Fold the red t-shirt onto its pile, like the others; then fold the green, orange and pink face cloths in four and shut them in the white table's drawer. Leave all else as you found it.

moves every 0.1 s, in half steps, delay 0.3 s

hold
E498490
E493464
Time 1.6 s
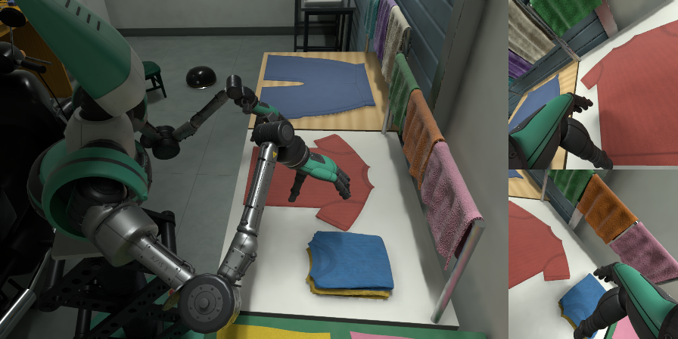C539 R529656413499600500597501523096t515488623i521606624m504606625r487607622l472604602e474649339 L504689522499600500403499478096t515512623i521394624m504394625r487393622l472396602e413690521

E486431
E480402
E478390
E480399
E486428
hold
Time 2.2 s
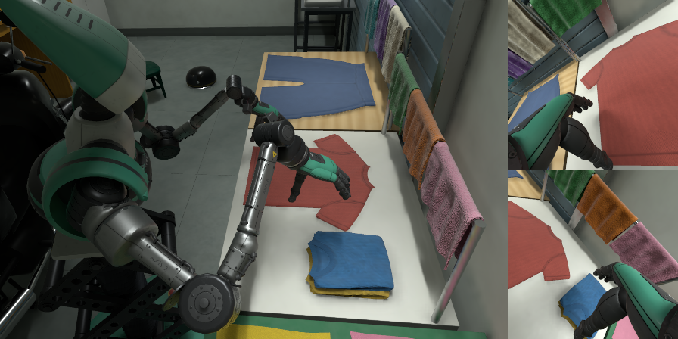C539 R529656413499600500597501523096t515488623i521606624m504606625r487607622l472604602e474649339 L504689522499600500403499478096t515512623i521394624m504394625r487393622l472396602e413690521

hold
hold
hold
hold
hold
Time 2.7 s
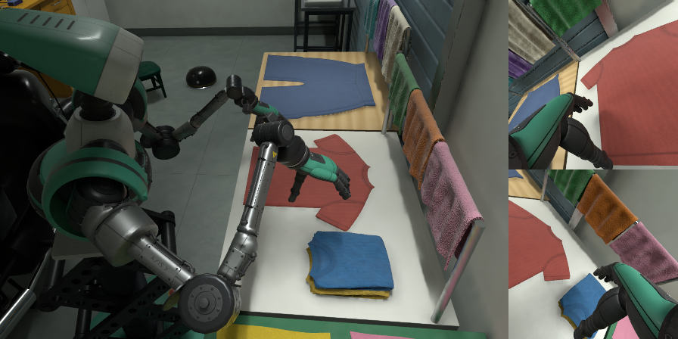C539 R529656413499600500597501523096t515488623i521606624m504606625r487607622l472604602e474649339 L504689522499600500403499478096t515512623i521394624m504394625r487393622l472396602e413690521

hold
B502504497
B505512491
B510524483
B516535475
B521545468
B525552462
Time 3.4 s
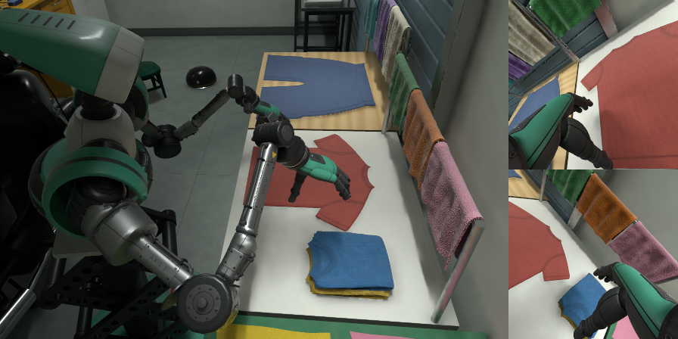C539 R529656413499600501598500521096t515488623i521606624m504606625r487607622l472604602e474649340 L506689523499600500402499479096t515512623i521394624m504394625r487393622l472396602e414690523

L502502502 B527557458
B529559456
B529560455
B528559456
B526556459
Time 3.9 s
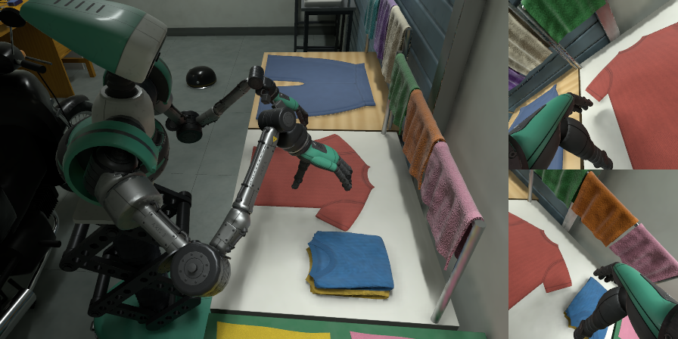C539 R533656423499600500600501508096t515488623i521606624m504606625r487607622l472604602e468649356 L523689535499600500400499492096t515512623i521394624m504394625r487393622l472396602e431690544

B524550463
B520543469
B515533476
B509522484
B504510492
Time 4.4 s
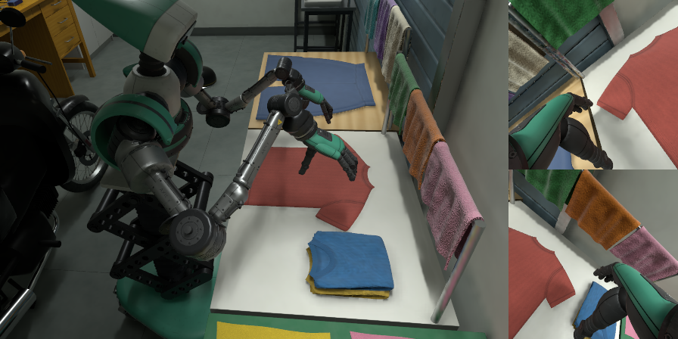C539 R538656434499600500600501494096t515488623i521606624m504606625r487607622l472604602e464649377 L545689546499600500400499507096t515512623i521394624m504394625r487393622l472396602e456690569

hold
hold
hold
hold
hold
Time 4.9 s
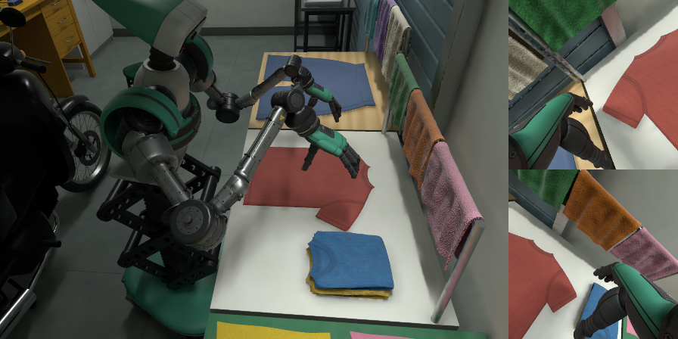C539 R539656436499600500599501490096t515488623i521606624m504606625r487607622l472604602e464649384 L551689547499600500401499511096t515512623i521394624m504394625r487393622l472396602e465690576

hold
hold
E500501
E503514
E508540
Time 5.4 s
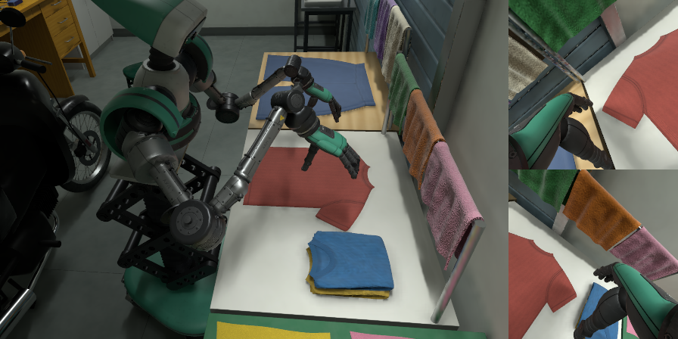C539 R540656436499600500599501490096t515488623i521606624m504606625r487607622l472604602e464649384 L551689547499600500401499511096t515512623i521394624m504394625r487393622l472396602e465690576

E515569
E518585
E517579
E511553
hold
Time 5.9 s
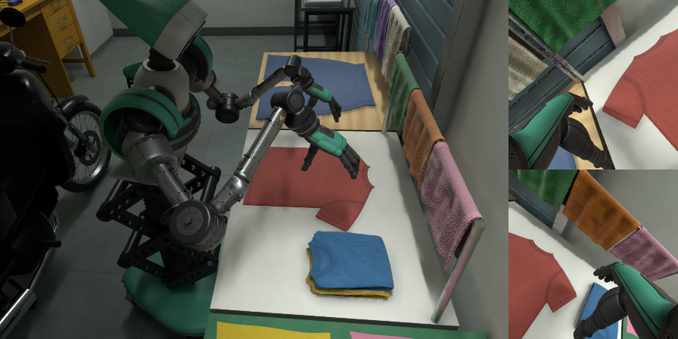C539 R539656436499600500599501490096t515488623i521606624m504606625r487607622l472604602e464649384 L551689547499600500401499511096t515512623i521394624m504394625r487393622l472396602e465690576

hold
hold
hold
hold
hold
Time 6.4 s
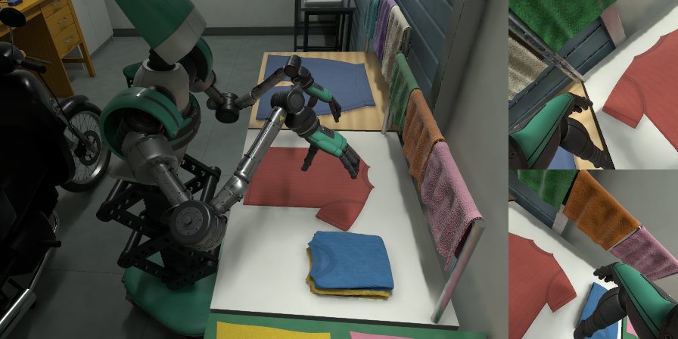C539 R539656436499600500599501490096t515488623i521606624m504606625r487607622l472604602e464649384 L551689547499600500401499511096t515512623i521394624m504394625r487393622l472396602e465690576

R490504517500494500500t500503501i500497501m500497500r500497500l500498501 L502500500500506500500t500497501i500503501m500503500r500503500l500502501
R480510538500486500500t500508501i500492501m500491500r500491500l500494503 L502500498500512500500t500492501i500508501m500509500r500509500l500506503
R466516562500476500500t500512501i500489501m500488500r500488500l500492504 L504498498500520500500t500488501i500511501m500512500r500512500l500508504
R458520575500470500500t500511500i500488500m500488500r500488500 L506498495500526500500t500488500i500512500m500512500r500512500
R454522581500468500500t500511500i500489500m500488500r500488500l501496502 L508498495500530500500t500489500i500511500m500512500r500512500l501504502
R456524581500466500500t500512500i500489500m500488500r500488500l501493503 L508500495500530500500t500488500i500511500m500512500r500512500l501507503
R458526579500466500500t500514500i500488500m500488500r500488500l501488503 L508500495500530498500t500486500i500512500m500512500r500512500l501512503
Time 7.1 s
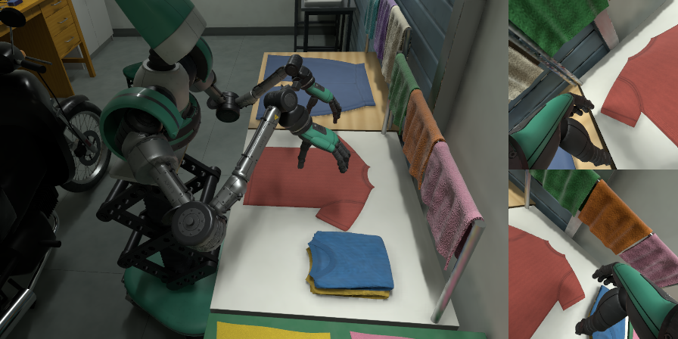C539 R535658445500600500600500502083t515498624i521596626m504596625r488596622l472598606e464650385 L552689547499600500402499521083t515502625i521404626m504404625r487403622l472402606e465690577

R458526577500466500500t500512500i500489500m500488500r500488500l500491502 L507500493500530498500t500487500i500511500m500512500r500512500l500509502
R460526577500466500500t500511500i500488500m500488500r500488500l500490500 L505498493500530500500t500489500i500511500m500511500r500511500l500510500
R462526573502468500500t500508500i500495500m500495500r500495500l500489500 L505498493500530500500t500492499i500505499m500503499r500505500l500509500
R463526570502468502500t500502500i500495500m500495500r500496500l500490500 L507500493498528500500t500502500i500502500m500501500l500501500
R463526568500468502500t500502500m500498500l500495500 L507500493498528500500t500499500i500502500m500502500r500501500l500503500
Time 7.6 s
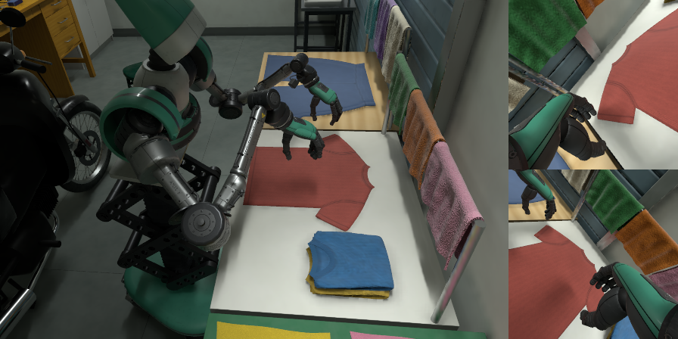C539 R523665465500600500595500531047t515516624i521578626m504578625r488578622l473585609e467656389 L554689545500600500412500547047t515484624i521422626m504422625r488422622l473415609e468688579

R465526568500466500500i500497500l500498500 L505500493500530500500t501490498i500507499m500504499l500504500
R467528566500466500500t501510498i500494499m500497499 L505500493500530500500t500499500i500502500m500501500r500502500l500501500
R468528562500468500500t500501500i500499500m500499500 L505500493500530500500t500495499i500503500m500502500l500503500
R470528560502468500500i500501500e513512523 L505498491500530500500t499504501i500497501m500500501
R470528560502468500500m500501500e511512523 L507500491500530500500
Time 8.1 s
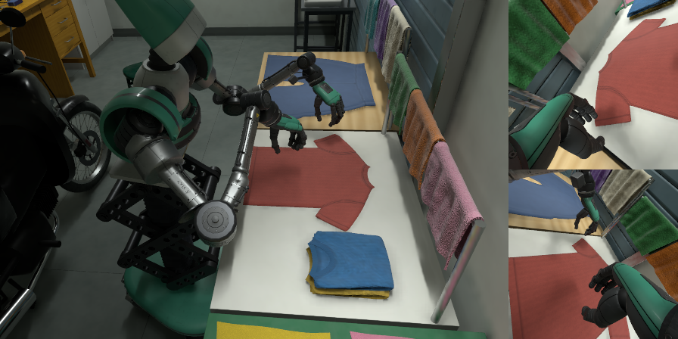C539 R514672484500600500581500558035t515521624i521571626m504572625r488572622l473575609e471661396 L556689543500600500427500569032t516475623i521430625m504428625r488426622l473423609e472685580

R472530557500468500500m500501500 L507502491500532500500
R472530555500470500500 L505504491500532500500
R474532553500470500500 L503508492500532500500
R474530553502470500500 L505510491500532500500
R475532551502468500500 L507510489500534500500
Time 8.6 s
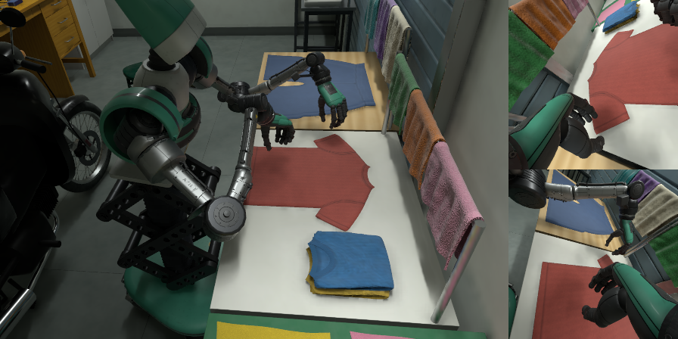C539 R507678498500600500564500577034t515522624i521571625m504571625r488572622l473574609e474665403 L557689541500600500447500584035t515478624i521428626m504428625r488427622l473425609e477681580

R475532549500468500500 L505512487500534500500
R477532547500470500500 L505512489500532500500
R479532547500470500500 L505514489500532500500
R481532544502470500500 L505514489500532500500
R484530538502474502500 L505514489500530500500
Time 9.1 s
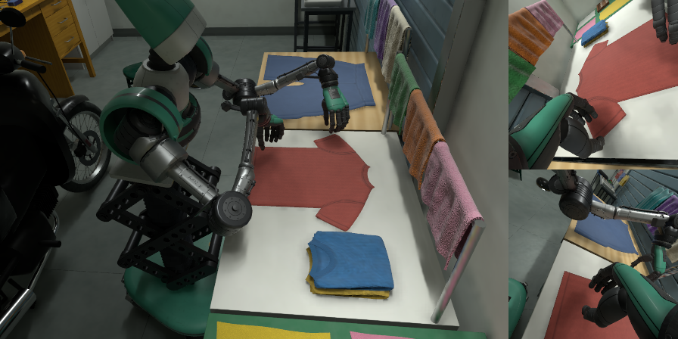C539 R500688512500600499537500593034t515522624i521571625m504571625r488572622l473574609e476669411 L559692538500600500477500597035t515478624i521428626m504428625r488427622l473425609e482677579

R485526530500478502500 L503512492500524500500
R490520521500482500500 L503508494500518500500
R494512517500488498500 L502506496500512500500
R495506509500494500500 L500502498500508500500
L500500498
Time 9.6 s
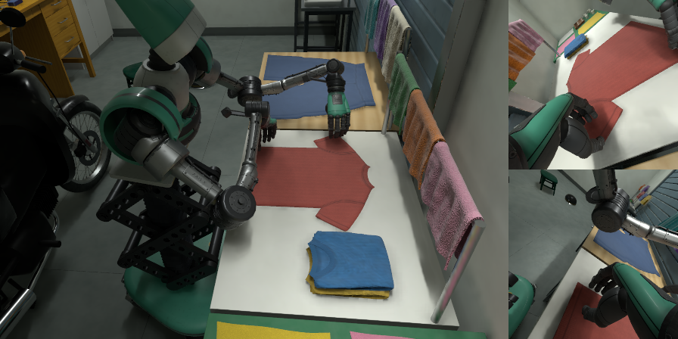C539 R495695522500600500514500599034t515522624i521571625m504571625r488572622l473574609e478671418 L560696536500600500502500600035t515478624i521428626m504428625r488427622l473425609e487674576

hold
hold
R500504498 L500504500
R500508498 L500508498
R500510498 L500512496
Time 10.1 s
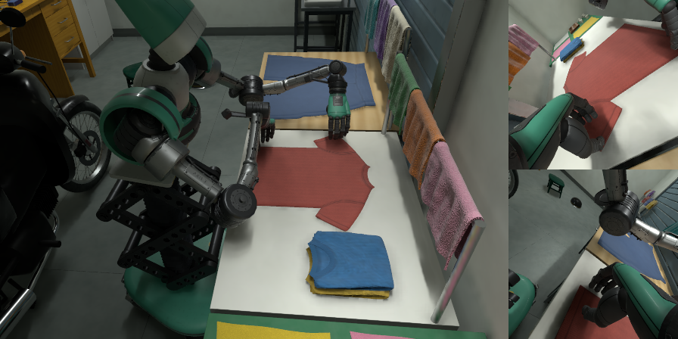C539 R494697524500600500510500599034t515522624i521571625m504571625r488572622l473574609e479671420 L560697535500600500507500600035t515478624i521428626m504428625r488427622l473425609e489673575

R500510498 L502510496
R500512498 L502510496
R500510498 L502510496
R500506498
hold
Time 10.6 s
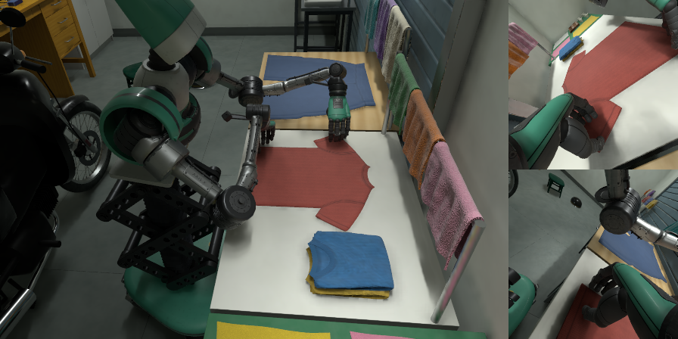C539 R494699524500600500511500599034t515522624i521571625m504571625r488572622l473574609e478672420 L560699534500600500507500600035t515478624i521428626m504428625r488427622l473425609e488673574

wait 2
R500502500 L500502500
R500504500
R500504500 L498504498
R498504500 L498504498
hold
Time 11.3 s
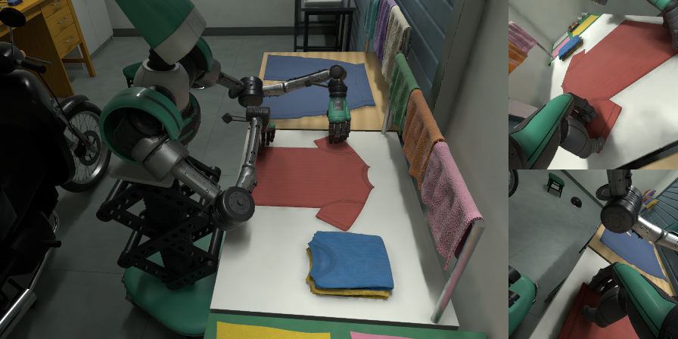C539 R495700523500600500511500599034t515522624i521571625m504571625r488572622l473574609e477673419 L560700534500600500507500600035t515478624i521428626m504428625r488427622l473425609e488673574

hold
hold
Rt501500500i500501500 L500502500
L500504500
Lt500501500
R500504500
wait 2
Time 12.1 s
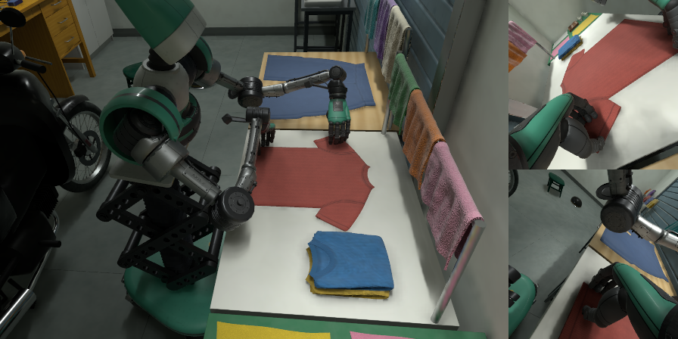C539 R494701523500600500511500599034t515522624i521571625m504571625r488572622l473574609e477673419 L560701534500600500507500600035t515478624i521428626m504428625r488427622l473425609e488674574

hold
R500502498t501505500i500495500m500495500r500495500l500496500 L500504500t500496500i500506500m500505500r500505500l500505500
R500502496 L500504496
R499504494i500495500r500495500l500496500 Lt500496500i500506500m500505500r500505500
R499504494t500504500i500495500m500495500r500495500l500495500 L500504496t500496500i500506500m500505500r500505500l500505500
R499504494t500504500i500495500m500495500r500495500l500495500 L500504496t500496500i500506500m500505500r500505500l500505500
R499504494t500504500i500495500m500495500r500495500l500495500 L499504494t500496500i500506500m500505500r500505500l500505500
R499504494t500504500i500495500m500495500r500495500l500495500 L499504494t500496500i500507500m500505500r500505500l500505500
R501504494t500504500i500495500m500495500r500495500l500495500 L500504496t500496500i500507499m500505500r500505500l500505500
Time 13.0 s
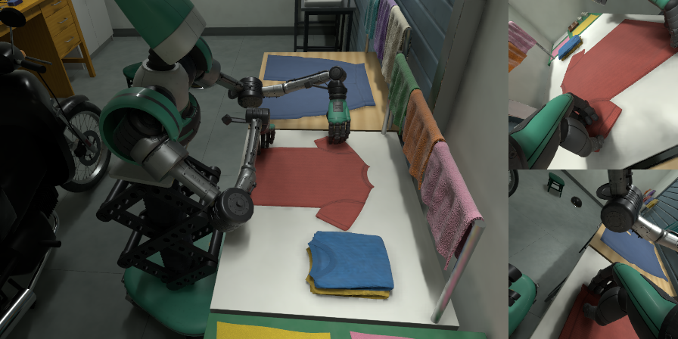C539 R494701522500600500511500599024t515527624i521566625m504566625r488566622l473569609e477673418 L560701533500600500507500600026t515475624i521434626m504434625r488433622l473430609e488674574

R501504494t500504500i500495500m500495500r500494500l500495500 L500504496t500495500i500507499m500505500r500505500l500505500
Rt500504500i500494500m500495500r500494500l500494500 L500504496t500495500i500507499m500505500r500505500l500505500
R499504494t500504500i500494500m500495500r500494500l500494500 L500504496t500495500i500505500m500505500r500505500l500506500
R499504494t500504500i500494500m500495500r500494500l500494500 L500504496t500495500i500505500m500505500r500505500l500506500
Rt500504500i500494499m500495500r500494500l500494500 Lt500494500i500505500m500505500r500505500l500506500
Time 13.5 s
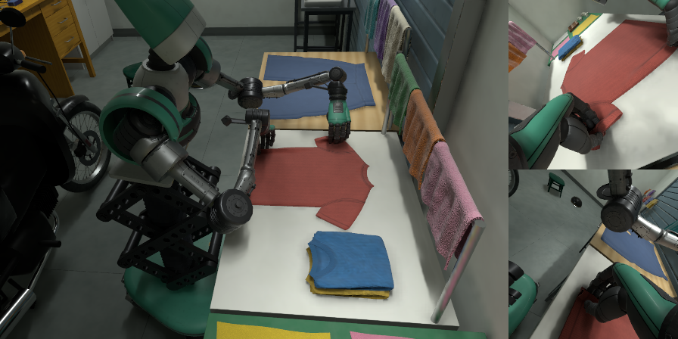C539 R494701521500600500511500599011t515533624i521558626m504558625r488558622l472561609e476673417 L560701531500600500507500600012t515470624i521443625m504442625r488441622l472439609e488674573

Rt500505500i500493498m500494500r500494499l500494500 Lt500494500i500505499m500505500r500506500l500506500
Rt500505500m500494500 Lt500493500i500505499m500505500r500506500l501505500
Rt500503499i500498499m500499499 Lt501495499i500503499m500501499
Rt502519493i499489496m500495497r500499500 Lt502479492i498512495m500505497
Rt504534484i498481491m501490494 Lt504465483i497520491m501509495
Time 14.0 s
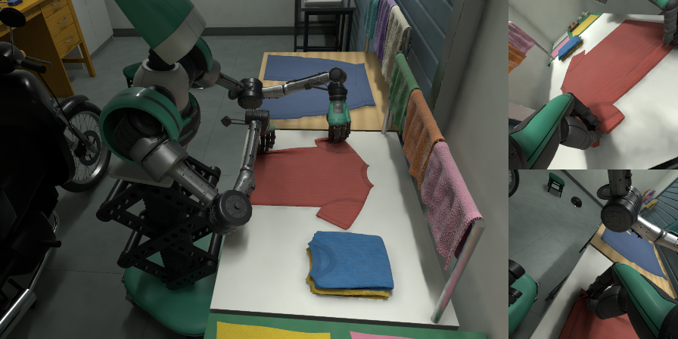C539 R494701520500600500511500599001t515536625i521552626m504552626r487549622l472552610e476673416 L560701531500600500507500600001t515465625i521450626m504449626r487449622l472447610e488674573

Rt506543476i497475488m501487493 Lt506456475i497526487m501512494
hold
hold
hold
Lm501513493
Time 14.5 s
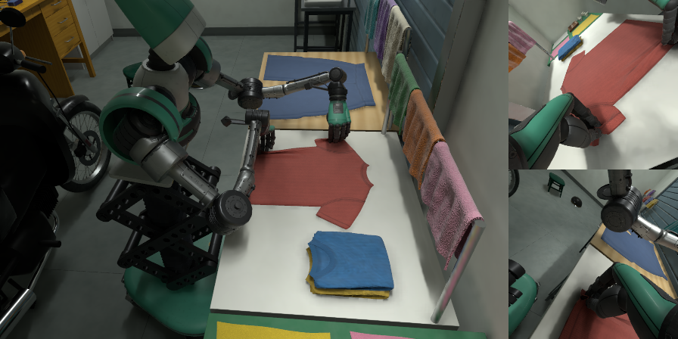C539 R494701520500600500511500599000t514538625i521551626m504550626r487547622l472550609e476673416 L560701531500600500507500600000t514463625i521450625m505450625r487453622l473451609e488674573

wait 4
R500500498504500500500 L500492498
R500496496506500499500 L499480494502500500500
R499490494508500499500 L501464488504500500500
R497484492512500499500 L498452484506498499500
R497482490512500499500 L498448478506500499500
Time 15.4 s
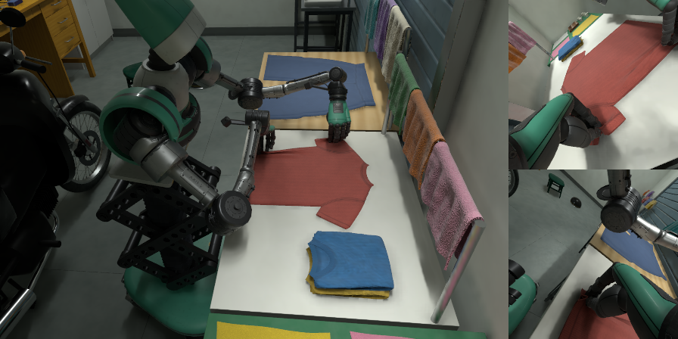C539 R494701520500600501511499599000t514538625i521550626m507550626r487547622l472550609e475673415 L560700530500600500507500600000t514462625i521451625m504450625r487453622l473451609e488674573

R497486490512500499500 L497452472506500499500
R499486490512500499500 L496456464506500499500e520476496
R499488488510500499500 L496460460508500499500e520470502
R498490486510500499500 L495464456508500499500e522470500
R498492486510500499500 L493470454508500499500e521478488
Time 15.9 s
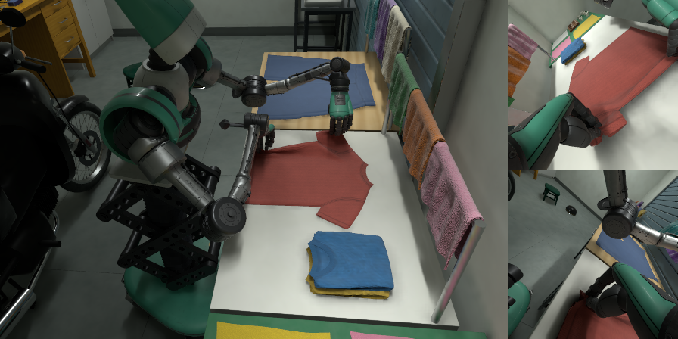C539 R494697518502599511511489599000t514538625i521550626m507550626r487547622l472550609e472673410 L560689525500600505507495600000t514461624i521452625m504450626r488453622l473451609e492671570

R498492484512500499500 L493478452508500499500
R498494482512500499500 L495482450508500499500
R498496482510500499500 L495486452506500499500
R497496486510500499500 L495490458506500499500
R497498490508500501500 L497496468
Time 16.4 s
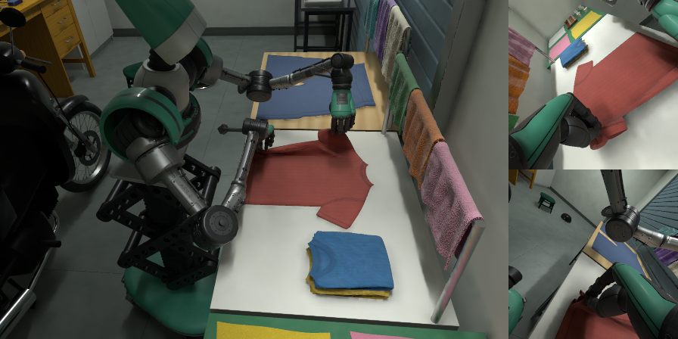C539 R494695515503598521510479597000t514538624i521550626m507550626r487547622l472550609e467674404 L558681514501599513507487599000t513461624i521452625m503450626r488453622l473451609e497665568

R499500492 L497498476502500500500
R500498496502498500500 L499500488
hold
R500500500
hold
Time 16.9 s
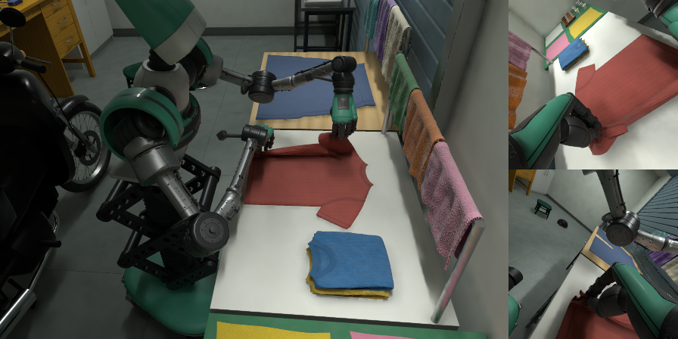C539 R493694512503596527510473596000t514538624i521550626m507550626r487547622l472550609e463673399 L557679505501599517507483598000t513460624i521452625m503450626r488453622l473451609e500662562

hold
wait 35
R499498494506502499500 L499500488504500500500
R499498488510502499500 L497502474506500499500
R496498480516500498500 L495506458510500499500
R495498476520498498500 L493512451512500499500e511482471
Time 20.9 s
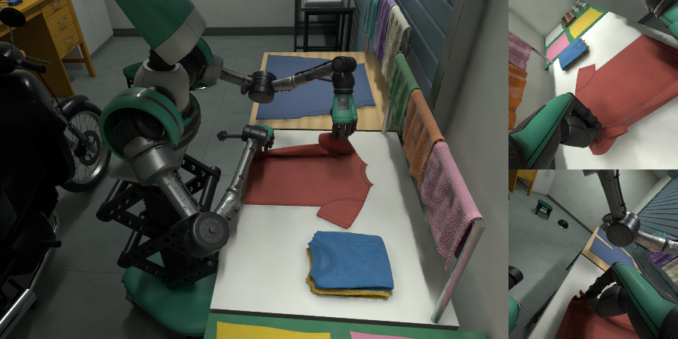C539 R493694512503596527510472596000t514538624i521550626m507550626r487547622l472550609e462673399 L557679505501599517507483598000t513460624i521452625m503450626r488453622l473451609e500662562

R497500474522500498500 L494516446514500498500e513474474
R497502474522500498500 L495518450514500498500e514472476
R495506474522500498500 L495526452514500500500e514476476
R497506476522500498500 L495532456512500499500e511478475
R497508476522500500500 L495538458512500499500e507482473
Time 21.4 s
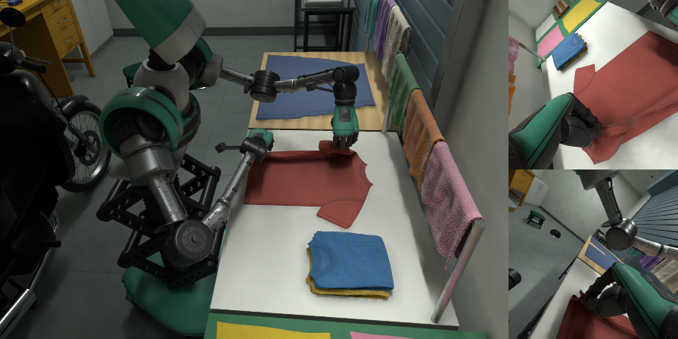C539 R493693507505591542510458590000t514538624i521550626m507550626r487547622l472550609e454672391 L556682494502596527507473596000t513460624i521452625m503449626r488453622l473451609e502659555

R497508474522500498500 L496538464512500499500e503486470
R495514476520498498500 L497538470512500499500
R498512480518498498500 L498534478510500499500
R498512484514500498500 L498526486508500499500
R499508490510500499500 L499520492506500497500
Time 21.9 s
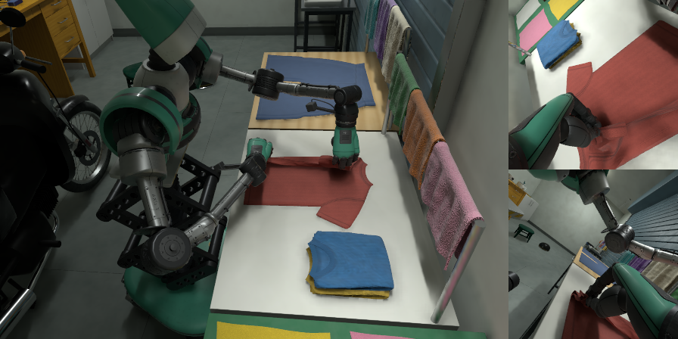C539 R492695501506580559509441580000t514538624i521550626m507550626r487547622l472550609e442670385 L555691483502592539507461592000t513460624i521452625m503449626r488453622l473451609e504653548

R499504494506500499500 L500510496
hold
hold
hold
hold
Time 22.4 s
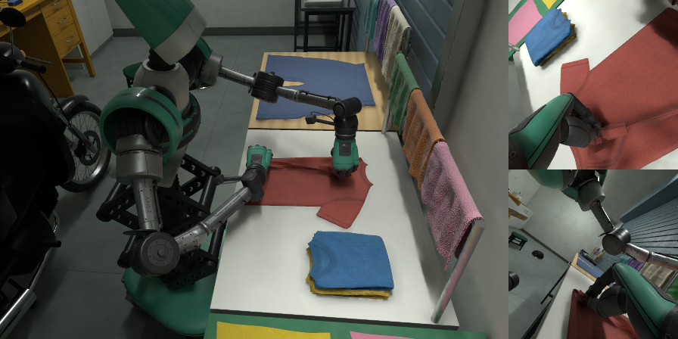C539 R492697498507574567508433574000t514538624i521550626m507550626r487547622l472550609e435673385 L555696481503590544506456590000t513460624i521452625m503449626r488453622l473451609e504653543

R499502510 L500504498506500501500
R500504518 L500508496512500501500
R502506520e515508508 L499508494514500498500
R502506518 L500508496514500498500
R501502512 L498506498510500499500
hold
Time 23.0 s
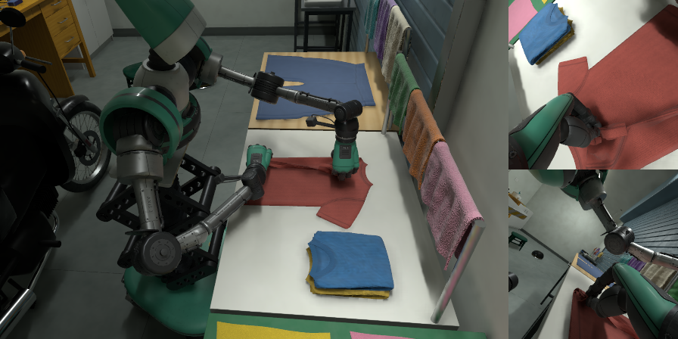C539 R492698500507574567508433574000t514538624i521550626m507550626r487547622l472550609e436674386 L555697480503587548506452587000t513460624i521452625m503449626r488453622l473451609e504652541

hold
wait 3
Rt506538479i498478489m498489493r500502500l500501500 Lt507462479i497520489m502512493r500498500l499499500
Rt503520491i499496498m497500497r500509501l498508501 Lt504481491i499505497m501500497r499489501l499495500
Rt501495499i500512501m498514500r499519501l499517501 Lt502508500i500485501m501487500r499479501l498480501
Rt501483500i500518500m498517500r499521501l499521500 Lt502520501i500479501m500479501r499478500l500479500
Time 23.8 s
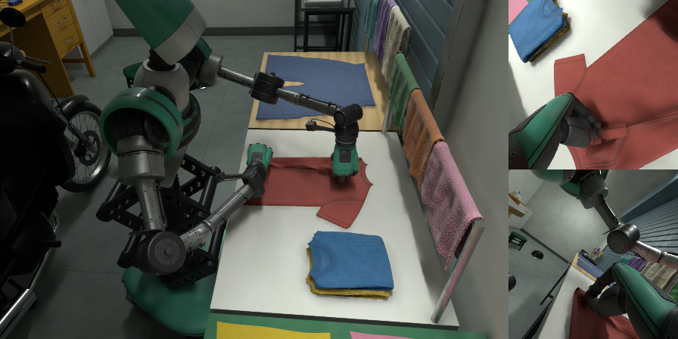C539 R492698502507574567508433574000t514538624i521550626m507550626r487547622l472550609e438675387 L555698480504585553506447584000t513460624i521452625m503449626r488453622l473451609e504651538

Rt501479501i500519500m498516500r501513499l502516499 Lt503524501i499480500m501481500r501484499
Rt500484501i500514499m499511500r501509499 Lt501516500i499486499l501492499
Rt500493500i500505499m499505500l502504499 Lt500505500i500494499m501496499l501495499
R500502500t500494501r500503500 Li500498500
Rt500494501i500499500l500501500
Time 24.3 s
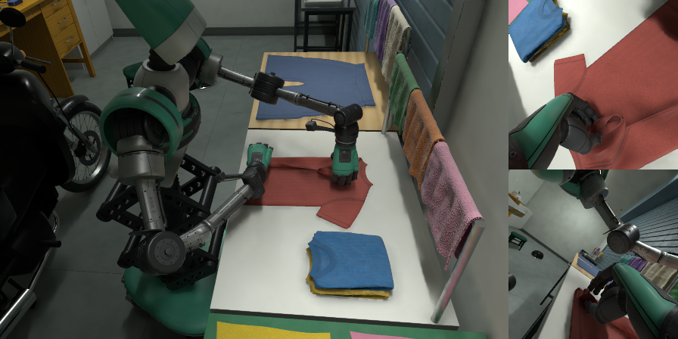C539 R492698502507574567508433574024t515528624i521567626m505567625r487568622l471570610e438675387 L555698480504585553506447585027t515474625i521433626m503431626r487430622l472430610e504651538

Rt500493501 Lt500499500l500499500
hold
Rt500492502
Rt500491502
R500500498 L500498498
R500498496t500491501 L500496496i501499501
R500496496t500490501 L500494496m500499501
R500496496 L500494496m500500501
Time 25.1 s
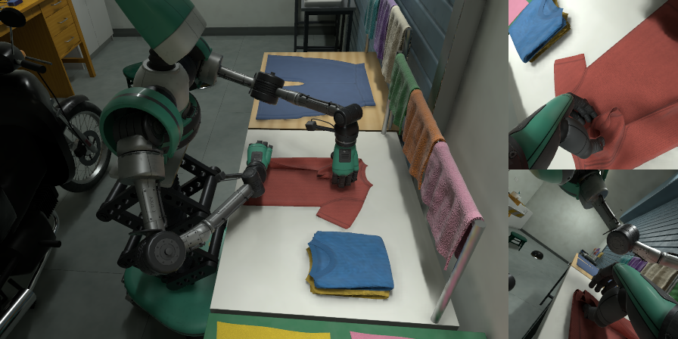C539 R492698502507574567508433574032t515525624i521572625m504571625r488572622l472574609e438675387 L555698480504585553506447585036t515479624i521428625m504428625r488427622l473425609e504651538

R500494496 L500494498i500500499
R498494496 L500494498m500501499
R498494496t500496500 L500494498
R500494496t500498500 L500494496
R500492496t499500500 L500494498
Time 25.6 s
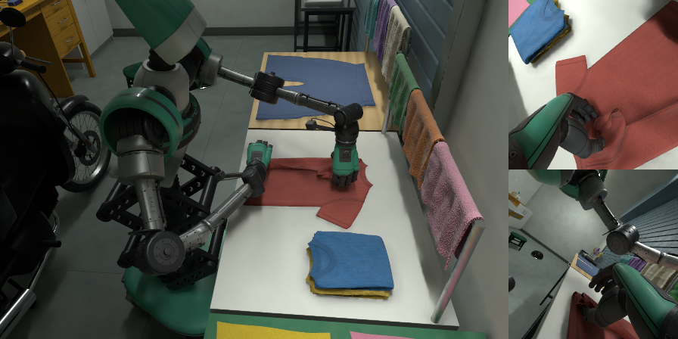C539 R492696502507574567508433574037t515519625i521572625m504571625r488572622l472574609e437674386 L555697479504585553506447585037t515479624i522427626m504427626r488427622l473425609e504651537

Rt500503500 L500496498
R500496500t500505500
Rt500505499
hold
hold
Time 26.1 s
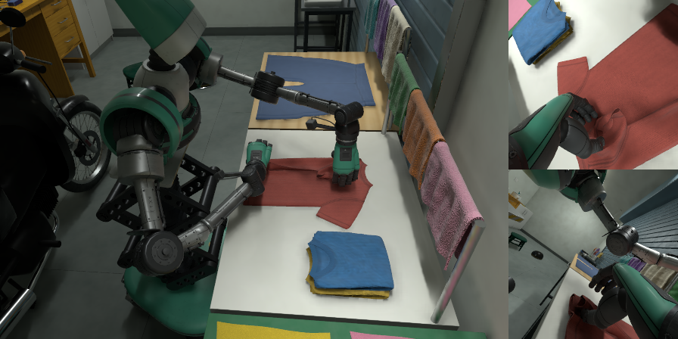C539 R492695501507574567508433574040t515517625i521572625m504571625r488572622l472574609e437673385 L555696479504585553506447585036t515479624i521427625m504428625r488427622l473425609e504650536

hold
R498496482496500500500 L498494482496500500500e501488494
R496490462492500501500 L496486466492500501500e503478488
R494484440486500502500 L494478464488500501500e506476495
R492478426482500502500 L493472473482500502500e507484513
R495470420476500503500 L491468491480500500500e508498535
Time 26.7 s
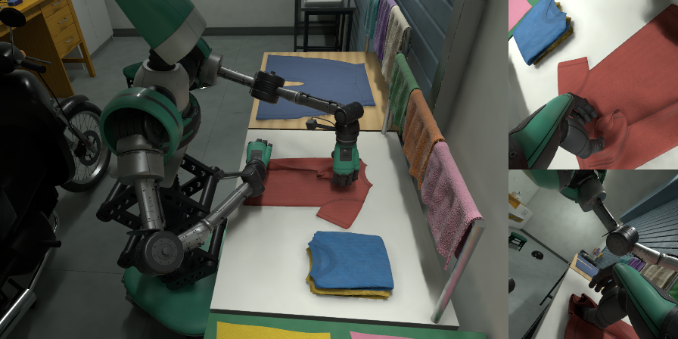C539 R492695500507575566508434574035t515522624i521572625m504571625r488572622l472574609e437672385 L555696477503585552506448585036t515479624i521427625m504428625r488427622l473425609e504649536

R501466419474500503500 L484466504478500500500
R507464419472500503500 L475466513478498502500
R511466420472500503500 L469468513478500502500
R516470422472500503500 L467472514480500502500
R520476421474500503500 L463478514482500502500
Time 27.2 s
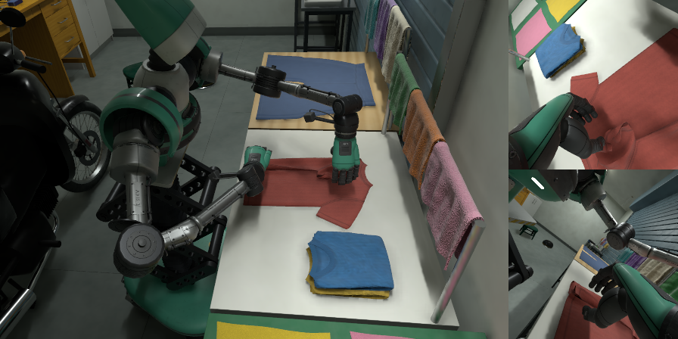C539 R491689480506585552509447585035t515522624i521572625m504571625r488572622l472574609e432654374 L552689472503592539506461592036t515479624i521427625m504428625r488427622l473425609e506647540

R527482419476500503500 L456486517484502502500
R533488416478498502500 L448490518486502503500
R543490415480498502500 L440492521486502503500
R551490416480500502500 L436492521486502503500
R559492427480500502500 L430494522488504501500
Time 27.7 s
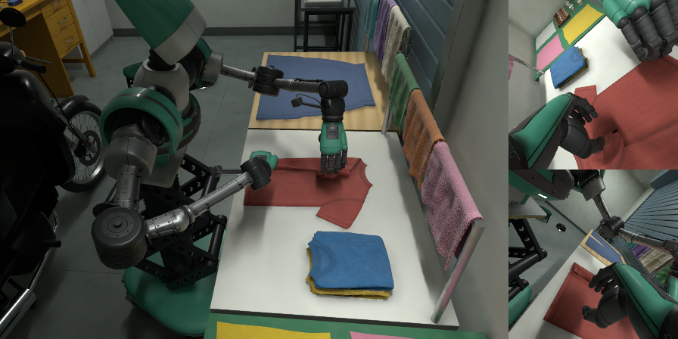C539 R496682459504595531510469594035t515522624i521572625m504571625r488572622l472574609e429639369 L543682475502598522507478597036t515479624i521427625m504428625r488427622l473425609e504654555

R564494441480500502500e550534513 L426494518488504501500
R570498462482502502500e565540521 L423498512488502503500
R576502480484502502500e575542528 L422502506490500503500
R586508493488502501500e582540535 L417506493492500503500
R592514496490504501500 L411512479494502503500
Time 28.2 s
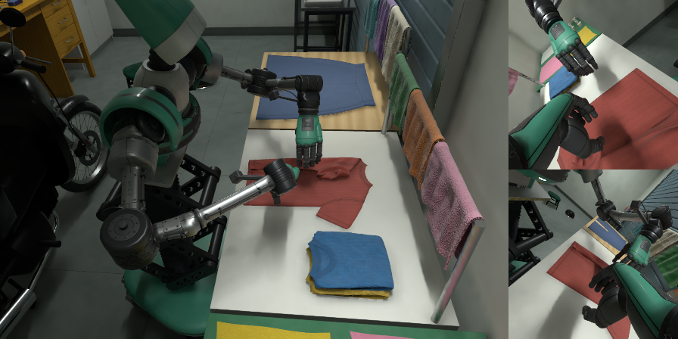C539 R509680438502599514510486598035t515522624i521571625m504571625r488572622l472574609e435643371 L526680479502599510510490599036t515479624i521427625m504428625r488427622l473425609e499662568

R594520496490504501500 L412516467494502503500
R590524498492504499500 L415520459494500501500
R581528501494502499500 L427526456494500501500
R567532505496502498500 L441530452
R553534508 L457534454
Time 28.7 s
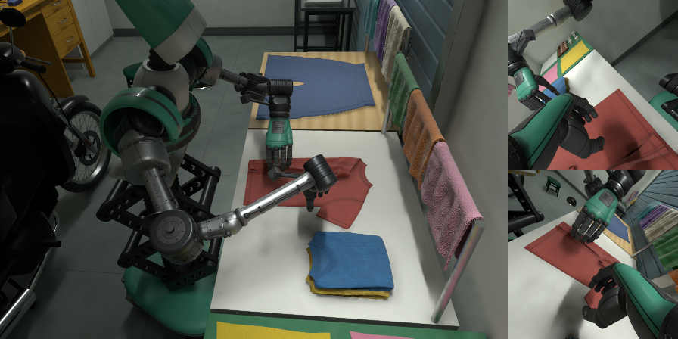C539 R529682434500600505512495599035t515522624i521571625m504571625r488572622l472574609e455652380 L507682477501600504511496599036t515479624i521427625m504428625r488427622l473425609e493669572

R541534512 L469536455
R527528511 L478532464
R517522508498500498500 L485526473
L495514487
R502502502 L498504496
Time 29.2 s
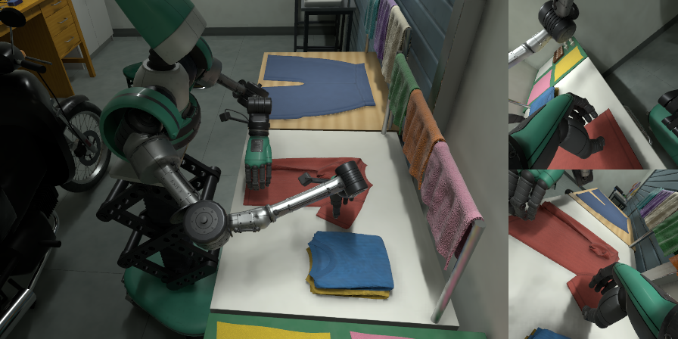C539 R547691436499600501514499599035t515522624i521571625m504571625r488572622l472574609e468655390 L490691464500600501510499599036t515479624i521427625m504428625r488427622l473425609e490675565

hold
hold
R502494518 L502494514502500500500
R504490538 L503488530504500500500
R505484562 L505482550506500499500
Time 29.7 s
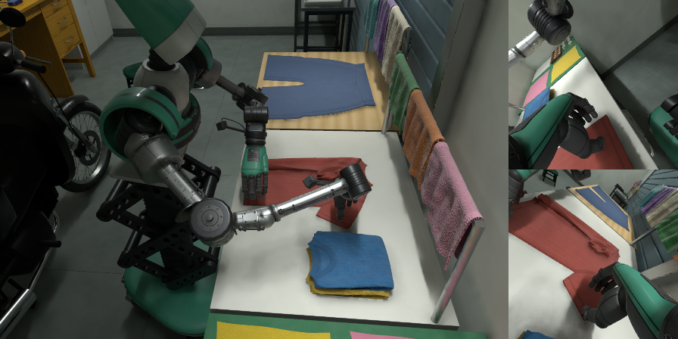C539 R550694437500600500514500599035t515522624i521571625m504571625r488572622l472574609e470656392 L488694461500600500510500599036t515479624i521427625m504428625r488427622l473425609e490676562

R506484576 L507482562508500499500
R507484584e527498527 L507484568510500499500
R507488586e527496529 L507486568512500499500
R507492584 L507490566512500501500
R507494584 L505492566512500501500
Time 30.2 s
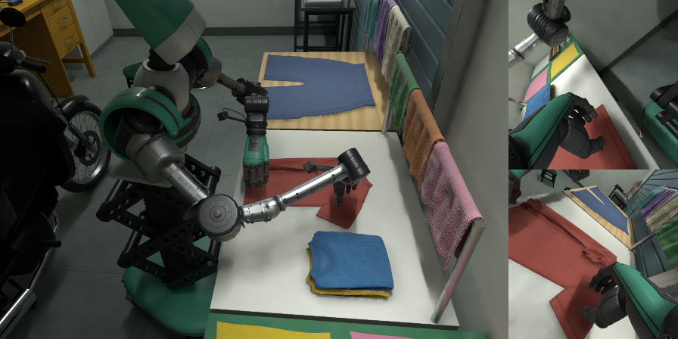C539 R551691450500600500514500599035t515522624i521571625m504571625r488572622l472574609e473656396 L489691472501600505510495599036t515479624i521427625m504428625r488427622l473425609e490674569

R505498584 L505496566512500499500
R505498586 L507498566512500499500
R506500590 L505500568510500499500
R506506594 L504504572510500501500
R506512596 L504510574510500499500
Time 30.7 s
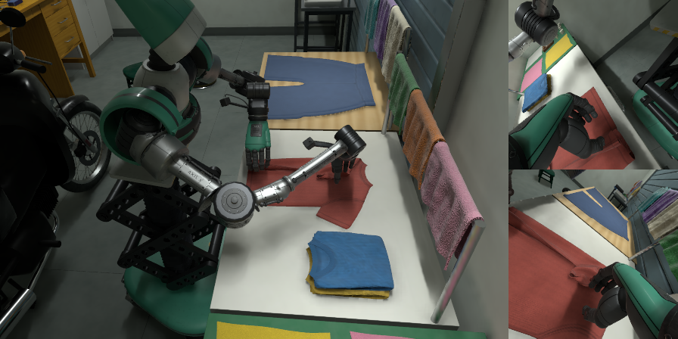C539 R553690472500600500514500599035t515522624i521571625m504571625r488572622l472574609e481656405 L491689489502599515510485598036t515479624i521427625m504428625r488427622l473425609e488670581

R504516590 L503514568510500499500
R503520564 L499518548510500499500
R502524534 L499522524508500501500
R501528510e498506504 L499528506
R500528500e496506498 L500528498502500500500
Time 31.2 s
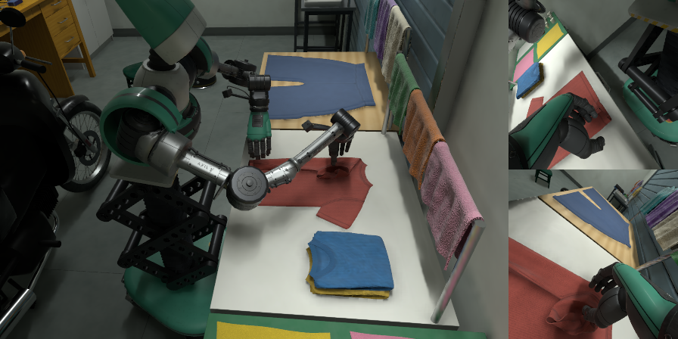C539 R554692495500600499514501599035t515522624i521571625m504571625r488572622l472574609e488657420 L492691508503597523510477597036t515479624i521427625m504428625r488427622l473425609e481665596

R500518498 L500520500
L500508500
R498500500
hold
hold
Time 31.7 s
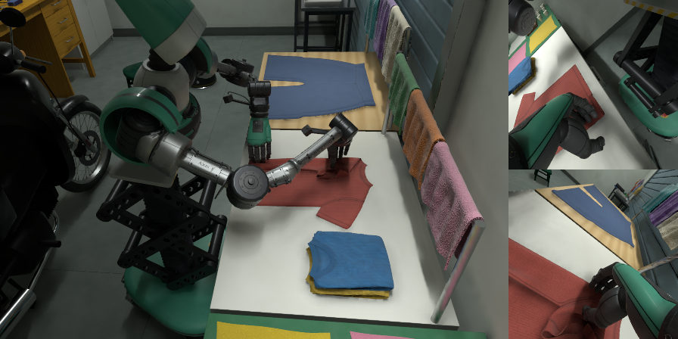C539 R554698498500600500514500599035t515522624i521571625m504571625r488572622l472574609e488658423 L492697509503597526510474596036t515479624i521427625m504428625r488427622l473425609e478665599

hold
R499500490 L500498496
R497500476 L499498490
R496500460 L498500482
R494500448 L497500476
R494500444 L495500474
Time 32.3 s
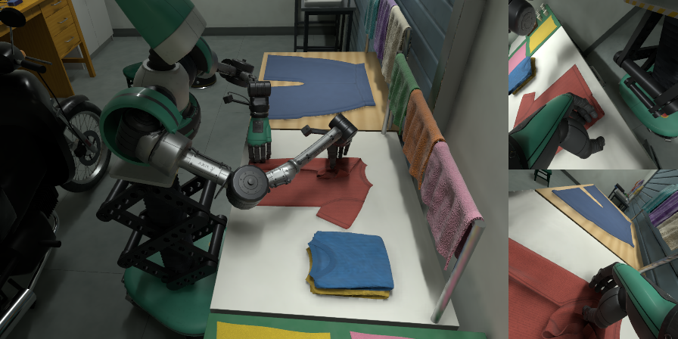C539 R554698497500600500514500599035t515522624i521571625m504571625r488572622l472574609e488659422 L492697509503597526510474596036t515479624i521427625m504428625r488427622l473425609e478665598

R494500442 L495500474
R492500445 L497500472
R492500445 L497500472
R494500444 L497502472
R494502442 L497502472
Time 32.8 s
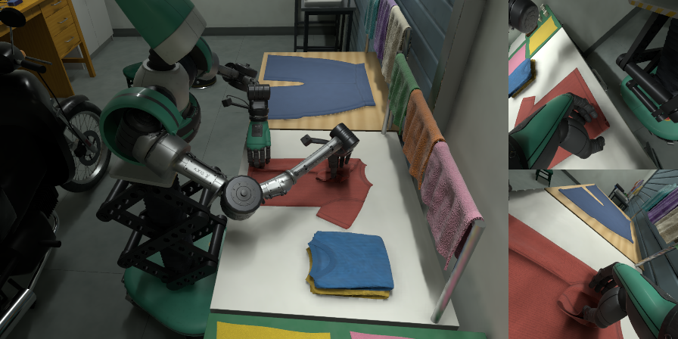C539 R553699485500600500514500599035t515522624i521572625m504571625r488572622l472574609e484660414 L492697503503597526510474596036t515479624i521427625m504428625r488427622l473425609e481668593

R494502442 L497502470
R494500444 L497500468
R494500446e483492470 L496500464498500500500
R494498448 L496498462494500501500
R497494450 L495494456490500501500
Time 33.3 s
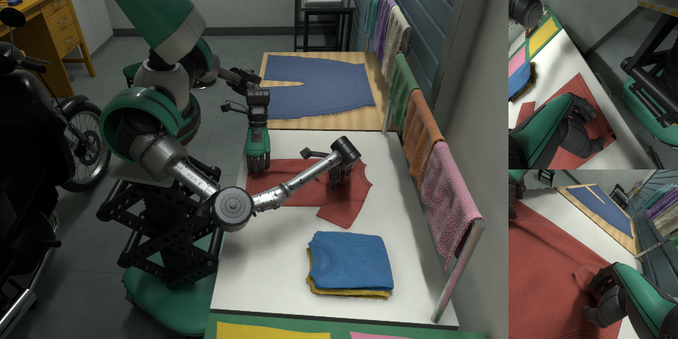C539 R551699470500600500514500599035t515522624i521572625m504571625r488572622l472574609e479660405 L491698496502597526510474596036t515479624i521427625m504428625r488427622l473425609e485670585

R497492454 L497490452486500500500
R499490454 L496488448484500500500
R499490454 L496488446484500502500
R499490456 L496488444484500502500
R499492458 L496490444484500502500
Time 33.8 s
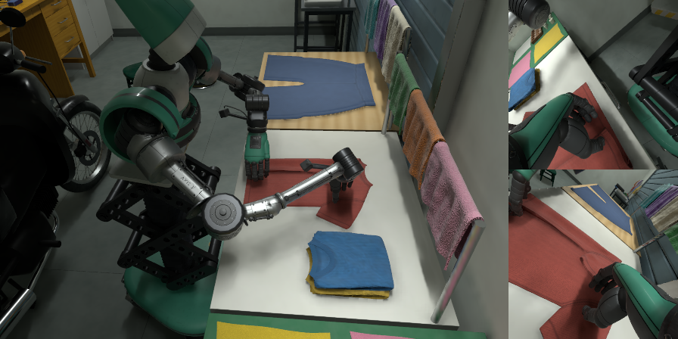C539 R550698457500600500514500599035t515522624i521572625m504571625r488572622l472574609e474659399 L490697485502598520510480597036t515479624i521427625m504428625r488427622l473425609e487673577

R500496460 L494496446486500502500
R500500462 L494504448488500501500
R500504466 L497510454490500501500
R501504474 L496512462492500501500
R502504480 L497510472494500501500
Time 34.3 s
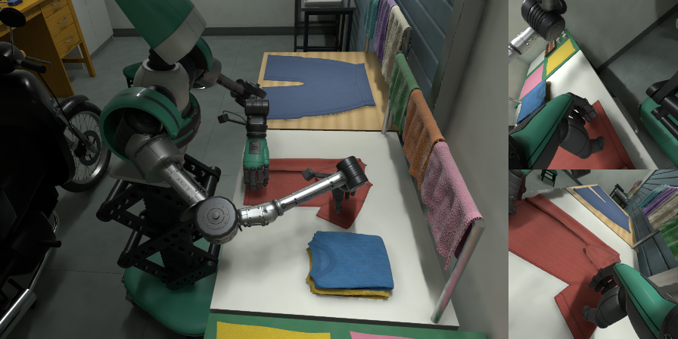C539 R550696445500600500514500599035t515522624i521572625m504571625r488572622l472574609e472657395 L489694470500600507510493599036t515479624i521427625m504428625r488427622l473425609e488676568

R500504486 L498508480496500498500
R499502492 L499504490
L500500496498500500500
hold
hold
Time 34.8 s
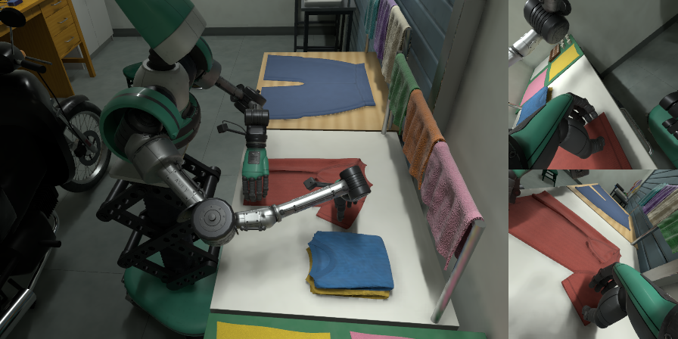C539 R551698439500600500514500599035t515522624i521572625m504571625r488572622l472574609e471657393 L488697461500600501510499599036t515479624i521427625m504428625r488427622l473425609e488678563

R500502502 L498504500
R500506502 L498508500
R500510502 L498512500
R500512502 L500512500
R500512502 L500512498
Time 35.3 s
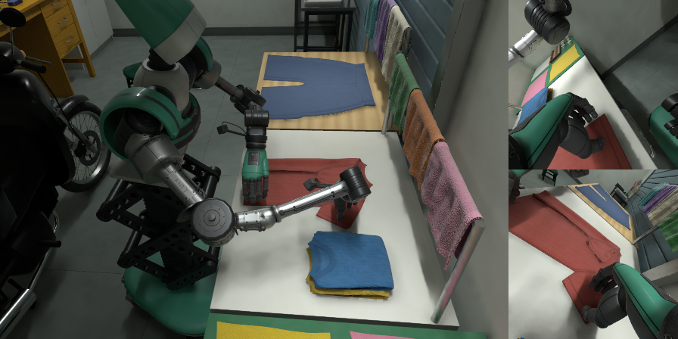C539 R551698438500600500514500599035t515522624i521572625m504571625r488572622l472574609e470657393 L488697460500600500510500599036t515479624i521427625m504428625r488427622l473425609e487678562

R502510500 L500510498
R502508500 L498508498
L498506500
R498502502
hold
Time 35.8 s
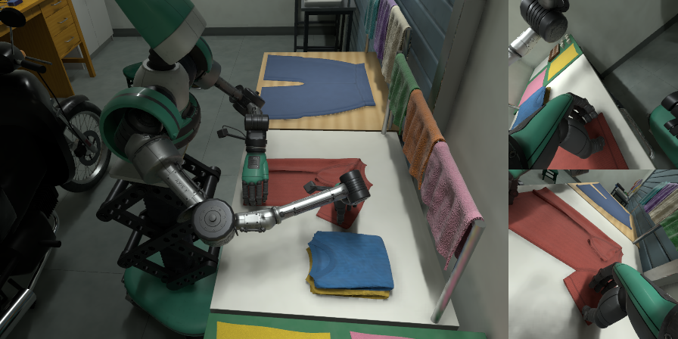C539 R551701439500600500514500599035t515522624i521572625m504571625r488572622l472574609e471658394 L488701460500600500510500599036t515479624i521427625m504428625r488427622l473425609e486679563

L500504500
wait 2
R500502500t501500501 Lt501497500r500504500l500505500
R500504498 Lt501492499i499503500m500501500
R500504500 Lt501491499r500504500
Li500503500m500502500l500502500
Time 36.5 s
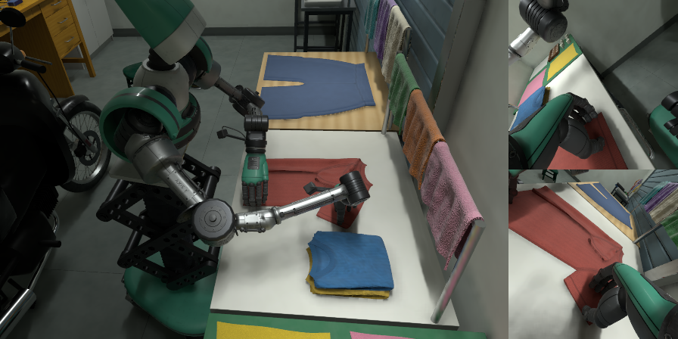C539 R551701439500600500514500599035t515522624i521571625m504571625r488572622l472574609e470658394 L488701460500600500510500599037t515479624i521427625m504428625r488427622l473425609e486679563

Lt500496500i500502500m500502500r500503500l500502500
Rt501500500 Lt500499500l500502500
Lt500501500r500503500l500503500
Rt501500499 Lm500501500
Rt500506500i500495500m500495500r500495500l500495500 Lt500493499i500504500m500503500
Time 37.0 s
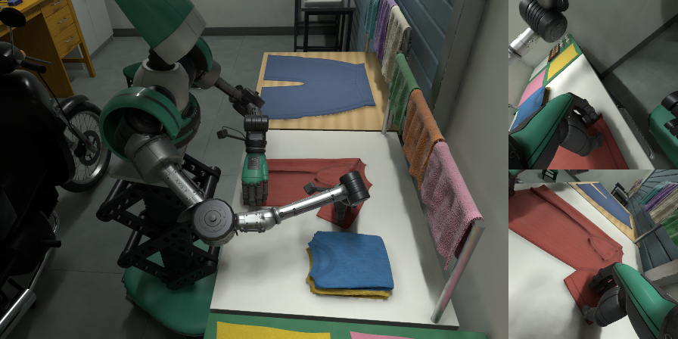C539 R551701439500600500514500599034t515522625i521571625m504571625r488572622l472574609e471658394 L488701460500600500510500599027t515472624i521431625m504430625r488432622l472430609e486679563

R500504502 L500504504t502479493i500511497m500507498r500501500
R500504504t500505500i500495500m500495500r500495500l500495500 L501504506t504466486i499519494m500510497l500501500
R501504506t500506500i500494500m500495500r500495500l500495500 L501502506t504468484i499519493m500511496r500503500l500503500
R501504506t500506500i500495500m500495500r500495500l500495500 L501500506t503480489m500508498r500503500
R501504506i500494500m500495500r500495500l500495500 L501500506t503481490i500516495m500507499r500504500l500504500
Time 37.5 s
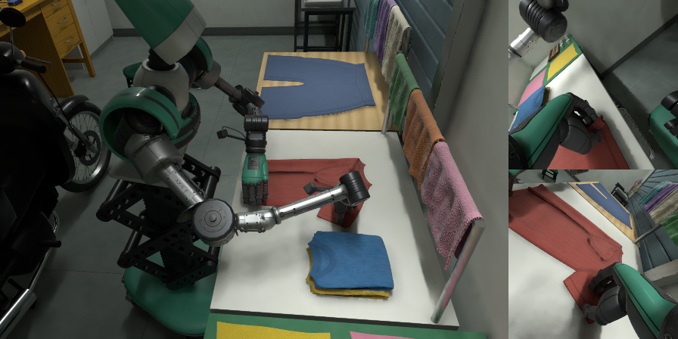C539 R551701439500600500514500599027t515526625i521567625m504567625r488568622l472570609e471658394 L488701460500600500510500599009t516460620i521438624m504435624r488435622l472433609e486679563

R501504506t500506500i500494500m500495500r500495500l500494500 L501500506t503480489i500517494r500503500l500503500
R501506506t500506500i500494500m500495500r500495500l500494500 L501500506t503479489i500518494m501508498r500504500l500504500
R501506506t500507500i500494500m500495500r500495500l500494500 L501500506t503478488i499519493m501508497r500504500l500504500
R501506506t501507500i500494500m500495500r500495500l500494500 L503502506t503478487i499520492m501508497
R501506506t501507499i500493500m500495500r500495500l501494500 L503502506t503477487i499521492m500509497r500503500l500503500
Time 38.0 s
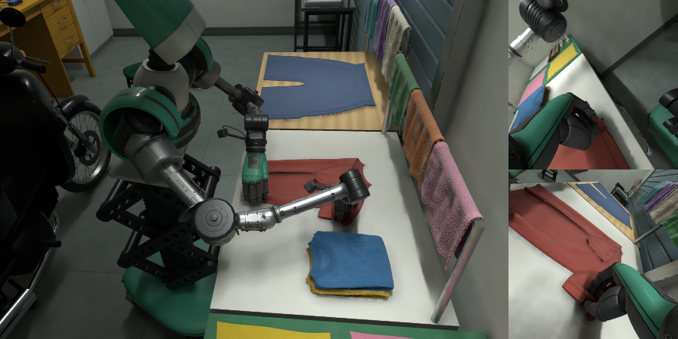C539 R551701441500600500514500599013t514532625i521559626m504560625r488560622l472562609e471658395 L488701462500600500510500599000t517452618i521440624m504441623r488440622l472438609e486679565

R501506506t501508499i500493499m500495500r500495500l501494500 L503502506
R501506506t500509499i500493498m500494500r500494500l501494500 L501502506t504476486
Rt500504499m500494499r500494500 Lt505475485i502522491m501509496r500502500l501501500
Ri500496499m500493499r500495500 Ll501501500
Rt502519493i499490496m501495497 Li501523491
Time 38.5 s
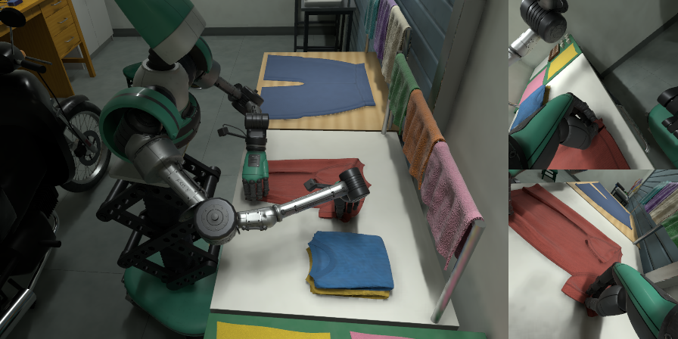C539 R551701442500600500514500599000t515538626i521552626m504554626r487553622l473553610e471659395 L488701463500600500510500599000t515453619i518440625m503443624r488444622l472443609e486679566

Rt504535484i498482492m501492495 Lt502475485m501508496r500501500l500501500
Rt506546474i497476488m501490493 Lt502475485r500501500l500501500
Rm501489493 Lt502474485m501508497r500502500l500502500
Ri498474487
Lm501509496
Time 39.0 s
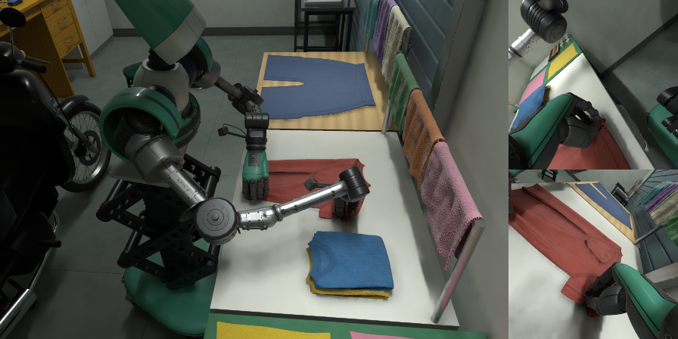C539 R551701442500600500514500599000t514539625i520552626m504551626r487547622l473549610e472659395 L488701463500600500510500599000t518452619i526442625m504445623r488446622l473444609e485679567

Lt502474484i493522490l500501500
Rm500488493
R498504500
R498494502 L500500500498500500500
R498480504498500500500e504488496 L500496502496500500500
R501462512496500500500e510480495 L500490504492500501500i493523490
R500448518496500500500 L501486506490500499500r500501500e498496520
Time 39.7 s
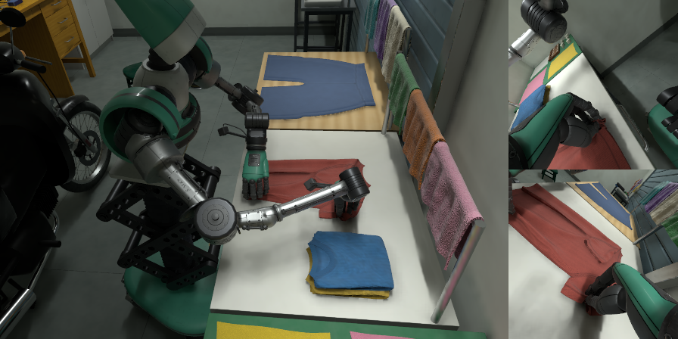C539 R551701443500600500514500599000t515541625i522552626m505551626r487547622l473549610e472659395 L488701464500600500510500599000t518451620i526441625m504445624r488448622l473446609e485679567

R501446526494500501500 L499486508488500501500
R501446532492500501500 L501486508488500501500m501509496
R502454540490500503500 L501490508486500502500
R503458546492500503500 L501492508486500502500
R503466550490500501500 L499492510484500502500i495524489m500510495
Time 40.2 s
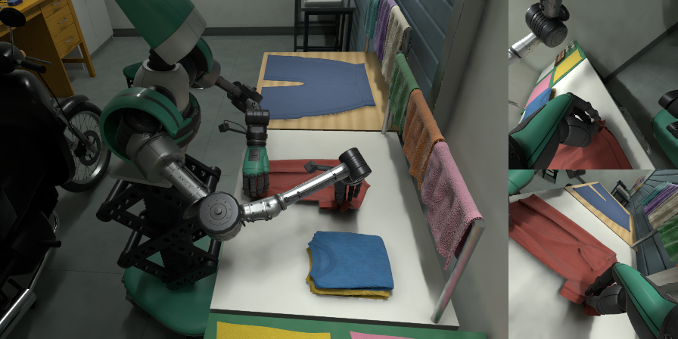C539 R551691447500600496514504599000t515541625i522552626m505551626r487547622l473549610e474654395 L488698464499600492510509599000t517451620i525441626m504446624r488449622l473447609e485679571

R504472554490500501500 L499492512482500502500l500501500
R504480558488500501500 L500494514480500502500t503473484
R504486560488500501500 L500496514480500502500i498525489
R504494560486500502500 L500498514480500502500
R502502560486500502500 L500500514480500502500r500501500
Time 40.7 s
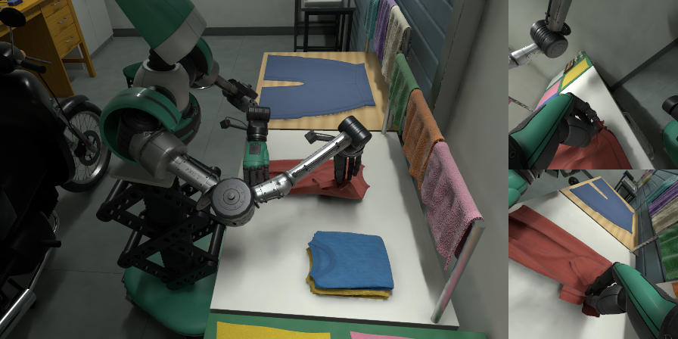C539 R552682457498599488514512598000t515541625i522552626m505551626r487547622l473549610e481650401 L489696466498598479510521597000t516451620i521440626m504446624r488449622l472447609e480680578

R503510562486500502500 L500502514480500502500t504473483i497526488
R504516560484500502500 L500502514480500502500
R504524558484500502500 L500502514478500502500
R504530554482502502500 L500504514478500502500
R501538548482500502500 L499506512478500504500
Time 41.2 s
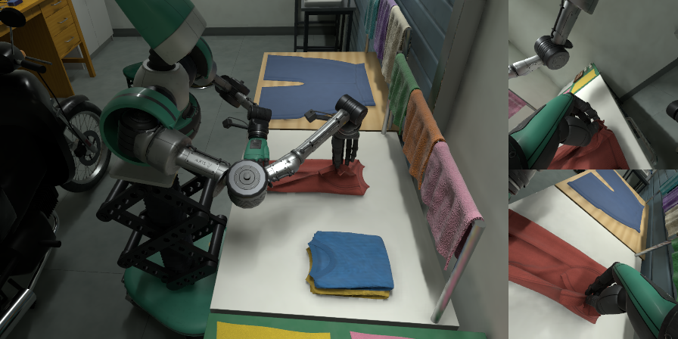C539 R553681474497597474513526596000t515542625i522552626m505551626r487547622l473549610e489647413 L489696470496592460509540591000t517450620i523439626m503446625r488450622l472447609e472680588

R501542544482500502500 L499508512478502504500
R502542534482500502500 L501510512480500502500
R503538526484500502500 L501510510482500502500
R502532518486500502500 L499508508486500502500
R499524512490500499500 L500506504490500501500
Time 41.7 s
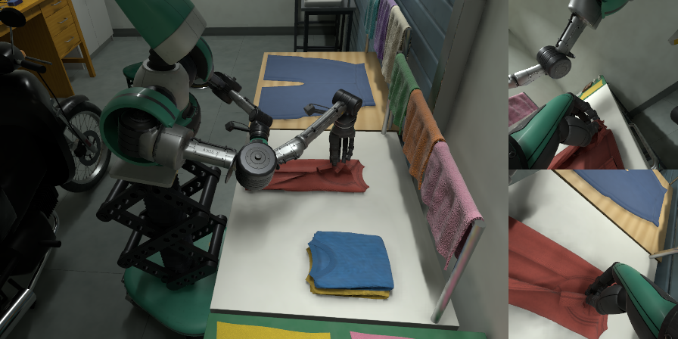C539 R554691486494591459513541590000t515542625i522552626m505551626r487547622l473549610e494646428 L489697472494582444509557582000t516450620i522439626m503446625r488450622l472447609e464680595

R499512506
L500500500
R500500500500500500500
hold
hold
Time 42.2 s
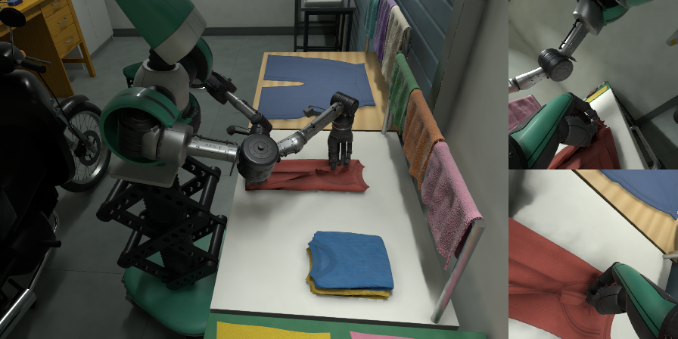C539 R554697489494587451512550586000t515542625i522552626m505551626r487547622l473549610e495646436 L489698474493577436508564576000t516450620i522439626m503446625r488450622l472447609e459681597

Ri496474487
Rt504529485i497484493m500496496r499507501l498506501 Lt502484490i498518492m501504497r499495500l499495501
Rt501500497i499507500m499512500r499517501l497517502 Lt500508501i498501498m501491500r500489500l498485501
Rt500476500i500524500m499521500r499526500l498525501 Lt499528504i498488499m501483500r500478500l500479501
Rt501470501m500525500r500524499l501523499 Lt498533505i498485500r501483500l501483500
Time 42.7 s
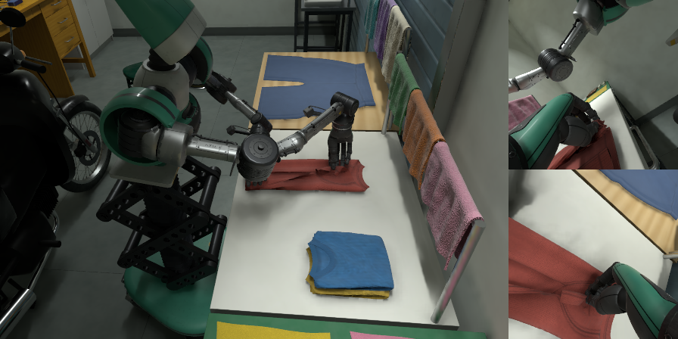C539 R554697489493587450512550586000t515542625i522552626m505552626r487547622l473549610e495646437 L489698474493577436508564576000t516450620i522439626m503446625r488450622l472447609e459681597

Rt500473501i501519498r501515499 Lt499528503i500485500m500485501l501490499
Rt500489500i500508499m500508500r501508499l502508498 Lt499512501i500494500m500493501r500493500l501494499
Rl501504499 Lt500509501
Ri500501500 Lt500509501
Rt500501500 Lt500510501
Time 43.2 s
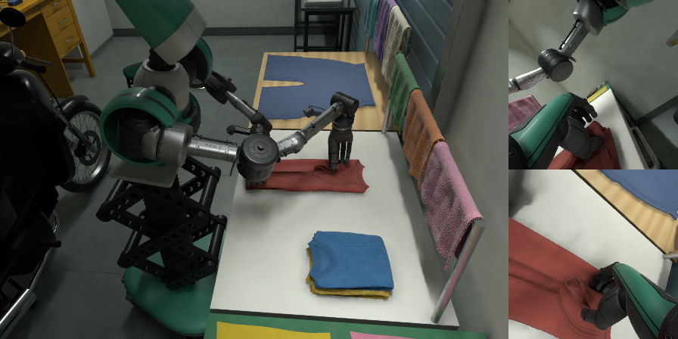C539 R554697489493587451512550586047t515515624i521576625m504578625r487576622l472578610e495646437 L489698474493577436508564576036t515476624i521425625m504426625r488429622l472425610e459681597

Lt500510501
Lt500511501
Lt500512501
R500498498504500500500e501496488 L500504500506500499500t500512501
R500496496510500499500 L498502498514500498500t500513501
R499494494518500498500 L498500496522500498500t500514501
R497496492524500497500 L500498496530500497500
R497496490526500497500 L500496496534500496500t500512500
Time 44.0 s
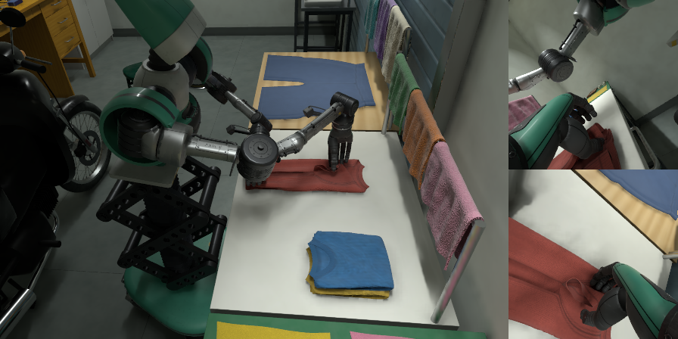C539 R554697489494587451512549586048t515515624i521578625m504578625r487579621l472580609e495646436 L489697474493577437508563577039t515478624i521425625m504424626r488424622l473422609e459680597

R497496490528500497500 L499496494534500496500
R499496490526500495500 L499496494534500496500
R497498490526500495500 L501496494534500496500t500502500
R497498490526500497500 L499496494534500496500t500495500
R497498490526500497500 L499498492532500497500t500491500
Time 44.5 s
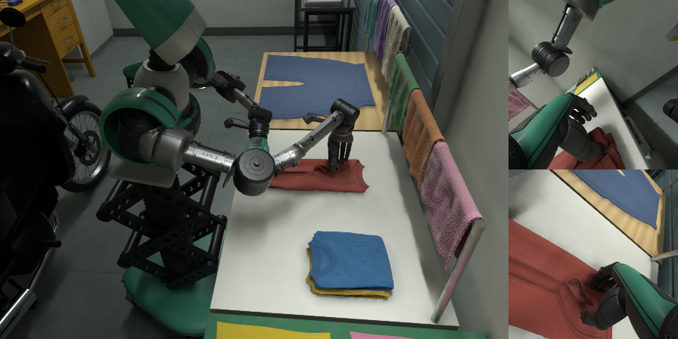C539 R553696488495594467513533594048t515515624i521578625m504578625r487579621l472580609e492650425 L489697473495590456509545589048t515487625i521425625m504424626r488424622l473422609e469678593

R497500490524500497500 L499498492532500497500
R497502488524500497500 L499498492534500496500t500495500
R497500488524500497500 L499498492534500494500
R497500488524500495500 L499498490534500494500
R497502490522500496500 L499498490530500497500t500499500
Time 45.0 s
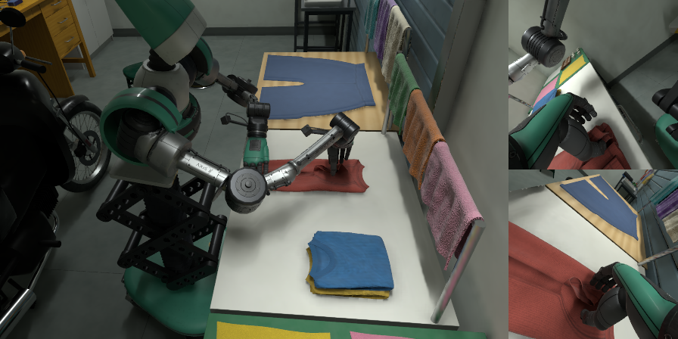C539 R553696487499600492514508599048t515515624i521578625m504578625r487579621l472580609e487657417 L489697473498599487510513599045t515484624i521425625m504424626r488424622l473422609e481677582

R497504490520500498500 L499498492524500497500
R499502494516500498500 L500500496518500498500
R500502496510500499500 L500500498514500498500
R500500498 L500500498508500499500
hold
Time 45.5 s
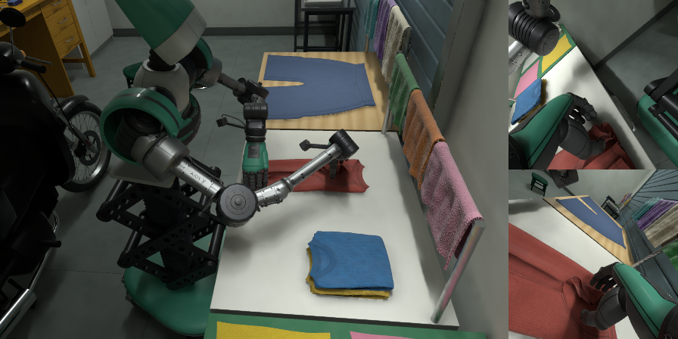C539 R552696485502599513514487598048t515515624i521578625m504578625r487579621l472580609e481663411 L489697471501599514510486598043t515482624i521425625m504424626r488424622l473422609e491673567

hold
hold
R503498510 L499498506
R508498519 L500498516
R511500531 L503498526
R514500537 L503498532
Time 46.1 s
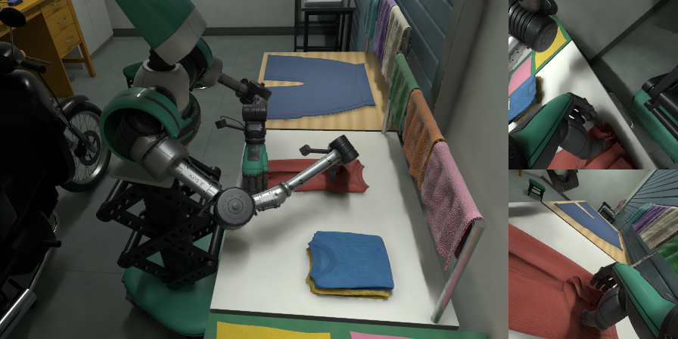C539 R552696484502599517514483598048t515515624i521578625m504578625r487579621l472580609e480664410 L489697471502598521510479597043t515482624i521425625m504424626r488424622l473422609e493672563

R511500543 L503500532
R507500544e515492527 L501500532
R503500546e513492527 L503500532
R505500546e513494529 L503500532
R505500548 L502500534
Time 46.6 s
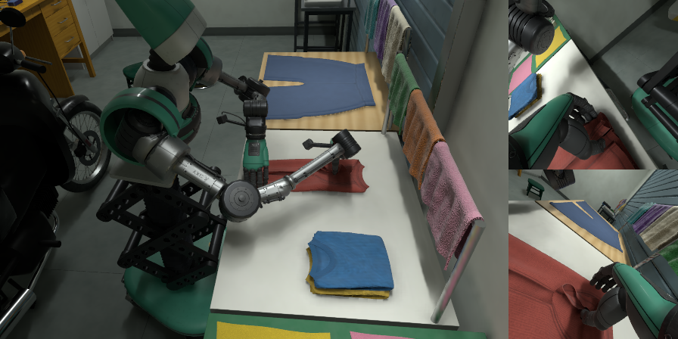C539 R555696492502599517514483598048t515515624i521578625m504578625r487579621l472580609e483663416 L489697477502598520510480597043t515482624i521425625m504424626r488424622l473422609e492672570

R505500548 L502500538
R505496546 L504498538
R504496538 L504496536498498500500
R503488526496504500500 L501488532494494501500
R500480516492506501500 L503478530488492501500
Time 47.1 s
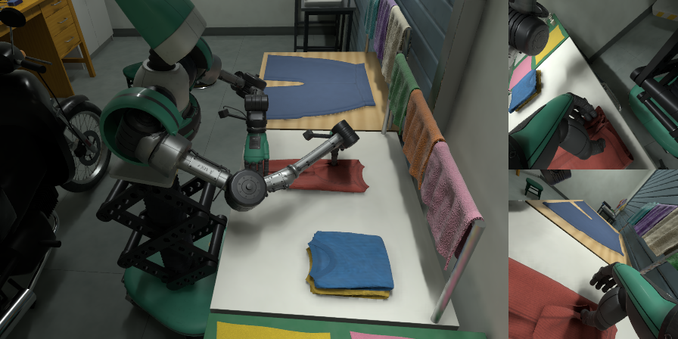C539 R556696504502599517514483598048t515515624i521578625m504578625r487579621l472580609e487661424 L490697486502598520510480597043t515482624i521425625m504424626r488424622l473422609e489671579

R499474510490506501500 L503470526488490501500
R499474506492504501500 L502468520488492501500
R500476504494504501500 L501470512492494501500
R500480502 L501478508494496501500
R500488500498502500500 L500488504
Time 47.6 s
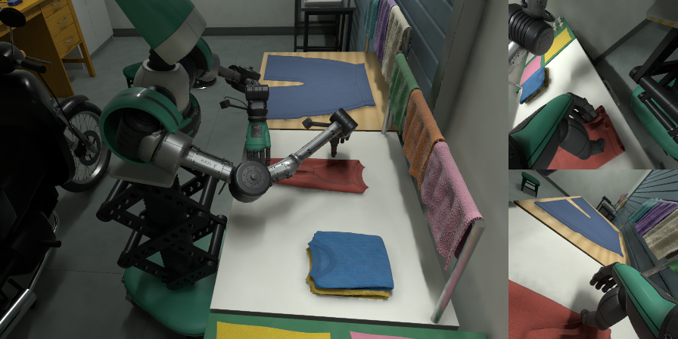C539 R557693510502599512517488598048t515515624i521578625m504578625r487579621l472580609e489658429 L491693494501599514505486599043t515482624i521425625m504424626r488424622l473422609e483668590

hold
hold
hold
hold
R498492482498506500500t500501500i500499500m500499500r500499500l500499500 L506490519498494500500t500502500i500498500m500498500r500498500l500498500
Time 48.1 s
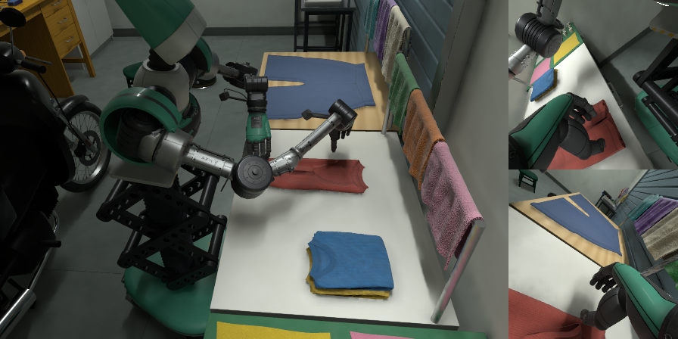C539 R557689511502600509519491598048t515515624i521578625m504578625r487579621l472580609e491656429 L491688496500600509502491600043t515482624i521425625m504424626r488424622l473422609e482666594

R498482462496512502500 L515482543496486500500
R498472440496520502500 L528474569494478499500
R496468426494526503500e485488435 L537470584494474499500
R495470420492528503500 L545470584494472499500
R498474424492528503500 L550474569494472499500
R501482434494528503500 L553484547494470501500
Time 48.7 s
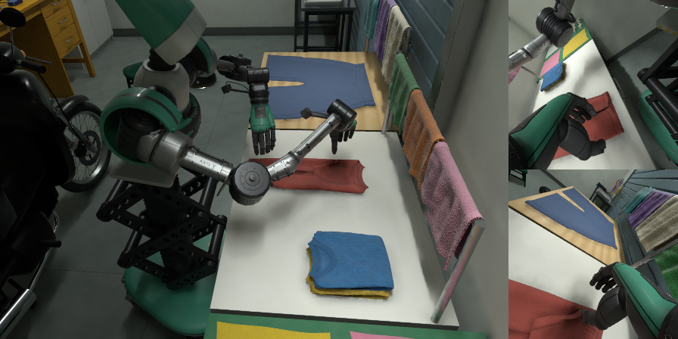C539 R557685501502600506530493595047t515516624i521577625m504578625r487578621l472580609e489656423 L496684506500600505491495599046t515484624i521423625m504423626r488422622l473421609e476662602

R503490439496530504500 L557490524494470501500
R504498443498530504500 L563496507496470502500
R504500445502530504500 L572500496496470504500
R505502449504528504500 L582502491496470504500
R505504449505528506500 L589504488496470504500e544526463
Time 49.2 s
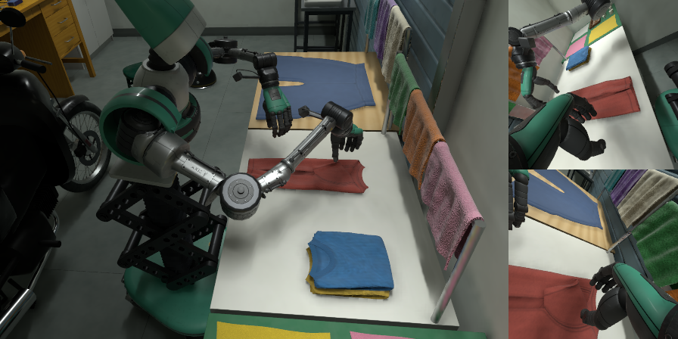C539 R557680483500600501554499584046t515516624i521577625m504577625r487578621l472580609e485653409 L509679519499600499465500594046t515484624i521423625m504422626r488422622l473421609e465649615

R507506453505530506500 L593506488498470504500
R507506457504530504500 L597506487498470502500
R508508465504530504500 L595506488496470502500
R509508471503530506500 L593508486496472502500
R510510483502528504500 L587510485496472502500
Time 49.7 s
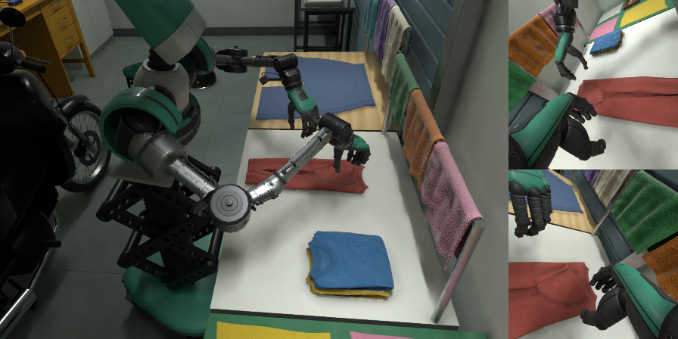C539 R558681470497600505574499567046t515516624i521577625m504577625r487578621l472580609e479654401 L531680517495600496441500581046t515484624i521423625m504422626r488422622l473421609e474656607

R511512491504526504500 L578512481498472502500
R512516503504524502500e502502502 L575518464498474502500
R515520510502522502500 L572524444498476500500
R518528514502522502500 L565532429498478500500
R516534514502520502500 L553538430498480498500
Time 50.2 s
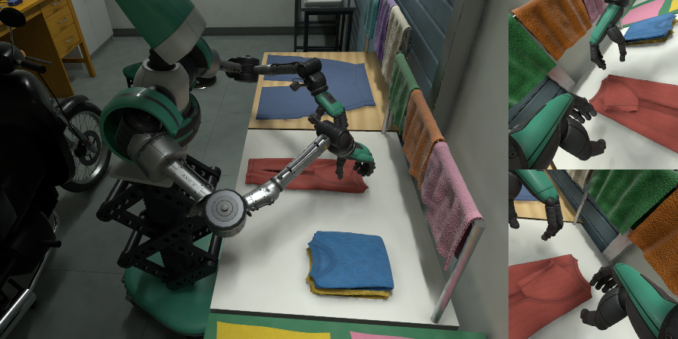C539 R561684465495599510589500546046t515516624i521577625m504577625r487578621l472580609e476656399 L554683512492599492423499564046t515484624i521423625m504422626r488422622l473421609e485660595

R509538511502518500500 L535540448498482498500
R505536508502514500500 L519538470498486498500
R500532504502508500500 L505536487498492498500
R500530502 L502532496
R500518500 L500520500
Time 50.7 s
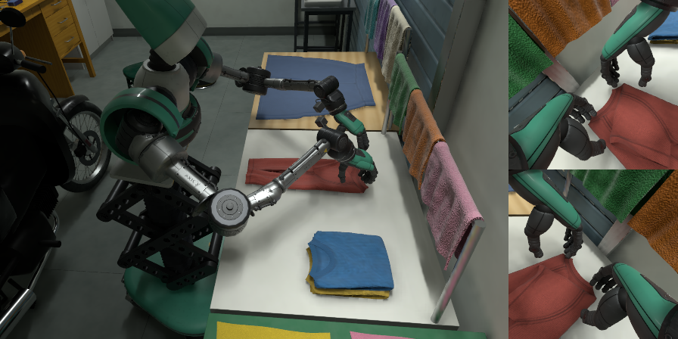C539 R565693468496599513596500530046t515516624i521577625m504577625r487578621l472580609e478658402 L567692497493599488413499549046t515484624i521423625m504422626r488422622l473421609e494664577

L498506498500500500500
hold
L500498500
hold
R500502500 L500500500
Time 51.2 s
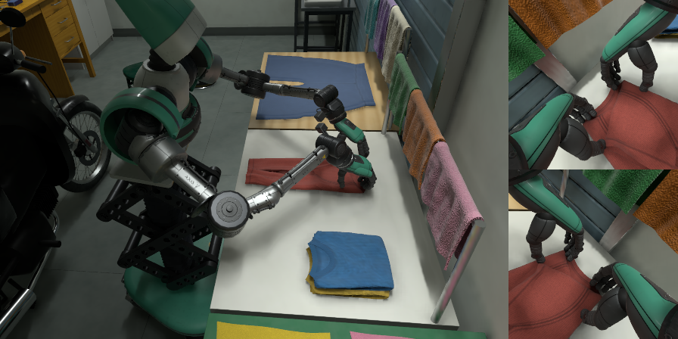C539 R565698469496599514596500528046t515516624i521577625m504577625r487578621l472580609e477661403 L568698496493599488412500547046t515484624i521423625m504422626r488422622l473421609e493667576

R500504500498500500500 L498504498
R500508502498500502500 L498508498502500502500
R500510502498500502500 L500510498504500504500
R498512502498500502500 L500510498
R498510502496500502500 L500512496502500502500
R498510502 L498510498502500502500
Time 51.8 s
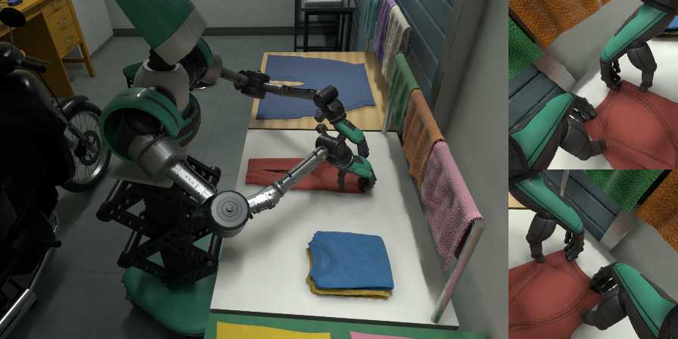C539 R565699469496599513596501528046t515516624i521577625m504577625r487578621l472580609e477661403 L567699496493599488412499547046t515484624i521423625m504422626r488422622l473421609e493667575

R500506502498500502500 L500506498
hold
hold
hold
R498502500t500505500i500495500m500495500r500495500l500495500 L498504500t500494500i500505500m500505500r500505500l500504500
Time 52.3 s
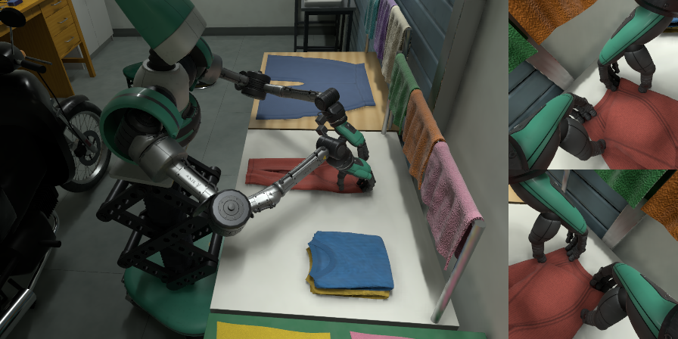C539 R565701469494599511596503528046t515516624i521577625m504577625r487578621l472580609e478661404 L567701496491599490412497547046t515484624i521423625m504423625r488422622l473421609e494667574

L496504500
R496502500m500495500r500495500l500495500 Li500505500r500506500l500504500
R496502500t500504500i500495500m500495500r500495500l500495500 L496504502t500495500i500505500m500504500r500506500l500504500
R496502500t500504500m500495500r500495500l500495500 L496504502t500496500i500505500m500504500r500506500l500505500
Rt500504500i500496500r500495500l500495500 L496504502t500496500i500505500m500504500r500506500
R498502498t500504500i500495500m500496500r500495500l500495500 L496504500t500495500i500505500m500504501r500506500l500505500e501494506
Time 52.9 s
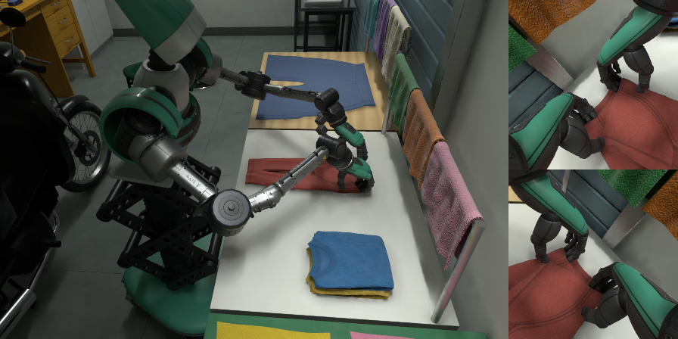C539 R564701469493599510596503528037t515520624i521573625m504572625r487573621l472574609e478661404 L567701495491599490412497547037t515479624i521428625m504427625r488428622l472425609e494667574

R496502498t500505500m500496500r500495500l500495500 L496504500t500495500i500505500m500504501r500506500l500505500e501494506
Rt500505500i500495500m500496500r500495500l500495500 Lt500495500i500505500m500504501r500506500l500505500e498498504
R498502500t500505500i500495500m500496500r500495500l500495500 L496504502t500494500i500505500m500505500r500506500l500505500
R498502500t500505500i500495500m500496500r500495500l500495500 L496504502t500494500i500505500m500506500r500506499l500505500
R498502500t500506500i500495500m500496500r500495500l500495500 L496506502t500494500i500505500m500506500r500506499l500505500
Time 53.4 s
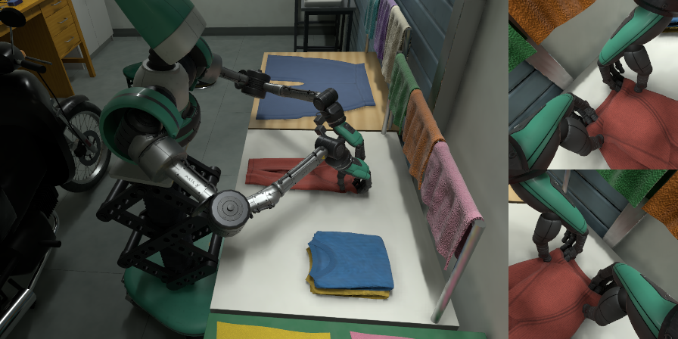C539 R563701469493599511596504528025t515525625i521566625m504566625r487565621l472566609e477661404 L566701496491599490412497547025t515474625i521436625m504433626r488437622l472432609e494666575

R498502500t500506500i500495500m500496501r500495500l500495500 Lt500493500i500506500m500506500r500506500l500505500
R498502498t500506500i500495500m500496501r500495500l501495500 L496504502t500493499i500506500m500506499r500505500l500506500
R498502498t500507499i500494500m500495500r500495500l501495500 Lt500492499i500506500m500507499r500505500l500506500
R498502498t500507499i500494499m500494499r500494500l500495500 L496506502t500492499i500506499m500507499r500506500l500506500
Rt499507499i500493499m500494499r500494500l500495500 Li500507499r500505500l501506500
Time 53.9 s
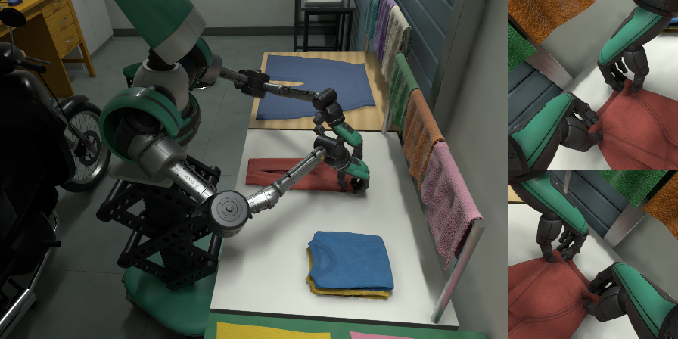C539 R563701470493599511596504528014t515531625i521559626m504561626r487558622l472559609e477661404 L565701496491599490412497547012t515468625i521443626m504440626r488446622l472440609e493666575

Rt499506499i500493499m500494499r500494500l500495500 Lt500498499i500507498m500502499l501506500
R500502498t499503499r500495499l500496500 Lt500495499i500505499m500503499
Rt499502499i500493498m500494499 Lt501478493i499510496m500507497
Ri500498499 Lt503463484i498518492m500511495
Rm500494499 Lt506454475i497524488m500514493
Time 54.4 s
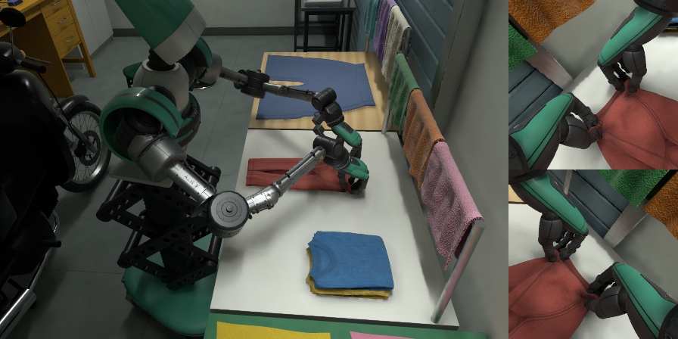C539 R562701470493599511596503528004t516535625i521554626m504555626r487550622l472551609e476662403 L565700496491599490412497547006t515467626i521448626m504443626r487452622l473449610e493666576

Rm500494499
Rt500512497i499494498m500497498 Li498526487
Rt502528489i498485494m501493496 Lt505456475m502513494
Rt505541479i497478489m501490493 Li497527487
Rt505542476i497476488m501488493 Lm503513494
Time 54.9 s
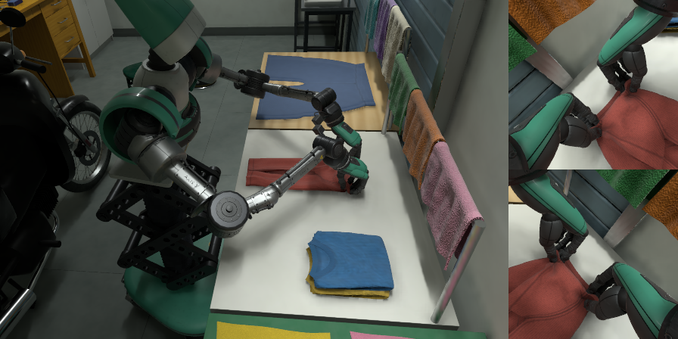C539 R562701470493599511596503528004t515534625i522553626m504551626r487548622l472549609e476662403 L565701496491599490412497547001t516463625i521447626m502446625r487453622l473451609e493666576

Lt505455475
Rt505541477 Li497528486
Ri496475488m503488494 Lm501513493
hold
Ri496474487 Lt505455474
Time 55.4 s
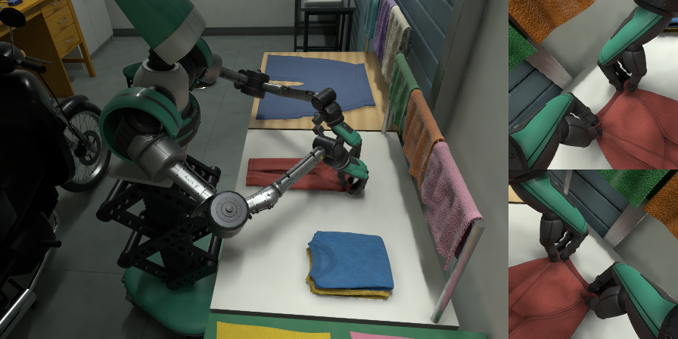C539 R562701470493599511596504528000t516539624i522553626m502551625r487548622l472549609e476662403 L565701496491599490412497547001t516463625i521447627m504447626r487453622l473451609e493666576

hold
Rm500487493
hold
R500498498500500498500 L500500502500500498500
R498486498501500494500 L498488502500500496500
R494470499503500490500 L492474503497500492500
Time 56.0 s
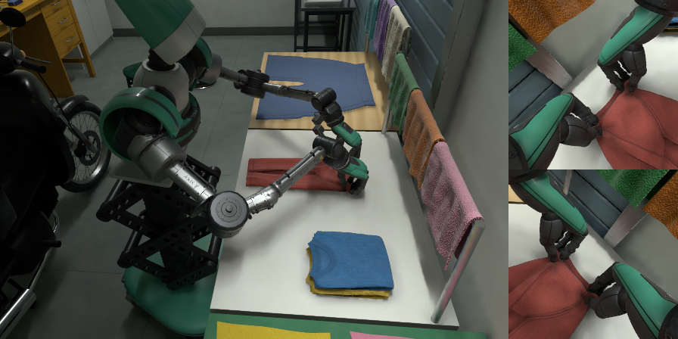C539 R562701470493599511596504528000t516539624i522553626m506552626r487548622l472549609e476662403 L565701496491599490412497547001t516463625i521447627m504447626r487453622l473451609e493666576

R488454499505500487500 L488456503495500487500
R482446502504500485500 L482448504492500485500
R476446503504500483500 L476446505490500485500
R472450501504500483500 L470450505490500485500
R466454502506500483500e474492469 L466454506492500485500
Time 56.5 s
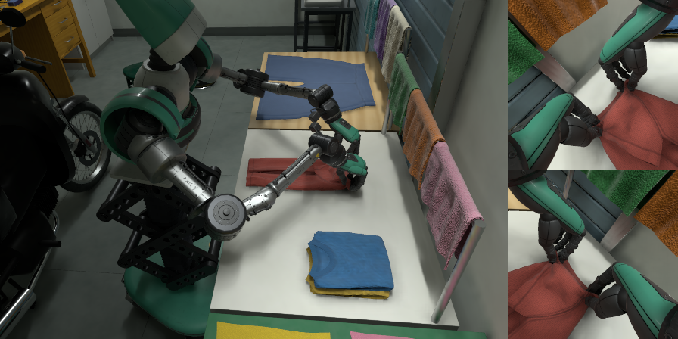C539 R561695469499599513596497528000t516539624i522553626m507552626r487548621l472549609e474661400 L564696496497599488412503547001t516462625i521447627m505447626r487453622l473451609e492666579

R466458504504500483500 L466460504493500487500
R466466504504498485500 L466466504493500487500
R470476503503498488500 L470474503495500489500
R476484501503500492500 L476484503495500492500
R484490502502500496500 L486490502
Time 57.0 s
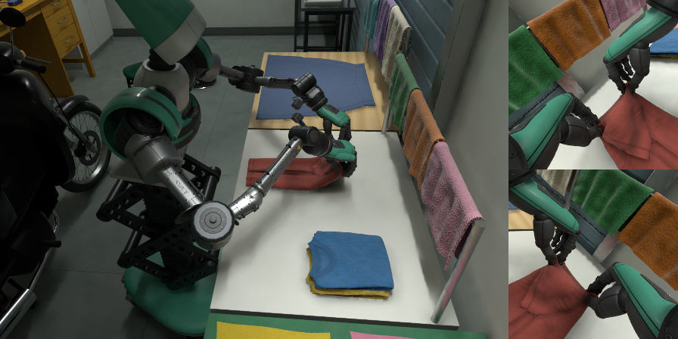C539 R554683470515598517595481527000t516539624i522553626m507552626r487548621l472549609e468660393 L557683497511598481413519546001t516462625i521446627m505447626r487453622l473451609e487666587

L494496501
hold
L500500500
R500498500
hold
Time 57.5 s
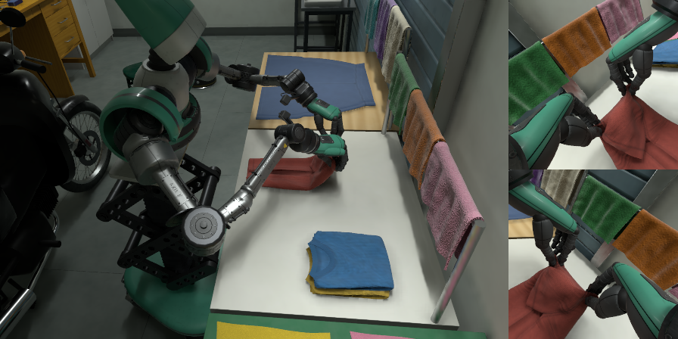C539 R549679471521596519593474527000t516539624i522553626m507552626r487548621l472549609e465660390 L552679498517596477414526545001t516462625i521446627m505447626r487453622l473451609e484667590

hold
hold
R500498500
L500500500500500498500
hold
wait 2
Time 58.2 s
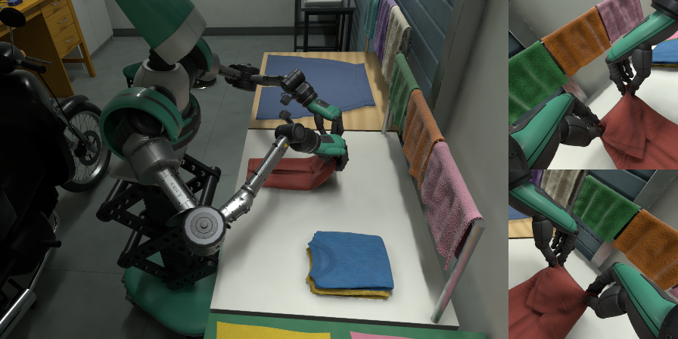C539 R550678471521596519593474527000t516539624i522553626m507552626r487548621l472549609e465660390 L552679498516596477414525545001t516462625i521446627m505447626r487453622l473451609e484667590

B499500500
B492500500
B478500500
B462500500
L488490501 B449500500
B442500499
R494496501500500498500 B440500499
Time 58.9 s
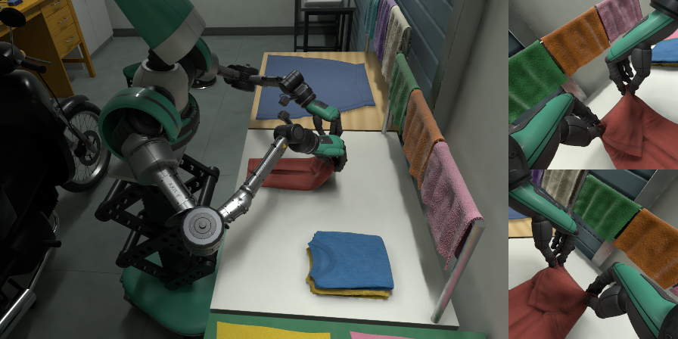C539 R547679471520596519593475527000t516539624i522553626m507552626r487548621l472549609e461660390 L550680498516596477414525545001t516462625i521446627m505447626r487453622l473451609e480667591

B443500500
B451500500
B463500500
B479500500
hold
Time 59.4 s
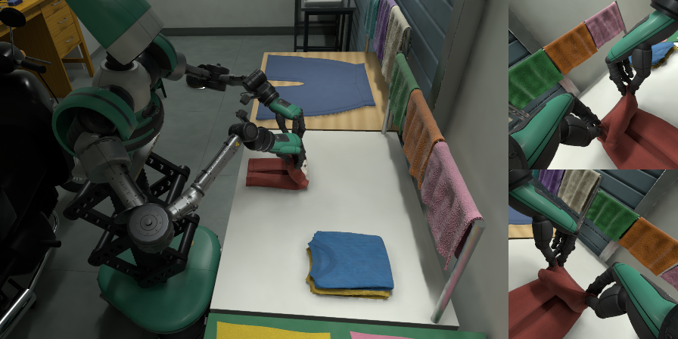C539 R520678474522596519593474527000t516539624i522553626m507552626r487548621l472549609e432660393 L523678500517596477415526545001t516462625i521446627m505447626r487453622l473451609e452667594

hold
hold
hold
hold
hold
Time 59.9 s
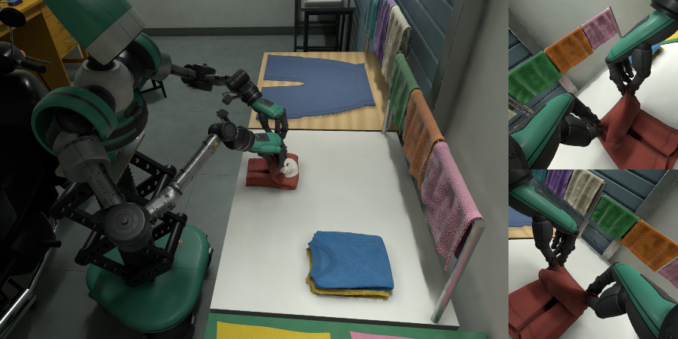C539 R507678475522596519593474527000t516539624i522553626m507552626r487548621l472549609e422660394 L510679502517596477415526545001t516462625i521446627m505447626r487453622l473451609e442667595

hold
hold
hold
hold
R492504501502500498500 L492504503498500498500
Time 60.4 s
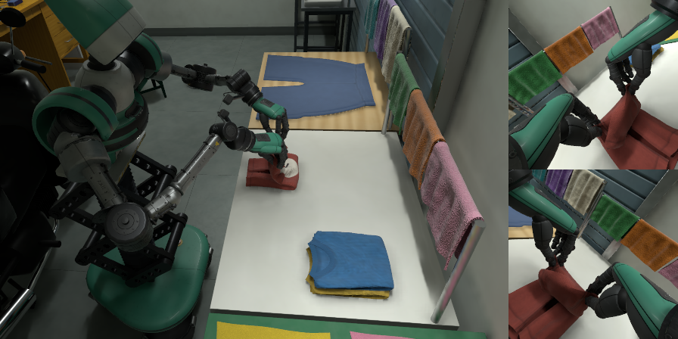C539 R507678475522596519593474527000t516539624i522553626m507552626r487548621l472549609e422660394 L510679502517596477415526545001t516462625i521446627m505447626r487453622l473451609e442667595

R488512501501500494500 L486510504497500494500
R480520504503500490500 L480518504495500490500
R476526505503500488500 L476524505495500489500
R474530503503500488500 L474528505495500489500
R476532503505498487500 L476530505495500489500
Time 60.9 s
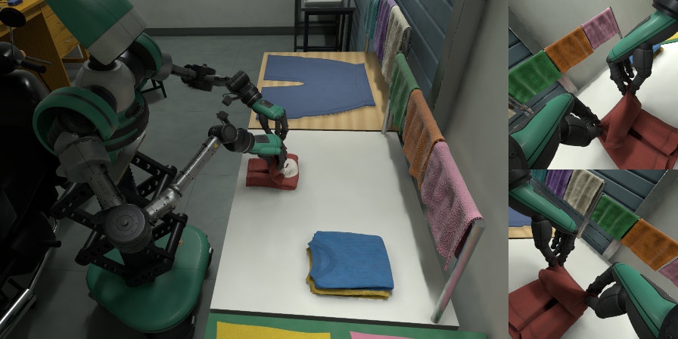C539 R507679475522596519593473526000t516539624i522553626m507552626r487548621l472549609e421661394 L509679502518596476415527545001t516462625i521446627m505447626r487453622l473451609e440667596

R478534502505498487500 L478532504493500489500
R482534502503500490500 L480532502493500491500
R486530502503500490500 L486530502495500492500
R488526501503500492500 L488526501497500492500
R490520499501500494500 L492522501497500494500
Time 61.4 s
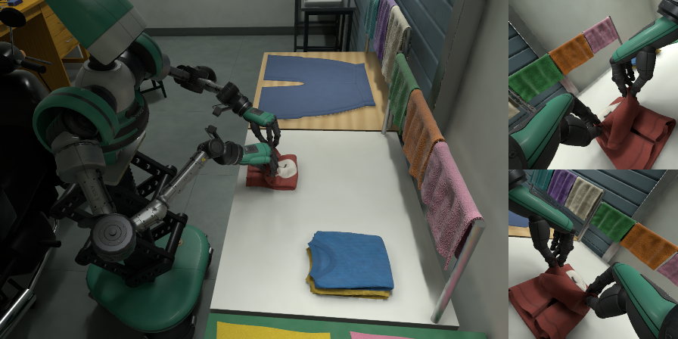C539 R501687476533591523589461526000t516539624i522553626m507552626r487548621l472549609e412665391 L504687503529591471418539543000t516462625i521446627m505447626r487453622l473451609e431671602

R494514501500500496500 L494516501498500496500
R498508500
L498504500
hold
hold
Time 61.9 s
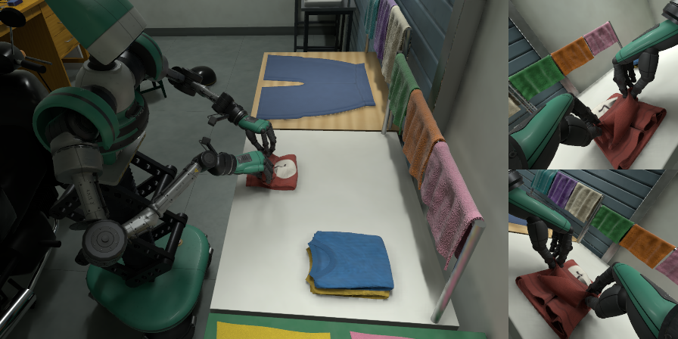C539 R498693476540589524586455525000t516539624i522553626m507553626r487548621l472549609e406668390 L501693503534589468421545542000t516462625i521446627m505447626r487453622l473451609e425674603

hold
hold
hold
R500502500
hold
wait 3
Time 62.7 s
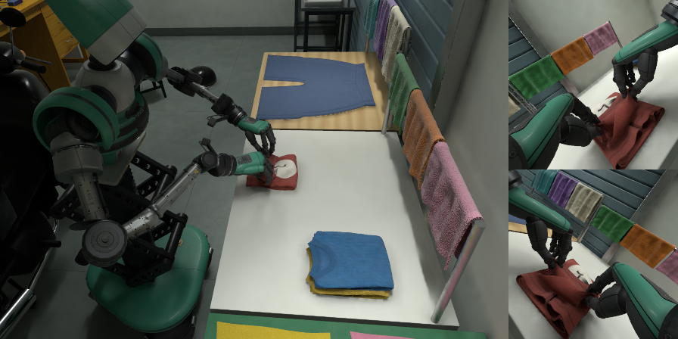C539 R498694476540589524586455525000t516539624i522553626m507553626r487548621l472549609e406669391 L501694503534589468421545541000t516462625i521446627m505447626r487453622l473451609e424675603

hold
R504502500502500498500 L502502502500500498500
R508506497 L502506502
R510508497502500498500 L502508502498500498500
R510506497500500498500 L502506502498500498500
R506504499500500498500 L502504502500500498500
R502500500
hold
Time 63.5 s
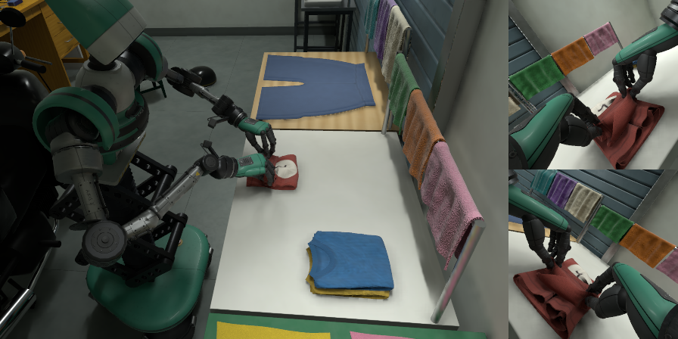C539 R500695476541588525585454525000t516539624i522553626m507553626r487548621l472549609e406669391 L501695504535588467421546541000t516462625i521446627m505447626r487453622l473451609e424675603

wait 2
Rt504538479 Lt505457475i497528486
Rt502526487i498486493m497495496r500507502l498507501 Lt502471486i498517493m500504496r499493501l498493501
Rt500499498i499508499m498512499r499518502l498517502 Lt499501498i500493500m499488500r499484501l497481502
Rt499478500i499523499m498523500r499526501l500528500 Lt499521499i500481499m500478500r499474500l499473500
Rt499472501m499520499r500525500 Lt499526500i501477498m500481500r500480500l501480499
R500500500t499472501i499520499m499517500r501514498 Lt499527499i500479497m500484499r501489499
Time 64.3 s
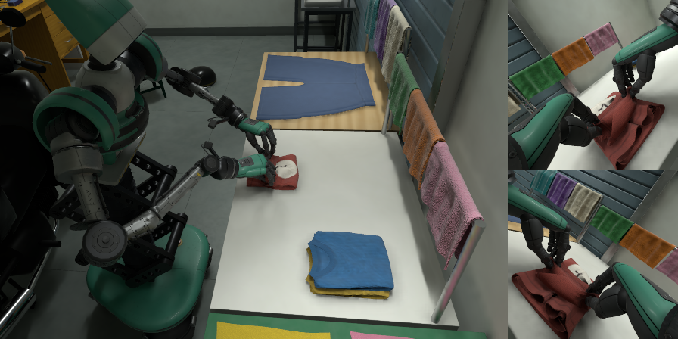C539 R500695476541588525585453525000t516540624i522554626m505554626r487551622l471553610e406670391 L501695504535588467422547541001t516461625i521444627m504445626r487449622l472447610e423675603

Rt500488500i500508499m500507499r501507499l502507499 Lt499512500i500491499m500493500r501491499l501493499
Rt500499500i500503500m500503500r501502499 Lt500502500i500498500m500497500r501494499
Li500502501
Lt501495500m500502499r500503500l501503500
Lt500499500i500501500m500500499r500499500l501499500
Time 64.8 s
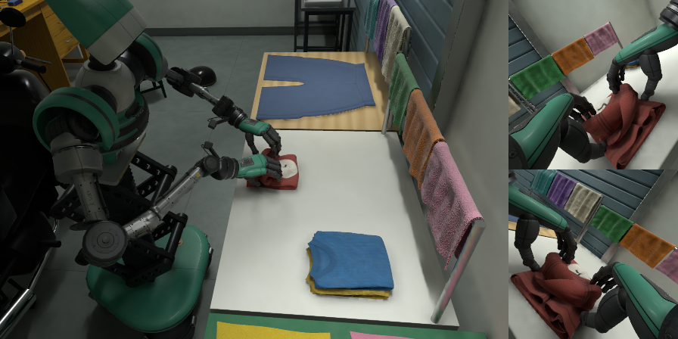C539 R500695476541588524585453525052t515512624i521579625m504578625r487578622l472580609e406670391 L502695504535588468422547541052t515488624i521420625m504422625r487424622l472422610e423675603

Lm500499500r500499500
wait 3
R502498500499500506500 L502498500502500504500
R502496500497500512500 L504496500505500510500m500501500
R504494500494500519500 L506494499510500517500
R506494499492500523500 L508494499513500523500
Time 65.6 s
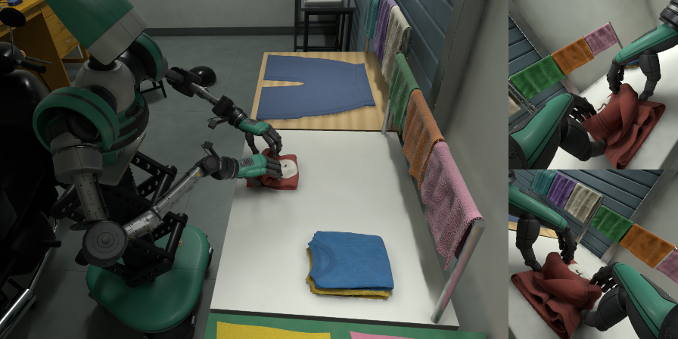C539 R500695476541588525585453525049t515515624i521579625m504578625r488579622l473581609e406670391 L502695504535588468422547541049t515485624i521422625m504421625r488421621l473419609e423675603

R508492497493500527500 L508492499513500525500
R508492497493500527500 L508494499513500525500
R508494499493500527500e543478511 L508494501513500525500
R508496499491500527500 L510494499513500525500
R508496499491500527500 L510496499515500525500
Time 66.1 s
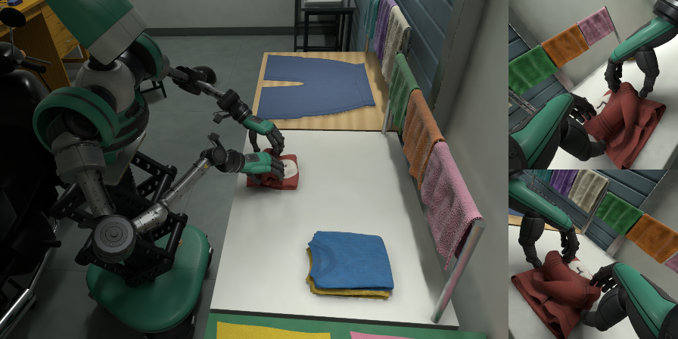C539 R501694475526594520591469526049t515515624i521579625m504578625r488579622l473581609e413666392 L503694504521594475416531544048t515485624i521422625m504422625r488421621l473419609e431672601

R508498499493502527500 L512498499515500525500
R508498499493502527500 L510498499513500525500e539480470
R510498499493500527500 L510498499513500525500
R508496501492500523500 L510498499512500521500
R508498499494500519500 L508498499510500517500
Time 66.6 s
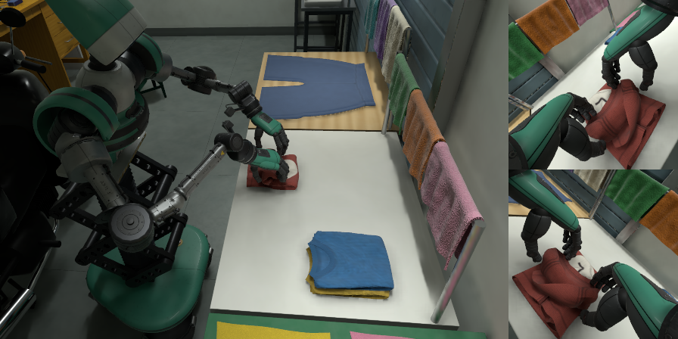C539 R502694475502599513596494528049t515515624i521579625m504578625r488579622l473581609e423662396 L504694504499599487412506547048t515485624i521422625m504422625r488421621l473419609e441669594

R506498499496500515500 L506498499507500513500
R504498500497500510500 L504498500505500510500
R502500500499500506500 L502500500503500506500
hold
hold
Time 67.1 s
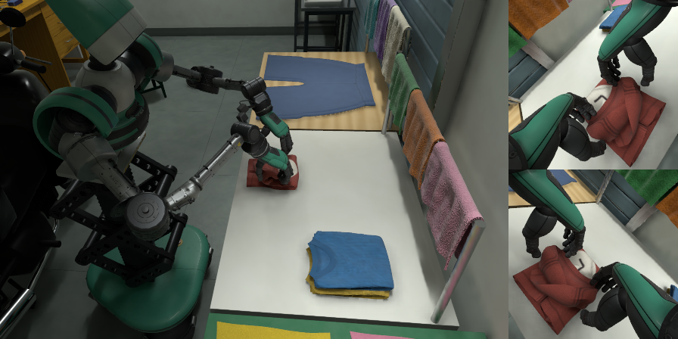C539 R503693475483598508595515527049t515515624i521579625m504578625r488579622l473581609e431659402 L506693504481598496413485546048t515485624i521422625m504422625r488421621l473419609e449665587

L500498500
hold
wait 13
R490498501 L492500501
R482500502 L482500502
R470500503 L470500503
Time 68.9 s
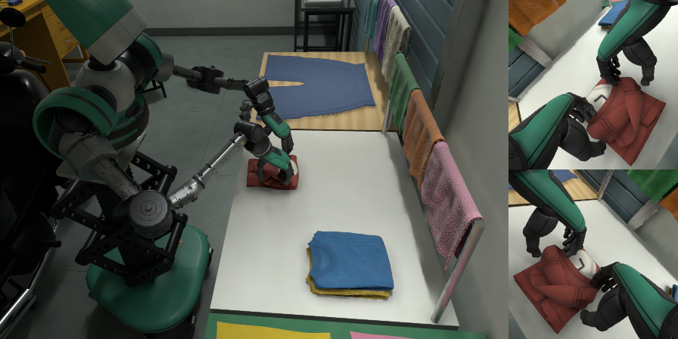C539 R504693475480598507595517527049t515515624i521579625m504578625r488579622l473581609e432659403 L506693504479598497413483546048t515485624i521422625m504422625r488421621l473419609e450665585

R464500506 L464498502
R460498506 L460500502
R458500507 L458500503
R458502505 L458502505
R458502505 L460502504
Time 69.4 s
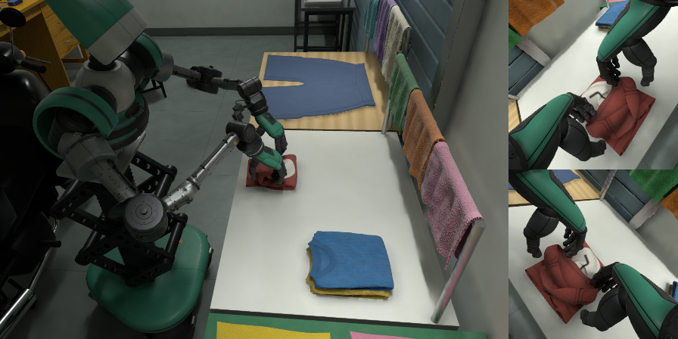C539 R497693475480598507595517527049t515515624i521579625m504578625r488579622l473581609e430660401 L500693505479598497413483546048t515485624i521422625m504422625r488421621l473419609e448666588

R460502504 L460502504
R460504504 L458502503
R458504505 L456502505
R456502505i500499500 L456502505
R458502503 L460502504
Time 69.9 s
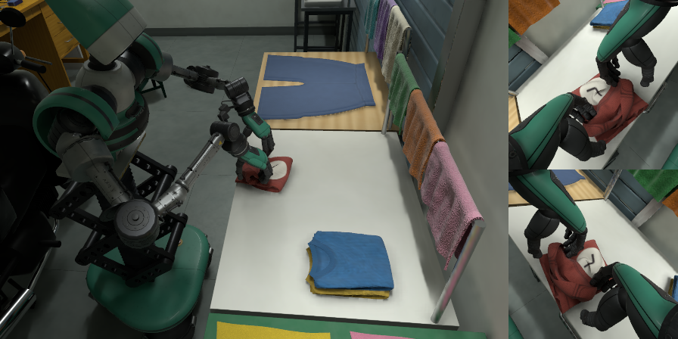C539 R487694477480598507595517527049t515515624i521579625m504578625r488579622l473581609e426661397 L489694506479598497413483546048t515485624i521422625m504422625r488421621l473419609e444667592

R464498502498498498500e488494485 L466500506500502500500
R475490497500492496500 L477490507500508496500
R485480496499484492500 L487480509499514490500
R493472491499484490500 L493470511499516490500
R495468490499486490500 L495468513499514492500
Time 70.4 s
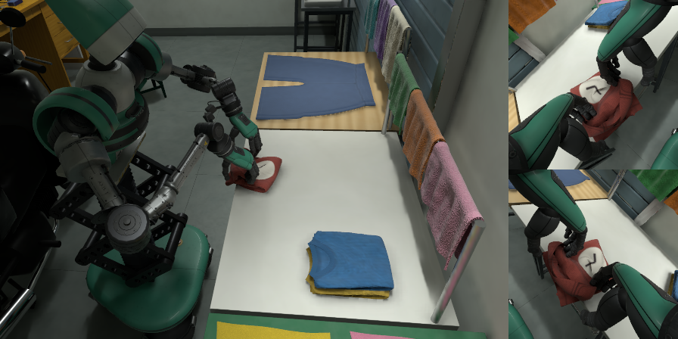C539 R477694477481598507595516527049t515515624i521578625m504578625r488579622l473581609e421661394 L480694507480598497413483546048t515485624i521422625m504422625r488421621l473419609e440668596

R497470490499488494500 L499470510497512494500
R497476492502492496500 L501478508499508494500
R500486496502496498500 L500486504
L498494500500502500500
hold
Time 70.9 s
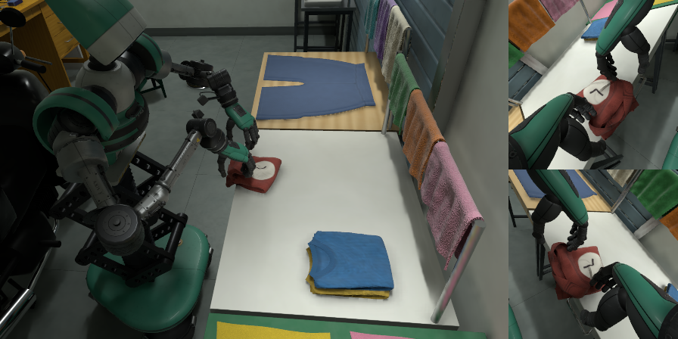C539 R475687475488599504591509540049t515515624i521578625m504578625r488579622l473581609e419657390 L478687510487599498419491557048t515485624i521422625m504422625r488421621l473419609e438665601

L500500500
hold
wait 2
R504496500500504498500 L510496497498502498500
R512492497502510496500 L521492494498502496500
R520490498503514494500 L533488488495504494500
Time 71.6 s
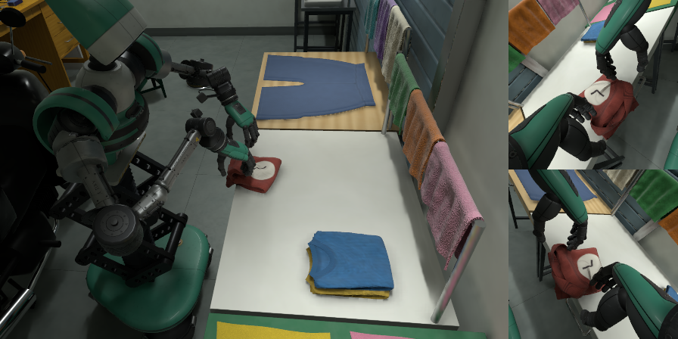C539 R475686475489599505591509541049t515515624i521578625m504578625r488579622l473581609e418657389 L478686510488599498419491558048t515485624i521422625m504422625r488421621l473419609e438664601

R526490497503518492500 L540490484493506495500e513494491
R530490497503520492500 L544492483491508493500
R530494497505522489500 L546494483493506493500
R530498497505522489500 L544496483493506493500
R528500497503522492500 L542498483493508493500
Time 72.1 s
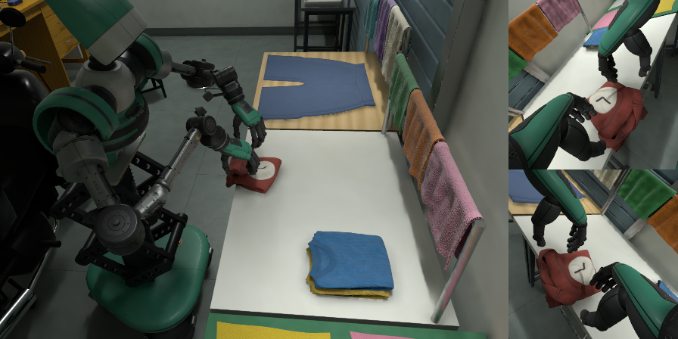C539 R480684474494600507595503530049t515515624i521578625m504578625r488579622l473581609e419657390 L486684507491599495421496562048t515485624i521422625m504422625r488421621l473419609e440664600

R528502497503520492500 L540504483491508493500
R528508497503518492500 L540510484491508495500
R528518497501518492500 L538516482493508495500
R528524497501518492500 L536522482493510495500
R524526497501516492500 L532526484493508495500
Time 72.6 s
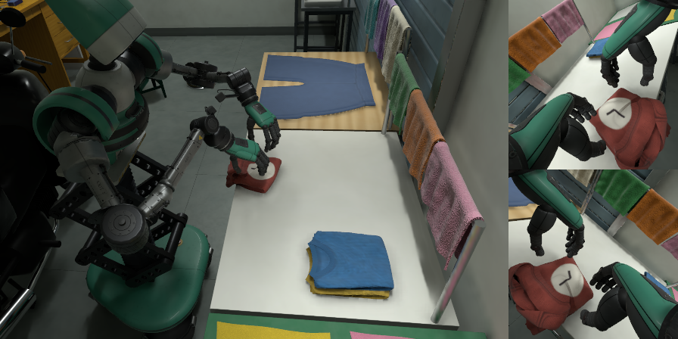C539 R488684474504599511599495512049t515515624i521578625m504578625r488579622l473581609e420659392 L497684502496599488426505567048t515485624i521422625m504422625r488421621l473419609e443664596

R520524498501514494500 L527524487496506496500
R516518498502510496500 L521518490496504496500
R512514499502508496500 L515514492498504496500
hold
R500502500
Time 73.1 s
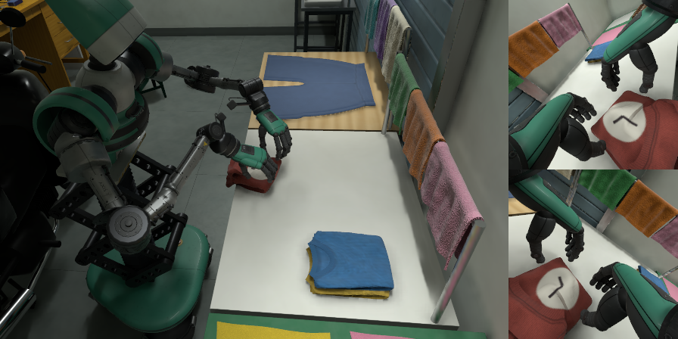C539 R495690473511599512599489497049t515515624i521578625m504578625r488579622l473581609e421663395 L506690498498599484431510572048t515485624i521422625m504422625r488421621l473419609e444667592

hold
hold
R504502502502500502500 L502504498500500504500
R508506501505502506500 L506508497501500506500
R512512503507502507500 L511512495501500510500
R512514503509502509500 L511514495502500514500
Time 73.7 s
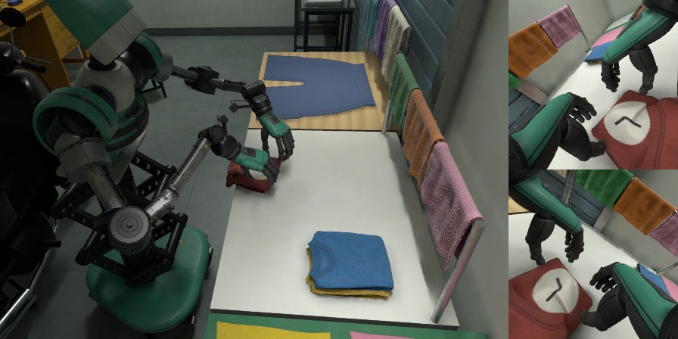C539 R496692473513598512599488495049t515515624i521578625m504578625r488579622l473581609e421664396 L507691497500599483432512572048t515485624i521422625m504422625r488421621l473419609e444668591

R510516501507502509500 L508516495502500514500
R506518499507502509500e502498502 L504518498503498510500
R502520500 L502520500503498506500
R500520500500500504500 L502518500502500504500
R500520500500500504500 L500518500
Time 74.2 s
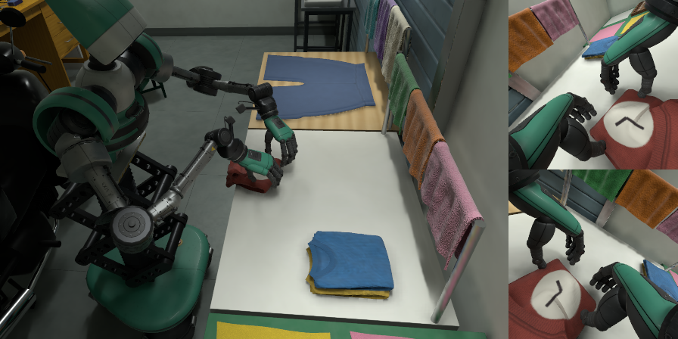C539 R498695473507598517600495493049t515515624i521578625m504578625r488579622l473581609e422665397 L509695496490598484431505573048t515485624i521422625m504422625r488421621l473419609e447668587

R500516500 L500516500502500502500
R500512500500500502500 L500514500
R500510500 L500510500
Lt500499500
Rt499501501
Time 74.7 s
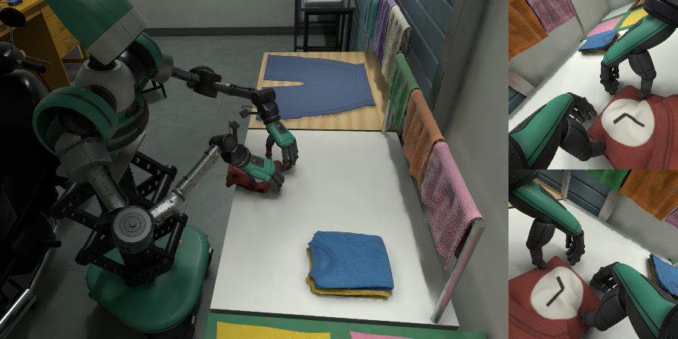C539 R499700474502598519600499492048t515515624i521578625m504578625r488579622l473581609e421666398 L509700496487598486431501572048t515485624i521422625m504422625r488421621l473419609e447668585

Lt499499500
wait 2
Rt499503500i500497500m500498500r500497500l500498500 Lt499497500i500503500m500503500r500503500l500502500
R502508498t500506500i500495500m500495500r500495500l500496500 L502504500t500495500i500505500m500505500r500505500l500504500
Ri500495500r500495500 Lm500505500
R504506498i500495500m500495500r500495500l500496500 L504504498i500505500m500505500r500505500l500504500
Rt499506499i500495500m500495500r500495500l500496500 Lt499496500i500505500m500505500r500505500l500504500
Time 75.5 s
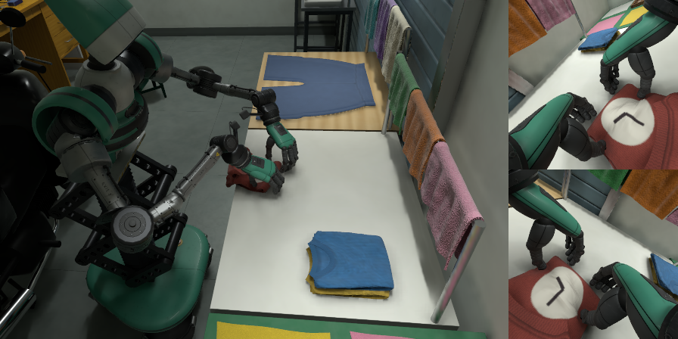C539 R499700474502598519600500493048t515515625i521578625m504578625r488579622l473581609e422666398 L509700496486598487431500572048t515485624i521422625m504422625r488421621l473419609e447669585

Rt499506499i500495500r500495500l500496500 L504504498t499496500m500505500r500505500l500504500
R504506498i500495500m500495500r500495500l500496500 L504504498t499495500i500505500m500505500r500505500l500504500
Rt499505500i500495500m500495500r500495500l500495500 Lt499495500i500505500m500505500r500505500l500504500
R504506498i500495500r500495500 L504504500t499495500i500505500m500505500r500505500l500504500
Rt499505500i500494500m500495500r500495500l500495500 L504504500t499494500i500505500m500505500r500505500l500505500
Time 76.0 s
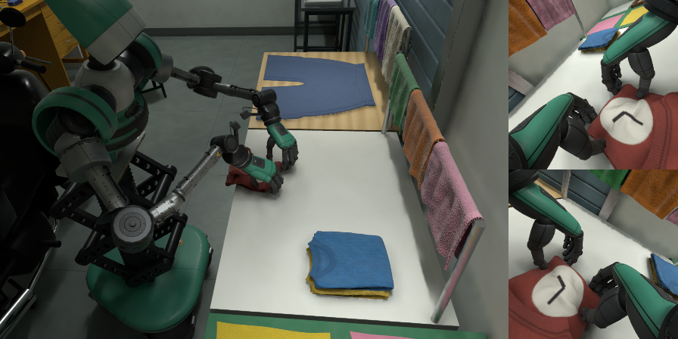C539 R499700473501598519600500493035t516519625i521569625m504570625r488570622l473574609e422666398 L510700496486598487431500572037t516482624i521430625m504431625r488430621l473426609e447668584

R504506498t499506500i500494500m500495500r500495500l500495500 L504504500t499494500i500505500m500505500r500505500l500505500
Rt499507499i500494499r500495500l500495500 L504504500t499493500i500505500m500505500r500505500l500505500
R504506500t498507499i500494499m500495500r500495500l500495500 L504504500t499493500i500506500m500505500r500505500l500505500
R504506500t498507499i500494499m500495500r500495500l500495500 L504504500t499492500i500506500m500505500r500505500l500505500
R506506497t498506500i500496500m500495500r500495500l500495500 L504504500t499492499i500506500m500505500r500505500l500505500
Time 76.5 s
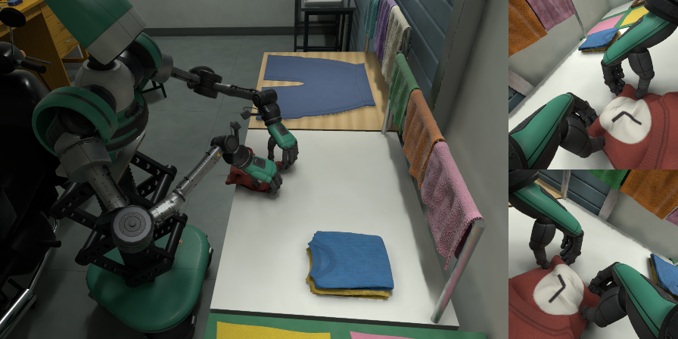C539 R499700473502598519600500492026t517522625i521562626m504563625r488562622l473567609e422666398 L510700496486598487431500572026t516478625i521437626m504438625r488437621l473433609e448668584

Rt499506500i500496500m500495500r500495500l500495500 L504504500t499491499i500507500m500506500r500505500l500506500
Rt499501500i500496500m500495500r500495500l500495500 Lt499491499i500507499m500506499r500505500l500506500
Ri500495500m500495500r500494500l500495500 Lt499496499i500508498m500506499r500505500l500506500
Ri500495500m500494500r500494500l500494500 L502506500t499497499i500508498m500506499r500505500l500506500
Ri500494499m500494499l500494500 Lm500506500r500505500l500506500
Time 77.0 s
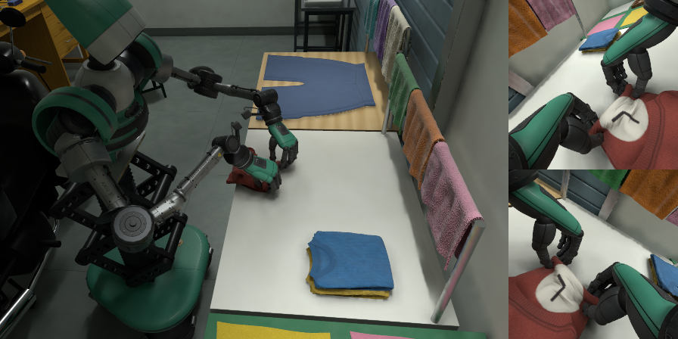C539 R500700473502598519600500493015t516526625i521556625m504556625r488555622l472559609e422666398 L511700496486598487431500572013t516472625i521443626m504445626r488445622l472440609e448668583

Rt498505499m500496499l500494500 Lt501479494i498509496m500504497l500505500
Rt500521495i499491496m500496497 Lt503463486i497516492m501508495
Rt502536487i498484492m501492495 Lt505452477i497522488m501510493
Rt504545479i497478489m501489494
Li494522489m502512493
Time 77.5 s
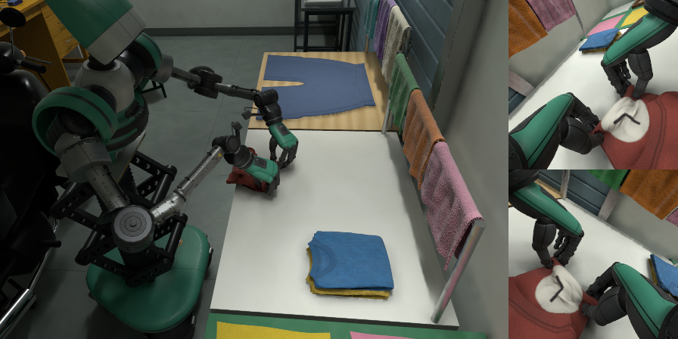C539 R500700473502598519600500493011t517525625i521550626m504550626r488548622l472552610e422666398 L511700495486598486431500572008t516473625i522449626m504450627r488452622l472449610e448668583

Ri498475488m501488494 Lt505457477i496525488m504513493
Rt504541479i497474487m501487494 Lm502514493
Rt504542478m501486493 Li497526487
Rt504543478i497475487 Lt506457477i497527487m502515493
hold
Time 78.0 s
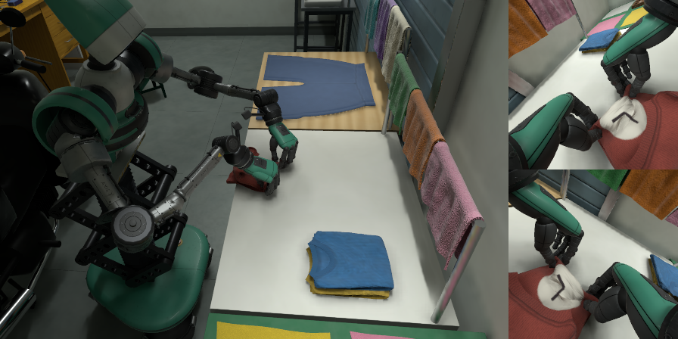C539 R500700473502598519600499493003t517532624i521550626m504549625r488547622l472549609e422666398 L511700495486598486431500572003t516465624i521447626m506448626r488453622l472451610e448668583

R502502500 L502502500
R508492495500498502500 L506492499502498500500t505455476m500515492
R513480493500494502500 L510480497502494500500
R523462487500490500500 L515462494500490500500
R525448487500488498500 L517448494498488500500
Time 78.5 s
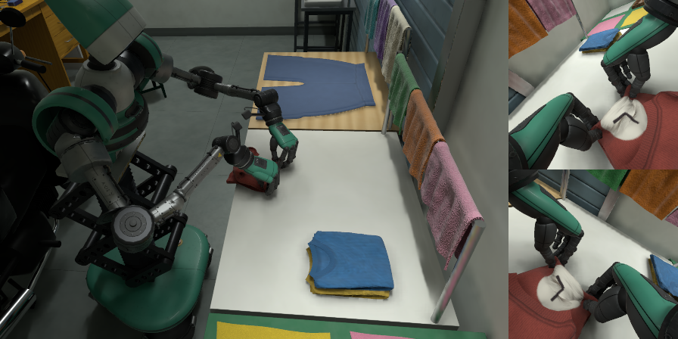C539 R501700473502598519600499492003t517532624i521550625m505549626r488547622l472549609e422666398 L511700495486598486431501572002t516466625i522449626m504449627r488453622l472451610e448668583

R523442489500488498500 L514442498500488500500
R519442494500488500500 L508442501500488500500
R518440498500488500500 L506440503500488500500
R516438500500490500500 L505440508500488500500
R514438502498490500500e525470505 L503438510500488500500
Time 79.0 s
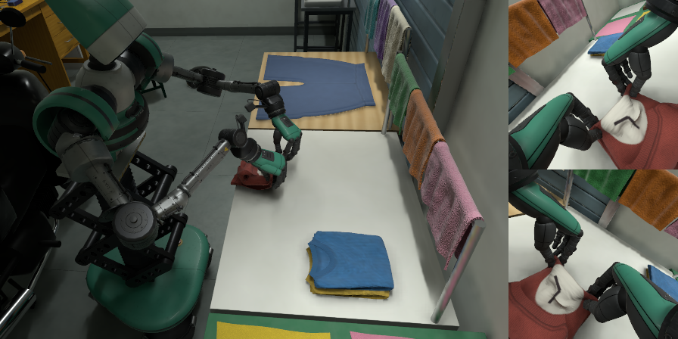C539 R506690470500598519600500501003t517532624i521550626m505549626r488547622l472549609e425661397 L515690494487598486425500566002t515466625i522449626m505449627r488453622l472451610e451665581

R513438505500488500500e525468505 L503438512500490500500
R509438505500488500500 L501438512500490500500
R507438505500490500500 L501438512500490500500
R502438504500490500500 L499438512500490498500e513470505
R500438504500492498500 L497440510500492498500
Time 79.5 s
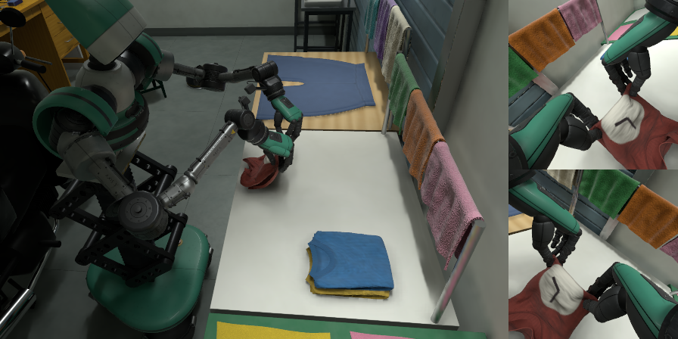C539 R510676470499598519600500510003t517532624i521550626m505548626r488547622l472549609e431654399 L516676495489598484419500559002t515466625i522449626m505449627r487453622l472451610e455660581

R498438504502492496500t503543478 L495438511500492498500
R499438506502492496500 L493438511500492498500
R498440504500494496500 L491438511498492496500
R499440506500494498500 L491440511498494496500
R499448506500494498500 L491448511500494496500
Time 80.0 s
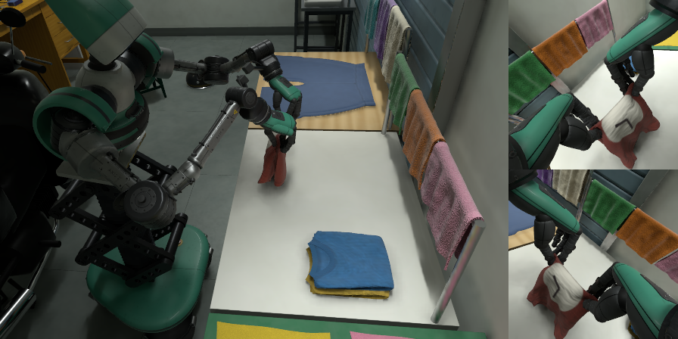C539 R511660472498598519598499518002t518532624i521551626m505548626r488547622l472549609e435649401 L516660498491598483415501552002t515466625i522449626m505449627r487452622l472451610e458653581

R498456504502494498500 L491456509500494498500
R498468502 L493466507
R498478500500498498500 L494478505500498500500
R498488500 L498490502
hold
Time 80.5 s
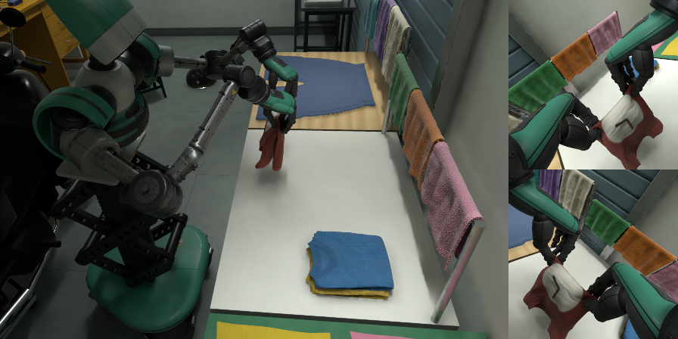C539 R511645474500598520597495525002t518533624i521551626m505548626r488547622l472549609e439643403 L514644501496598481411505546002t515466625i522449626m505449627r487452622l472451610e460648581

L500500502
hold
hold
hold
hold
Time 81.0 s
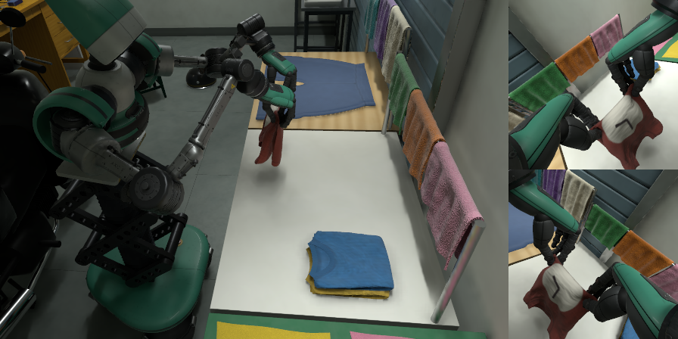C539 R510641474500598520596494526002t518533624i521551626m505548626r488547622l472549609e440642403 L513641501496598481411505545002t515466625i522449626m505449627r487452622l472451610e460646581

hold
hold
hold
hold
hold
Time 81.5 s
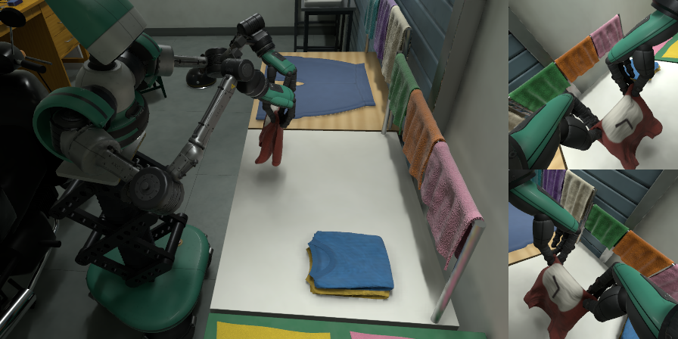C539 R510641474500598520596494526002t518533624i521551626m505548626r488547622l472549609e440642404 L513641501496598481411505545002t515466625i522449626m505449627r487452622l472451610e460646581

hold
hold
hold
hold
hold
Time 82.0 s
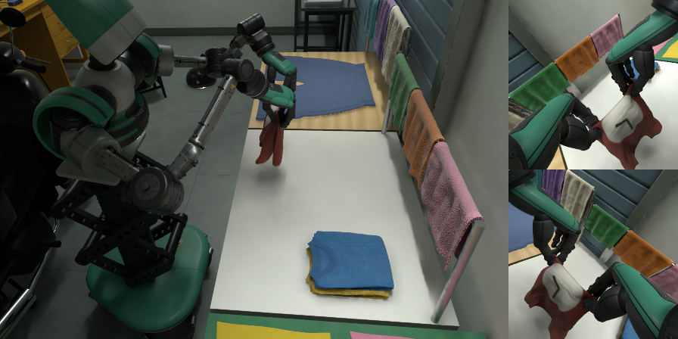C539 R510641474500598520596494526002t518533624i521551626m505548626r488547622l472549609e440642404 L513641501496598481411505545002t515466625i522449626m505449627r487452622l472451610e460646581

B501496500
B504488500
B507477500
B510467500
B513458501
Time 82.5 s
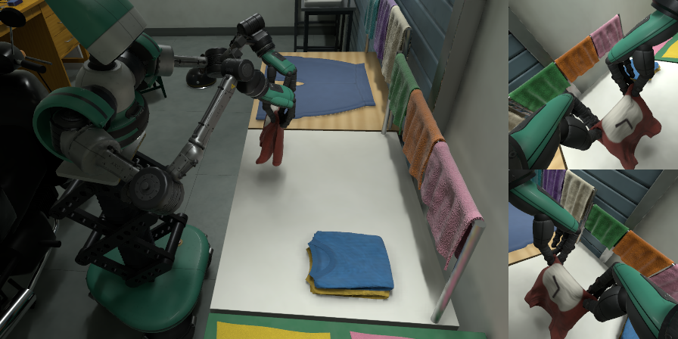C539 R510641474500598519596494526002t518533624i521551626m505548626r488547622l472549609e440642403 L513641501496598481411505545002t515466625i522449626m505449627r487452622l472451610e460646581

B516450501
B518443501
B519438500
B520434500
B521433501
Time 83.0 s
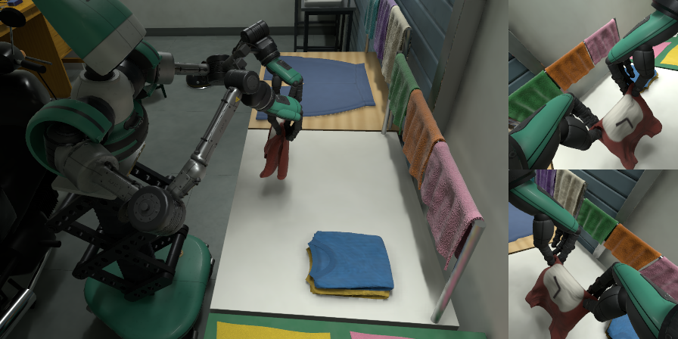C539 R514641456500598519596494526002t518533624i521551626m505548626r488547622l472549609e444642385 L517641483496598481411505545002t515466625i522449626m505449627r487452622l472451610e464646563

B521433501
B520434501
B519437500
R500500498 B518443501
B516450500
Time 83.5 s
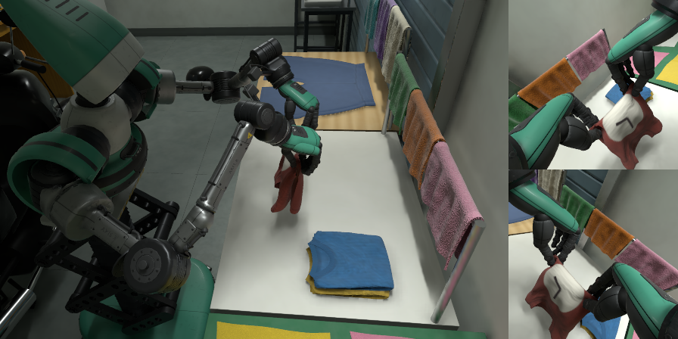C539 R520641425500598520596494527002t518533624i521551626m505548626r488547622l472549609e451642350 L523641452496598481411505545002t515466625i522449626m505449627r487452622l472451610e470646528

B513457500
B511466500
B508476501
B504486500
hold
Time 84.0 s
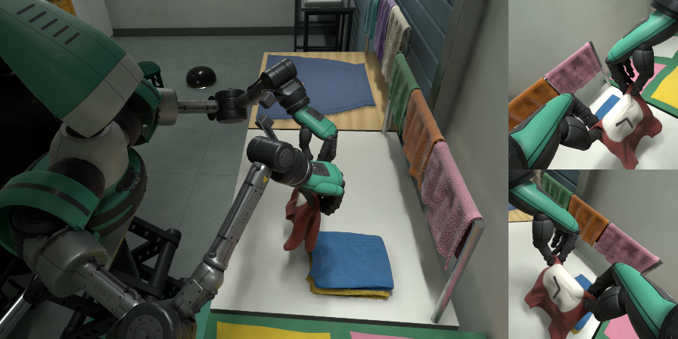C539 R527642392500598520596494527002t518533624i521551626m505548626r488547622l472549609e456642321 L530641418496598481411505545002t515466625i522449626m505449627r487452622l472451610e476646499

hold
hold
hold
hold
hold
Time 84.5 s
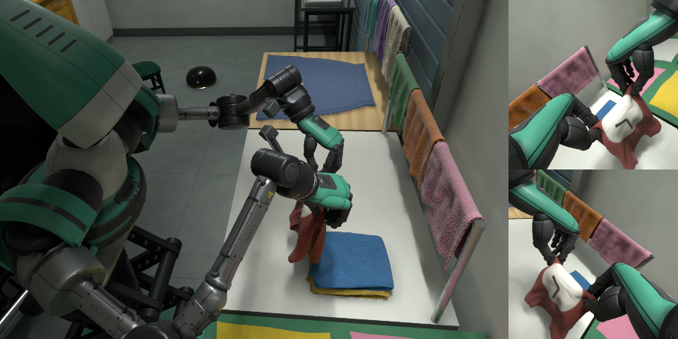C539 R528641385500598520596494527002t518533624i521551626m505548626r488547622l472549609e458642314 L531641412496598481411505545002t515466625i522449626m505449627r487452622l472451610e477646492

hold
hold
R498498500 L498498500
R500500500 L500500500
hold
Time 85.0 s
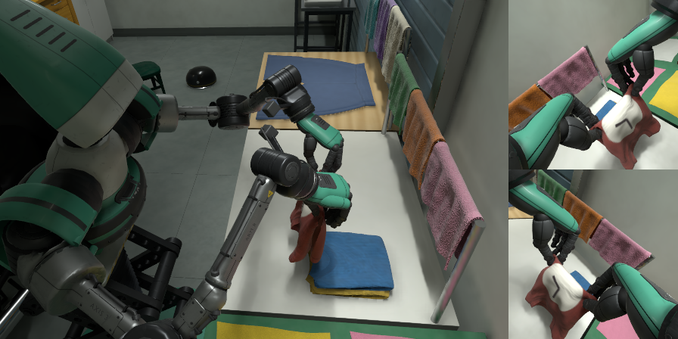C539 R528642385500598520596494527002t518533624i521551626m505548626r488547622l472549609e458642314 L531641412496598481411505545002t515466625i522449626m505449627r487452622l472451610e477646492

hold
hold
hold
hold
hold
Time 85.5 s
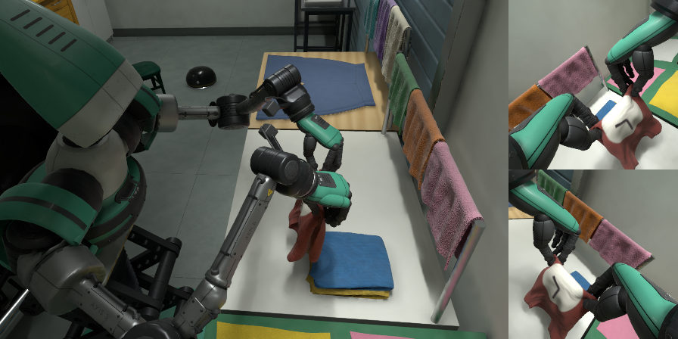C539 R528641386500598520596494527002t518533624i521551626m505548626r488547622l472549609e458642314 L531641412496598481411505545002t515466625i522449626m505449627r487452622l472451610e477646492

hold
hold
hold
hold
R498502498 L498502500
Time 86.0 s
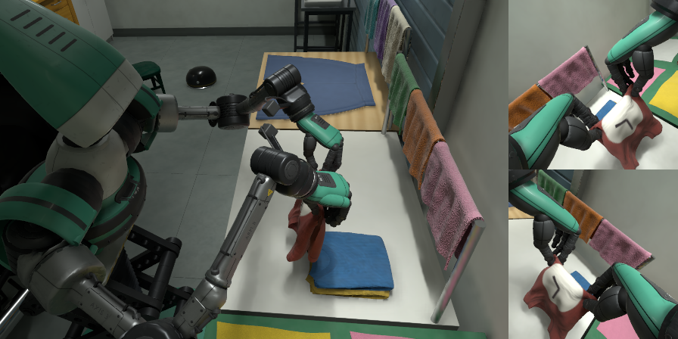C539 R528641386500598520596494527002t518533624i521551626m505548626r488547622l472549609e458642314 L531641412496598481411505545002t515466625i522449626m505449627r487452622l472451610e477646492

R490504499 L488506501
R478510498 L478510504
R466518502 L468518505
R462526502 L462526504
R466532500 L464534504
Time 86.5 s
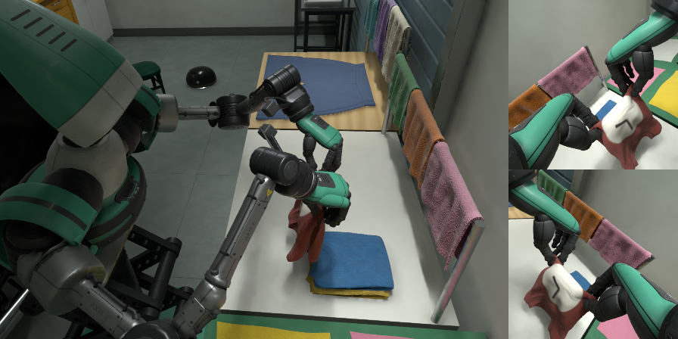C539 R527642386500598520596494527002t518533624i521551626m505548626r488547622l472549609e458642314 L530641412496598481411505545002t515466625i522449626m505449627r487452622l472451610e477646492

R472536501500500502500 L472538503500502502500
R482542500498500504500 L482542504
R492542499499500506500 L492542503502500504500
R514530497499502506500 L514530499503500506500
R534516494499502506500 L536516496503500506500
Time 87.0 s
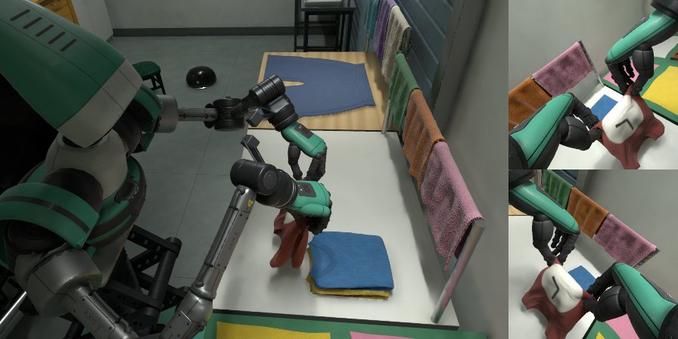C539 R519648386500598520596494527002t518533624i521551626m505548626r488547622l472549609e453646310 L522648413496598481411505545002t515466625i522449626m505449627r487452622l472451610e473651497

R550510493 L550510495503500506500
R554510492498500504500 L554508496502500504500
R554510492498500504500 L552510495502502504500
R550510493 L550512497
R548514493498502502500 L548514495502500502500
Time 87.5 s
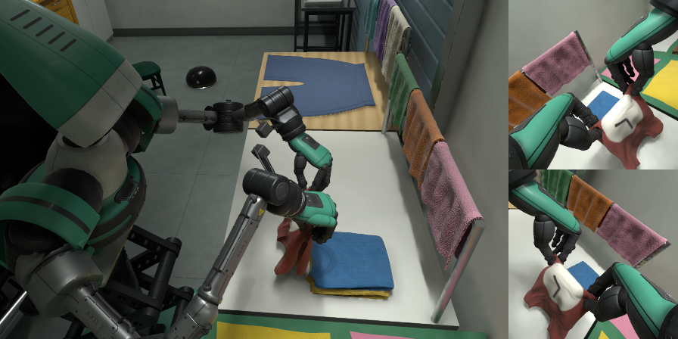C539 R524654386496598519596499526002t518533624i521551626m505548626r488547622l472549609e454648312 L527654412492598483411501545002t515466625i522449626m505449627r487452622l472451610e474653495

R547516491498502502500 L546516497502500502500
R545520491498500502500 L546518497502500502500
R544522493498500502500 L544522497500500502500
R542526494 L542526498
R540528494500502502500 L540528498502500500500
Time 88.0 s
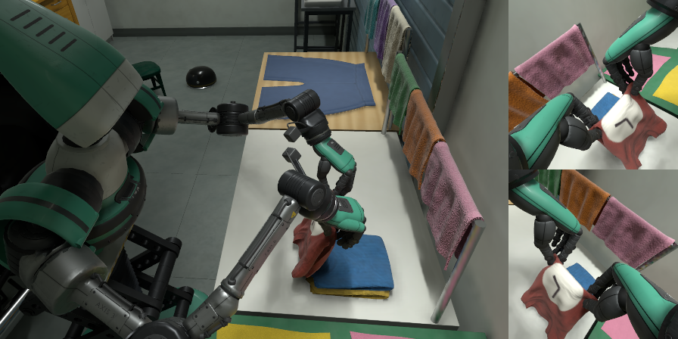C539 R536657384492598518596503526002t518533624i521551626m505548626r488547622l472549609e459646318 L539657411489598484411497545002t515466625i522449626m505449627r487452622l472451610e477651489

R535528492 L536528498
R527524493 L530526497502500500500
R521520494 L520522500
R514516497498500500500 L514516501
R508510497 L508510501500500500500
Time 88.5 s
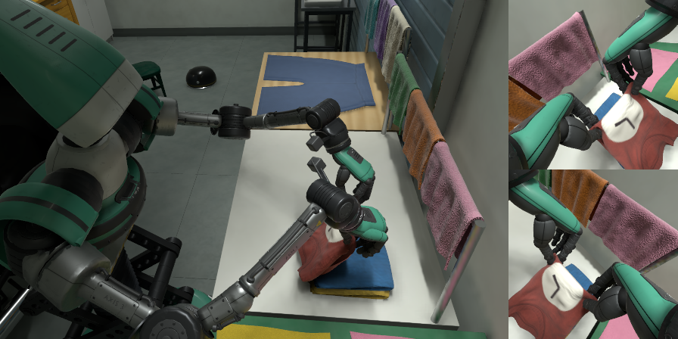C539 R547664384490598518596505526002t518533624i521551626m505548626r488547622l472549609e462646324 L549664410487598485411495545002t515466625i522449626m505449627r487452622l472451610e479650483

hold
hold
hold
hold
R506508495 L506506501
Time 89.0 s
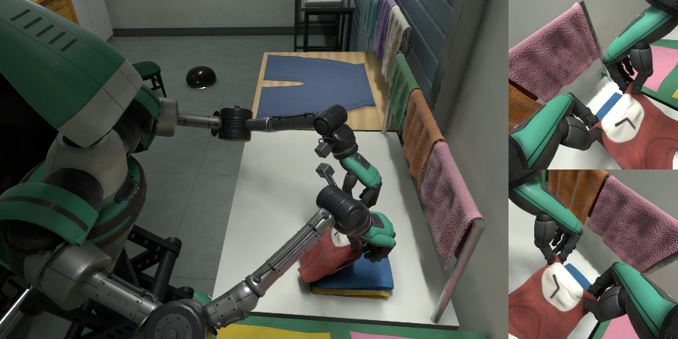C539 R550667383490598517596505527002t518533624i521551626m505548626r488547622l472549609e463647326 L553667410487598485411495545002t515466625i522449626m505449627r487452622l472451610e479650481

R514514495 L514514501
R523522494 L522522500500500502500
R530526495498502502500 L530528499
R532530495 L532530499502500502500
R529532493 L530532499
R527534493500500502500 L528532499
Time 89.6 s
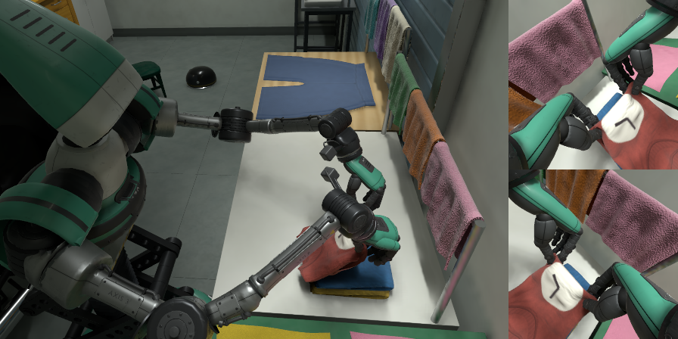C539 R553670383490598517596506527002t518533624i521551626m505548626r488547622l472549609e464647327 L556670409486598485411494545002t515466625i522449626m505449627r487452622l472451610e480650479

R525534493 L526534501502500500500
R526534495 L526534501
R526536495498502500500 L526536501502500502500
R523538494496502502500 L522538502
R519538494 L520538502
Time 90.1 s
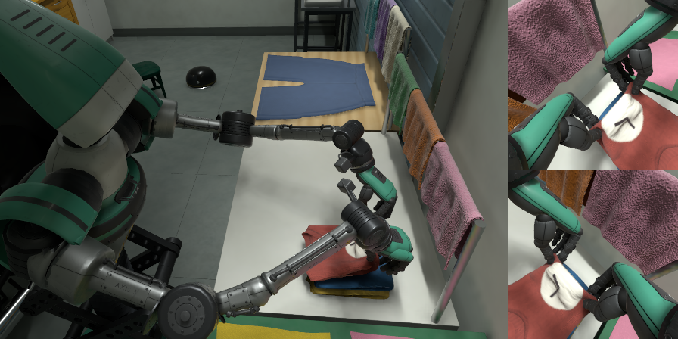C539 R560677382488598517596507527002t518533625i521551626m505548626r488547622l472549609e467646333 L563678409485598486411493545002t515466625i522449626m505449627r487452622l472451610e481649473

R516536496498500502500 L516536502502498502500
R512532495 L512530501
R508526495498500502500 L508524501502500502500
R504520496 L504518502
L502512504
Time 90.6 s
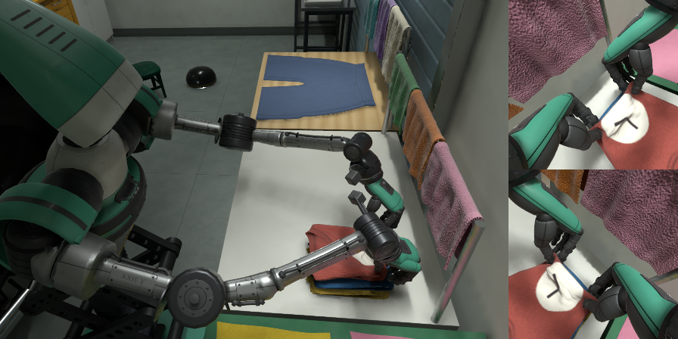C539 R565686382486598516596510526002t518533625i521551626m505548626r488547622l472549609e469646340 L568686408483598487411490545002t515466625i522449626m505449627r487452622l472451610e482648467

hold
R500504496
hold
hold
hold
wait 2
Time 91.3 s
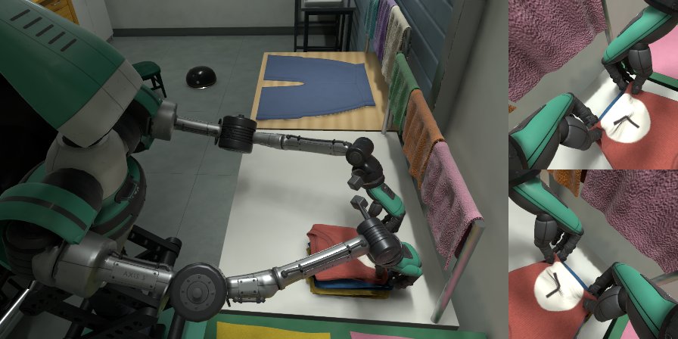C539 R566689382485598516596510527002t518533625i521551626m505548626r488547622l472549609e470645343 L569689408482598487411490545002t515466625i522449626m505449627r487452622l472451610e482647464

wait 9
R500500496t502540480i497476488m500489494r500501500l500501500 L502500502t506458478i497524488m500514492r500499500l500499500
R502496496t500524490i499491495m499501498r499509501l498507501 L502496502500500498500t503475489i498509495m499502496r499491501l498491501
R502494496500502498500t498500498i500512500m498515500r499518501l498519501 L502494502t501501498i499488500m499489498r499479501l499479501
R502494496t497487500i499521500m498521500r500521500l500525500 L502496502t500515500i500479500m499479499r499476500l500477500
R502496496500500498500t496482501i499520499m499518499r501519499 L504494500t500519500i500480499m500481499r501482500
R504494498t497483501i499516498m500515499 L502494498500500498500t499518500i500485498m500485499r501491499
Rt499494500i500506499m500507499l501505499 L500494498t500507500i500495499m500495500l501495499
Ri500501500m500503500r500502500 L500498500t500501500
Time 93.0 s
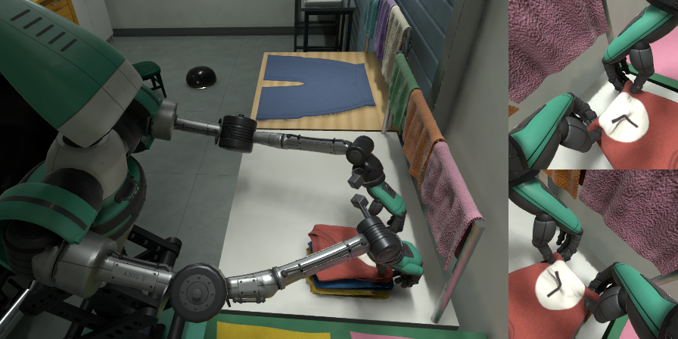C539 R567688382486598516596509526014t517533623i521562626m504561626r487563623l470565611e469645343 L569688408483598487411490545014t516467623i521438626m504438625r486435623l471433611e482647464

Rt501502501 Lt500498501i500501501
Rt500501500
Ri500499500 Lt500499500i500501500
hold
hold
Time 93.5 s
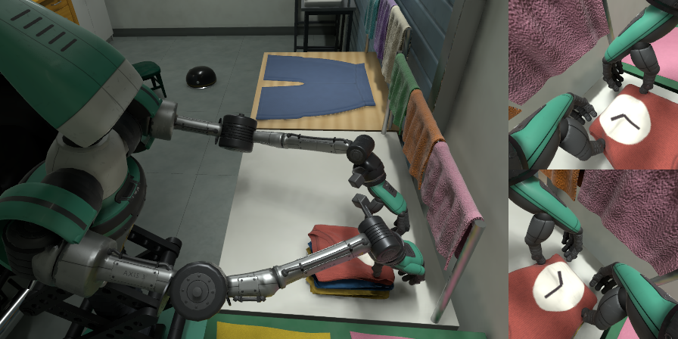C539 R567687381487598516596509526042t515518624i521575625m504575625r488574622l472577609e470645343 L570687408484598487411491545042t515482624i521425625m504425625r487426622l472423609e482646464

hold
R498488500500500496500 L498488500500500496500
R496476498499500492500e495500474 L498476502499500492500
R494462497499500488500e492500463 L494464505499500488500
R492456497499500486500 L490456505499500486500e498506540
R487456495499502486500 L489454507499500486500
R485456493499502486500 L487456509499498486500
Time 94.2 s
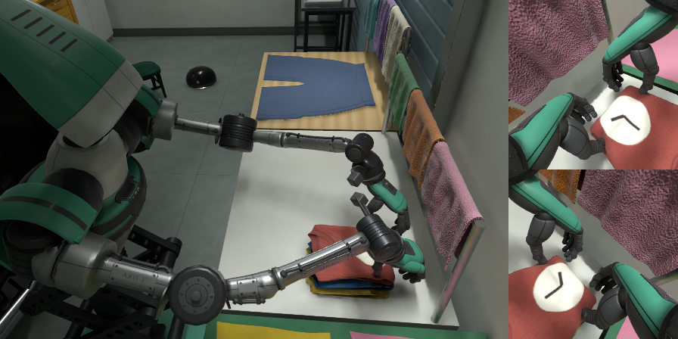C539 R567685381489598516596507526041t515519624i521574625m504575625r488574622l472577609e469645341 L570685408487598487411494545040t515481624i521426625m504425625r487426622l472423609e482647466

R479458492499504486500 L481460510499496488500
R473460491499504488500 L473462515499496488500
R465462490499504488500 L468462517499496488500
R461464490497504488500 L464464520499496488500
R459470490497502490500 L464470518499498490500
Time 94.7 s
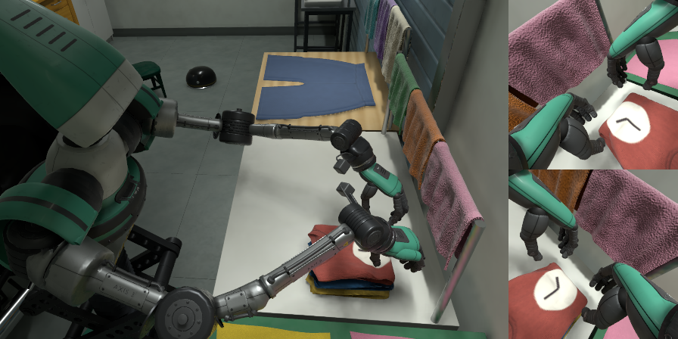C539 R564674380502599514597494524041t515519624i521574625m504575625r488574622l472577609e465646330 L568674410499599486410506543040t515481624i521426625m504425625r487426622l472423609e480649476

R463476492499502492500 L465476516499498492500
R471484493499502494500 L473484513499498494500
R479488494500502496500 L481488510500498496500
R488494497500500498500 L490496505500500498500
R496498498 L496498502
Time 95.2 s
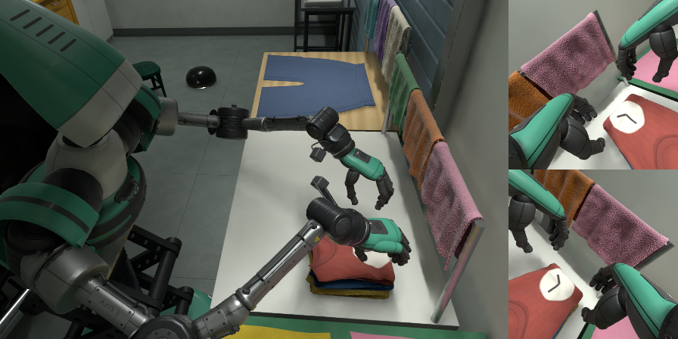C539 R556666377512599512597486522041t515519624i521574625m504575625r488574622l472577609e459649319 L560666414509598485410515541040t515481624i521426625m504425625r487426622l472423609e477653488

hold
hold
hold
Lt500503501i500495501m500498500
Lt500513502i501485502m500490501r501513494l501506499
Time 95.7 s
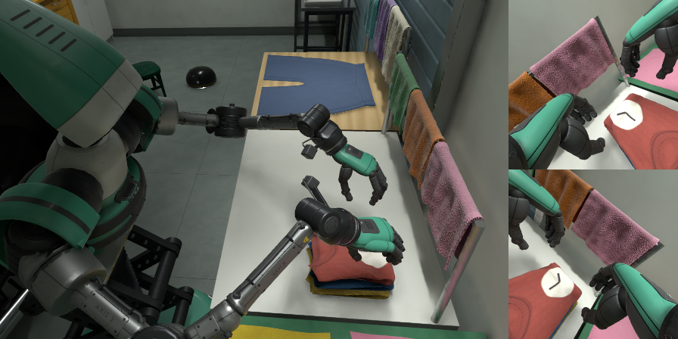C539 R553664376515598512596483521041t515519624i521574625m504575625r488574622l472577609e457649317 L557664416512598485410518540040t515481624i521426625m504425625r487426622l472423609e475654491

Lt500523500i502478501m501479501r502530476l504524491
Lt500526498i503474498m502473500r502533456l507538470
Lt500520497m502478499r503520453l505530456
Lr501505469l504513464
Lr500500490l501501482
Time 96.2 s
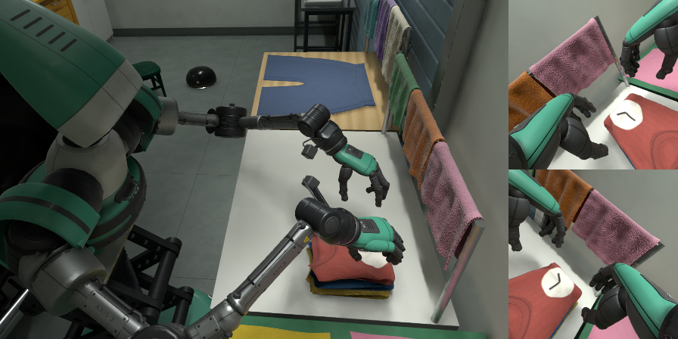C539 R553664376515598512596483521041t515519624i521574625m504575625r488574622l472577609e457649317 L557664416512598485410517540073t515497626i522408627m504411627r487448607l474440605e475654491

Lr500500498
Lr500500498l501500498
Rt500497501i501505501m500502501r500499499 Lr500500498l500500498
Rt500488502i501515502m500510502r500487494l501494499
Rt500477500i502521501m501521501r501470476l504476491 Lr500500499l500500498
Rt501474498i502525498m502527500r502468457l507462470
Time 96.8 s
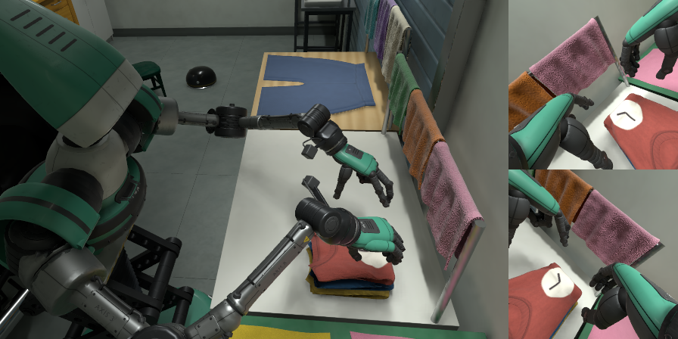C539 R553664376515598512596483521041t515519624i521575625m504575625r488574622l472577609e457649317 L557664416512598485410517540096t515513623i524395624m506394626r490460567l479462562e475654491

Rt501480497m502522498r500480454l505469455
Ri501510498r500494471l503487461 Ll500499499
Rt500496499r500500487l500499480
Rm500501500r500501496
Rr501500498l500500498
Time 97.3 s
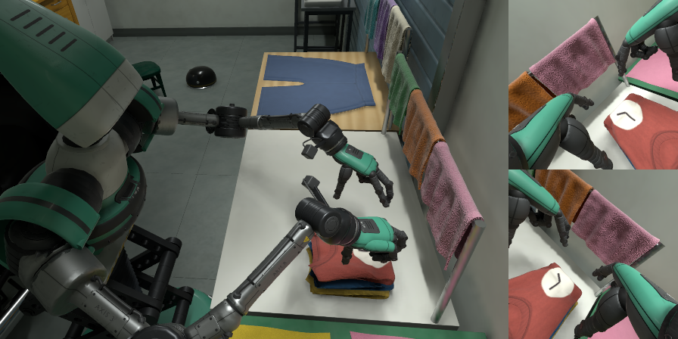C539 R553664376515598512596483521096t515492624i523603625m506602626r489540580l478539581e457649317 L557664416512598485410517540096t515513623i524395624m506394626r490460566l479462560e475654491

Rr501500499
Rr501500499
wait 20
R498478496501502494500t500507501i500498500m500498500 L500478502497498494500t500498501i500502501m500502500
R499456494505506489500t500513501i500492500m500492500 L501454506495494490500t500492502i500508501m500508500
R501430490508508483500t500516501i500489500m500488500 L501428508490492485500t500489502i500512501m500512500e500484516
R503414488510510477500t500514500m500488500 L505416510486490479500t500488501i500512500m500511500
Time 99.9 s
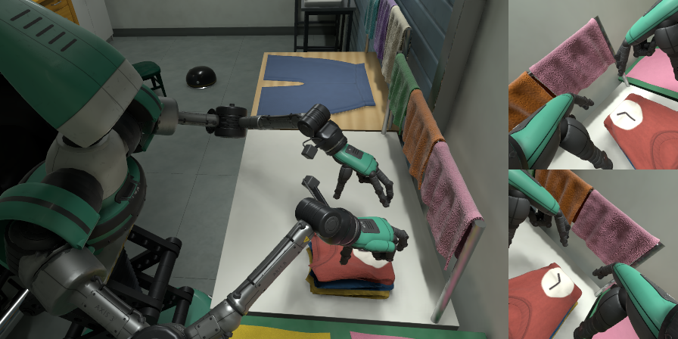C539 R553664376515598512596483521096t515488623i523604625m506606625r490540566l478539560e457649317 L557664416512598485410518540096t515513623i524395624m506394626r490460566l479461560e475654491

R505412487509512475500t500514500i501491499m500488500e494482485 L509414509486488477500t500489500i500510500m500511500
R511418489509512475500t500513500i500488500m500488500e497484488 L513418505486488477500t500491500i500511500m500512500
R515430492509512475500t500508500i500487500m500488500e500490496 L516428502486488477500t500491500i500511500m500512500
R519440494509512475500t500505500i500493500m500489500 L522440500488488477500t500490500i500511500m500512500
R530446497505512473500i500495500m500495500 L532446497489490475500t500491500i500505500m500505500
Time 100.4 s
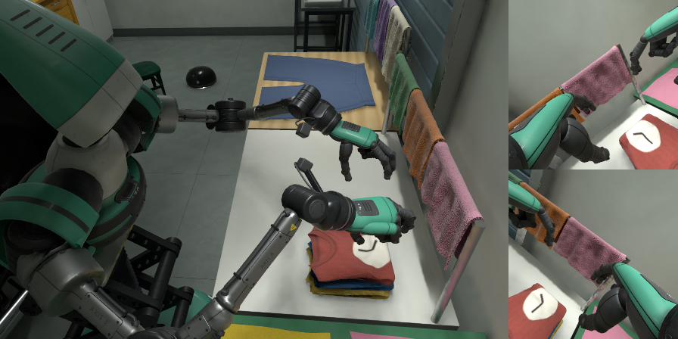C539 R554645374534593517593464511065t515510624i524589625m506590625r490540566l478539560e456646313 L559645417530593477411536529072t515497625i524411626m506409626r490460566l479461560e475651493

R544452495503510474500t500499500i500499500m501500500 L544452495491490475500t500497500i500501500
R560458496501510474500t500507499i500495500m500497499r500500499l501501499 L560458494491490475500t501492499i499507499m500506499r500499499l500500499
R570462495501510474500t499500500i500498500m500498500r500501500l501500500 L569462491493490475500t500500499i500502500m500503500r500499500l501500500
R572470497502510478500t500506500i500497500m500496500r500500499 L571470489494490477500t500497499i500503499m500503499
R566478497502508480500t500498500i500501500m500499500r500500501 L565478489494492481500i500498500m500499500l500500501
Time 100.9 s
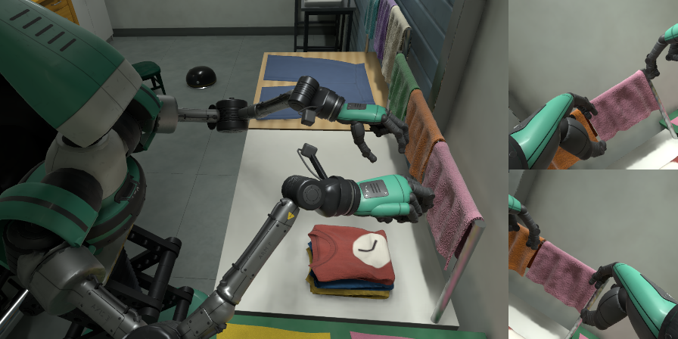C539 R564629372555581518583444499048t515516624i524578625m506579625r490540566l478539560e457645315 L568629417551582472419556516050t515486625i524422626m506421626r490460566l479461560e477649491

R554486496500506484500t500498500i500501500 L553486490496494484500t500499500
R540492498501504488500i500501500 L540492494499496488500
R520496500 L520496496
hold
hold
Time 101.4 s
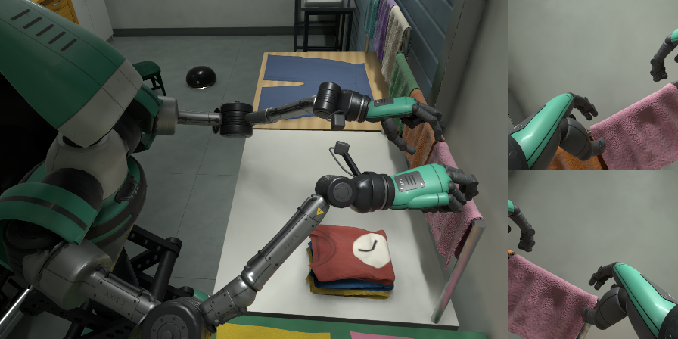C539 R581623371569571514572431494043t515518624i524577625m506576625r490540566l479539560e464643324 L585623414565571472428569508044t515483624i523424625m506424625r490459566l478461560e480647481

hold
R500500500
hold
hold
L500498500
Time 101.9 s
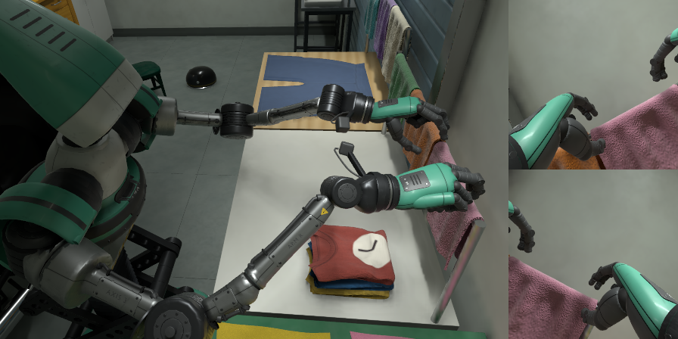C539 R582623371571569514571429493044t515517624i524577625m506576625r490540567l479539560e464643326 L587623414567569473430571508044t515483624i523424625m506424625r490459566l478461560e481646479

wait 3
L500498498
R498498500
hold
hold
L498498502
R502500500 L500500502
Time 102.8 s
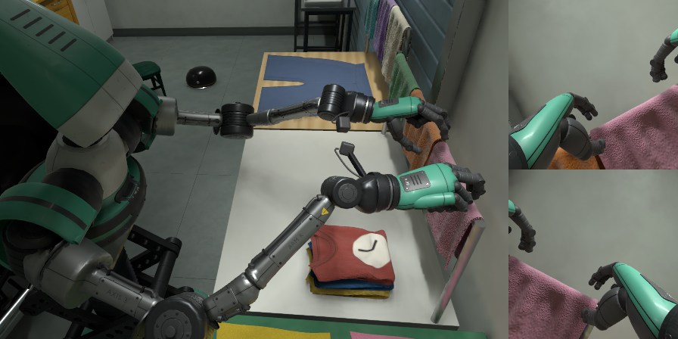C539 R582623371571569514571429493044t515517624i524577625m506576625r490540567l479539560e464643326 L587623414567569473430571508044t515483624i523424625m506424625r490459566l478461560e481646479

R506504499 L504504500
R510508499 L510508499
R514512499 L516512498
R518514496e505496506 L518512498
R518514498e505494506 L518514498e503496494
R518512498 L518514498e503494494
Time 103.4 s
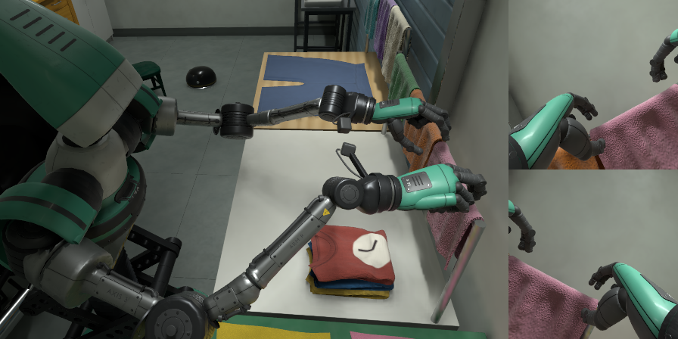C539 R583624371571569514571430493044t515517624i524577625m506576625r490540567l479539560e465643327 L588623414566569473430571508044t515483624i523424625m506424625r490459566l478461560e481646479

R518512498 L518514498e501496492
R518512498 L516512498e501498490
R514512499 L514510499e501498490
R512510499 L512508499e501498492
R508506499 L510506499e501498494
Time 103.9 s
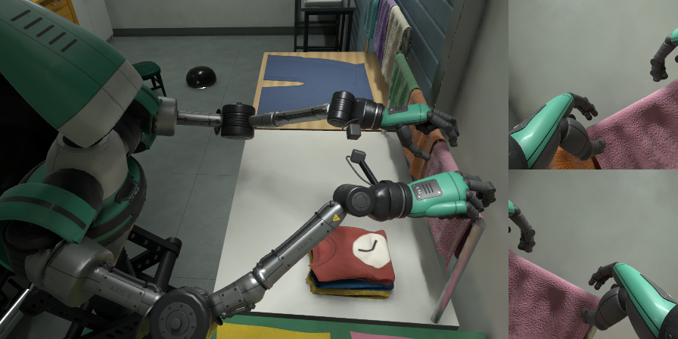C539 R588627370571569514571430493044t515517624i524577625m506576625r490540567l479539560e466642329 L593627413566570473429570508044t515483624i523424625m506424625r490459566l478461560e482645476

R504502500 Le500500496
R502500500
hold
L500500500
hold
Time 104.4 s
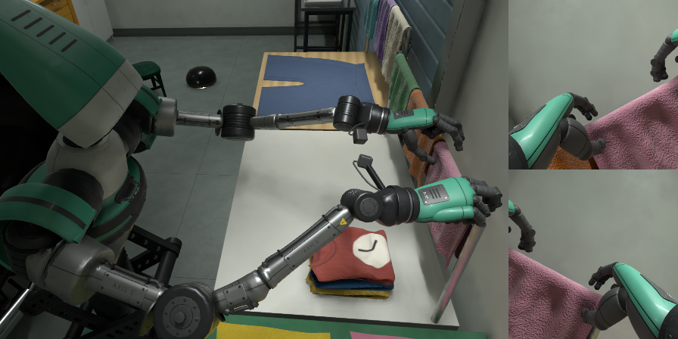C539 R591630370571569514571430493044t515517624i524577625m506576625r490540567l479539560e467642331 L596630413566570473430571508044t515483624i523424625m506424625r490459566l478461560e482644474

hold
hold
Rt500502500i500498500m500499500 Lt500498500i500502500m500502500
Rt500505500i500495500m500496500 Lt500495500i500504500m500505500
Li500504500
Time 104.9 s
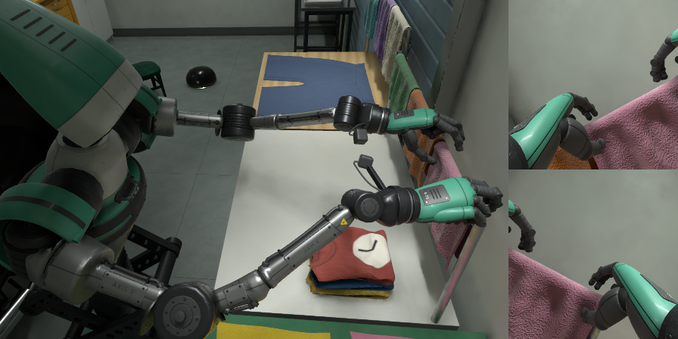C539 R591630370571569514571430493044t515517624i524577625m506576625r490540567l479539560e467642331 L596630413566569473430571508044t515483624i523424625m506424625r490459566l478461560e482644474

Rt500504500i500495500m500496500 Li500504500m500505500
Rt500503500i500496500m500496500 Lt500497500i500504500m500505500
Rt500503500i500496500m500496500 Lt500497500i500504500m500505500
Rt500503500i500496500m500496500 Lt500497500i500504500m500505500
Rt500503500i500496500m500496500 Lt500497500i500504500m500505500
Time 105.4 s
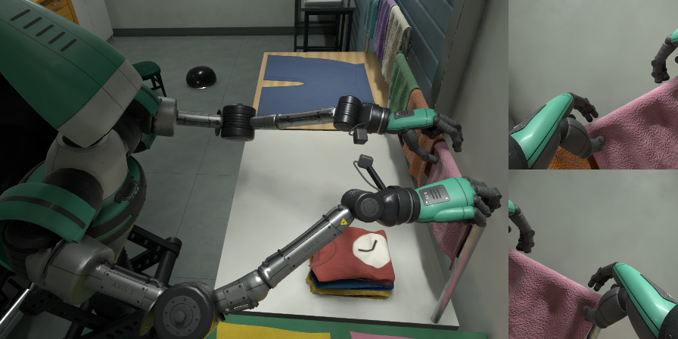C539 R591630370571569514571430493035t515522624i524572625m506572625r490540567l479539560e467642331 L596630413566569473430571508035t515478624i523428625m506429625r490459566l478461560e482644474

Rt500503500i500496500m500496500 Lt500496500i500504500m500505500
Rt500504500i500496500m500496500 Li500504500m500505500
Rt500504500i500495500m500496500 Lt500496500i500504500m500505500
Rt500504500i500495500m500496500 Lt500496500i500504500m500505500
Rt500504500i500495500m500496500 Lt500495500i500504500m500505500
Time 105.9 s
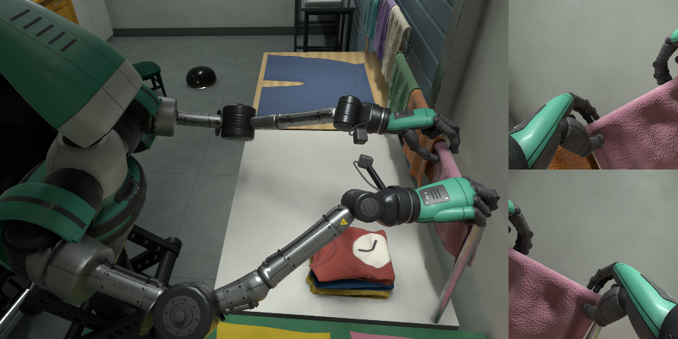C539 R591630370571569514571430493025t515525624i524565625m506566625r490540567l479539560e467642331 L596630413566569473430571508024t515474624i523435625m506437625r490459566l478461560e482644474

Rt500505500i500495500m500496500 Lt500495500i500505500m500506499
Rt500506500i500494500m500496500 Lt500493500i500506500m500507499
Ri500493499m500495500 Lt500498500i500507500m500503499
Rt500502499i499495499m500494500 Li500508499
Ri499497498m500494499 Lt500489498i499506498m500507497l501500499
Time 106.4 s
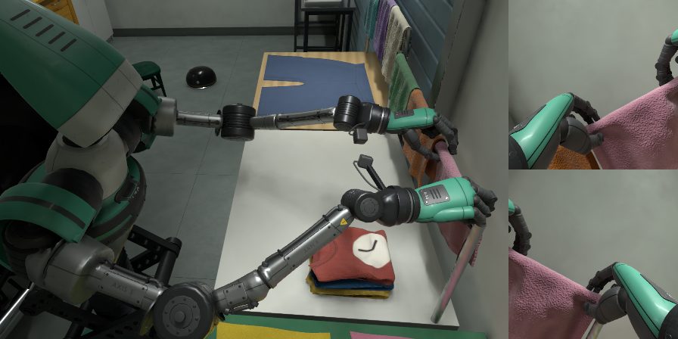C539 R591630370571569514571429493018t515528625i524561626m506561625r490540567l479539560e467642331 L596629413567569473430571508018t515472625i524439626m506440627r490459566l478461560e482644474

Rm500492499 Lt501483496i498508497m500510496r500500497l501500497
Rt500507499i499494499m500496498r500500499 Lt501478494i498510496m499511495
Rt501513497i499491498m499494496r500500498l500501498 Lm499511495r500500497
Rt501518496i498489497m499492495r500500497l500500497 Lr500500497l501500497
Rt501519495i498488496m499490495r500500497 Lr500500497
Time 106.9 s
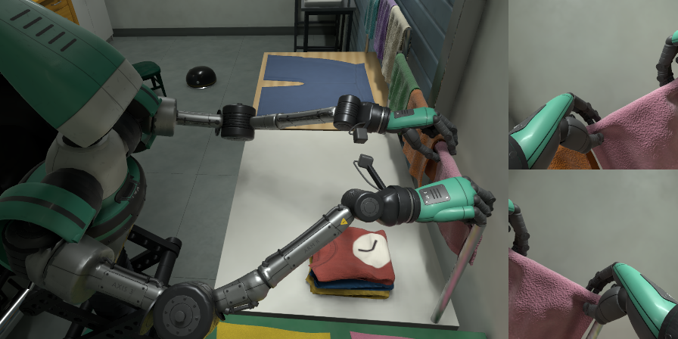C539 R591630370571569514570429493017t515527625i524560626m507558627r490540567l479539560e467642331 L596629413567569472430571508017t515472626i524440627m507441627r490459566l479461559e482644474

Rr500500497l501500497 Lr500500497
Rr500500497 Lr500500497l500500498
Rr500500497l501501498 Ll500500498
Rr500500497l500500498 Lr500499497l500500498
Rr500500497l500500498 Ll500499498
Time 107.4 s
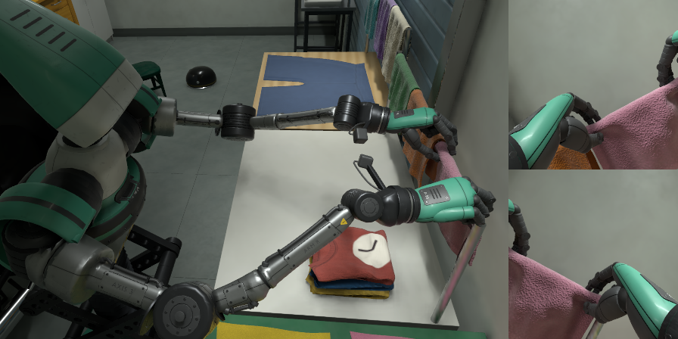C539 R591630370571569514571429493015t515529625i525559627m506559626r490540563l479539557e467642331 L596629413567569473430571508016t515472625i525441626m507442627r490460561l480461555e482644474

Rl500500498
Rr500501498l500501498 Lr499499499
Ll500499499
Lr499499499
Rr499501499l500501499 Lr500499499
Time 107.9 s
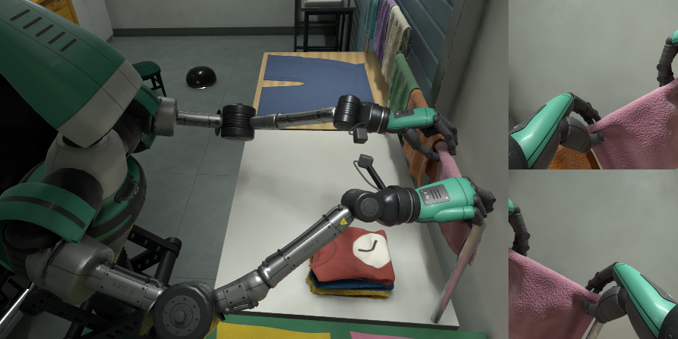C539 R591630370571569514571430493015t515529625i525559627m506559626r491540559l479540553e467642331 L596629413567569473430571508016t515472625i525441626m507442627r491459557l479460552e482644474

Ll500499500
Rr499501499 Lr500499499
Rr500501499
Rl500501500
Rr500502499
R498498500 L498502500
R496498500 L496500500
R494496501 L494498501
R494494501 L494496501
R492494501i497488496 L492496501
R490492501500500498500 L490494501
R490490501 L490492501
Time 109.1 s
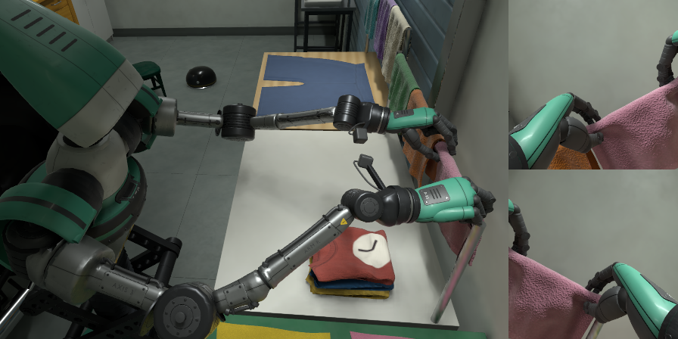C539 R591630370571569514571430493015t515529625i525559627m506559626r490543556l478542551e467642331 L596629413566569473430571508016t515471625i525440626m507441627r490457556l478458551e482644475

R488490501 L488490501
R486488501
R486486501 L486488499498500498500
R484484502 L484488500
R482484502 L482486500500500498500i497511496
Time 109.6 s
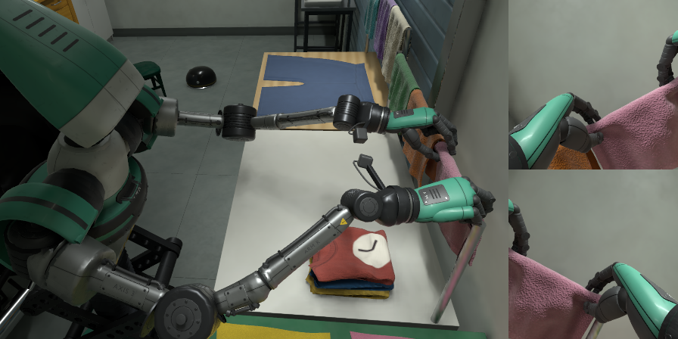C539 R591630370571569514570429492015t515530625i525560627m506559627r490543556l478542551e467642330 L596629413566570473429570508016t515471625i525440626m507441627r490457556l478458551e482645475

R482482502 L482484500
R480480502 L482482500
Rt501517495 L480482502
R478478502 L478480502m499513494
R478478504
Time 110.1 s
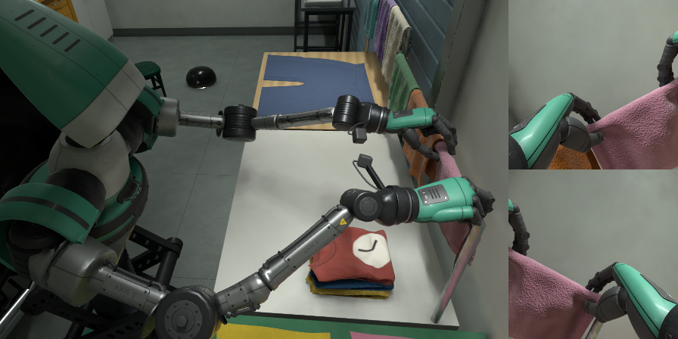C539 R591630370571570513571430492015t515530625i525561627m507560627r490543556l478542551e466643330 L596629413567569473429570507016t515471625i524439627m507440627r490457556l478458551e482645475

R478478504 L480480500
R482484502m499487494 L484488502
R494496499 L496500502
R502500500 L502502500
R500498500 L500498500
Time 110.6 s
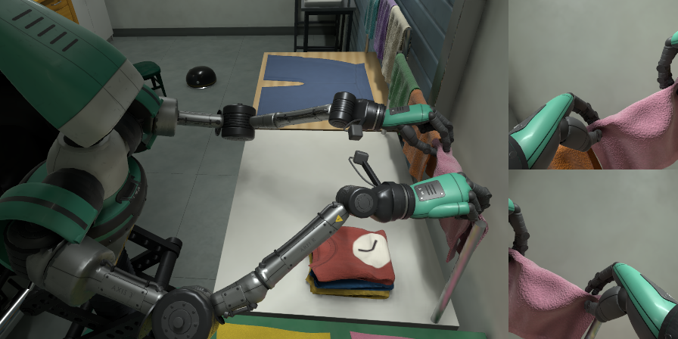C539 R588627371571569514570429493004t515536624i524554625m506556625r490543556l478542551e466642329 L593626413567569472430571507004t515464624i523445625m507445625r490457556l478458551e482645476

R494496501 L494494501
R494494501 L494494501i499506498
R496494500t501512496i498493498 L496496500
R496494500 L496496500
R496496500 L496496500
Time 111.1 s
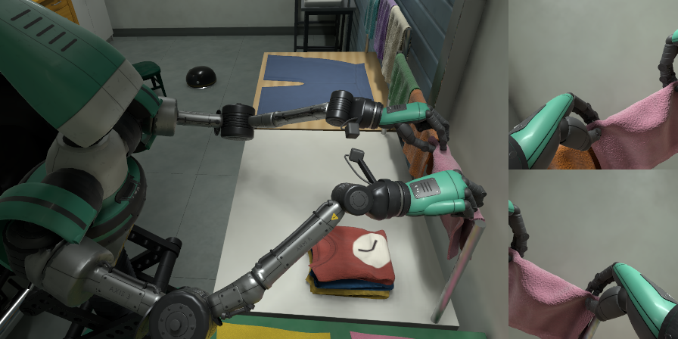C539 R587626370571569514570429493002t515536623i524553625m506554625r490543556l478542551e466643328 L592626413567569472430571507003t515463624i523445625m506446625r490457556l478458551e481645477

R494496501m500493497 L494494501
R496496500
Ri499493497
hold
hold
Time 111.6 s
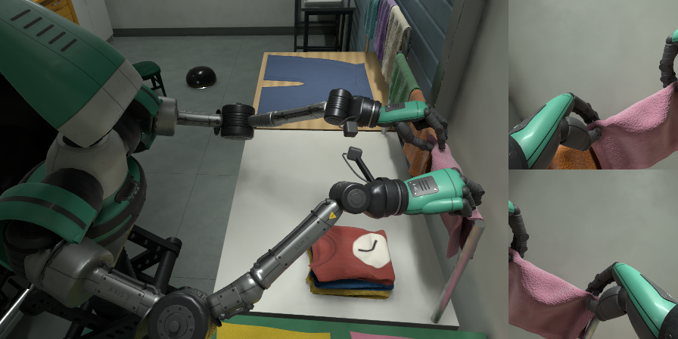C539 R586625371571569514570429493002t515536624i523553625m506554625r490543556l478542551e465643327 L591625414567569472430571507003t515463624i523445625m506446625r490457556l478458551e481646477

Rt501513496
hold
hold
Rm499493497
hold
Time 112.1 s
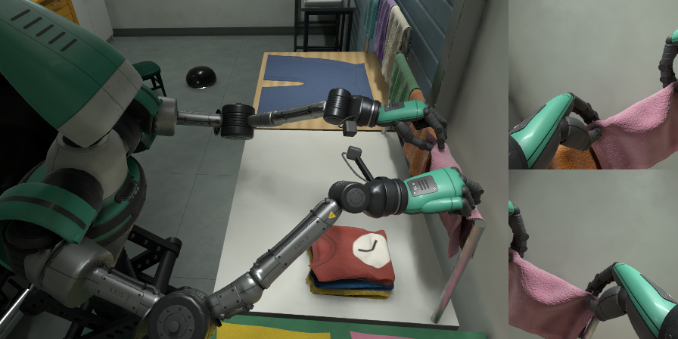C539 R586625371571569514570429493002t515536624i524553625m507554625r490543556l478542551e465643327 L591625414567569472430571507003t515463624i523445625m506446625r490457556l478458551e481646478

R498496500t502519493i497490496m499490495r500500501l500499500 L498496500t502482493i498509497m499510496r500500501
R494490499500500502500t504531485i496484493m498484491l501499501 L494490501500500502500t504470485i497516493m498516491
R490482499t505538479i495480490m498481488 L490480501t505463480i496519491m498519489
R484472500500500502500m497481488l501500500 L484472504500500504500t505463479i496519491m498519488
R480468500500500504500r500500499 L480468504500500504500t505463479r500500499
R476470500501500506500t505538479i494479490m497480488l500501499 L476470504500500504500t505463479m497520488
R472476501 L474476505500500504500
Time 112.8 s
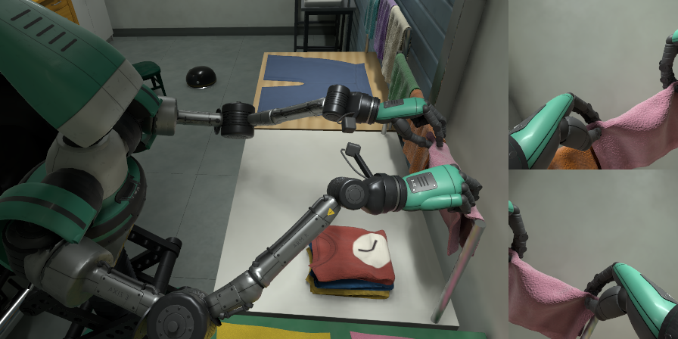C539 R585623370570570514571430493001t516537624i525552625m508554625r490543557l479541552e465642327 L589623414566570472429570507000t515462623i525447624m508447625r490457557l478458551e481645478

R470480501500500504500m498479488 L470480505500500504500t506462479e498492518
R470484503500500504500t505539478 L468484505500500504500i494519491m498520488
R466484504500500504500 L466486506500500504500
R464488504501500506500i494479489 L466488504501500506500m498521488
R466492504 L466490504
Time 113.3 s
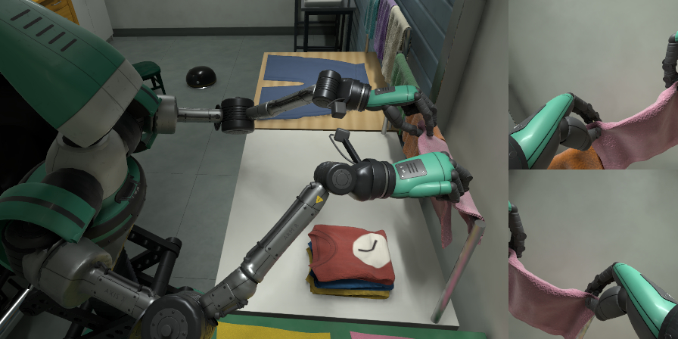C539 R579617371568572514573432492001t515537624i524552626m507553625r490543556l478542551e465640325 L584617415564572473427568507000t515462623i525447625m507447625r490457556l478458551e482642480

R472494503500500504500t506540478e492496485 L470494503500500504500
R478498502 L478498502
R484496502 L484498502i495520491
hold
Lt506461478i495520490
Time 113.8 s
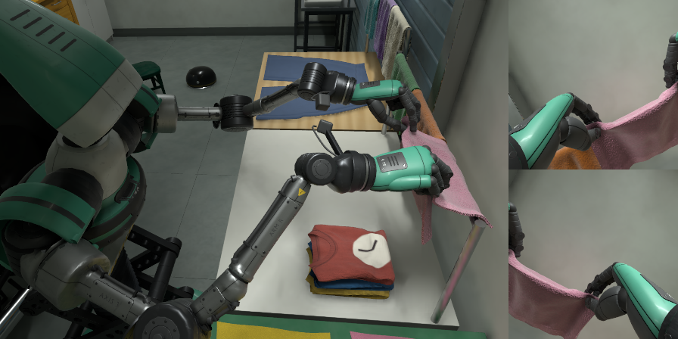C539 R570614371565574514576435492001t515536624i524551625m505553625r490543556l478542551e463640321 L575614416561574473424565508000t514463624i524447625m506448625r490457556l478458551e481643484

Lt507460478m499521488
hold
hold
Li495520490m498521487
B496500500
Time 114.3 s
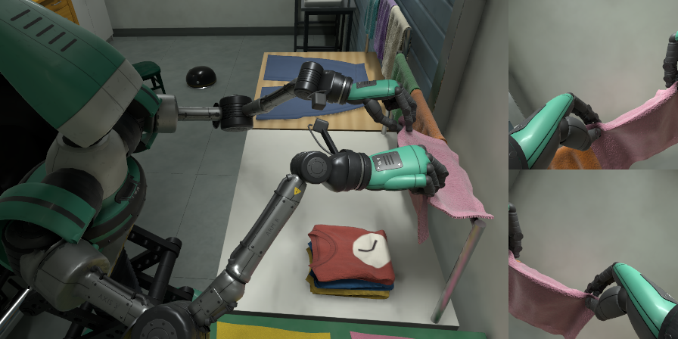C539 R569614371565575514576435492001t515536624i524551625m505553625r490543556l478542551e462639320 L573614416561575473424565508000t514463624i523448625m506449625r490457556l478458551e480643485

B484500500
R496498500 Lt506459478 B468500500
B454500500
B445500499
B440500499
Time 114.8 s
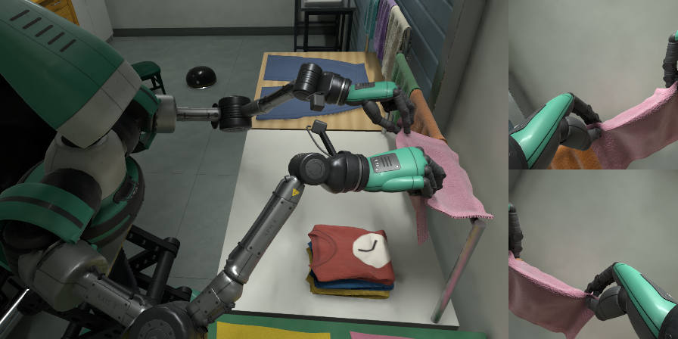C539 R567616372564575514577436492001t515536624i524551625m505553625r490543556l478542551e460639320 L571616416560575473424564508000t515464624i524449625m507449626r490457556l478458551e478643485

Lt506458477 B442500500
B449500500
B460500500
L506504499500500502500i494521490 B474500500
B489500500
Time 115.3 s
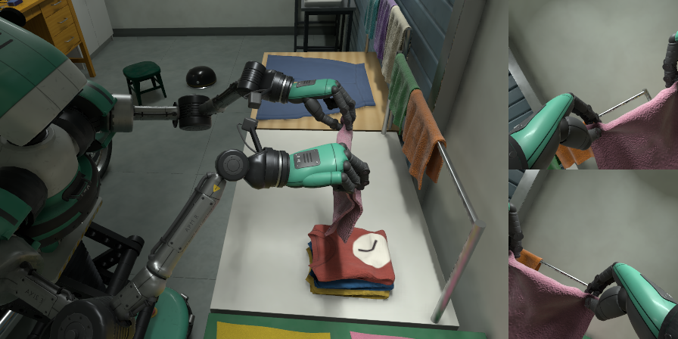C539 R535614375565574514576435492001t515536624i524551625m505553625r490543556l478542551e432639323 L540613419561574473424565508000t515463624i524448625m507448626r490457556l478458551e451643488

hold
Lm497522486
hold
hold
hold
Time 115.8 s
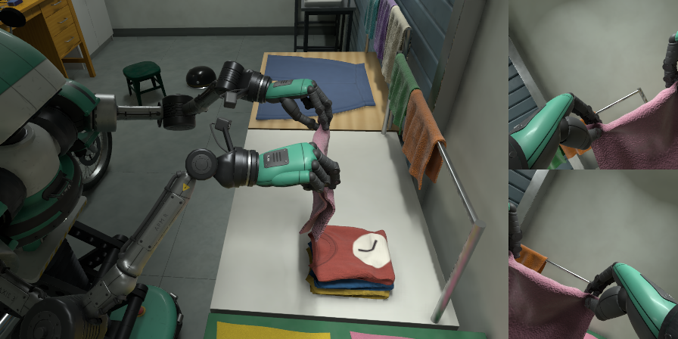C539 R527614375565575514576435491001t515536624i524551625m505553625r490543556l478542551e420639324 L532614420560575473424564508000t515463624i524449626m507448626r490457556l478458551e439643489

L498498500
hold
hold
hold
hold
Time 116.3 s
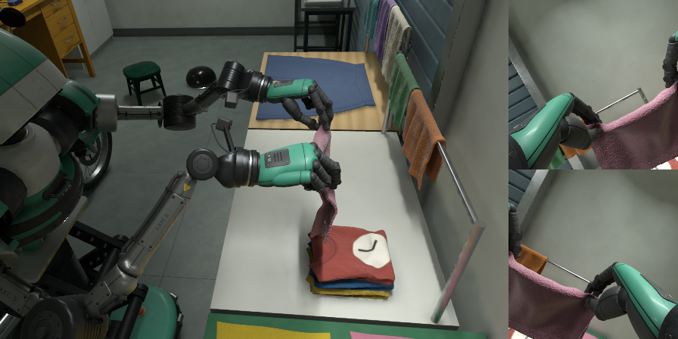C539 R527614375565575514576435492001t515536624i524551625m505553625r490543556l478542551e421639324 L532614420560575473424564508000t515464624i524449626m506449626r490457556l478458551e439643489

hold
hold
hold
hold
hold
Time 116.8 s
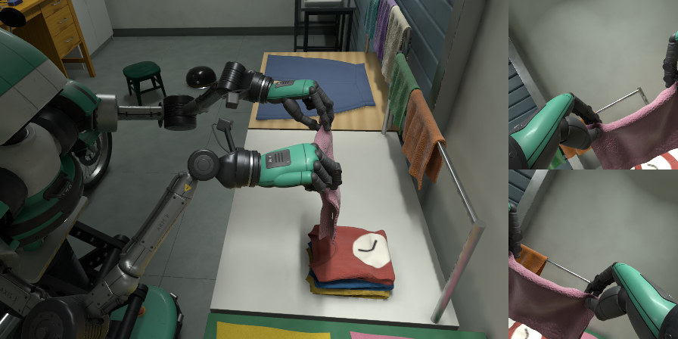C539 R527614375565575514576435492001t515536624i524551625m505553625r490543556l478542551e421639324 L532614420560575473424564508000t515464624i524449626m506449626r490457556l478458551e439643489

hold
hold
hold
hold
hold
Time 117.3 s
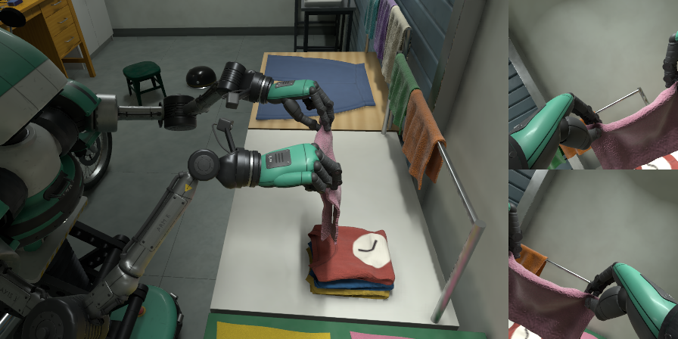C539 R527614375565575514576435492001t515536624i524551625m505553625r490543556l478542551e421639324 L532614420560575473424564508000t515464624i524449626m506449626r490457556l478458551e439643489

hold
hold
hold
hold
hold
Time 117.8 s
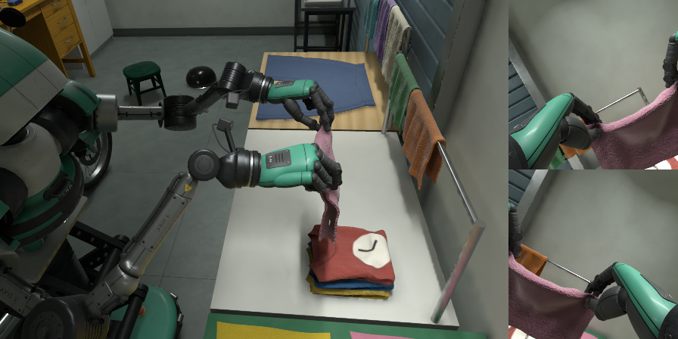C539 R527614375565575514576435492001t515536624i524551625m505553625r490543556l478542551e421639324 L532614420560575473424564508000t515464624i524449626m506449626r490457556l478458551e439643489

hold
hold
hold
hold
hold
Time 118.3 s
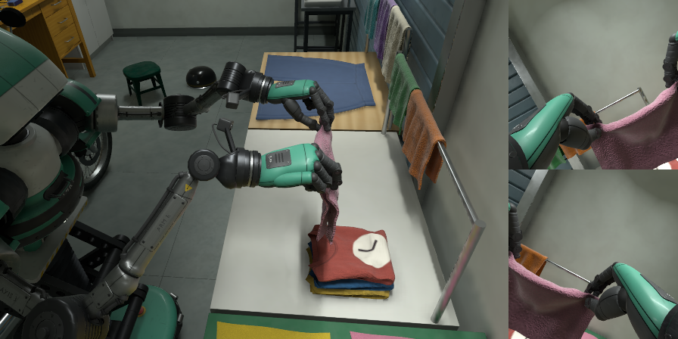C539 R527614375565575514576435492001t515536624i524551625m505553625r490543556l478542551e421639324 L532614420560575473424564508000t515464624i524449626m506449626r490457556l478458551e439643489

hold
hold
hold
hold
hold
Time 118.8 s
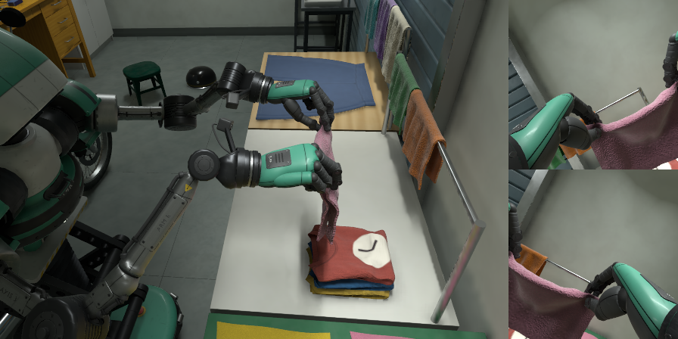C539 R527614375565575514576435492001t515536624i524551625m505553625r490543556l478542551e421639324 L532614420560575473424564508000t515464624i524449626m506449626r490457556l478458551e439643489

hold
hold
hold
hold
R490508503 L490508503
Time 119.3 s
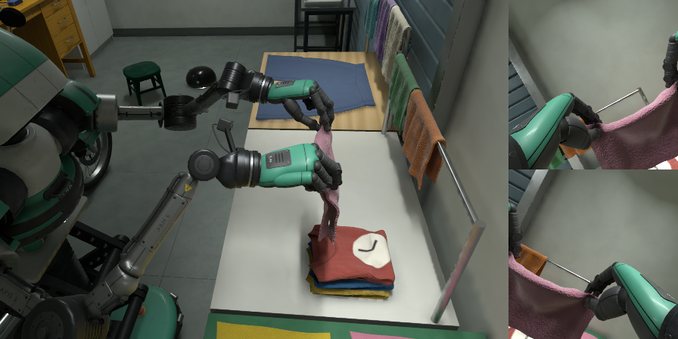C539 R527614375565575514576435492001t515536624i524551625m505553625r490543556l478542551e421639324 L532614420560575473424564508000t515464624i524449626m506449626r490457556l478458551e439643489

R481520506500500502500 L481520506500500502500
R471534511500500504500 L469534511500500504500
R465542514501500506500 L463542512500500504500
R463548514 L461548512500500504500
R463550512499500506500 L463552512501500506500
R467554512 L467552512501500506500
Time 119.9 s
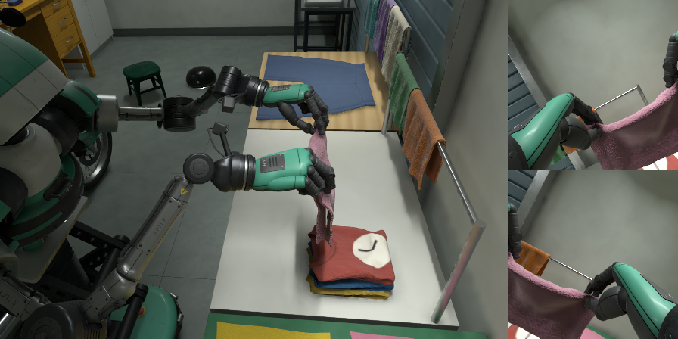C539 R524618377564575514577436491001t515536624i524551625m505553625r490543556l478542551e419642323 L528618421559576473423563508000t515464624i524449626m506449626r490457556l478458551e438646492

R469554511501498506500m499479488 L469552509501500506500
R473556511501498506500 L473554509501500506500
R475554509e480520486 L475556509e477522527
R479556508500500504500 L479558508500500504500
R481558506500500504500i494479490 L481558508
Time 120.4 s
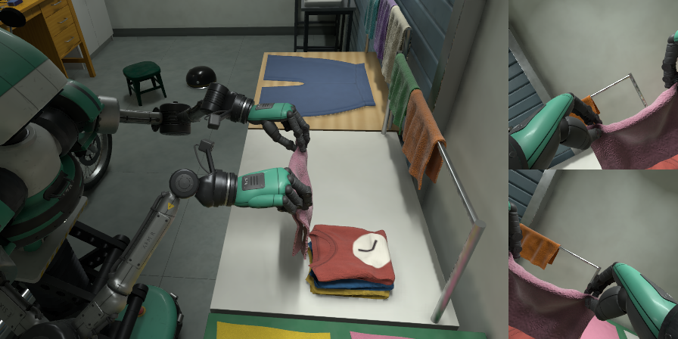C539 R515632380561578515579440492001t515536624i524551625m506552625r490543556l478542551e414650319 L519631424556578473421560508000t515464624i524449626m506449626r490457556l478458551e432655499

R483562506500500504500 L483560506500502504500
R483562508500500504500t506541478 L482562504
R483562506i494479489m498479487 L482562504500500504500
R482560504500500504500t506542477 L482560504500500504500
R482560502e479518490 L482560504500500504500
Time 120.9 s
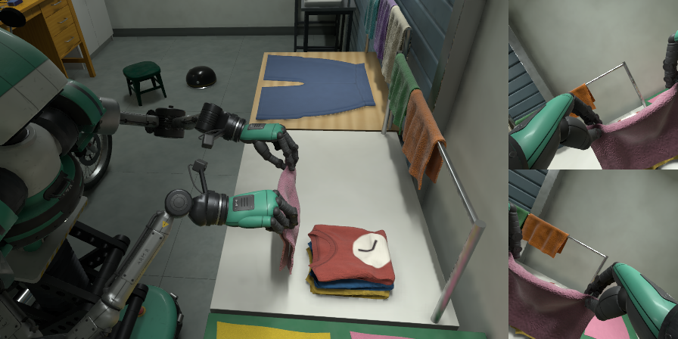C539 R509647382558580515581442491001t515535624i523551626m506552626r490543556l478542551e409656316 L514647426554580473419558508000t515464624i524449626m506449626r490457556l478458551e425661505

R482560504500500504500 L482562504500500504500
R482562504498500504500 L480562504500500504500e475516515
R480560504500500504500 L480558502500500504500e475512515
R476556503500500504500 L476556503
R470554503 L470554503500500502500
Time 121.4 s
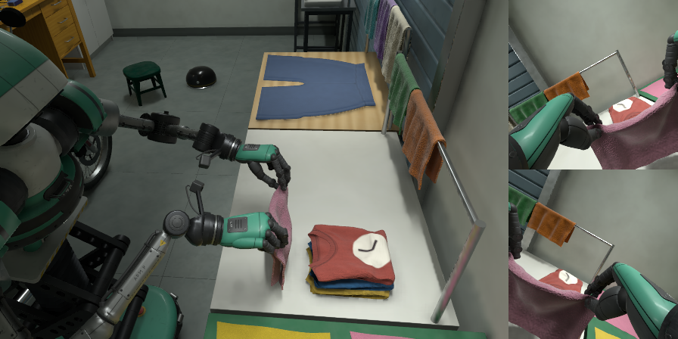C539 R504663383556581515583445491001t515535624i524550625m507552626r490543556l478542551e403663315 L509663427551582474417555508000t515464624i524449626m506449626r490457556l478458551e418668508

R464552504 L464552504500500502500
R460550504 L460550504
R456546505 L456548505
R454546505 L454546505
R454546505e468510487 L454544505
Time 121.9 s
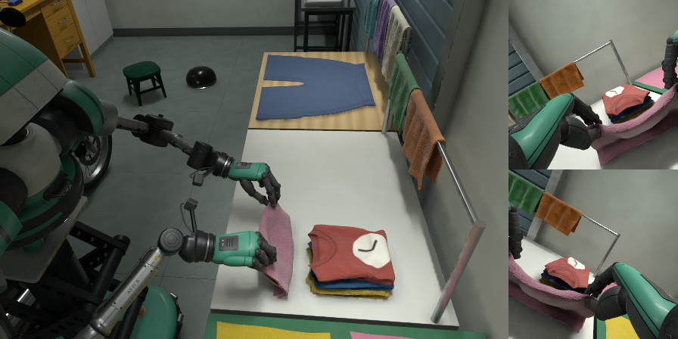C539 R497678384554583515584447491001t515535624i524550625m507552626r490543556l478542551e397668314 L502678428550583474416553508000t515464624i524449626m506449626r490457556l478458551e411672512

R454544505 L454544505
R454542505 L454542505
R452542505 L452540503e466504518
R456534507 L456534505
R462528504 L462528504
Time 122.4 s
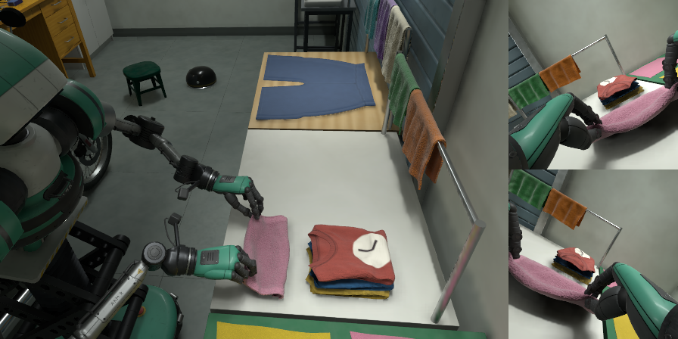C539 R486690385554583515584447491001t515535624i524550625m507552626r490543556l478542551e388672311 L491690430550583474416553508000t515464624i524449626m506449626r490457556l478458551e400676516

R470520503 L470520503
R478516502 L478514502
R488506503500498500500 L488506501
R496502500
L500500500
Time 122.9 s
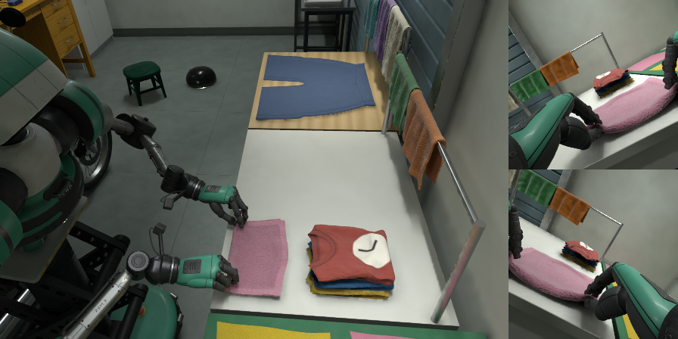C539 R475698386554583515584447491001t515535624i524550625m507552626r490543556l478542551e380675309 L480698431550583474416553508000t515464624i524449626m506449626r490457556l478458551e393677520

hold
hold
hold
L500500500
L500502500
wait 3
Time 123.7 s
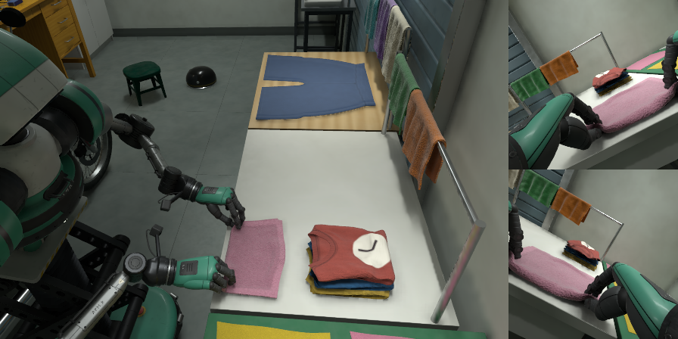C539 R474699386554583515584447491001t515535624i524550625m507552626r490543556l478542551e379675309 L479699431550583474416553508000t515464624i524449626m506449626r490457556l478458551e391677520

R498498500t505538481i495483492m498483489 L498496500t505462481i495516492m498518489r500500501
R498494500t502518493i499500498m499499496r500498504l501498502 L498494500t502483493i498500498m499501496r500500503l500500502
R496492500t500492499i500518500m500518499r500497508l501499505 L496492500t501510499i501482500m500482499r500502508l501503505
R496492500t500482500i501523500m500524500r500498506l501498505 L496492500t500520500i500480500m500480499r500501506l501503507
R496494500t500477500i499520499m500524500 L496492500t500524501i499479500m500476500
R498494500t500485501i500514500m500512501r500500502 L498492500t500515501i499487500m500487501r500500502l500500504
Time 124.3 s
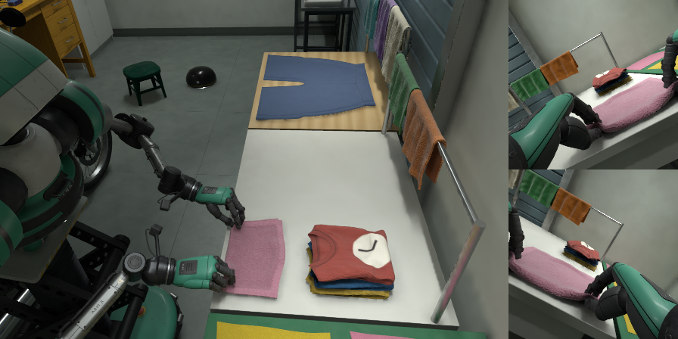C539 R474698386554583515584447491002t515536624i524553626m506554625r490542558l479541552e379675309 L478699431550583474416553508001t515463624i524446626m506446625r490458558l478458552e391677520

R498492500t500495500i500505500m500503500r500500502l500500502 L498492500t500504500i500494500m500495500r500500502l500500502
R496492500r500500502l500500502 L498494500i500499500
Rm500498500r500500502 L498496500r500500502
Rm500499500l500500502 Lr500501501
Lr500501501
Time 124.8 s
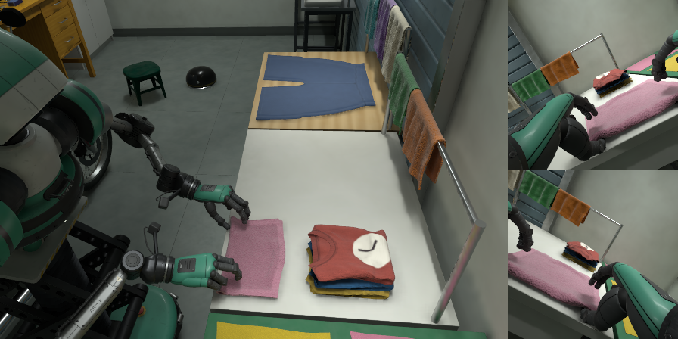C539 R473697386554583516584447491046t515516624i524577625m506578625r490540564l479540557e379674308 L478697431550583474416553508046t515484624i524423626m506423625r490459564l479461559e391677521

Rl500499501
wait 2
R494480501 L494480501
R488460499 L488460499
R488438497e511480489 L488438497
R495426494500500498500e519476488 L493428495500500498500
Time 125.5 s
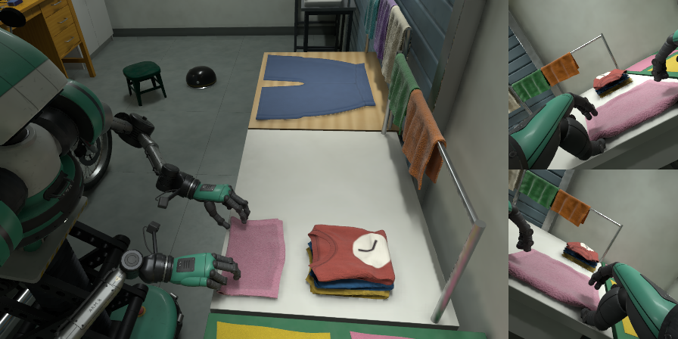C539 R473696386554583515584447491045t515517624i524576625m506576625r490540566l479539559e379674308 L477696431550583474416553508045t515483624i523423626m506423625r490460566l479461560e391677521

R511420493500500496500e525476493 L509420493500500496500
R525424493499500494500e530480499 L527422491499500494500
R541424492499500494500 L543424491499500494500
R553428490499500494500 L553428490499500494500e554488476
R563428489499500494500 L563428489499500494500e558484474
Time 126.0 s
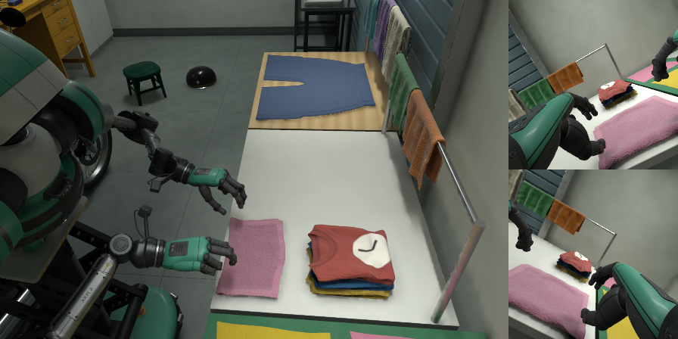C539 R473679385556582515583445491045t515517624i524576625m506576625r490540566l479539559e382670306 L477679430551582474417555508045t515483624i523423626m506423625r490460566l479461560e396674521

R569430489499500494500 L567432489499500494500
R569432489499500494500 L569434491499500494500
R569434489499500492500 L569434491499500492500
R565436489499500492500 L567436491499500492500
R563438489499502494500 L563438489499500492500
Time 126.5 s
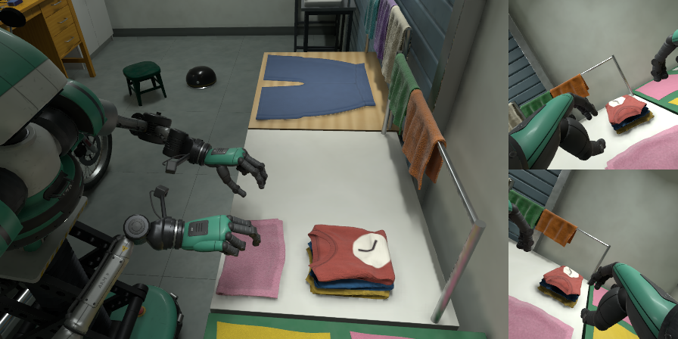C539 R488661382559579515580441492045t515517624i524576625m506576625r490540566l479539559e393665308 L492661427555579474419559508045t515483624i523423626m506423625r490460566l479461560e410671514

R563438489501500494500e540472518 L561440489499500492500
R563440489501500492500e538470518 L563440489499500492500
R565442489499500492500e538470520 L565442491499500494500
R565444489499500492500 L567444491499500494500
R569446491499500494500 L569446491499500494500e537462466
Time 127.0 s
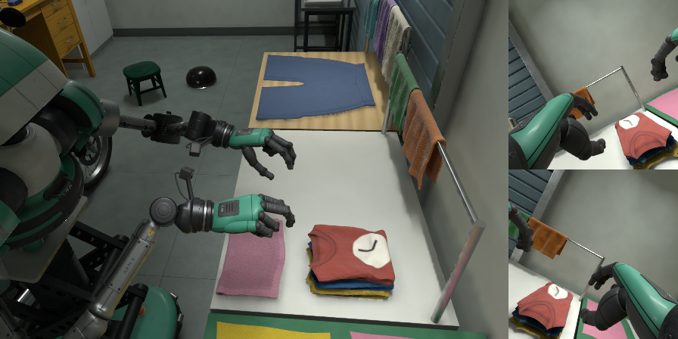C539 R504646380563576514578437492045t515517624i524576625m506576625r490540566l479539559e404659314 L508646425559576473423563508045t515483624i523423626m506423625r490460566l479461560e422666505

R571446490499500494500 L569446489499500492500e534460464
R571448488499502492500 L571446490497500492500e532460462
R571452488499502492500 L571452490497498492500
R565458489499500494500 L567458491499498494500
R557464492499500494500 L557464492499500494500
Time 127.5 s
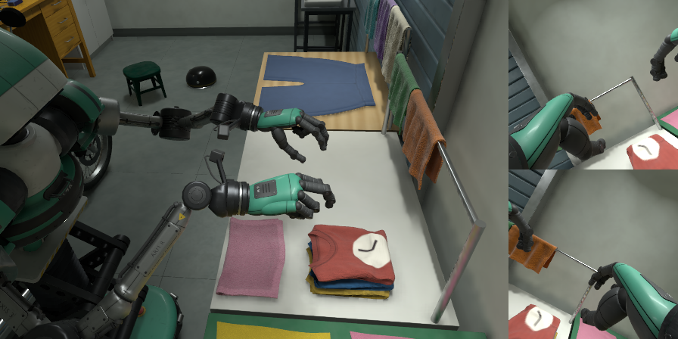C539 R524630377567573514574433493045t515517624i524576625m506576625r490540566l479539559e414651320 L528630422563573473426567508045t515483624i523423626m506423625r490460566l479461560e432656495

R544472493 L544472495
R530480497 L530482497500500496500
R514490499 L516490498
R504496498502500498500
hold
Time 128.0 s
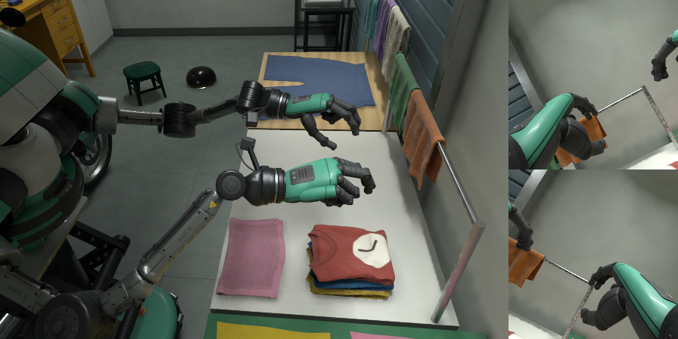C539 R538621375570570513571430493045t515517624i524576625m506576625r490540566l479539559e422643328 L542622419566570472429570508045t515483624i523423626m506423625r490460566l479461560e439647486

hold
hold
B503504500
B508512500
B514521500
R507504509498500500500 B520528500
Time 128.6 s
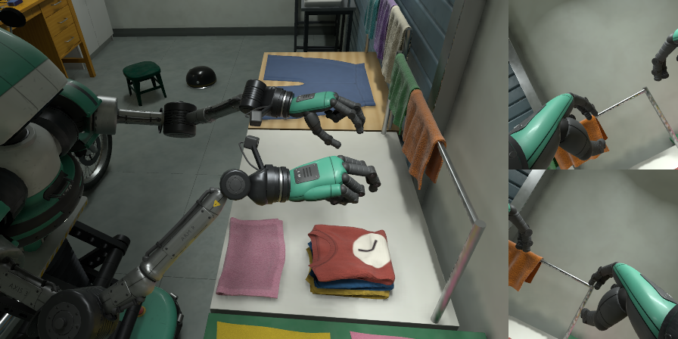C539 R540620375571569514570429493045t515517624i524576625m506576625r490540566l479539559e423642330 L544620419567569472430571507045t515483624i523423626m506423625r490460566l479461560e439646484

B525535500
B529542500
B531546500
B534549500
B535550500
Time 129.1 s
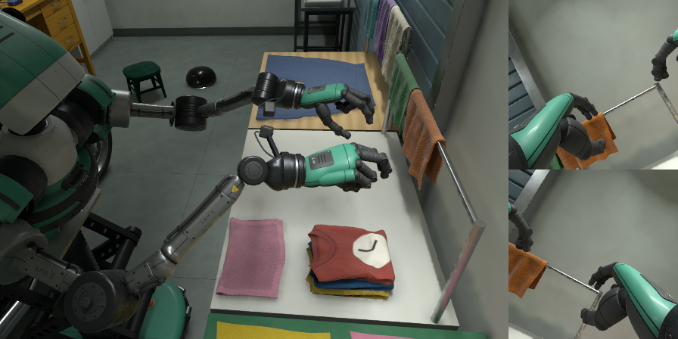C539 R549620385571569514570429493045t515517624i524576625m506576625r490540566l479539559e432642340 L553620429567569472430571507045t515483624i523423626m506423625r490460566l479461560e448646495

B535551500
R500500500 B534549500
B532546500
B529541500
B525536500
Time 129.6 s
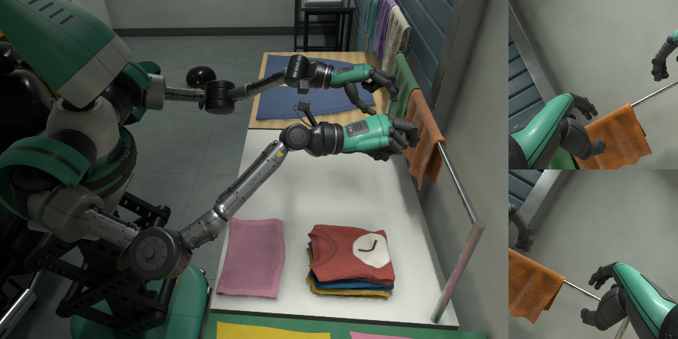C539 R569620409571569513570429493045t515517624i524576625m506576625r490540566l479539559e452642363 L573621453567569472430571507045t515483624i523423626m506423625r490460566l479461560e468646518

B520529500
B514522500
B509513500
hold
hold
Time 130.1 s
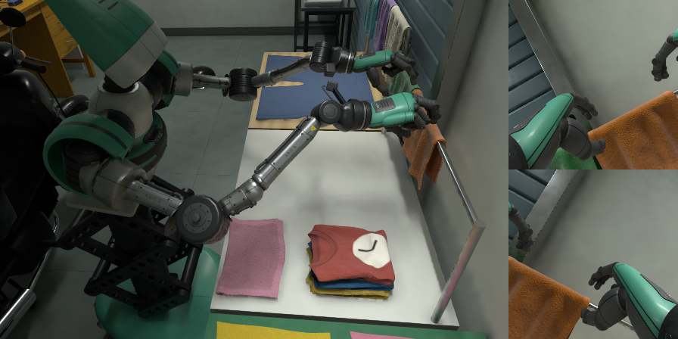C539 R586620428571569513570429493045t515517624i524576625m506576625r490540566l479539559e468642382 L590621472566569472430571507045t515483624i523423626m506423625r490460566l479461560e485646537

hold
hold
hold
hold
hold
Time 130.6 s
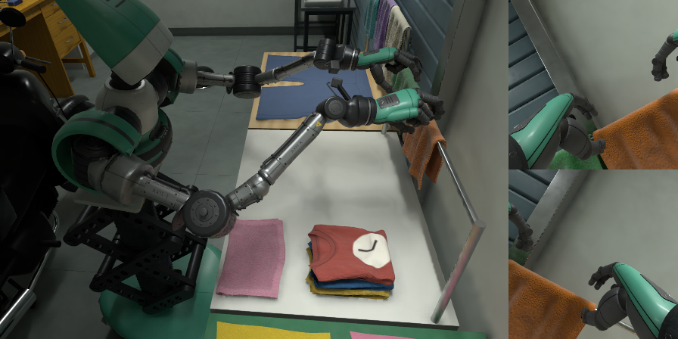C539 R587620430571569513570429493045t515517624i524576625m506576625r490540566l479539559e471642385 L592620474567569472430571508045t515483624i523423626m506423625r490460566l479461560e487646540

hold
hold
hold
R506502499501500506500i500499500m500499500 L506502499501500506500t500499500i500501500
R514504499501500512500m500499500 L514504497501500512500
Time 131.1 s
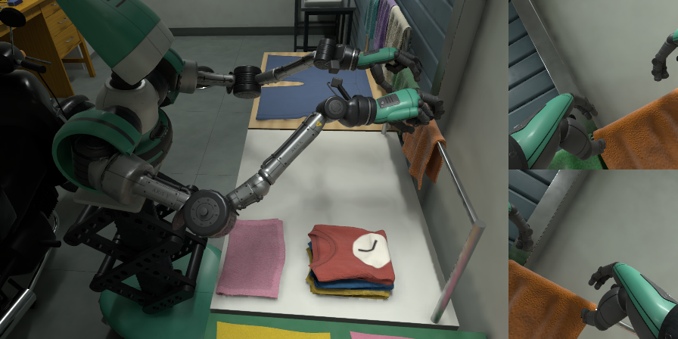C539 R588620431571569513570429493045t515517624i524576625m506576625r490540566l479539559e471642385 L592620475567569472430571507045t515483624i523423626m506423625r490460566l479461560e487646540

R520506496502500518500t500510499i499495499m500495499r500500499l500500499 L519506494502500518500t501490498i500505499m500504499r500500499l500500499
R524512495503500524500t500502500i500498500m500498500r499500500l500500501 L523510493502500522500t500498500i500502500m500502500r499500500l501500500
R526514495503500526500t500504500i500497500m500498500l501500500 L526512495503500524500t500496500i500503500r499500500
R524514497503500524500t501515497i499491499m500492498r500500498l500501499 L524514497503498524500t501486498i500508499m500507499r500500498l500500498
R522516498502500518500t500502500i500499500m500499500r501500500l501500500 L522516498502498518500t499500500i500501500m500500501r501500500l500500501
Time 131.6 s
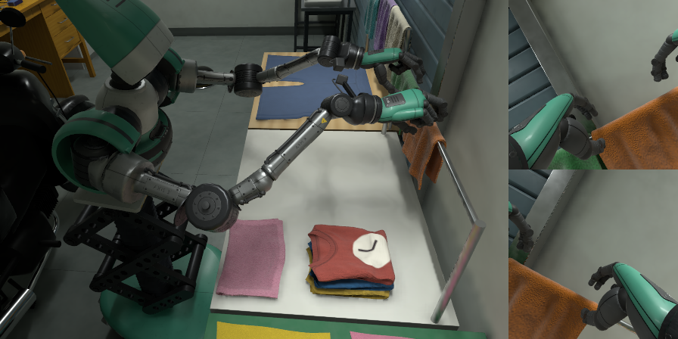C539 R590621430566574514575435492042t515518624i524575625m506575625r490540566l479539559e472639387 L594622474561574473425565508041t515481624i523425625m506424625r490460566l479461559e489643537

R518518498501500512500t501511498i499495499m500494499r500500498l500500499 L518518498501500512500t500491498i500505499m500506499r500500499l500500499
R514520499501502508500t499491502i501505501m500504502r500500501l500500501 L514520499501500508500t499508502i500496501m500498501r500500501l500500501
R510518499501502506500m500503501r500500501 L510518501501500506500t500506501r500500501
R508514499500500504500 L508512499500500504500
R506510497i500501500 L506508499
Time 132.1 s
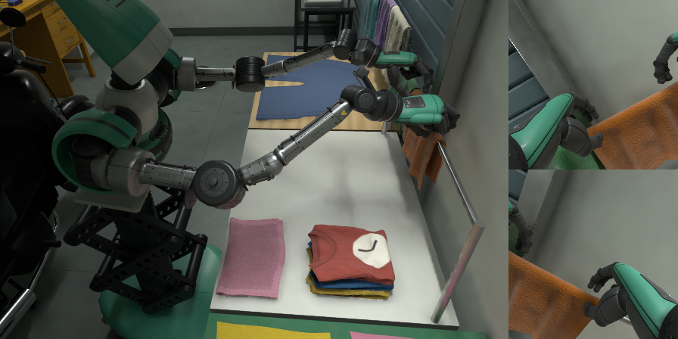C539 R595626430551585516586450492026t516528623i523569625m506570624r490540565l479539559e476631396 L600626473547584474414551509028t515473623i523430625m506428625r490460565l479461559e491634529

L502504500500500502500
R500500500500500500500 L500502500
hold
hold
hold
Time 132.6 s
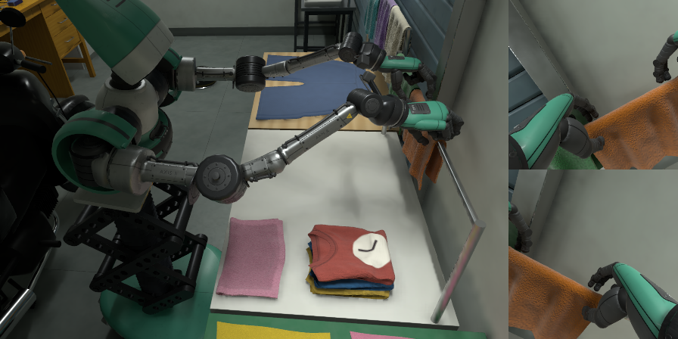C539 R597630429548586516588453491036t515521624i524572625m506573625r490540566l478539559e477630398 L602630473544586474412547509036t515478624i523428626m506428625r490460566l478461559e491633526

Rt500504500i500497500m500497500 Lt500497500i500504500m500503500
Rt500506500i500495500m500495500 Lt500495500i500506500m500505500
Ri500495500m500495500 Lt500495500i500506500m500505500
Rt500505500i500495500m500495500 Lt500495500i500506500m500505500
Rt500504500i500495500m500495500 Lt500496500i500506500m500505500
Rt500504500i500495500m500495500 Lt500496500i500506500m500505500
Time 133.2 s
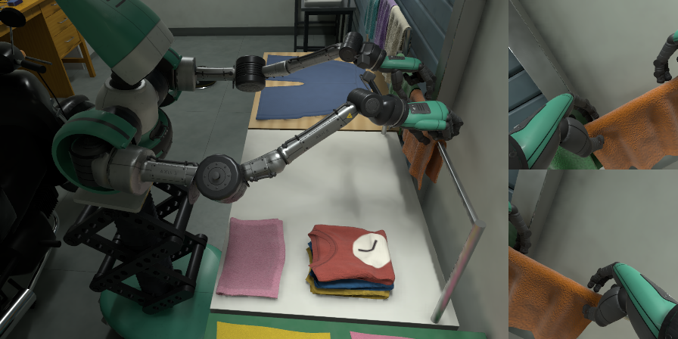C539 R597630429548586516588453491029t515525624i524569625m506569625r490540566l478539559e477630398 L602630473543586474412547509029t515475624i523432626m506431625r490460566l478461559e491632526

Rt500504500i500495500m500495500 Lt500496500i500507500m500505500
Rt500505500i500495500m500495500 Lt500496500i500508499m500505500
Rt500506500i500494500m500495500 Lt500496500i500509499m500506500
Rt500507499i500493499m500494499 Lt500494500i499504499m500506500
Rt500503499m500493499 Lt500493500m500507499
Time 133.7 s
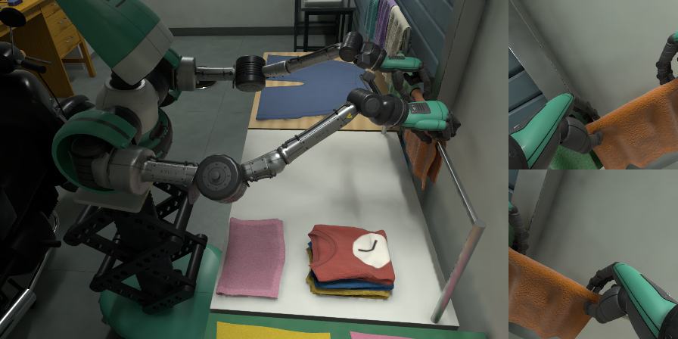C539 R597630429548586516588453491018t515529625i524563626m506562626r490540566l478539559e477630398 L602630473543586474412547509018t515470625i524438627m506437626r490460566l478461559e491632526

Ri499497499m500495499 Lt500496499i499508498m500504498
Rt501510498i498493498m500496498 Lt500490497i499512497m500507497r500500499l501500499
Rt501516496i498491497m499494496r500500497l500500498 Lt501484495i498515496m499510495r500500497l501500497
Rt502520494i498489496m499492495l501500497 Lt501481494i497516495m499512495
Rr500500497 Lr500500497
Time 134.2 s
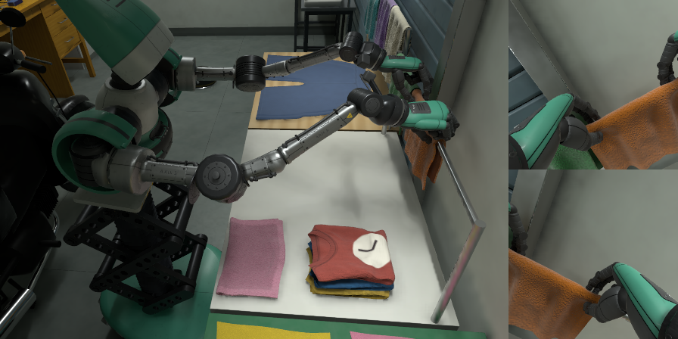C539 R598630429548586516588453491017t515529625i525561626m507560627r490540566l478539559e477630398 L602630473544586474412547509016t515470626i525438627m507439627r490460566l478461559e491632526

Rr500500497l501501497 Lr500500497l501499497
R498500500i498489497r500500497
Rr500500497l500500498 Lr500500497
Rr500500497l500500498 Lr500500497l500500498
Rl500500498 Ll500500498
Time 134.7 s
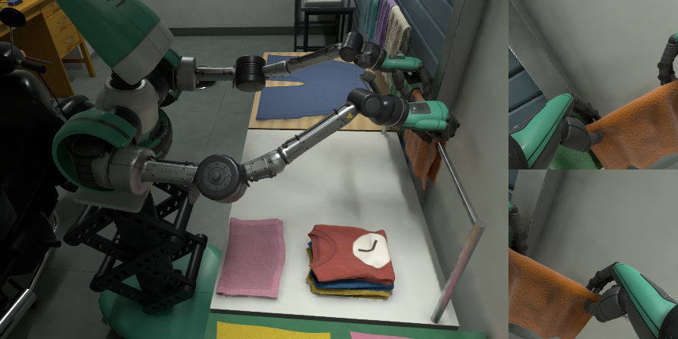C539 R597630429548586516588453491015t515531625i524561626m506560626r490540562l479540556e477630398 L602630473544586474412547509014t515469625i526440627m506440627r490460562l479461556e491632526

Rr500501497l500501498 Lr500499498l500500498
Rl500501498 Ll500499498
Lr499499499
Rr499501499l500501499 Lr499499499
Rl500501499 Ll500499499
Rr499502499 Lr500499499
Lr500499499
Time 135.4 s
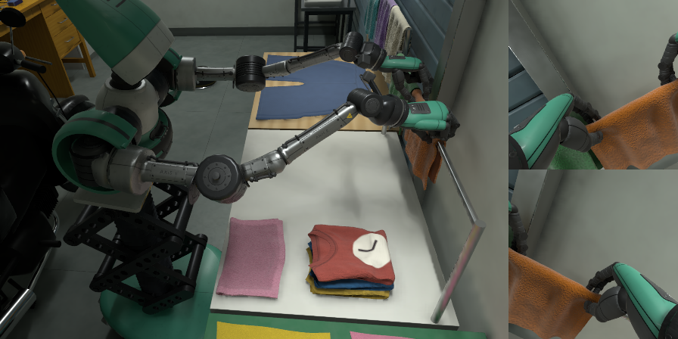C539 R597630429548586516588453491015t515531625i525561626m506560626r490542556l478542551e477630398 L602630473544586474412547509014t515469625i526440627m506440627r490459557l478459551e491632526

hold
Lr500499499
R496496500 L494498501
L494496501
R494494501 L492494499
R494492501 L492492499
R492490501 L490490499
R492488501 L490488501
R490486501 L488486501
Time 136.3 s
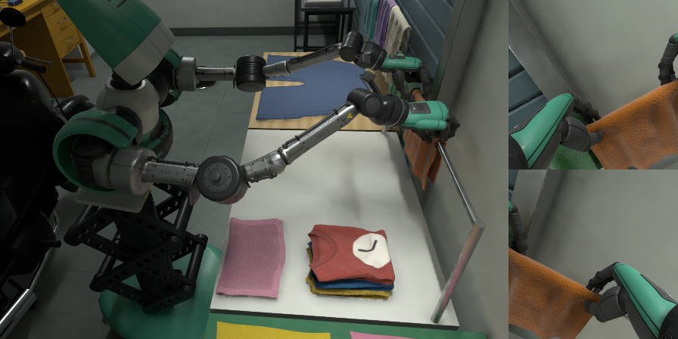C539 R597630429548586516588453491015t515531625i525561627m506560626r490543556l478542551e477630398 L602630473543586474412547509014t515469625i526440627m506440627r490457556l478458550e491632526

R488484501 L486484501
R488482501
R486480501 L484482500
R486478501 L484480500
R484476502 L482478502i496515495
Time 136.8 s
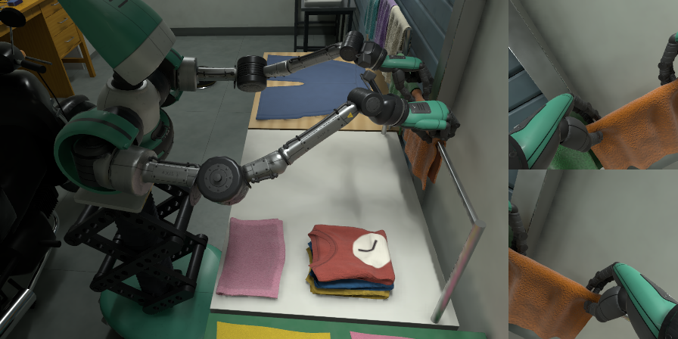C539 R597630429547587516588454491015t515531625i525561627m506560626r490543556l478542551e477630398 L602630473543587475412546509014t515469625i526440627m506440627r490457556l478458550e491632526

L482476502
R484476504 L482474502
R484476504 L482474500
R484476504m500490496 L482476500
R486484501 L484482502
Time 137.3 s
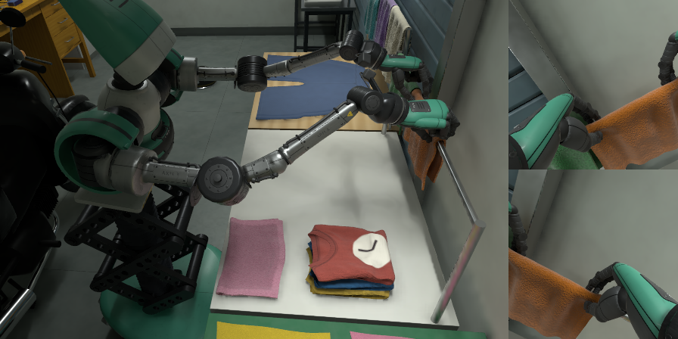C539 R597629429547587516588454491015t515531625i524561627m506561626r490543556l478542551e477630397 L602629473543587475412546509015t515469625i525439627m506439627r490457556l478458550e491632527

R496498498 L494498503
R502500498 L502498500m500506497
R500496500 L500496500
R496492500 L496492500
R494490501 L494492501
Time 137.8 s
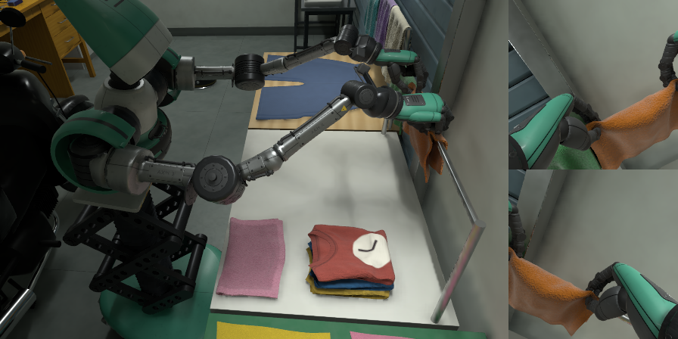C539 R594625430548586516588453491003t516538623i523555625m506556624r490543556l478542551e476630397 L599625473543586474412547509002t515462623i523446625m506444625r490457556l478458550e491632528

R496492500 L494492501
R496494500 L496494500
R498494500 L498494500
R498494500 L498494500
hold
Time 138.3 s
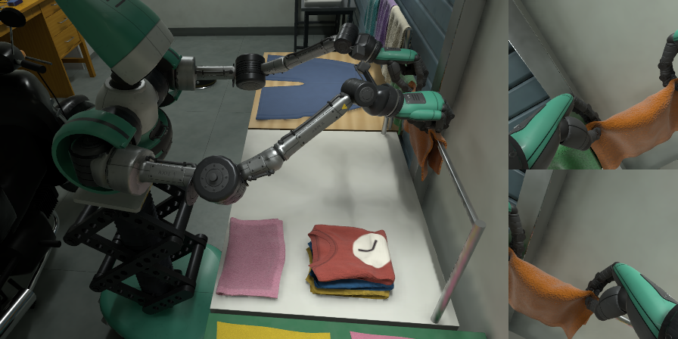C539 R594624430548586516588453491002t516538623i523555625m506556624r490543556l478542551e477629396 L598624473543586474412547509002t515462623i523446625m507444625r490457556l478458550e491632528

hold
R498500500
hold
hold
hold
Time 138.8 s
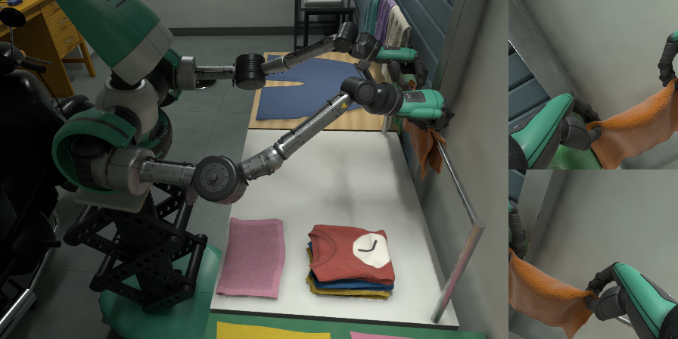C539 R594623430548586516588453491002t516538623i523555625m506556624r490543556l478542551e477629396 L598624473543586474412547509002t515462623i523446625m507444625r490457556l478458550e491632528

R494490501 L494492501500500498500
R488484501500500498500t502521492i498490496m499491496r500500501l500499501 L488484501500500496500t502479491i497513494m499511494r500500501l500500501
R480474500499500494500t504533483i497483492m499485492 L480476504499500494500t505467483i496520491m498517490
R474472501499500494500t505536480i496482491m499484491 L474472505499500494500t505465480i495521490m498519489
R472474501499500494500t504536480i494482491m498483491r500500499l501500500 L470474505499500494500t505465480
R470480501500500496500i491484493 L468478505500500496500t505464480i496522489r500499499
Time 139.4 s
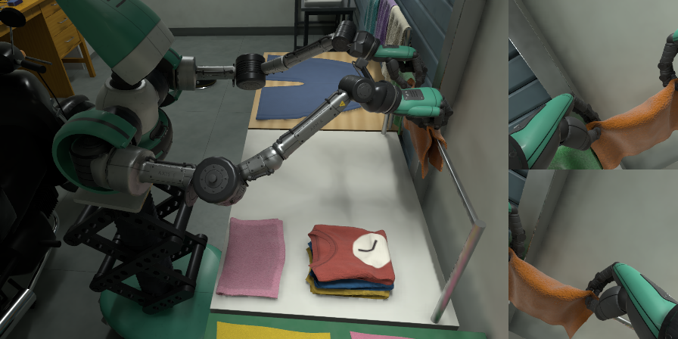C539 R592622430549586516587452491002t516539623i524555625m506555624r490543556l478542551e476629395 L597622473545586474413548509001t515461623i523446625m507445625r490457556l478458551e491632529

R468484501500500496500m501482490r500501499e489506471 L468484505500500496500m498519489
R466486504t506535480m501482490l500501499 L466488504m498520489e497508526
R462488504500500498500i492484492m501482490 L464490504500500498500i494521490
R462490502500500498500 L462488504500500498500
R464492504t506536480i492483492m499481490 L464492504500500498500t506464480
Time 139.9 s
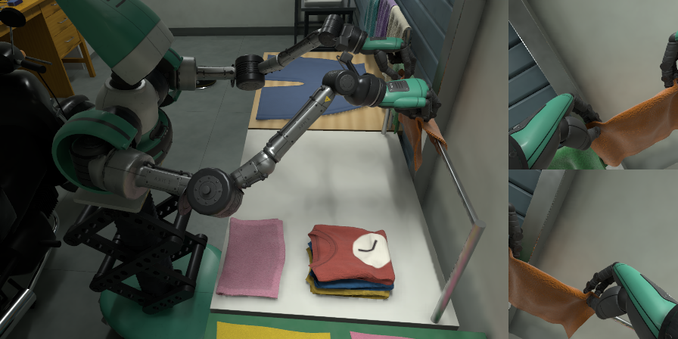C539 R585616430553583515585448491000t514541623i527552624m504555624r490543556l478541551e474632389 L589616475549583474415553509000t515460623i524448625m506445625r490457556l478458551e490635534

R468496503500500498500t506536479 L468496503t506463479i494522489
R476498503 L476498503
R482498500t506537478i492482491m498481489 L482498502500500498500m499520488
R490500501
R496500500t506537479i493481491 L496500500
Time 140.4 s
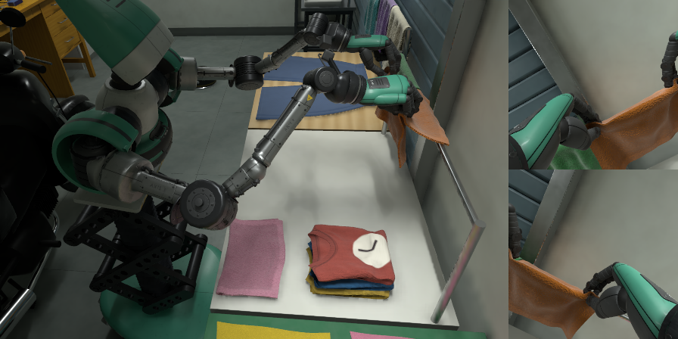C539 R576614431555582515584446491000t515541623i527552625m507554625r490543556l478542551e471634383 L581614476551582474416554508000t515461623i524448626m506446625r490457556l478458551e489638540

Ri495479490m499481489
hold
hold
hold
B497501500
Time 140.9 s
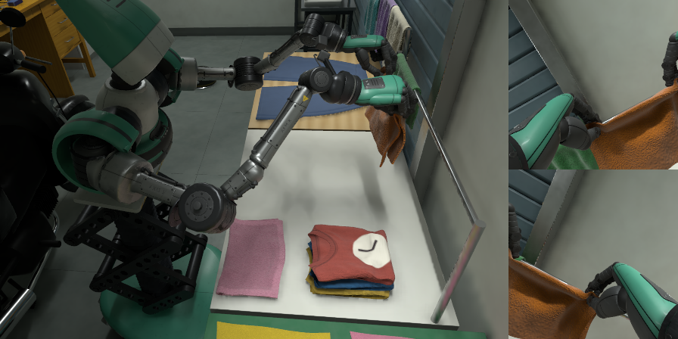C539 R575614431555582515584446491000t514541623i523554625m505554624r490543556l478542551e471635382 L579614476551582474417555508000t515461623i524448626m505446625r490457556l478458551e488640542

B487503500
B473507500
B459511500
B448515500
B442516500
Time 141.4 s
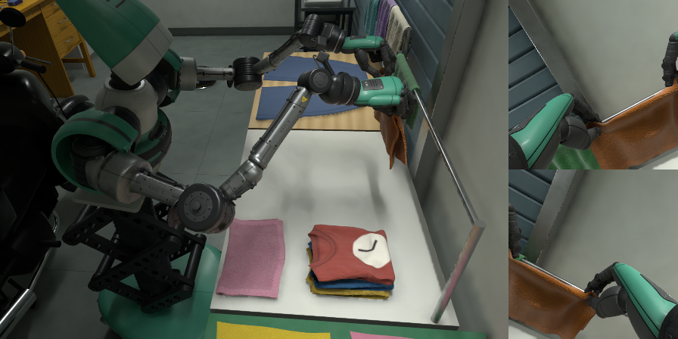C539 R573615432554583515584447491000t514541623i525553625m506554625r490543556l478542551e469635383 L578615477551582474416554508000t515461623i524448626m505446625r490457556l478458551e487639542

R494496503500500498500 B442516499
B448514499
R506504495 B457512500
B469508500
B484504500
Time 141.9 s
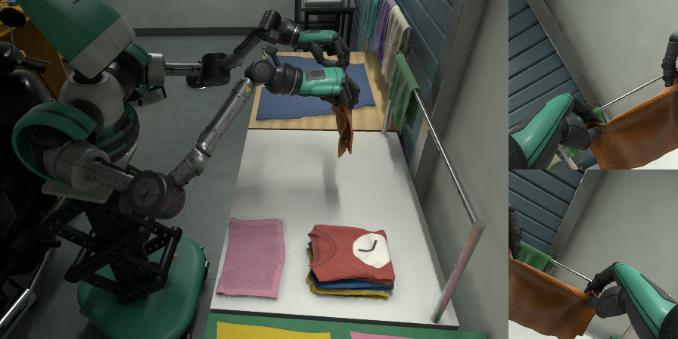C539 R544614443555582515583445491000t514541623i525553625m506554625r490543556l478542551e444635393 L549614488552582474417555508000t515461623i524448626m505446625r490457556l478458551e462639552

hold
hold
hold
hold
hold
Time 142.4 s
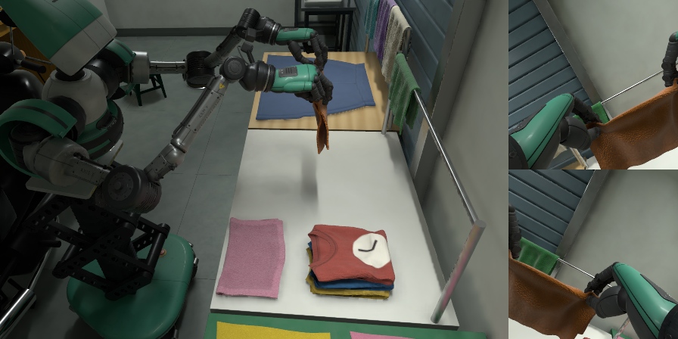C539 R534614446556582515583445491000t514541623i525553625m506554625r490543556l478542551e430635398 L539614491552582474417555508000t515461623i524448626m505446625r490457556l478458551e448639557

hold
hold
hold
hold
hold
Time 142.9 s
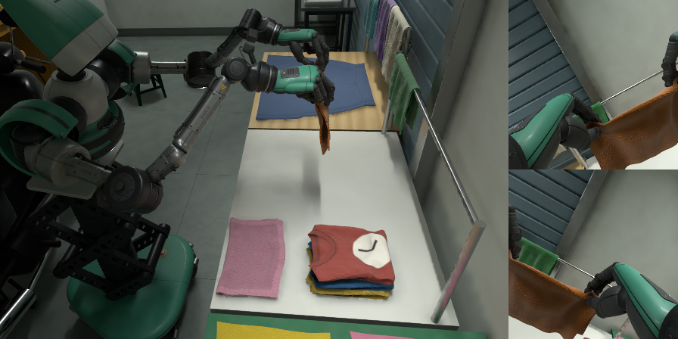C539 R534614446555582515583445491000t514541623i525553625m506554625r490543556l478542551e430635397 L539614491551582474417555508000t515461623i524448626m505446625r490457556l478458551e449639557

hold
hold
hold
hold
hold
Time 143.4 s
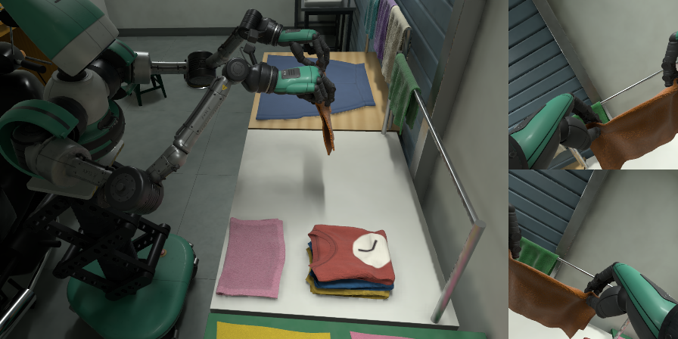C539 R534614446555582515583445491000t514541623i525553625m506554625r490543556l478542551e430635397 L539614491551582474417555508000t515461623i524448626m505446625r490457556l478458551e449639557

hold
hold
hold
hold
hold
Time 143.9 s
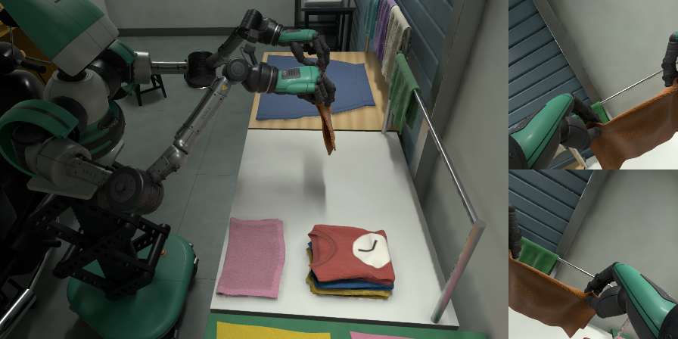C539 R535614446555582515583445491000t514541623i525553625m506554625r490543556l478542551e430635397 L539614491551582474417555508000t515461623i524448626m505446625r490457556l478458551e449639557

hold
hold
hold
hold
hold
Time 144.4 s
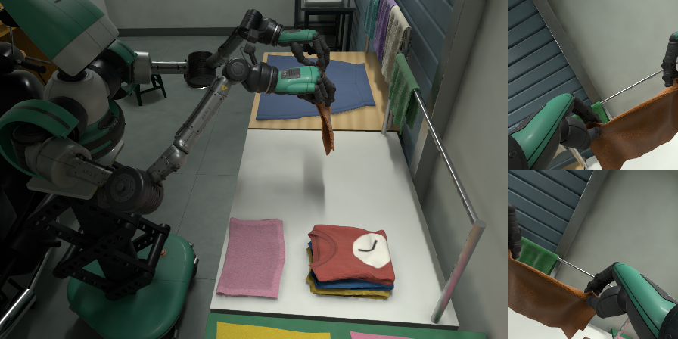C539 R535614446555582515583445491000t514541623i525553625m506554625r490543556l478542551e430635397 L539614491551582474417555508000t515461623i524448626m505446625r490457556l478458551e449639557

hold
hold
hold
hold
hold
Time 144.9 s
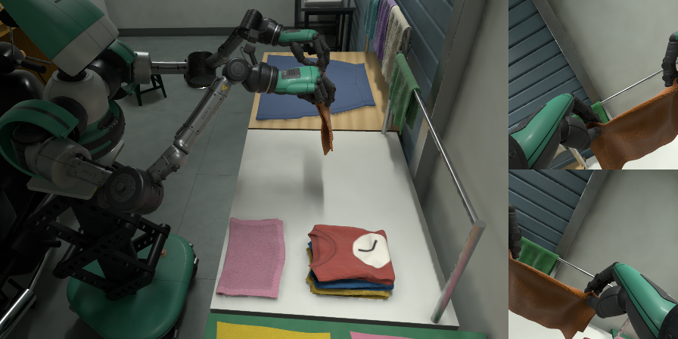C539 R535614446555582515583445491000t514541623i525553625m506554625r490543556l478542551e430635397 L539614491551582474417555508000t515461623i524448626m505446625r490457556l478458551e449639557

hold
hold
hold
hold
hold
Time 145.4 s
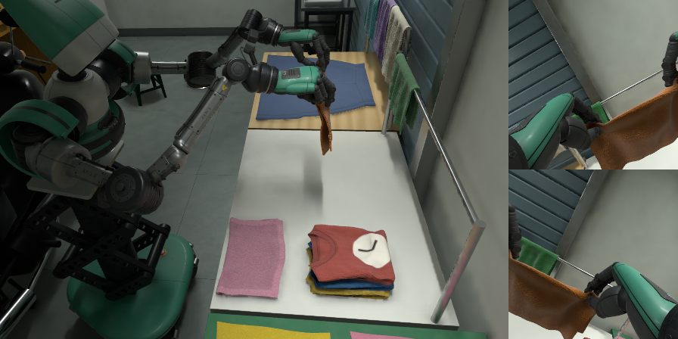C539 R535614446555582515583445491000t514541623i525553625m506554625r490543556l478542551e430635397 L539614491551582474417555508000t515461623i524448626m505446625r490457556l478458551e449639557

hold
hold
hold
hold
hold
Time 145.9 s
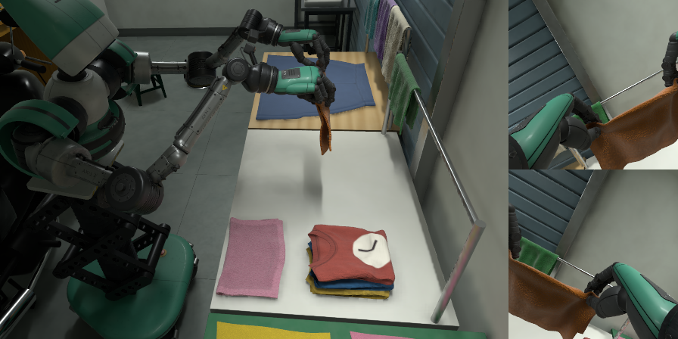C539 R535614446555582515583445491000t514541623i525553625m506554625r490543556l478542551e430635397 L539614491551582474417555508000t515461623i524448626m505446625r490457556l478458551e449639557

hold
hold
hold
hold
R490508501 L490510501
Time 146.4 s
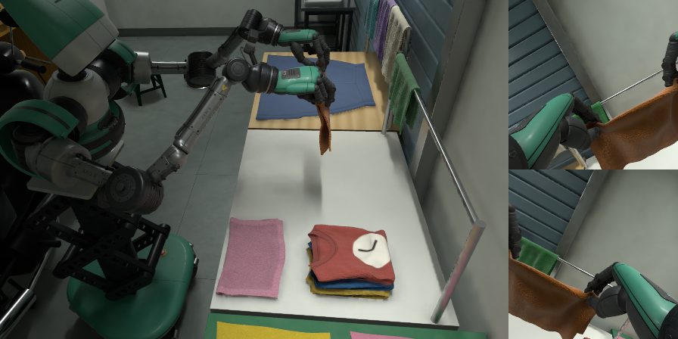C539 R535614446555582515583445491000t514541623i525553625m506554625r490543556l478542551e430635397 L539614491551582474417555508000t515461623i524448626m505446625r490457556l478458551e449639557

R480520502 L480520502
R470536501 L470536503
R462544502 L462544502
R460550502 L460552502
R462552504 L462552504
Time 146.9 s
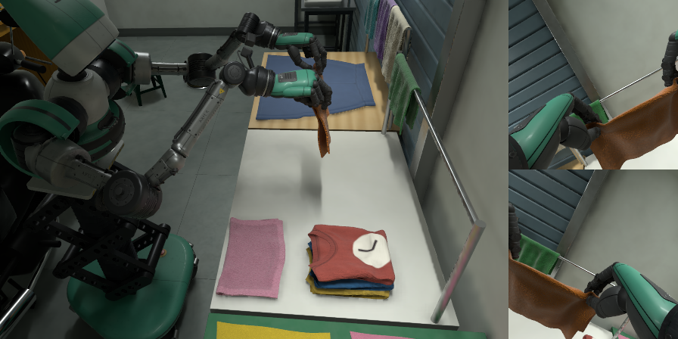C539 R532617446555582515583445491000t514541623i525553625m506554625r490543556l478542551e429637396 L537617491551582474417555508000t515461623i524448626m505446625r490457556l478458551e448641558

R466554504 L466554504
R470554503 L470554501500502502500
R474554503 L474556501
R476556503e474524481 L476556501
R478560502 L478558502
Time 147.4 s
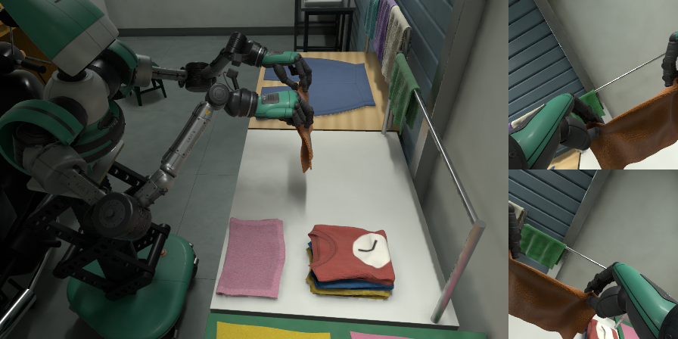C539 R523630447556582515583445491000t514541623i525553625m506554625r490543556l478542551e423646390 L527630492552582474417555508000t515461623i524448626m505446625r490457556l478458551e443652565

R480560502498498502500 L480558502e476526523
R482562502 L482562502e476524521
R484560502 L484562502
R484562502 L484562502
R482562504 L482560502
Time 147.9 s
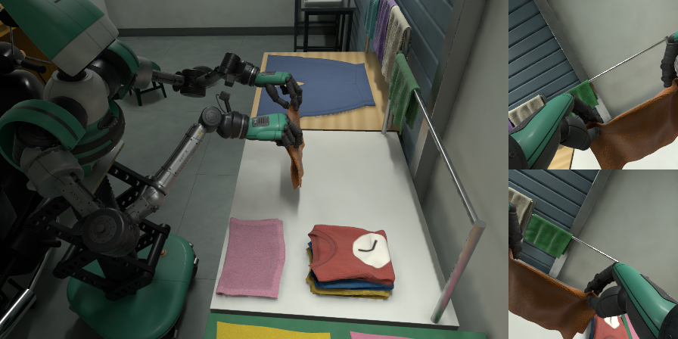C539 R517645448555582515583446491000t514541623i525553625m506554625r490543556l478542551e416654385 L522645493551582474417555509000t515461623i524448626m505446625r490457556l478458551e437660571

R482562502 L480560502500500502500
R480560502 L480560502
R480558502500500502500e475518491 L480560502500500502500
R478558502e477516490 L478560502500500502500
R474556503500500502500e475516491 L474556503500500502500e473516515
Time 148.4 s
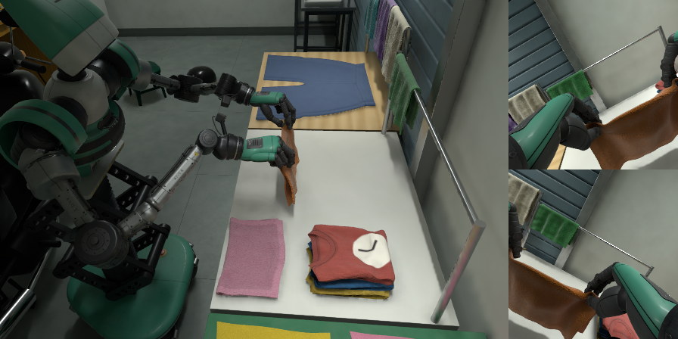C539 R513662448555582515584446491000t514541623i525553625m506554625r490543556l478542551e410661383 L517662493550582474416554509000t515461623i524448626m505446625r490457556l478458551e430667575

R470556503 L470552503e472516517
R464548504 L464548504e468516518
R458548504 L458550502e466518518
R456546505 L456548505
R456548505 L456546505
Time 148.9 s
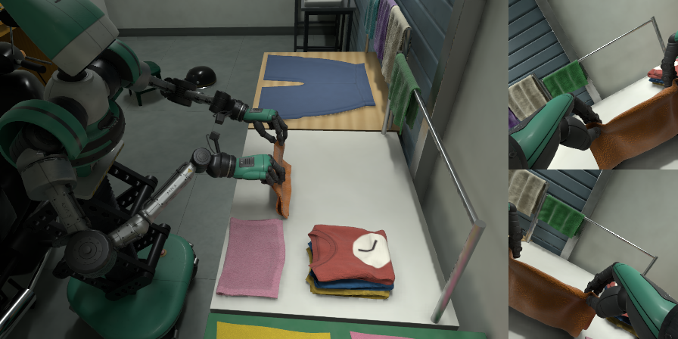C539 R507675449554583515584447491000t514541623i525553625m506554625r490543556l478542551e403666381 L512675494550583474416553509000t515461623i524449626m505446625r490457556l478458551e423673578

R454546505 L454544505
R454544505 L454542505
R454542505 L452542503
R452540505 L452540505
R456534505 L456536505
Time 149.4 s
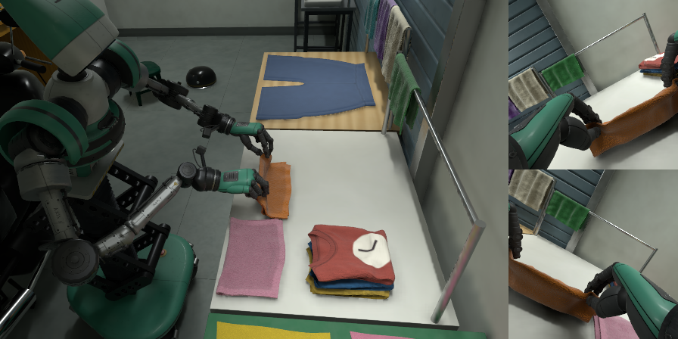C539 R494689450554583515584447491000t514541623i525553625m506554625r490543556l478542551e393670379 L499689495550583474416553509000t515461623i524449626m505446625r490457556l478458551e413677583

R462528504 L462528504
R472520503e485498494 L472520503
R478514502 L480514502
R490508501 L490508501
R496504500
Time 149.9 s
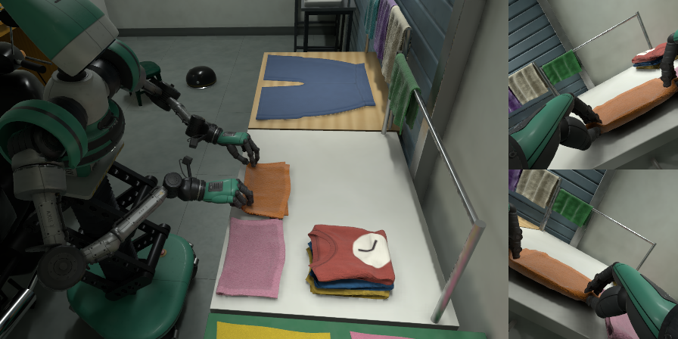C539 R483698451554583515584447491000t514541623i525553625m506554625r490543556l478542551e385673377 L488698496550583474416553509000t515461623i524449626m505446625r490457556l478458551e404680586

hold
L500498500
R498498500 L498498500
R492502501500500496500 L492502501500500496500e497496506
R488504499499500494500 L486506503499500494500
R488504499499500494500 L488504503499500494500
hold
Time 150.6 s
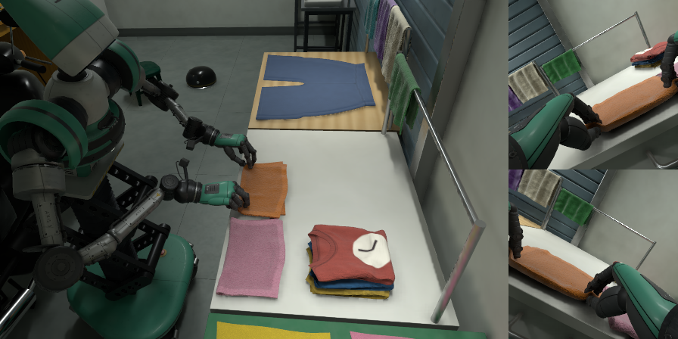C539 R481699451554583515584447491000t514541623i525553625m506554625r490543556l478542551e383672376 L486699496550583474416553509000t515461623i524449626m505446625r490457556l478458551e401680587

hold
hold
hold
R500496500i494480490m498481489 L498496500t506463480i494521490
R498494500t504525487i496489494m499489493r500499502l501499502 L498494500t504475488i496512494m500511493r500501502l501501501
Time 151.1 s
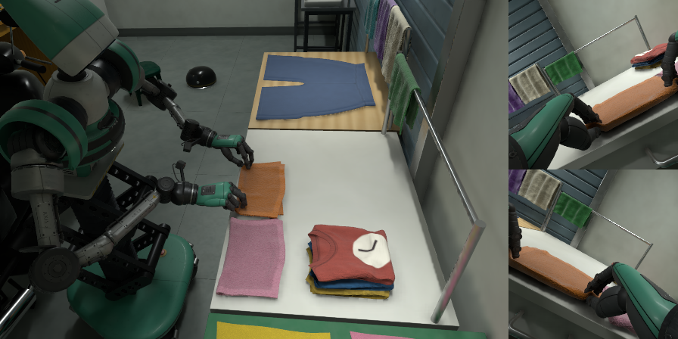C539 R480700451557581515582444491000t514541623i525553625m506554625r490543556l478542551e381673376 L484700497552581474418556509000t515461623i524448626m505446625r490457556l478458551e400680588

R496492500t501500498i499506499m500505499r500499503 L496492500t501498498i500492500m501494498r500501503l501503503
R496492500t501482501i500517500m500517500r500498508l501497507 L496492500t500516501i500483500m501483500r500503508l501502507
R496492500t501479501i500518500m500518501r500499505l500498504 L496492500t500520501i500481499m501482500
R496492500t500479502i499516500m500515501l500499503 L496492500t500520502i500484499m500485501
R496492500t500492501i499506500m500505501r500500502l500500502 L496492500t500508501i500493500m500494501r500500502l500500502
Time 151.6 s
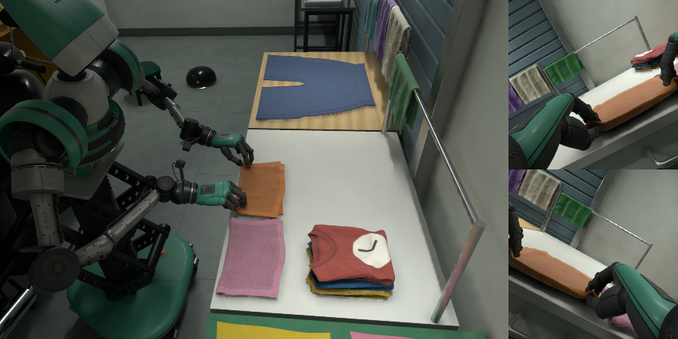C539 R479698451557581515582444491002t515540623i524558625m506557624r490542558l478541553e381673376 L484699497552581474418556509003t515461623i524444626m506442624r490458558l479460553e400680588

R496494500i499500500 L496492500m500499500r500500502
R498496500t500502500i500498500m500499500r500500502 Li500501500m500502500l500500501
Rr500500502l501500502 Lt500499500i500501500
Lm500501500
Rr500499501
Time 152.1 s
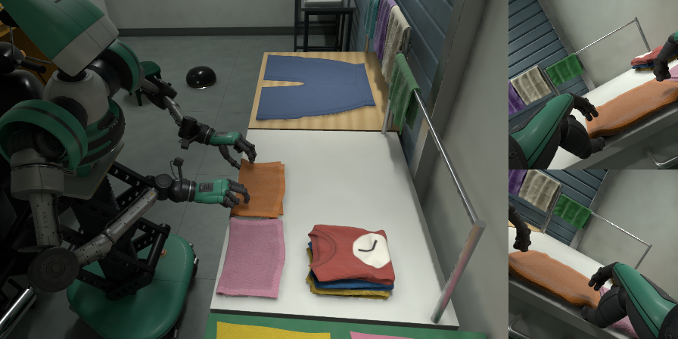C539 R478697451557581515582444491038t515520625i523573625m506573626r490541564l478539558e381672375 L483697497552581474418556509038t515480625i524427625m506426625r490460565l479461559e400679589

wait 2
R496480502500500502500 L496480498500500502500
R492460503500500504500 L494460499500500504500
R494436505500500504500 L496436498500500504500
R500424504500500504500 L500424498500500504500
R512418503500500504500e538478496 L512418497e544482493
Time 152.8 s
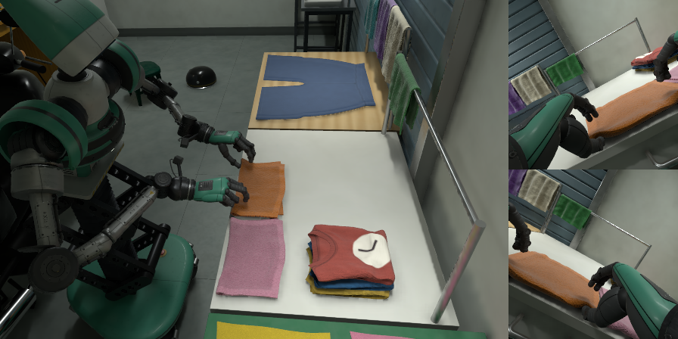C539 R478694452556581515583445491036t515521624i523573625m506573625r490540566l479539560e381672375 L482694497552581474417555508037t515479625i524428625m506428625r490460566l479461559e400679589

R526422499 L526420497
R544424497 L544424497
R554426496 L554428496
R564426495 L564428495
R570430495 L570430497
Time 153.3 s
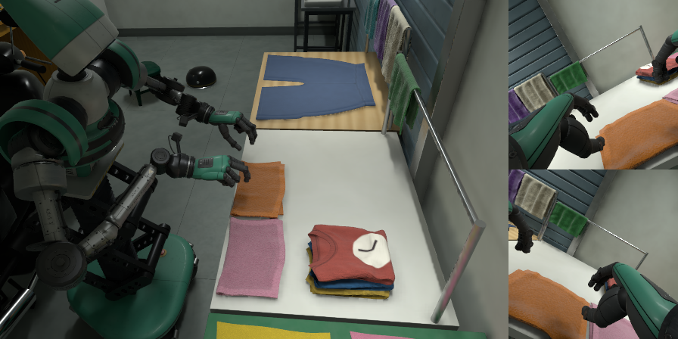C539 R481675452554583515584447491036t515521624i523573625m506573625r490540566l479539560e389667374 L486675496550583474416553509037t515479625i524428625m506428625r490460566l479461559e409675588

R574432492e559474522 L574432496500500500500e559470470
R574432492e557470522 L574434496
R572434492e555470524 L572434494
R568436495 L568434495
R566436495 L566436495
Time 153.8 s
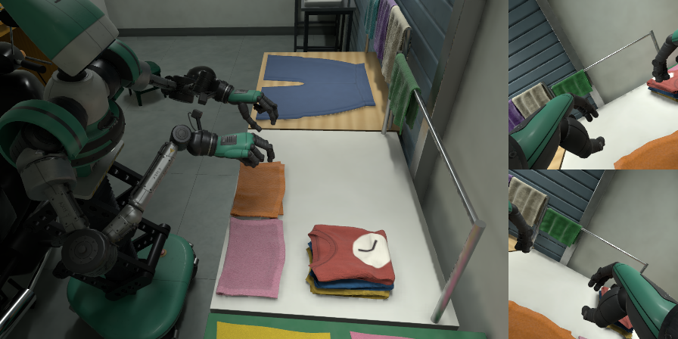C539 R499657450553583515585447491036t515521624i523573625m506573625r490540566l479539560e403663380 L503657495549583474416553509037t515479625i524428625m506428625r490460566l479461559e424670580

R564436495500500500500 L566438495500500500500
R566438495 L566440495
R568440495 L566440495500498502500
R568442495500502500500 L568440495
R570442493500502502500 L572442494
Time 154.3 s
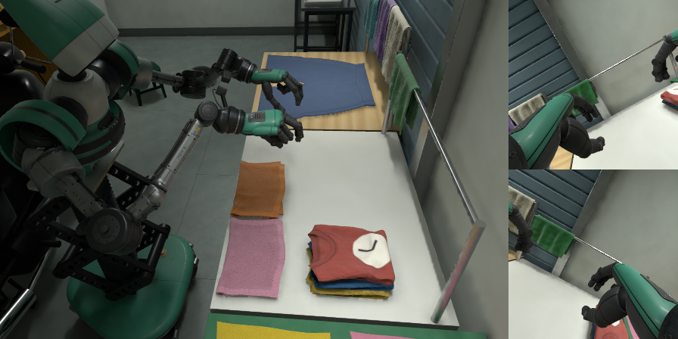C539 R516641449553584515585448492036t515521624i523573625m506573625r490540566l479539560e417655387 L521641493548584474415552509037t515479625i524428625m506428625r490460566l479461559e437661570

R572444492 L574444494
R572446494 L572446494498500500500
R564452495502500500500e530448539 L564452495
R556460494e524450536 L556460496500500500500
R544470493 L544470497
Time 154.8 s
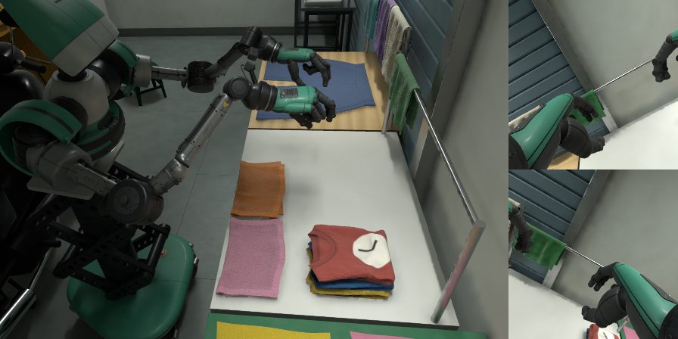C539 R533628448551585515586450491036t515521624i523573625m506573625r490540566l479539560e429644398 L537628492547584474414551509037t515479625i524428625m506428625r490460566l479461559e446648558

R530478497 L530478499
R516490498 L516492500
hold
hold
hold
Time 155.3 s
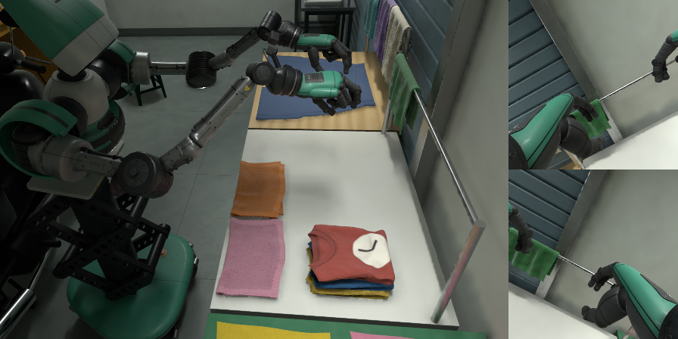C539 R546618447551585516586450491036t515521624i523573625m506573625r490540566l479539560e435633407 L550619491546585474414550510037t515479625i524428625m506428625r490460566l479461559e450636549

hold
B503503500
B507508500
L502500502 B513514500
B518519500
B523524501
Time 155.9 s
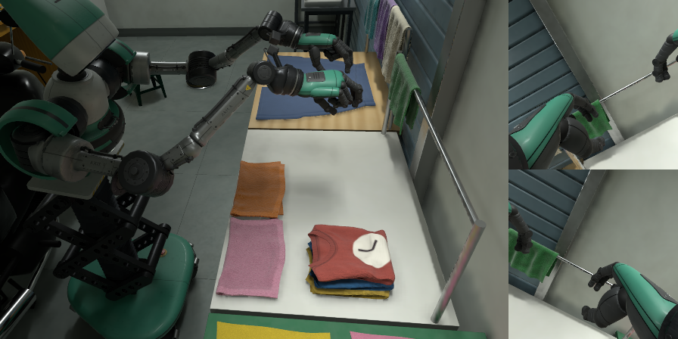C539 R547618447551584516586449491036t515521624i523573625m506573625r490540566l479539560e435632408 L551618491547584474414550509037t515479625i524428625m506428625r490460566l479461559e451636549

B527528501
B531531500
B533534500
B534536501
L500500502 B535537501
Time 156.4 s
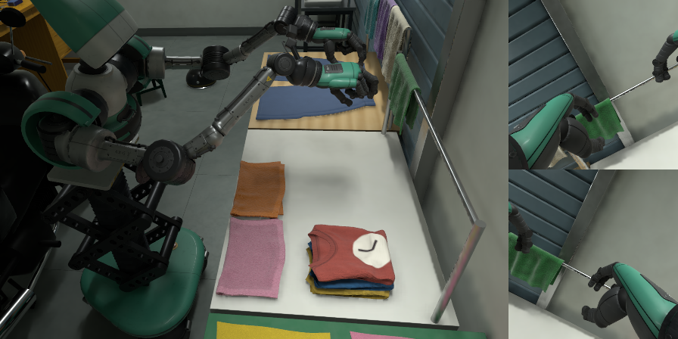C539 R560618458551584516586450491036t515521624i523573625m506573625r490540566l479539560e446632417 L564618502547585474414550509037t515479625i524428625m506428625r490460566l479461559e461636558

B535536500
B534535500
B532533501
B529531501
B525527500
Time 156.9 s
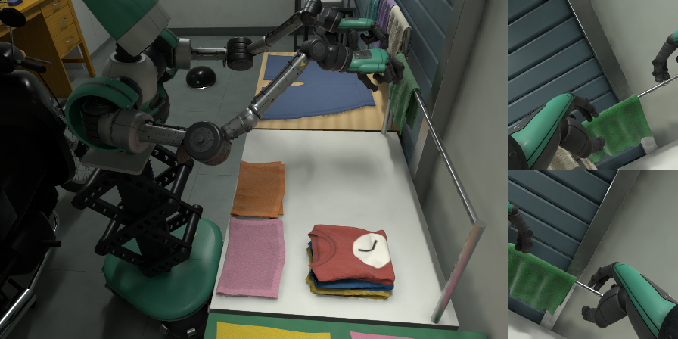C539 R580618476551585516586450491036t515521624i523573625m506573625r490540566l479539560e466632434 L584618519547585474414550509037t515479625i524428625m506428625r490460566l479461559e481636575

B521522500
R496496498500500500500 B517517500
B511511501
B505506500
hold
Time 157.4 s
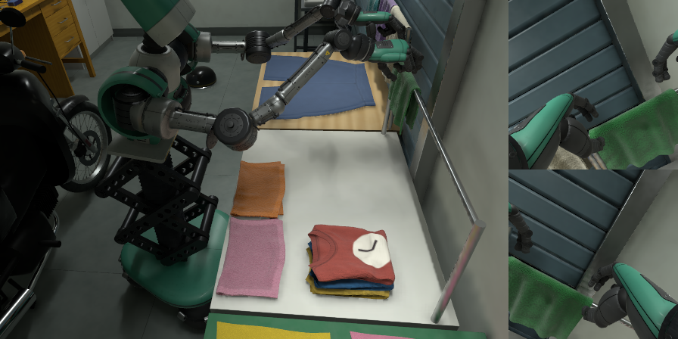C539 R595618489551585516586450492036t515521624i523573625m506573625r490540566l479539560e482632447 L599619532547585474414550509037t515479625i524428625m506428625r490460566l479461559e497636588

hold
hold
hold
hold
R500500500
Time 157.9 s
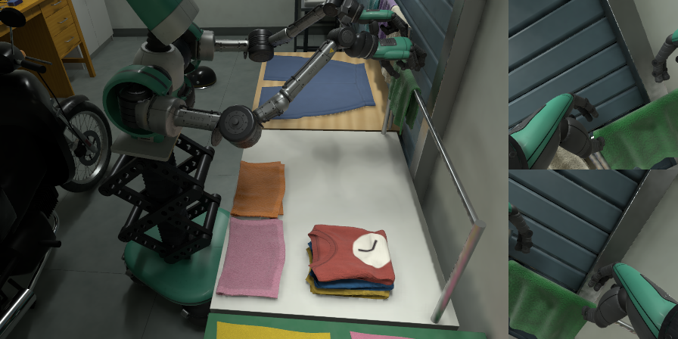C539 R596618490551585516586450491036t515521624i523573625m506573625r490540566l479539560e485632450 L601618534547584474414550509037t515479625i524428625m506428625r490460566l479461559e500636591

hold
hold
hold
hold
R502504496502498500500 L501504494504498500500
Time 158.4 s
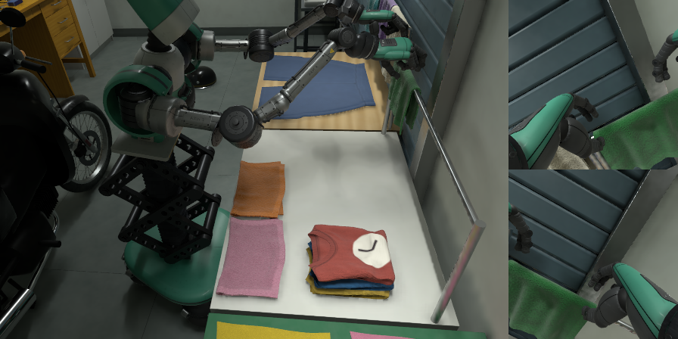C539 R597618490551585516586450491036t515521624i523573625m506573625r490540566l479539560e485632450 L601618534547585474414550509037t515479625i524428625m506428625r490460566l479461559e500636591

R503508490506496499500 L505506485510494501500
R507514485510494501500 L507512475518490500500
R510518483514494501500 L509514473522488500500
R513522487512494501500 L512520481520488500500
R515524490510496503500 L515520490516490500500
R516524496 L516524496510494503500
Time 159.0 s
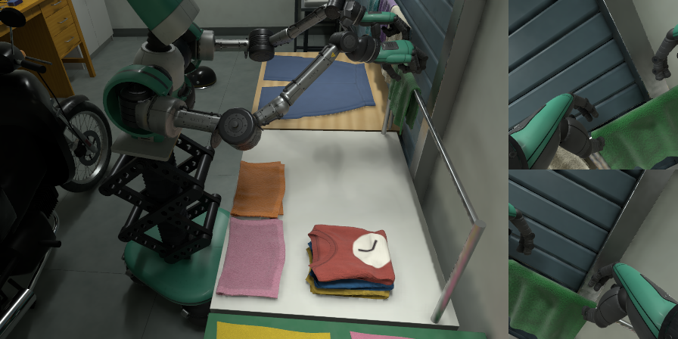C539 R597620489550584520586450492036t515521624i523573625m506573625r490540566l479539560e485634449 L602620532547586482414549509037t515479625i524428625m506428625r490460566l479461559e500634588

R514524499502500504500 L514524499
R512522501 L512524499500500502500
R512520501500500502500 L512522499
R510516499500500502500 L508516497500500502500
R506510499 L506512499500500502500
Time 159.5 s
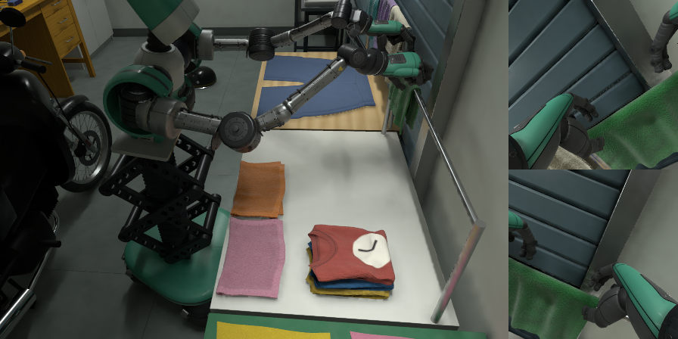C539 R601626487548583528588453491036t515521624i523573625m506573625r490540566l479539560e485636450 L606626529547588496412547509037t515479625i524428625m506428625r490460566l479461559e501631581

R502504500
hold
hold
hold
Rt500503500i500498500m500497500 Lt500496500i500503500m500503500
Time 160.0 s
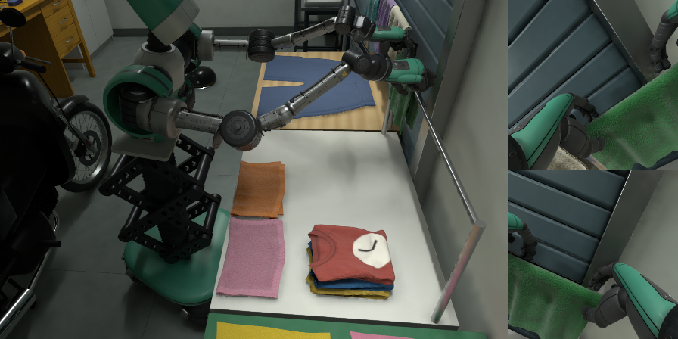C539 R603630487546584528588454491036t515521624i523573625m506573625r490540566l479539560e485636452 L608630529545589496411546509037t515479625i524428625m506428625r490460566l479461559e500632579

Rt500505500i500496500m500495500 Lt500494500i500505500m500505500
Ri500496500 Li500505500m500505500
Rt500505500i500496500m500495500 Lt500495500i500505500m500505500
Rt500504500i500496500m500495500 Lt500495500i500505500m500505500
Rt500504500i500496500m500495500 Lt500495500i500505500m500505500
Rt500505500i500496500m500495500 Lt500495500i500505500m500505500
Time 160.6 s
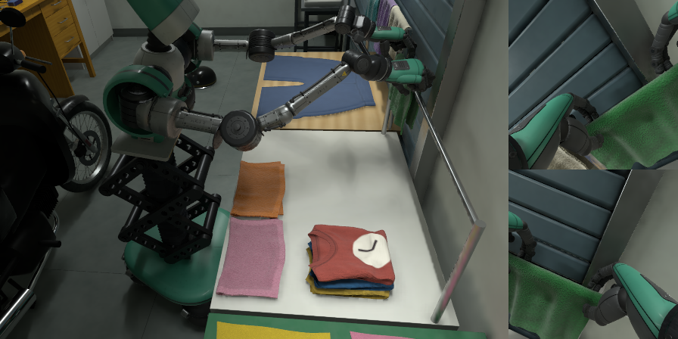C539 R603630487546584528588454491028t515526624i523569625m506568625r490540566l479539560e485636452 L608630529545589495411546509026t515474625i524432625m506433625r490460566l479461559e500632580

Ri500496500m500495500 Lt500495500i500506500m500505500
Rt500505500i500495500m500495500 Lt500494500i500506500m500506500
Rt500506500i500495500m500494500 Lt500493499i500507499m500507499
Rt500507499i500494500m500493499 Lt500495499i499504499m500503499
Rt500503499i500493500m500495499 Lt500489497i499508498m500507497r500500499
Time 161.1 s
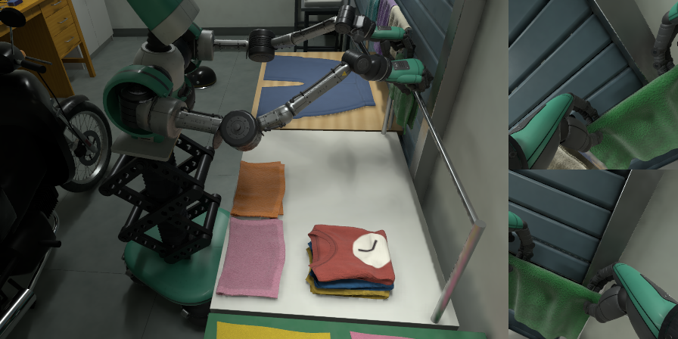C539 R603630487547584528588454491019t515529625i524564626m506562626r490540566l479539560e485636452 L608630529546589495412546509017t515470625i524437626m506437626r490460566l479461559e500631580

Ri500492499m500497498 Lt501483495i498510497m499509496r500500497l500500497
Rt500511497i499494498m499493497 Lt501480493i498512496m499511495l501500497
Rt501517496i498492497m499491496r500500497l500500498 Lr500500497
Rt501521494i498490496m499489496 Lt501481494r500500497l501499498
Rr500500497l501500497 Ll500500498
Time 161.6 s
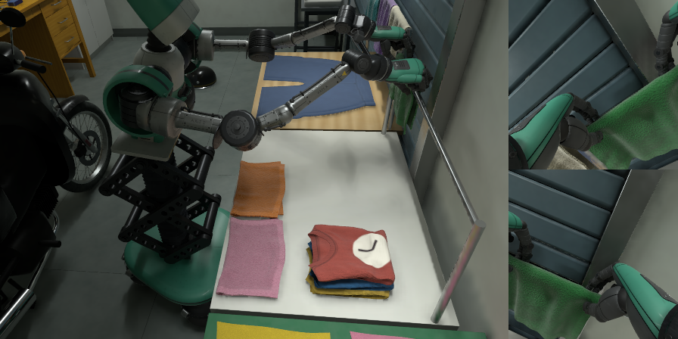C539 R604630487547584528588454491017t515529625i525561627m507561627r490540566l479539560e485636452 L608630529546589495412546509015t515469625i524438627m507438627r490460564l479461558e500631579

Rr500500497l501500497 Lr500500497l500500498
Lr500500497l500500498
Rr500500497l500500498 Ll500499498
Rr500500497l500500498 Lr500499497l500499498
Rl500500498 Ll500499498
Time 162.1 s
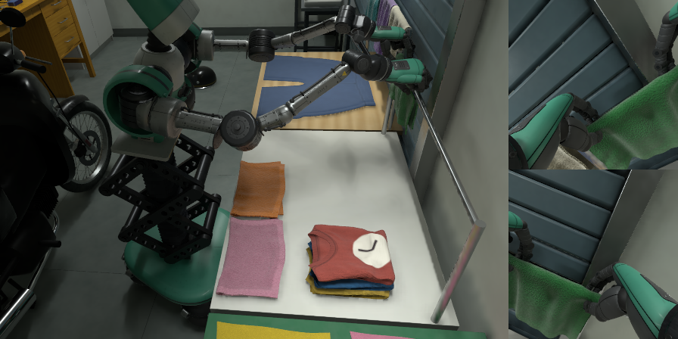C539 R603630487546584528588454491015t515531625i525562626m506560627r490540562l479539556e485636452 L608630529546589495412546509015t515468625i524439626m506438626r491460560l479460555e500631579

Rr500501497l500501498
Rl500501498 Lr499499499l500499499
hold
Rr500501499l500501499 Lr499498499
Rl500501499
Rr499501499
Rr499501499l500501499
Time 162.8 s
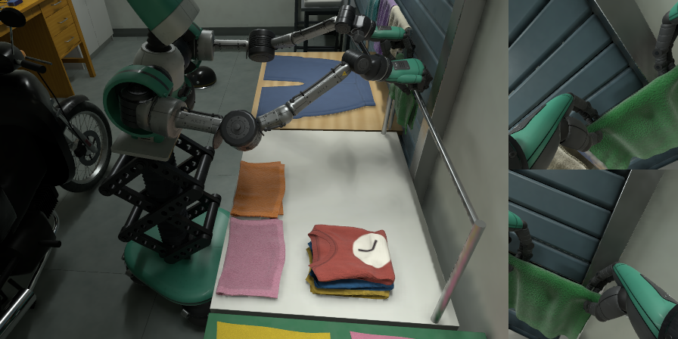C539 R603630487546584528588454491015t515531625i525562626m506560627r490542557l478541552e485636452 L608630529546589495412546509015t515468625i524439626m506438626r490457556l478458551e500631579

Rr499502499
R498498500 L498500500
R496496500r500501500 L496498500
R496494500 L496496500
R494492501 L494494501
R494490501 L494492501
R492488501 L492490501
R492486501 L490488501500500500500
R490484501 L490486501
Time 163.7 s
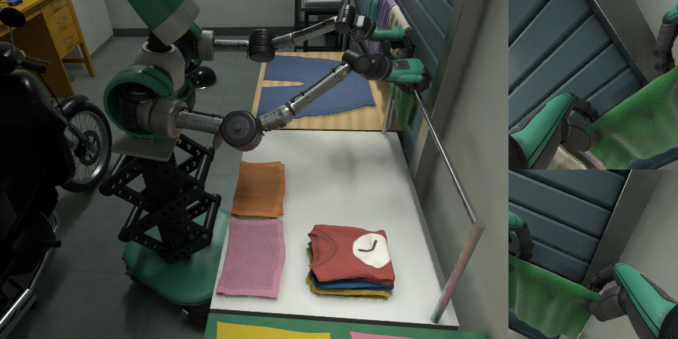C539 R603630487546584528589455491015t515531625i525562626m506560627r490543556l478542551e485636451 L608630529545589495411545509015t515468625i524439626m506438626r490457556l478458551e500631580

L490484501
R488482501 L488482501
R486480501 L486480501
R486478501
R484476502 L484478502
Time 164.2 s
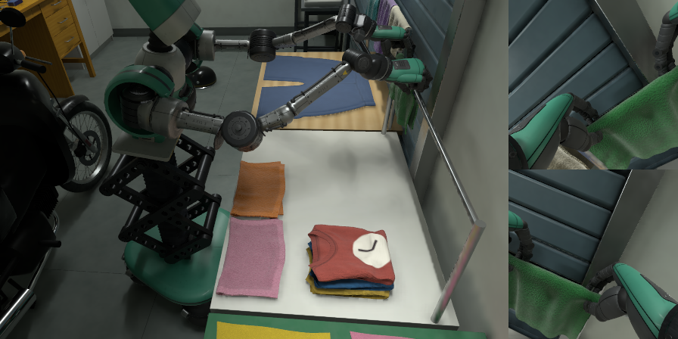C539 R603630487546584528589455491015t515531625i525562626m506560627r490543556l478542551e485636451 L608630529544590496411545509015t515469625i524439626m506438626r490457556l478458551e501631580

R484474502 L484476502
R484474502 L484476502
R482472504t502520494m499489495 L482476502
R482472504 L484478502
R488482501 L488488501
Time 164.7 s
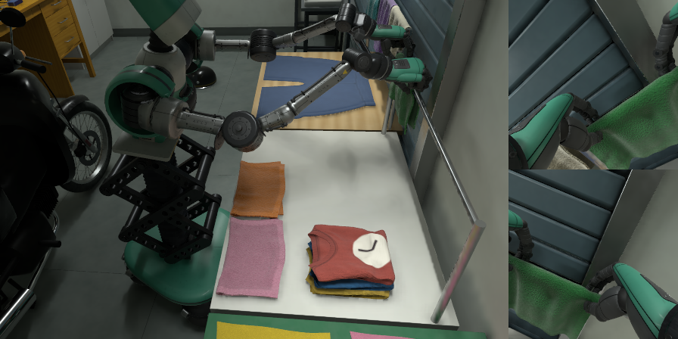C539 R603629487545585528589455491016t515530625i525562626m506561627r490543556l478542551e485636451 L608629529544590496411544509015t515469625i524439626m506438626r490457556l478458551e501631580

R500500498 L500498500m500505498
R504500498m500494497 L504498500
R500496498 L500494500
R494492501 L494492501
R494492501 L494492501
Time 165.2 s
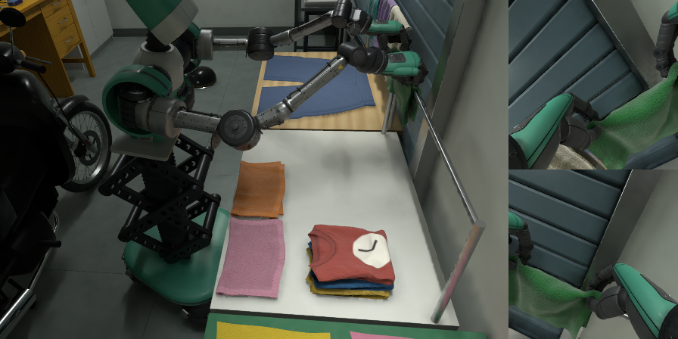C539 R601625487546584528588454491002t515539623i524557625m506556625r490543556l478542551e485635451 L605625529545589495411545509002t515461623i523444625m506443624r490457556l478458551e500630580

R496492500 L496494500
R498494500 L496494500
R498494500 L496494500
hold
hold
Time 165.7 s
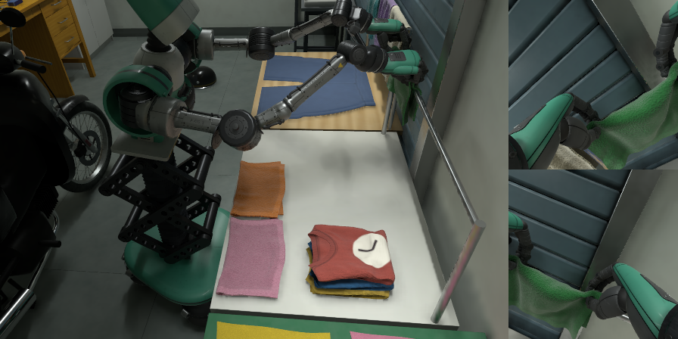C539 R600624487546584528588454491002t515539623i524557625m506556625r490543556l478542551e485635450 L605624529545589495411545509002t515461623i523444625m506443624r490457556l478458551e501630581

hold
L500498500
hold
R498498500
hold
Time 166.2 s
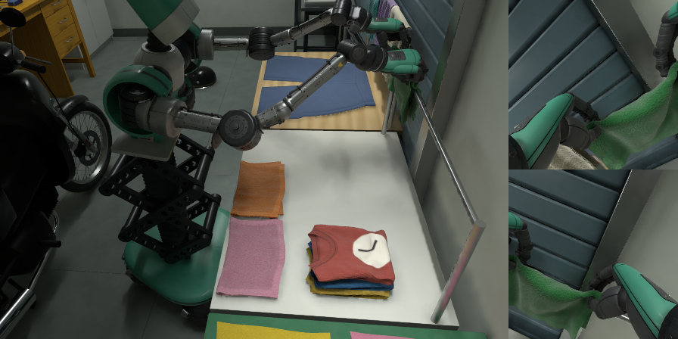C539 R600624487546584528588454491002t515539623i524557625m506556625r490543556l478542551e485634450 L604624529545589495411545509002t515461623i523444625m506443624r490457556l478458551e501630581

hold
hold
hold
hold
hold
R494490501498500500500t502516494i498492497m500492496l501500501 L494492501t502485494i499508497m499507497
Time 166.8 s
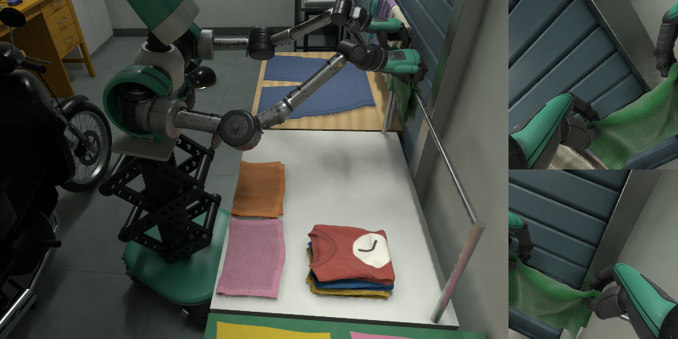C539 R600624487546584528588454491002t515539623i524557625m506556625r490543556l478542551e485634450 L604624529545589495411545509002t515461623i523444625m506443624r490457556l478458551e501630581

R488482501498500498500t503527487i497486494m499486492r500499501l501499501 L488484501500500496500t504473487i497514494m499513494r500500501
R478474502495502494500t505536480i496481492m499482489 L478474502499500494500t506465480i496518492m499517491
R472472503495502494500t505536479i496481491m499481489 L472470503499500494500t506465480i496518492
R468474503495502494500r500501499 L468474505497502494500i498519491m500517490r500500499
R466480501495502494500m500481489l500501499 L468480505495504494500t508465480m503515491
R464486502494504497500t506535480i494483492 L467486507494504497500
R464486502494504497500 L464488506492504497500m501516491e497516532
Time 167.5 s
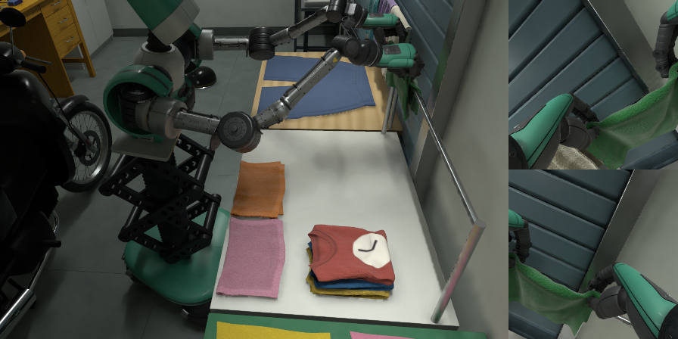C539 R596619488549583525587452491000t514541623i526555625m504555625r490542557l478541552e484635448 L601619530548588495413548509000t512459623i518445625m502446624r490457557l478458551e501631583

R462488502494502497500e487504475 L461490508490506497500i499520491r500499500
R460492502494502497500t506535480i494482492m498480489e487504473 L459492510490506497500m498517490
R462494502494504499500 L463492510492506499500t505464479m497518490
R466496501496502498500 L469496509494504499500
R474496501496502498500t506536479i495481491 L475496507494504499500
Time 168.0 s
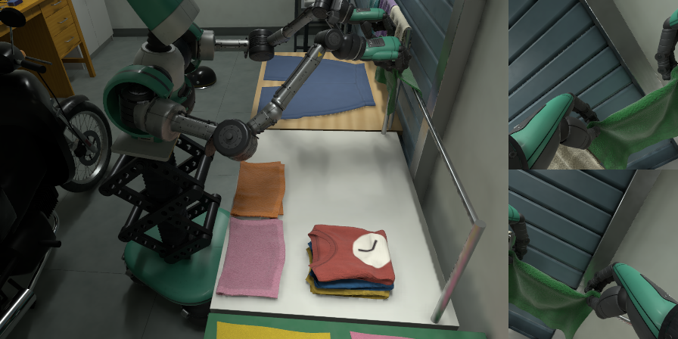C539 R588615488553582520585447491000t515541623i526555625m506555625r490543556l478542551e481637442 L592615531551585488415553509000t515459623i522445625m508445624r490457556l478458551e500636592

R480498500 L481500506
hold
Ri492484492m498479488 L496500500
Ri491485493
Ri493483492
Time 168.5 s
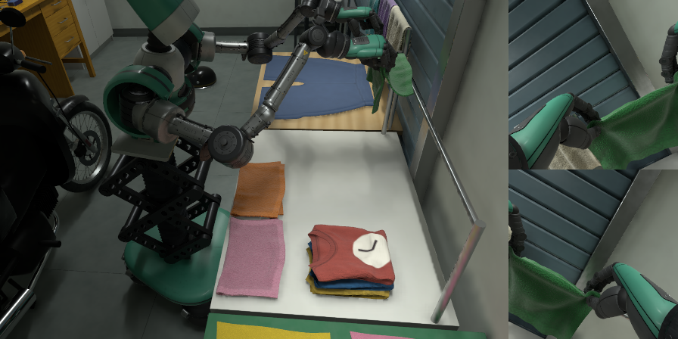C539 R580614488555582515583445491000t516541623i528553624m507555625r490543556l478542551e479638438 L585614533552583481417555509000t516459623i525446625m507445625r490457556l478458551e498641598

Ri499480490
hold
R498498500i494482491 B496500500
B485500500
Ri495481491 B470500500
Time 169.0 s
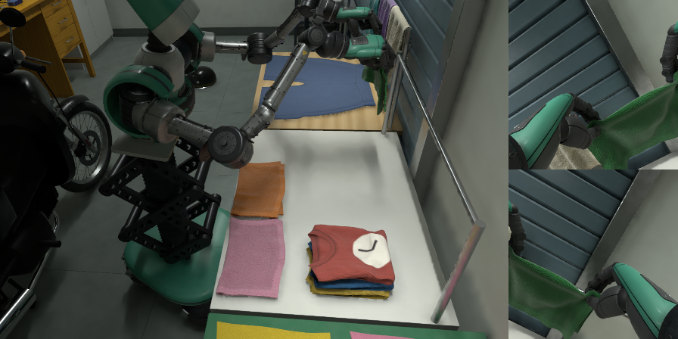C539 R580614488555582515584446491000t516541623i525554625m505554625r490543556l478542551e479638438 L584614533552583481416554509000t516459623i525446625m507445625r490457556l478458551e498641598

B456500500
B445501500
Rt505537479 B440501500
Ri493483492 B442501500
R502502500 B449500500
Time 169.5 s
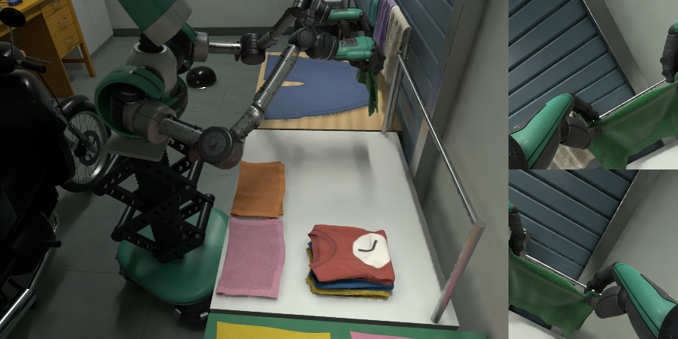C539 R570615489554582515584446491000t516541623i526553625m506554625r490543556l478542551e468638439 L575615534552584481416554509000t516459623i525446625m507445625r490457556l478458551e488641599

Ri494481491 B459500500
Ri498479490 B473500499
hold
hold
hold
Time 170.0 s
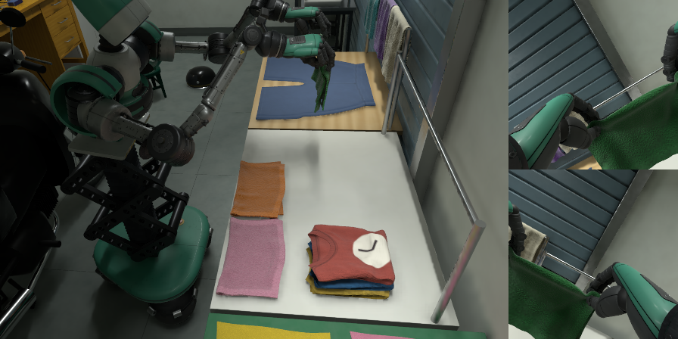C539 R540614492555582515583445492000t515542623i521556625m505554625r490543556l478542551e441639442 L545614537552583481417555509000t516459623i525446625m507445625r490457556l478458551e460641602

hold
hold
hold
hold
hold
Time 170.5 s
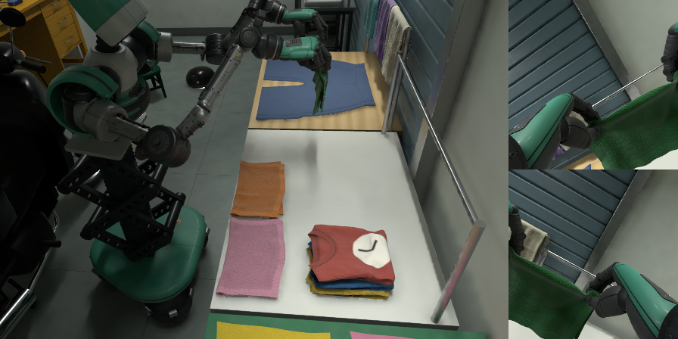C539 R540615492555582515584446491000t515542623i522555625m505554625r490543556l478542551e438639442 L544615537552583481416554509000t516459623i525446625m507445625r490457556l478458551e458641602

hold
hold
hold
hold
hold
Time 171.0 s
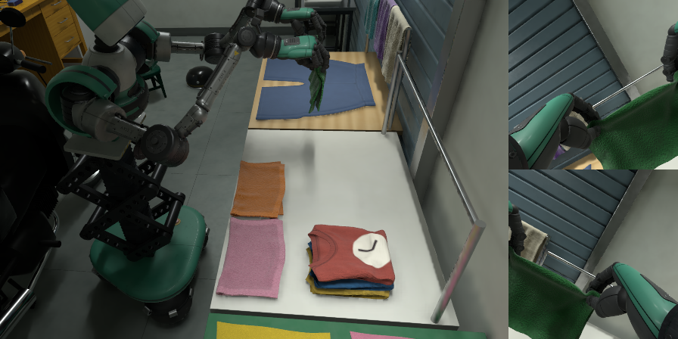C539 R539614492555582515584446491000t515542623i522555625m505554625r490543556l478542551e438639442 L543614537552583481416554509000t516459623i525446625m507445625r490457556l478458551e457641602

R500500500 L500500500
hold
hold
hold
hold
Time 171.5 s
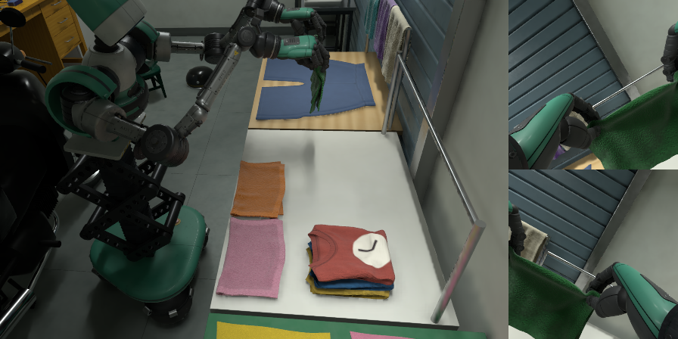C539 R538614492555582515583446491000t515542623i522555625m505554625r490543556l478542551e438638442 L543614537552583481416554509000t516459623i525446625m507445625r490457556l478458551e457641602

hold
hold
hold
hold
hold
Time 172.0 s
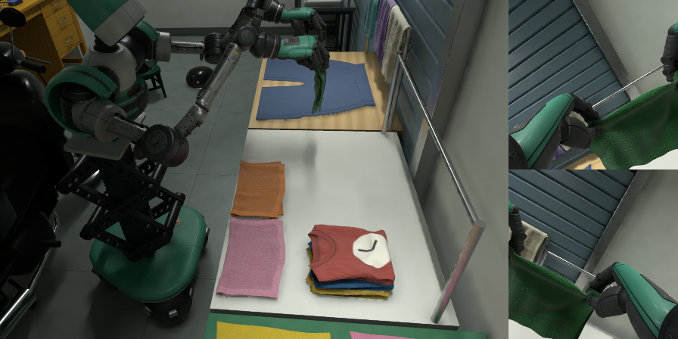C539 R538614492555582515583446491000t515542623i522555625m505554625r490543556l478542551e438639442 L543614537552583481416554509000t516459623i525446625m507445625r490457556l478458551e457641602

hold
hold
hold
hold
hold
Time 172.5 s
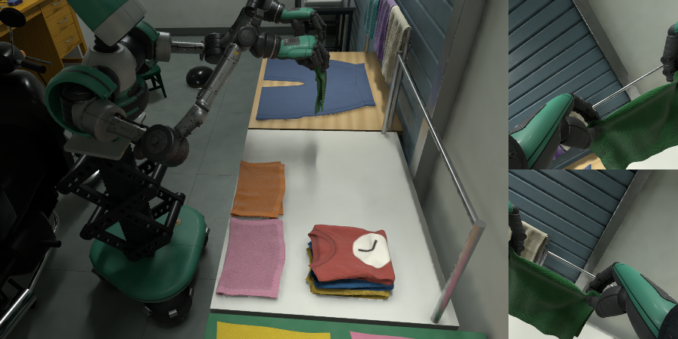C539 R538614492555582515583446491000t515542623i522555625m505554625r490543556l478542551e438639442 L543614537552583481416554509000t516459623i525446625m507445625r490457556l478458551e457641602

hold
hold
hold
hold
hold
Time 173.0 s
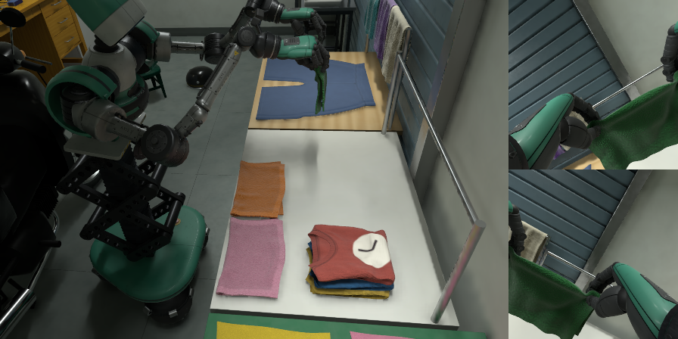C539 R538614492555582515583446491000t515542623i522555625m505554625r490543556l478542551e438639442 L543614537552583481416554509000t516459623i525446625m507445625r490457556l478458551e457641602

hold
hold
hold
hold
hold
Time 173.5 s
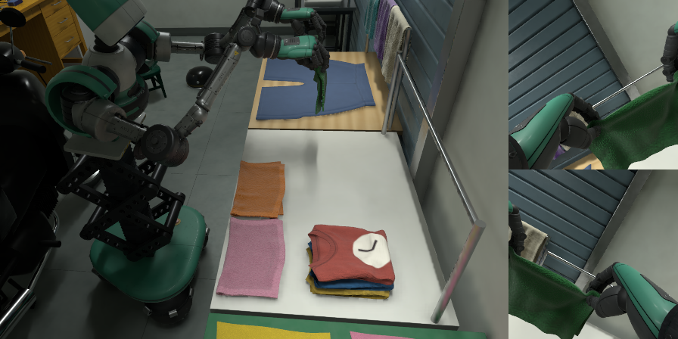C539 R538614492555582515583446491000t515542623i522555625m505554625r490543556l478542551e438639442 L543614537552583481416554509000t516459623i525446625m507445625r490457556l478458551e457641602

hold
hold
hold
hold
hold
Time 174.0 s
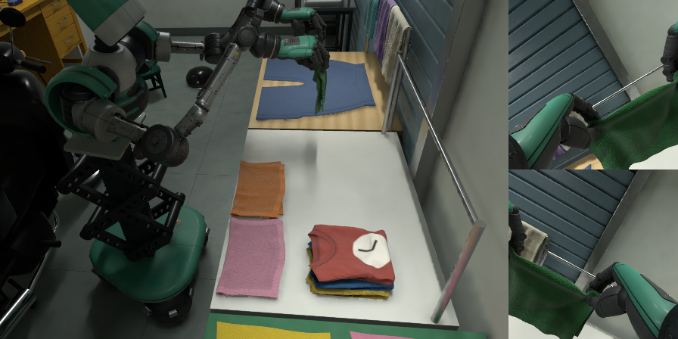C539 R538614492555582515583446491000t515542623i522555625m505554625r490543556l478542551e438639442 L543614537552583481416554509000t516459623i525446625m507445625r490457556l478458551e457641602

hold
hold
R492510501 L492510503
R486522501 L486522503498502500500
R478538504 L478538504
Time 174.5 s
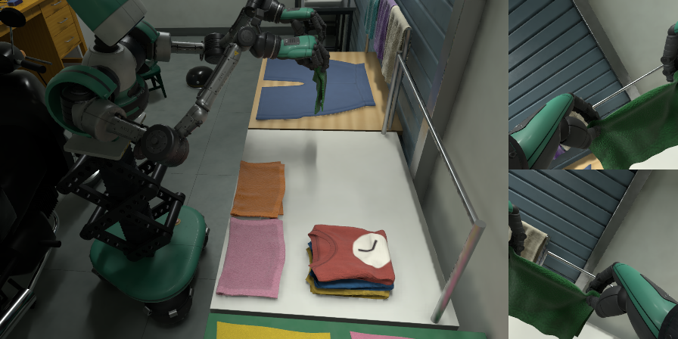C539 R538614492555582515583446491000t515542623i522555625m505554625r490543556l478542551e438639442 L543614537552583481416554509000t516459623i525446625m507445625r490457556l478458551e457641602

R474546505498500500500 L475548507496502500500
R472554505 L471554507496502500500
R473556507 L473554507496502500500
R475556507498502500500 L475556507496502500500
R477556506 L477558506496502500500
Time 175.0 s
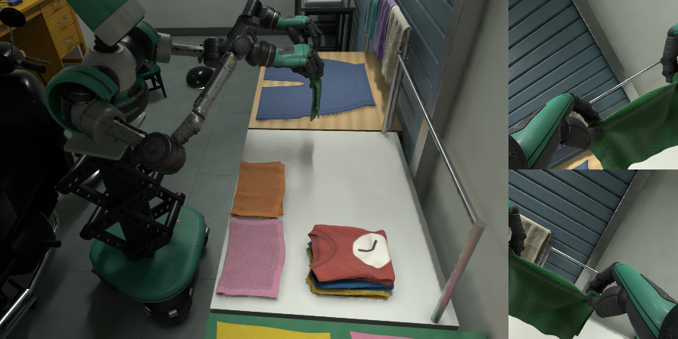C539 R535621493555582515583445492000t515542623i522555625m505554625r490543556l478542551e435644439 L539622538552583479417554509000t516459623i525446625m507445625r490457556l478458551e455647606

R478558504 L479558506498502500500
R480558504e474526483 L481556506
R483558506e476522484 L483558506
R483558506 L483560506e472526525
R483560506 L483560508e472524525
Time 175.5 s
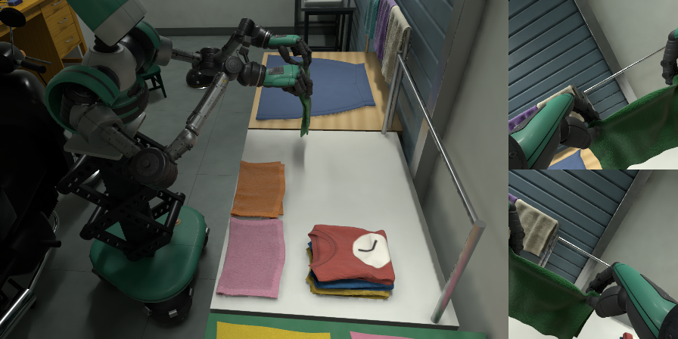C539 R528636494555582513583445491000t515542623i522555625m505554625r490543556l478542551e429653435 L533636539552582475417555508000t516459623i525446625m507445625r490457556l478458551e449659613

R484558504 L483558506
R484560504 L482560504
R482560504 L482560502
R480560502500500502500 L482560504500500502500
R480558502 L480558504
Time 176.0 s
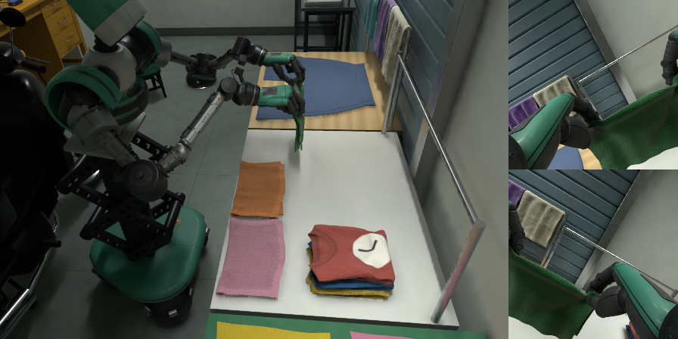C539 R524651495555582514583445491000t515542623i522555625m505554625r490543556l478542551e423659432 L529652541552582476417555508000t516459623i525446625m507445625r490457556l478458551e442666618

R480558502500500502500 L480556502500500502500
R478556502 L478556502
R474554503500500502500 L474554503500500502500e472516519
R470552503e473514489 L468552503
R464548504 L464548504
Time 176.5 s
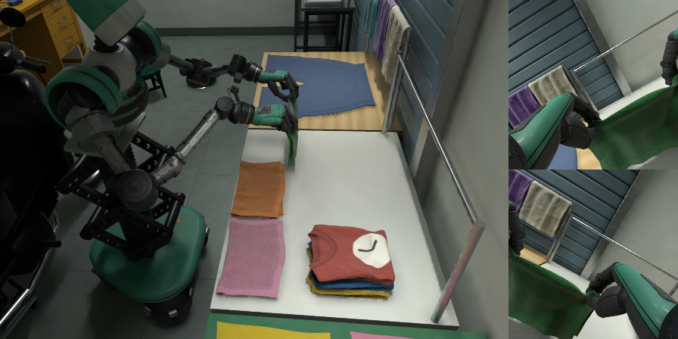C539 R519667496554583514584446491000t515542623i522555625m505554625r490543556l478542551e416666431 L524667542551583476416554509000t516459623i525446625m507445625r490457556l478458551e434673622

R460546504 L460548504
R456546505 L456546505
R456546505 L454544505
R454544505 L454542505
R454542505 L454542505
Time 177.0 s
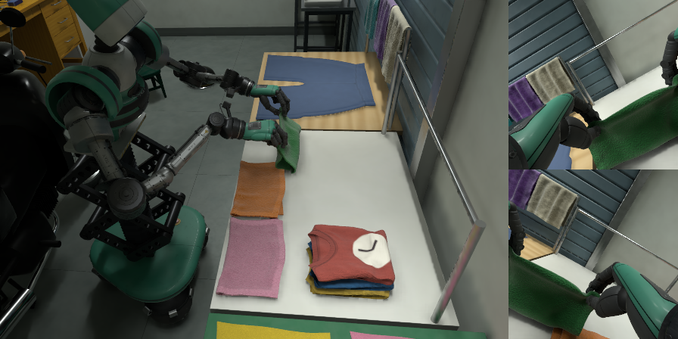C539 R511680497554583514584447491000t515542623i522555625m505554625r490543556l478542551e408670429 L516681543550583476416554509000t516459623i525446625m507445625r490457556l478458551e426677626

R454540505 L454542505
R454538505e469504489 L454540505
R456534505 L458534504
R462528504 L462526504
R472520503 L470518503e481496514
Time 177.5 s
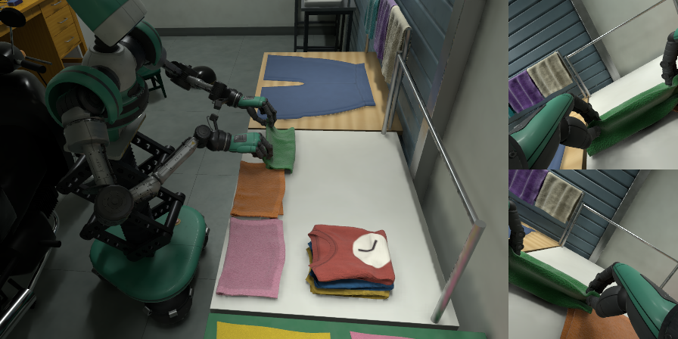C539 R499692498554583514584447491000t515542623i522555625m505554625r490543556l478542551e398674427 L504692544550583476416554509000t516459623i525446625m507445625r490457556l478458551e415681630

R480514502 L480514502e489494511
R488508501 L490506501e494498505
hold
hold
L500500500
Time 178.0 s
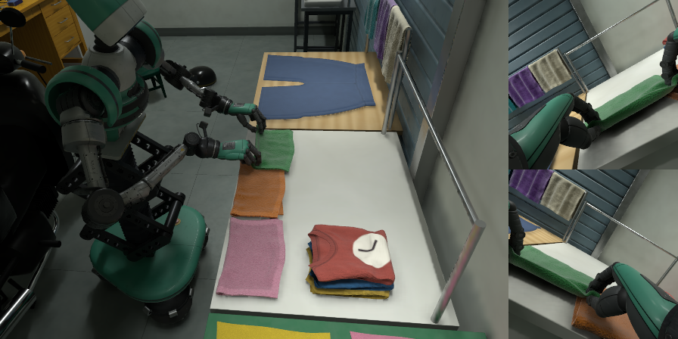C539 R490698499554583514584447491000t515542623i522555625m505554625r490543556l478542551e392675425 L495698545551583476416554509000t516459623i525446625m507445625r490457556l478458551e408682633

L498500500
R492500501 L492500501
R486500501 L486500501
R488500501 L488500501
hold
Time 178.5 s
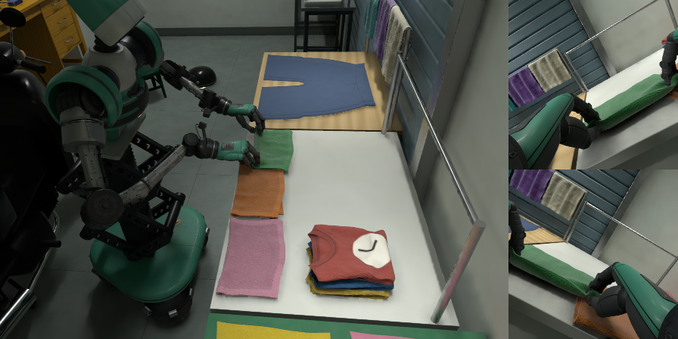C539 R490699499554583514584447491000t515542623i522555625m505554625r490543556l478542551e392675425 L494699545550583476416554509000t516459623i525446625m507445625r490457556l478458551e408682633

hold
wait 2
R498496500500500504500t506536479i497480490 L498496502500500504500
R496494500501500506500t504524487i499488494m500489493r500499502l500499501 L496494500501502508500t503476488i496511495m498510494r500501501l500501501
R494494501501500508500t501500498i500504499m501505498r500499504l501498505 L494492501501502508500t500500498i499495499m499495499r500501504l501502505
R492496501501500508500t499482501i500516500m501517500r500496507l501497506 L492494501501500508500t499517501i500484500m499484500r500504507
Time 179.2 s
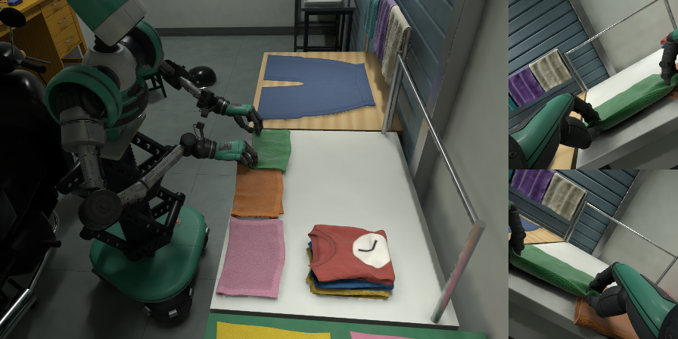C539 R488699499554583514584447491000t515542623i522555625m505554625r490543556l478542551e391675424 L492699545550583476416553509000t516459623i525446625m507445625r490457556l478458551e407682634

R492494501501500508500t499478502i499517501m501518501r500498508l501498507 L492494501501500508500t499521501i500482500m500483501r500502508l501501507
R492494501501500508500t499478502i500515500m501516501r500499505 L494494501501500508500t499521502i500485501m500486502r500501505l500501504
R492494501501500508500t500490500i500506500m500506500r500501503l500500502 L492494501501500508500t500509501i500494501m500495501r500499503
R492496501501500508500t500495500i500501500m500501500r500500502l500500501 L490496501501500508500t500502500i500500501r500500501l500500501
R490496501501500508500i500498500m500498500r500500501 L490496501501500508500i500502500m500501500r500500501
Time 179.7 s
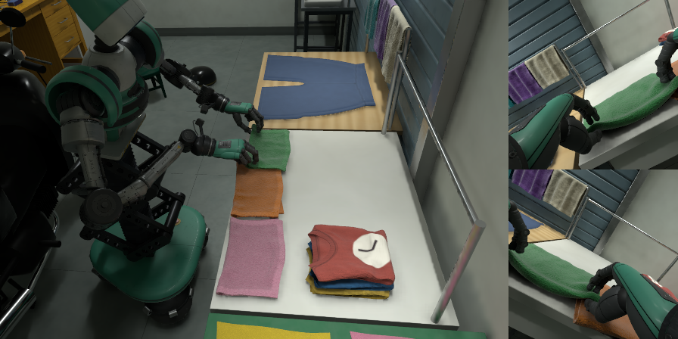C539 R486698500549586514587452491015t516534623i524564625m506564625r490540561l479539556e392674424 L491698545545586476413548509015t516466623i524436625m506435624r490460562l479460556e408681635

R488496501501500508500 L490496501501500508500
R488496501501500508500i500499500 L488496501501500508500
R488498501501500508500 L488496501501500508500
R492498501499500506500t500501500
R498498500t500502500
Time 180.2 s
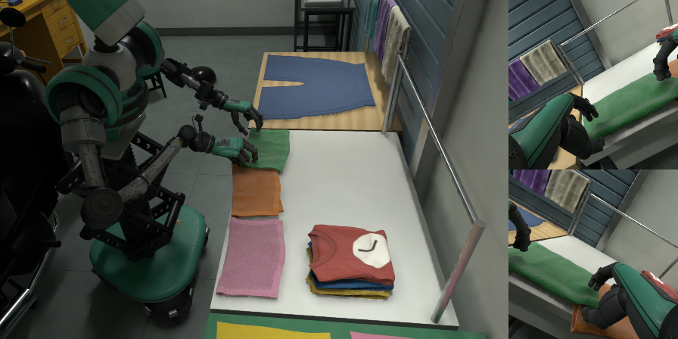C539 R483697500542589515591459490038t515520624i524572625m507573625r490540566l479539559e393673423 L488697545538589477409541510037t515479624i524428626m506427626r490460566l479461559e410680635

hold
hold
hold
R496490498500500502500 L494492503502498502500
R492480499498500504500 L490482505504498504500
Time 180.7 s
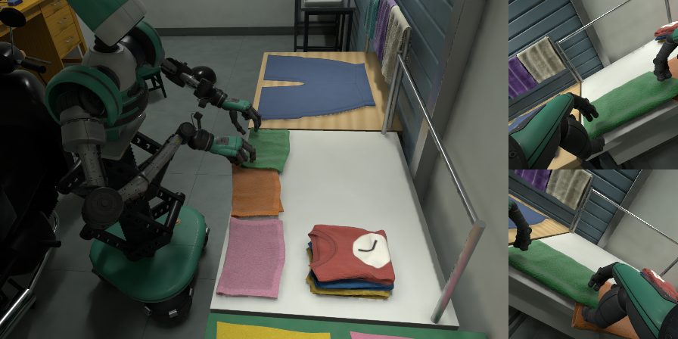C539 R482696500538591515592463490037t515521624i524572625m507572625r490540566l479539559e394672423 L487696546535591477408538510037t515479624i524428625m506427626r490460566l479461559e410679635

R489468495494502505500 L491468507505500506500
R491462493495500507500 L493460509507500505500
R495458490494498505500e517478490 L499456512506502503500
R499458486494496505500 L503458512506504503500
R503456486494494503500 L507458513506504503500
R506456483494494503500 L510456515506504501500
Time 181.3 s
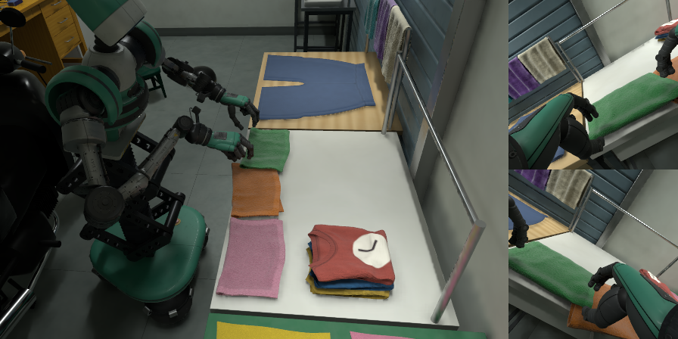C539 R480691499535593513593466491037t515521624i524572625m507572625r490540566l479539559e395671423 L485691547532593480407535510037t515479624i524428625m506427626r490460566l479461559e413678635

R510462483494496503500 L512462517506506501500e521476510
R512468483496496504500 L516468514e519476510
R513476487 L515476510502502502500
R509482489498498500500 L511482509502502502500
R505490493 L504490504
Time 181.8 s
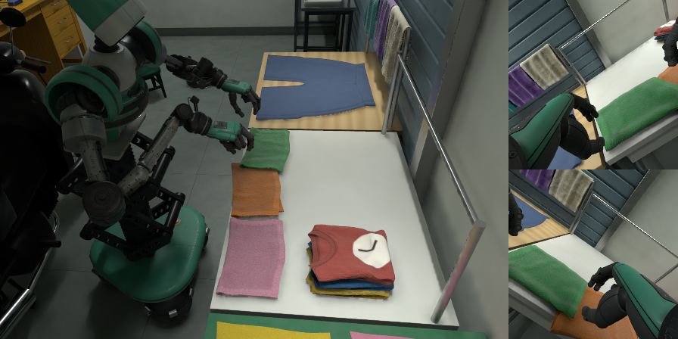C539 R481680495532594509595468497037t515521624i524572625m507572625r490540566l479539559e399664420 L487680551530594484407532516037t515479624i524428625m506427626r490460566l479461559e418674636

hold
hold
L500500500
hold
hold
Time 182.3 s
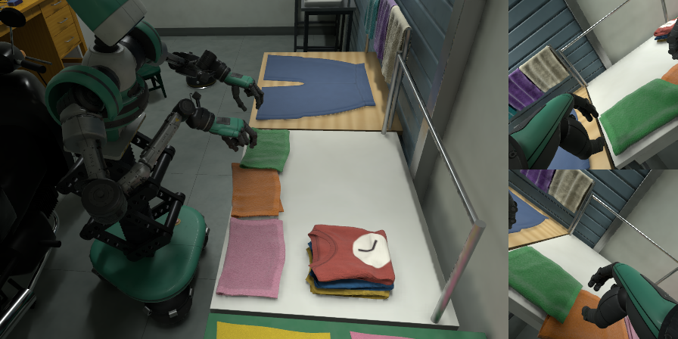C539 R483676493531595508595469499037t515521624i524572625m507572625r490540566l479539559e400662419 L489676552528595485407531518037t515479624i524428625m506427626r490460566l479461559e421671637

R498500502
hold
hold
R500500500
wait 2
B495500500
B483500500
B467500500
B456500500
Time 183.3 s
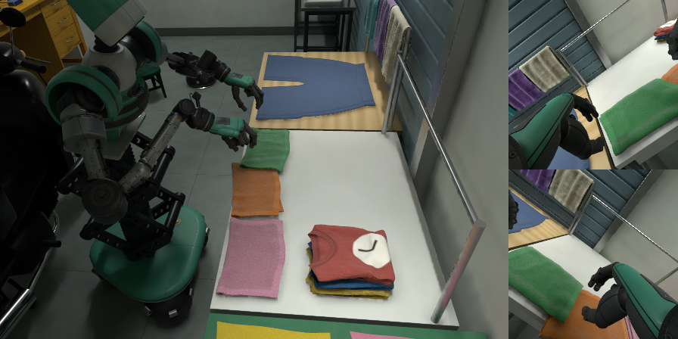C539 R483676493531595508595469499037t515521624i524572625m507572625r490540566l479539559e400662419 L489676552528595485407531518037t515479624i524428625m506427626r490460566l479461559e421671637

B454500499
B463500499
B480500500
hold
hold
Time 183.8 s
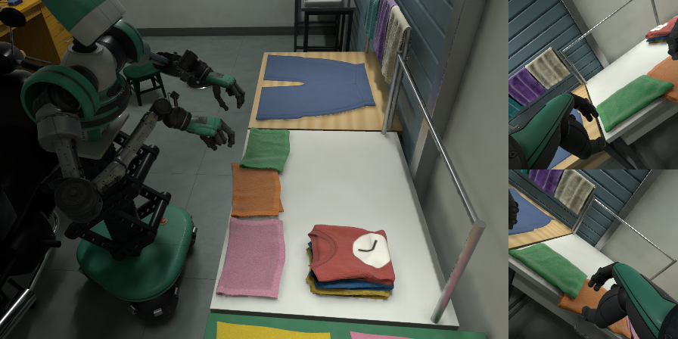C539 R463676495532594508595468499037t515521624i524572625m507572625r490540566l479539559e384662421 L470676554529595485407531518037t515479624i524428625m506427626r490460566l479461559e405671639

hold
hold
hold
hold
R502502500
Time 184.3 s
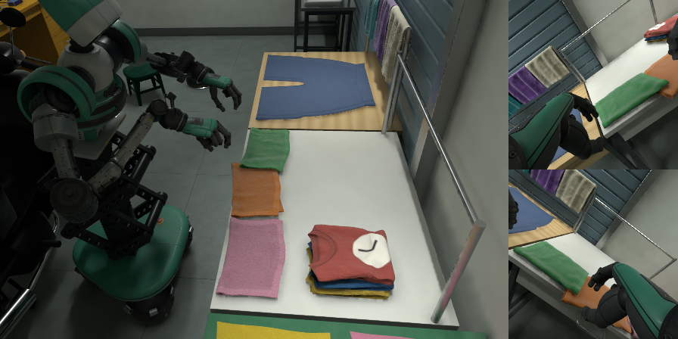C539 R463677495531595508595469499037t515521624i524572625m507572625r490540566l479539559e379662421 L469677555528595485406530518037t515479624i524428625m506427626r490460566l479461559e400671639

hold
hold
hold
R497508488497502494500t500499500i500501500m500501500
R497520474497504488500
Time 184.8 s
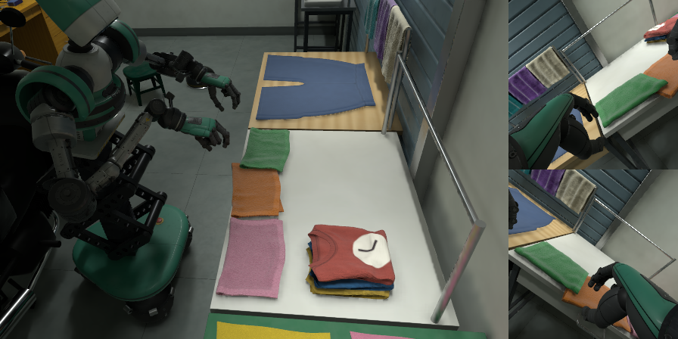C539 R462677495531595508595469499037t515521624i524572625m507572625r490540566l479539559e379662421 L468676555528595485407531518037t515479624i524428625m506427626r490460566l479461559e400671639

R496534458494508483500
R494542446494510477500
R492548447491512475500
R491548453491512473500
R492550459491510473500
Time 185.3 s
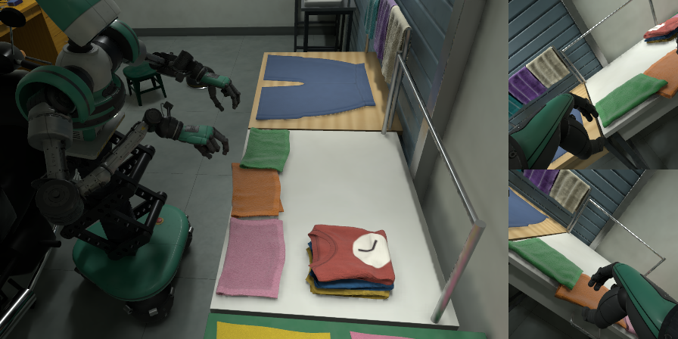C539 R462681488540591504592460496038t515520624i524573625m507573625r490540566l479539559e372661418 L468676555528595485407531518037t515479624i524428625m506427626r490460566l479461559e400671639

R492550463493506473500
R490550465495504470500
R488550467497502470500
R485550471497500470500
R485552475497500470500e481516508
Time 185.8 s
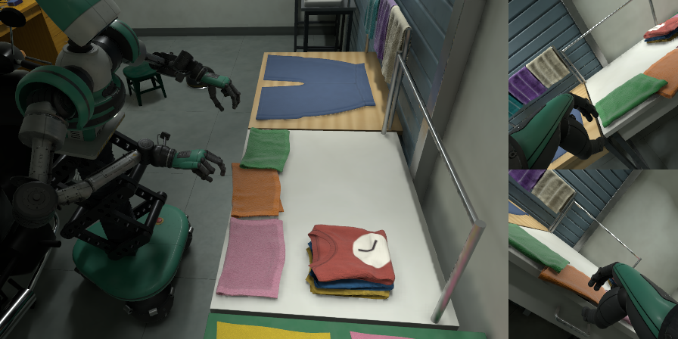C539 R460694476561579494579439492038t515520624i524573625m507573625r490540566l479539559e359659415 L468676555528595485407531518037t515479624i524428625m506427626r490460566l479461559e400671639

R486554477497500470500
R490552479497500468500
R494556483497500470500
R501558486497500470500
R515554488497500474500
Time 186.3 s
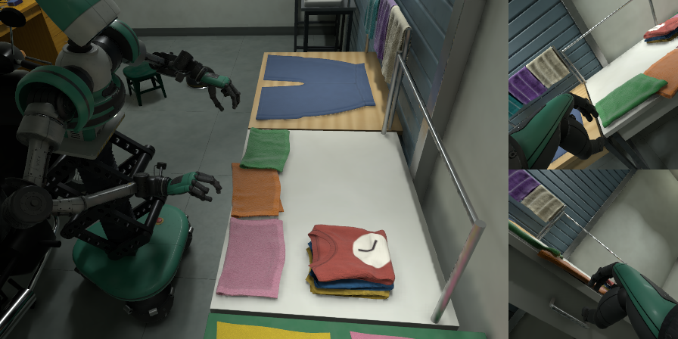C539 R457707469579560492560420493038t515520624i524573625m507573625r490540566l479539559e352662416 L468676555528595485407531518037t515479624i524428625m506427626r490460566l479461559e400671639

R527548491498500480500
R529536493497500486500
R524526496497500490500
R514512497499500494500
hold
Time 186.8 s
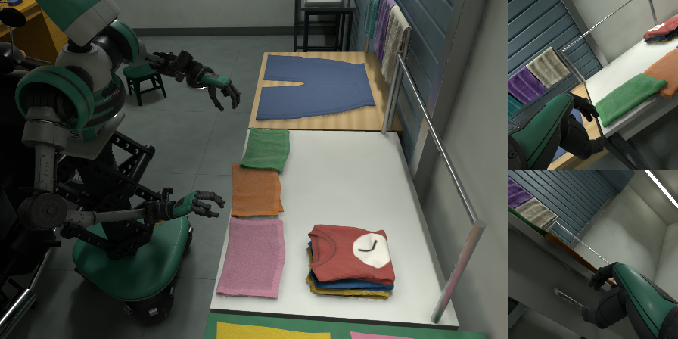C539 R461720466591541491541409495038t515520624i524573625m507573625r490540566l479539559e353675425 L468676555528595485407531518037t515479624i524428625m506427626r490460566l479461559e400671639

hold
hold
hold
R506502499
R514504499
R524508497
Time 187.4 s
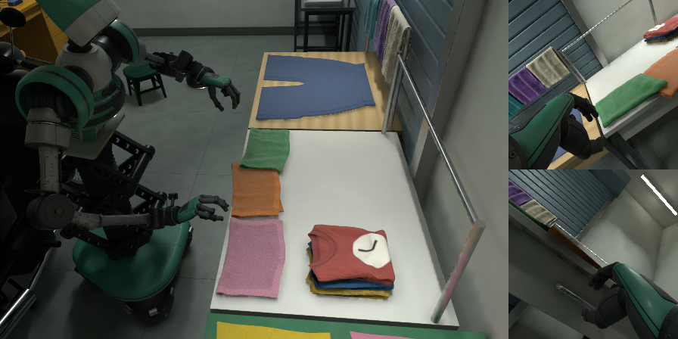C539 R463723466592537491537407496038t515520624i524573625m507573625r490540566l479539559e355679428 L468676555528595485407531518037t515479624i524428625m506427626r490460566l479461559e400671639

R528510497
R532512497
R532512497
R528510495
R522508498
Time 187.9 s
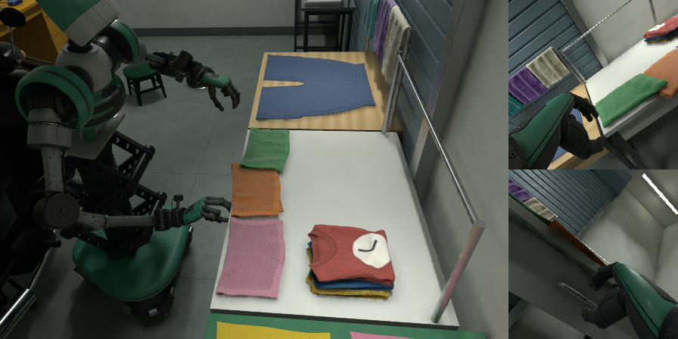C539 R468725465592537491537407496038t515520624i524573625m507573625r490540566l479539559e358680430 L468676555528595485407531518037t515479624i524428625m506427626r490460566l479461559e400671639

R518506498
R512504499
R506502499
hold
hold
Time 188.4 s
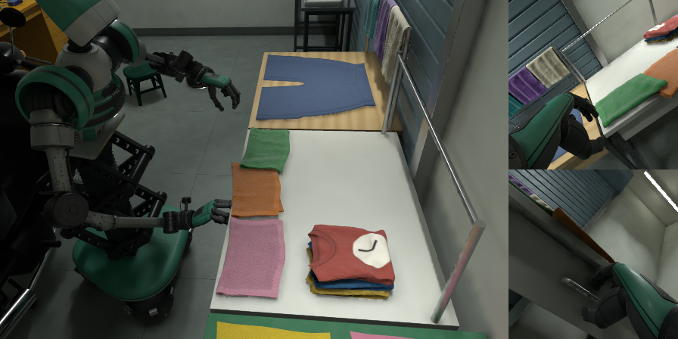C539 R474727465592537491537407496038t515520624i524573625m507573625r490540566l479539559e362683433 L468676555528595485407531518037t515479624i524428625m506427626r490460566l479461559e400671639

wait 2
Rt500503500i500497500m500498500
Rt500505500i500495500m500495500
hold
Rt500504500i500495500m500495500
Rt500504500i500495500m500495500
Rt500504500i500495500m500495500
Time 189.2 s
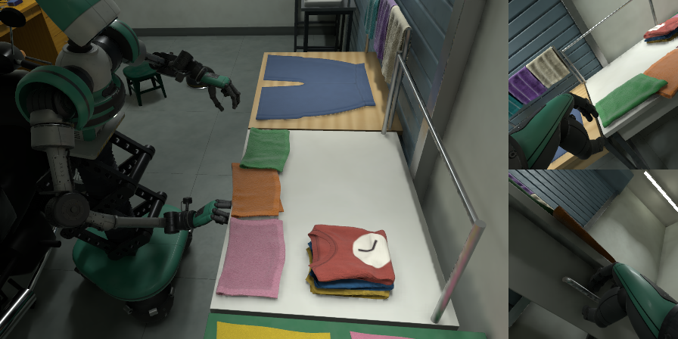C539 R475727465592537491537407496034t515522624i524571625m507571625r490540566l479539559e363683434 L468676555528595485407531518037t515479624i524428625m506427626r490460566l479461559e400671639

Rt500504500i500495500m500495500
Rt500504500i500495500m500495500
Rt500504500i500495500m500495500
Rt500504500i500495500m500495500
Rt500504500i500495500m500495500
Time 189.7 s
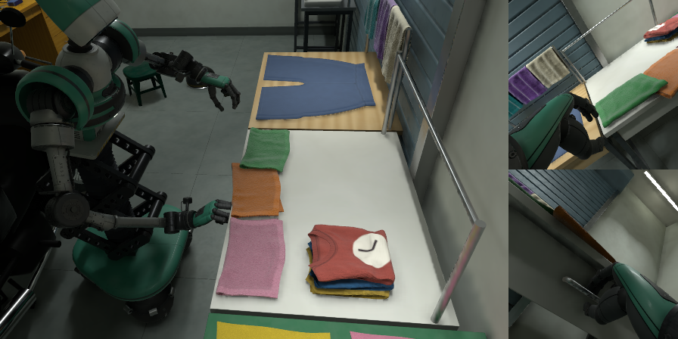C539 R475727464592538491537407496019t515529624i524563625m507562625r490540566l479539559e363683433 L468676555528595485407531518037t515479624i524428625m506427626r490460566l479461559e400671639

Rt500504500i500495500m500495500
Rt500504500i500495500m500495500
Rt500505500i500494500m500495500
Rt500505500i500496500
Rt500505500
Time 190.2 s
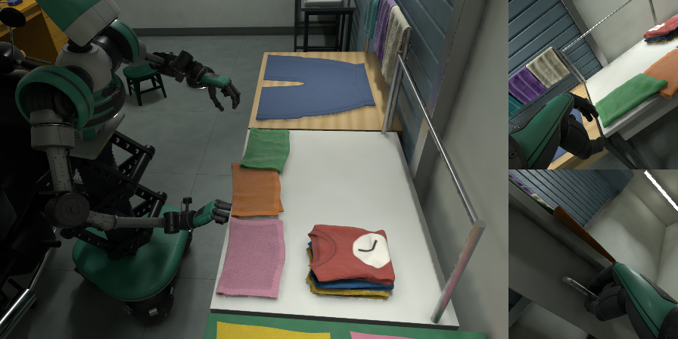C539 R475727464592538491537407496005t515535624i524555626m507555625r490540566l479539559e363683433 L468676555528595485407531518037t515479624i524428625m506427626r490460566l479461559e400671639

Rt501508497i499495498m499496498
Rt502523490i496488495m499490494r500500497l500501498
Rt505535480i494481490m498484489l501500497
Rt505537478i494481489m498485489r500500497l501501497
Ri495480490m498486491r500500497l501501498
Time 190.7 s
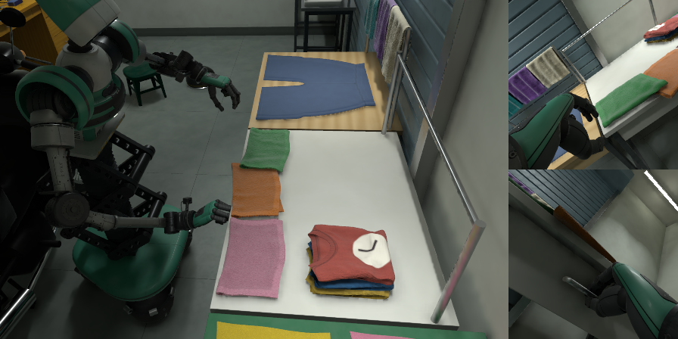C539 R475727464592538491537407496000t515539624i524550626m506549625r490540566l479539559e363683433 L468676555528595485407531518037t515479624i524428625m506427626r490460566l479461559e400671639

R496494500r500500497l501500498
R490494501t504534480i494481491r500500497l500500498
R482494502i494480490m499487492r500500497l500500498
R468494503i494479489m499487491l500500498
R458494504t504535480r500501497l500501498
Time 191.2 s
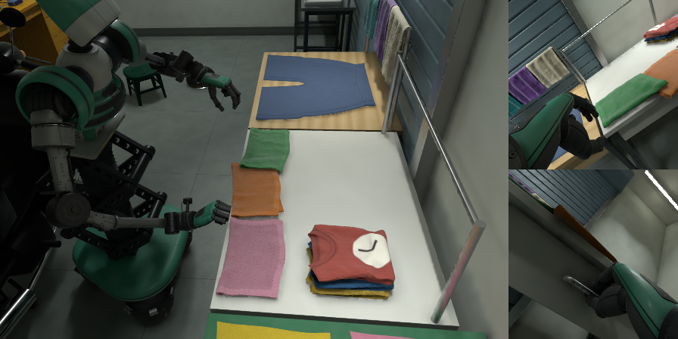C539 R475728464592538491538407496000t516542623i523549625m505545622r490540561l479540555e363683434 L468676555528595485407531518037t515479624i524428625m506427626r490460566l479461559e400671639

R458494504l500501498
R464494504
R472496503
R476496503i494481490r499501499l500501499
hold
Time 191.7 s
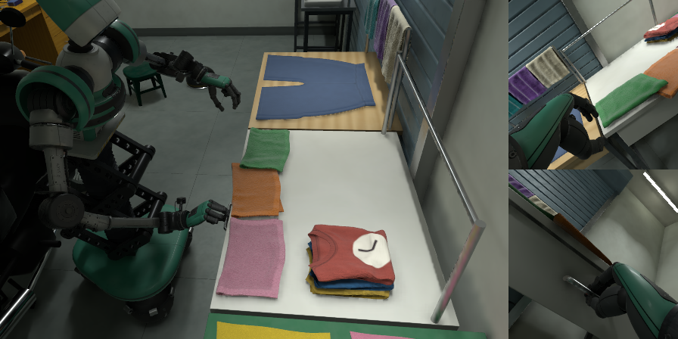C539 R469728465592538491538407496000t516541623i523549625m505545622r490541557l479541552e359682432 L468676555528595485407531518037t515479624i524428625m506427626r490460566l479461559e400671639

hold
hold
R484494502
R474494503
R460496504
R452496507
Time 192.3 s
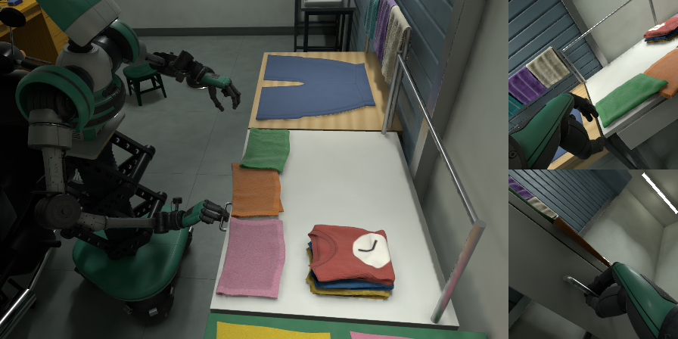C539 R466728465592538491537407496000t516542623i524549625m505545622r490542556l478542551e357681431 L468677555528595485407531518037t515479624i524428625m506427626r490460566l479461559e400671639

R447496508
R447496508
R446496506
R446496506
R447496508
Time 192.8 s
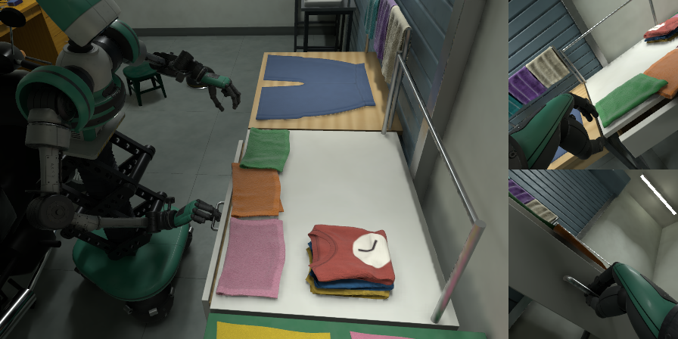C539 R458728466592538490537407496000t516542623i524549625m505545622r490542556l478542551e353680429 L468676554528595485407531518037t515479624i524428625m506427626r490460566l479461559e400671639

R447496508
R447496508
R447496508
R447496508
R448498507
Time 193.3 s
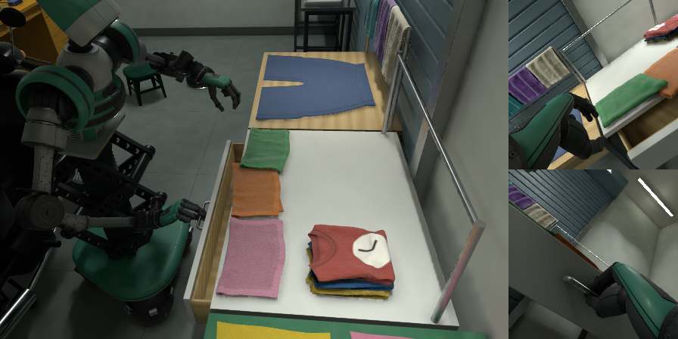C539 R446728467592538490537407496000t516542623i524549625m505545622r490542556l478542551e348677427 L468677554528595485407531518037t515479624i524428625m506427626r490460566l479461559e400671639

R452498507
R458498506
R466498506
R472498505
hold
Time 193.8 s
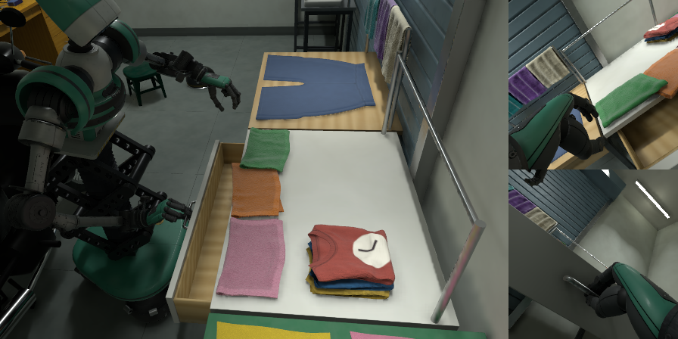C539 R435728468592537490537407496000t516542623i524549625m505545622r490542556l478542551e344675425 L468676554528595485407531518037t515479624i524428625m506427626r490460566l479461559e400671639

hold
hold
R478498504t503534480r500501499
R466498506
R460498506
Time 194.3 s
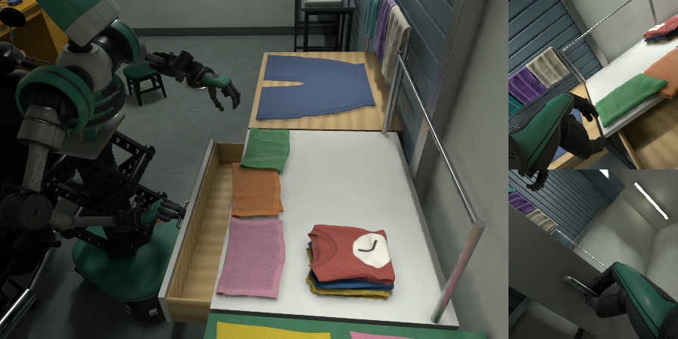C539 R431728469592537490537407496000t516542623i524549625m505545622r490542556l478542551e342674425 L468676555528595485407531518037t515479624i524428625m506427626r490460566l479461559e400671639

R460498506
R462498506
R462498506
R462498506e495490494
R462498506
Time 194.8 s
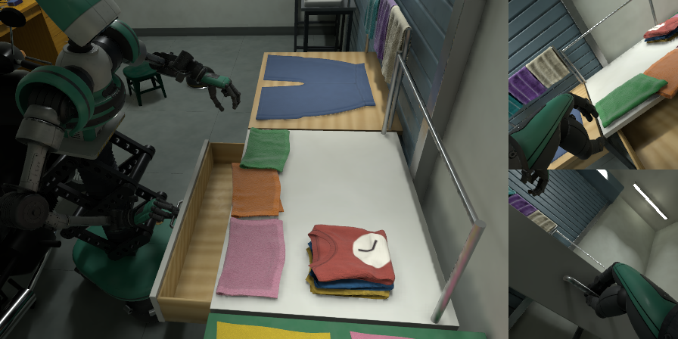C539 R425728469592537490537407496000t516542623i524549625m505545622r490543556l478542551e340673424 L468676554528595485407531518037t515479624i524428625m506427626r490460566l479461559e400671639

R472498505
hold
hold
hold
R480498504
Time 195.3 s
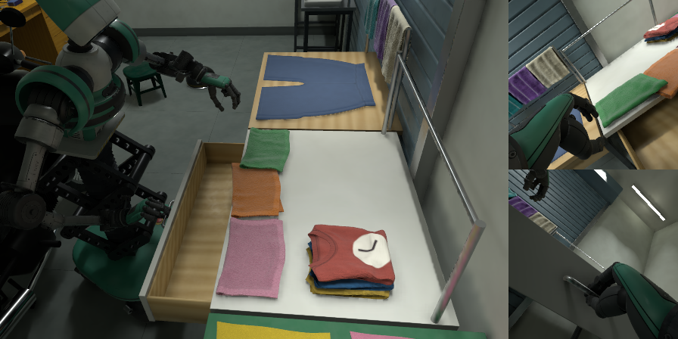C539 R419728470592537490537407496000t516542623i524549625m505544622r490543556l478542551e339671424 L468676554528595485407531518037t515479624i524428625m506427626r490460566l479461559e399671639

R468498505
R460498506
R462498506t502534481
R462498506
R462498506
R462498506
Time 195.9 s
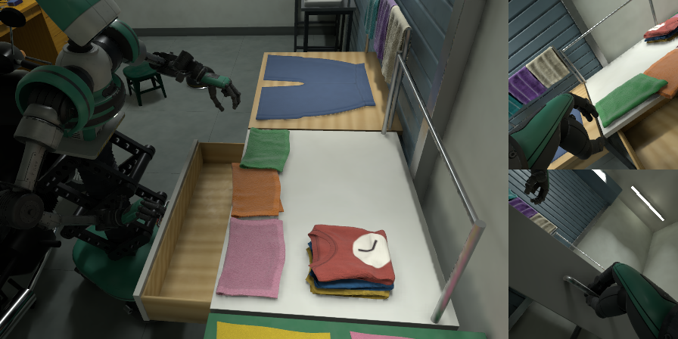C539 R414728471592537490537407496000t516542623i524549625m505544622r490543556l478542551e338670424 L468676554528595485407531518037t515479624i524428625m506427626r490460566l479461559e399671639

R464498506
R472498505
hold
Rt505536479i493480490
hold
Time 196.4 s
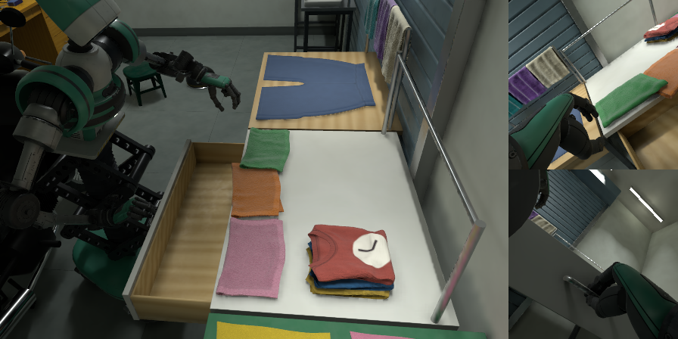C539 R408728471592537490537407496000t516542623i524550625m505545622r490543556l478542551e336670423 L468676555528595485407531518037t515479624i524428625m506427626r490460566l479461559e399671639

Rt503528486i495484493m499490494
R490498501t501510497i498494498m500496498
R494498501t500499500i500499500m500500499
R496498500t500499500i501500500m500501500
Rt499499499i500500499m499501499
Rt499499499i500504500m500502499
Rt499495499i500506498m500508500r500499501l500499501
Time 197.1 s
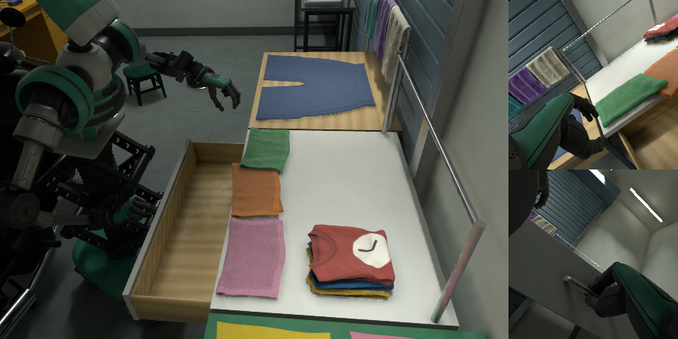C539 R408727471592537490537407496000t517540624i525552626m506546623r490543556l478542551e336669423 L468676555528595485407531518037t515479624i524428625m506427626r490460566l479461559e399671639

Rt499487500i499514497m500518501r500497503l500500503
Rt499482501i499519497m500522501r500500505l500499504
Rt499483501i499518499m500522501r500499504l501497504
Rt500491501i500510501m500512501r500500507l501498505
Rt500497500i500503501m500504501r500499505l500500503
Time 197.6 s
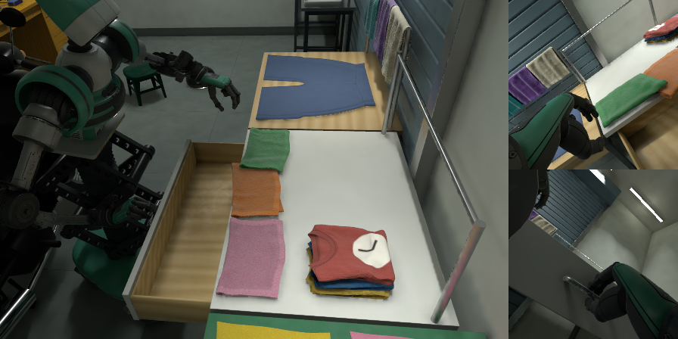C539 R407727471592537490537407496007t516534623i524557625m506555623r490541557l478541552e336669423 L468676555528595485407531518037t515479624i524428625m506427626r490460566l479461559e399671639

Rr500500504l500500503
Rr500500502
hold
R496498500l501500501 Lt500501501i500498500m500498500
R478494502
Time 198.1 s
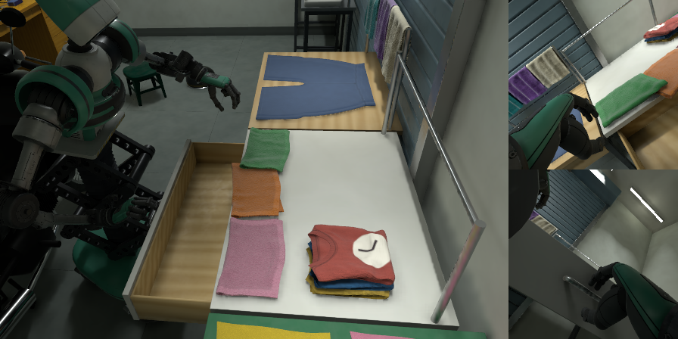C539 R407727471592537490537407496041t515519624i524575625m506574625r490540565l478540558e336669423 L468676555528595485407531518037t515479624i524428625m506427626r490460566l479461559e399671639

R460488502 L502498502t500501500i500498500
R456474503 L506498503502502500500
R464456500500500502500 L509498507504506502500
R479428494500500504500 L515500510506510501500
R495406488501500506500 L519500512508512501500
R505398485501500506500 L521500512508514503500
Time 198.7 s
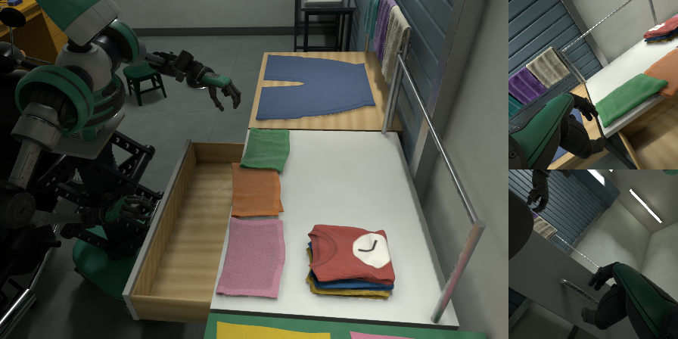C539 R401725472592538490537407496040t515519624i524574625m506574625r490540566l479539560e334667422 L468676555528595485407531519040t515480624i524426625m506425626r490460566l479461559e400671639

R506406485501500506500 L523500512508514503500
R511432489501500506500 L523500506508516503500
R517460494501500506500 L522498502506516503500
R534482494501500506500 L520498500504518504500
R554490494501500506500 L522498500502520502500
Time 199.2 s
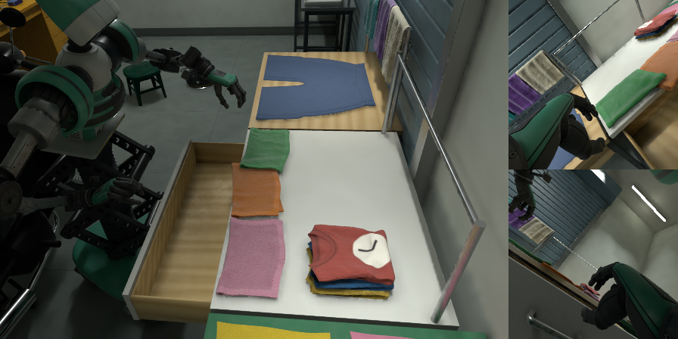C539 R399705469590542491542409496040t515519624i524574625m506574625r490540566l479539560e339647412 L472676557525596489408527529040t515481624i524426625m506425626r490460566l479461559e401667641

R574494492501500506500 L522500498502520504500
R588494491501500508500 L522500498502520504500
R599496490501500508500 L522502496502522504500
R609494488501500508500 L522502496502522504500
R613494488501500508500 L522502496502520504500
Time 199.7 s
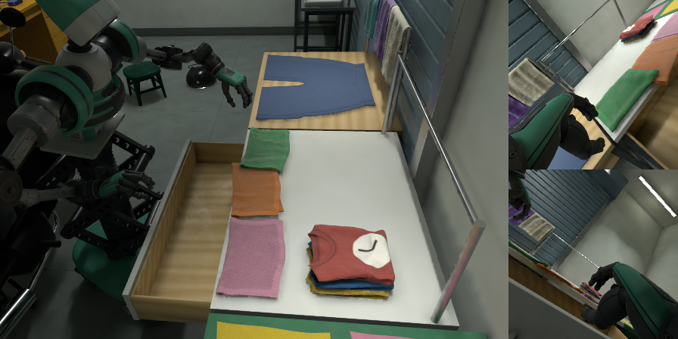C539 R410697467587548491548413495040t515519624i524574625m506574625r490540566l479539560e344640409 L479676558520597490414523547040t515481624i524426625m506425626r490460566l479461559e404665641

R615496488501500510500 L522500498502520504500
R611496488501500510500 L522502496502520504500
R603494489501500508500 L522500496502522504500
R591494490501500508500 L522502496502522504500
R579494490501500510500 L520502496502520504500
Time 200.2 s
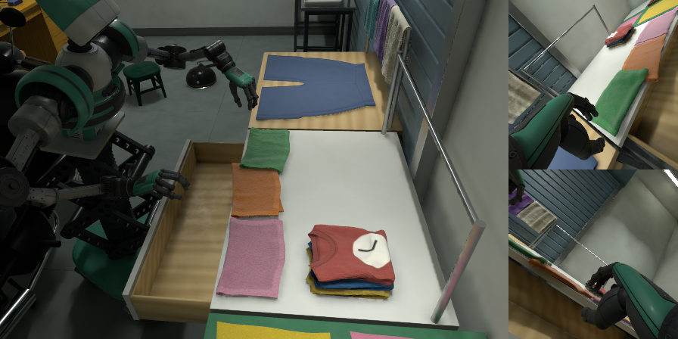C539 R438697464583555492555417495040t515519624i524574625m506574625r490540566l479539560e348643409 L484677557514598489424518563040t515481624i524426625m506425626r490460566l479461559e408663639

R562494494499498514500 L519502494504520502500
R548492497496494519500 L519502494504520502500
R541490504494488523500 L521502490504518502500
R539486512495486527500 L521504488504518502500
R538484520495486527500 L520506484504518502500
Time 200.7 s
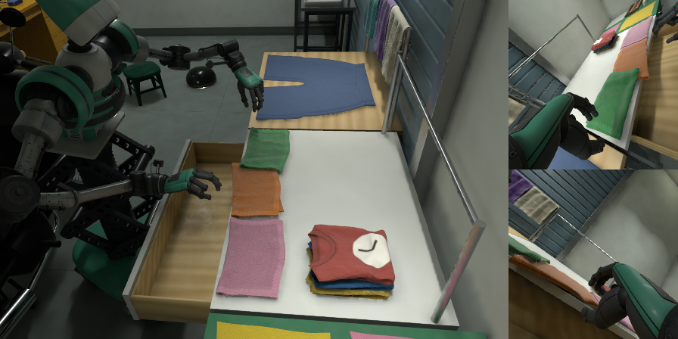C539 R460696462578563492562422494040t515519624i524574625m506574625r490540566l479539560e351651411 L489678555509599489437514576040t515481624i524426625m506425626r490460566l479461559e414662634

R537482526495486527500 L522504482502518502500
R534482533495484529500 L522504480504518502500
R532482537495484529500 L520506480504520502500
R532482541495484529500 L520506478504520502500
R531484545495486529500 L518506476504518502500
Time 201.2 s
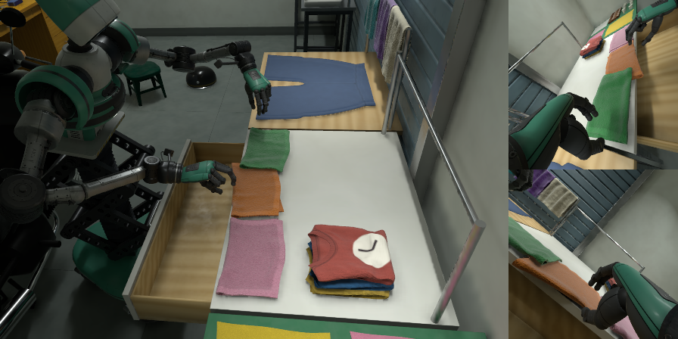C539 R470693466562578497578438506040t515519624i524574625m506574625r490540566l479539560e357651411 L495679552506599491451511586040t515481624i524426625m506425626r490460566l479461559e420661627

R527484545495486529500 L516506476504518502500
R521486546495484529500e566502519 L512504477504518502500
R517488544495484529500e564498519 L510504477502518502500
R515492545495484527500 L506506479504518502500
R511496543494478519500 L502506482502516500500
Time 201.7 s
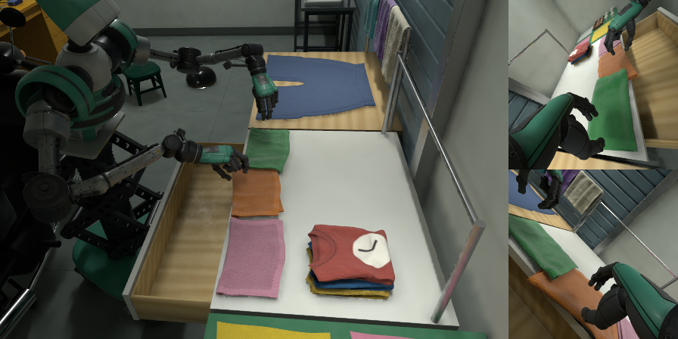C539 R477690477541591500589460520040t515519624i524574625m506574625r490540566l479539560e372654415 L499681546502600494466506594040t515481624i524426625m506425626r490460566l479461559e427658617

R506496540493474513500 L498504482502512500500
R502498536495472507500 L496504482502510500500
R502498536494470503500 L498504482502510500500
R502500538494468503500 L498508482500508500500
R502500538494468503500 L498506482500508500500
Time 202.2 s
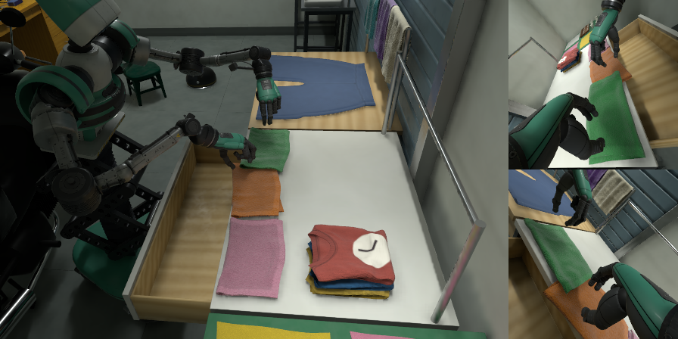C539 R480688488522598500590480538040t515519624i524574625m506574625r490540566l479539560e386654420 L501683541501600497481503598040t515481624i524426625m506425626r490460566l479461559e431656610

R500500538494468503500 L496506484502508500500
R498498538494468501500 L496504482502510500500
R496498539494470503500 L496506484500510500500
R494500541494470503500 L496506482500508500500
R494500541494468503500 L494506485500508500500
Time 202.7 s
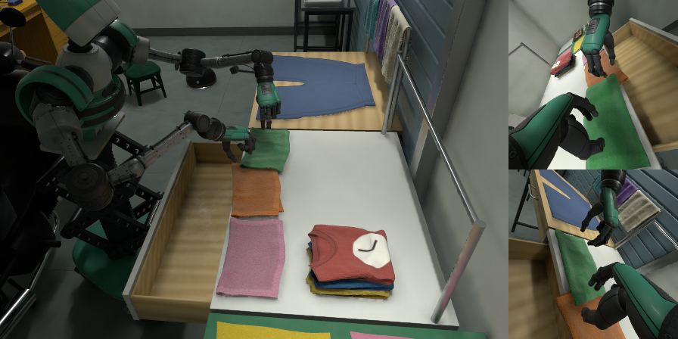C539 R480688498519598501576485563040t515519624i524574625m506574625r490540566l479539560e392654424 L500684536500600498488502599040t515481624i524426625m506425626r490460566l479461559e432655605

R492500539494468503500 L494506485502508500500
R490500539494468503500 L492506483502508500500
R488500539494470503500 L492506483502508500500
R486500542494470501500e526494521 L492506483500510500500
R484502542494468503500 L490506483500510500500
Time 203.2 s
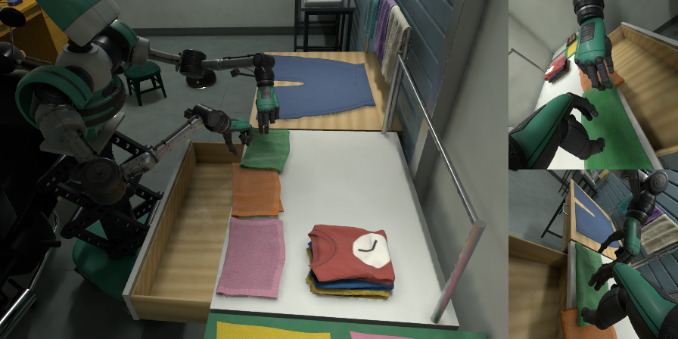C539 R479688508517599500555490583040t515519624i524574625m506574625r490540566l479539560e399654429 L499686532500600498497502600040t515481624i524426625m506425626r490460566l479461559e433655601

R482500542494468503500 L488506483500508500500
R478502541494470503500 L488506485502508500500
R480500538494472501500 L489506487502508500500
R481502532496476502500 L491504489500506500500
R484500524498482502500 L493502491500504500500
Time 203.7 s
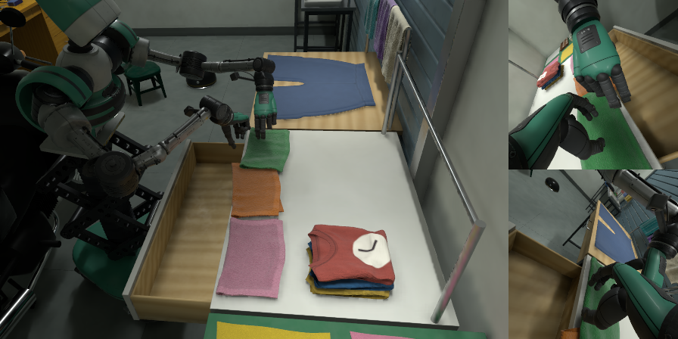C539 R475689519515599499530496595040t515519624i524574625m506574625r490540566l479539560e406654435 L497688527500600499504501600040t515481624i524426625m506425626r490460566l479461559e434655597

R488502517498488500500 L493502493500504500500
R493500509498494500500
hold
R500498500
hold
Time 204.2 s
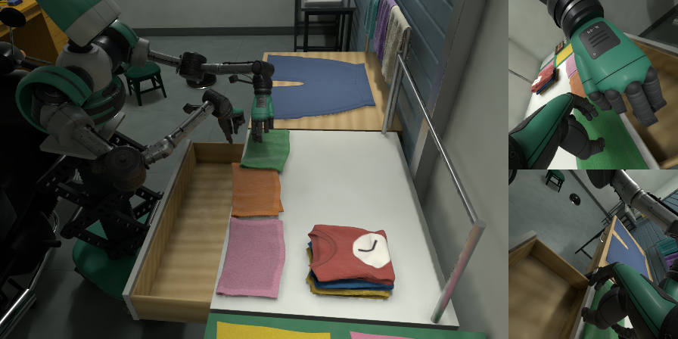C539 R471689527514599499511500599040t515519624i524574625m506574625r490540566l479539560e410654440 L495689525500600500510500600040t515481624i524426625m506425626r490460566l479461559e434655596

hold
B505500500
B512500500
B521500500
B527500500
B531500500
B530500500
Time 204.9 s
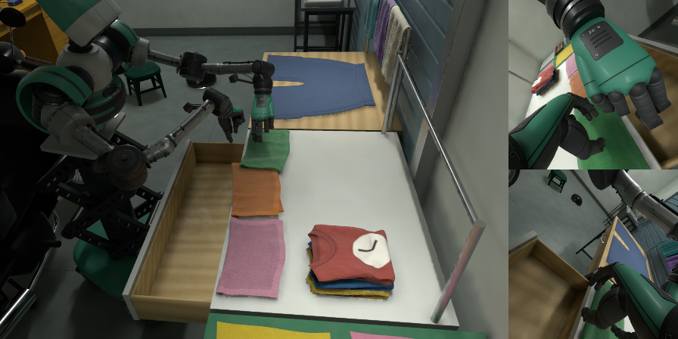C539 R472688527514599498510500599040t515519624i524574625m506574625r490540566l479539560e412654441 L496688524500600500510500599040t515481624i524426625m506425626r490460566l479461559e436655595

B526500500
B519500500
B511500500
hold
hold
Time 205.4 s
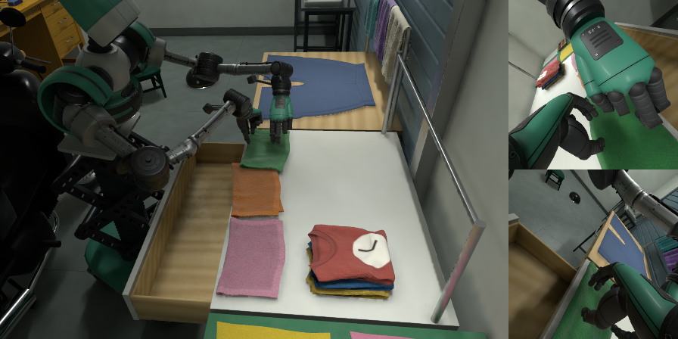C539 R487689525514599498510500599040t515519624i524574625m506574625r490540566l479539560e426654439 L511689523500600500510500599040t515481624i524426625m506425626r490460566l479461559e450655594

hold
hold
hold
R502506500 L502506500
R500510500 L500510500
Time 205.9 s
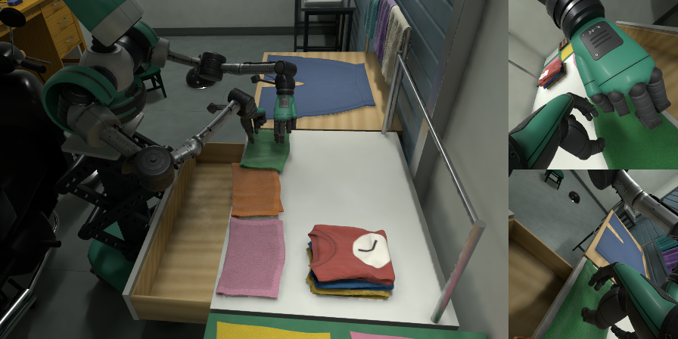C539 R489689525514599498510500599040t515519624i524574625m506574625r490540566l479539560e429654439 L513689522500600500510500599040t515481624i524426625m506425626r490460566l479461559e453655593

R498518500 L498518498
R500522500 L498522498
R500526500 L500526498
R502526502 L502526500
R500524502 L500524500
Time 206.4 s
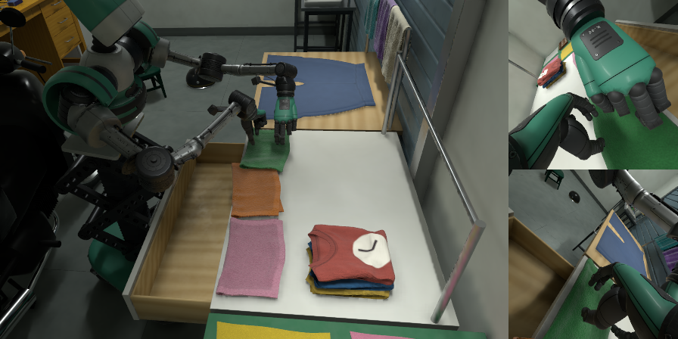C539 R490691525514599498510500599040t515519624i524574625m506574625r490540566l479539560e429655439 L514691522500600500510500599040t515481624i524426625m506425626r490460566l479461559e452656593

R500520500 L500518498
R500514500 L500514498
R500508500 L500510498
R500504500
hold
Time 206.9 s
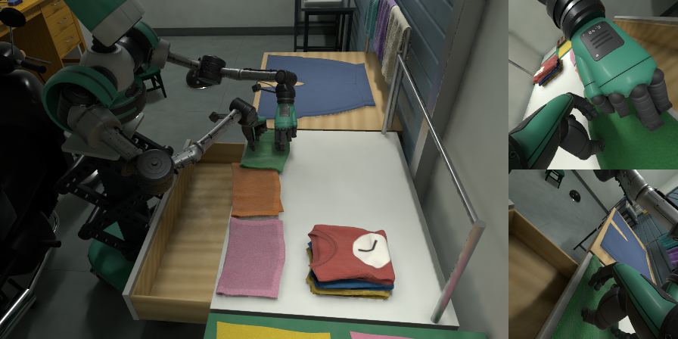C539 R490697525514599498510500599040t515519624i524574625m506574625r490540566l479539560e428657439 L514697522500600500510500599040t515481624i524426625m506425626r490460566l479461559e452658593

hold
hold
R498504500 L498506500
R498508500 L498510500
R500512500 L500514500
R500512500 L500512500
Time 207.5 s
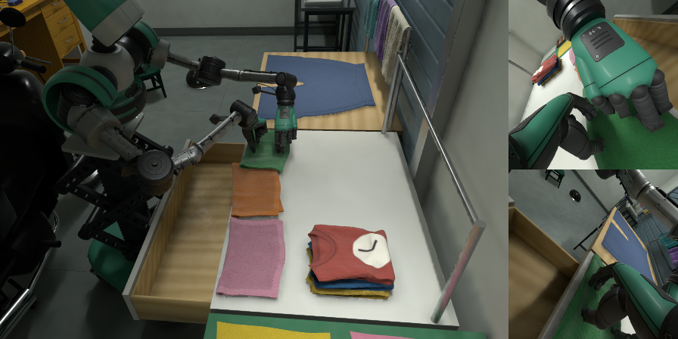C539 R490699525514599498510500599040t515519624i524574625m506574625r490540566l479539560e428658440 L514699522500600500510500599040t515481624i524426625m506425626r490460566l479461559e451658592

L500512502
hold
Rt500501501i500500501m501501501
Lt501500501i500499500
Rt500502500i500499500m501498500 Lt501497500i500502500m500502500
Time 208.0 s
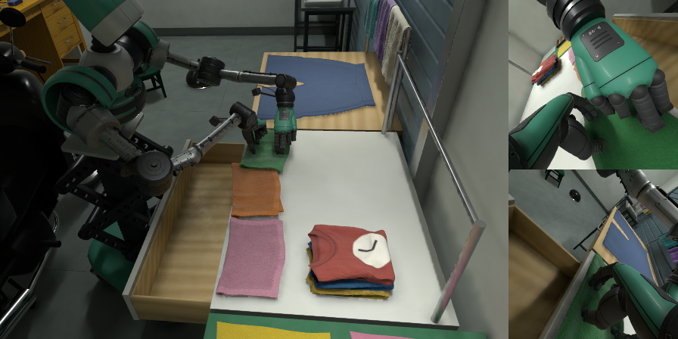C539 R490700525514599499510500599040t515519624i523574625m506574625r490540566l479539560e427658440 L514700522500600499510501599040t515481624i524426625m506426625r490460566l479461559e451659592

Rt500506500i500495500m500495500 L500508502t500495500i500504500m500505500
Rm500495500 L500506502t500495500
Rm500495500 Lt500495500i500505500m500505500
R500506498t501506500i500495500m500495500 Lt500496500i500505500m500505500
Rt501506500i500494500m500495500 Lt500495500i500505500
Rt501506500m500495500 Li500505500m500505500
Rt500506500i500494500m500494500 Lt500495500i500505500m500504500
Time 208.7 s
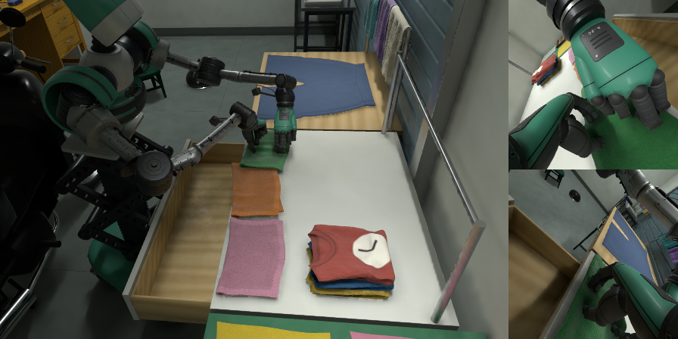C539 R490700525514599499510499599032t514523625i523571626m507569625r490540566l479539560e427659440 L513700522500600499510501599033t515477624i524430625m506430625r490460566l479461559e451659592

Rt500506500i500494500m500494500 Lt500495500i500505500m500504500
Rt500506500i500494500m500494500 Lt500495500i500505500m500504500
Rt501507499i500493499m500494499 Lt500494500i500505500m500504500
Rt501507499i500493499m500494499 Lt500494500i500506500m500504501
Rt501507499i500494499m500494499 Lt501494500i500506500m500504501
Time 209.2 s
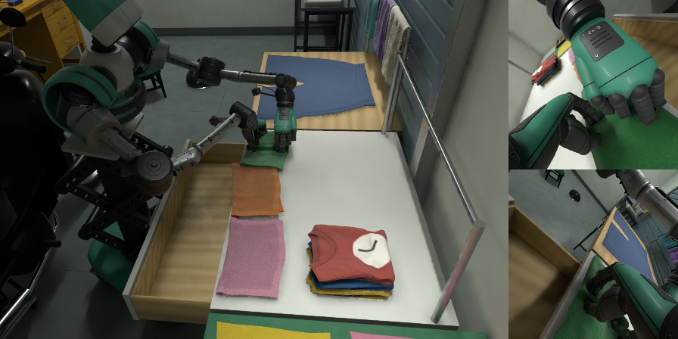C539 R490700525514599499510499599017t514530625i523563626m507561626r490540566l479539560e427658440 L513700522500600499510501599020t515472625i524437626m506437625r490460566l479461559e451659592

Ri500495500m500494500 Lt500493499i500506499m500505500
Rt501502500i500494500m499494500 Lt500492499i500507499m500506499
Ri500499500m499492499 Lt500496499i500507499m500507499
Rt501512497i499494498m499493497
Rt503529489i497487494m499486492r500500497l500500498 Lt501486496i498506498m499506497
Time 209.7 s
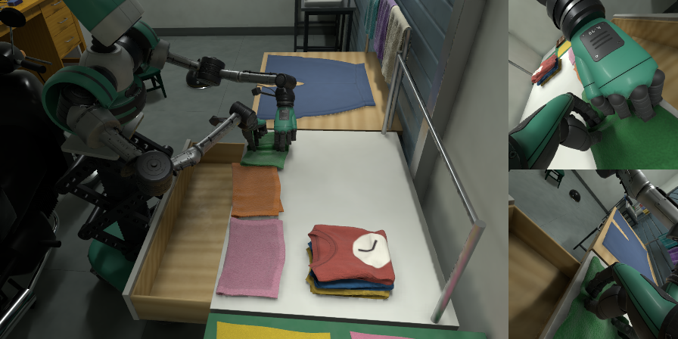C539 R490700525514599499510500599008t515534625i524557626m507556627r490540566l479539560e427658440 L513700522500600499510501599011t515468625i524443626m507442626r490460566l479461559e451659592

Rt506542479i496480491m498480487 Lt503470489i496513494m498513493r500500497l500500498
Rt506543476i495479490m497477486r500500497l501500497 Lt506457479i494519491m498519489l501500497
Ri497479490m497478486r500500497l501501497 L502508502t507456476i494521489m498519488r500500497
Rr500500497 Lr500500497l501499497
Rr500500497l500500498 Li491519491r500500497
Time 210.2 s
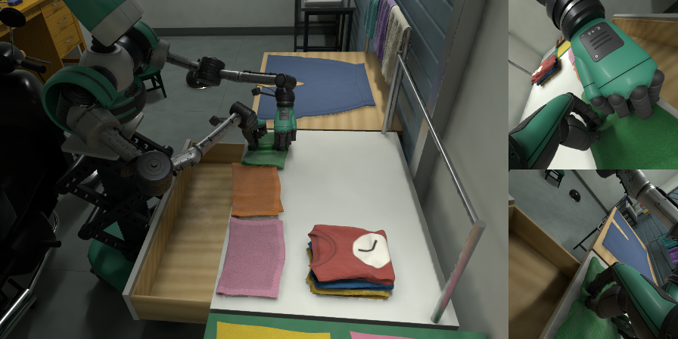C539 R490700525514599499510500599002t514537625i520554625m507554627r490540564l479539558e427658440 L513700522500600500510500599004t514465625i524446626m506446625r490460565l478461558e451659592

Rm498478486r500500497l500500498 Li492520490m498519489l500500498
Rl500500498 Lm497519489r500500497l500500498
Rr500501497l500501498 Lt507458477l500500498
Rl500501498 Li494522489r500499497l500499498
R500502500 L504502500l500499498
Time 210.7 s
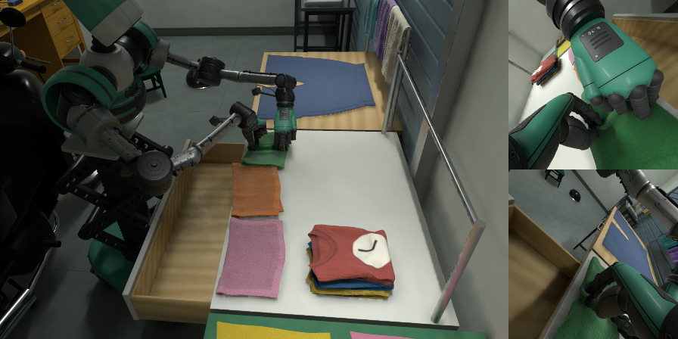C539 R490700525514599499511500599001t514538624i523553625m506554627r490540560l479540554e427658440 L513700522500600500510500599002t514463624i525446626m506446625r490460561l479460555e451659592

R500494500r500501499l500501498 L504494500
R500482498 L502482500r499499499l500499499
R498468498r499501499 L500468502m498520488l500499499
R496458500r499501499 L500458502
R496456500 L500454500r500499499
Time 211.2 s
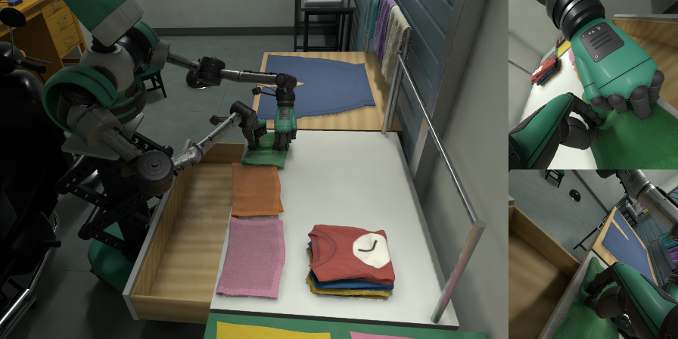C539 R490699525514599499510500599001t514538624i523553625m506554627r490541557l478541551e427658440 L514699522500600500510500599002t514463624i525446626m507446625r490459557l478459552e451659592

R498456500r500501499 L502456500
R500458500 L502456500r500499499
R498458500 L502456500
R496456500 L500454500
R498456500e508476497 L500454500
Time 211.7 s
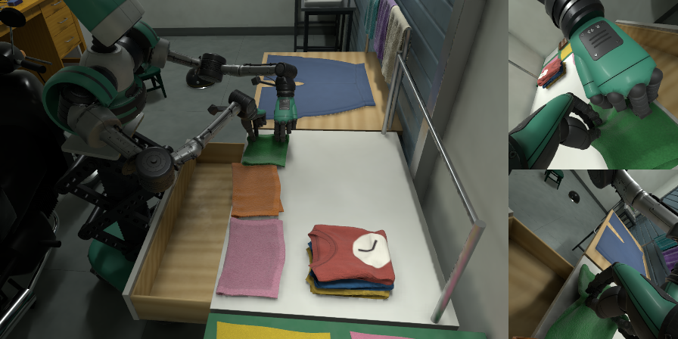C539 R490689525514599498511500599001t514538624i523553625m506554627r490543556l478542550e429655439 L514689522500600500510500599002t513463624i525446626m505446625r490458556l478458551e452656593

R498458500 L502456500
R498458500 L502456500
R498458500 L502456500
R498460500 L502458502
R496464500 L502462502
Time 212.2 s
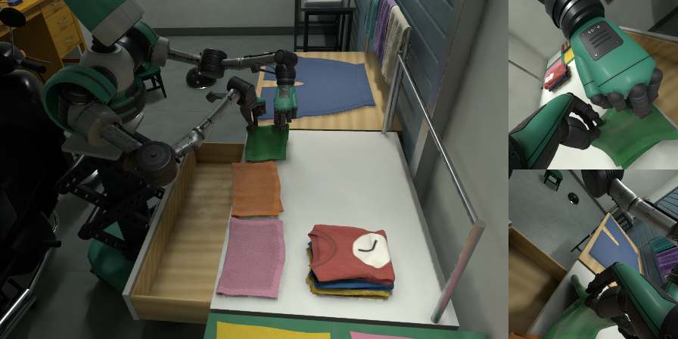C539 R490678525514599498510500599001t514538624i523553625m506554627r490543556l478542550e431650439 L514678522500600500510500599002t513463624i525446626m505446625r490457556l478458551e454651592

R496470500 L500470500
R498478500 L500476500
R498488500 L502484500
R498494500
hold
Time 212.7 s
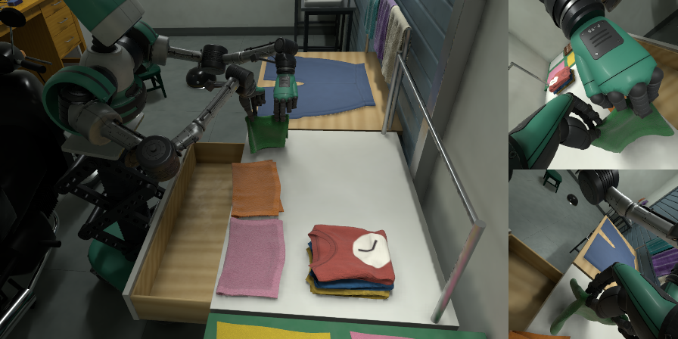C539 R490669525514599498510500599001t514538624i523553625m506554627r490543556l478542550e432646439 L513669522500600500510500599002t513463624i525446626m505446625r490457556l478458551e455647592

hold
hold
hold
hold
hold
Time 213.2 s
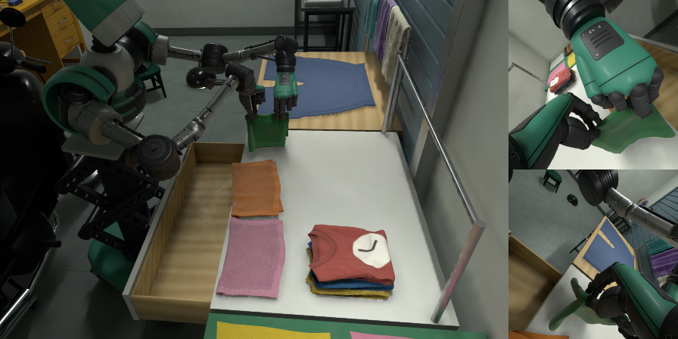C539 R490668525514599498510500599001t514538624i523553625m506554627r490543556l478542550e433645440 L514668522500600500510500599002t513463624i525446626m505446625r490457556l478458551e456646591

hold
hold
hold
hold
hold
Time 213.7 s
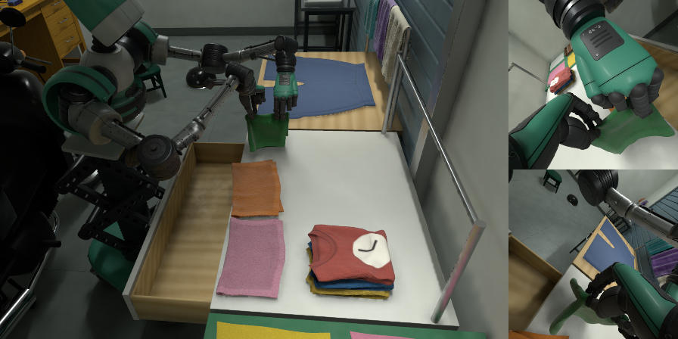C539 R490668525514599498510500599001t514538624i523553625m506554627r490543556l478542550e433645440 L514668522500600500510500599002t513463624i525446626m505446625r490457556l478458551e456646591

hold
hold
hold
hold
hold
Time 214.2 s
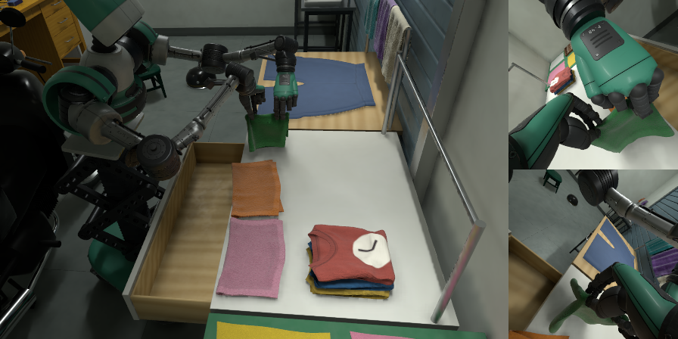C539 R490668525514599498510500599001t514538624i523553625m506554627r490543556l478542550e433645440 L514668522500600500510500599002t513463624i525446626m505446625r490457556l478458551e456646591

hold
hold
hold
hold
hold
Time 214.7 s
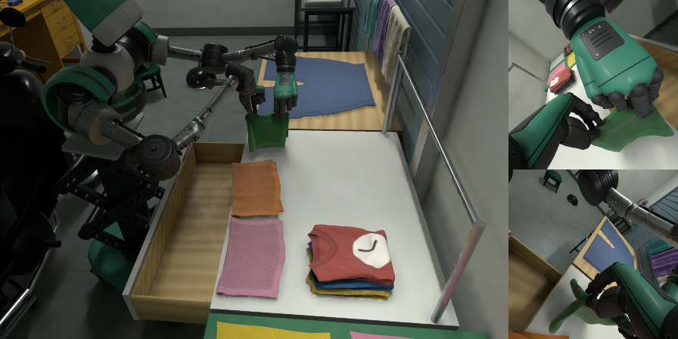C539 R490668525514599498510500599001t514538624i523553625m506554627r490543556l478542550e433645440 L514668522500600500510500599002t513463624i525446626m505446625r490457556l478458551e456646591

hold
hold
hold
hold
hold
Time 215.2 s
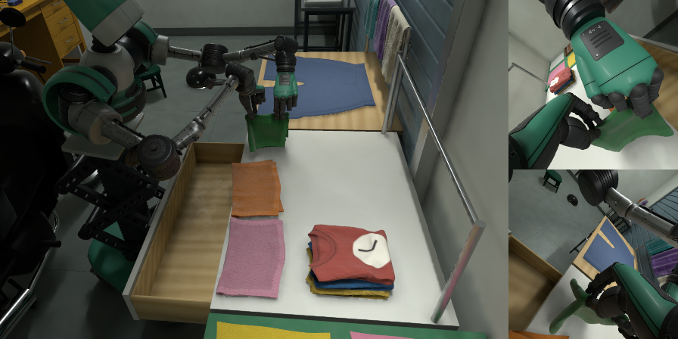C539 R490668525514599498510500599001t514538624i523553625m506554627r490543556l478542550e433645440 L514668522500600500510500599002t513463624i525446626m505446625r490457556l478458551e456646591

hold
hold
hold
hold
R486500501 L488498503e499502514
R470500503 L472500505
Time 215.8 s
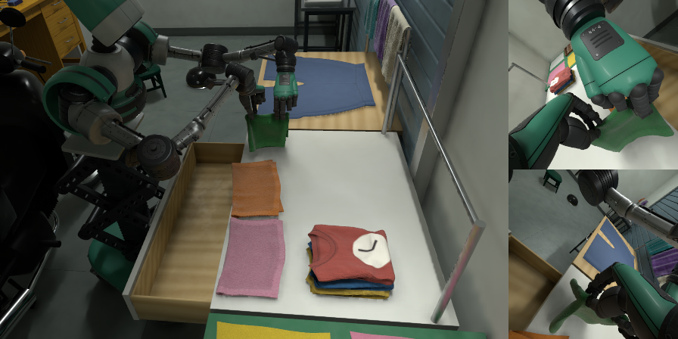C539 R490668525514599498510500599001t514538624i523553625m506554627r490543556l478542550e433645440 L514668522500600500510500599002t513463624i525446626m505446625r490457556l478458551e456646591

R452500507500500502500 L455500509
R441502508 L443500510
R437504509 L437500511
R435504509500500502500 L437502509
R435502509 L437504509
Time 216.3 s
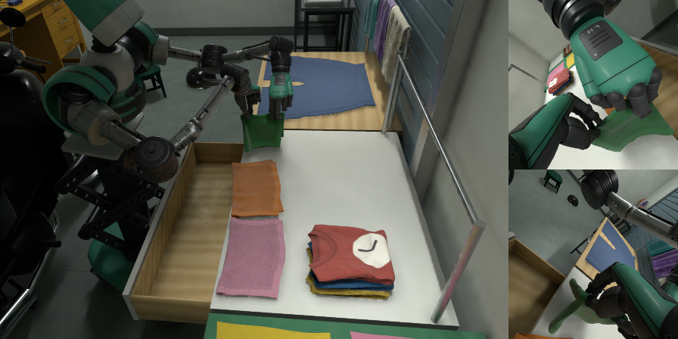C539 R485668525514599499510500599001t514538624i523553625m506554627r490543556l478542550e431646438 L508668523500600500510500599002t513463624i525446626m505446625r490457556l478458551e455649596

R434504507e484500480 L437504509
R436506507502500502500e482500480 L435504509502500502500
R434506507 L434506507504500502500
R432510507504500504500 L432510505506500499500
R430514505506500503500 L432514505506500499500
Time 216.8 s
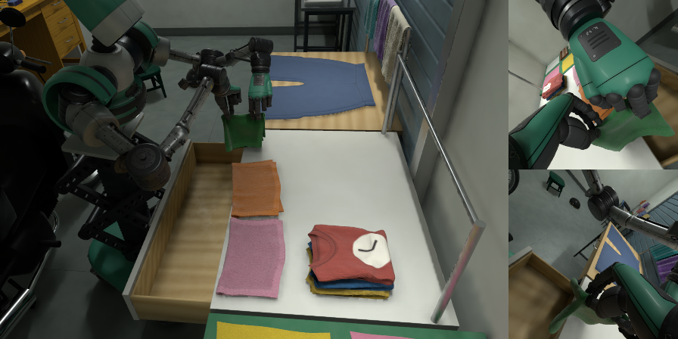C539 R469669527513599499511500599001t514538624i523553625m506554627r490543556l478542550e427648433 L492669525500600500510500599002t513463624i525446626m505446625r490457556l478458551e450657606

R434518505508500503500 L436518507506500501500
R440522506508498501500 L440522506508500501500
R450530503514498501500 L450530503516500498500
R458540500522500500500 L458538500524500497500
R463552496528500501500 L465550496528500497500
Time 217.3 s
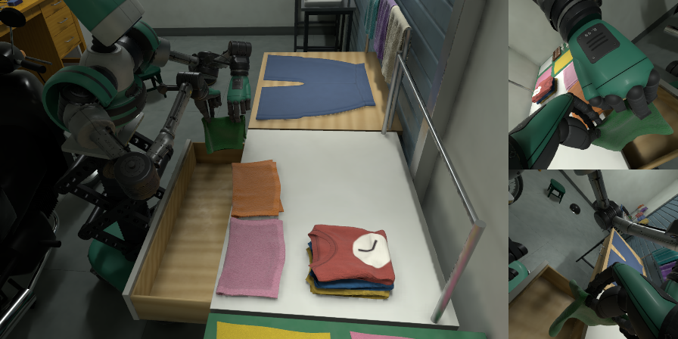C539 R451672529512599504511495599001t514538624i523553625m506554627r490543556l478542550e420650427 L475672527501600504510496599002t513463624i525446626m505446625r490457556l478458551e445662613

R469562493530498499500 L469560493530500497500
R477564492532498499500 L477564494532500497500
R485562494532500499500 L487560495534500496500m499519489e515494468
R491556493532500499500 L493554493534500496500
R495552490532500497500m498477485 L497550492532500497500
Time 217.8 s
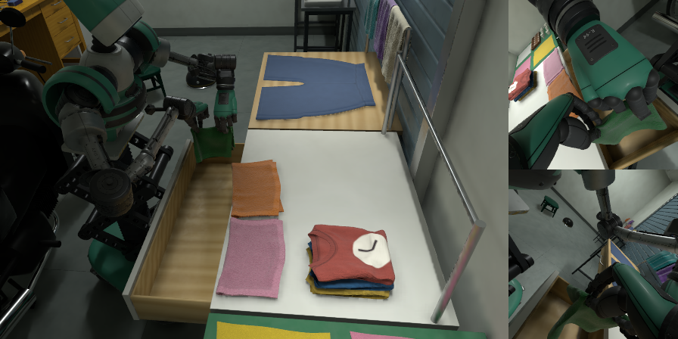C539 R441683530512597523510476597001t514538624i523554625m506554627r490543556l478542550e404656418 L464683527502597523510476597002t513463624i525446626m505446625r490457556l478458551e445664611

R497544490530500497500 L499542492530500497500
R499538492526500497500 L501534494526500495500
R501528494518500498500 L502524496520500496500
R502520496514500499500 L502518498514500499500e510488483
R500510498 Le509486493
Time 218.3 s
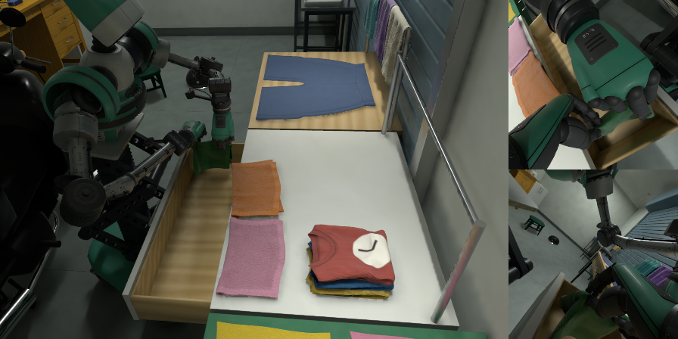C539 R438696529513586549509450586001t514539624i523554626m506555627r490543556l478542550e388658413 L462697526504587550509450586002t514463624i525446626m507447625r490457556l478458551e448663602

hold
hold
hold
hold
hold
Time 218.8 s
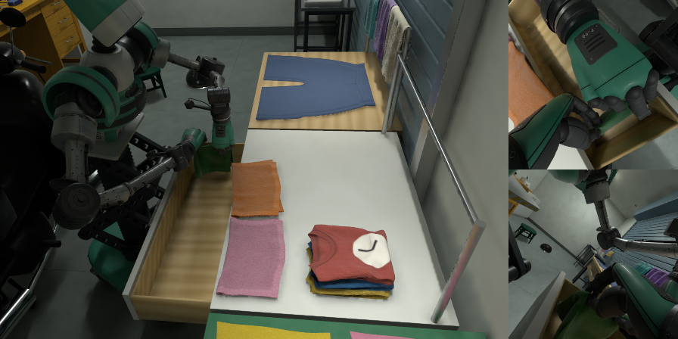C539 R438700528514581558508441580000t514539624i523554626m506555627r490543556l478542550e384661414 L462701526505581558509441580002t514463624i525446626m507447625r490457556l478458551e450661598

hold
hold
hold
hold
hold
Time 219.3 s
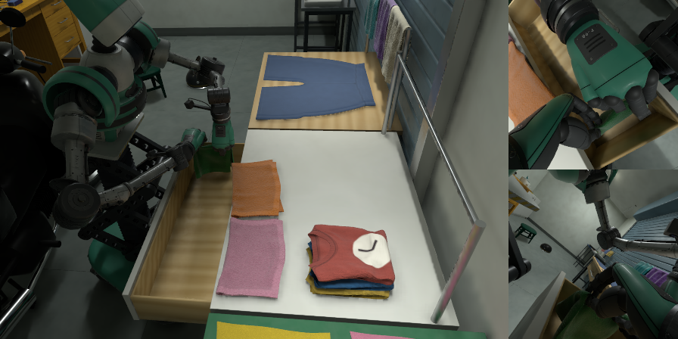C539 R438700528514581557508441580000t514539624i523554626m506555627r490543556l478542550e384661414 L462701526505581558509441581002t514463624i525446626m507447625r490457556l478458551e450661598

hold
hold
hold
hold
R501508508 L503506508
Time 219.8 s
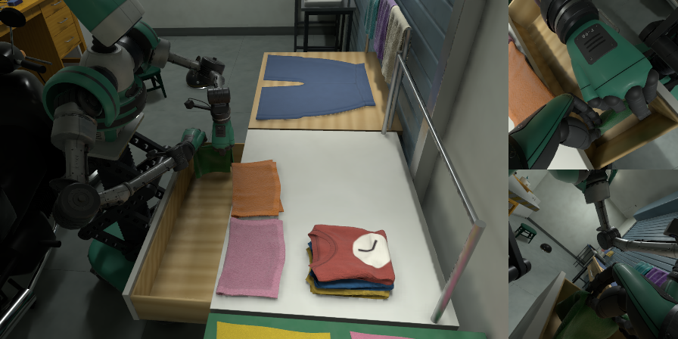C539 R438700528514581557508441580000t514539624i523554626m506555627r490543556l478542550e384661414 L462701526505581558509441581002t514463624i525446626m507447625r490457556l478458551e450661598

R502516518498500500500 L504514518
R505524526e524516514 L505524526498500498500
R505530526496500498500 L505530528496500498500
R504536520 L504534520496500500500
R501536512496500500500 L503536512496500500500
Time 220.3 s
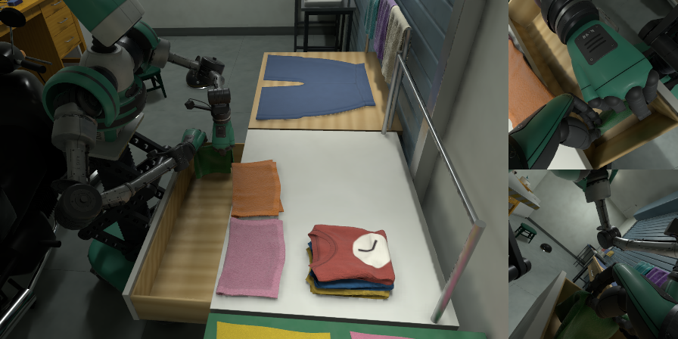C539 R438702530514581557509442581000t514539624i523554626m506555627r490543556l478542550e385662415 L462702527505581558509441581002t514463624i525446626m507447625r490457556l478458551e449662599

R502538500492500501500 L502536502494500501500
R501536492490500501500 L501536492490500501500
R500532482488500501500 L500532484488500501500
R497528474488500501500 L497526476488500501500
R496520466488500501500 L497518468488500501500
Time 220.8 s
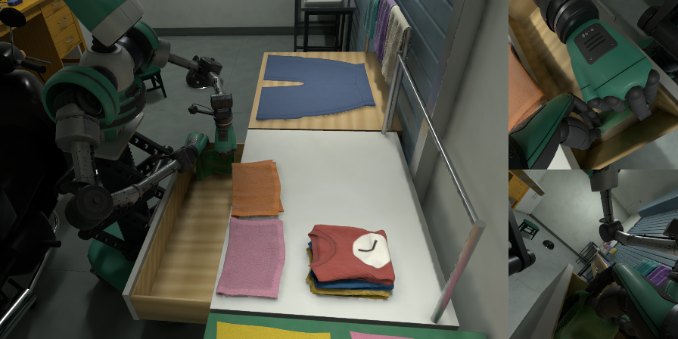C539 R439711534514583554509445583000t514539624i523554626m506555627r490543556l478542550e389666418 L463711531505583555508445583002t514463624i525446626m507446625r490457556l478458551e446665605

R496516462490500501500 L496514462490500501500
R496512460490500501500 L496512460490502499500
R494514462488500501500 L496514462490500501500
R496516464486500501500 L496514464486500501500
R496516466484500502500 L498516466484500502500
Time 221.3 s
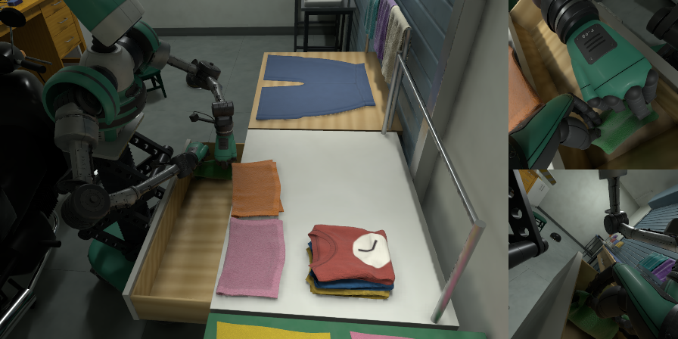C539 R439717527513588546509453588000t514539624i523554626m506554627r490543556l478542550e387663416 L462717524504589546509453588002t514463624i525446626m507446625r490457556l478458551e444669604

R497516470486500501500 L499516470484500500500
R497514474488500501500 L497514476488500499500
R498512480490500501500 L498510482490500501500m498520488
R497508486492500501500 L499508488492500501500
L499504494
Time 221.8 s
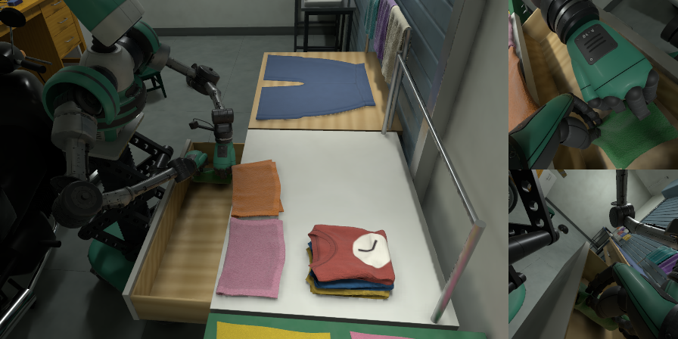C539 R438722517512593535510464593000t514539624i523554625m506554627r490543556l478542550e385659413 L461722515503593536510464593002t514462624i525446626m507446625r490457556l478458551e442672600

hold
R500500500
hold
L500500500
R498502496496500500500 L500504496498502500500
R495508492494500501500 L497508492494502501500
R495514486490500503500 L497512486490500501500
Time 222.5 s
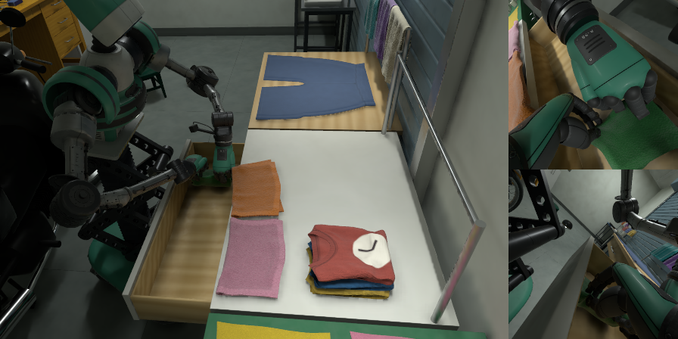C539 R437724514512595530510469594000t514539624i523554625m506554627r490543556l478542550e385657413 L461724512503595531509469595002t513462624i525446626m506446626r490457556l478458551e441674600

R494518481488500503500 L496516482488500501500
R496518480486500503500 L496518480486500501500
R496520480486500503500 L496520482486500501500
R496520482486500503500 L498522484486500501500
R496522482486500501500 L498522484486500501500
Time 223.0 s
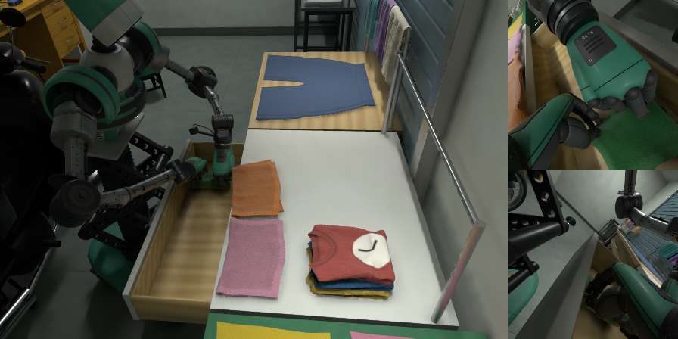C539 R437726511510596524510475596000t514538624i523554625m506554627r490543556l478542550e385657412 L460726509502597525510475596001t514462624i525446626m506445626r490457556l478458551e440675600

R496522484486500501500 L498522484486500501500
R496522484488500501500m498478486 L498524484488500501500i493523489
R497522486488500501500 L499522486490500501500
R497522486490500503500 L499522490490500501500
R497522488492500503500 L499522494492500501500
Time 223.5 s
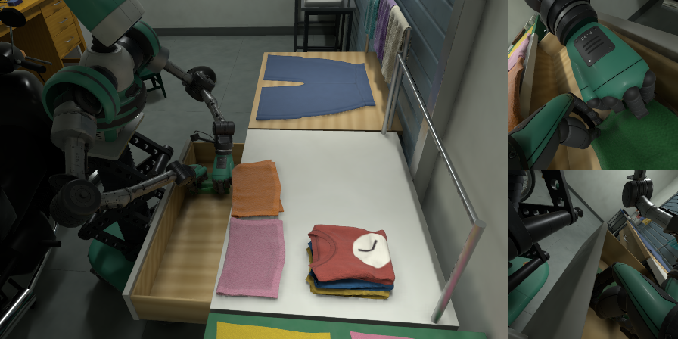C539 R436732506509599513511486598000t514538624i523553625m506554626r490543556l478542550e385657413 L459732504501599513510487599001t514461624i525445626m506445626r490457556l478458551e436679600

R497524488492500503500 L500522496
L502522496498500500500
hold
hold
L500522500
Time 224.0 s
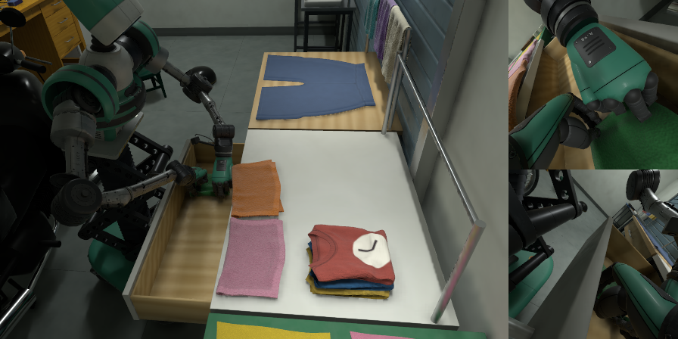C539 R436734505509599507511492599000t515538624i523553625m506554626r490543556l478542550e386658413 L459734501501600506510494599002t513462624i525445627m506445626r490457556l478458551e434680600

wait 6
R497514486 L502514500
R497506488498500502500 L502506500502500502500
R499498492 L502498500
R498492496500498502500 L500492500502500502500
R498492498 L500492500
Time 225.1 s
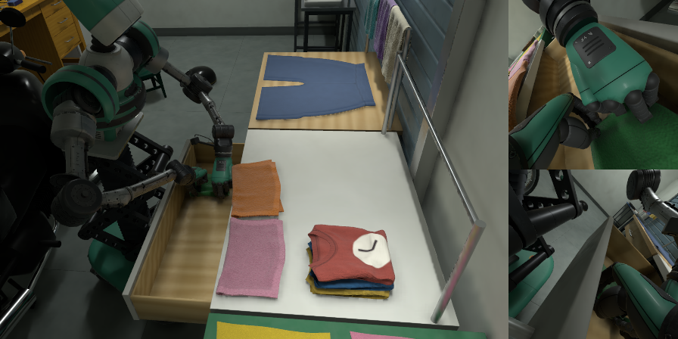C539 R436734504508599506511493599000t515538624i523553625m506554626r490543556l478542550e386658413 L459734501502600505510495599002t513462624i525445627m506445626r490457556l478458551e434681600

hold
hold
hold
R498498496t506540478m498478487 L502498500
R498494496t504528487i497490495m499488492r500499502l500499501 L502494498t505472487i496514494m499512492r500501502l500501501
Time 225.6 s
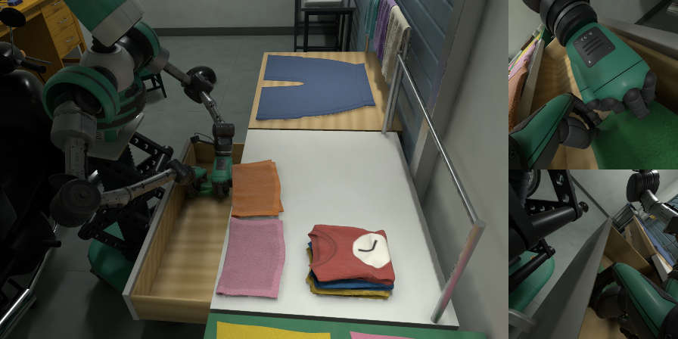C539 R436732503508600506510493599000t515538624i523553625m507554626r490543556l478542550e385657412 L459732501500600507510493599001t513461624i525445626m506445626r490457556l478458551e435680600

R499494494t501502497i500507499m500506497r500499504l501499503 L499492494t502498498i499493500m500495498r500502506l501501503
R497496494t500483500i500516500m500519499r500498508l501498507 L499494492t502518500i500486499m501482499l501502507
R497496492t500479500i501520500m499520499r500499505l501498505 L501496492t502521501i499482499m502481500l501501505
R499496492t500477501i500519500m499517500l500499503 L499498492t501523500i499483498m501484500r500500502
R501498492t500491500i500508500m500506500r500500502l500500502 L497500492t500509500i499492499m500494500r500500502l500500502
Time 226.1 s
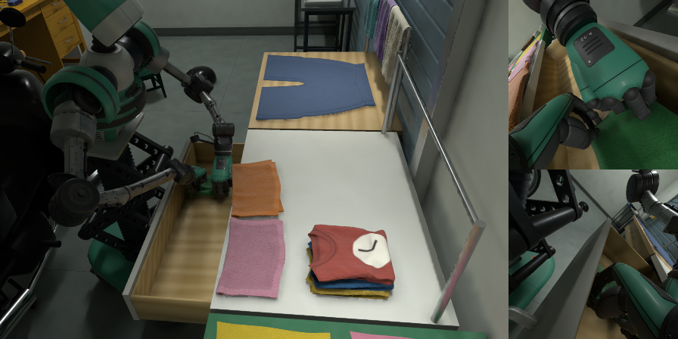C539 R435731502507600506510493599005t515538623i523558625m507558625r490542558l478541552e385656412 L459731500500600507510493599005t514461623i525441627m505441625r490459559l478459553e435680600

R499498492t500498500i500501500l500500502 L497500492t500501500i500498500m499500500r500500502
R499498490t500502501m500498501r500500502 L499498490m500502500r500500502l500500502
R499498488r500500502l500500502 L499498488i500501500r500500502
R499500488t500501500 L497500486i500501500r500500502l500501501
R499500488 L497500488
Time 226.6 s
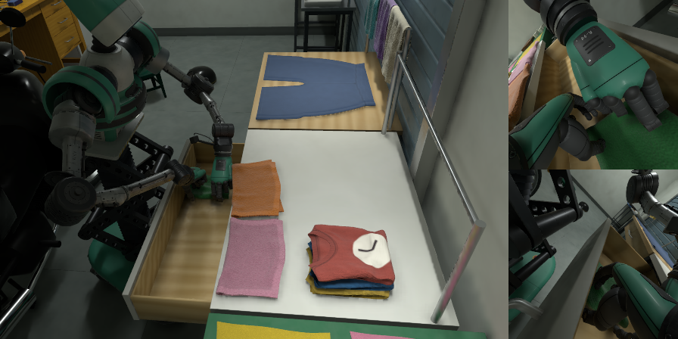C539 R435730500507600506510493599043t515518624i524575625m506576625r490541564l478539558e384654411 L459731498501600507510493599043t515482624i524425625m506425625r490459564l478460558e436680598

R499500492 L499500492
hold
hold
hold
R498488496 L498488496
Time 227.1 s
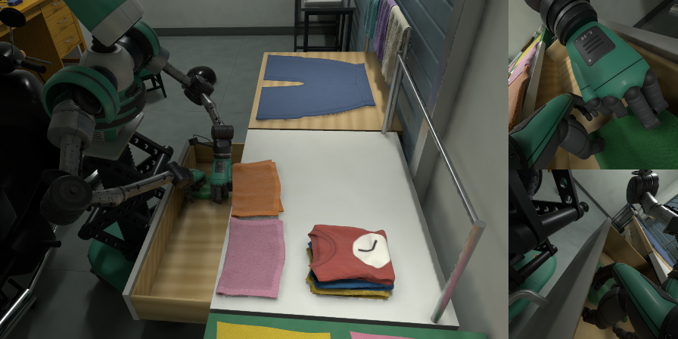C539 R435730498507600506510493599041t515519624i524575625m506574626r490541566l478539560e383652410 L459730495500600507510493599040t515481624i524426625m507425625r490459566l478461559e436680595

R495474492 L497474492
R495458490500502498500 L497456488
R495448488 L497446488e519480492
R497440488500500498500 L497440488
R499438490498498498500 L499438490
R499438492498500498500 L501438492498500500500
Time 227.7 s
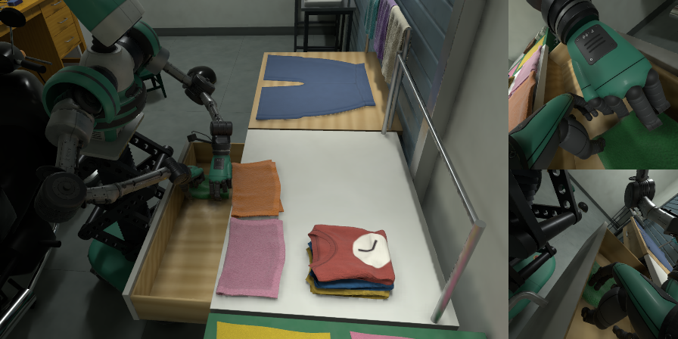C539 R434724496508599506511493599041t515519624i524575625m506574626r490541566l478539560e381648409 L458724493501600507510493599040t515481624i524426625m507425625r490459566l478461559e437679594

R501438494496500498500 L503436494496500500500
R503438494 L503438494
R505440493498500500500 L505438493498500500500
R507444491498500498500 L507442491496500500500
R511446491496500498500 L511446489
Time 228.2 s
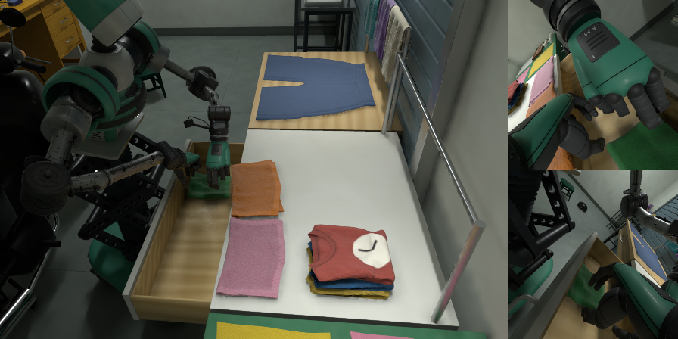C539 R434708494510599504510495599041t515519624i524575625m506574626r490541566l478539560e377639406 L458708491501600505510495599040t515481624i524426625m507425625r490459566l478461559e442674592

R519448488496500498500 L521450486496500500500
R528452483496500496500 L528452483
R532460483 L532458483496500500500
R531468485498500498500 L533466485
R527476487498500498500 L527476487498500500500
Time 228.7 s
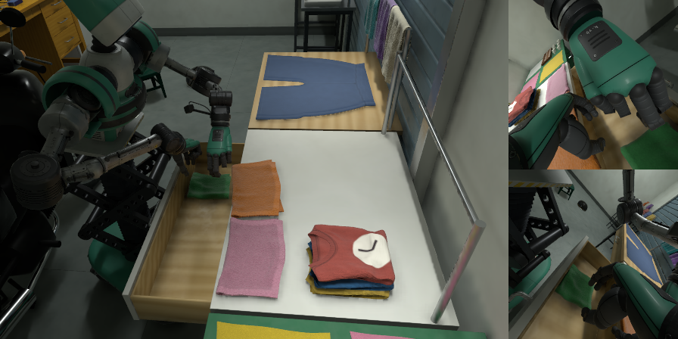C539 R438693491512599501510498599041t515519624i524575625m506574626r490541566l478539560e375633406 L462694488500600502510498599040t515481624i524426625m507425625r490459566l478461559e445669589

R519482490 L519482492
R510490495 L510490495
hold
hold
hold
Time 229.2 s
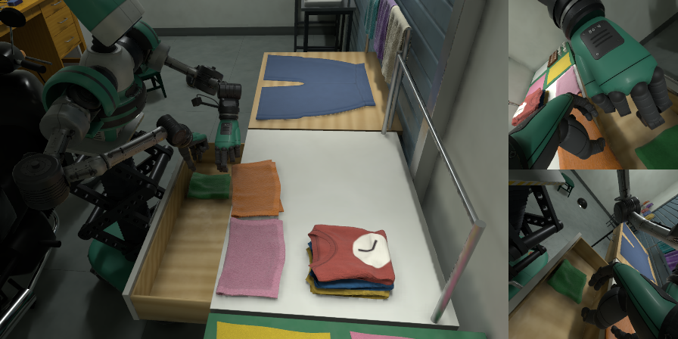C539 R444687487514599499510499599041t515519624i524575625m506574626r490541566l478539560e377633406 L468687485500600501510499599040t515481624i524426625m507425625r490459566l478461559e448664584

R491506509500500502500 L491508509
R482514518500500504500 L482516518500500498500
R471526529503500506500 L471526529502500496500
R466534536503500508500 L464534536
R464540536503500508500 L464540536504500496500
R469542533505500508500 L471544533504500496500
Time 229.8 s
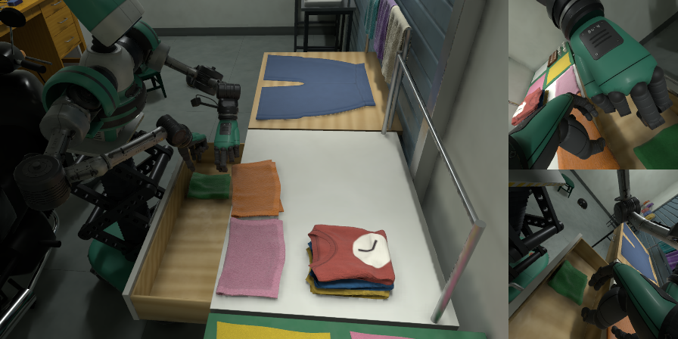C539 R443688489512599499510499599041t515519624i524575625m506574626r490541566l478539560e378634406 L467688486500600500510500599040t515481624i524426625m507425625r490459566l478461559e448665586

R479546526505500508500e515520505 L483546526504500496500
R486548522503500508500 L490550521502502496500
R492552519503500506500 L498552518
R494556517503500506500 L500556516502500498500
R495560515502500504500 L502560516502500498500
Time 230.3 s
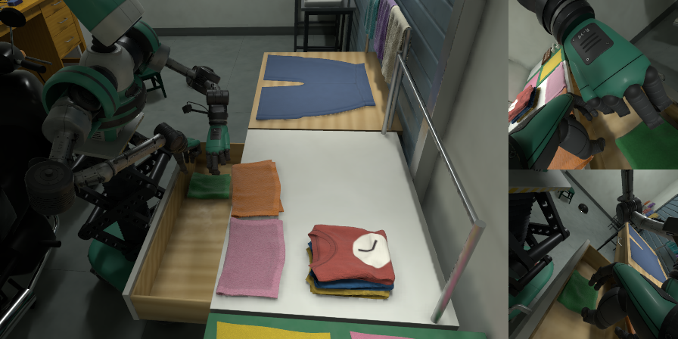C539 R435699497505600503510497599041t515519624i524575625m506574626r490541566l478539560e381639407 L460698495505600503510497599040t515481624i524426625m507425625r490459566l478461559e443671596

R497562512502500504500 L499562512502500496500
R499564510502500504500 L501564510
R499562506 L501564508502500498500
R500554504500500502500 L501556506
R500546502 L498546502500500498500
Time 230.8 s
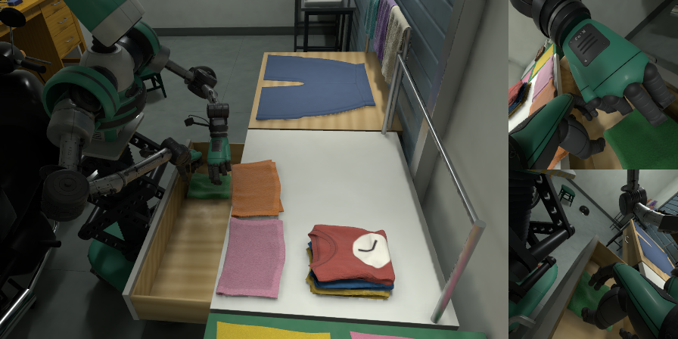C539 R433714502500600505510495599041t515519624i524575625m506574626r490541566l478539560e385648409 L459713499508600504511495599040t515481624i524426625m507425625r490459566l478461559e439676601

R500534502 L500534502
R500524500 L500524502
R500512500 L500512500
Le504496500
hold
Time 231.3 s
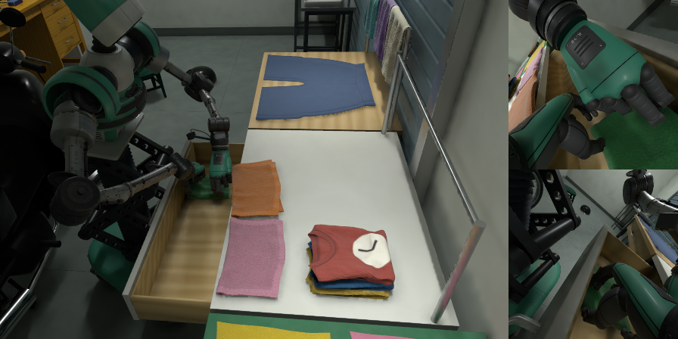C539 R433727503498600505510495599041t515519624i524575625m506574626r490541566l478539560e386655412 L460727500509599505510495599040t515481624i524426625m507425625r490459566l478461559e435680602

hold
hold
R495504492 L500504496
R494508485 L499508492
R494512485 L497512492
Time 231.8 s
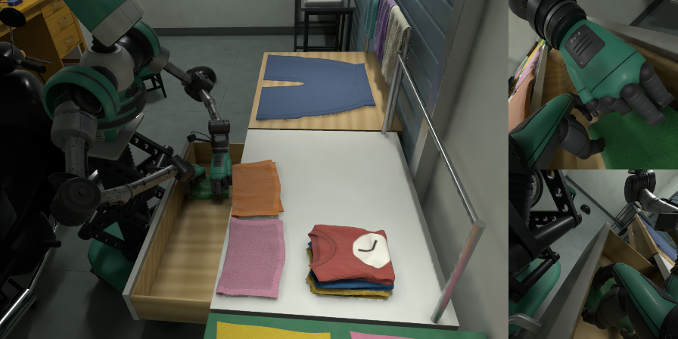C539 R433729503498600505510495599041t515519624i524575625m506574626r490541566l478539560e386655412 L460729500509599504510495599040t515481624i524426625m507425625r490459566l478461559e435680602

R497514488 L497514494
R497516494 L500516498
R498516498 L500516500
R500512500i500499500 L500512500
hold
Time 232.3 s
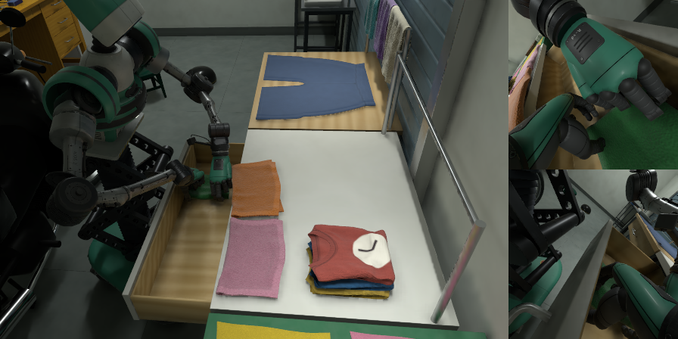C539 R432731500498600505510495599041t515519624i524575625m506574626r490541566l478539560e385654411 L459731499509599504510495599040t515481624i524426625m507425625r490459566l478461559e435680600

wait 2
R500502500t500504500i500496500m500495500 L500500502t500495500i500505500m500505500
R500502502 L500500504
R500502504t500504500i500496500m500495500 L501502506i500505500m500505500
R500502504t500504500i500496500m500495500 L500502504t500495500i500505500m500505500
Ri500496500m500495500 L500502504i500505500m500505500
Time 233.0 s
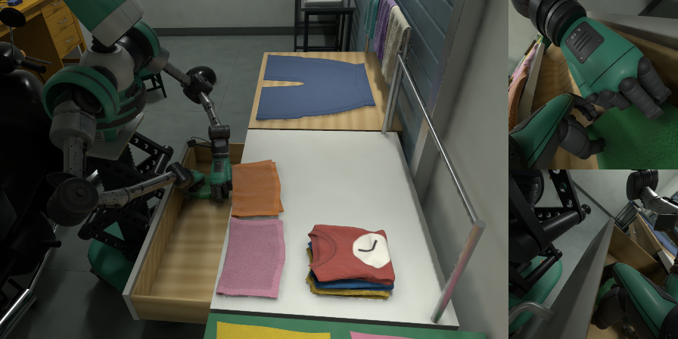C539 R432733500499600506510494599039t515519624i524574625m506574625r490541566l478539560e385655412 L459733499509599505510494599039t515480624i524427625m507426625r490459566l478461559e434681600

R500502502t500503500i500496500m500495500 L500502504t500495500i500505500m500505500
R500502504t500504500i500496500m500494499 L500502504t500495500i500505500m500505500
R500502504i500496500m500494499 L501502506t500494500i500505500m500505500
R500502504t500504500i500496500m500494500 Lt500494500i500505500m500505500
Rt500504500i500495500m500495500 L503502506t500493500i500506500m500505500
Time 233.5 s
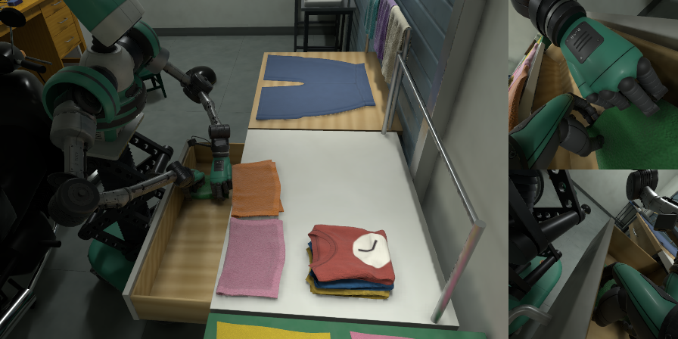C539 R432733501499600506510494599028t515525624i524568625m506567626r490541566l478539560e385656412 L459733500509599505510495599026t515476625i524435625m506435625r490459566l478461559e434681601

R500504502t500504500i500495500m500495500 Lt500493500i500506500m500505500
R500504502t500505500i500495500m500494500 L501504506t500492499i500506500m500505500
R500504502t500505500i500494500m500494500 L501504506t500491499i500507500m500506500
R500504502t500506500i500494500m500494500 L501504506t500496499i499508499m500506499
R500504502t500507500i500493500m500493499 L501504506i499509498m500507499
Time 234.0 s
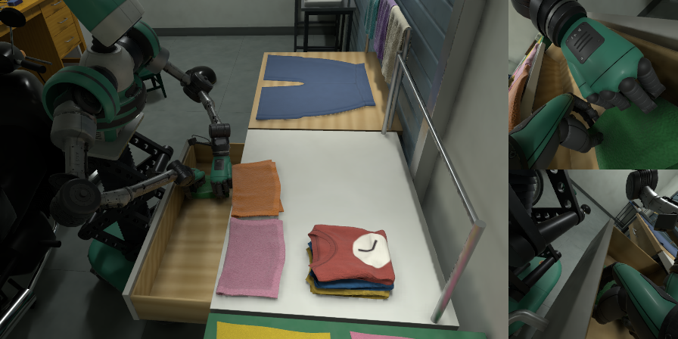C539 R432733503499600506511494599018t515529625i524564626m506561626r490541566l478539560e386656412 L460733501509599504510495599014t515470625i524441626m507441626r490459566l478461559e434681602

R500504502t500508499i500498499m500493499 Li499504499m499508499
Rt500503499m500492499 L503504506i499503499m499507499
R498506500t500506498i499496499m500496498 Lt500487497i498507498m499505497
Rt502521493i498488497m499490494r500500499l501500499 Lt502471490i496515494m499512492r500500498l501499498
Rt504536484i496481493m498484489r500500497l501500497 Lt505458480i494522490m498518488r500500497
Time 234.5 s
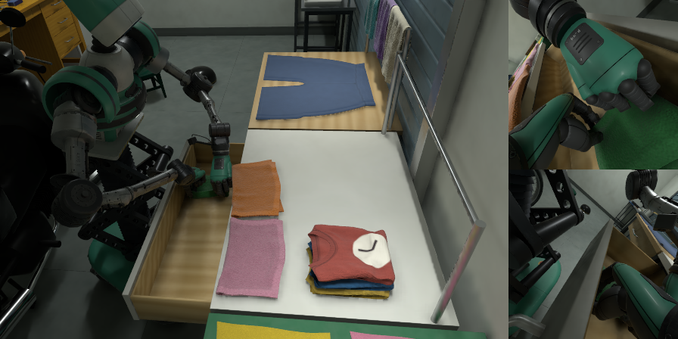C539 R432733503499600506511494599011t515531626i524559626m507556627r490541566l478539560e386657413 L460733502509599504510495599008t515470626i525447626m507446626r490459566l478461559e434681603

Rt506545477i495478490m497479487 Lt506456476i493524488m497521486l501499497
Rt507543477r500500497 Lr500500497
Rr500500497l501500498 Lr500500497l500500498
Rt507542477l501501498 Lt506458477l500500498
Ri494481491m497479487r500500497l501501498 Li493524488m497522486r500500497l500500498
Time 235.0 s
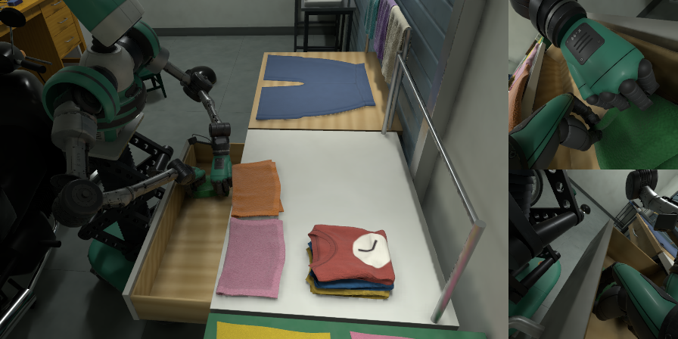C539 R432733504499600506511494599004t513535624i523554625m506553625r490541563l479539557e387657413 L460733502509599504510495599003t515466625i524448626m507448626r490459563l479460557e434680603

Rt507542477l500500498 Lt506458477l500499498
Rr500501497l500500498 Lr500499497l500499498
R498504500t507543477i495480490m497478487l500500498 Lt506457477r500499497l500499498
R498496504r500501498l500501498 L503494508l500499498
R499484510r500501498 L502482516r500499498l500499498
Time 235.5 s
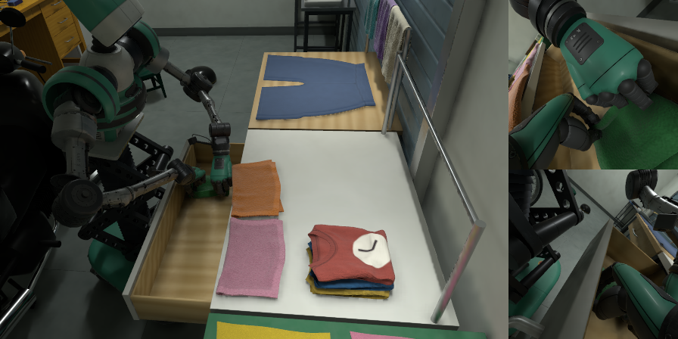C539 R432733504499600506511495599003t514536624i524553625m507553626r490541560l479540554e387657413 L460733502509599504510495599002t515465625i524448626m507448626r490459559l478459554e434680603

R502468520i496479490l500501499 L503466524
R505456528r499501499l500501499e518496502 L505456528r500499499
R506452534r499501499 L505452532r499499500
R506454536500500498500t507542476 L506454534500500502500
R506456538 L506456536498500502500
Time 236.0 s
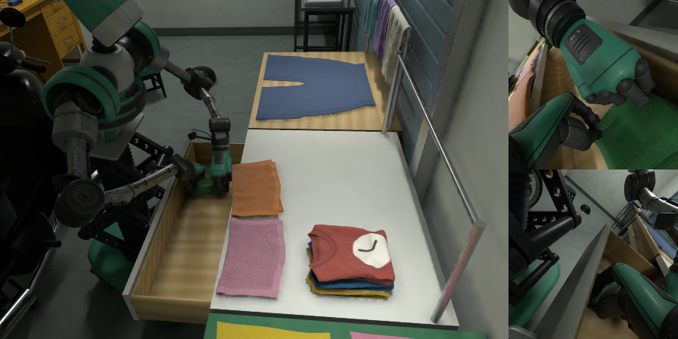C539 R433728506498600505510495599002t514536625i523553625m507553626r490542557l479541552e387657413 L460728505509599504510495599002t515465625i524449626m507448626r490458556l478458551e434679606

R506458540498500498500 L508458537498500502500
R508458541 L510458537498500502500
R510458541498500498500 L510458537
R510456537498500498500 L510456535498500504500
R508456535496500500500 L507456531496500504500
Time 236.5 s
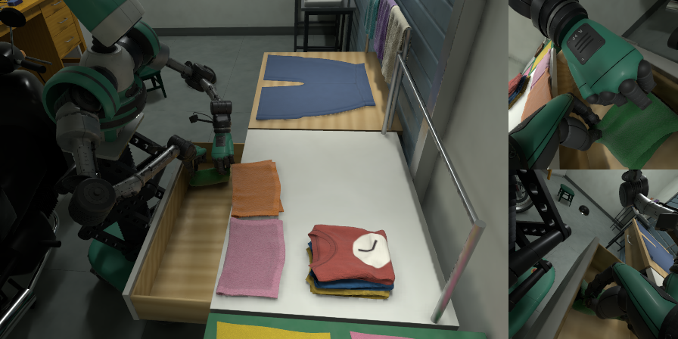C539 R434717516500600504510496599001t514536625i524552625m507553626r490543556l478542551e394659415 L462716514508600503510496599002t515465625i524449626m507448626r489457556l478458551e435675614

R505458530496500500500 L507458525
R505464526496500500500 L506464521498500502500
R504472518 L504472516498500502500
R503480512498500500500 L503480512498500502500
R501490506
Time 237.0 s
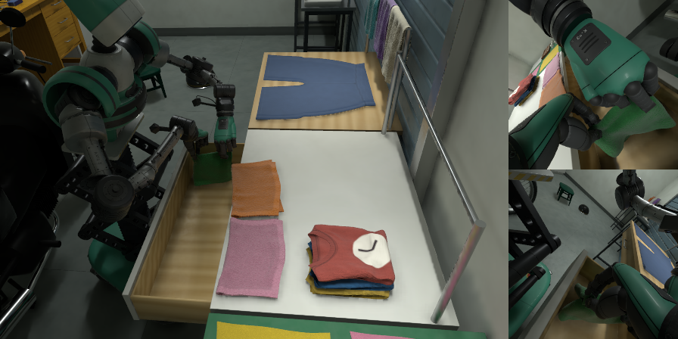C539 R437706525500600501510499599001t514536625i524552625m507553626r490543556l478542551e404662421 L464706522506600501510499599002t515465625i524449626m507448626r489457556l478458551e435670622

R500496502
hold
hold
L500498500
hold
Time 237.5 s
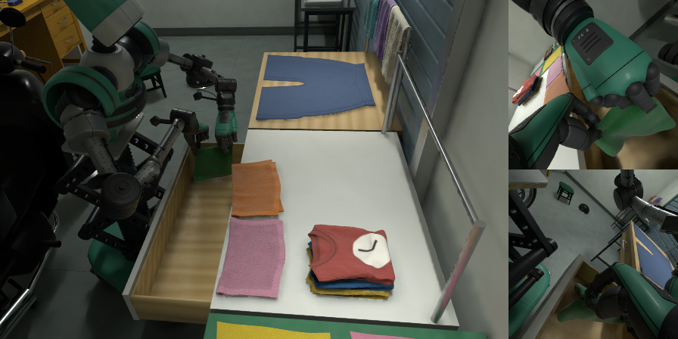C539 R437702527500600500511500599001t514536625i524552625m507553626r490543556l478542551e408663424 L464702524505600500510500599002t515465625i524449626m507448626r489457556l478458551e435669624

hold
hold
hold
hold
hold
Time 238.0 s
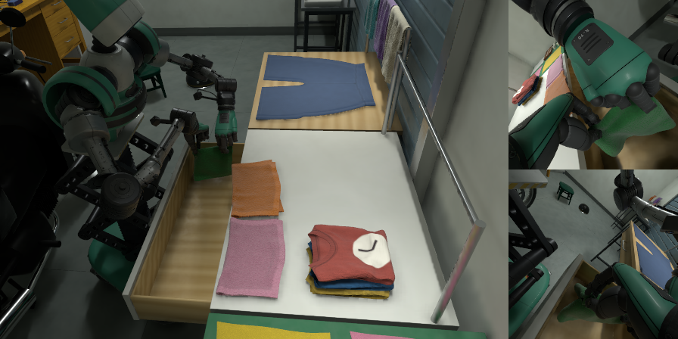C539 R437702527500600500511500599001t514536625i524552625m507553626r490543556l478542551e408663424 L464702524505600500510500599002t515465625i524449626m507448626r489457556l478458551e435669624

hold
hold
hold
hold
hold
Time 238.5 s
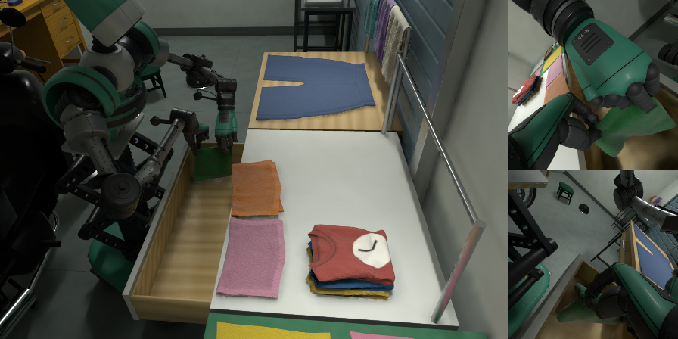C539 R437702527500600500511500599001t514536625i524552625m507553626r490543556l478542551e408663424 L464702524505600500510500599002t515465625i524449626m507448626r489457556l478458551e435669624

hold
hold
R501500514 L501500514
R503502530 L503502528
R504508542 L504508540
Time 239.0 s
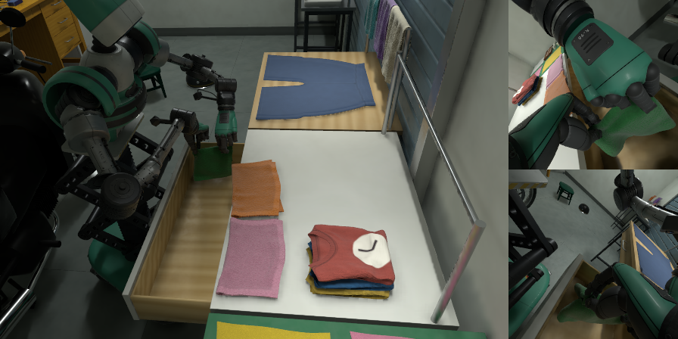C539 R437702527500600500511500599001t514536625i524552625m507553626r490543556l478542551e408663424 L464702524505600500510500599002t515465625i524449626m507448626r489457556l478458551e435669624

R503514544 L503514544
R502522534 L502524534
R498530518 L500530520
R497536506 L497536508500500498500
R496538498 L496536498500500496500
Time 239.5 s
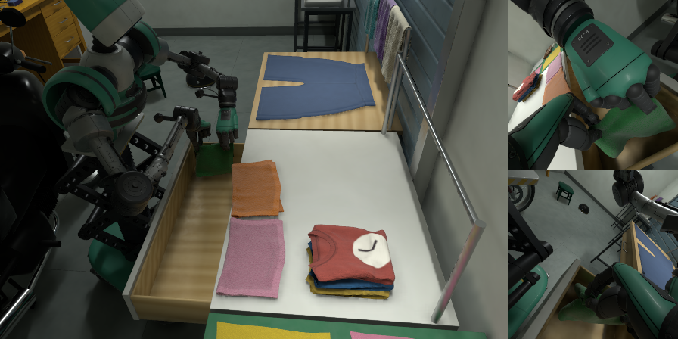C539 R438704535500600500510500599001t514536625i524552625m507553626r490543556l478542551e412667430 L465704533505600500510500599002t515465625i524449626m507448626r489457556l478458551e431668629

R496526482502500500500 L494528481502500498500
R494514462504500500500 L492514463504500500500
R493506448506500499500 L493506450506500499500
R492504445506500499500 L492504445e525508455
R492504447 L492504447504500498500
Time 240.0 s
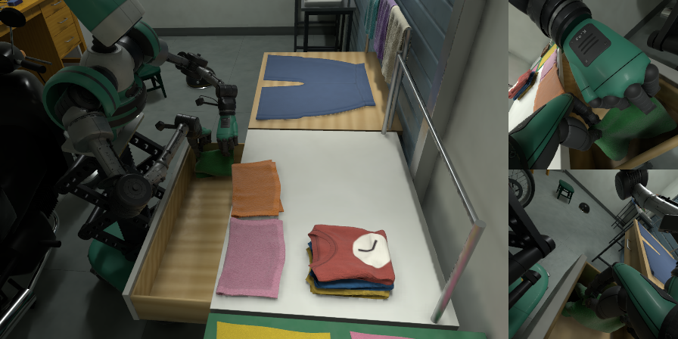C539 R437712535500600501510499599001t514536625i524552625m507553626r490543556l478542551e410670431 L464713532506600500510499599002t515465625i524449626m507448626r489457556l478458551e428670630

R493504450502500500500 L493502450
R493504452502500500500 L491504453502500498500
R493502452504500500500 L493502452502500498500
R495502456 L493500456502500498500
R494500464 L494500464502502498500
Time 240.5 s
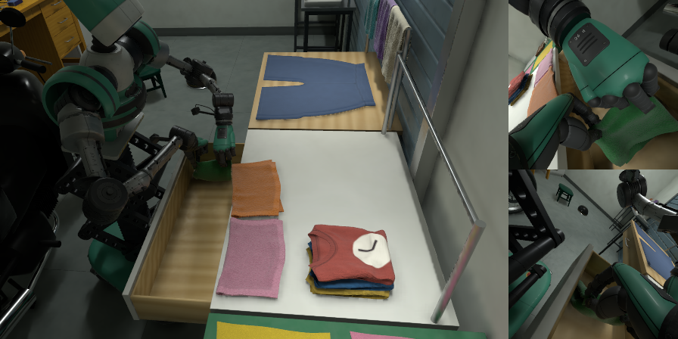C539 R435714521501600505511495599001t514536625i524552625m507553626r490543556l478542551e399663420 L462714518507600504510495599002t515465625i524449626m507448626r489457556l478458551e434673619

R495500474 L497500474502500498500
R498500482 L498500482
R499500490502500502500 L499498490
L500498496
R500500500500500500500
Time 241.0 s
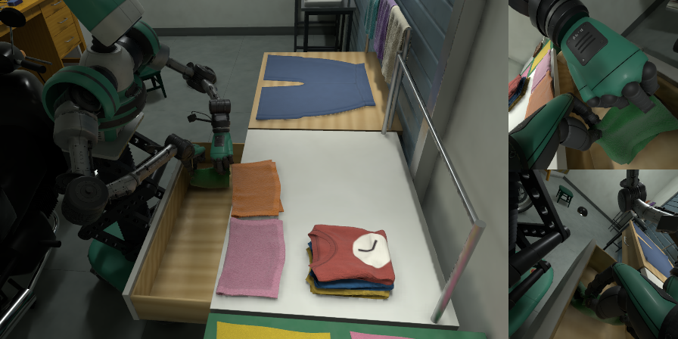C539 R434714512501600506511494599001t514536625i524552625m507553626r490543556l478542551e391656413 L461714509509599506510493599002t515465625i524449626m507448626r489457556l478458551e437674610

hold
hold
R498498500
hold
hold
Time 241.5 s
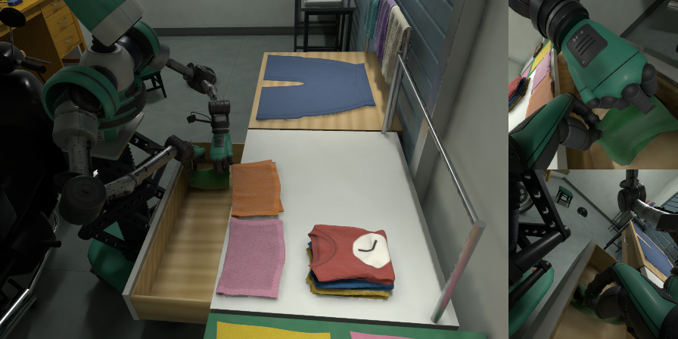C539 R434714511501600507511493599001t514536625i524552625m507553626r490543556l478542551e390655413 L461714508509599506510493599002t515465625i524449626m507448626r489457556l478458551e438675609

L500500500
R500502496 L500502496
R499506490 L499506490
R498512482 L496512482
R495518474 L495518474
R495522470 L495522472
R495526472 L497524472
R497528474 L497528476
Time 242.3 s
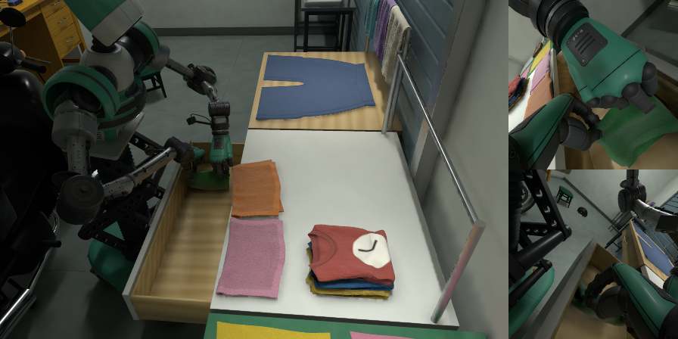C539 R434715509501600507511493599001t514536625i524552625m507553626r490543556l478542551e389654412 L461715506509599506510493599002t515465625i524449626m507448626r489457556l478458551e438675607

R496530478500500502500 L496530478
R496532480 L496532482
R496532482500498502500 L496532482
R498530484 L496530484
R499528488500500502500 L499528488
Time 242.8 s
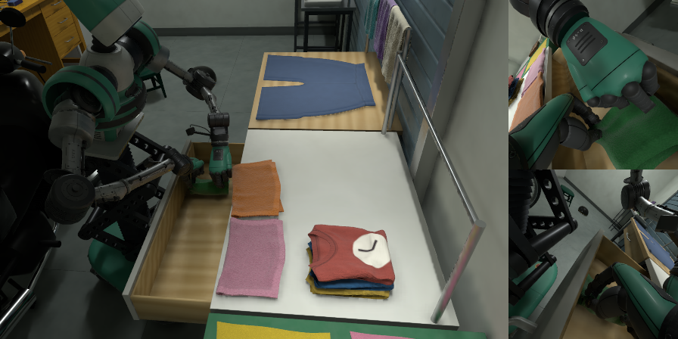C539 R433722502500600507511493599001t514536625i524552625m507553626r490543556l478542551e385651410 L460722500509599506510493599002t515465625i524449626m507448626r489457556l478458551e437678601

R499522490 L499522492
R499516494 L499516494
R500510496 L500510496
L500506498
hold
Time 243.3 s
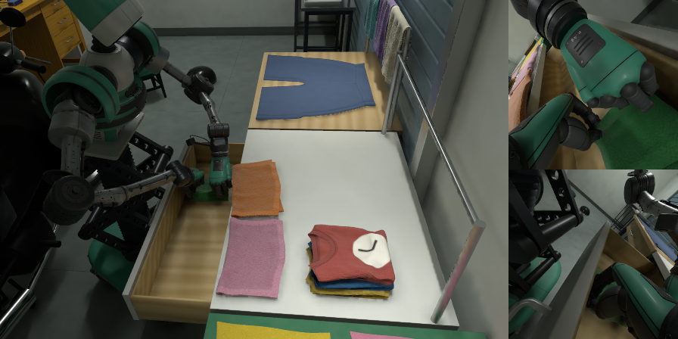C539 R432730499499600507510493599001t514536625i524552625m507553626r490543556l478542551e384652410 L459730496509599506510493599002t515465625i524449626m507448626r489457556l478458551e436680597

hold
R500500498t507542477i495481490 L500500498t505458478
R499500494t505529486i497490494m498488491r500499502l500499501 L500500496t503470487i496513494m498512492r500500502l500501501
R499500492t502504497i500508499m499506497r500499503l500499503 L499500494t501495497i500491501m499493498r501503504l501502505
R499500494t501484500i500516500m500519499r500498508l501497506 L499500494t500514500i501481500m499482499r501502508l501503506
R499500494t502480500i500520500m502521500r500499505l501498507 L499498494t500517500i500479500m500479499l501502507
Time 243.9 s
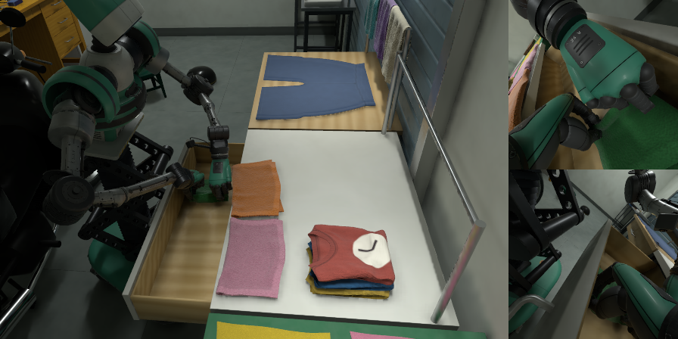C539 R432731498499600507510493599001t514536625i524552625m507553626r490543556l478542551e384653411 L459731495509599506510493599002t515465625i524449626m507448626r489457556l478458551e435680596

R499498494t501479501i500519500m502517501 L499498494t500520501i499480498m500481500r500500505
R499498494t500491500i500509500m501506500r500500502 L499498494t500509500i499491499m500492500l500500502
R500498496t500499500i500502500r500500502 L499498492t500502500i499498499m500499500r500500502l500500501
R499498494i500498500r500500502 L499498494t500498500i500502500
R499498494r500500502 L499498494
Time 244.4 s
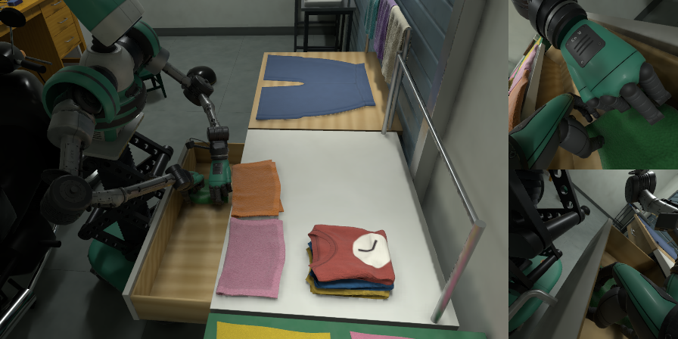C539 R432731496499600507510493599034t515523624i524570625m506572625r490541563l479539558e383651410 L459731494509599506510493599033t515477624i525430626m506429625r490460564l479461558e436680595

R499498494 L499498494
R499498494 L499498494
R499498494 L499498494
R499498494 L499498494
R499500494 L499498494
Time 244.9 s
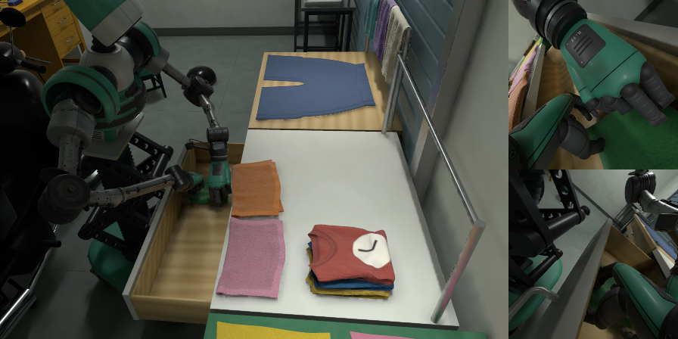C539 R432731495499600507510493599041t515519624i524575625m507575625r490540565l479539559e382650410 L459731492509599506510493599041t515481624i524425625m506425625r490460566l479461559e436680593

R497500494 L499500494
hold
hold
hold
R500488498 L500486498
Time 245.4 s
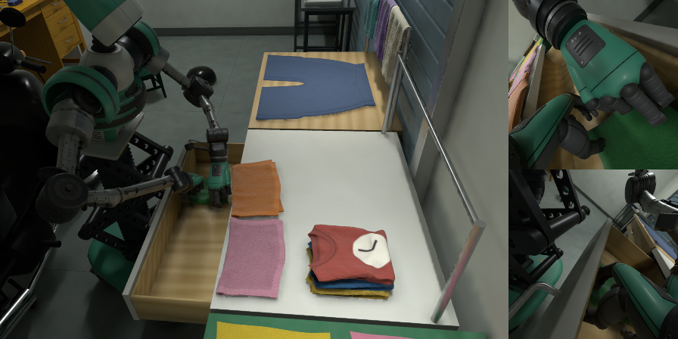C539 R432731493499600507510493599041t515519624i524575625m507575625r490540566l479539559e381649409 L459731490509599506510493599041t515481624i524426625m506425625r490460566l479461559e436680592

R500474496 L500472496
R501456494498500500500 L499456494498500500500
R502446496496500500500 L498448496496500500500
R504442498496500498500 L500442498
R504442504 L504442502498500502500
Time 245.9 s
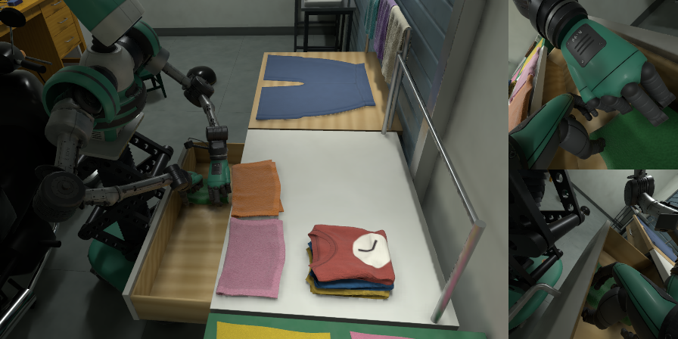C539 R432727492499600507510493599041t515519624i524575625m507575625r490540566l479539559e380648409 L459727490509599506510493599041t515481624i524426625m506425625r490460566l479461559e437680591

R507442505498500498500 L506440503498500504500
R509442507496500498500 L509442507496500504500
R511444511 L511444511
R512446515496500500500 L512446515496500502500
R512452517 L512452515
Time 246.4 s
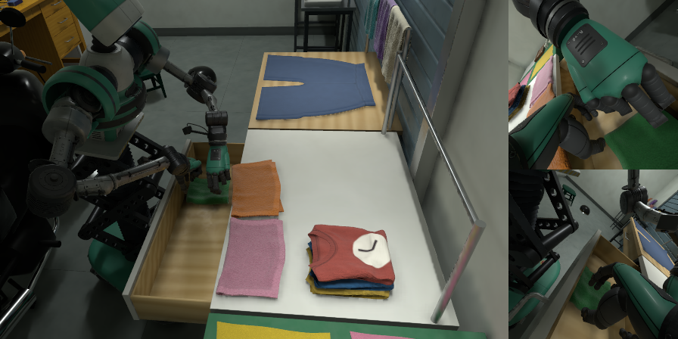C539 R433712492500600504510496599041t515519624i524575625m507575625r490540566l479539559e379641407 L459712490507600503510496599041t515481624i524426625m506425625r490460566l479461559e440676592

R512460515496500500500e522500502 L512458515498500502500e513482513
R507470513 L509468513498500502500
R505478512498500500500 L507478509
R503488506 L503488506
hold
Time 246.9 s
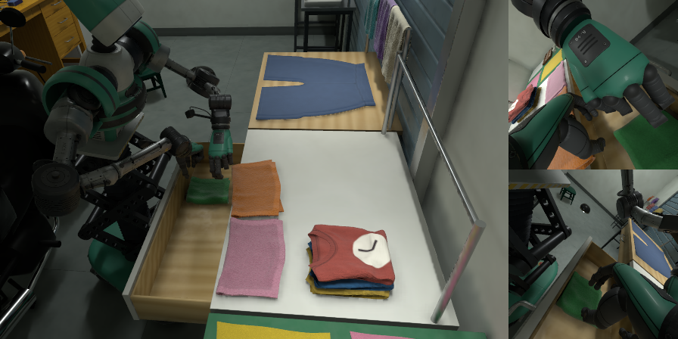C539 R436700496500600501510499599041t515519624i524575625m507575625r490540566l479539559e382641407 L462700493506600500510499599041t515481624i524426625m506425625r490460566l479461559e443672595

hold
hold
R500500502 L500500502
hold
R500500504 L500500504 B500498500
R500500504 L500500504
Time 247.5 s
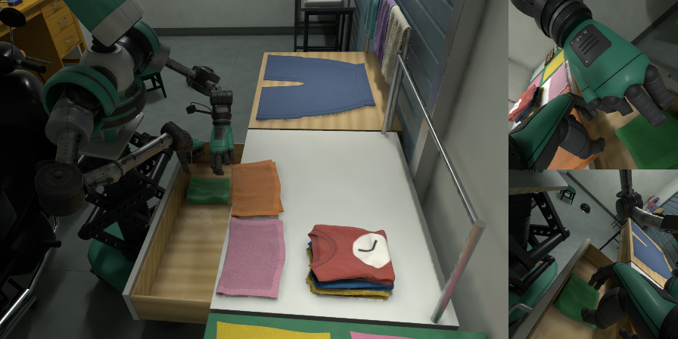C539 R437698497500600500510500599041t515519624i524575625m507575625r490540566l479539559e384641407 L463698494505600500510500599041t515481624i524426625m506425625r490460566l479461559e444671596

R501500506 L501500506 B500497500
R501498508 L501500508 B500496500
R501498510 L501500510 B500495500
R501500510 L501498510 B500494500
R499500512 L501498512 B500494500
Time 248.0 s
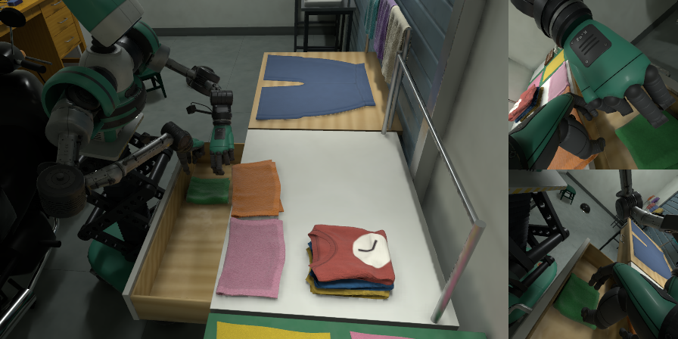C539 R437698497500600500510500599041t515519624i524575625m507575625r490540566l479539559e385642407 L463698494505600500510500599041t515481624i524426625m506425625r490460566l479461559e443671596

R501500514 L501500514 B500493500
R502498516 L502500516 B500492500
R502498518 L502498518 B500491500
R502500518 L502498518 B500491500
R500500520 L500500518 B500490500
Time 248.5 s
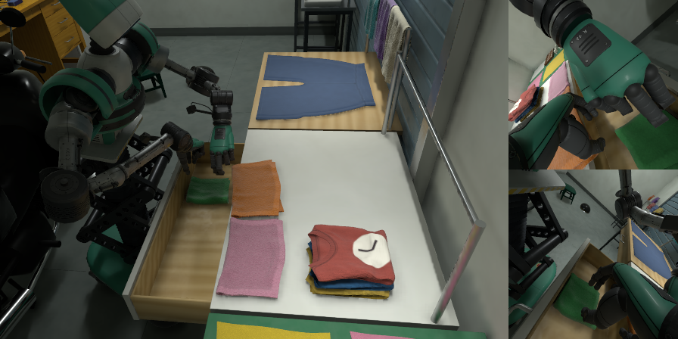C539 R437698497500600500510500599041t515519624i524575625m507575625r490540566l479539559e387644405 L463698494505600500510500599041t515481624i524426625m506425625r490460566l479461559e442671596

R502500522 L500500520 B500489500
R502500522 L502500522 B500489500
R502500522 L503500524 B500488500
R503498526 L503500526 B500487501
R503498526 L503500526 B500487501
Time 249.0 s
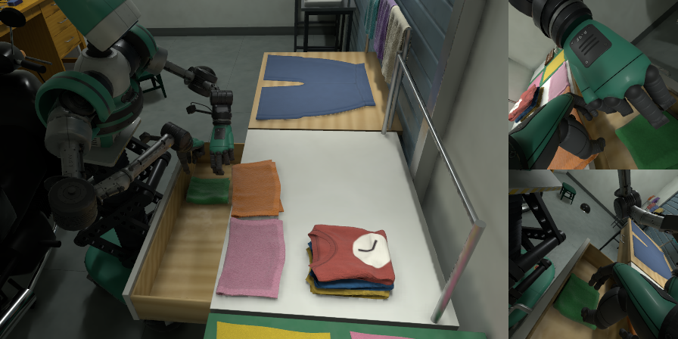C539 R437698497500600500510500599041t515519624i524575625m507575625r490540566l479539559e391648402 L463698494505600500510500599041t515481624i524426625m506425625r490460566l479461559e441671595

R503500526 L503498526 B499487500
R503500528 L503500528 B499486500
R501498530 L501500530 B500485500
R503498530 L501500530 B500484500
R505500530 L505500530 B500484500
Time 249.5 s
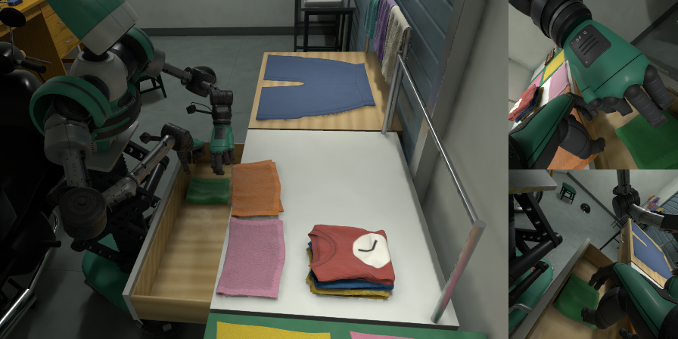C539 R437698497500600500510500599041t515519624i524575625m507575625r490540566l479539559e397652399 L463698494505600500510500600041t515481624i524426625m506425625r490460566l479461559e438671594

R503500532 L503498530500502502500 B500484500
R501500532 L503498532 B500484500
R504500534 L504500534 B500483500
R504500534 L504500534 B500483500
R504498534 L502500534 B500483500
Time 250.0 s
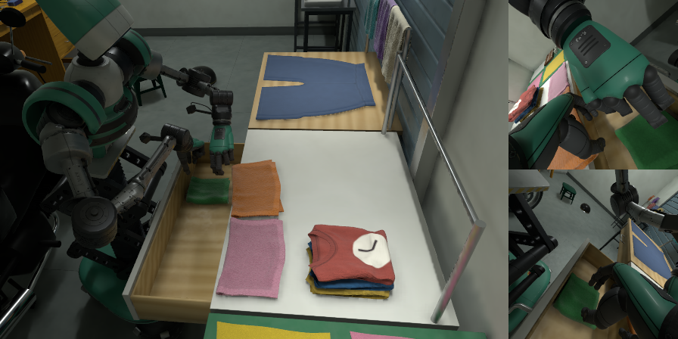C539 R437698497500600500510500599041t515519624i524575625m507575625r490540566l479539559e403657396 L463698494505600500511500599041t515481624i524426625m506425625r490460566l479461559e435671593

R504498534 L504500534 B500482500
R504500536 L504500536 B500482501
R504500536 L504500536500500500500 B500482501
R504500536 L504498536 B500482500
R504498536e527506527 L504498538 B500482500
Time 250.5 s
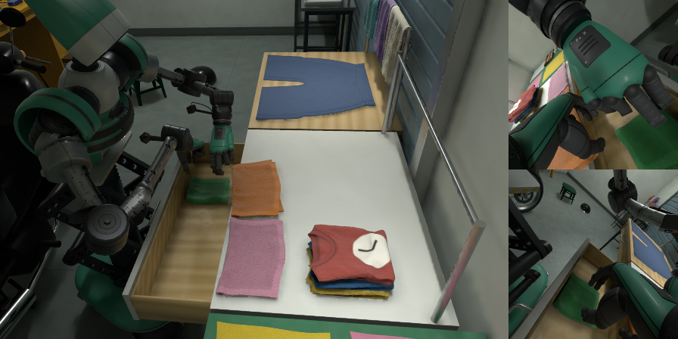C539 R437698497500600500510500599041t515519624i524575625m507575625r490540566l479539559e409661394 L463698494505600500511500599041t515481624i524426625m506425625r490460566l479461559e431669591

R502500536e527504527 L504500536 B500482500
R504500536 L504500536 B500481500
R504500536 L504500536 B500481500
R503498534 L504500536 B500482500
R504498536 L504498536 B500482500
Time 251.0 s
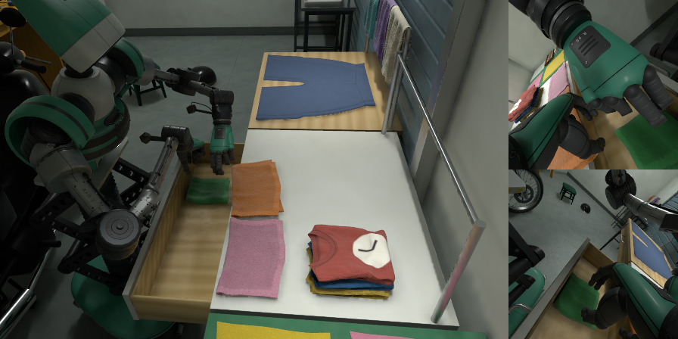C539 R437698497500600500510500600041t515519624i524575625m507575625r490540566l479539559e415663393 L463698495505600499510500599041t515481624i524426625m506425625r490460566l479461559e426667589

R504498538 L502500536 B500482500
R504500536 L504500536 B500482501
R503500534 L503498534 B500482500
R503500534 L503500534 B500482500
R503500534 L503500534 B500483500
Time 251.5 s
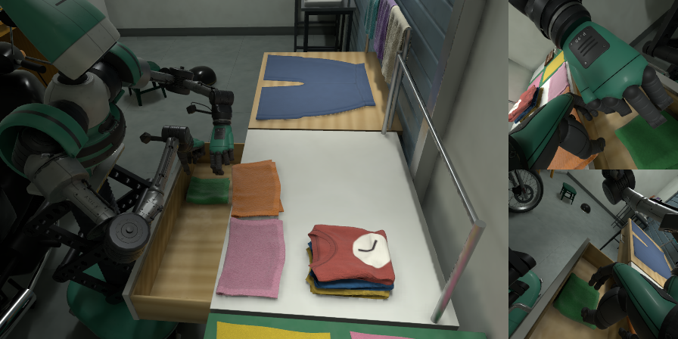C539 R437698497500600500510500600041t515519624i524575625m507575625r490540566l479539559e419666392 L463698494505600499511500599041t515481624i524426625m506425625r490460566l479461559e420665586

R503498534 L503500534 B500483501
R503498534 L503500534 B500483500
R503498532 L503500532 B500483500
R503500530 L503498530 B500484500
R503500532 L503498530 B500485500
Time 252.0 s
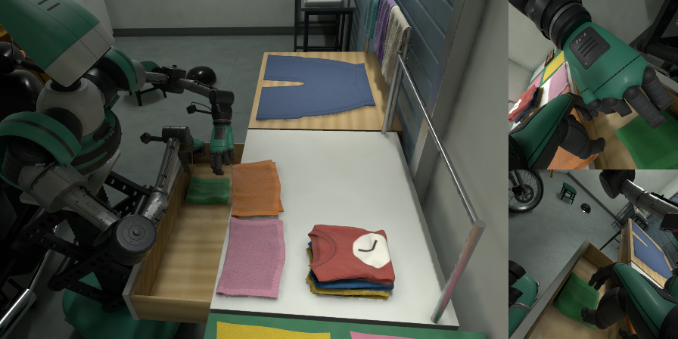C539 R437698497500600500510500600041t515519624i524575625m507575625r490540566l479539559e423667391 L463698494505600499510500599041t515481624i524426625m506425625r490460566l479461559e415661583

R503500532 L503500532 B500485500
R503500530 L503500530 B500485500
R503500526 L503500528 B500486500
R502498524 L502498524 B500487500
R501498526 L503500526 B500487500
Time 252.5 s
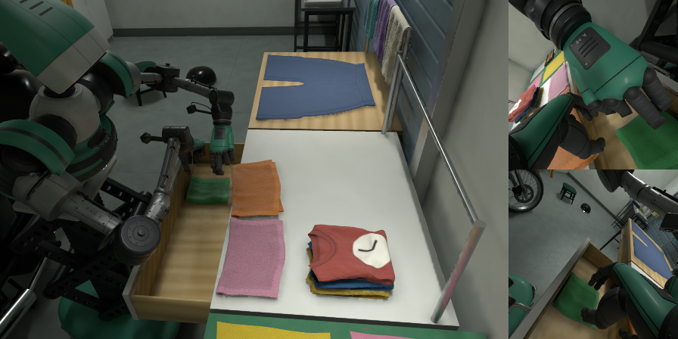C539 R437698497500600500510500600041t515519624i524575625m507575625r490540566l479539559e425667391 L463698494505600499510500599041t515481624i524426625m506425625r490460566l479461559e410658579

R503500526500502500500 L503500526 B500487501
R502500524 L502500524 B500488500
R502500522 L502498520 B500489500
R500498520 L500500520 B500490500
R502500520 L500500520 B500490500
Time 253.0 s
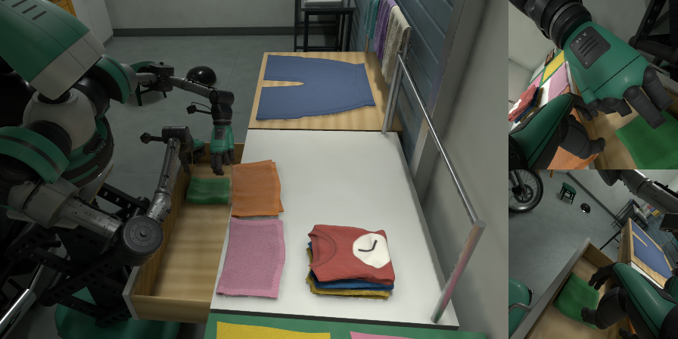C539 R437698497500600500510500599041t515519624i524575625m507575625r490540566l479539559e426667391 L463698494505600499510500599041t515481624i524426625m506425625r490460566l479461559e406655575

R502500518 L502500518 B500491500
R502500516 L502498516 B500491500
R501498514 L502498516 B500492500
R501498514 L501500514 B500493500
R501500512 L501500512 B500494500
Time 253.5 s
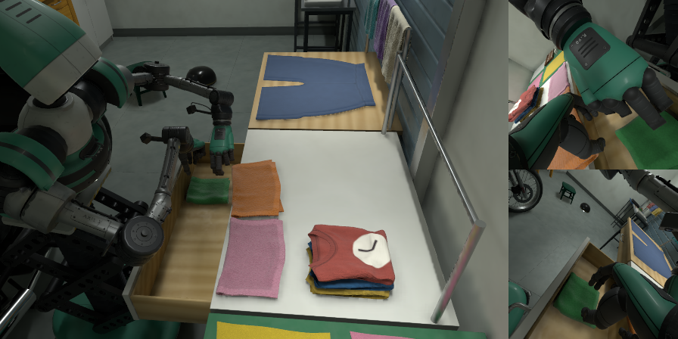C539 R437698497500600500511500599041t515519624i524575625m507575625r490540566l479539559e427667390 L463698494505600500510500599041t515481624i524426625m506425625r490460566l479461559e403652572

R501500512 L501500512 B500495500
R501500510 L501500510 B500495500
R501498506 L499500506 B500496500
R500498504 L498500504 B500497500
R500498504 L500498504 B500498500
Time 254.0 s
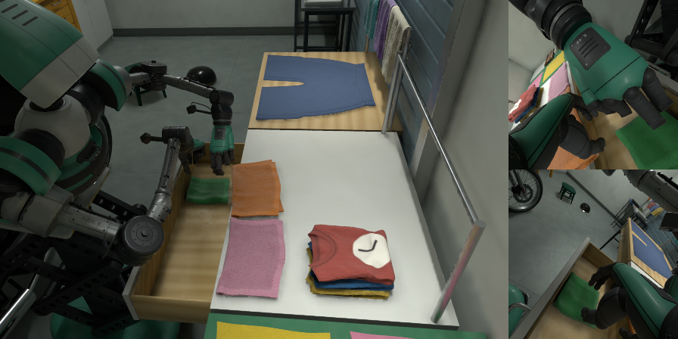C539 R437698497500600500510500599041t515519624i524575625m507575625r490540566l479539559e427667390 L463698494505600500510500599041t515481624i524426625m506425625r490460566l479461559e401650570

hold
R498500502
hold
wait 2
R512488495 L510488495
R525474489500498500500 L523474490500498502500
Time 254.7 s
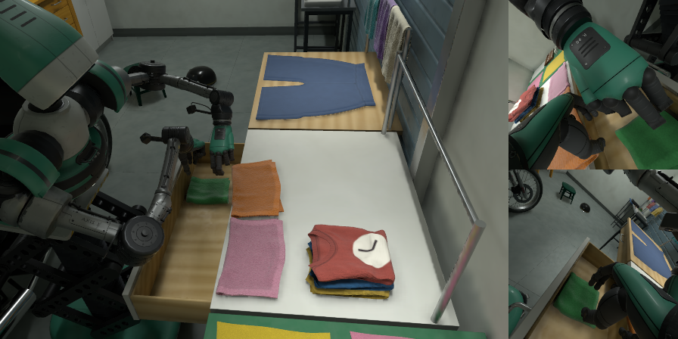C539 R437698497500600500511500599041t515519624i524575625m507575625r490540566l479539559e427667390 L463698494505600500510500599041t515481624i524426625m506425625r490460566l479461559e401650569

R540466482 L541466484
R552466475500496500500 L552466479500496502500
R559476468500494498500 L560476472500494502500
R563486464500494498500 L563488470500494502500
R566494461500494498500 L565494467500494502500
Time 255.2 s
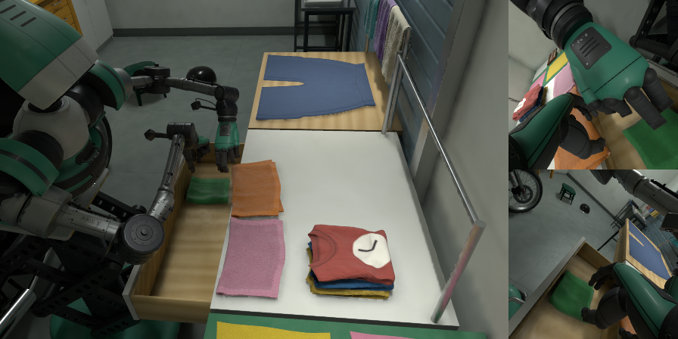C539 R443693494500600500509500600041t515519624i524575625m507575625r490540566l479539559e428665389 L469693492504600500509500600041t515481624i524426625m506425625r490460566l479461559e405653566

R566496459500494498500 L567496467500492502500
R566498459500492496500 L569498469500492502500
R566500461500492496500 L567500469500492502500
R567504463500494496500 L565502471500494500500
R563510464500494498500 L562508474502494500500
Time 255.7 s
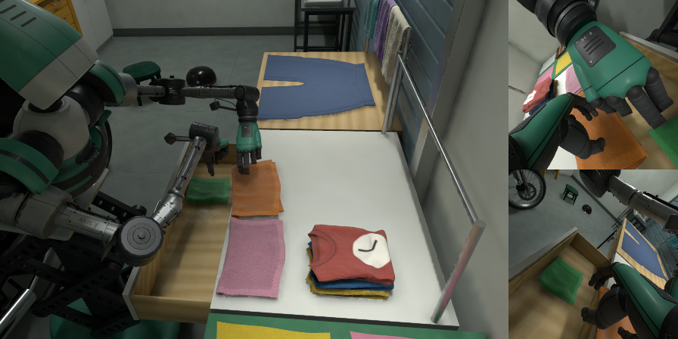C539 R459690484502600500504500600041t515519624i524575625m507575625r490540566l479539559e430661385 L486690484501600500503500600041t515481624i524426625m506425625r490460566l479461559e420659553

R553518471500496498500 L554518479502494500500
R544524476500496498500 L544524481500496498500
R534522482 L535522488500496498500
R525516489500498498500 L525516491
R512508495 L514508495
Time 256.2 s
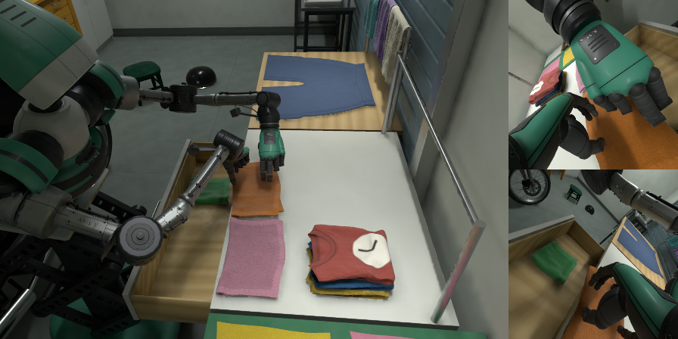C539 R475693476504600500498500600041t515519624i524575625m507575625r490540566l479539559e430659383 L501693477499600501498499600041t515481624i524426625m506425625r490460566l479461559e432659539

hold
L498500500
hold
R500500500
R500508500 L498508500
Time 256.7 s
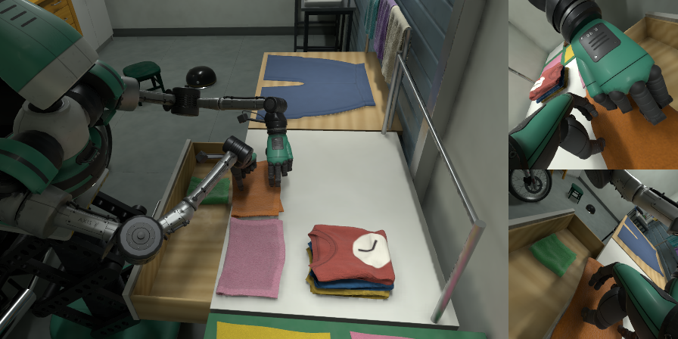C539 R480696474505600500497500600041t515519624i524575625m507575625r490540566l479539559e430659384 L506696475500600500497500600041t515481624i524426625m506425625r490460566l479461559e434659534

R498518500 L498518500
R496524498 L498524500
R496522498 L498520498
R498514498t500501500i500501500 L498512498
Rt500506500i500498500m500498500r500500499
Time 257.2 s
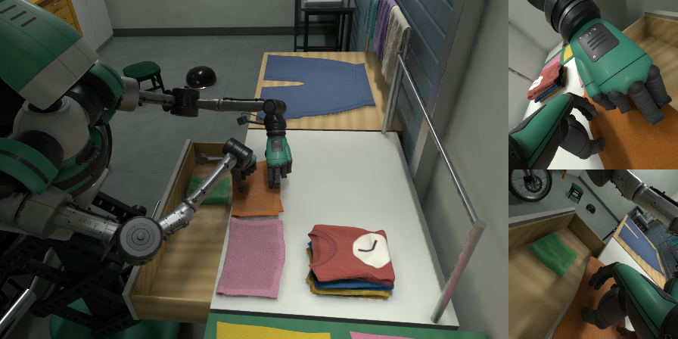C539 R479699474505600500497500600041t515519624i524575625m507575625r490540566l479539559e430660384 L505699475500600500497500600041t515481624i524426625m506425625r490460566l479461559e434660535

R500504498500500500500t501510499i500496500m499496500r500500497l501500498 L498506500500500500500m500500501
Rt501512498i500494500m499495499
Rm500495499r500500497l501500497
Rt500503500m500497500r500500497
R500504500t500499501l500500497
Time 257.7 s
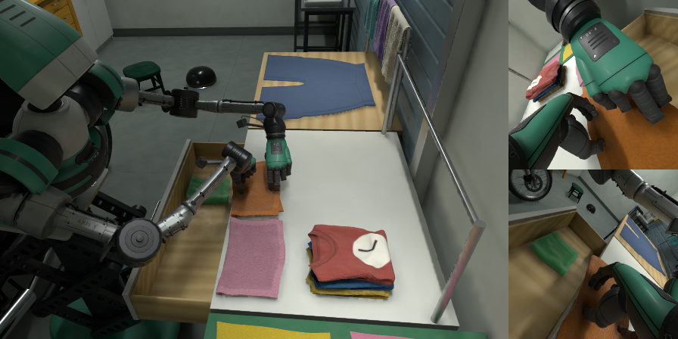C539 R479700473505600500497500600036t515522624i523574625m506573625r490540565l479539559e429661384 L505700475500600500496500600040t515481624i524426625m506426625r490460566l479461559e433661535

Rt500498501r500500497 Lt500499500m500499501
Rr500501498l500501499
Rt501508498i500495499m500495499r500501500 Lt500495500i500504500m500505500
Rt502521493i499488497m500488496
Rt504534485i498481494m499482493r500501499l500501499 Lt500495500i500504500m500506500
Rt504530485i498483494m499484493r500501498l500501498 Lt500495500i500504500m500505500
Ri498485495m499487495r500501497 Lt500495500i500504500m500505500
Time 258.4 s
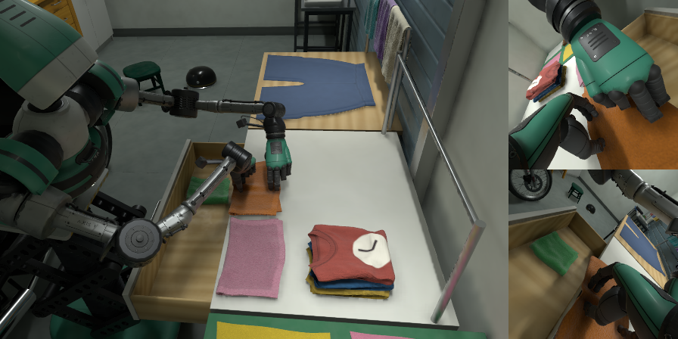C539 R479700474505600500497500600024t515529623i523569625m506568624r490541560l479540554e429662384 L505700475501600500496500600039t515480624i524427625m506427626r490460566l479461559e433661535

Rt504524488i498484495m500487495l500501498 Lt500495500i500504500m500505500
Rt504525487m500486494r500501498 Lt500494500i500504500m500505500
Rt504526487i498482494m500485494 Lt500494500i500504500m500505500
Rt504527485i498481493m499484493 Lt500494500i500504501m500505500
Rm499483493l500500499 Lt500493499i500504500m500505500
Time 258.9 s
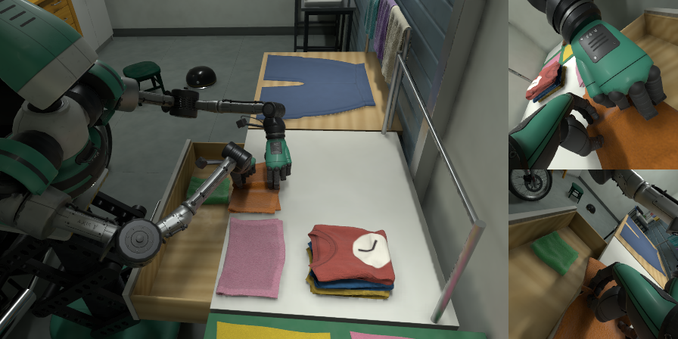C539 R479701473505600500496500600003t516543620i522562623m505560622r490542558l478541553e429662384 L505700475500600500497500600027t515475625i524433625m506434625r490460566l479461559e433661535

Rt504528485i498480493m500483492 Lt500493499i500505500m500505500
Ri498480492 Lt500493500i500506500m500506500
Rt504530484m500483491r499500499 Lt500494500i500505500m500506500
Ri497479491m498482490 Lt500494500i500506500m500506500
Rt504531483 Lt500491499i500507499m500507499
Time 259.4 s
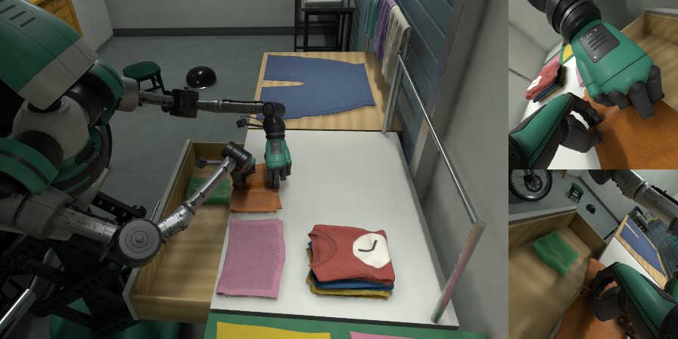C539 R479700474505600500496500600002t516542621i522561625m504559624r490543557l478542551e429662384 L505700475500600500497500600015t515469625i524438626m506440626r490460566l479461559e433661535

Rm504484492 Lt500496499i499507500m500507499
Li499508499m500502499
Li499508498
Lt501484495i498506497m499507496r500500499
Lt503468488i496512494m498515492r500500497l500499498
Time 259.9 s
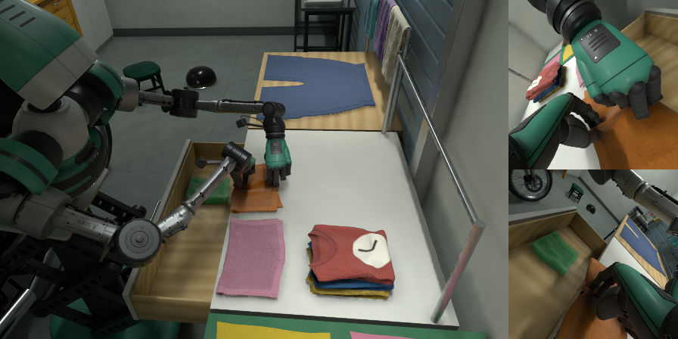C539 R479700473505600500496500600001t515543621i520561625m500556623r490543556l478542551e429662384 L505700475500600500497500600006t515466626i525445626m507445627r490460566l479461559e433661535

Lt506455478i494517491m497521488l501500497
Lt507452474i494519489m497522486r500500497l501499497
Lm498521487r500500497l501499497
Li493521489
Lr499500497l500500498
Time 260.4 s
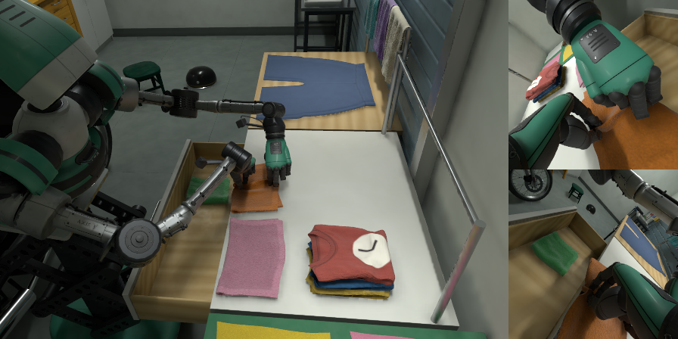C539 R479700473505600500496500600001t515543621i519561625m500556624r489543556l478542551e429662384 L505700475500600500497500600002t514466626i524449626m506448626r490459564l479461558e433661535

Lr499500497l500500498
Lt507455475m498522487l500500498
Lr500499497l500499498
Ll500499498
Li493523489
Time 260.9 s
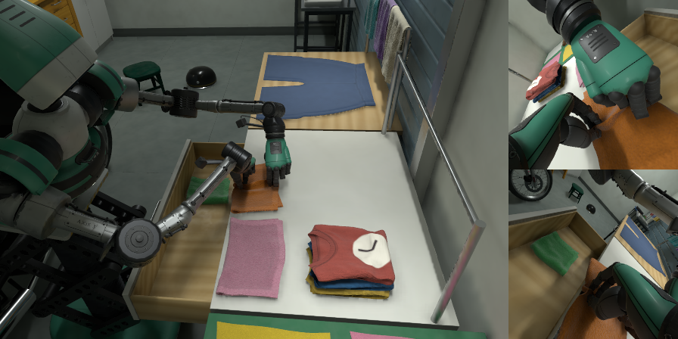C539 R479700473505600500496500600001t515543621i519561625m500556624r489543556l478542551e429662384 L505700475500600500497500600002t514464625i524447626m506447626r490460559l479460554e433661535

Lr500499499l500499499
hold
Lr500499499
Lt506454474m497522486r500499499
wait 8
R502494500 L502498502
R502484500 L502486502e504488504
R504468500500500502500 L504472502
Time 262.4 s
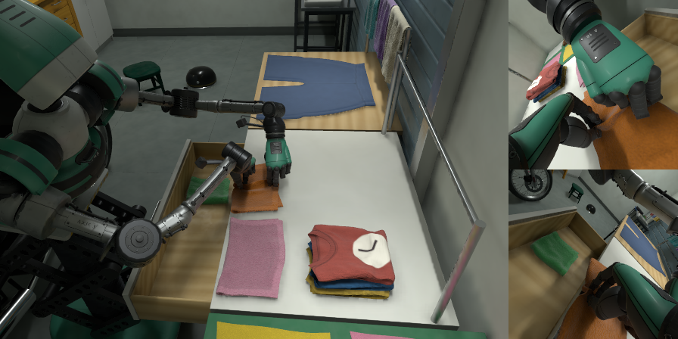C539 R479700473505600500496500600001t515543621i519561625m500556624r489543556l478542551e429662384 L505700475500600500496500600001t515464625i525448626m507448626r490457556l478458551e433661535

R502456500e512474499 L504456502
R500450500500500502500 L502450500
R500450500498502502500 L502450500
R500452500498502504500 L502452500500502500500
R500452502500502504500 L502452498
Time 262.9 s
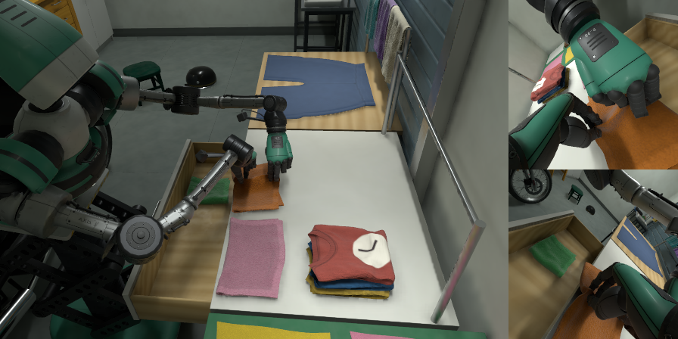C539 R480695473504600501496500600000t515543621i519561625m500556624r489543556l478542551e431659384 L506695475500600500497500600001t515464625i525448626m507448626r490457556l478458551e434658535

R498452502500502502500 L502452498500502500500
R498450504500504502500 L500452498500502500500
R496452504500504502500 L498452498500504500500
R494452505500506502500 L494454499500506500500
R492458505500506502500 L494458499500506500500
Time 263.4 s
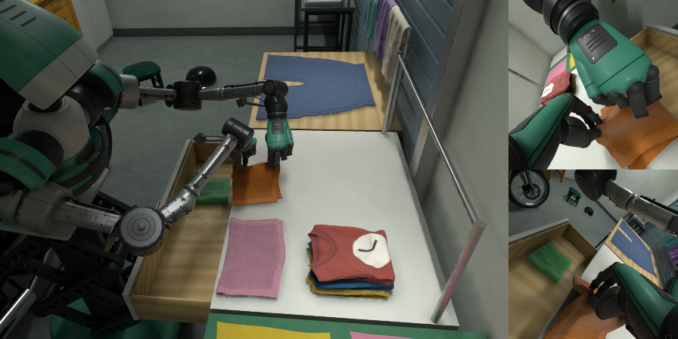C539 R480681474502600500498500600001t515543621i519561625m500556624r489543556l478542551e433653385 L506681475500600500498500600001t515464625i525448626m507448626r490457556l478458551e437654535

R493464507500506502500 L494464499500506500500
R492474505 L494472501
R494482505 L494482501500504500500
R496490502500502500500 L498490500500502500500
L500496500
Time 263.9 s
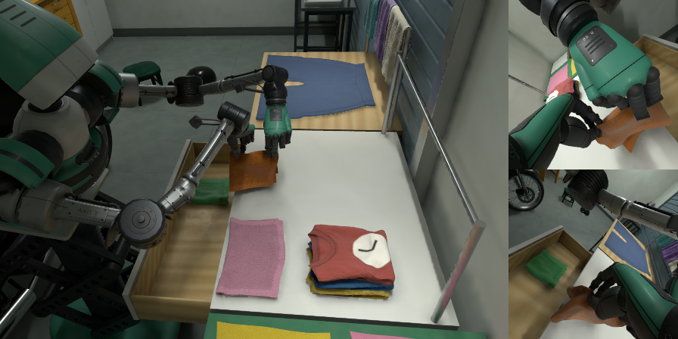C539 R478670475500600500503500600000t515543621i519561625m500556624r489543556l478542551e435648386 L505670475500600500502500600001t515464625i525448626m507448626r490457556l478458551e439649534

Ri501477491
hold
Rt505531482
Rm504484491
Rt503533481
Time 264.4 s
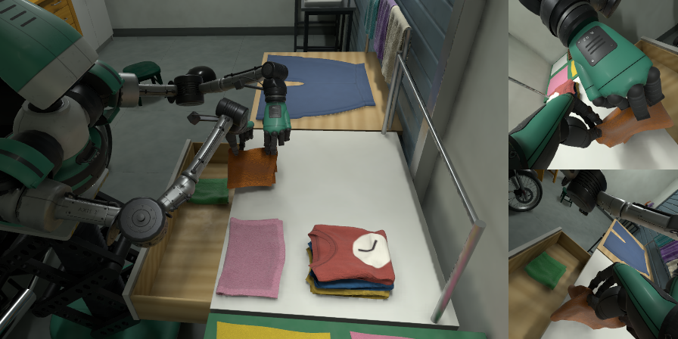C539 R478669475500600500503500600000t517543622i524560625m500556624r489543556l478542551e435647386 L504669475500600500503500600001t515464625i525448626m507448626r490457556l478458551e439648534

Rm502483491
Rt502533481
Rt501534481i490481492m496482490
hold
Ri492479491
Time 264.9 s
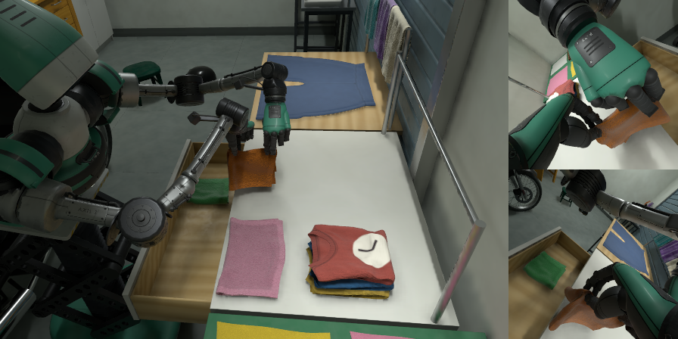C539 R478669475500600500504500600000t520542622i530557625m508555624r489543556l478542551e435647386 L504669475500600500504500600001t515464625i526448626m507448626r490457556l478458551e439648534

Ri498477490
Ri500476489
hold
hold
hold
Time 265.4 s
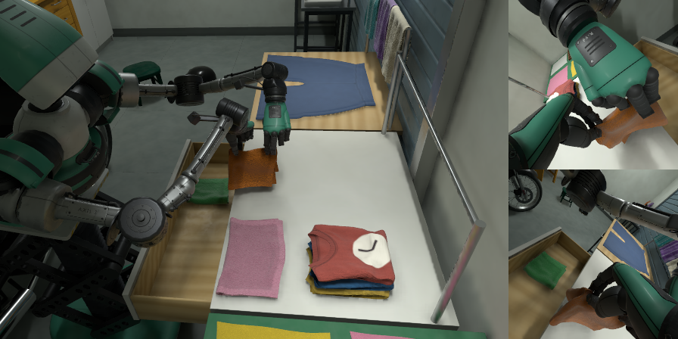C539 R478669475500600500504500600000t516544622i519560626m505555624r489543556l478542551e435647386 L504669475500600500503500600001t515464625i525448626m507448626r490457556l478458551e439648534

hold
hold
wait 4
R482498498 L486498497
R465496495500502500500 L467496493500502500500
R447494491500504500500 L446496487500506500500e483510528
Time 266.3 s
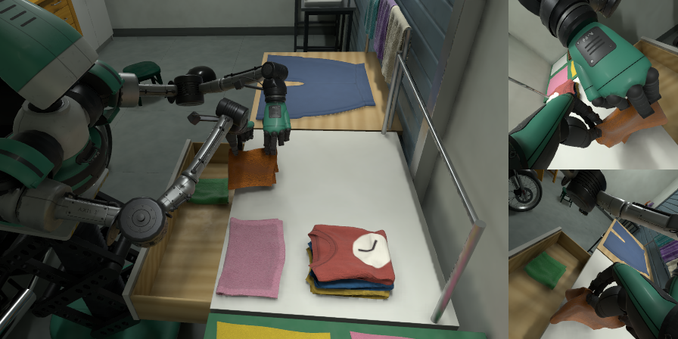C539 R478669475500600500504500600000t517544622i520560626m505555625r489543556l478542551e435647386 L504669475500600500503500600001t515464625i525448626m507448626r490457556l478458551e439648534

R433494489498506500500 L434496480500506500500
R426498483498506500500e487510455 L427496475500506500500
R428500479500506502500 L427498473500506500500
R427502473500504502500 L427502469
R427506469 L428506465500502500500
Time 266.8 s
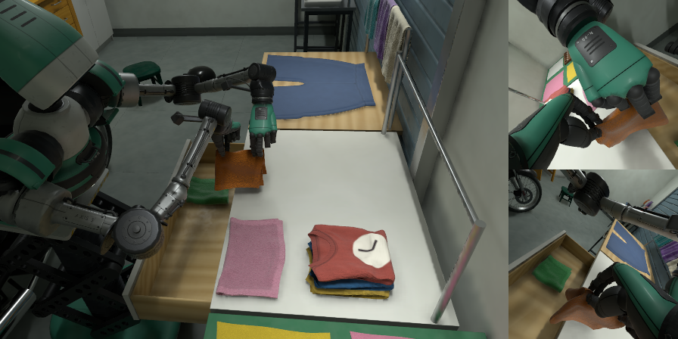C539 R467668473501600500507500600000t517544622i520560626m505555625r489543556l478542551e433650380 L493668472500600500507500600001t515464625i525448626m507448626r490457556l478458551e436651539

R428508465 L430510463500502500500
R432512463500502502500 L432512461498502498500
R440514460 L438514458498502498500
R445518457 L445518455
R453526454498500500500 L453526452500502498500
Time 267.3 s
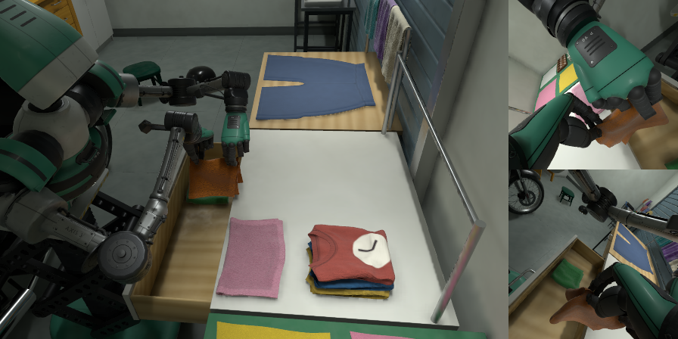C539 R448669466501600500509500600000t517544622i520560626m505555625r489543556l478542551e428654368 L475669463501600501509499600001t515464625i525448626m507448626r490457556l478458551e431655544

R457534452 L459536452
R463544451 L463546449500500496500
R467552451 L465554449
R471558451 L471556451498500496500
R475558452 L477558450
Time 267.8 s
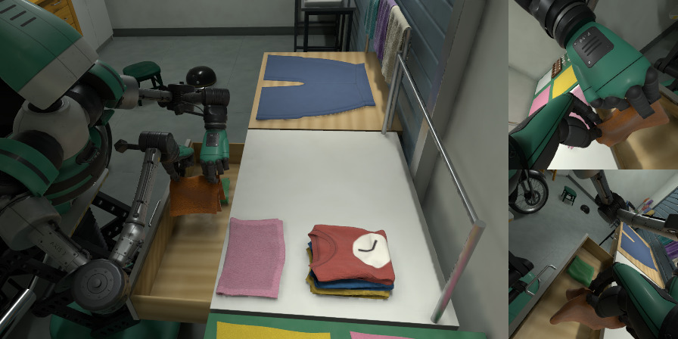C539 R436676454501600500510500599000t517544622i520560626m505555625r489543556l478542551e419658355 L462676452503600500511500599001t515464625i526448626m507448626r490457556l478458551e429659542

R480558456 L481560454
R484558457 L484560457
R486554463 L488556465
R491548469 L493548471500500498500
R494538479 L496538478
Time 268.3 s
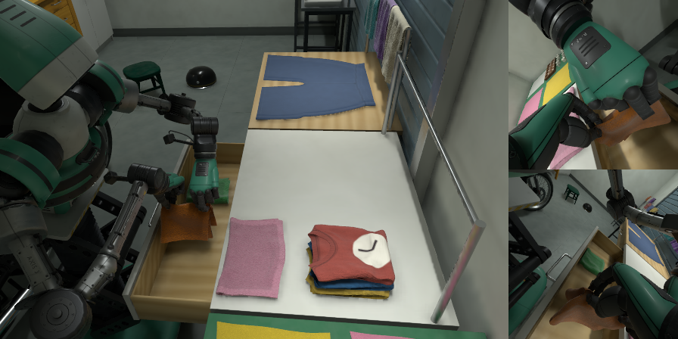C539 R430691442500600500510500599000t517544622i520560626m505555625r489543556l478542551e404662341 L455691439505600500510500599001t515464625i525448626m507448626r490457556l478458551e428667537

R496528484 L498526484
R499516492 L501514492
hold
hold
hold
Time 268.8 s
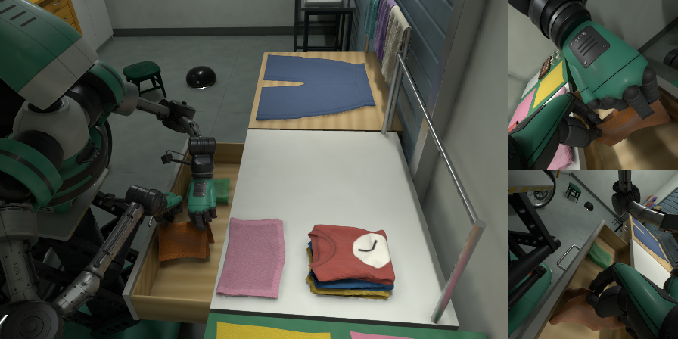C539 R428701435500600500510500599000t517544622i520560626m505555625r489543556l478542551e393662335 L454701433505600500510500599001t515464625i525448626m507448626r490457556l478458551e427672532

hold
R500510502 L500510502
R498522502 L500522502e497500506
R498534502 L498534504500500498500
R498538504 L499536506
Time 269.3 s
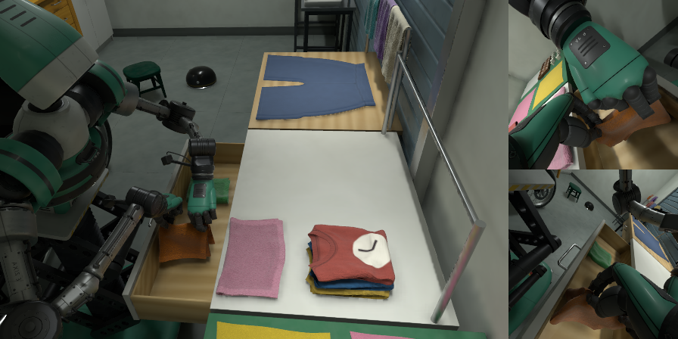C539 R428701435500600500510500599000t517544622i520560626m505555625r489543556l478542551e393662335 L454701432505600500510500599001t515464625i525448626m507448626r490457556l478458551e427672532

R497532508 L499532508500500498500
R499520514 L501520514
R501512526498500500500 L503512526498500498500
R504506538e531518529 L504506538
R504504544498500500500 L504502544498500498500
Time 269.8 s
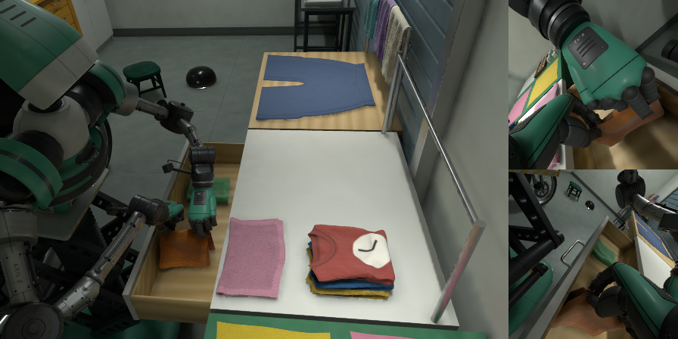C539 R427709436500600500510500599000t517544622i520560626m505555625r489543556l478542551e391664336 L453709434506600499510500599001t515464625i525448626m507448626r490457556l478458551e424673534

R505502546498500500500 L507502546
R504504544 L504502544498500500500
R504502544498502500500 L506502542498500498500
R504502542 L506502542498500498500
R504502542498500500500 L506502542
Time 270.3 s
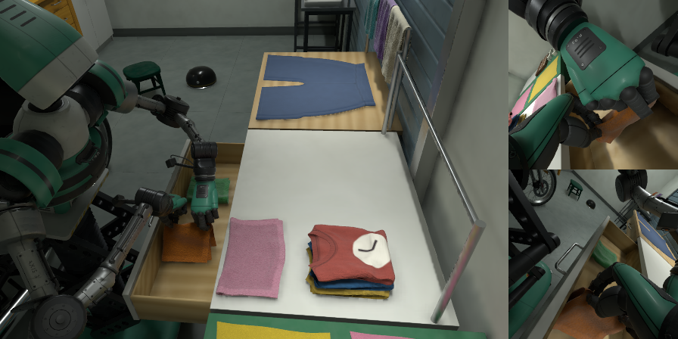C539 R428711445500600499510501600000t517544622i520560626m505555625r489543556l478542551e398669343 L453711442507600498510501599001t515464625i525448626m507448626r490457556l478458551e420672542

R506502538 L506500538
R503500532 L505500532498500498500
R502500524 L504500524
R502500518 L504500516
R501500510498500500500 L501498510
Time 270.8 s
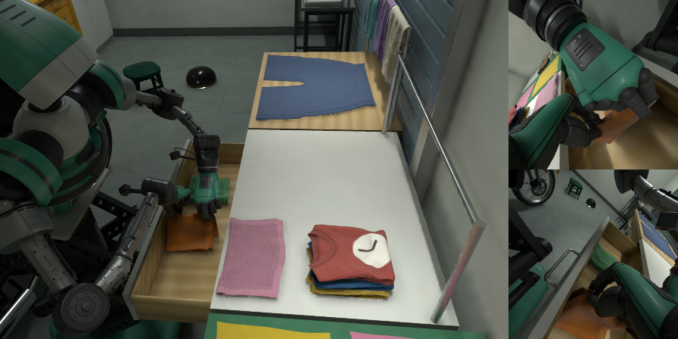C539 R429712456499600497510503599000t517544622i520560626m505555625r489543556l478542551e404674352 L455712453508600496510503599001t515464625i525448626m507448626r490457556l478458551e415669550

L500498504
hold
hold
hold
hold
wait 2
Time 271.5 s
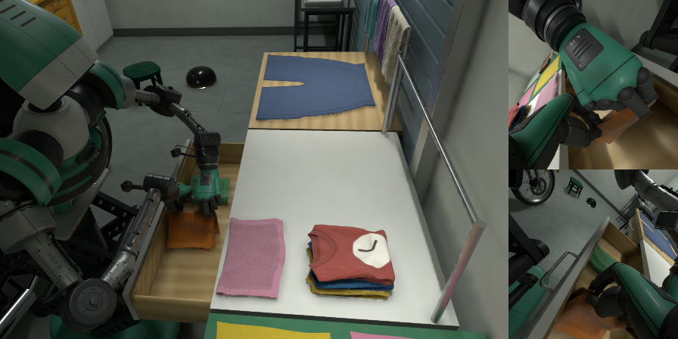C539 R429712458499600496510504599000t517544622i520560626m505555625r489543556l478542551e406675356 L455712456508600496510504599001t515463625i526448626m507448626r490457556l478458551e413667553

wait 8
R501500508 L503500508
R502502516 L504500516
R503504526498500500500 L504504524498500500500
R503506532 L505506530
R503510532 L505510532498500500500
R505512530498502498500 L505512530
R503514526 L504514524
R502514522 L502514520
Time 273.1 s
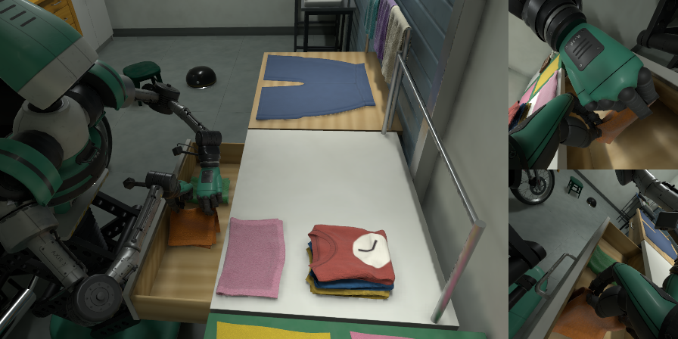C539 R429713463499600496510504599000t517544622i520560626m505555625r489543556l478542551e408676360 L455713460508600495510504599001t515463625i526448626m507448626r490457556l478458551e411666556

R502512516500500500500 L502512516
R501508512 L503508512
R501504508
R500502504
hold
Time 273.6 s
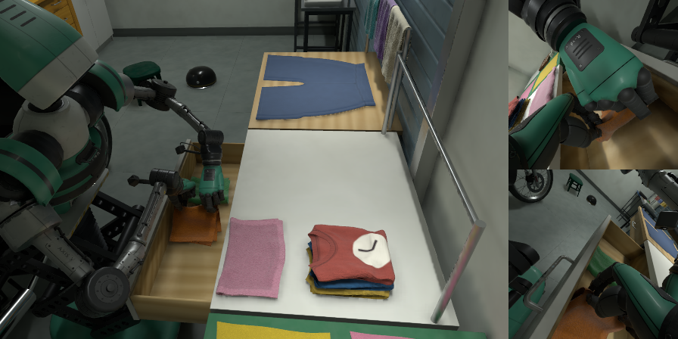C539 R430716468500600495510505599000t517544622i520560626m505555625r489543556l478542551e410678365 L456717466508600494510505599001t515463625i526448626m507448626r490457556l478458551e407664559

hold
hold
R501504506 L501504506
R501510512 L501510512
R500518518502500500500 L502518518
R502524522 L502524522502500500500
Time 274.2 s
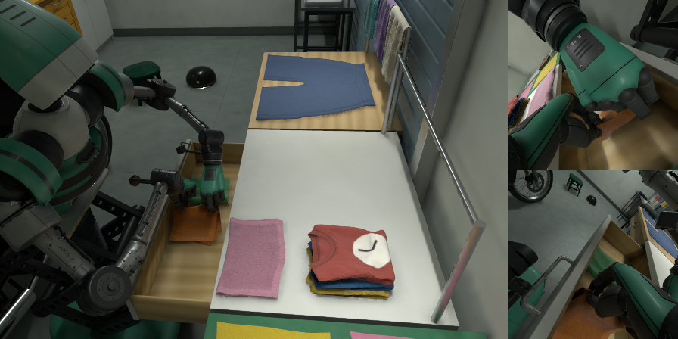C539 R430717469500600495510505599000t517544622i520560626m505555625r489543556l478542551e410679366 L456717467508600494510505599001t515463625i526448626m507448626r490457556l478458551e407664559

R502528522502500500500 L502528524
R502528520502500500500 L502528522
R502528518 L500528518502500500500
R502530518502500500500 L500528516
R502528516 L501526514502500498500
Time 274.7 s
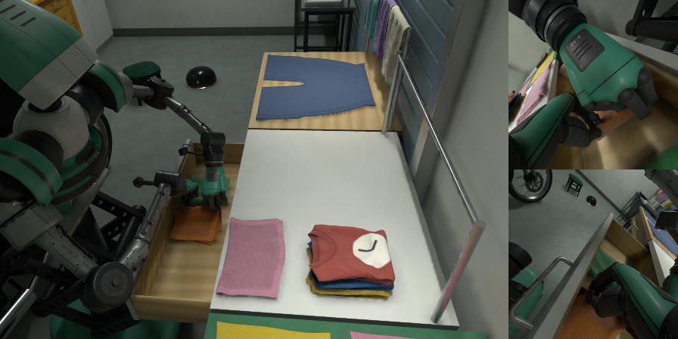C539 R431723474499600496510504599000t517544622i520560626m505555625r489543556l478542551e410681370 L457723472508600495510504599001t515463625i526448626m507448626r490457556l478458551e405663560

R499524512502500500500 L501524512
R499518508502500498500 L499520508502500500500
R498514504 L499514506
L500506502
R500502500
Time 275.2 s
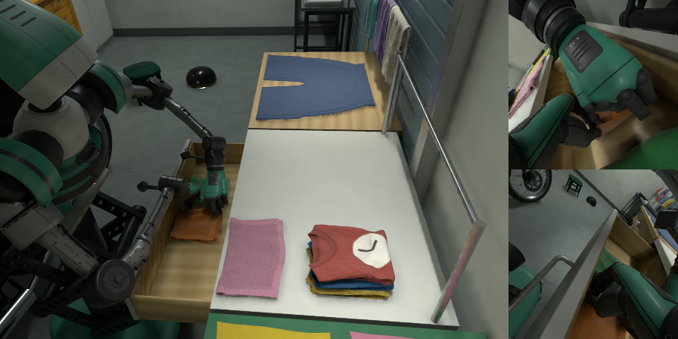C539 R431730478499600497510503599000t517544622i520560626m505555625r489543556l478542551e409683374 L457730476509600497510503599001t515463625i525448626m507448626r490457556l478458551e403664561

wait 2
R500498502t504532481i499476490 L500500502t506455475i492522489
R500498504t502521489i501484494m500490494r500499502l501500501 L500498504t504467485i495513494m498512492r500501502l501501501
R500498504t499497499i501501498m501506499r500498507l501499503 Lt501494496i499493500m499494497r500502506l501501503
R498500504t496480502i499512499m501517501r500498506l501498507 L500498504t500513499i499482500m499482499l501502507
R500498504t496476502i499514499m501518501l500498505 L500500504t500518499i500481499m499480499
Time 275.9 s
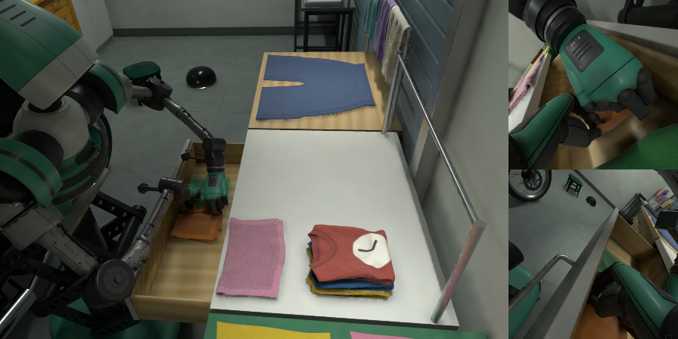C539 R431731479500600498510502599000t517544622i522560626m505555625r489543556l478542551e408684374 L457731476509600497510502599001t515463625i525448626m507448626r490457556l478458551e403664561

R500498504t497476502i500513500m501515501r500500502 L500498504t500521500i498482498m499483500r500500502l500501504
R500498504t499490500i500505500m500505500r500500502l500500502 L500498504t500509500i499491498m500493500r500500502l500501502
R500498504t500498500 L500498504t500502500i499498500m500499501r500500502
R500498504t501502500i500498500m500498500r500500502l501500502 L500498504i500502501r500500502l500500501
R500498504m500499500r500500502 L501498506t500498500r500500502
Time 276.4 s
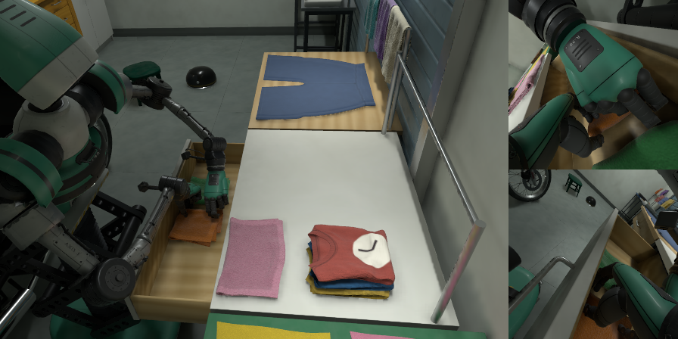C539 R431731480500600498510502599036t515522624i523573625m506573625r490540562l478539557e409684375 L457731477509600497510502599035t515478624i524428625m506428625r490459562l479460558e403664561

R500498504l501500501 Lm500501500r500500502
R500498504 L500498504
R501498506l500500501 L500498504
L500498504
R500498504 L500498504
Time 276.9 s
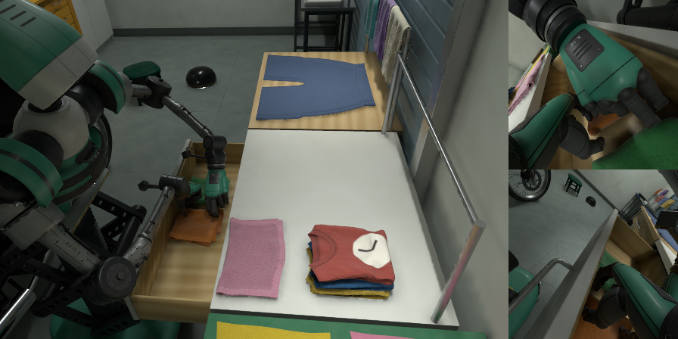C539 R431730481500600498510502599038t515520624i523573625m506573625r490540565l479539559e409684376 L457730478509600497510502599038t515479624i523427626m506427626r490460565l479461559e402663562

R500498504 L500498504
R500498502502500500500
hold
R500500500
hold
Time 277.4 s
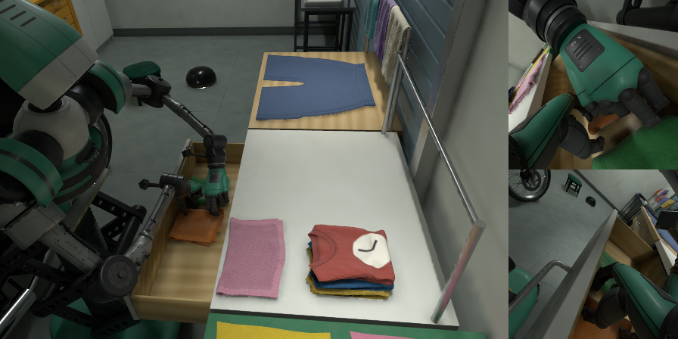C539 R431730482500600498510502599038t515520624i523572625m506573625r490540566l478539560e409684377 L457730480509600497510502599037t515479624i523427626m506427625r490460566l479461559e402662563

R500498500 L500498500
R500486502 L500486502
R500470502 L500470502
R498452502 L498454502
R500440502 L498442502502500500500
R502434498 L502434496502500502500
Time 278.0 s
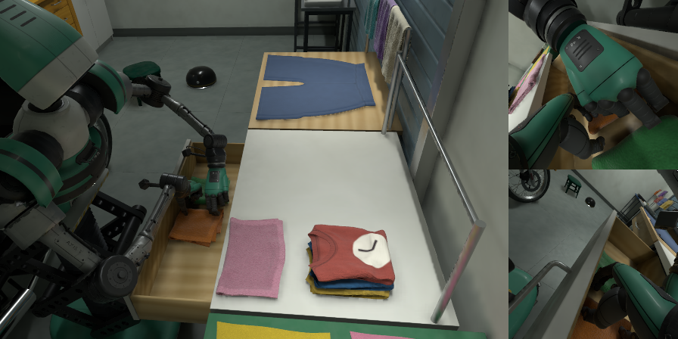C539 R432729482500600498510502599038t515520624i523572625m506573625r490540566l478539560e409684377 L457729480509600497510502599037t515479624i523427626m506427625r490460566l479461559e402662563

R503432494502500500500 L503432492502500504500
R505434487e521478488 L507434487502500504500
R506438483 L509436485502500504500
R512440479 L512440479
R516442474500500502500 L514444475500502504500e534498482
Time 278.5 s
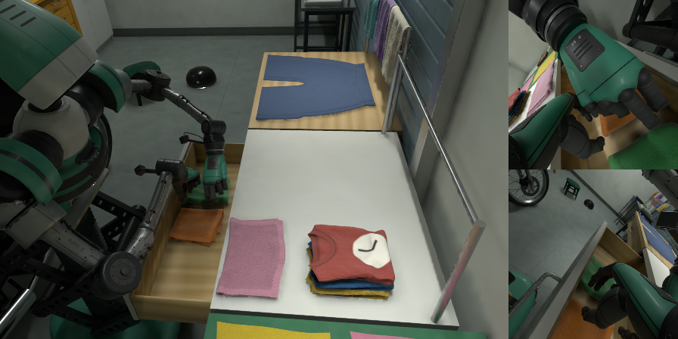C539 R432714482500600499510501599038t515520624i523572625m506573625r490540566l478539560e413680377 L457714479508600498510501599037t515479624i523427626m506427625r490460566l479461559e403657565

R515450472 L515450472
R516460474 L516458474502500504500
R512470479500500500500 L514470477
R509478485 L510478483
R505488491 L505488491
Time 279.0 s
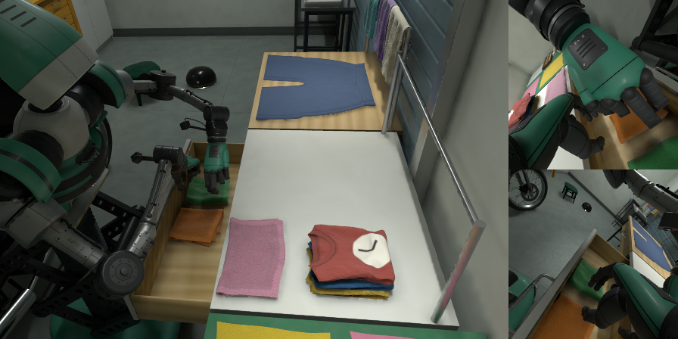C539 R435699476500600500510500599038t515520624i523572625m506573625r490540566l478539560e417675373 L461699474505600499511500599037t515479624i523427626m506427625r490460566l479461559e410656561

hold
L500500500
hold
R500500498t500499500i500502500m500502500 L502500498t500502501i500498500m500498500
R509494485 L509494485
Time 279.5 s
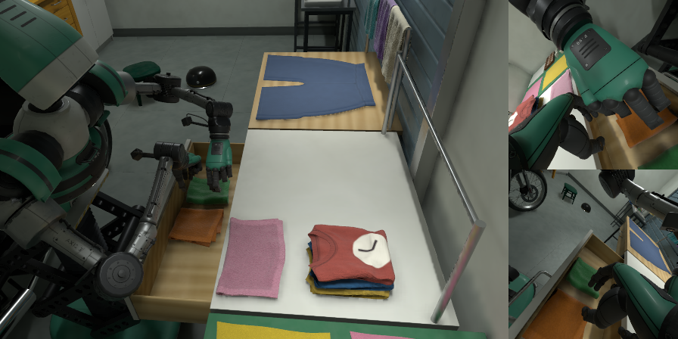C539 R437695473500600500510500599038t515520624i523572625m506573625r490540566l478539560e418673371 L463694470504600500510499599037t515479624i523427626m506427625r490460566l479461559e415658558

R519486470 L519486470500500502500t500502500
R531480451t500499500 L531480451
R538476436 L538478436500500502500
R543480429 L543480427
R545488427 L545486427
R543496425500498498500 L543494427500498500500
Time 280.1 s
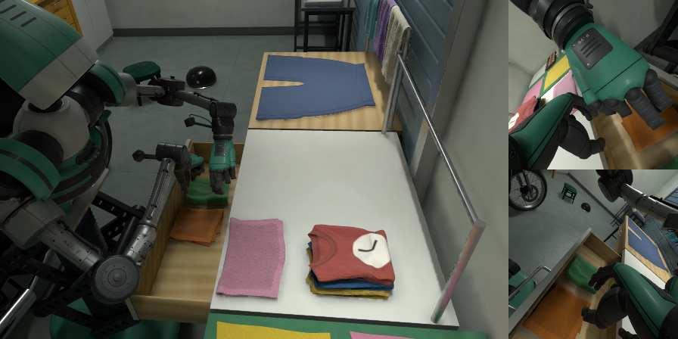C539 R441692467500600500510500599040t515519624i523574625m506575625r490540566l478539560e418671367 L466692465503600500510500599041t515481624i523425626m506425626r490460566l479461559e420659552

R543498425 L543498427
R543498425500498498500 L543500427500498500500
R543498423498498498500 L543500425498498500500
R541500424498498498500 L543500425498496500500
R541500424500498498500 L543498425
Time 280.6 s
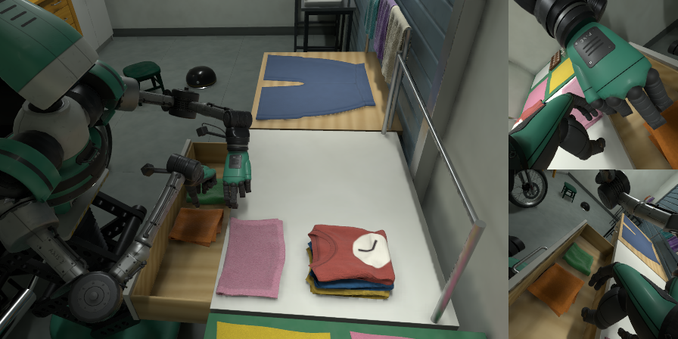C539 R452690448501600500509500600041t515519624i523574625m506575625r490540566l478539560e413667354 L478690446501600500510499600041t515481624i523425626m506425626r490460566l479461559e434661534

R541500426500498498500 L543498427500498500500
R541500426500498498500 L543500427500498500500
R539506426498498496500 L541506430
R537514428 L539514432
R532522439500500498500 L536520440
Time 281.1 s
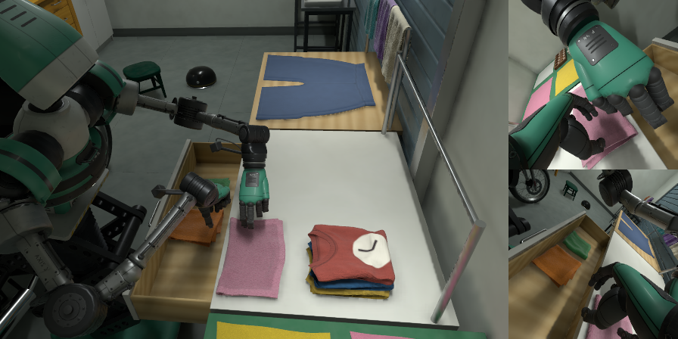C539 R463690429503600500508499600041t515519624i523574625m506575625r490540566l478539560e408663346 L489690427500600500508500600041t515481624i523425626m506425626r490460566l479461559e442658513

R529524447 L531524451
R522520460500500498500 L522522464
R515514472 L516516474e499480466
R507508487 L509508487e501484486
R502502496
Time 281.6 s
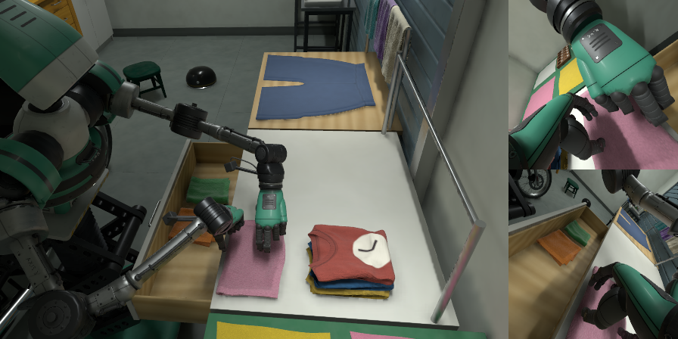C539 R472694411504600500507499600041t515519624i523574625m506575625r490540566l478539560e404662341 L498694410499600500507500600041t515481624i523425626m506425626r490460566l479461559e444652491

hold
hold
hold
R500502500 L500502500
R500506502 L500504500
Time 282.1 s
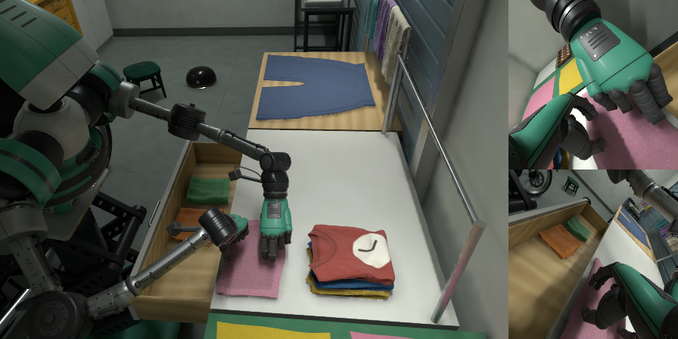C539 R474696408505600500507500600041t515519624i523574625m506575625r490540566l478539560e403662341 L500696406500600500507500600041t515481624i523425626m506425626r490460566l479461559e444649486

R500510502 L502508500e500492502
R502512502 L502512500
R502512502 L502512502
R502512502 L500512500
R500512502 L502510500e502496500
R500510502 L502510500e502492500
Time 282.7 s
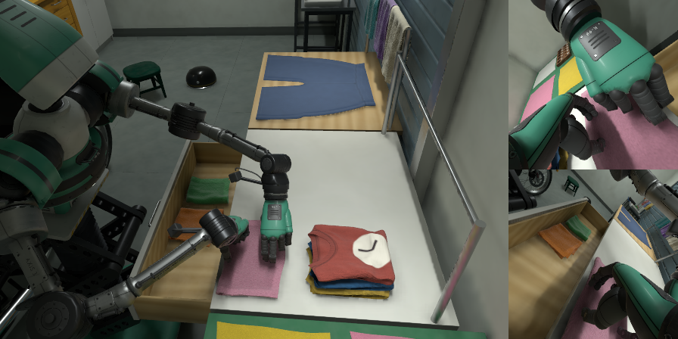C539 R475698408505600500507500600041t515519624i523574625m506575625r490540566l478539560e403662341 L501698406500600500507500600041t515481624i523425626m506425626r490460566l479461559e444648486

R500508502 L502508500e500494498
Lt499500500e500496500
R502506500 L500506500i501500500
R502504500i501501501 L502506502
Ri501502501
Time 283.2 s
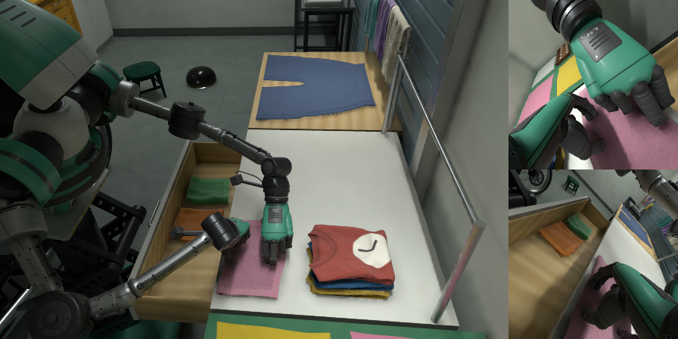C539 R475700408505600500507500600041t515519624i523574625m506575625r490540566l478539560e403663342 L501700406500600500507500600041t516481624i523425626m506425625r490460566l479461559e444647486

Lt499499500
hold
Rt500503500i500498500m500498500 Lt499497500i500503500m500502500
Rt500505500i500495500m500496500 Lt499495500i500505500m500505500
R500504500i500495500m500496500 Li500505500
Rt500504500i500495500m500496500 Lt500496500i500505500m500505500
Rt500504500i500494500m500496500 Lt500496500i500505500m500505500
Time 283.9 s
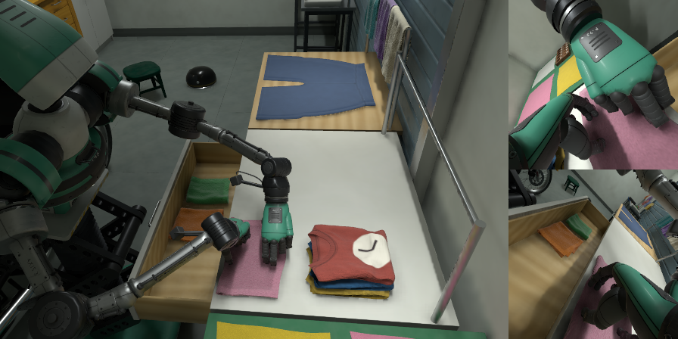C539 R475700408505600500507500600039t515519624i524573625m506574625r490540566l478539560e403664342 L501700406500600500507500600040t515481624i524426625m506426625r490460566l479461559e444647486

Rt500504500i500494500m500496500 Lt500496500i500505500m500505500
Rt500504500i500494500m500496500 Lt500495500i500506500m500505500
Rt500504500i500494499m500496500 Lt500495500i500506500m500505500
Rt500505500i500494499m500496500 Lt499495500i500506500m500505500
Ri500494500m500496500 Lt499495500i500506500m500505500
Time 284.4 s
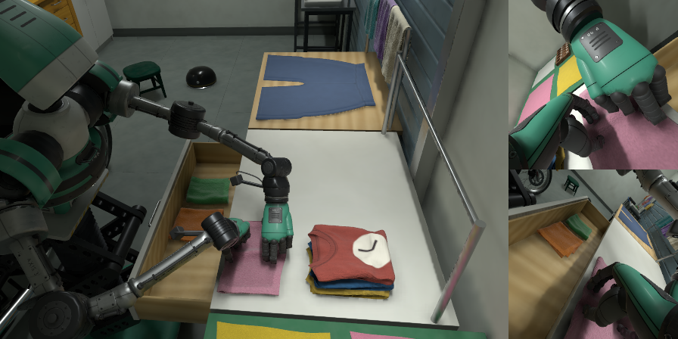C539 R475700409505600500507499600027t515524624i523565626m506568625r490540566l478539560e403664342 L501700406500600500507500600028t515476624i524433626m506433625r490460566l479461559e444647486

Rt501505500m500496500 Lt499495500i500506500m500505500
Rt501505500i500495500m500496500 Lt500494499i500507499m500505500
Rt501506500i500493500m500496501 Lt500494499i500507499m500505500
Rt500506499i500493499m500496500 Lt500494500i500507500m500505500
Rt500507499m500495500 Lm500505500
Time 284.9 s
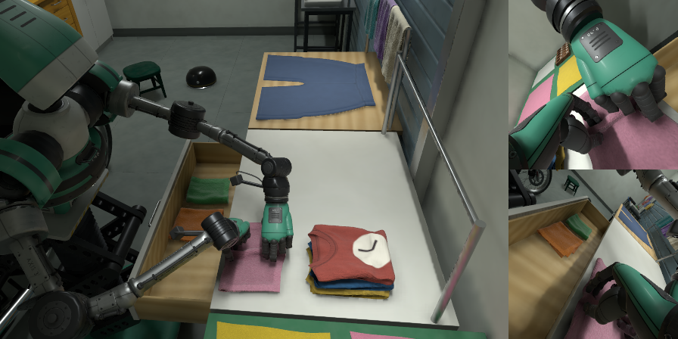C539 R475700409505600500507500600017t514529625i524559626m506562625r490540566l478539560e403664342 L501700406500600500507500600015t515471625i524441626m507441625r490460566l479461559e444647486

Rt501503499i500498498m500494499 Lt499499500i499507499m500506500
Ri499499499m500494500 Lt499499499i499507498m500507499
Rm500494499 Lt500487496i498508497m499505497
Rm500494500 Lt502470489i496514494m498511493r500500498l500500498
Rm500493499 Lt504456480i493519491m498517489r500500497
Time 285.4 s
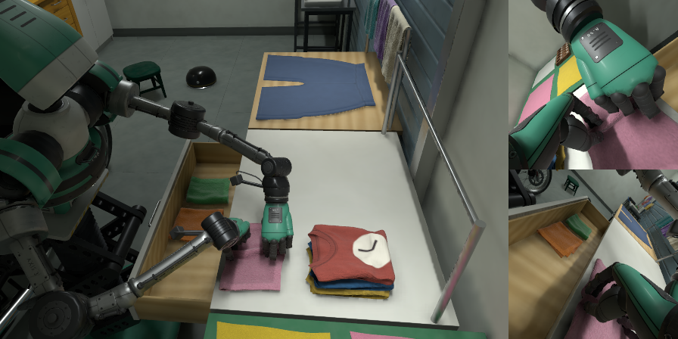C539 R475700409505600500507499600012t514530625i524556626m507557626r490540566l478539560e403664342 L501700406500600500507500600009t516471626i525448626m507445627r490460566l479461559e444647486

Rm500493499 Lt505454476i492521489m498519488l501500497
Rt502511497i499495498m499494496 Lt504456477i491520490r500500497
Rt503527491i498487495m498487492r500500498l501500498 Li491521489m499516490r500500497l501499498
Rt505540481i496481491m497481487r500500497 Lt504457477i492522489l501499498
Rt506543478i496480490m497480487l501500497 Lm498517490r500500497l500500498
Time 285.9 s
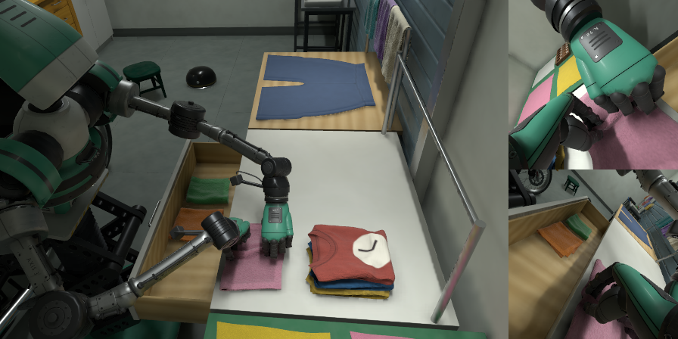C539 R475700409506600500507499600010t514529625i523556626m507552627r490540566l478539560e403664342 L501700406500600500507500600002t517466625i525449626m506450624r490460563l479461557e444647486

Ri495484492r500500497l501500497 Ll500500498
Rr500500497 Lt504457477i492524488r500499497l500500498
Ri496483492l500500498 Li492524488l500499498
Rt507541479m497479488r500501497l500500498 Lr499499498l500499498
Rm497479487l500500498 Lr499499498
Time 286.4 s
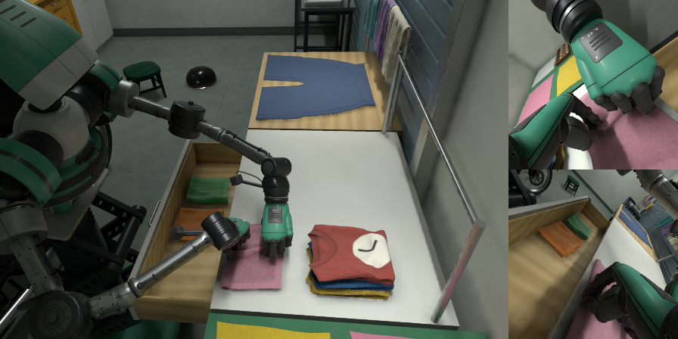C539 R475700409505600500507500600002t513533624i523550624m506551625r490540562l479539556e403664342 L501700406500600500507500600002t517466625i525448626m506450624r491460559l479460554e444647486

Rt507542478i496482491m497478487r500501497l500501498 Ll500499499
Rr500501497l500501498 Lr500499499
Ri496482491 Lr500498499
Rt507543478r500501498l500501498
Ri496482491r500501499
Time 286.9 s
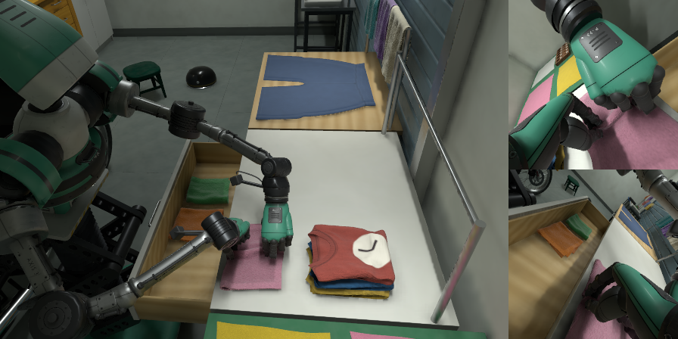C539 R475700409505600500507500600002t513533624i522550624m507550626r490541558l479540553e403664342 L501700406500600500507500600002t517466625i525449626m506450624r490458556l478458551e444647486

Rl500501499
Rm497478486
Rt507544477m497477486
Ri495482491
hold
hold
Ri495482490
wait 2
R500496498 L500496500
R500486498 L500486500
R500470498500500502500e506482495 L502470502e507478511
R498456498 L500456502e509470511
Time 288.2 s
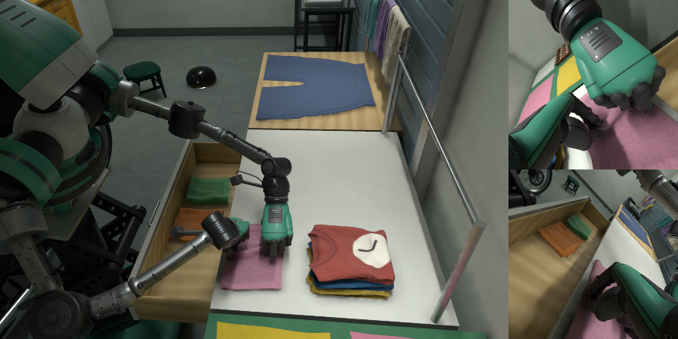C539 R475700409505600500507500600002t513533625i523549625m506550626r490542556l478541551e404664342 L501700406500600500507500600002t517466625i525449626m506450624r490457556l478458551e444647486

R496450500500502502500 L500450500
R496452500500502504500 L498452500
R498452500 L500450500
R500452500500502502500 L502450500500502500500
R498452502500502502500 L502452500
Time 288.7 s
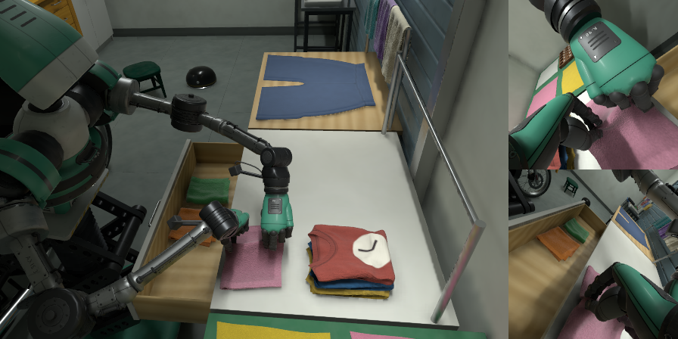C539 R475691408504600500507500600002t513533625i523549625m506550626r490542556l478541551e405660341 L501691406500600500507500600001t517465625i525449626m506450624r490457556l478458551e446642488

R496452500500502502500 L500452500500502500500
R494452501500502504500 L496452498500502500500
R492454501 L494450499
R490458501500502502500 L492456499500502500500
R488464499500502502500 L492464501
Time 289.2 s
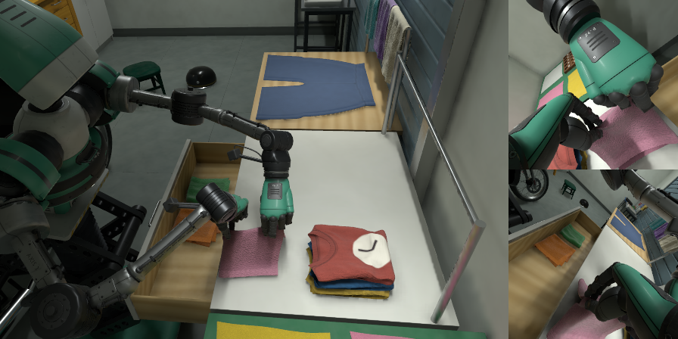C539 R475678408502600500509500600001t513533625i523548625m506550626r490542556l478541551e408656341 L501679406500600500508500600001t517465625i525448626m506450624r490457556l478458551e447637488

R490472499500502502500 L494474501500502500500
R492482501 L496480500
R496492500
L500496500
R498500500
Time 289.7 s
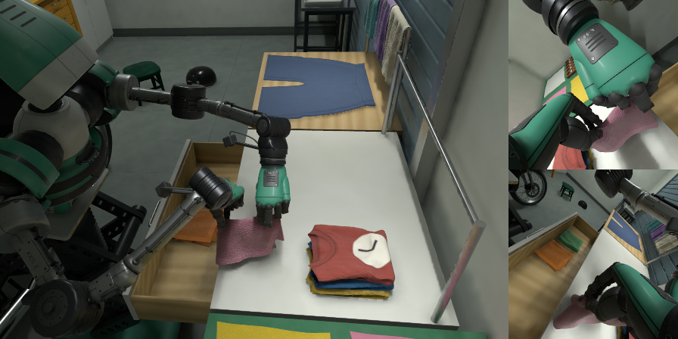C539 R473670408501600500510500599001t513533625i523548625m506550626r490542556l478541551e409653341 L499670406500600500510500600001t517465625i525448626m506450624r490457556l478458551e447633489

hold
R498500500
hold
hold
hold
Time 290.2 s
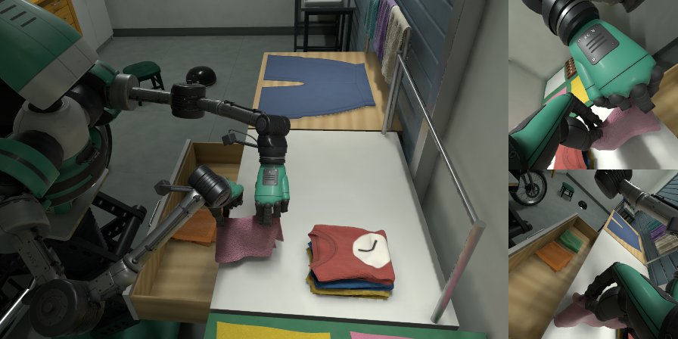C539 R472668408500600500510500599001t513533625i523548625m506550626r490542556l478541551e410653341 L498669405500600500510500599001t517465625i525448626m506450624r490457556l478458551e447633489

hold
hold
hold
hold
hold
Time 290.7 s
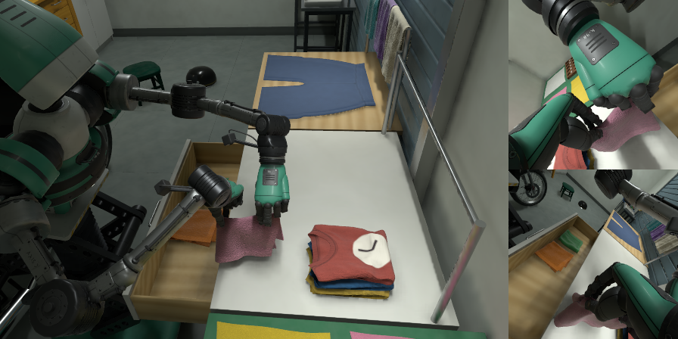C539 R472668408500600500510500599001t513533625i523548625m506550626r490542556l478541551e410653341 L498669405500600500510500599001t517465625i525448626m506450624r490457556l478458551e447633489

hold
hold
hold
hold
hold
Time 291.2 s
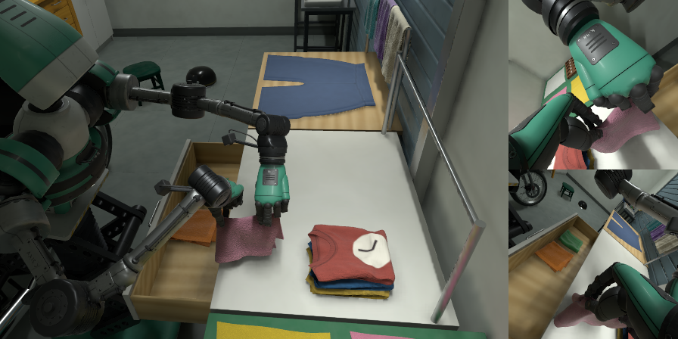C539 R472668408500600500510500599001t513533625i523548625m506550626r490542556l478541551e410653341 L498669405500600500510500599001t517465625i525448626m506450624r490457556l478458551e447633489

hold
B495497500
B483492500
B470485499
B460481499
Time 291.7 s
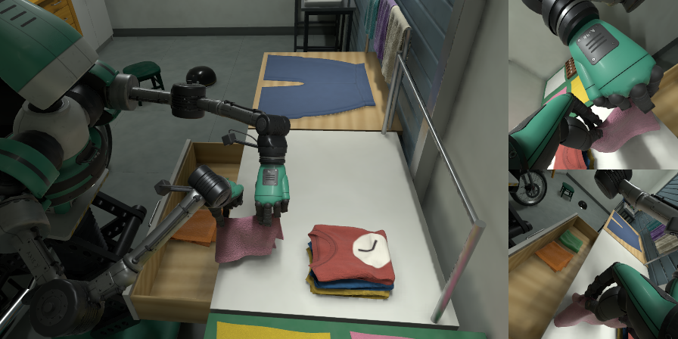C539 R472668408500600500510500599001t513533625i523548625m506550626r490542556l478541551e410653341 L498669405500600500510500599001t517465625i525448626m506450624r490457556l478458551e447633489

B457479499
B462482499
B474487499
B488494499
hold
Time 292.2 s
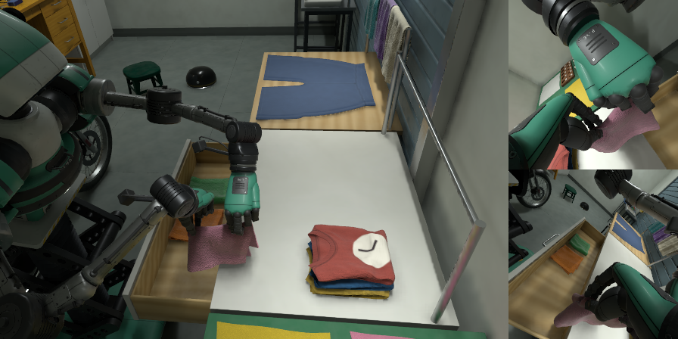C539 R453668401501600500510500599001t513533625i523548625m506550626r490542556l478541551e394653335 L479668398500600500510500599001t517465625i525448626m506450624r490457556l478458551e432633483

hold
L504500504
hold
hold
hold
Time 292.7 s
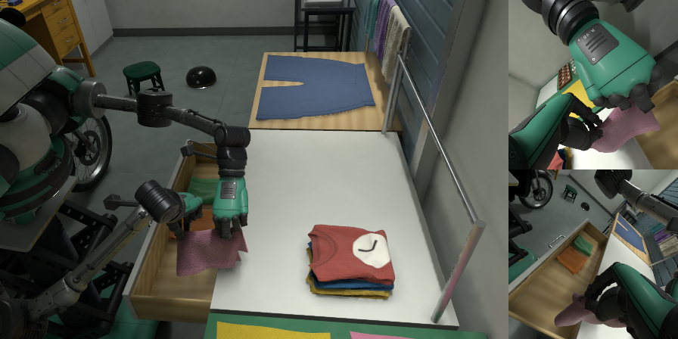C539 R450669399500600500511500599001t513533625i523548625m506550626r490542556l478541551e386653332 L476669396500600500511500599001t517465625i525448626m506450624r490457556l478458551e424633480

hold
hold
hold
hold
R498498500 L498498500
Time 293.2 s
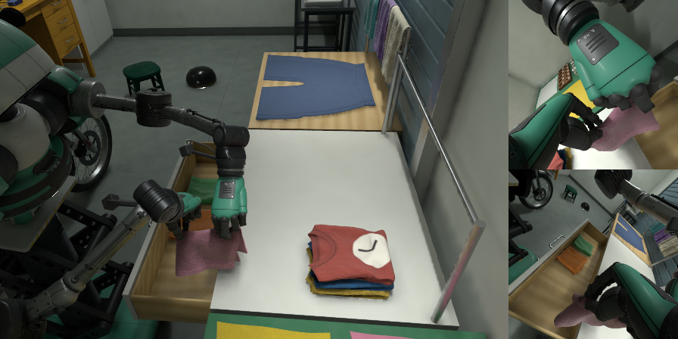C539 R449668399500600500511500599001t513533625i523548625m506550626r490542556l478541551e386653332 L475669396500600500511500599001t517465625i525448626m506450624r490457556l478458551e424633480

hold
R500500500
hold
hold
hold
hold
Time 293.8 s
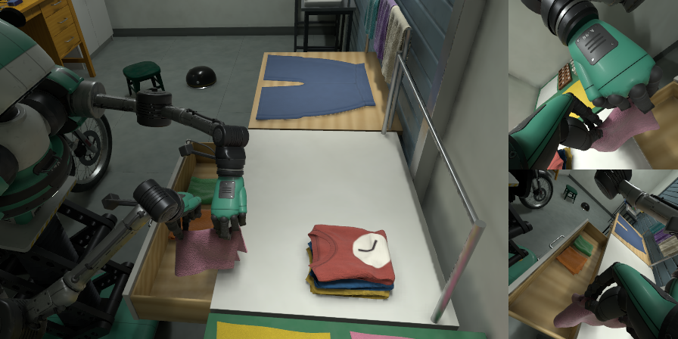C539 R449668399500600500511500599001t513533625i523548625m506550626r490542556l478541551e386653332 L475669396500600500510500599001t517465625i525448626m506450624r490457556l478458551e424633480

hold
hold
hold
hold
hold
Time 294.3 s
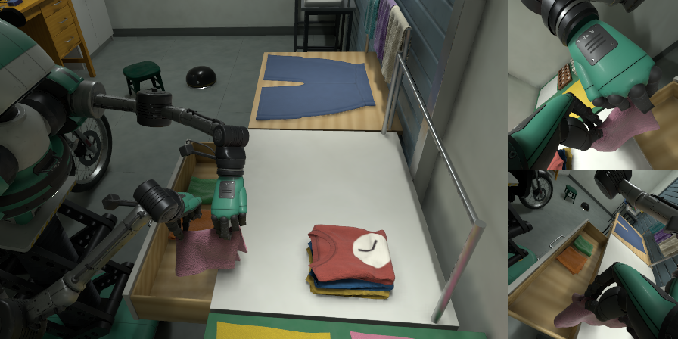C539 R449668399500600500511500599001t513533625i523548625m506550626r490542556l478541551e386653332 L475669396500600500511500599001t517465625i525448626m506450624r490457556l478458551e424633480

hold
hold
hold
R486500503 L490500503
R475500507 L477500506
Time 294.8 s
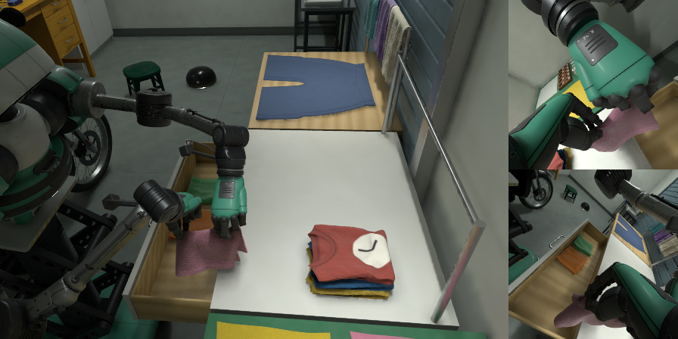C539 R449668399500600500511500599001t513533625i523548625m506550626r490542556l478541551e386653332 L475669396500600500511500599001t517465625i525448626m506450624r490457556l478458551e424633480

R461504510 L461504510
R451506511 L453506513500500498500
R449508511 L451510513
R455512509 L455512513500500498500
R461516508 L461516510
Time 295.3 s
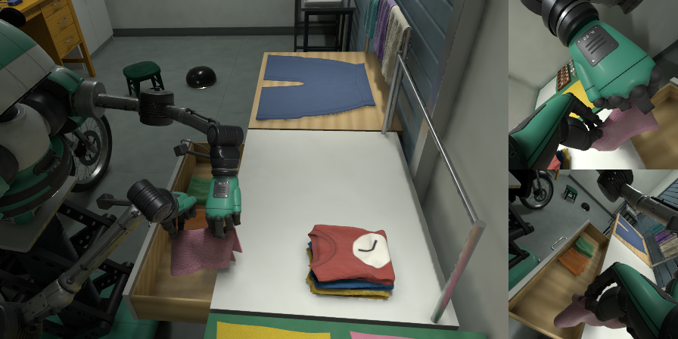C539 R445669400500600500511500599001t513533625i523548625m506550626r490542556l478541551e384653330 L471669397500600500511500599001t517465625i525448626m506450624r490457556l478458551e425635485

R464520506 L465518508500500498500
R466526506 L469528507e497512528
R470536505 L471536507500500498500
R474544505 L474544505500500498500
R476548504 L476550504500500496500
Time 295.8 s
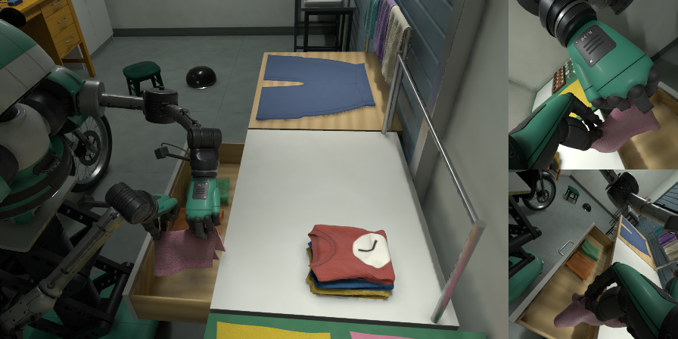C539 R434672403501600500511500599001t513533625i523548625m506550626r490542556l478541551e376655326 L460672400502600500511500599001t517465625i525448626m506450624r490457556l478458551e425640496

R480548502 L482550504
R484548502 L484550504
R488548499 L488548499
R489550495 L492550497
R491550493 L493550495
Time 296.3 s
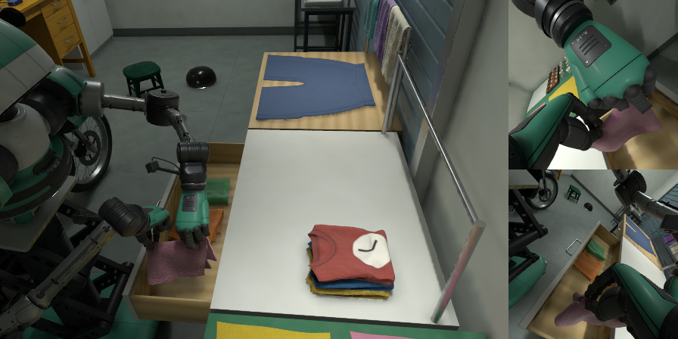C539 R428682404500600500511500599001t513533625i523548625m506550626r490542556l478541551e369657324 L454682401505600499510500599001t517465625i525448626m506450624r490457556l478458551e424645501

R493550493 L493548495
R493548495 L493548495500500498500e496514498
R494548497 L494550497
R494548499 L494552499500500498500
R494548499 L494554501500500498500
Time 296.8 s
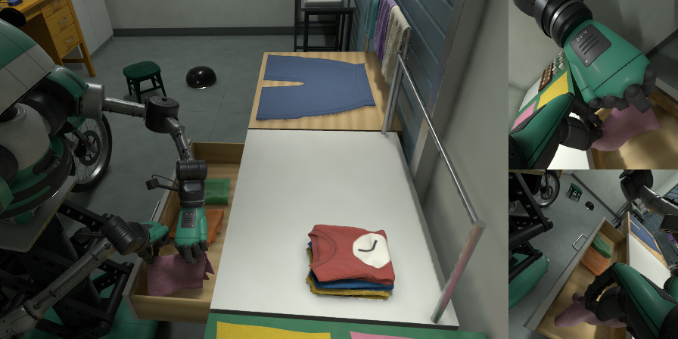C539 R425696403500600500511500599001t513533625i523548625m506550626r490542556l478541551e364659323 L451696400505600499510500599001t517465625i525448626m506450624r490457556l478458551e422651501

R494538501498500500500 L496544502
R497528506 L499532508500500498500
R501516524 L501518524498500498500
R502510542498500500500 L503512544
R504504554e535520526 L506506556496500498500
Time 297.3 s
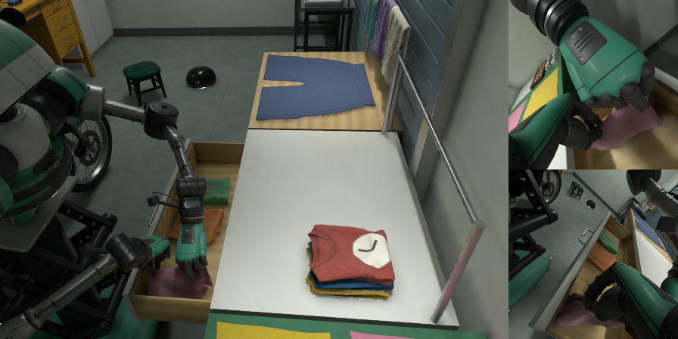C539 R423708402500600500511500599001t513533625i523548625m506550626r490542556l478541551e361662323 L449709400506600499510500599001t517465625i525448626m506450624r490457556l478458551e420656501

R506502556498500500500 L506502556
R506502554498500500500 L506500554m498518489
R505502552498500500500 L505500552498500498500
R505504550498500500500 L505500552e489494545
R505504550 L507502552e488492541
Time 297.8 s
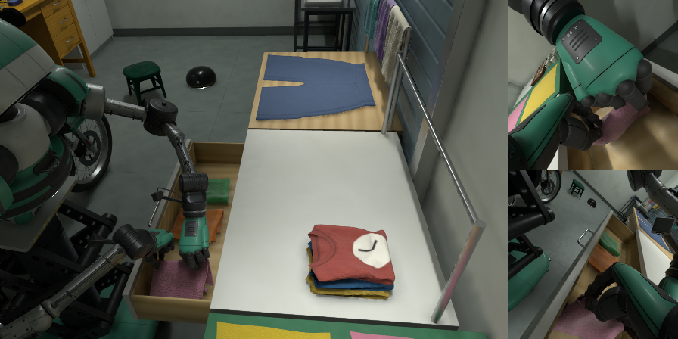C539 R424711412500600498510502599001t513533625i523548625m506550626r490542556l478541551e367667328 L450712410507600497510502599001t517465625i525448626m506450624r490457556l478458551e417658511

R505508550498500500500 L507504548498500500500
R505510546 L505508546
R504516538498500500500 L504512540498500500500
R503518532498500498500 L505514532
R503518524 L504512524
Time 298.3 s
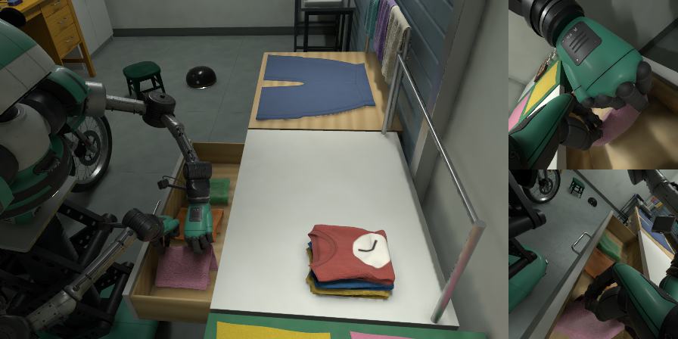C539 R425712425499600497510503599001t513533625i523548625m506550626r490542556l478541551e375672337 L451713422508600496510504599001t517465625i525448626m506450624r490457556l478458551e414658522

R502512518498500500500 L502510516498500500500
L501504510
R500502504
hold
hold
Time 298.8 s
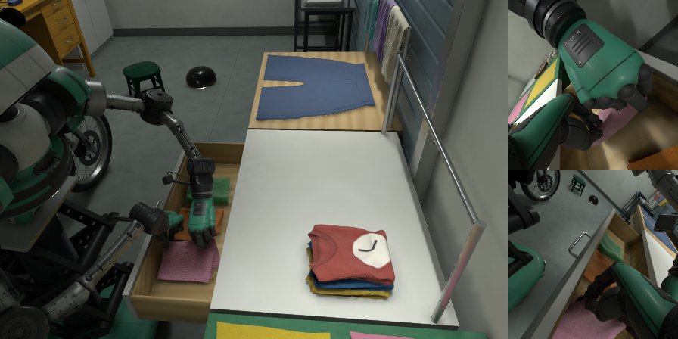C539 R426716433499600495510505599001t513533625i523548625m506549626r490542556l478541551e378675343 L452717430508600494510505599001t517465625i525448626m506450624r490457556l478458551e411659527

hold
R500504504 L501504506
R501510510 L501510512
R502520518502500500500 L502518518502500500500
R502524522 L502522522
R500528522 L501526524502500500500
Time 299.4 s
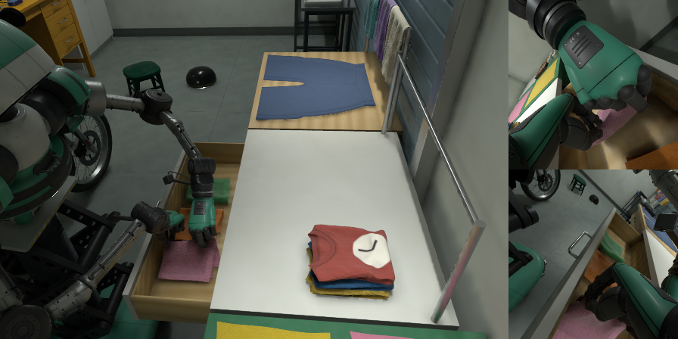C539 R426717434499600495510505599001t513533625i523548625m506549626r490542556l478541551e379676343 L452717431508599494510505599001t517465625i525448626m506450624r490457556l478458551e410659528

R500528522502502500500 L500528522502500500500
R502530520 L500530520
R502530518504500500500 L500530516502500500500
R499528512 L501528514504500500500
R499526510 L501524510
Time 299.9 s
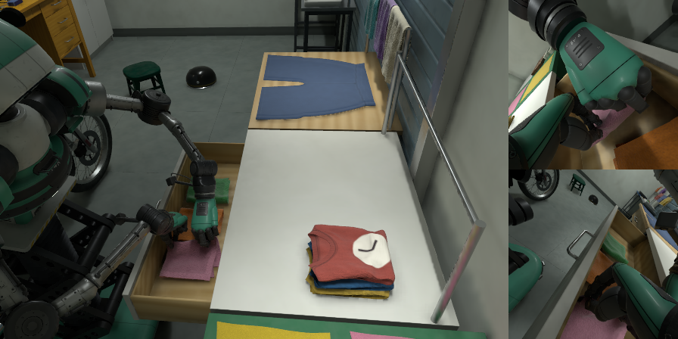C539 R427724439499600496510504599001t513533625i523548625m506549626r490542556l478541551e379679348 L453724436508600495510504599001t517465625i525449626m506450624r490457556l478458551e408661530

R499520508502500498500 L499518508
R498514504 L498512504t504456476
R500506502 L500506502
R500502500 L500502500
hold
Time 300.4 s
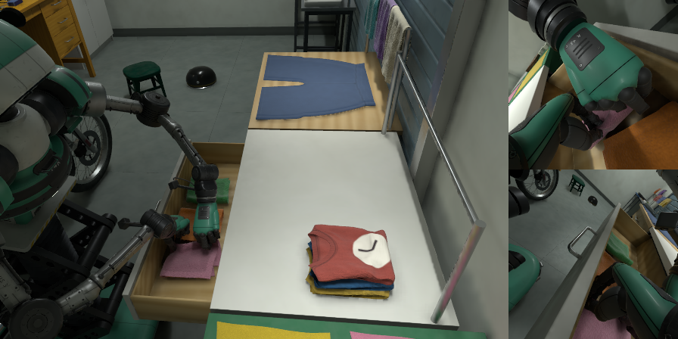C539 R427730442500600498510502599001t513533625i523548625m506549626r490542556l478541551e378681351 L453730440508600497510502599001t517465625i525449626m506450624r490457556l478458551e407663531

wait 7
R500500500t507544477i495483491m497479486 L500500502t504457477i492523488m498517489
R500500502t505531487i498493496m499490492r500499502l500499501 L500498502t502471486i496513494m499507494r500502502l500500501
R500498504t503506497i501513501m500510498r500499504l501499503 L500498504t499495497i500492500m500490500r500504504l501501503
Rt501490500i502521501m499517499r500498508l501498507 Lt498512500i499481500m500480501r500501506l501502505
R500496504t501486500i500520500m499521499 L500498504t497515500i498480499m501479501r500501505
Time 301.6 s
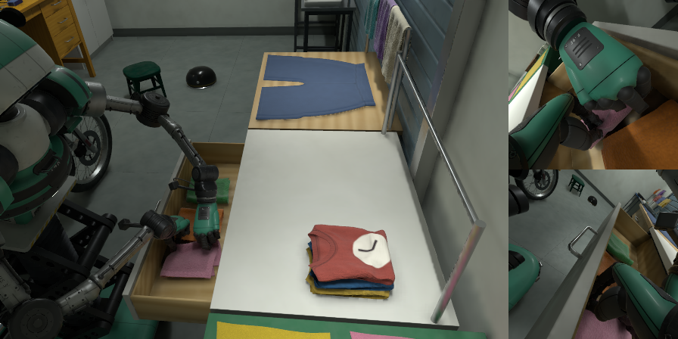C539 R427731443500600498510502599001t513533625i523548625m506549626r490542556l478541551e378681351 L453731440508600497510502599001t517465625i525449626m506450624r490457556l478458551e406663531

Rt500484501i499517499m498518500 L500496502t498517501i498482498m501483501
R500496504t500493500i499507499m499508500r500500502l500500502 L500496502t499508500i499493499m500494500r500500502l500500502
Rt500499500i500501500r500500502l500500502 L500496502t500501500i500499500m500500501r500500502l500500502e504492504
R500496504m500498501 L500498504m500503500r500500502
L500498504m500502500r500500502l500500502
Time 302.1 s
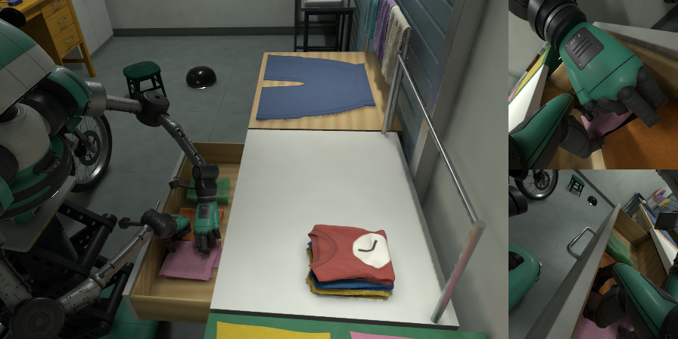C539 R427730443500600498510502599038t515521624i524573625m506574625r490540564l479539558e379682351 L453730441508600497510502599039t515480624i524426625m507426625r490460562l479460556e406663531

R500496504 L498498504r500500502
L498496502
R498498502 L500496502l500501501
R500498502 L500498502
R500496504 L500498504
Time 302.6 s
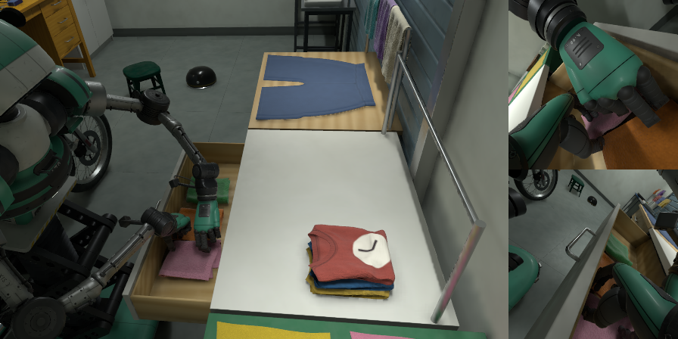C539 R427730444500600498510502599037t515521624i524572625m506573626r490540566l478539560e379682352 L453730442508600497510502599036t515479624i524427625m506428625r490459565l478460559e407661532

hold
R500498502 L500498502
hold
hold
hold
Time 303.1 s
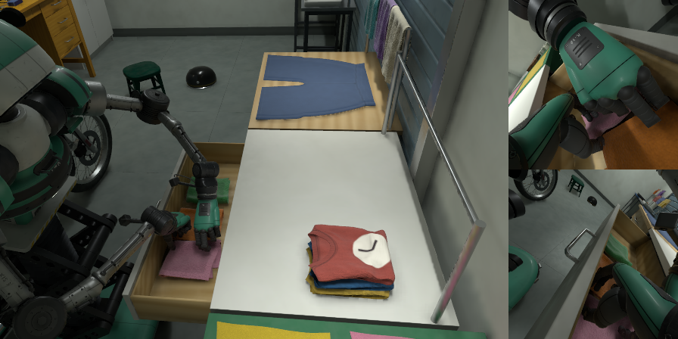C539 R427729445500600498510502599037t515521624i524572625m506573626r490540566l478539560e380682352 L453729442508600497510502599037t515479624i524427625m506428625r490460566l478461560e406661533

R500484502 L500484500
R498468502 L500468502
R500448502 L500448502
R500438502 L498436502502500500500
R498430502502500500500 L500428502502500502500
R498428500 L502428502502500504500
R499428494502500502500 L504430502502500504500
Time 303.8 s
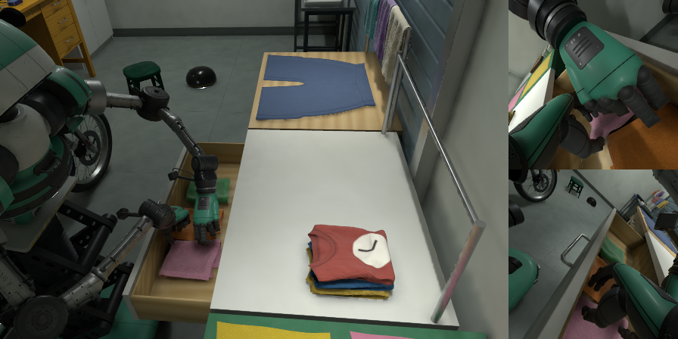C539 R427722445500600498510502599037t515521624i524572625m506573626r490540566l478539560e381681352 L453722443508600497510502599036t515479624i524427625m506428625r490460566l478461560e406659534

R501432492 L504432504e510468503
R501440486 L505440508502500502500
R498450482 L505450510
R498464482500500500500 L503464510500500502500
R501474486 L503472508
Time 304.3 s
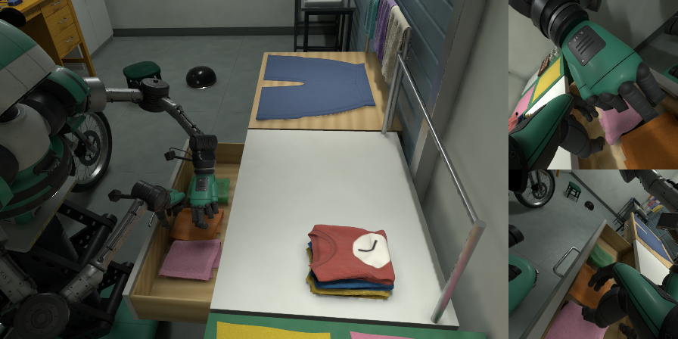C539 R427704444500600500510500599037t515521624i524572625m506573626r490540566l478539560e385676350 L454704443507600499510500599036t515479624i524427625m506428625r490460566l478461560e408652536

R501486492 L501486506500500502500
hold
hold
hold
R498496498t500494500i500506500m500506499 L503498508498494500500t500495500i500504500m500505500
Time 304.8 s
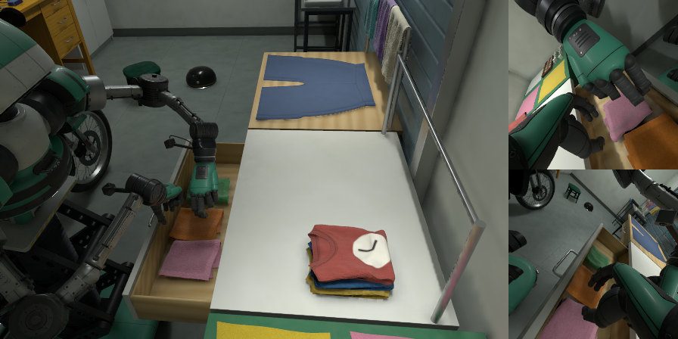C539 R427696441500600500510500599037t515521624i524572625m506573626r490540566l478539560e386673348 L454696446505600499510500599036t515479624i524427625m506428625r490460566l478461560e409649537

R497494494t500489500i500511500m500511499 L508496517494488499500
R499492492t500484500i500516500m500516500 L511492531490480497500t500495500i500505500m500505500
R499492490 L510492539488474497500t500496500i500505500m500505500
R499492488 L511492543486470497500t500496500m500505500
R499492488 L508492541486470497500t500496500i500505500m500505500
R499492488 L508492541488470497500t500496500i500505500m500505500
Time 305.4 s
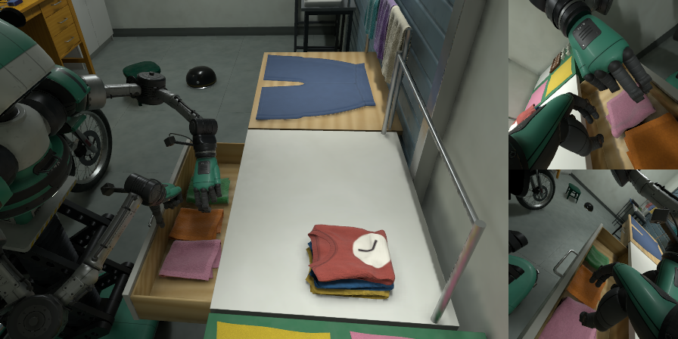C539 R427695439500600500510500599062t515509625i524585625m506586625r490540566l478539560e386673347 L456695450507600495500505600027t515474624i524432625m506433625r490460566l478461560e406648541

R499492488 L506494540488472497500t500496500i500505500m500505500
R497492488 L506494540486472497500t500496500i500505500m500505500
R497492488 L504496538486470497500t500496500i500505500m500505500
R499492488 L504496536486470497500t500496500i500505500m500506500
R499492486 L502496536488470497500t500496500i500505500m500506500
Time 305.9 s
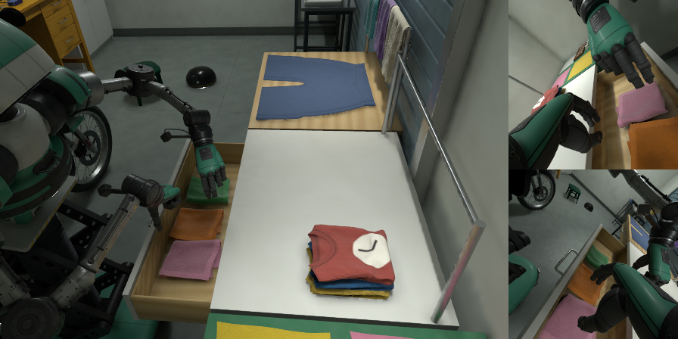C539 R427693436500600500510500599070t515504624i524589625m506589626r490540566l478539560e385672345 L459694460512598485474517595013t515468624i524439625m506441626r490460566l478461560e395646552

R499494486 L502498534488470497500t500495500i500505500m500505500
R499494486 L502500534485472495500t500495500i500505500
R499494488 L499502532485474492500t500495500
R497492488 L497502532487474487500t500499499i499501499m500501499
R497494490 L495502529488476485500t501489496i498506498m499506497r500500499l501500499
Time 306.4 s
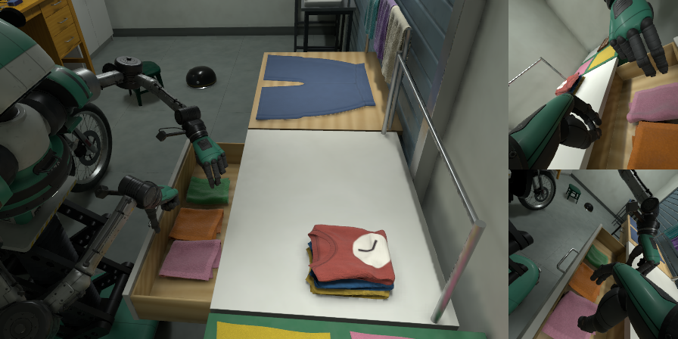C539 R426692433500600500510500599070t515504624i524589625m506589626r490540566l478539560e383670342 L460693469519596478450529582000t515462624i524447626m506449626r490460566l478461560e383642560

R499496490 L493502527488480485500t502475489i496513495m499512493r500500497l501500497
R499496490 L492502523489482487500t503471486i496515494m498513492
R499496492 L492502519491486489500t502481492i498510496m499508495r500500497l501499497
R499498494 L492502517493486491500t501491496i500506497m498503498r500500497l501499497
R499498494 L492502515493488493500t500500499i501501499m498499500
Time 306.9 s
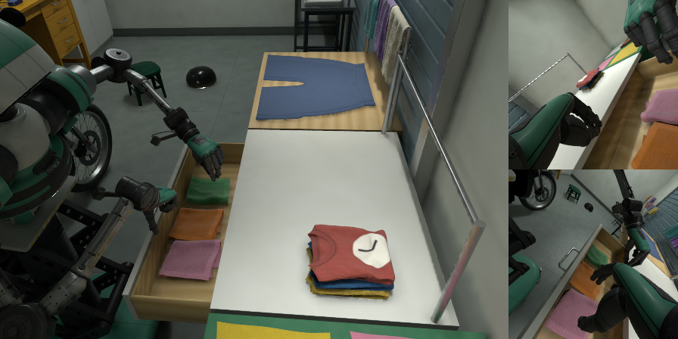C539 R426690430500600500510500599070t515504624i524589625m506589626r490540566l478539560e382670340 L459693477535590472439544566000t515456623i523450625m507451625r490460564l479461558e373637565

R499496494 L492504519493486491500r500500497l500500498
R499496492 L490504517491486489500m500499500r500499498l500500498
R499496492 L488504517491484489500l499499499
R497496490 L484504518489482487500
R497496490e498498498 L478504522486480485500r500499501l500500501e498474502
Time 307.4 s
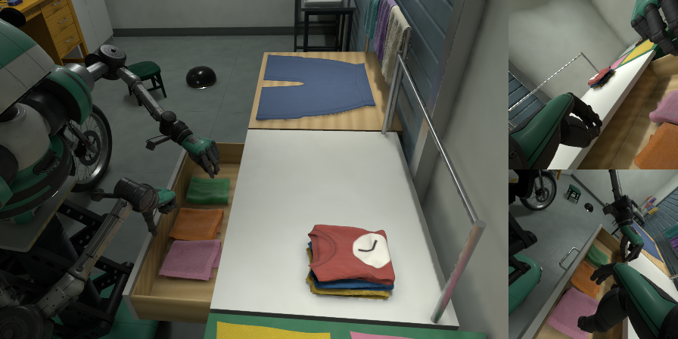C539 R426690429500600500510500599070t515504624i524589625m506589626r490540566l478539560e381669339 L458694482546584472436553555000t516458623i524449625m505450624r490460560l479460554e368635566

R497496488e495492488 L474504523486478483500e502478500
R497494486 L470506521486476483500m500501500r500500501
R498492484 L470506523486474481500
R498494482 L468508521484476484500
R498494480 L458508521488476481500
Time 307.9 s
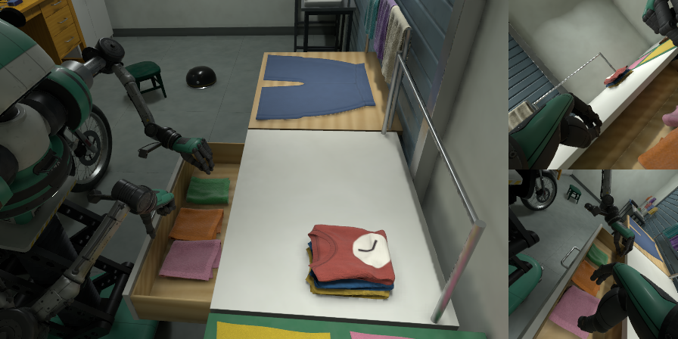C539 R425689426500600500510500599070t515504624i524589625m506589626r490540566l478539560e380668337 L453694487561574472435567537000t516458623i524449625m506450624r490458560l479460554e366629567

R498492478 L444508520492476481500
R496490478 L424508520494478479500m500501500
R495490474 L404508522496478478500i500502500
R495490470 L394510521496478478500
R495490470 L393514515496480480500
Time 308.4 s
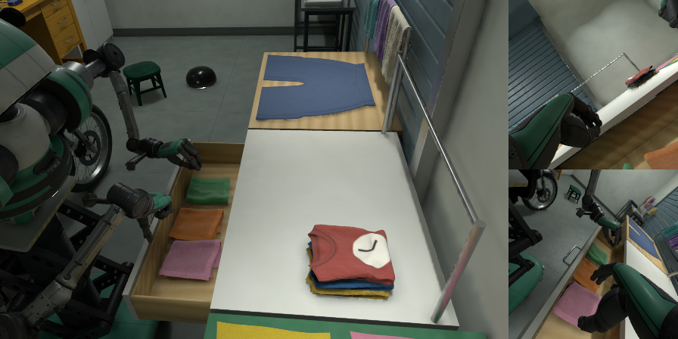C539 R425687421500600500510500599070t515504624i524589625m506589626r490540566l478539560e378666334 L444696492576561479441579517000t516458623i524449625m506450625r490459560l479460554e365633567

R495490470 L395524511496488482500t500498500i499502499
R495490468 L396540509498494484500i499502499
R495490468 L416556505499498488500i499502499
R495492470 L446568500499500490500t501497499
R497492470 L476582499501502492500
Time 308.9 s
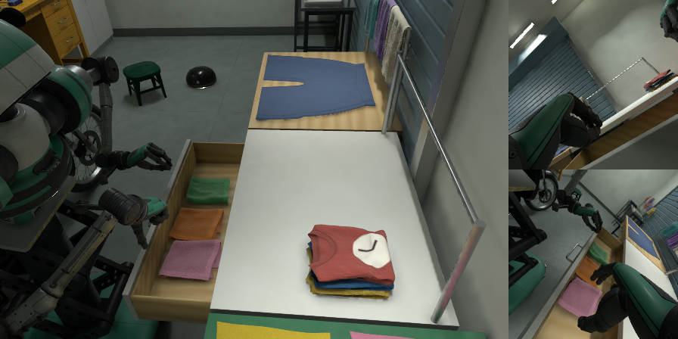C539 R424685413500600500510500599070t515504624i524589625m506589626r490540566l478539560e373663329 L415699498589544490456590504000t516458623i524450625m506451625r490459560l479460554e358642567

R497492472 L496596496
R498492478 L510592497500500498500
R498494482 L520572496
R499494486 L528550497
R501496488 L530534497
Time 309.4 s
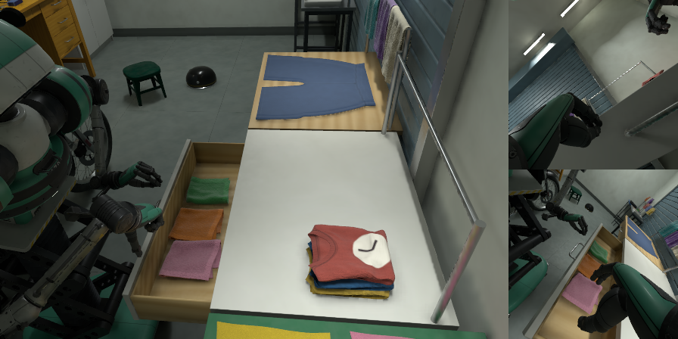C539 R423682406500600500510500599070t515504624i524589625m506589626r490540566l478539560e368660324 L406716498592537490463593504000t516458623i524449625m506451625r490459560l479460554e346660561

L522518498
R500500498 L510506499
hold
L500500500
hold
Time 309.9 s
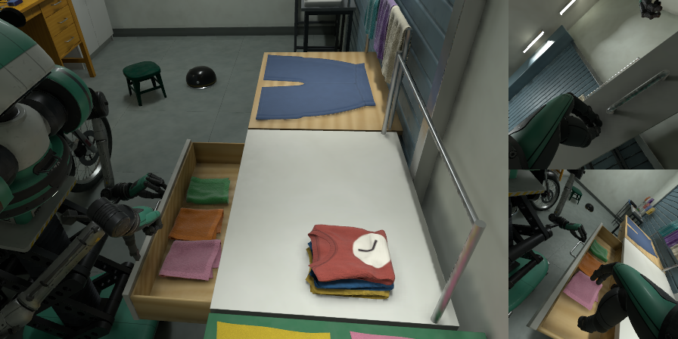C539 R423681403500600500510500599070t515504624i524589625m506589626r490540566l478539560e366658323 L412729497592537490463593504000t516458623i524449625m506451625r490459560l479460554e344670554

R500498500 L506500499
L512498499
L518498498
L522500498
L530500497
L540502498t500497499
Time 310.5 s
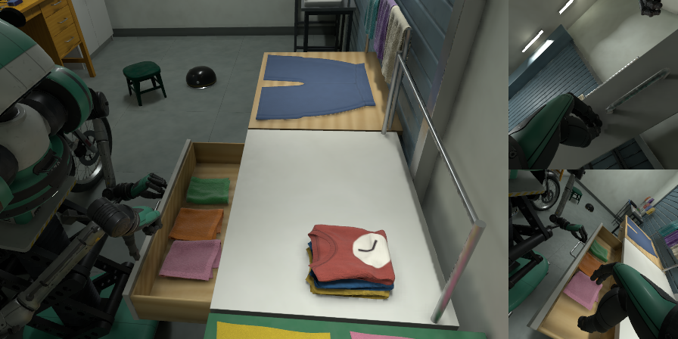C539 R422681403500600500510500599070t515504624i524589625m506589626r490540566l478539560e366658323 L414729497592537491463593504000t516458623i524449625m506451625r490459560l479460554e345670554

L550502497
L560500496
L570500493
L576500492t501497499
L580502494i500499500
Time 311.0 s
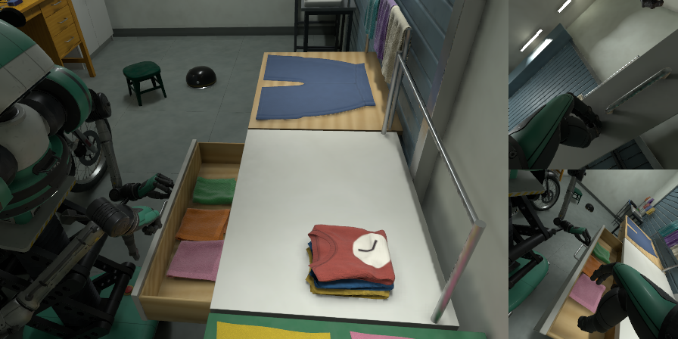C539 R422681403500600500510500599070t515504624i524589625m506589626r490540566l478539560e366658323 L421729496592537490463593504000t515459624i523451625m506451625r490459560l479460554e347671554

L580500494t501497499
L580500494
L580500494t500498499
L580500494i501499501
L580500494
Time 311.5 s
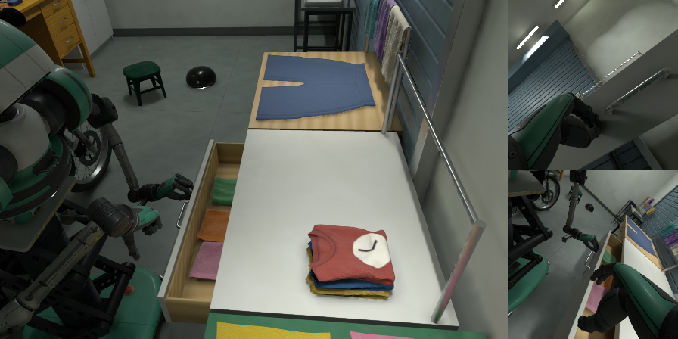C539 R422681403500600500510500599070t515504624i524589625m506589626r490540566l478539560e366658323 L439729494592537490463593504000t515459623i523451624m506451625r490459560l479460554e352675551

L580500494
L578500492i501498501
L574500492
L568500493
L562500496
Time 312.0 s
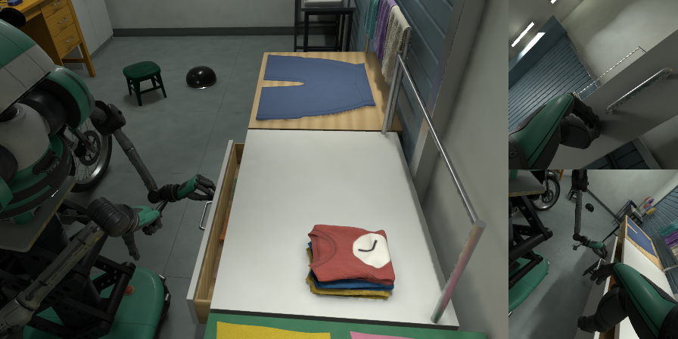C539 R422681403500600500510500599070t515504624i524589625m506589626r490540566l478539560e366658323 L458729492592537490463593504000t515460623i524452625m506451625r490459560l479460554e359680546

L556500496t500498499i501497501
L548500495
L540500496
L534500496
L530500499
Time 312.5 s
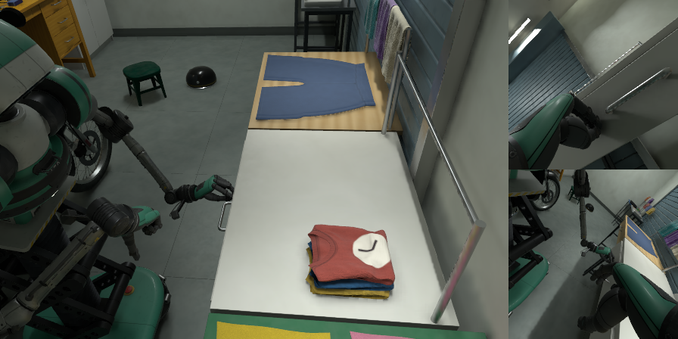C539 R422681403500600500510500599070t515504624i524589625m506589626r490540566l478539560e366658323 L472729490592537490463593504000t515460623i524453624m506451625r490459560l479460554e366684540

L526500499
L522500500
L520500498
L518500498
L516502500
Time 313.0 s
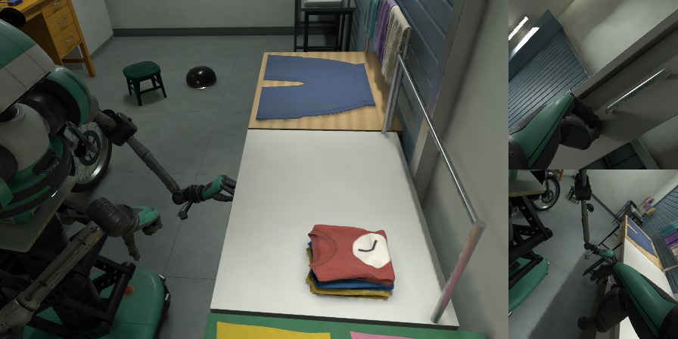C539 R422681403500600500510500599070t515504624i524589625m506589626r490540566l478539560e366658323 L478729490592537490463593504000t515460623i524453624m506451625r490459560l479460554e370685537

L514502501i501496501
L512500499
hold
hold
hold
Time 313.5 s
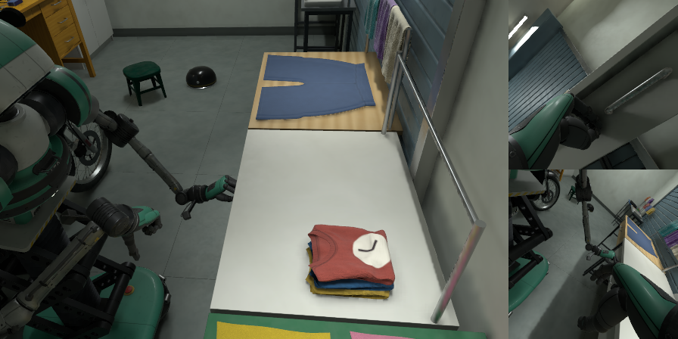C539 R422681403500600500510500599070t515504624i524589625m506589626r490540566l478539560e366658323 L481729489592537490463593503000t515460623i524452624m506451625r490459560l479460554e372686536

L510500501
L512500501
L514500501t500498499
L514502501
L516502500
L518502500t500498499
Li502495502
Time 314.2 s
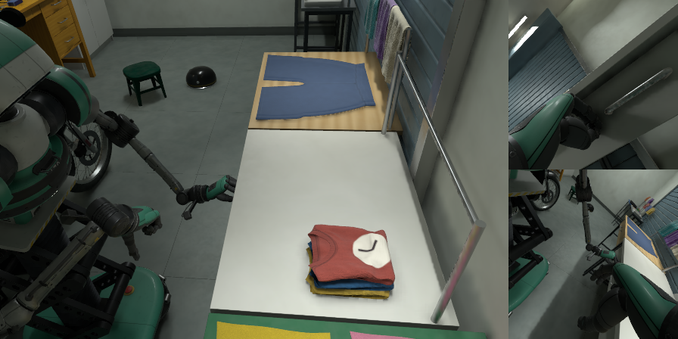C539 R422681403500600500510500599070t515504624i524589625m506589626r490540566l478539560e366658323 L482729489592537490463593504000t515460623i523453624m506451625r490459560l479460554e373686535

L518504502
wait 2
R504502500 L506504503t500501500i503490504m501495502r500500501l500500501
L494502505t499516502i505477506m501480504r500500502l500500502
L478500504t499532501i504463504m501469502l501502503
L462494506t500534500i503462502m501467501r499500502l501502503
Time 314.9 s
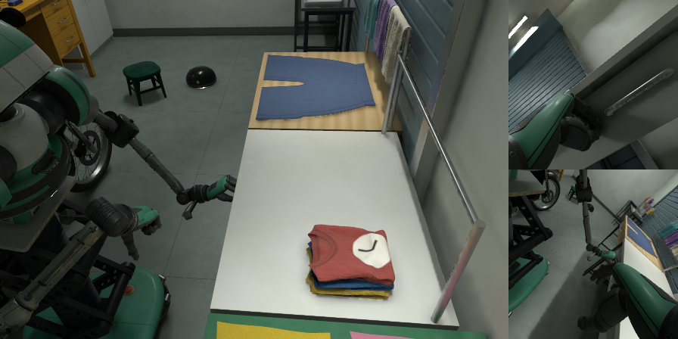C539 R422681403500600500510500599070t515504624i524589625m506589626r490540566l478539560e366658323 L482729489592537490463593503000t514462623i523455623m505453624r490459560l479460554e373686535

L452492507t501523499i500468499m500475499r499500502
L448494507i497481496m500485498
L448496507t501502500i498493498m499493499r500500502l500499501
L448496507i499499500
L448496505l500499501
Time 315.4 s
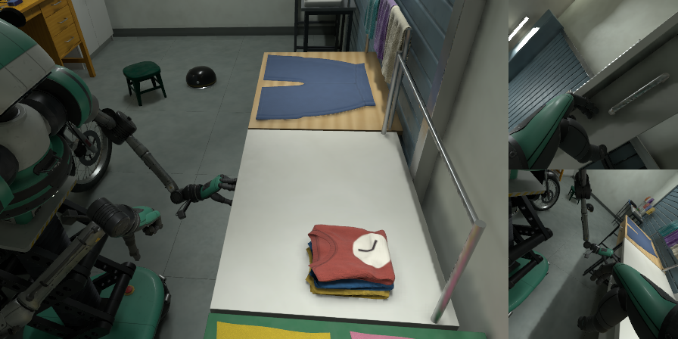C539 R423681403500600500510500599070t515504624i524589625m506589626r490540566l478539560e366658323 L475728490592538490463593504064t514495624i527415627m507417626r490459563l479462558e368684539

L448496505r500501501
L448496505t500499500i500501500
L448496507r500501501
L450496507i499501499
L450496507
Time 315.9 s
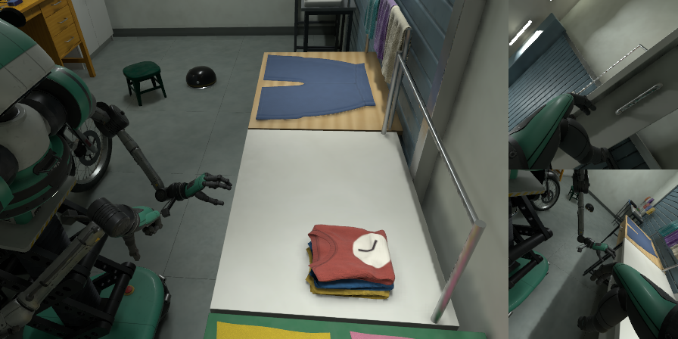C539 R422681403500600500510500599070t515504624i524589625m506589626r490540566l478539560e366658323 L462727492592538491463593504072t515497624i524409626m506410625r490459565l479461559e361681545

L450496507
L450496505
L456496505
L462496504
L472496505
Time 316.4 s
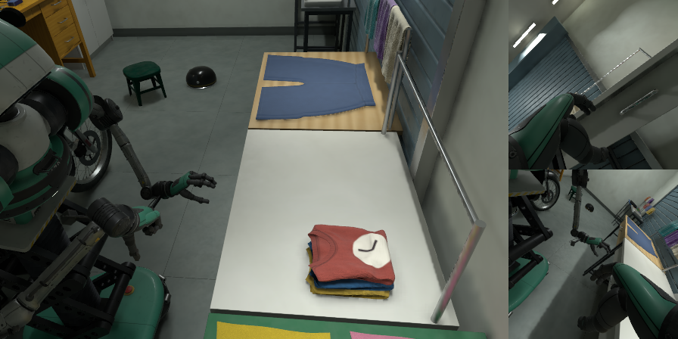C539 R422681403500600500510500599070t515504624i524589625m506589626r490540566l478539560e366658323 L448726494592538491463593504071t515496624i524411625m506410625r490460566l479461560e355676550

L480498504
L490498501
L496500500
hold
hold
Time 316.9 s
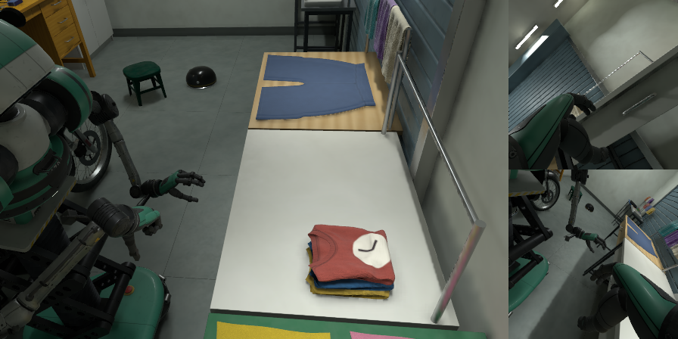C539 R422681403500600500510500599070t515504624i524589625m506589626r490540566l478539560e366658323 L439725495592537491463593504071t515496624i523410625m506410625r490460566l479461560e352673553

hold
hold
hold
hold
hold
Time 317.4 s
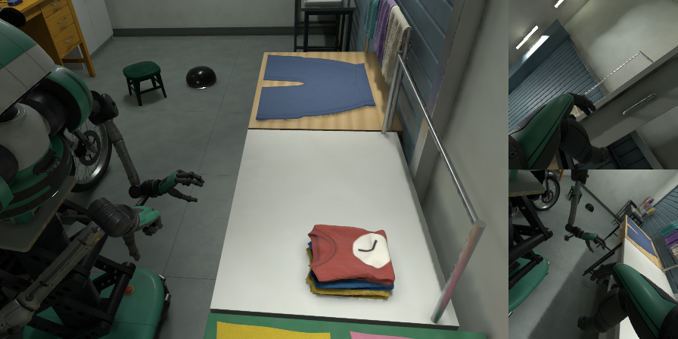C539 R422681403500600500510500599070t515504624i524589625m506589626r490540566l478539560e366658323 L439725495592537491463593504071t515496624i523410625m506410625r490460566l479461560e352673553

hold
hold
hold
hold
hold
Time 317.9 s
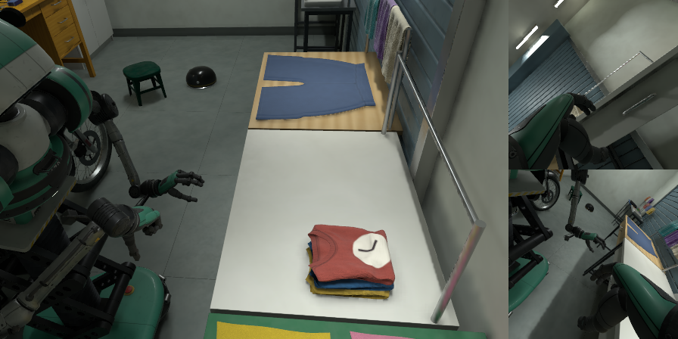C539 R422681403500600500510500599070t515504624i524589625m506589626r490540566l478539560e366658323 L439725495592537491463593504071t515496624i523410625m506410625r490460566l479461560e352673553

done
